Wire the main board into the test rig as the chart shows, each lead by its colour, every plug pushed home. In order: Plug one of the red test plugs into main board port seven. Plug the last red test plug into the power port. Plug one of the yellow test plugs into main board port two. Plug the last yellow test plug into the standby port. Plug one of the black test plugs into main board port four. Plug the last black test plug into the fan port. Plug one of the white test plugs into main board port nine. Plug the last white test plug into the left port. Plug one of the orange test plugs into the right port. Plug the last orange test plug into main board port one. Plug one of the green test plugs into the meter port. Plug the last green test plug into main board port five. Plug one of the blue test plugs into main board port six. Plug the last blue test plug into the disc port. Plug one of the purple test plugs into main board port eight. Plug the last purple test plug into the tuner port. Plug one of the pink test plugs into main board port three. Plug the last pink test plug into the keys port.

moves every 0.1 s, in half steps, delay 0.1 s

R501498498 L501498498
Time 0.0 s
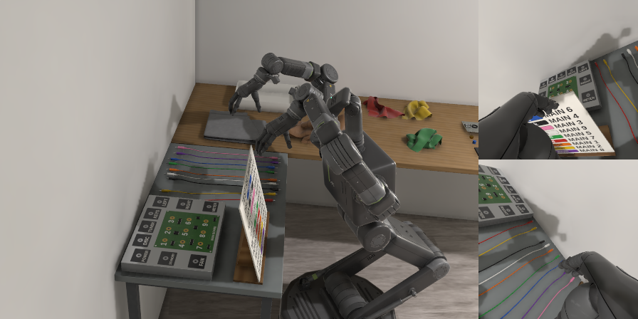C532 R517748735500600500404500471096t515488623i521606624m504606625r487607622l472604602e602726782 L540736644500600500596500529096t515512623i521394624m504394625r487393622l472396602e582699574

R501494498 L501494498
R504486499e496500507 L504486499e492498502
R504474499500500502500e493494512 L506476499500500502500e488492503
R504462499e493482514 L506464500e493480504
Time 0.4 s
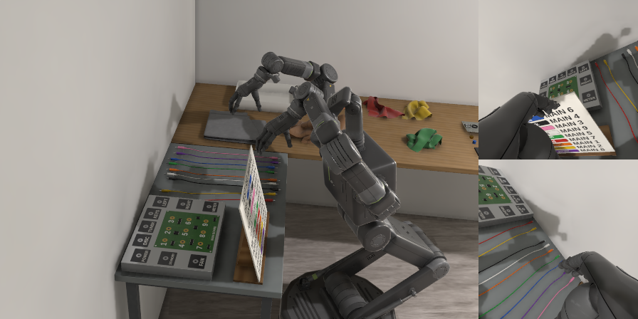C532 R517747735500600500404500471096t515488623i521606624m504606625r487607622l472604602e601726782 L540735644500600500596500529096t515512623i521394624m504394625r487393622l472396602e582699574

R506456499e491470513 L506458499e495472505
R504448499e492462510 L504450499e498466507
R501442498e492458508 L501442498e500464508
R501448498e493458506 L500448498e502464508
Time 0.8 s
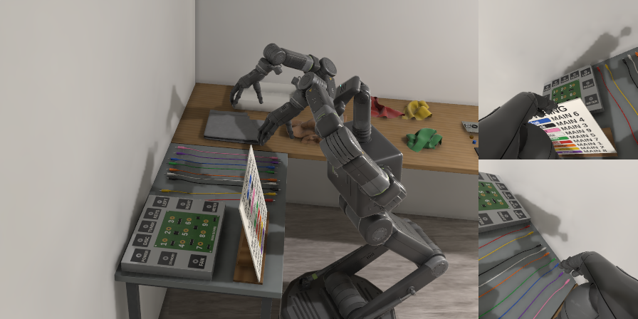C532 R518737736499600500404499471096t515488623i521606624m504606625r487607622l472604602e600720784 L541725644499600500596501529096t515512623i521394624m504394625r487393622l472396602e581693574

R500454498e496460507 L500456498e501466506
R500456498e498460507 L501458498e501466506
R500454498e497458505 L501456498e503464505
R501456498e499460504 L500458498e503464505
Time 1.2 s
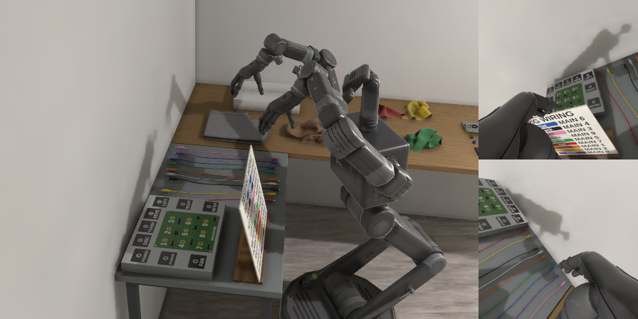C532 R518727736499600500404499471096t515488623i521606624m504606625r487607622l472604602e599711785 L541715644499600500596501529096t515512623i521394624m504394625r487393622l472396602e582686575

R499458496e499460504 L500458498e501466506
R499458496e499458504 L500458498e501466506
R499460496e499460504 L499460496e501466504
R499456496e499460504 L499458496e501466504
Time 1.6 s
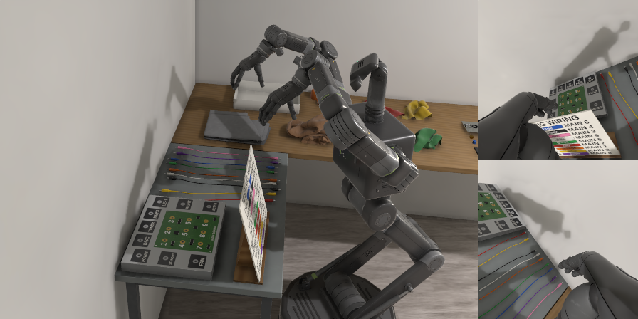C532 R518718736499600500404499471096t515488623i521606624m504606625r487607622l472604602e598702786 L541706644499600500596501529096t515512623i521394624m504394625r487393622l472396602e583679576

R500456498e499458502 L499458496e501466504
R500456498e500458502 L500458498e500466506
R500460498e500460502 L500460498e500466506
R497458497e499458502 L499458496e499466504
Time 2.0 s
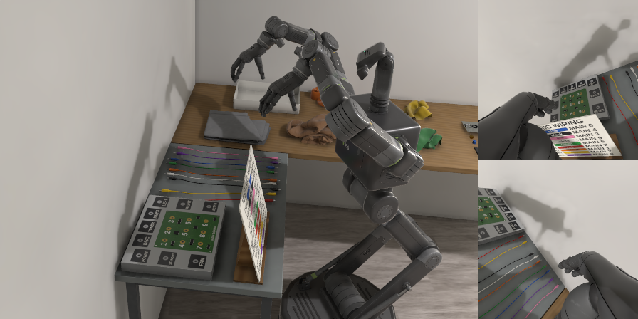C532 R518710735499600500404499471096t515488623i521606624m504606625r487607622l472604602e598693786 L541698644499600500596501529096t515512623i521394624m504394625r487393622l472396602e583672576

R499456496e499458502 L499458496e497466505
R499454496e498456500 L499456496e497466505
R499458496e499460502 L500458498e495466505
R500456498e497458503 L500456498e495466505
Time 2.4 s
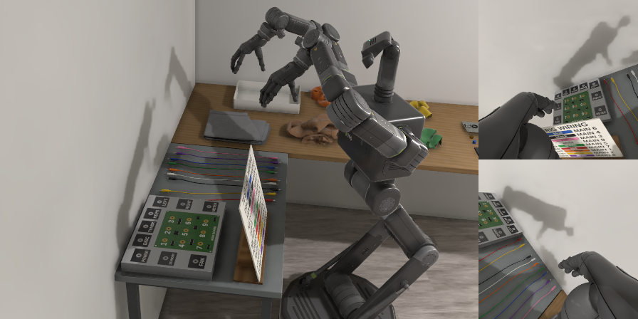C532 R517701735499600500404499471096t515488623i521606624m504606625r487607622l472604602e598684786 L540689644499600500596501529096t515512623i521394624m504394625r487393622l472396602e583665577

R500454498e496456501 L500454498e493466506
R499456496e496458501 L499456496500500498500e491468506
R499460496e494462501 L499462496e489472505
R499466496e495470505 L499468496e488476503
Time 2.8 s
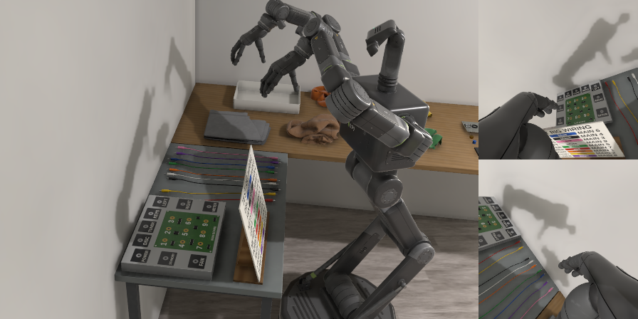C532 R517692735499600500404499471096t515488623i521606624m504606625r487607622l472604602e598674787 L540680644500600500596500529096t515512623i521394624m504394625r487393622l472396602e582658577

R500478498500500498500e493482504 L500480498e488488503
R500488498e494494501 L500488498e489500505
Re496502501 L501496498e493506504
hold
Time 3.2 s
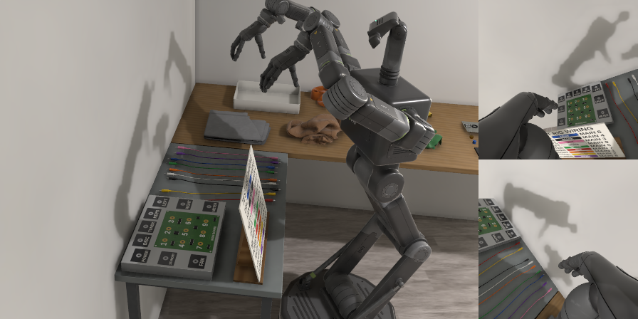C532 R517689735500600499404500471096t515488623i521606624m504606625r487607622l472604602e597670787 L540677644500600500596500529096t515512623i521394624m504394625r487393622l472396602e579655578

hold
hold
hold
B501500500
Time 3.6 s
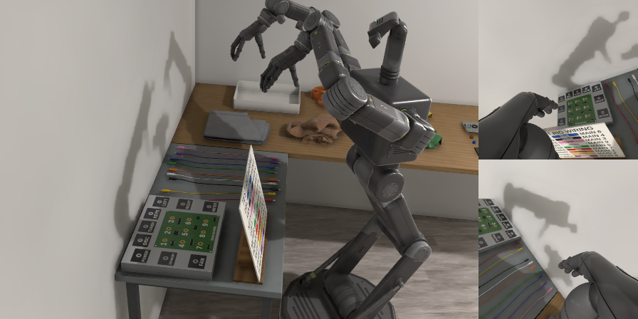C532 R517689735500600499404500471096t515488623i521606624m504606625r487607622l472604602e597670787 L540677644500600500596500529096t515512623i521394624m504394625r487393622l472396602e579656578

B508502499
B519504498
B530507497
R487500489502500500500 B540509497
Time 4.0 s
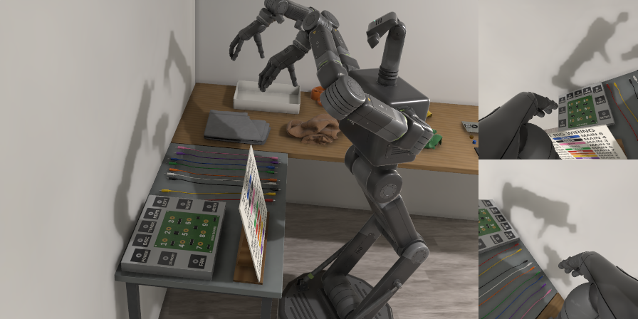C532 R514688734500600499404499472096t515488623i521606624m504606625r487607622l472604602e594670786 L537676643499600500596501528096t515512623i521394624m504394625r487393622l472396602e575656576

B548511496
B554512496
B558513495
B559513495
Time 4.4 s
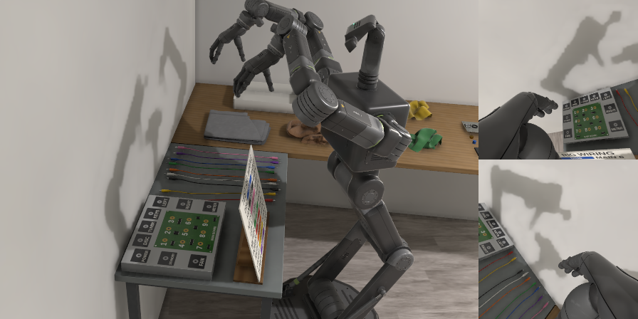C532 R494689724500600500404500473096t515488623i521606624m504606625r487607622l472604602e577669776 L516677632500600500596500527096t515512623i521394624m504394625r487393622l472396602e557656567

B556513495
B552512496
B544510496
B535508497
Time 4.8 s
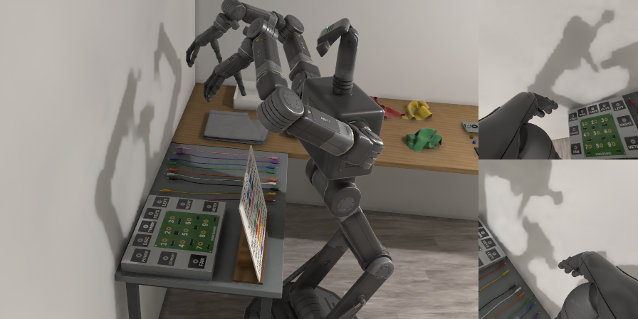C532 R473689713500600500403500474096t515488623i521606624m504606625r487607622l472604602e557670765 L493677621500600500597500526096t515512623i521394624m504394625r487393622l472396602e534656556

B526506498
B514503499
hold
hold
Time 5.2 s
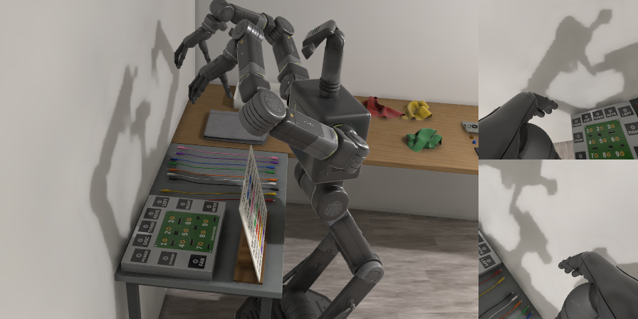C532 R465689710500600500403500475096t515488623i521606624m504606625r487607622l472604602e548671759 L485677617500600500597500525096t515512623i521394624m504394625r487393622l472396602e522655551

hold
hold
hold
hold
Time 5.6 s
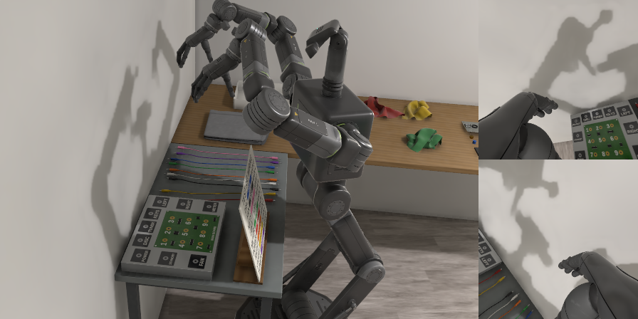C532 R467688711500600500403500475096t515488623i521606624m504606625r487607622l472604602e548670759 L487676618500600500597500525096t515512623i521394624m504394625r487393622l472396602e523656551

hold
hold
hold
hold
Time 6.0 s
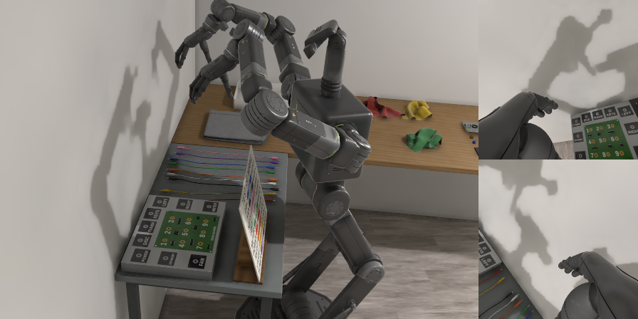C532 R466689710500600500403500475096t515488623i521606624m504606625r487607622l472604602e548670759 L486677618500600500597500525096t515512623i521394624m504394625r487393622l472396602e522656551

E500501
E502516
E506541
E510564
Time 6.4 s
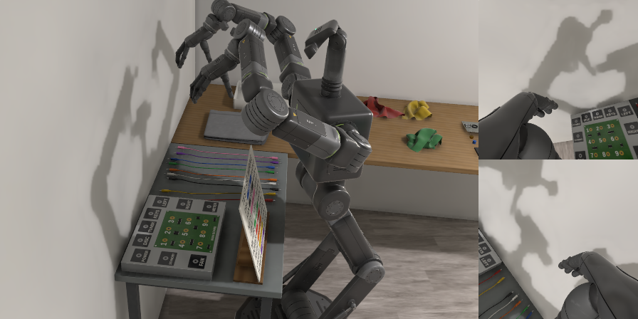C532 R466688710500600500403500475096t515488623i521606624m504606625r487607622l472604602e548670759 L486677618500600500597500525096t515512623i521394624m504394625r487393622l472396602e522656551

E511570
E509553
hold
hold
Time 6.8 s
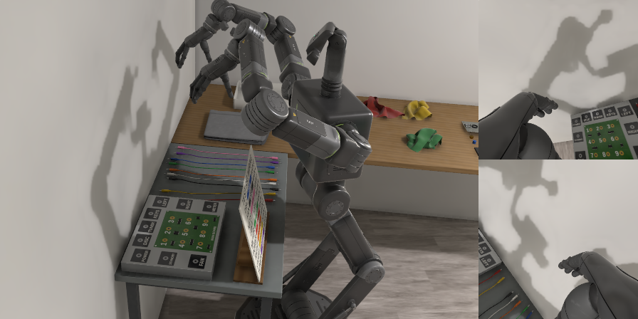C532 R466688710500600500403500475096t515488623i521606624m504606625r487607622l472604602e548670759 L486677618500600500597500525096t515512623i521394624m504394625r487393622l472396602e523656551

hold
hold
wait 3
Lt511493502i500495498m500498500
Lt543468499i502485493m500490498r499495498l499499499
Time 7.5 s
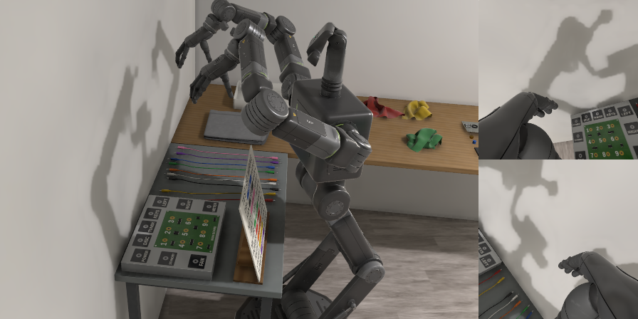C532 R466688710500600500403500475096t515488623i521606624m504606625r487607622l472604602e548670759 L486677618500600500597500525096t515512623i521394624m504394625r487393622l472396602e523656551

Lt559437483i504470481m500476494r498486495l496494496
Lt545415463i505471479m500462483r497472485l492487489
Lt501413453i504476478m500465480r496470480l491485487
Lt484444466i502489488m501483488l492487487
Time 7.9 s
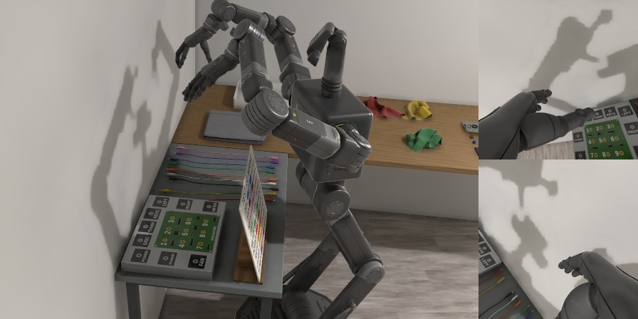C532 R466688710500600500403500475096t515488623i521606624m504606625r487607622l472604602e548670759 L486677618500600500597500525062t580440600i525365606m504361615r485372612l467389598e523656551

Lt483475486i501497496m501492492r498493494l495492492
Lt491495499i500514511m500502501
Lt497507509i497559518m500539520r501521515l499499499
Lt493518517i495591490m500592509r504567518l504535517
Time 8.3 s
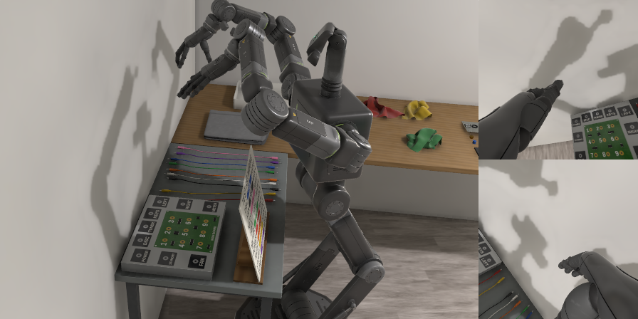C532 R466688710500600500403500475096t515488623i521606624m504606625r487607622l472604602e548670759 L486677618500600500597500525025t560400577i526369610m504351607r483360602l461379588e523656551

Lt484528521i495580450m501603464r507598483l514575503
Lt476528517m501568443r506578447l516578469
Lt482517509r504536441l507547450
Lt490508503l505512466
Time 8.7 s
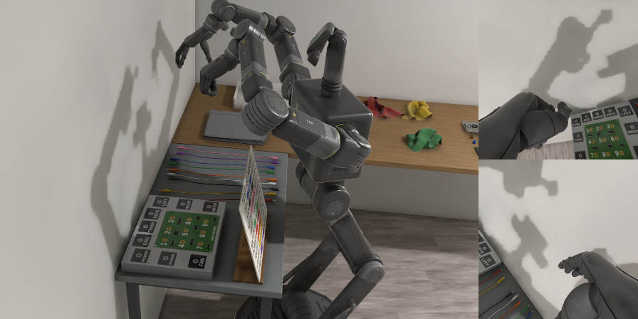C532 R466688710500600500403500475096t515488623i521606624m504606625r487607622l472604602e548670759 L486677618500600500597500525000t540429601i521459570m505460576r490462578l473461579e523656551

Lt498504501i500499495m500500493r500500490l504500489
Lt499502500m500499494r500500497l501499496
L499500496
L499504496501504496500l500499497
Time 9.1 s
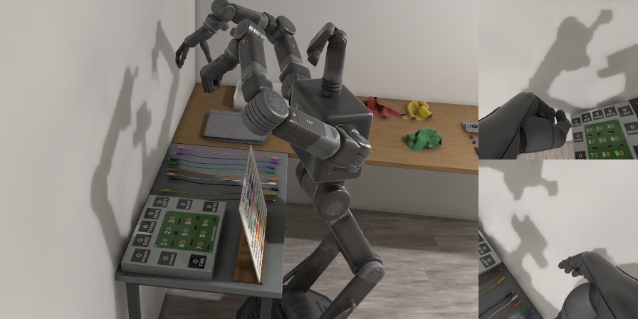C532 R466688710500600500403500475096t515488623i521606624m504606625r487607622l472604602e548670759 L486677618500600500597500525000t535434602i521458564m505460566r490463559l478464557e523656551

L494510493504508491500
L489516490506512488500
L487522487508518484500
L484530485511524479500e481550482
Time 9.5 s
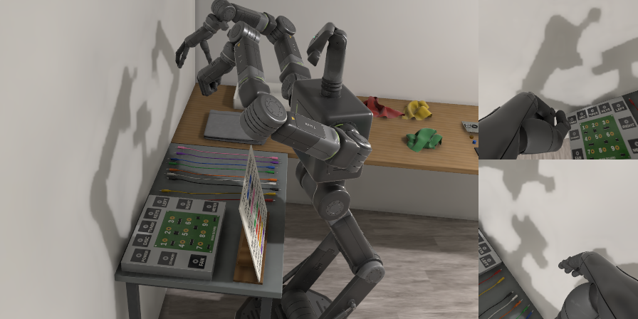C532 R466688710500600500403500475096t515488623i521606624m504606625r487607622l472604602e548670759 L484679617507600502598493519000t535435602i521458563m505460564r490463559l478463554e521659549

L479536480513528476500e480564476
L474544477517530476500e481572474
L473550471521534477500e486578468
L470558468526536478500e490590465
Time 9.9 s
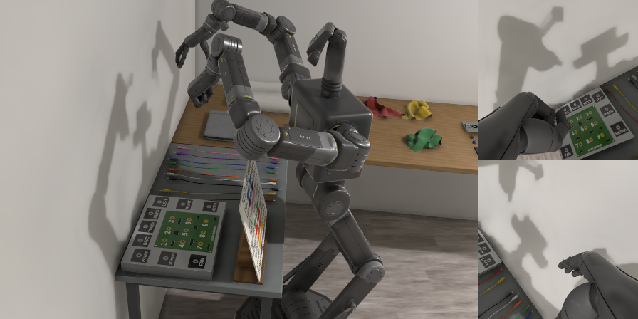C532 R466688710500600500403500475096t515488623i521606624m504606625r487607622l472604602e548670759 L480687614525596509597476497000t535435602i521458563m505460564r490463559l478463554e518670544

L468566460530538481500e496596464
L467574454533536484500e503602462
L468584450538536487500e512608462
L468590444541534492500e520612464
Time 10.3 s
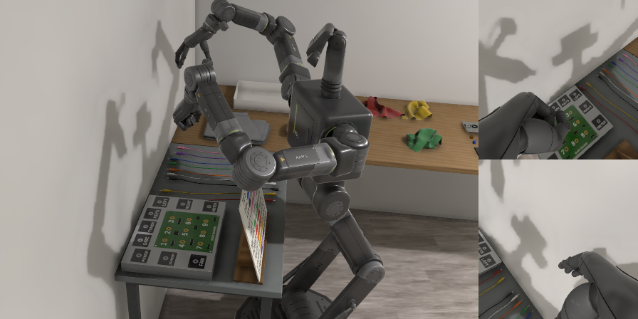C532 R466689710500600500403500475096t515488623i521606624m504606625r487607622l472604602e548670759 L475700607539590519590467470000t535435602i521458563m505460564r490463559l478463554e517690536

L469602437543530498500e529614466
L474610432542522503500e540612468
L479620427541516507500
L486628423538512512500
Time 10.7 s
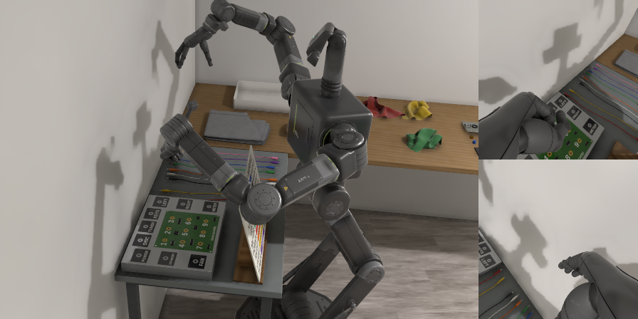C532 R466689710500600500403500475096t515488623i521606624m504606625r487607622l472604602e548670759 L468723594548579537579480442000t535435602i521458563m505460564r490463559l478463554e523713529

L494634421535506517500
L504636419529500518500
L513638417523496519500
L524636416517492521500
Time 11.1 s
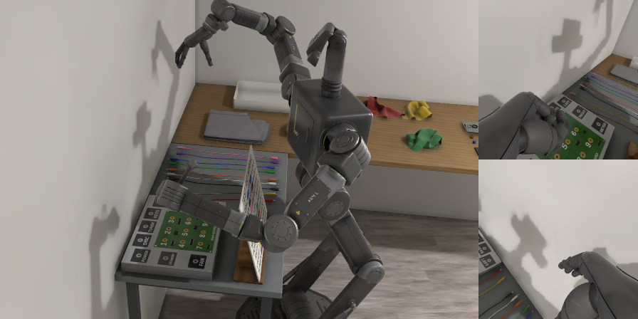C532 R466688710500600500403500475096t515488623i521606624m504606625r487607622l472604602e548670759 L466747580542574552577500437000t535435602i521458563m505460564r490463559l478463554e536734524

L532634417513488520500
L539628419506488519500
L544618424502488516500e573538487
L549608429499488515500e569528486
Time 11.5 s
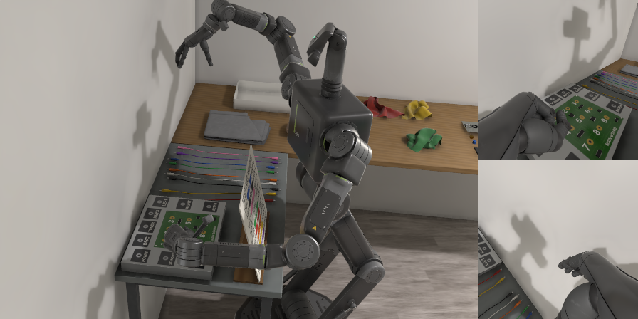C532 R466688710500600500403500475096t515488623i521606624m504606625r487607622l472604602e548670759 L471775564528573562581517443000t535435602i521458563m505460564r490463559l478463554e552747521

L549596435497488513500
L546582444494490512500
L542568451492492508500
L536554461493494506500
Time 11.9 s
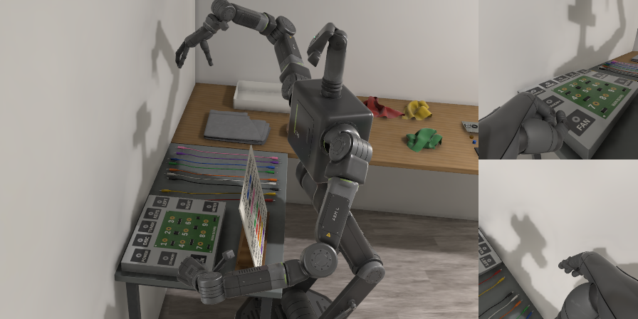C532 R466688710500600500403500475096t515488623i521606624m504606625r487607622l472604602e548670759 L481798549515577562583524450000t535435602i521458563m505460564r490463559l478463554e565752519

L528538471495496505500
L518524481497496503500
L508510490
hold
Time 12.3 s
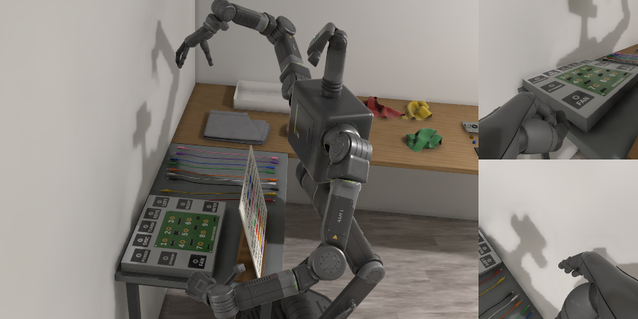C532 R466688710500600500403500475096t515488623i521606624m504606625r487607622l472604602e548670759 L486805544511579560584525452000t535435602i521458563m505460564r490463559l478463554e571754519

hold
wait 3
Ri499500500m500491500r500498500
Ri497500500m500470494r500475500l501490505 L500500500
Ri495500500m501447474r501445484l504460505
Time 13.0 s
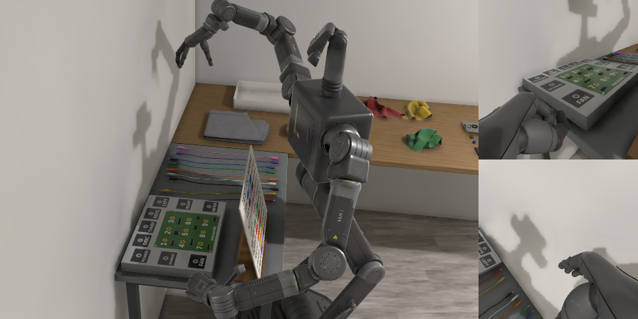C532 R466688710500600500403500475096t515488623i521606624m504606625r487607622l472604602e548670759 L486805543511579560584525452000t535435602i521458563m505460564r490463559l478463554e571754519

Ri495500500m502449453r502441459l507438484
Rm502470457r503461446l506448457
Rr501487462l503475456
Rr501498484l500497475
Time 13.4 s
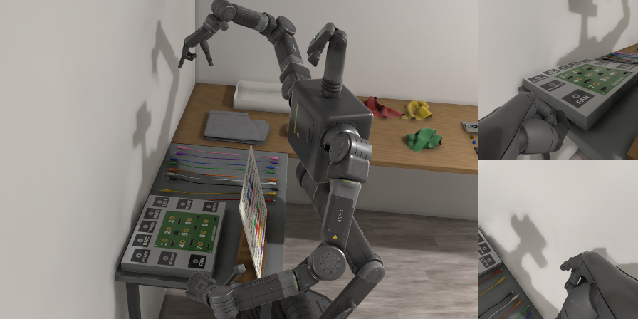C532 R466688710500600500403500475072t515488623i515605624m506545583r489541584l478542588e548670759 L486805543511579560584525452000t535435602i521458563m505460564r490463559l478463554e571754519

Rm500499498r500500495l500500493
Rr500500498l501500498
Rl501500498
Rl501500498
hold
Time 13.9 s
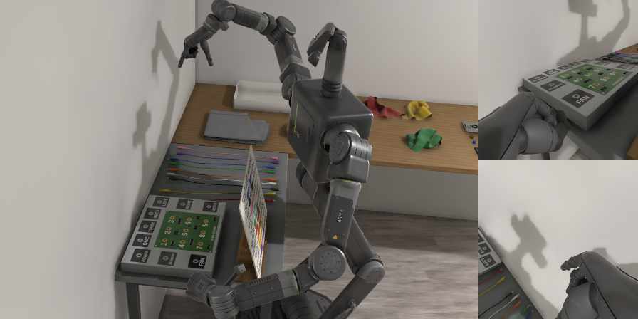C532 R466688710500600500403500475072t515488623i515605624m506543575r490540566l479538561e548670759 L486805543511579560584525452000t535435602i521458563m505460564r490463559l478463554e571754519

Rl500500498
hold
hold
hold
Rl500501500
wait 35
R500502498t500505502i500489502
R499506496t500511502i500483500
Rt500511501i500484497
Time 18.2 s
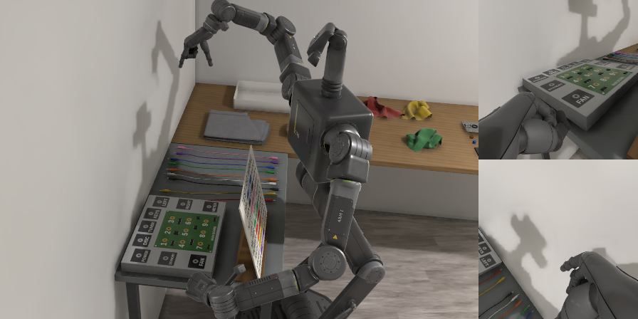C532 R466689710500600500403500475066t515490624i515599625m506543575r490540566l478539560e547670759 L486805543511579560584525452000t535435602i521458563m505460564r490463559l478463554e571754519

Rt500511500i500488490
Rt500509496i501489484
Rt500510490i501490487
Rt500512483i501491492
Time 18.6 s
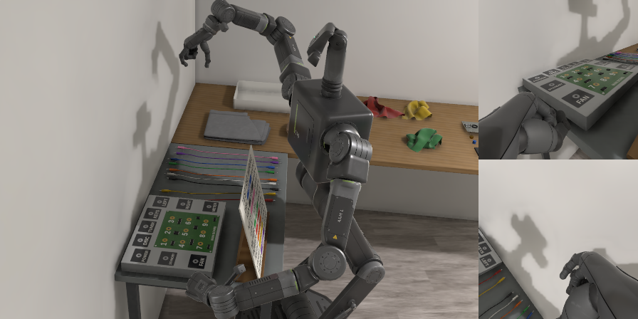C532 R466689710500600500403500475041t515505623i516579612m506543575r490540566l478539560e547671759 L486805543511579560584525452000t535435602i521458563m505460564r490463559l478463554e571754519

Rt500510486i501490498
Rt501511491i501495500
R500496498t501510497i500495500
Rt501510499i500496500
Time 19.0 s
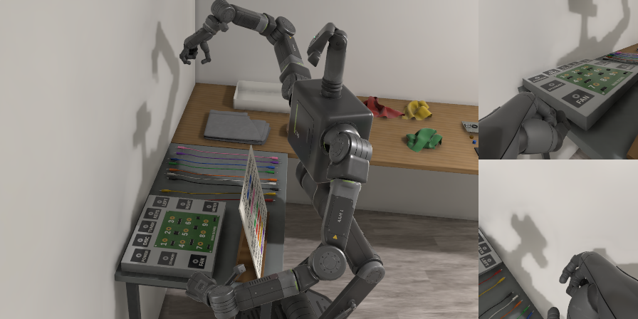C532 R466689710500600500403500475023t516519607i517570608m506543575r490540566l478539560e547671759 L486805543511579560584525452000t535435602i521458563m505460564r490463559l478463554e571754519

Rt500501499i501496499m500500499
Rt500508497i502488495m500500497r500501498l501500498
Rt500498500i500499500m500501500r500501500l501500500
Rt501502500m500500501
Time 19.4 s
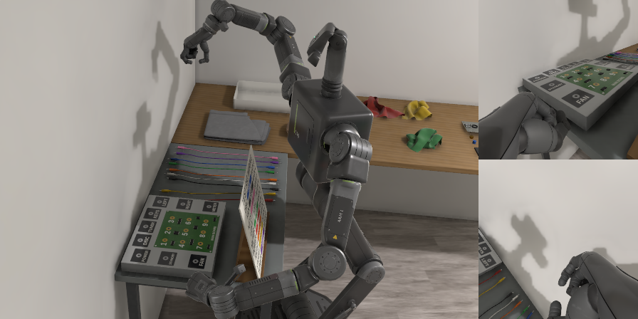C532 R466689710500600500403500475014t517525606i518564606m506543573r490540566l479539560e547670759 L486805543511579560584525452000t535435602i521458563m505460564r490463559l478463554e571754519

R501500498t501500500i500501501r500500501
R500508502499504496500t501511497i502490496m500500498r500500498l500500498
R497522507496512493500t500501500i500501500m500501500r500499500l500499500
R493538514493520487500t500499501m500500501e491516504
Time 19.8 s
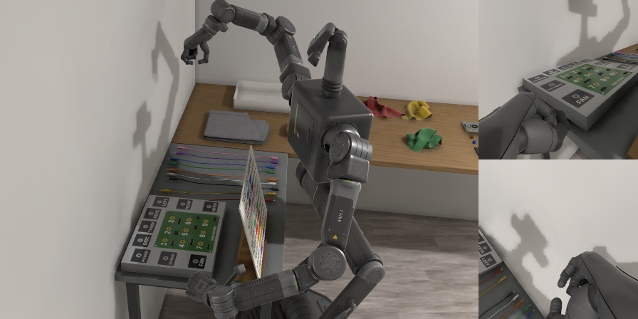C532 R466690710502600499403501477005t518532604i519559605m506543573r490540565l479539559e547670759 L486805543511579560584525452000t535435602i521458563m505460564r490463559l478463554e571754519

R492554520492528481500r500500501l500500501e485526506
R490572527490536476500i499503501e481530505
R488590529490544474500e481534505
R485606534492552473500e477544505
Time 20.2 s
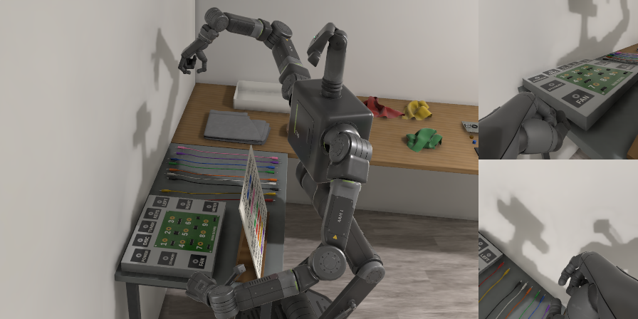C532 R465701713512599492401512494011t517528606i518565607m506543575r490540566l479539560e545675760 L486805544511579560584525452000t535435602i521458563m505460564r490463559l478463554e571754519

R482618535495556477500e475554506
R480634536497562478500e472564504
R481644531500564482500e472572502
R485656524505566485500e469580497
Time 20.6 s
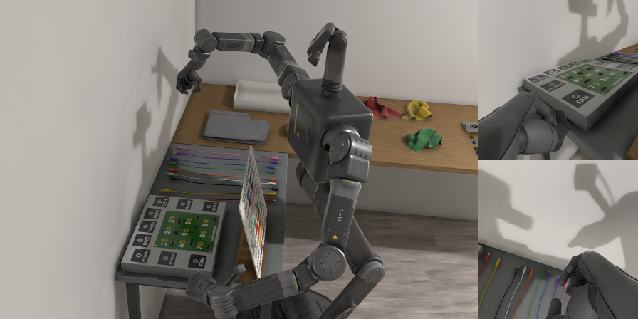C532 R461729721525594478412531536012t518528606i517566608m506543575r490540566l479539560e540686762 L486805543511579560584525452000t535435602i521458563m505460564r490463559l478463554e571754519

R491662514509564488500e466584494
R499666504514562491500e466584487
R498658490516556500500
R485644473518546514500e465590473
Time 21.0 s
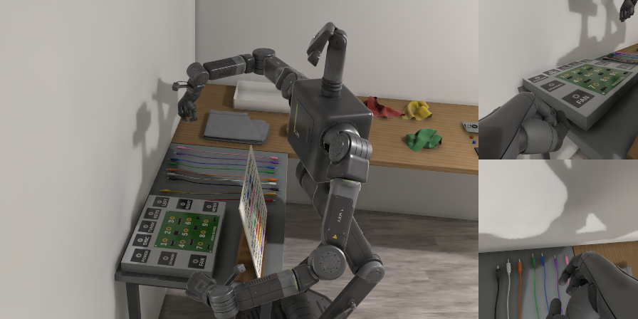C532 R459762724522594473440534572012t518528606i517566608m506543575r490540566l479539560e533702760 L486805544511579560584525452000t535435602i521458563m505460564r490463559l478463554e571754519

R473622453517532527500e464584467
R464598434512518534500e462576462
R463580420507510537500e461568458
R465566410503506540500e463562455
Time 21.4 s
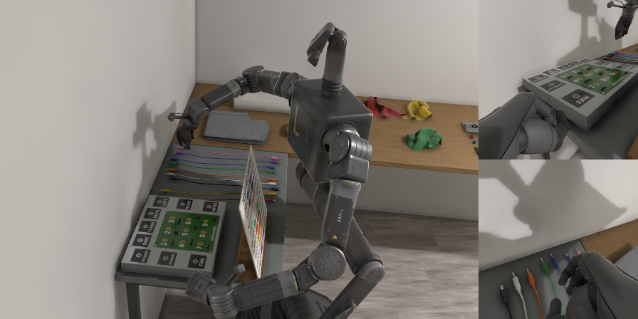C532 R454785716502598480451519585012t518528606i517566608m506543575r490540566l479539560e525720754 L486805544511579560584525452000t535435602i521458563m505460564r490463559l478463554e571754519

R469552401499500541500e464554453
R476538399497496538500e467546454
R483526401492494535500e472538457
R488516406489492531500e474532461
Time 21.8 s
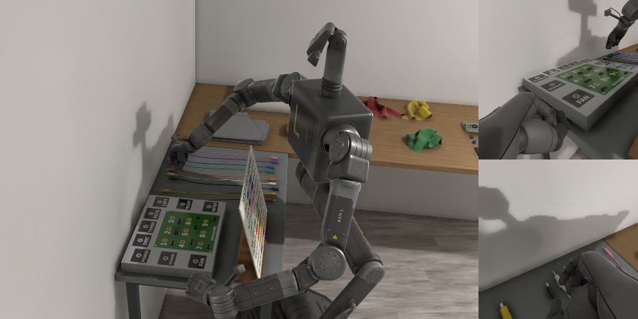C532 R445797693473594479448504586012t518528606i517566608m506543575r490540566l479539560e518731744 L486805543511579560584525452000t535435602i521458563m505460564r490463559l478463554e571754519

R493508415490492527500e480526466
R498506429491492523500e483522471
R500502447492494516500e487514478
R500500463494494510500e493508487
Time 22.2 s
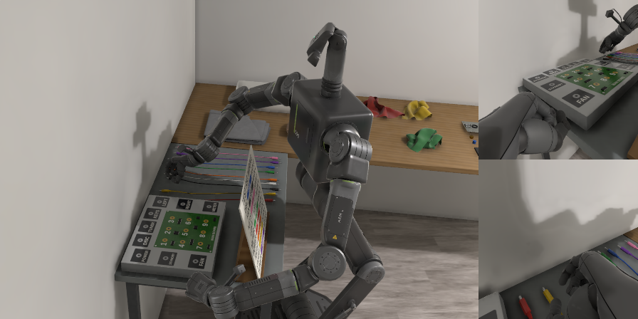C532 R443799677458586471443500582012t518528606i517566608m506543575r490540566l479539560e513737737 L486805543511579560584525452000t535435602i521458563m505460564r490463559l478463554e571754519

R502498481497498505500e496504493
hold
R502498501
hold
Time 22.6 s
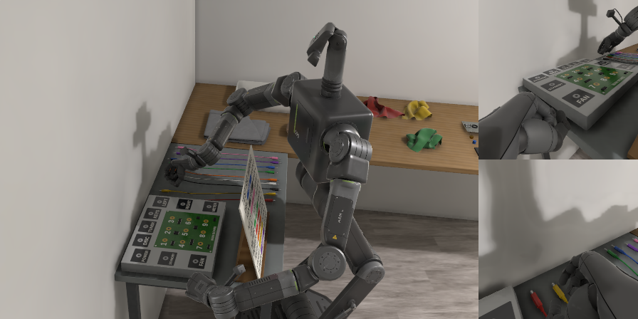C532 R443799673456584469442500582012t518528606i517566608m506543575r490540566l479539560e512738735 L486805543511579560584525452000t535435602i521458563m505460564r490463559l478463554e571754519

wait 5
R502498501
hold
hold
R500498502
hold
R502498501
R504498501
R506498501500502500500
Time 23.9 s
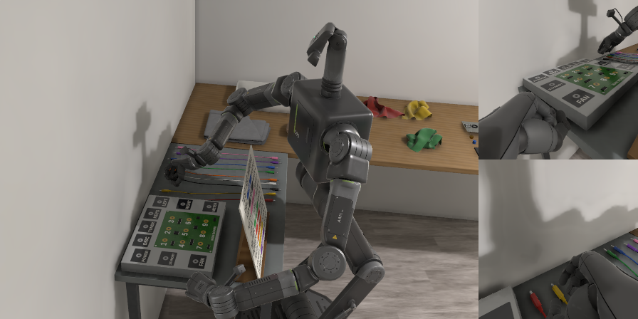C532 R443799673456584469442500582012t518528606i517566608m506543575r490540566l479539560e512738735 L486805543511579560584525452000t535435602i521458563m505460564r490463559l478463554e571754519

R508500500
R508500498498504500500
R508498498
hold
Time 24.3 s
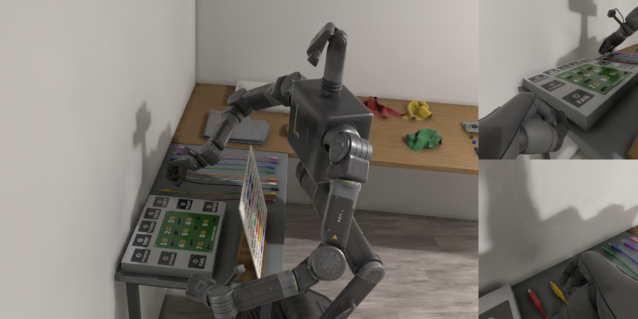C532 R444799673455584469444500583012t518528606i517566608m506543575r490540566l479539560e513739735 L486805543511579560584525452000t535435602i521458563m505460564r490463559l478463554e571754519

R504498501500502502500
hold
R502500500500500500500
hold
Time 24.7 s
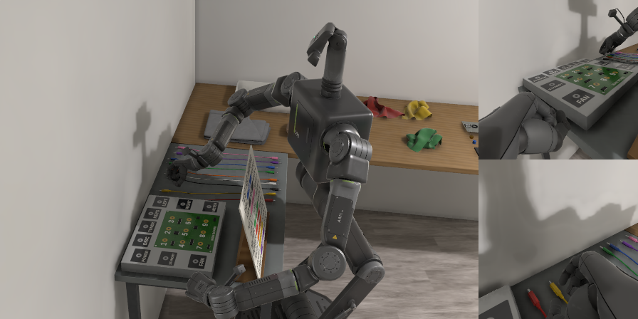C532 R445799673454584470445500583012t518528606i517566608m506543575r490540566l479539560e513739735 L486805543511579560584525452000t535435602i521458563m505460564r490463559l478463554e571754519

hold
R493506496503498495500
R483516490508496490500
R471532480512496483500
R465542475513494478500
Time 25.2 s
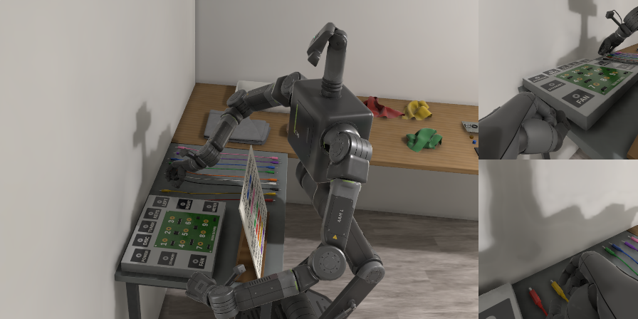C532 R443801672458586471444500583012t518528606i517566608m506543575r490540566l479539560e511740733 L486805543511579560584525452000t535435602i521458563m505460564r490463559l478463554e571754519

R468544477512494483500
R476540485510496489500
R488532491
R495526497
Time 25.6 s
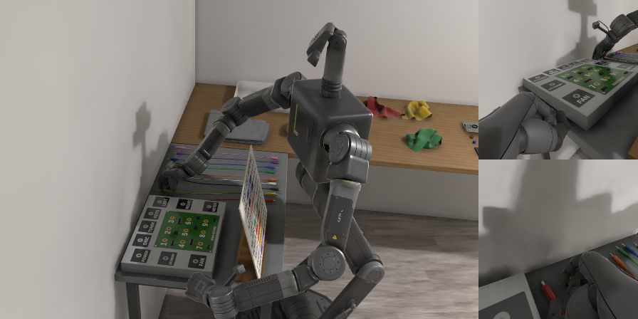C532 R437811668469592477441500580012t518528606i517566608m506543575r490540566l479539560e506744723 L486806543511579560584525452000t535435602i521458563m505460564r490463559l478463554e571754519

R500520500500500500500e496504493
R500514500
R502512500
Rt500505500i500495500
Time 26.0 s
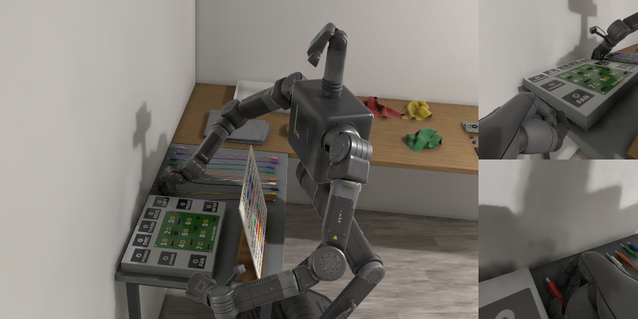C532 R436814667470593478441499580011t517528606i517566608m506543575r490540566l479539560e505745721 L486805543511579560584525452000t535435602i521458563m505460564r490463559l478463554e571754519

hold
R502510501
Ri501495500
Ri501495500
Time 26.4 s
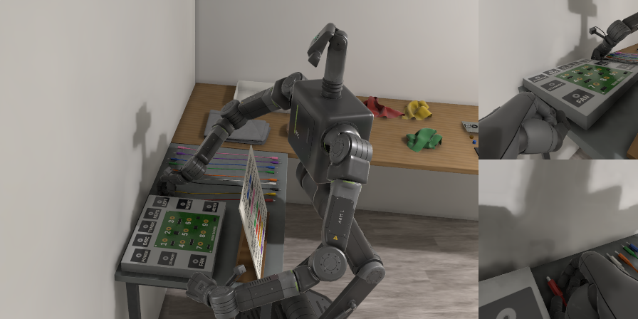C532 R436814667470593479441499580005t517532606i518562608m506543574r490540565l479539560e505745720 L486805543511579560584525452000t535435602i521458563m505460564r490463559l478463554e571754519

Rt500498500i501495500
Rt500500499i500499499
Rt501504498i501497497m500500497r500501498l500500498
Rt501509496i501492495r500500497l501500497
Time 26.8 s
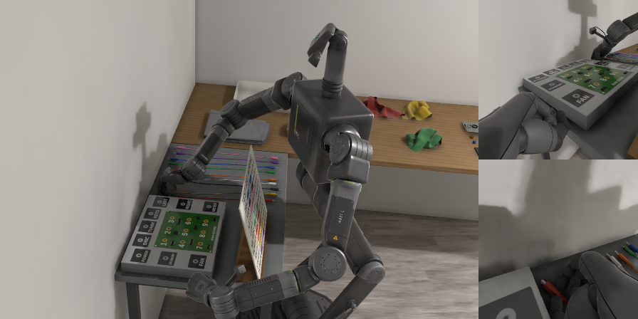C532 R436814667470593479441498580004t517532606i519557608m506543574r490540565l479539560e505745720 L486805543511579560584525452000t535435602i521458563m505460564r490463559l478463554e571754519

Rt501509497m500500497r500500497
Rm500500497r500500497l501501497
Rt501509496i502492496m500500497r500500497
Rm500500497l500500498
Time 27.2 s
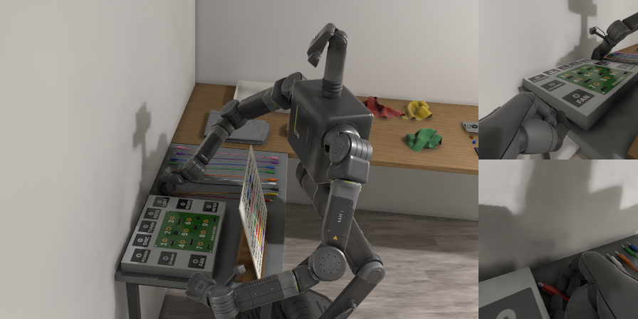C532 R436814667470593479440499580001t518534606i519556607m506543571r490540562l479539557e505745720 L486805543511579560584525452000t535435602i521458563m505460564r490463559l478463554e571754519

Rm500500497r500501497l500500498
hold
Rm500500497r500501498l500501498
hold
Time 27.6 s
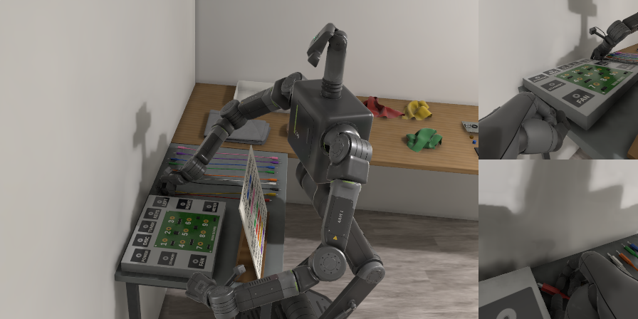C532 R436815667470593479440499580000t518535606i520556607m506543567r490540558l478540554e505745720 L486805543511579560584525452000t535435602i521458563m505460564r490463559l478463554e571754519

Rm500500497r500501499l500501498
hold
hold
Rm500501499r500502499l500501499
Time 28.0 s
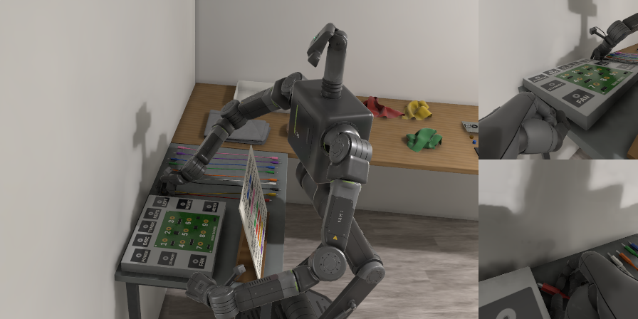C532 R436815667470593478440499580000t518535606i520556607m506543564r490541557l478541552e505745720 L486805543511579560584525452000t535435602i521458563m505460564r490463559l478463554e571754519

Rt500505498i500496498r500501500
R503502503t501500500i500499500m500500501r500499500l500500501
Rt500499500i500501500m500499501r500499501l500499501
Rt500498500i500502500
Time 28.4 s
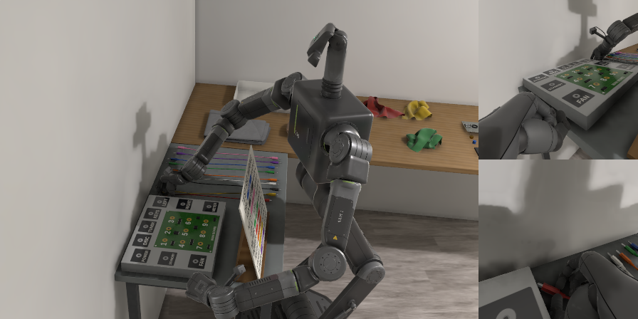C532 R436815667470593478440499580001t518535606i520557607m506544563r490542556l478542551e505745721 L486805543511579560584525452000t535435602i521458563m505460564r490463559l478463554e571754519

R500500500t499497501i500503500
R498500499t500496501i500503500
R495502497t500495500i499507500m500500504r500500503l501500501
R496504499t500497500m500500506r500499505l502498503
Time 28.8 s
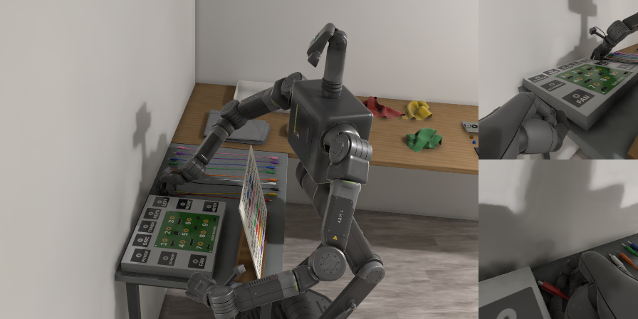C532 R436815667470593478440500580005t518531606i520559607m506543564r490541557l477541552e505745720 L486805543511579560584525452000t535435602i521458563m505460564r490463559l478463554e571754519

R500504498t500497500i498504500m500500506l501498505
Ri498502501m500500506r500500508l500500504
Rt501497501r500500508l500500502
Rt500503501i500496500m500501503r500501505l501500503
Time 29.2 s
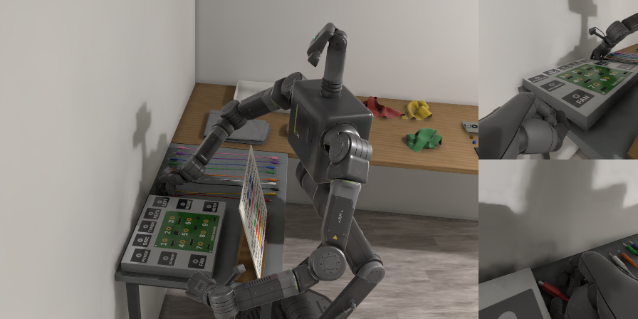C532 R435815667470593478440500580009t517530605i518565607m506543571r490540563l478539556e505745720 L486805543511579560584525452000t535435602i521458563m505460564r490463559l478463554e571754519

Rr500501500
Ri501495500
Rt501502501i501495501r500500499l500500501
Rt501502501
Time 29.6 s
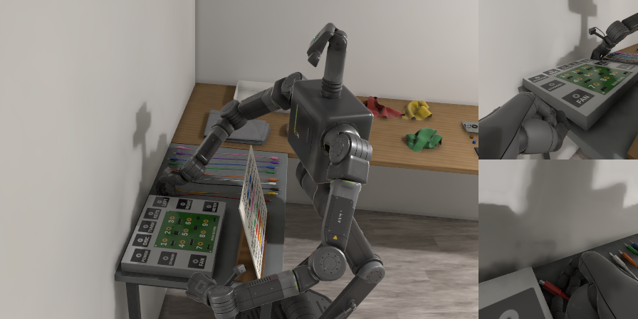C532 R436815666470593478440500580005t517533606i518561607m506544574r490541567l479539559e505745720 L486805543511579560584525452000t535435602i521458563m505460564r490463559l478463554e571754519

Ri500495500
Rt500498500i499499499
Rt500501499i500496498m500500499r500500498l500500499
Rt501506497i501494496m500500497r500500497l500500497
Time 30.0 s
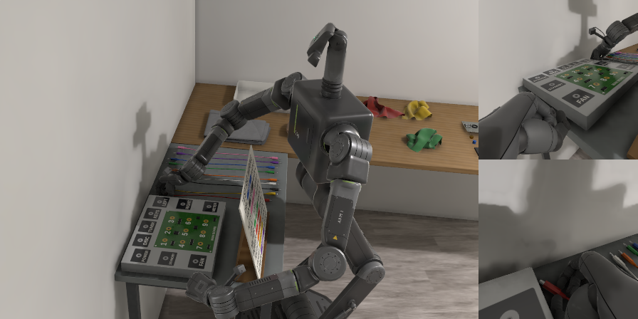C532 R435815666470593478440500580002t517534606i518558608m506544574r490541567l479539559e505745720 L486805543511579560584525452000t535435602i521458563m505460564r490463559l478463554e571754519

Rt501508497i501492496l501500497
Rm500500497r500500497
Rt501508497i502492497m500500497r500500497l501501498
Rm500500497l501500498
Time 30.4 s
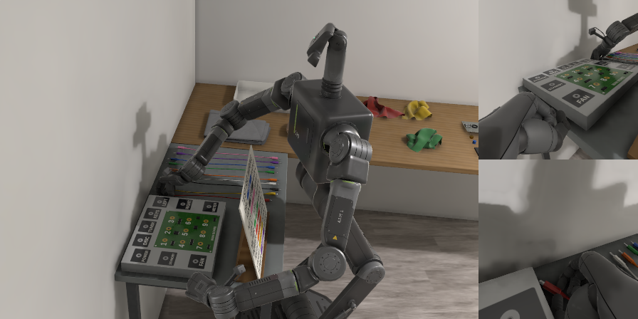C532 R435815666470593478440500580001t518535605i519556607m506544571r490540563l479539557e505745719 L486805543511579560584525452000t535435602i521458563m505460564r490463559l478463554e571754519

Rm500500497r500500497l500500498
R500502502i501492496m500500497l500500498
hold
R502498501m500500497r500501497l500501498
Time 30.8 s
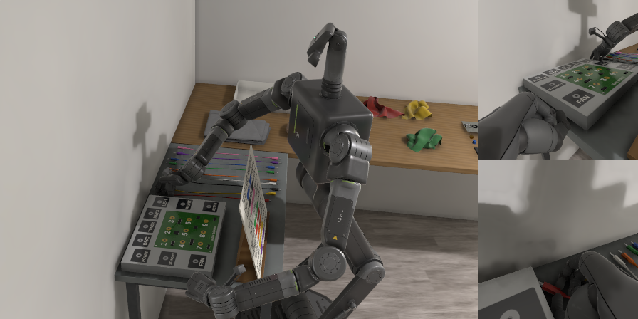C532 R435815666470593478440500580000t518535605i520556608m507544567r490540560l479540554e505745719 L486805543511579560584525452000t535435602i521458563m505460564r490463559l478463554e571754519

R507480504501494498500
R512460507503486495500t501507497i500493496m500501497l500501498
R524444515505472495500t501504499i499496498r499501498
R540442523506460492500t501503499i499497498l500501499
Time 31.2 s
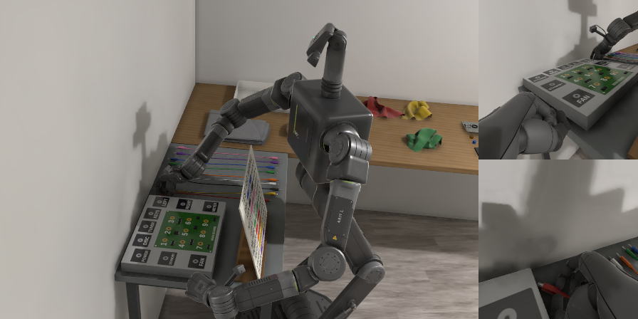C532 R436813667472593478438500579000t517535605i520556608m507544564r490541558l479540552e505743722 L486806543511579560584525452000t535435602i521458563m505460564r490463559l478463554e571754519

R555446532510450491500r499501499e525436580
R562452537510444491500t501504498i501495498r500501500e531430581
R566458538512442491500t501505497i501494497e541430579
R569464539513442493500t501506497e548432573
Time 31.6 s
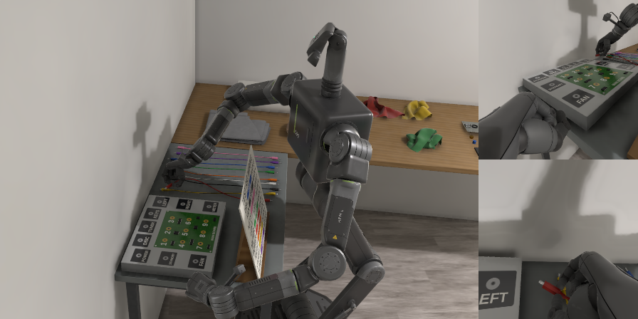C532 R447801673485596477415499553002t518535606i519557608m507545563r490542556l478542551e510731738 L486805543511579560584525452000t535435602i521458563m505460564r490463559l478463554e571754519

R568468537513442495500t501507497i501493496r500501499e550432564
R568472537514442497500t501508496i502492495
R566474538512440499500t501507497i502493496
R566476536512440499500t501508496i502492495
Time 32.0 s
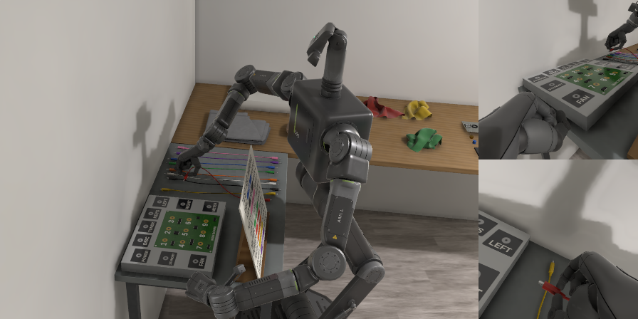C532 R461795681497599483401500514001t518535606i519556608m507545563r490543556l478542551e520717751 L486805543511579560584525452000t535435602i521458563m505460564r490463559l478463554e571754519

R563482533510440500500t501507497i501493496
R558488528509440502500t501506498i500494497
R551502523506440501500t501505498i500495497
R544512514504440501500t501504499
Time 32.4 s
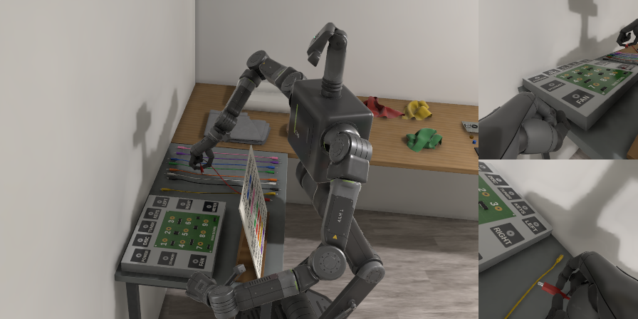C532 R475791688502600491404500471001t517535605i519556608m507545563r490543556l478542551e532705759 L486805543511579560584525452000t535435602i521458563m505460564r490463559l478463554e571754519

R532518488502440500500i500496498
R523520456500438500500t501503499
R515514416500438502500m500500501
R514506392503440503500r500500501
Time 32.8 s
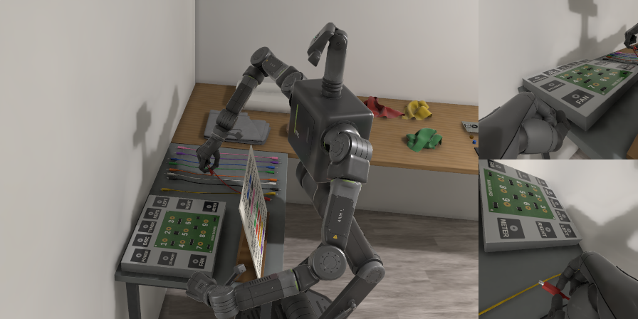C532 R482794686505600495425500434002t518534606i518556608m507545563r490543556l478542551e533704760 L486805544511579560584525452000t535435602i521458563m505460564r490463559l478463554e571754519

R513498378503444505500e424550454
R512494374503448505500e417550443
R508490375503452505500
R509488373501454506500t500504498
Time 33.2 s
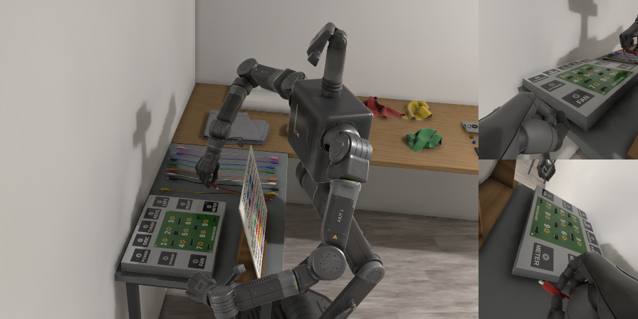C532 R484795666504600498454500411002t518534606i518556608m507545563r490543557l478542551e519714751 L486805543511579560584525452000t535435602i521458563m505460564r490463559l478463554e571754519

R507486371502456508500l500500501
R507488373502456508500
R505488372501456512500
R501488374500458516500e434518392
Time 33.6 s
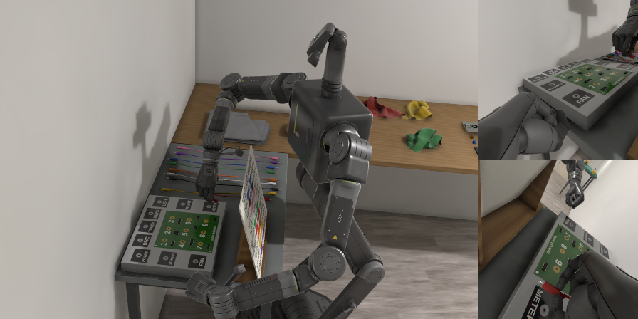C532 R486793636499600501489500401002t518534606i518556608m507545563r490543557l478542551e502724734 L486805543511579560584525452000t535435602i521458563m505460564r490463559l478463554e571754519

R498488377497460523500t500505497i501495497r500500499l501500500e443512390
R494488378495462530500t500506497i501494497m500500499e455510394
R488492394491468541500t501507496i502493496l500500499
R479492410487474550500t501508496
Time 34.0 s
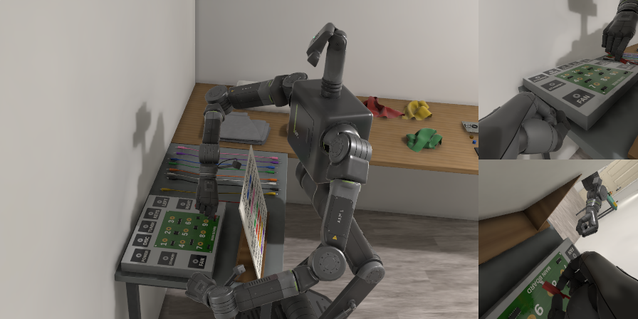C532 R484791610484599497518500402001t517535606i519556608m507545563r490543556l478542551e489727711 L486806543511579560584525452000t535435602i521458563m505460564r490463559l478463554e571754519

R475498430482480556500i502491495
R474504449480486556500
R475512465480488548500t501509496
R480518476484490539500i500491495
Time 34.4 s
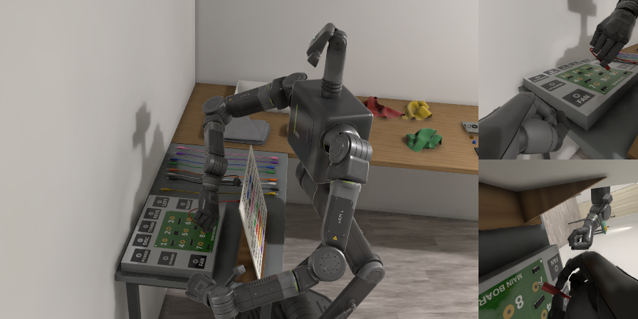C532 R478790593451585483533501406000t517535605i520556608m507545563r490543556l478542551e489733700 L486806543511579560584525452000t535435602i521458563m505460564r490463559l478463554e571754519

R487524487487490526500t501508497i500492496
R494526493492490516500t501505498i500494497
R500516498496494509500t501504499i501495498
hold
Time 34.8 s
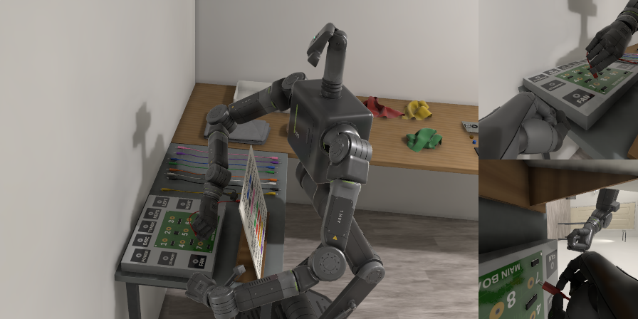C532 R474794589437573473539500408000t517535606i518556608m507545563r490543556l478542551e493741699 L486806543511579560584525452000t535435602i521458563m505460564r490463559l478463554e571754519

Ri501495497m500500501l501500501
R501498504
R501498504
hold
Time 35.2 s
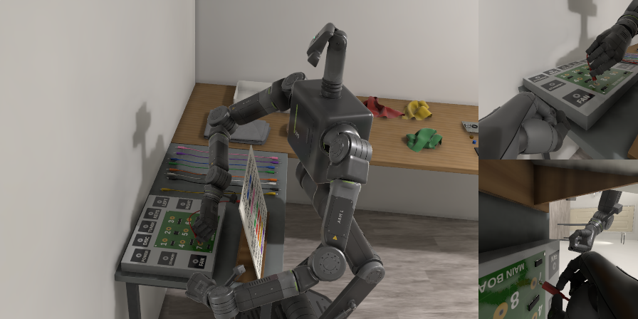C532 R474796588435571471541500409001t518535606i518556609m507545563r490543556l478542551e494742699 L486806543511579560584525452000t535435602i521458563m505460564r490463559l478463554e571754519

hold
R501496504
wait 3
R502500510
R503502514
R501504512
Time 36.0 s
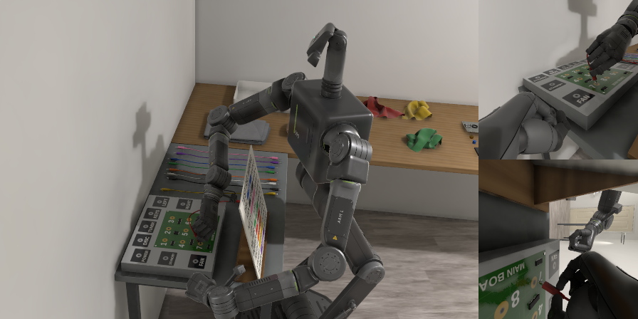C532 R474795589436571471541500409001t518535606i518556609m507545563r490543556l478542551e494742700 L486806543511579560584525452000t535435602i521458563m505460564r490463559l478463554e571754519

R499506506
R501506504
hold
R504500501
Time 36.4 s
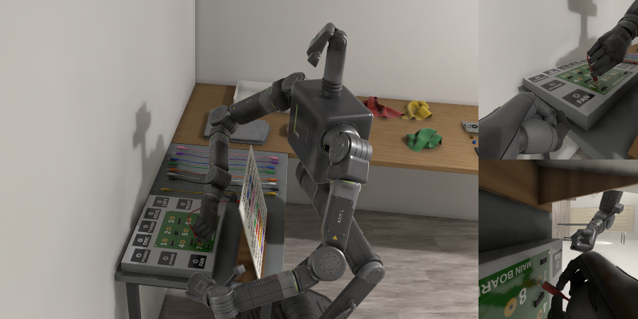C532 R474797590436571471541500409001t518535606i518556609m507545563r490543556l478542551e495742701 L486806543511579560584525452000t535435602i521458563m505460564r490463559l478463554e571754519

R509500502
R513498503
R515498503
R515498503t500505498i501494497
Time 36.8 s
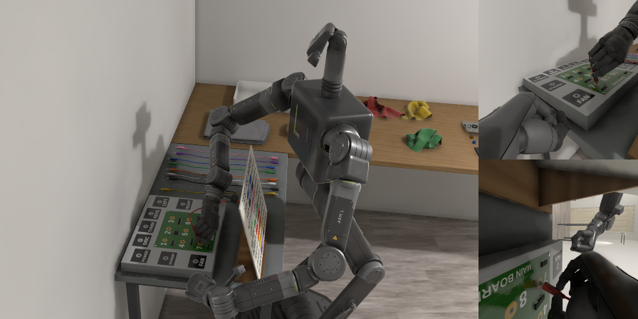C532 R475797590435571471541500409001t517535606i518556609m507545563r490543556l478542551e495743701 L486806543511579560584525452000t535435602i521458563m505460564r490463559l478463554e571754519

R513500503t500506498i501493496
R509500504t501507497i502492495
Rm500500499
Rl500500499
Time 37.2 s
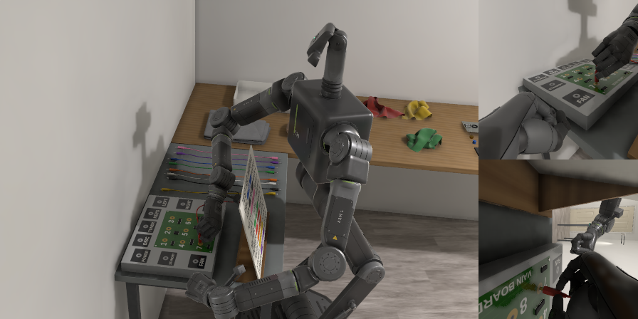C532 R477797590436571471541500409001t516535606i518556609m507545563r490543556l478542551e496744702 L486806543511579560584525452000t535435602i521458563m505460564r490463559l478463554e571754519

Rt502508496i501491495
Rt502509496
Rt503516491i503484489m500500501r500500501l501500501
R500502502t504524484i506477482
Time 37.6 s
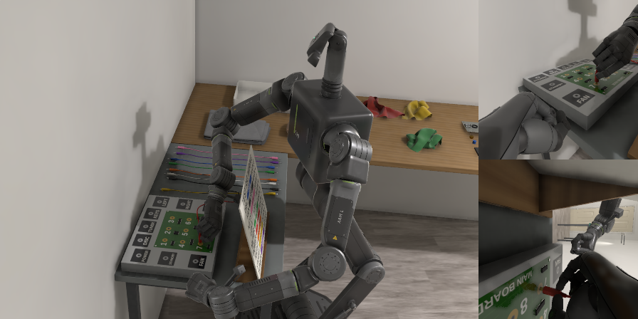C532 R478797590436571471541500409001t517535606i518556609m507545563r490543556l478542551e496744702 L486806543511579560584525452000t535435602i521458563m505460564r490463559l478463554e571754519

R500506502t504525483i506476481
R501510504t504521487i505479485m500500499r500500499l500500499
R501514506t504523485i505477483
R500518508500500500500t504526482i506475479
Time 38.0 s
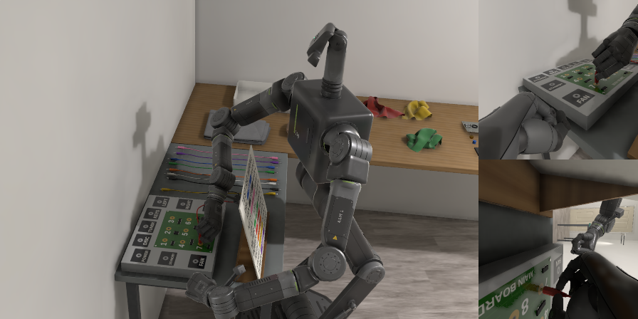C532 R478798590435571471541500409000t517535606i518556609m507545563r490543557l479542551e496745701 L486805543511579560584525452000t535435602i521458563m505460564r490463559l478463554e571754519

R500524508t505528480i507473477
R498524509t505528479
R498526509
R498530509
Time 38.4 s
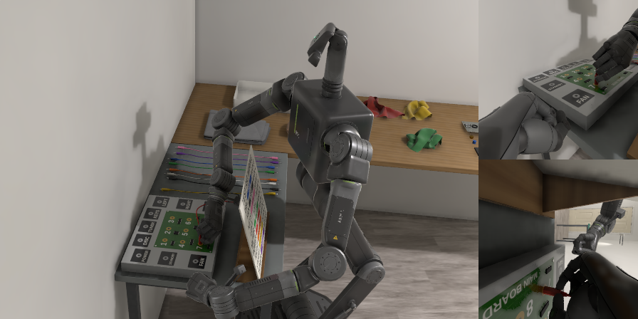C532 R478799590435570470541499409000t516536606i518557609m507545562r490543556l478542550e497746702 L487805543511579560584525452000t535435602i521458563m505460564r490463559l478463554e571754519

R498532509
hold
hold
Rt508525482i507471476
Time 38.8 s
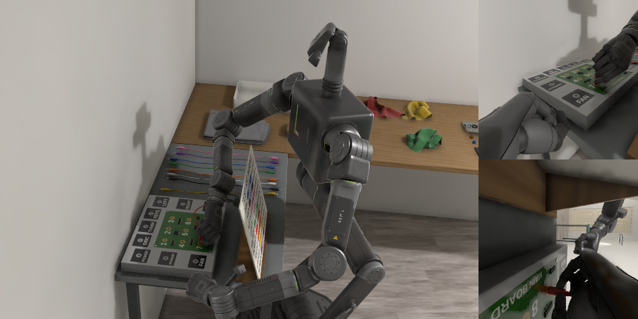C532 R478801591435570470541499409000t514538605i518558609m507545562r490543556l478542550e498747702 L486805543511579560584525452000t535435602i521458563m505460564r490463559l478463554e571754519

hold
hold
hold
hold
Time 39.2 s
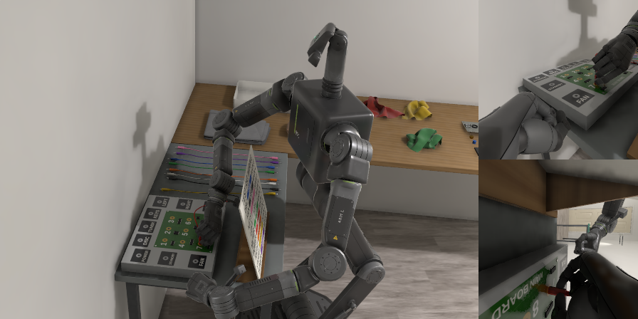C532 R478801590435570470541499409000t514538605i518558609m507545562r490543556l478542550e498747702 L486805543511579560584525452000t535435602i521458563m505460564r490463559l478463554e571754519

hold
hold
hold
hold
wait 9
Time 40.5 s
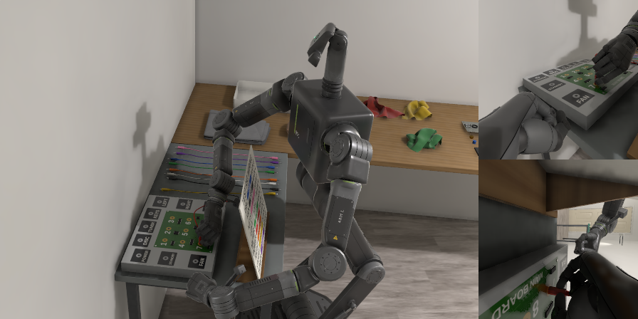C532 R478801590435570470541499409000t514538605i518558609m507545562r490543556l478542550e498747702 L486805543511579560584525452000t535435602i521458563m505460564r490463559l478463554e571754519

hold
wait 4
R501508506t507523484i507473479m500500501l500500501
R501500504t505512494i503486489m500499505r500499502
R500498502t503495500i500504497m500499509r500498506l501498505
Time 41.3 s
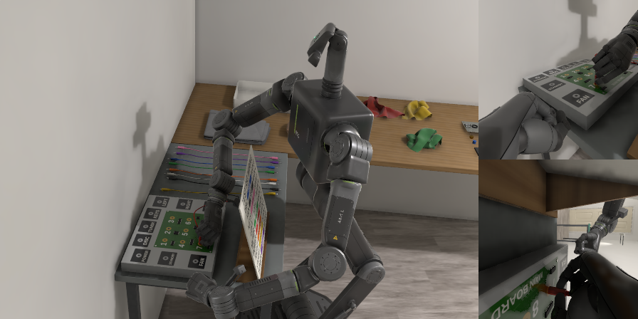C532 R478801590436570470541499409000t514537605i518558609m507545563r490543556l478542551e498747702 L486805543511579560584525452000t535435602i521458563m505460564r490463559l478463554e571754519

R503496503t503495502i500501499m500501508r500496507l501498508
R505480505501498498500t502492502i498507499m500500506r500498509
R508458506504496491500t501488502i498512500m500500504r499500507
R506438507510496479500t499486502i498515500r499501506l500500502
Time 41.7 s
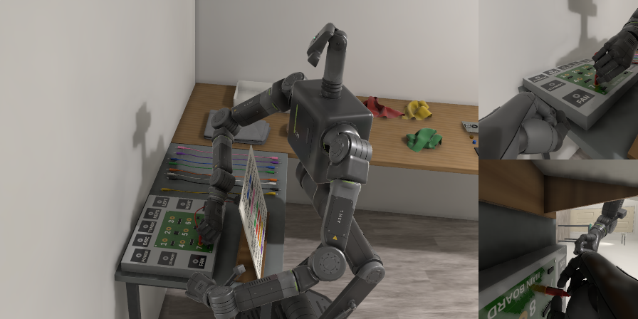C532 R478799591437572471542500409008t518531607i518562608m507544572r490539564l479539558e497745702 L486805543511579560584525452000t535435602i521458563m505460564r490463559l478463554e571754519

R508428506517496465500t498485503i498515503r500501502
R504428507521494458500r500500499
R502434508523494458500t498494501
R501436514523494458500e470414478
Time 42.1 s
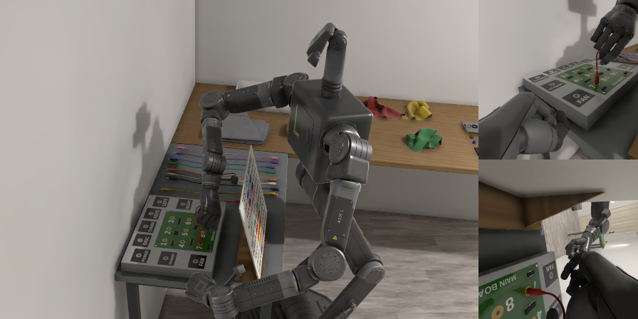C532 R480786593457588478545500411032t516515610i516579610m507544574r490540567l479539560e486726699 L486806543511579560584525452000t535435602i521458563m505460564r490463559l478463554e571754519

R506434525524490455500t499498500e486448491
R515438546523482456500t501503497i501497497
R524450578518474465500t502509497i501491497
R533468605513470478500t502512497i501489498
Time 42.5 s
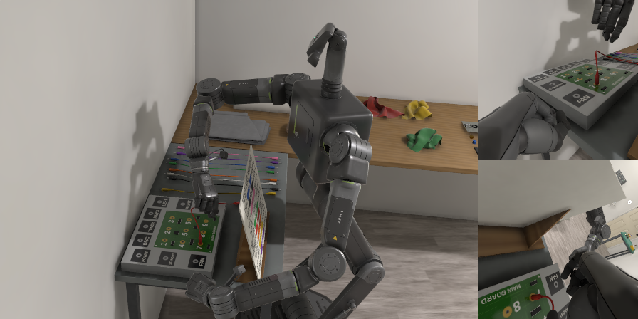C532 R482775598483598490551501414033t515514609i516579610m507544574r490540566l479539560e482713698 L486806543511579560584525452000t535435602i521458563m505460564r490463559l478463554e571754519

R537486623506468490500t501511499i501489500
R537496625500470500500i501495500e535498599
R537500625497474503500t500498500i500499499e545492606
R537502623497478505500t500503498i501492496m500500498r500501498l500500498e553488603
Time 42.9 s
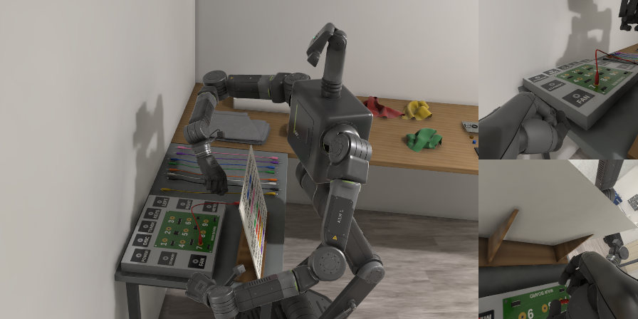C532 R489771621493599492569500427014t517527606i517567608m507544574r490540566l479539560e487711715 L486805543511579560584525452000t535435602i521458563m505460564r490463559l478463554e571754519

R537510625499478502500t500498500i500499500m500499500r500501500l501500500
R536524619505476497500t500503500
R530550604520470487500t501507498i501495499m499500500r500500499l501500500
R526572584528468481500t500499501i500501501r500499500
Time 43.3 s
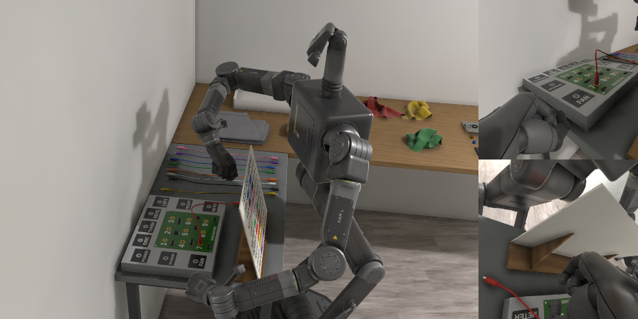C532 R496773645493599490579500439012t517527606i518565607m507543574r490541566l479539559e498710734 L486805543511579560584525452000t535435602i521458563m505460564r490463559l478463554e571754519

R517578554525474484500t500499501m500500501l500499500
R512572532518482490500r500500501l500500501e486524475
R506556515511490495500e487514478
R504538509e492512485
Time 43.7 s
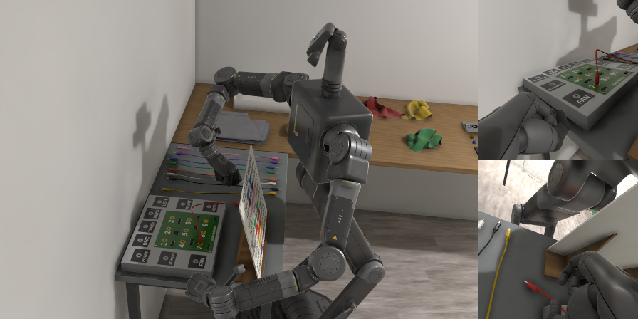C532 R501788658504600505589499455012t517528607i518565608m506543574r490540566l479539559e497715732 L486805543511579560584525452000t535435602i521458563m505460564r490463559l478463554e571754519

R503518503
R503506503502500501500
hold
R502498500500500500500
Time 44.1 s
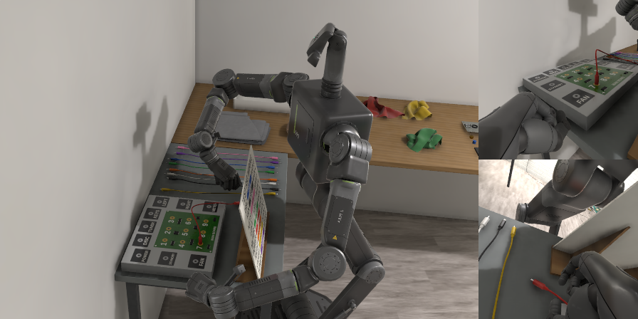C532 R501793660504600508590500456012t517528607i518565608m506543575r490540566l479539560e496716730 L486805543511579560584525452000t535435602i521458563m505460564r490463559l478463554e571754519

hold
hold
R503500497502502500500
R508502492506506499500
R513504487509510496500
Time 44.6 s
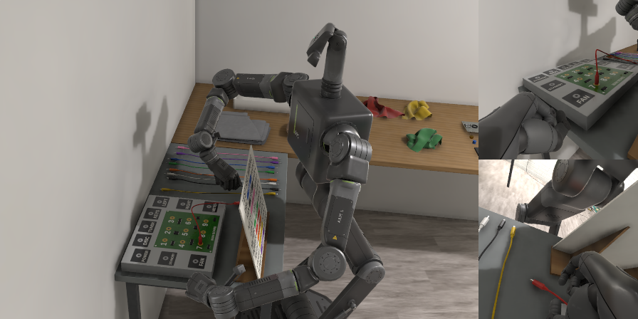C532 R501793659504600508590500456012t517528607i518565608m506543575r490540566l479539560e496716730 L486805543511579560584525452000t535435602i521458563m505460564r490463559l478463554e571754519

R516506482511512493500
R518508479513514493500
R518508479511514493500
R513506485509510494500
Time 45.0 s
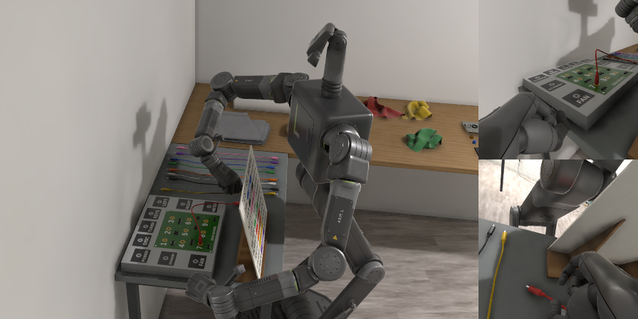C532 R504795656510598516586500449012t517528607i518565608m506543575r490540566l479539560e494718726 L486805543511579560584525452000t535435602i521458563m505460564r490463559l478463554e571754519

R510502489507508496500
R507500494
hold
hold
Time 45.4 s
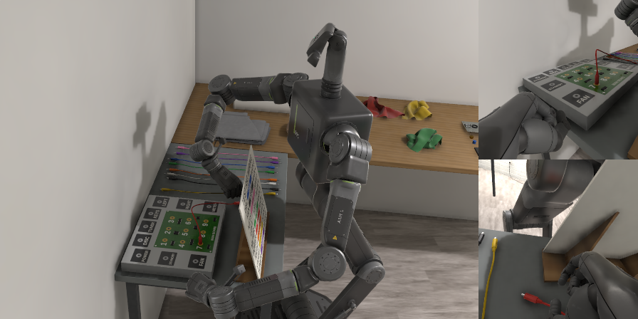C532 R506796653514597520583500444012t517528607i518565608m506543575r490540566l479539560e493720723 L486805543511579560584525452000t535435602i521458563m505460564r490463559l478463554e571754519

R506510509498502500500
R508524515496504501500
R514542523495504503500
R514550525495504503500
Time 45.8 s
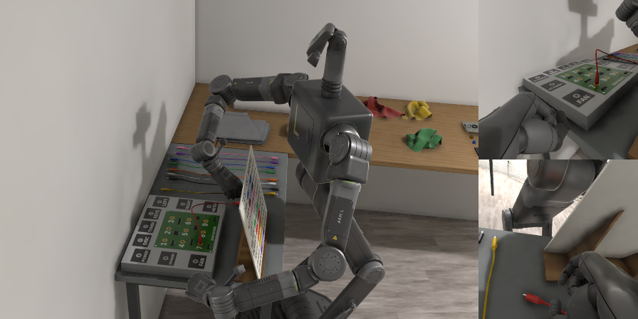C532 R507798655514597519582500443012t517528607i518565608m506543575r490540566l479539560e494721725 L486806543511579560584525452000t535435602i521458563m505460564r490463559l478463554e571754519

R513548522497504503500
R508542515
R506532509
R503526503498500500500e498506492
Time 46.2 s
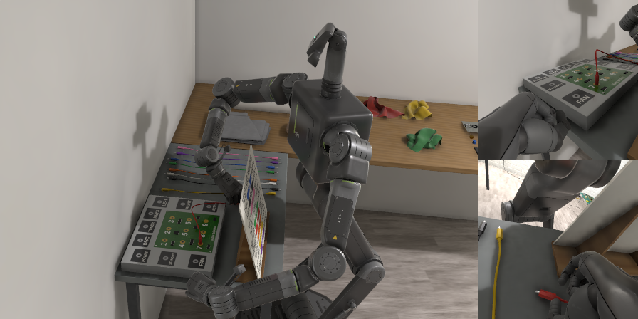C532 R509808659512598516580500441012t517528607i518565608m506543575r490540566l479539560e497725727 L486805543511579560584525452000t535435602i521458563m505460564r490463559l478463554e571754519

R500518502e499504494
R500512500
hold
hold
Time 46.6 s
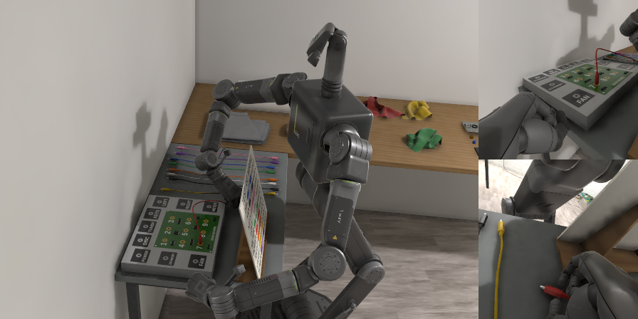C532 R509813659512598516580499441012t517528607i518565608m506543575r490540566l479539560e497726726 L486805543511579560584525452000t535435602i521458563m505460564r490463559l478463554e571754519

Rl500499500
Rt500505500i500495500
hold
Ri500495500
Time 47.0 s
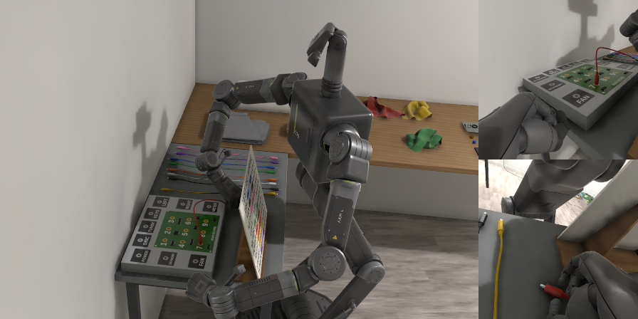C532 R509813659512598516580499441011t517529607i518565608m506543575r490540566l479539560e497726726 L486805543511579560584525452000t535435602i521458563m505460564r490463559l478463554e571754519

Ri501495500
Rt501502500i501495500
Ri501495500l500501500
Rt500503500
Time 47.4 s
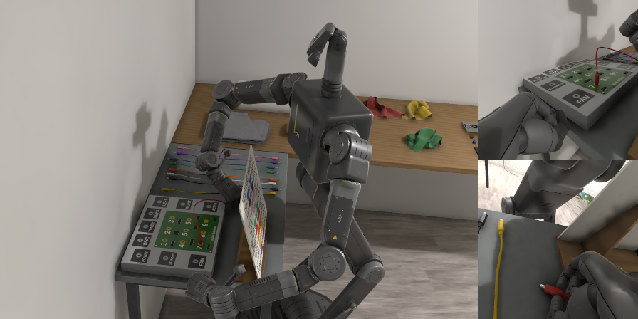C532 R509813659512598516580499441003t517533607i519558608m506543575r490540566l479539560e497726726 L486805543511579560584525452000t535435602i521458563m505460564r490463559l478463554e571754519

Rt500501498i500497498m500500499r500500499
Rt500506496i501493496m500500497r500500497l500500498
Rt501509495i502490494l501500497
Rm500500497r500500497
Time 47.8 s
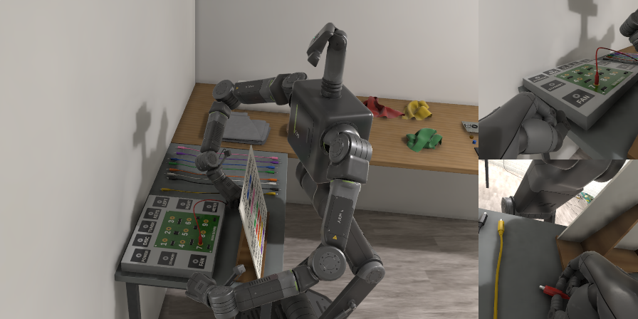C532 R509813659512598516580499441001t517534606i519556608m506543573r490540565l478539559e497726726 L486805543511579560584525452000t535435602i521458563m505460564r490463559l478463554e571754519

Rt501508496i501492495m500500497r500500497l501501497
Rt501505498i500494497m500500497r500500497
Rt500504498i500495497m500500497r500500497l500500498
Rm500500497r500500497l500500498
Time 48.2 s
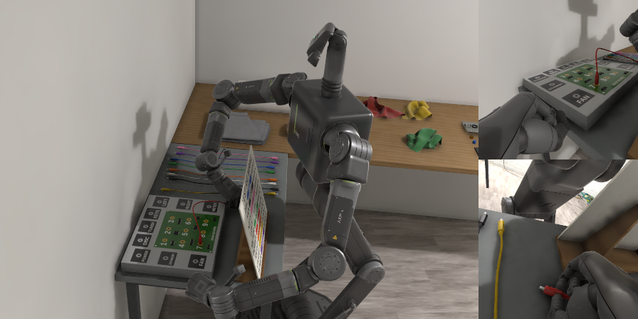C532 R509813659512598516580499441000t517534606i519556608m507543569r490540562l479540555e497726726 L486805543511579560584525452000t535435602i521458563m505460564r490463559l478463554e571754519

Rm500500497l500500498
Rm500500497r500501498l500501498
R502500500
hold
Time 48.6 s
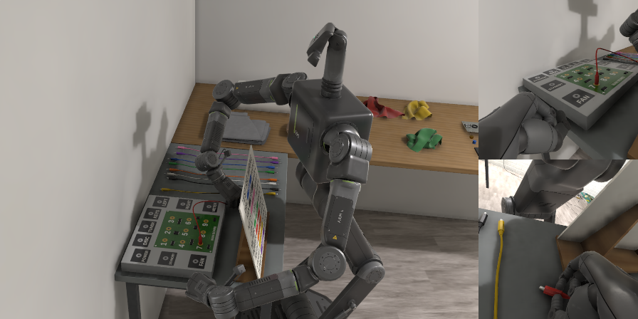C532 R509813659512598516580499441000t517534606i519556608m507543566r490540559l479540553e497726726 L486805543511579560584525452000t535435602i521458563m505460564r490463559l478463554e571754519

Rm500501499r500501499l500501499
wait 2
Rr499501499
hold
R500488500
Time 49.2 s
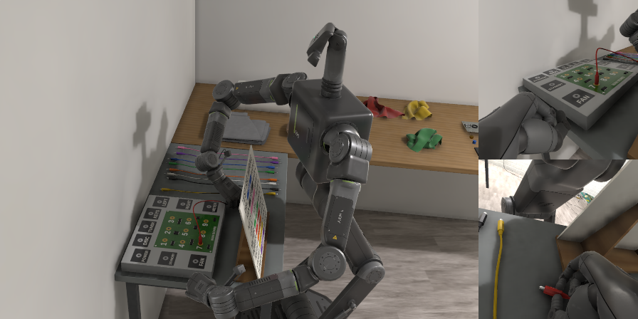C532 R509813659512598516580499441001t517534606i519556608m507544564r490542557l478542552e497726726 L486805543511579560584525452000t535435602i521458563m505460564r490463559l478463554e571754519

R500470498499502502500
R492448492493508506500
R484428483486512511500
R466418467479516517500
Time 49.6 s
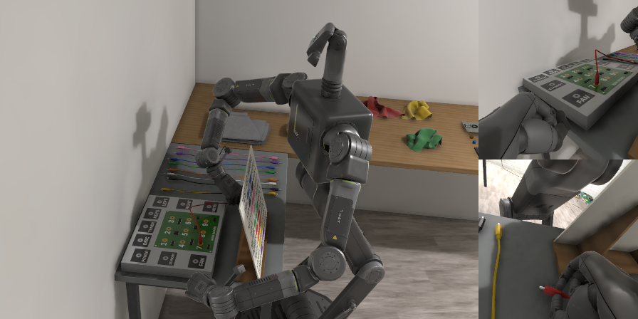C532 R509808658511598514579500439001t517534606i519556608m507544564r489542557l478542552e498724729 L486806543511579560584525452000t535435602i521458563m505460564r490463559l478463554e571754519

R449418450473522525500
R435430433469524528500e501472512
R426448423473520527500t501505498i501494497m500501499
R421468416478516521500r500501499
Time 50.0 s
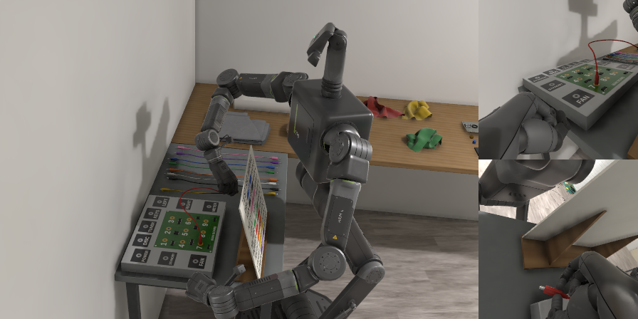C532 R500793649498600498571500430001t517534606i519556608m507544564r489542557l478542552e500717734 L486805543511579560584525452000t535435602i521458563m505460564r490463559l478463554e571754519

R418480412484514518500
R416488413486512518500
R415490409486510518500t500507497i501493496e462510433
R418494412488512517500i502492496e466508432
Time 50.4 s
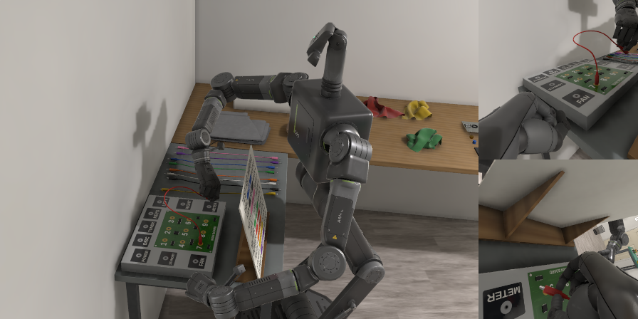C532 R480787629480597484562500421001t518534606i519556608m507545563r490543556l478542551e494719725 L486805543511579560584525452000t535435602i521458563m505460564r490463559l478463554e571754519

R417494410486514520500t501508496i502491495e469510429
R417494410487516522500t501509495l500500499
R417496410485518524500t501510495i501490494
R420496412486520526500
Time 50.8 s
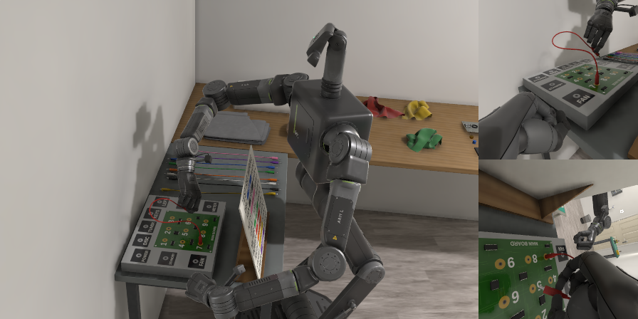C532 R462786610466592478554500416001t517534606i519555609m507545563r490543556l478542551e487721710 L486806543511579560584525452000t535435602i521458563m505460564r490463559l478463554e571754519

R420496412486522528500
R418494412486526530500
R418494412487528532500
R425496417487528534500
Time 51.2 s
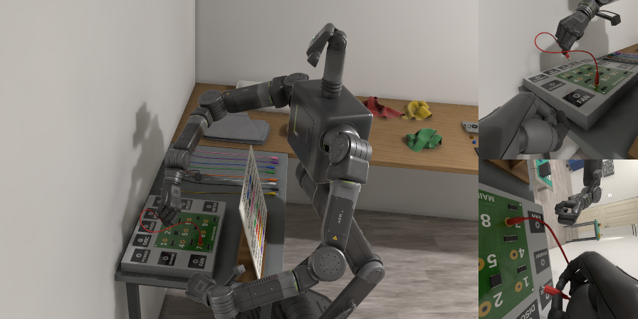C532 R444784591447581477540500408001t517534606i519555608m507545563r490543556l478542551e484724694 L486806543511579560584525452000t535435602i521458563m505460564r490463559l478463554e571754519

R433498423490528535500
R445508439491526533500
R465534463493520524500
R487556489497512513500
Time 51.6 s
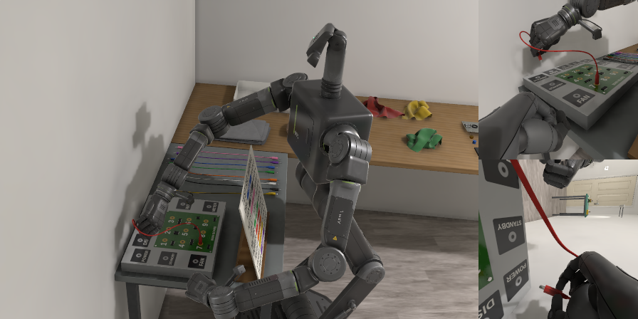C532 R430783576428567482524500403001t517534606i519555608m507545563r490543556l478542551e487733676 L486806543511579560584525452000t535435602i521458563m505460564r490463559l478463554e572754519

R499556502499506506500
R501542504t501509496i502491495
R501522504t501506498i501494497m500500499
Rt501505498
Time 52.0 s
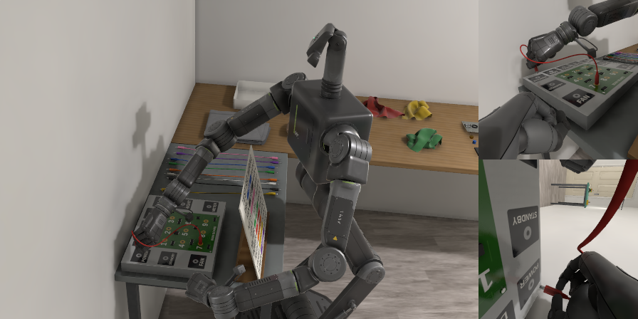C532 R427794573422561487516500401001t517534606i519555609m507545563r490543556l478542551e493742670 L486806543511579560584525452000t535435602i521458563m505460564r490463559l478463554e572754519

Rm500499500l501500501
R503498503m500500501
hold
R500500502500500502500
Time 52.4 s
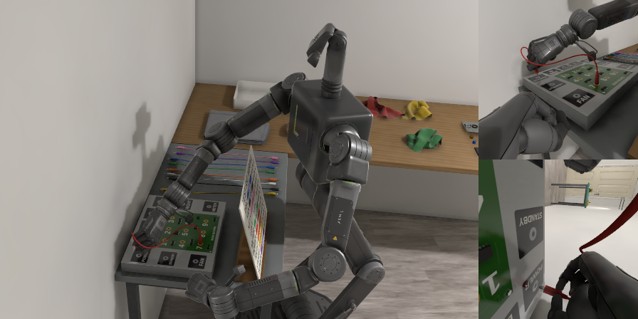C532 R427795573422561487517500401001t518534607i519555609m507545563r490543556l478542551e493742670 L486806543511579560584525452000t535435602i521458563m505460564r490463559l478463554e572754519

R500504500
R500506500499500502500
R499508502
R500506502
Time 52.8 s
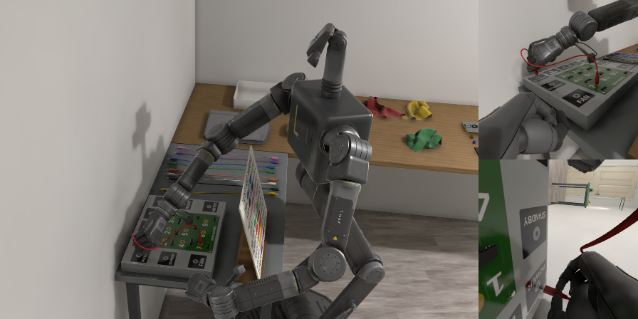C532 R426797573421560487516500401001t518534607i519555609m507545563r490543556l478542551e494743669 L486806543511579560584525452000t535435602i521458563m505460564r490463559l478463554e572754519

R502502501
R505502503
R507502504
R510500506
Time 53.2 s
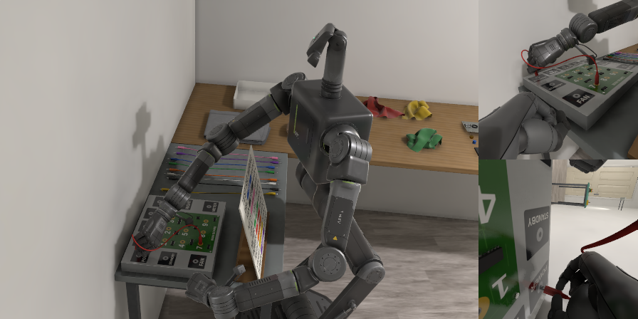C532 R427797573421560486517500401001t517534606i519555609m507545563r490543556l478542551e495744668 L486806543511579560584525452000t535435602i521458563m505460564r490463559l478463554e571754519

R510500506t501506497
R507500504t501507497i502492496
Rt501508496i502491495
R501500504t501509496i502490494
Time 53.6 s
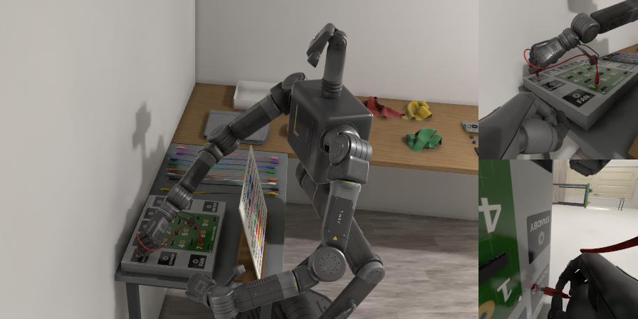C532 R428798573421560486517500401001t517534606i519556609m507545563r490543556l478542551e495745670 L486806543511579560584525452000t535435602i521458563m505460564r490463559l478463554e571754519

Rt501510495i501489493m500500499
Rt501511495
Rt502514493i503486491m500499500
R501500504t503523485i505478483m500499501r500499501
R501504504t505528479i507474477m500500501
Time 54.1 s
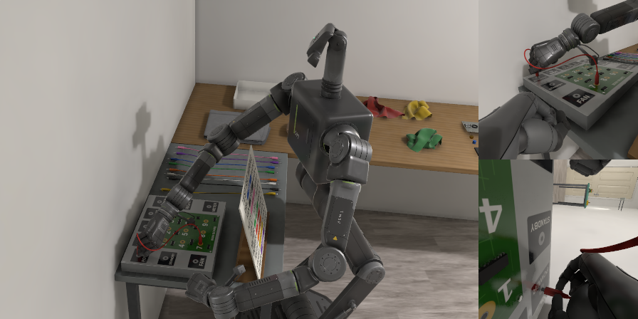C532 R428798573421560486517500401001t517535606i518556609m507545563r490543556l478542551e495745670 L486806543511579560584525452000t535435602i521458563m505460564r490463559l478463554e571754519

R499508506t505529479i507473476r500500499
R500514508m500501500r500501499
R500518508501502498500m500500499
R500522510
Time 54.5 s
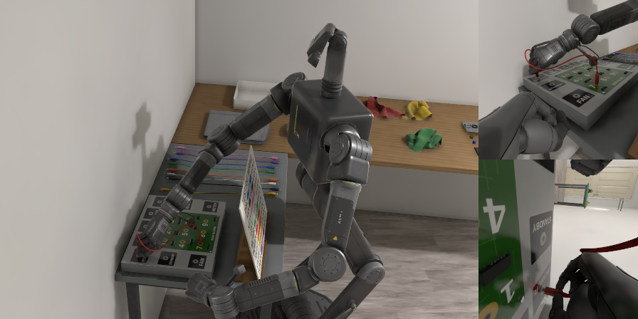C532 R428799573421559486517499401000t516536606i518557609m507545564r490543556l478542551e496746669 L486805543511579560584525452000t535435602i521458563m505460564r490463559l478463554e571754519

R500522510
R500526510502500500500
R500530510
R502530510
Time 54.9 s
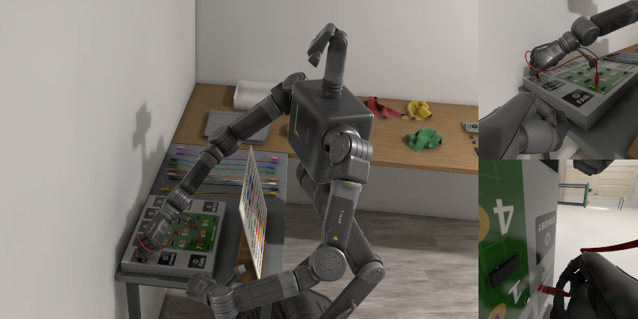C532 R428800574421560486516499401000t515537606i518558610m507545563r490543556l478542551e496746669 L486805543511579560584525452000t535435602i521458563m505460564r490463559l478463554e571754519

R502530510
hold
hold
hold
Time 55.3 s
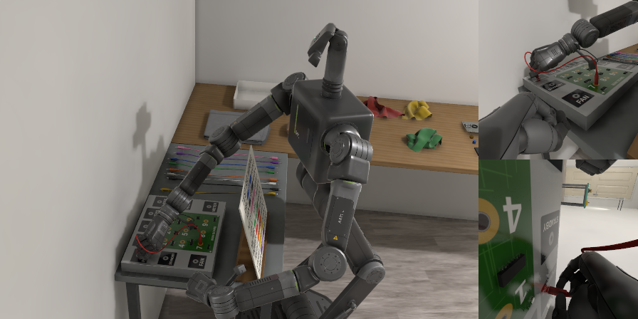C532 R428801574421559486517499401000t513538605i518558610m507545563r490543556l478542551e496746668 L486805543511579560584525452000t535435602i521458563m505460564r490463559l478463554e571754519

R504522507i507471476l500500499
R503512505t508522485i506474479m500500501r500499500l501500500
R501500504t506509495i503489491m500499505r500498504l500500502
R501498504t504492500i500507497m500501508r500498507l501498504
R505498505t503494501i499501498m500499509r500498508l500497507
R516484507500500502500t503492501i498506499m499499507l501498506
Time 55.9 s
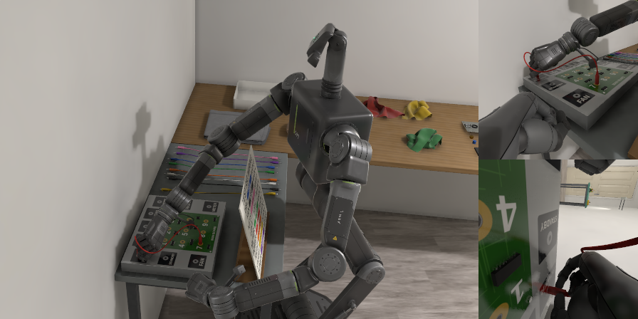C532 R427801574421560487516499401000t514537605i520558609m507544566r490542558l478542552e496746668 L486806543511579560584525452000t535435602i521458563m505460564r490463559l478463554e571754519

R527460508499500504500t501491502i498509501r500499503l500499504
R537440516t499487500i498514500r500500502
R539424526500500500500t498487503i497516503r500500501l500500501
R525408537501504487500t498488503
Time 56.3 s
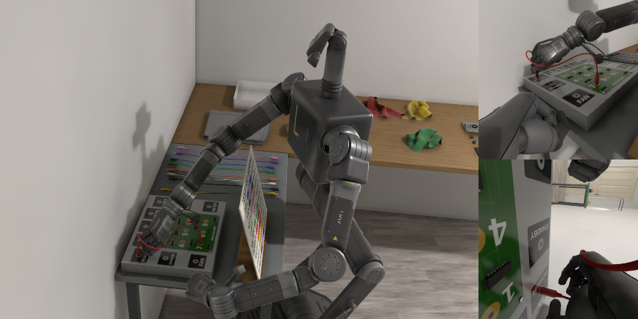C532 R432795575420559487516500401017t517525607i517569608m506543574r490540566l479539559e497748675 L486806543511579560584525452000t535435602i521458563m505460564r490463559l478463554e572754519

R506402544502512475500
R497406538505518460500
R498422525504522448500
R499430515503524442500
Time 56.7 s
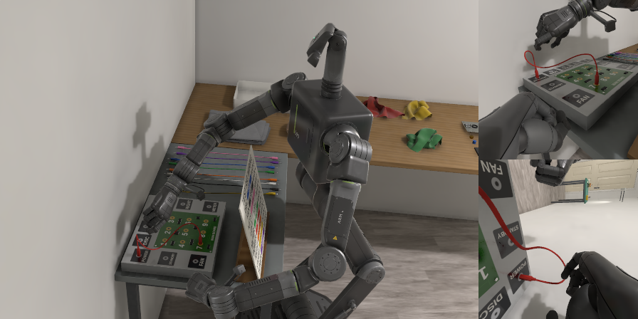C532 R435777583430571493509500400034t516513610i515580610m506543574r490540566l479539560e490739684 L486805543511579560584525452000t535435602i521458563m505460564r490463559l478463554e571754519

R503436514499528443500
R505442521496532448500
R505450532493538452500
R506458544491546461500e492480516
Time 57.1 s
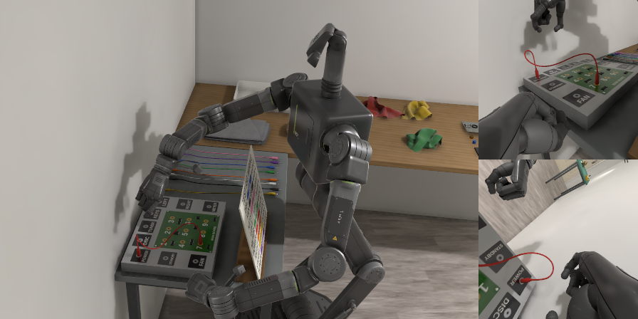C532 R437765587463593503489499401034t516513610i515580610m506543574r490540566l479539560e485729681 L486806543511579560584525452000t535435602i521458563m505460564r490463559l478463554e571754519

R506466554491552469500
R509474564491556478500
R512482569492560485500t501503497i501498497
R513490573496562491500t501508497i501492497
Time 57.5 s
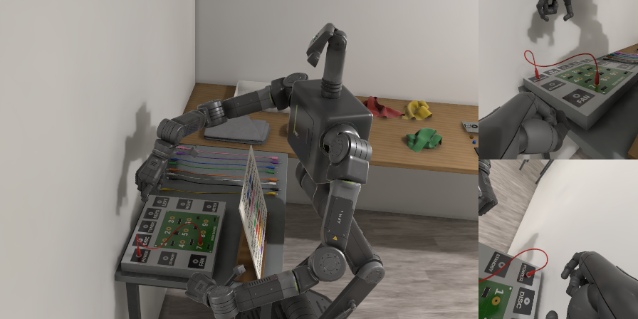C532 R439758597487599505455499411034t516513610i515580610m506543574r490540566l479539560e484727687 L486806543511579560584525452000t535435602i521458563m505460564r490463559l478463554e572754519

R514494577497562495500t502512497i502489498
R515498581498562499500t501511499i501489500
R515498581498562499500t501508500i501495500
R516498587498562499500t500501500i500499499
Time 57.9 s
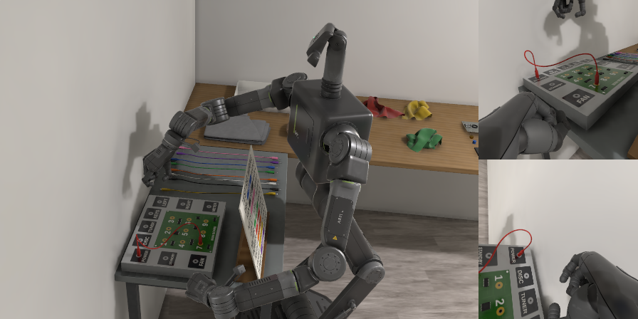C532 R442757612494600506421499439018t517524607i517569608m506543574r490540566l479539560e487730698 L486806543511579560584525452000t535435602i521458563m505460564r490463559l478463554e571754519

R517498592497562497500t499501498i501493497m501500499r500500499l500500499
R519500598495562497500t499496500i500498500m500501500r500501500l501500500e521508553
R521502606491562498500t500502500r500500501e527508562
R521500616487560499500t501509498i501493498m500500499r500500499l500500499e536508574
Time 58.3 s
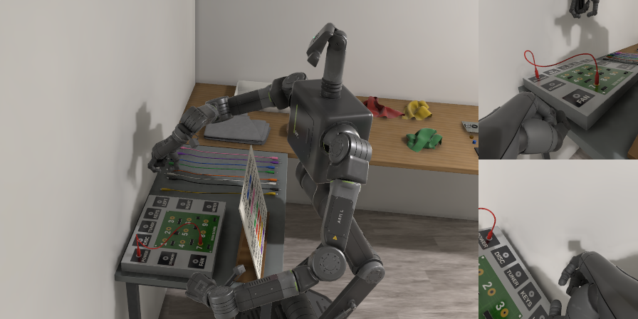C532 R445757628498600505404499473013t517527606i518565606m506543574r490540566l478539559e491733707 L486806543511579560584525452000t535435602i521458563m505460564r490463559l478463554e571754519

R522502622484560500500t501501500i500500501m500500501r500499500l500500501e546510582
R521510618482558500500t501503499i501497499m501500500r500500499l500500499e552510580
R519522608480558503500t500497501i499504501m500500501r500500501l500500501e557510577
R517534592479556507500
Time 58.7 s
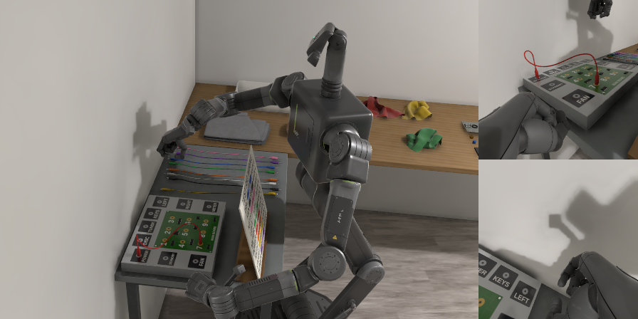C532 R450758654497600494402499521009t518529606i518563607m506543574r490540566l479539559e500734723 L486805543511579560584525452000t535435602i521458563m505460564r490463559l478463554e571754519

R516542576478556509500i499503501
R515554562478556511500
R512562551479556515500
R510568541482556519500
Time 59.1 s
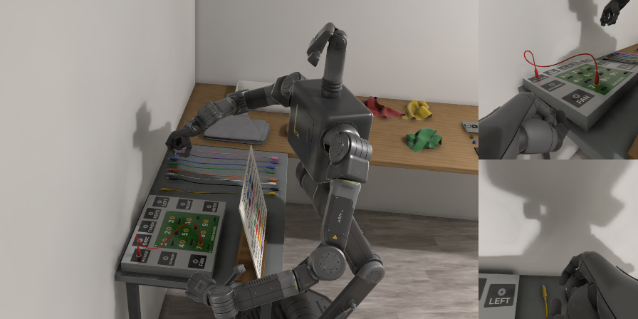C532 R452765669488598482416500554011t517528606i517565608m506543574r490540566l478539560e512738735 L486805543511579560584525452000t535435602i521458563m505460564r490463559l478463554e571754519

R508574535482556521500
R505582530485556522500e536546486
R502586526487556524500e531550476
R498580519490546521500
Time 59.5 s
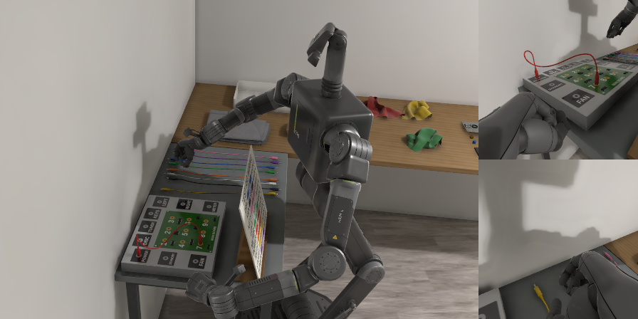C532 R453782678464591478448500585012t517528606i517566608m506543574r490540566l478539560e521747735 L486805543511579560584525452000t535435602i521458563m505460564r490463559l478463554e571754519

R495572514493536516500
R492556508494524512500
R493540504497514507500
R496520501
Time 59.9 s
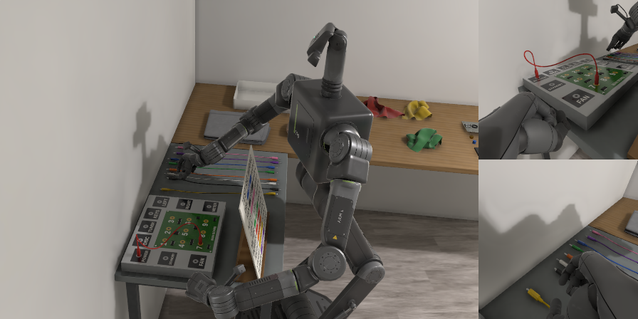C532 R451797681448584485473500596012t517528606i517566608m506543574r490540566l478539560e526755729 L486805543511579560584525452000t535435602i521458563m505460564r490463559l478463554e571754519

R500506500500502502500
hold
hold
hold
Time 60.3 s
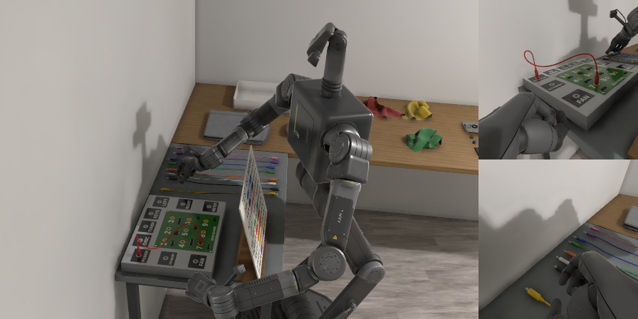C532 R451800682446583487476500597012t517528606i517566608m506543574r490540566l478539560e526757728 L486805543511579560584525452000t535435602i521458563m505460564r490463559l478463554e571754519

R489508498500500498500
R475520500
R463534498500502498500
R454542498e479506472
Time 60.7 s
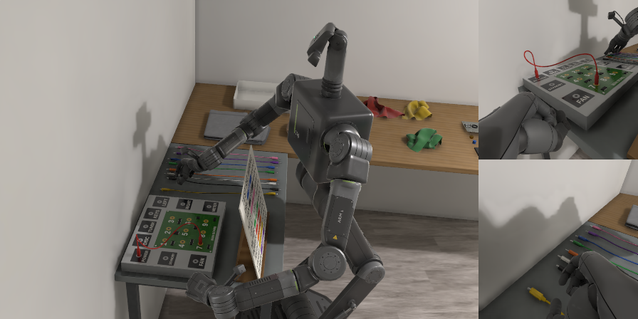C532 R449801681447584487476500597012t517528606i517566608m506543574r490540566l478539560e525758726 L486805543511579560584525452000t535435602i521458563m505460564r490463559l478463554e571754519

R460544497
R471536499
R485530497
R494524499
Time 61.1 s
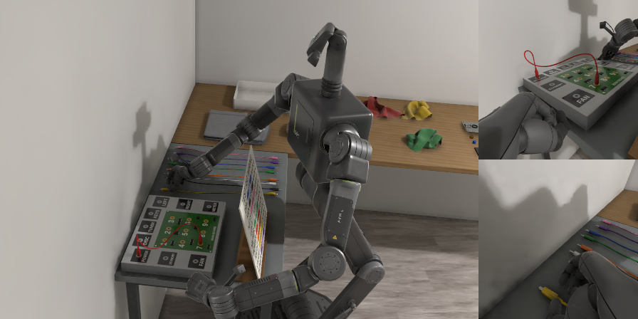C532 R440811681448584487477500597012t517528606i517566608m506543574r490540566l478539560e522759721 L486805543511579560584525452000t535435602i521458563m505460564r490463559l478463554e571754519

R500520500
R500514500
R500506500
hold
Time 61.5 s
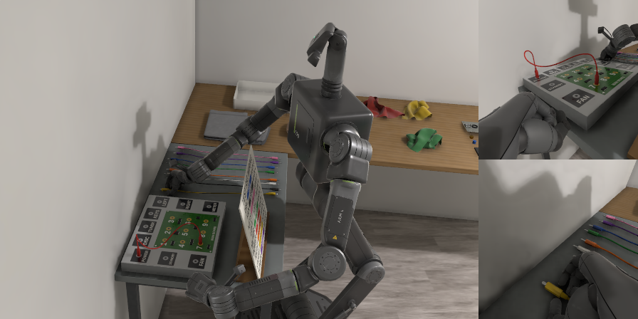C532 R439815680447584487477500597012t517528606i517566608m506543574r490540566l478539560e522760718 L486805543511579560584525452000t535435602i521458563m505460564r490463559l478463554e571754519

hold
Rt500502500i500498500
Rt500504500i500495500
hold
Rt500504500i501495500
Ri501495500
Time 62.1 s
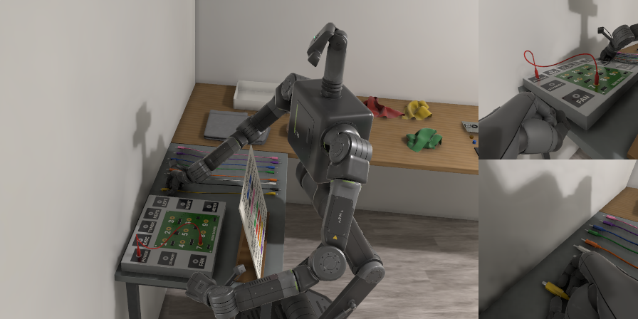C532 R439815680447584487477500597007t518531606i518562607m506543574r490540566l478539560e522761718 L486805543511579560584525452000t535435602i521458563m505460564r490463559l478463554e571754519

hold
Rt499502500i500495500
Rt500499500i500499500
Rt500503498i500496498m500500498r500500498l501500498
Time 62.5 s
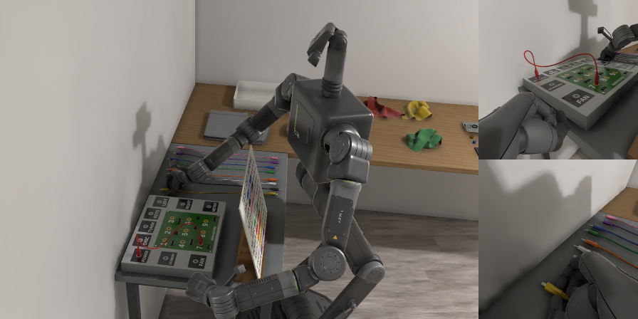C532 R439815680447584487477500597003t518533606i519558608m506543574r490540566l478539560e522760718 L486805543511579560584525452000t535435602i521458563m505460564r490463559l478463554e571754519

Rt501507496i502493495m500500497r500500497l501500497
Rt501508496m500500497
Rt501509497i502492496m500500497r500500497l501500497
Rm500500497r500500497
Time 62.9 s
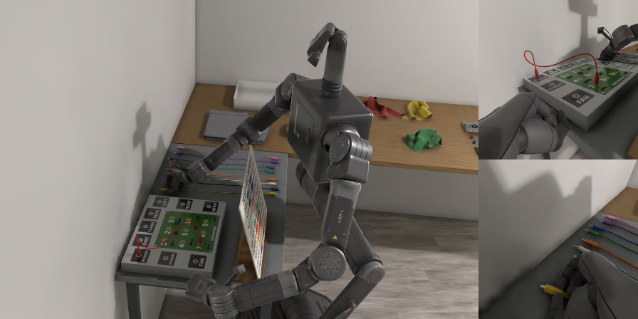C532 R439815680447584487476500597000t518535605i519557607m506543572r490540564l479539558e522760718 L486805543511579560584525452000t535435602i521458563m505460564r490463559l478463554e571754519

Rt501508497m500500497l501500497
Ri500491496m500500497r500500497
Ri500491495m500500497l500500498
R502490501500498498500
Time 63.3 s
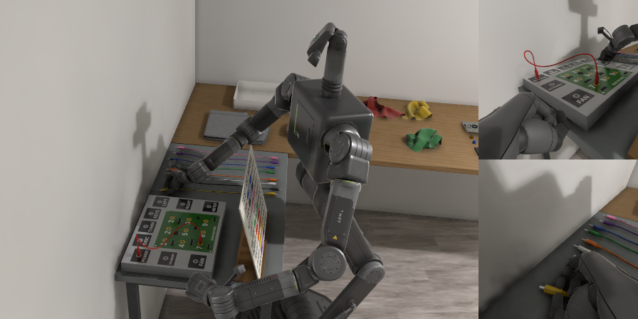C532 R439815680447584487476500597000t517535605i520557608m506543568r490540561l480539555e522761718 L486805543511579560584525452000t535435602i521458563m505460564r490463559l478463554e571754519

R504470499501492494500m500500497r500501497l500501498
R507452496504484489500t502506497i502493496
R514446489506474482500t501503499i501495498m500501498e483468533
R522452487511464475500t501502499i501496498r500501499l500501499
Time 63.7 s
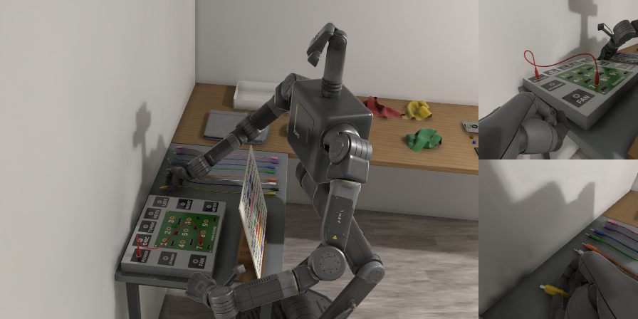C532 R440810680452586485471500596000t517535605i519557608m506543564r490541558l479540552e522759721 L486805543511579560584525452000t535435602i521458563m505460564r490463559l478463554e571754519

R525460482514456470500t501503499m500501499
R528468481517452469500t501503499r499501499
R528476479520452471500r499501499l500501500
R528482479521450475500r499502499
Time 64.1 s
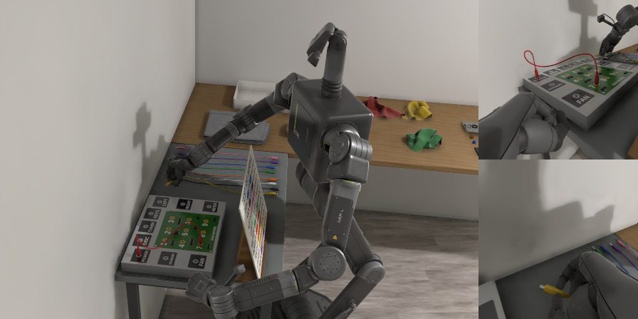C532 R445802676474595483445500583001t518535606i519557608m506545563r490541557l479541551e518752727 L486805543511579560584525452000t535435602i521458563m505460564r490463559l478463554e571754519

R524484480520448479500m500500501r500501500
R519486483519446483500
R515488486518444488500e488470519
R511490487515444492500e491468523
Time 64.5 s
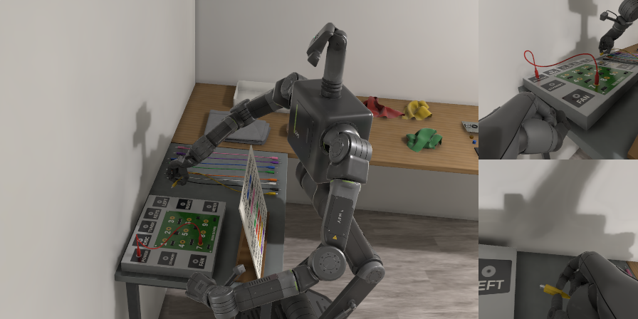C532 R451799672495600492418500557001t518535606i519557608m506545564r490543557l478542551e515747730 L486805543511579560584525452000t535435602i521458563m505460564r490463559l478463554e571754519

R509490488513442495500e495468524
R508492490511442495500e500470525
R506492490510442498500e502470526
R503494493508442500500e504470528
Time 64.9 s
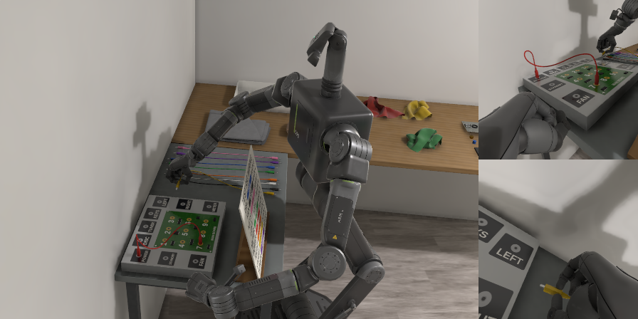C532 R453798670501600502402500520001t518535606i519557608m506545564r490543557l478542551e514740735 L486805543511579560584525452000t535435602i521458563m505460564r490463559l478463554e571754519

R501494494504440501500
R500494492504440501500
R500496490504442501500t501505498i501495497m500500499
R497496486505440503500t501504499r500501499
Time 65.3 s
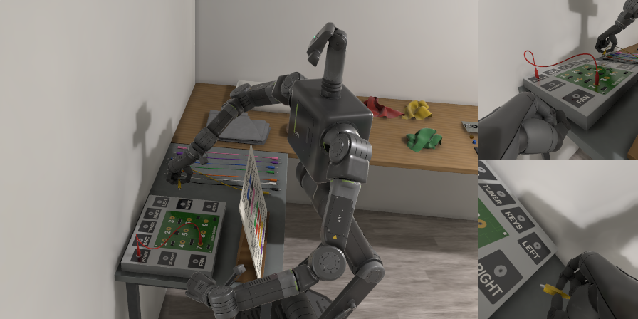C532 R453797668499600507402500478001t518535606i519557608m506545564r490543557l478542551e515734740 L486805543511579560584525452000t535435602i521458563m505460564r490463559l478463554e571754519

R495496481505440503500
R498496472508442506500
R497496462511442510500t501503499i500496498
R497496445513444513500t501504498
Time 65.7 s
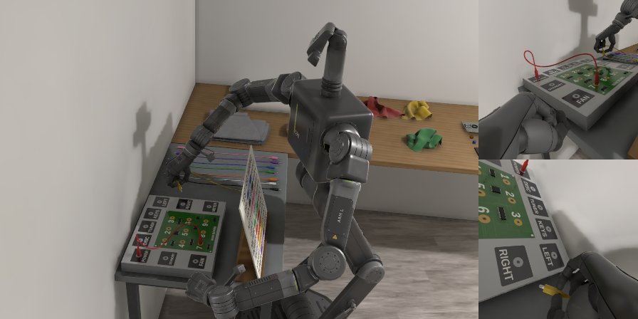C532 R452797664493599509420500440001t518534606i519556608m506545563r490543556l478542551e513730741 L486805543511579560584525452000t535435602i521458563m505460564r490463559l478463554e571754519

R497498425515446519500t500503498
R496500404518454525500t500504498e458524442
R496500388520462532500e456534424
R496494378519470539500t500503499
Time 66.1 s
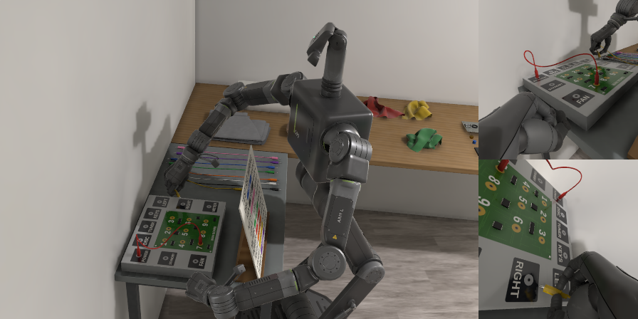C532 R450797650476596515448500415001t518534606i519556608m506545563r490543556l478542551e506733733 L486805543511579560584525452000t535435602i521458563m505460564r490463559l478463554e571754519

R498486377518478543500t501504499
R499472383519484547500t501505498i501495497
R500458393520492551500t501506497
R500464412517496547500t500503499i501496498e484530405
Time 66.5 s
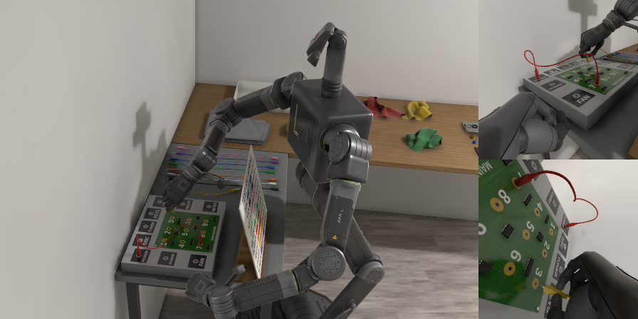C532 R448795628450584520463500407001t518534606i519556608m506545563r490543556l478542551e499742714 L486806543511579560584525452000t535435602i521458563m505460564r490463559l478463554e571754519

R501494436513500538500
R502522463508502525500t500503499
R503536485503500512500t500504498
R501528498
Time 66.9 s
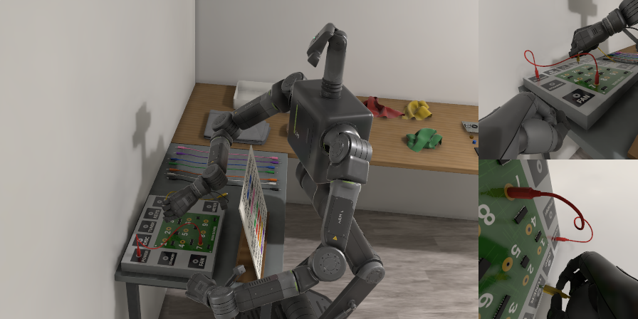C532 R447791611427562528464500407001t518534606i519556608m506545563r490543556l478542551e498748697 L486806543511579560584525452000t535435602i521458563m505460564r490463559l478463554e571754519

R501514504500500502500t500503499
Rm500500501
hold
hold
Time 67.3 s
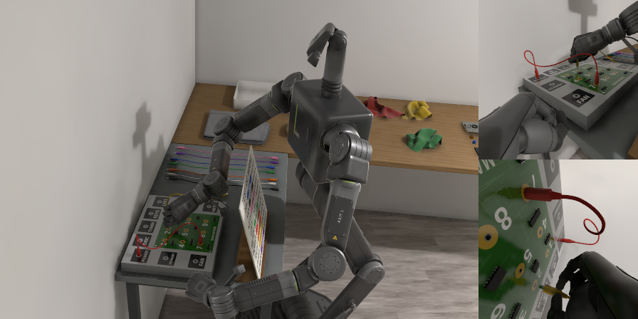C532 R447795610425560528464500407001t518535606i519556608m506545563r490543556l478542551e500750696 L486805543511579560584525452000t535435602i521458563m505460564r490463559l478463554e571754519

hold
hold
hold
R501496504
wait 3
R501502504
R501506504
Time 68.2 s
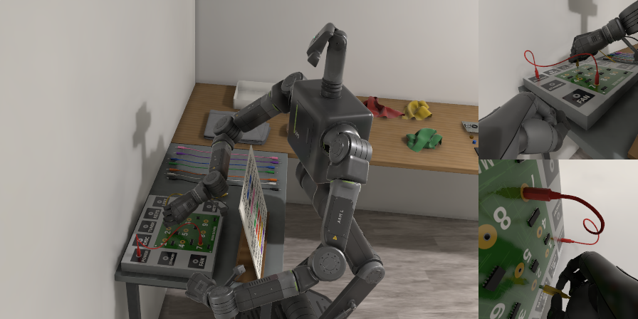C532 R447795610425560528465500407001t518534606i519556608m506545564r490543556l478542551e500750696 L486806543511579560584525452000t535435602i521458563m505460564r490463559l478463554e571754519

R501510504
R500508502
R500506502
R502504501
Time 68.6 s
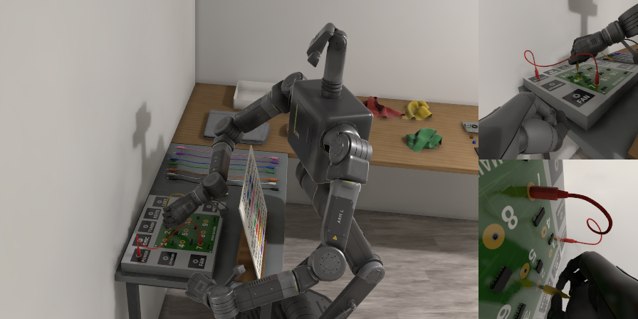C532 R447797610425560528464500407001t518534606i519556608m506545564r490543556l478542551e500751696 L486806543511579560584525452000t535435602i521458563m505460564r490463559l478463554e571754519

R508502500
R510502500
R508500500
R505500503t501504498
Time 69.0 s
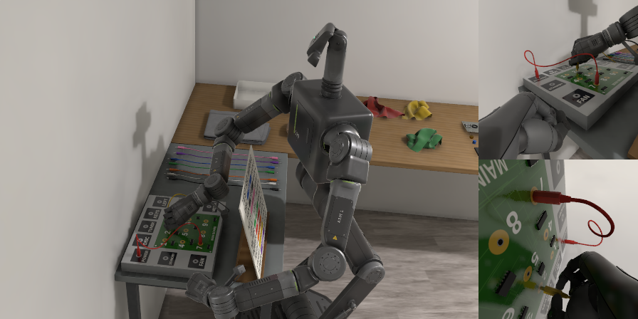C532 R448797610425560528464500407001t518534606i519556608m506545564r490543556l478542551e501752696 L486806543511579560584525452000t535435602i521458563m505460564r490463559l478463554e571754519

Rt501505497i500495497m500500499
Rt501504498i500496498
Rt501505498i501495497
Rt501504499i501496498
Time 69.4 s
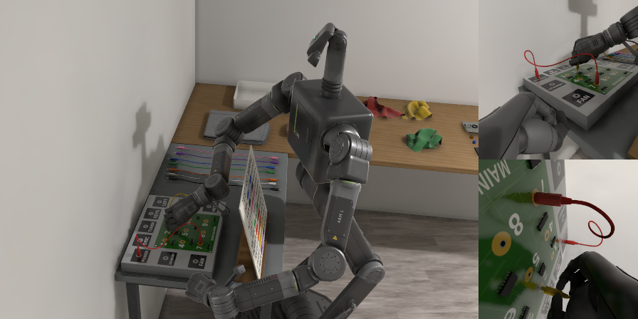C532 R448797610425560528465500407001t518534606i519556608m506545563r490543556l478542551e501752696 L486806543511579560584525452000t535435602i521458563m505460564r490463559l478463554e571754519

Rt502509496i502492495m500500501r500499501
R500500502t502516491i503485490m500500502l500499501
R501504504t504523485i505479484m500500501
R501510506t504526482i505477481
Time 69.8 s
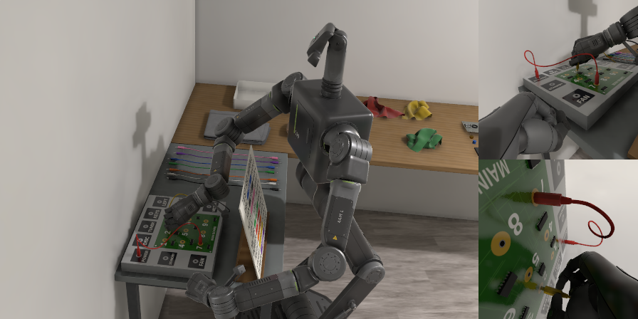C532 R448797610425560528464500407001t518535606i519556608m506545564r490542557l478542552e501752696 L486806543511579560584525452000t535435602i521458563m505460564r490463559l478463554e571754519

R503516505t504527481i506476480m500500499r500501499l500501499
R503518505t504528480i506475479
R504522507502500500500
R504526507t505527480i507474479
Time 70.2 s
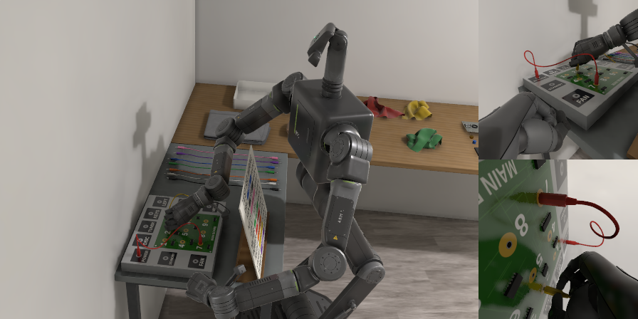C532 R448799610425560528465499406000t518536606i518557608m506545563r490543556l478542551e501752696 L486805543511579560584525452000t535435602i521458563m505460564r490463559l478463554e571754519

R504526507
R504528509
R504530509
R504528507
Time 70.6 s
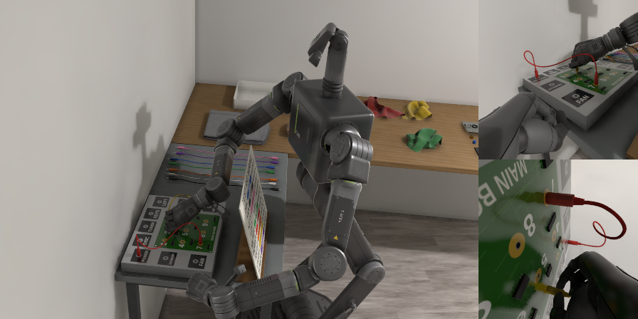C532 R448800610424559528465499406000t516537605i518558609m506545563r490543556l478542551e502753696 L487805543511579560584525452000t535435602i521458563m505460564r490463559l478463554e571754519

hold
hold
R503510505t503514492i503484490
R501500504t501500500i500499500e492492502
R501498504t500499500i500501500
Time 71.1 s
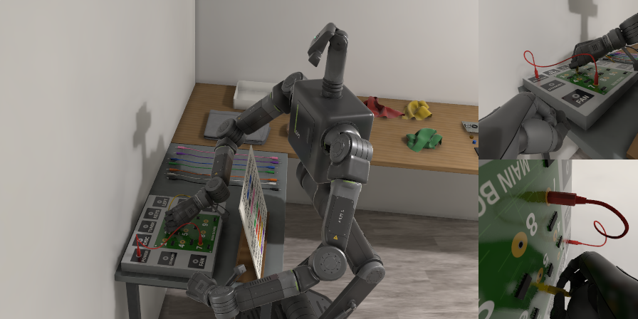C532 R448800610425560528465499406000t516537605i518558609m506545563r490543556l478542551e502753696 L487805543511579560584525452000t535435602i521458563m505460564r490463559l478463554e571754519

R503496503t499500500i499500500
R507482503500500500500t499500500i500501500
R514462499499498496500t500499500
R519440495494498485500t500493500i499507498m500499502r500499502l500499501
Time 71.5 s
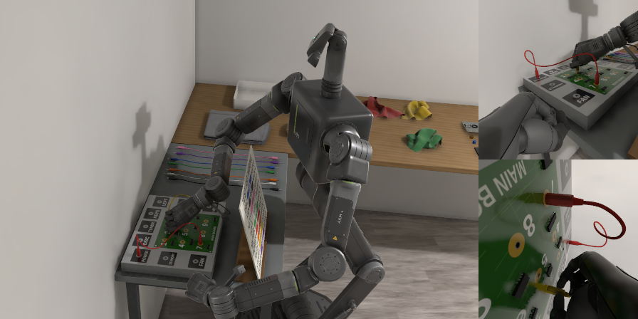C532 R449799610425560528465500406001t515536605i518560610m506545563r490543556l478542551e501752696 L486806543511579560584525452000t535435602i521458563m505460564r490463559l478463554e571754519

R521428495490496474500t501487502i499513498m500499506r500498503l501498503
R516426500487494460500t500484501i498516498r500497505l501498506
R513432503484492450500t500484504i498515502m500500506r500499506l500500504e466442531
R508440506483490446500t499489503m500500505r500499504l500500502
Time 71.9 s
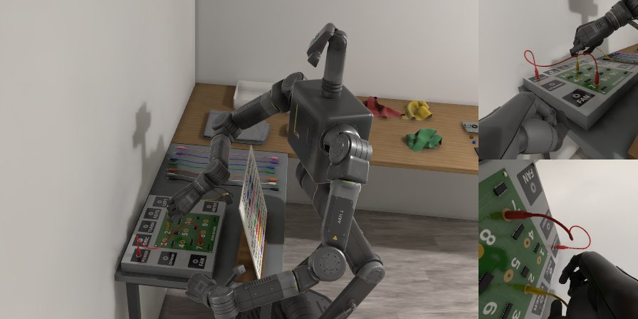C532 R453787609436574522467501405018t516525607i517571608m506543568r490541559l478540554e497746700 L486806543511579560584525452000t535435602i521458563m505460564r490463559l478463554e571754519

R506448509483488444500m500500504r500500504l500500502
R508454517485484444500i500501501m500500503
R515456527488480447500t500499500
R529464547492470457500r500500501l500500501
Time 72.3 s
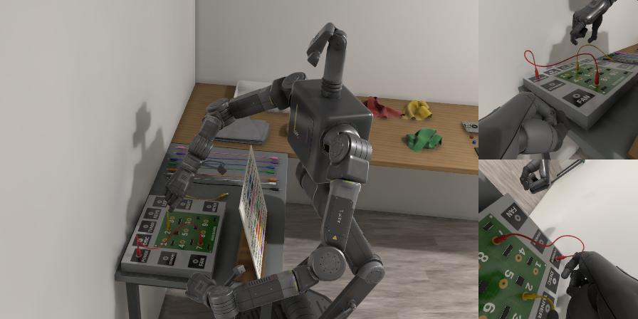C532 R455778610464593510475501403033t515514610i515581610m506543573r490540564l478540557e492735706 L486806543511579560584525452000t535435602i521458563m505460564r490463559l478463554e571754519

R542472566494460466500t501502497i501497497l501499502
R555484586497452478500t501508497i501491497
R564494596499450488500t502512498i502488498
R569500601502452489500t501511499i501489500
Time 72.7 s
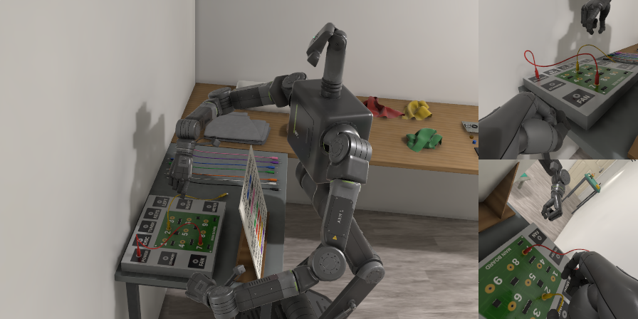C532 R462772620489599500498500400031t516515608i516579609m506543574r490540566l479539559e493728718 L486806543511579560584525452000t535435602i521458563m505460564r490463559l478463554e571754519

R567502601504456489500t500502499i500497499
R567508603506460482500t501509496i502490495m500500498r500500498l500500498
R564516596511462477500t500497500i500498500m500501500r499500500l500501500
R556530581516462470500t501500501m500500501l500500501
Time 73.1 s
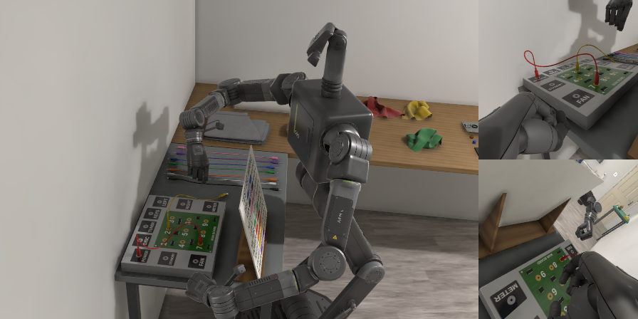C532 R476771640496600499531500405016t516525606i517568607m506543574r490540566l479539560e502725733 L486805543511579560584525452000t535435602i521458563m505460564r490463559l478463554e571754519

R546542565520460464500t500499501i499501502m500500501r500500501l500500501
R536556549524460462500t501511497i502490496m500500498r500500498l500500498
R528566539527462465500t500501500i500501500m499500500r501500500l501500500
R523570529524470472500t500500501m500500501r500500501
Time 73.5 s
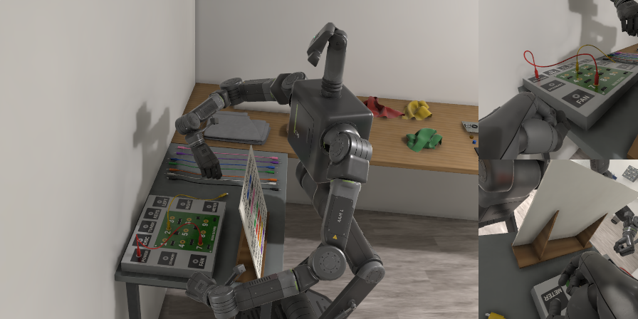C532 R488779657519597513558500418010t517529606i518563607m506544574r490540566l479539559e502726733 L486805543511579560584525452000t535435602i521458563m505460564r490463559l478463554e571754519

R520566522520478481500t500496502l500500501
R514554517512488489500
R511540512507494494500e496512484
R506520507
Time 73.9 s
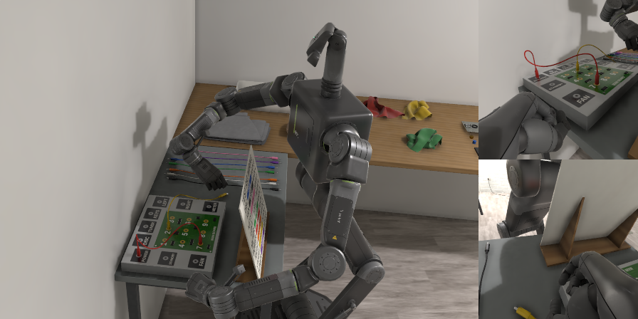C532 R492792662531590530571500429011t518528606i518566607m506543575r490540566l479539560e499733724 L486806543511579560584525452000t535435602i521458563m505460564r490463559l478463554e571754519

hold
hold
hold
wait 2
R502500500
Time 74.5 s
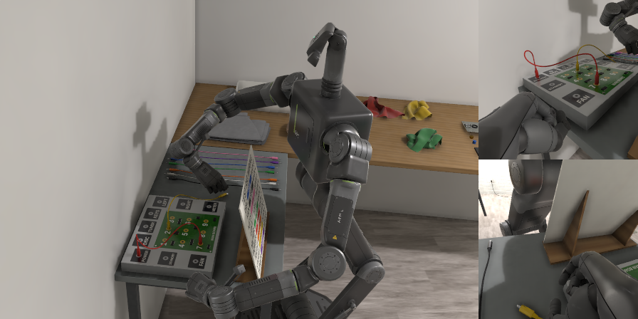C532 R493795663531590532571500430012t518528607i518566607m506543575r490540566l478539560e499733723 L486805543511579560584525452000t535435602i521458563m505460564r490463559l478463554e571754519

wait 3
R501500504
R496502509498502500500
R493504514499506502500
R490504517499508502500
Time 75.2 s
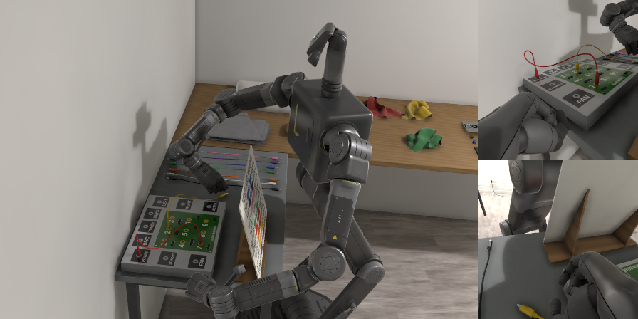C532 R492796663531590531571500429012t518528606i518566608m506543575r490540566l478539560e499733724 L486805543511579560584525452000t535435602i521458563m505460564r490463559l478463554e571754519

R490506517499508502500
R491506514498508500500
R494504510498506500500
R496500507
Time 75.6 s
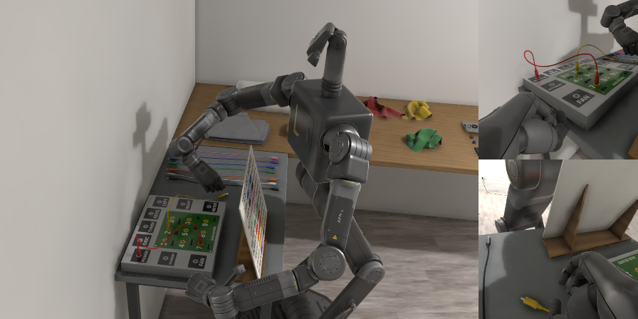C532 R490797666532590528567500426012t518528607i518566608m506543575r490540566l478539560e501733726 L486805543511579560584525452000t535435602i521458563m505460564r490463559l478463554e571754519

R497500505500502502500
hold
hold
R502498501
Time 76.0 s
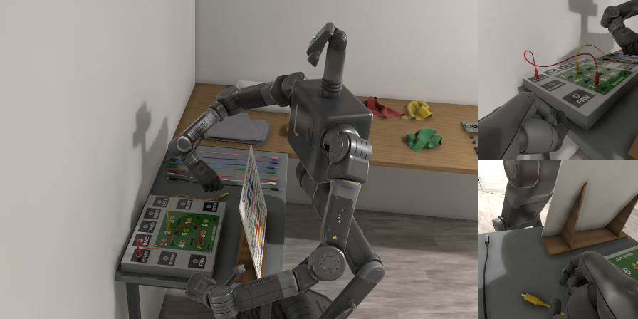C532 R489798667532591528565500424012t518528607i518566608m506543575r490540566l478539560e501733727 L486805543511579560584525452000t535435602i521458563m505460564r490463559l478463554e571754519

hold
R505504503501504498500
R510514508503508495500
R516530515506514490500
R521544522509520488500
R524550523509522488500
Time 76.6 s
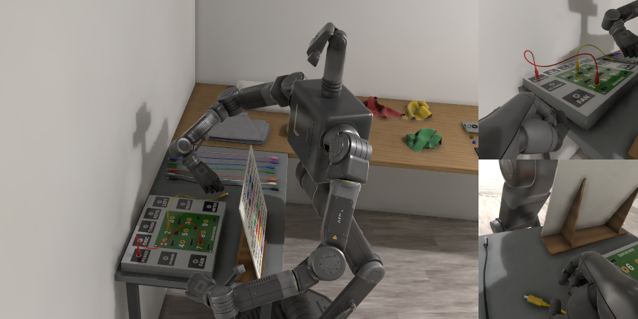C532 R491801669537589528561500421012t518528607i518566608m506543575r490540566l478539560e502734727 L486805543511579560584525452000t535435602i521458563m505460564r490463559l478463554e571754519

R526548523508518490500
R520540516504510493500
R514534509
R507526503
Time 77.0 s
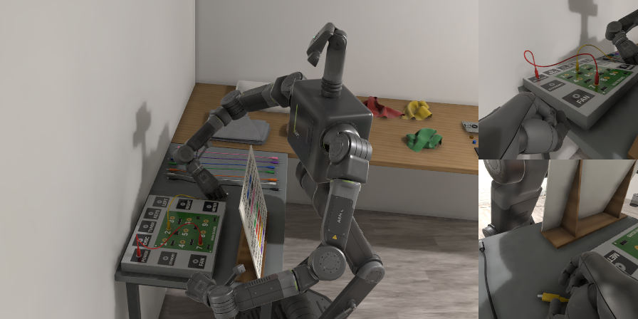C532 R496810673547584528551500414012t518528607i518566608m506543575r490540566l478539560e506738728 L486805543511579560584525452000t535435602i521458563m505460564r490463559l478463554e571754519

R504520501
R502512501
hold
hold
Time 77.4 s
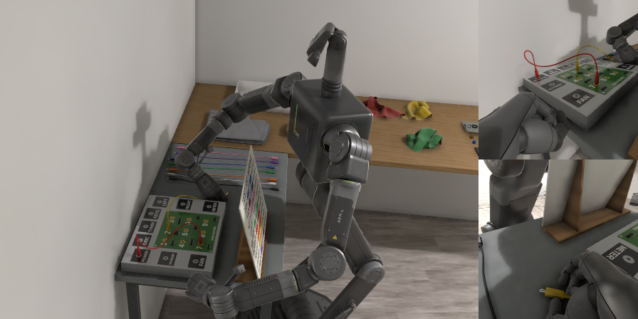C532 R497815673547584527551500414012t518528606i518566608m506543575r490540566l478539560e506740727 L486805543511579560584525452000t535435602i521458563m505460564r490463559l478463554e571754519

Rt499503500i500498500
Rt499505500i500495500
hold
Ri501495500
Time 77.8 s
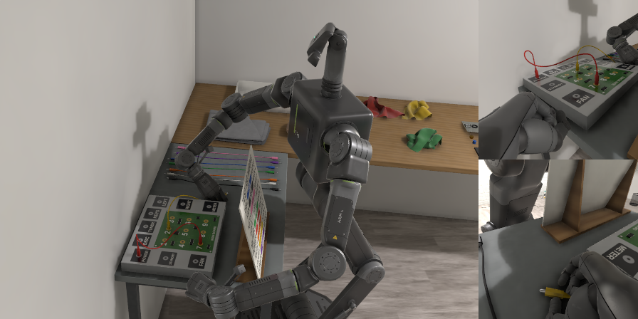C532 R497815673547584527551500414009t518530606i518564607m506543575r490540566l478539560e506740727 L486805543511579560584525452000t535435602i521458563m505460564r490463559l478463554e571754519

Ri501495500
hold
Rt499497500i500495500
Ri500495500
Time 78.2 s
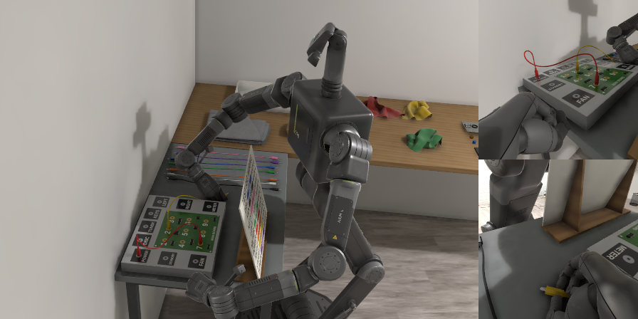C532 R497815673547584527551500414003t518533606i519558608m506543575r490540566l478539560e506740727 L486805543511579560584525452000t535435602i521458563m505460564r490463559l478463554e571754519

Rt500499500i500499500
Rt500505499i500498498m500500498r500500499l500500499
Rt501509497i501495496m500500497r500500497l501500497
Rt501510496i502492495m500500497
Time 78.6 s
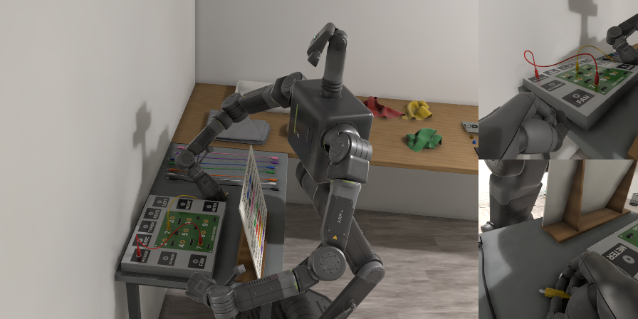C532 R497815673547584527551500414003t518532606i519556608m506543574r490540566l478539559e507740727 L486805543511579560584525452000t535435602i521458563m505460564r490463559l478463554e571754519

Rt501509496m500500497r500500497
Rm500500497r500500497l501500498
Rt500509496i501492496m500500497l501500498
Rm500500497r500500497l500500498
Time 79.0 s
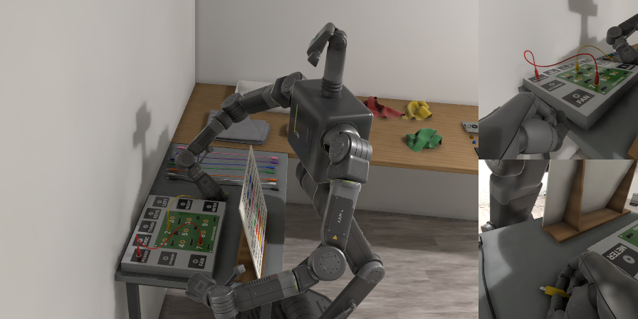C532 R497815673547584527551499414000t518534606i520556607m506544570r490540563l479539556e507740727 L486805543511579560584525452000t535435602i521458563m505460564r490463559l478463554e571754519

Ri501491496m500500497r500500497l500500498
hold
R502488500t500509496m500500497r500501497l500501498
R502468500499502502500e498478519
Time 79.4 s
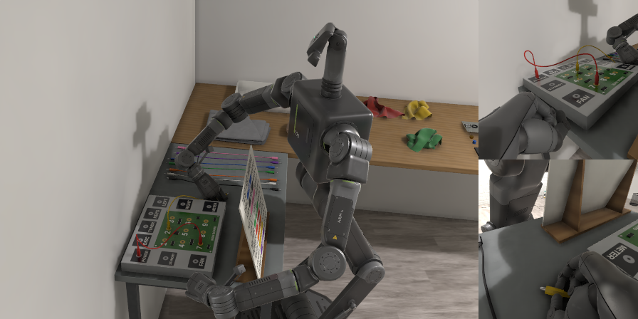C532 R497815673547584527551500414000t518535606i520556607m507544567r490540559l479539554e506740727 L486805543511579560584525452000t535435602i521458563m505460564r490463559l478463554e571754519

R499440494496504507500t500508496i500492496m500500497l500501498
R496416491494506512500t500505498i499495498m500501498r500501498
R492398483492506516500l500501499
R489384478488508519500t501504498r500502499
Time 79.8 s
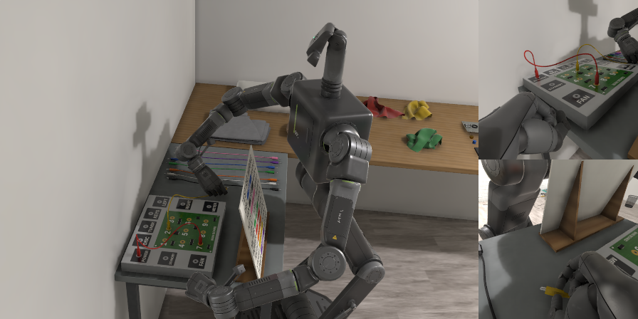C532 R496807672545586525549500413000t517534606i519556608m507544564r490541557l478541552e507734733 L486805543511579560584525452000t535435602i521458563m505460564r490463559l478463554e571754519

R487376470487510522500
R486374468487510524500t501506497i501494497
R483376461487510526500t500507497e499450523
R478382452488510527500t500508496i501493496r499501500
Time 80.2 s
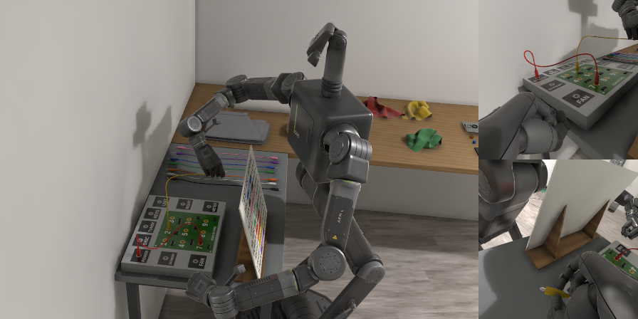C532 R493780666530594514543500410001t518534607i519556608m507545563r490542556l478541551e509724741 L486805543511579560584525452000t535435602i521458563m505460564r490463559l478463554e571754519

R473394437488510529500i502492495
R467406419486510530500t501509495i502491495
R462430406486510530500t500507497i501494497r500500499
R455454394488508529500t500505498i500496498
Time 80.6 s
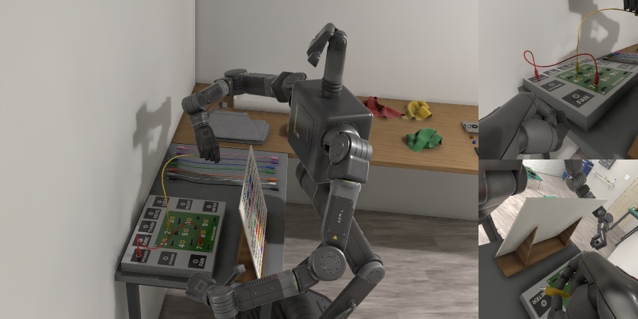C532 R487760655513599506537501407001t517534606i519555608m507545563r490543556l478541551e505718740 L486805543511579560584525452000t535435602i521458563m505460564r490463559l478463554e571754519

R451474386490508529500t500506497i500495497
R450488382490508527500i501494497e446508418
R452496382488510529500t501508496i502493496
R452498382489514533500t501509496i502492496
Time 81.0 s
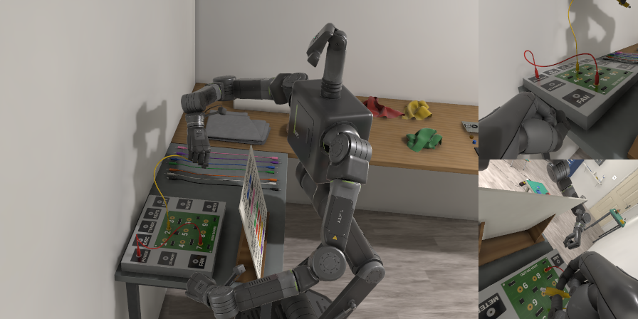C532 R477752633493600498532500405001t517534607i519556608m507545563r490543556l478541551e493719725 L486805543511579560584525452000t535435602i521458563m505460564r490463559l478463554e571754519

R454500383490516537500t501510495i502491495
R454498383489518542500
R452502382490520545500
R452504382493524549500
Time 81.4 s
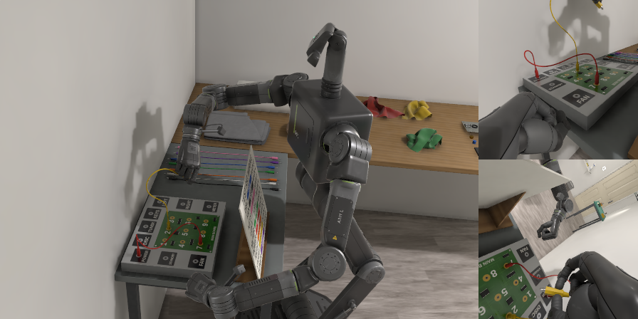C532 R464751605466594493521500402001t517534607i520556608m507545563r490543556l478541551e486721706 L486806543511579560584525452000t535435602i521458563m505460564r490463559l478463554e571754519

R455518385495526550500
R458538391495526550500
R465570412498524544500
R478600441500518535500
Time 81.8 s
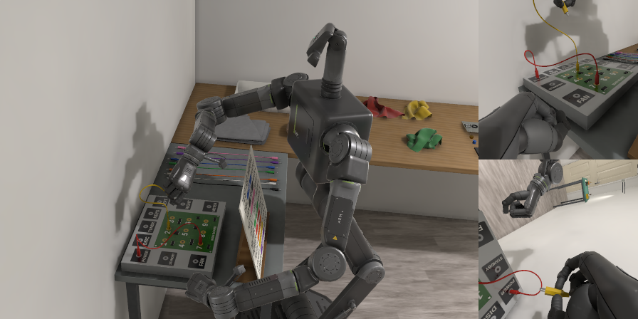C532 R453754581436577498503500400001t517534607i521556608m507545563r490543556l478541551e484726683 L486806543511579560584525452000t535435602i521458563m505460564r490463559l478463554e571754519

R489622470500514527500
R495632489501510520500e545572471
R498622500501506512500e541558480
R501606504502504508500e536548486
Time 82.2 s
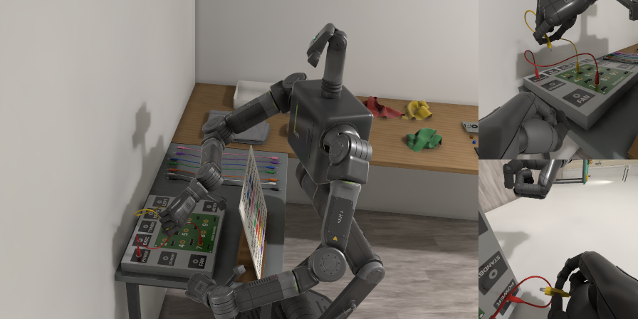C532 R449775572423563506492500400001t517534607i521556608m507545563r490543556l478541551e492740671 L486806543511579560584525452000t535435602i521458563m505460564r490463559l478463554e571754519

R503578503
R503558503t501509495i499492495
R501534504t501506497i499494497
Rt501505498i500495498
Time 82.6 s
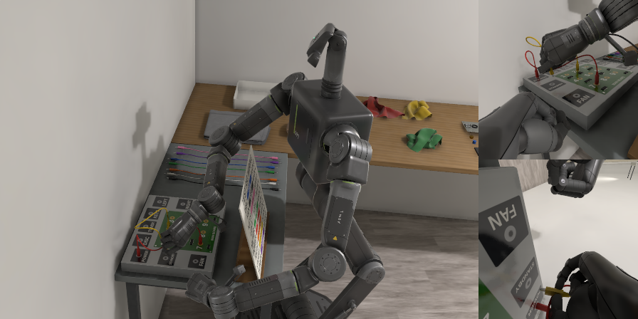C532 R449793572421561508490500400001t517534607i520555608m507545563r490543556l478541551e497747669 L486806543511579560584525452000t535435602i521458563m505460564r490463559l478463554e571754519

hold
Rr500500501
R500498502m500500501
hold
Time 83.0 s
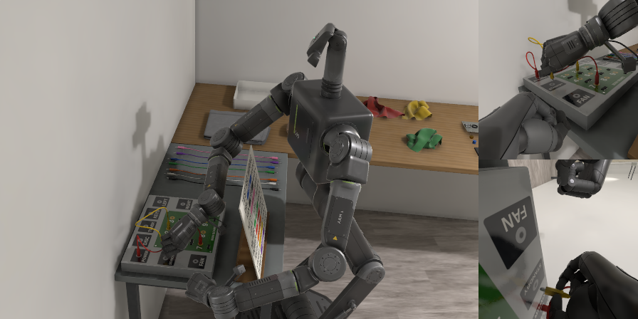C532 R449795572421561508490500400001t518534607i519556608m507545563r490543556l478541551e498748669 L486806543511579560584525452000t535435602i521458563m505460564r490463559l478463554e571754519

R500504498499500502500
R499508494
R499512496
R500510500
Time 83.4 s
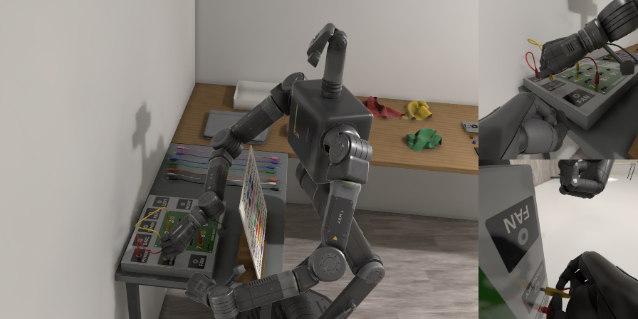C532 R449796571420560508490500400001t518534607i519556608m507545564r490543557l478541551e499749668 L486806543511579560584525452000t535435602i521458563m505460564r490463559l478463554e571754519

hold
R503502503
R506502507
R510502508
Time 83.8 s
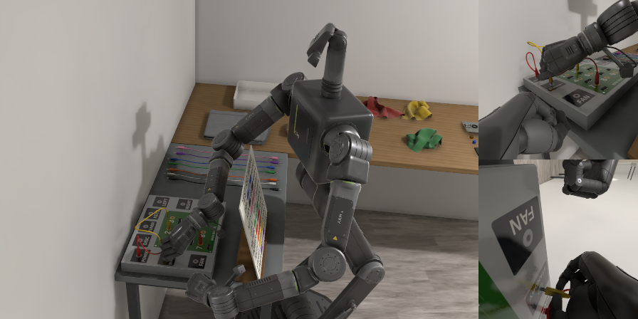C532 R449798571420560508490500400001t518534607i519556608m507545564r490543557l478541551e500750667 L486806543511579560584525452000t535435602i521458563m505460564r490463559l478463554e571754519

Rt500506497i501494497
Rt501507496i502493496m500500499r500500499
Rt501508496i502492496
Rt501509496i502491495
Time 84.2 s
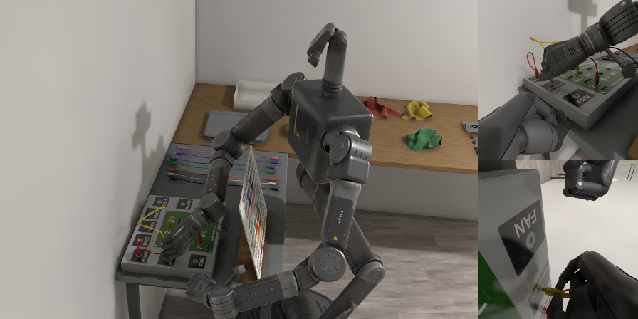C532 R450798571420560507490499400001t518534606i519556608m507545563r490543556l478541551e500750668 L486806543511579560584525452000t535435602i521458563m505460564r490463559l478463554e571754519

Rt501510495i501490494
Rt502517490i502484489m500500501r500500501
R501502506t503526482i504476480
R501506506t505528479i506474477
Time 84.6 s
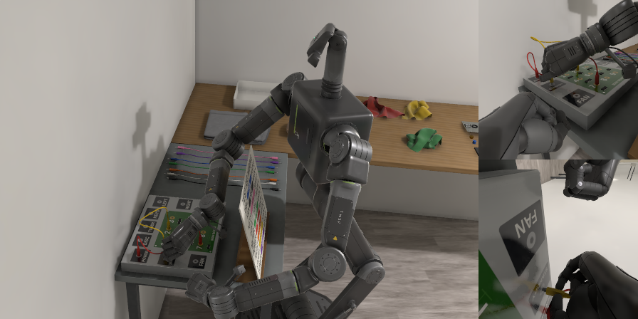C532 R450798571420560507490499400000t517535606i519556609m507545563r490543556l478541551e500750668 L486806543511579560584525452000t535435602i521458563m505460564r490463559l478463554e571754519

R501510506r500500499
R501516506m500500499
R504520507
R504524507t505527480
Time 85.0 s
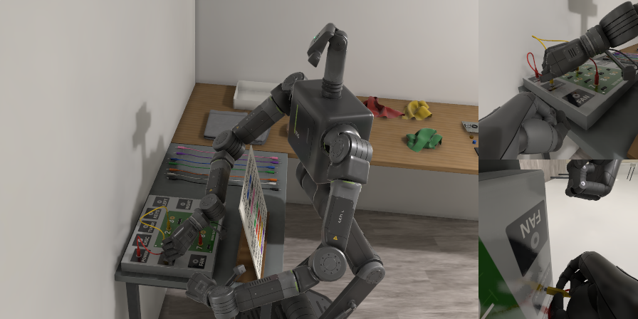C532 R450799572420560507490499400000t517536606i518557609m507545563r490543556l478541551e500751668 L486805543511579560584525452000t535435602i521458563m505460564r490463559l478463554e571754519

R504526509
R504530509
R504528507
R504528507
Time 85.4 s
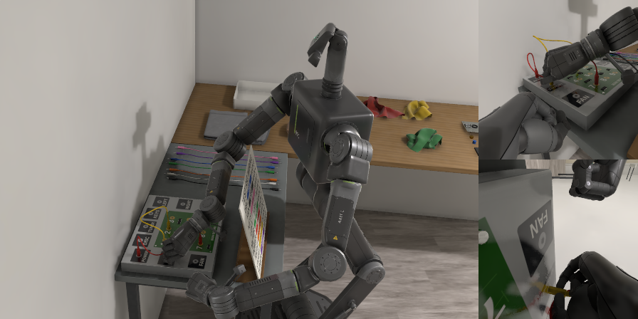C532 R450801572420559507490499400000t515537605i518558609m507545563r490543556l478541551e501752668 L486805543511579560584525452000t535435602i521458563m505460564r490463559l478463554e571754519

hold
R504526507
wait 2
R503512503t507523484i506474479m500500501r500500501
R500500502t505511494i503487490m500499505r500499502l500499501
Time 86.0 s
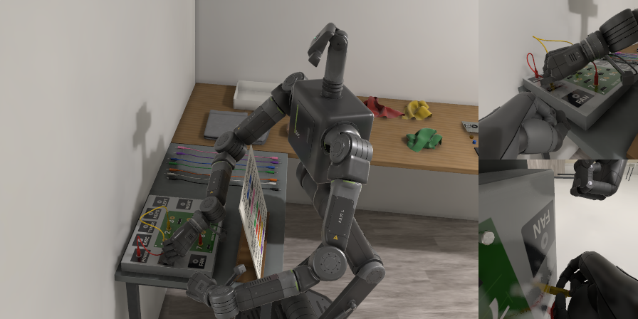C532 R450801572420559507490498400000t514538605i518558609m507545563r490543556l478541551e502752668 L487805543511579560584525452000t535435602i521458563m505460564r490463559l478463554e571754519

R500498502t503492500i500505497m500500506r500498505l501498506
R502496501t503495501i500501499m500498508r500498508l501498507
R512480506t503491504i498507500m500500507r500499508l501499507e491490504
R518456508500500498500t501490502i498511501
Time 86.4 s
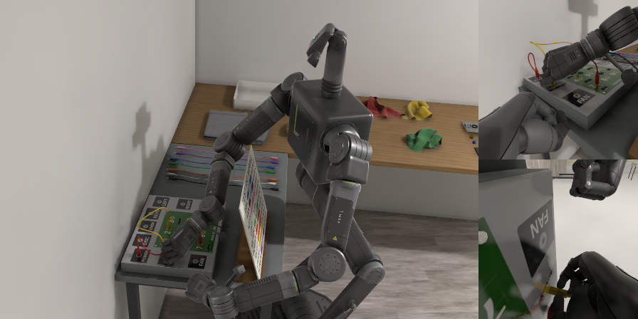C532 R450801572421560508490500400004t516533605i519560607m507544569r490541561l479539556e501752668 L486806543511579560584525452000t535435602i521458563m505460564r490463559l478463554e571754519

R521432510499502488500t499487502i498515500m500500502
R521416511498504474500t498485503i498516503m500500501
R515398513494506458500t498489502
R510394516494506446500
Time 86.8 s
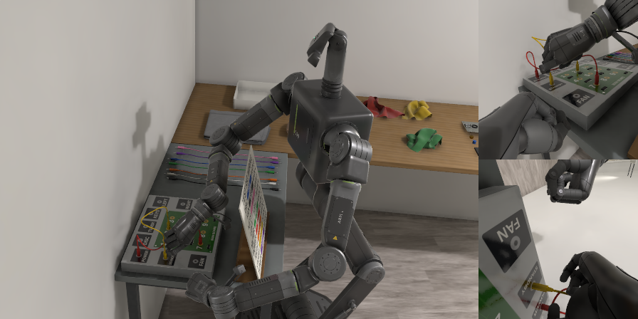C532 R453792573424565508489500401021t517522608i517572608m507543574r490540566l479539560e497747671 L486805543511579560584525452000t535435602i521458563m505460564r490463559l478463554e571754519

R506396517492508440500e457434510
R503402522492510438500
R501414539489516443500
R499420564488526447500
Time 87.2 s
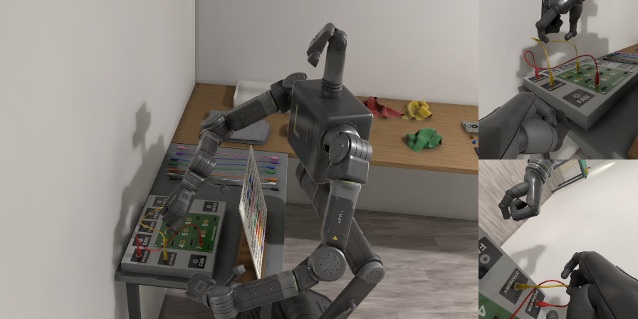C532 R456771577458591507483500401034t515513609i515580611m507543574r490540566l479539560e488735674 L486806543511579560584525452000t535435602i521458563m505460564r490463559l478463554e571754519

R499438593488536458500
R500454615489544470500
R501478627494548485500
R500490631499550494500
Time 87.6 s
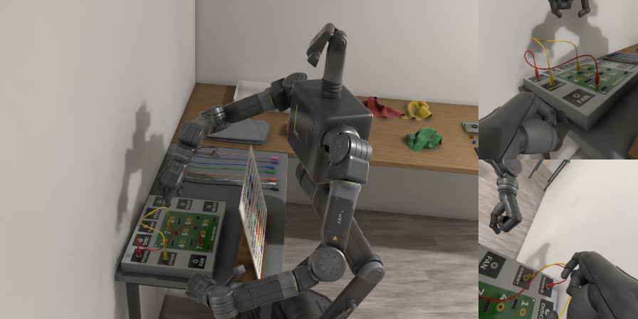C532 R457758593489599504461499408034t515513609i515581611m507543574r490540566l479539560e487732688 L486806543511579560584525452000t535435602i521458563m505460564r490463559l478463554e571754519

R502498631500550500500
R501500629502548501500t500497504i500502504
R500500631505546503500t500494509i500506508e532492595
R500500631505544503500e536486594
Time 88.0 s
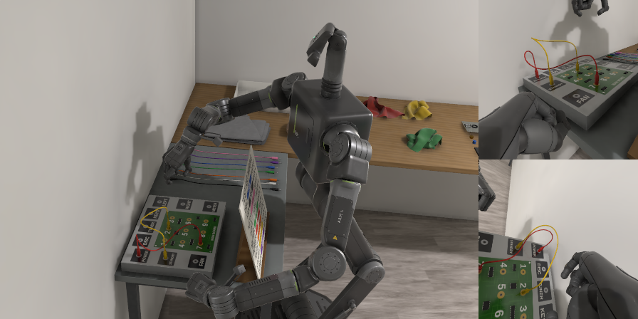C532 R458757620492600506432499426035t515513610i515581612m507543574r490540566l479539560e492734708 L486805543511579560584525452000t535435602i521458563m505460564r490463559l478463554e571754519

R501500629505542505500i500503504e539482589
R502502631507542504500
R501500629509544504500
R501502627509546502500
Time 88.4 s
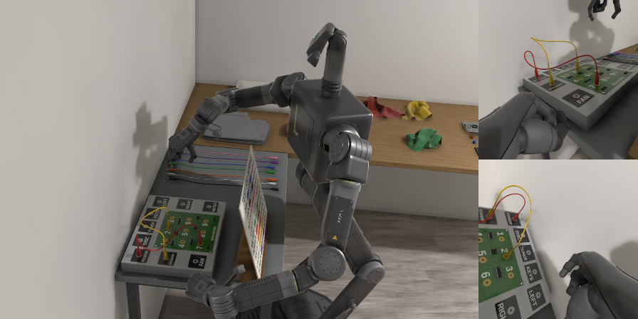C532 R458757643492599511415499447043t516507618i515587619m507543574r490540566l479539560e501731727 L486806543511579560584525452000t535435602i521458563m505460564r490463559l478463554e571754519

R501510619504550501500
R502520613498556499500
R501528594489558498500
R501532576485558499500
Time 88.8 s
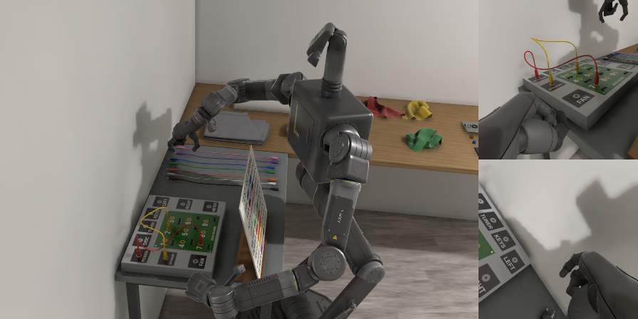C532 R458759672497599516401500484043t516507618i515587619m507543574r490540566l479539560e511727741 L486805543511579560584525452000t535435602i521458563m505460564r490463559l478463554e571754519

R502536559482558502500
R503536549479556505500
R502538543477556507500
R502540536476556510500e526502514
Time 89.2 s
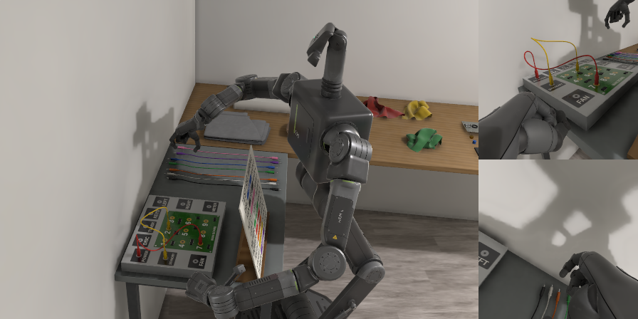C532 R458767685500600503403499526043t516507618i515587619m507543574r490540566l479539560e519726748 L486805543511579560584525452000t535435602i521458563m505460564r490463559l478463554e571754519

R503542530476556512500e521506510
R504542524477554514500
R501544522479554517500
R501544522480554519500
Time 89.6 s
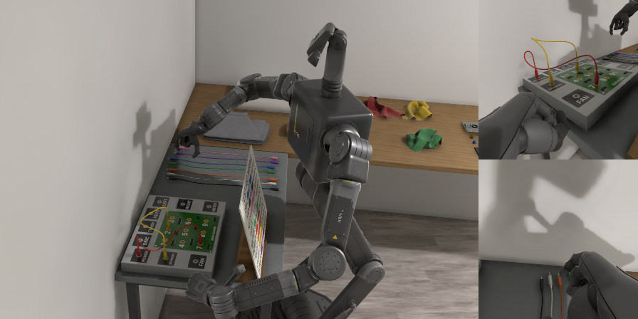C532 R458775691490599487421500561043t516507618i515587619m507543574r490540566l479539560e524727750 L486805543511579560584525452000t535435602i521458563m505460564r490463559l478463554e571754519

R501548520483556523500
R499548521485556524500
R498552517486554526500
R496554517487552526500
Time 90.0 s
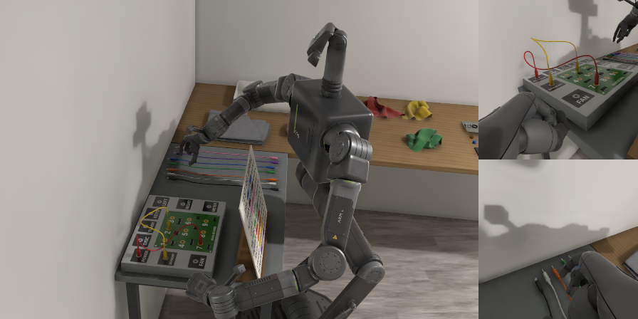C532 R458784695472594483446500584043t516507618i515587619m507543574r490540566l479539560e528736747 L486805543511579560584525452000t535435602i521458563m505460564r490463559l478463554e571754519

R497552513493546522500
R494544510496538517500e502546465
R493536504497528513500e499534469
R492528502498520511500e498526476
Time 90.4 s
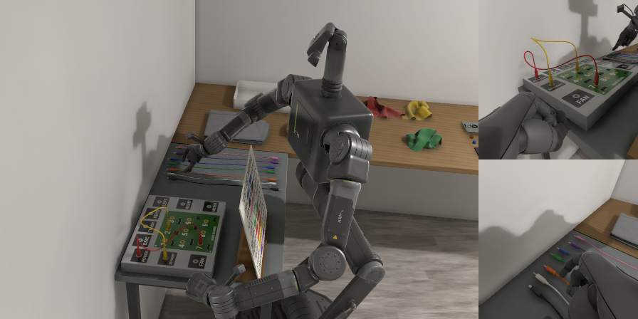C532 R456795698450586490481500598043t516507618i515587619m507543574r490540566l479539560e530747741 L486805543511579560584525452000t535435602i521458563m505460564r490463559l478463554e571754519

R496516501
R500506500500504502500
hold
hold
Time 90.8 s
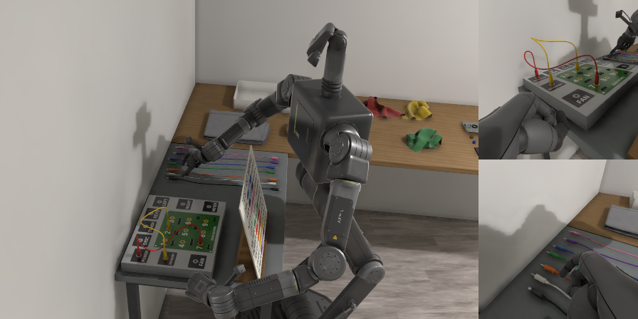C532 R454799699445584495490500600043t516507618i515587619m507543574r490540566l479539560e530750737 L486805543511579560584525452000t535435602i521458563m505460564r490463559l478463554e571754519

hold
R490504494500496500500
R481512488500494500500
R469524481500490500500
R464532480500490500500
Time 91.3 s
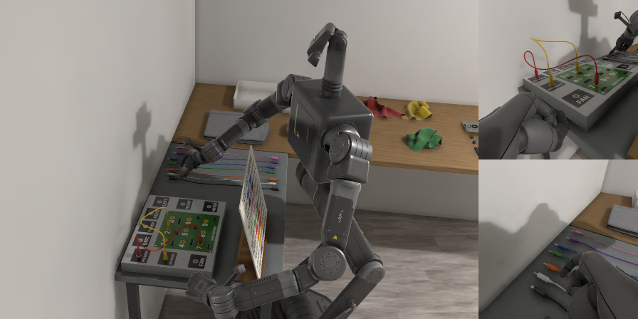C532 R453801698446584494488500599043t516507618i515587619m507543574r490540566l479539560e529751736 L486805543511579560584525452000t535435602i521458563m505460564r490463559l478463554e571754519

R469534483500492500500
R477530491
R489526496500498500500
R496522499
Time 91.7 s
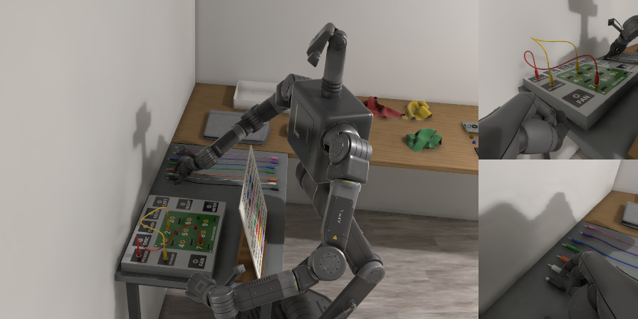C532 R446808694446584491483500599043t516507618i515587619m507543574r490540566l479539560e527754731 L486805543511579560584525452000t535435602i521458563m505460564r490463559l478463554e571754519

R500516500
R500512500t500502497i500497496
R500510498t500503500i500496500
R499508496t500507499i500493500m500500498r500500498l500500498
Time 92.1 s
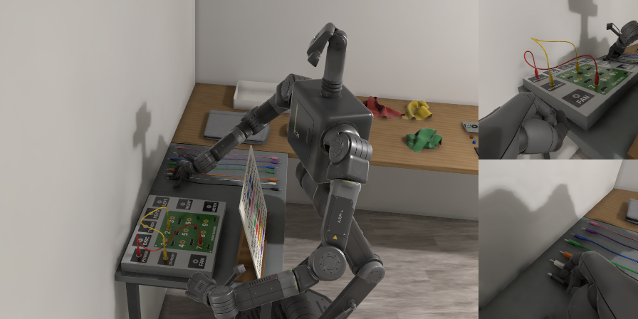C532 R445812694446584491483500598042t516508618i515586618m507543574r490540566l479539560e527756730 L486805543511579560584525452000t535435602i521458563m505460564r490463559l478463554e571754519

R497506495t500511498i501490499m500500497r500500497l500500497
R497510495t500514497i501487497m500500497l501500497
R497512495t500510498m500500497r500500497l501500497
R497512497m500500497r500500497
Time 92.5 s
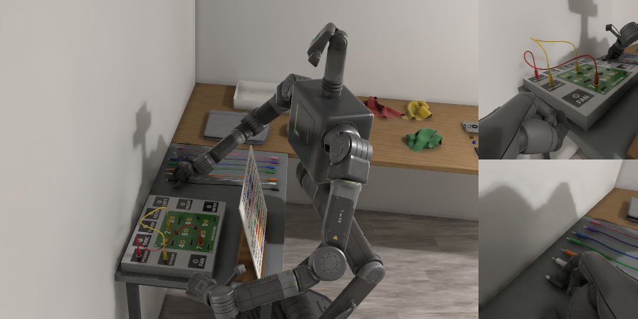C532 R445813693446584491483500598027t517518615i516575616m507543571r490540563l479539557e527757728 L486805543511579560584525452000t535435602i521458563m505460564r490463559l478463554e571754519

R498510500t499502499i500498499m500500497l500500498
R499508504i500499499m500500497r500500497l500500498
R497508507500500498500t498501499i500499499m500500497l500500498e495494503
R498506509t498501499i500499499m500500497r500501497l500501498
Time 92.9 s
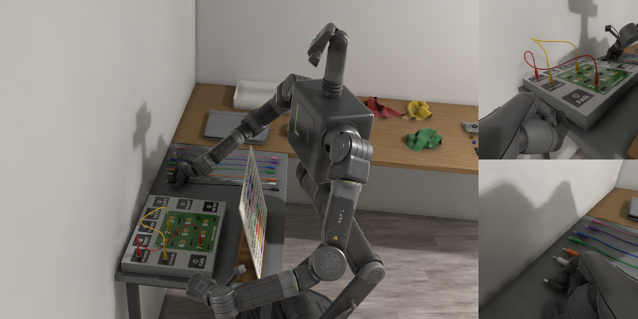C532 R444813693446583491483500598020t518523613i517571614m507544568r490540560l479539555e526757728 L487805543511579560584525452000t535435602i521458563m505460564r490463559l478463554e571754519

R498506511t498501499m500500497l500501498
R500508510r499501498
R501508512t500513490i502489491m500501498r499501498l500501499
R501510512t500514491i502489492l500501499
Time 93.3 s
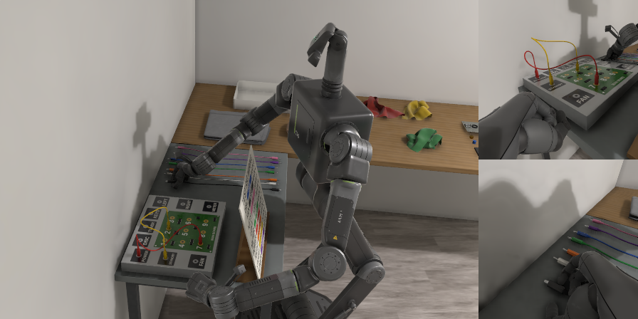C532 R444814693446584490483500598019t518523612i517569612m507544564r490541557l479540552e526756729 L486805543511579560584525452000t535435602i521458563m505460564r490463559l478463554e571754519

R498508511t500511493i501492494m500501499r500501499
R497500507r500502499l500501499
Rt500499501i500501501
Rr500501500
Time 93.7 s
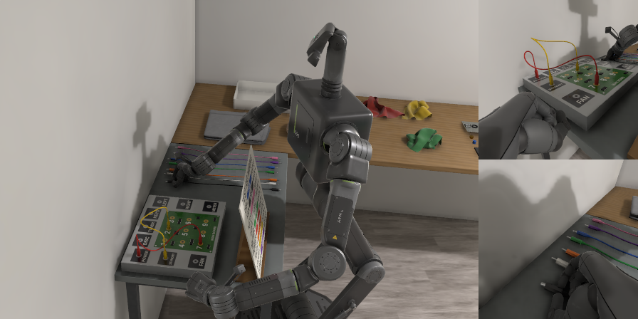C532 R443815696446584491483500599002t518535604i519559605m507545563r490542556l478541551e526756729 L486805543511579560584525452000t535435602i521458563m505460564r490463559l478463554e571754519

Rt500500501i500499501l501500501
R500500502t500502500
Ri500498500m500500501
Rt500503499i500497499
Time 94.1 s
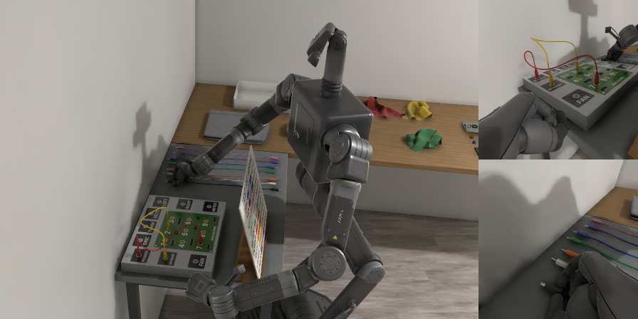C532 R443815696446584491483500599003t518535605i519559606m507545563r490543556l478542551e526756729 L486805543511579560584525452000t535435602i521458563m505460564r490463559l478463554e571754519

Rt500504499
Ri500496499m500500499
Rt500505499i501495499l500500499
Rt500506498i501495498
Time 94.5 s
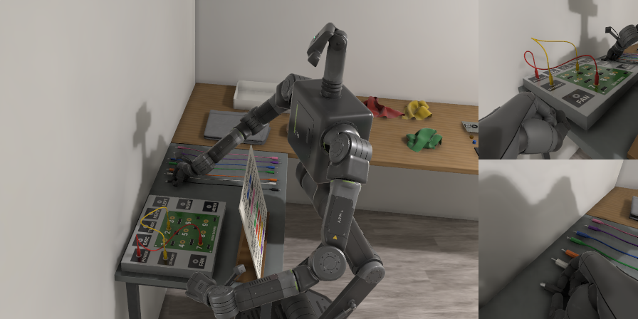C532 R443815696446584491483500599001t518536605i518559606m507545564r490543556l479542551e526756729 L486805543511579560584525452000t535435602i521458563m505460564r490463559l478463554e571754519

R502488500500496498500t500507497i501494497
R504468501501490496500t501508496i501493496
R512452506502482491500t501507497i501493497
R525446511503470487500t501504499i501496498
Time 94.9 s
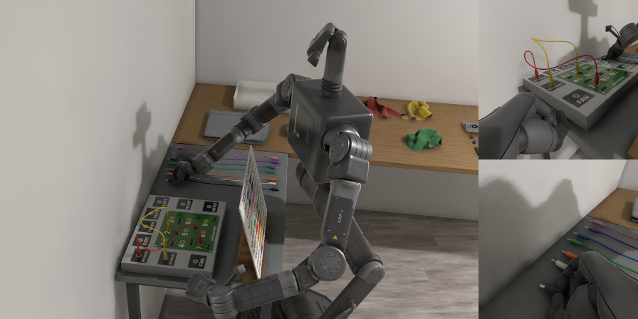C532 R444813696448585489480500598000t517537605i518558607m507545563r490543556l478542551e526754731 L486805543511579560584525452000t535435602i521458563m505460564r490463559l478463554e571754519

R539450516506458482500t501503500i501497499
R549458517509450477500t501503499i501496498
R554468518513446476500t501504498e514412569
R553478516513446478500t501506497i501494497e514412560
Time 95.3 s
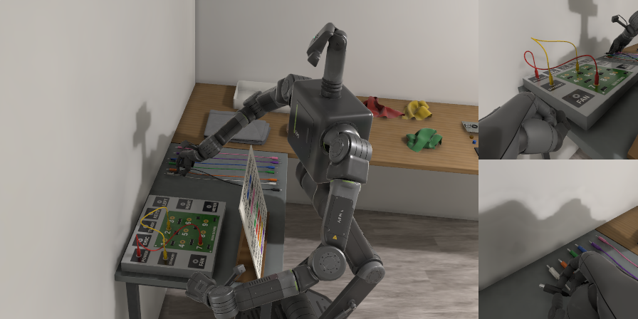C532 R451803698463591481454500589000t518536606i519558607m507545563r490543556l478542551e529742744 L486805543511579560584525452000t535435602i521458563m505460564r490463559l478463554e571754519

R547482516514444482500e516416550
R540486511513442487500e516422541
R531486511512440491500t500503499i500497498
R525490509510442491500l500500501
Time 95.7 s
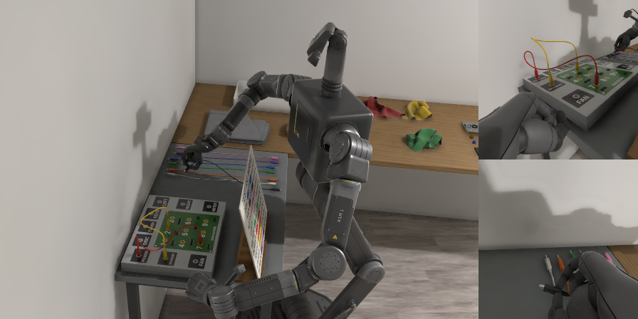C532 R462799701483596480423499564000t518536606i519558607m507545563r490543556l478542551e532725755 L486805543511579560584525452000t535435602i521458563m505460564r490463559l478463554e571754519

R518490506509440494500
R511492504505440497500
R506494499504440499500t501503498i501496498
R501494494504440499500
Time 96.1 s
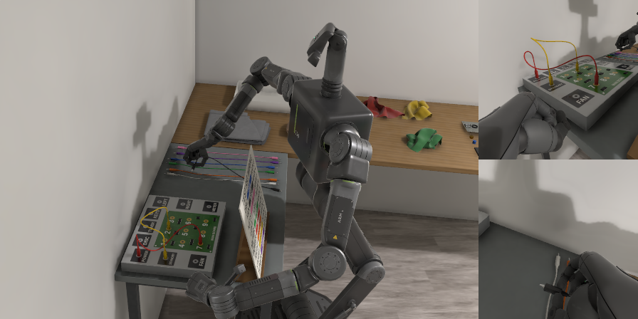C532 R466798703495598482403500526000t517536606i518558607m507545563r490543556l478542551e535712760 L486805543511579560584525452000t535435602i521458563m505460564r490463559l478463554e571754519

R499492480504440501500m500500501
R498488464504438501500t501504498
R499484445507438503500t500503499i500497498
R499478426509440504500
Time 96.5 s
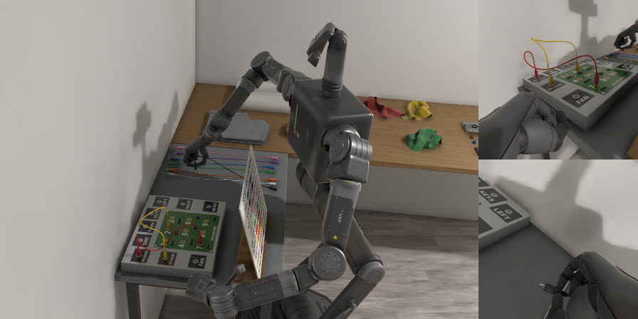C532 R467797699503599485401500483000t518536606i519558607m507545563r490543556l478542551e535708760 L486805544511579560584525452000t535435602i521458563m505460564r490463559l478463554e571754519

R501474407512442506500
R501472391514442507500
R503470380514444509500
R502468376513450511500e441560450
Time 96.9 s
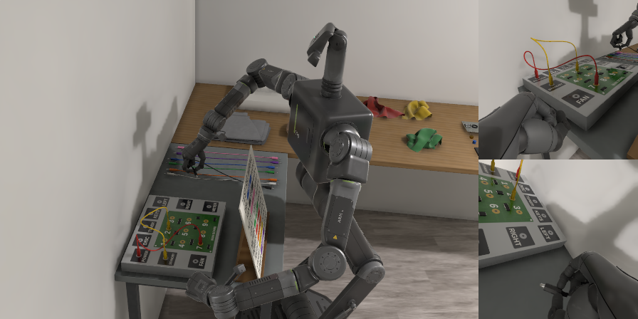C532 R467792682504600494417500445001t517536606i518558607m507545563r490543556l478542551e529716756 L486805544511579560584525452000t535435602i521458563m505460564r490463559l478463554e571754519

R501468374511454512500
R502468376509458512500
R504470376509460514500
R502470378510462516500
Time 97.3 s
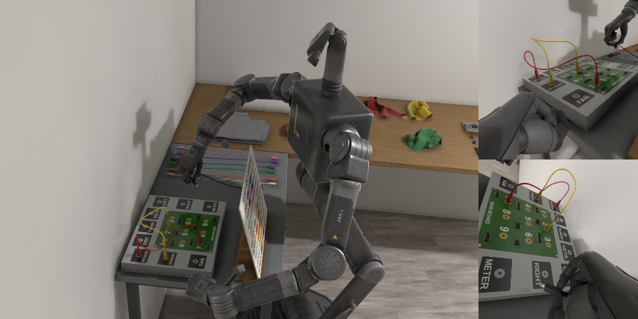C532 R466787659498600502437500422001t517536606i518558607m507545563r490543556l478542551e516729745 L486805543511579560584525452000t535435602i521458563m505460564r490463559l478463554e571754519

R502474376509464521500
R500476377509464522500
R502478376511464528500t501505498i501496498e441522397
R500482377510466535500t501504499e449516395
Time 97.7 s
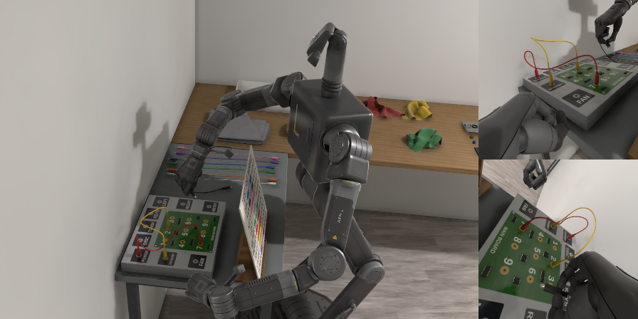C532 R466781634484599507460500408001t517536606i518558607m507545563r490543556l478542551e503737725 L486805543511579560584525452000t535435602i521458563m505460564r490463559l478463554e571754519

R499492383508470543500t501505498
R497504400507476550500t501505498i501495498m500500499
R497520417509484555500t501506497i501494497
R494536432508490560500t501507496i501493496
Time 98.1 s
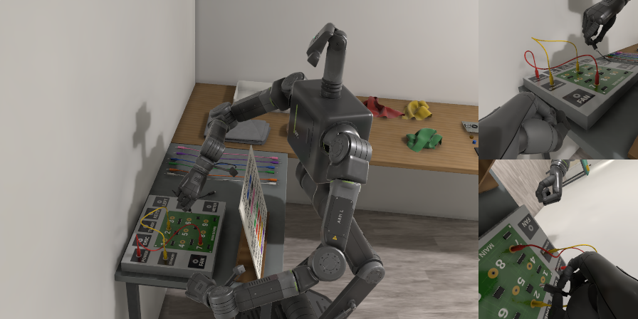C532 R464779606453588507485500401000t518536606i519558607m507545563r490543556l478542551e495742704 L486806543511579560584525452000t535435602i521458563m505460564r490463559l478463554e571754519

R496550448504494554500t501508496i501492496
R498560464501496541500l500500499
R499560480500496527500
R501552494501498514500t501509496
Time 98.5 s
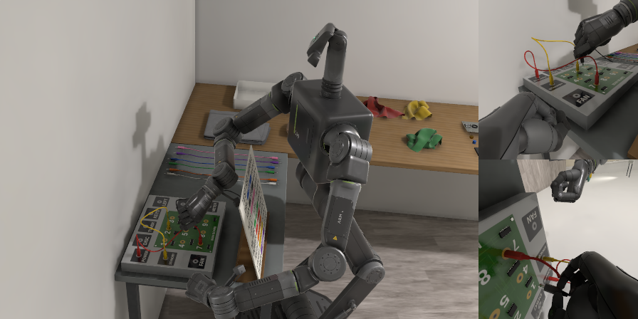C532 R462787594425565508490500401000t518537606i518558607m507545563r490543556l478542551e500752693 L486806543511579560584525452000t535435602i521458563m505460564r490463559l478463554e571754519

R500532502t501507497i502493497
R501514504t501504498i501496498
R500502502
Ri500496498l501500501
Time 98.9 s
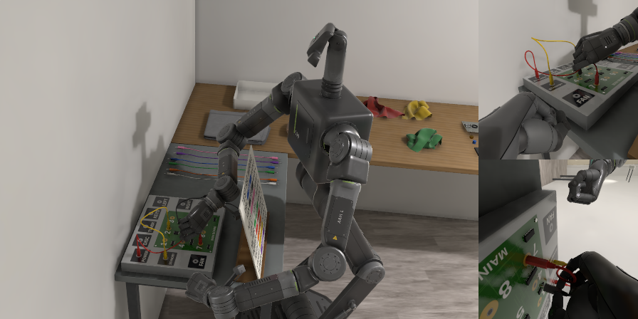C532 R461795593420560508490500400000t518537606i519558608m507545563r490543556l478542550e503755691 L486806543511579560584525452000t535435602i521458563m505460564r490463559l478463554e571754519

Rm500500501
hold
R501498504
R499502506
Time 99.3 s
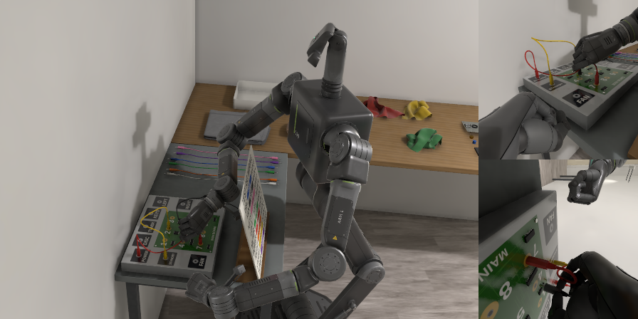C532 R461795592421560508490500400000t518537606i518558608m507545563r490543556l478542551e504756691 L486806543511579560584525452000t535435602i521458563m505460564r490463559l478463554e571754519

R496504507
R497508505
R499508502e498496499
R502506501
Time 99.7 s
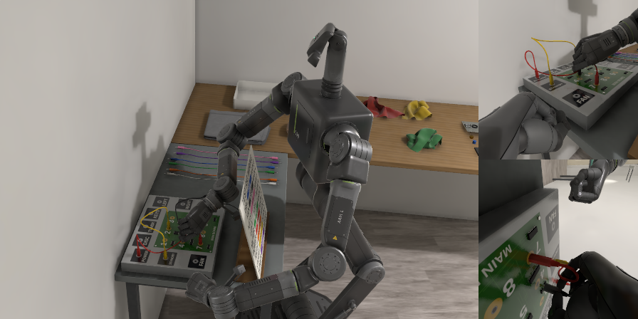C532 R461796593421560508490500400000t518537606i518558608m507545563r490543556l478542551e504756691 L486806543511579560584525452000t535435602i521458563m505460564r490463559l478463554e571754519

R502502501
R506502501
R508502500
Rt501505498i501495497
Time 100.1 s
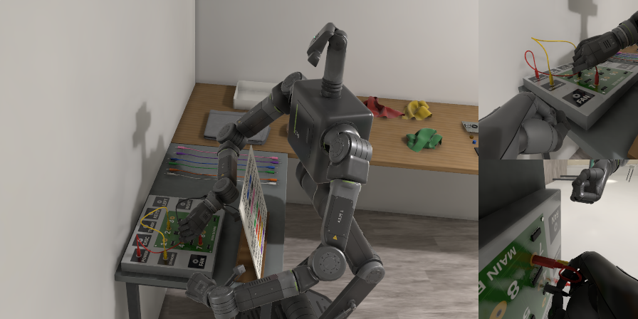C532 R461797593421560508490500400000t518537606i518558608m507545564r490543556l478542551e504755691 L486806543511579560584525452000t535435602i521458563m505460564r490463559l478463554e571754519

Rt501506498i501494497m500500499
Rt501507497i501493497
Rt501508496i501492496
Rt502509495i502491495
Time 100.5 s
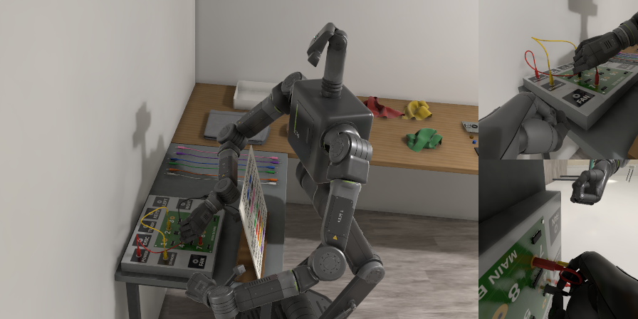C532 R461797593421560508490500400000t517537606i518558608m507545563r490543556l478542551e504756691 L486806543511579560584525452000t535435602i521458563m505460564r490463559l478463554e571754519

Rt502516491i503485491m500500501r500499501
R503504503t504524483i505478483
R503508503t505526480i506475480
R503512505t505527480r500501499
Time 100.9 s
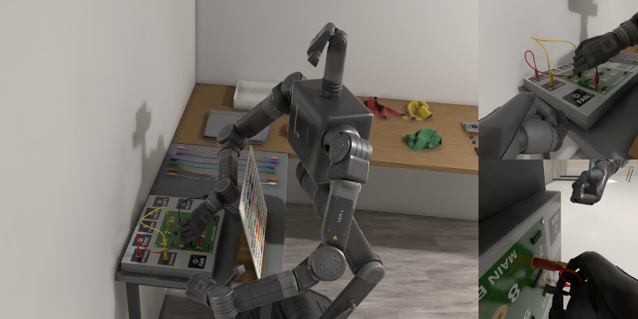C532 R462797593421560507491500400000t517537606i519558608m507545563r490542557l478542551e504756691 L486806543511579560584525452000t535435602i521458563m505460564r490463559l478463554e571754519

R504516507m500500499
R504522507
R504526507i507474479
R504528509
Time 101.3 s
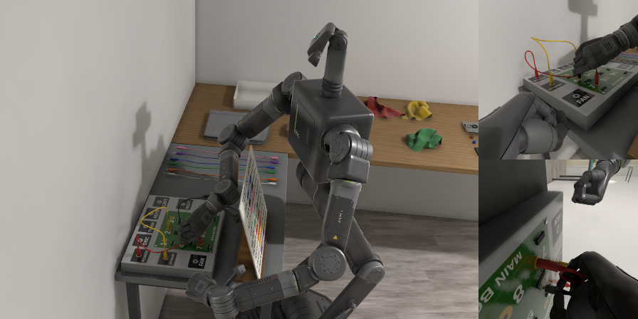C532 R462798593420560507491499400000t516538606i518559608m507545563r490543556l478542551e505756691 L486805543511579560584525452000t535435602i521458563m505460564r490463559l478463554e571754519

R504530509
R504526507
R504528507
R504528507
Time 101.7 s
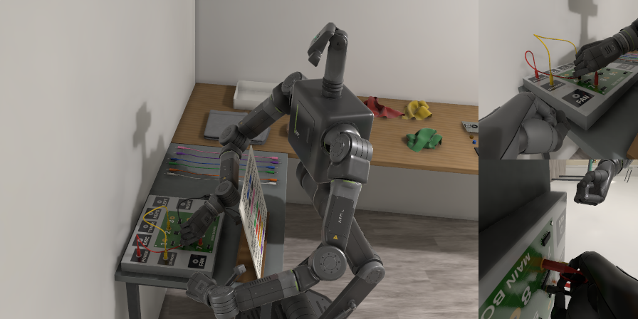C532 R462800593420559507491499400000t515539605i518559608m507545563r490543556l478542551e506757691 L487805543511579560584525452000t535435602i521458563m505460564r490463559l478463554e571754519

hold
hold
R501510506t507523483i506475481m500500501r500499500
R501498504t505510493i503487490m500499505r500499502l501498502
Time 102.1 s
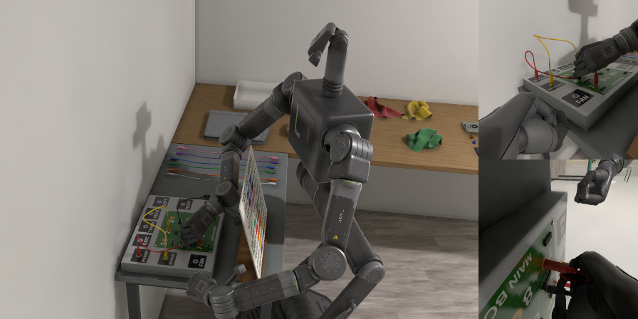C532 R462800593420560507491498400000t514539605i518559609m507545563r490543556l478542551e506757691 L487805543511579560584525452000t535435602i521458563m505460564r490463559l478463554e571754519

R500494502t504495501i500502498m500498508r500499505l501498506
Rt503488501i499508499m500500506r500498508l501498507
Rt502486502i498510500m500500506r500498507
Ri498509501m500500505r500499506l500499503
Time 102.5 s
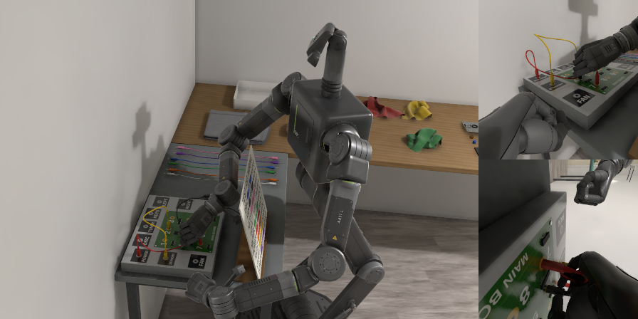C532 R462800593421561508490500400003t517534605i518561607m507543570r490542561l479540556e505757691 L486806543511579560584525452000t535435602i521458563m505460564r490463559l478463554e571754519

Rt500497500i499503500r499500505
Rr499500504l500500501
Ri500498500
R500498502t500501500
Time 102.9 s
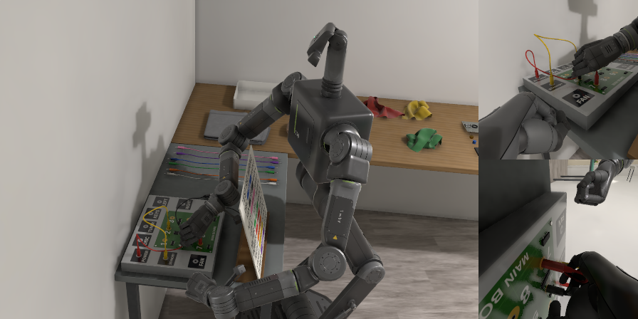C532 R462800593421560508491500400016t517526606i517569608m507543574r490540568l479539560e505757691 L486805543511579560584525452000t535435602i521458563m505460564r490463559l478463554e571754519

Ri500499500
R500496502t500497500i500503500r501500500
R497478503499498496500t499491501i499510500
R495456505499498488500t498488503i498515502r500500499
R491430506498496474500i498510503r500500499
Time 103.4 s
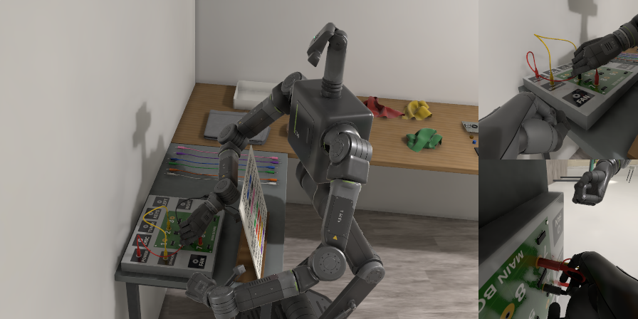C532 R462797593422562507491500400023t517521607i517574608m507543574r490540568l479539560e505756691 L486806543511579560584525452000t535435602i521458563m505460564r490463559l478463554e571754519

R493414506497494460500i499504502r500500498e442430516
R494400508496492449500e434412515
R500394508498490441500
R503394514500488438500
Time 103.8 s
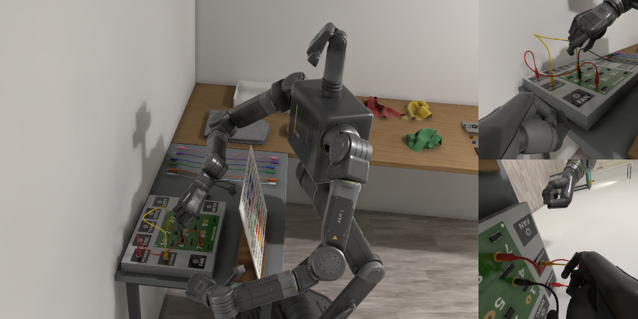C532 R461781594443582502496500400033t515514609i515581610m507543574r490540566l479539560e494743695 L486806543511579560584525452000t535435602i521458563m505460564r490463559l478463554e571754519

R505398521500484438500
R512406542503476442500
R518420568505466450500t501502497i501497497
R529446596504456466500t501508497i501491497
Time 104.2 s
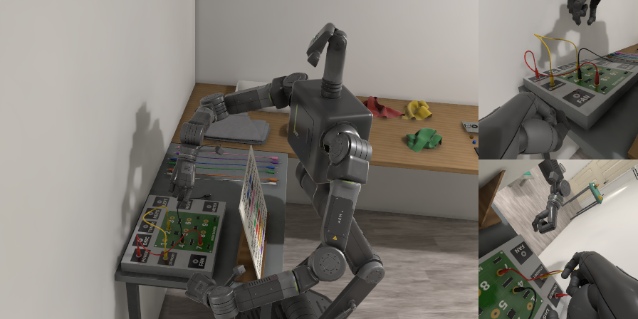C532 R464762600480598499510501401033t515514609i515581610m507543574r490540566l479539560e486727698 L486806543511579560584525452000t535435602i521458563m505460564r490463559l478463554e571754519

R535474615503450485500t502512498i502488498
R538492629500450498500t501512499i501489500
R538500629497456503500t500501499i500498499m500500499
R539504631496460507500t501509496i502491495m500500498r500500498l500500498
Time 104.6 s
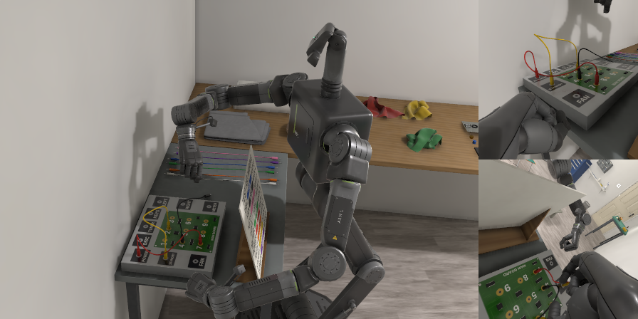C532 R471756623490599495542500409015t517526606i517568608m507543574r490540566l479539560e489723714 L486805543511579560584525452000t535435602i521458563m505460564r490463559l478463554e571754519

R538508629496464509500t500497500i500498500m499500500r499500500l500500499
R536524621500462502500t500500501l500500501
R535546613507458494500t500498501i500500502m500500501r500500501l500500501
R528576594517454484500t501512496i502489495m500500498r500501498l500500499
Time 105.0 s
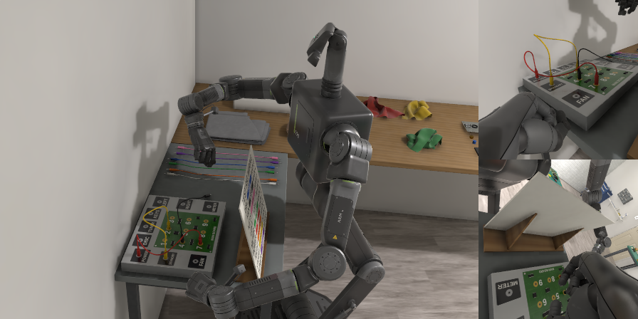C532 R478758645487599489562500422013t517526606i518565607m506543574r490540566l479539559e501721734 L486805543511579560584525452000t535435602i521458563m505460564r490463559l478463554e571754519

R520596569526454478500t500501500i500500501m500501500r501500500l501500500
R514596544526462480500t500500501i499503501
R510584526520474487500r500500501l500500501e487524470
R508562515511486495500m500500501
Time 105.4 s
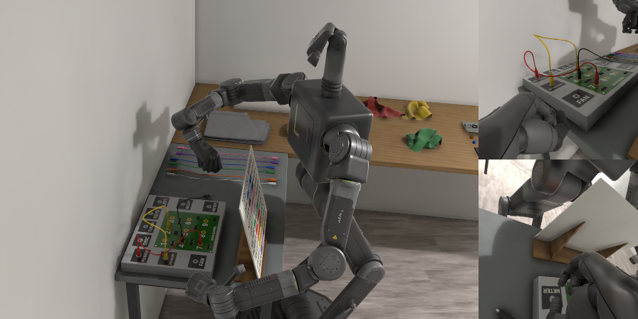C532 R483777661502600502584499446010t517529606i518564607m506544574r491540566l479539559e502726733 L486805543511579560584525452000t535435602i521458563m505460564r490463559l478463554e571754519

R507544511508494498500
R503524505504498499500
hold
hold
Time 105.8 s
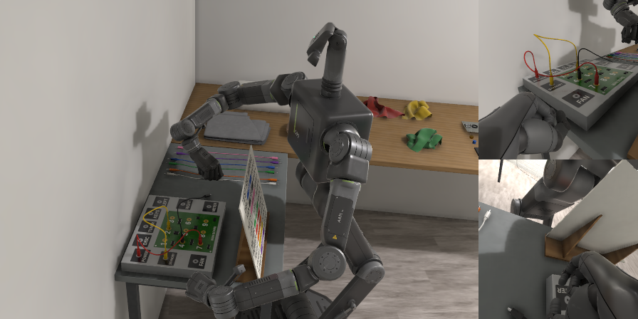C532 R484785662504600507586500449011t517529606i517565607m506544574r490540566l478539560e502728730 L486805543511579560584525452000t535435602i521458563m505460564r490463559l478463554e571754519

R502498501
hold
R499502502502502500500
R495510503504504499500
R487520505505506497500
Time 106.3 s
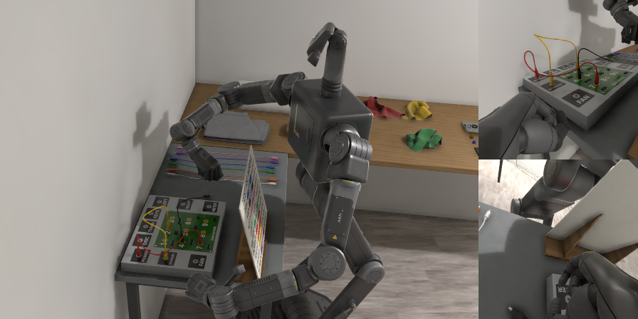C532 R483786663504600507586500449011t517529606i517565607m506544574r490540566l478539560e502729730 L486805543511579560584525452000t535435602i521458563m505460564r490463559l478463554e571754519

R481530508509510494500
R478532509511512493500
R479532509511512495500
R483524506507510496500
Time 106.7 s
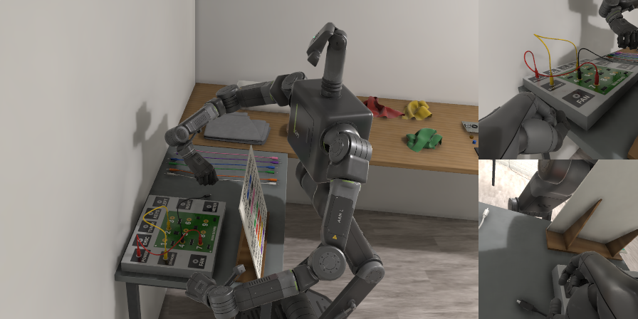C532 R479792664509599513582500443011t517529606i517565607m506544574r490540566l478539560e500731727 L486805543511579560584525452000t535435602i521458563m505460564r490463559l478463554e571754519

R487518507505506497500
R493512504503504497500
R499504502
hold
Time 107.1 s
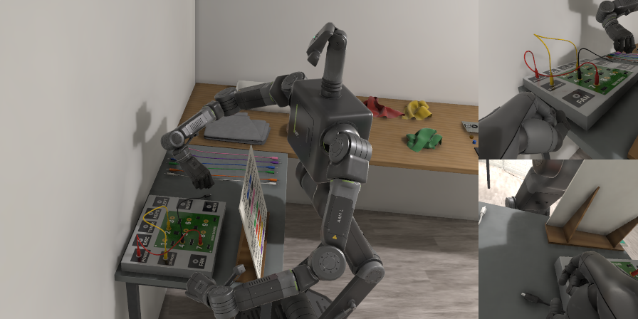C532 R477796665513598516579500439011t517529606i517565607m506544574r490540566l478539560e499732724 L486805543511579560584525452000t535435602i521458563m505460564r490463559l478463554e571754519

hold
R505512505497498503500
R509530510495496505500
R512548518492494508500
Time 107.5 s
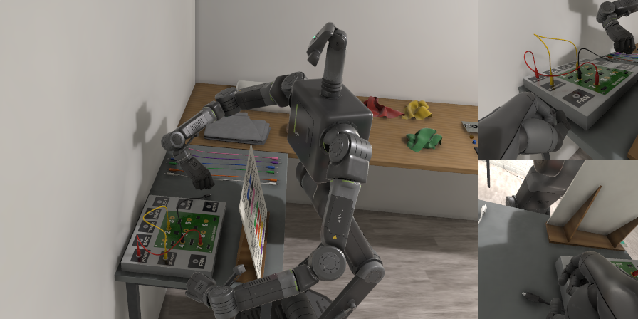C532 R477797666512598516580500440011t517529606i517565607m506544574r490540566l478539560e499733724 L486805543511579560584525452000t535435602i521458563m505460564r490463559l478463554e571754519

R513558520490492509500
R512558518491494506500
R509548510493496506500
R505536505497498503500
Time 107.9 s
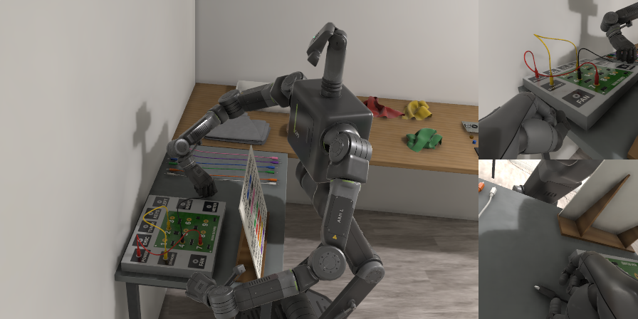C532 R479809669506599510582501443011t517529606i517565607m506544574r490540566l478539560e503736727 L486805543511579560584525452000t535435602i521458563m505460564r490463559l478463554e571754519

R502526501e499506494
R502520501
R502514501
hold
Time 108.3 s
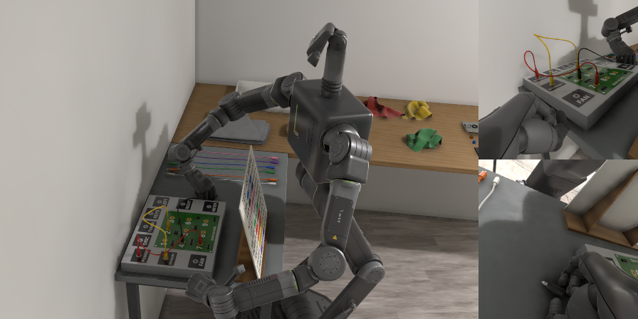C532 R479815669505599509583501444011t517529606i517565607m506544574r490540566l478539560e504738726 L486806543511579560584525452000t535435602i521458563m505460564r490463559l478463554e571754519

R500502500l501500500
Rt500503500i500498500
Rt500505500i500496500
hold
Ri500496501
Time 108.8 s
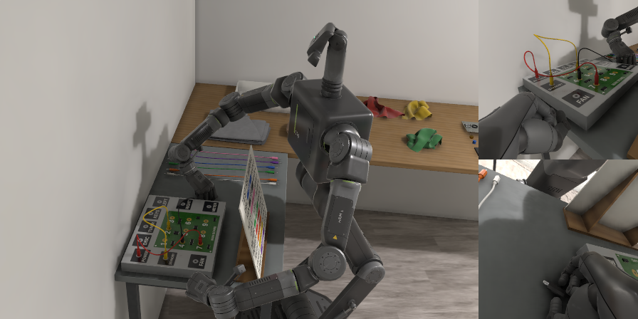C532 R479815670505599509583500444010t517530606i518565607m506544574r490540566l479539560e504738726 L486805543511579560584525452000t535435602i521458563m505460564r490463559l478463554e571754519

Ri500496501
Ri500496501
Rt500497500i500495500
Ri500495500
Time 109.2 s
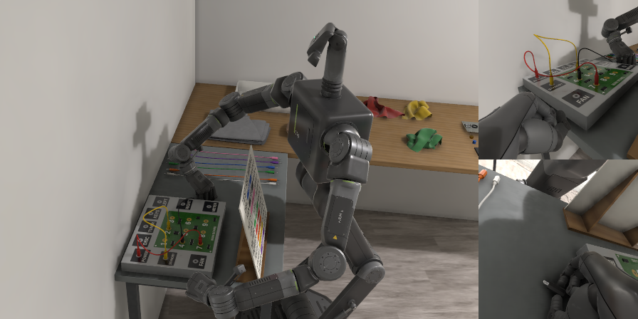C532 R479815670505599509583500444004t517534606i518560608m506544574r490540566l479539559e504738726 L486805543511579560584525452000t535435602i521458563m505460564r490463559l478463554e571754519

hold
Ri500496500
Ri500496500
Ri500496500
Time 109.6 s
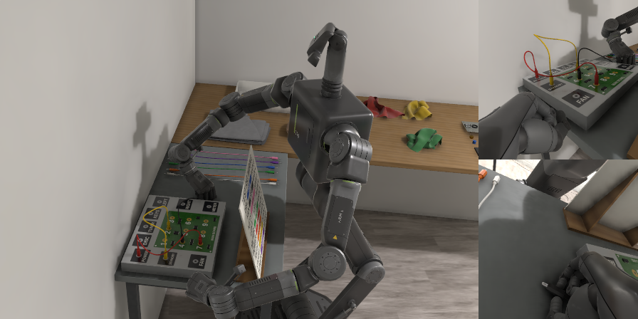C532 R479815669505599509583500444004t517531606i519556607m506544574r490540566l479539559e504738726 L486805543511579560584525452000t535435602i521458563m505460564r490463559l478463554e571754519

Rt500502499i500499499
Rt501506498i501497498m500500497r500500498l500500498
Rt501510496i501494496r500500497
Rm500500497l500500497
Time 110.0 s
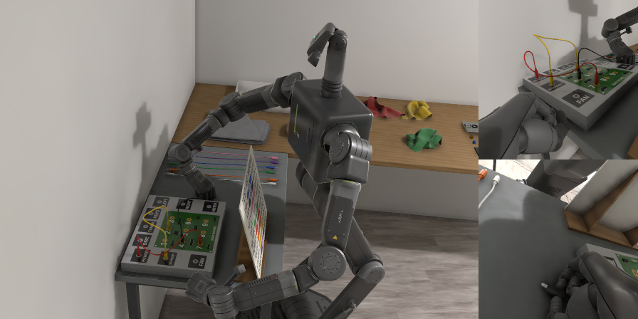C532 R479815670505599509583500444002t518532606i519554607m506544574r490540566l479539559e504739726 L486805543511579560584525452000t535435602i521458563m505460564r490463559l478463554e571754519

Rt500508497i501491496m500500497r500500497
Rm500500497r500500497l501501497
Rm500500497
Rm500500497r500500497l500501498
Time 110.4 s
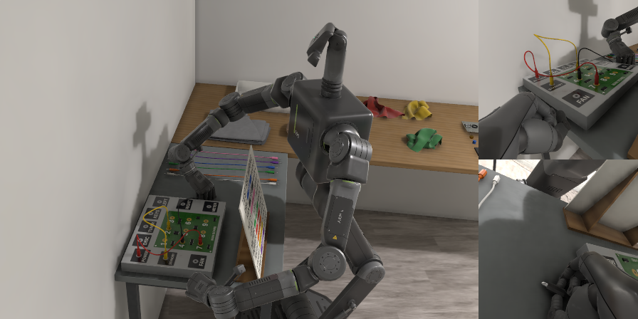C532 R479815669505599509583500444000t518534606i519554607m506544569r490540562l479539556e504739725 L486805543511579560584525452000t535435602i521458563m505460564r490463559l478463554e571754519

Rm500500497l500500498
Rm500500497r500501497l500500498
R502490500
R502468500m500500497r500501498l500501498
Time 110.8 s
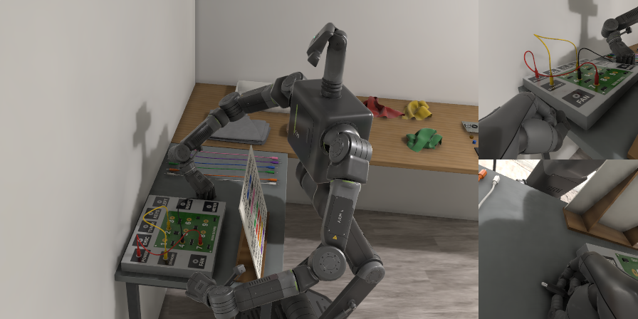C532 R479815669505599509583500444000t518534606i519554607m506544566r490540559l479540553e504739725 L486805543511579560584525452000t535435602i521458563m505460564r490463559l478463554e571754519

R501442496498500500500t501506497i502492496m500501498
R500418490t501503498i501495497m500501498r499501499
R502402483499500502500t501502499i501495498l500501499
R503388477497502503500r499502499l500501500
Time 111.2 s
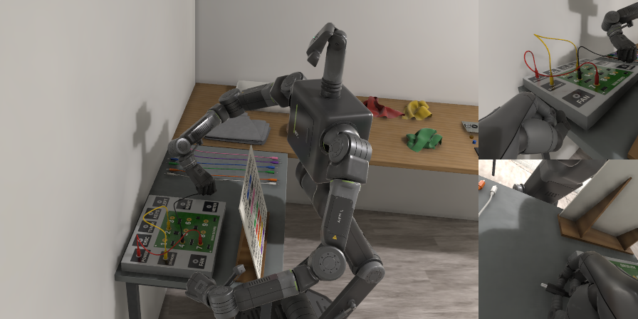C532 R479805668505600508583500444000t517534606i520554608m506545563r490541557l478541551e504735728 L486805543511579560584525452000t535435602i521458563m505460564r490463559l478463554e571754519

R502378473495502503500i501495497m500500501e487456515
R501378469t500503498i501493496e483456508
R502380463495502503500t500505497i501492495
R504384454493502504500m500500499
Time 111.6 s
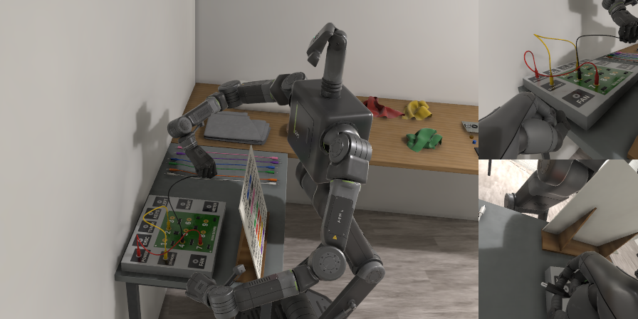C532 R479781663502600506582501443001t518534606i519555608m506545563r490543556l478542551e501726731 L486805543511579560584525452000t535435602i521458563m505460564r490463559l478463554e571754519

R502392440493502504500t500506497i501491495m500500499
R501404424491504504500t501505497i501492495
R499424406489506507500t501504498i502493496
R498448394488506509500t501503498i501494497e461492437
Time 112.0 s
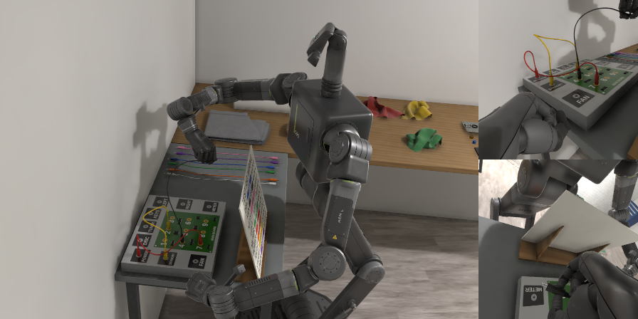C532 R479759650499600500581501442000t517534606i519554608m506545563r489543556l478542551e495722726 L486805543511579560584525452000t535435602i521458563m505460564r490463559l478463554e571754519

R497470384486508511500t500502499i501495498e463498431
R498486379484510512500i500495497e469504427
R498496379481512515500t500503498i501494496
R498498377478514520500t500504498i501493496
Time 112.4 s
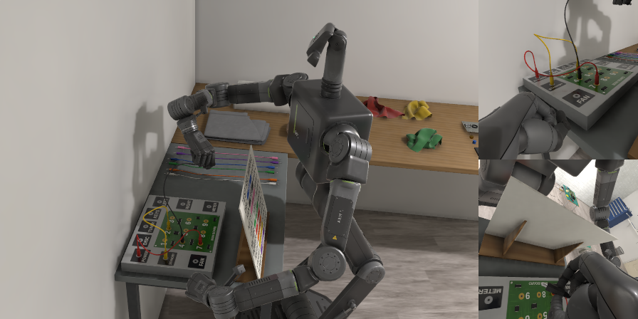C532 R478752627492599492578501437001t518534606i519555608m506545563r489543556l478542551e488721712 L486806543511579560584525452000t535435602i521458563m505460564r490463559l478463554e571754519

R498498377473518525500t501505497i502492495
R496498378469522528500t501506497
R497502380468524532500t501507496i502491494
R497506382469526536500
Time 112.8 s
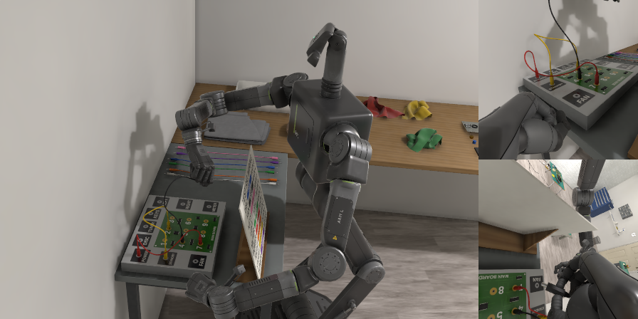C532 R476751600475594477569501428000t518534606i520554608m506545563r489543556l478542551e485725699 L486806543511579560584525452000t535435602i521458563m505460564r490463559l478463554e571754519

R498522385468528540500
R496544394469528542500
R501574416474524539500
R502600448481520531500
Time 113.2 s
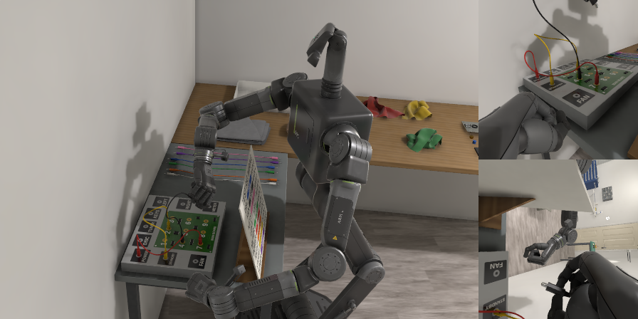C532 R474755576447578467554501416000t518535606i520554607m506545563r489543556l478542551e487732686 L486806543511579560584525452000t535435602i521458563m505460564r490463559l478463554e571754519

R501618477485516524500
R501626494490512519500
R502620500493508514500
R501598504496504509500
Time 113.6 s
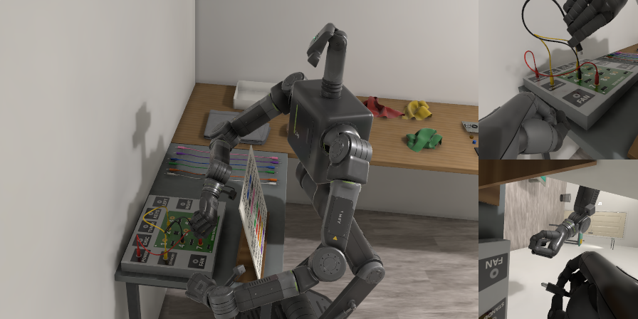C532 R473777567430564467543500410000t518535605i520554607m506545563r489543556l478542551e498750682 L486806543511579560584525452000t535435602i521458563m505460564r490463559l478463554e571754519

R501574504t501505498i501492496
R501554504t501504498i501493496
R503532503500500502500t500501500i500495498
R501514504
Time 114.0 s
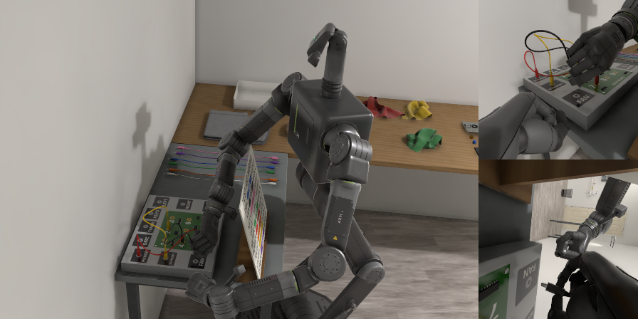C532 R473794567427560467542500409000t518535606i520554608m506545563r489543556l478542551e506758682 L486806543511579560584525452000t535435602i521458563m505460564r490463559l478463554e571754519

Ri500495497m500500501
hold
hold
hold
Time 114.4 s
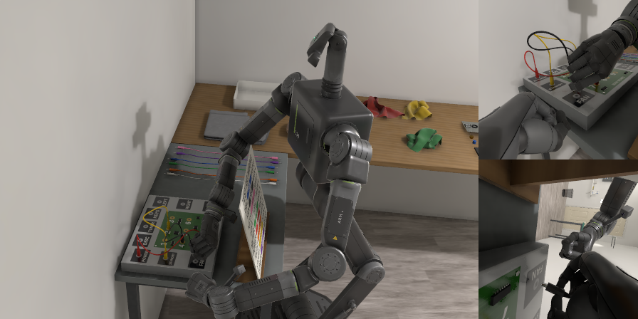C532 R473796567427560467542501409001t518534607i519554608m506545563r489543556l478542551e507759682 L486806543511579560584525452000t535435602i521458563m505460564r490463559l478463554e571754519

hold
hold
R501496504
hold
hold
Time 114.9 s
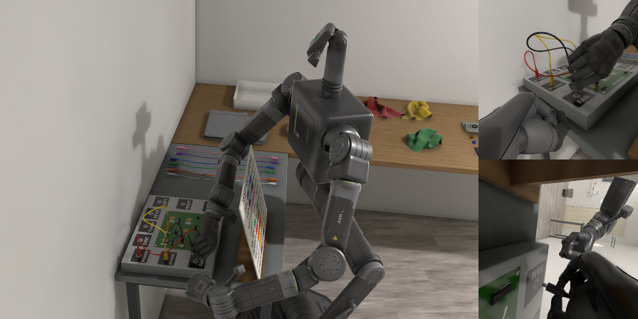C532 R473796567427560467542501409001t518534607i519554608m506545563r489543556l478542551e507759682 L486806543511579560584525452000t535435602i521458563m505460564r490463559l478463554e571754519

hold
R495504497
R488512493498500499500
R490512494
R496510499
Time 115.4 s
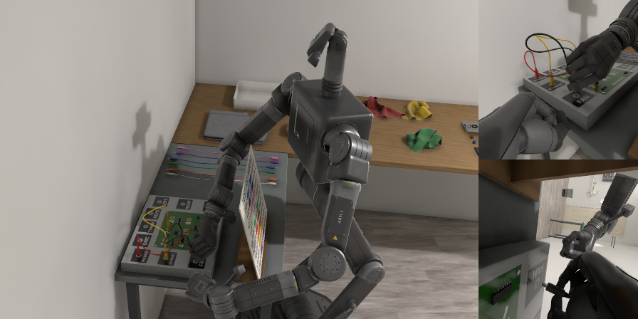C532 R472797567427560467542500409001t518534607i519554608m506545563r489543556l478542551e506759681 L486806543511579560584525452000t535435602i521458563m505460564r490463559l478463554e571754519

R500506502
hold
R505500503t500504498i500497500
R505498505t500504498i500497500
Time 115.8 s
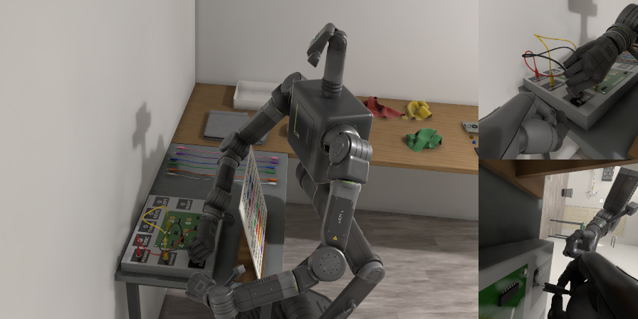C532 R471799566427560467542500409000t518535606i520550605m506545563r489543556l478542551e507759680 L486806543511579560584525452000t535435602i521458563m505460564r490463559l478463554e571754519

R508496506t500504501i500499502m500499511r501497510l501497508
R508496506i500498501
R510496506t500504501
R508496506t500505500
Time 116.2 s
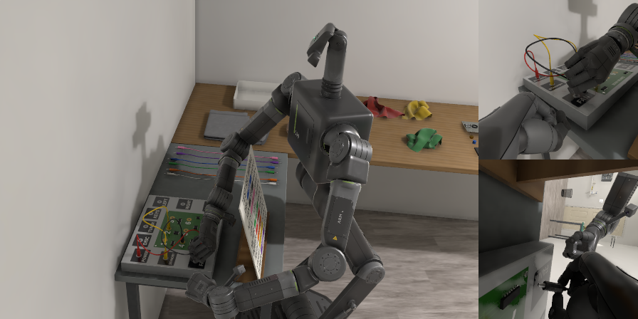C532 R472799567427560466542499409000t518538607i519550608m506543571r490540564l479539557e507760681 L486806543511579560584525452000t535435602i521458563m505460564r490463559l478463554e571754519

Rt500506499l500500501
R503498503t500506499
Rt501507498
R500498502t501507498
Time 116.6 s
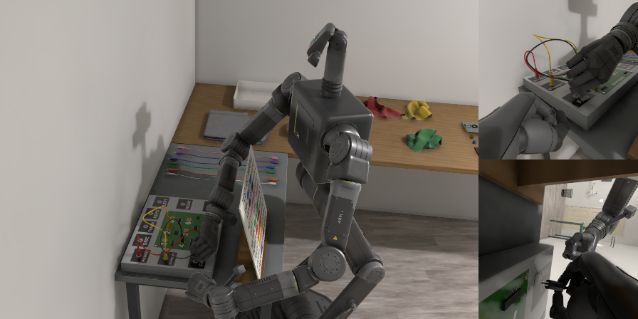C532 R473798567427560467542500409000t517540608i519550609m506544574r491540566l479539560e508760682 L486806543511579560584525452000t535435602i521458563m505460564r490463559l478463554e571754519

Rt501503498i501498498
Rt501507495i501494495m500500498r500501498l500500499
Rt502510493i502490493m500500497r500500497l501500497
Rt502512493i502489493m500500497
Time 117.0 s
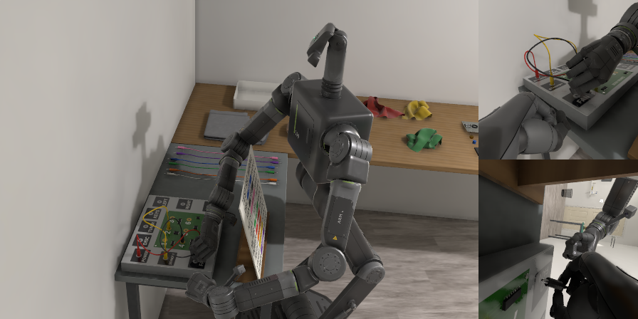C532 R473798567427560467542500409000t517541608i519551608m506544574r490540566l479539559e508760682 L486806543511579560584525452000t535435602i521458563m505460564r490463559l478463554e571754519

Rt502511493m500500497r500500497l501501497
Rm500500497r500500497l501500497
Rm500500497l500500498
Rm500500497r499500497l500500498
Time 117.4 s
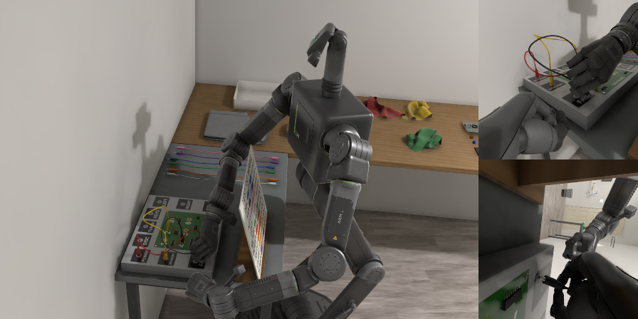C532 R473798567427560467542500409000t517542607i520551608m506544570r491540562l479539556e508760682 L486806543511579560584525452000t535435602i521458563m505460564r490463559l478463554e571754519

Rm500500497r499500497l500500498
Rm500500497l500501498
Rm500500497r500501498l500501498
Rm500500497
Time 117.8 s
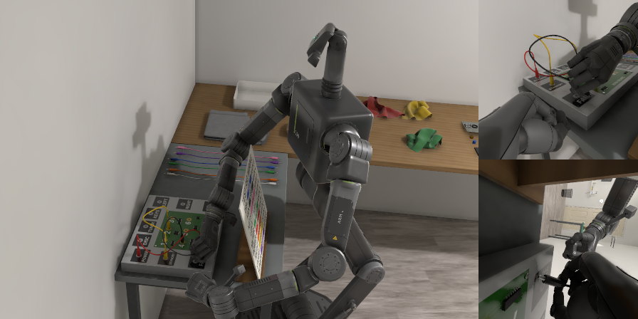C532 R473798567427560467542500409000t517542607i520551608m507544566r490540558l479540553e508760681 L486806543511579560584525452000t535435602i521458563m505460564r490463559l478463554e571754519

Rm500501498r500501499l500501499
Rr500501499l500501499
Rm500501499r500501499
Rr500501499l500501499
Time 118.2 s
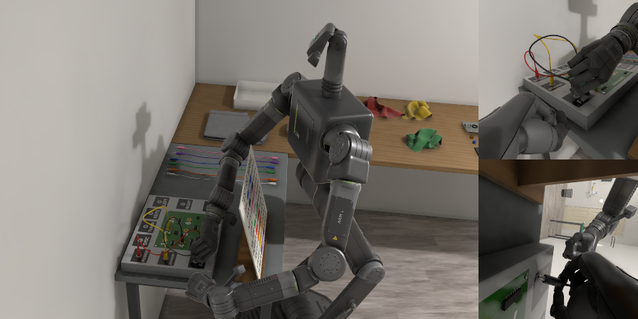C532 R473798567427560467542500409000t517542607i520551608m507545563r490541557l478541552e508760681 L486806543511579560584525452000t535435602i521458563m505460564r490463559l478463554e571754519

Rr500501499
Rr499502499
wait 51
R502482501501500496500
R500464502506500488500
R499446502511498477500
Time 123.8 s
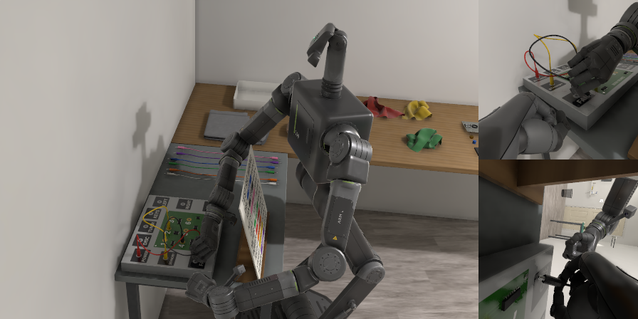C532 R473798567428561467542499409000t517542607i520551608m507545562r489543556l478542551e507759682 L486806543511579560584525452000t535435602i521458563m505460564r490463559l478463554e571754519

R497436505517498465500
R497430507523498456500
R499430506525496447500
R500432510528494442500
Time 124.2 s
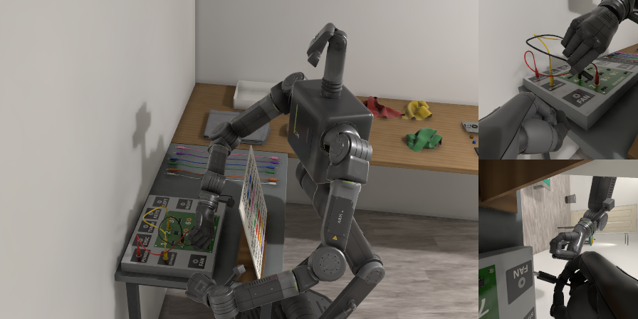C532 R473787568444578474542500409000t517542607i520551608m507545562r489543556l478542551e495746679 L486806543511579560584525452000t535435602i521458563m505460564r490463559l478463554e571754519

R503436520528494444500
R508442541527490449500
R513452565523486456500
R516468585514484472500
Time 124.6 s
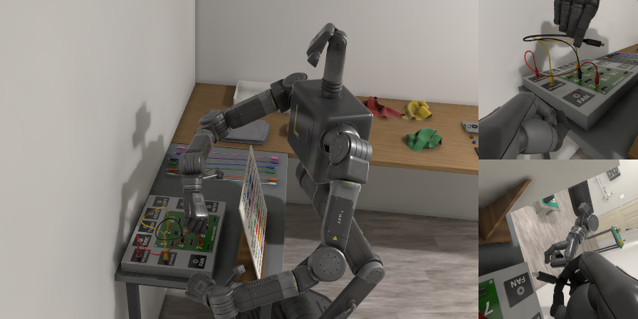C532 R475775573479597489547501412000t517542607i520551608m507545562r489543556l478542551e487732674 L486806543511579560584525452000t535435602i521458563m505460564r490463559l478463554e571754519

R516484595507484486500
R515498599504486493500
R511500600503486495500
R506500597503488497500
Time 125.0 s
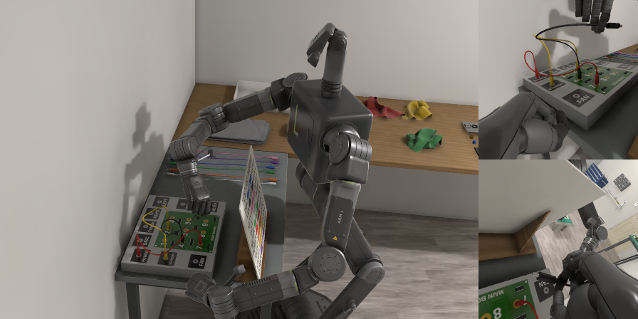C532 R478770591493600495557500418000t517542607i520551608m507545562r489543556l478542551e486731685 L486806543511579560584525452000t535435602i521458563m505460564r490463559l478463554e571754519

R502500598505488495500
R496504597505488495500
R492510596504490493500
R486526588505490495500
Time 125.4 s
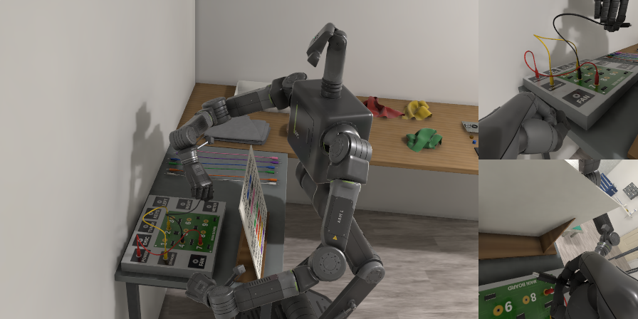C532 R479771611496600497564500423000t517542607i520551608m507545562r489543556l478542551e488731701 L486806543511579560584525452000t535435602i521458563m505460564r490463559l478463554e571754519

R479544579505488495500
R476562565503486497500
R474574549502488500500
R476584536502488500500e507518496
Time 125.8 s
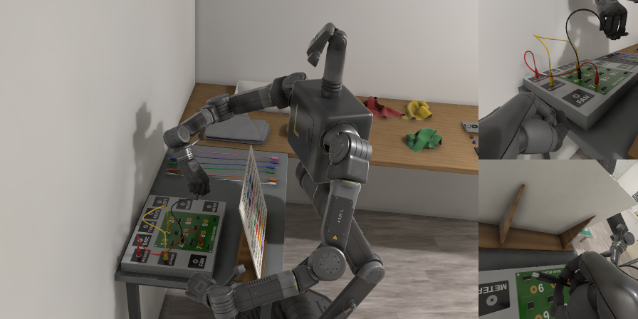C532 R475778626500600499569500428000t517542607i520551608m507545562r489543556l478542551e492733710 L486805543511579560584525452000t535435602i521458563m505460564r490463559l478463554e571754519

R478584528502490500500
R484576520500492500500
R493562512500494502500
R497544507
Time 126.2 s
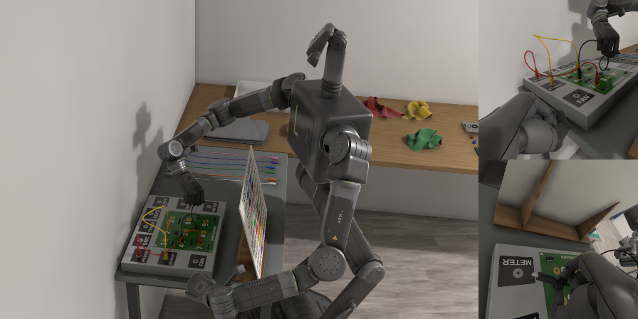C532 R470795633501600500575500433000t517542607i520551608m507545562r489543556l478542551e494737708 L486806543511579560584525452000t535435602i521458563m505460564r490463559l478463554e571754519

R501530504
R500514502
hold
hold
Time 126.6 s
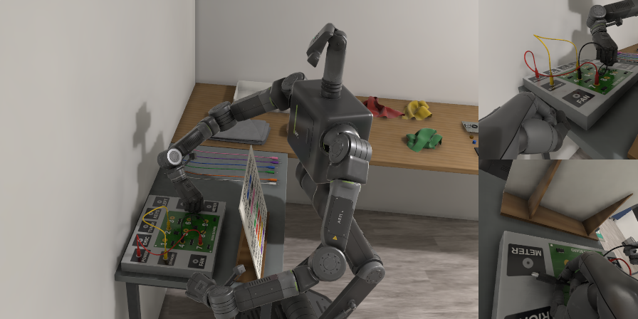C532 R470804634500600500576500435000t517542607i520551608m507545562r489543556l478542551e495740706 L486805543511579560584525452000t535435602i521458563m505460564r490463559l478463554e571754519

hold
hold
hold
hold
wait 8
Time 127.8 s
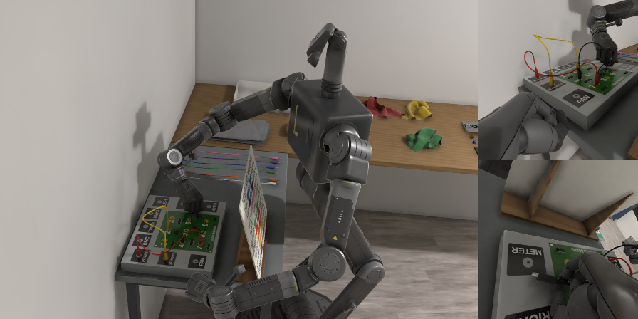C532 R470804634500600500576500435000t517542607i520551608m507545562r489543556l478542551e495740706 L486806543511579560584525452000t535435602i521458563m505460564r490463559l478463554e571754519

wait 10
R500500502t502510494i501490494
R500502502t500500502i499500501m500499503r500499502l501499502
Rt497482509i496520509m500498507r500500505l501497504
Rt497469511i496531509m500498511r501497509l501498505
Rt496470508i496533508
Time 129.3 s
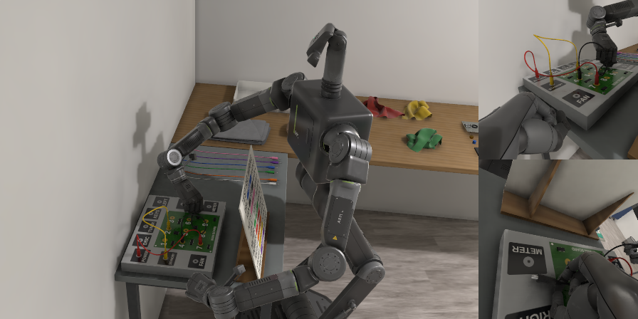C532 R469804634500600500576500435000t516539610i519554611m507544566r490542558l478541553e495740706 L486806543511579560584525452000t535435602i521458563m505460564r490463559l478463554e571754519

Rt497469505i497532505r500498505l500500502
Rt497471502i498526503l500500502
R501512504t498474501i498524502r500500501
R501512504t498478499i498522500l500500502
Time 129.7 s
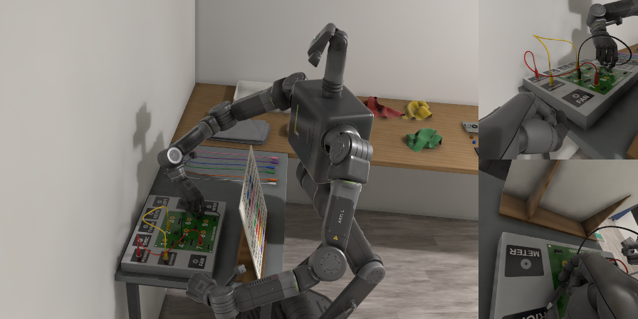C532 R469802634500600500576500435034t513513617i516580618m506543574r490540565l478540557e494740706 L487805543511579560584525452000t535435602i521458563m505460564r490463559l478463554e571754519

R504508501t499485499i498522500
R506500499t501496499i498522499
R509492496t503510501l501500501
R509482494t503514502i498518499
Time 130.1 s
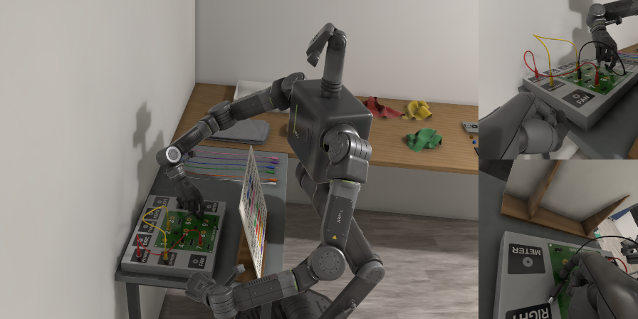C532 R469802635500600500576500435058t512492617i515587619m506543574r490540566l478540558e494739707 L486806544511579560584525452000t535435602i521458563m505460564r490463559l478463554e571754519

R505472495t502512501i499503500
R500466502i501487501
R501466504t499503500i501484501
R501466504t500501500i501488500
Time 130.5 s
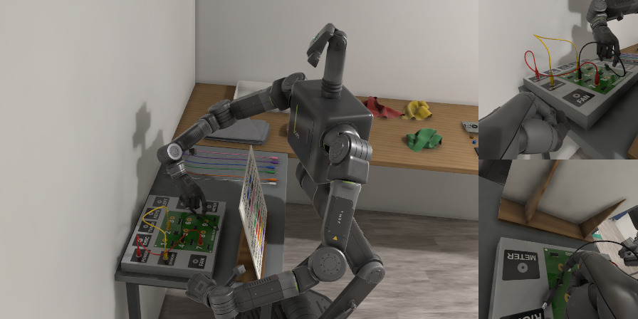C532 R469797634500600500576500435050t515506618i514598619m506543574r490540566l479540559e494738708 L486806543511579560584525452000t535435602i521458563m505460564r490463559l478463554e572754519

R500468502t502500500
R502474501t501500500
R502480500t499500500
R502488500t499500500
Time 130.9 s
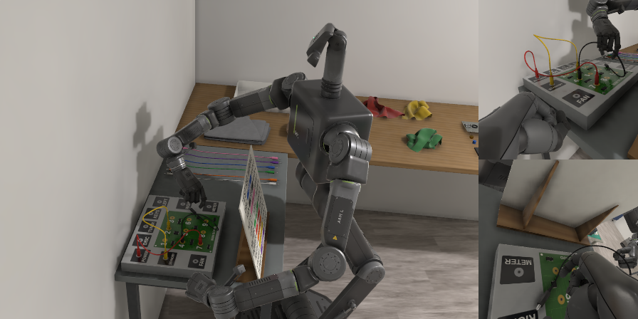C532 R469791634500600500576500435043t516507619i515586619m506543574r490540566l479540559e493736709 L486805543511579560584525452000t535435602i521458563m505460564r490463559l478463554e571754519

hold
R502498501
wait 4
R502500501
hold
hold
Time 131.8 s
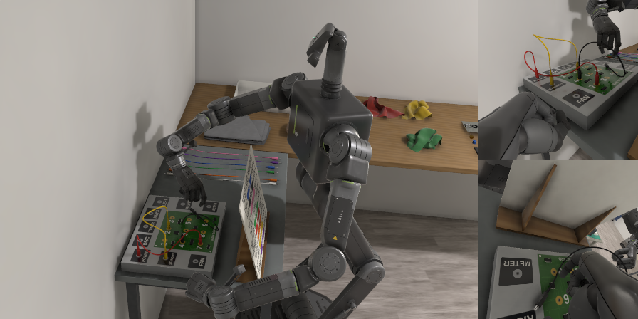C532 R470790634500600500576500435043t515507619i515586619m506543574r490540566l479540559e493735709 L486805543511579560584525452000t535435602i521458563m505460564r490463559l478463554e571754519

hold
R504496499t500505493i500494492
R505496497t501511488i501489489
R505496497t502511489i502489490
Rt502510494i502490496e498494499
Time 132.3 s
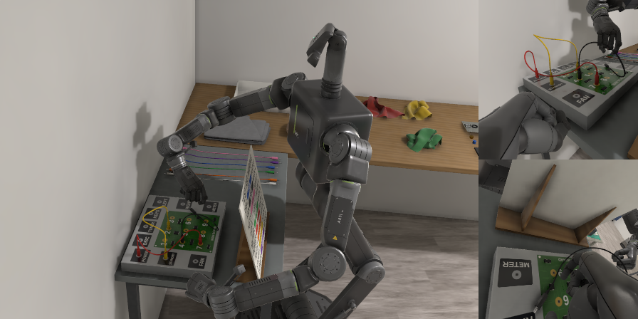C532 R470790634500600500576500435034t515513613i515580612m506543574r490540566l479540559e493735709 L486805543511579560584525452000t535435602i521458563m505460564r490463559l478463554e571754519

Rt501508498i501492499
Rt501509499
Rt501504500i500499499
Rt500498499i500497498
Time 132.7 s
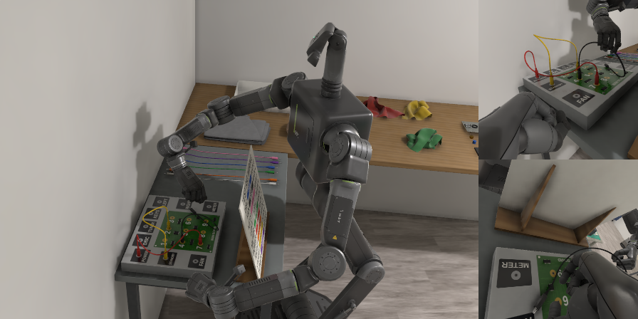C532 R470790633500600500576500435015t517526606i517568608m506543574r490540566l479540559e493735709 L486806543511579560584525452000t535435602i521458563m505460564r490463559l478463554e571754519

Rt500497500i500497500
Rt500501500
R502498500500498500500i500499501
R505500497500488500500t500502500
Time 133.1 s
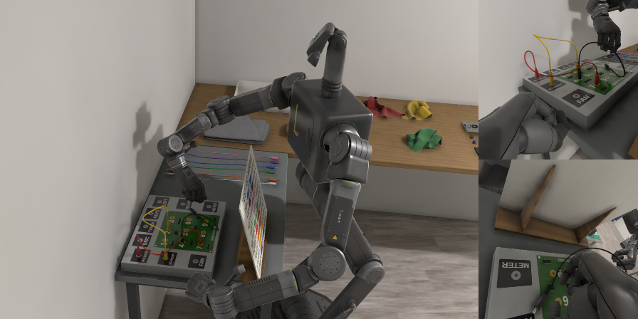C532 R470790633500600500576500435014t517525606i517566608m507543574r490540566l479540559e493735709 L486805543511579560584525452000t535435602i521458563m505460564r490463559l478463554e571754519

R516504488501472504500t500503499i501496499m500500499r500500499e485492473
R526508480503450505500t500501500i500499500m500501500r499500500e475482453
R529510475508428506500i500501500e467472430
R529508475510412508500m500500501r500500501e465466412
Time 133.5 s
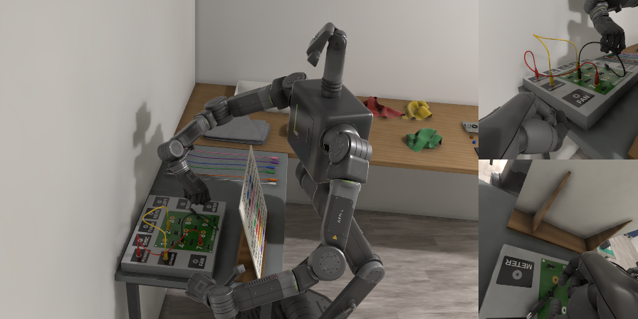C532 R474791630497600501590503456011t517528606i518564607m507544573r490540565l479540559e490733704 L486805543511579560584525452000t535435602i521458563m505460564r490463559l478463554e571754519

R524500480514404505500i500501500e469458402
R514492489517404502500e473450402
R501484498521410501500e480446406
R493480504522422499500e489452416
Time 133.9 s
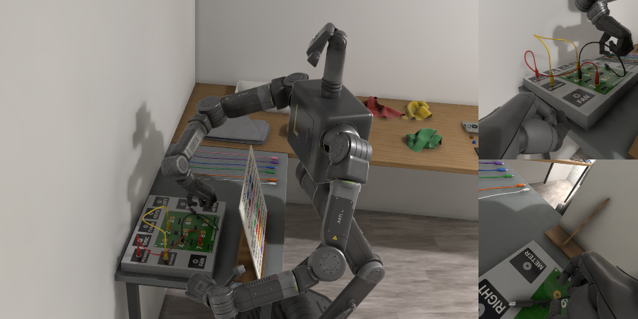C532 R477792627491599508597507522012t517528606i518566608m507543574r490540566l479540559e484725685 L486806543511579560584525452000t535435602i521458563m505460564r490463559l478463554e571754519

R487476507520438497500e494458432
R489482507516460496500e497468453
R495488505508480498500
R499494504
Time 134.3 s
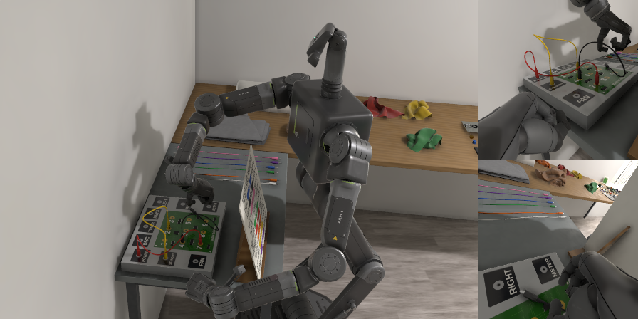C532 R474788628488598516581500558012t517528606i518566608m507543574r490540566l479540559e482716671 L486806543511579560584525452000t535435602i521458563m505460564r490463559l478463554e571754519

hold
R500498502500500500500
hold
Rt500502500i500498500
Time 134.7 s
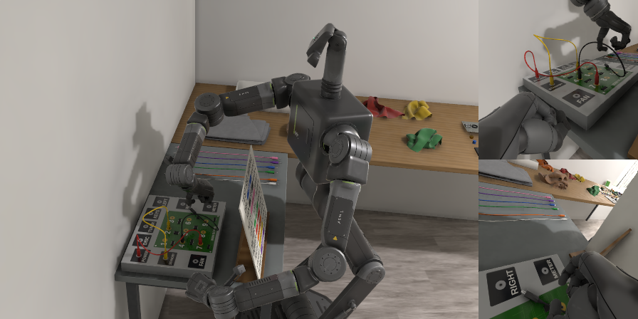C532 R474787628488598517580500559012t517528606i518566608m507543574r490540566l479540559e482715671 L486806543511579560584525452000t535435602i521458563m505460564r490463559l478463554e572754519

Rt500505500i500495500
hold
Ri501495500
Rt501502500i501495500
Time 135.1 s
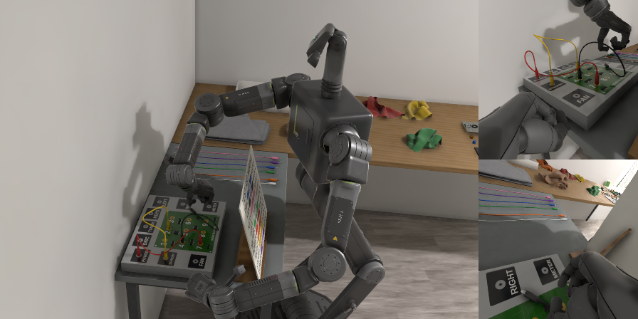C532 R474787628488598517580500559007t517531607i518562608m507543574r490540566l479540559e482715670 L486806543511579560584525452000t535435602i521458563m505460564r490463559l478463554e572754519

Ri501495500
Rt500502500i500495500
Rt500503500i500495500
Rt500504500i501495500
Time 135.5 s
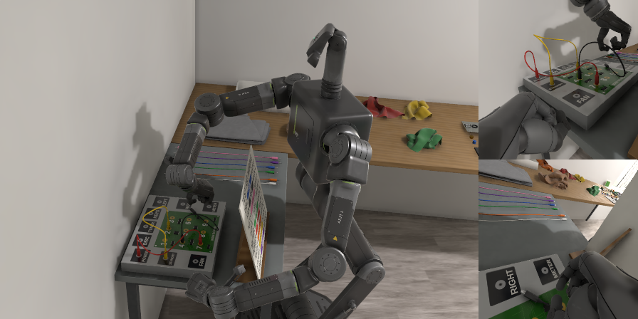C532 R474787628488598517581500559001t518534607i519556608m507543574r490540566l479540559e482715670 L486806543511579560584525452000t535435602i521458563m505460564r490463559l478463554e572754519

hold
Rt500503500
Rt500503500i500499500
Rt500504500
R499504504503502503500t500505500
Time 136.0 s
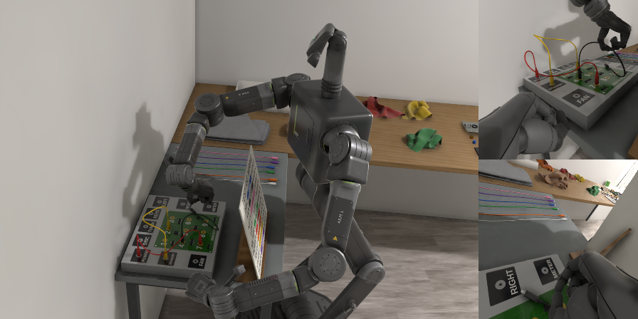C532 R474787628488598517581500559000t518538607i520552608m507543574r490540566l479540559e482715670 L486806543511579560584525452000t535435602i521458563m505460564r490463559l478463554e572754519

R497510507508504506500t500501499i500498499
R494522512512506509500t500502498i500497498m500500498r500501498l500500499
R490532517517508512500m500500497r500500497l500500497
R486542520517508512500m500500497r500500497
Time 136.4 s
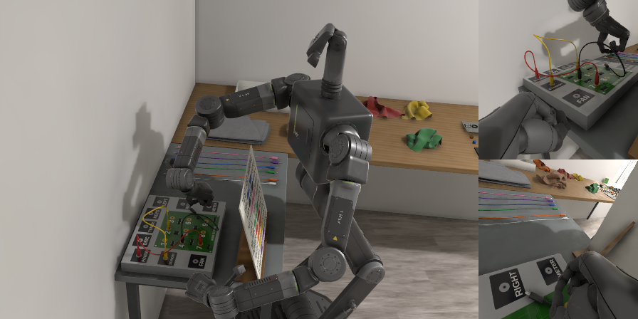C532 R473790629485596522582500557000t517540607i519551608m507543574r490540566l479540559e482717669 L486806543511579560584525452000t535435602i521458563m505460564r490463559l478463554e572754519

R488548517512506509500m500500497r500500497
R493544514507504504500m500500497l500500498
R498534509
R499516504t500500499i500501499m499500500l501500500
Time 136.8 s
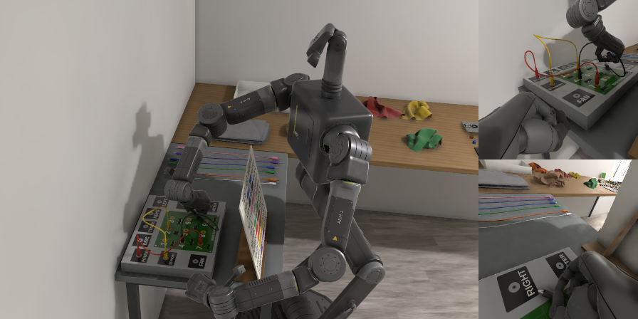C532 R470800633480593532585499553000t517540606i519551608m507543569r490540562l479540556e485722664 L486806543511579560584525452000t535435602i521458563m505460564r490463559l478463554e572754519

R500504502t500494501i499508500m500500502r500500502l500500502
Rt500489500i498513500m500500505r500499503l500500503
Ri498512500r500500502
Rr500500502l500500502
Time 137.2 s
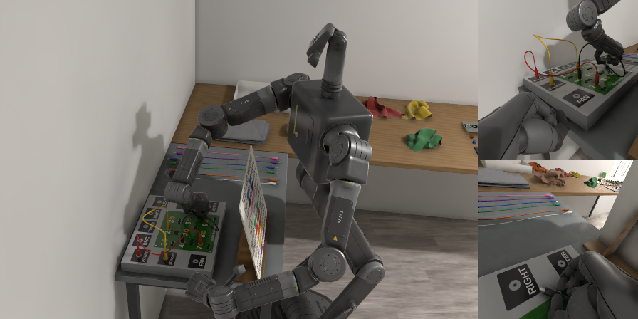C532 R470802633480593532585499553005t517532607i518561608m507543572r490540564l478540558e486724664 L486806543511579560584525452000t535435602i521458563m505460564r490463559l478463554e572754519

hold
Rr500500502
R502500501
R502506501
R502514501
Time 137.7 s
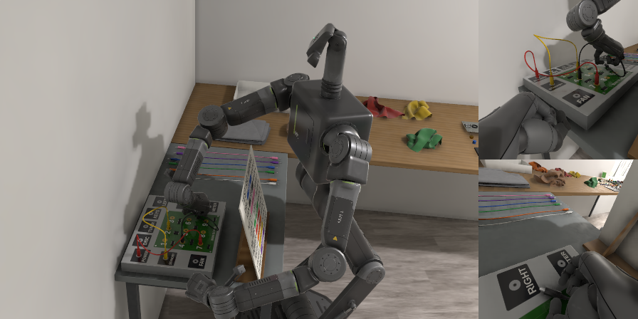C532 R470802633480593532585500553011t517529606i517565607m507543574r490540566l478540559e486724664 L486806543511579560584525452000t535435602i521458563m505460564r490463559l478463554e572754519

R500518502
R501518504
R501512504
hold
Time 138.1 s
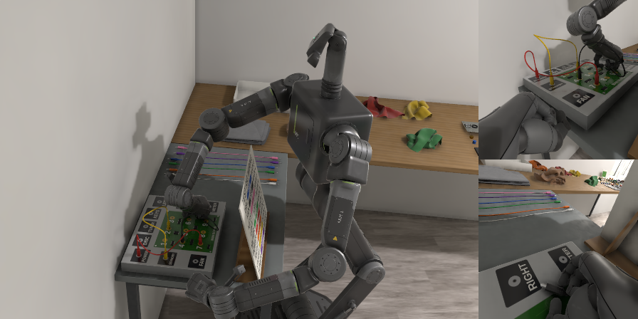C532 R470805633480593532585500553011t518529606i517565607m507543574r490540566l478540559e487726662 L486806543511579560584525452000t535435602i521458563m505460564r490463559l478463554e572754519

hold
Rt500502501i500499501
R503504503500500500500t500504501i501496501
hold
Ri500495500
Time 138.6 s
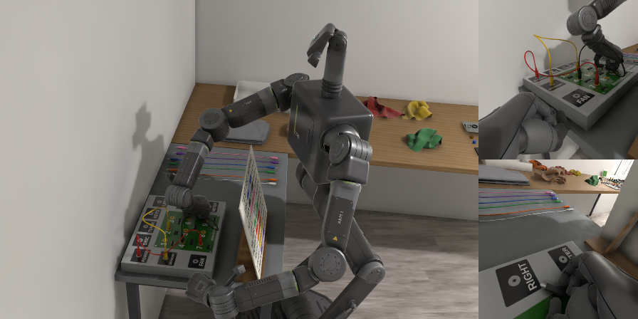C532 R470805633480593532585500553010t518529607i518564608m507543574r490540566l478540559e487726662 L486806543511579560584525452000t535435602i521458563m505460564r490463559l478463554e571754519

Rt499504500i500495500
Ri500495500
Rt499499500i500495500
Ri500495500
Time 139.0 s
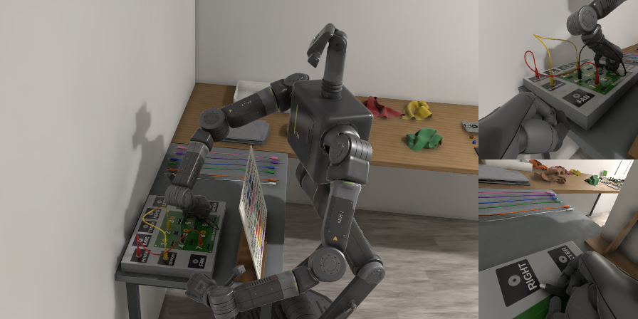C532 R470805632480593532585500553007t518531607i518561608m507543574r490540566l478540559e487726662 L486806543511579560584525452000t535435602i521458563m505460564r490463559l478463554e571754519

Ri501495500
Ri501495500
Ri500495500
Ri500495500
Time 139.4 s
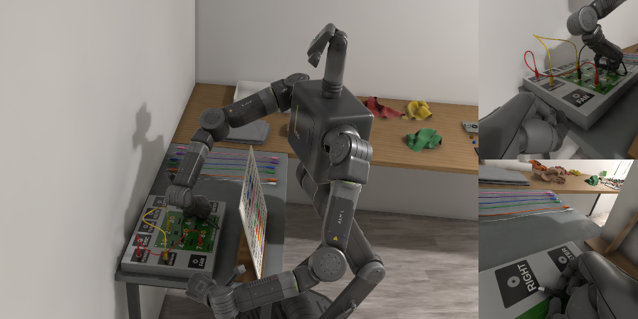C532 R471805633480593532585500553006t518529607i519557608m507543574r490540566l478540559e487726662 L486805543511579560584525452000t535435602i521458563m505460564r490463559l478463554e571754519

Rt499502499i500498499
Rt500506498i501495497m500500499r500500498l501500499
Rt501509496i502492495m500500497r500500497l501500497
R500504502t501509496i502491495
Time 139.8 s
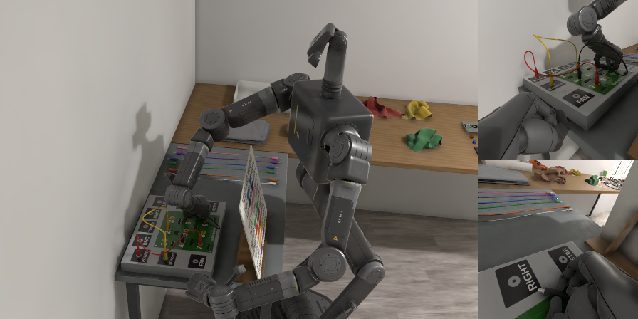C532 R470805633480593532585500553003t518532606i519555607m507543573r490540565l479540559e487726662 L486806543511579560584525452000t535435602i521458563m505460564r490463559l478463554e571754519

Rt500508497m500500497r500500497
Ri501491496m500500497r500500497l500500498
Rm500500497l500500498
Rm500500497r500500497l500501498
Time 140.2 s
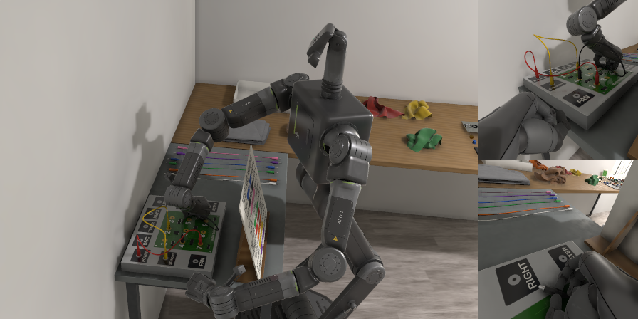C532 R470805632480593532585500553000t519534606i520555607m507544569r491540562l479540555e487726662 L486806543511579560584525452000t535435602i521458563m505460564r490463559l478463554e571754519

hold
Rm500500497r500500497l500501498
R503494505
R506474501498504499500m500500497r500501498l500501498e492480508
R518452496493512496500t499506496m500501498l500501498
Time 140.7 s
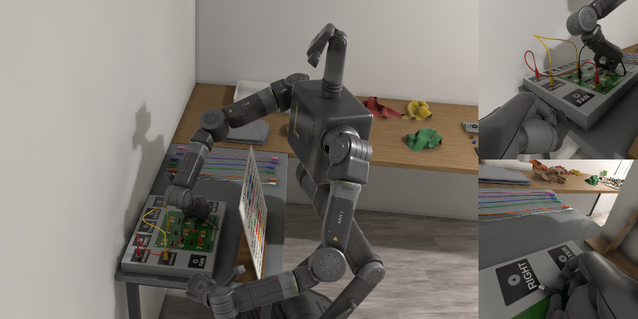C532 R470805632480593532585500553000t519534606i520555608m507544565r491540558l479541553e487726662 L486806543511579560584525452000t535435602i521458563m505460564r490463559l478463554e571754519

R537440489484524493500t499503498i499494497m500501498
R560444486477532489500t499502498m500501499r499501499
R578452482471540488500
R587464476466546487500t500503497i501494497r499502499e493500584
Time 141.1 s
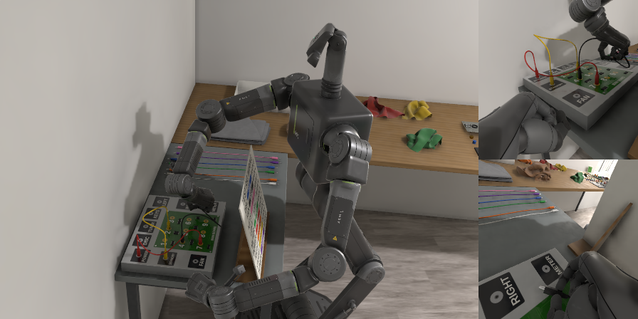C532 R477795630488596525591501541001t518534607i519555608m507545563r490541557l478542551e483721671 L486806543511579560584525452000t535435602i521458563m505460564r490463559l478463554e571754519

R586472465465548490500t500504497i501493496
R575478452463548492500t500505496i502492495
R560482433462548497500t500506496i502491495
R540486415461548499500t500507495i502490494
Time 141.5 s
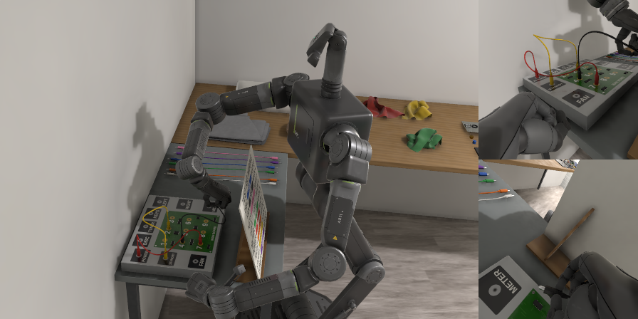C532 R493790623498600506599501514001t518534607i519555608m507545563r490542556l478542551e483722687 L486806543511579560584525452000t535435602i521458563m505460564r490463559l478463554e571754519

R516490402462548503500
R495492399463548507500e509522502
R478494405463548509500e508518500
R466492416464548513500
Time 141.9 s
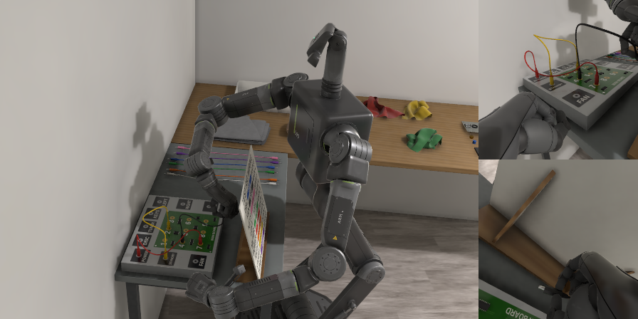C532 R499787604495598481598501480001t518534606i519555608m507545563r490543556l478542551e485727690 L486805543511579560584525452000t535435602i521458563m505460564r490463559l478463554e571754519

R458494424465548516500
R451496429466548520500
R446496435468548522500
R446496437469546526500
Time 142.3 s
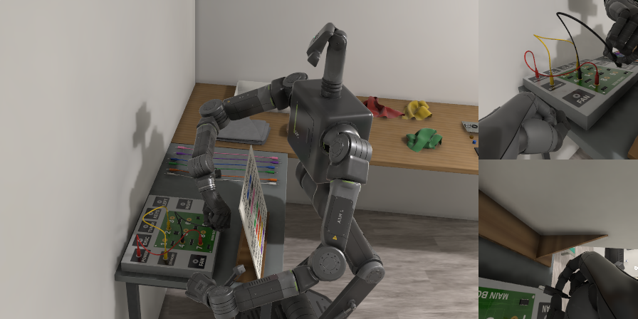C532 R489786585474589462583501445001t518534606i519555608m507545563r490543556l478542551e486731690 L486806543511579560584525452000t535435602i521458563m505460564r490463559l478463554e571754519

R449494440471544527500
R459496446474544529500e538570477
R467498454478544530500e562602473
R478508466480542527500
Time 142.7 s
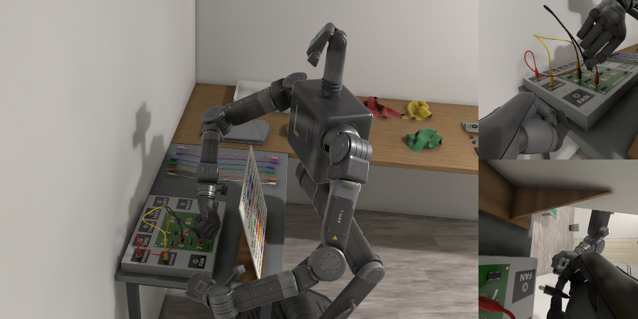C532 R477785572447574459562501421001t518534606i519555608m507545563r490543556l478542551e490738687 L486806543511579560584525452000t535435602i521458563m505460564r490463559l478463554e571754519

R488532482487530522500
R497554495493518514500
R500554500498508509500
R500540502t500506496i501492496
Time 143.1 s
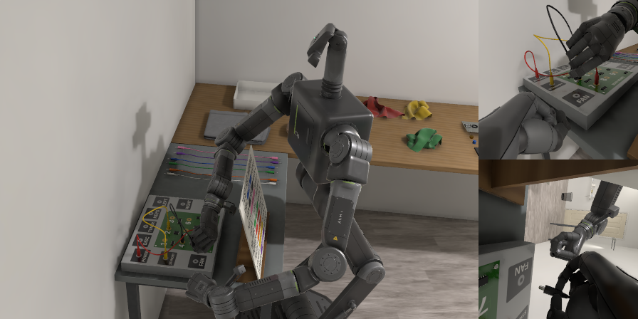C532 R473790567429562466543500410001t518534606i519555608m507545563r490543556l478542551e503756682 L486805543511579560584525452000t535435602i521458563m505460564r490463559l478463554e571754519

R500520502499502502500t499503498i500495498
R500508502t499502498
hold
Rt500502498
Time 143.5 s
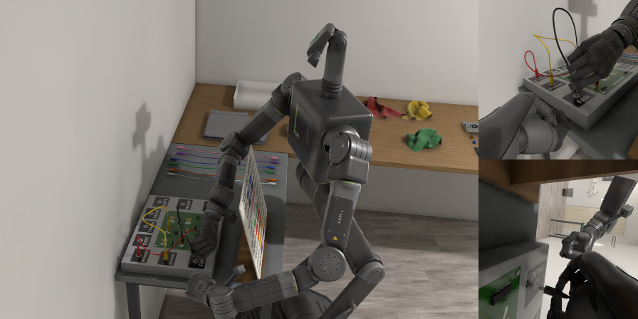C532 R473796567427560468541501409001t518534607i519555609m507545563r490543556l478542551e507759681 L486806543511579560584525452000t535435602i521458563m505460564r490463559l478463554e571754519

Rl500500501
hold
R502498500
R503500497
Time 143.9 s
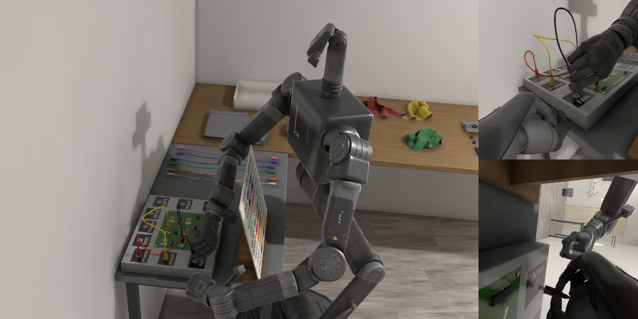C532 R473796567427560468541501409002t519534607i519555609m507545563r490543556l478542551e507759681 L486806543511579560584525452000t535435602i521458563m505460564r490463559l478463554e571754519

R503502497498500499500
R504506499
R502506500
R500504502
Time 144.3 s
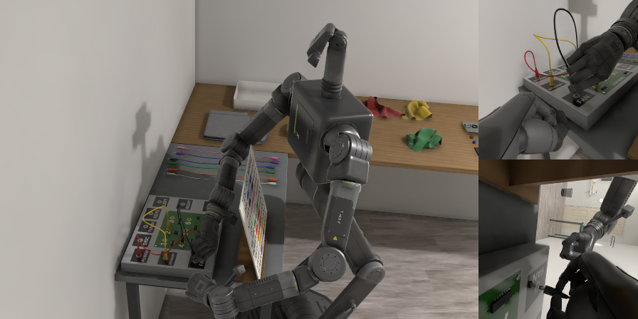C532 R473797566427560467541499409002t519534607i519555609m507545563r490543556l478542552e508760681 L486806543511579560584525452000t535435602i521458563m505460564r490463559l478463554e571754519

hold
R503500505
R506500507
R508500508
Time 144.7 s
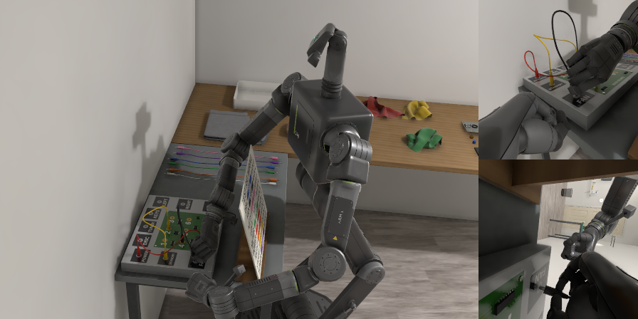C532 R473798567427560467541500409002t518534607i519555609m507545563r490543556l478542552e508760681 L486806543511579560584525452000t535435602i521458563m505460564r490463559l478463554e571754519

R509500510i501494497
R507500511t499503497i501493496l501500500
R504500509t500506496i502491495
Rt500507496i502490495
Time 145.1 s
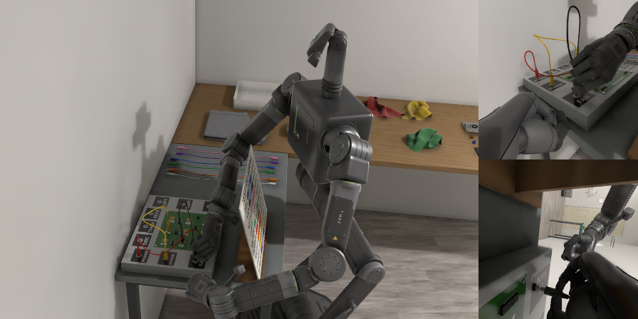C532 R475798568427560467541499409001t518534606i519555609m507545563r490543556l478542552e509761682 L486806543511579560584525452000t535435602i521458563m505460564r490463559l478463554e571754519

Rt500508496i502489494l500500499
Rt500509495i502488493
hold
hold
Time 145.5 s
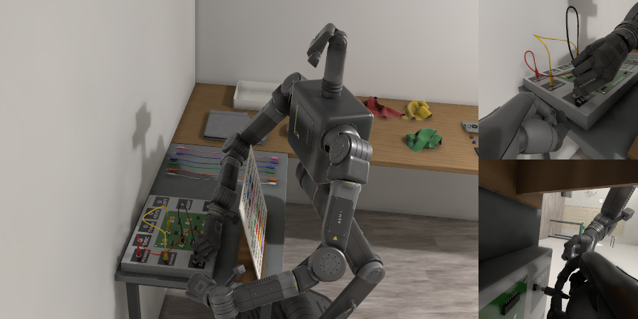C532 R475798568427560467541499409001t518534607i520555609m507545563r490543556l478542551e509761683 L486806543511579560584525452000t535435602i521458563m505460564r490463559l478463554e571754519

Rt501510495
R500498502
Rt501511494i502486491
R500500502t502519488i504479485m500500501r500500501l501499501
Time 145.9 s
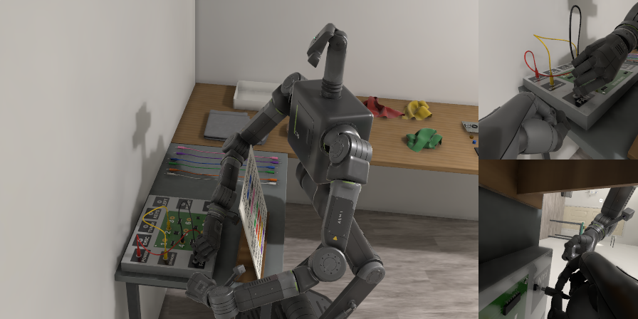C532 R475798568427560467541499409001t518534607i519555609m507545563r490543556l478542551e509761683 L486806543511579560584525452000t535435602i521458563m505460564r490463559l478463554e571754519

Rt504527480i506473476
R501506504t504528479i507472475
R499510504m500500499r500501499
R499516506l500501499
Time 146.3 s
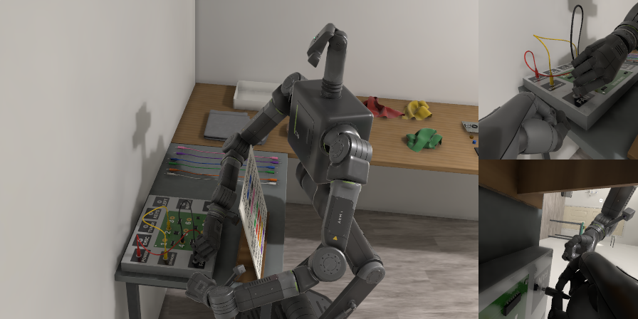C532 R475798568427560467541499409000t517535606i518555610m507545564r490542557l478541552e509761682 L486805543511579560584525452000t535435602i521458563m505460564r490463559l478463554e571754519

R500518508
R500524510502500500500
R500526510
R500526510
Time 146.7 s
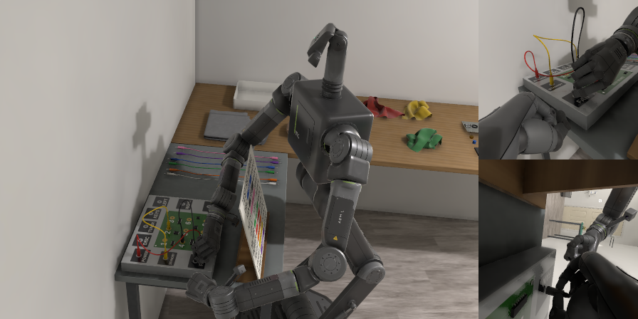C532 R475800568427560466541499409000t516536606i518556610m507545563r490543556l478542551e510762683 L486805543511579560584525452000t535435602i521458563m505460564r490463559l478463554e571754519

R500530510
R500530508
hold
hold
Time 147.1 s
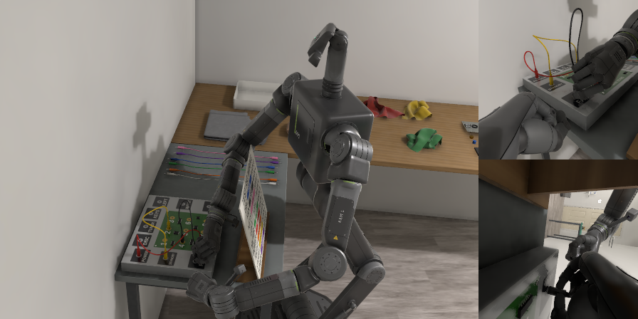C532 R475801568427559466541498409000t514537605i518557610m507545563r490543556l478542551e510762683 L487805543511579560584525452000t535435602i521458563m505460564r490463559l478463554e571754519

hold
R501512506t507525484i507471476l500500501
R501500504t505515492i504483486m500499504r500499502l501499503
R502498501t503497500i500503496m500498508r500499505l501497504
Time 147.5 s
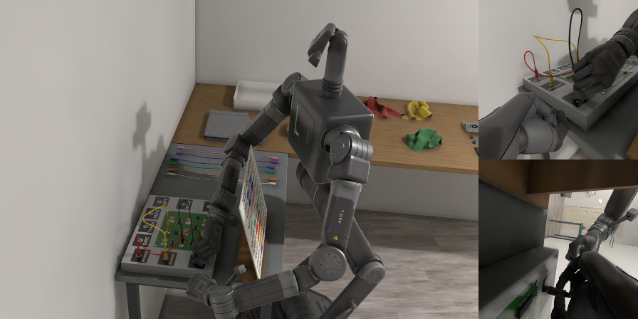C532 R475801568427560466541499409000t515537605i518557610m507545563r490543556l478542551e510762682 L486805543511579560584525452000t535435602i521458563m505460564r490463559l478463554e571754519

R500494502t502497501i500501498m500499507r500498505l501498507
R501478504t502494502i499507499r500499504l500499504
R499456502500500498500t501488502i498513500m500500502r500499503l500500502
R494430501504500491500t500486500i498518499m500500502r500499504l500500502
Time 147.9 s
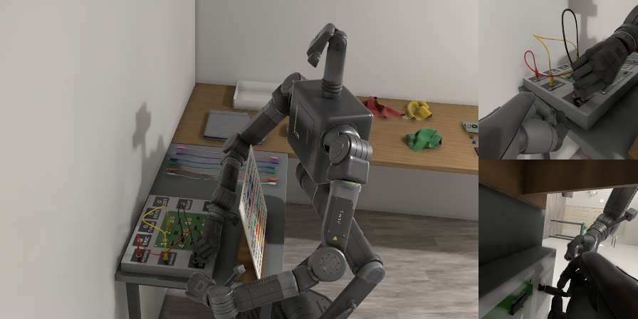C532 R475798569427560467541500409006t517532607i518561608m507543570r490541562l478540557e509761683 L486805543511579560584525452000t535435602i521458563m505460564r490463559l478463554e571754519

R494410501510502479500t498485502i497517502m499500504
R493392504513504468500t498489502i498510503
R493380506517506459500r500500502
R494374510521508450500r500500501
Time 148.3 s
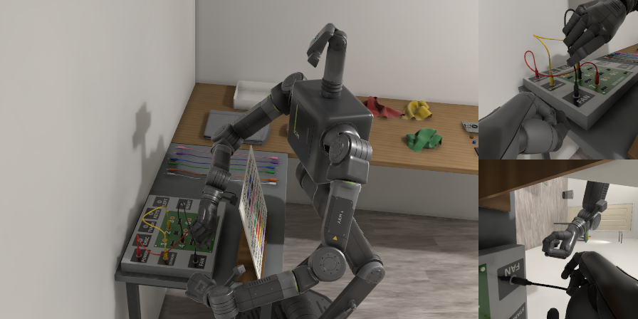C532 R474780569438574473539500408032t516515609i515580610m506543574r490540565l478540559e499751681 L486806543511579560584525452000t535435602i521458563m505460564r490463559l478463554e571754519

R497376515522510446500
R497378530520516444500
R494388546516522447500
R490406572510534455500
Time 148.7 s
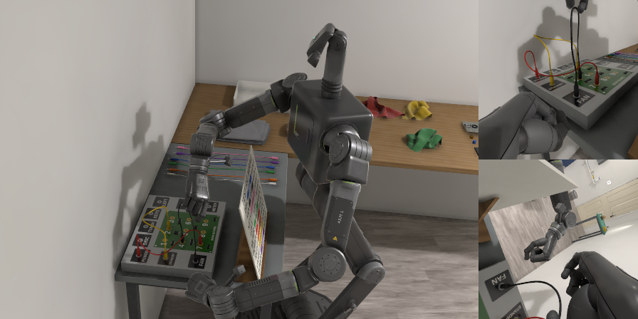C532 R474756574469594490530500405033t515514609i515580610m506543574r490540566l478540559e487733675 L486806543511579560584525452000t535435602i521458563m505460564r490463559l478463554e571754519

R485426596508544463500
R484452615505550476500
R481470621501552485500
R480488626501554494500
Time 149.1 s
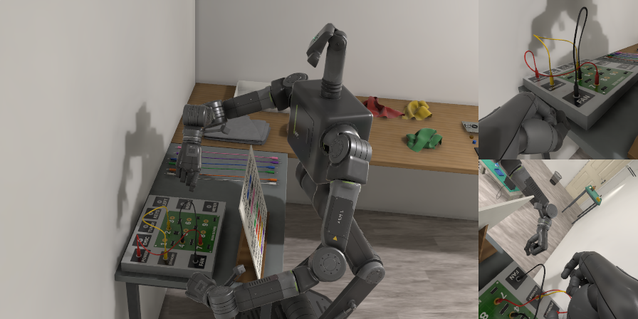C532 R472743591489599499504500400033t515514609i515580610m506543574r490540566l478540559e484727685 L486806543511579560584525452000t535435602i521458563m505460564r490463559l478463554e572754519

R483496627501554498500t500497504i500502504
R483500627500554502500t500494509i500506509
R482500625501552504500
R482498625503550505500
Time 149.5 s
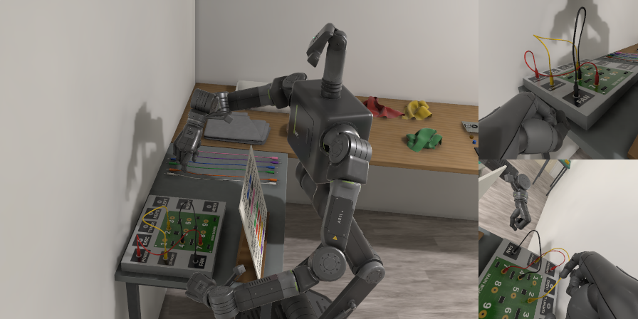C532 R467742620491600503462499408040t515509615i515585617m506543574r490540566l478540559e489728708 L486805543511579560584525452000t535435602i521458563m505460564r490463559l478463554e571754519

R482500627505550505500
R484500625505548505500
R484500625507546504500
R484500625507546504500
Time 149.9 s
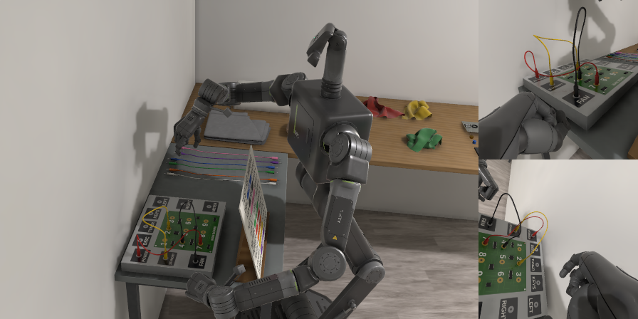C532 R463742646490599509432499427042t515508618i515586619m506543574r490540566l478540559e498726728 L486805543511579560584525452000t535435602i521458563m505460564r490463559l478463554e571754519

R483504621507548504500
R485512612505552503500
R487522602500558500500
R489530587493560497500
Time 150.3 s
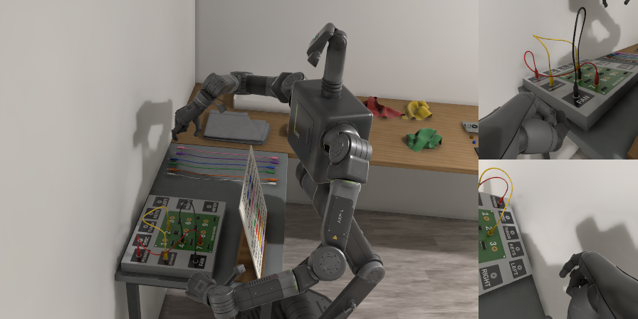C532 R460744671492598516411500455042t515508618i515586619m506543574r490540566l478540559e511720744 L486805543511579560584525452000t535435602i521458563m505460564r490463559l478463554e571754519

R490534572489560496500
R491538560487558497500
R493542551485558499500
R496544544484558502500e522496513
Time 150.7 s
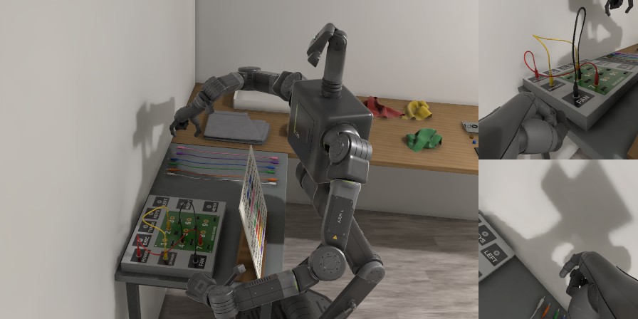C532 R458751685500600509400500496042t515508618i515586619m506543574r490540566l478540559e519718751 L486805543511579560584525452000t535435602i521458563m505460564r490463559l478463554e571754519

R498546537482558502500
R498546533481556505500
R499548529479556507500
R500548525480556511500
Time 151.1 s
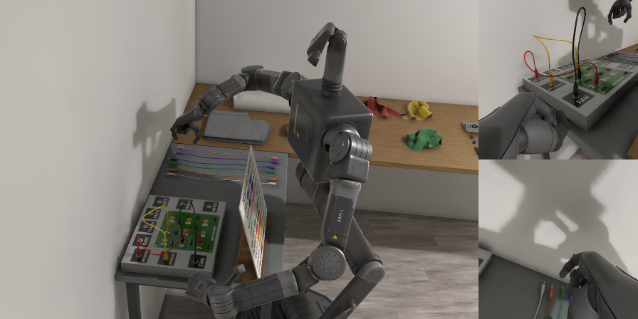C532 R458760692499600497405500532042t515508618i515586619m506543574r490540566l478540559e523718753 L486805543511579560584525452000t535435602i521458563m505460564r490463559l478463554e571754519

R499550523480558513500
R498550519483556514500
R498550519483556516500
R498552519486556518500
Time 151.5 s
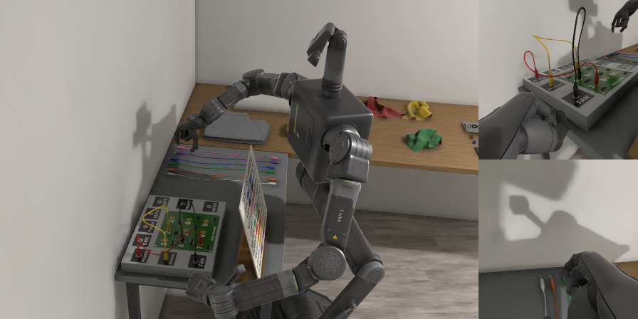C532 R457772697485598485429500570042t515508618i515586619m506543574r490540566l478540559e526723753 L486805543511579560584525452000t535435602i521458563m505460564r490463559l478463554e571754519

R498554519486556518500
R498554517488556519500e500552475
R496556517490556521500e499556467
R493558516495556522500e499564459
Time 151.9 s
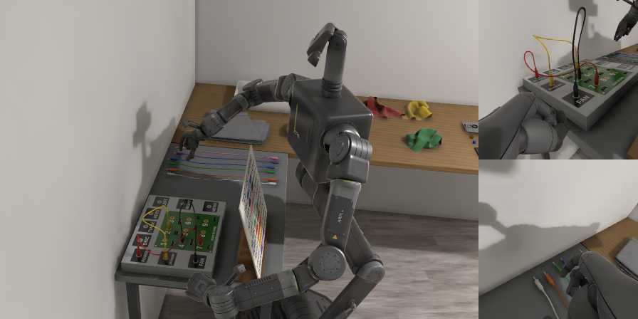C532 R455783701466593486462500593042t515508618i515586619m506543574r490540566l478540559e527733749 L486805543511579560584525452000t535435602i521458563m505460564r490463559l478463554e571754519

R493558514495556524500e499566453
R494554510499548521500
R494544508500538516500
R493534506500528510500
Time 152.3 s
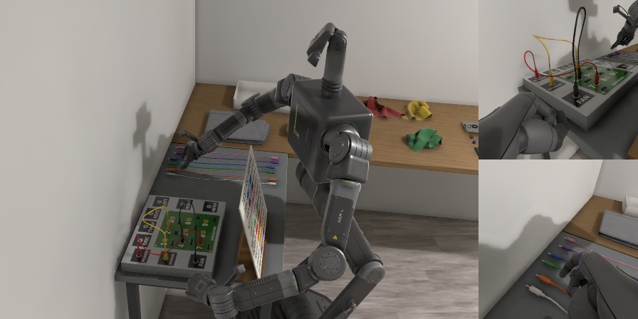C532 R453795704450586499497500600042t515508618i515586619m506543574r490540566l478540559e527745740 L486805543511579560584525452000t535435602i521458563m505460564r490463559l478463554e571754519

R495526503500520508500
R496514501
hold
R500498500500500500500
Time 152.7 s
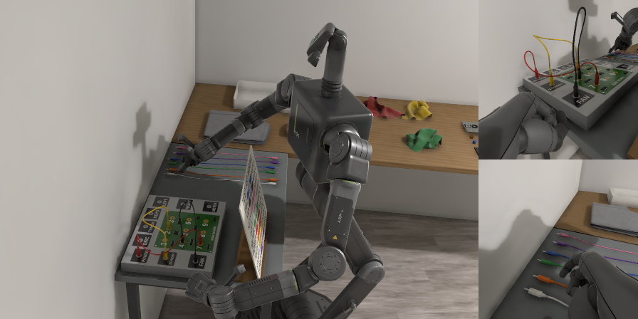C532 R452800705446584505509500600042t515508618i515586619m506543574r490540566l478540559e526751735 L486805543511579560584525452000t535435602i521458563m505460564r490463559l478463554e571754519

R502498500
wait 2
R494504499500494500500
R485510497500488500500
R474518496500478500500
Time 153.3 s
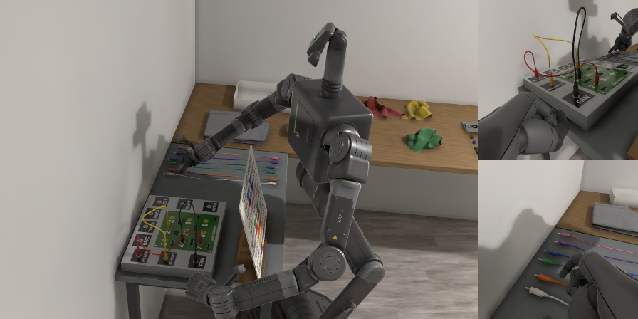C532 R451800704446584504507500600042t515508618i515586619m506543574r490540566l478540559e526751735 L486805543511579560584525452000t535435602i521458563m505460564r490463559l478463554e571754519

R470526495500474500500
R468530495500478500500
R474532494500484500500
R483530496
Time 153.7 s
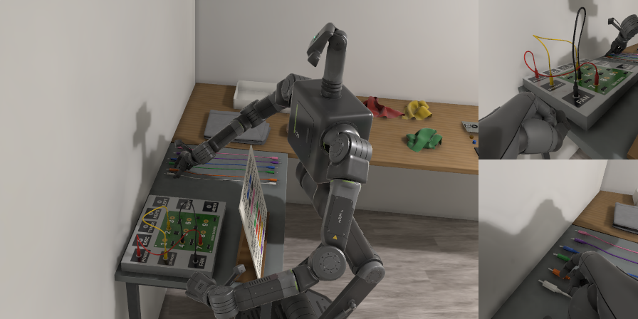C532 R445806703446584495491500600042t515508618i515586619m506543574r490540566l478540559e526750735 L486805543511579560584525452000t535435602i521458563m505460564r490463559l478463554e571754519

R491526498
R498520500
R500514500t500502497i500497496e497500497
R500510498t500503500i500497500
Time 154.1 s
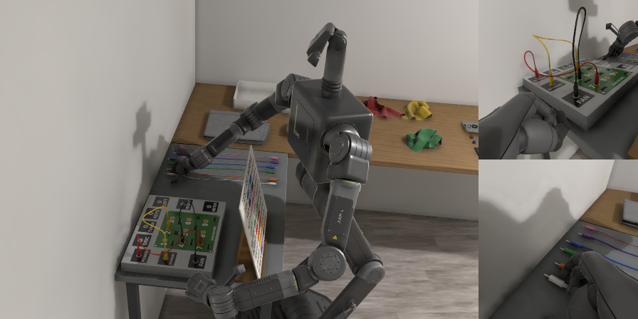C532 R443811703446584494489500599042t515508618i515586619m506543574r490540566l478540559e526752733 L486805543511579560584525452000t535435602i521458563m505460564r490463559l478463554e571754519

R497508497t500507499i500493499m501500497r500500498l501500499
R497508495t500511498i501490499r500500497l501500497
R497512495t500514497i501486497m500500497
R495514495i501490498m500500497r500500497
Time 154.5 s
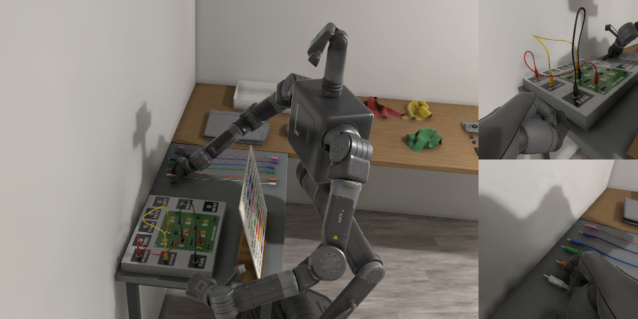C532 R442813702446584494489500599030t517516616i516578617m507543572r490540564l479540557e525752732 L487805543511579560584525452000t535435602i521458563m505460564r490463559l478463554e571754519

R497514497t499506499i500495499m500500497r500500497l500500498
R500512500t499502499i500498499m500500497l500500498
R501510504i500499499m500500497r500500497l500501498
R499510506t498501499i500499499m500500497l500501498
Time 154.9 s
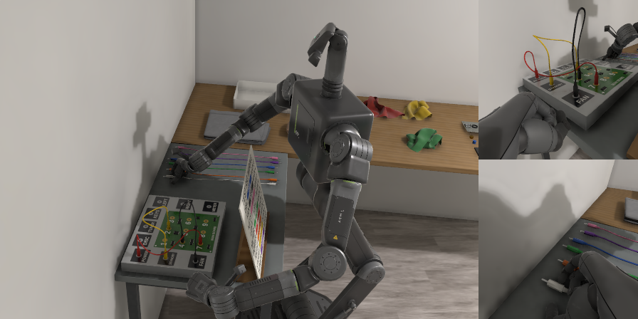C532 R441813702445584494489500599020t518523613i517571614m506543568r490540561l479540555e524753731 L487805543511579560584525452000t535435602i521458563m505460564r490463559l478463554e571754519

R499508506t498501499i500499499m500500497r500501497l500501498
R500508508t498501499m500500497l500501498
R500508510t499507494i501494493m500501498r500501498l500501498
R500510510t500512491i502490492m500501498
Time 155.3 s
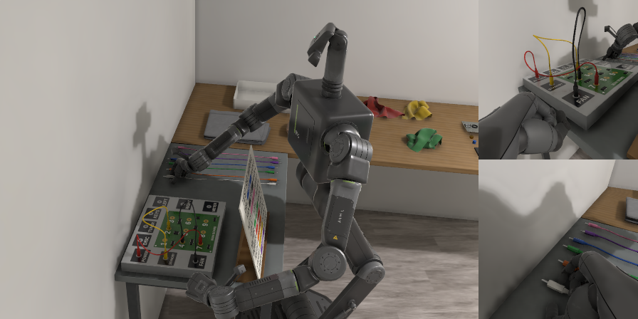C532 R441814702446584494489500599019t518523612i517569612m506543565r490541558l478541552e525753731 L486805543511579560584525452000t535435602i521458563m505460564r490463559l478463554e571754519

R500508510t500513492i502490493r500501499
R502504508t500510496i501493497m500501499
R502500508t500505499r499501499
Rt500501500i500499500r499501499
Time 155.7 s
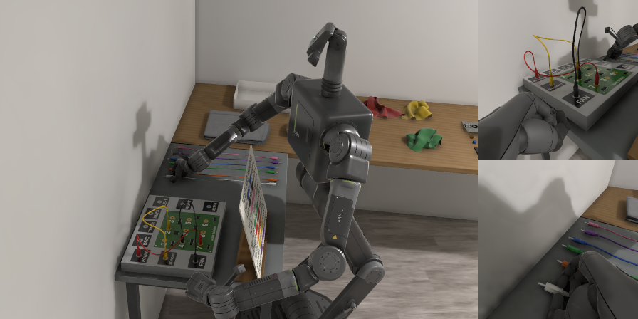C532 R441815704446584494489500599002t518536604i519559605m506545563r490542557l478542551e525753731 L486805543511579560584525452000t535435602i521458563m505460564r490463559l478463554e571754519

Rt500501500
Rt500502500i500497500r500501500
Rt500505499i500495499
Ri501495499
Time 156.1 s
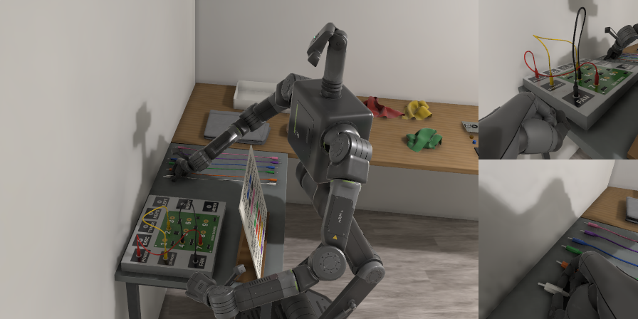C532 R441815704446584494489500599001t518536604i519559605m506545563r490542556l478542551e525753732 L486805543511579560584525452000t535435602i521458563m505460564r490463559l478463554e571754519

R500502500t500507498i501493498
hold
Rt500508497
hold
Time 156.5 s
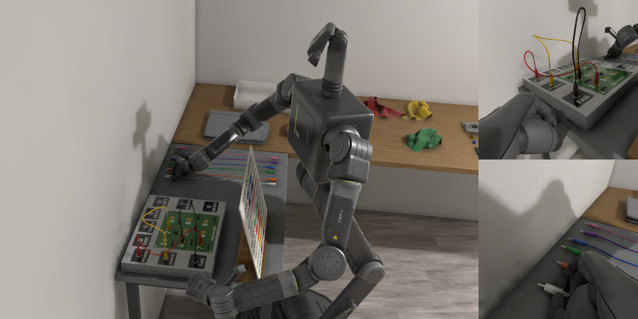C532 R441815705446584494489500599000t518536605i519558606m506545563r490543556l478542551e525753732 L486805543511579560584525452000t535435602i521458563m505460564r490463559l478463554e571754519

hold
hold
R502480501500494498500
R503458505499486496500
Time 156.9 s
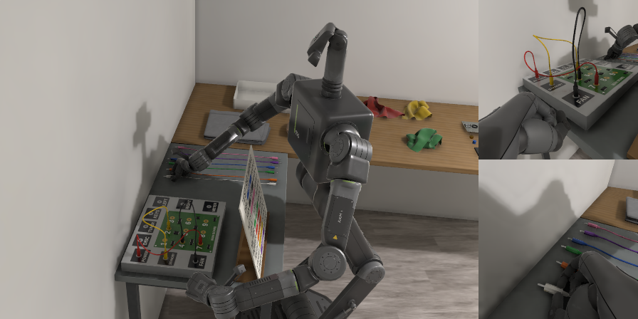C532 R441815704446584494489500599000t518537605i518558607m506545563r490543556l478542551e525753732 L486805543511579560584525452000t535435602i521458563m505460564r490463559l478463554e571754519

R505438511501474494500t501506497
R509432514502462491500t501503499i501495498r500501499e508428568
R515430519504450491500t501502499i501496498
R516438525504444489500t501503499
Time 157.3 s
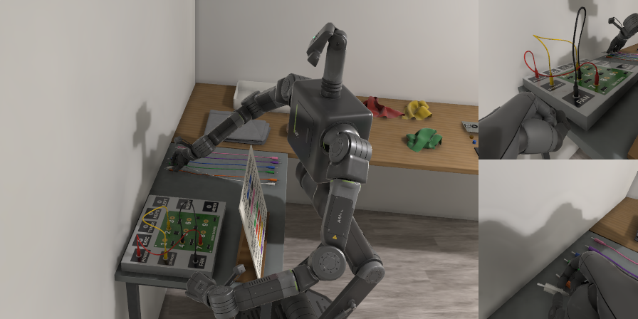C532 R443803706453587484468500595000t518537605i518558607m506545563r490543556l478542551e527744742 L486805543511579560584525452000t535435602i521458563m505460564r490463559l478463554e571754519

R518446525506442488500t501504498i501495497
R520452522506442490500t500505498i501494497
R524460515508440490500t500503499i500496498
R529468508508442492500
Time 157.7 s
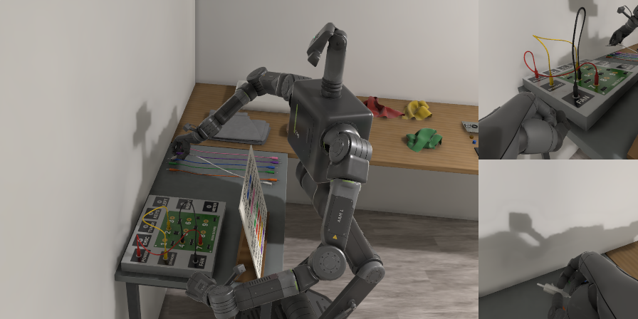C532 R446794710467590473437500578000t518536605i519558607m506545563r490544556l478542551e531723755 L486805544511579560584525452000t535435602i521458563m505460564r490463559l478463554e571754519

R533476501510442491500
R534480496512442491500
R537486491515442492500r500499500
R540490485515442494500m500500501r500499501
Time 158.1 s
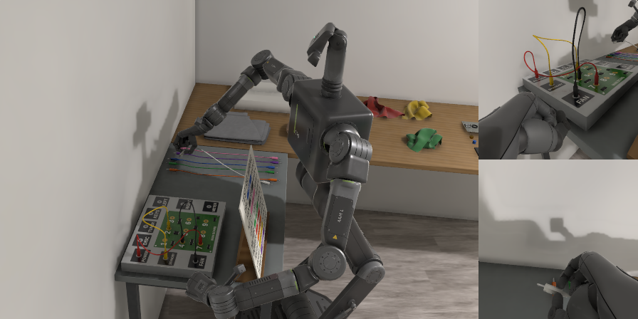C532 R453789711485594470411500545000t518536606i518558607m506545563r490544556l478542551e535706760 L486805543511579560584525452000t535435602i521458563m505460564r490463559l478463554e571754519

R543494480516442496500
R544496477516442498500
R547500475516442500500
R547502473516442500500
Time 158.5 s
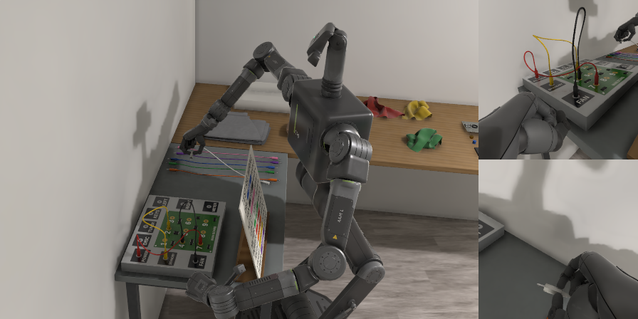C532 R463788708499597477400500505000t518536606i518558607m506545563r490543557l478542551e537698762 L486805544511579560584525452000t535435602i521458563m505460564r490463559l478463554e571754519

R547504471517444502500
R546504467517444504500
R544504461518442506500
R539502456516442508500
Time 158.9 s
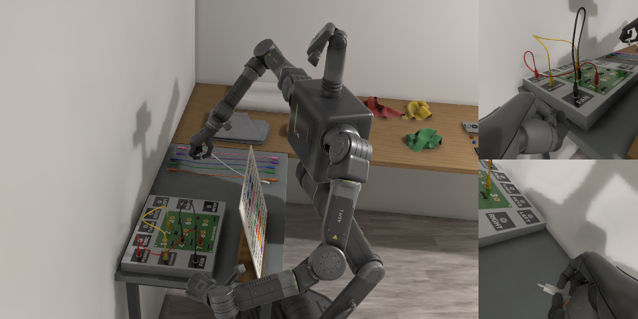C532 R474789701504600492408500461000t518536606i518558607m506545564r490543557l478542551e537695762 L486805543511579560584525452000t535435602i521458563m505460564r490463559l478463554e571754519

R535502449515442511500
R530500444513442513500
R527498438513442513500
R521496433511442514500
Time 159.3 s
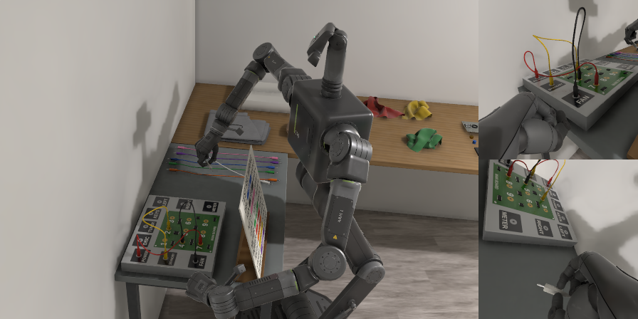C532 R480789691496600503432500427000t518536606i518558607m506545564r490543557l478542551e537699761 L486805543511579560584525452000t535435602i521458563m505460564r490463559l478463554e571754519

R513494425510444516500
R507494416508442517500
R498490404506442517500
R490488397505444519500i501496497e457590457
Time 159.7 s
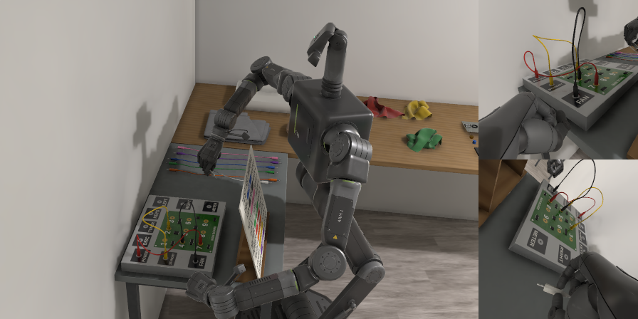C532 R482788675484598506466500406000t518536606i518558607m506545564r490543557l478542551e534712759 L486805543511579560584525452000t535435602i521458563m505460564r490463559l478463554e571754519

R482486387503444522500
R479484384501444522500i501495497
R482484381500446527500t501505498m500500499r500501499
R488484386497450531500t501506498i501494497
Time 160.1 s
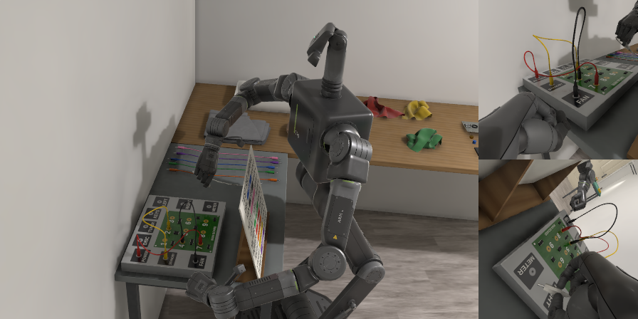C532 R478786655470595499501499400000t518536606i519558607m506545564r490543557l478542551e524731748 L486805543511579560584525452000t535435602i521458563m505460564r490463559l478463554e571754519

R496488394492456537500t501507497i502493496
R504490404487462542500i502492495
R515502425483474549500t501508497
R523512441479484552500i501491495
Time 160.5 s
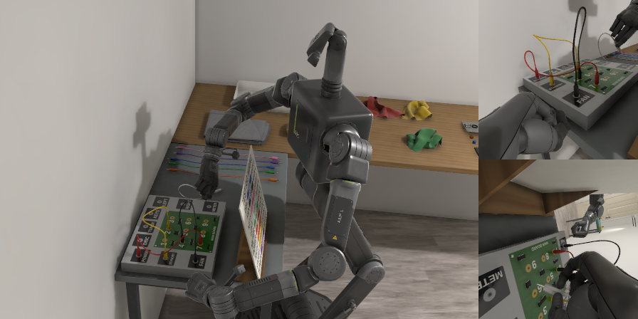C532 R476783629446582480535500406000t518536606i519558607m506545563r490543556l478542551e516742735 L486806543511579560584525452000t535435602i521458563m505460564r490463559l478463554e571754519

R526532461481492543500
R519548475484494530500t501507497i501492496
R510550489492496516500t501504498i501495497
R505540497t501503499i501496497
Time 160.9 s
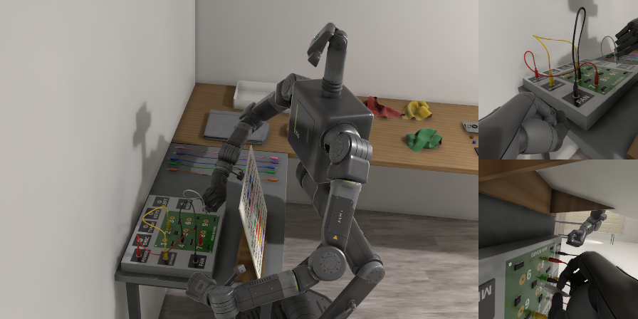C532 R479790621428562468541500409000t518537606i519558607m506545563r490543556l478542551e524752732 L486805543511579560584525452000t535435602i521458563m505460564r490463559l478463554e571754519

R502522500499500502500i500496497
R500508500m500500501
hold
R500498502
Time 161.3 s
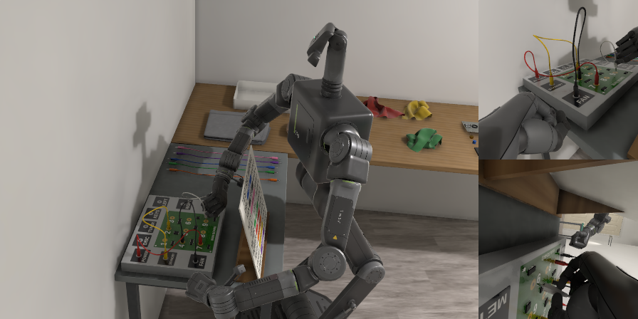C532 R480794620427560467541500409000t518536606i518558607m506545563r490543556l478542551e527755731 L486805543511579560584525452000t535435602i521458563m505460564r490463559l478463554e571754519

hold
hold
hold
hold
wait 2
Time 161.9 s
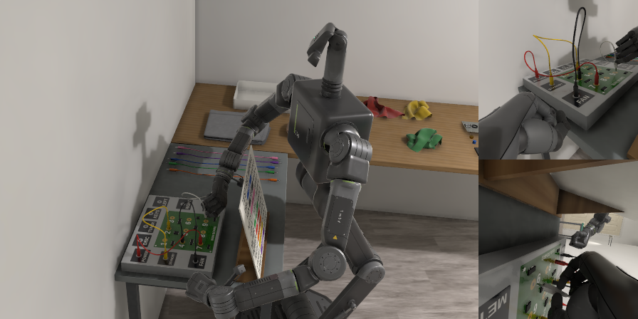C532 R480794621427560467541500409000t518536606i518558607m506545564r490543556l478542551e527755731 L486805543511579560584525452000t535435602i521458563m505460564r490463559l478463554e571754519

hold
R496502501
R494504501502500500500
R494506501
R498508500
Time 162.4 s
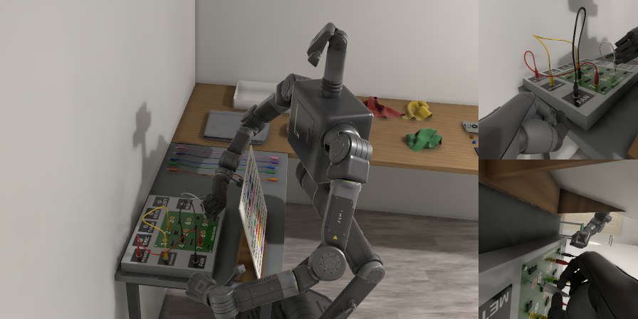C532 R479795621427560467541500409000t518536606i518558607m506545564r490543556l478542551e527755731 L486805543511579560584525452000t535435602i521458563m505460564r490463559l478463554e571754519

hold
R504504501
R505502503
R507500503
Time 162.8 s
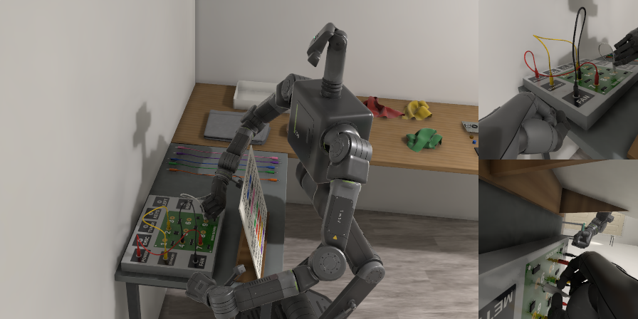C532 R479796621427561467541501409000t518536606i518558607m506545564r490543556l478542551e527755730 L486805543511579560584525452000t535435602i521458563m505460564r490463559l478463554e571754519

R509500504
R509500504
hold
hold
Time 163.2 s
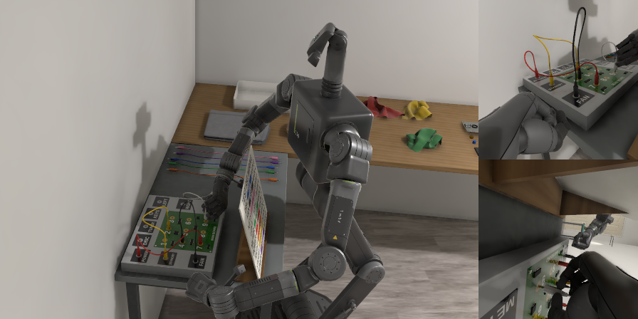C532 R480796621427560467541500409000t518536606i518558607m506545564r490543556l478542551e528755731 L486805543511579560584525452000t535435602i521458563m505460564r490463559l478463554e571754519

R500500500
hold
hold
hold
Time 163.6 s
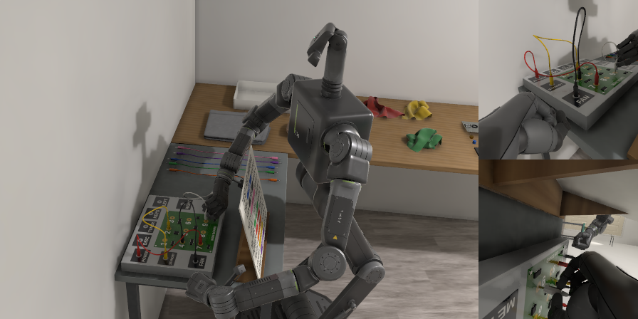C532 R481796621427561467541500409000t518536606i518558607m506545564r490543556l478542551e528755731 L486805543511579560584525452000t535435602i521458563m505460564r490463559l478463554e571754519

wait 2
R500500502t500507497i501493496m500500501r500499501l501500501
R500504502t501511494i502489494
R501510504t501513493i502487493
R501516504t502514492i503486491m500500499
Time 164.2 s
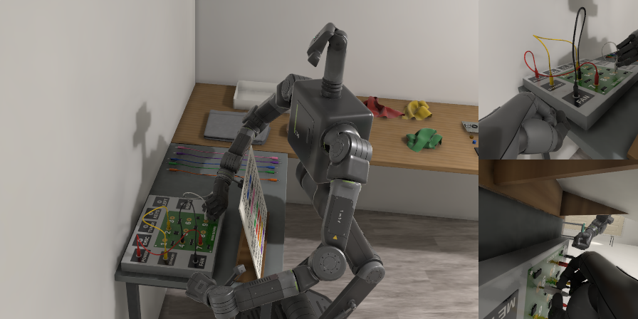C532 R481797621427560467541500409000t517536606i518558607m506545564r490543557l479542552e528755731 L486805543511579560584525452000t535435602i521458563m505460564r490463559l478463554e571754519

R499520506t503517490i502484490r499501499l500500499
R498522509t504520488i497483489
R497518505t505520486i502486492
R496516501t504517490i503486492
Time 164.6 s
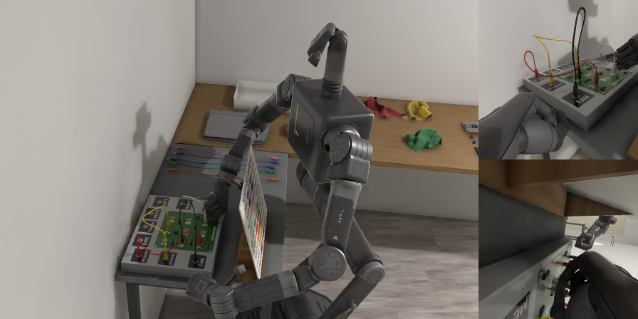C532 R481800622428561467541500409000t517542603i520552604m506545563r490543556l478542551e529756731 L486805543511579560584525452000t535435602i521458563m505460564r490463559l478463554e571754519

R496516499t504517489i503485491
R496514499t500500503i499499504m500499511r500497510l501497509
R493510497t501502500i500499501l501497508
Rt503513493i502489494m500499506r500498505l500499505
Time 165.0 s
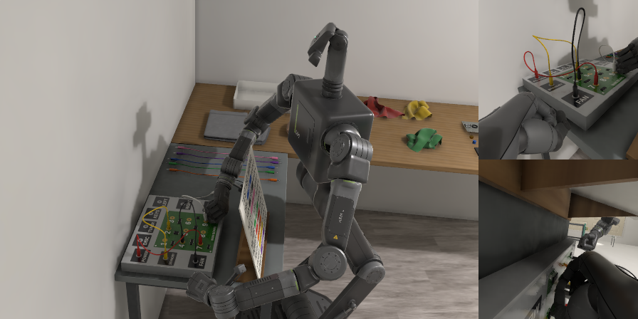C532 R481803623428561467541500409000t517542604i520551605m506544565r490542558l479541553e530756731 L487805543511579560584525452000t535435602i521458563m505460564r490463559l478463554e571754519

Rt505524482i505481485m500500497r500501498l500501498
Rt505526480i505479483m500500497r500500497l501500497
Rm500500497r500500497l501501498
Rm500500497r500500497l501501498
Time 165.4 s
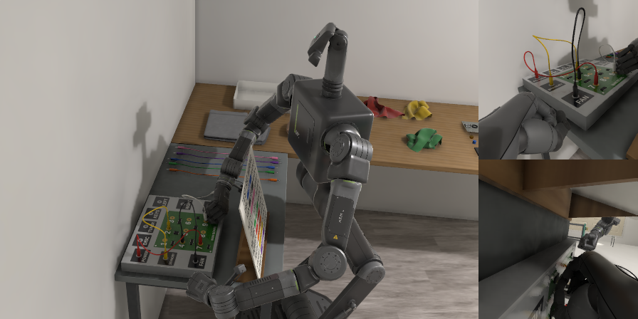C532 R481803622428561467541500409000t517542605i520551606m506543570r490541562l479539556e529756731 L487805543511579560584525452000t535435602i521458563m505460564r490463559l478463554e571754519

Ri505478482l500501498
R493502497t505522483i505481485m500500499l500500499
R493500497t502509494i501494494m500500502r500500502l501500501
R496496499t500491500i498510500l500499504
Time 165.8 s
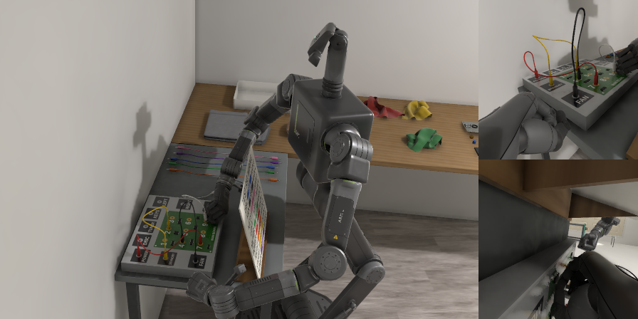C532 R481803623428561467542500409000t517542605i520551606m507544567r490541560l479540554e529756731 L487805543511579560584525452000t535435602i521458563m505460564r490463559l478463554e571754519

R498494500t499484501i497516502m500500506r500500506
R500496502i495518503m500500506l500500503
R500488500t499490502i496510502r500499503l500500502
R502484501i499502500r500500501
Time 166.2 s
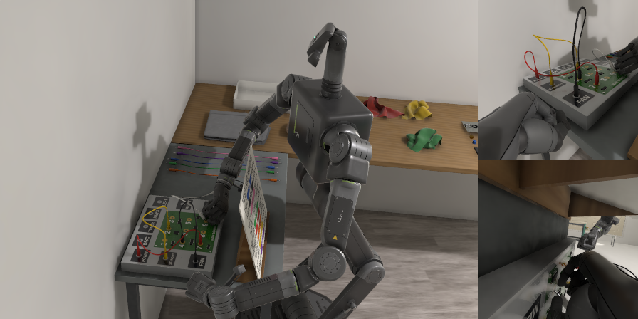C532 R481803622428561467541500409010t517530606i518565607m507543573r490540565l478539558e529756731 L486805543511579560584525452000t535435602i521458563m505460564r490463559l478463554e571754519

R502484501i500499500
R500488502
R498492500l501500501
R500494500
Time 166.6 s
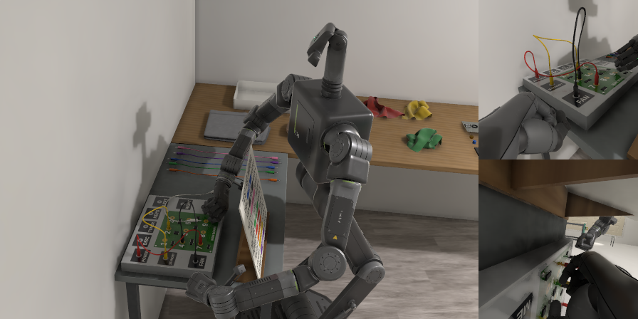C532 R481800622427561467541501409015t517526607i517568608m507543574r490540566l478539559e529755732 L486805543511579560584525452000t535435602i521458563m505460564r490463559l478463554e571754519

hold
hold
hold
hold
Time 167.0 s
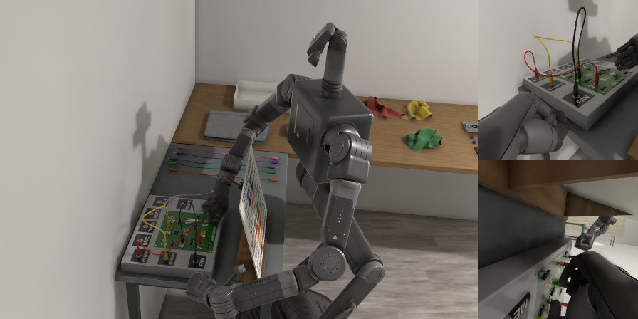C532 R481799622427561467541501409015t517526607i517568608m507543574r490540566l479539560e529755732 L486805543511579560584525452000t535435602i521458563m505460564r490463559l478463554e571754519

hold
hold
R505482503501502494500t499494500i499505500
R507466504505502486500t499489501i499511500
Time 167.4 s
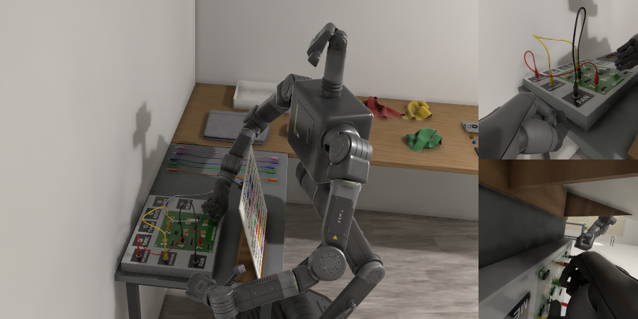C532 R481799622427561467541501409015t517526607i517568608m507543574r490540566l479539560e529755732 L486805543511579560584525452000t535435602i521458563m505460564r490463559l478463554e571754519

R505462505511504475500t498488503i498512503
R503468503514504464500e455480490
R500474502518506455500
R498478500521506448500t500499500
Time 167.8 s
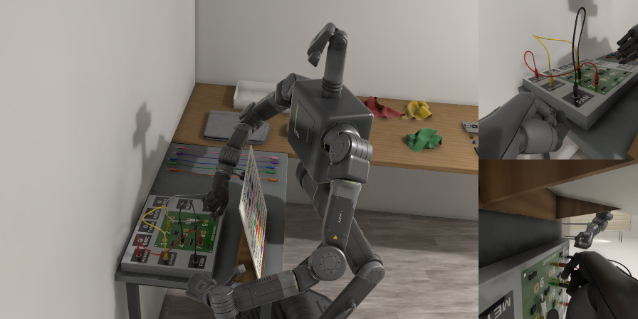C532 R483794623438573473539500408033t515514609i515580610m507543574r490540566l479539560e523752732 L486805543511579560584525452000t535435602i521458563m505460564r490463559l478463554e571754519

R494482501522508446500
R490482500520512446500t501503497i501497497
R482480500516518447500t501508497i501492497
R469476501513526452500t502512498i502489498
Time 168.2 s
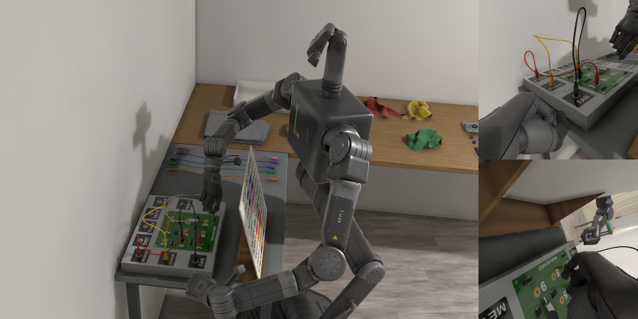C532 R482791624468594489533500406033t515514609i515580610m507543574r490540566l479539560e511748724 L486805543511579560584525452000t535435602i521458563m505460564r490463559l478463554e571754519

R449472504508540465500t501511499i501490499
R433468505503550477500t501508500i501495500
R421468506500550475500t500501500i500499500
R421468506499544467500t500501498i501493497m500500498r500500499l500500499
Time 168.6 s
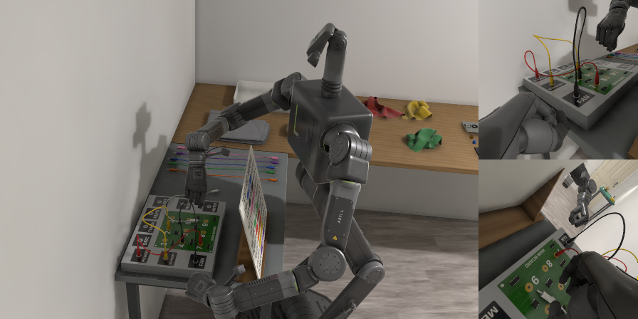C532 R474786625494600499507499400015t517526607i517568608m507543574r490540566l479539560e505746719 L486806543511579560584525452000t535435602i521458563m505460564r490463559l478463554e571754519

R433476505496538458500t500496500i500498500m499500500r500499500l500499500
R452484505491534455500t500502500i500498500r500500501
R468496503489530451500t501509498i501493498m500500499r500500499l500500499
R480506503487528454500t500501500i500500501m500500501r500501500l500501500
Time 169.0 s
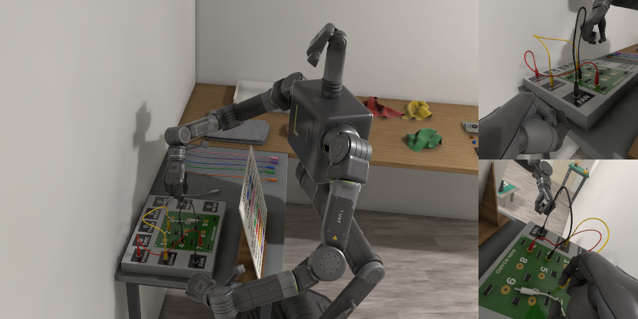C532 R461781625522598495479499402014t517525606i518565607m506543574r490540566l479539560e500744713 L486806543511579560584525452000t535435602i521458563m505460564r490463559l478463554e571754519

R492524502487524460500t500503499i500497499m501500500
R502538500489518470500t500497501i499504501m500500501r500500501l500500501
R508540498492512481500
R509534496496506491500t500498501
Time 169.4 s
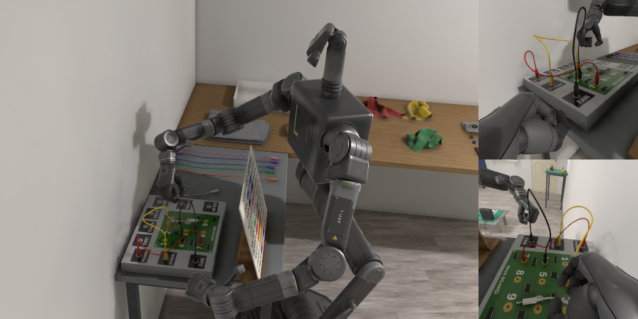C532 R459785625547586480462500408008t517530606i518563607m506543574r490541566l479539560e501747709 L486805543511579560584525452000t535435602i521458563m505460564r490463559l478463554e571754519

R506520499i500501501
hold
hold
hold
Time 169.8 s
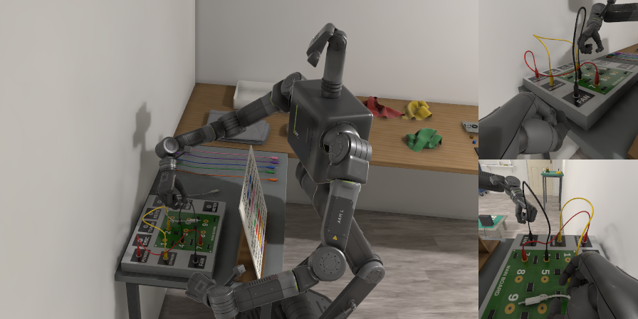C532 R460790624550584478460500409011t517528606i518565608m506543574r490540566l478539560e503750708 L486806543511579560584525452000t535435602i521458563m505460564r490463559l478463554e571754519

Rt500505500i500495500
R502498501
R508502498500498500500i500495500
R517508494500494500500t500502500i501495500
R532516486500490500500i501495500
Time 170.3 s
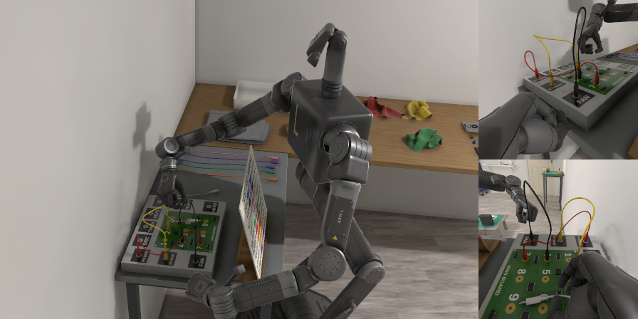C532 R461790624550584478460500408004t517533606i518561608m506543574r490540566l478539560e503750708 L486805543511579560584525452000t535435602i521458563m505460564r490463559l478463554e571754519

R541524482500488500500t500502500i501494500
R541534482500488500500t500503500i500494500
R536538487500492500500t500503500i500495500
R521536493t500503500i500496499
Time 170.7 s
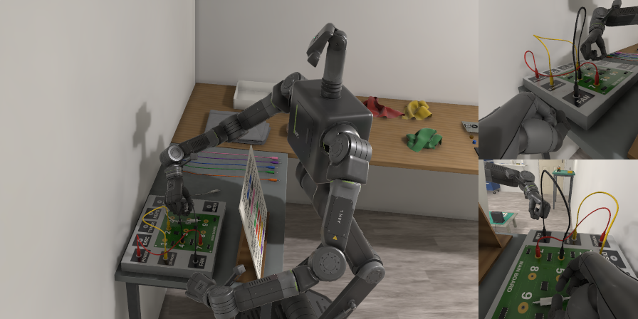C532 R469796620552584482468500405000t517536607i519554609m506543574r490540566l478539560e504752706 L486805543511579560584525452000t535435602i521458563m505460564r490463559l478463554e571754519

R510530498t500499500i499506499
R502516501t500492501i498513499
R503504503t500491500
hold
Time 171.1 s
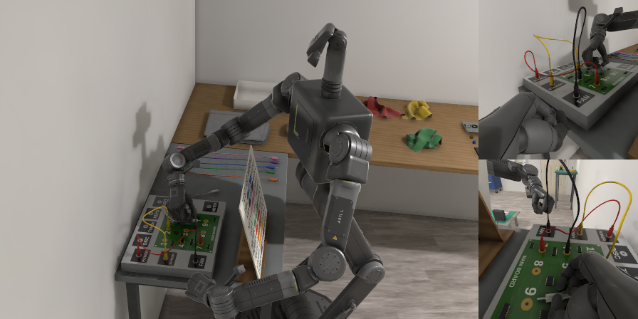C532 R470801619552584483469500405005t517533607i518561608m506543574r490540566l478539560e506755705 L486806543511579560584525452000t535435602i521458563m505460564r490463559l478463554e571754519

hold
R500498502i500501500
R500500502
R500506502
R502514501
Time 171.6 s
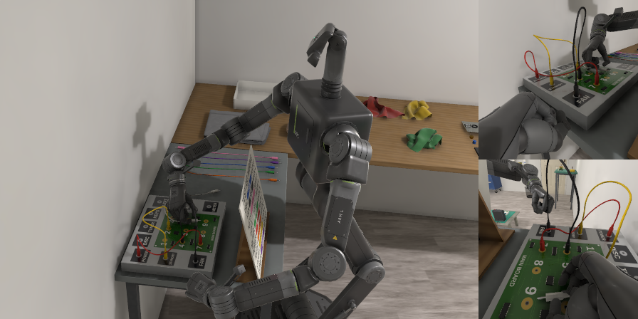C532 R470802620552584483468500405011t517528607i518566608m506543574r490540566l478539560e506755705 L486806543511579560584525452000t535435602i521458563m505460564r490463559l478463554e571754519

R502518501
R502516500
R502512501
Rt500503500i500497500
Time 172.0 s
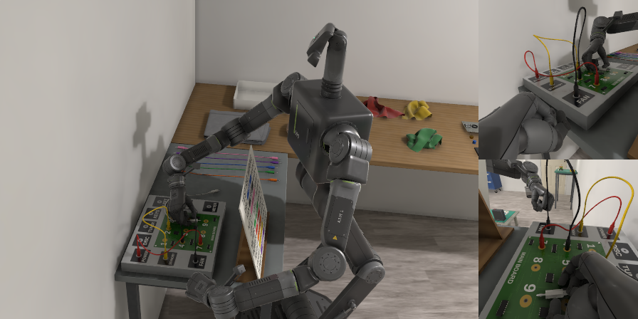C532 R470804619552584482468499405012t517528607i518566608m506543574r490540566l479539560e507756704 L486805543511579560584525452000t535435602i521458563m505460564r490463559l478463554e571754519

Rt500505500i500495500
hold
Ri501495500
Ri501495500
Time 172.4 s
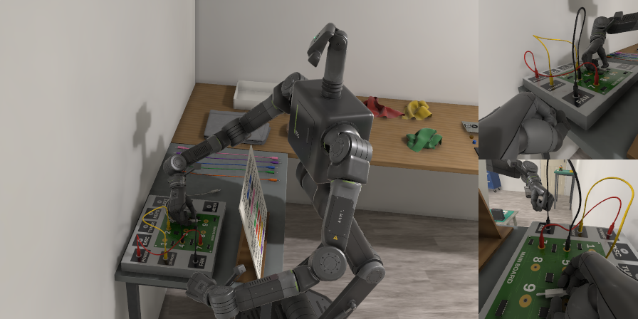C532 R470804619550585482468499405007t517532607i518563608m506543574r490540565l479539560e507756704 L486805543511579560584525452000t535435602i521458563m505460564r490463559l478463554e571754519

Rt500501500i501495500
Rt500498500i500499500
Rt500503498i500496498m500500499r500501500l500500499
Rt501508496i501493496m500500497r500501498l501500497
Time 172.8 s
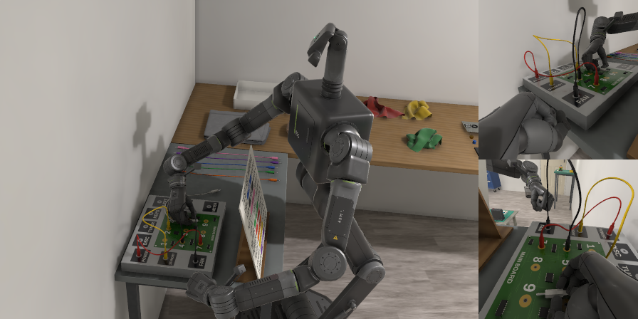C532 R470804619550585482468499405003t517533607i519558608m506543574r490540565l479539560e507756704 L486805543511579560584525452000t535435602i521458563m505460564r490463559l478463554e571754519

Rt501510495i501490495r500500497
Ri502490495m500500497r500500497
Rm500500497r500500497l501500497
Rt501509496m500500497r500500497
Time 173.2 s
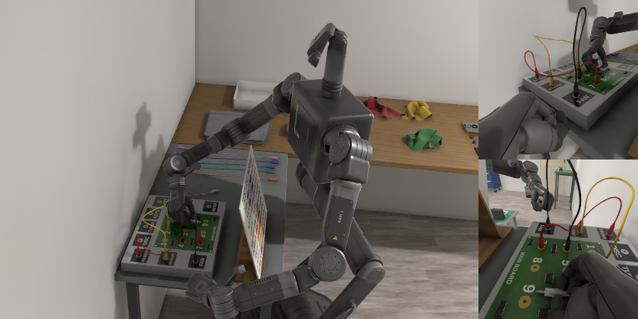C532 R470804619550585482469499405001t518535605i518557608m506543571r490540563l479539557e507756704 L486806543511579560584525452000t535435602i521458563m505460564r490463559l478463554e571754519

R503508505m500500497
R503508505501500498500i502490494m500500497r500501497l500500498
hold
R503496505502500500500m500500497l500501498
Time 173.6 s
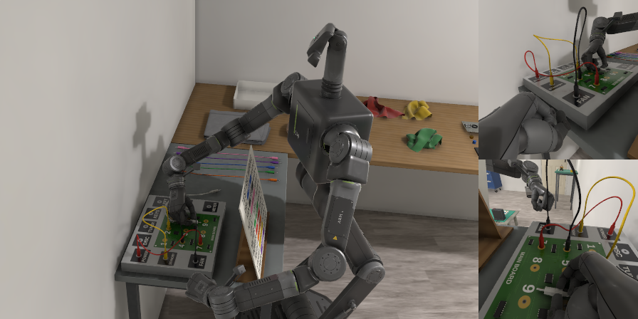C532 R470805619551584483469499405000t518535606i519557608m506543567r490540560l479539554e507756703 L486806543511579560584525452000t535435602i521458563m505460564r490463559l478463554e571754519

R505476505503498503500
R505456503505494511500t500509496m500501498r500501498l500501499
R504442501508486525500t500506497i501493496m500501498l500501499
R509446502511480537500t499504499i500495498
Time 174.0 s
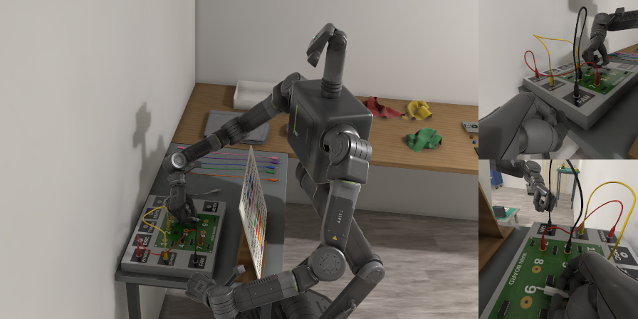C532 R470801619548587485471500404000t518535606i519556608m506544564r490541558l479540552e506754705 L486806543511579560584525452000t535435602i521458563m505460564r490463559l478463554e571754519

R513462503510476545500t500505498i501494497m500501499r500501499l500501499
R517476504508474552500t500506497i501493497r500502499e496480528
R519484504506472554500t500508496i501493496
R521490503504472554500i501492495
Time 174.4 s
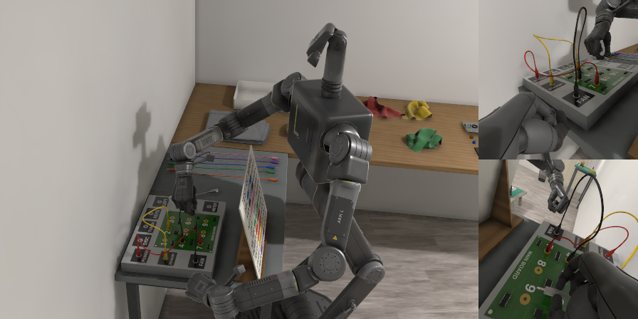C532 R471793620520598498487501401001t518534606i519556608m506545563r490542556l478541551e504750711 L486806543511579560584525452000t535435602i521458563m505460564r490463559l478463554e571754519

R522494505500474553500i501493496
R524494505498474552500t500504498i501495498
R524496507496472552500
R524500507492472553500i501495497
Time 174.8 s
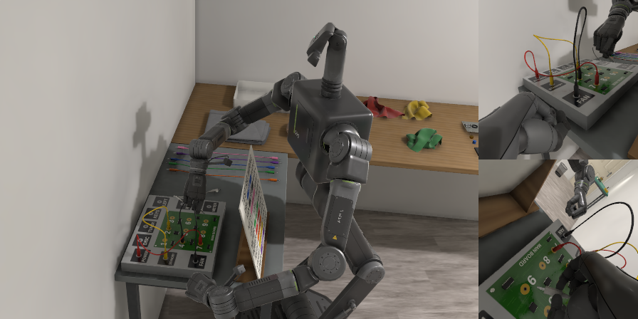C532 R474792621482598500506501400001t518535606i518556608m506545563r490543556l478542551e507749717 L486806543511579560584525452000t535435602i521458563m505460564r490463559l478463554e571754519

R524500507490472554500m500500501r499500501
R524500505488472552500
R522502505486472553500
R518504506484476547500
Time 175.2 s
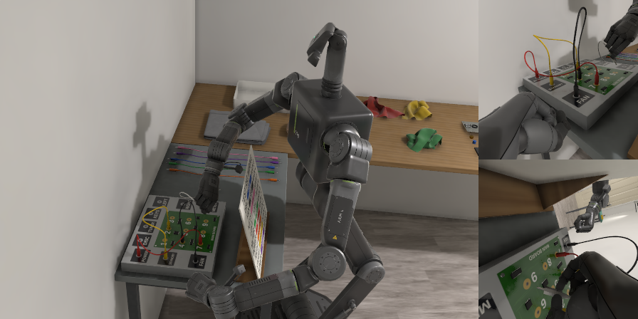C532 R477791621448584486526500403001t518534606i519556608m506545563r490543556l478542551e514750725 L486805543511579560584525452000t535435602i521458563m505460564r490463559l478463554e571754519

R516506507484480539500
R511512504488484527500
R507524503493490516500
R502524501496496509500
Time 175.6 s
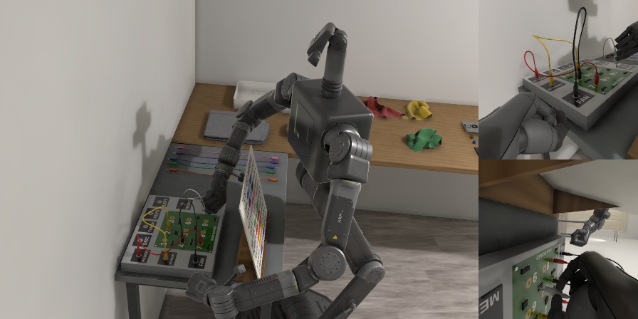C532 R480792621430564470540500408001t518534606i519556608m506545563r489543557l478542551e522750732 L486805543511579560584525452000t535435602i521458563m505460564r490463559l478463554e571754519

R500514502
hold
R500498500
hold
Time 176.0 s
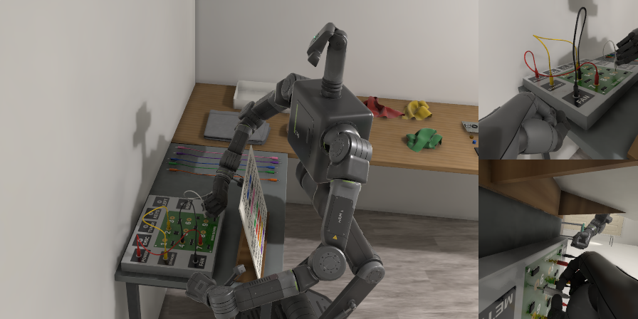C532 R480795621428561467541500409001t518534606i519556608m506545563r489543557l478542551e524752732 L486805543511579560584525452000t535435602i521458563m505460564r490463559l478463554e571754519

hold
hold
R500498500
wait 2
R499498496
R500498490500500502500
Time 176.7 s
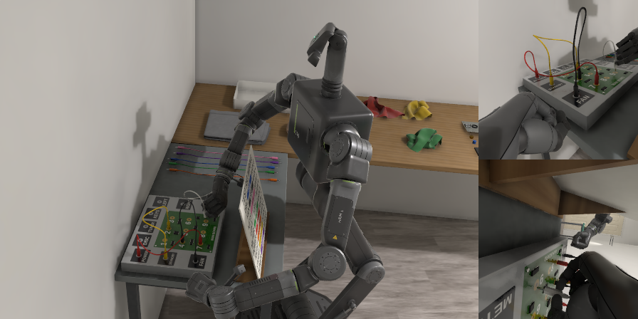C532 R480795621428561467541500409001t518534606i519556608m506545563r489543557l478542551e524752732 L486805543511579560584525452000t535435602i521458563m505460564r490463559l478463554e571754519

R500500492
R500506498
R500506502
R503504503
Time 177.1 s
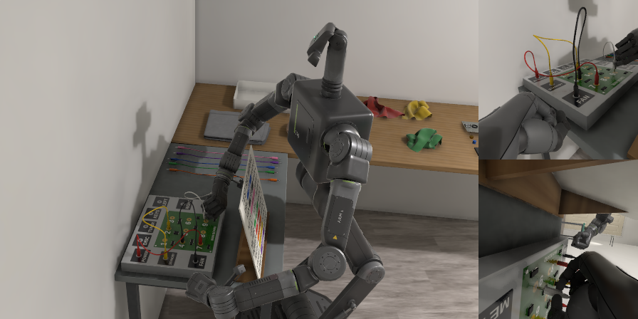C532 R480796620427561467541501409001t518534606i519556608m506545563r489543557l478542551e524753731 L486805543511579560584525452000t535435602i521458563m505460564r490463559l478463554e571754519

R504502507
R506502509
hold
R503500503
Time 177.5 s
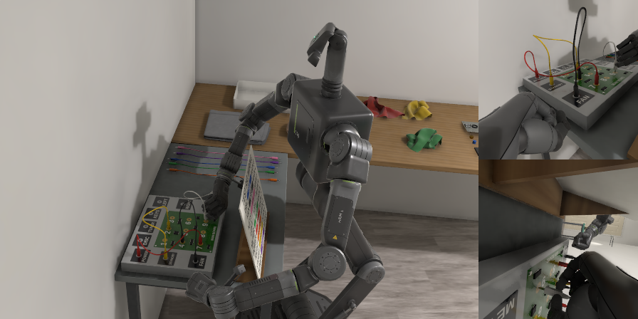C532 R481797621427560467541500409002t518534606i519556608m506545563r489543557l478542551e525753731 L486805543511579560584525452000t535435602i521458563m505460564r490463559l478463554e571754519

hold
hold
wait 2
R501500504
hold
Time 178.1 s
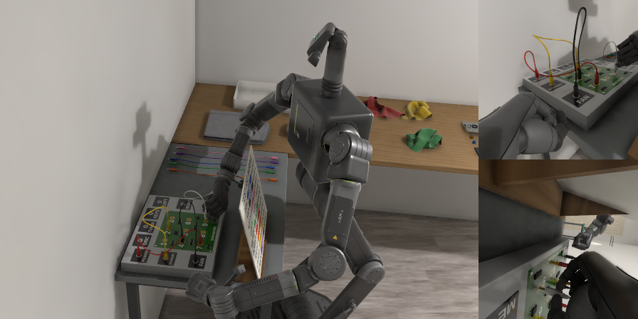C532 R481797621427560467541500409002t518534606i519556608m506545563r489543557l478542551e525753732 L486805543511579560584525452000t535435602i521458563m505460564r490463559l478463554e571754519

hold
hold
hold
hold
R500500500t501508496i502492495m500500501r500499501l501500501
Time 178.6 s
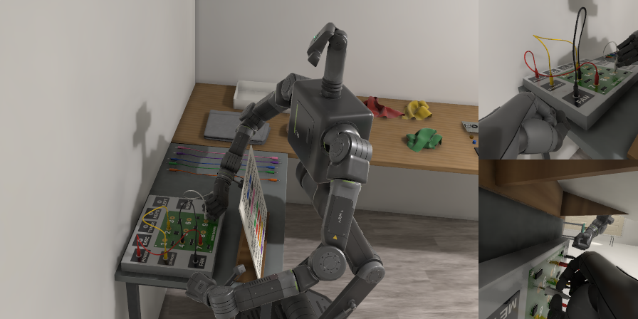C532 R481797621427560467541500409002t518534606i518556608m506545563r489543557l478542551e525753732 L486805543511579560584525452000t535435602i521458563m505460564r490463559l478463554e571754519

R500502502t501513493i502488492
R499508502t501514492i502487491r501500500
R497516507t501516491i501485490m500500499r500501499
R497520507t503519489i499483489l500500499
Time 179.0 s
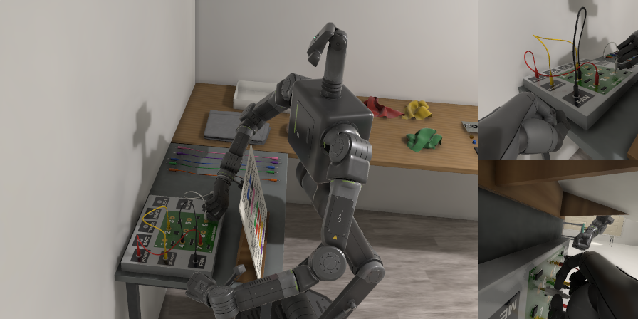C532 R481797621427560467541500409001t517535606i523556608m506545564r490542557l479541552e525753732 L486805543511579560584525452000t535435602i521458563m505460564r490463559l478463554e571754519

R498520509t505521486i501481487
R497522507t505525482i503479485r500500499
R497520505t505523483i504482487
R500514500t505523483i505480484
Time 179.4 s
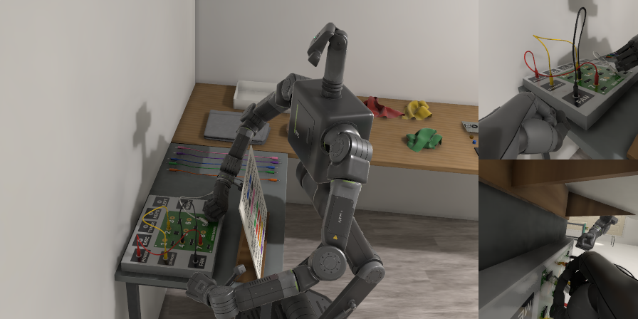C532 R481801622427561468541501409000t518540604i520550605m506545563r490543556l478541551e526753732 L486805543511579560584525452000t535435602i521458563m505460564r490463559l478463554e571754519

R500512502t505524483
Rt505525481i505478482
hold
R500504500500500500500t505526480
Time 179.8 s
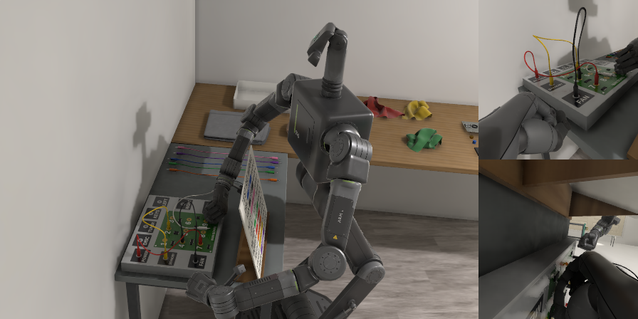C532 R480803622427560467541500409000t517541605i520550606m506545563r490543556l478541551e526754731 L486805543511579560584525452000t535435602i521458563m505460564r490463559l478463554e571754519

Rt505525480i505479481m500500499r500501499l500501500
Rt504520485i504483486m500501497r500501498l500501498
R500500500t503516489i503487490
Rt502512491i503490492m500501497r500501498l500501498
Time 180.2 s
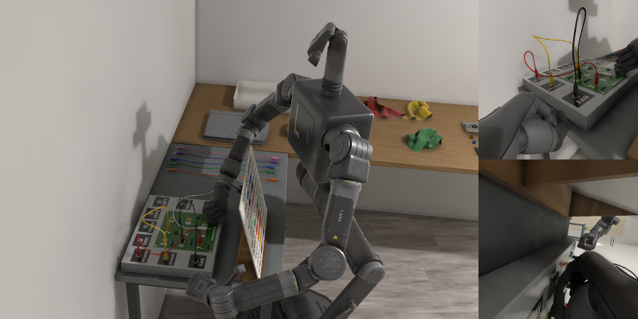C532 R480803622427560467541500409000t517541605i520549606m506546561r490544555l478542550e526754731 L486805543511579560584525452000t535435602i521458563m505460564r490463559l478463554e571754519

Rt502507495i502495496m500501498r499501498l500501498
Rt501502498i501500499m500501498
R500498500t500497500i500504501m500500501l500500501
Rm500499504r500499502l501499503
Ri500503502m500498506r500499504l501498504
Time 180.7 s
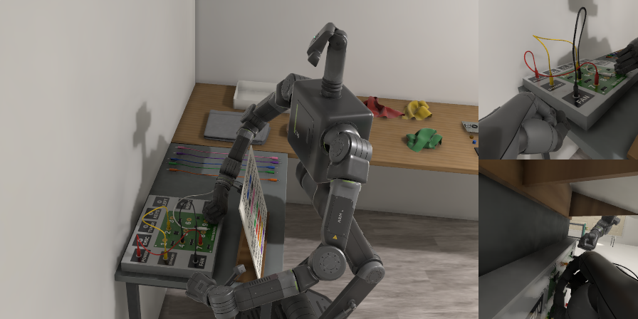C532 R480803622427560467541500409000t517540605i520551605m506546559r489544553l477543548e526754731 L486805543511579560584525452000t535435602i521458563m505460564r490463559l478463554e571754519

Rt501504498i501498499m500498506r500498505l501498505
Rt503515491i503487492m500499504r500499504l501498504
Rt505524483i505479483m500500501r500499501l501499502
Rt505523483i505479483m500501498r500501498l500501498
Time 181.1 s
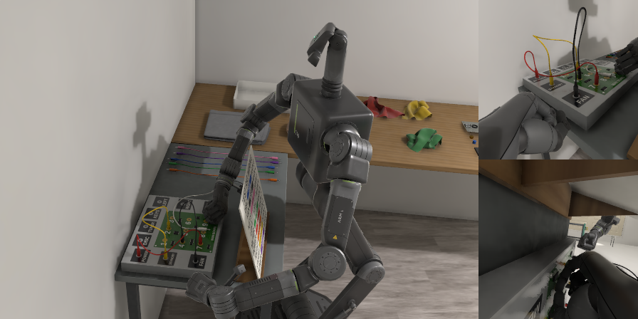C532 R480803622427560467541500409000t517540604i520552606m506544565r490542558l478541553e526754731 L486805543511579560584525452000t535435602i521458563m505460564r490463559l478463554e571754519

Rt504520485i505483486m500500498r500500498l500500498
R500486500503504493500t503513490i504489491m500499500r501500500l501500500
R498472500507508484500t501499498i501504499m500498504r500498503l501499504
R496462499510512473500t500486502i499517502m500500508r500498507
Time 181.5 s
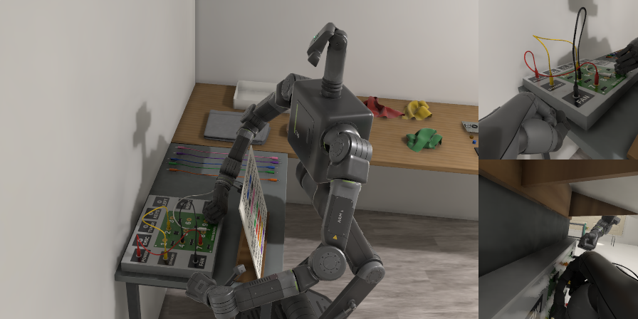C532 R481803622428562468541500409000t517541604i520551606m506544564r490542557l478541552e526754731 L486805543511579560584525452000t535435602i521458563m505460564r490463559l478463554e571754519

R496462499514514464500t500483503i498519503m500500507l500499506
R495464497516518453500t499486504i498513503m500501506r500500504
R493468497516520447500t500495501r500500502
R493472497514522445500t500500499r500500502
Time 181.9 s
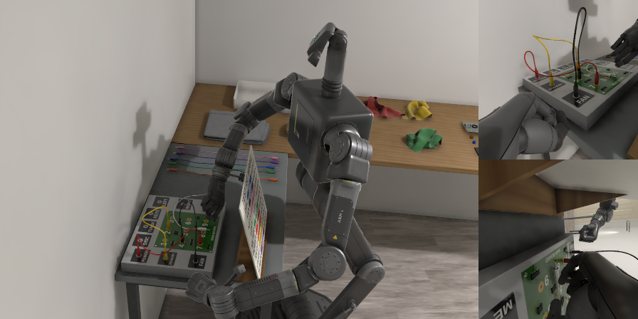C532 R480796622443580481531500405015t517526607i518568608m506543573r490540564l478539558e518750728 L486805543511579560584525452000t535435602i521458563m505460564r490463559l478463554e571754519

R493476497513522443500i500499500
R493482496512522444500t500501500
R491484496508522445500t500501500i500498499
R488484494505522443500
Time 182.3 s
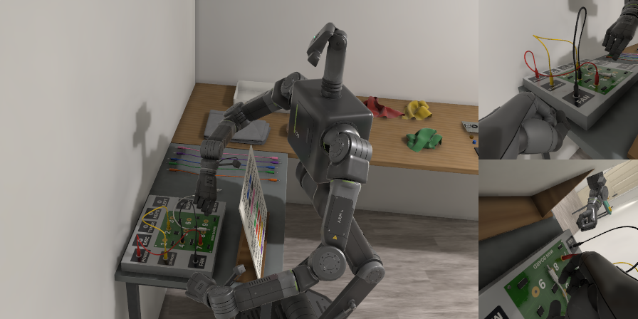C532 R480792622477597496516500401015t517526606i518568608m506544574r490540566l478539559e508747721 L486805543511579560584525452000t535435602i521458563m505460564r490463559l478463554e571754519

R486482493505522441500t500501500i500499500
R474476486501522442500t500501500
R460470477499522443500t500502500i500499500
R440462465497522443500t500501500
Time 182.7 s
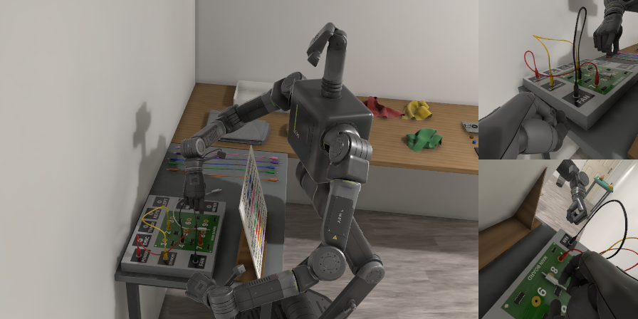C532 R478789620518598500500500400013t517527606i518567608m506544574r490540566l478539559e502746713 L486805543511579560584525452000t535435602i521458563m505460564r490463559l478463554e571754519

R432460456496522446500
R450486462495516462500
R482520477497508480500
R504538493501504494500
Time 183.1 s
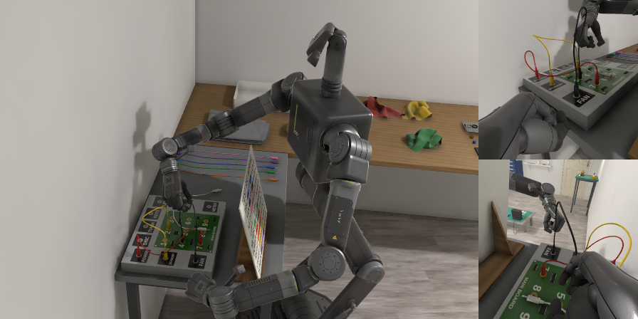C532 R467782612551585492486499401012t517528606i518566608m506544574r490540566l478539559e495744697 L486806543511579560584525452000t535435602i521458563m505460564r490463559l478463554e571754519

R511538502
R507524504
hold
hold
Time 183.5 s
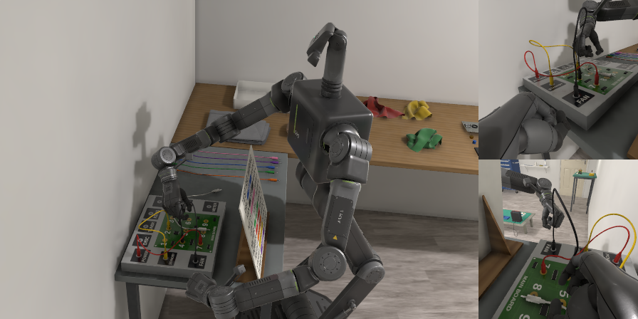C532 R468789610554584491484500401012t517528606i518566608m506544574r490540566l478539559e497747695 L486805543511579560584525452000t535435602i521458563m505460564r490463559l478463554e571754519

hold
R502498501
hold
Rt500504500i500495500
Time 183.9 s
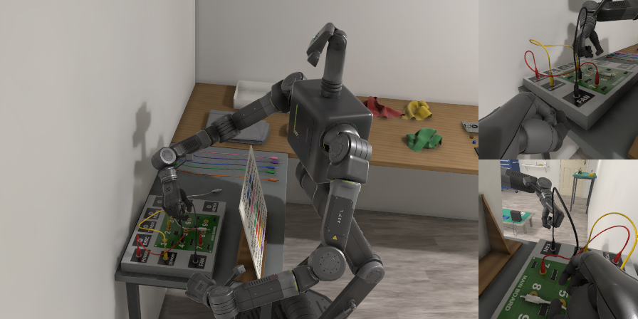C532 R468790610554584491484500401012t517528606i518566608m506544574r490540566l478539559e497747695 L486806543511579560584525452000t535435602i521458563m505460564r490463559l478463554e571754519

hold
Rt500504500i500495500
Ri500495500
Rt500502500i500495500
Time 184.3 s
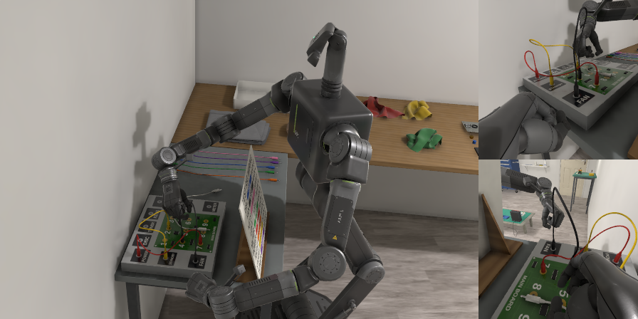C532 R468790610554584491484500401006t517532606i518561608m506544574r490540566l478539559e497747695 L486806543511579560584525452000t535435602i521458563m505460564r490463559l478463554e571754519

Rt500502500i500495500
Rt500503500i500495500
Rt500503500i500495500
Rt500503500i500495500
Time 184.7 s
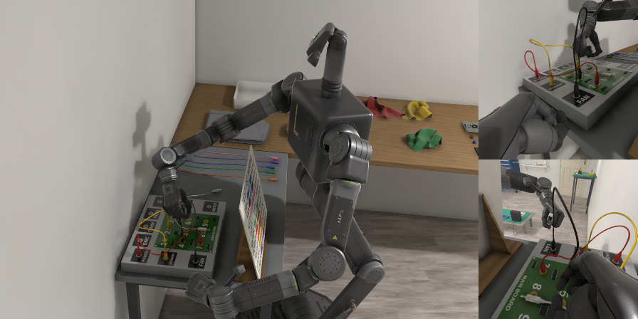C532 R468790610554584491484500401000t517534606i519556608m507544574r490540566l478539559e497747695 L486806543511579560584525452000t535435602i521458563m505460564r490463559l478463554e571754519

Rt500503500i501495499
Rt500503500i501495499
Rt500504500i501496499
R504500501500498500500t500505500
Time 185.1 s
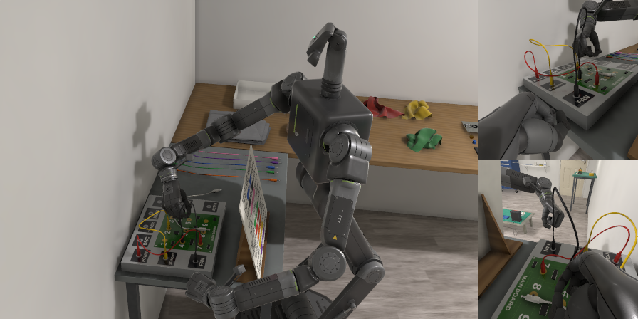C532 R468790610554584491484500401000t517538607i520550608m507544574r490540566l478539559e497747695 L486806543511579560584525452000t535435602i521458563m505460564r490463559l478463554e571754519

R512504499500496500500t500505499
R524510496500492500500t500506499
R540520495498488500500t501506499
R546528493498488500500t501506499i500497498
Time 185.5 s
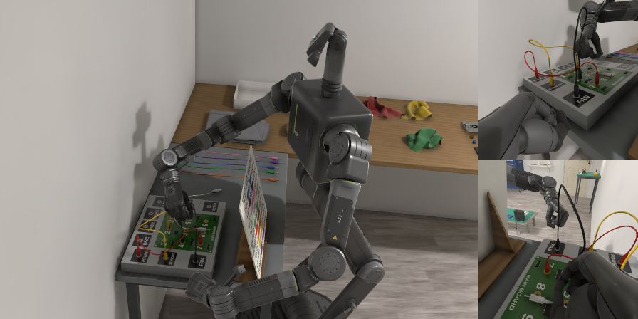C532 R471791610554584493488500401000t517540608i520550609m506544574r490540566l478539559e497748695 L486806543511579560584525452000t535435602i521458563m505460564r490463559l478463554e571754519

R544538494500490500500t501507498
R532538497t501504497i500496497
R518536500t502507495i502493495m500500498r500501498l501500498
R507524503t502506495i502494495r500500498
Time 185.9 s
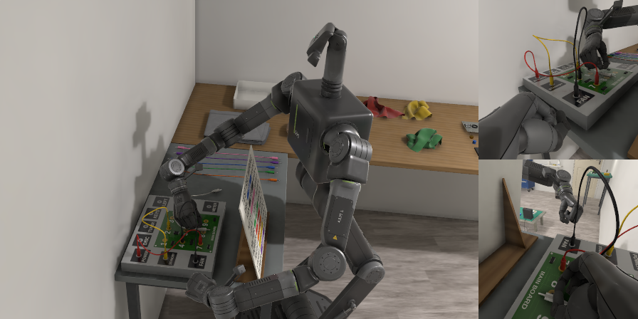C532 R479799608554584496493500400000t517541608i519551609m507544574r490540566l478539559e500751694 L486806543511579560584525452000t535435602i521458563m505460564r490463559l478463554e571754519

Rt501499497i500502497r500500499l500500499
Rt500490500i496512499m500500501r500500501l500500501
R500498502t500486501i496515500l500500502
hold
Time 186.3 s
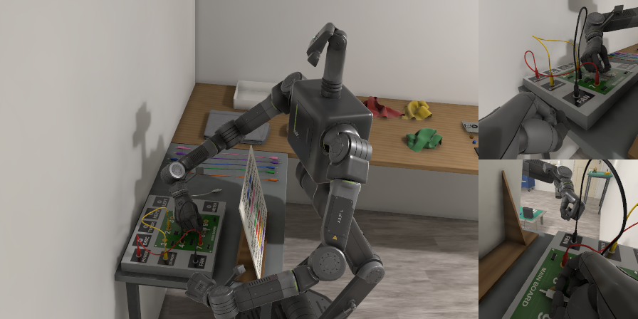C532 R479801609554584496494500400000t517537606i520557607m507544573r490540565l479539558e501753693 L486806543511579560584525452000t535435602i521458563m505460564r490463559l478463554e571754519

Rt500494500r500500501
hold
Rt500500499i499500500
R500502502
R500510502
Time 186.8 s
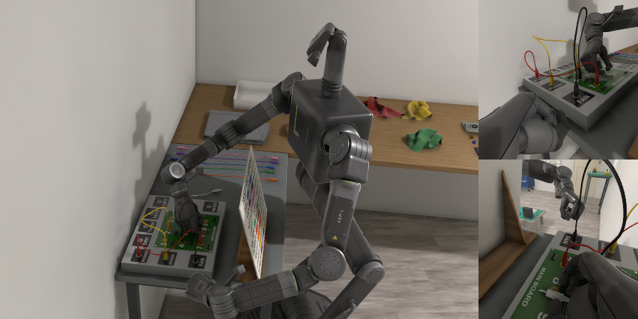C532 R479802609554584496493500400012t517528607i517566608m507544574r490540566l479539560e501753693 L486806543511579560584525452000t535435602i521458563m505460564r490463559l478463554e571754519

R502516501
R502518501
R502514501
hold
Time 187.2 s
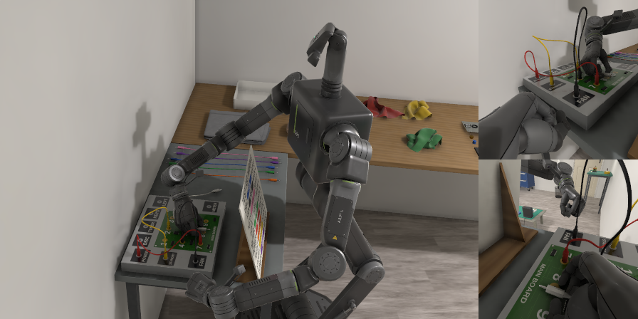C532 R479805608554584496493500400012t518528606i517566607m507544574r490540566l479539560e502754692 L486806543511579560584525452000t535435602i521458563m505460564r490463559l478463554e571754519

hold
Rt500502500i500498500
Rt500505500i501495500
hold
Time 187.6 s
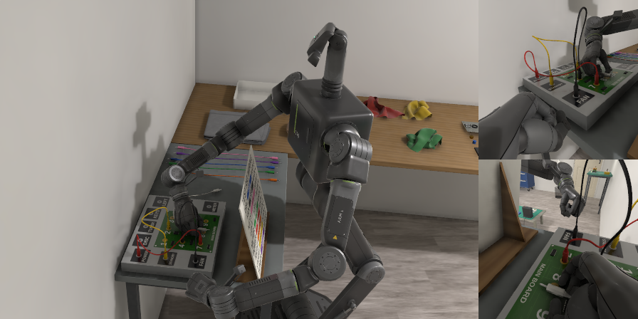C532 R479805608554584496493500400012t518528606i517566607m507544574r490540566l479539560e502754692 L486805543511579560584525452000t535435602i521458563m505460564r490463559l478463554e571754519

R503504503
R503504503i500495500
hold
Rt499503500i500495500
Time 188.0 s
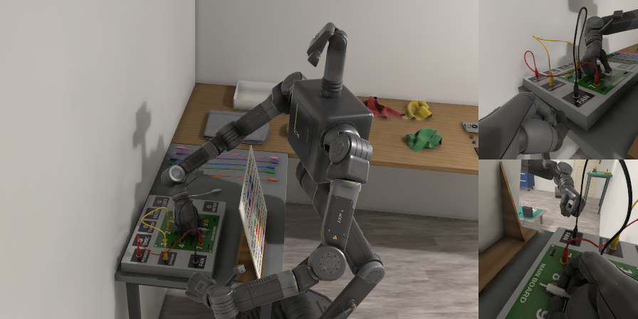C532 R479805608554584496493500400006t518531606i518561607m507544574r490540566l479539560e502754692 L486805543511579560584525452000t535435602i521458563m505460564r490463559l478463554e571754519

Rt499503500
Rt499503500i500495500
Rt499501500i500499500
Rt500503498i501496498r500500499l500500499
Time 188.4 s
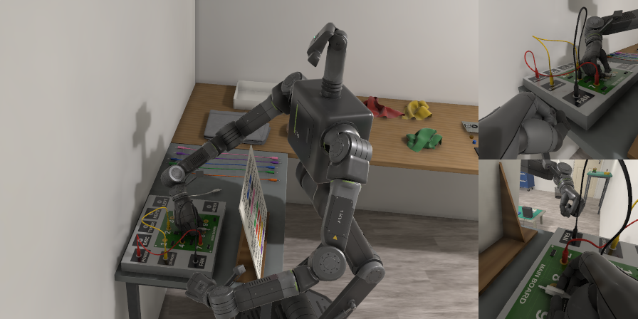C532 R479805608554584496493499400003t518533607i518558608m507544574r490540566l479539560e502754692 L486806543511579560584525452000t535435602i521458563m505460564r490463559l478463554e571754519

Rt500507496i501493496m500500497r500500497l500500497
Rt500510495i502490495l501500497
Rm500500497r500500497
Rm500500497r500500497l501501498
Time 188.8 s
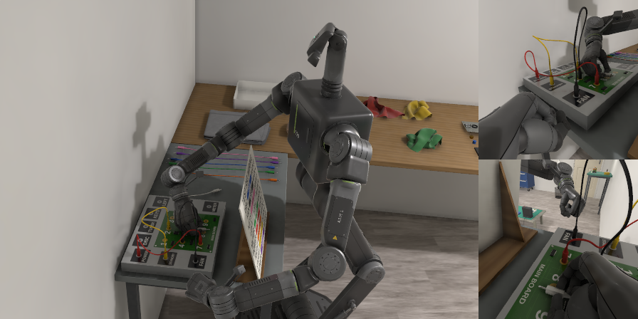C532 R479805608554584496493499400000t518534605i519556607m507544571r490540564l479539557e502754692 L486806543511579560584525452000t535435602i521458563m505460564r490463559l478463554e571754519

Rm500500497r500500497l500500498
Rm500500497r500500497l500500498
Rm500500497r500500497l500500498
R503494505500498500500
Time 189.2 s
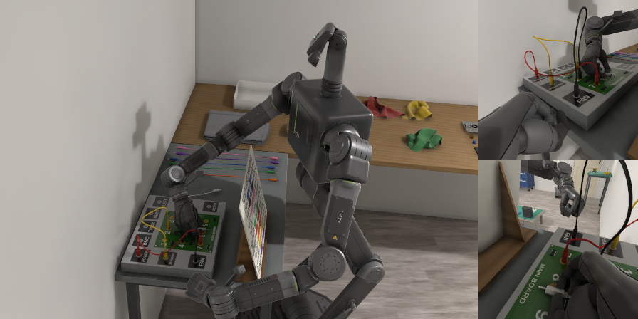C532 R479805608554584496493499400000t518535605i519556607m507544568r490540561l479540555e502754692 L486806543511579560584525452000t535435602i521458563m505460564r490463559l478463554e571754519

R504476507501498504500m500500497r500501497l500501498
R504456507501496512500t501507497i501493496m500500497l500501498
R505440511502492524500t500504498i500495498r500501498
R506442517500488537500i500496498m500501498r500501498l500501499
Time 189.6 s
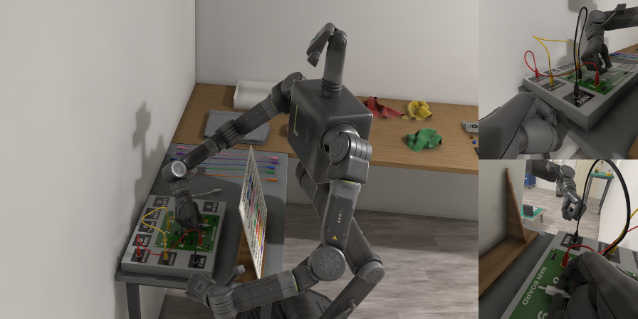C532 R479800609549587498496500400000t518535606i519556607m507544564r490541558l478541552e501753695 L486806543511579560584525452000t535435602i521458563m505460564r490463559l478463554e571754519

R507456521499484548500i501496498m500501499e493476551
R509474521498482552500r499501499
R509484521496482552500
R509490521494482555500t501503499
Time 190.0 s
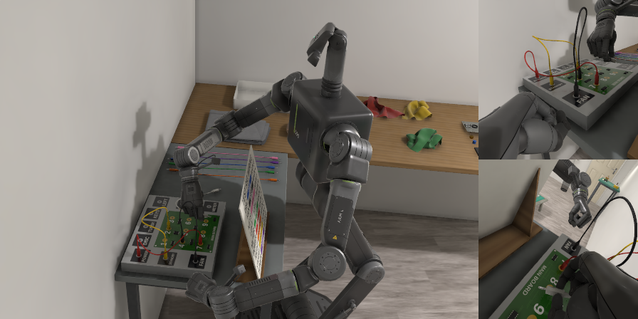C532 R479792613517599501507500400001t517535606i519556608m507545563r490542556l478542551e500748704 L486805543511579560584525452000t535435602i521458563m505460564r490463559l478463554e571754519

R509494521494482553500m500500501
R508496519492482553500
R508496519490482554500
R509498521488482554500
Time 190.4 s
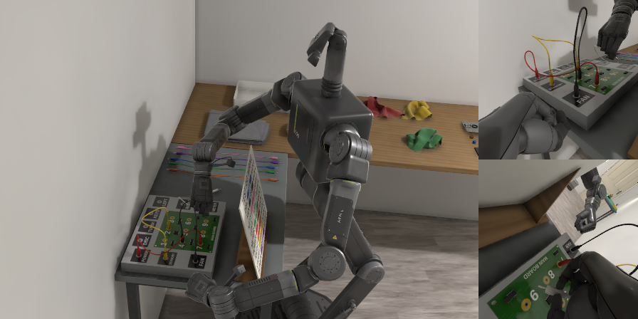C532 R479791616479598496520500402002t518534606i519556608m507545563r490542556l478542551e504748714 L486806543511579560584525452000t535435602i521458563m505460564r490463559l478463554e571754519

R509500521486482553500
R508502519484482553500
R508502519481482552500
R508504517482482547500
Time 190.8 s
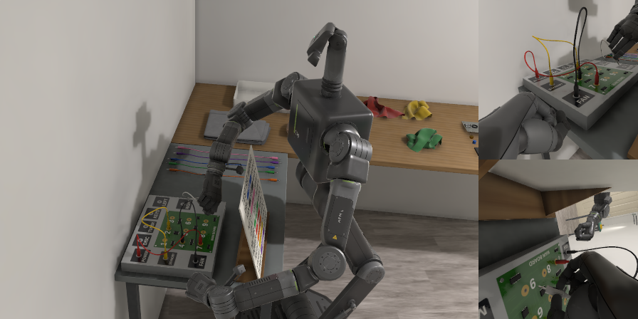C532 R479791619446582481532500405002t518534606i519556608m507545564r490542556l478542551e512749725 L486805543511579560584525452000t535435602i521458563m505460564r490463559l478463554e571754519

R508506515485486541500
R504512509488490529500
R503522505491494516500
R501524504496496509500
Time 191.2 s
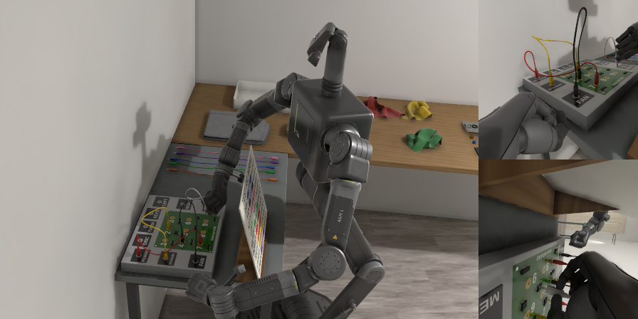C532 R480792621429563468541500409002t518534606i519556608m507545564r490542556l478542551e521750732 L486805543511579560584525452000t535435602i521458563m505460564r490463559l478463554e571754519

R500514502
R500504500
hold
hold
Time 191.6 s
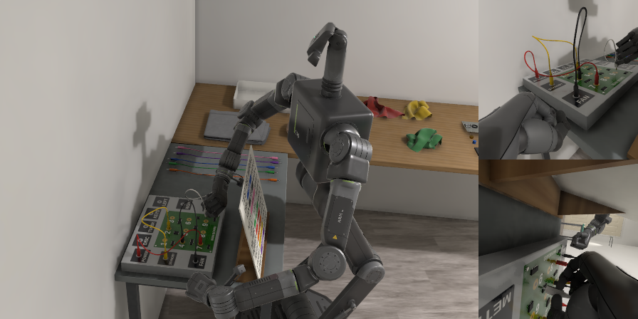C532 R480795621428561467542500409002t518534606i519556608m507545564r490542556l478542551e523751732 L486805543511579560584525452000t535435602i521458563m505460564r490463559l478463554e571754519

R499502494
R496504491
R496506493
R497508497t500504498
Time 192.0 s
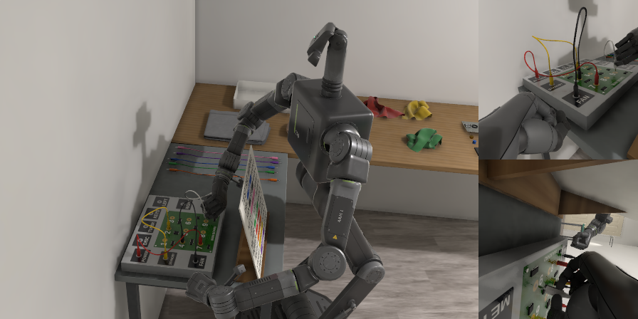C532 R479796620428561467542500409002t518534606i519556608m507545564r490542556l478542551e523752731 L486805543511579560584525452000t535435602i521458563m505460564r490463559l478463554e571754519

R500506500
R503504503499500502500
R505502505
R506500507
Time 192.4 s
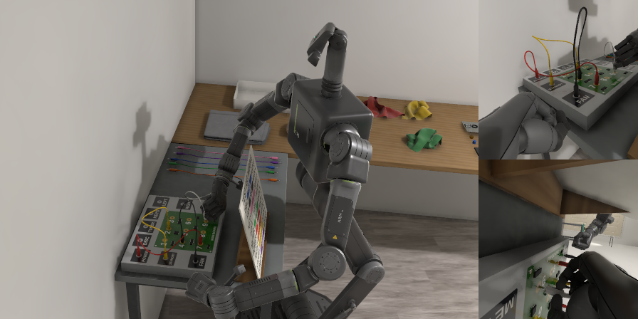C532 R479797620428560466542500409002t518534606i519556608m507545564r490542556l478542551e523752731 L486805543511579560584525452000t535435602i521458563m505460564r490463559l478463554e571754519

R506498507
R503500505
R503500503
hold
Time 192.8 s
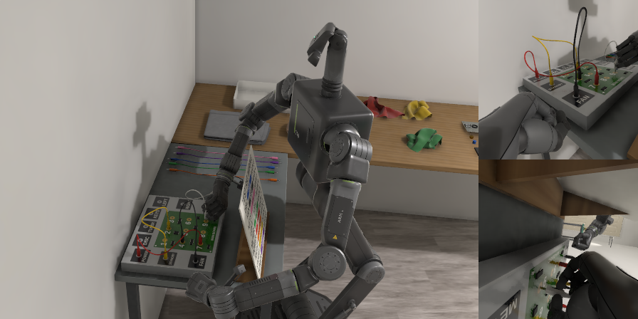C532 R480797621427560466542500409002t518534606i519556608m507545564r490542556l478542551e524752731 L486805543511579560584525452000t535435602i521458563m505460564r490463559l478463554e571754519

hold
hold
R500502502i500497499r500500501
R500506502t500503498m500499501l501499501
R500508502t500502499i500498499m500499502r500500502l501499502
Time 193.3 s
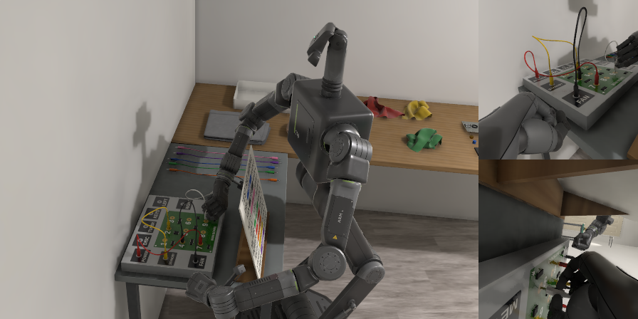C532 R480797621427560466542500409002t518534606i519556608m507545564r490542556l478542551e525752732 L486805543511579560584525452000t535435602i521458563m505460564r490463559l478463554e571754519

R500508500m500499503r500500502
R498506500t501502499
R496502499i501497499
R496500499
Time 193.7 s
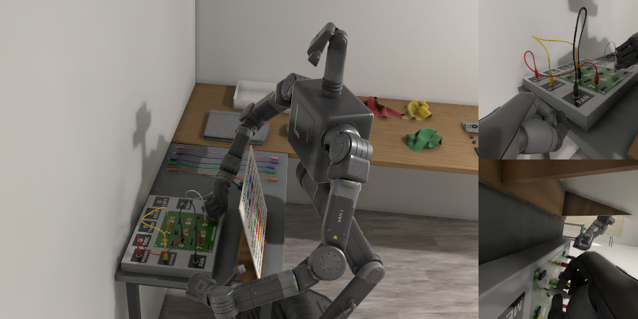C532 R480799621427560466542500409001t517535606i518557608m507544566r490542559l479541553e525753731 L486805543511579560584525452000t535435602i521458563m505460564r490463559l478463554e571754519

Rt500502499r500500501l500500501
R500500502i500497499m500500501
R502500501
hold
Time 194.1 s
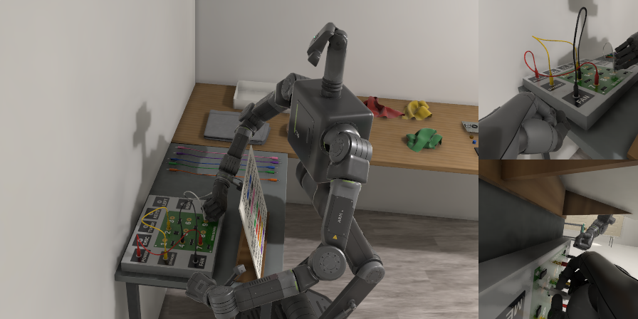C532 R480799620427560466542500409001t518535606i519557608m507544567r490542559l478541554e524753731 L486805543511579560584525452000t535435602i521458563m505460564r490463559l478463554e571754519

hold
hold
R503498503t501504498i501495497
R505498503t501507497i501493496m500500498r500500499l501500499
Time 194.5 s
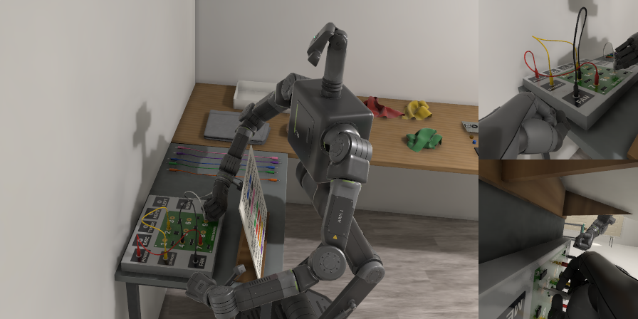C532 R480799621427560466542500409001t517535606i518557608m507544567r490542560l478541554e524753731 L486805543511579560584525452000t535435602i521458563m505460564r490463559l478463554e571754519

R505500503t501506498m500500497r500501497l500501498
R505500503t501504499i501496498
R503502503t501504498i501495497m500501498
R500504502t501505497r500500499l500500499
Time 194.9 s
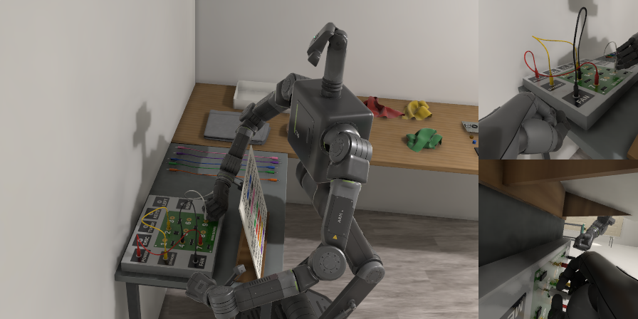C532 R481799621427560466542500409001t517534606i518556608m507544565r490543558l478541553e525753732 L486805543511579560584525452000t535435602i521458563m505460564r490463559l478463554e571754519

R500506500t501506497i501494497m500501499r500500499
R500506500t501507497i502493497
Rt501508496i502492496m500500499
Rt501509496i502491495l501500499
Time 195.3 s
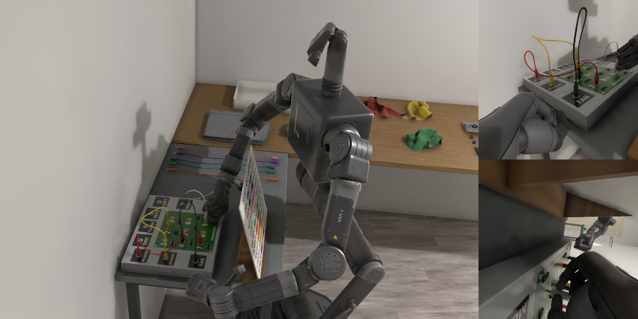C532 R481800621427560466542500409002t518534606i518556608m507545564r490543557l478542552e525753731 L486805543511579560584525452000t535435602i521458563m505460564r490463559l478463554e571754519

hold
hold
hold
hold
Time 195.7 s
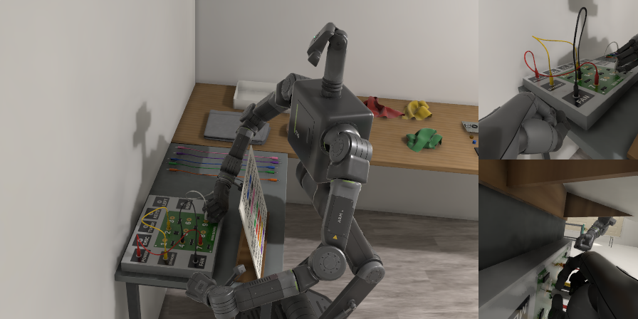C532 R481800621427560466542500409001t517535606i520556608m507545563r490543556l478541551e525753731 L486805543511579560584525452000t535435602i521458563m505460564r490463559l478463554e571754519

hold
hold
R499498502
R499496502
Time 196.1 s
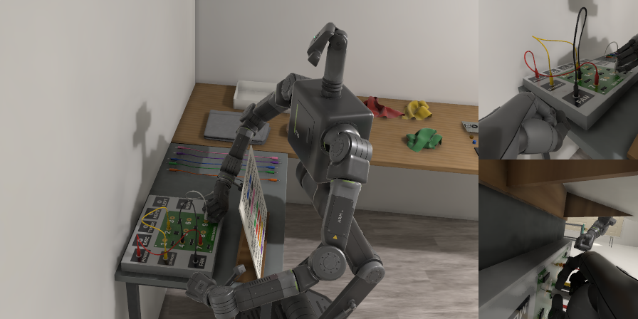C532 R481800621427560466542500409001t517535606i520556608m507545563r490543556l478541551e525753731 L486805543511579560584525452000t535435602i521458563m505460564r490463559l478463554e571754519

Rt501506497i500494496m500500502r500500502l500499501
Rt501500500i499501498m500499506r500497504l501499503
Rt500496501i498506499m500497509r500498505l501498507
Rt500495502i498507500m499499509r500499504l500499505
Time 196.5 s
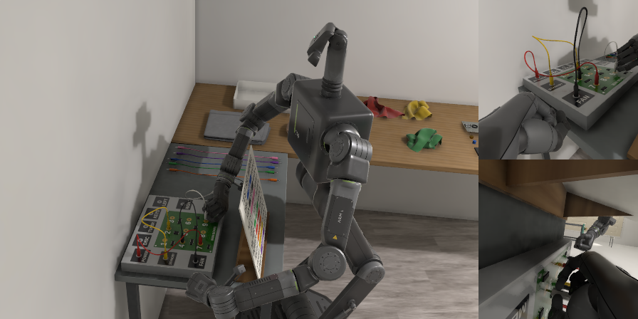C532 R481800621427560466542500409001t517535606i520557608m507544565r490542558l478541552e525753731 L486805543511579560584525452000t535435602i521458563m505460564r490463559l478463554e571754519

Rt500495500i498506500r500500503
Rt500498499i499503500r500500502l500500502
Rr500500502l501499502
Rr500500502l500500502
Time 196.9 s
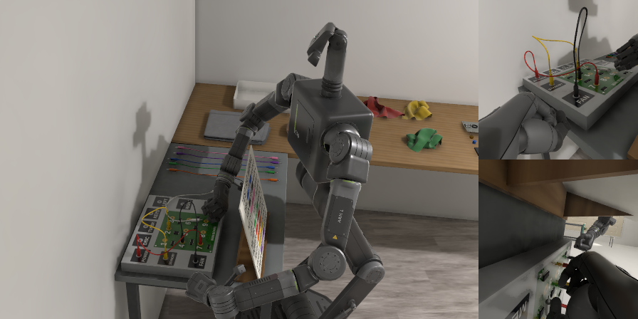C532 R481800621427560466542500409009t517530607i518564607m506543574r490540563l478539557e525753731 L486805543511579560584525452000t535435602i521458563m505460564r490463559l478463554e571754519

Ri500499500r500500502l500500502
R500498500r500500502l500500501
hold
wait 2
R496482499503502493500t499494501i499506500
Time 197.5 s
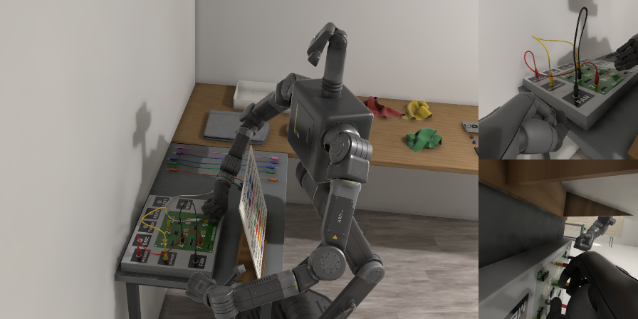C532 R481800621427560466542500409009t518530606i518564608m506543574r490540566l478539560e525753731 L486805543511579560584525452000t535435602i521458563m505460564r490463559l478463554e571754519

R491466498507502484500t499489501i499511500
R491462496512502473500t498485503i498516503
R493468497516504463500
R494474499520504454500
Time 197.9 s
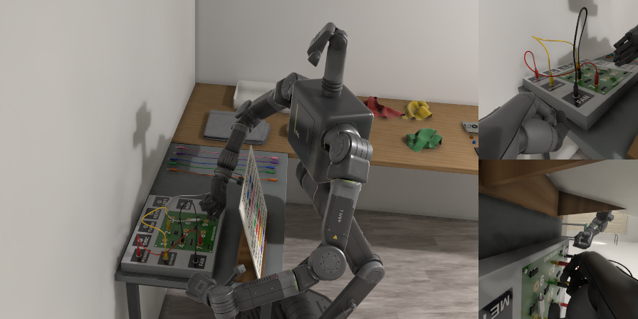C532 R480795621434568470541500409024t516520608i516574608m506543574r490540566l478539560e519749731 L486805543511579560584525452000t535435602i521458563m505460564r490463559l478463554e571754519

R496478499523504447500t501506498i500498498
R494480499522506446500t501511497i501491497
R492482500522510444500i501489498
R482478500520516446500t501508499i501490499
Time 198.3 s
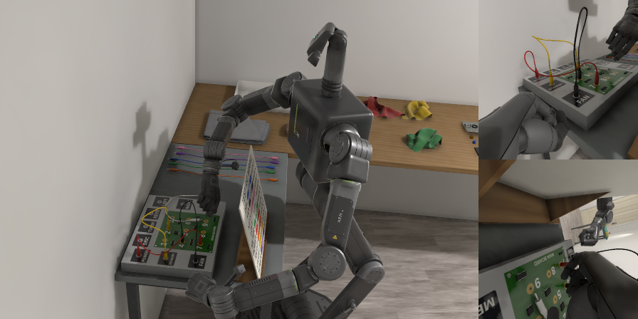C532 R479791621460590484538500407025t516520608i516576609m506543574r490540566l478539560e505741725 L486805543511579560584525452000t535435602i521458563m505460564r490463559l478463554e571754519

R467470501517524449500i501495500
R441460503509536461500t500497500i500499499
R421454506505546468500t500498499i501496498m500500499r500500499l500500499
R424460508504542464500t500499500i500498500m501500500r500499500l501500500
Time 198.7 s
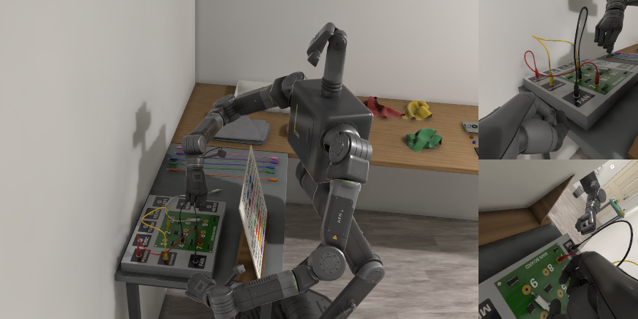C532 R473786621493600499521500402014t517527607i517568608m506543574r490540566l478539560e498737717 L486806543511579560584525452000t535435602i521458563m505460564r490463559l478463554e571754519

R438470506502534456500t500503500r500500501
R458486504501528451500t500501500i500499500m500500501r500500501
R474502504498524449500t501505498i501495498m500500498r500501498l500500498
R490522502496520456500t500500499i500499500m499500500r500500499l499500500
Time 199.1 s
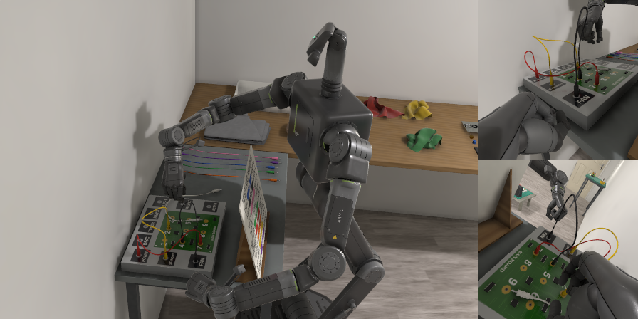C532 R461780623523597499495500400013t517527606i517566608m507543574r490540566l479539560e493734710 L486806543511579560584525452000t535435602i521458563m505460564r490463559l478463554e571754519

R502538501496516466500t500503499i500497499m500500499r500500499l500500499
R509542502497510478500t500499501i499503501m500500502r500500501l500500501
R511536502498504490500t500500501
R506520501
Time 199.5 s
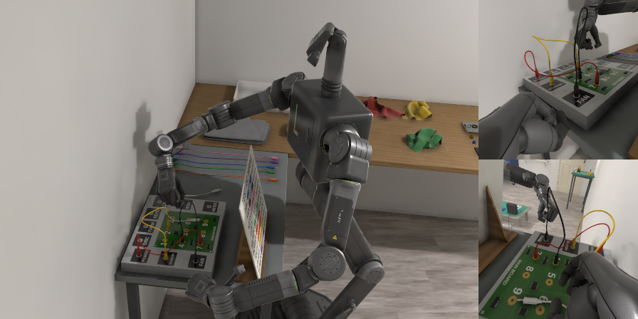C532 R461786622547588493484500401009t517529605i518563607m506543573r490540565l479539559e494739705 L486806543511579560584525452000t535435602i521458563m505460564r490463559l478463554e571754519

R504508499500500500500
hold
hold
hold
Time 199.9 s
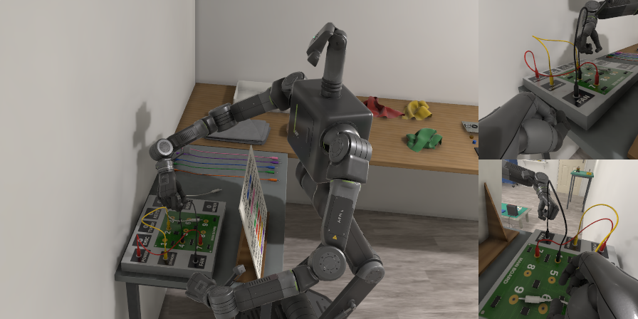C532 R462789622548587492483500401011t517528606i517566607m506543575r490540566l479539560e494740704 L486806543511579560584525452000t535435602i521458563m505460564r490463559l478463554e571754519

hold
hold
R501496504
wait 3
Rt500505500i500495500
R504498499
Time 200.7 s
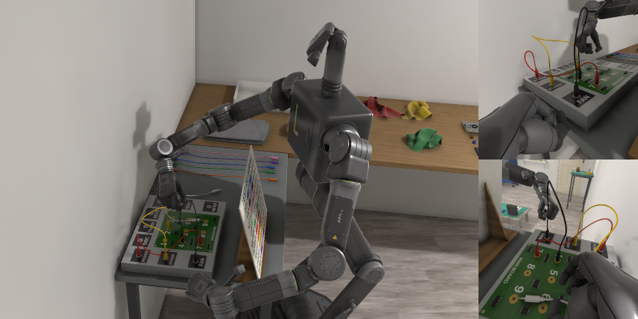C532 R462789622548587492483500401011t517529606i517566607m506543575r490540566l479539560e494740705 L486806543511579560584525452000t535435602i521458563m505460564r490463559l478463554e571754519

R510502500
R520508497498496500500i500495500
R532518497498492500500t500501500
R541528492500490500500t500501500i500495500
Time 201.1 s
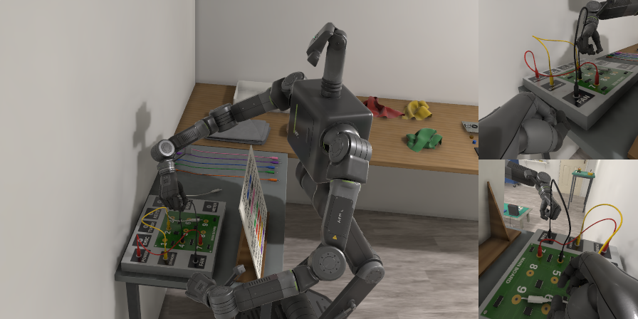C532 R464790622548587492485500401003t517534606i518560608m506543575r490540566l479539560e495741705 L486806543511579560584525452000t535435602i521458563m505460564r490463559l478463554e571754519

R542536494500492500500t500502500i500495500
R534540496t500503500i500495500
R520538499500498500500t500503500i501495500
R510530500t500498500i499506500
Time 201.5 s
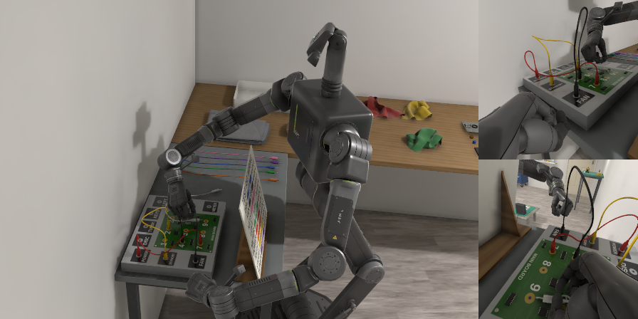C532 R471797621549587494489500401000t517535606i519555608m506543575r490540566l479539560e498745705 L486806543511579560584525452000t535435602i521458563m505460564r490463559l478463554e571754519

R504516501t500492500i499512499
hold
R500498502i499506500
hold
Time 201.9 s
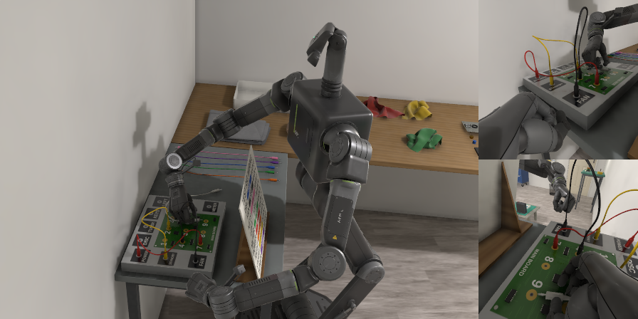C532 R472801620549587495490500401010t517529606i518565607m506543575r490540566l479539560e499746704 L486806543511579560584525452000t535435602i521458563m505460564r490463559l478463554e571754519

hold
R500500502
R500506502
R502514501
R502518501
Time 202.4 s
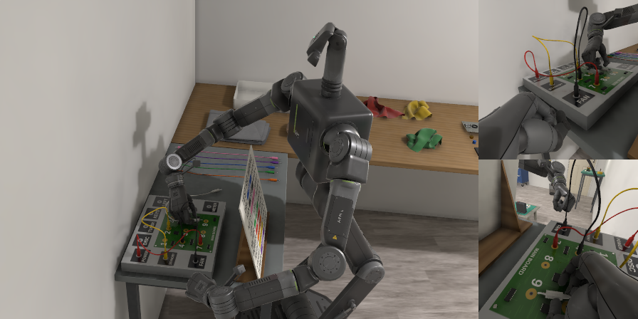C532 R472803620549587495490500401011t517529606i517565608m506543575r490540566l479539560e499747704 L486806543511579560584525452000t535435602i521458563m505460564r490463559l478463554e571754519

R502516501
R500510502
hold
hold
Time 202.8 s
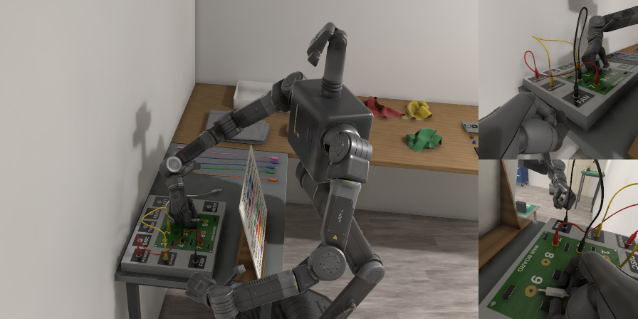C532 R472805620548587495490500401011t518528606i517565608m506543575r490540566l479539559e499748703 L486805543511579560584525452000t535435602i521458563m505460564r490463559l478463554e571754519

Rt500503500i501497500
Rt500505500i501495500
hold
Ri500495500
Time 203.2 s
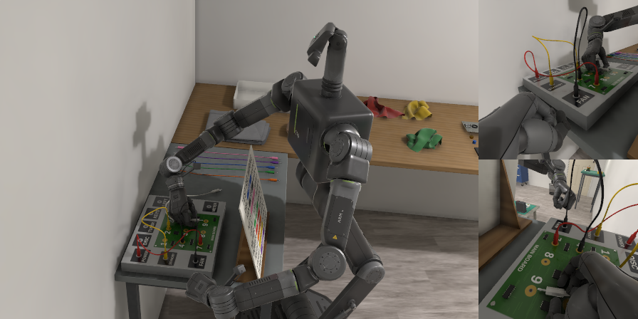C532 R472805620548587495490499401009t518529606i518563608m506543575r490540566l479539559e499748703 L486805543511579560584525452000t535435602i521458563m505460564r490463559l478463554e571754519

Ri500495500
Ri500495500
Rt499503500i500495500
Rt499498500i500497500
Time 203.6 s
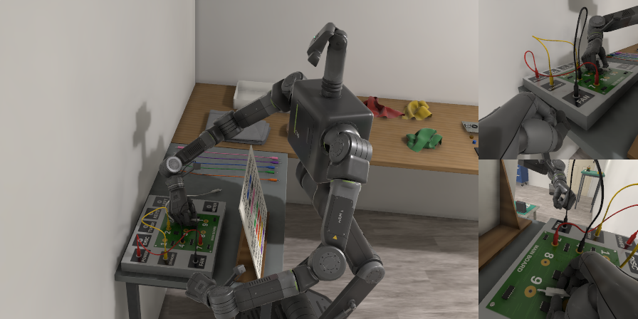C532 R472805620548587494490499401003t518533606i518558608m506543575r490540566l479539559e499748703 L486805543511579560584525452000t535435602i521458563m505460564r490463559l478463554e571754519

Rt500502499i501497498m500500499
Rt500505498i501495497m500500497r500500498l500501498
Rt500507497i501493496r500500497l501500497
Ri501494497m500500497l501500497
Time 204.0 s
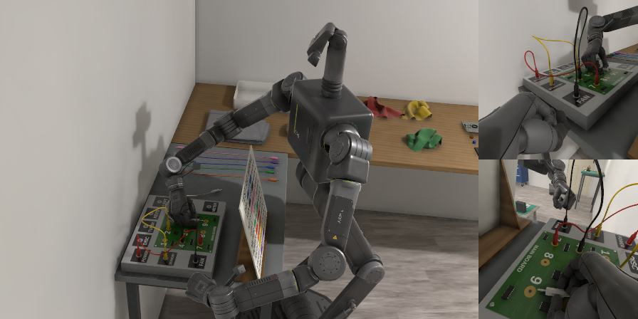C532 R472805620548587495490499401002t518533606i519557608m506543573r490540565l479539559e499748702 L486806543511579560584525452000t535435602i521458563m505460564r490463559l478463554e571754519

Rm500500497r500500497l501501498
Rm500500497r500500497l501500498
Rm500500497l500500498
Ri501494498m500500497r500500497l500500498
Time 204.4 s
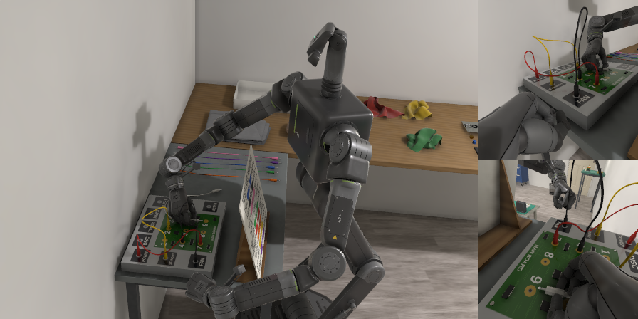C532 R472805620548587495490500401000t518534606i519556607m506543569r490540561l479540556e499748702 L486806543511579560584525452000t535435602i521458563m505460564r490463559l478463554e571754519

hold
R503492503500500502500t500506498m500500497r500501497l500501498
R505474503501498504500e493486516
R505454503501496512500t500505498m500500497l500501498e490476527
R506440501502492524500t500504498i501496498m500501498r499501499
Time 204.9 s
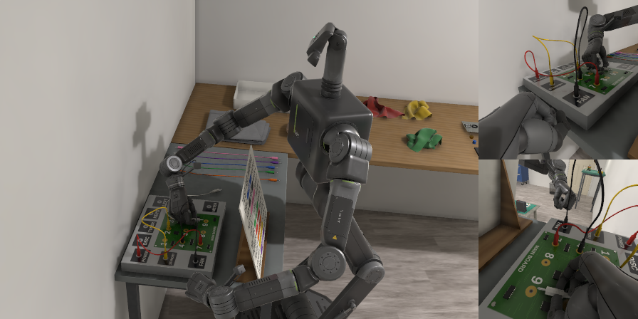C532 R472803620547588495490500400000t518534607i519556608m507543565r491541558l479540553e499747704 L486806543511579560584525452000t535435602i521458563m505460564r490463559l478463554e571754519

R511444502502486536500t500503499i501497499m500501500r499501500l500501500
R515458501501482547500t500503498m500501502l500500501
R515474503500482551500r500500502
R517486504498480552500i500497498m500500502l500499501
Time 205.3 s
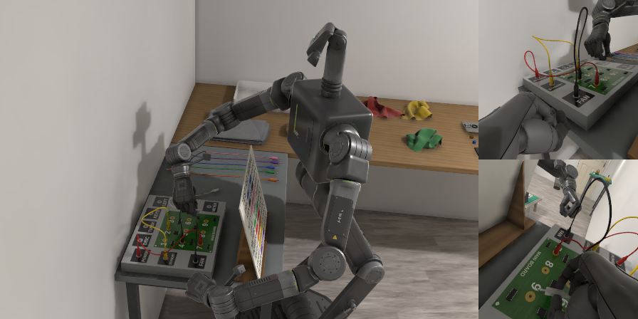C532 R473794621530596499497500400002t518534607i519556608m507544564r490542557l478541552e498741711 L486805543511579560584525452000t535435602i521458563m505460564r490463559l478463554e571754519

R517490504498480552500
R519494504496480552500
R519494504491480551500
R519496504489480552500
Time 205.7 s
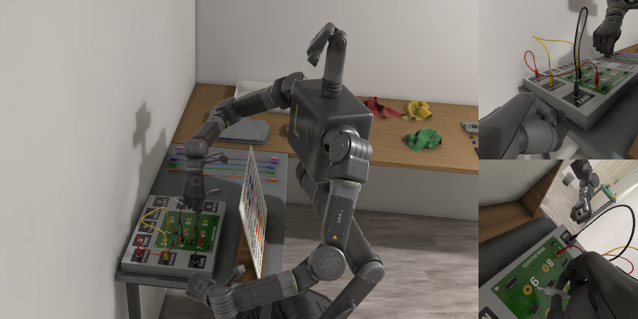C532 R475791621488599499513501401002t518534606i519556608m507544566r490542559l478540553e500740718 L486806543511579560584525452000t535435602i521458563m505460564r490463559l478463554e571754519

R519500504489482550500
R519502504487480550500
R517500504485480551500
R517500504483480551500
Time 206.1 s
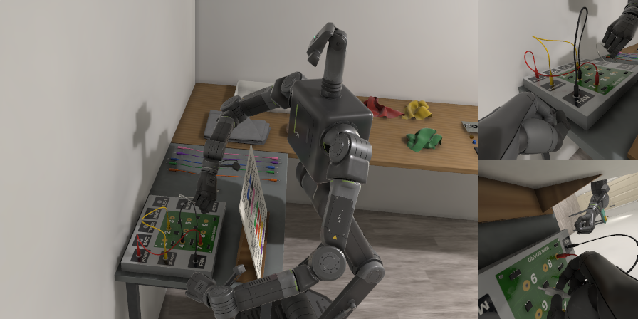C532 R477791621454588487527500404002t518534606i519556608m507544566r490542559l478540553e507742725 L486805543511579560584525452000t535435602i521458563m505460564r490463559l478463554e571754519

R515504505482482547500
R511506504484486539500
R507514503490490527500
R504524501493494516500
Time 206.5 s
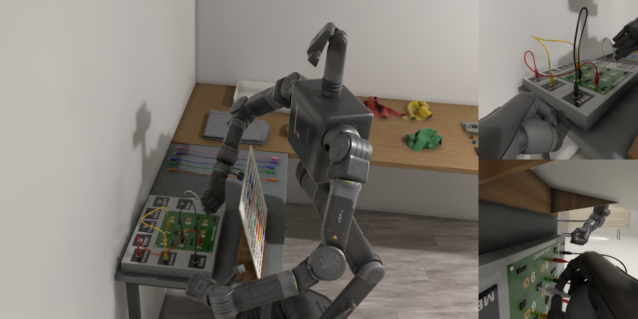C532 R479791621433569473537500407002t518534606i519556608m507544566r490542559l478540553e516746732 L486805543511579560584525452000t535435602i521458563m505460564r490463559l478463554e571754519

R502524501498496509500
hold
R500502500
hold
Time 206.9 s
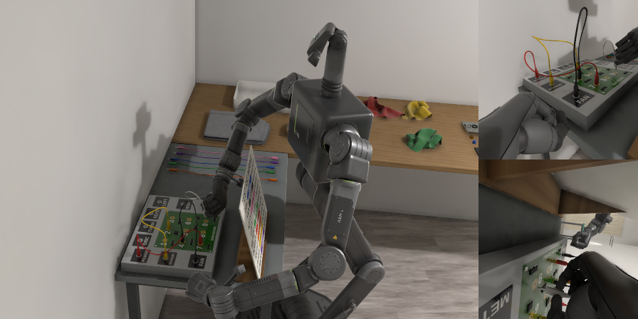C532 R479795621427560467542501409002t518534606i519556608m507544566r490542559l478540553e520749732 L486805543511579560584525452000t535435602i521458563m505460564r490463559l478463554e571754519

hold
hold
R499502496
R500506490498500499500
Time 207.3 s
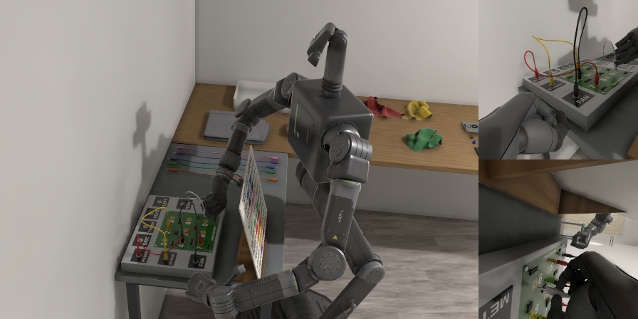C532 R479795621427560467542501409002t518534606i519556608m507544566r490542559l478540553e520749732 L486805543511579560584525452000t535435602i521458563m505460564r490463559l478463554e571754519

R500510492
R499510496
R500506500
R500504502
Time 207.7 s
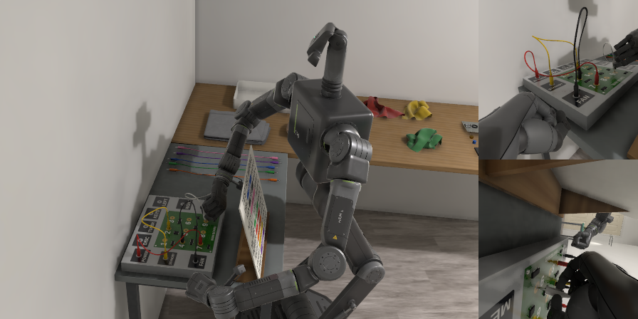C532 R479797619428560467542500409002t518534606i519556608m507544566r490542559l478540553e520750730 L486805543511579560584525452000t535435602i521458563m505460564r490463559l478463554e571754519

R501502504
R503500505
R506500507
R506500509
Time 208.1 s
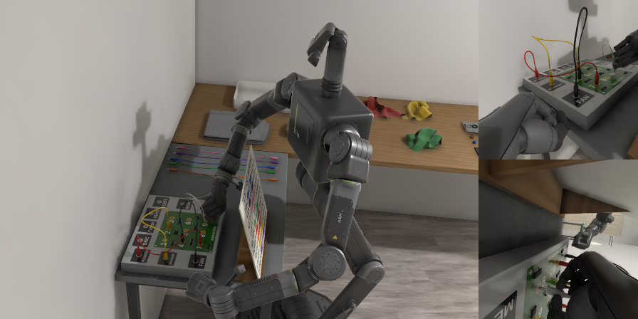C532 R479797619428560467542500409001t518534606i519556608m507544566r490542559l478540553e520750731 L486805543511579560584525452000t535435602i521458563m505460564r490463559l478463554e571754519

R506500509
R506500509
hold
hold
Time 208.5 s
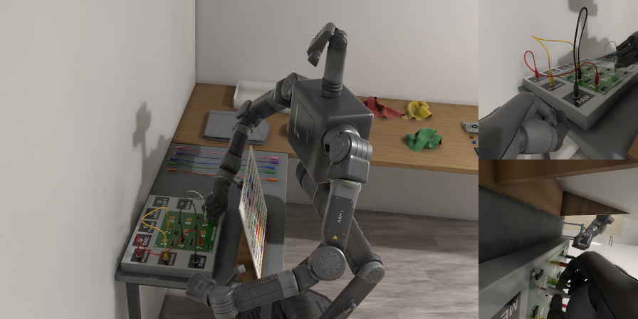C532 R481798621428561467542499409001t518534606i519556608m507544566r490542559l478540553e521750732 L486805543511579560584525452000t535435602i521458563m505460564r490463559l478463554e571754519

hold
hold
R499500502t500504498i501495498m500500501r500500501l501500501
R499502502t500508496i501491496
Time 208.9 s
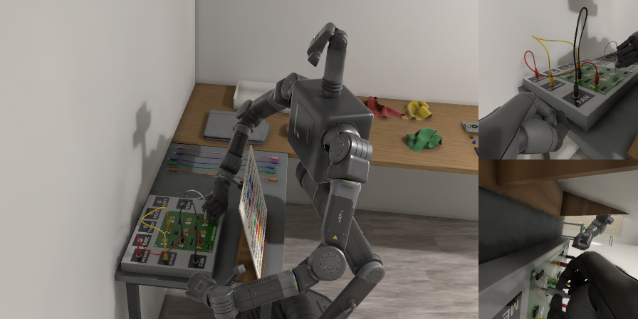C532 R481798621428560467542499409001t518534606i519556608m507544566r490542559l478540553e521750732 L486805543511579560584525452000t535435602i521458563m505460564r490463559l478463554e571754519

R499504502t501513493i502487492m500500499r500500499l501500500
R500506502t501514493i503487492m500500498r500501498l500501498
R501510504t502517491i503484489m500500497
R499510506t503519489i503481487m500501498r500501498
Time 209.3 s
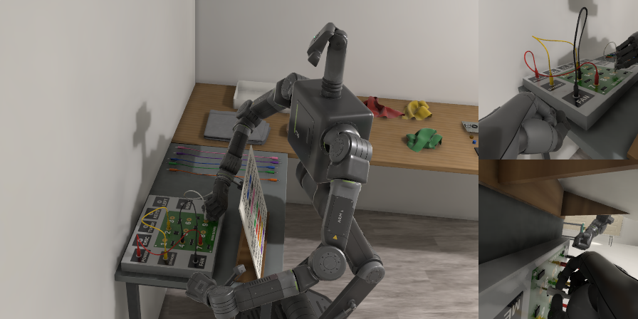C532 R481798621428560466542499409000t517535606i520556608m507544566r490542559l479541553e521750732 L486805543511579560584525452000t535435602i521458563m505460564r490463559l478463554e571754519

R499508504t504522486i505479484m500501498r500501498l500501499
Rt504524484i505477482
Rt504526482i506475479
Rt505527480i507474477
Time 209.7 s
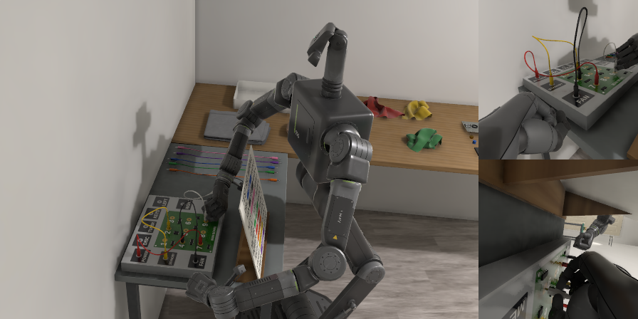C532 R480799621428560466542499409000t517535606i518556609m507545563r490543556l478542551e522750732 L486805543511579560584525452000t535435602i521458563m505460564r490463559l478463554e571754519

hold
R501504504
R501508506
R501514506
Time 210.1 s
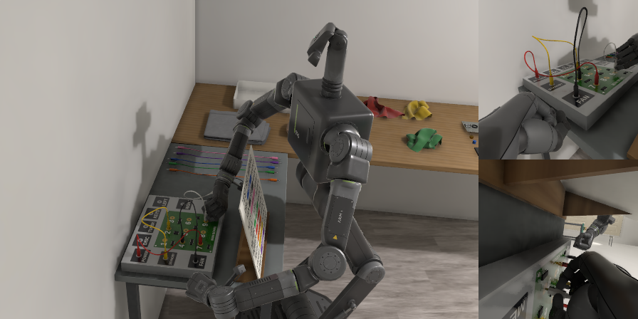C532 R481799621428560466542499409000t516536606i518557609m507545563r490543556l478542551e522750732 L486805543511579560584525452000t535435602i521458563m505460564r490463559l478463554e571754519

R499518506
R500522508502502500500
R500526508
R500526508t506524482
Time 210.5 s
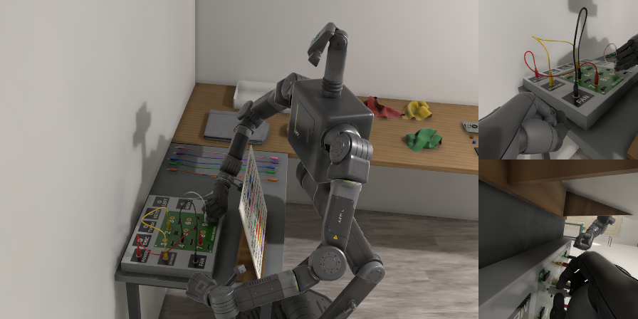C532 R481800621427559466542499409000t516537605i518558609m507545563r490543556l478542551e523751732 L487805543511579560584525452000t535435602i521458563m505460564r490463559l478463554e571754519

Rt506526480i507471476
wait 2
R500520508
hold
R500522508
R500524508
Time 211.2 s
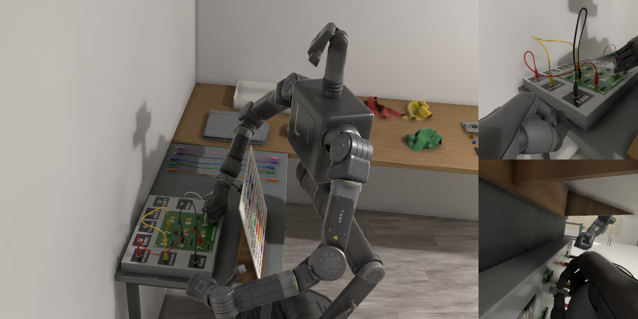C532 R480801621427559466541498409000t515538605i518558609m507545563r490543556l478542551e523751732 L487805543511579560584525452000t535435602i521458563m505460564r490463559l478463554e571754519

hold
hold
hold
R501510504t504514492i504483490
R500502502t501500500i500499500
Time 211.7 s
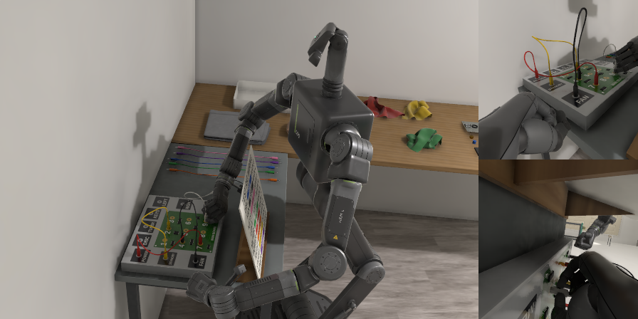C532 R480801621427559466541498409000t514538605i518558609m507545563r490543556l478542551e523751732 L487805543511579560584525452000t535435602i521458563m505460564r490463559l478463554e571754519

R500500502t500499500i500501500
R500496502t500500499i500501500
R503480503501500498500t500500499
R505460503504500491500t500499500i500501500
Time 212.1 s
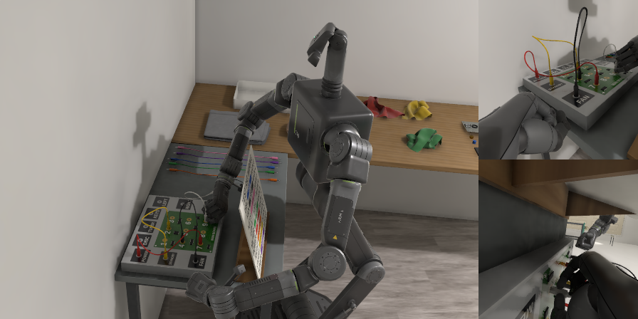C532 R481801622428561467541500409001t515537605i518560610m507545563r490543556l478542551e523751732 L486805543511579560584525452000t535435602i521458563m505460564r490463559l478463554e571754519

R505442505509500477500t500492501i499507499m500499502r500499502l500499501
R503434505517500465500t501487501i499513498m500499505r500498503l500498503
R501432506522498454500t501484502i498515498m500500506r500499503l501498506
R499434504525498447500t500483505i498514502m500500506r500499506l500499504
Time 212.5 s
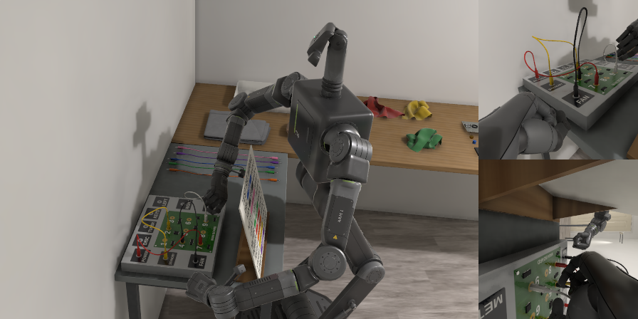C532 R482792623437572472541500409011t515530605i517566609m507544565r490542558l478541552e514742733 L486805543511579560584525452000t535435602i521458563m505460564r490463559l478463554e571754519

R498434509526498445500t500488504m500500506r500499505l500500502
R497436515526498445500t501502500i500495499m500499505r500499506l501499504
R496438536525494447500t502510497i502489498l501499503
R489444560522492452500
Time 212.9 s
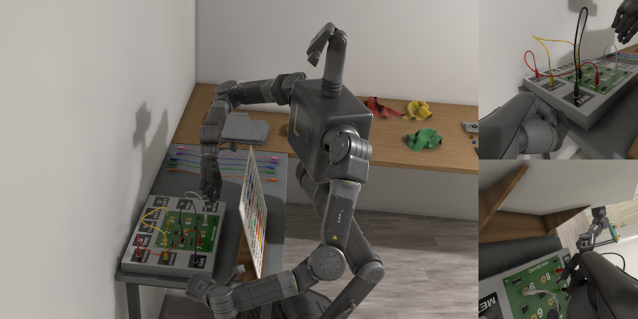C532 R483778626473596488542501409027t516517609i516575609m507544573r490540565l479539558e499727728 L486806543511579560584525452000t535435602i521458563m505460564r490463559l478463554e571754519

R484464590515492466500t501503498i501494499
R481484613510490479500t500504500i500496500
R483500627510490481500t499498500i500497499r500500499
R482506623515492476500t500509497i502487495m500500498r500500497l500500498
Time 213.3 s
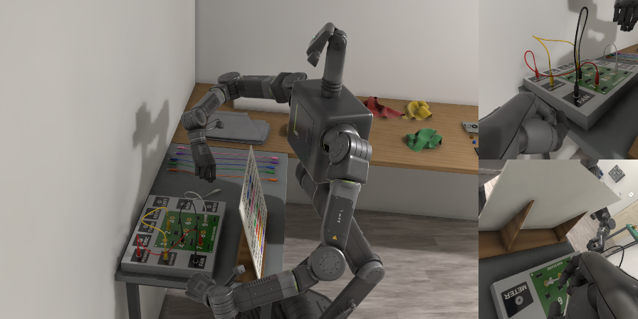C532 R480772645495600497549500413015t517525607i517566608m507544574r490540566l479539559e501720734 L486806543511579560584525452000t535435602i521458563m505460564r490463559l478463554e571754519

R481526611522492464500t501501500i500499500m499500500r499500500l500500501
R483548594528492454500t501502500i500500501m500500501r500500501l500500501e482508477
R488576571531492450500i499506502
R493594551534492451500
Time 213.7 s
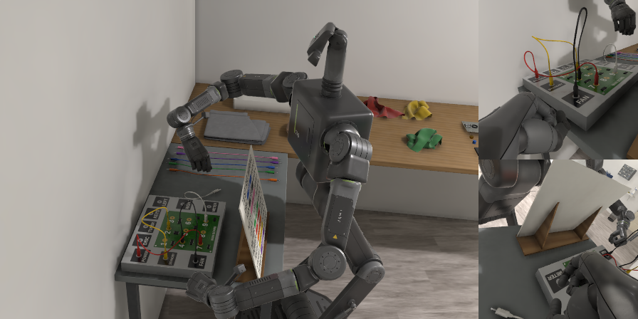C532 R478777666517598510553499415010t517528606i518562607m506543574r490540566l479539559e503719737 L486805543511579560584525452000t535435602i521458563m505460564r490463559l478463554e571754519

R503592530528494463500
R509578521519496475500
R512560516511498487500
R511544510507498494500
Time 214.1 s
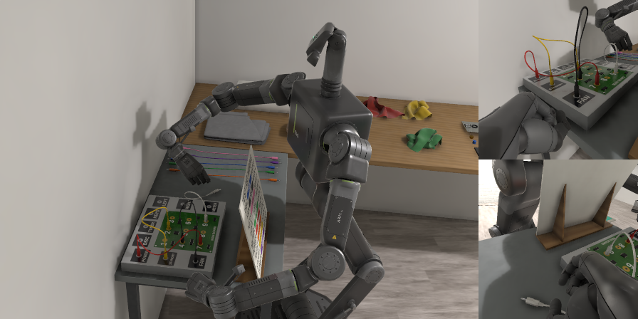C532 R478794674543586528556499417012t517528606i518565607m507543575r490540566l479539560e497727724 L486806543511579560584525452000t535435602i521458563m505460564r490463559l478463554e571754519

R508524506
hold
hold
hold
hold
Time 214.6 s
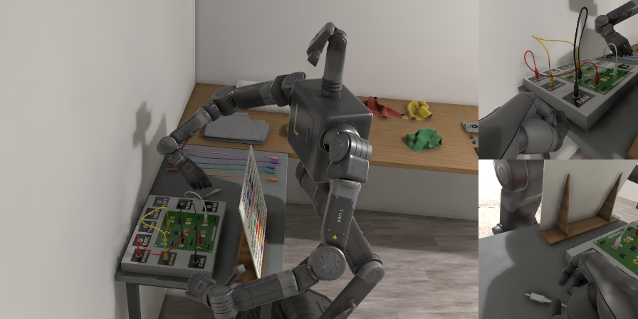C532 R480800676545584531557500418012t517528606i518565607m507543575r490540566l479539560e497730722 L486805543511579560584525452000t535435602i521458563m505460564r490463559l478463554e571754519

hold
R501498498
hold
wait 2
R509510504500498500500
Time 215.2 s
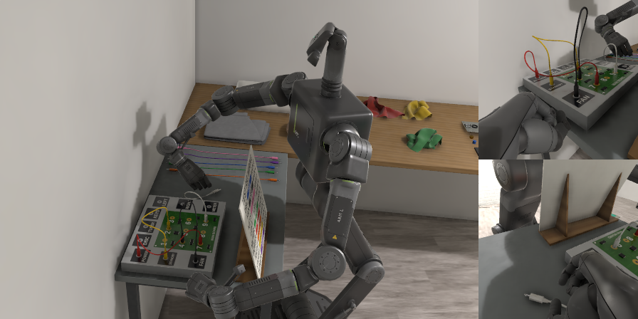C532 R480800675545584531557500418012t517528606i518565607m507543575r490540566l479539560e497730722 L486805543511579560584525452000t535435602i521458563m505460564r490463559l478463554e571754519

R519522510500496500500
R530538516500494500500e508508506
R535544518500492500500
R533544517
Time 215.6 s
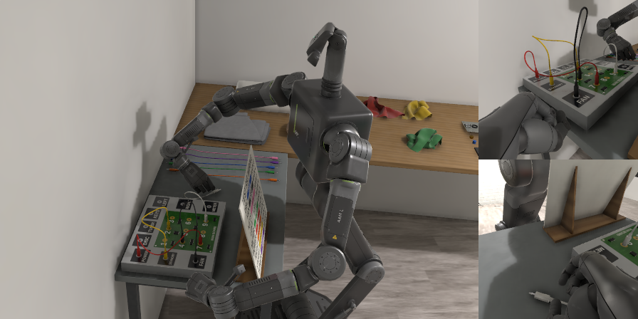C532 R484806677544584532559500419012t517528606i518565607m507543575r490540566l479539560e498732722 L486805543511579560584525452000t535435602i521458563m505460564r490463559l478463554e571754519

R524538513
R514530509
R507524504
R505518503
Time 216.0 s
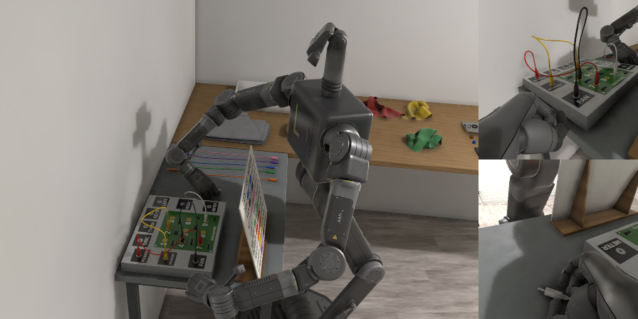C532 R488813680544584533561500420012t517528606i518565607m507543575r490540566l479539560e500735723 L486805543511579560584525452000t535435602i521458563m505460564r490463559l478463554e571754519

R502512501
hold
hold
Rt499505501i500496501
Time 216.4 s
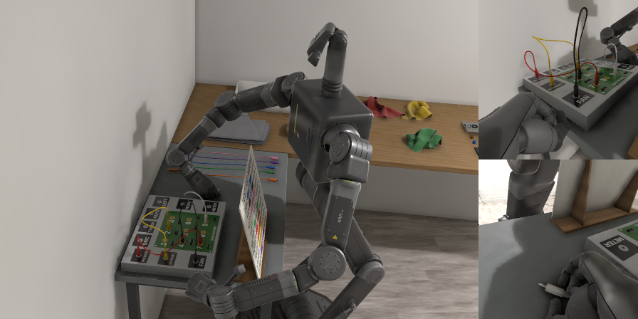C532 R488815680543584532561500420012t518528606i518565607m507543575r490540566l479539560e500736722 L486805543511579560584525452000t535435602i521458563m505460564r490463559l478463554e571754519

hold
Ri500496501
Rt499503500i500495500
hold
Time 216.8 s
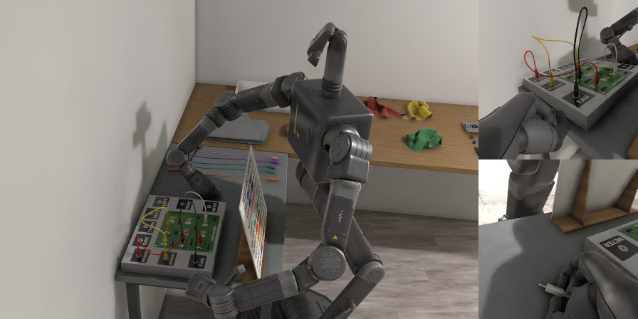C532 R488815680543584532561500420006t518532607i518562608m507543575r490540566l479539560e500736722 L486805543511579560584525452000t535435602i521458563m505460564r490463559l478463554e571754519

Rt499502500i500495500
Rt499502500i500495500
Rt499503500i500501500
Rt499501499i500498499m500500499
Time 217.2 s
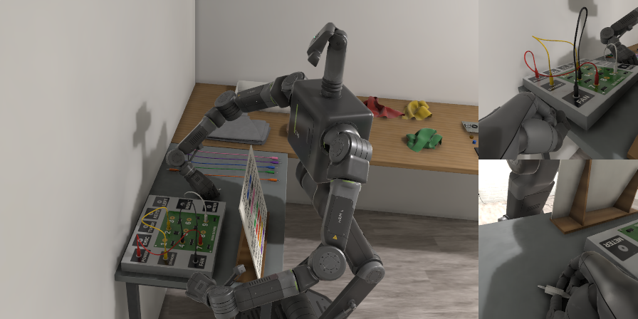C532 R488815680543584532560500420002t518533607i518557608m507543575r490540566l479539560e500736722 L486805543511579560584525452000t535435602i521458563m505460564r490463559l478463554e571754519

Rt500505497i501494497m500500497r500500497l500500498
Rt500508496i502490496l501500497
Rt501509496i502491496m500500497r500500497
Rt500509496m500500497r500500497l501501497
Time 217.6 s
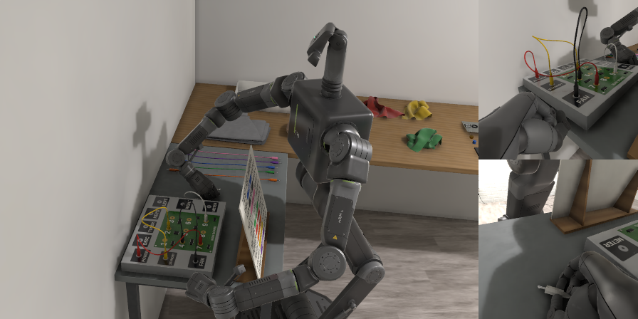C532 R488815680543584532561499420000t518534606i519556607m507544572r490540564l479539558e500736722 L486805543511579560584525452000t535435602i521458563m505460564r490463559l478463554e571754519

Ri501491496m500500497r500500497
Rm500500497r500500497l500500498
Ri501491495m500500497r500500497l500500498
hold
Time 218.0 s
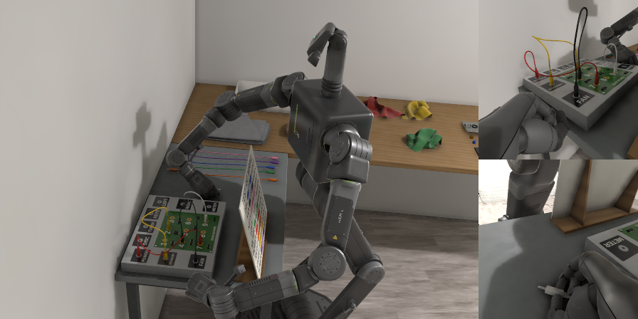C532 R488815680543584532561500420000t518535606i519556607m507544568r490540560l479540555e500736722 L486805543511579560584525452000t535435602i521458563m505460564r490463559l478463554e571754519

R500500502m500500497r500501497l500501498
R500480502499500502500
R500456500496500507500m500500497r500501498l500501498
R493426496489500515500t501508496i502493496m500501498r500501498
R486412491481500525500t501505498i501495498
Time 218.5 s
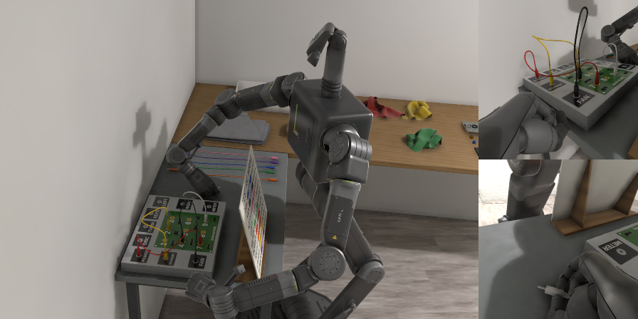C532 R488811680542585532561500420000t518535606i519556607m507544565r490541558l479541552e501734725 L486806543511579560584525452000t535435602i521458563m505460564r490463559l478463554e571754519

R472406484471500535500t501506497i501494497m500501499r499501499l500501499e521442563
R458414477465500543500t500507497r499501499
R436430464463500546500t500508496i501492496
R418446449463500546500t501509495i502492495
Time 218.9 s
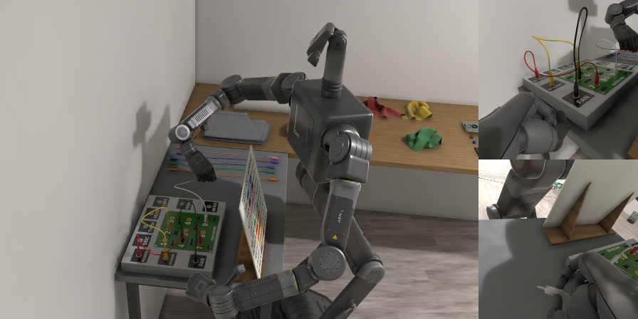C532 R481794676520597515561500421001t518534606i519556608m507545563r490542556l478542551e505723737 L486805543511579560584525452000t535435602i521458563m505460564r490463559l478463554e571754519

R404466440465500545500t501508496i502492496r500501500
R399480437465500545500t501507497i501493497
R402488441464498547500t501508496i501492496e490514482
R412490447464498547500t501509496i501492495e497518486
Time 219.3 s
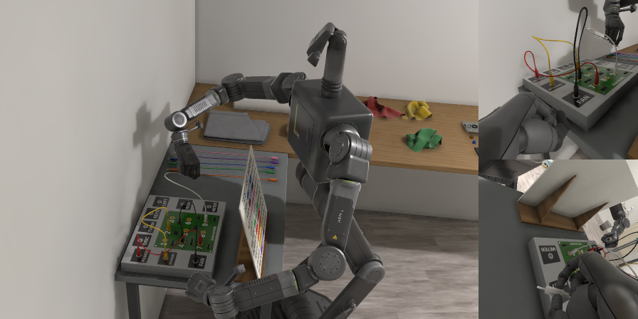C532 R461786663487599490561500421001t518535606i520556608m507545563r490543556l478542551e504723736 L486805543511579560584525452000t535435602i521458563m505460564r490463559l478463554e571754519

R421490453462498550500t501509495e504524491
R432492456460498550500i501491495e510534491
R440496463460498548500e517542492
R451504468461498546500e520550489
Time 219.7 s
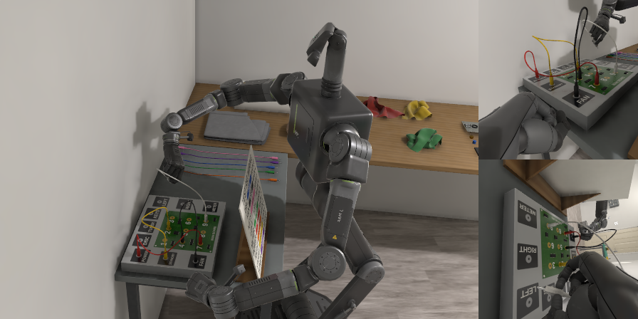C532 R442784652456583465562500422001t518534606i520556608m507545563r490543556l478542551e504727734 L486805543511579560584525452000t535435602i521458563m505460564r490463559l478463554e571754519

R471530480473498533500
R488554493484500520500
R500556498494500510500t501508496i500493496
R502542500t501505497i499495497
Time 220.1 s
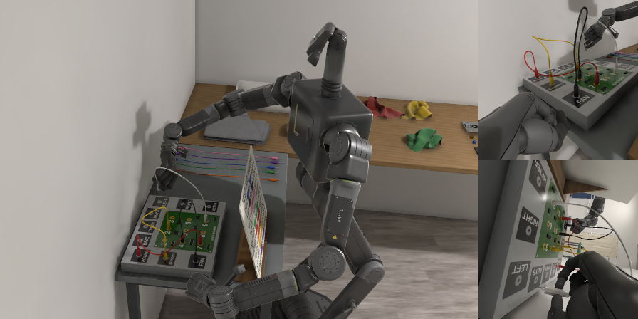C532 R434788647439562450563499423001t518534606i520556608m507545563r490543556l478542551e508738730 L486805543511579560584525452000t535435602i521458563m505460564r490463559l478463554e571754519

R502522500t501504498i499496498
hold
Rm500500501
hold
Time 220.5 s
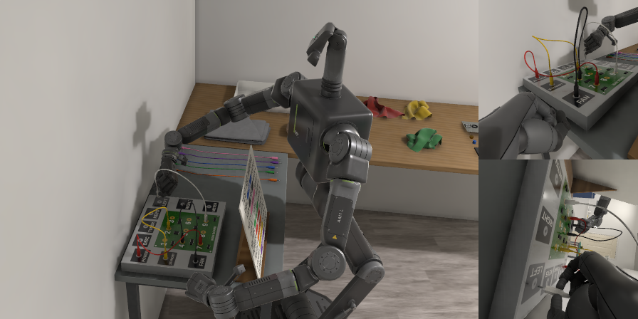C532 R434794647438560449563500423001t518534606i519556608m507545563r490543556l478542551e509741728 L486805543511579560584525452000t535435602i521458563m505460564r490463559l478463554e571754519

hold
R503502497
R504506493
R504508493
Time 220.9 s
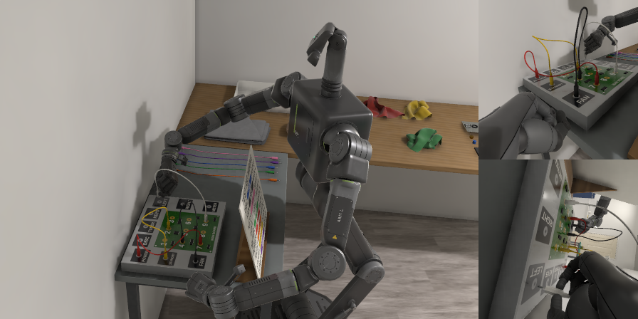C532 R434795647438560449563500423001t518534606i519556608m507545564r490543556l478542551e509741728 L486805543511579560584525452000t535435602i521458563m505460564r490463559l478463554e571754519

R501508498
R502506501
R503504503
R506500507
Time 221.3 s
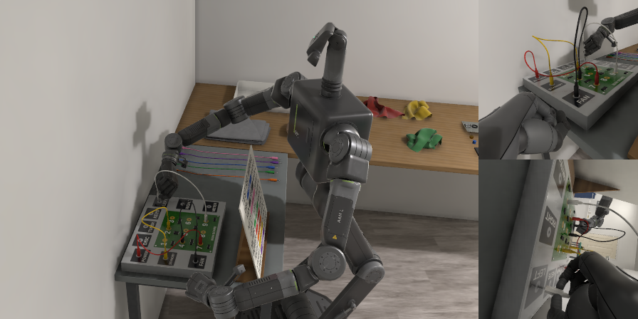C532 R435797646438560449563500423001t518534606i519556608m507545564r490543556l478542551e509743727 L486805543511579560584525452000t535435602i521458563m505460564r490463559l478463554e571754519

R506500509
hold
hold
hold
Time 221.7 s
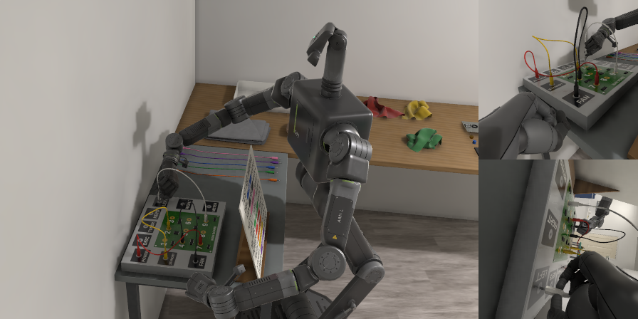C532 R435797647438560449563500423001t518534606i519556608m507545564r490543556l478542551e509743728 L486805543511579560584525452000t535435602i521458563m505460564r490463559l478463554e571754519

hold
hold
R502500501t500508497i502492496m500500501r500499501l501499501
R502502501t501513494i503488493
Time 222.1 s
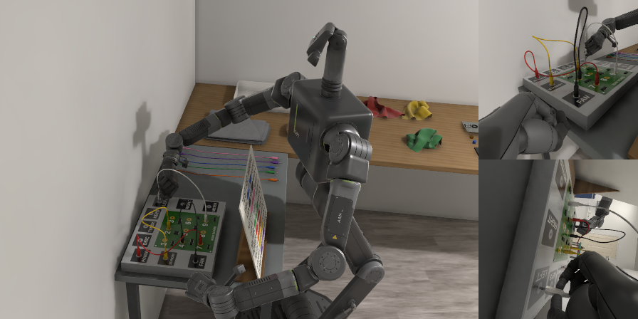C532 R435797647438560449563500423001t518534606i519556608m507545564r490543556l478542551e509743728 L486805543511579560584525452000t535435602i521458563m505460564r490463559l478463554e571754519

R500502502t501514493i503486492
R501502504t502517490i504484489m500500499r500501500
R501504504t502519488i504481487r500501499l500501499
Rt503522486i505479485
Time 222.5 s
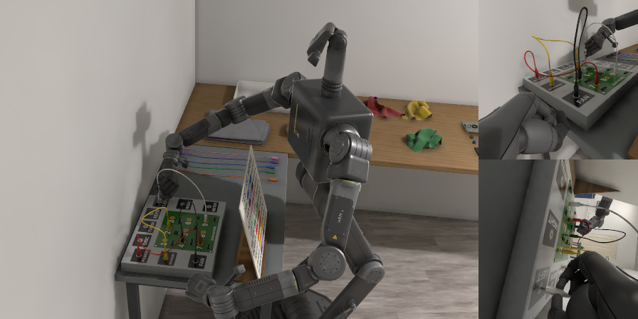C532 R435797647438560449563500423000t518535606i518556608m507545564r490542557l479541552e509743728 L486805543511579560584525452000t535435602i521458563m505460564r490463559l478463554e571754519

R501506504t503524483i505477482
R501506504t504527481i506475480m500500499
R501508504t504528479i507474478
hold
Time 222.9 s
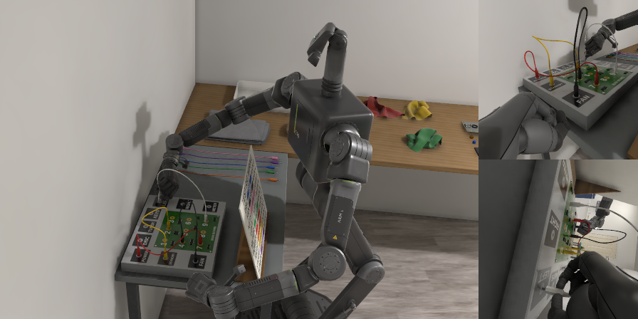C532 R435798647438560449563500423000t518536606i519556608m507545563r490543556l478542551e509743727 L486805543511579560584525452000t535435602i521458563m505460564r490463559l478463554e571754519

R501506504i507473477
hold
R501510504
R501514506
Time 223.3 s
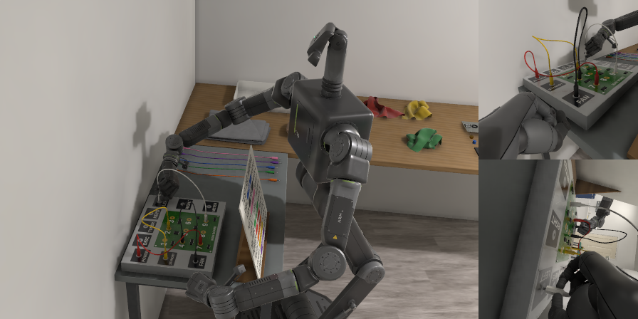C532 R435799647438560449563500423000t518536606i518557609m507545562r490543556l478542551e510743727 L486805543511579560584525452000t535435602i521458563m505460564r490463559l478463554e571754519

R499520506
R499524506
R501528506
R501526506
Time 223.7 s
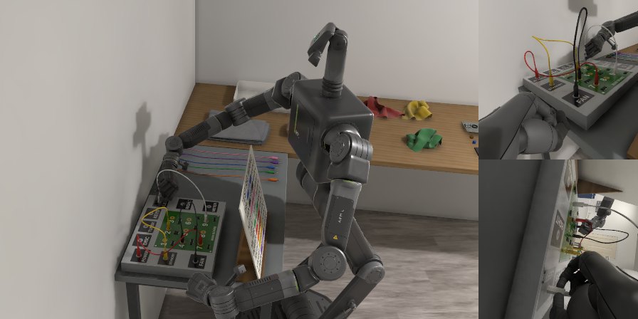C532 R435800647438560449563500423000t516537606i518558609m507545562r490543556l478542551e510744726 L487805543511579560584525452000t535435602i521458563m505460564r490463559l478463554e571754519

R501526506
R501526506502500500500
hold
hold
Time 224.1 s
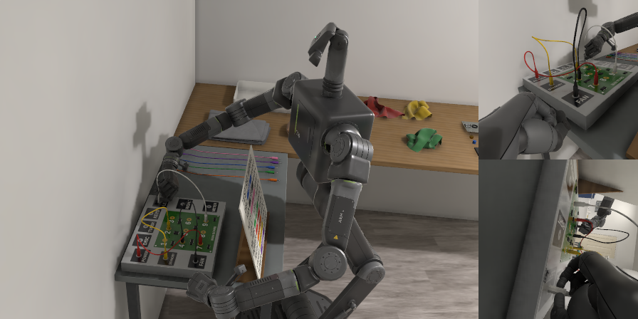C532 R435801647438559449563499423000t515538605i518558609m507545562r490543556l478542551e510745725 L487805543511579560584525452000t535435602i521458563m505460564r490463559l478463554e571754519

R503510503t507525482i507472478e497494505
R502500501t505518490i505479485m500500503r500499502l500499501
R502498501t503502498i501497495m500499506r500498506l501499503
R505496503t502498501i500500499m499499510l501498507
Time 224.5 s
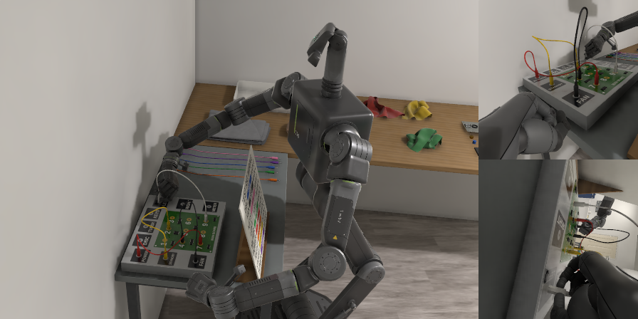C532 R435801647438560449563500423000t516538605i518558609m507545564r490542557l478541551e509744726 L486806543511579560584525452000t535435602i521458563m505460564r490463559l478463554e571754519

R515488511502504500500t502491502i499507499m499499508r500498508l500498504
R525476521503510497500t500485502i498513499m500500505r500499506l500499502
R528468524508522490500t499482500i498518499m500500502l500500502
R525468521512532481500t498485502i498516503m500500501
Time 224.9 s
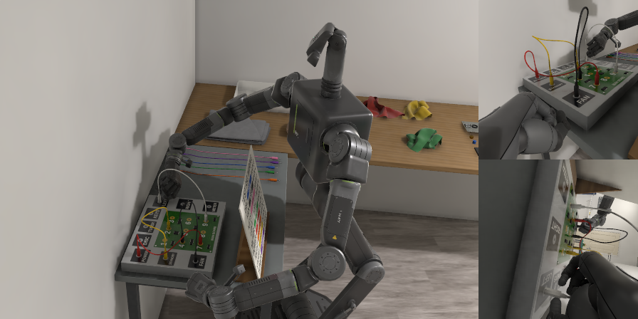C532 R438798650437562454559500419015t517526607i517568607m506543573r490540566l478539556e511742731 L486805543511579560584525452000t535435602i521458563m505460564r490463559l478463554e571754519

R520472514513540474500t498490502m500500501
R513478511512544473500l500500502e479430525
R508482508511546469500
R504482507509546467500
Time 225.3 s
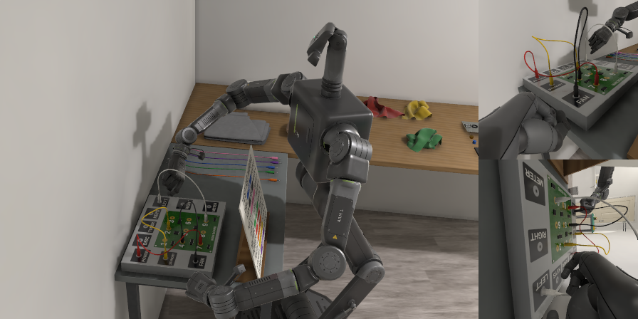C532 R441794654439575475538500407033t515514609i516580610m506543574r490540566l478540559e510730739 L486805543511579560584525452000t535435602i521458563m505460564r490463559l478463554e571754519

R503486503506548466500
R503488503504550464500
R503488505500552465500
R502490510498554466500
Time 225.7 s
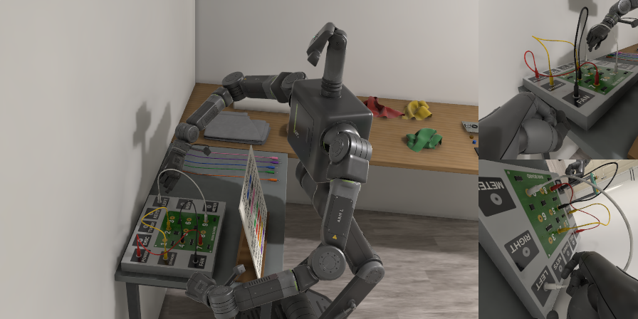C532 R442792656456590500501500400034t515513609i516580610m506543574r490540566l478540560e506722738 L486805543511579560584525452000t535435602i521458563m505460564r490463559l478463554e571754519

R502490510495556468500
R503492512491558471500
R505492513490558476500
R504492516489558478500
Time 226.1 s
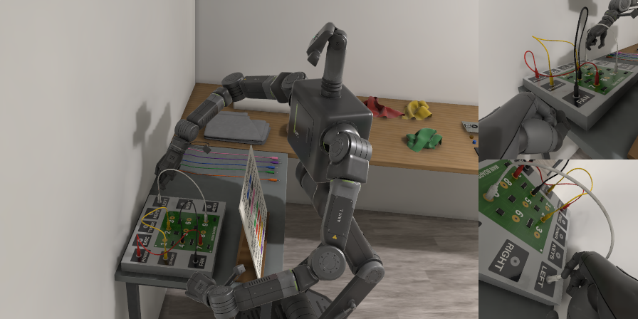C532 R443791658476597508467500406034t515513609i516580610m506543574r490540566l478540560e505722738 L486805543511579560584525452000t535435602i521458563m505460564r490463559l478463554e571754519

R506494517487558480500t501506497i501494497
R505496519486560483500t502512497i501489497
R506496519484560485500t502512498i501489498
R507496521485560487500t501510499i500494499
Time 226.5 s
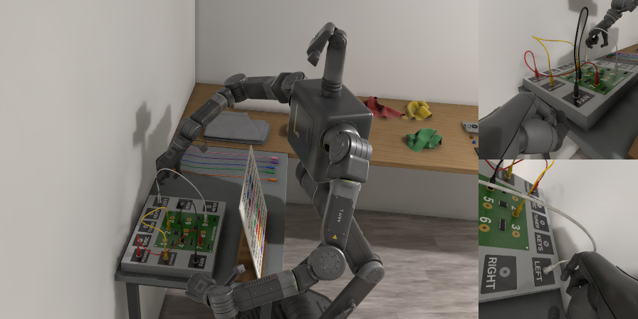C532 R445790662494600506431500427026t516519607i516575608m506543574r490540566l478540560e508724739 L486805543511579560584525452000t535435602i521458563m505460564r490463559l478463554e571754519

R507496521485560489500i501495500
R507496523484562491500t500500499i501494498m500500499r500500499l501500499
R509496522485562495500t499493500i500498500m500500501l501500500e514508509
R507498523485562497500t500498500i500499500m500500501
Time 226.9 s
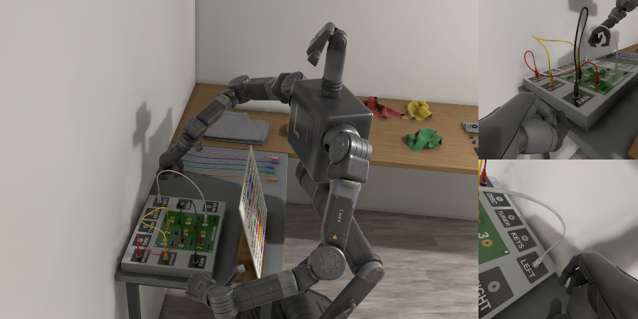C532 R446790666502600494405500468012t517527606i518565607m506543574r490540566l479540559e511726742 L486805543511579560584525452000t535435602i521458563m505460564r490463559l478463554e571754519

R507498523485562497500t500503499i500496499m499500500
R509498522485562499500t502515495i503487494m500500497r500501498l500500498
R510498524488562501500t501502501i500501501m500500499r500500501l500499500
R508500525488562503500m500500501r500500501
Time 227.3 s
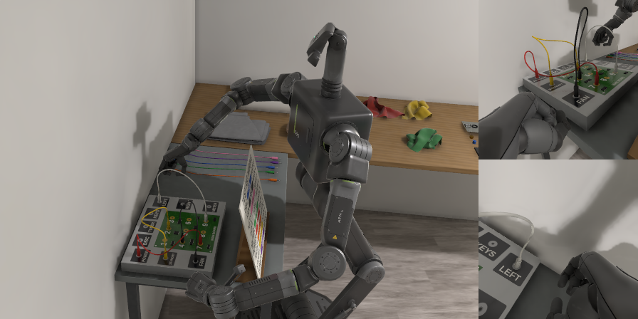C532 R448789671498599483401500511003t518533604i519558604m506543573r490540565l479540558e514729743 L486805543511579560584525452000t535435602i521458563m505460564r490463559l478463554e571754519

R508500527486562503500t500495503l500500501
R510500526487562505500e504518493
R511498528487562507500
R509500529490562509500
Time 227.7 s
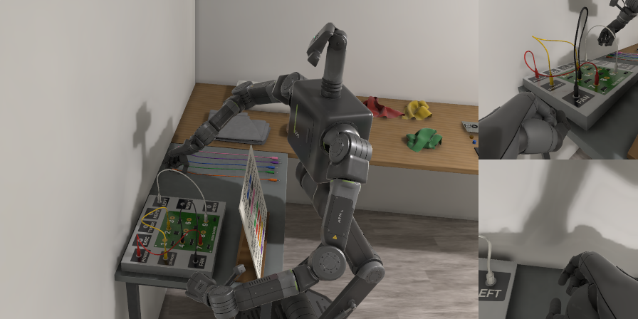C532 R449789676486596478415500553011t518529607i518566608m506543574r490540566l479539559e516733742 L486805543511579560584525452000t535435602i521458563m505460564r490463559l478463554e571754519

R510500533490560509500
R510498535490560511500
R511500540493560512500
R512500544493562514500e505520486
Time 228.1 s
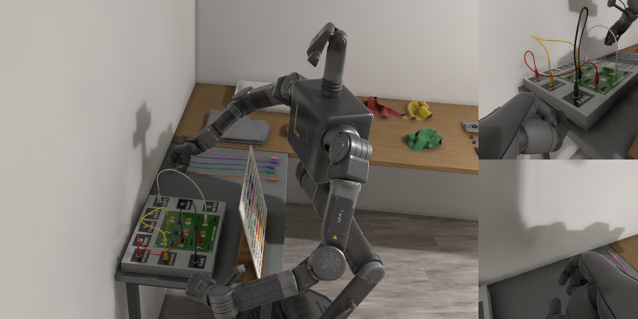C532 R450789683470593480445500584011t518529607i518566608m506543574r490540566l479539559e518738740 L486805543511579560584525452000t535435602i521458563m505460564r490463559l478463554e571754519

R515500556493562516500
R519500574496560517500
R522502593498556519500
R524502611498550519500
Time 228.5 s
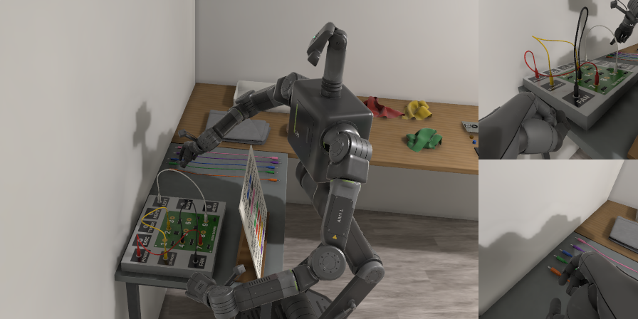C532 R453789696453588493486500599011t518529607i518566608m506543574r490540566l479539559e520742739 L486806543511579560584525452000t535435602i521458563m505460564r490463559l478463554e571754519

R520512602499536515500e534476539
R507534574500518508500e520482526
R497546542
R492544518
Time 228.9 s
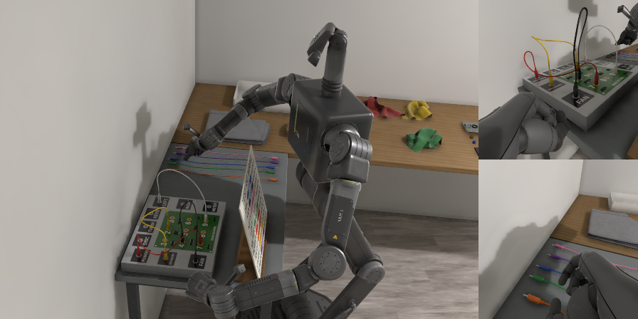C532 R455794715445584504507501600011t518529607i518566608m506543574r490540566l479539559e527738746 L486805544511579560584525452000t535435602i521458563m505460564r490463559l478463554e571754519

R493528504
R496514499
hold
hold
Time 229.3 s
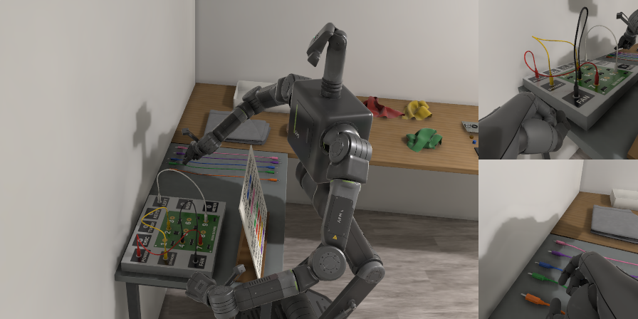C532 R454800717445584504507500600011t518529607i518566608m506543574r490540566l479539559e528740745 L486805543511579560584525452000t535435602i521458563m505460564r490463559l478463554e571754519

hold
R492506502502494500500
R480518503502488500500
R466534504500478498500
R458542504500474498500
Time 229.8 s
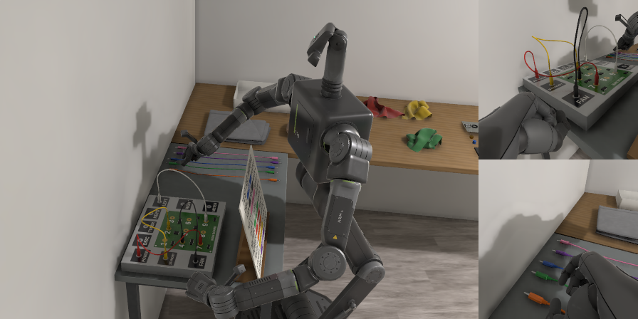C532 R451802717445584501501500600011t518529607i518566608m506543574r490540566l479539559e528740745 L486805543511579560584525452000t535435602i521458563m505460564r490463559l478463554e571754519

R462542503500478500500
R469538501500486500500
R482534500
R492526500500498500500
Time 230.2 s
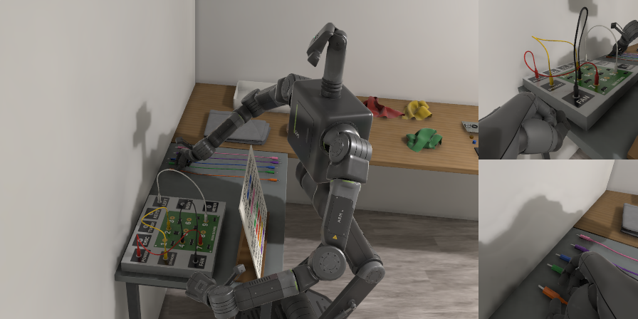C532 R443811717447584494488500599011t518529607i518566608m506543574r490540566l479539559e527742743 L486805543511579560584525452000t535435602i521458563m505460564r490463559l478463554e571754519

R498520499
R500514500
R500506500
R502504500
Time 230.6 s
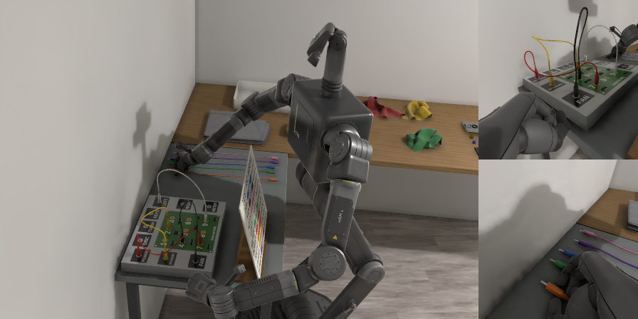C532 R443815717446584493487500599011t518529606i518566608m506543574r490540566l479539559e526744741 L486805543511579560584525452000t535435602i521458563m505460564r490463559l478463554e571754519

hold
R502504500500500500500t499503500i500497500
Rt499505500i500495500
hold
Ri500495500
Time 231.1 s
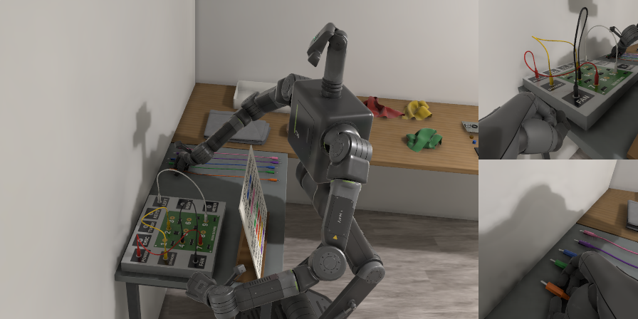C532 R443815717446584494487500599007t518532606i518563608m506543574r490540566l479539559e526745741 L486805543511579560584525452000t535435602i521458563m505460564r490463559l478463554e571754519

Ri501495500
Ri501495500
Rt500502500i501495500
Rt500500499i500498499
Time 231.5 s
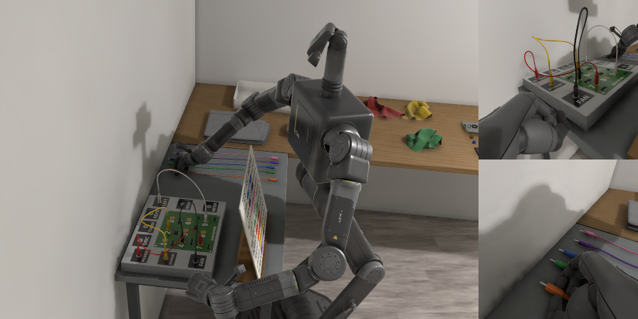C532 R443815717446584494487500599002t518533606i519558608m506543574r490540566l479539559e526745741 L486805543511579560584525452000t535435602i521458563m505460564r490463559l478463554e571754519

Rt500505498i501495497m500500498r500500497l500500498
Rt500509496i501491495m500500497
Rm500500497r500500497l501500497
Rm500500497r500500497
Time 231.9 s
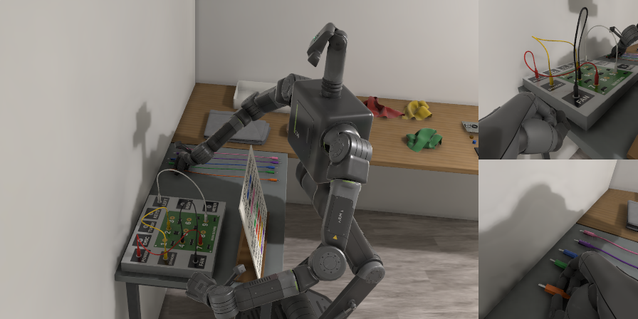C532 R443815717447584494487499599000t518535605i519556607m506543572r490540564l479539558e526745741 L486805543511579560584525452000t535435602i521458563m505460564r490463559l478463554e571754519

Rt501509497m500500497r500500497l501501498
Rm500500497r500500497l500500498
Ri502491496m500500497r500500497l500500498
hold
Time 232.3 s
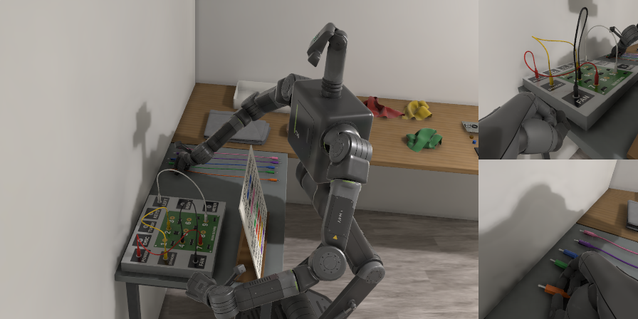C532 R443815717446584494487500599000t518535605i519557607m506543569r490540561l479540555e526745741 L486805543511579560584525452000t535435602i521458563m505460564r490463559l478463554e571754519

R504492501500496498500t501508496m500500497r500501497l500501498e498486509
R508470500501492496500e499470521
R519448502502482491500t501507497i501492496m500500497l500501498
R539438501503470487500t501504498i500495497m500501498r500501498l500501498
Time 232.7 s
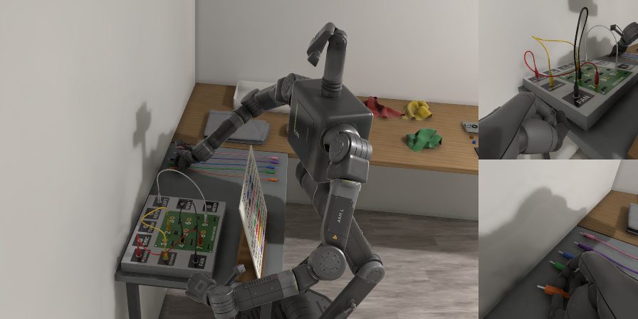C532 R444812717448585492483500599000t517535606i520556608m506543565r490541558l479541553e526742743 L486805543511579560584525452000t535435602i521458563m505460564r490463559l478463554e571754519

R562440502504458483500t501503498
R580448500508450480500t501504498m500501499r499501499
R588458498510446479500t501506497i500494496r499502499
R587464496511444479500t501507497i501493496
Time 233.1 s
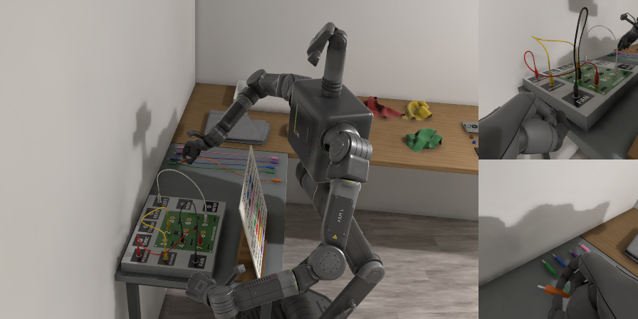C532 R455802717461591483459499591001t517535606i519556608m506544563r490542556l478541551e531725754 L486805543511579560584525452000t535435602i521458563m505460564r490463559l478463554e571754519

R579472494512442481500t501508496
R566476491514442482500t502509496i502492495
R553482488515442486500
R541486482518442488500t501506498i501494497
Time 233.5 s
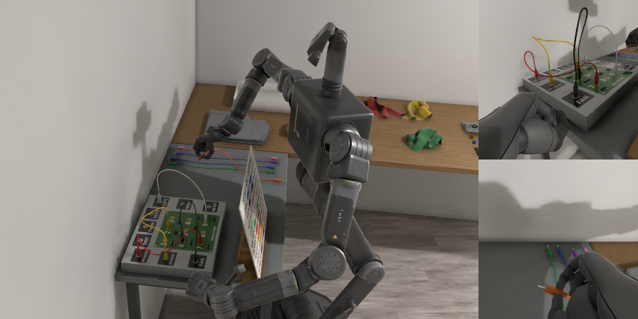C532 R474795715484597481423500563000t518535606i519556608m506545563r490543556l478542551e536705761 L486805544511579560584525452000t535435602i521458563m505460564r490463559l478463554e571754519

R528490479518444490500t501503499i500496498
R517492477518444490500
R509494475519442494500r500500501
R501496471519442495500
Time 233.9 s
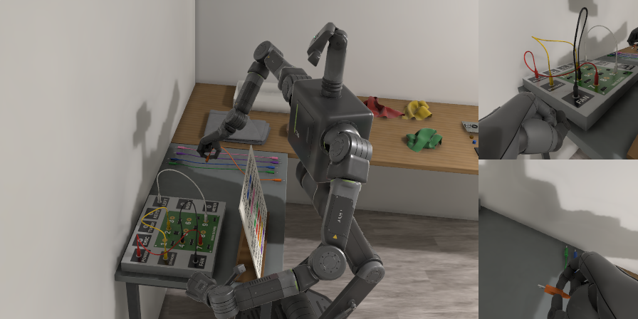C532 R479794712496599488405500533001t518535606i519556608m506545563r490543556l478542551e537697762 L486805544511579560584525452000t535435602i521458563m505460564r490463559l478463554e571754519

R494500466520442497500
R491502463520442499500
R488500460519442502500
R488500456517442504500
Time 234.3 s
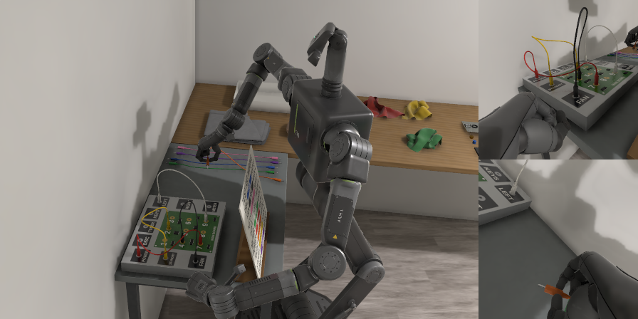C532 R479794705500600504401501486001t518534606i519556608m506545563r490543557l478542551e537699762 L486805543511579560584525452000t535435602i521458563m505460564r490463559l478463554e571754519

R486502450518442508500
R486502442519442510500
R485502436517442510500t500505498i501495497
R484502430515440511500t500504498i500496497
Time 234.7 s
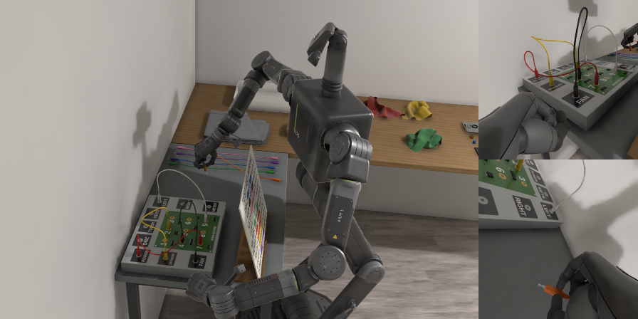C532 R476795696493599514412500452001t518534606i519556608m506545563r490543557l478542551e536707760 L486805543511579560584525452000t535435602i521458563m505460564r490463559l478463554e571754519

R483502426513442513500t501505498i501495497
R481500418513442513500t501506498r500500499
R479498408512442518500t501507497i501494496e461556466
R476496405511444522500i502493496
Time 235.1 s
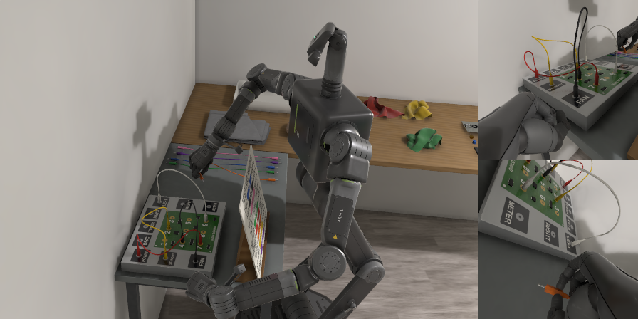C532 R472795681477596518439500421001t518535606i519556608m506545563r490543556l478542551e531719756 L486805543511579560584525452000t535435602i521458563m505460564r490463559l478463554e571754519

R472490400513450528500t501508496i502492495
R470480398515460538500i502491495
R468472405515476548500t501509496
R466464424516498552500
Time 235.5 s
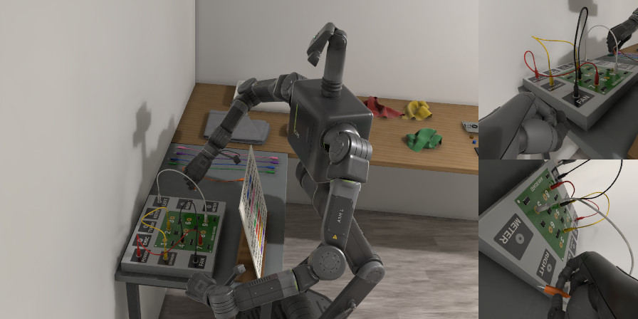C532 R464792658449585515473501404000t518535606i520556608m506545563r490543556l478541551e522732747 L486805543511579560584525452000t535435602i521458563m505460564r490463559l478463554e571754519

R471476445513512548500
R477504464511516540500
R487530480508512527500
R496538491503506514500
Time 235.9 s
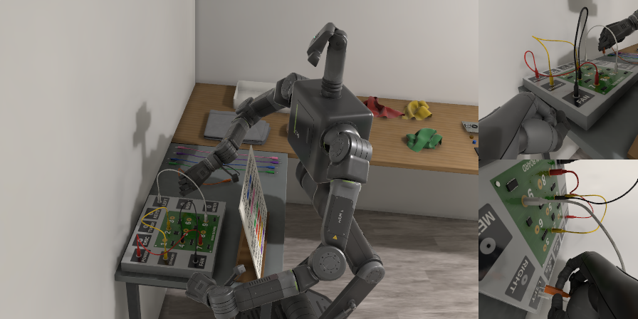C532 R457789648429566525467501405000t518535606i520556608m506545563r490543556l478541551e521748734 L486805543511579560584525452000t535435602i521458563m505460564r490463559l478463554e571754519

R500528498501502506500t501508497
R500514502t501505498i500494497
Rt501504499i499495498
hold
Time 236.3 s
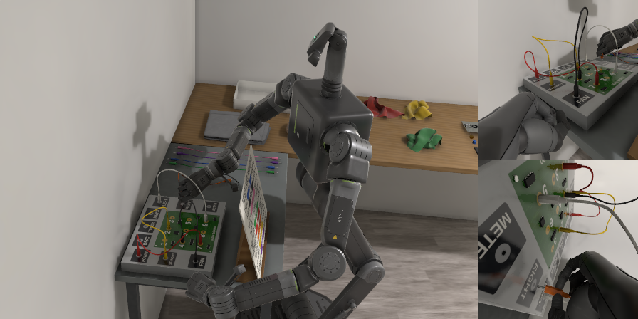C532 R456794647425560528465500406000t517535606i519556608m506545563r490543556l478541551e524753730 L486805543511579560584525452000t535435602i521458563m505460564r490463559l478463554e571754519

hold
Ri501495497l500500501
hold
hold
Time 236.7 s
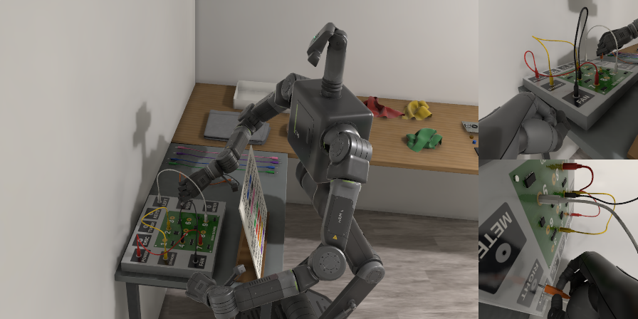C532 R456794647426560528465500406001t518535607i518556608m506545563r490543556l478541551e524753730 L486805543511579560584525452000t535435602i521458563m505460564r490463559l478463554e571754519

R500502502
R499506502
R499508502
R498508500
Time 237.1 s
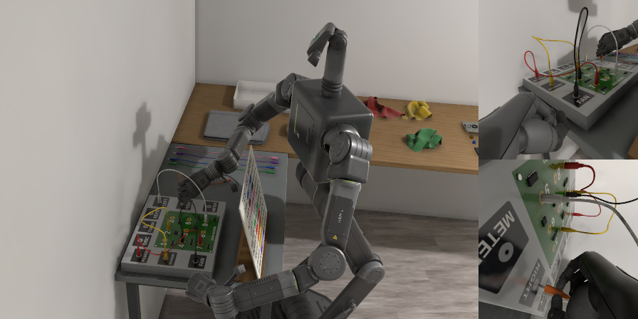C532 R456795647426560528465501406001t518535607i518556608m506545563r490543556l478542551e524753730 L486805543511579560584525452000t535435602i521458563m505460564r490463559l478463554e571754519

R500506500
R502504500
R506502499
R508502498
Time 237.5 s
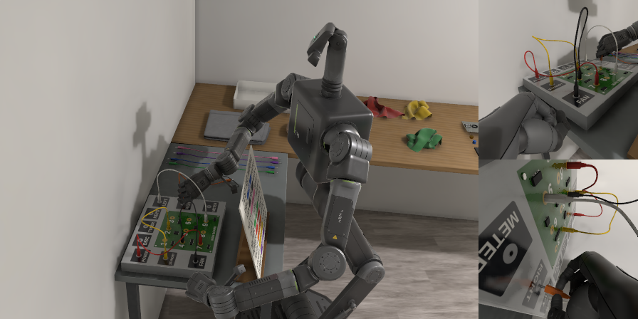C532 R456797647425560528465500406001t518535607i518556608m506545563r490543556l478542551e524754730 L486805543511579560584525452000t535435602i521458563m505460564r490463559l478463554e571754519

hold
R504500499
hold
hold
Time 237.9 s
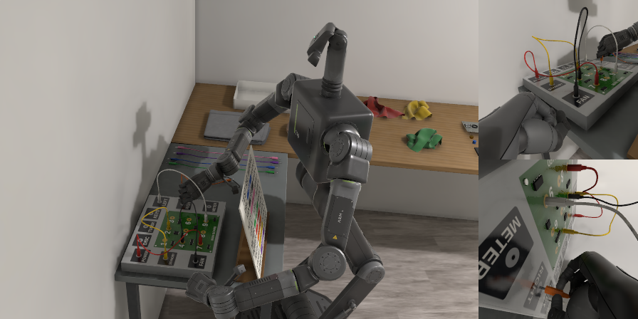C532 R457797647425560528465500406001t518535606i518556608m506545563r490543556l478542551e524754730 L486805543511579560584525452000t535435602i521458563m505460564r490463559l478463554e571754519

hold
hold
R500502502t502508496i502492495m500500502r500500501
Rt502513494i502488493
R500504502t503515492i503486491m500500501
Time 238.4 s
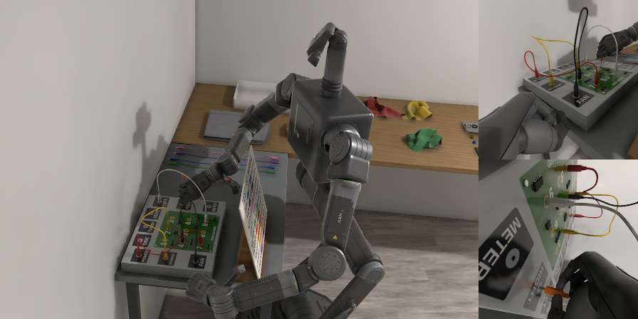C532 R457797647425560528465500406001t518535606i519556608m506544563r490543556l478542552e525754729 L486805543511579560584525452000t535435602i521458563m505460564r490463559l478463554e571754519

Rt503518490i502482488m500500499
R501506506t503521486i500480485r500500499
R501504506t504523484i504478482l501500499
R501504504t504525482i506476480
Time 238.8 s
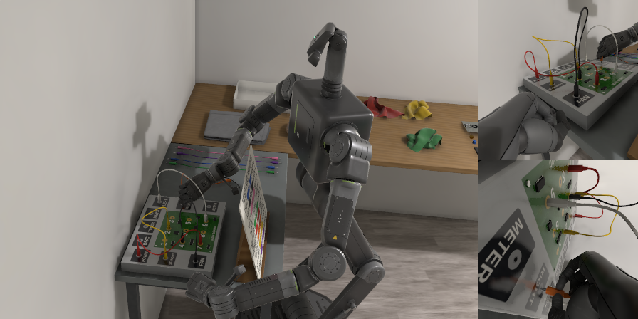C532 R457798647425560528465500406000t517536606i518557609m506544564r490543557l478541552e525754729 L486805543511579560584525452000t535435602i521458563m505460564r490463559l478463554e571754519

R501506504t505527480i507474478m500501499
R500506502500500500500
R501508504
R501508504i507473477
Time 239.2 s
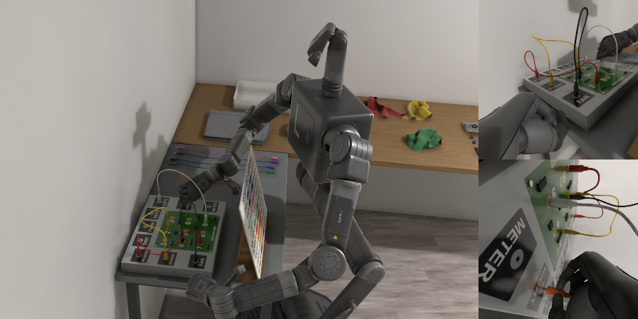C532 R457798647425560528465500406000t517536606i518557609m506545563r490543556l478541551e525755729 L486805543511579560584525452000t535435602i521458563m505460564r490463559l478463554e571754519

R501510504
R501510504
R503512505
R503518505e500500500
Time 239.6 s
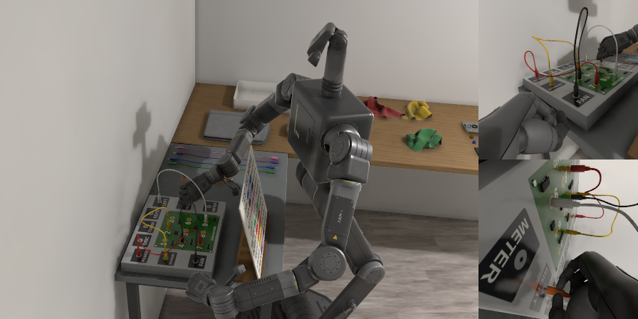C532 R457799647425560528465500406000t517536606i518557609m506545563r490543556l478541551e525755729 L486805543511579560584525452000t535435602i521458563m505460564r490463559l478463554e571754519

R504524507
R504528507
R506530507
R503526505
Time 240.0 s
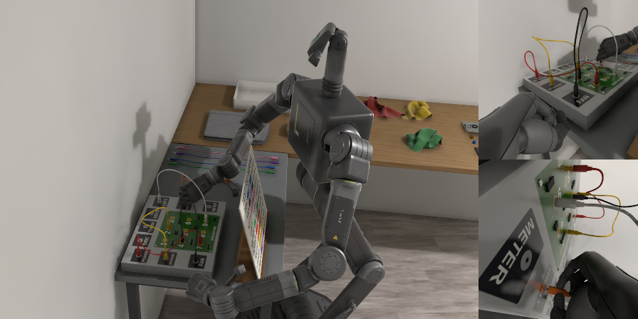C532 R457800647425560528465499406000t515537605i518558609m506545563r490543556l478541551e526755729 L487805543511579560584525452000t535435602i521458563m505460564r490463559l478463554e571754519

hold
hold
hold
R503510503t506524484i506474480m500499501l500500501
R502500500t504510493i503488490m500499505r500499502l500500503
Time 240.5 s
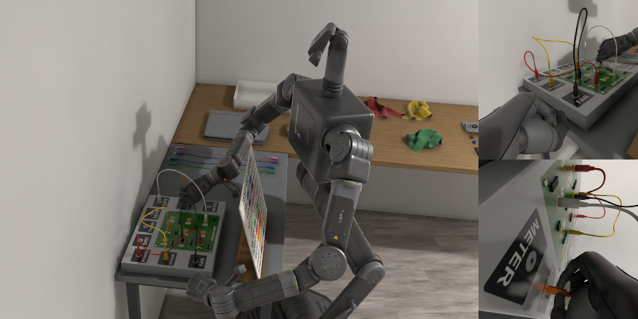C532 R457801647424559527465499406000t515538605i518558609m506545563r490543556l478541551e526755729 L487805543511579560584525452000t535435602i521458563m505460564r490463559l478463554e571754519

R500498500t502494500i499506497m500498508r500498507l501498507
R502496500t502496501i500501498m500499506r500498505l500498504
R506480499499498496500t502492503i499507500r500499504
R508456498496498493500t501489503i499510501m500500502r500500503l500500502
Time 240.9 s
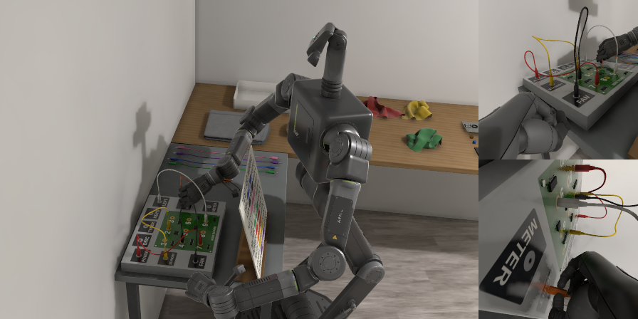C532 R457801647426561528465500406003t517534605i518560606m506543569r490541561l479540556e525755729 L486805543511579560584525452000t535435602i521458563m505460564r490463559l478463554e571754519

R506430501492498481500t499486500i498515500m500500502
R504416501488496466500t498487502i498516503m500500504r500500502
R503404503485494454500t498489502r500500502l501500502
R503404503484492448500
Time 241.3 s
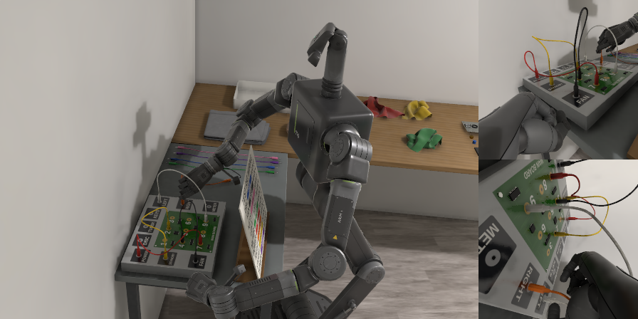C532 R459789647434571523467500406024t517520607i516575608m506543572r490541564l478540558e520748733 L486805543511579560584525452000t535435602i521458563m505460564r490463559l478463554e571754519

R503404505483490446500
R504404509483488444500
R513406520485484444500
R524410531488476447500t500501498i500498497
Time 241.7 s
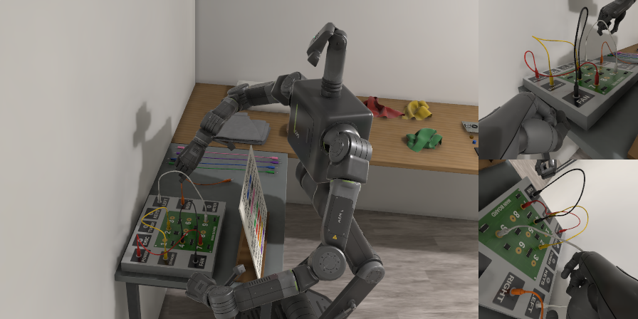C532 R461771647463592511473500404034t516514610i516580610m506543574r490541566l479539560e511731738 L486805543511579560584525452000t535435602i521458563m505460564r490463559l478463554e571754519

R541432552492464459500t501507497i501493497
R561458576498452472500t501512497i501488498
R573480592499450480500t501511499i501489500
R578494597500452482500t501509499i500495500
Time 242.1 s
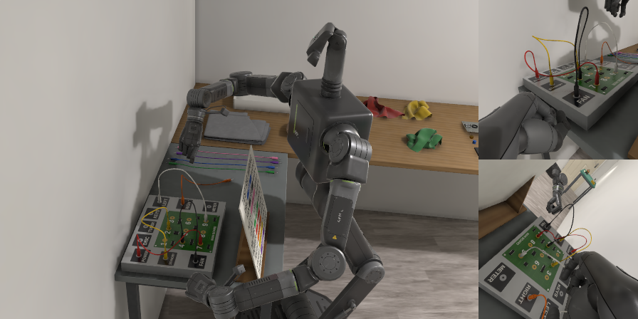C532 R468758655489599501493501400028t516517607i516576608m506543574r490541566l479539560e513720746 L486806543511579560584525452000t535435602i521458563m505460564r490463559l478463554e571754519

R578506595504456474500t500503500
R573518592508460465500t500503498i501491496m500500498r500500499l500500499
R559540577513464458500t500495500i501497500m500501500r500499500l500499500
R547564559518466455500t501500500m500500501
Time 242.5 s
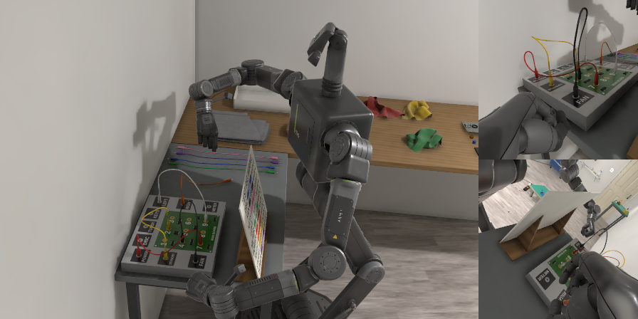C532 R484758674504600501526500403014t517528606i517568608m506543574r490541566l479539560e523712754 L486805544511579560584525452000t535435602i521458563m505460564r490463559l478463554e571754519

R535590543522466454500t501506498i501495499m500500501l500500499
R528604532524466455500t500500501i499501500l500501500
R524598523522472464500t500500501e460560450
R521584518519480475500t500498501l500500501
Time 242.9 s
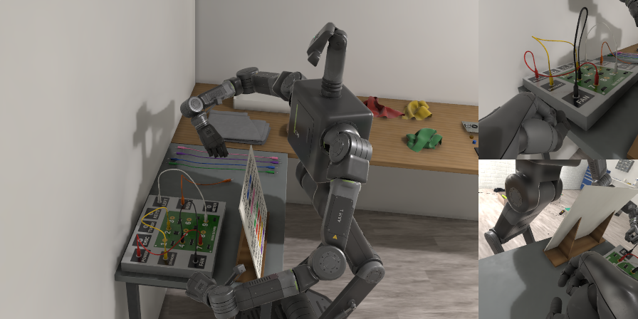C532 R494772686532593517548499412008t518530605i518562607m506543574r490540566l479539559e518722748 L486805543511579560584525452000t535435602i521458563m505460564r490463559l478463554e571754519

R515562513511488487500
R514546509506494492500
R508524506
hold
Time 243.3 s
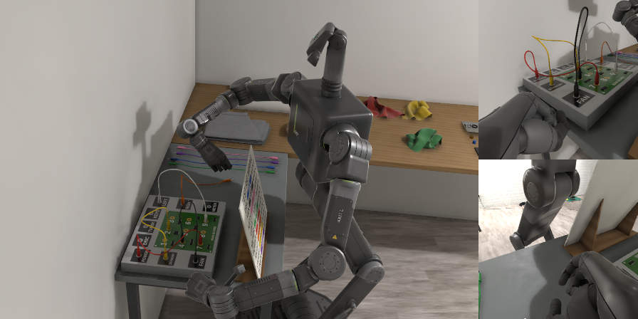C532 R499788690544584532559500419012t517528606i517565607m506543574r490540566l478539560e514729742 L486805543511579560584525452000t535435602i521458563m505460564r490463559l478463554e571754519

hold
R502498500
hold
R500504502
R500516508500506500500
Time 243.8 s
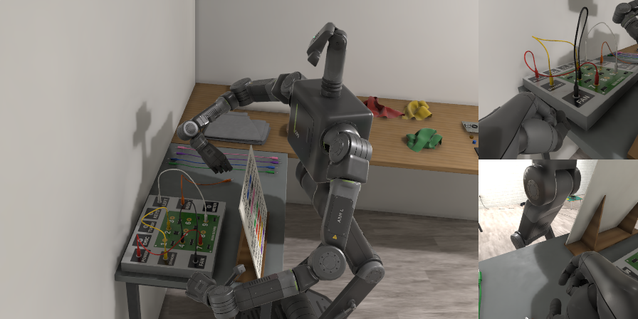C532 R499790690544584532559500419012t517528606i517565607m506543574r490540566l478539560e514730742 L486805543511579560584525452000t535435602i521458563m505460564r490463559l478463554e571754519

R498532517500512500500
R497550530500518500500
R498562533500522502500
R498568535500522502500
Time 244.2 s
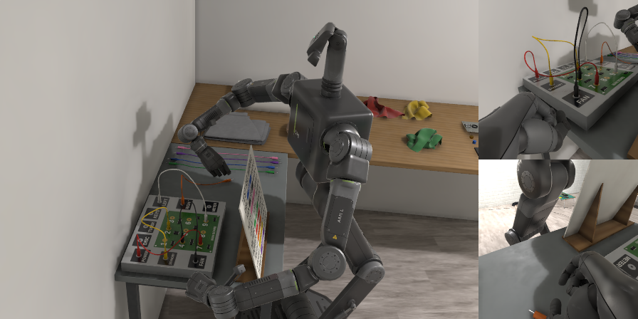C532 R498798694547584528551500414012t517528606i517566607m506543574r490540566l478539560e516731743 L486805543511579560584525452000t535435602i521458563m505460564r490463559l478463554e571754519

R501562531500520502500
R505552521500514500500
R508540515
R508532506
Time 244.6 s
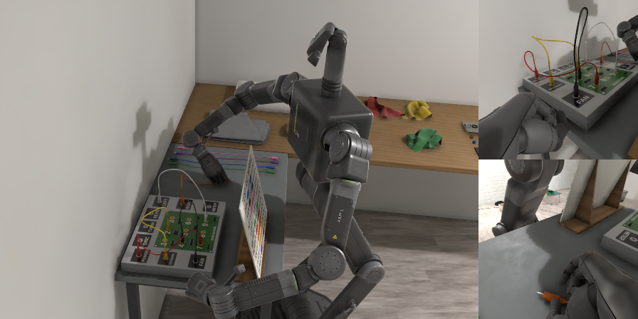C532 R499810700550584522540500408012t517528606i517566607m506543574r490540566l478539560e519734743 L486805543511579560584525452000t535435602i521458563m505460564r490463559l478463554e571754519

R507524503
R504518501
R502510500
hold
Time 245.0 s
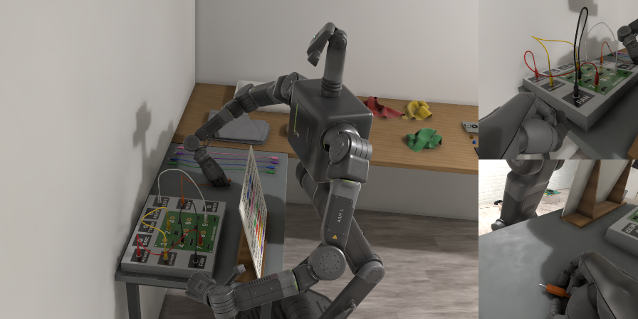C532 R500815701550584522540500408012t518528606i517565607m506543574r490540566l478539560e520736742 L486805543511579560584525452000t535435602i521458563m505460564r490463559l478463554e571754519

R502504500t500504501i501496501
R500504502500502500500
Rt499505500i500496500
R502504501t499503500i500495500
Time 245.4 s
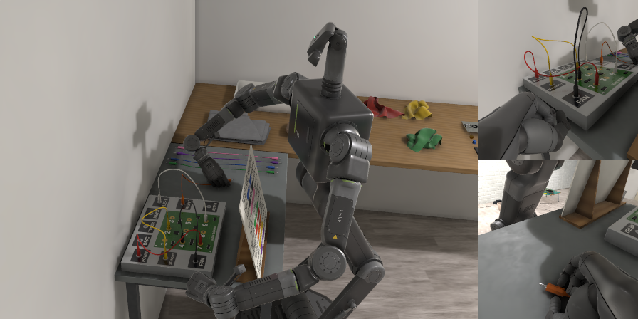C532 R500815700550584521540500408008t519530606i518563608m506543574r490540566l478539560e520736742 L486805543511579560584525452000t535435602i521458563m505460564r490463559l478463554e571754519

Ri500495500
Rt499502500
Rt499503500i500496500
Rt499503500i500500501
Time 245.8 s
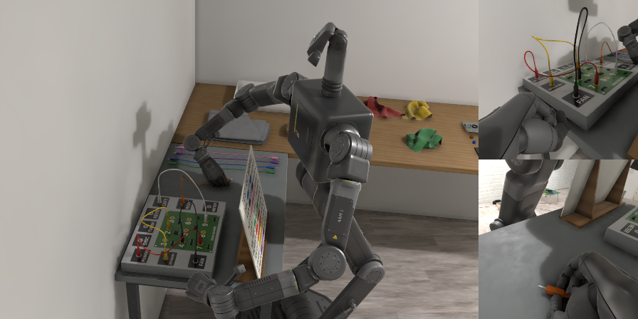C532 R500815700550584521539500408003t519533606i518558607m506543574r490540566l478539560e520736742 L486805543511579560584525452000t535435602i521458563m505460564r490463559l478463554e571754519

Rt499500500i500499500
Rt500504498i501495498m500500499r500501499l501500498
Rt500507496i502492496m500500497r500500497
Rt500509496i502491496l501500497
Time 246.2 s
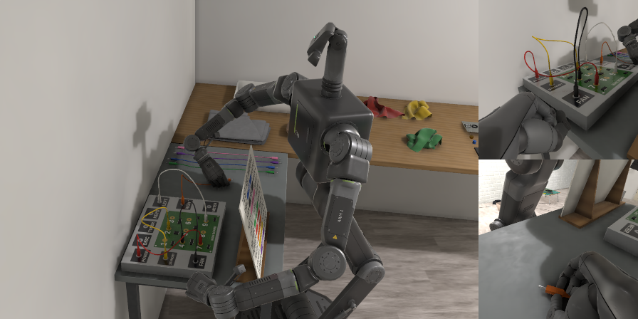C532 R500815700550584521539500408001t518534606i519557607m506543573r490540565l479539559e520736742 L486805543511579560584525452000t535435602i521458563m505460564r490463559l478463554e571754519

Ri501491496m500500497r500500497
Rm500500497r500500497l501500497
Rt500509496m500500497r500500497
Rm500500497r500500497l500500498
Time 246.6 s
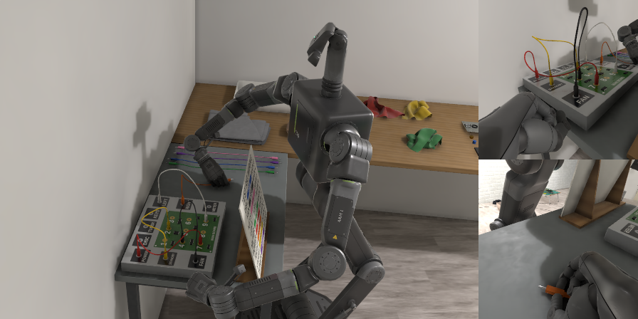C532 R500815700550584521540500408000t518535606i519556607m506543569r490540561l479539556e520736742 L486805543511579560584525452000t535435602i521458563m505460564r490463559l478463554e571754519

Rm500500497r500500497l500500498
hold
R502486500500500502500m500500497r500501498l500501498
R501462498499502504500
R498434492496504509500t500506497i501493497m500501498
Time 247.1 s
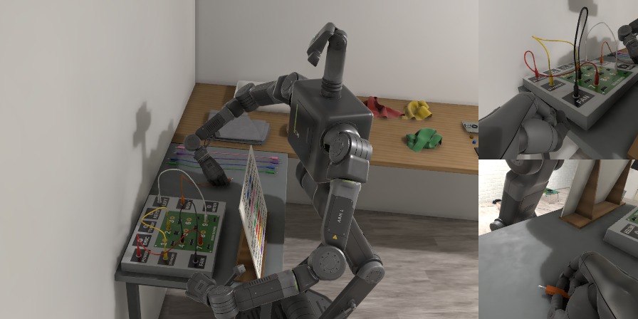C532 R500813700549585521540500408000t518535606i519556608m506543565r491540558l479540553e520736743 L486805543511579560584525452000t535435602i521458563m505460564r490463559l478463554e571754519

R495414487494506512500t500503498i501496498m500501498r499501499l500501499
R491396479493508516500m500501499e516432541
R490386474492510520500t500505498r500502499l500501499
R486380468491510523500
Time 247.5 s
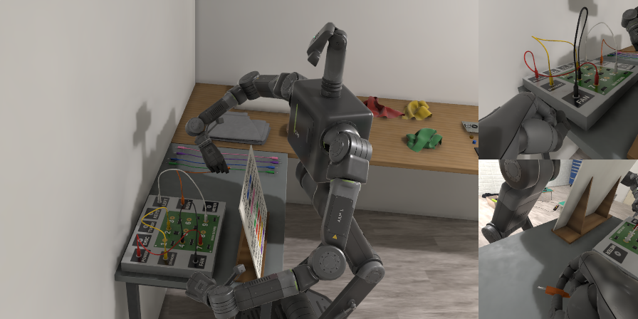C532 R498795697541590516535500406001t518534606i519556608m506545563r490541557l478541552e523725750 L486805543511579560584525452000t535435602i521458563m505460564r490463559l478463554e571754519

R486380466491510523500i501495497r500502499
R482382459491512525500t501507497i501494497
R478386452492514527500i501493496
R473398438492512527500t501508496i501492496
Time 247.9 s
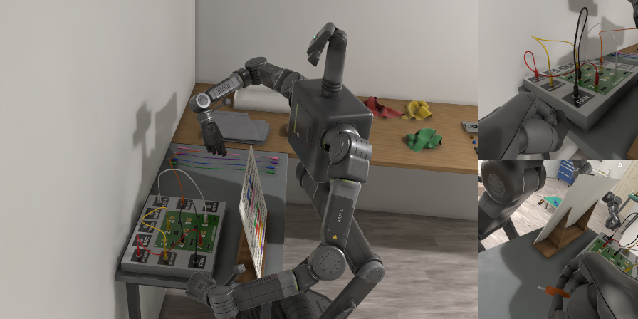C532 R494771689525597508528501404001t518535606i519556608m506545563r490543556l478541551e528711757 L486805543511579560584525452000t535435602i521458563m505460564r490463559l478463554e571754519

R466410426492512529500t501509495i502491495
R460430409492512529500t501508496i502492496
R454450398494512526500t501505498i501495498
R450470391494512526500t500504498i499496498e430546448
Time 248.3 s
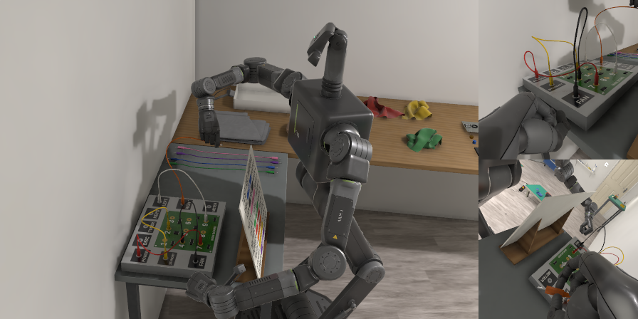C532 R486755673505600502519500402001t518535606i520556608m506545563r490543556l478541551e525710755 L486805543511579560584525452000t535435602i521458563m505460564r490463559l478463554e571754519

R447486389496512526500
R449496387496512526500t501506497i501495497
R449498387496512528500t501507497i501494497
R449498389497512531500t501508496i501493496
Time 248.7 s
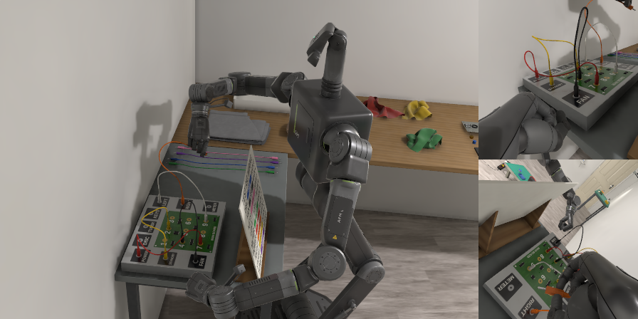C532 R474752649488599499511500401001t518534606i519556608m506545563r490543556l478541551e509720743 L486805543511579560584525452000t535435602i521458563m505460564r490463559l478463554e571754519

R450500391498514535500t501509496
R451500388497516540500t501509495i502492495
R451500388497518542500
R451504388500518545500
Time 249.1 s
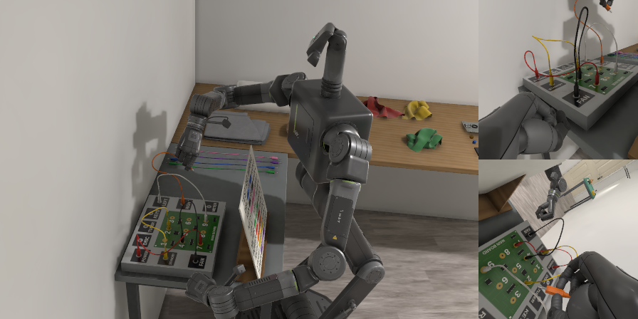C532 R462751626464593500500500400000t518535606i519556608m506545563r490543556l478541551e497727724 L486805543511579560584525452000t535435602i521458563m505460564r490463559l478463554e571754519

R450510391503520547500
R453528394505520546500
R457550403507520546500
R469580427505516540500
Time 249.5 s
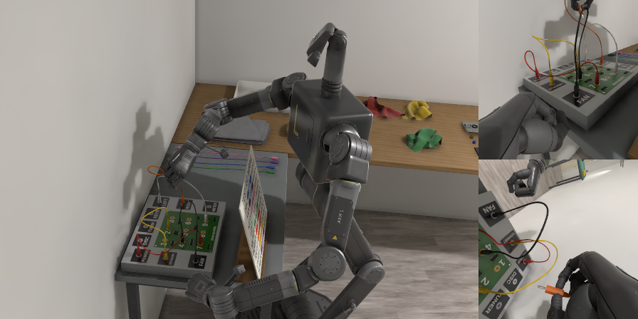C532 R452753606441580507488500401000t518535606i520556608m506545563r490543556l478541551e490734701 L486806543511579560584525452000t535435602i521458563m505460564r490463559l478463554e571754519

R481604455505512532500
R490622482505508523500
R497628495504506518500e541556482
R500616502
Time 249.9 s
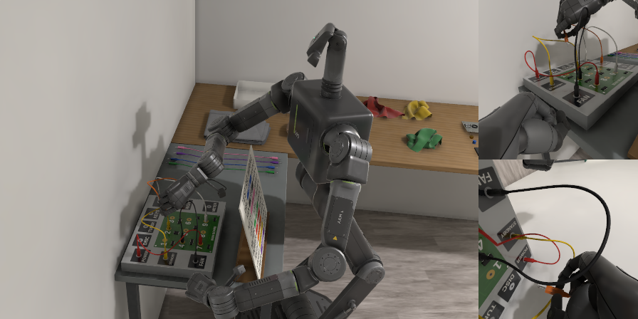C532 R446774594424563517478500402000t518535606i520556608m506545563r490543556l478541551e495745688 L486806543511579560584525452000t535435602i521458563m505460564r490463559l478463554e571754519

R500594502503500505500
R501570504503500503500t500507497i500493497
R503548503t500504498i500496498
R503528503
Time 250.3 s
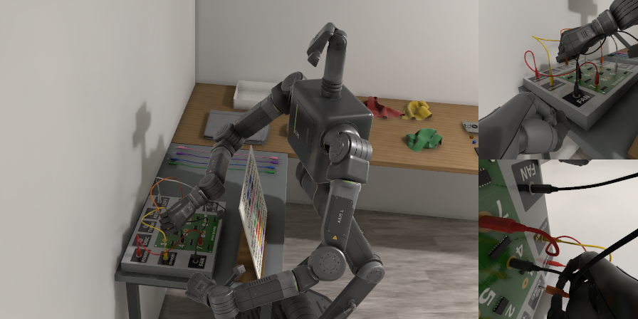C532 R446792594422560518477500403000t518535606i519556608m506545563r490543556l478541551e501753686 L486806543511579560584525452000t535435602i521458563m505460564r490463559l478463554e571754519

hold
Rt500505498
hold
hold
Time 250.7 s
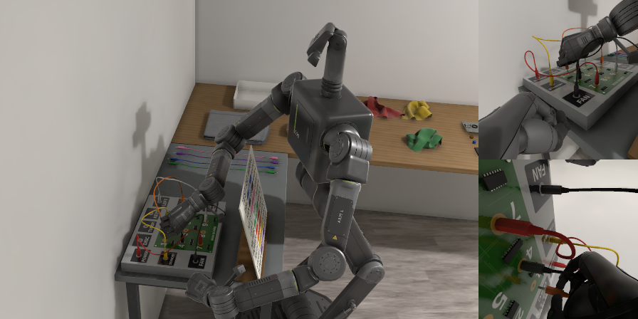C532 R446794594422560518477500403001t518535606i519556608m506545563r490543556l478541551e502754686 L486806543511579560584525452000t535435602i521458563m505460564r490463559l478463554e571754519

hold
hold
R501498504
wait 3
R496504501498500500500
R491510498
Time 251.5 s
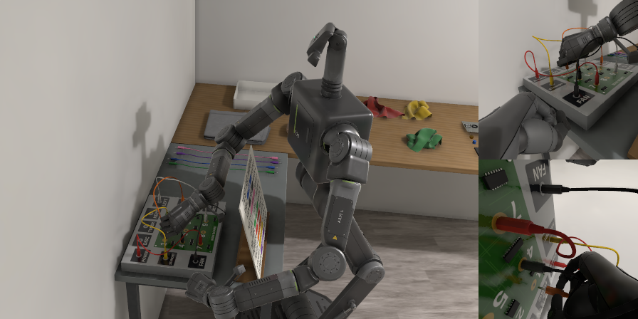C532 R446794594422560518477500403001t518535606i519556608m506545563r490543556l478541551e502754686 L486806543511579560584525452000t535435602i521458563m505460564r490463559l478463554e571754519

R493512497
R498508500
R501506504
R503502503
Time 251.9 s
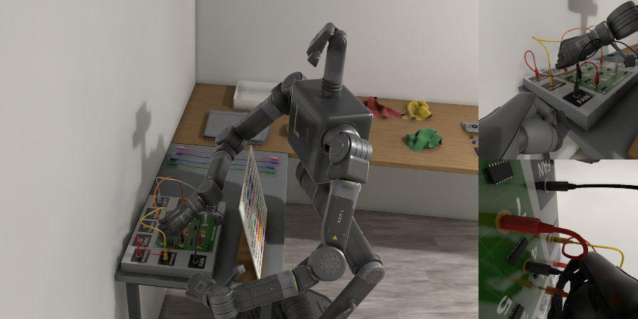C532 R445797594422560518477500403001t518535606i519556608m506545563r490543556l478541551e503755685 L486806543511579560584525452000t535435602i521458563m505460564r490463559l478463554e571754519

R507500503
R509500504
R510500506
R510500506
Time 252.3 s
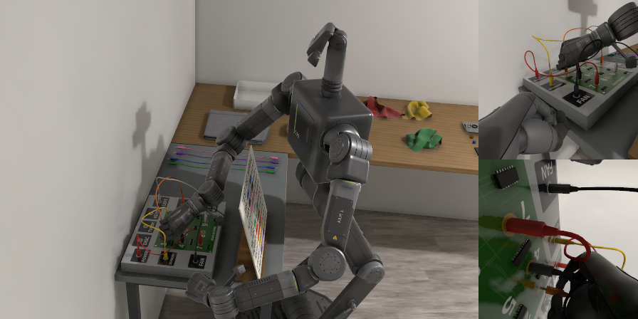C532 R446797594422560518477499403001t518535606i519556608m506545563r490543556l478541551e503755685 L486806543511579560584525452000t535435602i521458563m505460564r490463559l478463554e571754519

hold
hold
Ri501494497
Rt500507497i501493497
Ri501492496
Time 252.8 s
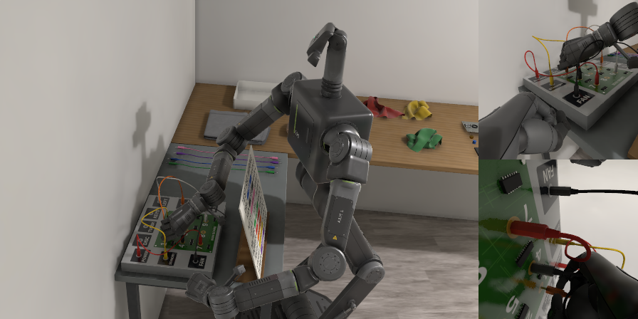C532 R446797594422560518477499403001t518535606i519557608m506545563r490543556l478541551e503756686 L486806543511579560584525452000t535435602i521458563m505460564r490463559l478463554e571754519

Rt501514493i502486492m500500501r500500501l500500501
Rt503522486i505479485
R501502504t504527480i506474479
Ri505473478
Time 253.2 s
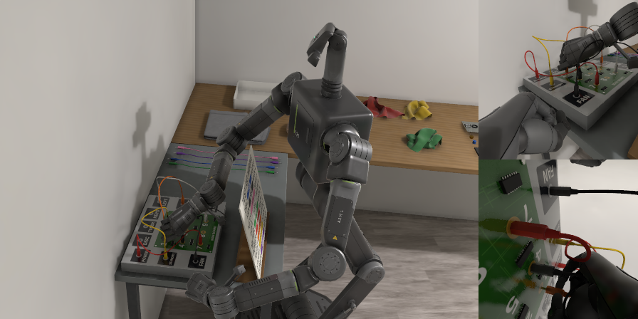C532 R446797594422560518477499403000t518536606i520557609m506545563r490543556l478541551e503756686 L486806543511579560584525452000t535435602i521458563m505460564r490463559l478463554e571754519

R503502503t504527480m500500499r500500499l501500499
R503504503
Rt505527479i507473477
R501504504
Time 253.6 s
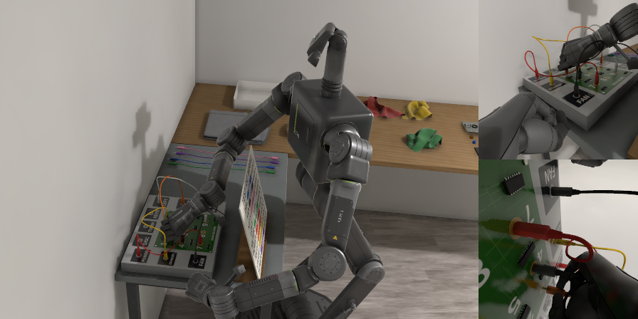C532 R447798594422560518477499403000t517537606i518557609m506545563r490543556l478541551e504756686 L486806543511579560584525452000t535435602i521458563m505460564r490463559l478463554e571754519

R501504504
hold
R503504503
R503506503
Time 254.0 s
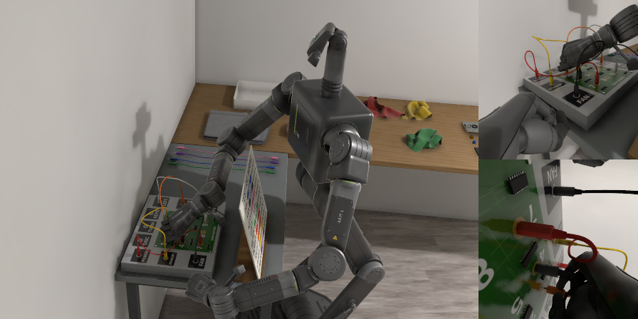C532 R446799595422560518477499403000t517537606i518558609m506545563r490543556l479541551e504756686 L486806543511579560584525452000t535435602i521458563m505460564r490463559l478463554e571754519

R503508505
R503510505
R504516507
R504520507
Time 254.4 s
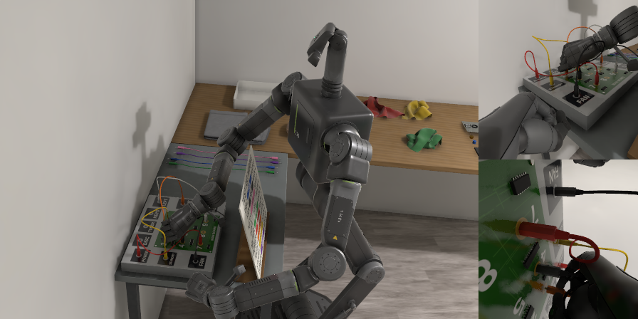C532 R447799595422560518477499403000t517537606i518558609m506545563r490543556l479541551e504756686 L486806543511579560584525452000t535435602i521458563m505460564r490463559l478463554e571754519

R504524507
R504526507
R504528507
hold
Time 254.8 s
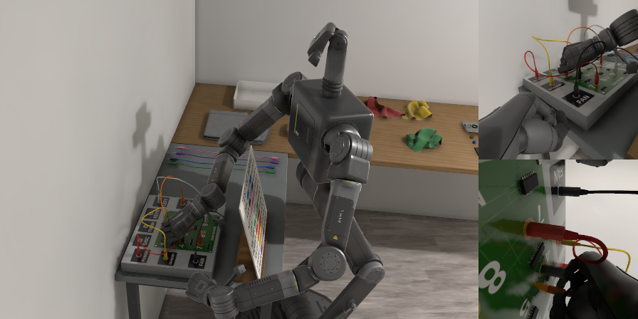C532 R447801595422560517477498403000t516538606i518558609m506545563r490543556l479541551e505757686 L486805543511579560584525452000t535435602i521458563m505460564r490463559l478463554e571754519

hold
hold
R503510503t506523483i507473479l500500501e496496499
R503496503t504512494i503486490m500499505r500499502l500500503
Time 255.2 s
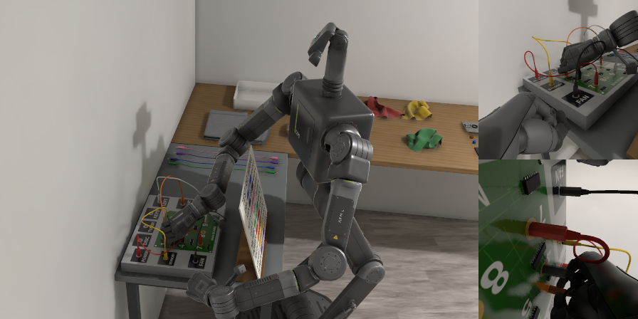C532 R447801595422560517477498403000t515538605i518559609m506545563r490543556l479541551e505757686 L487805543511579560584525452000t535435602i521458563m505460564r490463559l478463554e571754519

R500494502t502495500i500502497m500501507r500498507l501498507
Rt501489502i499509498m500499510r500498505l500499505
R503496503t500487503i498511499m500500509r500499504
Rt500490502m500500503r500500504l500500502
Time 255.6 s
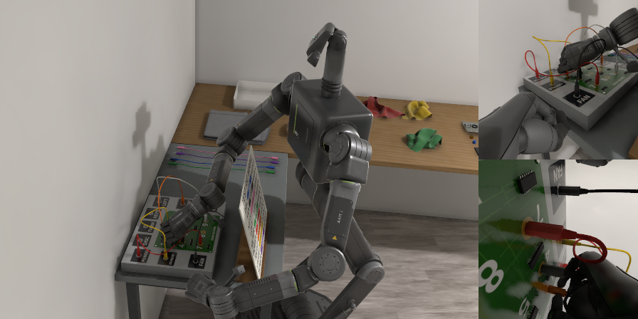C532 R446801595422560518477500403004t517534606i518561607m506544570r490541561l479540557e504756686 L486806543511579560584525452000t535435602i521458563m505460564r490463559l478463554e571754519

Rt500497499i499502500m500500501r499500504
Ri500499500r499500505
Rr499500505l500499501
Rt500501500r500500505
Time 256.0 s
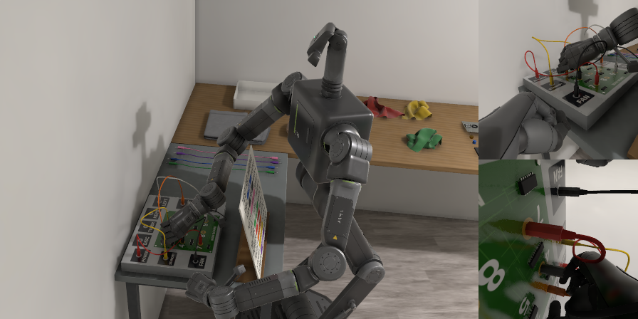C532 R447800595422560518477500403015t517526606i517568607m506544574r490540566l478540559e504756686 L486806543511579560584525452000t535435602i521458563m505460564r490463559l478463554e571754519

hold
R500498502
Rr500500501
hold
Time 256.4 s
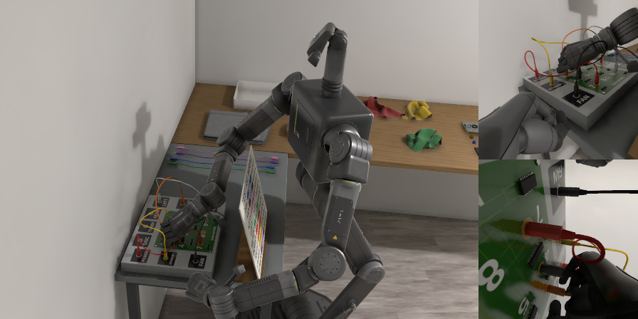C532 R447800595422560518477499403015t517526607i517568607m506543574r490540569l478539559e504756686 L486805543511579560584525452000t535435602i521458563m505460564r490463559l478463554e571754519

hold
R516484498500502498500t500498500i500502501r501500500
R530466497498502492500t499492500i499508500r500500499
R538440497495502481500t498487503i498512503
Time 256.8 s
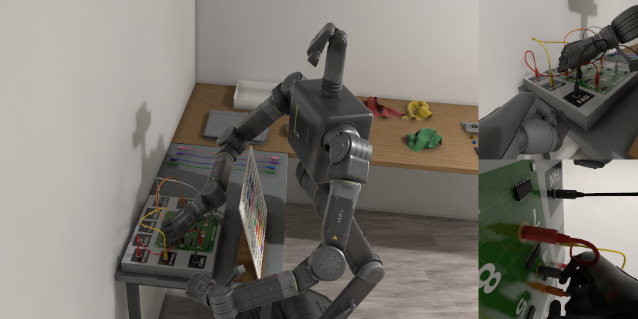C532 R449798594423561518476499403016t517526607i517569608m506543574r490540569l478539559e504756686 L486806543511579560584525452000t535435602i521458563m505460564r490463559l478463554e571754519

R535420502493504469500r500500497
R526402504488506456500i499506502r500500498e461458507
R514396509485506444500
R504392518484508440500
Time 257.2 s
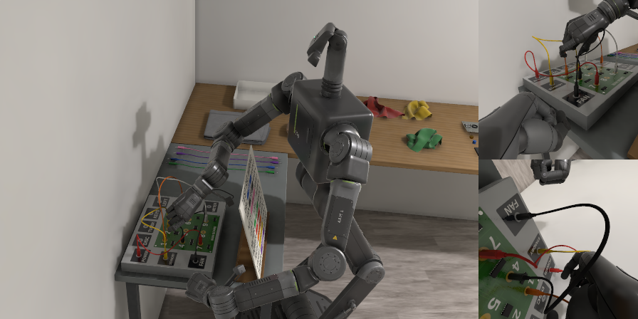C532 R455783594441579516473499404033t515514610i515580610m506544574r490540567l478539559e500752688 L486806543511579560584525452000t535435602i521458563m505460564r490463559l478463554e571754519

R501396531482512441500
R499408556481522447500
R497418583481532453500
R498442607484540467500
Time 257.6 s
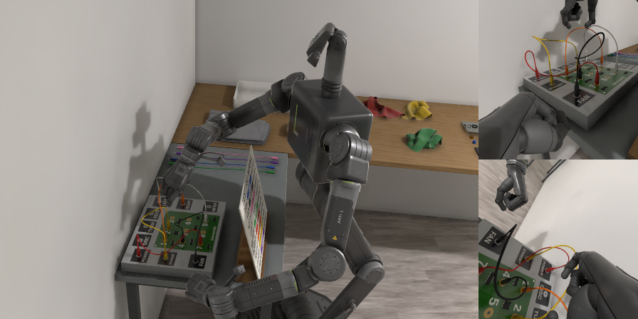C532 R457764602477597508462499407034t515514610i515580610m506544574r490540567l478539559e493742692 L486806543511579560584525452000t535435602i521458563m505460564r490463559l478463554e571754519

R498462624489544478500
R498482630495546489500
R498494632499546496500
R498500630500546500500
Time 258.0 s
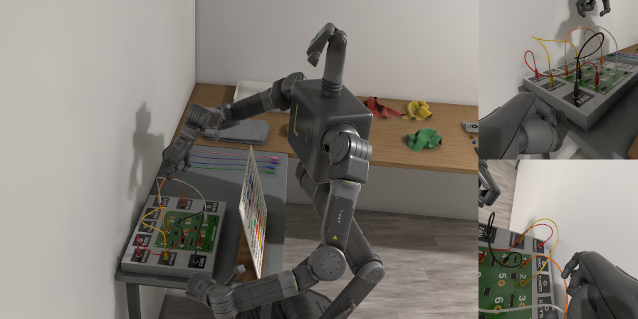C532 R457757627493600505436499423034t515513610i515580610m506544574r490540567l478539559e497741709 L486805543511579560584525452000t535435602i521458563m505460564r490463559l478463554e571754519

R498500632502546501500t500497504i500503505
R498500630505544503500t500495508i500506509
R498500632507544503500e552466591
R499500630507542503500i500502504
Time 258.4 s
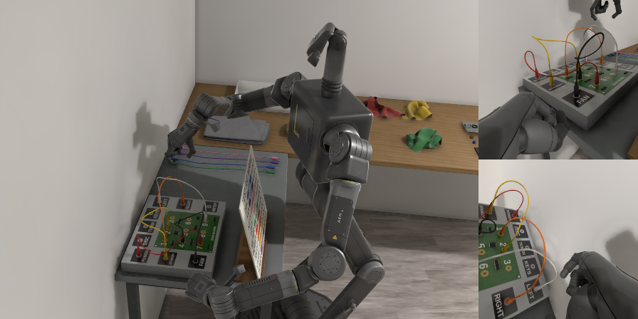C532 R456757654494599508415499448040t515510615i515586617m506544574r490540567l478539559e507739728 L486805543511579560584525452000t535435602i521458563m505460564r490463559l478463554e571754519

R499498630509540502500t500498502
R499500628509538502500t500499501
R499502628509542502500
R500510623504548501500
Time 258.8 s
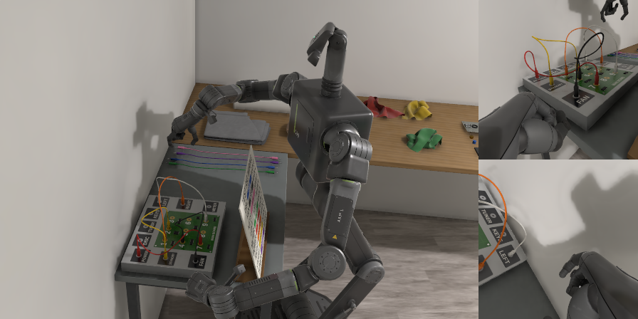C532 R456757681496599515403500474043t515508618i515586619m506544574r490540567l478539559e518730745 L486805543511579560584525452000t535435602i521458563m505460564r490463559l478463554e571754519

R500518615498554499500
R498526599490558500500
R499532582484560502500
R500536564482558504500
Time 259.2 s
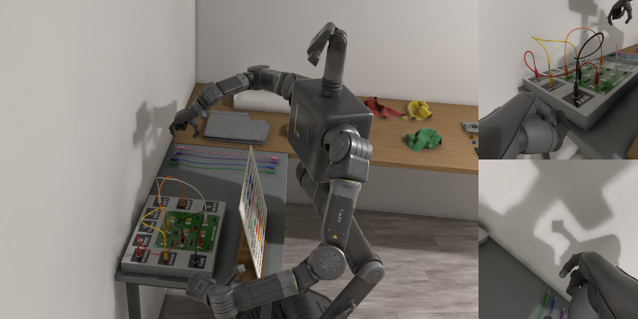C532 R456762703501599512401500513043t515508618i515586619m506544574r490540567l478539559e529718756 L486805543511579560584525452000t535435602i521458563m505460564r490463559l478463554e571754519

R501538555481558506500
R500540545478558509500
R503540538478558511500
R503540530479558515500e509506502
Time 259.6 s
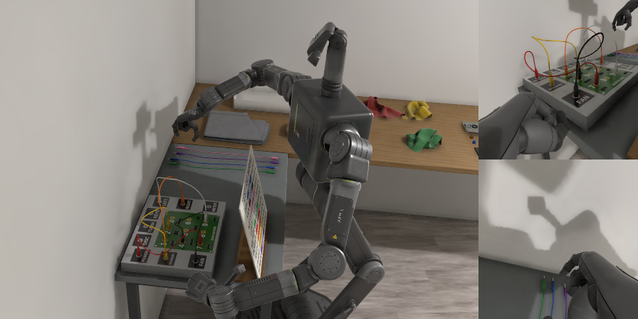C532 R456770714498600496415500552043t515508618i515586619m506544574r490540567l478539559e534714759 L486805543511579560584525452000t535435602i521458563m505460564r490463559l478463554e571754519

R502542526480556519500e510516500
R502544524482554521500
R501544522483556523500
R499548521485556524500
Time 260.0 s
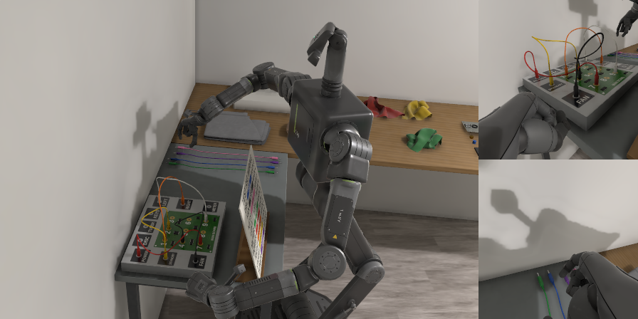C532 R456779719481597486442500581043t515508618i515586619m506544574r490540567l478539559e536717759 L486805543511579560584525452000t535435602i521458563m505460564r490463559l478463554e571754519

R499550521487556526500
R497552521490556527500
R496554519494556526500
R493550514497546523500e503574458
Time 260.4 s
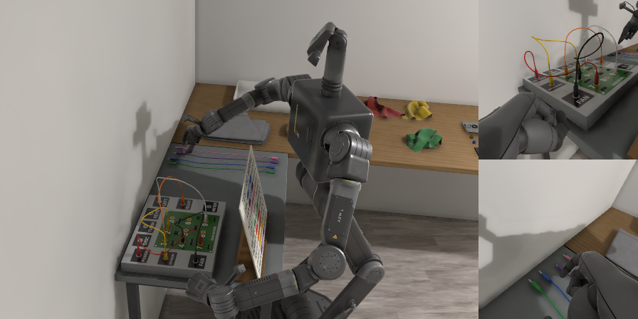C532 R454788723461591489474501596043t515508618i515586619m506544574r490540567l478539559e540733754 L486805543511579560584525452000t535435602i521458563m505460564r490463559l478463554e571754519

R492546508498538519500
R493536504499528515500
R494530501500520510500
R496516501
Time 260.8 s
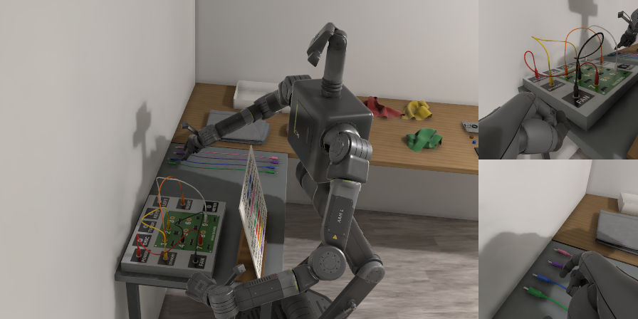C532 R452799726447585501503501600043t515508618i515586619m506544574r490540567l478539559e540746746 L486805543511579560584525452000t535435602i521458563m505460564r490463559l478463554e571754519

hold
R502498500500500500500
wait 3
R500498498
hold
R500498498
hold
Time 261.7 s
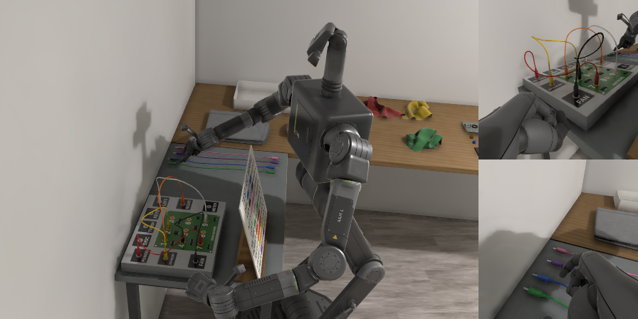C532 R452800726445584503506501600043t515508618i515586619m506544574r490540567l478539559e540749743 L486805543511579560584525452000t535435602i521458563m505460564r490463559l478463554e571754519

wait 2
R491506496
R477514491
R464524488
R458528487502502500500
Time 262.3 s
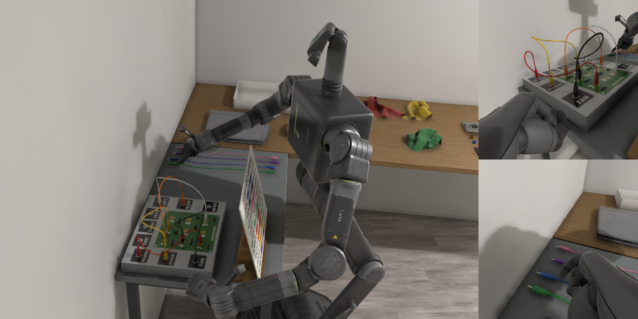C532 R450802725445584503506501600043t515508618i515586619m506544574r490540567l478539559e538750741 L486805543511579560584525452000t535435602i521458563m505460564r490463559l478463554e571754519

R465532490
R476530493
R490526500
R496520501e495502495
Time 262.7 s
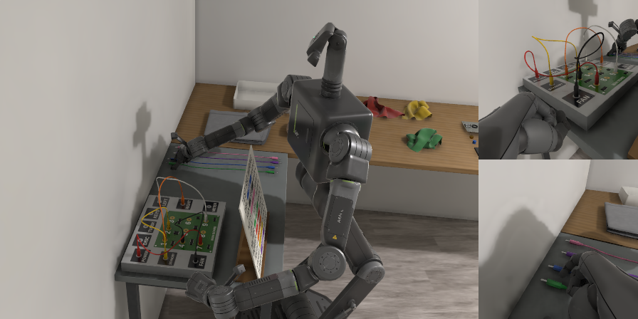C532 R442809723446584504507500600043t515508618i515586619m506544574r490540567l478539559e534755734 L486805543511579560584525452000t535435602i521458563m505460564r490463559l478463554e571754519

R500516500
R500510500t500502497i500497496
R498510499t500503500i500497500r500501499
R496510499t500507500i500493500m500500497r500500497l501500499
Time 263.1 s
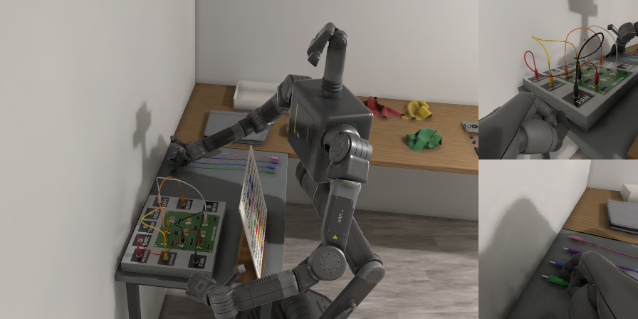C532 R441812723446584504507500600041t516508617i515584617m506544574r490540567l478539559e533756733 L486805543511579560584525452000t535435602i521458563m505460564r490463559l478463554e571754519

R495510497t500511499i501490499l501501497
R495514495t500514497i501487497m500500497r500500497
R495516495m500500497r500500497l501500497
R495516497m500500497r500500497l500500498
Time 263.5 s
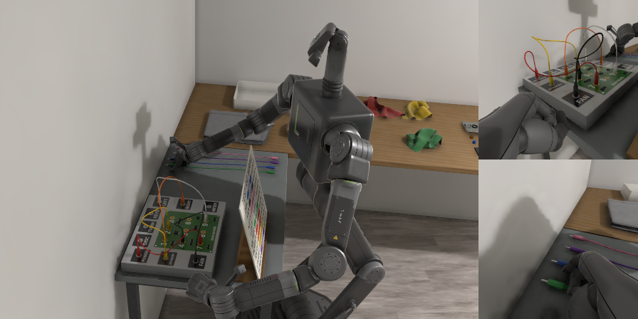C532 R440813723445583504507500600025t518519615i516574616m506544571r490540563l479540556e532757732 L487805543511579560584525452000t535435602i521458563m505460564r490463559l478463554e571754519

R498514500t498503499i500498499m500500497r500500497l500500498
R501512504t498502499m500500497r500500497l500500498
R501512506i500499499m500500497l500501498
R502510508t498501499i500499499m500500497r500501497l500501498
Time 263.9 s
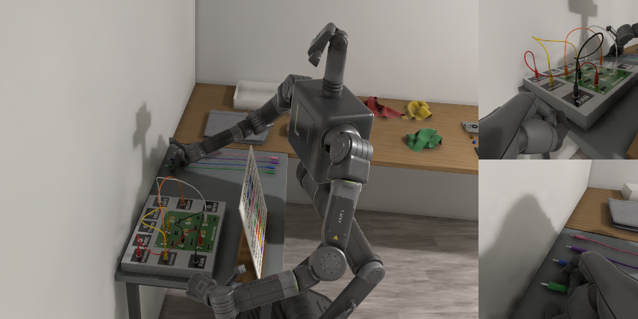C532 R440813723445583504507500600020t518523613i517570614m506544567r490540560l479540554e532757731 L487805543511579560584525452000t535435602i521458563m505460564r490463559l478463554e571754519

R502510510t498501499m500500497l500501498
R502510510i500500499
R503512512t499515490i502486490m500501498r500501499l500501499
R503512512i502489492
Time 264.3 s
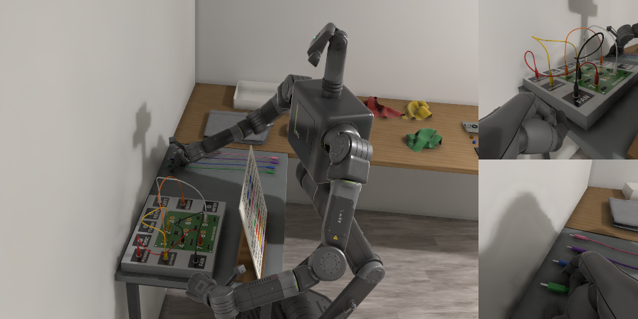C532 R440814724445583504507500600019t519523612i517568612m506544564r490541557l478541552e532757732 L486805543511579560584525452000t535435602i521458563m505460564r490463559l478463554e571754519

R502510510t500511493m500501499r499501499
R502506508t500495501i499506502m500499511r500499510l501498509
Ri499507503r500499512l501497511
Rt499493502i498507503r500500511l500498511
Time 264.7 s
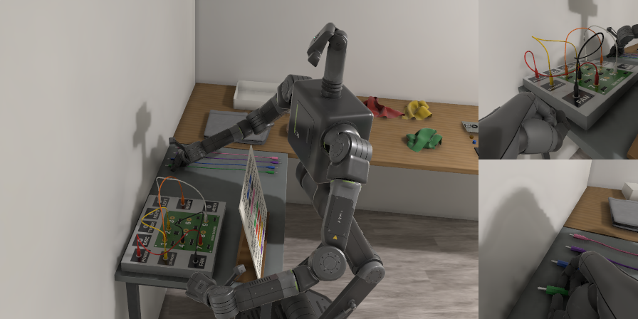C532 R440815725446584504507500600005t518533605i518562606m506543568r490540561l479539554e532757732 L486805543511579560584525452000t535435602i521458563m505460564r490463559l478463554e571754519

Rt499501501i500497501r500501503l499500504
Rt500504500l499501500
Rr500500499
Rt500504500i501494500
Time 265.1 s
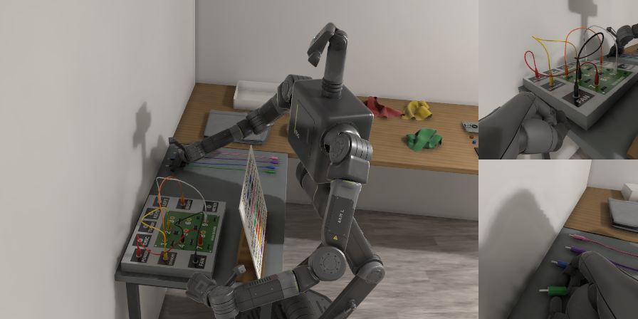C532 R440815725446584504507499600006t518532606i518562608m506543574r490540566l479539560e532757732 L486805543511579560584525452000t535435602i521458563m505460564r490463559l478463554e571754519

Ri500499500
hold
Rt500500499i500496498
Rt500503497i501492496m500500498r500501498l500501498
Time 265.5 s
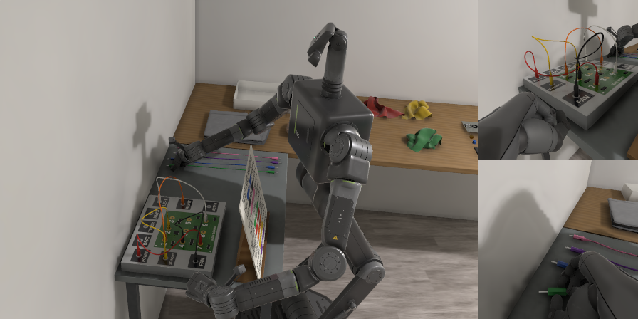C532 R440815725446584504507499600003t518534607i518560608m506543574r490540566l479539559e532757732 L486805543511579560584525452000t535435602i521458563m505460564r490463559l478463554e571754519

Rt501507496i502489495m500500497r500500497
Rt501509496i502490495m500500497l501500497
Rm500500497r500500497l500500497
Rt501509496m500500497r500500497
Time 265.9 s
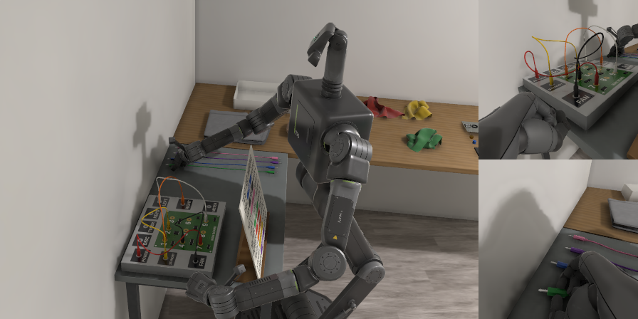C532 R440815726446584505507499600001t517534606i519556607m507543571r491540563l480539557e532756732 L486805543511579560584525452000t535435602i521458563m505460564r490463559l478463554e571754519

Ri501492497m500500497l500500498
Rt501509495m500500497r499500497l500501498
Rm500500497l500501498
Rt501510495i502491496m500500497r500501497l500501498
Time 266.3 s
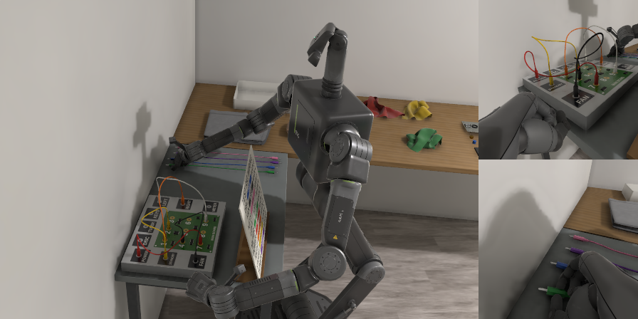C532 R440815726446584504507499600001t518534606i519556607m507544567r490540560l479540554e532756732 L486805543511579560584525452000t535435602i521458563m505460564r490463559l478463554e571754519

hold
Rm500501498r500501498l500501498
hold
hold
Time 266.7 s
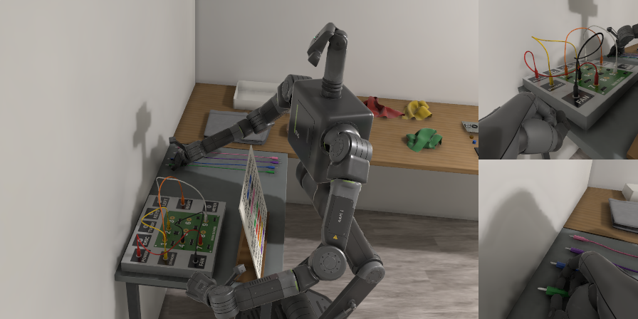C532 R440815726446584504506499600001t518534606i520555608m507544564r490541557l479541552e532756732 L486805543511579560584525452000t535435602i521458563m505460564r490463559l478463554e571754519

Rm500501499r500501499
hold
R501494496498498500500
R503472493500490498500r499501499
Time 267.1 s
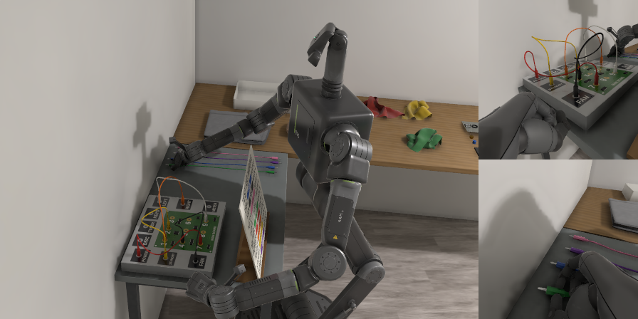C532 R440815726446584504506499600002t518534606i520556608m507545563r490542556l479541551e532756732 L486805543511579560584525452000t535435602i521458563m505460564r490463559l478463554e571754519

R502454491499480496500
R506446482499466496500t500507497i500493497e511456549
R511450469501454496500t500505498i500495498e515448556
R515460459501446496500i500495498
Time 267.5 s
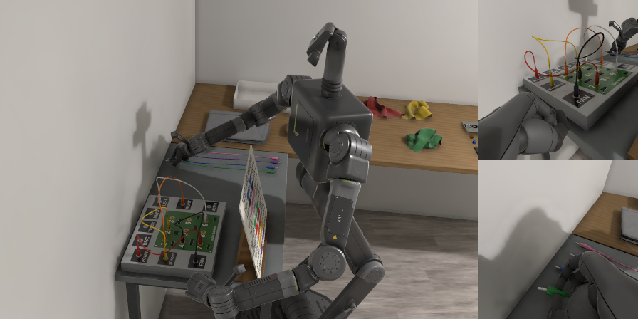C532 R441806723449586494488500599002t518534607i520556608m507545563r490542556l478541551e534751739 L486805543511579560584525452000t535435602i521458563m505460564r490463559l478463554e571754519

R518470453501440496500r500501500
R519476450501438498500i500494497
R526482453501438496500i500495497
R536486459503438495500t500506497i501494497
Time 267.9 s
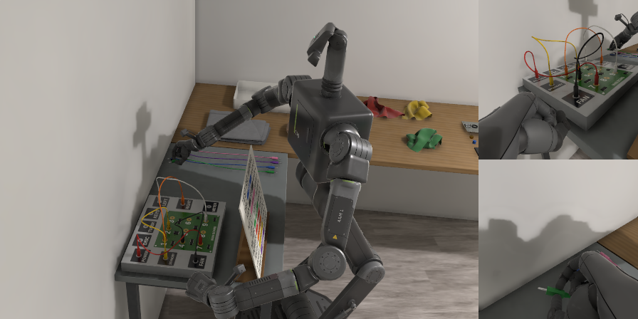C532 R445801712458587475449499586002t518534607i519556608m507545563r490543556l478541551e537740749 L486805543511579560584525452000t535435602i521458563m505460564r490463559l478463554e571754519

R548486466505438495500e506414544
R562490473506438492500t500507497
R576490482510438491500t500506497
R591494493514440491500t500507497i501493496
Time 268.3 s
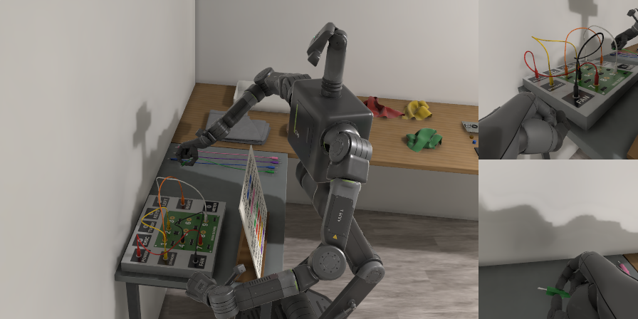C532 R454799706473590465420499560002t518534607i519556608m507545563r490543556l478541551e539724758 L486805543511579560584525452000t535435602i521458563m505460564r490463559l478463554e571754519

R597494494519440492500t500508496
R589494487519442494500t500507497
R573494479519442495500t500506497i500495497
R557494472520442497500t500505497
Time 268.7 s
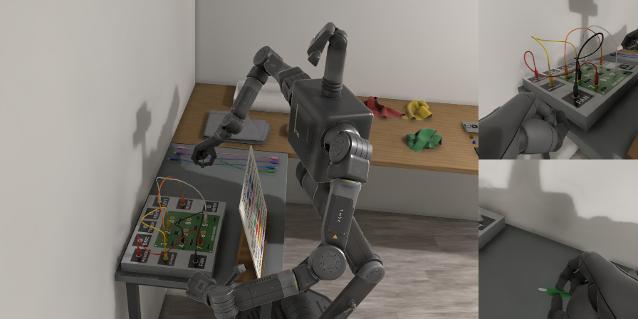C532 R476798703495595470401500516002t517534607i519556608m507545563r490543556l478541551e537702762 L486805544511579560584525452000t535435602i521458563m505460564r490463559l478463554e571754519

R545494465518440500500
R537494456517440502500t500505498i501495497
R530492452517442504500
R525490447518440506500
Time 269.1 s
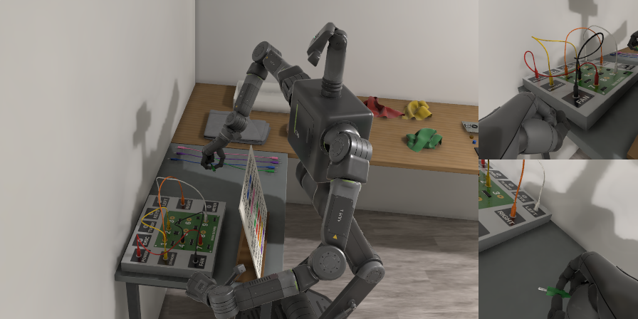C532 R485797696504599484404500474002t517534607i519556608m507545563r490543556l478541551e536697761 L486805543511579560584525452000t535435602i521458563m505460564r490463559l478463554e571754519

R521492448516440507500
R517492443514438509500
R513490442513440511500
R513490440513438513500
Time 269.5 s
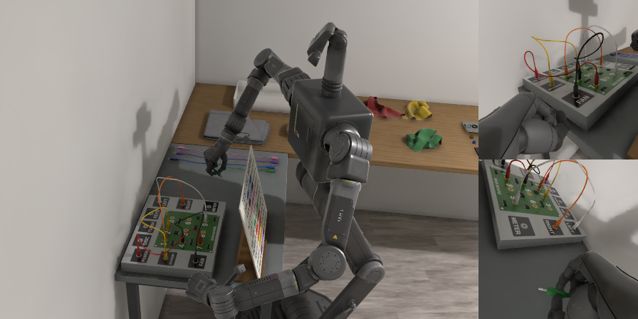C532 R489796687504600495419500441002t517534607i519556608m507545563r490543556l478541551e538705762 L486805543511579560584525452000t535435602i521458563m505460564r490463559l478463554e571754519

R511490440512438516500
R508492439510438516500
R508490439510440518500
R506490439508442519500
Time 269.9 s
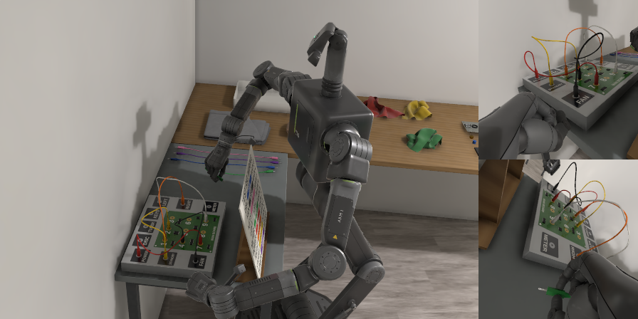C532 R491794673492600504457500410002t517534607i519556608m507545563r490543556l478541551e538717759 L486805543511579560584525452000t535435602i521458563m505460564r490463559l478463554e571754519

R506488439505442521500
R502488440504442524500t500506497i501494497
R503488442501444529500t500507497
R498486441499446531500t500508496i501493496
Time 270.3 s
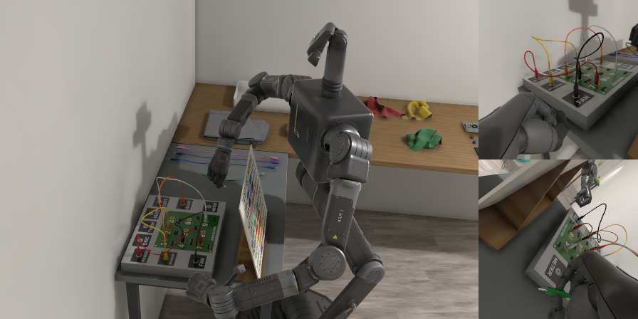C532 R491792660475597501497500400002t517534607i519556608m507545563r490543556l478541551e533727754 L486805543511579560584525452000t535435602i521458563m505460564r490463559l478463554e571754519

R496484446496450536500t501509496i502492496
R488480449491456541500t501509495i502491495
R482480457486464546500t501510495i502490495
R471484466481476552500
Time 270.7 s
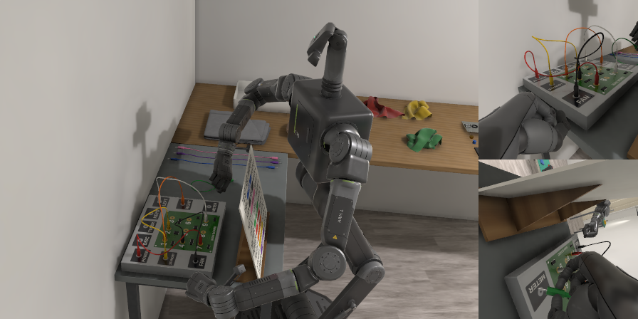C532 R488788649452586485530500405001t517534607i520555608m507545563r490543556l478541551e529733750 L486805543511579560584525452000t535435602i521458563m505460564r490463559l478463554e571754519

R472498476481484550500
R476522483483490541500t501509495i501491495
R483538490486494530500t501508496i501492496
R490542494492496516500t500505497i500495497
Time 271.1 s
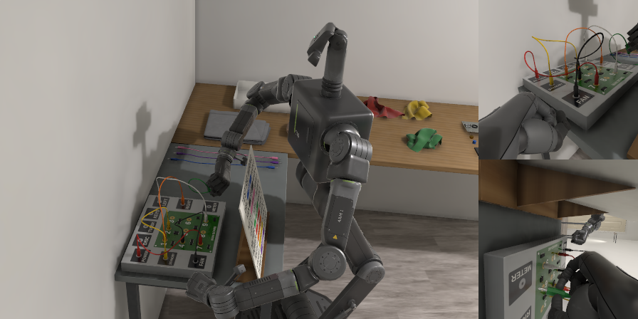C532 R482789643430565469540500408001t517534607i519555608m507545563r490543556l478541551e532736749 L486805543511579560584525452000t535435602i521458563m505460564r490463559l478463554e571754519

R498532499
R500516500i501495497
hold
hold
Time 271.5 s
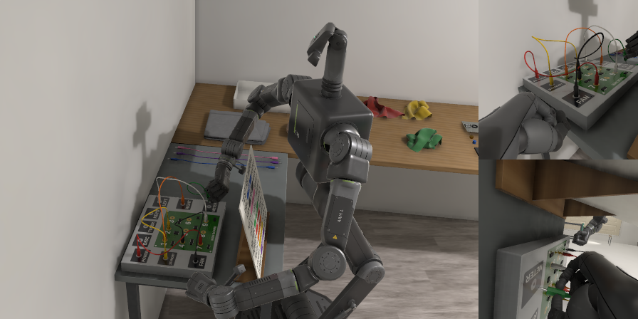C532 R481794643427560467542500409002t517534607i519556608m507545563r490543556l478541551e533739748 L486805543511579560584525452000t535435602i521458563m505460564r490463559l478463554e571754519

R500498500
hold
hold
R496506493
R494514485500500502500
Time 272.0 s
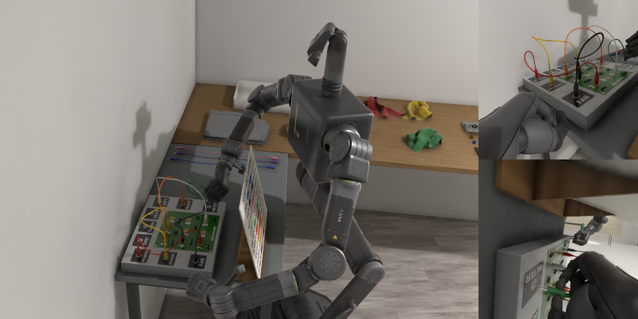C532 R481794643428560467541500409002t517534607i519556608m507545563r490543556l478541551e533739748 L486805543511579560584525452000t535435602i521458563m505460564r490463559l478463554e571754519

R495516487
R497512495
R500506500
R500504500
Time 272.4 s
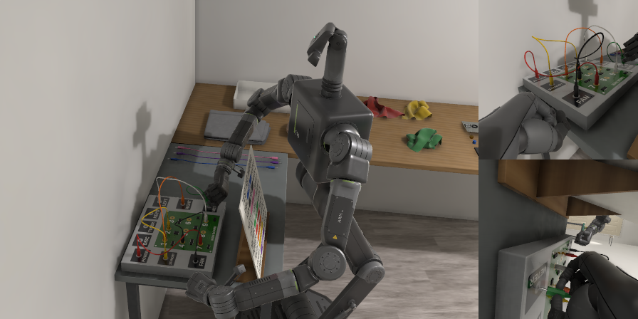C532 R480797640427560467541500409002t517534607i519556608m507545563r490543556l478541551e533743745 L486805543511579560584525452000t535435602i521458563m505460564r490463559l478463554e571754519

R503502503
R503500505
R506500509
R507500511
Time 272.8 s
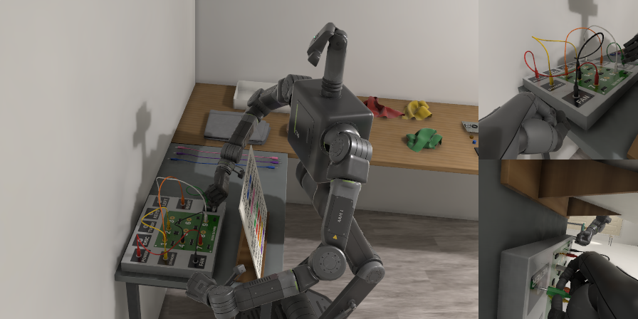C532 R481798641427560467541500409002t517534606i519556608m507545563r490543556l478541551e533743745 L486805543511579560584525452000t535435602i521458563m505460564r490463559l478463554e571754519

R507500511i501494497
R507500511t500505498
Rt500506497i501493496
Rt500507497
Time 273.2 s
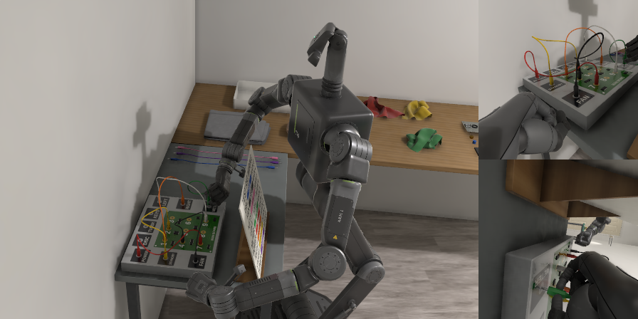C532 R482798642427560467541500409002t517534606i519556608m507545563r490543556l478541551e534741747 L486805543511579560584525452000t535435602i521458563m505460564r490463559l478463554e571754519

Rt501508496i502491495
Rt501509496
Rt501510495i502490494
Rt501516491i503484490m500499501r500500501
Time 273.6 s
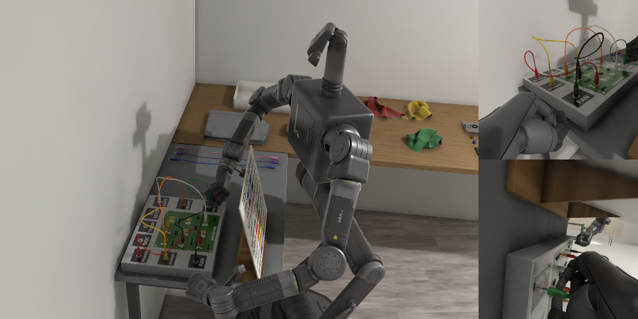C532 R482798643427560467541500409002t517534606i519556608m507545563r490543556l478541551e534741747 L486805543511579560584525452000t535435602i521458563m505460564r490463559l478463554e571754519

R500502502t503524484i505477482l500500501
Rt504527480i507474478
R501504504t504527480i507474477r500500499l500501500
R499504504m500501499l500500499
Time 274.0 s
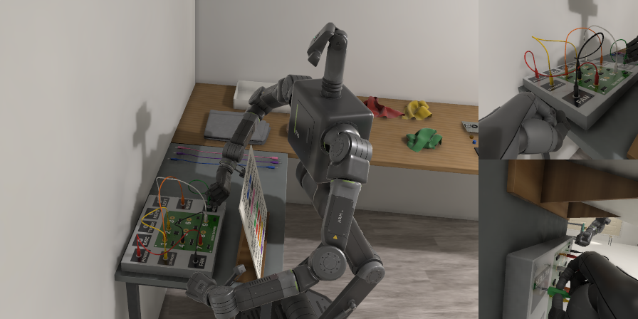C532 R482798643427560467541500409000t517535606i518556608m507544564r490543557l478541552e534741747 L486805543511579560584525452000t535435602i521458563m505460564r490463559l478463554e571754519

R499506504t505527480i507473478
Rt505527479
R501508504
hold
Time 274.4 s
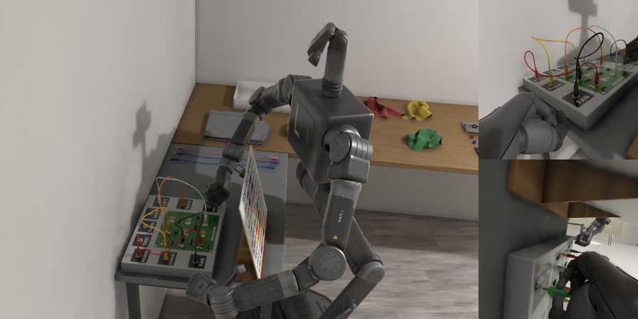C532 R482798643427560467541500409000t517536606i518557609m507545563r490543556l478542551e534741747 L486805543511579560584525452000t535435602i521458563m505460564r490463559l478463554e571754519

R499510504
R499510504
R499510506
R499510506502500500500
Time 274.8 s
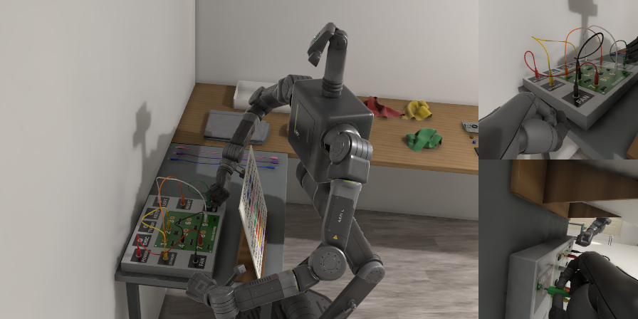C532 R482799643427560467541500409000t517536606i518557609m507545563r490543556l478542551e534741747 L486805543511579560584525452000t535435602i521458563m505460564r490463559l478463554e571754519

R499514506
R499518506
R500522508i507472476
R500526510
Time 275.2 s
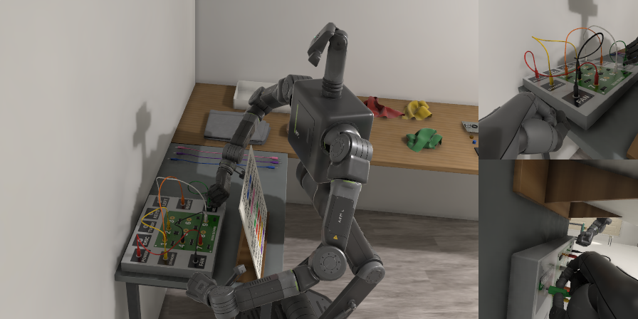C532 R482800643427559467541500409000t516537606i518557609m507545563r490543556l478542551e534741747 L487805543511579560584525452000t535435602i521458563m505460564r490463559l478463554e571754519

R500532508
R502532508503500497500
hold
hold
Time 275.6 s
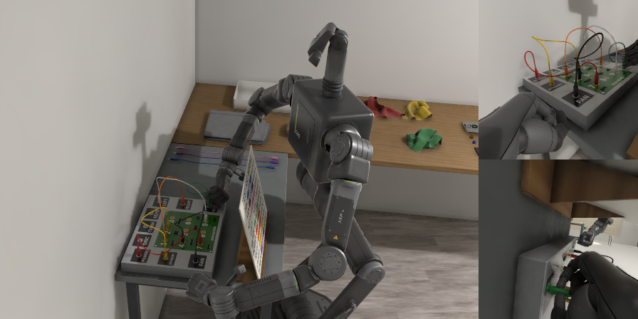C532 R482802643427559466542500409000t515538605i518558609m507545563r490543556l478542551e534742746 L487805543511579560584525452000t535435602i521458563m505460564r490463559l478463554e571754519

hold
hold
R501510504t507524484i507473479
R500500502t504512493i503486489m500499504r500500503l500500502
R500498500t502494500i500504497m500498508r500497505l501497505
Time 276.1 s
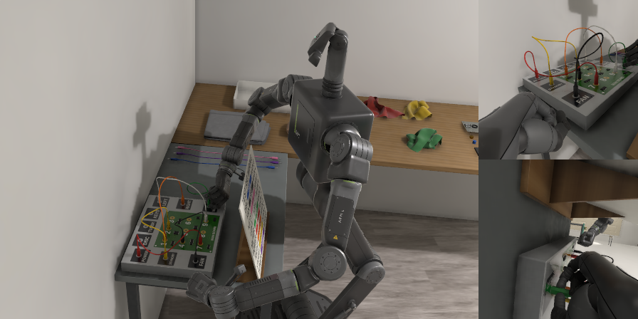C532 R482802643427560467542500409000t515538605i518558609m507545563r490543556l478542551e533742746 L487805543511579560584525452000t535435602i521458563m505460564r490463559l478463554e571754519

R502498501t502496501i500501499m500500508r500498509l501498508
R514490507t502492503i499507500m500500506r500498508
R526476513501500496500t501488503i498513501m500500504r500500507
R532466515508498484500t499486502i497516500
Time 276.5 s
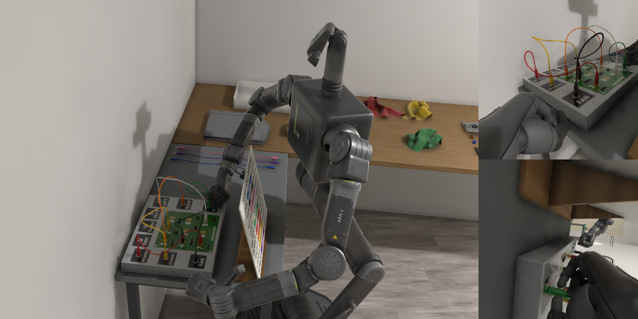C532 R484801644428561467541500409007t517531607i518562608m507544572r490540565l478539559e534741747 L486805543511579560584525452000t535435602i521458563m505460564r490463559l478463554e571754519

R530462516516498470500t498485503i497516503r500500501e477456518
R521464511519498459500t498489502i498509503r500500499
R512472507522498452500
R503476505525496449500i500501500
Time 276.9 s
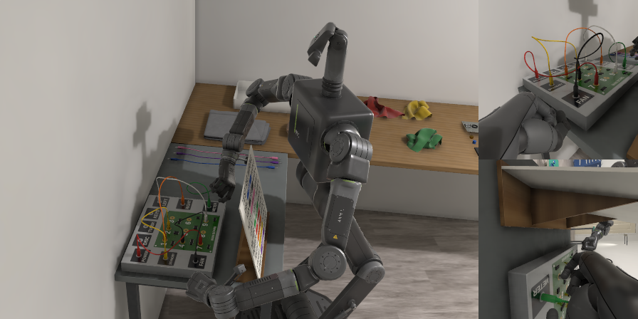C532 R490794647444579474543500410032t516515610i515580611m507544574r490540566l478539559e531734750 L486805543511579560584525452000t535435602i521458563m505460564r490463559l478463554e571754519

R499478506525496449500t500502497i501498497
R496480511525494449500t501508497i501492497
R495480524526490451500t502512497i502489498
R490484554521482460500t501511499i501490500
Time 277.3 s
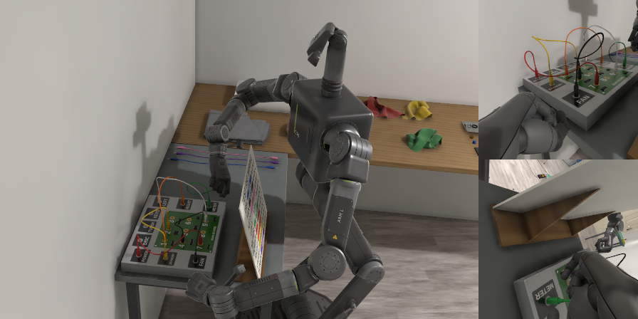C532 R490792649472595487545501411030t516516608i516577608m507544574r490540566l478539559e520732745 L486805543511579560584525452000t535435602i521458563m505460564r490463559l478463554e571754519

R485488586518474471500t501508500i501495500
R482494607516474474500t500501500i500499499
R483498611522476470500t500501498i501493497m500500499r500500499l500500499
R485502594529480466500t499496500i500498500m500500501r499500500l500500501
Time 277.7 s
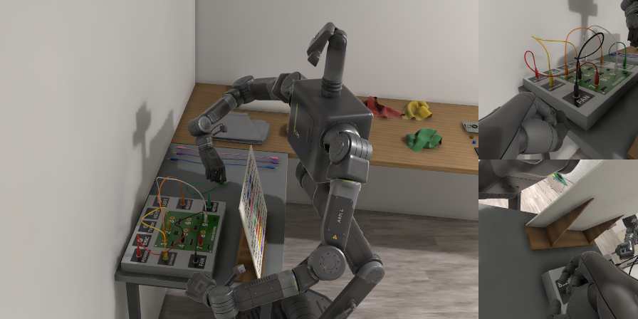C532 R489789665496600498559500419014t517527607i517568608m507544574r490540566l478539559e516728745 L486805543511579560584525452000t535435602i521458563m505460564r490463559l478463554e571754519

R489504568535482463500t500502500r500500501
R492508547538484460500t501509497i501493497m500500499r500500499l501500499
R496516534540484460500t501501500i500500501m499500500r501500500l501500500
R502530524534488469500t500503499i500497499r500500499
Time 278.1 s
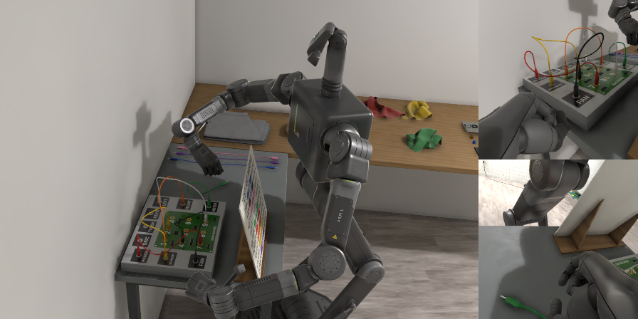C532 R487790681521596520569500428011t517528606i518564607m507544574r490540566l478539560e510729739 L486805543511579560584525452000t535435602i521458563m505460564r490463559l478463554e571754519

R507540521528490477500t500497502i499504502m500500501r500500501
R510542518517494486500
R509536512509496494500
R508522506
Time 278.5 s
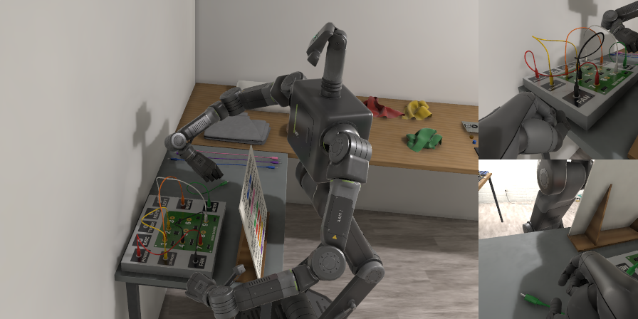C532 R488798687536584540574500433010t517529606i518565608m506544574r490540566l479539560e505735729 L486806543511579560584525452000t535435602i521458563m505460564r490463559l478463554e571754519

R504506501502500500500i500501500
hold
hold
R508510508500502502500
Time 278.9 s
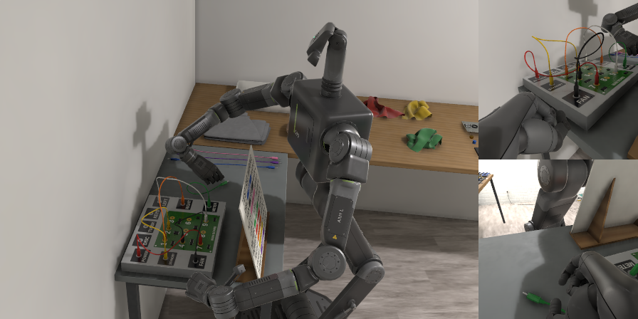C532 R489799687537584541574500433011t517529606i518566608m506544574r490540566l479539560e505736728 L486805543511579560584525452000t535435602i521458563m505460564r490463559l478463554e571754519

R516522517499504502500
R527536527498508500500
R532544533500508500500
R530544530500506500500
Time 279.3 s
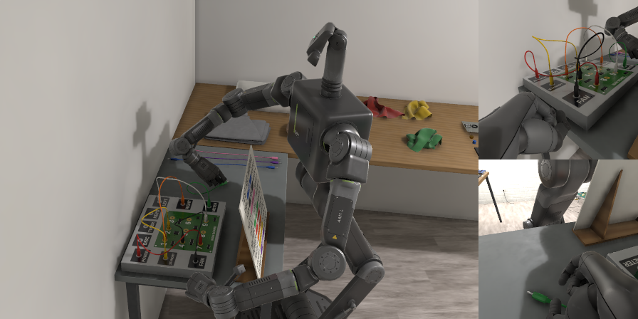C532 R491804690537584539573500431011t517529606i518566608m506544574r490540566l479539560e507737731 L486805543511579560584525452000t535435602i521458563m505460564r490463559l478463554e571754519

R523540521
R513532513
R508526506500502500500
R502518501
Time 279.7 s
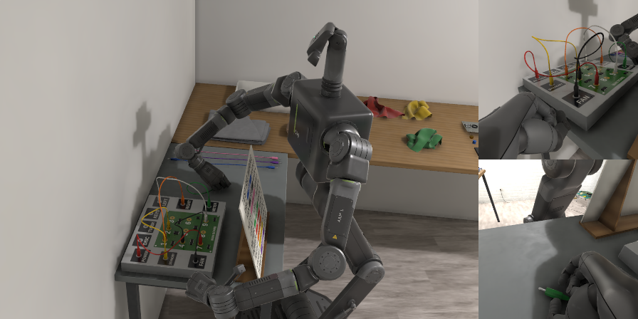C532 R496813695539584538571500429011t517529606i518566608m506544574r490540566l479539560e511739733 L486805543511579560584525452000t535435602i521458563m505460564r490463559l478463554e571754519

R502514500
hold
hold
Rt499505500i500496500
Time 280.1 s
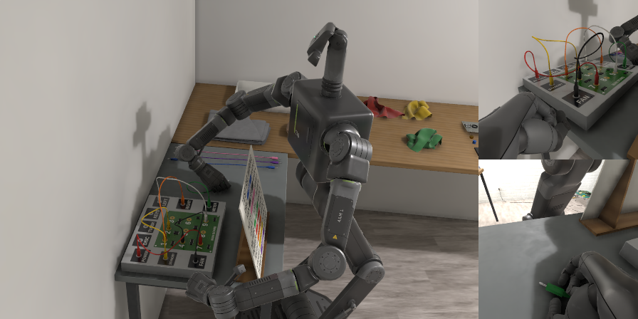C532 R496815695539584538570500429011t518528606i518566607m506544574r490540566l479539560e511740732 L486805543511579560584525452000t535435602i521458563m505460564r490463559l478463554e571754519

hold
Ri500496500
Ri500496500
Ri500496500
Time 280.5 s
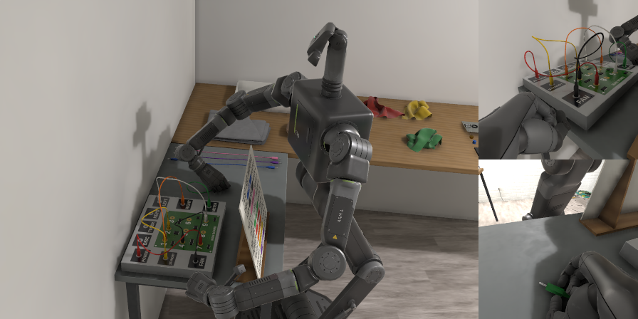C532 R496815695539584538570500429006t518533606i518562607m506544574r490540566l479539560e511740732 L486805543511579560584525452000t535435602i521458563m505460564r490463559l478463554e571754519

Rt499502500i500496500
Rt499503500i500496500
Ri500496500
Rt499500500i500499500
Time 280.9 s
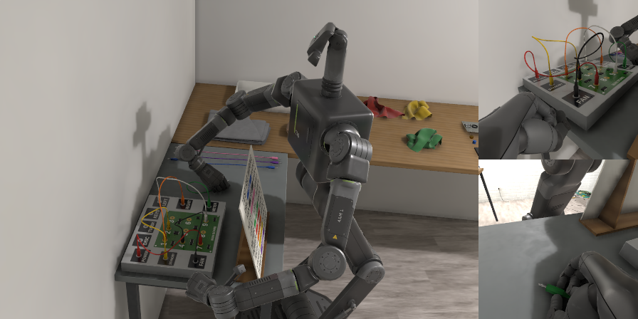C532 R496815695539584538570500428002t518534606i518558607m506544574r490540566l479539560e511740732 L486805543511579560584525452000t535435602i521458563m505460564r490463559l478463554e571754519

Rt500504498i501495498m500500498r500501498l500500498
R502506501t500508496i501492496m500500497r500500497
Rt501509496i502491496m500500497r500500497l500500497e496496499
Rt501509496m500500497r500500497
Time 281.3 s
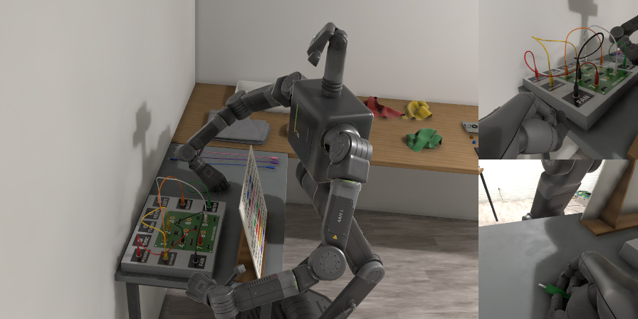C532 R496815695539584537570500429000t518535606i519556607m507544572r490540565l479540558e511740732 L486805543511579560584525452000t535435602i521458563m505460564r490463559l478463554e571754519

Rm500500497r500500497l501500498
Rt500509496i501492496m500500497r500500497l501501498
R501504504502500500500m500500497r500500497l501501498
hold
R500500502m500500497r500500497l500500498
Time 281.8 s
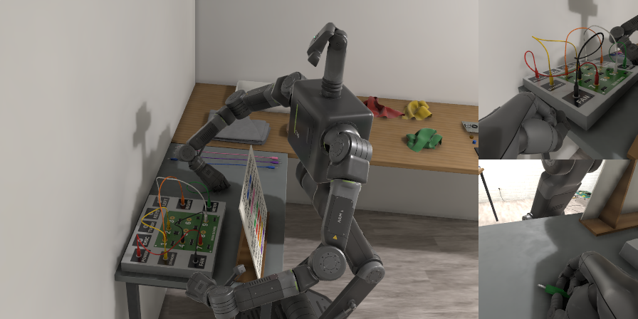C532 R496815695538584537570500429000t518535605i519556607m507544568r490540561l479540555e510739732 L486805543511579560584525452000t535435602i521458563m505460564r490463559l478463554e571754519

R500482498500500502500
R498458492499500502500m500500497r500501497l500500498
R497434480495502505500t501506497i501494497m500501498l500501498
R497418470493504506500t500504499i500496499m500501498
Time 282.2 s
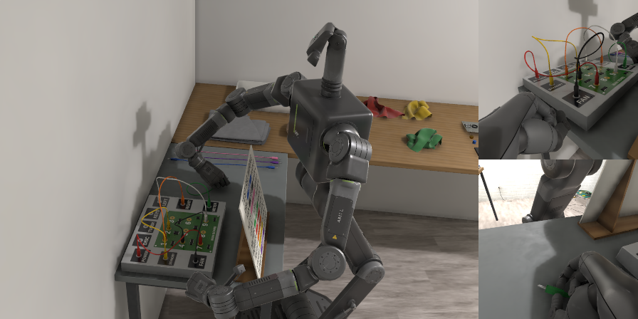C532 R496810694537585537570500429000t518535606i519556607m507544564r490541558l479541552e511737734 L486805543511579560584525452000t535435602i521458563m505460564r490463559l478463554e571754519

R497402460492506508500r500501499
R494394450490506509500t501505498i501495498
R493392444490506511500t501507497i501494497r499501499
R492390440490506511500t501508496i501493496r499501499
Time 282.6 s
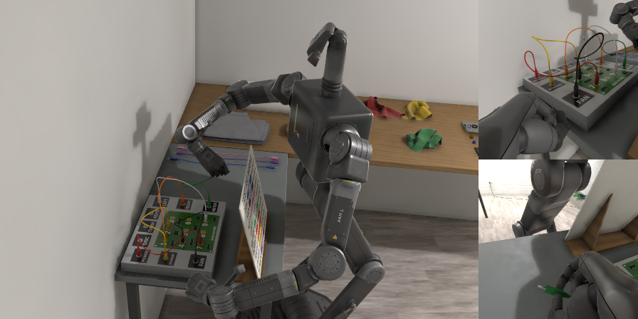C532 R495790684533590530568500426001t517535606i519557608m507545563r490542557l478541551e511731739 L486805543511579560584525452000t535435602i521458563m505460564r490463559l478463554e571754519

R491392436489508513500i502492495e482470500
R491396436489508513500t501509495e478472495
R492398432489508513500i502491495r500501500e474478486
R491400428489508513500e470482478
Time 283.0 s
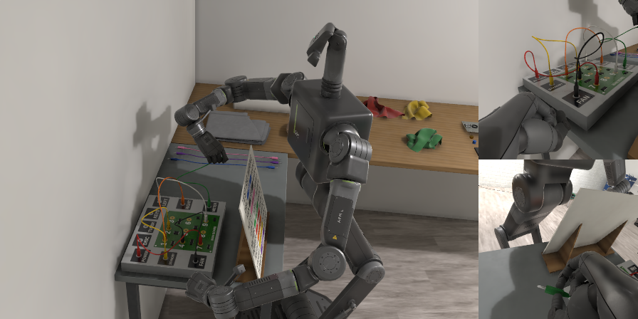C532 R492768671525594522564501423000t518535606i520556608m507545563r490542556l478541551e507725739 L486805543511579560584525452000t535435602i521458563m505460564r490463559l478463554e571754519

R488406421489510513500t501506497i500494497
R486416415490512511500t501504498i500496498
R484428407490514511500
R482440397492516510500
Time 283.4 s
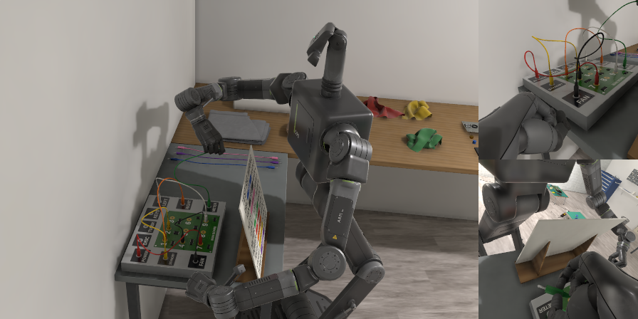C532 R489750654518597513558501418001t518535606i519556608m507545563r490543556l478541551e500722732 L486805543511579560584525452000t535435602i521458563m505460564r490463559l478463554e571754519

R478462390494520508500
R477484384497522505500
R473504383497524505500t500506497i500495497
R467516386497526507500t501507497i501494497e470500423
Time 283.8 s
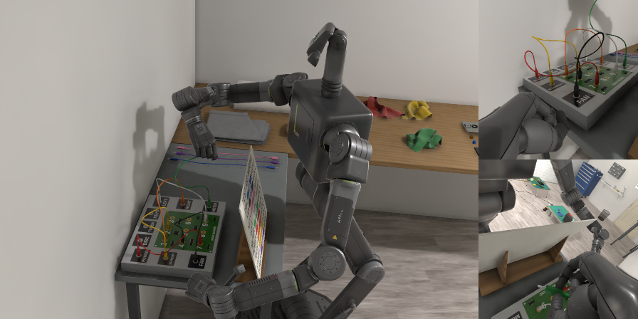C532 R485744634515599508547500412001t518535606i519556608m507545563r490543556l478541551e490722717 L486805543511579560584525452000t535435602i521458563m505460564r490463559l478463554e571754519

R458518393493532514500t501508496i501493496e479500435
R451514405491538523500t501509496
R444508427490540535500t501510495i501491495
R444504454490538544500
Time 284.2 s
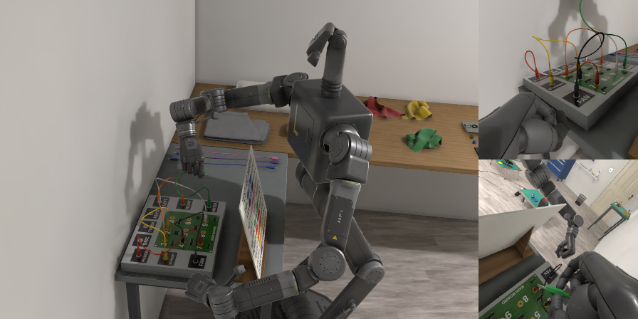C532 R474747608505600502523501403000t518535606i519556608m507545563r490543556l478541551e485722702 L486806543511579560584525452000t535435602i521458563m505460564r490463559l478463554e571754519

R451514476491534551500
R459530491494530555500
R474556502499522556500
R486578509499516558500
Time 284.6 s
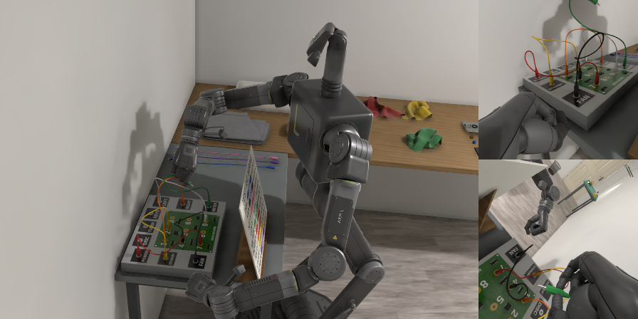C532 R463751603470595500500500400000t518535606i518556608m507545563r490543556l478541551e485722701 L486805543511579560584525452000t535435602i521458563m505460564r490463559l478463554e571754519

R499596515502512559500
R507610521502508559500
R511616522502506553500
R513618520505504546500
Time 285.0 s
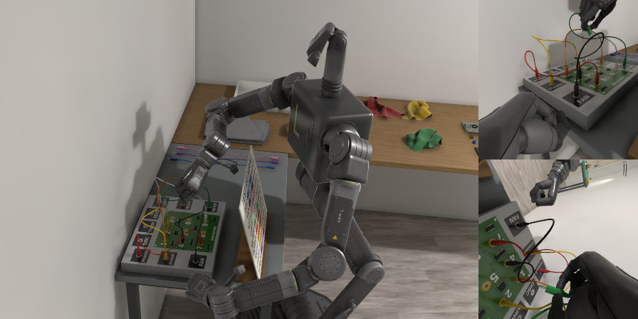C532 R461771605435576505493500400000t517535606i518556608m507545563r490543556l478541551e491735705 L486806543511579560584525452000t535435602i521458563m505460564r490463559l478463554e571754519

R509600514504502534500
R507584511503502522500t501508496i502492496e537546502
R504558507501500512500i502493496
R501540504499500506500t501505498i501495498r500500499
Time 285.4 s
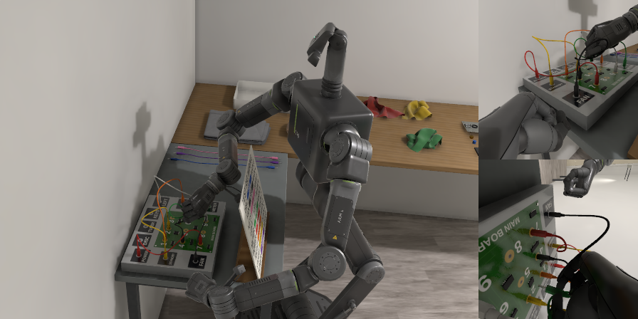C532 R463790608421561508490500400000t517535606i519556608m507545563r490543556l478541551e502749706 L486805543511579560584525452000t535435602i521458563m505460564r490463559l478463554e571754519

R501520504t500504498i500496498
R500506502r499500500
Rm500500501r500500501
hold
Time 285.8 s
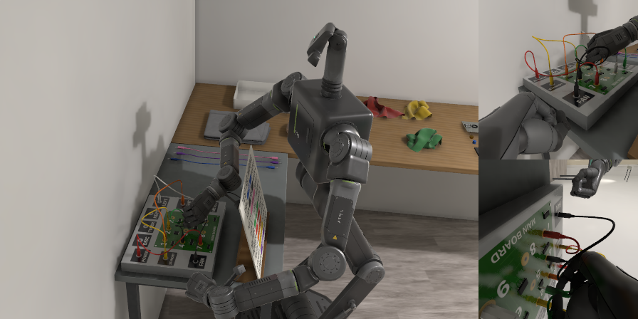C532 R463794608420560507491500400001t517535606i518557608m507545563r489543556l478541551e504752706 L486805543511579560584525452000t535435602i521458563m505460564r490463559l478463554e571754519

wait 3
R501498504
R501498506
hold
hold
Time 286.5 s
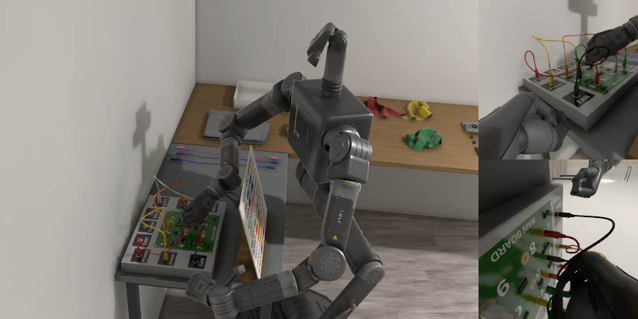C532 R463794608420560507491500400001t517535606i518557608m507545564r490543557l478541551e504752706 L486806543511579560584525452000t535435602i521458563m505460564r490463559l478463554e571754519

hold
R495506497
R493512496502500500500
R493514497
R498510500
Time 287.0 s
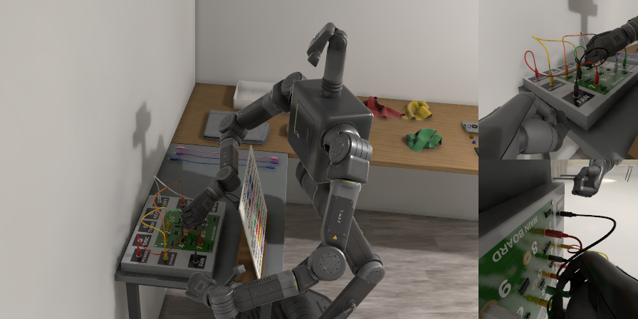C532 R462795608420560508490500400001t517535606i518557608m507545564r490543557l478541551e504752705 L486805543511579560584525452000t535435602i521458563m505460564r490463559l478463554e571754519

R502506501
R504502501
R507502503
R509500504
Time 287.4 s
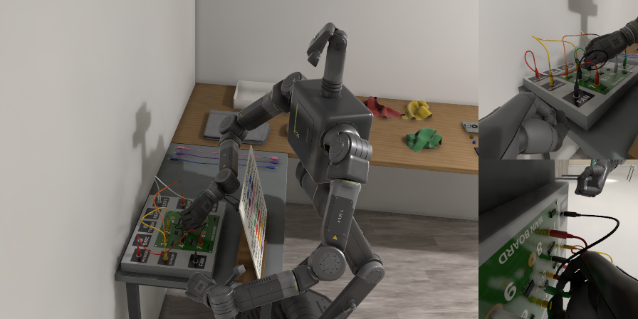C532 R461797608420560508491501400001t517535606i518557608m507545564r490543557l478541551e505753705 L486806543511579560584525452000t535435602i521458563m505460564r490463559l478463554e571754519

R510500506
R510500506t501506498i501494497
Rt501505498i501495498r500500499
Rt501506497i501494497m500500499
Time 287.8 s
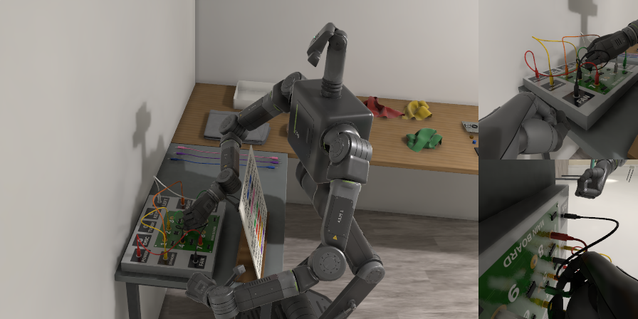C532 R463797608420560508491501400001t517535606i518557608m507545564r490543557l478541551e505753705 L486806543511579560584525452000t535435602i521458563m505460564r490463559l478463554e571754519

R503500503t501507496i501493496
Rt502508496i502492496
Rt502509496i502491495
R501500504t502510496i502490495
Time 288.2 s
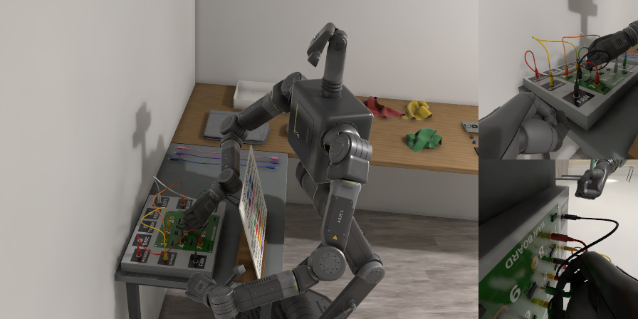C532 R463797608420560508491501400000t517535606i518557608m507545563r490543556l478541551e505753706 L486806543511579560584525452000t535435602i521458563m505460564r490463559l478463554e571754519

hold
hold
Ri502490494
Rt502513493i503487492m500500501
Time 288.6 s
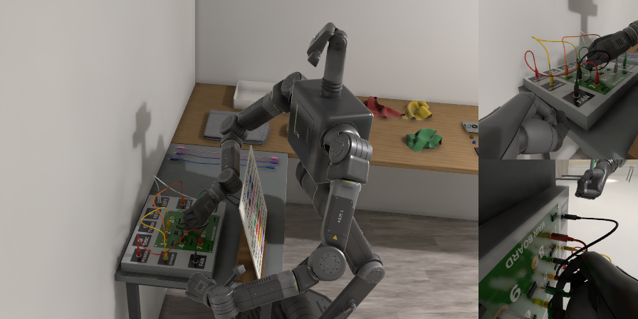C532 R463797608420560508491500400000t517536606i519557609m507545563r490543556l478541551e506753706 L486806543511579560584525452000t535435602i521458563m505460564r490463559l478463554e571754519

R500502502t503521486i504479485r500500501l500500501
R501504504t505527480i507474479
R501504504t505527479i507474478
R501504504m500500499r500500499l500500499
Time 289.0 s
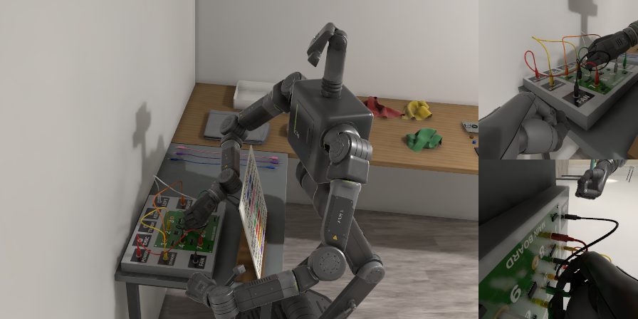C532 R463797608420560508491500400000t517536606i518557609m507545564r490543557l478541552e506754706 L486806543511579560584525452000t535435602i521458563m505460564r490463559l478463554e571754519

R501506504500500498500t505527479
R501508504
hold
R501508506
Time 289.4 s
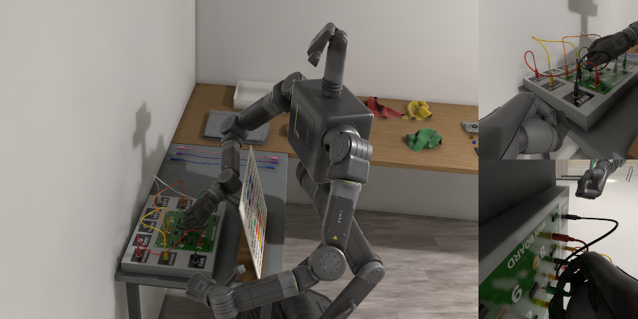C532 R463798608420560508491500400000t517537606i518558609m507545563r490543556l478541551e506754706 L486805543511579560584525452000t535435602i521458563m505460564r490463559l478463554e571754519

R501506504
R501506506
R501508506
R501510506
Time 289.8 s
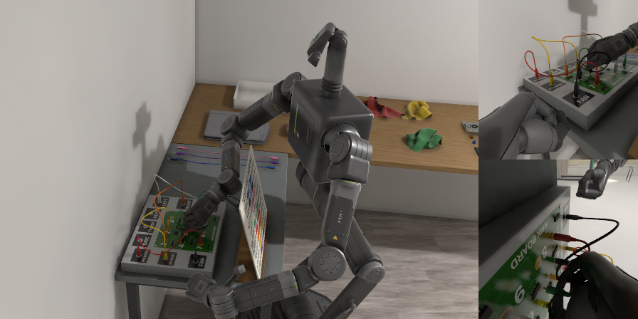C532 R463799608421560507491500400000t517537606i518558609m507545563r490543556l478541551e506754706 L486805543511579560584525452000t535435602i521458563m505460564r490463559l478463554e571754519

R503512505
R504516507
R504522507
R504526509
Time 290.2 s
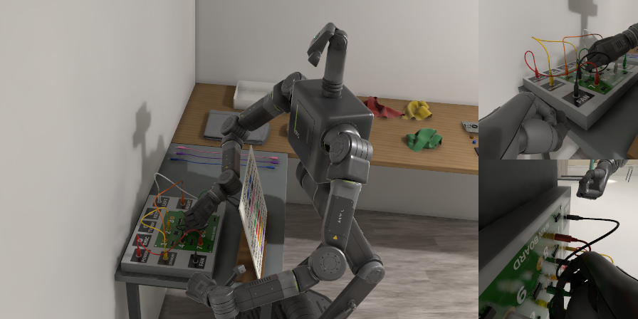C532 R464799608420560507491500400000t516537606i518558609m507545563r490543556l478541551e506754706 L486805543511579560584525452000t535435602i521458563m505460564r490463559l478463554e571754519

R504530507
R504532507i507472477
hold
hold
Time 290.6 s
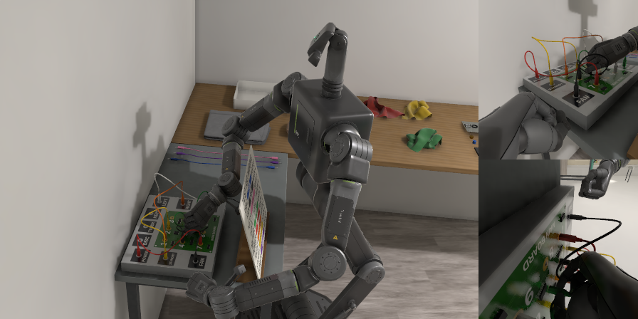C532 R463801608420560507491499400000t515538605i518558609m507545563r490543556l478541551e507755706 L487805543511579560584525452000t535435602i521458563m505460564r490463559l478463554e571754519

hold
R503512503t507525481
R500500502t506517491i505481486m500500503r500499502l501500501
R500498502t504500499i501498496m500499506r500498507l501498505
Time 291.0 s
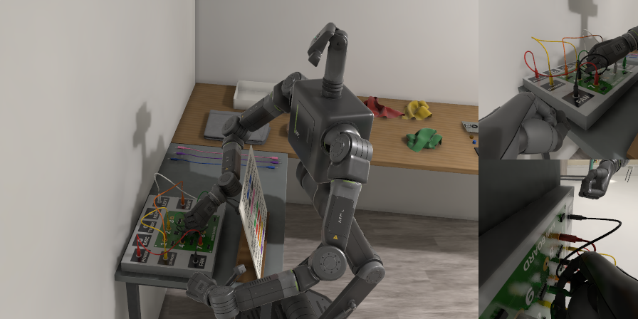C532 R463801608421560507491499400000t514538605i518559609m507545563r490543556l478541551e507755706 L486805543511579560584525452000t535435602i521458563m505460564r490463559l478463554e571754519

R500496502t503497501i500500499m500497509r500498506l501497506
R499480502500502498500t502491502i499507499m500499508l501498507e485486499
R495456503498506492500t500484502i498513499r500500503l500500504e476476502
R489430507497512478500t499482500i498519498m500501503r500500504l500501503
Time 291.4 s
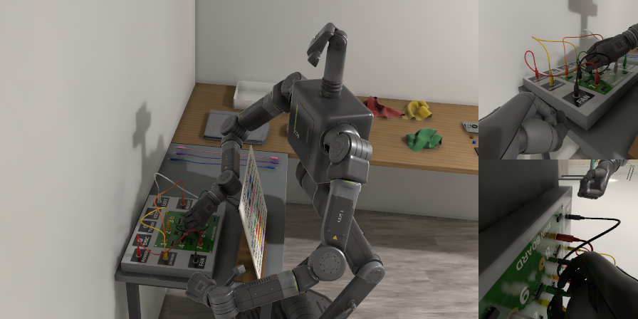C532 R463799608422562508490500401005t517532607i518562608m507542572r490540562l479539558e506754706 L486805543511579560584525452000t535435602i521458563m505460564r490463559l478463554e571754519

R490414509496516464500t498483502i498516502
R492404510491520455500t498490502i498509503l500500501
R496400511488524447500i499503503
R500404516485528446500
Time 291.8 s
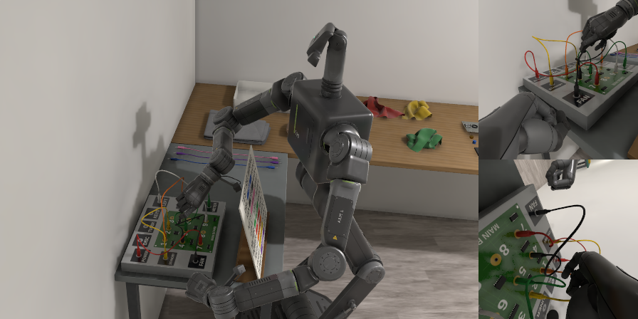C532 R462782610442580513477500403034t515514609i515580610m507543574r490540566l479539560e499746706 L486805543511579560584525452000t535435602i521458563m505460564r490463559l478463554e571754519

R499408523484532448500
R498420537481538455500e485466516
R498432552481546461500e494472528
R497446568483552471500
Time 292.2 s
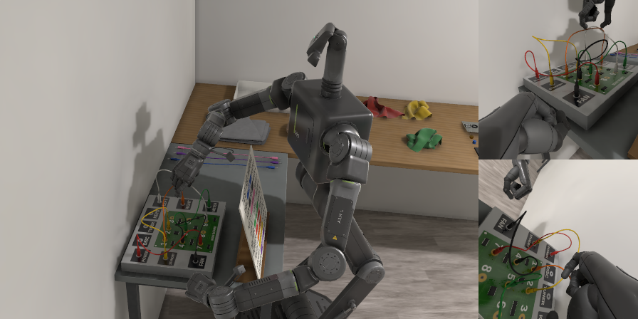C532 R463765616476596512454499411034t515513609i515580610m507543574r490540566l478539560e493737707 L486806543511579560584525452000t535435602i521458563m505460564r490463559l478463554e571754519

R498460579487556478500
R496472589489560486500
R495482594492562494500
R496490596497562497500
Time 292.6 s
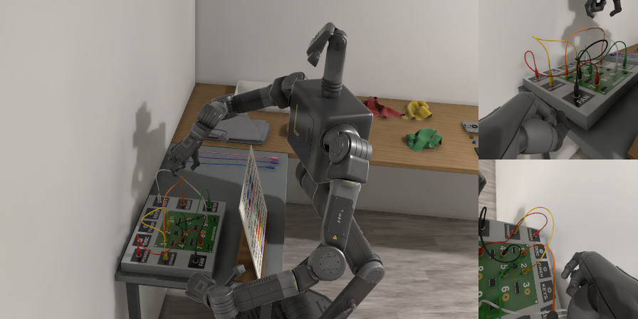C532 R463757632494600508422500437034t515513609i515580610m507543574r490540566l478539560e496735717 L486805543511579560584525452000t535435602i521458563m505460564r490463559l478463554e571754519

R497496599500562498500t501504497i501497497
R496498606500564500500t502509497i502492497
R495498610498564500500t502512498i502488498
R494500616496562501500t501511499i501489500
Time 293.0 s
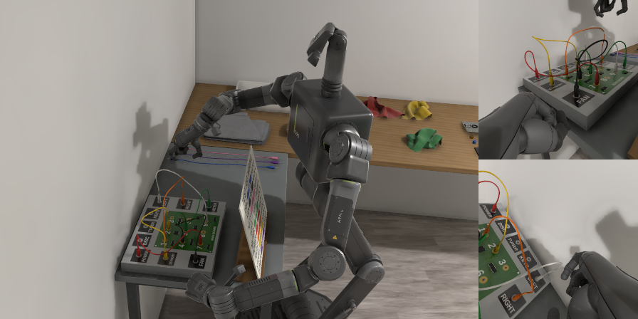C532 R462757653498600508403500477026t516519607i517575608m507543574r490540566l478539560e502734727 L486805543511579560584525452000t535435602i521458563m505460564r490463559l478463554e571754519

R494500625496562499500t500505498i500495498m500500499r500500499l501500499e547472569
R495498627494560499500t500496500i500499500m500501500r499500500e552460574
R493498629490556502500t500499500i500498500
R493500629489552505500i500498501r500500501
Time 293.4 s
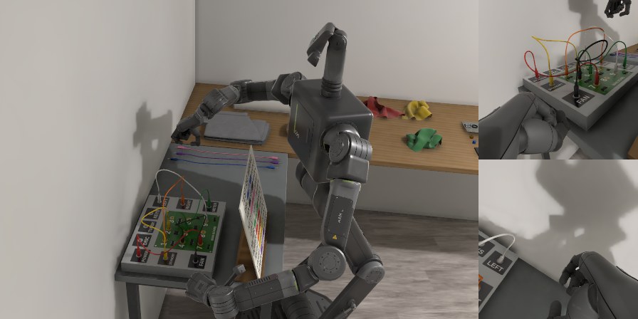C532 R460757678501600503402500521017t517524606i517568607m507544574r490540565l479539559e512729741 L486805543511579560584525452000t535435602i521458563m505460564r490463559l478463554e571754519

R494502631489550505500t500503500
R495510628485550508500t500503499i500497499
R496518622484552510500t501513496i502488495m500500498r500500498l500500499
R494530608483556514500t500501500i500500501m499500500r499500500l500500501
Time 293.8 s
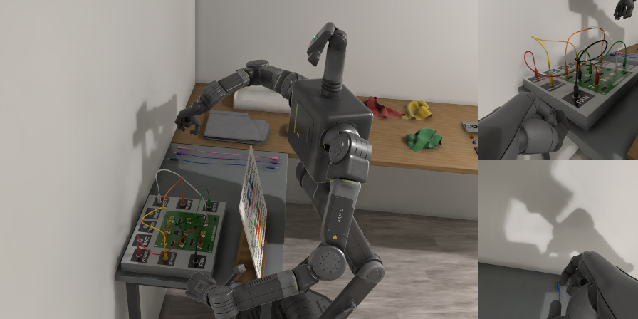C532 R459758702497600494414500551014t517526606i517565607m507544574r490540566l479539559e528713757 L486805543511579560584525452000t535435602i521458563m505460564r490463559l478463554e571754519

R495540594483558516500t500499502r500500501l500500501
R496554579484558520500i499507503m500500501r500500501
R497560566485558522500t500498501
R498568554487558524500
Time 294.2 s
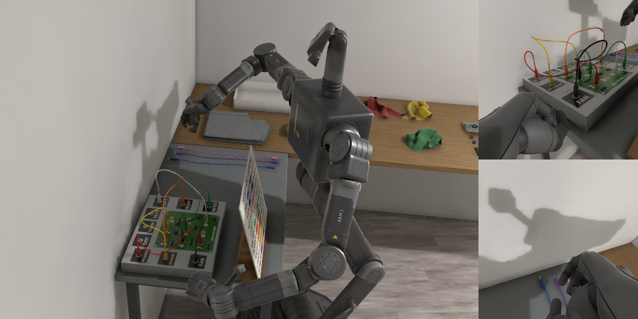C532 R457768723479597486445500583012t517528607i518565608m506544574r490540566l479539560e536698761 L486805543511579560584525452000t535435602i521458563m505460564r490463559l478463554e571754519

R498574546489558525500
R497582540492558527500
R494586536494556528500
R492582529497548523500e490592476
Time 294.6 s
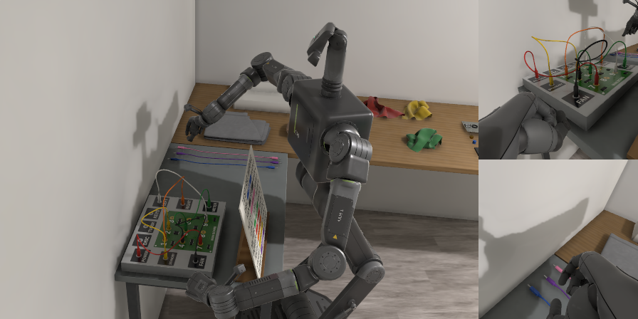C532 R456781732460591491477500597012t517528606i518566608m506544574r490540566l479539560e535708760 L486805543511579560584525452000t535435602i521458563m505460564r490463559l478463554e571754519

R490570521500536518500e490580474
R489554513501524512500e492564475
R493542506502516508500e493548479
R496518501501508504500e495522489
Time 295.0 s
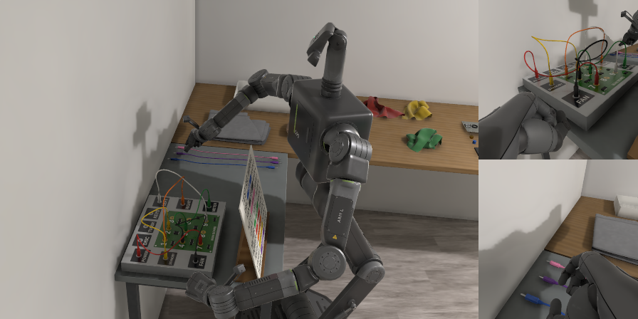C532 R453798738447584503506500600012t517528606i518566608m506544574r490540566l479539560e533725755 L486805544511579560584525452000t535435602i521458563m505460564r490463559l478463554e571754519

hold
R500498500
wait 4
R501498496
hold
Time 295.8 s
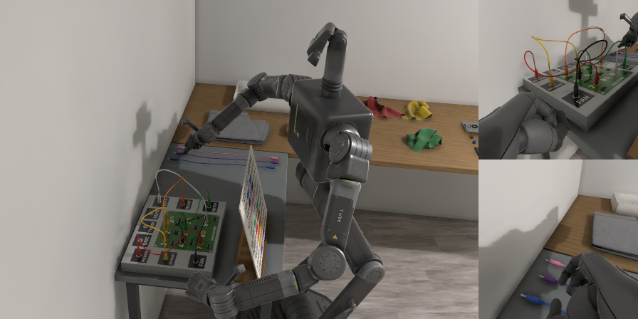C532 R453799738446584505508500600012t517528606i518566608m506544574r490540566l479539560e532728754 L486805543511579560584525452000t535435602i521458563m505460564r490463559l478463554e571754519

hold
hold
R492508500
R480522501500502500500
R465538500
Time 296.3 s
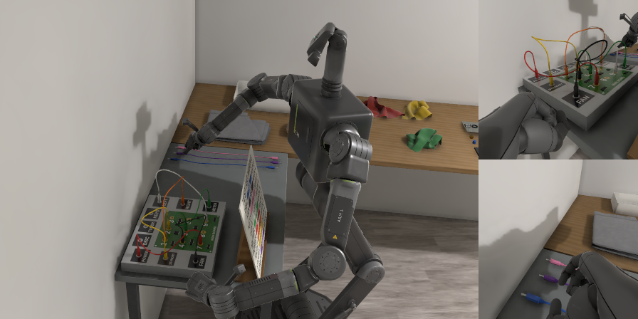C532 R452800738446584505508500600012t517528606i518566608m506544574r490540566l479539560e532729753 L486805543511579560584525452000t535435602i521458563m505460564r490463559l478463554e571754519

R457546502
R464544502
R474536502
R485530499
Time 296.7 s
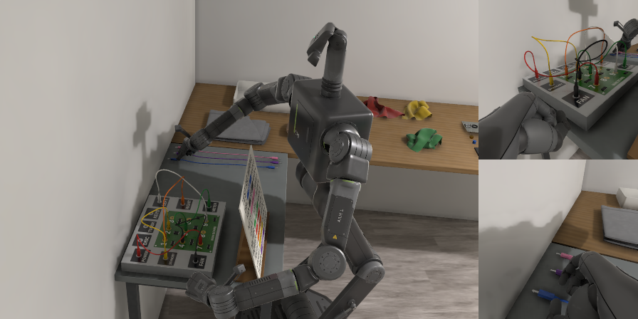C532 R445808738446584505509500600012t517528606i518566608m506544574r490540566l479539560e529738747 L486805543511579560584525452000t535435602i521458563m505460564r490463559l478463554e571754519

R492524500
R498518500
R500514500500502500500
hold
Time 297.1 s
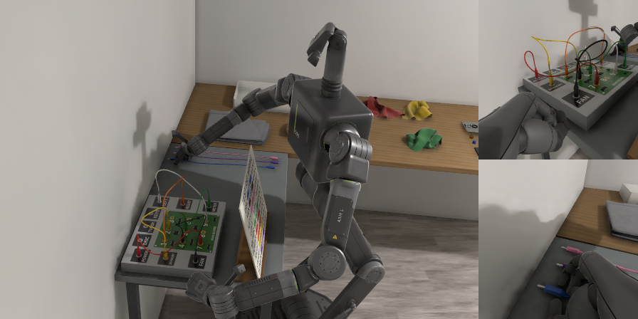C532 R442814738446584505509500600012t517528606i518566608m506544574r490540566l479539560e528742744 L486805543511579560584525452000t535435602i521458563m505460564r490463559l478463554e571754519

hold
hold
Rt500502501i500497500
Rt500505500i500495500
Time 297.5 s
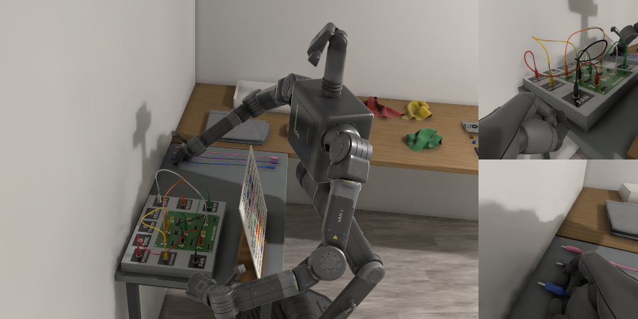C532 R442815738446584506510500600012t517528606i518566608m506544574r490540566l479539560e527742743 L486805543511579560584525452000t535435602i521458563m505460564r490463559l478463554e571754519

hold
Ri501495500
Ri501495500
Rt500501500
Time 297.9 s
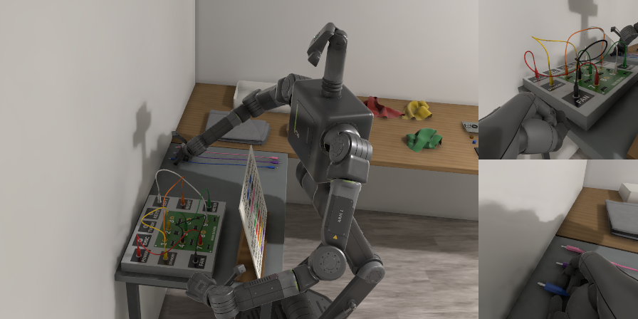C532 R442815738446584506510500600005t518533606i518561608m507544574r490540566l479539560e527742743 L486805543511579560584525452000t535435602i521458563m505460564r490463559l478463554e571754519

Rt499502500i500495500
Rt499503500i499500500
Rt500502499i500497499r500500499l500500499
Rt500506497i501493496m500500497r500500497l500500497
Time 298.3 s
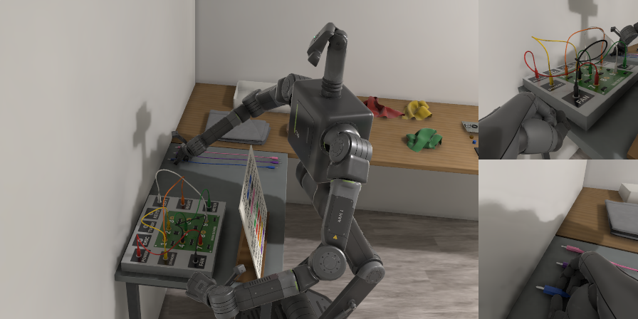C532 R442815738446584506510500600002t518534606i518557608m507544574r490540566l479539560e527742743 L486805543511579560584525452000t535435602i521458563m505460564r490463559l478463554e571754519

Rt501509496i502490495l501500497
Rm500500497r500500497
Rm500500497r500500497l501501497
Rm500500497r500500497
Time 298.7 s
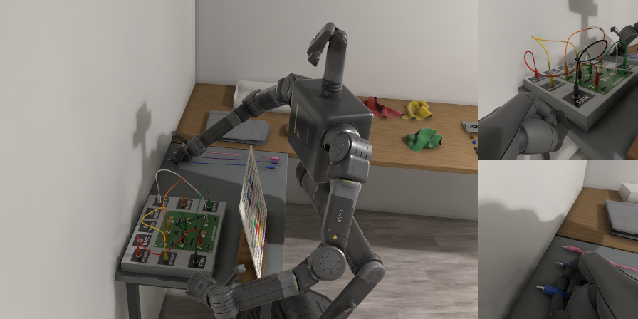C532 R442815738446584506510500600000t518535606i519556607m507544571r490540563l479539557e527742743 L486805543511579560584525452000t535435602i521458563m505460564r490463559l478463554e571754519

Rm500500497r500500497
Rm500500497r500500497l500500498
R504490499500498500500
R505470495500492498500m500500497r500501497l500500498
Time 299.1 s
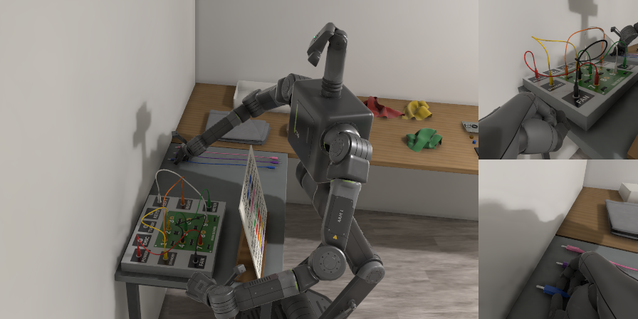C532 R442815738446584505510500600000t518535606i519556607m507544568r490540560l479540554e527742743 L486805543511579560584525452000t535435602i521458563m505460564r490463559l478463554e571754519

R510446491501482494500t500507496i501492496m500500497l500501498
R519434483499470488500t500504498i501495498
R527430475502458481500m500501498r500501499
R532434468503448479500t501505498l500501499
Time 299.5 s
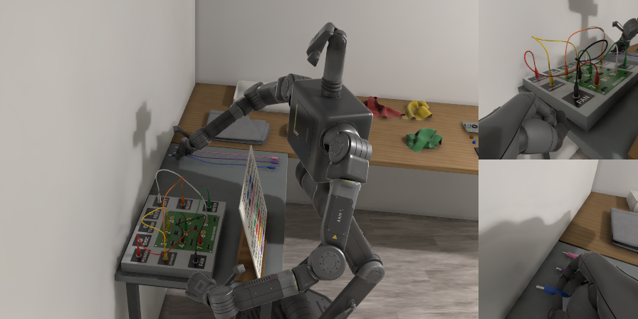C532 R443808737448586501501500600000t518535606i519556607m507544564r490541557l479541552e530734749 L486805543511579560584525452000t535435602i521458563m505460564r490463559l478463554e571754519

R535438465505444478500t501506497i501494497r500501499
R535442465507442478500t501507496i501493496r499501499
R535446465509442477500t501508496i501492496r499501499
R535450465511442479500t501509495i502491495r500501499
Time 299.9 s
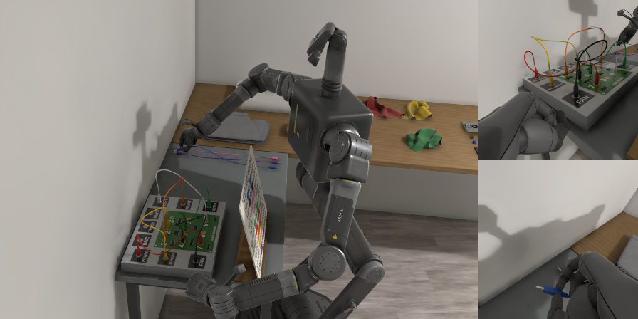C532 R451794729467593486460499592001t518535606i519556608m507545563r490542556l478542551e533717758 L486805543511579560584525452000t535435602i521458563m505460564r490463559l478463554e571754519

R535452465514442480500t500506497i501494497
R533454464514442482500i500495497r500501500
R531456464517442486500t500504499i499496498
R531460464520442487500
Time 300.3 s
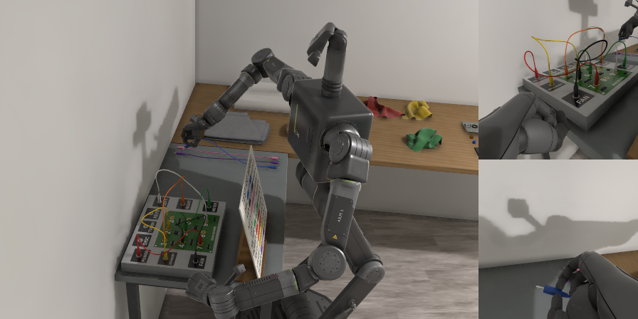C532 R459785722487598486427500568001t518535606i519556608m507545563r490543556l478542551e535703761 L486805544511579560584525452000t535435602i521458563m505460564r490463559l478463554e571754519

R531466464520442489500i501496498
R528472463519442492500l500500501
R528478461519442494500m500500501
R528482461521440495500
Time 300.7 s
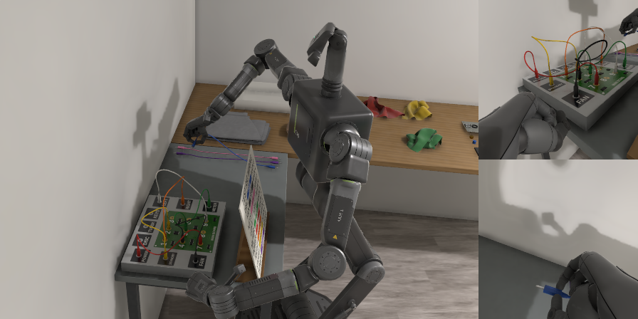C532 R466778715498600497405499532002t518534607i519556608m507545563r490543556l478542551e537694762 L486805543511579560584525452000t535435602i521458563m505460564r490463559l478463554e571754519

R524486462522442497500
R521492460520442499500
R521498460519442502500
R521506460517440504500
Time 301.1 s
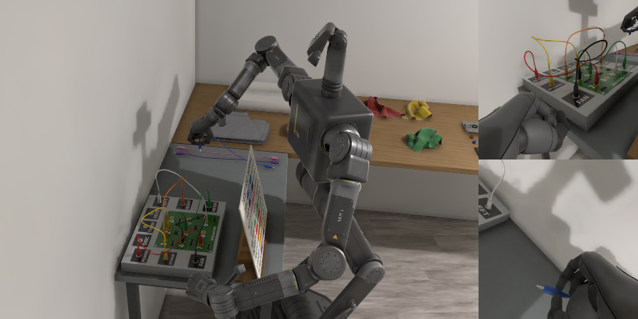C532 R471775707499599511400500491002t518534607i519556608m507545564r490543556l478542551e538691762 L486805543511579560584525452000t535435602i521458563m505460564r490463559l478463554e571754519

R517512459518440506500
R515520458516440507500
R514526454514440509500
R512530454513442511500
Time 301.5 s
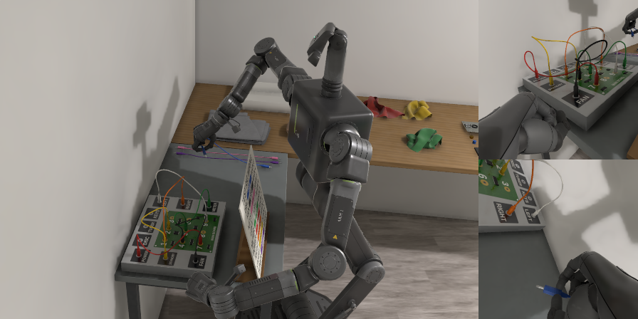C532 R474777700489597521411500455002t518534607i519556608m507545564r490543556l478542551e537694762 L486805543511579560584525452000t535435602i521458563m505460564r490463559l478463554e571754519

R509530451513442513500t501504498
R506526445512440516500
R501514432512442518500t501505497i501495497
R495500419511442520500t500507497i501494497m500500499l501500500
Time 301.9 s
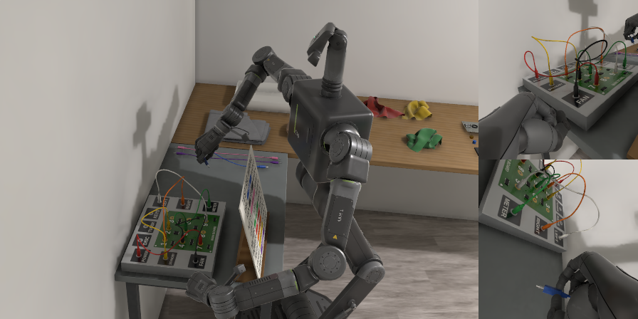C532 R475783690472593522437500422002t518534607i519556608m507545564r490543556l478542551e536704761 L486805543511579560584525452000t535435602i521458563m505460564r490463559l478463554e571754519

R490480404509448522500t500507496e474570477
R482460395508456525500t500508496i501493496
R475442391506468525500t501507496
R472434396505480521500t500506497i501494497
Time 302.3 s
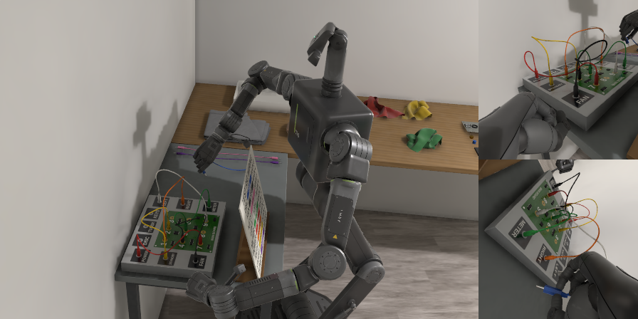C532 R472780670449585513475500403001t518535606i519556608m507545563r490543556l478542551e531719756 L486805543511579560584525452000t535435602i521458563m505460564r490463559l478463554e571754519

R471434394503484522500t500505498i501495498l500500499
R472442389503484522500t500504498i501496498
R476472389502480524500l500499500
R485514393500472525500m500500501
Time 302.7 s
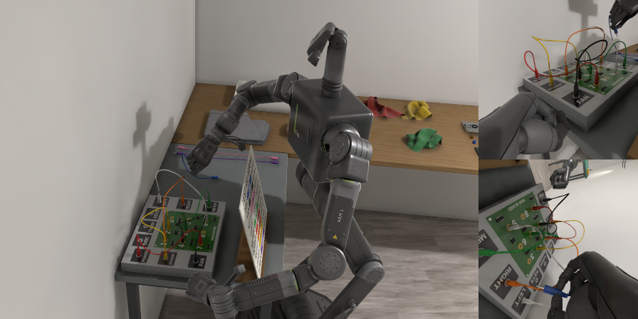C532 R466767647435575507489500401001t518535606i519556608m507545563r490543556l478542551e518735742 L486805543511579560584525452000t535435602i521458563m505460564r490463559l478463554e571754519

R495560409500470525500
R505594433499472521500t501506498i501495497l501500500
R508606457497476515500t501506497i501494496
R509596475498484509500t500508497i501492496m500500499l500501500
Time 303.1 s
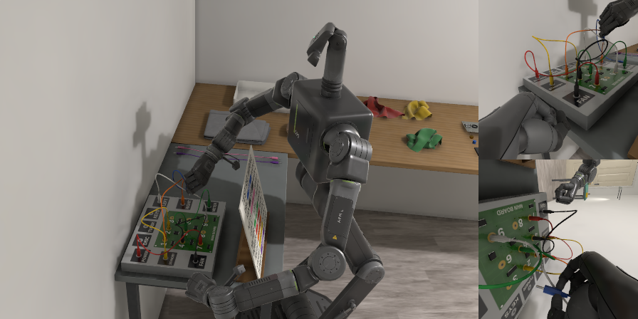C532 R463776627423564494508500400001t518534606i519556608m507545564r490543556l478541551e515747729 L486806543511579560584525452000t535435602i521458563m505460564r490463559l478463554e571754519

R506574488499490504500t500509496i501491496
R503554497t501510495i502491495
R502534501t500507496i501493496
Rt500505498i501495498
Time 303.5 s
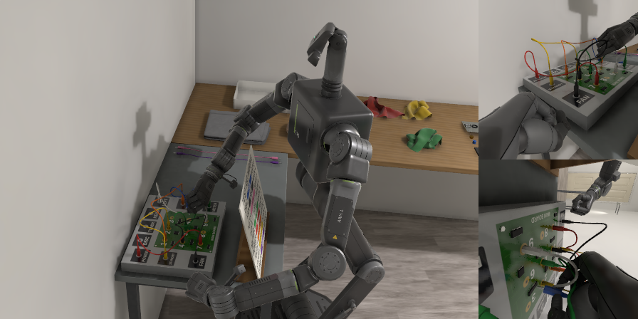C532 R464792623421560487516500401001t518535606i519556608m507545563r490543556l478542551e520753726 L486805543511579560584525452000t535435602i521458563m505460564r490463559l478463554e571754519

hold
Rm500500501
R500500502i501495497
hold
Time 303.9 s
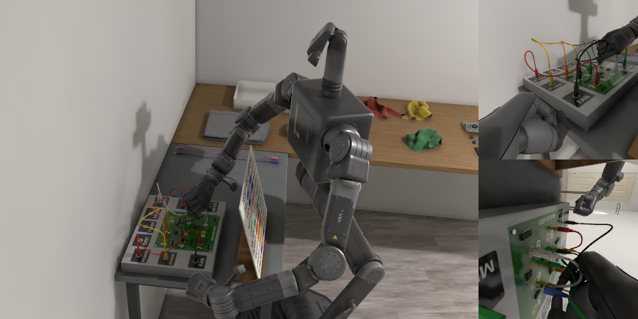C532 R464794623421560487516500401001t517534607i519556609m507545563r490543556l478542551e520754726 L486805543511579560584525452000t535435602i521458563m505460564r490463559l478463554e571754519

R499502496
R498506492
R499508494
R500508498
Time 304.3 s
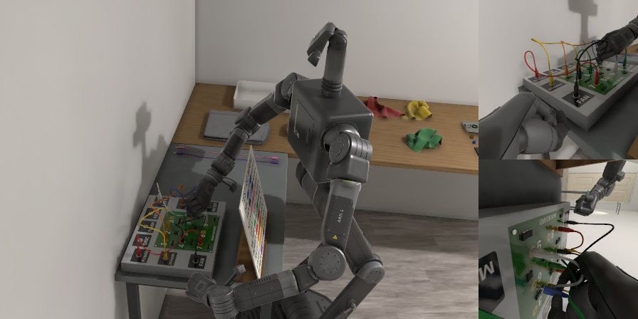C532 R464795622421560487516500401001t517534607i519556608m507545564r490543556l478542551e520755725 L486805543511579560584525452000t535435602i521458563m505460564r490463559l478463554e571754519

R500506502
R503504503
R505502505
R506502507t501506497i501494497
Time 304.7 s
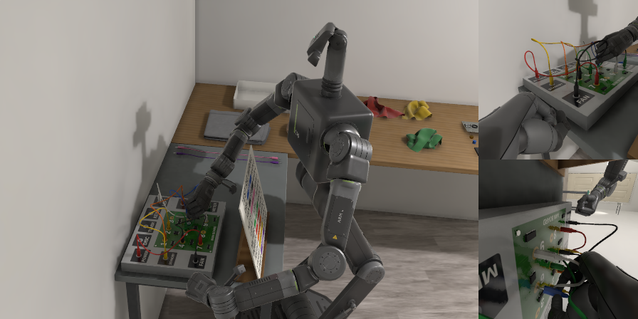C532 R464796622421560487516500401001t517534607i519556608m507545564r490543556l478542551e521755725 L486805543511579560584525452000t535435602i521458563m505460564r490463559l478463554e571754519

R506502509t501507497
R506502509t501508496i501493496m500500499
Rt501509496i502492495
Rt501510495i502491494
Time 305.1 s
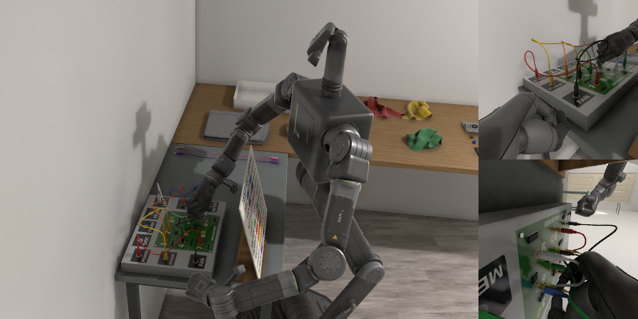C532 R464797623421561487516500401001t518535607i519556608m507545564r490543556l478542551e521755726 L486805543511579560584525452000t535435602i521458563m505460564r490463559l478463554e571754519

Ri502490494
Rt501510495
hold
hold
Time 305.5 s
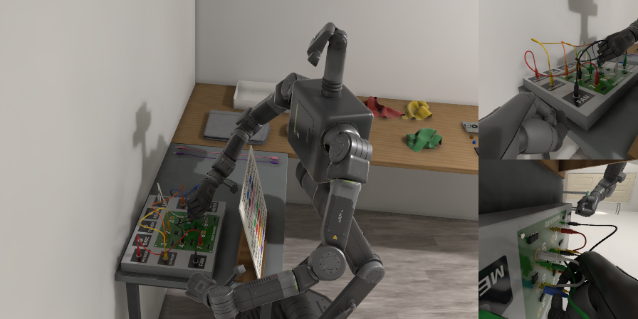C532 R465797623421561487516500401000t518535606i518556608m507545563r490543556l478542551e522755726 L486805543511579560584525452000t535435602i521458563m505460564r490463559l478463554e571754519

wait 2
Rt502517490i504483489m500500501r500500501l501499501
R503504503t504525482i506476481
Rt504528479i507474478
R501506504r500500499
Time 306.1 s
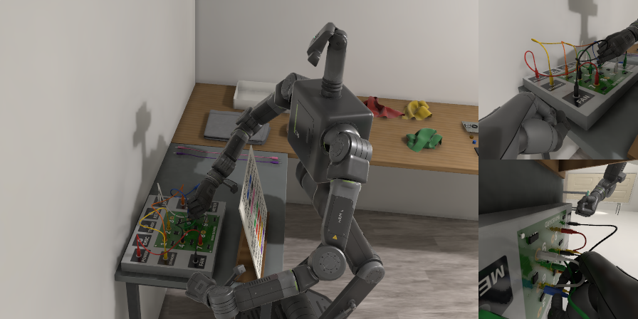C532 R465797623421560487516500401000t518535606i518556609m507545563r490543556l478541551e522755726 L486805543511579560584525452000t535435602i521458563m505460564r490463559l478463554e571754519

R501506504i507473477m500500499l500501499
R501508504t504528479
R501508506
R501508506
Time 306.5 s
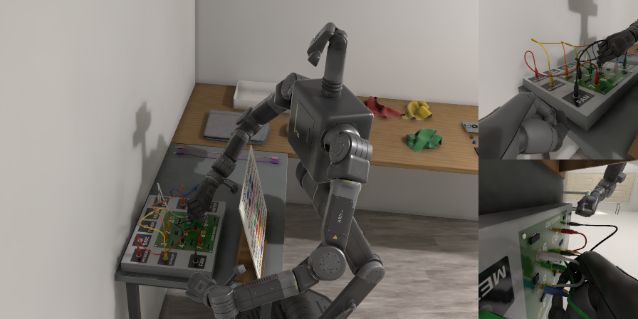C532 R465797623421560487516499401000t517536607i518557609m507545563r490543556l478542551e522755726 L486805543511579560584525452000t535435602i521458563m505460564r490463559l478463554e571754519

R501508506
hold
R501508506
R501510506
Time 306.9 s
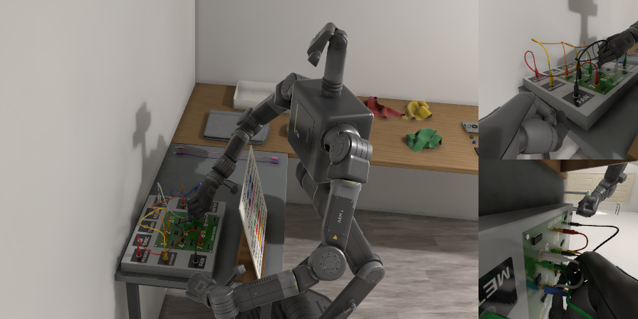C532 R465798623421560486516499401000t517537607i518557609m507545563r490543556l478542551e522755726 L486805543511579560584525452000t535435602i521458563m505460564r490463559l478463554e571754519

R501514506
R502518508
R502522508
R502524508t505527478i507471475
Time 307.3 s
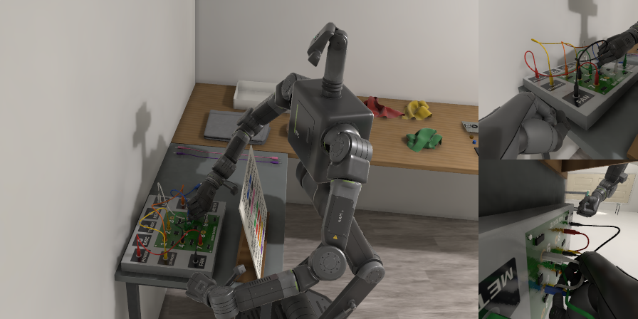C532 R465799623421560486516499401000t517537607i518558609m507545563r490543556l478542551e523756726 L486805543511579560584525452000t535435602i521458563m505460564r490463559l478463554e571754519

R502528508
R502530508
R502532508
hold
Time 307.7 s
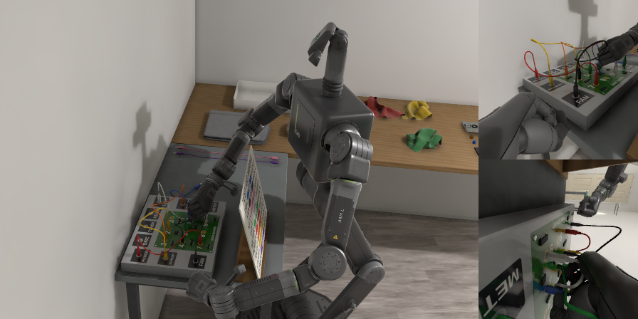C532 R465800623421560486517498401000t516538606i518558609m507545563r490543556l478542551e523756726 L487805543511579560584525452000t535435602i521458563m505460564r490463559l478463554e571754519

R502530508504500501500
hold
hold
R501512504t507524483i507473479m500500501r500500501l500500501
R500500502t504512492i503485489m500499505r500498503l501498502
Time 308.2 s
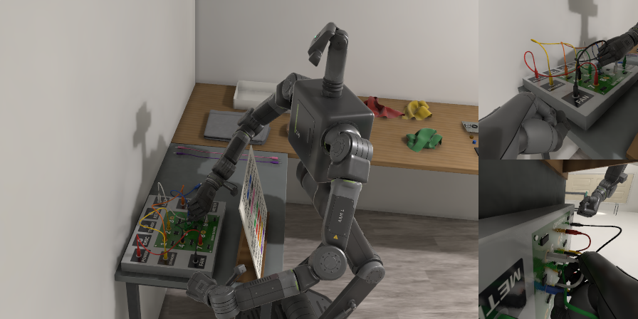C532 R465800623422560485517498401000t515538606i518559610m507545563r490543556l478542551e523756726 L487805543511579560584525452000t535435602i521458563m505460564r490463559l478463554e571754519

R500496502t502496500i500502497m500498508r500497507l501499505
R500498502t502489501i499509498m500500506r500498508l501498504
Rt500487501i497511498m499500506l500499503
Rt500488501i498509500m499500505l500500502
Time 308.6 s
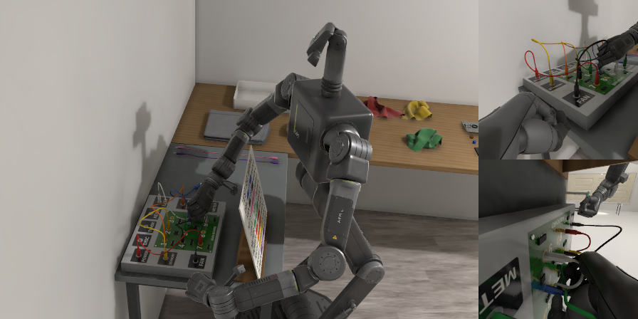C532 R465799623422561487517500401003t517534606i519560607m507543569r490540562l479540555e522755726 L486806543511579560584525452000t535435602i521458563m505460564r490463559l478463554e571754519

Rt500492500i500503500r500500502l500500502
Ri500499501m500500502
Rl500500502
Rt500500499r500500501
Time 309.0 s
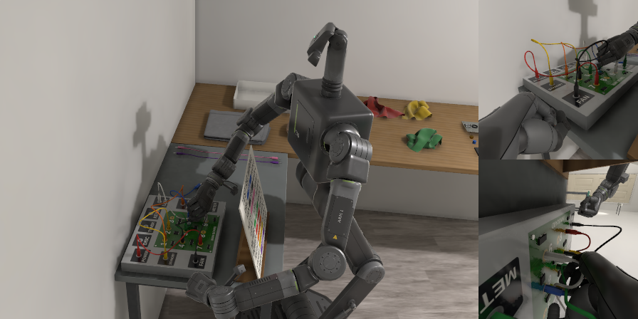C532 R465799623422561487517500401020t517522607i517568608m506543574r490540566l478540558e522756726 L486805543511579560584525452000t535435602i521458563m505460564r490463559l478463554e571754519

R507492503t499493499i499508500
R515476505501500498500t497486501i498513502l501499501
R520454506502500491500t497486502
R519432504503500485500t497489502
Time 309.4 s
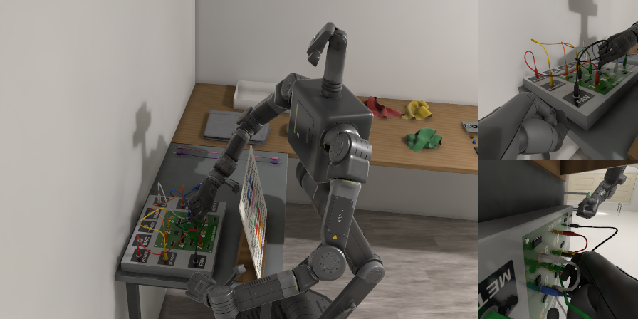C532 R467796624423562487517500401033t516513608i516577609m506544574r490540567l479539559e522755727 L486805543511579560584525452000t535435602i521458563m505460564r490463559l478463554e571754519

R517412502503500479500t501508499i502489498
R511398504505500470500t503518498
R506390509505500462500t503518498
R502388518506500457500i500495499
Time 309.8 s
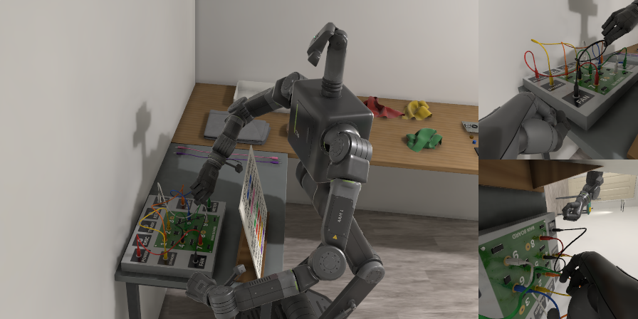C532 R470778624435575489517500401022t516520608i517569608m506544574r490540567l479539559e513745729 L486805543511579560584525452000t535435602i521458563m505460564r490463559l478463554e571754519

R501396539508500457500i500499500
R498408562508500457500t499500498i501493497m500500498r500500498l500500499
R499422584507500459500t499495500i500498500m501500500r500500499l500500501
R498436599506502464500t500500499m500500501l500500501
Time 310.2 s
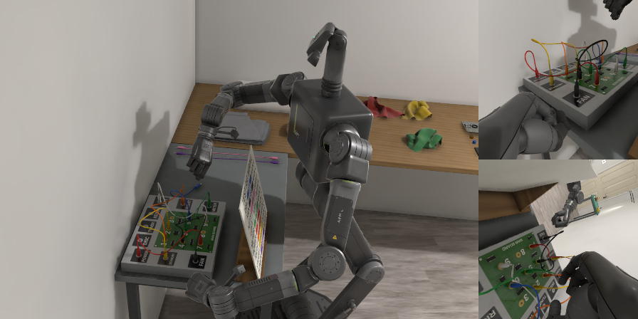C532 R471761632456590493517501401014t517526606i518566607m506544574r490540566l479539559e504729733 L486806543511579560584525452000t535435602i521458563m505460564r490463559l478463554e571754519

R500452597503502470500t500504499i500497499m500500501l500501500
R499466582503500477500t501515495i502488494m500500497r500500498l500500498
R499478564502500483500t501502501i500501501m500501500r500500501l501500500
R498486546503500487500m500500501r500500501l500500501
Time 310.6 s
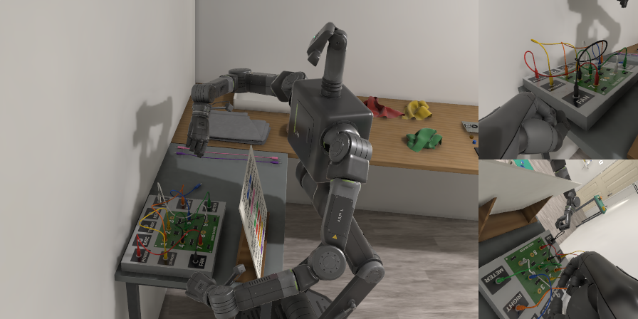C532 R472751650476597496517500401008t517530605i518561605m506543574r490540565l479539559e510717744 L486805543511579560584525452000t535435602i521458563m505460564r490463559l478463554e571754519

R501492529502500491500t500495503l500500501
hold
Ri500501500
hold
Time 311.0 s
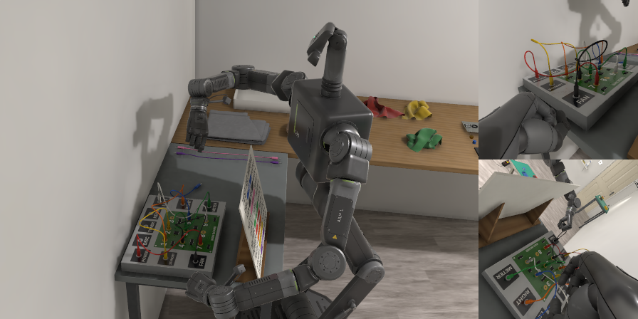C532 R472749657483598497517500401011t517528607i518565608m506543575r490540566l479539560e512715747 L486805543511579560584525452000t535435602i521458563m505460564r490463559l478463554e571754519

hold
R500500500
R497510503504496499500
R493528504508490498500
R487550505515482494500e476514477
R483572508521474493500e468518467
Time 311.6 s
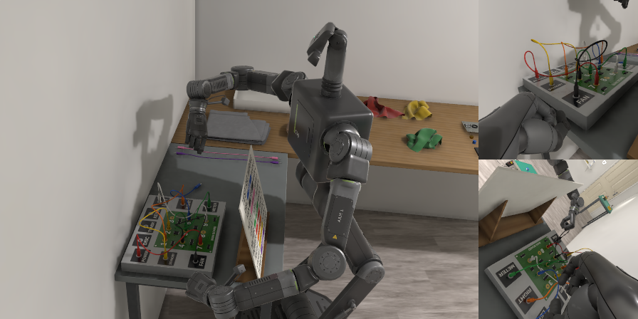C532 R471752658484599499520502402011t517528607i518566608m506543575r490540566l479539560e511716746 L486805543511579560584525452000t535435602i521458563m505460564r490463559l478463554e571754519

R484588512526464490500e461524456
R489600515530454487500e457526446
R494608520531446483500e454530435
R500606525532440480500e455530428
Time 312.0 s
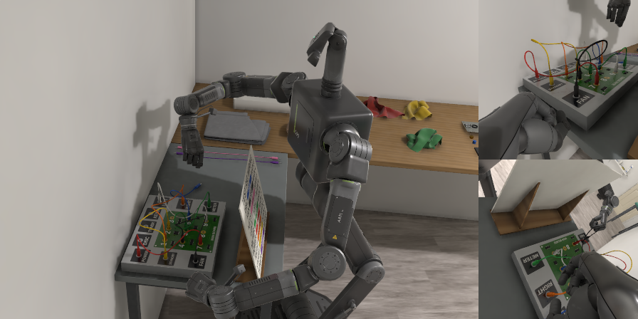C532 R468770660489599513544516412011t517528607i518566608m506543575r490540566l479539560e503721737 L486805543511579560584525452000t535435602i521458563m505460564r490463559l478463554e571754519

R504598528533436476500e455526422
R507586531533434474500e456520418
R506570534530436470500e462516416
R504552534528440469500e467512419
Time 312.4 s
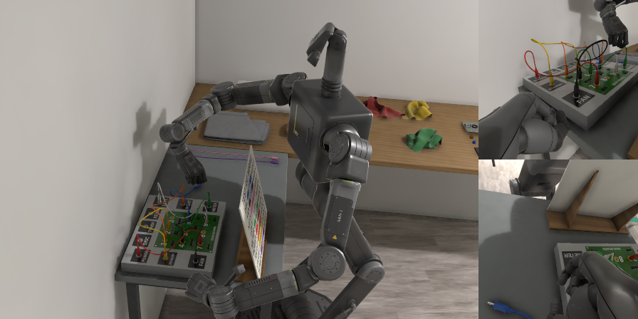C532 R469791667496594533581522445011t517528607i518566608m506543575r490540566l479539560e494726721 L486806543511579560584525452000t535435602i521458563m505460564r490463559l478463554e571754519

R501536533526448469500e472510424
R498520527522456472500e478506431
R495508522517466476500e487506444
R496502517512474483500e490502457
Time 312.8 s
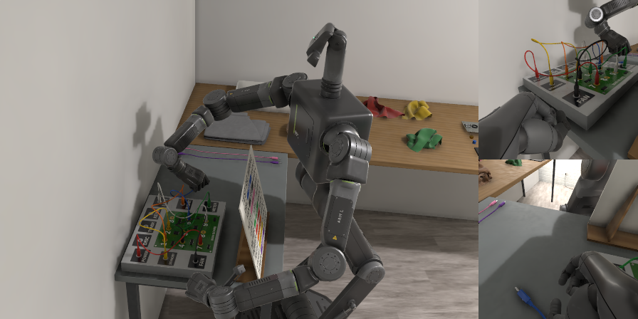C532 R469799674501587549598509483011t517528607i518566608m506543575r490540566l479539560e488728706 L486806543511579560584525452000t535435602i521458563m505460564r490463559l478463554e571754519

R497500513507484488500
R499498506505492495500
hold
hold
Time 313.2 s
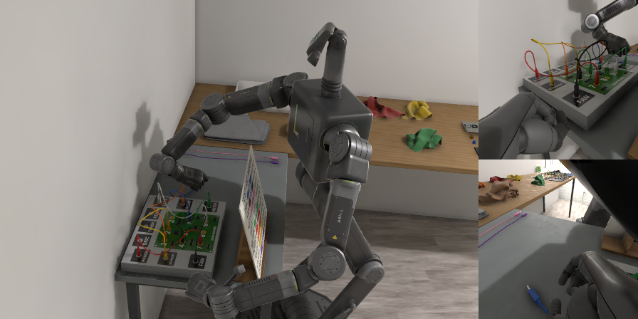C532 R468800677502584554600500496011t517528607i518566608m506543575r490540566l479539560e487729699 L486806543511579560584525452000t535435602i521458563m505460564r490463559l478463554e571754519

hold
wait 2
R503500503
hold
hold
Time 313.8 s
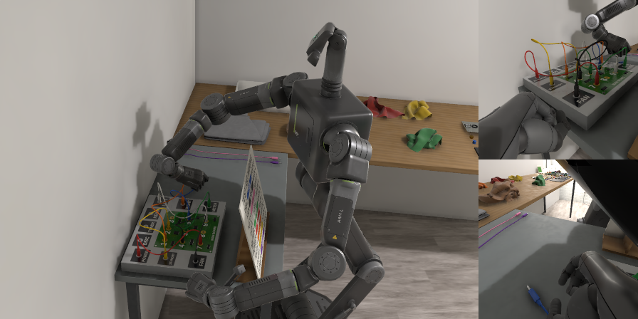C532 R468800677502584555600500496011t517528607i518566608m506543575r490540566l479539560e487729699 L486806543511579560584525452000t535435602i521458563m505460564r490463559l478463554e571754519

hold
R501508512500504500500e499496504
R502520524498508500500e498494509
R503534540498514500500e504502516
R505542548498516500500
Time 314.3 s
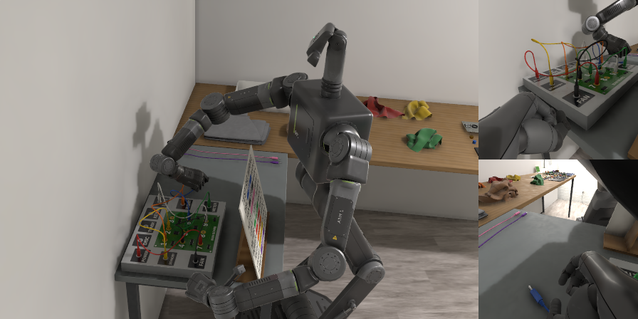C532 R468801678503584555600500494011t517528607i518566608m506543575r490540566l479539560e487728700 L486806543511579560584525452000t535435602i521458563m505460564r490463559l478463554e571754519

R504544544500512500500
R503540532500506500500
R504530518
R504526509
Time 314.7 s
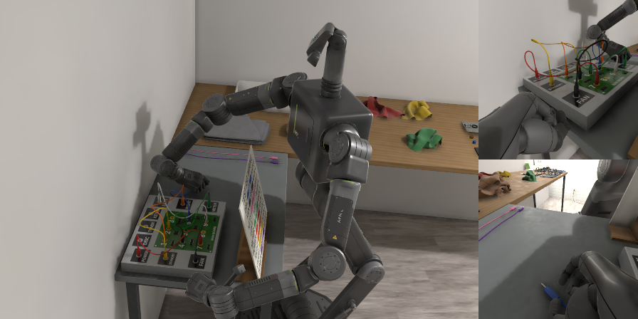C532 R469811687508584554599500485011t517528607i518566608m506543575r490540566l479539560e489731702 L486805543511579560584525452000t535435602i521458563m505460564r490463559l478463554e571754519

R503518503
R502514501
hold
hold
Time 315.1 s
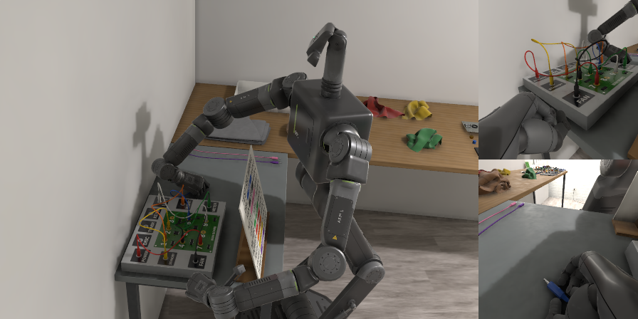C532 R469815688508584554599500485011t518529606i518566608m506543575r490540566l479539560e490734701 L486806543511579560584525452000t535435602i521458563m505460564r490463559l478463554e571754519

Rt500505500i500495500
R500504502500502500500
Ri500495500
Ri500495500
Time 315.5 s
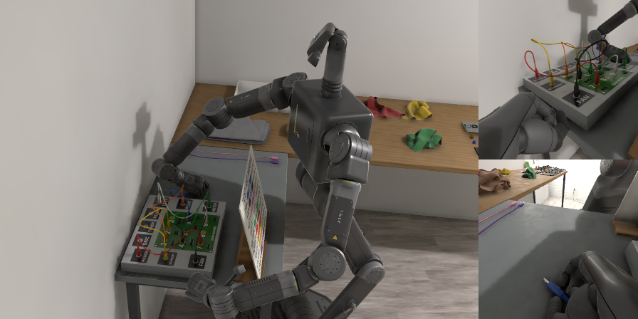C532 R469815688509584553599500485007t518532606i518562608m506543575r490540566l479539560e490734701 L486806543511579560584525452000t535435602i521458563m505460564r490463559l478463554e571754519

R502504501
R502504501500500502500t499502500i500496500
Rt499500499i500499499m500500499
Rt500503498i501496498m500500497r500500498l500500498
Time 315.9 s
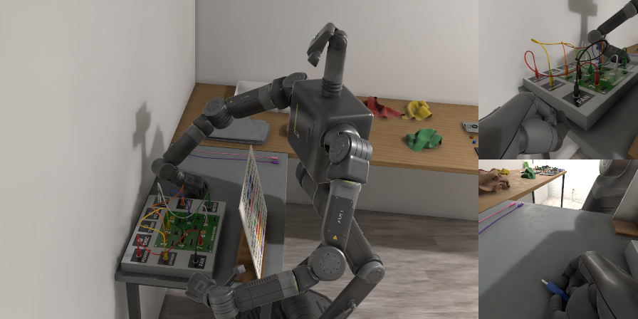C532 R469815688509584553599500484003t518533606i518559607m506543574r490540566l479539560e490734701 L486805543511579560584525452000t535435602i521458563m505460564r490463559l478463554e571754519

Rt500507496i501493496r500500497l501500497
Rt500508496i501492496m500500497
Rt500508497i501492497m500500497r500500497l501501497
Rm500500497r500500497
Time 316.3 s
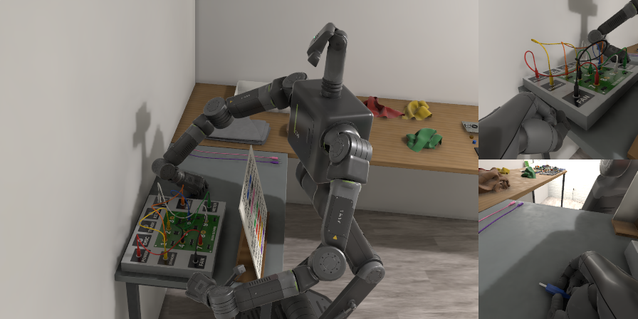C532 R470815688508584553599500485000t518535604i519557607m506543571r490540564l479539557e490734701 L486805543511579560584525452000t535435602i521458563m505460564r490463559l478463554e571754519

Rm500500497l500500498
Rt501508497m500500497r500500497l500500498
Rm500500497l500500498
hold
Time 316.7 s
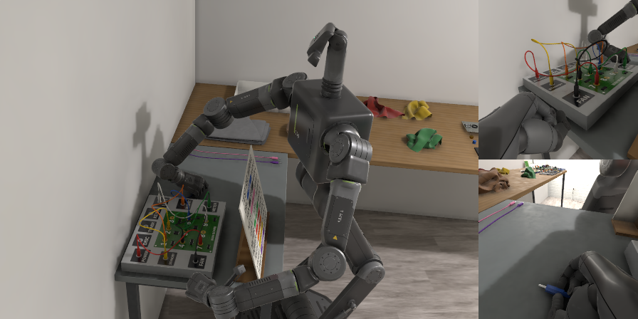C532 R469815688508584553599500484000t517536605i519557607m507543568r490540561l479540555e490734701 L486805543511579560584525452000t535435602i521458563m505460564r490463559l478463554e571754519

Rm500500497r500501497l500501498
hold
hold
R500500502m500501499r500501499l500501499
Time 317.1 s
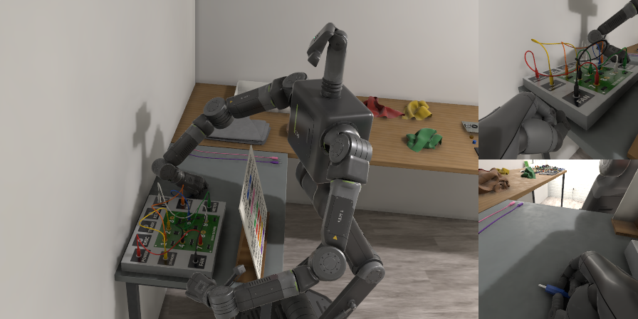C532 R469815688508584553599500484000t517536605i519557607m507543564r490541557l478541552e490734701 L486805543511579560584525452000t535435602i521458563m505460564r490463559l478463554e571754519

R502482500490504502500
R505456497481508505500
R510430491471514507500i502491495m500501499r499501499
R518414481463518509500e518448596
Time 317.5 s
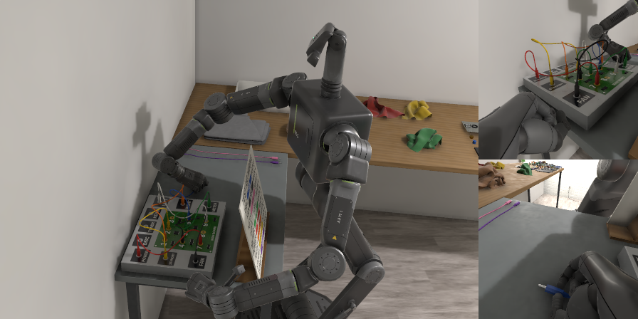C532 R470810687508589545598501481000t517536605i518557608m507544563r490542557l478542551e490731707 L486806543511579560584525452000t535435602i521458563m505460564r490463559l478463554e571754519

R524402472455522510500e530444602
R531392464450526514500e543446605
R534388459447528519500
R537392456449528520500
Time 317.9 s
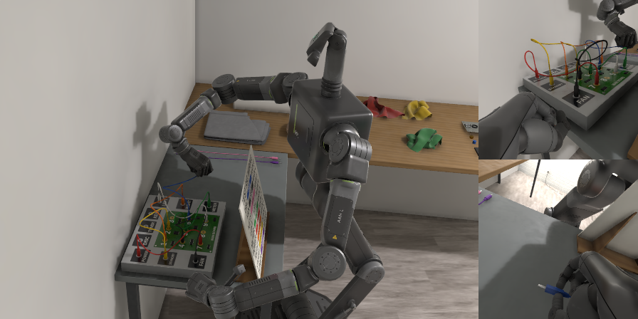C532 R475790679504599514594501465000t517536605i519557608m507545562r489542556l478542551e496720728 L486805543511579560584525452000t535435602i521458563m505460564r490463559l478463554e571754519

R536394453450526522500
R535394447450526524500
R530400435451526526500
R521404423453526527500
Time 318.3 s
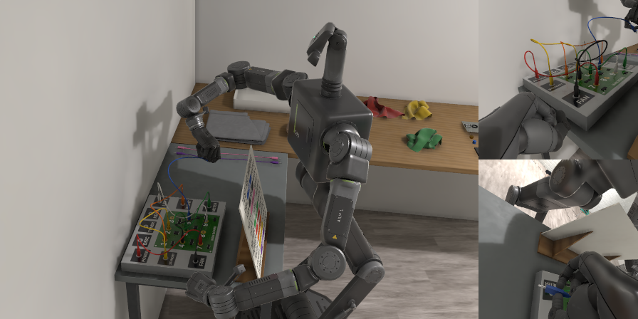C532 R481768668486597480585501448000t517536605i519557608m507545562r489542556l478542551e509712745 L486805543511579560584525452000t535435602i521458563m505460564r490463559l478463554e571754519

R508418410457524528500e523482519
R493436399463522527500e495494497
R474458389470518521500e462512468
R459476384479512515500e438526447
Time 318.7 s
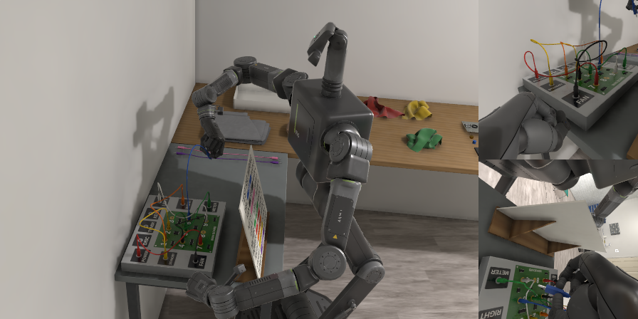C532 R481753648463583459575501434000t517536605i519557608m507545562r489542556l478542551e515708750 L486805543511579560584525452000t535435602i521458563m505460564r490463559l478463554e571754519

R443492386484508512500e428532430
R433496390487508513500e430530422
R425500398489508513500e436526418
R417500407488508511500e444526417
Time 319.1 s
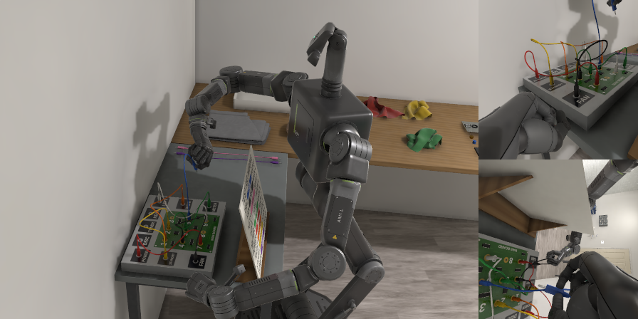C532 R468750625453575453571500430000t517536605i519557608m507545562r489542556l478542551e501714737 L486805543511579560584525452000t535435602i521458563m505460564r490463559l478463554e571754519

R408498415488508511500e449520415
R404500422491508512500
R401504427491508512500
R399510429490506511500
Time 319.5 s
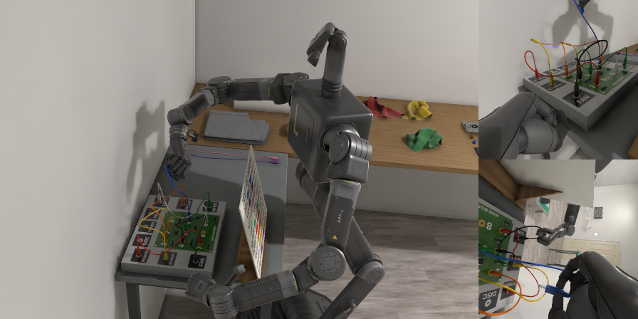C532 R449750608446568451567500426000t517536605i519557608m507545562r489542556l478542551e491718720 L486806543511579560584525452000t535435602i521458563m505460564r490463559l478463554e571754519

R403528434492506510500
R412552440494506510500
R436582455496506507500e498544422
R460608470497504505500e510552436
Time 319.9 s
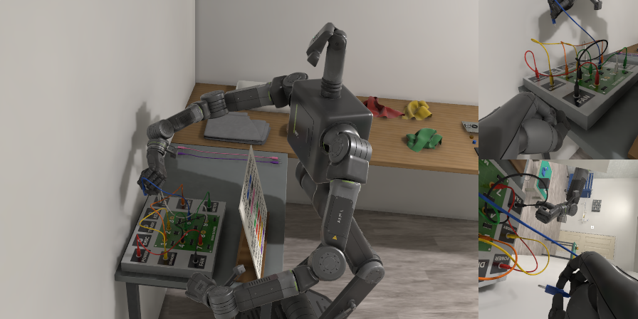C532 R429757595440562449564499423000t517536605i519557608m507545562r489542556l478542551e486725701 L486806543511579560584525452000t535435602i521458563m505460564r490463559l478463554e571754519

R482624486499502504500
R495624495
R500608500
R502586500t501506498i501493497r500501499
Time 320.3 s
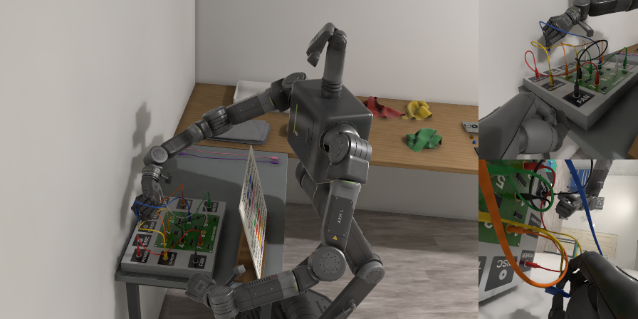C532 R425779591438560449563500423000t517536605i519557608m507545562r489542556l478542551e489736690 L486806543511579560584525452000t535435602i521458563m505460564r490463559l478463554e572754519

R502562500t501503499i500495498
R502542501m500500501r500501500
R502522501t501504499
hold
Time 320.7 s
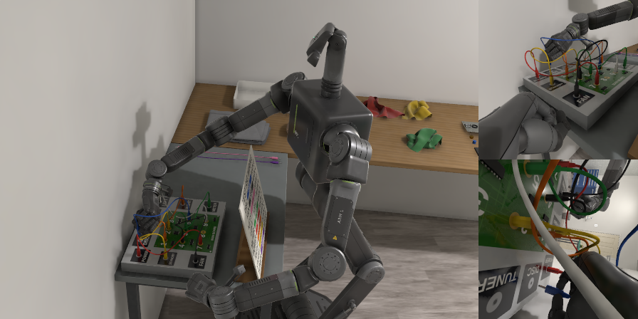C532 R425794591438560449563500423001t517535606i518557608m507545563r490543556l478542551e493743683 L486806543511579560584525452000t535435602i521458563m505460564r490463559l478463554e571754519

hold
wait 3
R501496504
hold
hold
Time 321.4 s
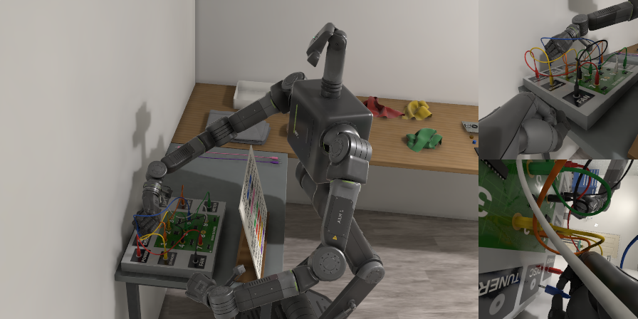C532 R425794591438560449563500423001t517535606i518557608m507545563r490543556l478542551e493744683 L486806543511579560584525452000t535435602i521458563m505460564r490463559l478463554e571754519

hold
R500504502
R500510502
R502512501
R502508501
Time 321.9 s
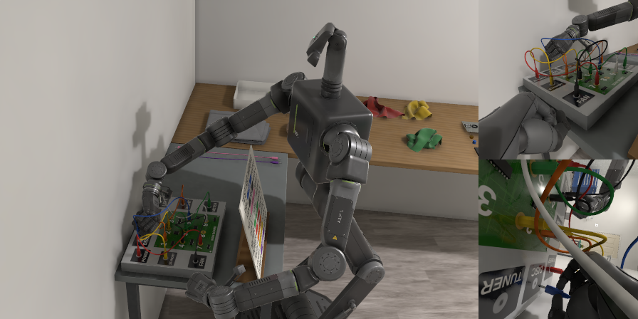C532 R425795591438560449563500423001t517535606i518557608m507545563r490543556l478542551e493744682 L486806543511579560584525452000t535435602i521458563m505460564r490463559l478463554e571754519

R502506501
R503504503t501505498
R505502505
R508500506i501494497
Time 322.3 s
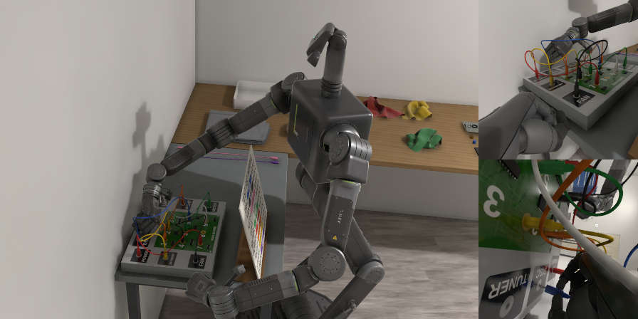C532 R425797591438560449563500423001t517535606i518557608m507545563r490543556l478542551e494745681 L486806543511579560584525452000t535435602i521458563m505460564r490463559l478463554e571754519

Rt501506497
Rt501507497i501492496
Rt501508496i502491495
Rt501509496
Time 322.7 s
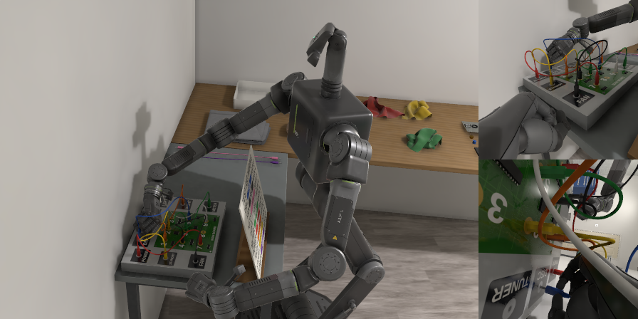C532 R426797592438560449563500423001t517535606i518557608m507545563r490543556l478542551e494745682 L486806543511579560584525452000t535435602i521458563m505460564r490463559l478463554e571754519

Rt501510495i502490494
Rm500500499
hold
hold
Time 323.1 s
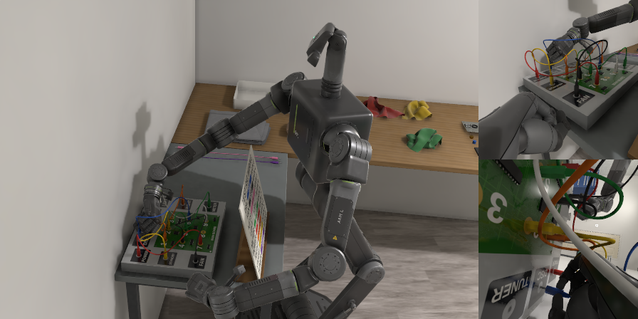C532 R426797591438560449563500423000t517535606i518557608m507545563r490543556l478542551e494745682 L486806543511579560584525452000t535435602i521458563m505460564r490463559l478463554e571754519

R501500504t503516491i504484490m500499501r500500501
Rt504525483i506477481
R501502504t505527480i507474478m500500501
R501504504t505527480r500500499
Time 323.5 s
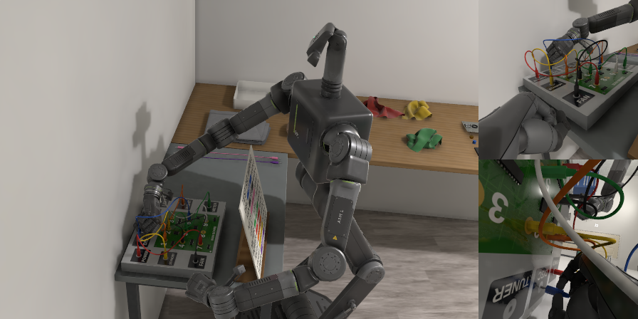C532 R426797591438560449563500423000t517536606i518557608m507544563r490543557l478542551e494745682 L486806543511579560584525452000t535435602i521458563m505460564r490463559l478463554e571754519

hold
R501504504t505527480m500500499
R501504504t505527479i507473477
R501504506
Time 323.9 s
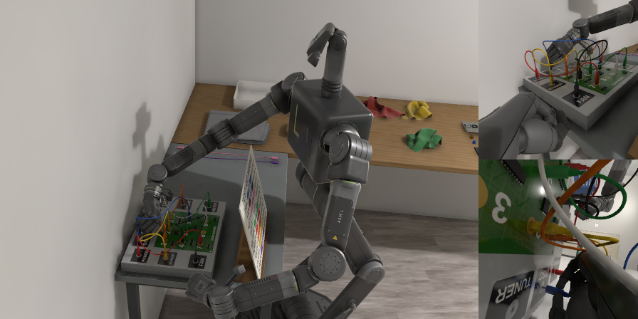C532 R426798591438560449563500423000t517537606i518557609m507545563r490543556l478542551e494745681 L486806543511579560584525452000t535435602i521458563m505460564r490463559l478463554e571754519

R501504506
R501506506
Re498496499
R501506506
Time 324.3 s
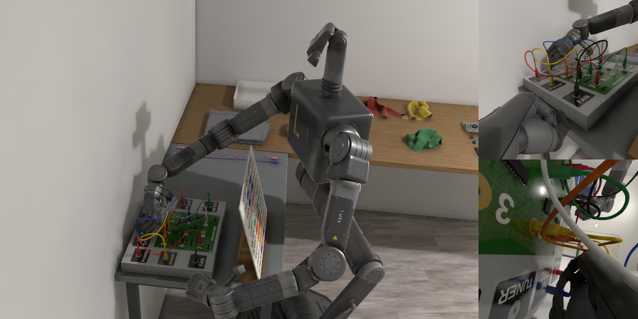C532 R426798592438560449563500423000t517537606i518558609m507545562r490543556l478542551e495746681 L486806543511579560584525452000t535435602i521458563m505460564r490463559l478463554e571754519

R499510506
R500514508
R500518508
R500522508
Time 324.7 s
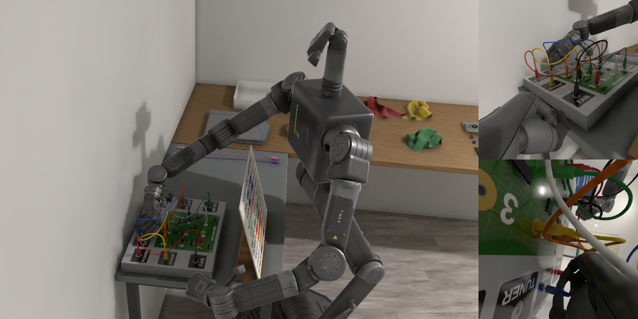C532 R426799592438560449564499423000t517537606i518558609m507545562r490543556l478542551e494745681 L486805543511579560584525452000t535435602i521458563m505460564r490463559l478463554e571754519

R500526508
R500528508
R502528508
hold
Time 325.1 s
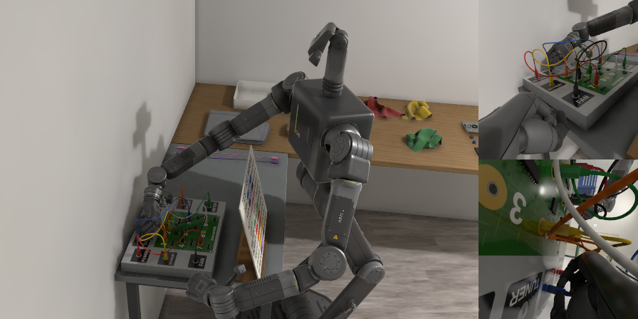C532 R425800592438559448563499423000t515538605i518559609m507545562r490543556l478542551e495746679 L487805543511579560584525452000t535435602i521458563m505460564r490463559l478463554e571754519

hold
hold
R501512506t506523484i506474480m500500501
R501500504t504511494i503487491m500499505r500499504l501499503
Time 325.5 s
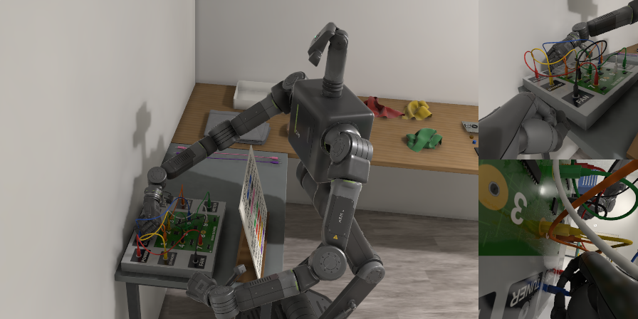C532 R426800592438559449563499423000t515538605i518559609m507545563r490543556l478542551e495746679 L487805543511579560584525452000t535435602i521458563m505460564r490463559l478463554e571754519

R500498502t502492501i500505498m500498508r500497506l501497505
R503496503t502495501i500501499m500500506r500498505l500498504
R511482512499500502500t502491503i499507500m500500503r500499504l500499503
R519462520t500489502i498512500m500500502r500500504
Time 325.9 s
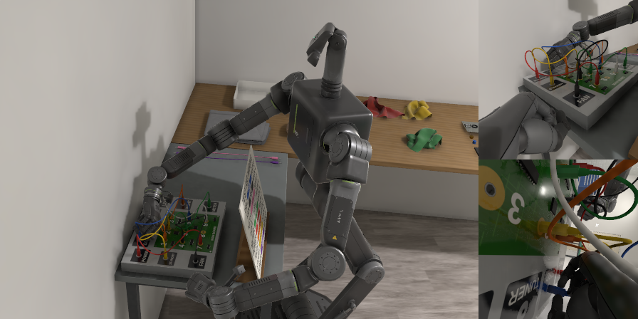C532 R426800592438560449563500423004t517533606i518561607m507544570r490540561l478539556e495746680 L486806543511579560584525452000t535435602i521458563m505460564r490463559l478463554e571754519

R526440533499500502500t499486501i498520499m500500502l501500502e492484582
R528422543500500500500t498485502i497523501m500500504e486468591
R515402548505504495500i497519501r500500502l500500502e478442583
R503384547511510485500i498511502l500500502e468418565
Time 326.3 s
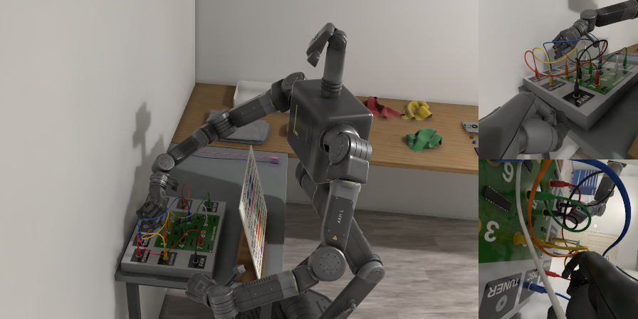C532 R430788599438560450563500422032t516517608i515584608m507543573r490540565l479539558e494743695 L486806543511579560584525452000t535435602i521458563m505460564r490463559l478463554e571754519

R506376534518516473500i500497502r500500501e461398542
R515374521524524462500i501491502e460388522
R515368513526528455500e463388498
R513372513524532453500e466396479
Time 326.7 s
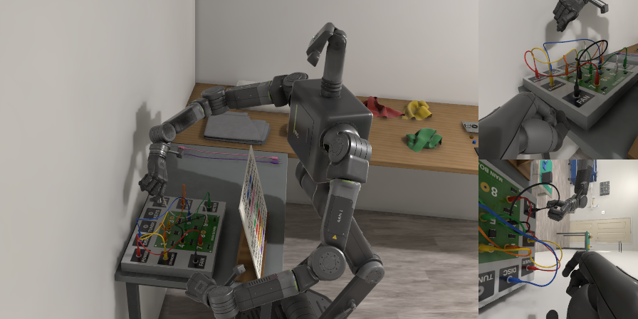C532 R432763606446577467552500415035t516514609i515583610m507543574r490540566l478539559e486723706 L486805543511579560584525452000t535435602i521458563m505460564r490463559l478463554e571754519

R512376518522536452500i500498500e477406479
R514386525518540455500e487416487
R521404538511546458500e495432505
R528418549506552464500
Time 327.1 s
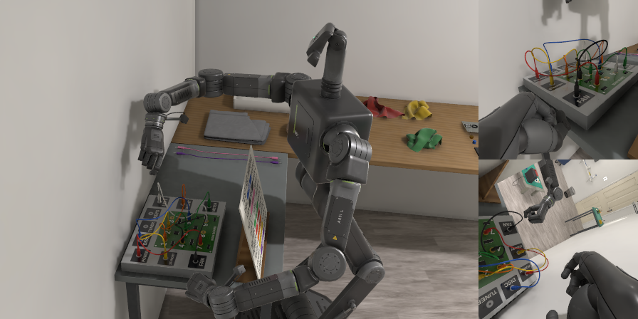C532 R436739611469595491528500404033t516514609i515580611m507543574r490540566l478539559e481703703 L486805543511579560584525452000t535435602i521458563m505460564r490463559l478463554e571754519

R534436560503556470500
R536448568501558477500t501503498i501497497
R538462573498560484500t501508497i501492497
R536474576497562488500t502512498i502489498
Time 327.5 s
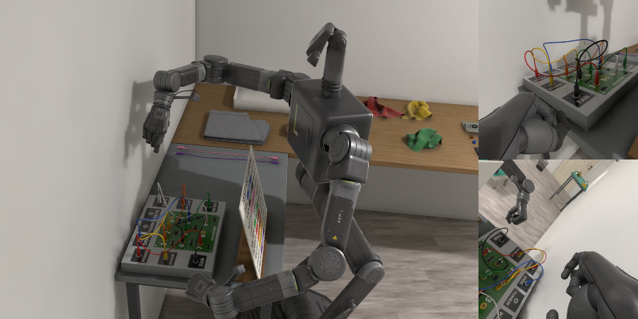C532 R443727624486599501488500401031t516515608i516578609m507543574r490540566l478539559e484693713 L486805543511579560584525452000t535435602i521458563m505460564r490463559l478463554e571754519

R537484578498562492500t501510499i501490500e542476574
R539492581499564494500t501508500i501495500
R546496582500564498500t500501500i500499500
R553498586500564498500t499501498i501493497m500500499r500500498l501500499
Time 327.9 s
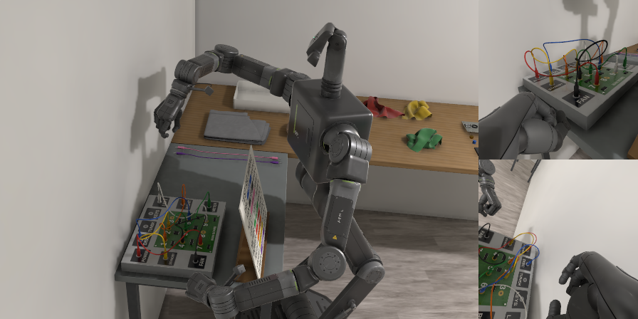C532 R451725640492600505446500416014t517527607i517568608m507543574r490540566l478539559e493689729 L486805543511579560584525452000t535435602i521458563m505460564r490463559l478463554e571754519

R555498588500562498500t499496500i500498500m499500500r500500499l501500500
R554498592500562498500t500501500r500499500
R552498599500564498500t501509497i501493497m500500499r500500499l500500499
R551498603498564499500t501501500i500501500m500500501r500500501l500500501
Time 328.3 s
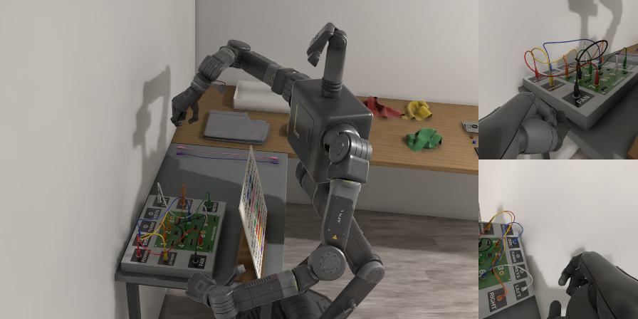C532 R462725658495600507415499447013t517526606i517565608m506543574r490540566l479539559e505689742 L486805543511579560584525452000t535435602i521458563m505460564r490463559l478463554e571754519

R549498612498564499500t501500500m500500501
R546500619498564499500t500497502i499504502r500500501l500500501
R541500624497560497500
R535500625497556497500
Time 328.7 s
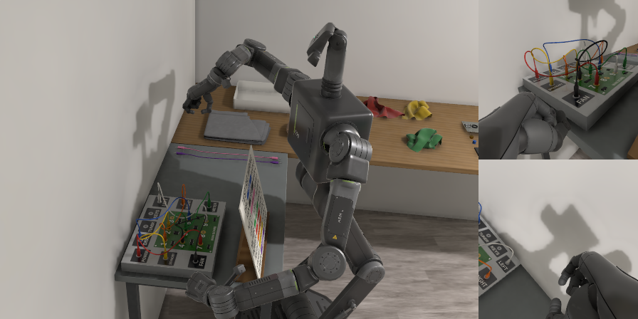C532 R472725682498600505401498490011t518528606i517566608m506543574r490540566l479539560e520692754 L486805543511579560584525452000t535435602i521458563m505460564r490463559l478463554e571754519

R528506629497556497500
R519514627496556499500
R510530623492558500500e598528524 Le498500500
R502546613490560502500e584526515
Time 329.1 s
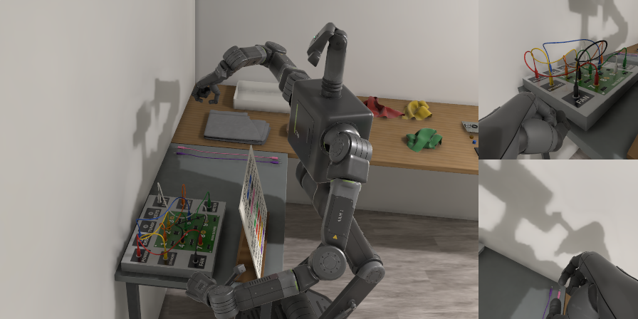C532 R477727708500600502405499530011t517528607i517566608m506543574r490540566l479539560e542697763 L486805543511579560584525452000t535435602i521458563m505460564r490463559l478463554e571754519

R491562601489560507500
R484576590490560509500
R477588577488560511500
R470600566489562513500
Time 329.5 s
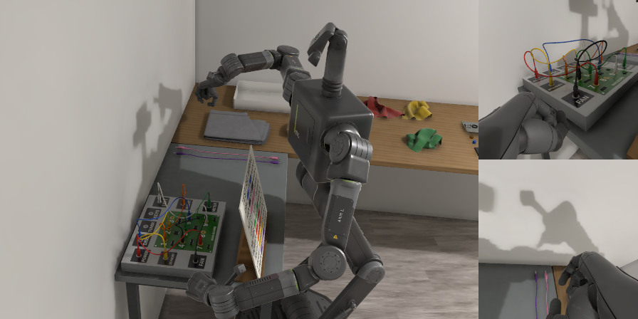C532 R475741728494600494426500567011t517528607i517566608m506543574r490540566l479539560e556700765 L486805544511579560584525452000t535435602i521458563m505460564r490463559l478463554e571754519

R463606554491560514500
R460612548491558514500
R459614543491556516500
R458614541494556518500
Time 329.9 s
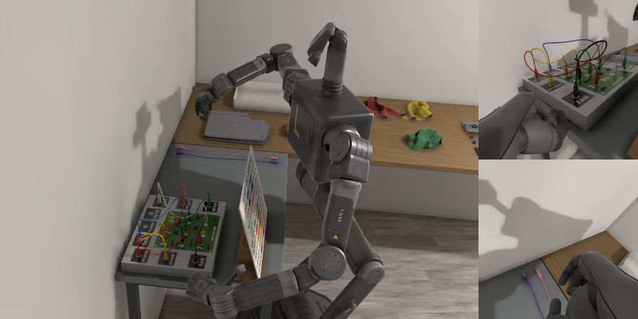C532 R467763740481598491460501592011t517528607i517566608m506543574r490540566l479539560e552699765 L486805544511579560584525452000t535435602i521458563m505460564r490463559l478463554e571754519

R459616536496554519500
R463612533498552517500
R469598528499544515500
R475578518501534512500
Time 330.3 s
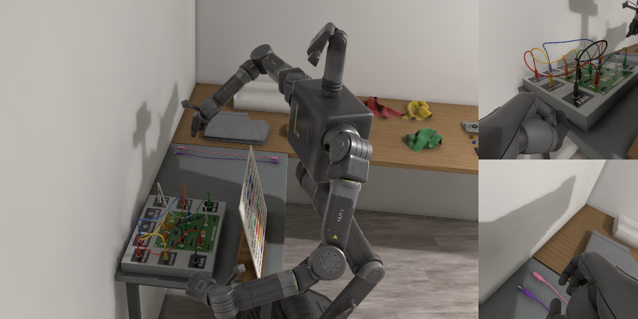C532 R460784747469595497492501600011t517528607i517566608m506543574r490540566l479539560e534700760 L486805544511579560584525452000t535435602i521458563m505460564r490463559l478463554e571754519

R484558510502522508500
R491538504501514504500
R496518501500508502500
R500504498
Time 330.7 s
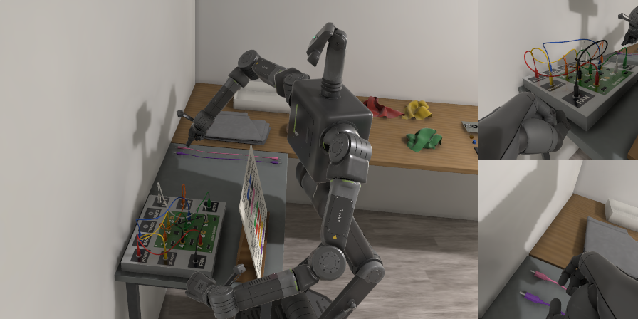C532 R455799750463593504511500599011t517528607i517566608m506543574r490540566l479539560e522705755 L486805543511579560584525452000t535435602i521458563m505460564r490463559l478463554e571754519

hold
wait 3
R501498496
hold
hold
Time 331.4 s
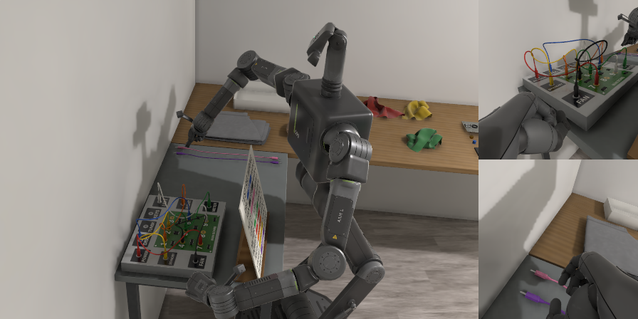C532 R455799750463593504512500599011t517528607i517566608m506543574r490540566l479539560e521705754 L486805544511579560584525452000t535435602i521458563m505460564r490463559l478463554e571754519

R500498498
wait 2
R494510499
R486522501
R476538504
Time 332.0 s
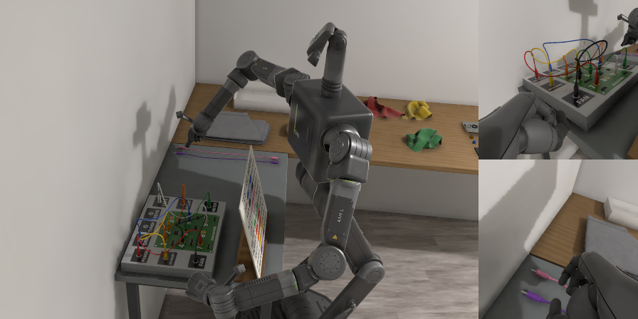C532 R454800750463593504512500599011t517528607i517566608m506543574r490540566l479539560e520705754 L486805544511579560584525452000t535435602i521458563m505460564r490463559l478463554e571754519

R470550503500498500500
R472548502
R482538502
R492528500
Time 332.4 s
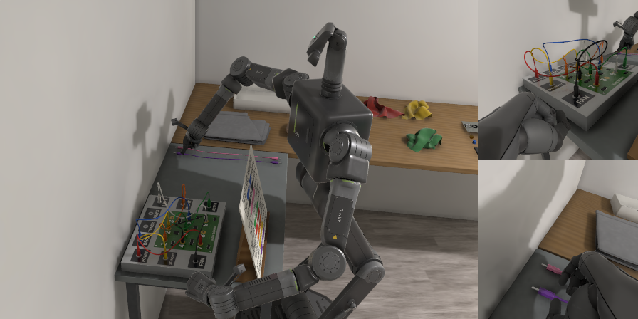C532 R449809751463593504511500599011t517528607i517566608m506543574r490540566l479539560e513710749 L486805544511579560584525452000t535435602i521458563m505460564r490463559l478463554e571754519

R496524499
R500518500
R500510500
R502504500
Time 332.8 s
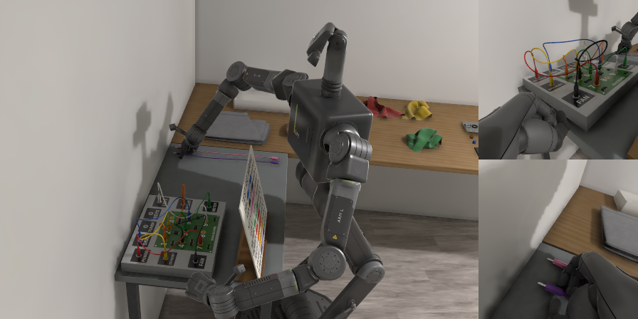C532 R447815751463593504511500599011t517528607i517566608m506543574r490540566l479539560e510714746 L486805543511579560584525452000t535435602i521458563m505460564r490463559l478463554e571754519

R502504500
hold
Rt500503500i500497500
Rt500505500i501495500
hold
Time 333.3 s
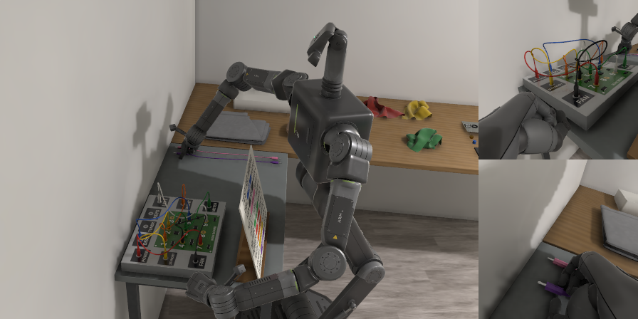C532 R447815751463593504511500599010t518529606i518565607m506543574r490540566l479539560e510714745 L486805543511579560584525452000t535435602i521458563m505460564r490463559l478463554e571754519

Ri500495500
Ri500496501
Ri500496501
Rt499502501i500496501
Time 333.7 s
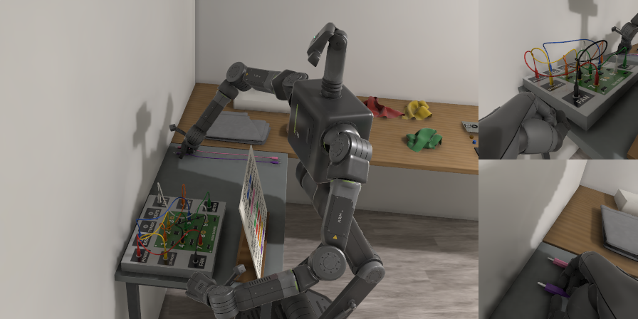C532 R447815751463593504511500599003t518534606i518559608m506543574r490540566l479539560e510714745 L486805543511579560584525452000t535435602i521458563m505460564r490463559l478463554e571754519

Rt499503500i500495500
Rt500500499i500499499
Rt500504497i501496497m500500498r500500498l500500498
Rt501507496i502493496m500500497r500500497l501500497
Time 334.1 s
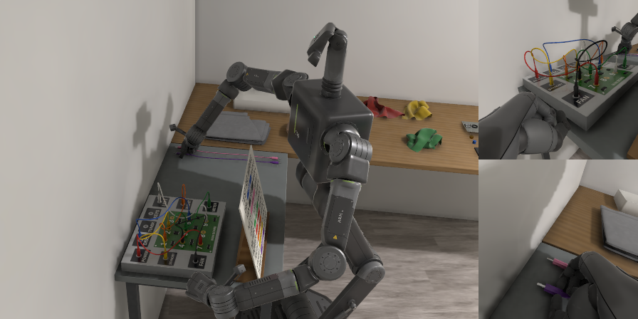C532 R447815751463593504511500599001t518534606i518557608m506543574r490540566l479539560e510714745 L486805543511579560584525452000t535435602i521458563m505460564r490463559l478463554e571754519

Rt501508496m500500497r500500497
Ri501492497m500500497r500500497l501501497
Rt500508497m500500497r500500497
Rm500500497r500500497l500500498
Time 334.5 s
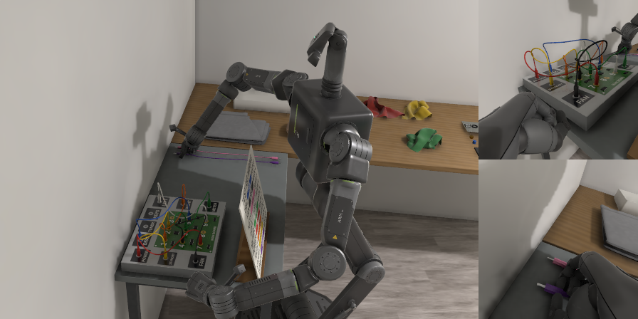C532 R447815751463593504511500599000t518535605i519556607m506543570r490540562l479540556e510714745 L486805543511579560584525452000t535435602i521458563m505460564r490463559l478463554e571754519

Rm500500497r500500497l500500498
hold
Rm500500497r500501497l500501498
R501490498500496500500
R503468497500488498500m500500497l500501498
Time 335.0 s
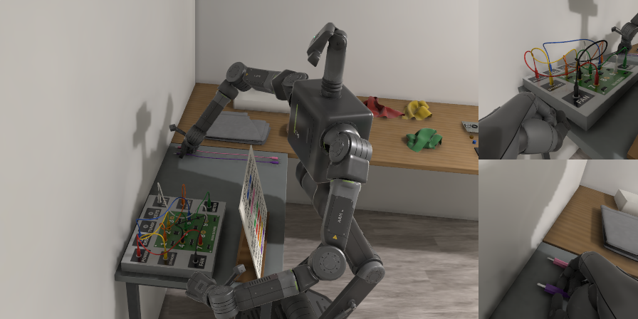C532 R447815751463593504511500599000t518535605i519556607m506543567r490540559l479540553e510714745 L486805543511579560584525452000t535435602i521458563m505460564r490463559l478463554e571754519

R507448494499478496500t501507497i501493497m500501498r500501498
R512442491499466496500t501504498i501496498m500501498
R520448487501452494500t501503499i501497498m500501499r499501499l500501499
R525460484503444493500i501496498r499502500
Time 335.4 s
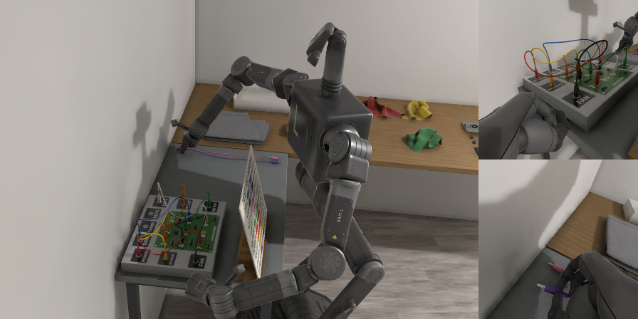C532 R448807749465594498496501600000t518535606i519557608m506544564r490541556l478541551e516709751 L486805543511579560584525452000t535435602i521458563m505460564r490463559l478463554e571754519

R528470481503440493500
R530476479503438493500i500496498
R532480480504436493500t500504498
R537484481506438492500
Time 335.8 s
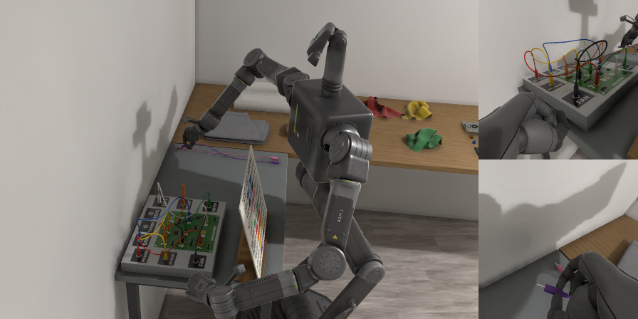C532 R453801746472595488461500592001t518535606i519557608m506545563r490543556l478542551e529703759 L486805543511579560584525452000t535435602i521458563m505460564r490463559l478463554e571754519

R541486482508438490500l501500501
R545488481510440489500t501503499
R547488483512440491500
R550488484515440492500
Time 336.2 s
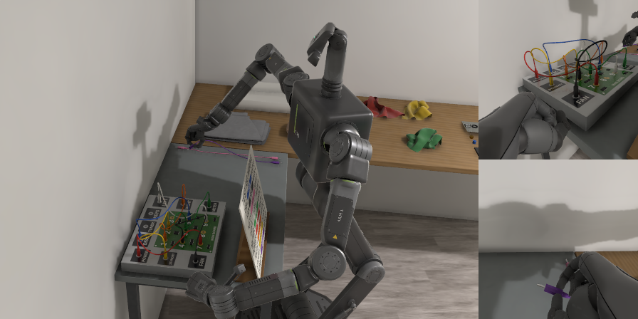C532 R461799742485597483425500566001t518535606i518557608m506545563r490543557l478542551e540699763 L486805544511579560584525452000t535435602i521458563m505460564r490463559l478463554e571754519

R550488486517440492500
R554490485517440494500
R554492483518440496500
R552492476518440498500
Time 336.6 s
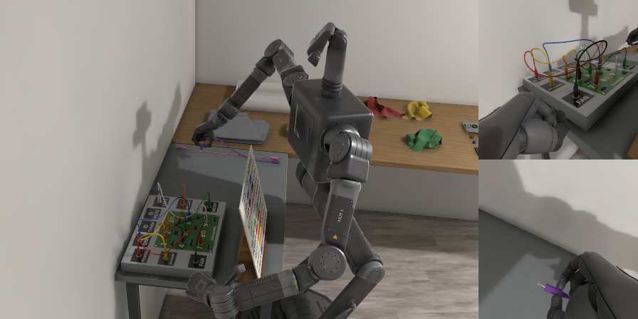C532 R473796739497600491403500523001t518534606i519557608m506545563r490543557l478542552e550695764 L486805544511579560584525452000t535435602i521458563m505460564r490463559l478463554e571754519

R549492464518438500500
R547494454517438502500
R543496445513440503500
R540496433511440504500
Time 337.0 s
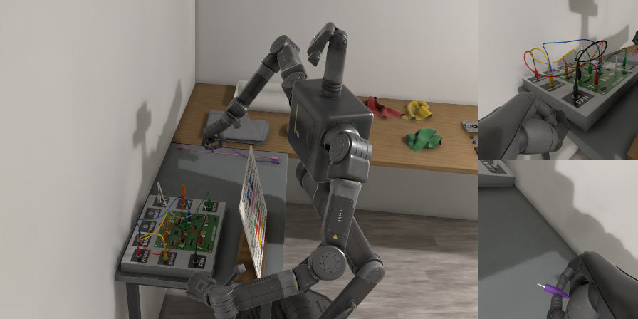C532 R483795734499600502401499485001t518534606i519557608m506545563r490543557l478542552e554691765 L486805544511579560584525452000t535435602i521458563m505460564r490463559l478463554e571754519

R536496424509438504500
R533498412507438504500
R531500404507438504500
R527500397505438505500
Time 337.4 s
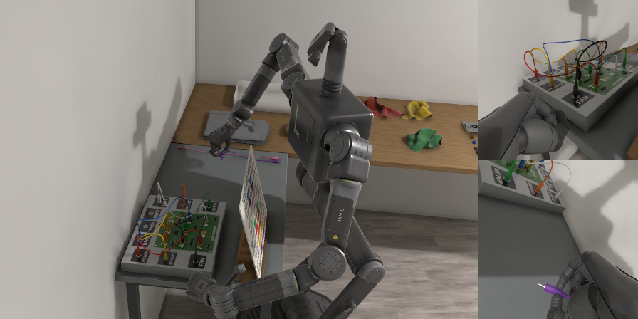C532 R490795721493599509417499444001t518534606i519557608m506545563r490543557l478542552e552689764 L486805544511579560584525452000t535435602i521458563m505460564r490463559l478463554e571754519

R525500389503438503500
R523502386503440503500
R519502380500440502500
R518502375500438502500
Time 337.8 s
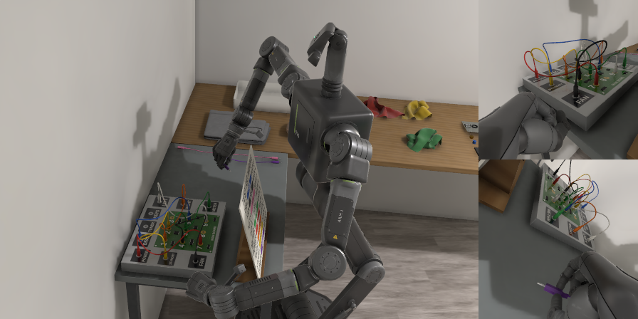C532 R496795699486599508448500414001t518534606i519557608m506545563r490543557l478542552e542693763 L486805543511579560584525452000t535435602i521458563m505460564r490463559l478463554e571754519

R517500371500438502500
R517500369500440502500t500504498
R513500370499442504500t500505498i501496498e434606448
R508500369499442506500t500504498i501497498r500500499l500500499e422598432
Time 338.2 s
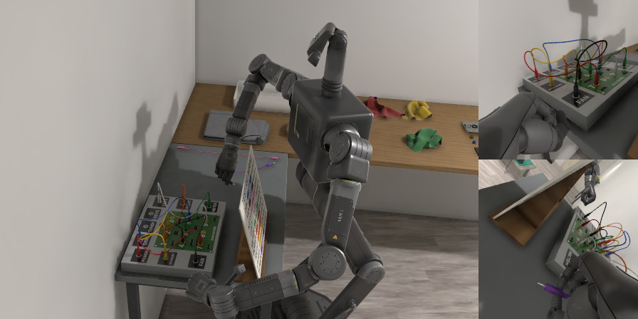C532 R500796670483598501494500400001t519534606i519557608m506545563r490543557l478542552e532713758 L486805544511579560584525452000t535435602i521458563m505460564r490463559l478463554e571754519

R504498370498446509500t500505498i501496498
R502494370496448511500i501495497
R499492371495452514500t500506497i501494497
R488488371492456518500t501507496i501493496
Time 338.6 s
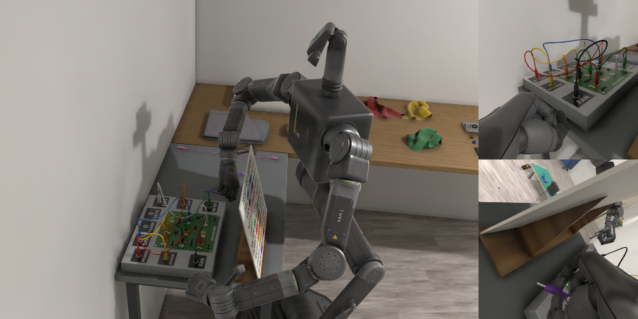C532 R501796642478597492533500405001t518535606i519557608m506545563r490543556l478542551e516732742 L486805543511579560584525452000t535435602i521458563m505460564r490463559l478463554e571754519

R474480381486468526500t501508496i501492496
R455470394478484536500
R439468416472500546500t501509496i502491496
R431472440471512550500
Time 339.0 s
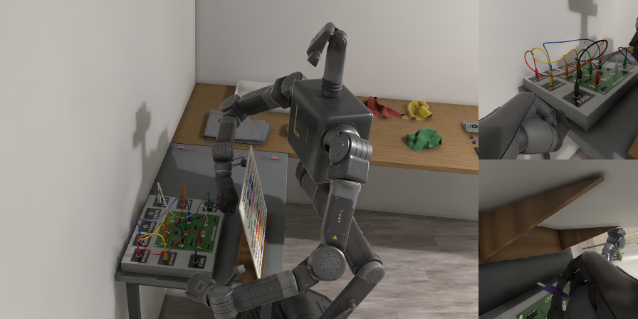C532 R495792616464591477554500416000t518535605i519556607m506545563r490543556l478542551e505742723 L486806543511579560584525452000t535435602i521458563m505460564r490463559l478463554e571754519

R431486461472520548500
R442508472476520538500
R461528482484514528500
R478538495492508516500
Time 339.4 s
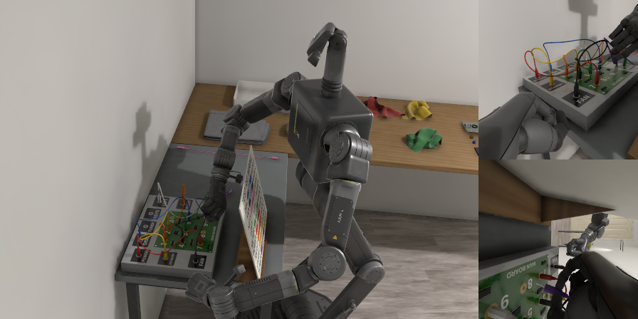C532 R480788605436570468545500411000t519535606i520556608m506545563r490543556l478542551e510751718 L486805543511579560584525452000t535435602i521458563m505460564r490463559l478463554e571754519

R492532502496504507500
Rt500507497i500493496m500501499
Rt500504499i500496498
hold
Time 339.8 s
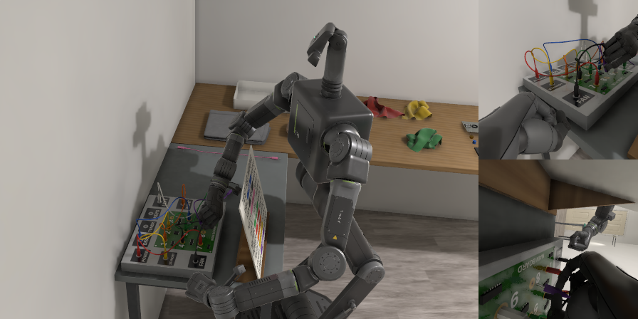C532 R477794604430564468542500409000t518535606i519556608m506545563r490543556l478542551e514756717 L486805543511579560584525452000t535435602i521458563m505460564r490463559l478463554e571754519

R500500502t500505498m500500501l500500501
hold
hold
hold
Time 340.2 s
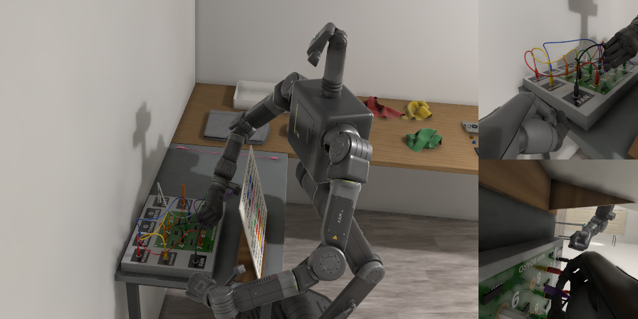C532 R477795604430564468542500409001t518535607i519556608m506545563r490543556l478542551e514756717 L486805543511579560584525452000t535435602i521458563m505460564r490463559l478463554e571754519

R498500500501500498500
R497504497503500495500
R497508497503500495500
R500510500
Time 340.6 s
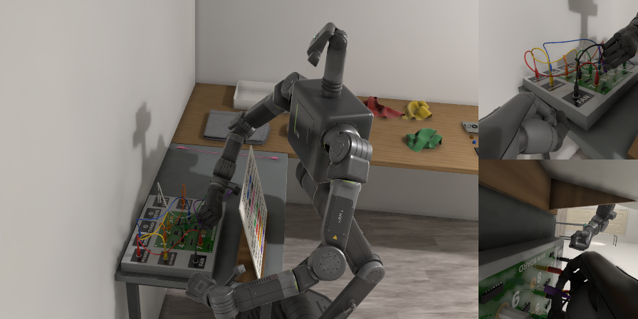C532 R476795604431565468542500409001t518535606i519556608m506545563r490543556l478542551e513755716 L486805543511579560584525452000t535435602i521458563m505460564r490463559l478463554e571754519

R500506502
R500504502
R503500503
R506498507
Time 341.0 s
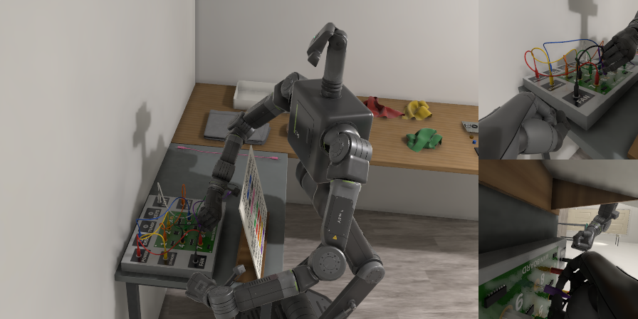C532 R476797604432566469542500409001t518535606i519556608m506545563r490543556l478542551e513755715 L486805543511579560584525452000t535435602i521458563m505460564r490463559l478463554e571754519

R508498508
R511498510
R512500509
R512500509
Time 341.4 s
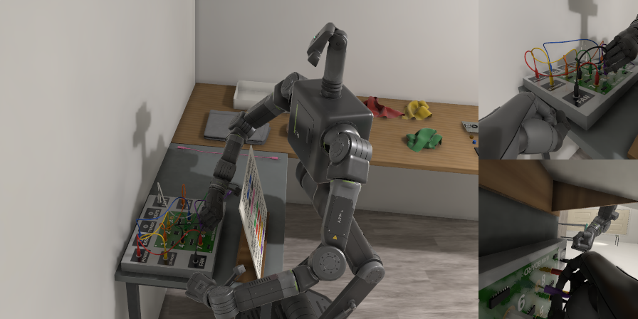C532 R477797604432566469542500409001t518535606i519556608m506545563r490543556l478542551e514756717 L486805543511579560584525452000t535435602i521458563m505460564r490463559l478463554e571754519

hold
hold
hold
hold
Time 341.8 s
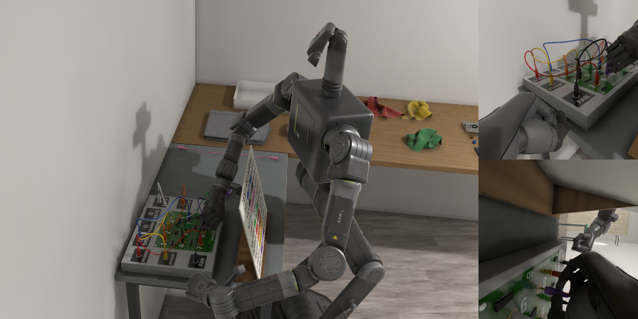C532 R479797606432566469542500409001t518535606i519557608m506545563r490543556l478542551e515756718 L486805543511579560584525452000t535435602i521458563m505460564r490463559l478463554e571754519

hold
hold
hold
R500500502500500498500t500506497i500493496m500499501r500500501l501499501
R500502502501500498500t501510495i501489494r500499501
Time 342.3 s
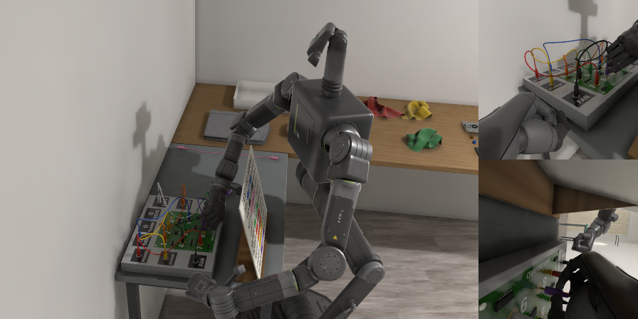C532 R479797606432566469542500409001t518535606i519557608m506545563r490543556l478542551e515756718 L486805543511579560584525452000t535435602i521458563m505460564r490463559l478463554e571754519

R501502504501500498500t502514492i503486491
R501504504t502515491i503485490
R501504504501500498500t502518489i504482488m500501499r500501499l500501499
R501506504t503521487i505480486
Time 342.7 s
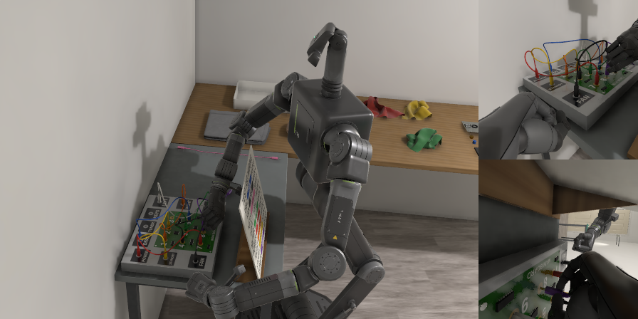C532 R479797606433567469542500409000t518536606i519557608m506544564r490542557l478541552e515755718 L486805543511579560584525452000t535435602i521458563m505460564r490463559l478463554e571754519

R501506504501500498500t503523485i505478483
R501506504t504525482i506476480
R501508504501500498500t505527480i507474478
R501508504501500498500
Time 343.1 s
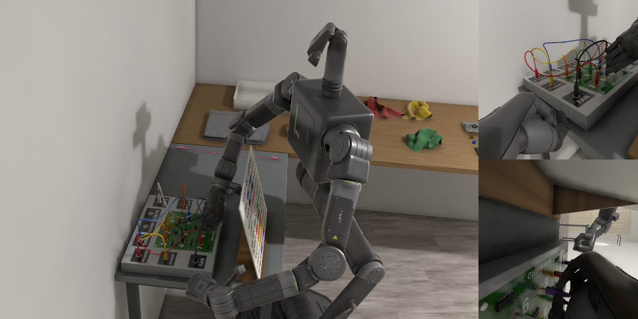C532 R479798606433568469542500409000t517536606i518557609m506545563r490543556l478542551e514755717 L486805543511579560584525452000t535435602i521458563m505460564r490463559l478463554e571754519

R501510504501500496500t505527480
R501510506i507473477
R499510506501500498500
R501514506503500495500
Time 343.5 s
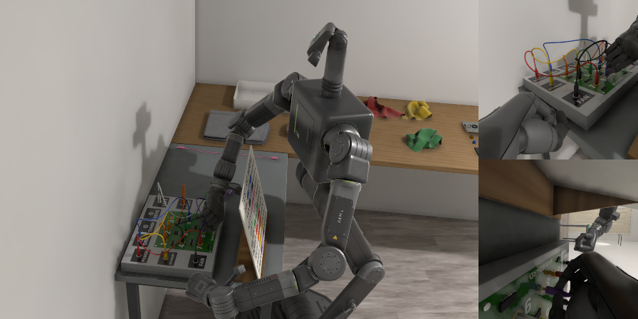C532 R479798606435569470542499409000t517537606i518558609m506545563r490543556l478542551e513755717 L486805543511579560584525452000t535435602i521458563m505460564r490463559l478463554e571754519

R502520508
R500526508
R500532510
R500532508
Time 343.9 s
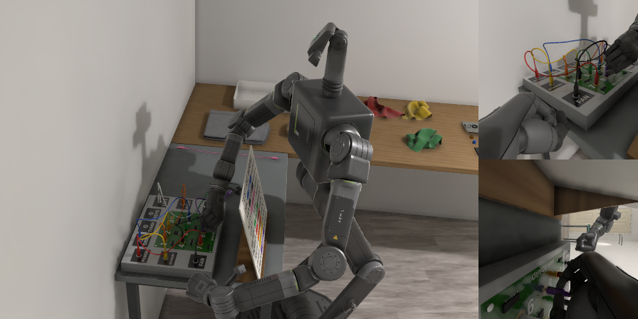C532 R479800606436570470542499409000t515537605i518558609m506545563r490543556l478542551e513754717 L487805543511579560584525452000t535435602i521458563m505460564r490463559l478463554e571754519

R502530508
hold
R500522508
hold
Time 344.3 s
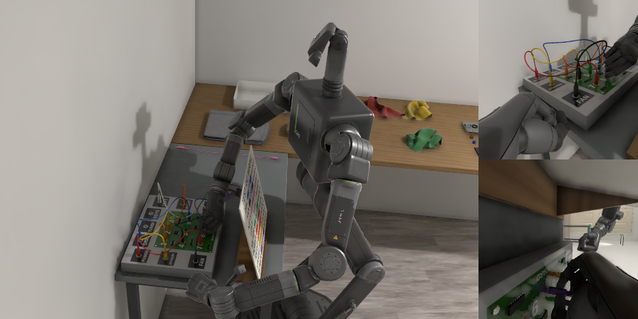C532 R479801606436571470542500409000t514538605i518558609m506545563r490543556l478542551e513755717 L487805543511579560584525452000t535435602i521458563m505460564r490463559l478463554e571754519

hold
R499508506t507523484i506474480
R499498502t505511493i503487490m500499504r500499502l500499501
R499496502t503496501i500503497m500498508r500499505l501498504
R500496502t502489501i499510498m500500507r500498506l501498505
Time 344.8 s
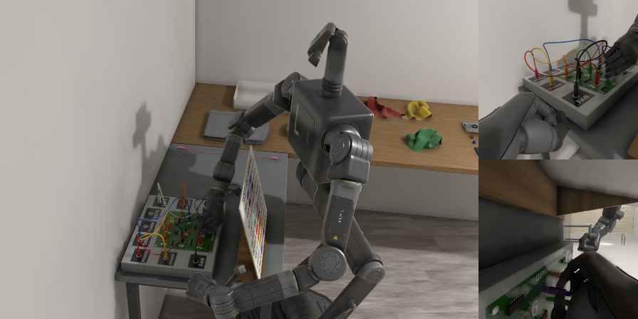C532 R479801606436571471542500409000t515537605i518558609m506545564r490543556l478542551e513755716 L486806543511579560584525452000t535435602i521458563m505460564r490463559l478463554e571754519

Rt501488502i498511499m500500506r500499505
Rt501488502m500500503r500499504
Rt501492501i499502501m500500503r500499505l500500502
Rt502494500m500500504r500499505
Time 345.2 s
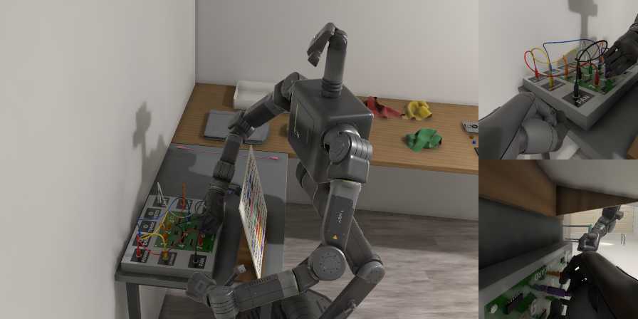C532 R479801606436571471542500409013t516528606i517568607m506544571r490541562l478540556e513755717 L486805543511579560584525452000t535435602i521458563m505460564r490463559l478463554e571754519

Rm500500504r500500506l500500502
Rt501498500i500499500m500500505r500500506
Rt501500500r500501505
Rt500501500l501499501
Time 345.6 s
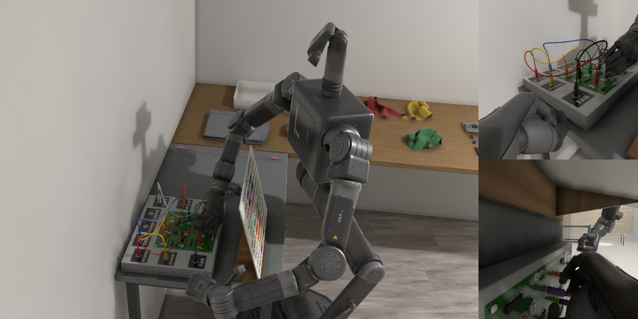C532 R479800606436571470542500409019t518522607i517568608m506543573r490539567l478540558e513754717 L486805543511579560584525452000t535435602i521458563m505460564r490463559l478463554e571754519

Rt500501500m500501504
R498498500t500496500i500504500r499501501
R496480499501500498500t499488500i499510500
R493458497503500495500t498483502i498512502m499502504
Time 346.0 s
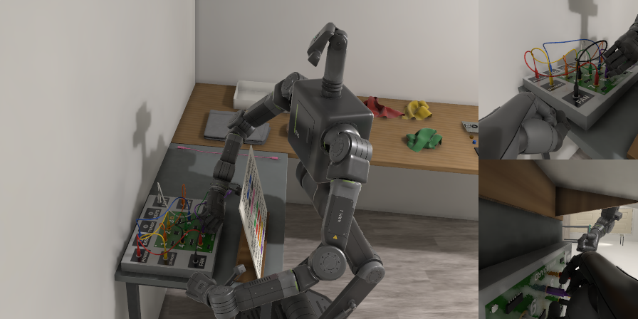C532 R479800606436571470542499409018t518523607i517570608m507543575r490540568l479539559e513754717 L486805543511579560584525452000t535435602i521458563m505460564r490463559l478463554e571754519

R491428498507500488500t497485502m499501501
R489402498511498477500t498497502i499504502r500501500
R492392502518496463500t500503501m500500498r500500498
R497384503524494451500t500505500m501499497e422418467
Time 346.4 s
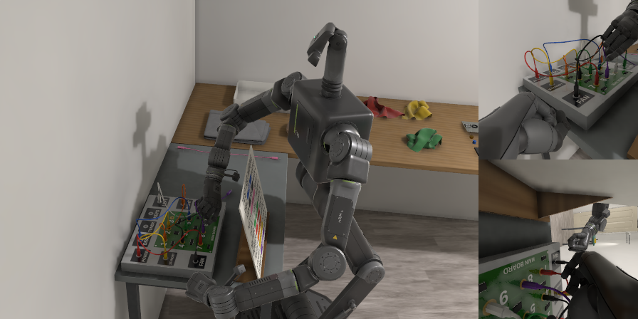C532 R478788606443578473543500410040t515508609i515580610m506544577r490540569l479539559e505747716 L486805543511579560584525452000t535435602i521458563m505460564r490463559l478463554e571754519

R502384510528490446500t500503500r500500498e431422459
R507390523530484446500t500502500r500500498
R514406552526476455500t500501500
R522426583522468464500t501504497i501497497
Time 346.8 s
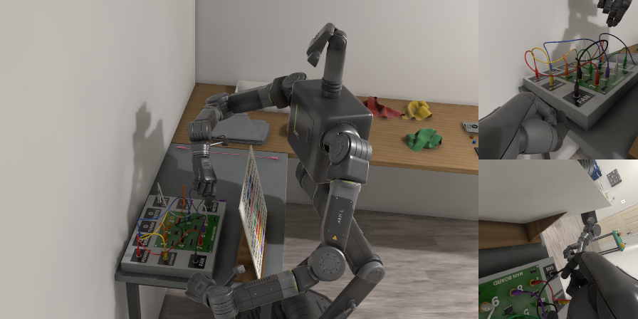C532 R479764610480597489551501414034t515514609i515581611m507543575r490540567l479539559e491731709 L486806543511579560584525452000t535435602i521458563m505460564r490463559l478463554e571754519

R528458611515464478500t501509497i501492497
R531484624509462486500t502512498i502488498
R532498628511466487500t501511499i501489499
R532504626517470484500t500501499i500498499
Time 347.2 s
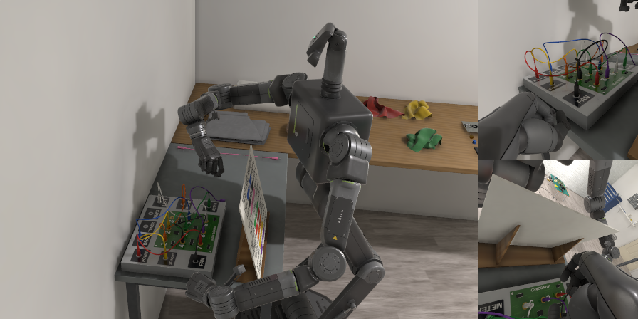C532 R486757632496600496570500429019t517523607i517571608m507543574r490540566l479539559e492724718 L486805543511579560584525452000t535435602i521458563m505460564r490463559l478463554e571754519

R530522620524472480500t501509496i502491495m500500497r500500497l500501498
R528546611529472477500t500497500i500498500m499500500r501500500l500500501e519496530
R522578587536472477500t500500501l500500501e507512503
R517604566538474479500t500499501i500499502m500500501r500500501l500500501e499532478
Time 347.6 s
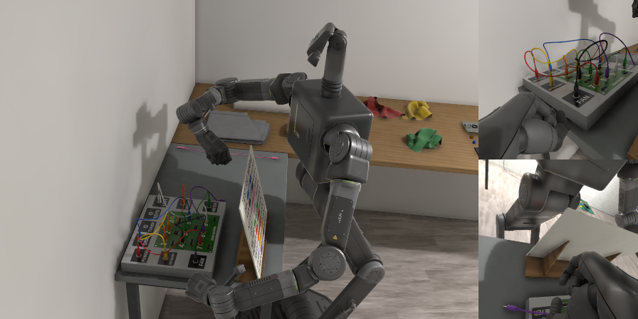C532 R492763656509599513583500444011t517528605i518564606m506543573r490540565l479539559e497722729 L486805543511579560584525452000t535435602i521458563m505460564r490463559l478463554e571754519

R515620546536476479500t501512496i502489495m500500498r500501498l500501498e493544461
R513622536533478482500t500501500i500499500m500501500r499500500l501500500
R511604528524484490500t500499501i499504501m500500501l500500501
R510584524517488494500i499507503
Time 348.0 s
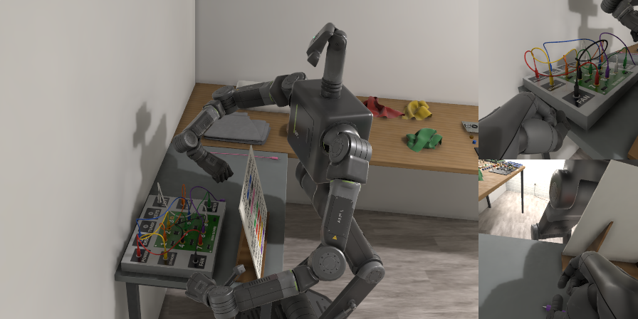C532 R495787666518590539591499459005t518532605i518561605m506544573r490540565l479539559e497730722 L486806543511579560584525452000t535435602i521458563m505460564r490463559l478463554e571754519

R506560519510492498500
R505542513506496499500
R503522505
hold
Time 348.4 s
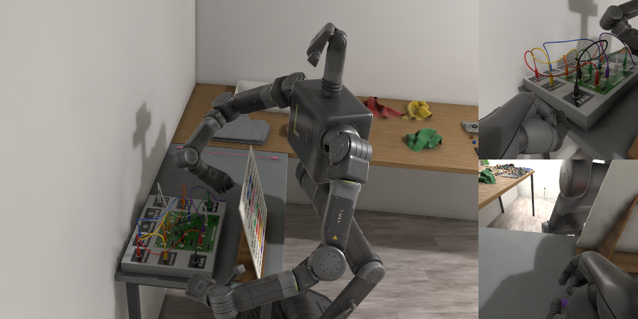C532 R496799670519587546593500463011t517529606i518566607m506543574r490540566l478539560e497736718 L486805543511579560584525452000t535435602i521458563m505460564r490463559l478463554e571754519

hold
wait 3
R503498503
hold
hold
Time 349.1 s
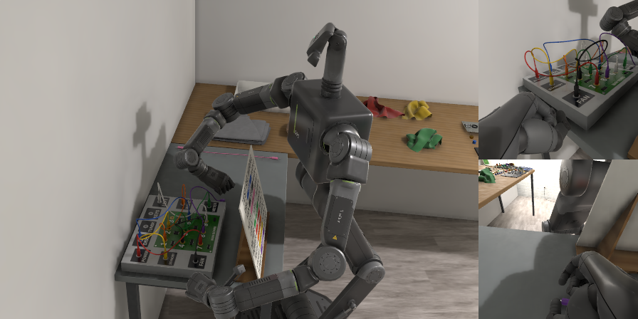C532 R496799670518587545593500463011t517529606i518566607m506543574r490540566l478539560e497736718 L486805543511579560584525452000t535435602i521458563m505460564r490463559l478463554e571754519

hold
R501496498496506501500
R501494496491514504500
R502492491485522508500
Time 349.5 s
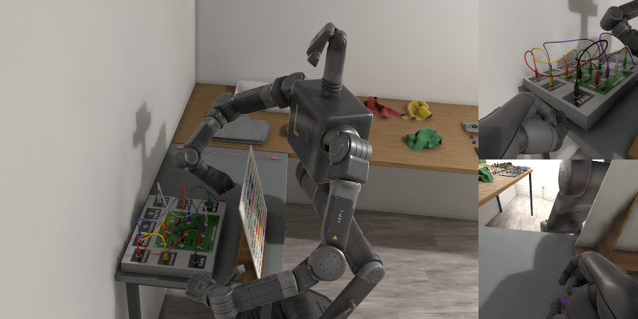C532 R496799670519588544592500460011t517529606i518566607m506543574r490540566l478539560e498736718 L486806543511579560584525452000t535435602i521458563m505460564r490463559l478463554e571754519

R504492489482528510500
R505488485478536513500
R504486483477540516500
R504486481475542518500
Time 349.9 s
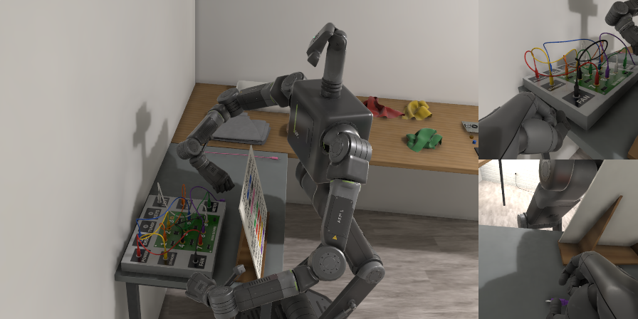C532 R496797666519594527581500441011t517529606i518566607m506543574r490540566l478539560e502735727 L486805543511579560584525452000t535435602i521458563m505460564r490463559l478463554e571754519

R506488480478542520500
R506488480481542523500e540474556
R506488480481540523500
R505488485484534520500
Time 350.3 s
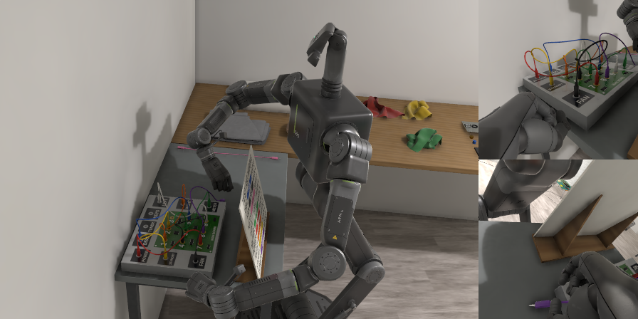C532 R497795661510599508560501420011t517529606i518566607m506543574r490540566l478539560e510731738 L486805543511579560584525452000t535435602i521458563m505460564r490463559l478463554e571754519

R503490487488528517500
R502494491493522514500
R503496493494514510500
R501496496497508505500
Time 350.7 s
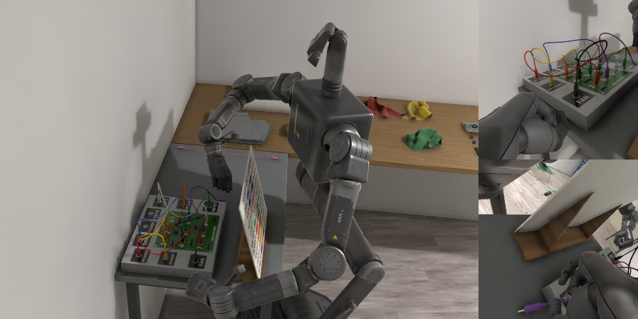C532 R497794658499600500544500410011t517529606i518566607m506543574r490540566l478539560e516727745 L486805543511579560584525452000t535435602i521458563m505460564r490463559l478463554e571754519

hold
hold
hold
R502500501499492502500
R501500504497482505500
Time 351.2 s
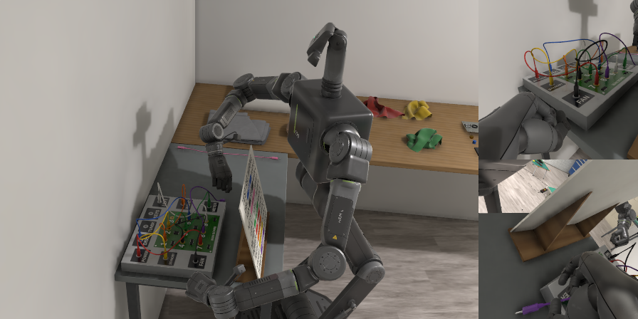C532 R497794658498600499542500409011t517529606i518566607m506543574r490540566l478539560e517727746 L486805543511579560584525452000t535435602i521458563m505460564r490463559l478463554e571754519

R501500506497474505500
R499498506496468507500
R498500509494460510500
R498500511492454510500
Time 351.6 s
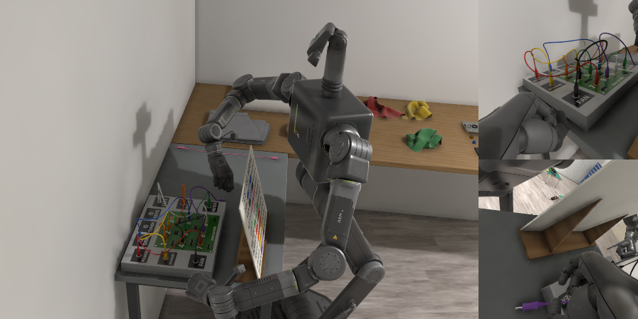C532 R496794659494600496556500417011t517529606i518566607m506543574r490540566l478539560e516727745 L486805543511579560584525452000t535435602i521458563m505460564r490463559l478463554e571754519

R500500510492452508500
R500500510491454506500
R500500508493460506500
R500500508493468506500
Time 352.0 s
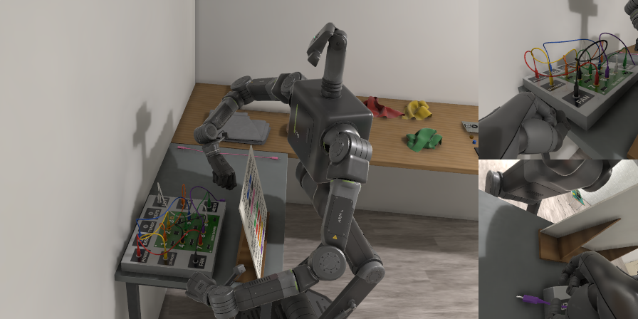C532 R496794660491599487580500440011t517529606i518566607m506543574r490540566l478539560e515728743 L486805543511579560584525452000t535435602i521458563m505460564r490463559l478463554e571754519

R501498506495476503500
R501498504496484501500
R500498502498492500500
hold
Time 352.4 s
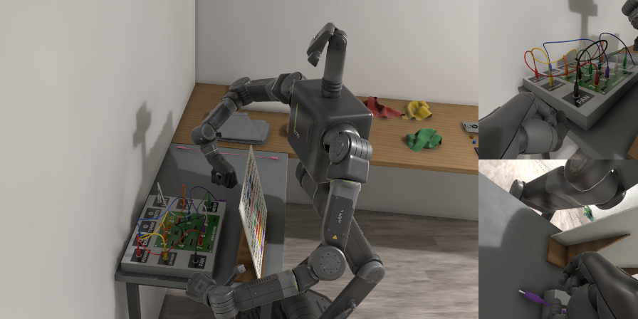C532 R496794661491598482590500456011t517529606i518566607m506543574r490540566l478539560e514729742 L486805543511579560584525452000t535435602i521458563m505460564r490463559l478463554e571754519

hold
Rt500503500i500498500
R500500500500500502500t500505500i500495500
R500508500499500502500
R502516500497500503500i500495500
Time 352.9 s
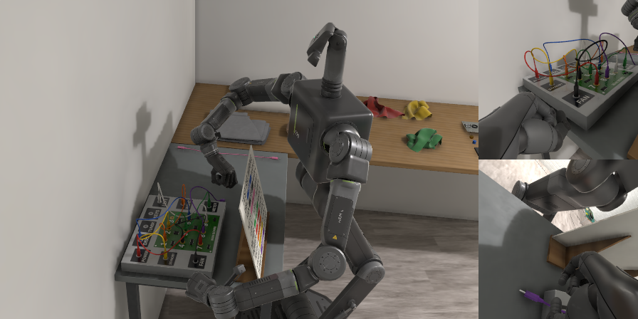C532 R496794662491598481590500457008t517531606i518564608m506543574r490540566l478539560e513729742 L486805543511579560584525452000t535435602i521458563m505460564r490463559l478463554e571754519

R502528500493500504500i501495500
R500538498491500504500t500501500i501495500
R499544496493500504500t500502500i501495500
R498542492t500503500i500495500
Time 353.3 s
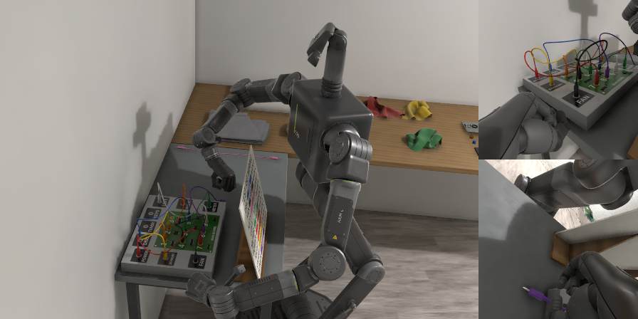C532 R496800661489597477590500457002t517534606i519558608m506543574r490540566l478539560e515731742 L486805543511579560584525452000t535435602i521458563m505460564r490463559l478463554e571754519

R499536494498500500500t500503500i500495500
R500526498t500498500i499506500
R500514500t500492502i499512500e498500499
hold
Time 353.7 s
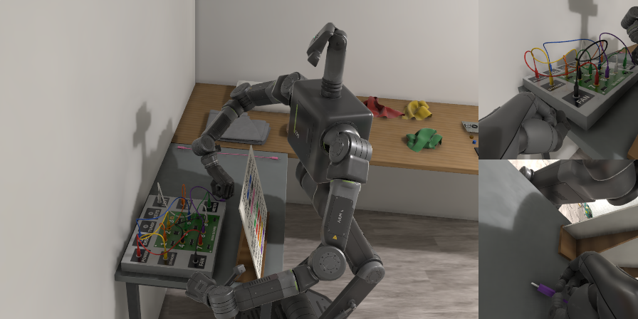C532 R495807660488596475590500457000t517536606i519554608m506543574r490540566l478539560e515735740 L486805543511579560584525452000t535435602i521458563m505460564r490463559l478463554e571754519

Rt500494500i499506500
hold
hold
hold
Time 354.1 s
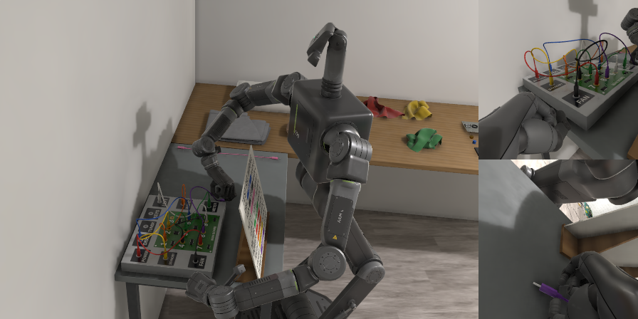C532 R495808660488596475590500457012t517528607i517565608m506543574r490540566l478539560e515734740 L486805543511579560584525452000t535435602i521458563m505460564r490463559l478463554e571754519

R500506500
R500514500
R502520501
R502518501
R502512501
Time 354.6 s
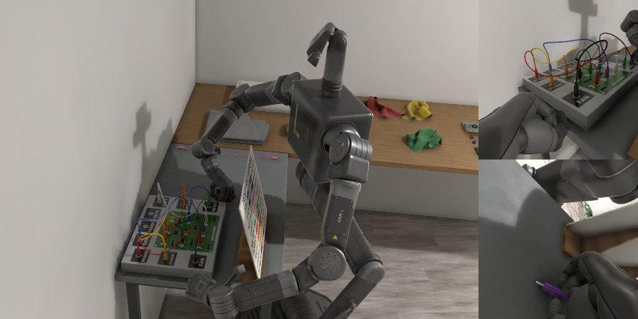C532 R495810660488596475590500457012t517528607i517565608m506543574r490540566l478539560e515736739 L486805543511579560584525452000t535435602i521458563m505460564r490463559l478463554e571754519

hold
hold
R500500500t500503500i500497500
Rt500505500i501495500
Ri501495500
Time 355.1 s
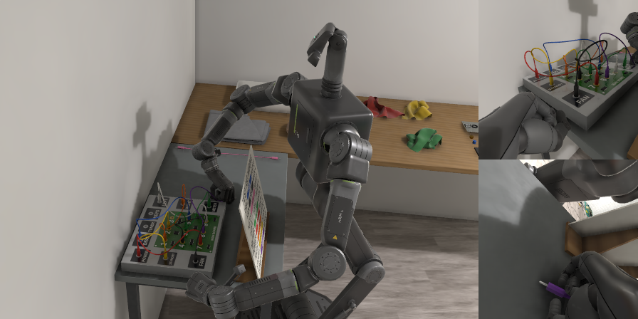C532 R495812660488596475590500457012t517528607i517565608m506543574r490540566l478539560e515736739 L486805543511579560584525452000t535435602i521458563m505460564r490463559l478463554e571754519

Ri501495500
Rt500502500i500495500
Ri500495500
Rt500502500i500495500
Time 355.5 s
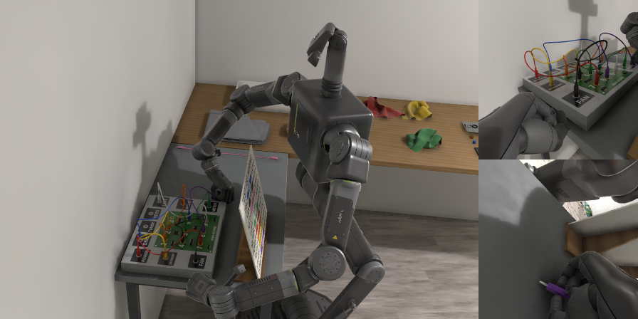C532 R495812660488596475590500457003t517533607i518559608m506543574r490540566l478539560e515736739 L486805543511579560584525452000t535435602i521458563m505460564r490463559l478463554e571754519

Rt500500498i500498498l501500499
Rt501504496i501495496m500500498r500501498l501500498
Rt501508495i502492494m500500497r500500497l501500497
Rm500500497
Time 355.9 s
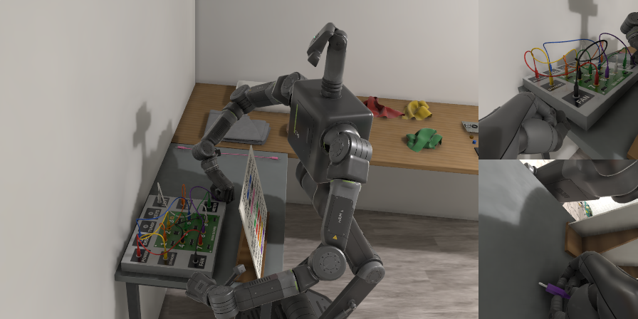C532 R495812660488596475590500457002t517533606i519556607m506543574r490540566l479539559e515736739 L486805543511579560584525452000t535435602i521458563m505460564r490463559l478463554e571754519

Rt501508497i502492496m500500497r500500497l501500497
Rm500500497r500500497
Rm500500497l501500498
Rm500500497r500500497l500500498
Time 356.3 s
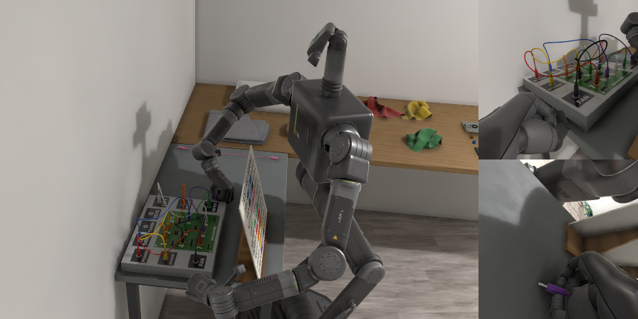C532 R495812660488596475590500457000t518535605i520556607m506543570r490540562l479539556e515736739 L486805543511579560584525452000t535435602i521458563m505460564r490463559l478463554e571754519

hold
Rt501504498i500496498m500500499r500500499
Rt500499500i500499500m500500502r500500502l500500501
Ri500501500m500500502r500500502
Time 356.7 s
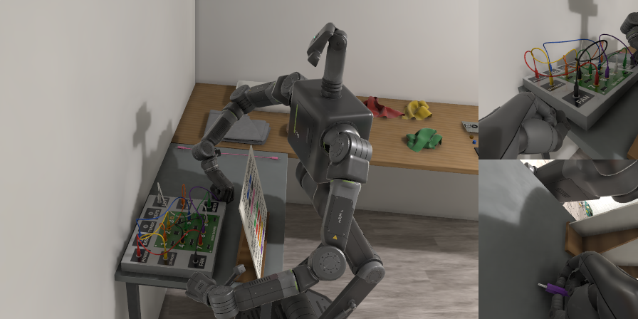C532 R495812660488596475590500457000t518535605i520556607m506543567r490540560l479540554e515736739 L486805543511579560584525452000t535435602i521458563m505460564r490463559l478463554e571754519

Rt500498500i500501500
Rt500498499i500502499
Rt500497500i500502500
Rt500494501i499508500m500500502r500500502l501500502
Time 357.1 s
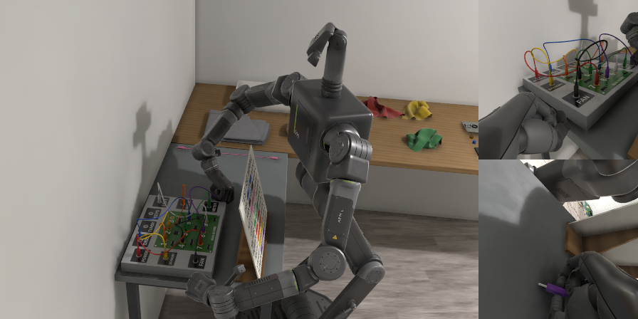C532 R495812660488596475590500457004t518532605i520558607m506543569r490540561l478540555e515736739 L486805543511579560584525452000t535435602i521458563m505460564r490463559l478463554e571754519

Rt500496501i498507500m500500504r500500503l501499502
Ri498505500m500500504r500501505l500500503
Rr500500504l500500502
Ri499500500m500500502r500501504l500500502
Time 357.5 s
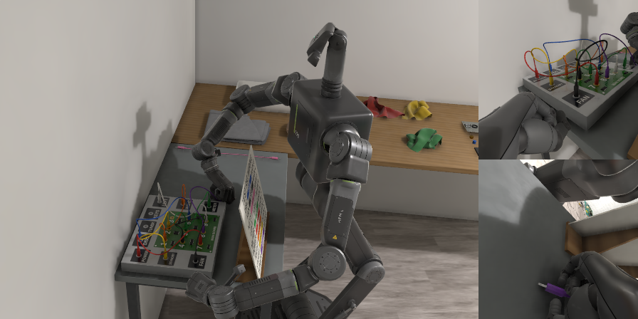C532 R495812660488596475590500457012t518528606i518565607m506543573r490540565l479539558e515736739 L486805543511579560584525452000t535435602i521458563m505460564r490463559l478463554e571754519

R502498501r500501503
R502496501
R502496501
R502496501r499500500
Rr500500499
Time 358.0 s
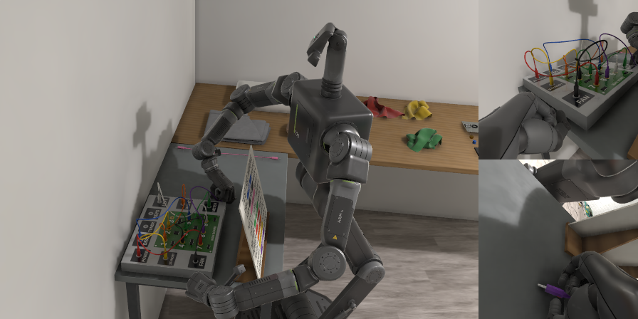C532 R495812660488596475590500457012t518528606i518565607m506543574r490541568l479539559e515736739 L486805543511579560584525452000t535435602i521458563m505460564r490463559l478463554e571754519

Rr500500498
Rt500503500i500498500
Rt500505500i501495500
hold
Rt500503500i501495500
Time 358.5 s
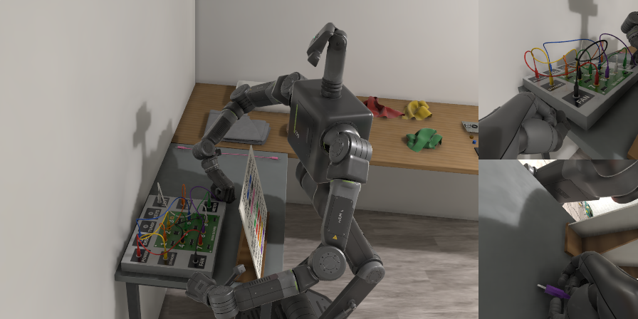C532 R495812660488596475590500457010t518529606i518565608m506543574r490541566l479539559e515736739 L486805543511579560584525452000t535435602i521458563m505460564r490463559l478463554e571754519

Rt500502500i500495500
Ri500495500
Rt500502500i500495500
R500498500t500500499i500499499
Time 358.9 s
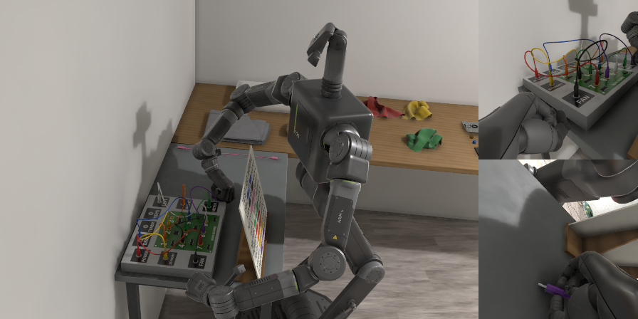C532 R495812660488596475590500457003t518533606i518558608m506543574r490541566l479539559e515736739 L486805543511579560584525452000t535435602i521458563m505460564r490463559l478463554e571754519

Rt500504497i501496497m500500498r500500498l500501498
Rt501508496i502493495m500500497r500500497l501500497
Rt501508496m500500497r500500497l501501497
Rt501508496i501492496m500500497r500500497l501501498
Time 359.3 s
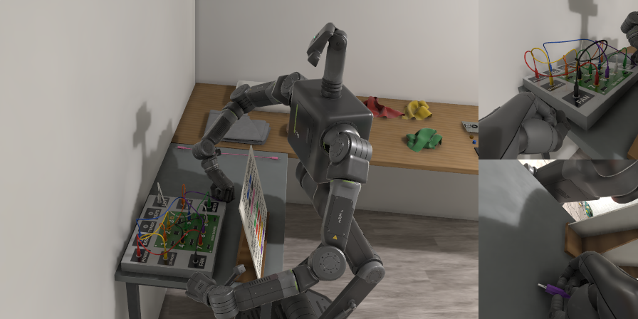C532 R495812660488596475590500457000t518534605i519556607m506543572r490541565l479539557e515736739 L486805543511579560584525452000t535435602i521458563m505460564r490463559l478463554e571754519

Rt501508497m500500497r500500497l501501498
Ri501492496m500500497r500500497l500500498
Rm500500497r500500497l500500498
hold
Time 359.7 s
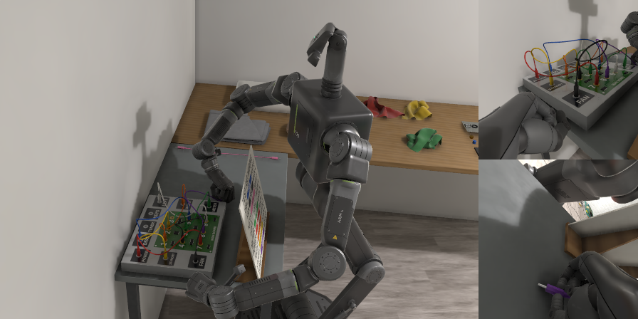C532 R495812660488596475590500457000t518535605i519556607m506543569r490541562l479540555e515736739 L486805543511579560584525452000t535435602i521458563m505460564r490463559l478463554e571754519

Rt501508496m500500497r500501497l500501498
hold
R500488500499502502500
R500470500495504503500m500501498r500501498l500501499
R498446499491508504500
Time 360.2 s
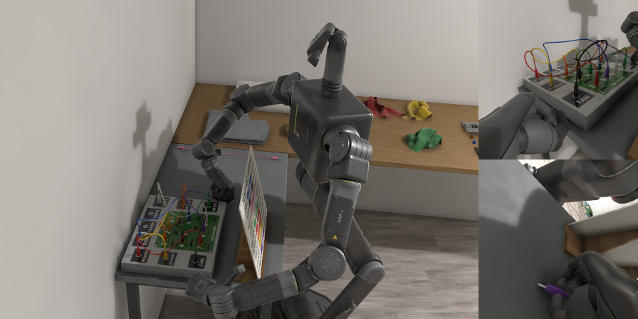C532 R495811660487596475590500457000t518535606i519556607m506543565r490541558l478541552e515735740 L486805543511579560584525452000t535435602i521458563m505460564r490463559l478463554e571754519

R495426495485510508500
R488406493480512511500
R485390489477516514500
R482380484475518516500
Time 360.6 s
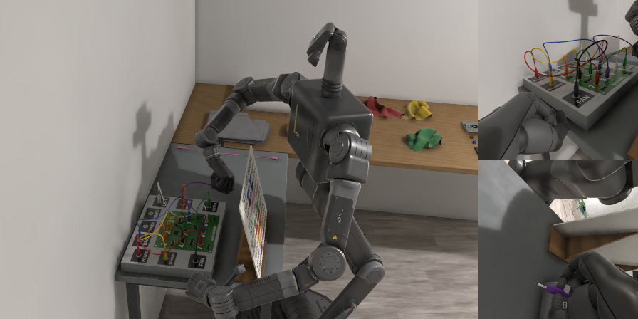C532 R493797659481592467587501451000t518535606i519556607m506544563r490542556l478542551e519729746 L486805543511579560584525452000t535435602i521458563m505460564r490463559l478463554e571754519

R479380482475520516500
R475384479475518518500
R467384473474518519500e513452522
R454394463476518520500
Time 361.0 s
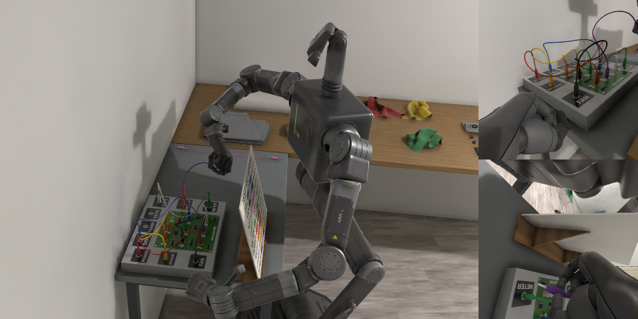C532 R488772655465582456579501439000t518535606i519556607m506544563r490542556l478542551e524718753 L486805543511579560584525452000t535435602i521458563m505460564r490463559l478463554e571754519

R440408454477518518500
R425432442481514517500
R413460434487512513500
R407482427490508509500
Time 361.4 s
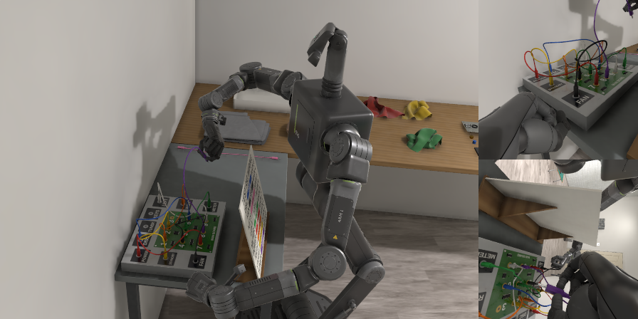C532 R476753646449569449571501430000t518535606i519556607m506544563r490542556l478542551e520716752 L486805543511579560584525452000t535435602i521458563m505460564r490463559l478463554e571754519

R403494426492506508500
R403498426494506508500e432536421
R405500426496506507500e435526417
R405500428496506507500e443522415
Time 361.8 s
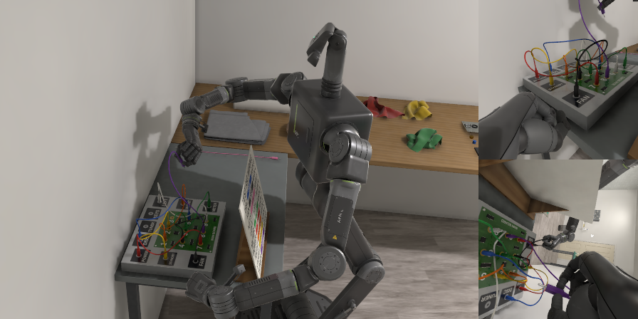C532 R456751631443563447568500427000t518535606i519556607m506544563r490542556l478542551e506726737 L486805543511579560584525452000t535435602i521458563m505460564r490463559l478463554e571754519

R405504428494506508500e448522409
R410520433494506508500
R420546439496506507500
R438576455
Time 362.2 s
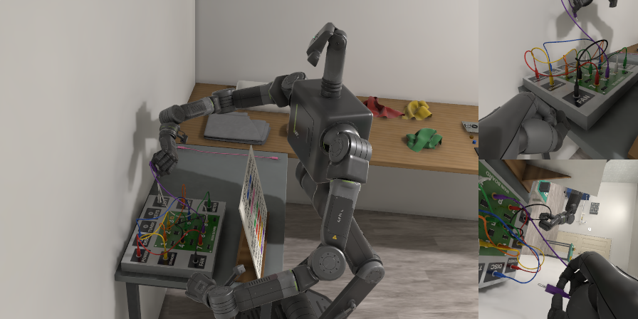C532 R438751617439559447565500424000t518535606i519556607m506544563r490542556l478542551e495731718 L486806543511579560584525452000t535435602i521458563m505460564r490463559l478463554e571754519

R461602474499502504500
R483618490
R493624497e520550464
R498612500e519542467
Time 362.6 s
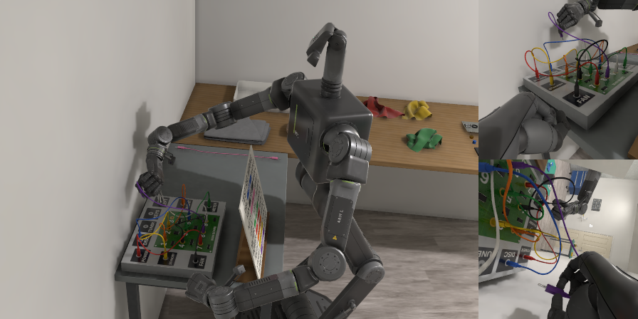C532 R426771608436556447564500423000t518535606i519556607m506544563r490542556l478542551e494740705 L486806543511579560584525452000t535435602i521458563m505460564r490463559l478463554e571754519

R500592502e517534469
R502570501
R500550502
R501530504
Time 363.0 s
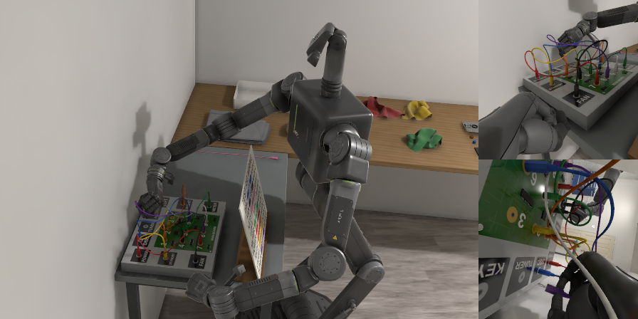C532 R425791608436556448564501423000t518535606i519556607m506544563r490542556l478542551e498747698 L486805543511579560584525452000t535435602i521458563m505460564r490463559l478463554e571754519

R501512504
hold
hold
R503500497500500498500
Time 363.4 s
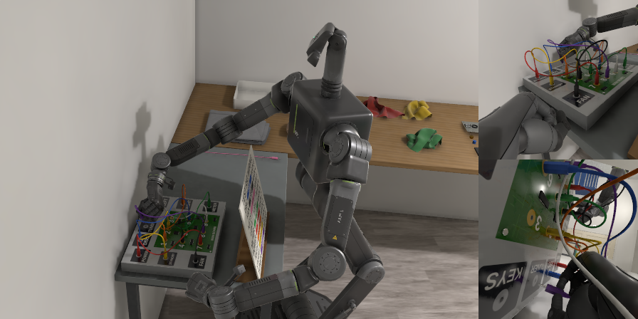C532 R425795608436556448564501423000t518535606i519556607m506544563r490542556l478542551e499749697 L486806543511579560584525452000t535435602i521458563m505460564r490463559l478463554e571754519

R504504493
R503508495
R502508500
R500506502
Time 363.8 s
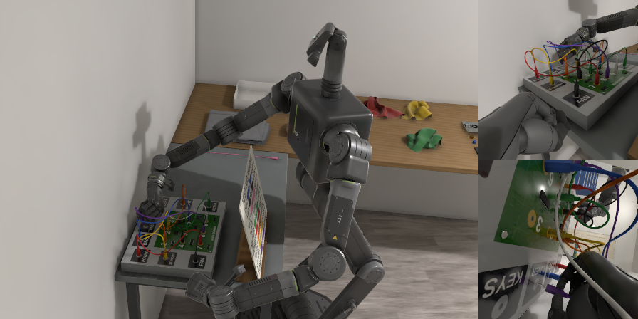C532 R426796607436557448564500423000t518535606i519556607m506544563r490542556l478542551e499749695 L486806543511579560584525452000t535435602i521458563m505460564r490463559l478463554e571754519

hold
R503500503
R506498507
R507498511
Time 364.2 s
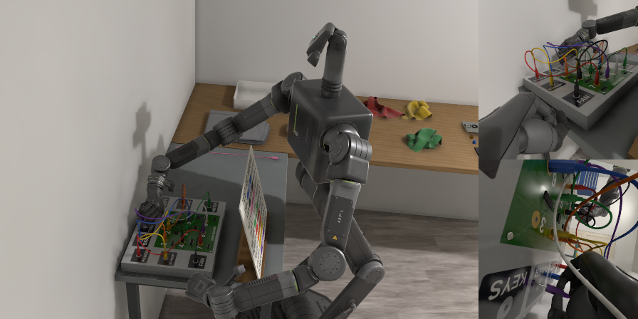C532 R426797607436557448564500423000t518535605i519556607m506544563r490542556l478542551e499750695 L486806543511579560584525452000t535435602i521458563m505460564r490463559l478463554e571754519

R509498512
R509498512
R509498510
R506498509
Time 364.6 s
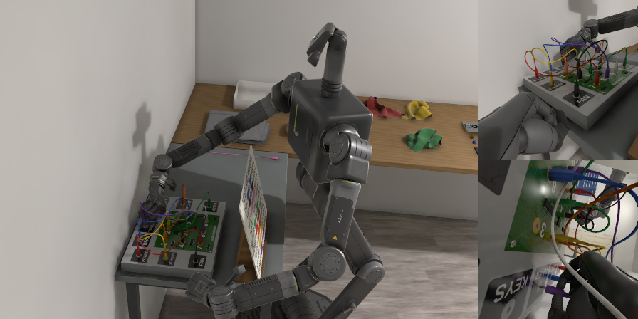C532 R427797609436557448564500423000t518535606i519556607m506544563r490542556l478542551e500750697 L486806543511579560584525452000t535435602i521458563m505460564r490463559l478463554e571754519

hold
hold
Rt501509496i502491496m500501499r499501499
hold
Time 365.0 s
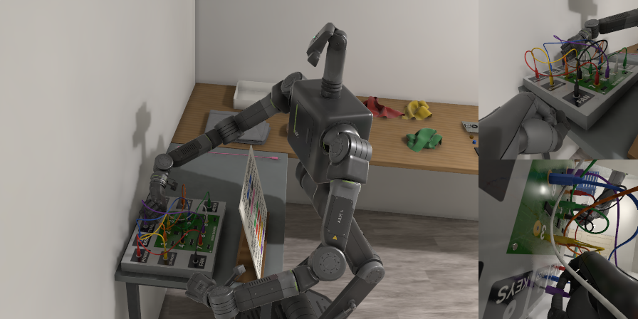C532 R428797610436557448564500423000t518535606i519556607m506544563r490542556l478542551e500750698 L486806543511579560584525452000t535435602i521458563m505460564r490463559l478463554e571754519

R500500502t502516492i503484491m500500501r500500501
R501502504500500498500t503524484i504476482r500500501
Rt504527481i506474479m500500501
R501502504t504527480i506474478m500500499r500501499
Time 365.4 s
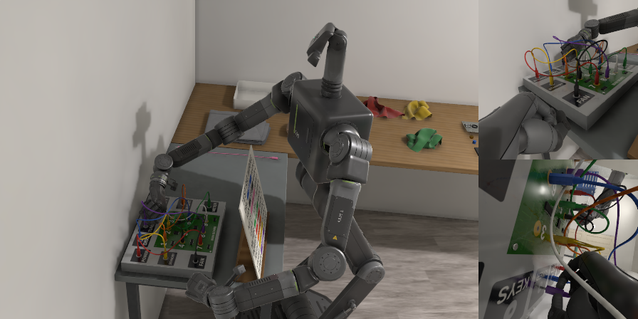C532 R428797610437557448564499423000t518536606i519556608m506544564r490542557l478542551e500751698 L486806543511579560584525452000t535435602i521458563m505460564r490463559l478463554e571754519

R501504504502500500500
R501504504
R501506504
R501506504501500498500
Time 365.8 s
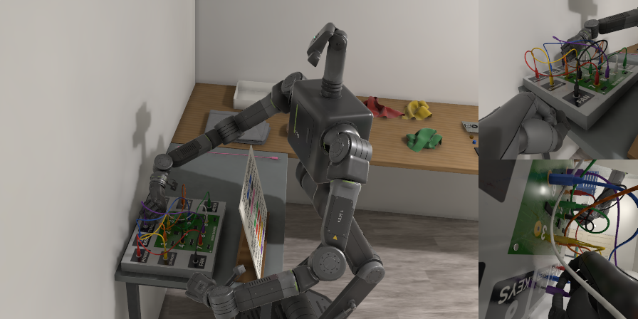C532 R428798610437558448563500423000t517536606i518557608m506545563r490543556l478542551e500750698 L486806543511579560584525452000t535435602i521458563m505460564r490463559l478463554e571754519

R501508506
Rt505527479i507472477m500501500
R501506506
R501506506502500500500
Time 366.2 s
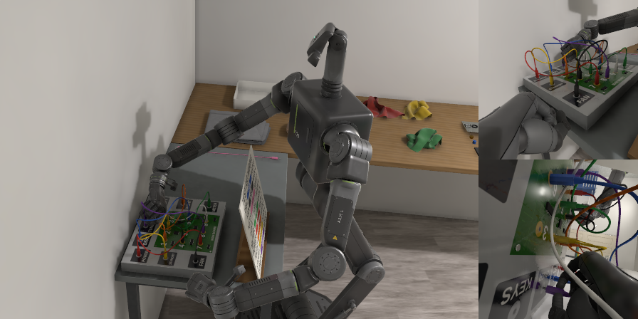C532 R428798610438559448563499423000t517537606i518557609m506545563r490543556l478542551e500750697 L486806543511579560584525452000t535435602i521458563m505460564r490463559l478463554e571754519

R501510506
R501512506503500497500
R500518508
R500522508
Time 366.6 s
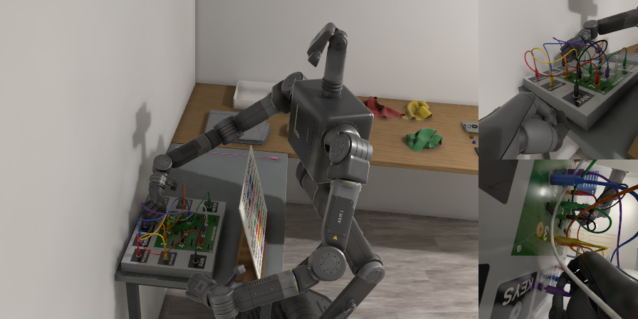C532 R428799610438560449563500423000t517537606i518557609m506545563r490543556l478542551e500750697 L486805543511579560584525452000t535435602i521458563m505460564r490463559l478463554e571754519

R500526508
R500528508
R500528508
hold
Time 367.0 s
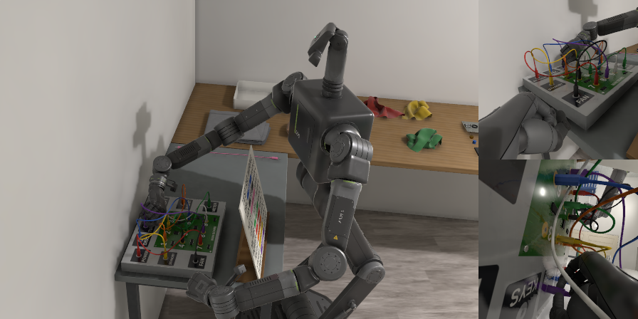C532 R427800610438560449563499423000t516537605i518558609m506545563r490543556l478542551e500750696 L487805543511579560584525452000t535435602i521458563m505460564r490463559l478463554e571754519

hold
hold
R501512504t505523484i506474480m500499501r500500501
R502500501t503510494i503487491m500499505r500500503l500499501
R502498501t502494501i500506498m500500506r500498505l501499504
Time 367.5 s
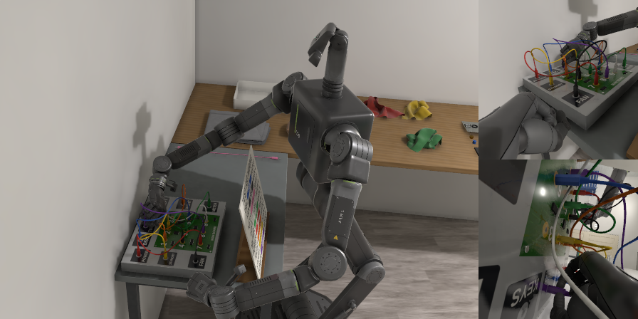C532 R427801610438560449563499423000t516537605i518558609m506545563r490543556l478542551e500751695 L487805543511579560584525452000t535435602i521458563m505460564r490463559l478463554e571754519

R503496503t501494501i500501499m500499508r500497508l501498505
R511484510499500502500t501492502i499507500m500500504r500498506l500499504e502494524
R520466516t500489501i499511500m500500502r500499505
R528446524t499487502i498515500m500500502l500500502
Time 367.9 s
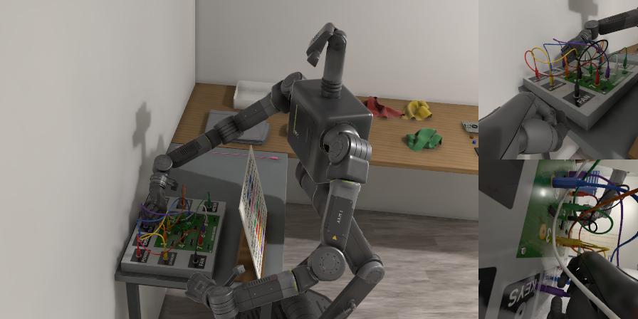C532 R428799611438560450563500422008t517530607i518562608m506544571r490540564l478540556e500750698 L486806543511579560584525452000t535435602i521458563m505460564r490463559l478463554e571754519

R534432529t499496501i500501500m500499503
R529412528503500495500t500504499l500500502
R522398524508500490500t501507499
R511392514517500477500e458424522
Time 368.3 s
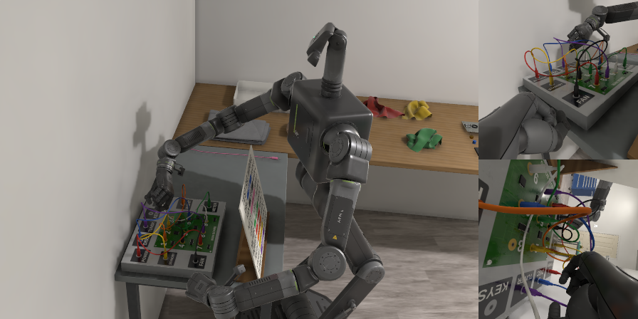C532 R434784617439562451563500422015t517525607i517567608m506543574r490540566l478540558e501745711 L486805543511579560584525452000t535435602i521458563m505460564r490463559l478463554e571754519

R504394507527502465500l501499501
R502402516532508460500
R505416532529514458500
R511428557526526461500
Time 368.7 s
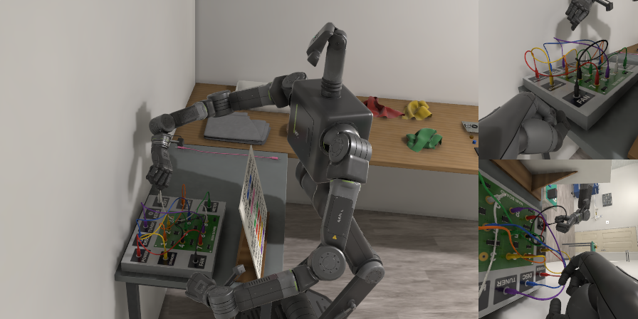C532 R436764620455582466560500420011t518529607i518566608m506543574r490540566l479539559e491729713 L486806543511579560584525452000t535435602i521458563m505460564r490463559l478463554e571754519

R516442576522534464500
R519454590517540467500
R517460592512542471500e520462561
R516470585509540475500
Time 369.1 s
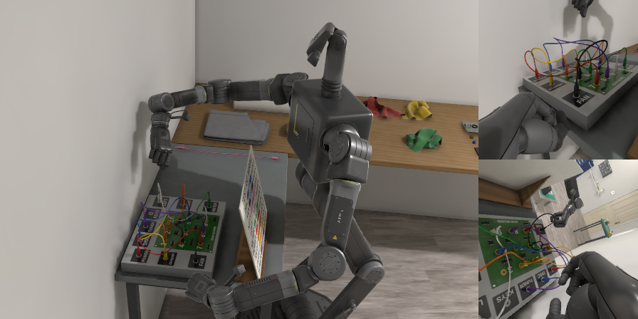C532 R439754634469594485543500410011t518529607i518566608m506543574r490540566l479539559e490719719 L486805543511579560584525452000t535435602i521458563m505460564r490463559l478463554e571754519

R514478567506532480500
R511486549503524487500
R506490536502516491500
R504494518501508496500
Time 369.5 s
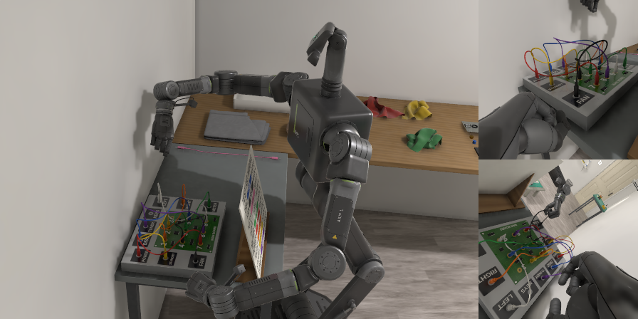C532 R442750650482598496518499402011t518529607i518566608m506543574r490540566l479539559e495714729 L486805543511579560584525452000t535435602i521458563m505460564r490463559l478463554e571754519

R503496505
hold
hold
R502498501500502500500
R501502504501504498500
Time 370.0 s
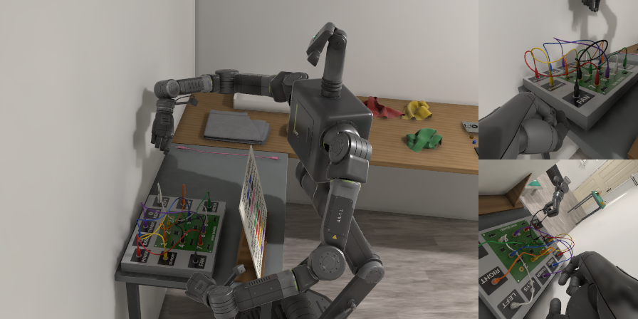C532 R442749651483598497516500401011t518529607i518566608m506543574r490540566l479539559e496714731 L486805543511579560584525452000t535435602i521458563m505460564r490463559l478463554e571754519

R501506506501506496500
R502512508503512493500
R502518510502518491500e505512503
R503524514504524489500e507520503
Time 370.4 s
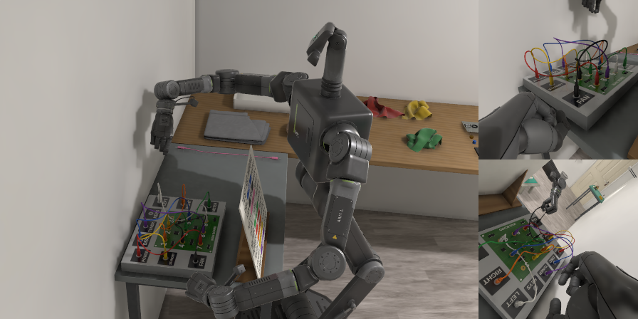C532 R442751653487599499509500400011t518529607i518566608m506543574r490540566l479539559e497714731 L486805543511579560584525452000t535435602i521458563m505460564r490463559l478463554e571754519

R503530520505528486500e511528504
R503534522505534485500e514526507
R502540524504540483500e514528505
R502544528506546480500e518530508
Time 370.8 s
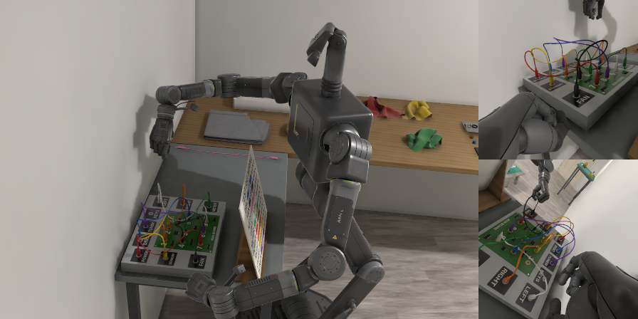C532 R443758657497600504487503401011t518529607i518566608m506543574r490540566l479539559e499719732 L486805543511579560584525452000t535435602i521458563m505460564r490463559l478463554e571754519

R504548534507550478500e520532508
R505550538507554478500e523532511
R504554542505560478500e527534512
R504556544506566480500e532536513
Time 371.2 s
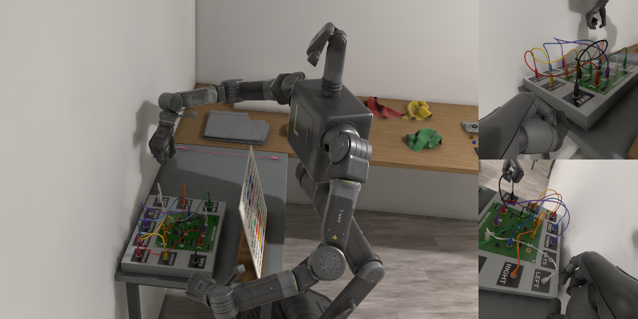C532 R444769664515599506453512412011t518529607i518566608m506543574r490540566l479539559e503725734 L486806543511579560584525452000t535435602i521458563m505460564r490463559l478463554e571754519

R505556548506568480500e534534513
R504560554506574480500e536534514
R504560561506576482500e539532516
R507560566507580484500e543532517
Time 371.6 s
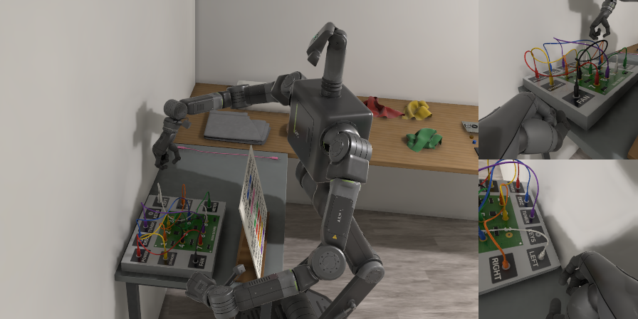C532 R445781674531595497420524446011t518529607i518566608m506543574r490540566l479539559e510732737 L486805543511579560584525452000t535435602i521458563m505460564r490463559l478463554e571754519

R509558572507582488500e545528518
R508556578506584492500e548524520
R509552582505582495500e548522520
R510550588506584499500e548520520
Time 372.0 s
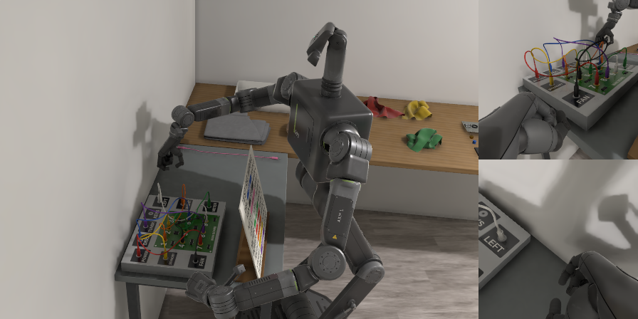C532 R446793689532593482406533499011t518529607i518566608m506543574r490540566l479539559e519738741 L486805543511579560584525452000t535435602i521458563m505460564r490463559l478463554e571754519

R511544592507584503500e550516519
R512538596508582506500e549512517
R515532599509580510500e549508517
R515526601508576515500e547506518
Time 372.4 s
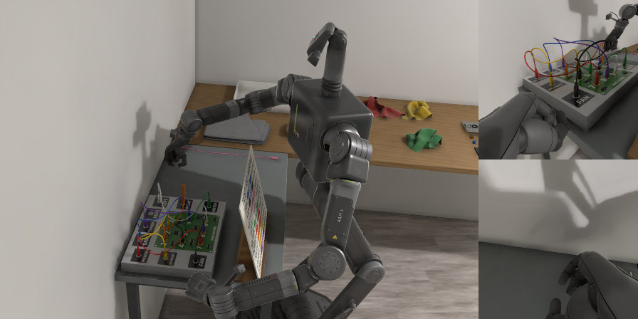C532 R448802708516594471421530554011t518529607i518566608m506543574r490540566l479539559e529741745 L486805543511579560584525452000t535435602i521458563m505460564r490463559l478463554e571754519

R517518601508570517500
R519512600509568521500
R520504594509562522500
R520498588508556525500e538496514
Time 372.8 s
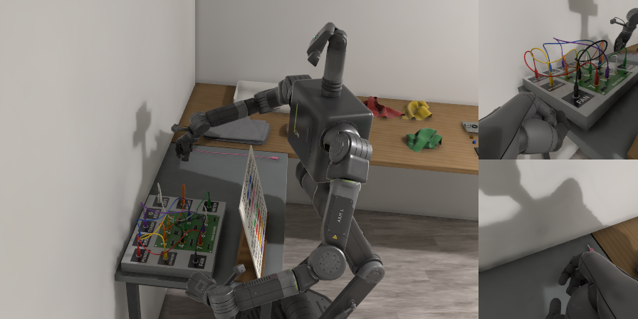C532 R451806729489596475454518587011t518529607i518566608m506543574r490540566l479539559e539742748 L486805544511579560584525452000t535435602i521458563m505460564r490463559l478463554e571754519

R520492584508552525500e534492515
R519488580508546525500e530492514
R519486574510542524500e527494510
R519484563509536522500e525492509
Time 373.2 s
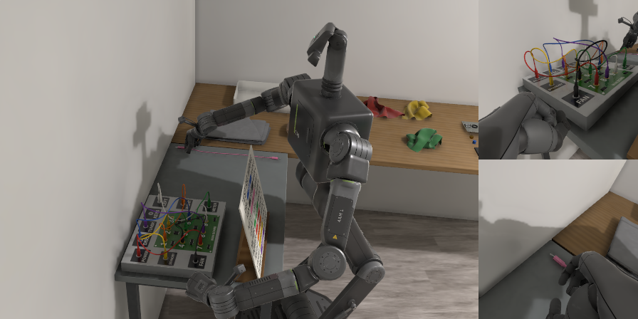C532 R454805747466593488485507599011t518529607i518566608m506543574r490540566l479539559e547741751 L486805544511579560584525452000t535435602i521458563m505460564r490463559l478463554e571754519

R517482554507530521500e522492507
R513484546506524519500e518494506
R511486538506520517500e516494507
R509486529505516513500e512496506
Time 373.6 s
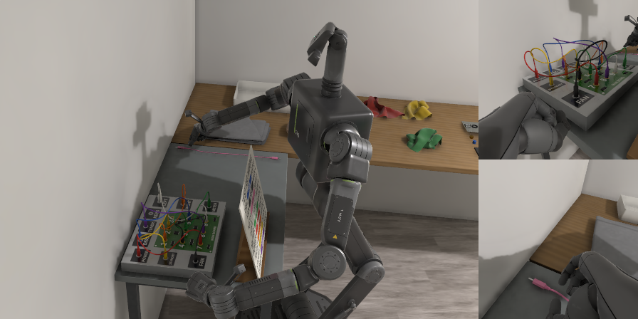C532 R456802758453588500503502600011t518529607i518566608m506543574r490540566l479539559e551739753 L486805544511579560584525452000t535435602i521458563m505460564r490463559l478463554e571754519

R506488519502510510500e509496504
R505492511501506506500
hold
R502498500
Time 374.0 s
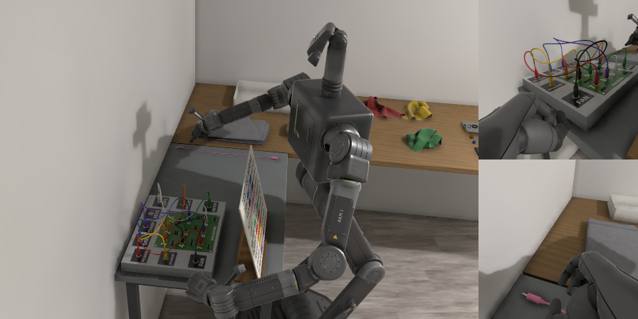C532 R457799763446584506511500599011t518529607i518566608m506543574r490540566l479539559e553738754 L486805544511579560584525452000t535435602i521458563m505460564r490463559l478463554e571754519

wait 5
R499500496
hold
R500498498
hold
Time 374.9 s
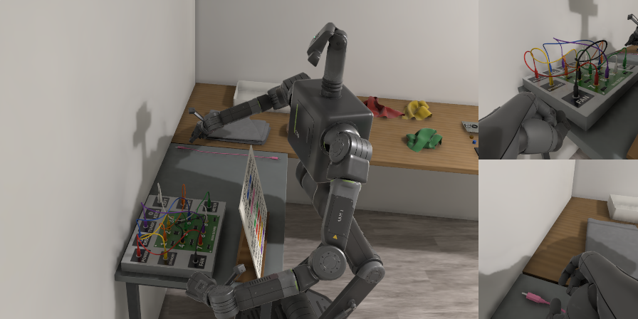C532 R457800763446584506511500599011t518529607i518566608m506543574r490540566l479539559e553738754 L486805544511579560584525452000t535435602i521458563m505460564r490463559l478463554e571754519

hold
R490508500
R478520503
R464536504
R456546506502502501500
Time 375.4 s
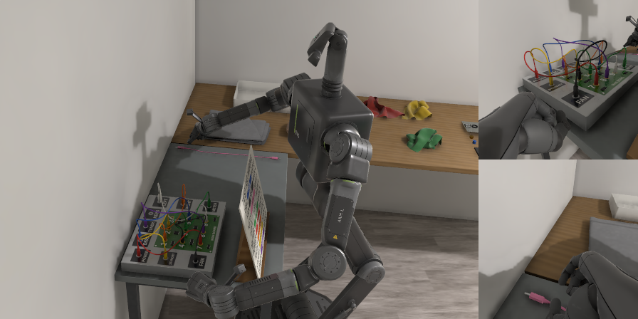C532 R455803763446584506511500599011t518529607i518566608m506543574r490540566l479539559e552740752 L486805544511579560584525452000t535435602i521458563m505460564r490463559l478463554e571754519

R460544503
R472536502500500500500
R484530502
R494524499
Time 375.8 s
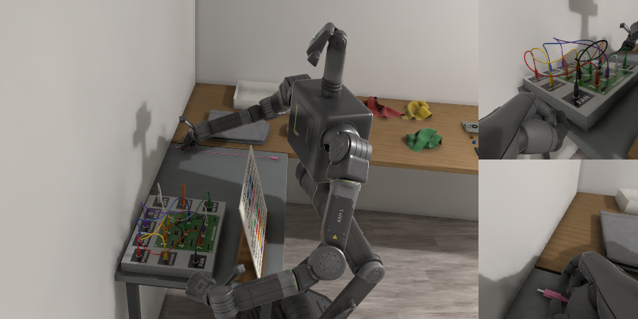C532 R447812764446584507512500599011t518529607i518566608m506543574r490540566l479539559e545748746 L486805544511579560584525452000t535435602i521458563m505460564r490463559l478463554e571754519

R500518498
R500512500e495502495
R500506500e496498499
hold
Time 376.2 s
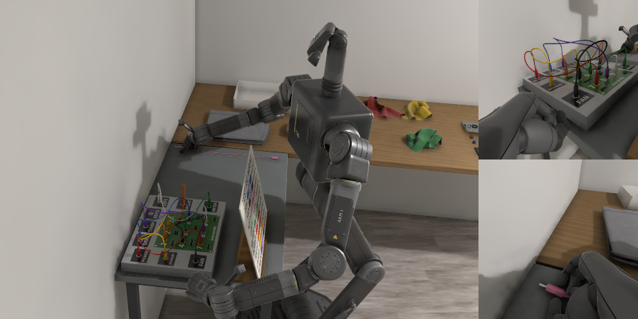C532 R446815764446584507512500599011t518529606i518566608m506543574r490540566l479539559e543750743 L486805543511579560584525452000t535435602i521458563m505460564r490463559l478463554e571754519

hold
Rt499501500i500497500
Rt499503500i500495500
Rt500504500
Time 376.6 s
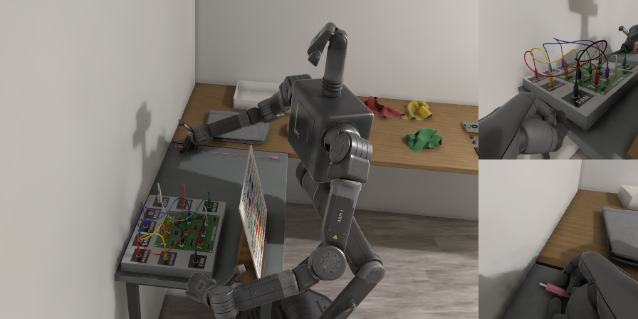C532 R446815764446584507512500599010t518529606i518564608m506543574r490540566l479539559e543750744 L486805543511579560584525452000t535435602i521458563m505460564r490463559l478463554e571754519

Ri501495500
Rt500503500i501495500
hold
Rt499502500i500495500
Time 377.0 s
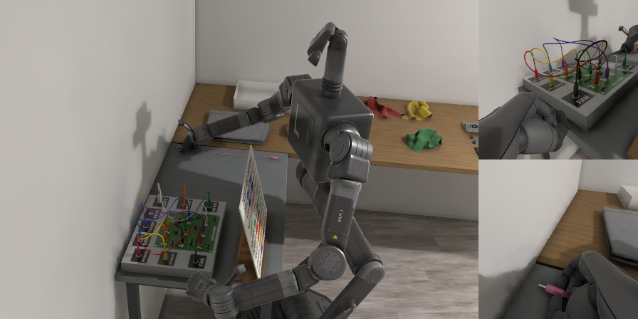C532 R446815764446584507512500599003t518533606i519558608m507543574r490540566l479539559e543750744 L486805543511579560584525452000t535435602i521458563m505460564r490463559l478463554e571754519

Rt499500500i499500500
Rt500502498i501496498r500500499l500500499
Rt500507497i501493496m500500497r500500497l500500497
R502504500t501509496i502490495
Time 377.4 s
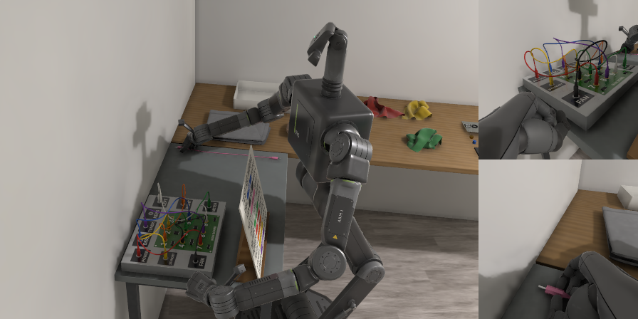C532 R446815764446584507512500599002t518534606i519557607m507543574r490540566l479539559e543750743 L486805543511579560584525452000t535435602i521458563m505460564r490463559l478463554e571754519

Rt501509496m500500497r500500497
Rm500500497r500500497l501501498
Rm500500497r500500497l501501498
Rm500500497r500500497l501501498
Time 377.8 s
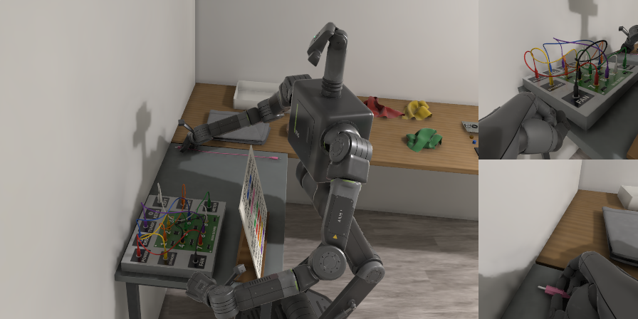C532 R446815764446584507512500599000t518534606i519556607m507543570r490540562l479540556e543750744 L486805543511579560584525452000t535435602i521458563m505460564r490463559l478463554e571754519

Rm500500497r500500497l500500498
R501490498
R503470493500500498500m500500497r500501497l500500498
R502442483501496494500t500507497i501492496m500500497l500501498
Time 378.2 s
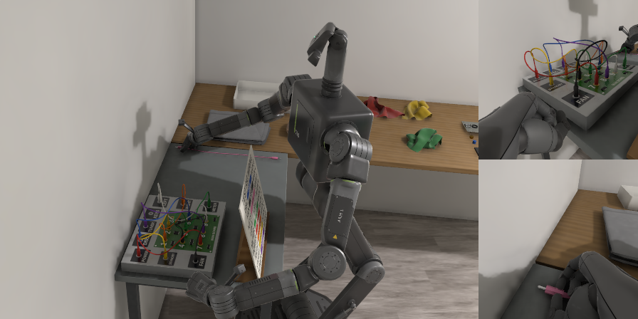C532 R447815764446584506512500599000t518535606i519556608m507543566r490540559l479540554e543749744 L486805543511579560584525452000t535435602i521458563m505460564r490463559l478463554e571754519

R507424468499490488500t500504498i501495498
R512416446500484482500m500501498r499501499l500501499e498450535
R516410427498478474500t500505498l500501499e487446534
R520414411501472467500t501506497i501493496m500502499r500501499e480450527
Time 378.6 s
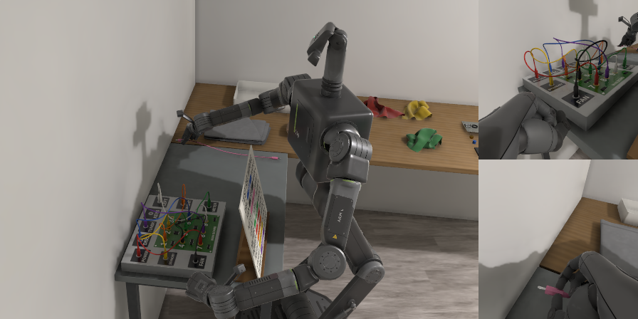C532 R448799756454589502504499600000t518535606i519556608m507544563r490541557l478541552e544742749 L486805544511579560584525452000t535435602i521458563m505460564r490463559l478463554e571754519

R524420402502466467500t501507497r500501499e475458518
R531434396503458470500t501508496i501492495r500502499e481462515
R539450392504448474500t501509496i502491495e491464514
R544468397504442483500e500464516
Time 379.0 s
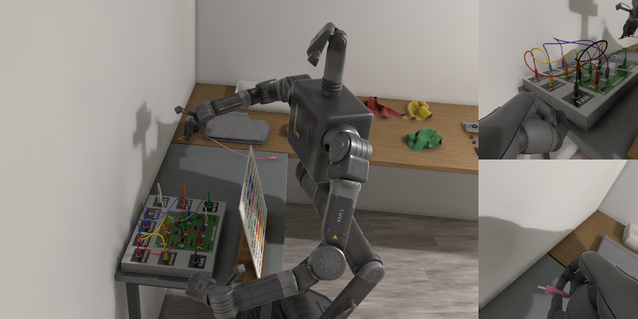C532 R455785735475597495478499597001t518535606i519556608m507545562r490543556l478542551e540733754 L486805543511579560584525452000t535435602i521458563m505460564r490463559l478463554e571754519

R545482403504440489500t501510496i501490495e506462519
R548496409503438493500t501510495
R546504415499436496500
R543508420500438498500
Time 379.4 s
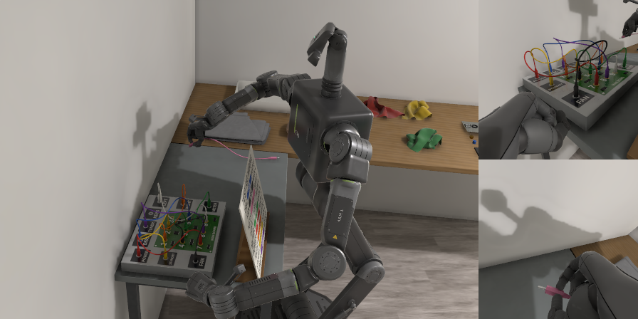C532 R464782716485598490439499579001t517535606i519555608m507545562r490543556l478542551e541726757 L486805543511579560584525452000t535435602i521458563m505460564r490463559l478463554e571754519

R539506421501438498500
R532502419505438497500t502508496i502492495
R524498416509438494500i501493496
R514490412513440493500t501504498i501495497
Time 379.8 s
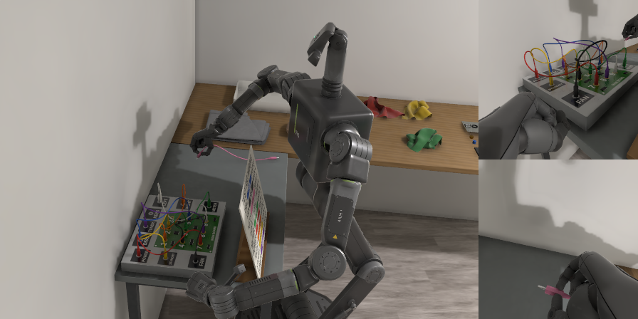C532 R472783702492599487413499550001t518535606i519555608m507545562r490543556l478542551e542721759 L486805543511579560584525452000t535435602i521458563m505460564r490463559l478463554e571754519

R508484410517442494500
R501478409522444497500m500500501
R496474411528444498500t500505498
R489470410531446501500
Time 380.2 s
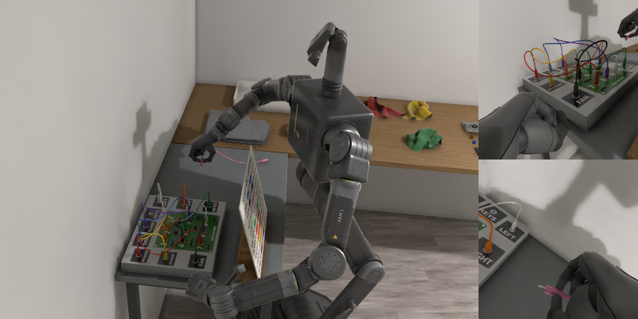C532 R474780681499600500400499505002t518534606i519555608m507545563r490543556l478542551e536733753 L486805543511579560584525452000t535435602i521458563m505460564r490463559l478463554e571754519

R483466410533448502500
R479462410534450506500
R475460411538452512500
R474462414537452516500
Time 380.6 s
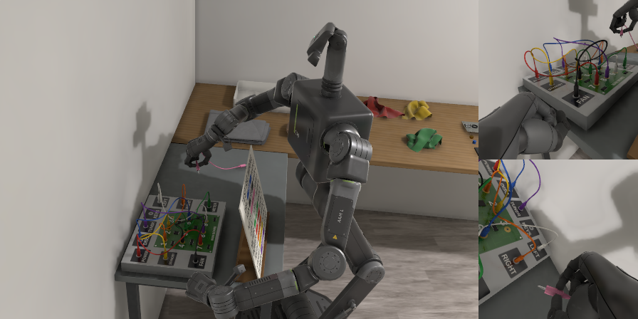C532 R470774666494598520404500473002t518534607i519555608m507545563r490543556l478542551e520745736 L486805543511579560584525452000t535435602i521458563m505460564r490463559l478463554e571754519

R472466416535452518500
R473472420531452519500r500500501l500500501
R474480424528450522500t501507497i501494497e453484447
R473490428524448525500t501508496i501493496
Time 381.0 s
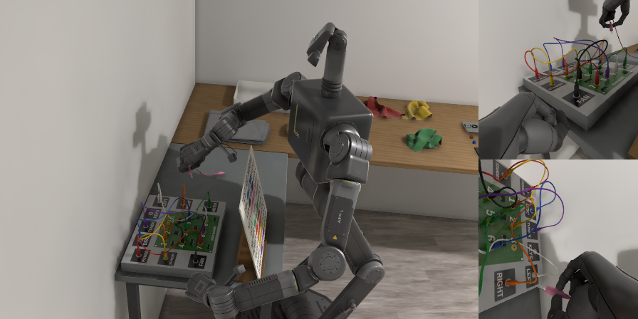C532 R463766647469586540421500438002t518534607i519555608m507545563r490543556l478542551e506746719 L486806543511579560584525452000t535435602i521458563m505460564r490463559l478463554e571754519

R472500433522448526500t501509496r500500499
R472518441518446525500t501509495i502492495l500500499
R471540453514444523500t501510495i502491495
R471566464509442522500m500500499
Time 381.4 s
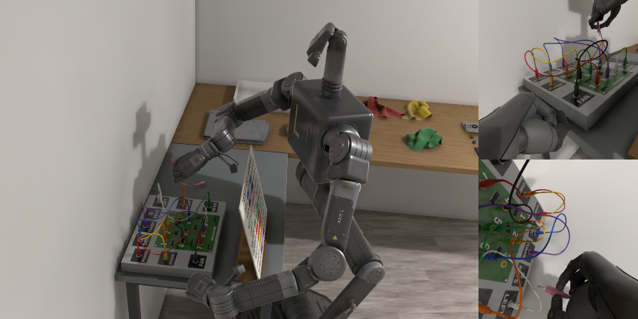C532 R456766634444574537445501416001t518535606i519555608m507545563r490543556l478542551e500744714 L486806543511579560584525452000t535435602i521458563m505460564r490463559l478463554e571754519

R471590472505444519500
R477598481501452514500
R485592489500466510500
R493576496499478506500e516512507
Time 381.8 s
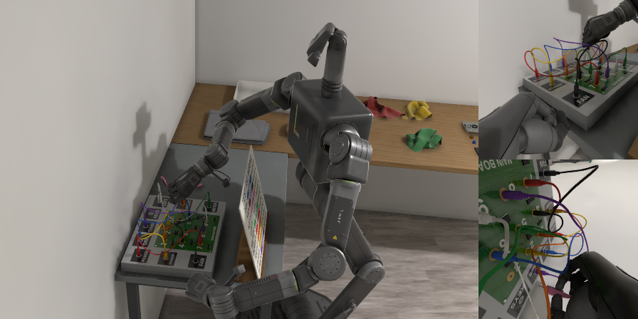C532 R449784626423562514483501401001t518535606i519555608m507545562r490543556l478542551e504744719 L486805543511579560584525452000t535435602i521458563m505460564r490463559l478463554e571754519

R498556500
R500534502498496500500
R502514501t501507497i501493496
Rt500505498i500495497
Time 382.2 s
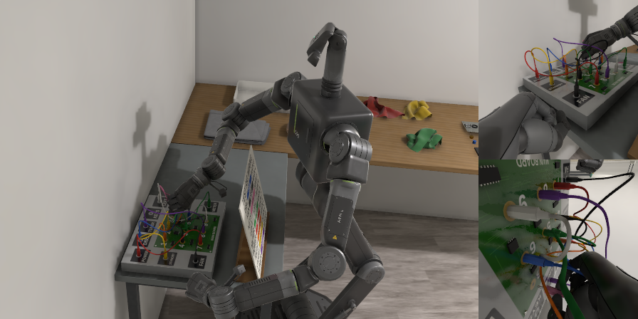C532 R448795625420560508490500400001t518535606i519555608m507545562r490543556l478542551e507747719 L486806543511579560584525452000t535435602i521458563m505460564r490463559l478463554e571754519

Rm500500501
hold
Rr500500501l501500501
hold
R501498504
hold
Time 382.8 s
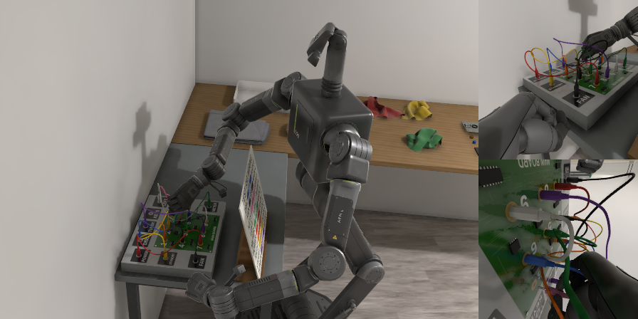C532 R448795625421560508490500400001t517534607i519556608m507545563r490543556l478542551e507747719 L486805543511579560584525452000t535435602i521458563m505460564r490463559l478463554e571754519

hold
hold
R502502500
R501506498
R501508498
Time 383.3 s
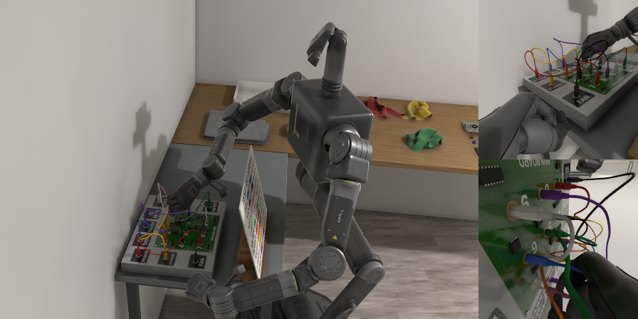C532 R448795625421560508490500400001t517534607i519556608m507545563r490543557l478542552e507747719 L486805543511579560584525452000t535435602i521458563m505460564r490463559l478463554e571754519

R500508500
R500506502
R502504501
R507502504
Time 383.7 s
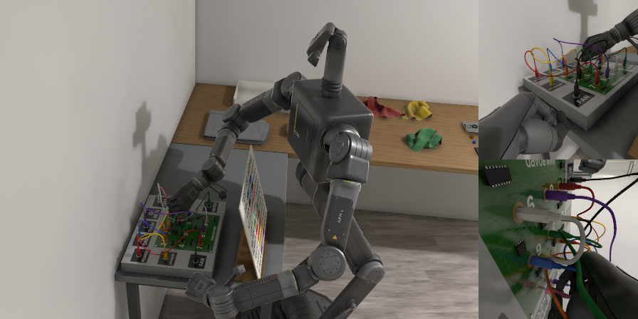C532 R448797625421560508490500400001t517534607i519556608m507545563r490543557l478542552e508748718 L486806543511579560584525452000t535435602i521458563m505460564r490463559l478463554e571754519

R510500506
R510500506
hold
Ri501493497
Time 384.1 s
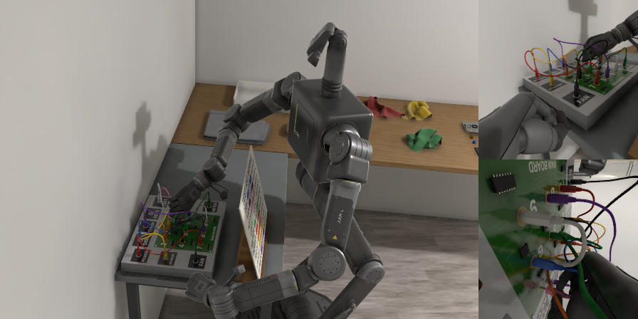C532 R449797625421560508490500400002t517534607i518556608m507545563r490543557l478542552e508749719 L486806543511579560584525452000t535435602i521458563m505460564r490463559l478463554e571754519

Rt501507496i502492496r500500499
Rt500506497i501493497l500500499
Rt501507497i502492496
R500500502t501513493i502487492m500499501r500500501l500499500
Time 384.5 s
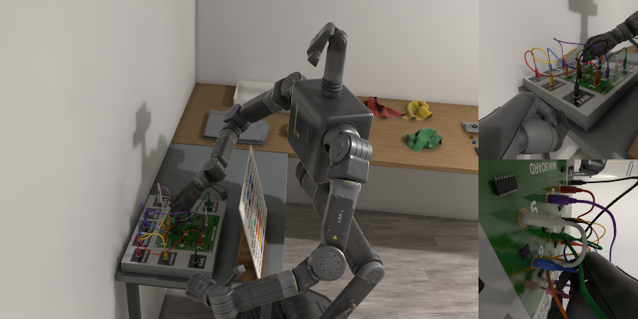C532 R449797625421560508490500400002t518534606i519556609m507545563r490543556l478542551e508749719 L486806543511579560584525452000t535435602i521458563m505460564r490463559l478463554e571754519

R500502502t502519489i504482487
R501504504t503523484i504477482r499500500
R501504506t504525482i505475480m500500499l500501500
R501504506t504528480i506473477
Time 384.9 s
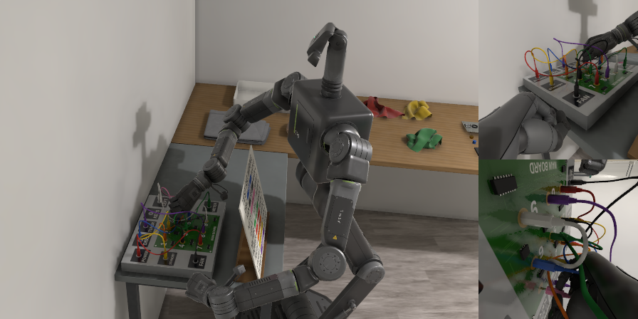C532 R449797625420560508490500400000t517535606i519556609m507544564r490543557l478541551e509749719 L486806543511579560584525452000t535435602i521458563m505460564r490463559l478463554e571754519

R501506506t505528480
hold
R499506504t505527479i507472476
R499508506
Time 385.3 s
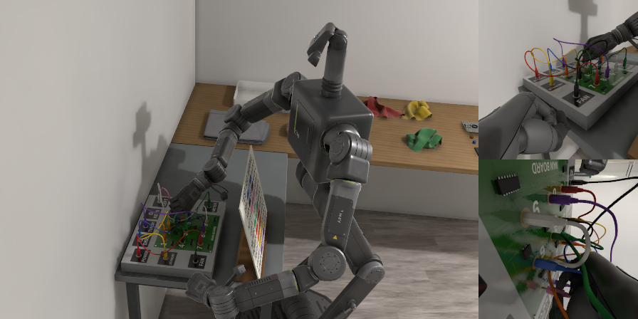C532 R449798625420560508490500400000t517537606i518557609m507545563r489543556l478542551e509749719 L486805543511579560584525452000t535435602i521458563m505460564r490463559l478463554e571754519

R501508506
R503506505
R503506505
R503510505
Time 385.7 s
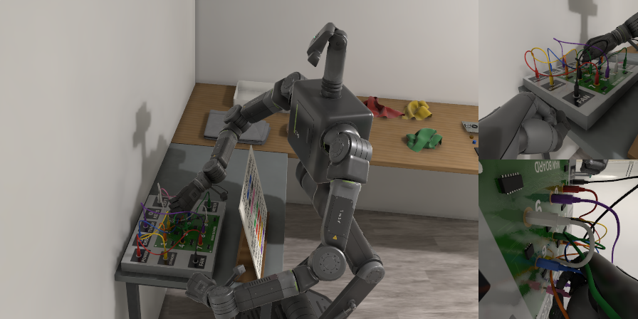C532 R449798625420560508490500400000t517537606i518557609m507545563r489543556l478542551e509749719 L486806543511579560584525452000t535435602i521458563m505460564r490463559l478463554e571754519

R504514507
R504518507
R504524509
R506528509
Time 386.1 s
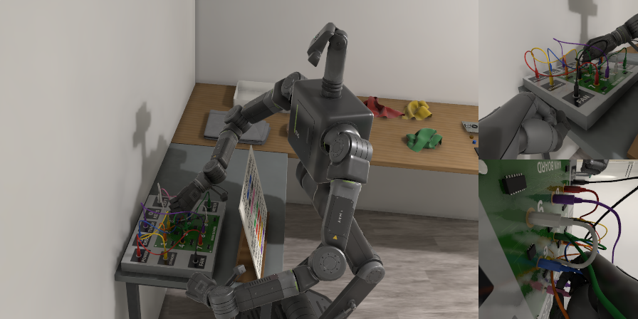C532 R449799625420560507490499400000t516537606i518558609m507545563r489543556l478542551e509750719 L486805543511579560584525452000t535435602i521458563m505460564r490463559l478463554e571754519

R504532509
R504530509
hold
hold
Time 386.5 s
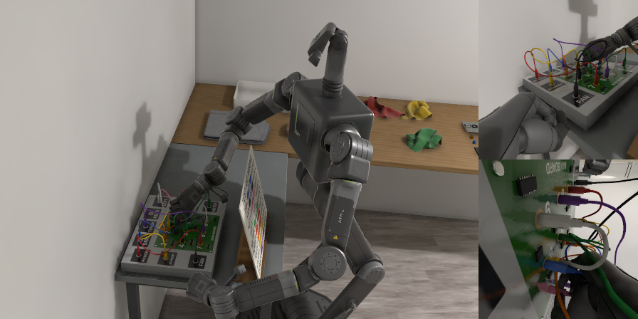C532 R449801625420559507490499400000t515538605i518558609m507545563r489543556l478542551e510751719 L487805543511579560584525452000t535435602i521458563m505460564r490463559l478463554e571754519

hold
R503512505t507523484i507473478l501499500
R503500503t505510494i503486489m500499505r500500502l501498502
R502498501t503493500i500505497m499501507r501498507l501498506
R505496503t502494501i500500498m499501508r501498508l501498507
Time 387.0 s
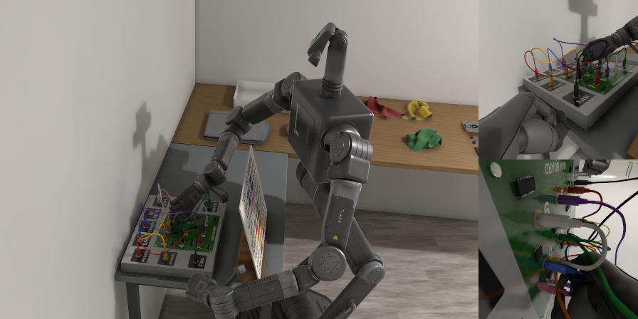C532 R449801625420560508490499400000t515538605i518558610m507544564r489543557l478541552e510751719 L486806543511579560584525452000t535435602i521458563m505460564r490463559l478463554e571754519

R515484503t501492503i498506500m500500506r500498507
R523464501500498498500t500489503i497512501l500500503
R531440499500498490500t499487500i497518499m500499503
R533424499499498480500t498487501i497517502l500500501
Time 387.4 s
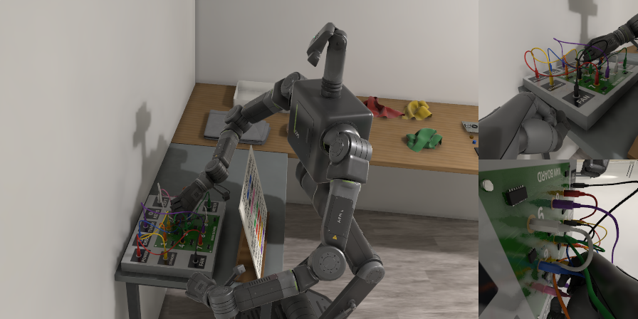C532 R452798625421561508490500400011t517529608i518565608m506544573r490540565l479539559e510750720 L486805543511579560584525452000t535435602i521458563m505460564r490463559l478463554e571754519

R527408500498496464500t498489502i498509503e451424520
R521400503496494449500e442404518
R512402506497494443500e446398515
R506410507497492441500e457410508
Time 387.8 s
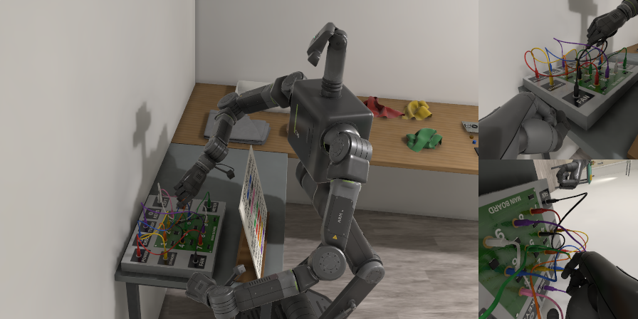C532 R458781625437578505493500400033t515515609i515580611m506544574r490540566l478539559e501736724 L486805543511579560584525452000t535435602i521458563m505460564r490463559l478463554e571754519

R499414515498490441500e472434504
R500418525499486443500e482452502
R502426551500476449500e495460514
R504442577503466458500t501502498i501498497
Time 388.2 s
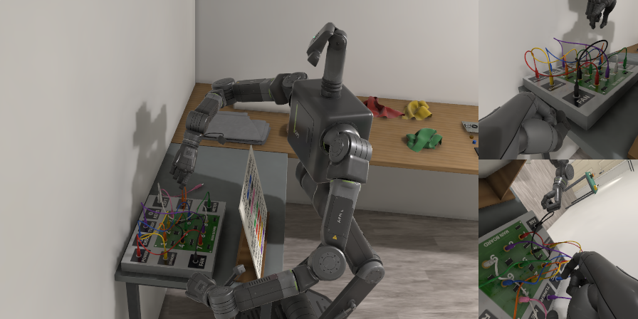C532 R460765628472596501501501400033t515514610i515580611m506544574r490540566l478539559e495721725 L486805543511579560584525452000t535435602i521458563m505460564r490463559l478463554e571754519

R507464601501460479500t501508497i501492497
R508484615499458496500t502511497i502489497
R510498623497462507500t501510498i501490499
R510502623495466514500t501508500i501495500
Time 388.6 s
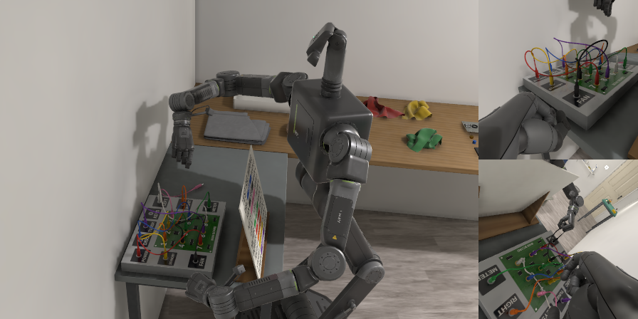C532 R462757646489599497527500404023t516520607i516573608m506544574r490540566l478539559e499716734 L486806543511579560584525452000t535435602i521458563m505460564r490463559l478463554e571754519

R509520617494468512500t500502500i500499500
R508544605499470504500t500501499i501494498m500500499r500500499l501500499
R507574583505470495500t500496500i500498500m501500500r501500500l501500500
R503596559511470485500t500502500i500498500m501500500r500500501e491522486
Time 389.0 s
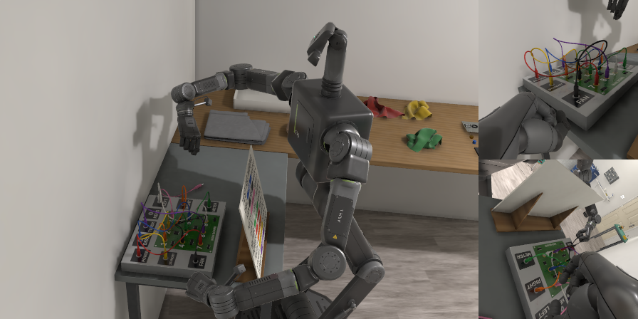C532 R463759667484598491547500411014t517527607i517568608m506544574r490540566l478539559e511714746 L486805543511579560584525452000t535435602i521458563m505460564r490463559l478463554e571754519

R503610538516472480500t501509497i501492497m500500499r500500499l500500499e471534466
R502612528516476480500t500501500i500500501m499500500r499500500l500500501e467542456
R505600519513482485500t500503499i500497499r500500499l500501500e474540461
R503578514510488491500t500497502i499504502m500500501r500500501l500500501
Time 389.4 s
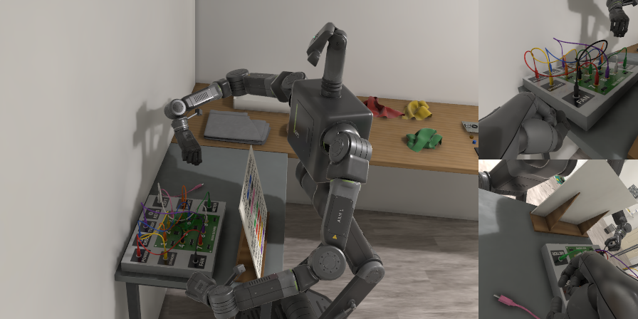C532 R465783680498600497565499424006t518531605i518561606m506544573r490540565l479539559e508720741 L486805543511579560584525452000t535435602i521458563m505460564r490463559l478463554e571754519

R504556507507494496500t500499501
R505538505506496499500
R502520501502498500500
Ri500501500
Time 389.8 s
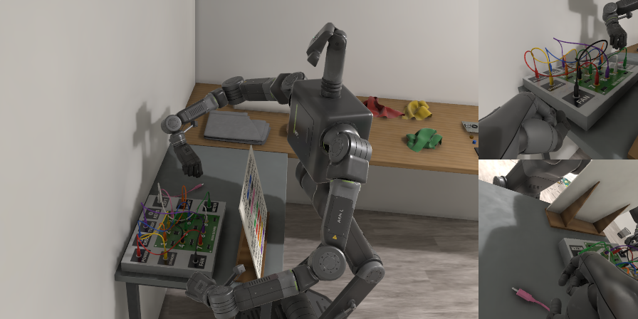C532 R465796682503600502569500428011t517529606i517565608m506543574r490540566l478539560e505726736 L486805543511579560584525452000t535435602i521458563m505460564r490463559l478463554e571754519

R502498500
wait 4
R502498500
hold
hold
R507512504
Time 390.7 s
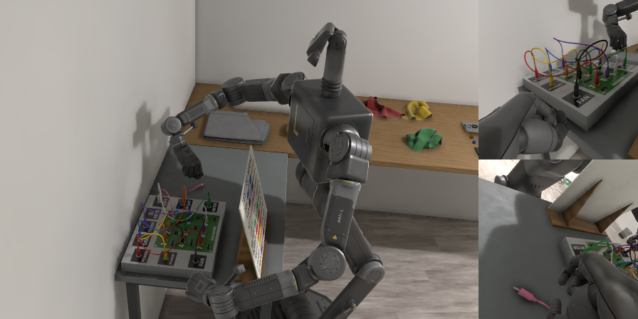C532 R465797682503600502570500428011t517529606i518566608m506543574r490540566l478539560e505726736 L486805543511579560584525452000t535435602i521458563m505460564r490463559l478463554e571754519

R512528509500498500500
R516546517500496500500
R519554518500494500500
R518554516
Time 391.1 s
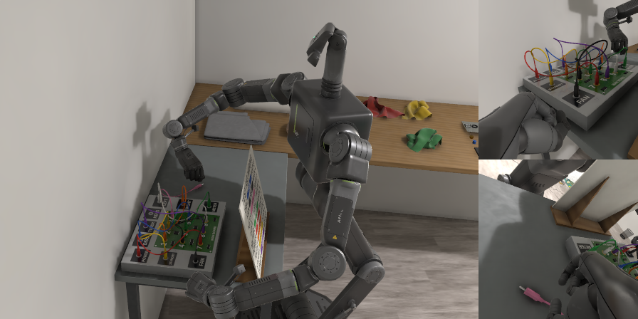C532 R467802684503600502571500429011t517529606i518566608m506543574r490540566l478539560e506728736 L486805543511579560584525452000t535435602i521458563m505460564r490463559l478463554e571754519

R511544512
R505534505500498502500
R504528501
R502520500
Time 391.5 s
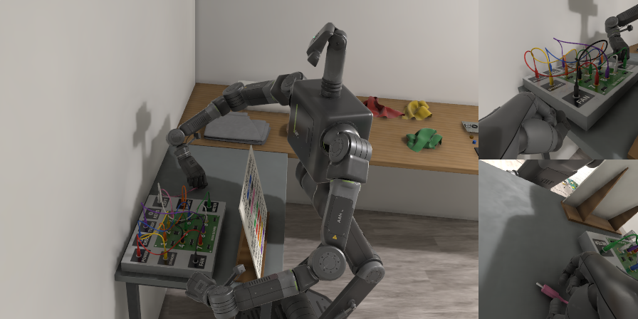C532 R470812686503600503572500431011t517529606i518566608m506543574r490540566l478539560e507732734 L486805543511579560584525452000t535435602i521458563m505460564r490463559l478463554e571754519

R500512500
R500506500
hold
hold
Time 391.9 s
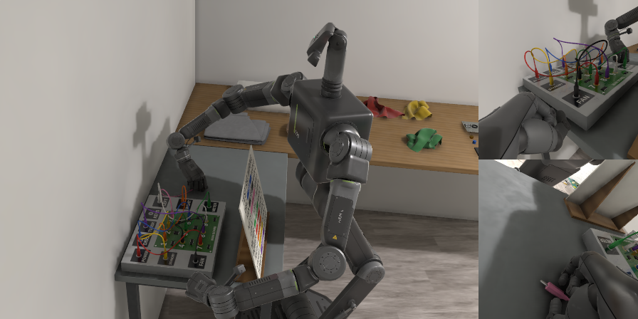C532 R470815686502600503572500431011t517529606i518566607m506543574r490540566l478539560e507734733 L486805543511579560584525452000t535435602i521458563m505460564r490463559l478463554e571754519

Rt500503500i500498501
Rt500505500i500496501
hold
Ri500496500
Ri500496500
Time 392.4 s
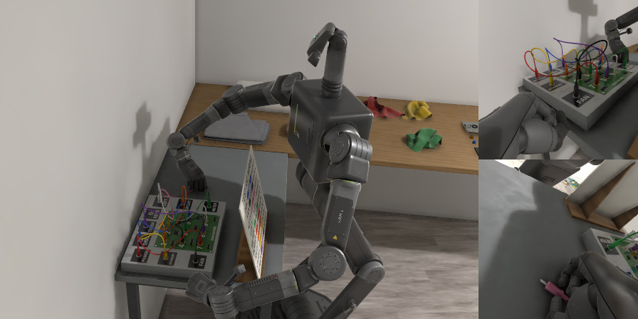C532 R470815686502600503572500431006t517532606i518563607m506543574r490540566l478539560e507734733 L486805543511579560584525452000t535435602i521458563m505460564r490463559l478463554e571754519

Rt500501500i500496500
Rt500502500i500496501
Rt500502500i500496501
Rt500499500i500499501
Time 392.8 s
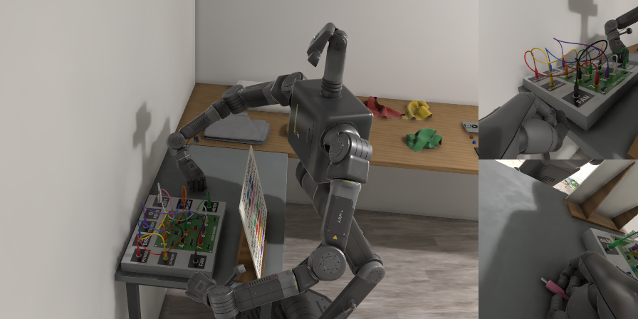C532 R470815686502600503572500431003t517534606i518560607m506543574r490540566l478539560e507734733 L486805543511579560584525452000t535435602i521458563m505460564r490463559l478463554e571754519

Rt500501499i500498499m500500499r500500499l500500499
Rt501505497i501495497m500500497r500500497l501500497
Rt501509496i501493496
Rm500500497r500500497
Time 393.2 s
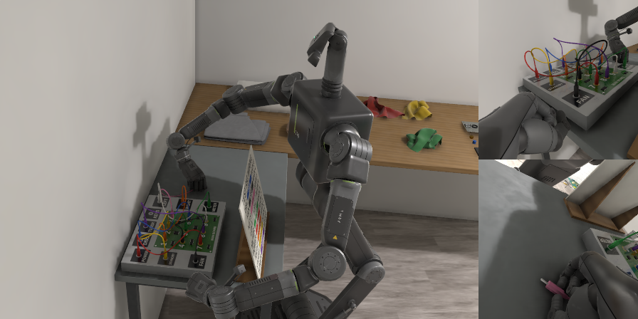C532 R470815686502600503572500431001t517535605i519558606m506543573r490540565l478539559e507734733 L486805543511579560584525452000t535435602i521458563m505460564r490463559l478463554e571754519

Ri501493498m500500497r500500497l501500497
R502500501m500500497
Rt501507497m500500497r500500497
Rm500500497r500500497l500500498
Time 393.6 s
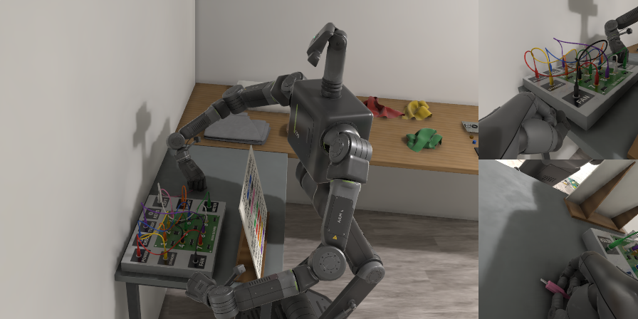C532 R470815686502600503572500431000t518536605i519557606m507544569r490540561l479539555e507734733 L486805543511579560584525452000t535435602i521458563m505460564r490463559l478463554e571754519

hold
R502490501m500500497r500501497l500501498
R502470500499502502500
R499442494495502503500t501509496i502492496m500501497l500501499e506468525
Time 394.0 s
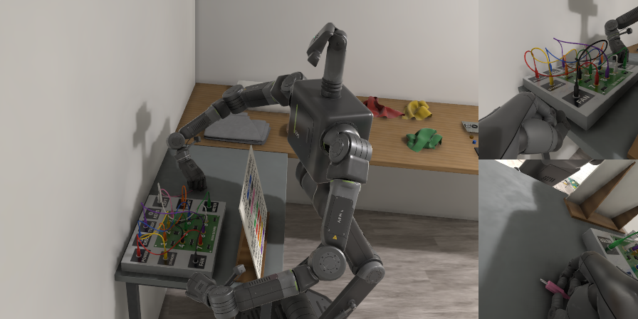C532 R470815686502600503572500431000t518536606i519557607m507544566r490540558l479539553e507733733 L486805543511579560584525452000t535435602i521458563m505460564r490463559l478463554e571754519

R496418493493502506500
R493400489492504508500r500501499l500501499
R492386485488506511500
R490378482487508513500
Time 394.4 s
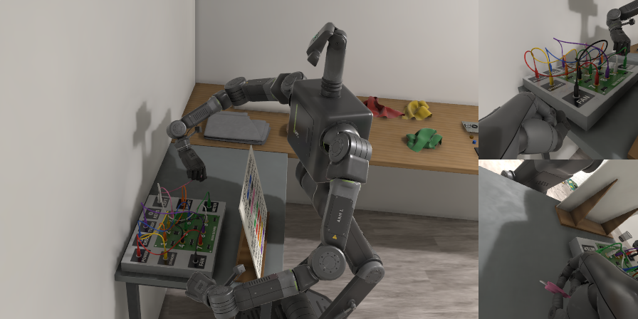C532 R468800685498600498571500430000t517536606i520557607m507545563r490541557l478541552e509726740 L486805543511579560584525452000t535435602i521458563m505460564r490463559l478463554e571754519

R487374480487508513500r499502499l500501499
R484378477485508516500e510454524
R481380472485508516500
R474388461483508516500
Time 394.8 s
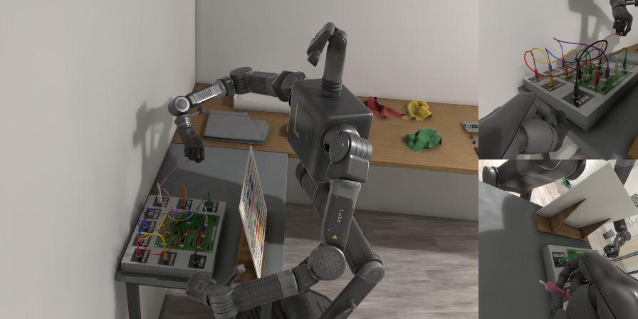C532 R465775680487599489567501426000t517536606i520557607m507545563r490543556l478542551e512717746 L486805543511579560584525452000t535435602i521458563m505460564r490463559l478463554e571754519

R463396447482508521500
R453422429483510523500
R441454413481512523500
R432478403479512525500
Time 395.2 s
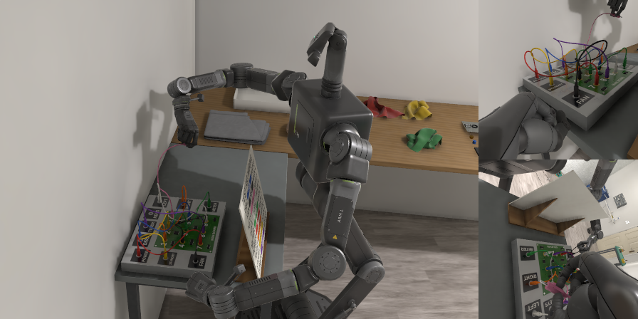C532 R457754670473594479562501422000t517536606i520557607m507545563r490543556l478542551e510713746 L486805543511579560584525452000t535435602i521458563m505460564r490463559l478463554e571754519

R429492399478512530500
R429498398476514536500e470528458
R431502399473516543500e477530462
R437516406474518545500
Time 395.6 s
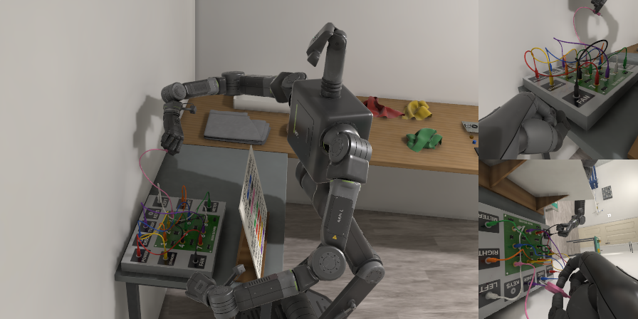C532 R444751651456585470556500417000t517536606i520557607m507545563r490543556l478542551e502719736 L486805543511579560584525452000t535435602i521458563m505460564r490463559l478463554e571754519

R445542414474516545500
R458574434479514540500
R474604459484510530500
R488620484492506520500
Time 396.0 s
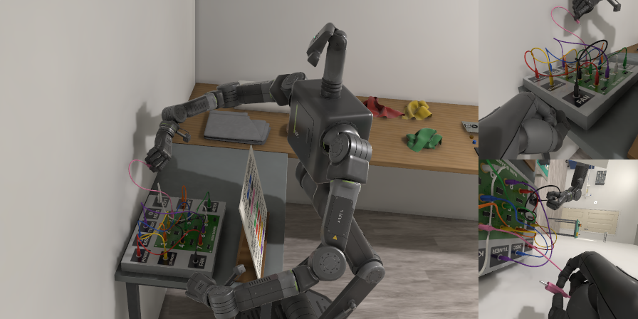C532 R430756632430561463546500411000t517536606i520557607m507545563r490543556l478542551e500729728 L486805543511579560584525452000t535435602i521458563m505460564r490463559l478463554e571754519

R497628497495504514500
R502616500496504509500t503508496
R502596501e526554469
R502572501e518538473
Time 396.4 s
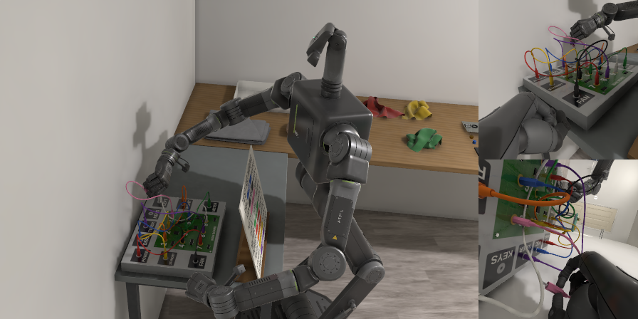C532 R426779628421550463542500409000t517536606i520557607m507545563r490543556l478542551e506744722 L486805543511579560584525452000t535435602i521458563m505460564r490463559l478463554e571754519

R500552502500500502500t500509496e513530478
R502534500
R502514501
hold
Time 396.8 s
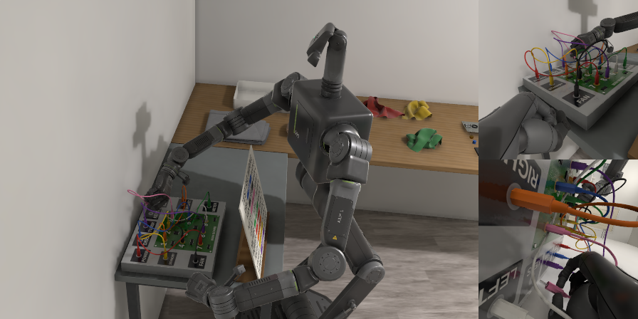C532 R426794628420548464541500409000t517536606i520557607m507545563r490543556l478542551e509751717 L486806543511579560584525452000t535435602i521458563m505460564r490463559l478463554e571754519

R501498504
hold
R500498502
R498502499497500505500
R495506495496500507500
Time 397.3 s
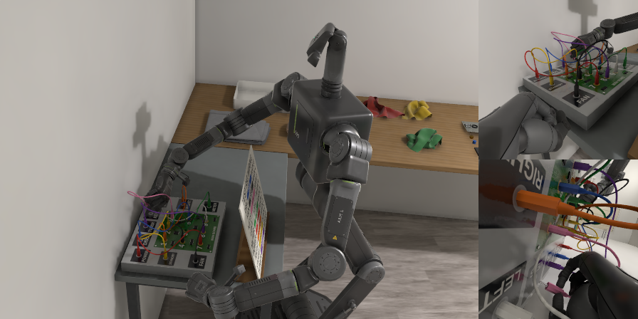C532 R426795628420548464541500409000t517537606i520557607m507545563r490543556l478542551e509751717 L486805543511579560584525452000t535435602i521458563m505460564r490463559l478463554e571754519

R495510497
R500508498
R500506502
hold
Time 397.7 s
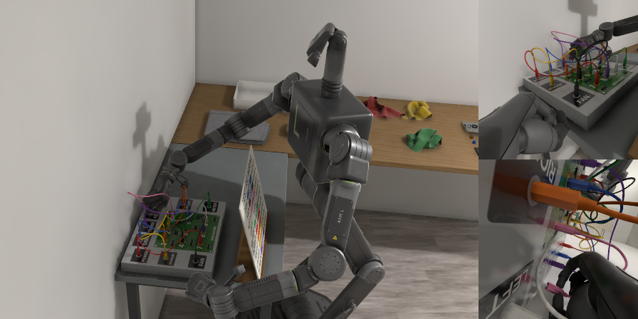C532 R425796627419545463541500409000t517537606i520557607m507545563r490543556l478542551e510754714 L486806543511579560584525452000t535435602i521458563m505460564r490463559l478463554e571754519

R505500505
R510498506
R512496509
R517496510
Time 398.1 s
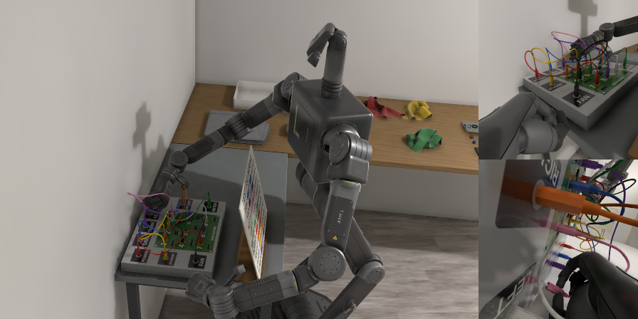C532 R426797627419545463541500409000t517537606i520557607m507545563r490543556l478542551e511754715 L486806543511579560584525452000t535435602i521458563m505460564r490463559l478463554e571754519

R517498512
R515500513
R511500510
hold
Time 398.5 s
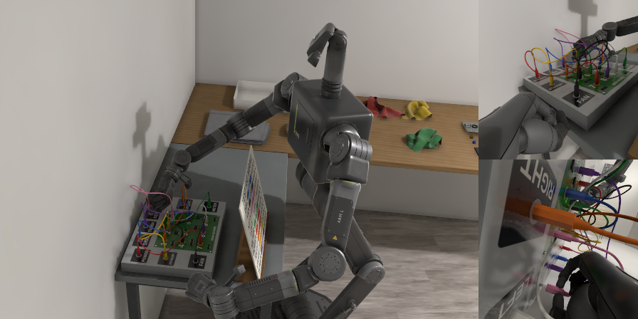C532 R428796629419545463541500409000t516537606i520558607m507545563r490543556l478542551e512754718 L486806543511579560584525452000t535435602i521458563m505460564r490463559l478463554e571754519

hold
hold
hold
hold
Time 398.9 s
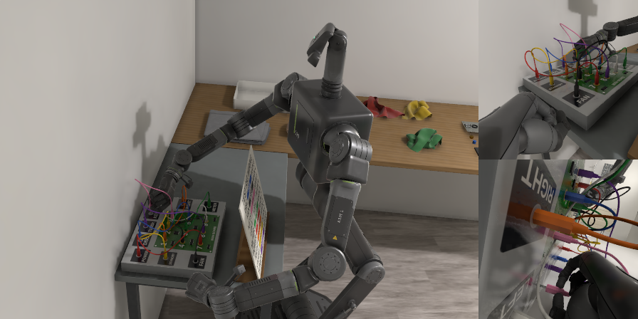C532 R429796629419545463541500409000t516537606i520558608m507545563r490543556l478542551e513754718 L486806543511579560584525452000t535435602i521458563m505460564r490463559l478463554e571754519

hold
R501502504
R499504504
hold
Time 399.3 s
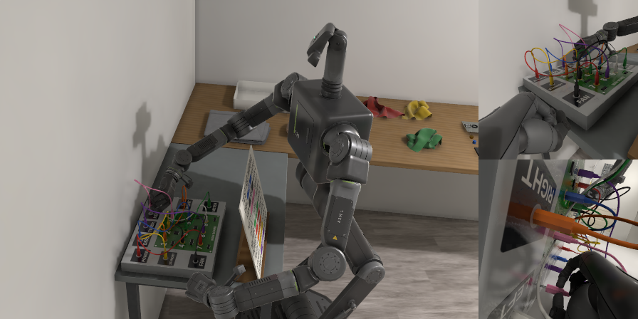C532 R429796629419545463541500409000t516537606i520558608m507545563r490543556l478542551e513754718 L486806543511579560584525452000t535435602i521458563m505460564r490463559l478463554e571754519

R501504504
hold
hold
hold
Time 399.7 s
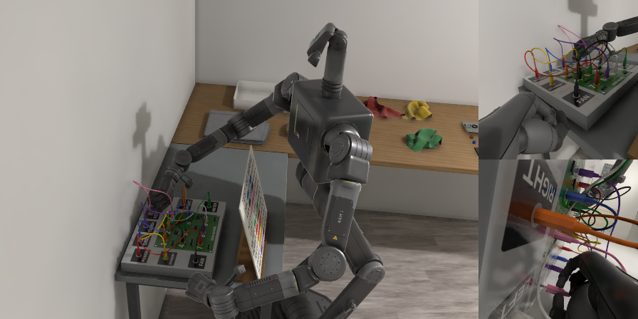C532 R429796629419545463541500409000t516537606i520558608m507545563r490543556l478542551e513754718 L486805543511579560584525452000t535435602i521458563m505460564r490463559l478463554e571754519

R501494504
R501486504
R501486504
R500490502
hold
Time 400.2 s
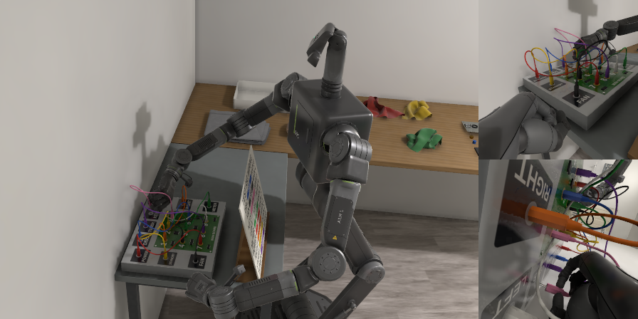C532 R429795629419545464541500409000t517537606i520558607m507545563r490543556l478542551e512753719 L486806543511579560584525452000t535435602i521458563m505460564r490463559l478463554e571754519

hold
hold
hold
hold
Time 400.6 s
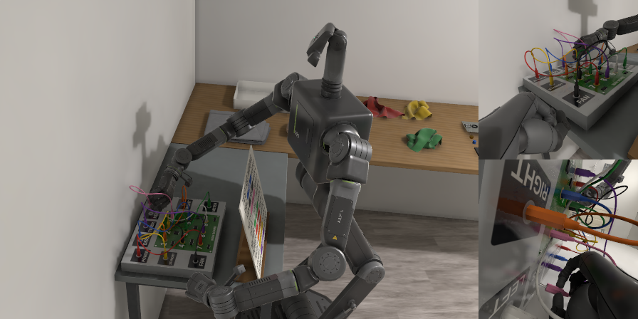C532 R429795629419545463541500409000t517537606i520558607m507545563r490543556l478542551e512753719 L486805543511579560584525452000t535435602i521458563m505460564r490463559l478463554e571754519

hold
hold
R494500493503500493500
R487502489505500486500
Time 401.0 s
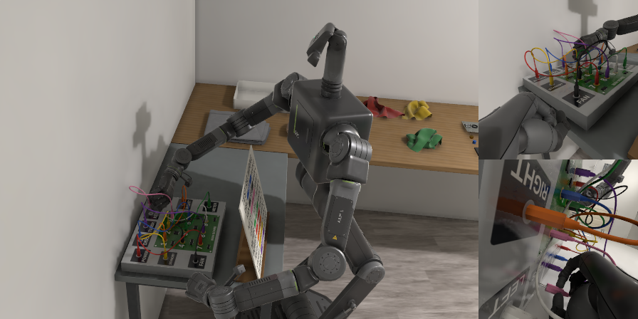C532 R429795629419545463541500409000t517537606i520558607m507545563r490543556l478542551e512753719 L486805543511579560584525452000t535435602i521458563m505460564r490463559l478463554e571754519

R488504491504500489500
R495508497
R502506500
R504502501
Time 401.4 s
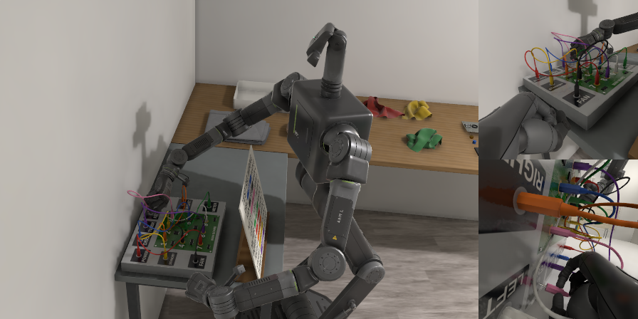C532 R426797627422551464541499409000t517537606i520558607m507545563r490543556l478542551e508751716 L486806543511579560584525452000t535435602i521458563m505460564r490463559l478463554e571754519

R505500503
R505498505
R508498506
R512498507e501492512
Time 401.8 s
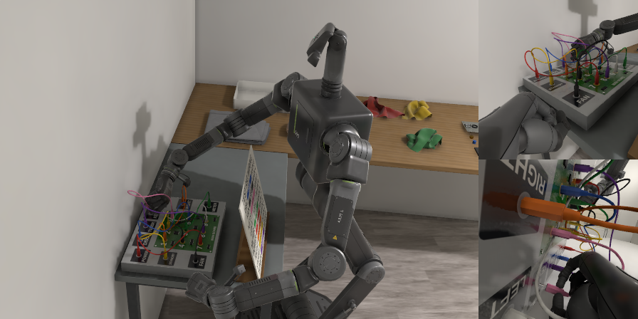C532 R427797628422551464541499409000t517537606i520558607m507545563r490543556l478542551e509752716 L486806543511579560584525452000t535435602i521458563m505460564r490463559l478463554e571754519

R512498509
R511500510
R508500506
hold
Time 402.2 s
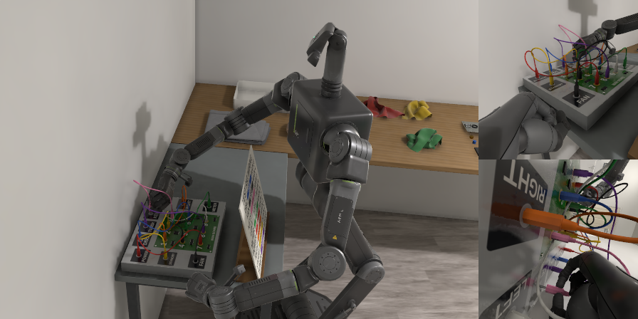C532 R429797629422551464541499409000t517537606i520558608m507545563r490543556l478542551e510750718 L486805543511579560584525452000t535435602i521458563m505460564r490463559l478463554e571754519

hold
hold
R503500503501500498500t503515491i502484490m500500501r500500501l501499501
R503502503t504524483i504477483
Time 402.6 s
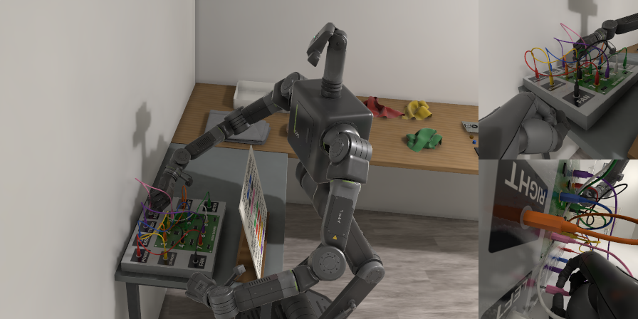C532 R429797629422551464541499409000t517537606i520558608m507545563r490543556l478542551e510750719 L486806543511579560584525452000t535435602i521458563m505460564r490463559l478463554e571754519

R501502504501500498500t505526480i505475480
R501504504501500498500
R503504503503500495500t506526480i506474479m500500499r500500499l500501500
R503504503
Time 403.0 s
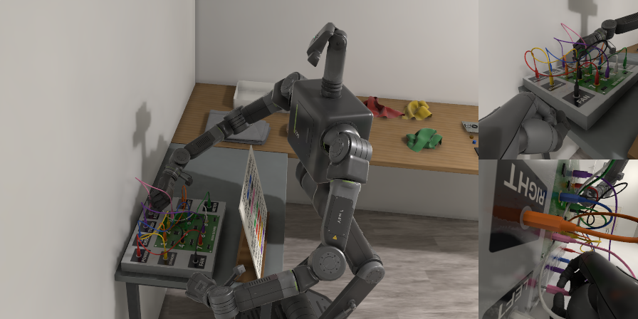C532 R429797629423553465541499409000t516538605i518558608m507545564r490543557l479541551e509750719 L486805543511579560584525452000t535435602i521458563m505460564r490463559l478463554e571754519

R503504503501500496500t506526480
R503506503501500496500
R503508503503498495500
hold
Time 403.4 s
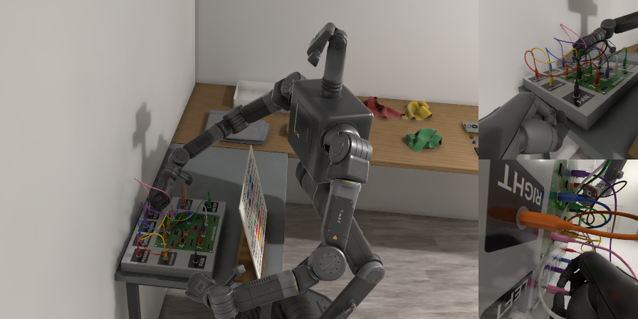C532 R429798629424555466541499409000t516538606i518558608m507545563r490543556l478542551e508749718 L486805543511579560584525452000t535435602i521458563m505460564r490463559l478463554e571754519

R503510505503500497500
R503510505503500495500
R503512505503500493500
R504514507503500493500
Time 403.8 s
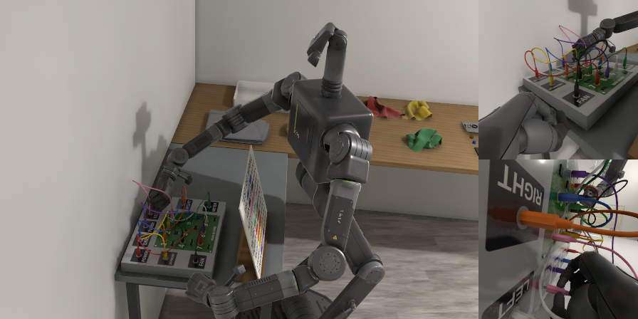C532 R429798629426558466541500409000t516538606i518558608m507545563r490543556l478542551e507748718 L486806543511579560584525452000t535435602i521458563m505460564r490463559l478463554e571754519

R506520509
R506526509
R506530509
R504534509
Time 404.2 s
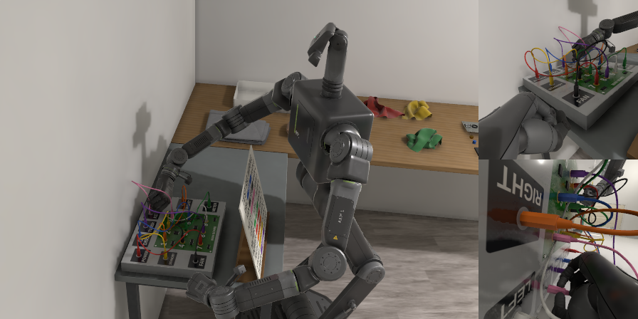C532 R429799629427559467541499409000t514539605i518559608m507545563r490543556l478542551e507748717 L487805543511579560584525452000t535435602i521458563m505460564r490463559l478463554e571754519

R504532509
hold
hold
R506520507
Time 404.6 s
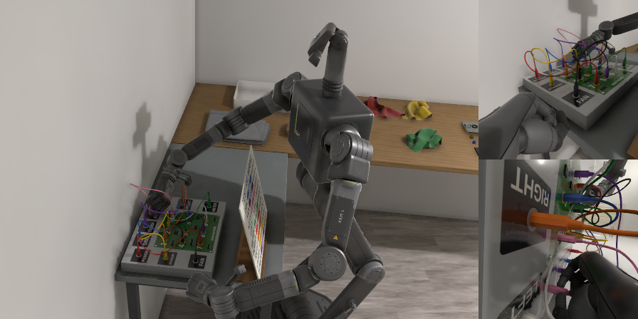C532 R429801630427560467541499409000t513539605i518559609m507545563r490543556l478542551e507749716 L487805543511579560584525452000t535435602i521458563m505460564r490463559l478463554e571754519

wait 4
R503506503t508522484i506475481m500500501r500500501
R502496501t506510494i503486491m500499505r500500503l500499501
R502494500t504495501i500502498m500501507r500498508l501499504
Rt503488501i499509499m500499509r500499506l501498505
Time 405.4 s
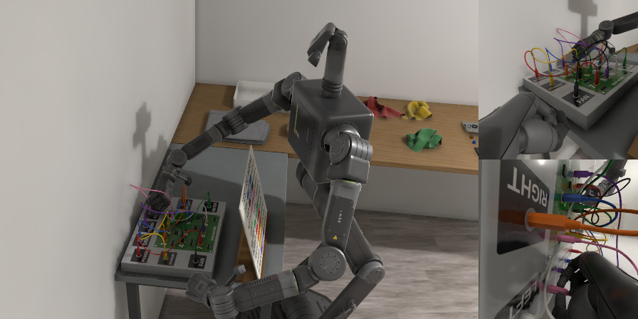C532 R429801629427560467541499409000t514539605i518559609m507545563r490542556l478542551e507749717 L486805543511579560584525452000t535435602i521458563m505460564r490463559l478463554e571754519

R502496501t502487502i498510500m500500507r500499505l500499504
Rt501488501i499508500m500500502r500500504
R500496500t501492501i500502500m500500502r500500504l500500502
Rr500500505
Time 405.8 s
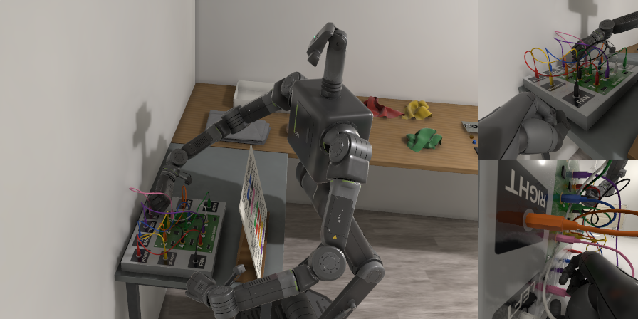C532 R429801630427560467541500409016t517526607i517568608m507544573r490541563l478540556e507748717 L486805543511579560584525452000t535435602i521458563m505460564r490463559l478463554e571754519

Rt500498500r500499505l500500502
Rt499500500
Rt500502500m499500501
Rt500502500l501499501
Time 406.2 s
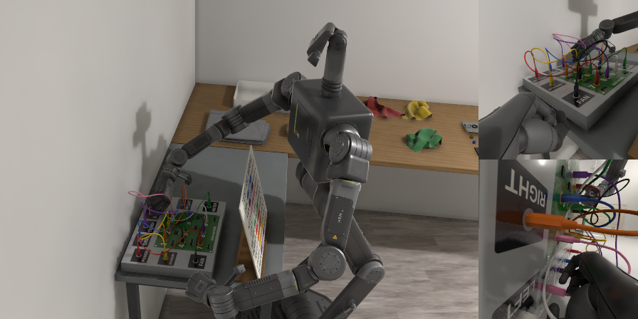C532 R429800630427560467541500409019t518521607i517568607m507544574r490540568l478540558e507748717 L486805543511579560584525452000t535435602i521458563m505460564r490463559l478463554e571754519

Rt500503499r500501501
Rr499501500
Ri499502500
R500488498t499493500i499507500
R498470499t497486503i498512503r500501500
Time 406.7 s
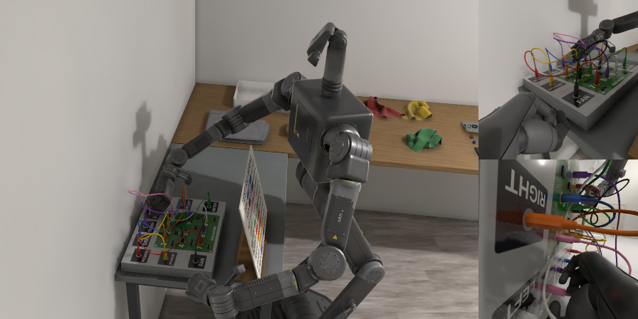C532 R429800630427560467541500409016t518525606i517568608m506543574r490539568l479539560e507749717 L486805543511579560584525452000t535435602i521458563m505460564r490463559l478463554e571754519

R496444501t497484503
R496424507501500498500t497488502r500501499e478452528
R504416524504500491500t499497501r500500499e479438540
R513416548508500480500t501503500
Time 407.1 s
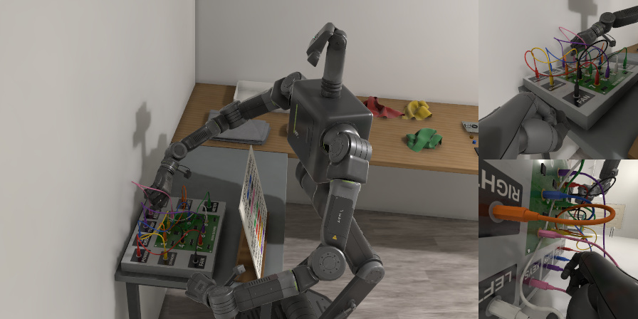C532 R428793630427560467541500409036t515511609i515579610m506543575r490540568l479539560e504743721 L486806543511579560584525452000t535435602i521458563m505460564r490463559l478463554e571754519

R524430575512498473500t501505500
R528448592515498468500r500500499
R532470603514500470500
R535486605509500477500
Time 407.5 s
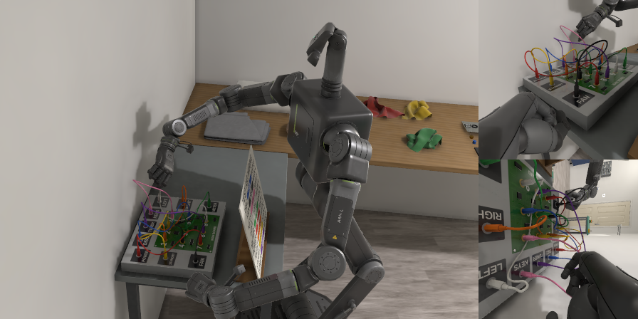C532 R432777644439574472541500409034t515513609i515580610m506543575r490540567l479539559e504730732 L486805543511579560584525452000t535435602i521458563m505460564r490463559l478463554e571754519

R537492604508506482500
R539486604508514480500
R542480601509524475500
R544474599509532469500
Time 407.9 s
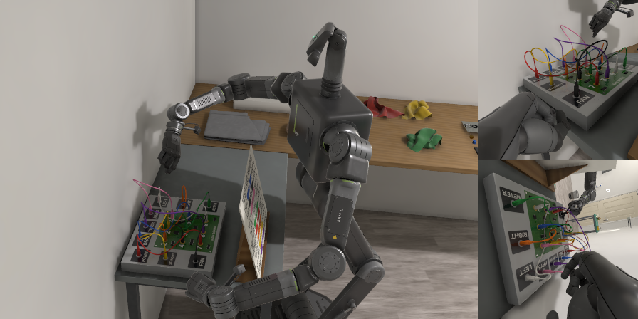C532 R440775665450584480537499407034t515513609i515580610m506543575r490540566l479539559e512723744 L486805543511579560584525452000t535435602i521458563m505460564r490463559l478463554e571754519

R541474587509534467500
R533478570507528470500
R524484552505522478500
R517488537503516485500
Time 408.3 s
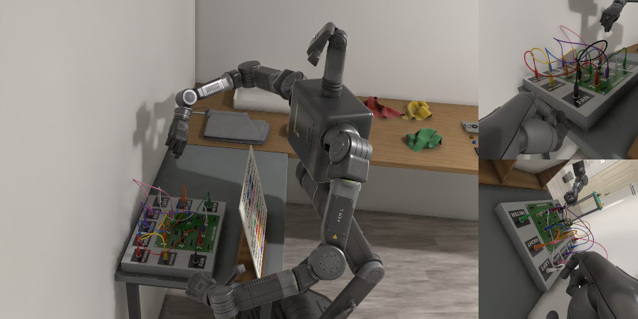C532 R449771684467594494516499401034t515513609i515580610m506543575r490540566l479539559e521713753 L486805543511579560584525452000t535435602i521458563m505460564r490463559l478463554e571754519

R511492522502510489500
R506496509
hold
R502498500
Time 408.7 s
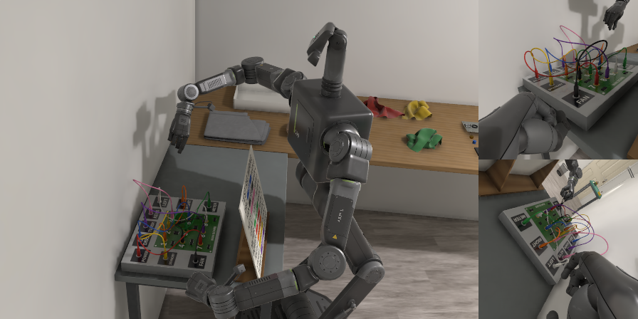C532 R452769690474597498508500400034t515513609i515580610m506543575r490540566l479539559e523710755 L486805543511579560584525452000t535435602i521458563m505460564r490463559l478463554e571754519

hold
hold
hold
hold
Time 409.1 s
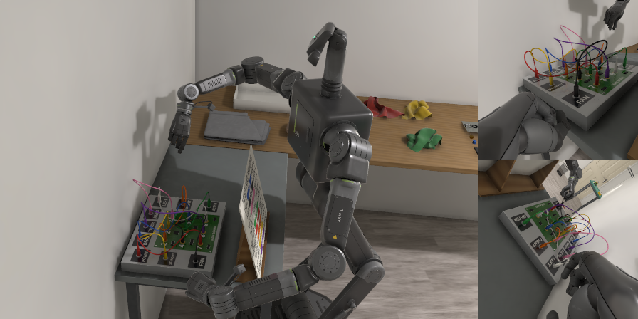C532 R452769690474597498508500400034t515513609i515580610m506543575r490540566l479539559e523710755 L486805543511579560584525452000t535435602i521458563m505460564r490463559l478463554e571754519

hold
hold
hold
hold
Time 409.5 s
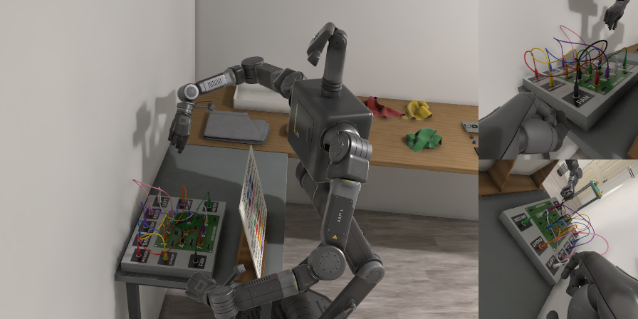C532 R452769690474597498508500400034t515513609i515580610m506543575r490540566l479539559e523710755 L486805543511579560584525452000t535435602i521458563m505460564r490463559l478463554e571754519

done
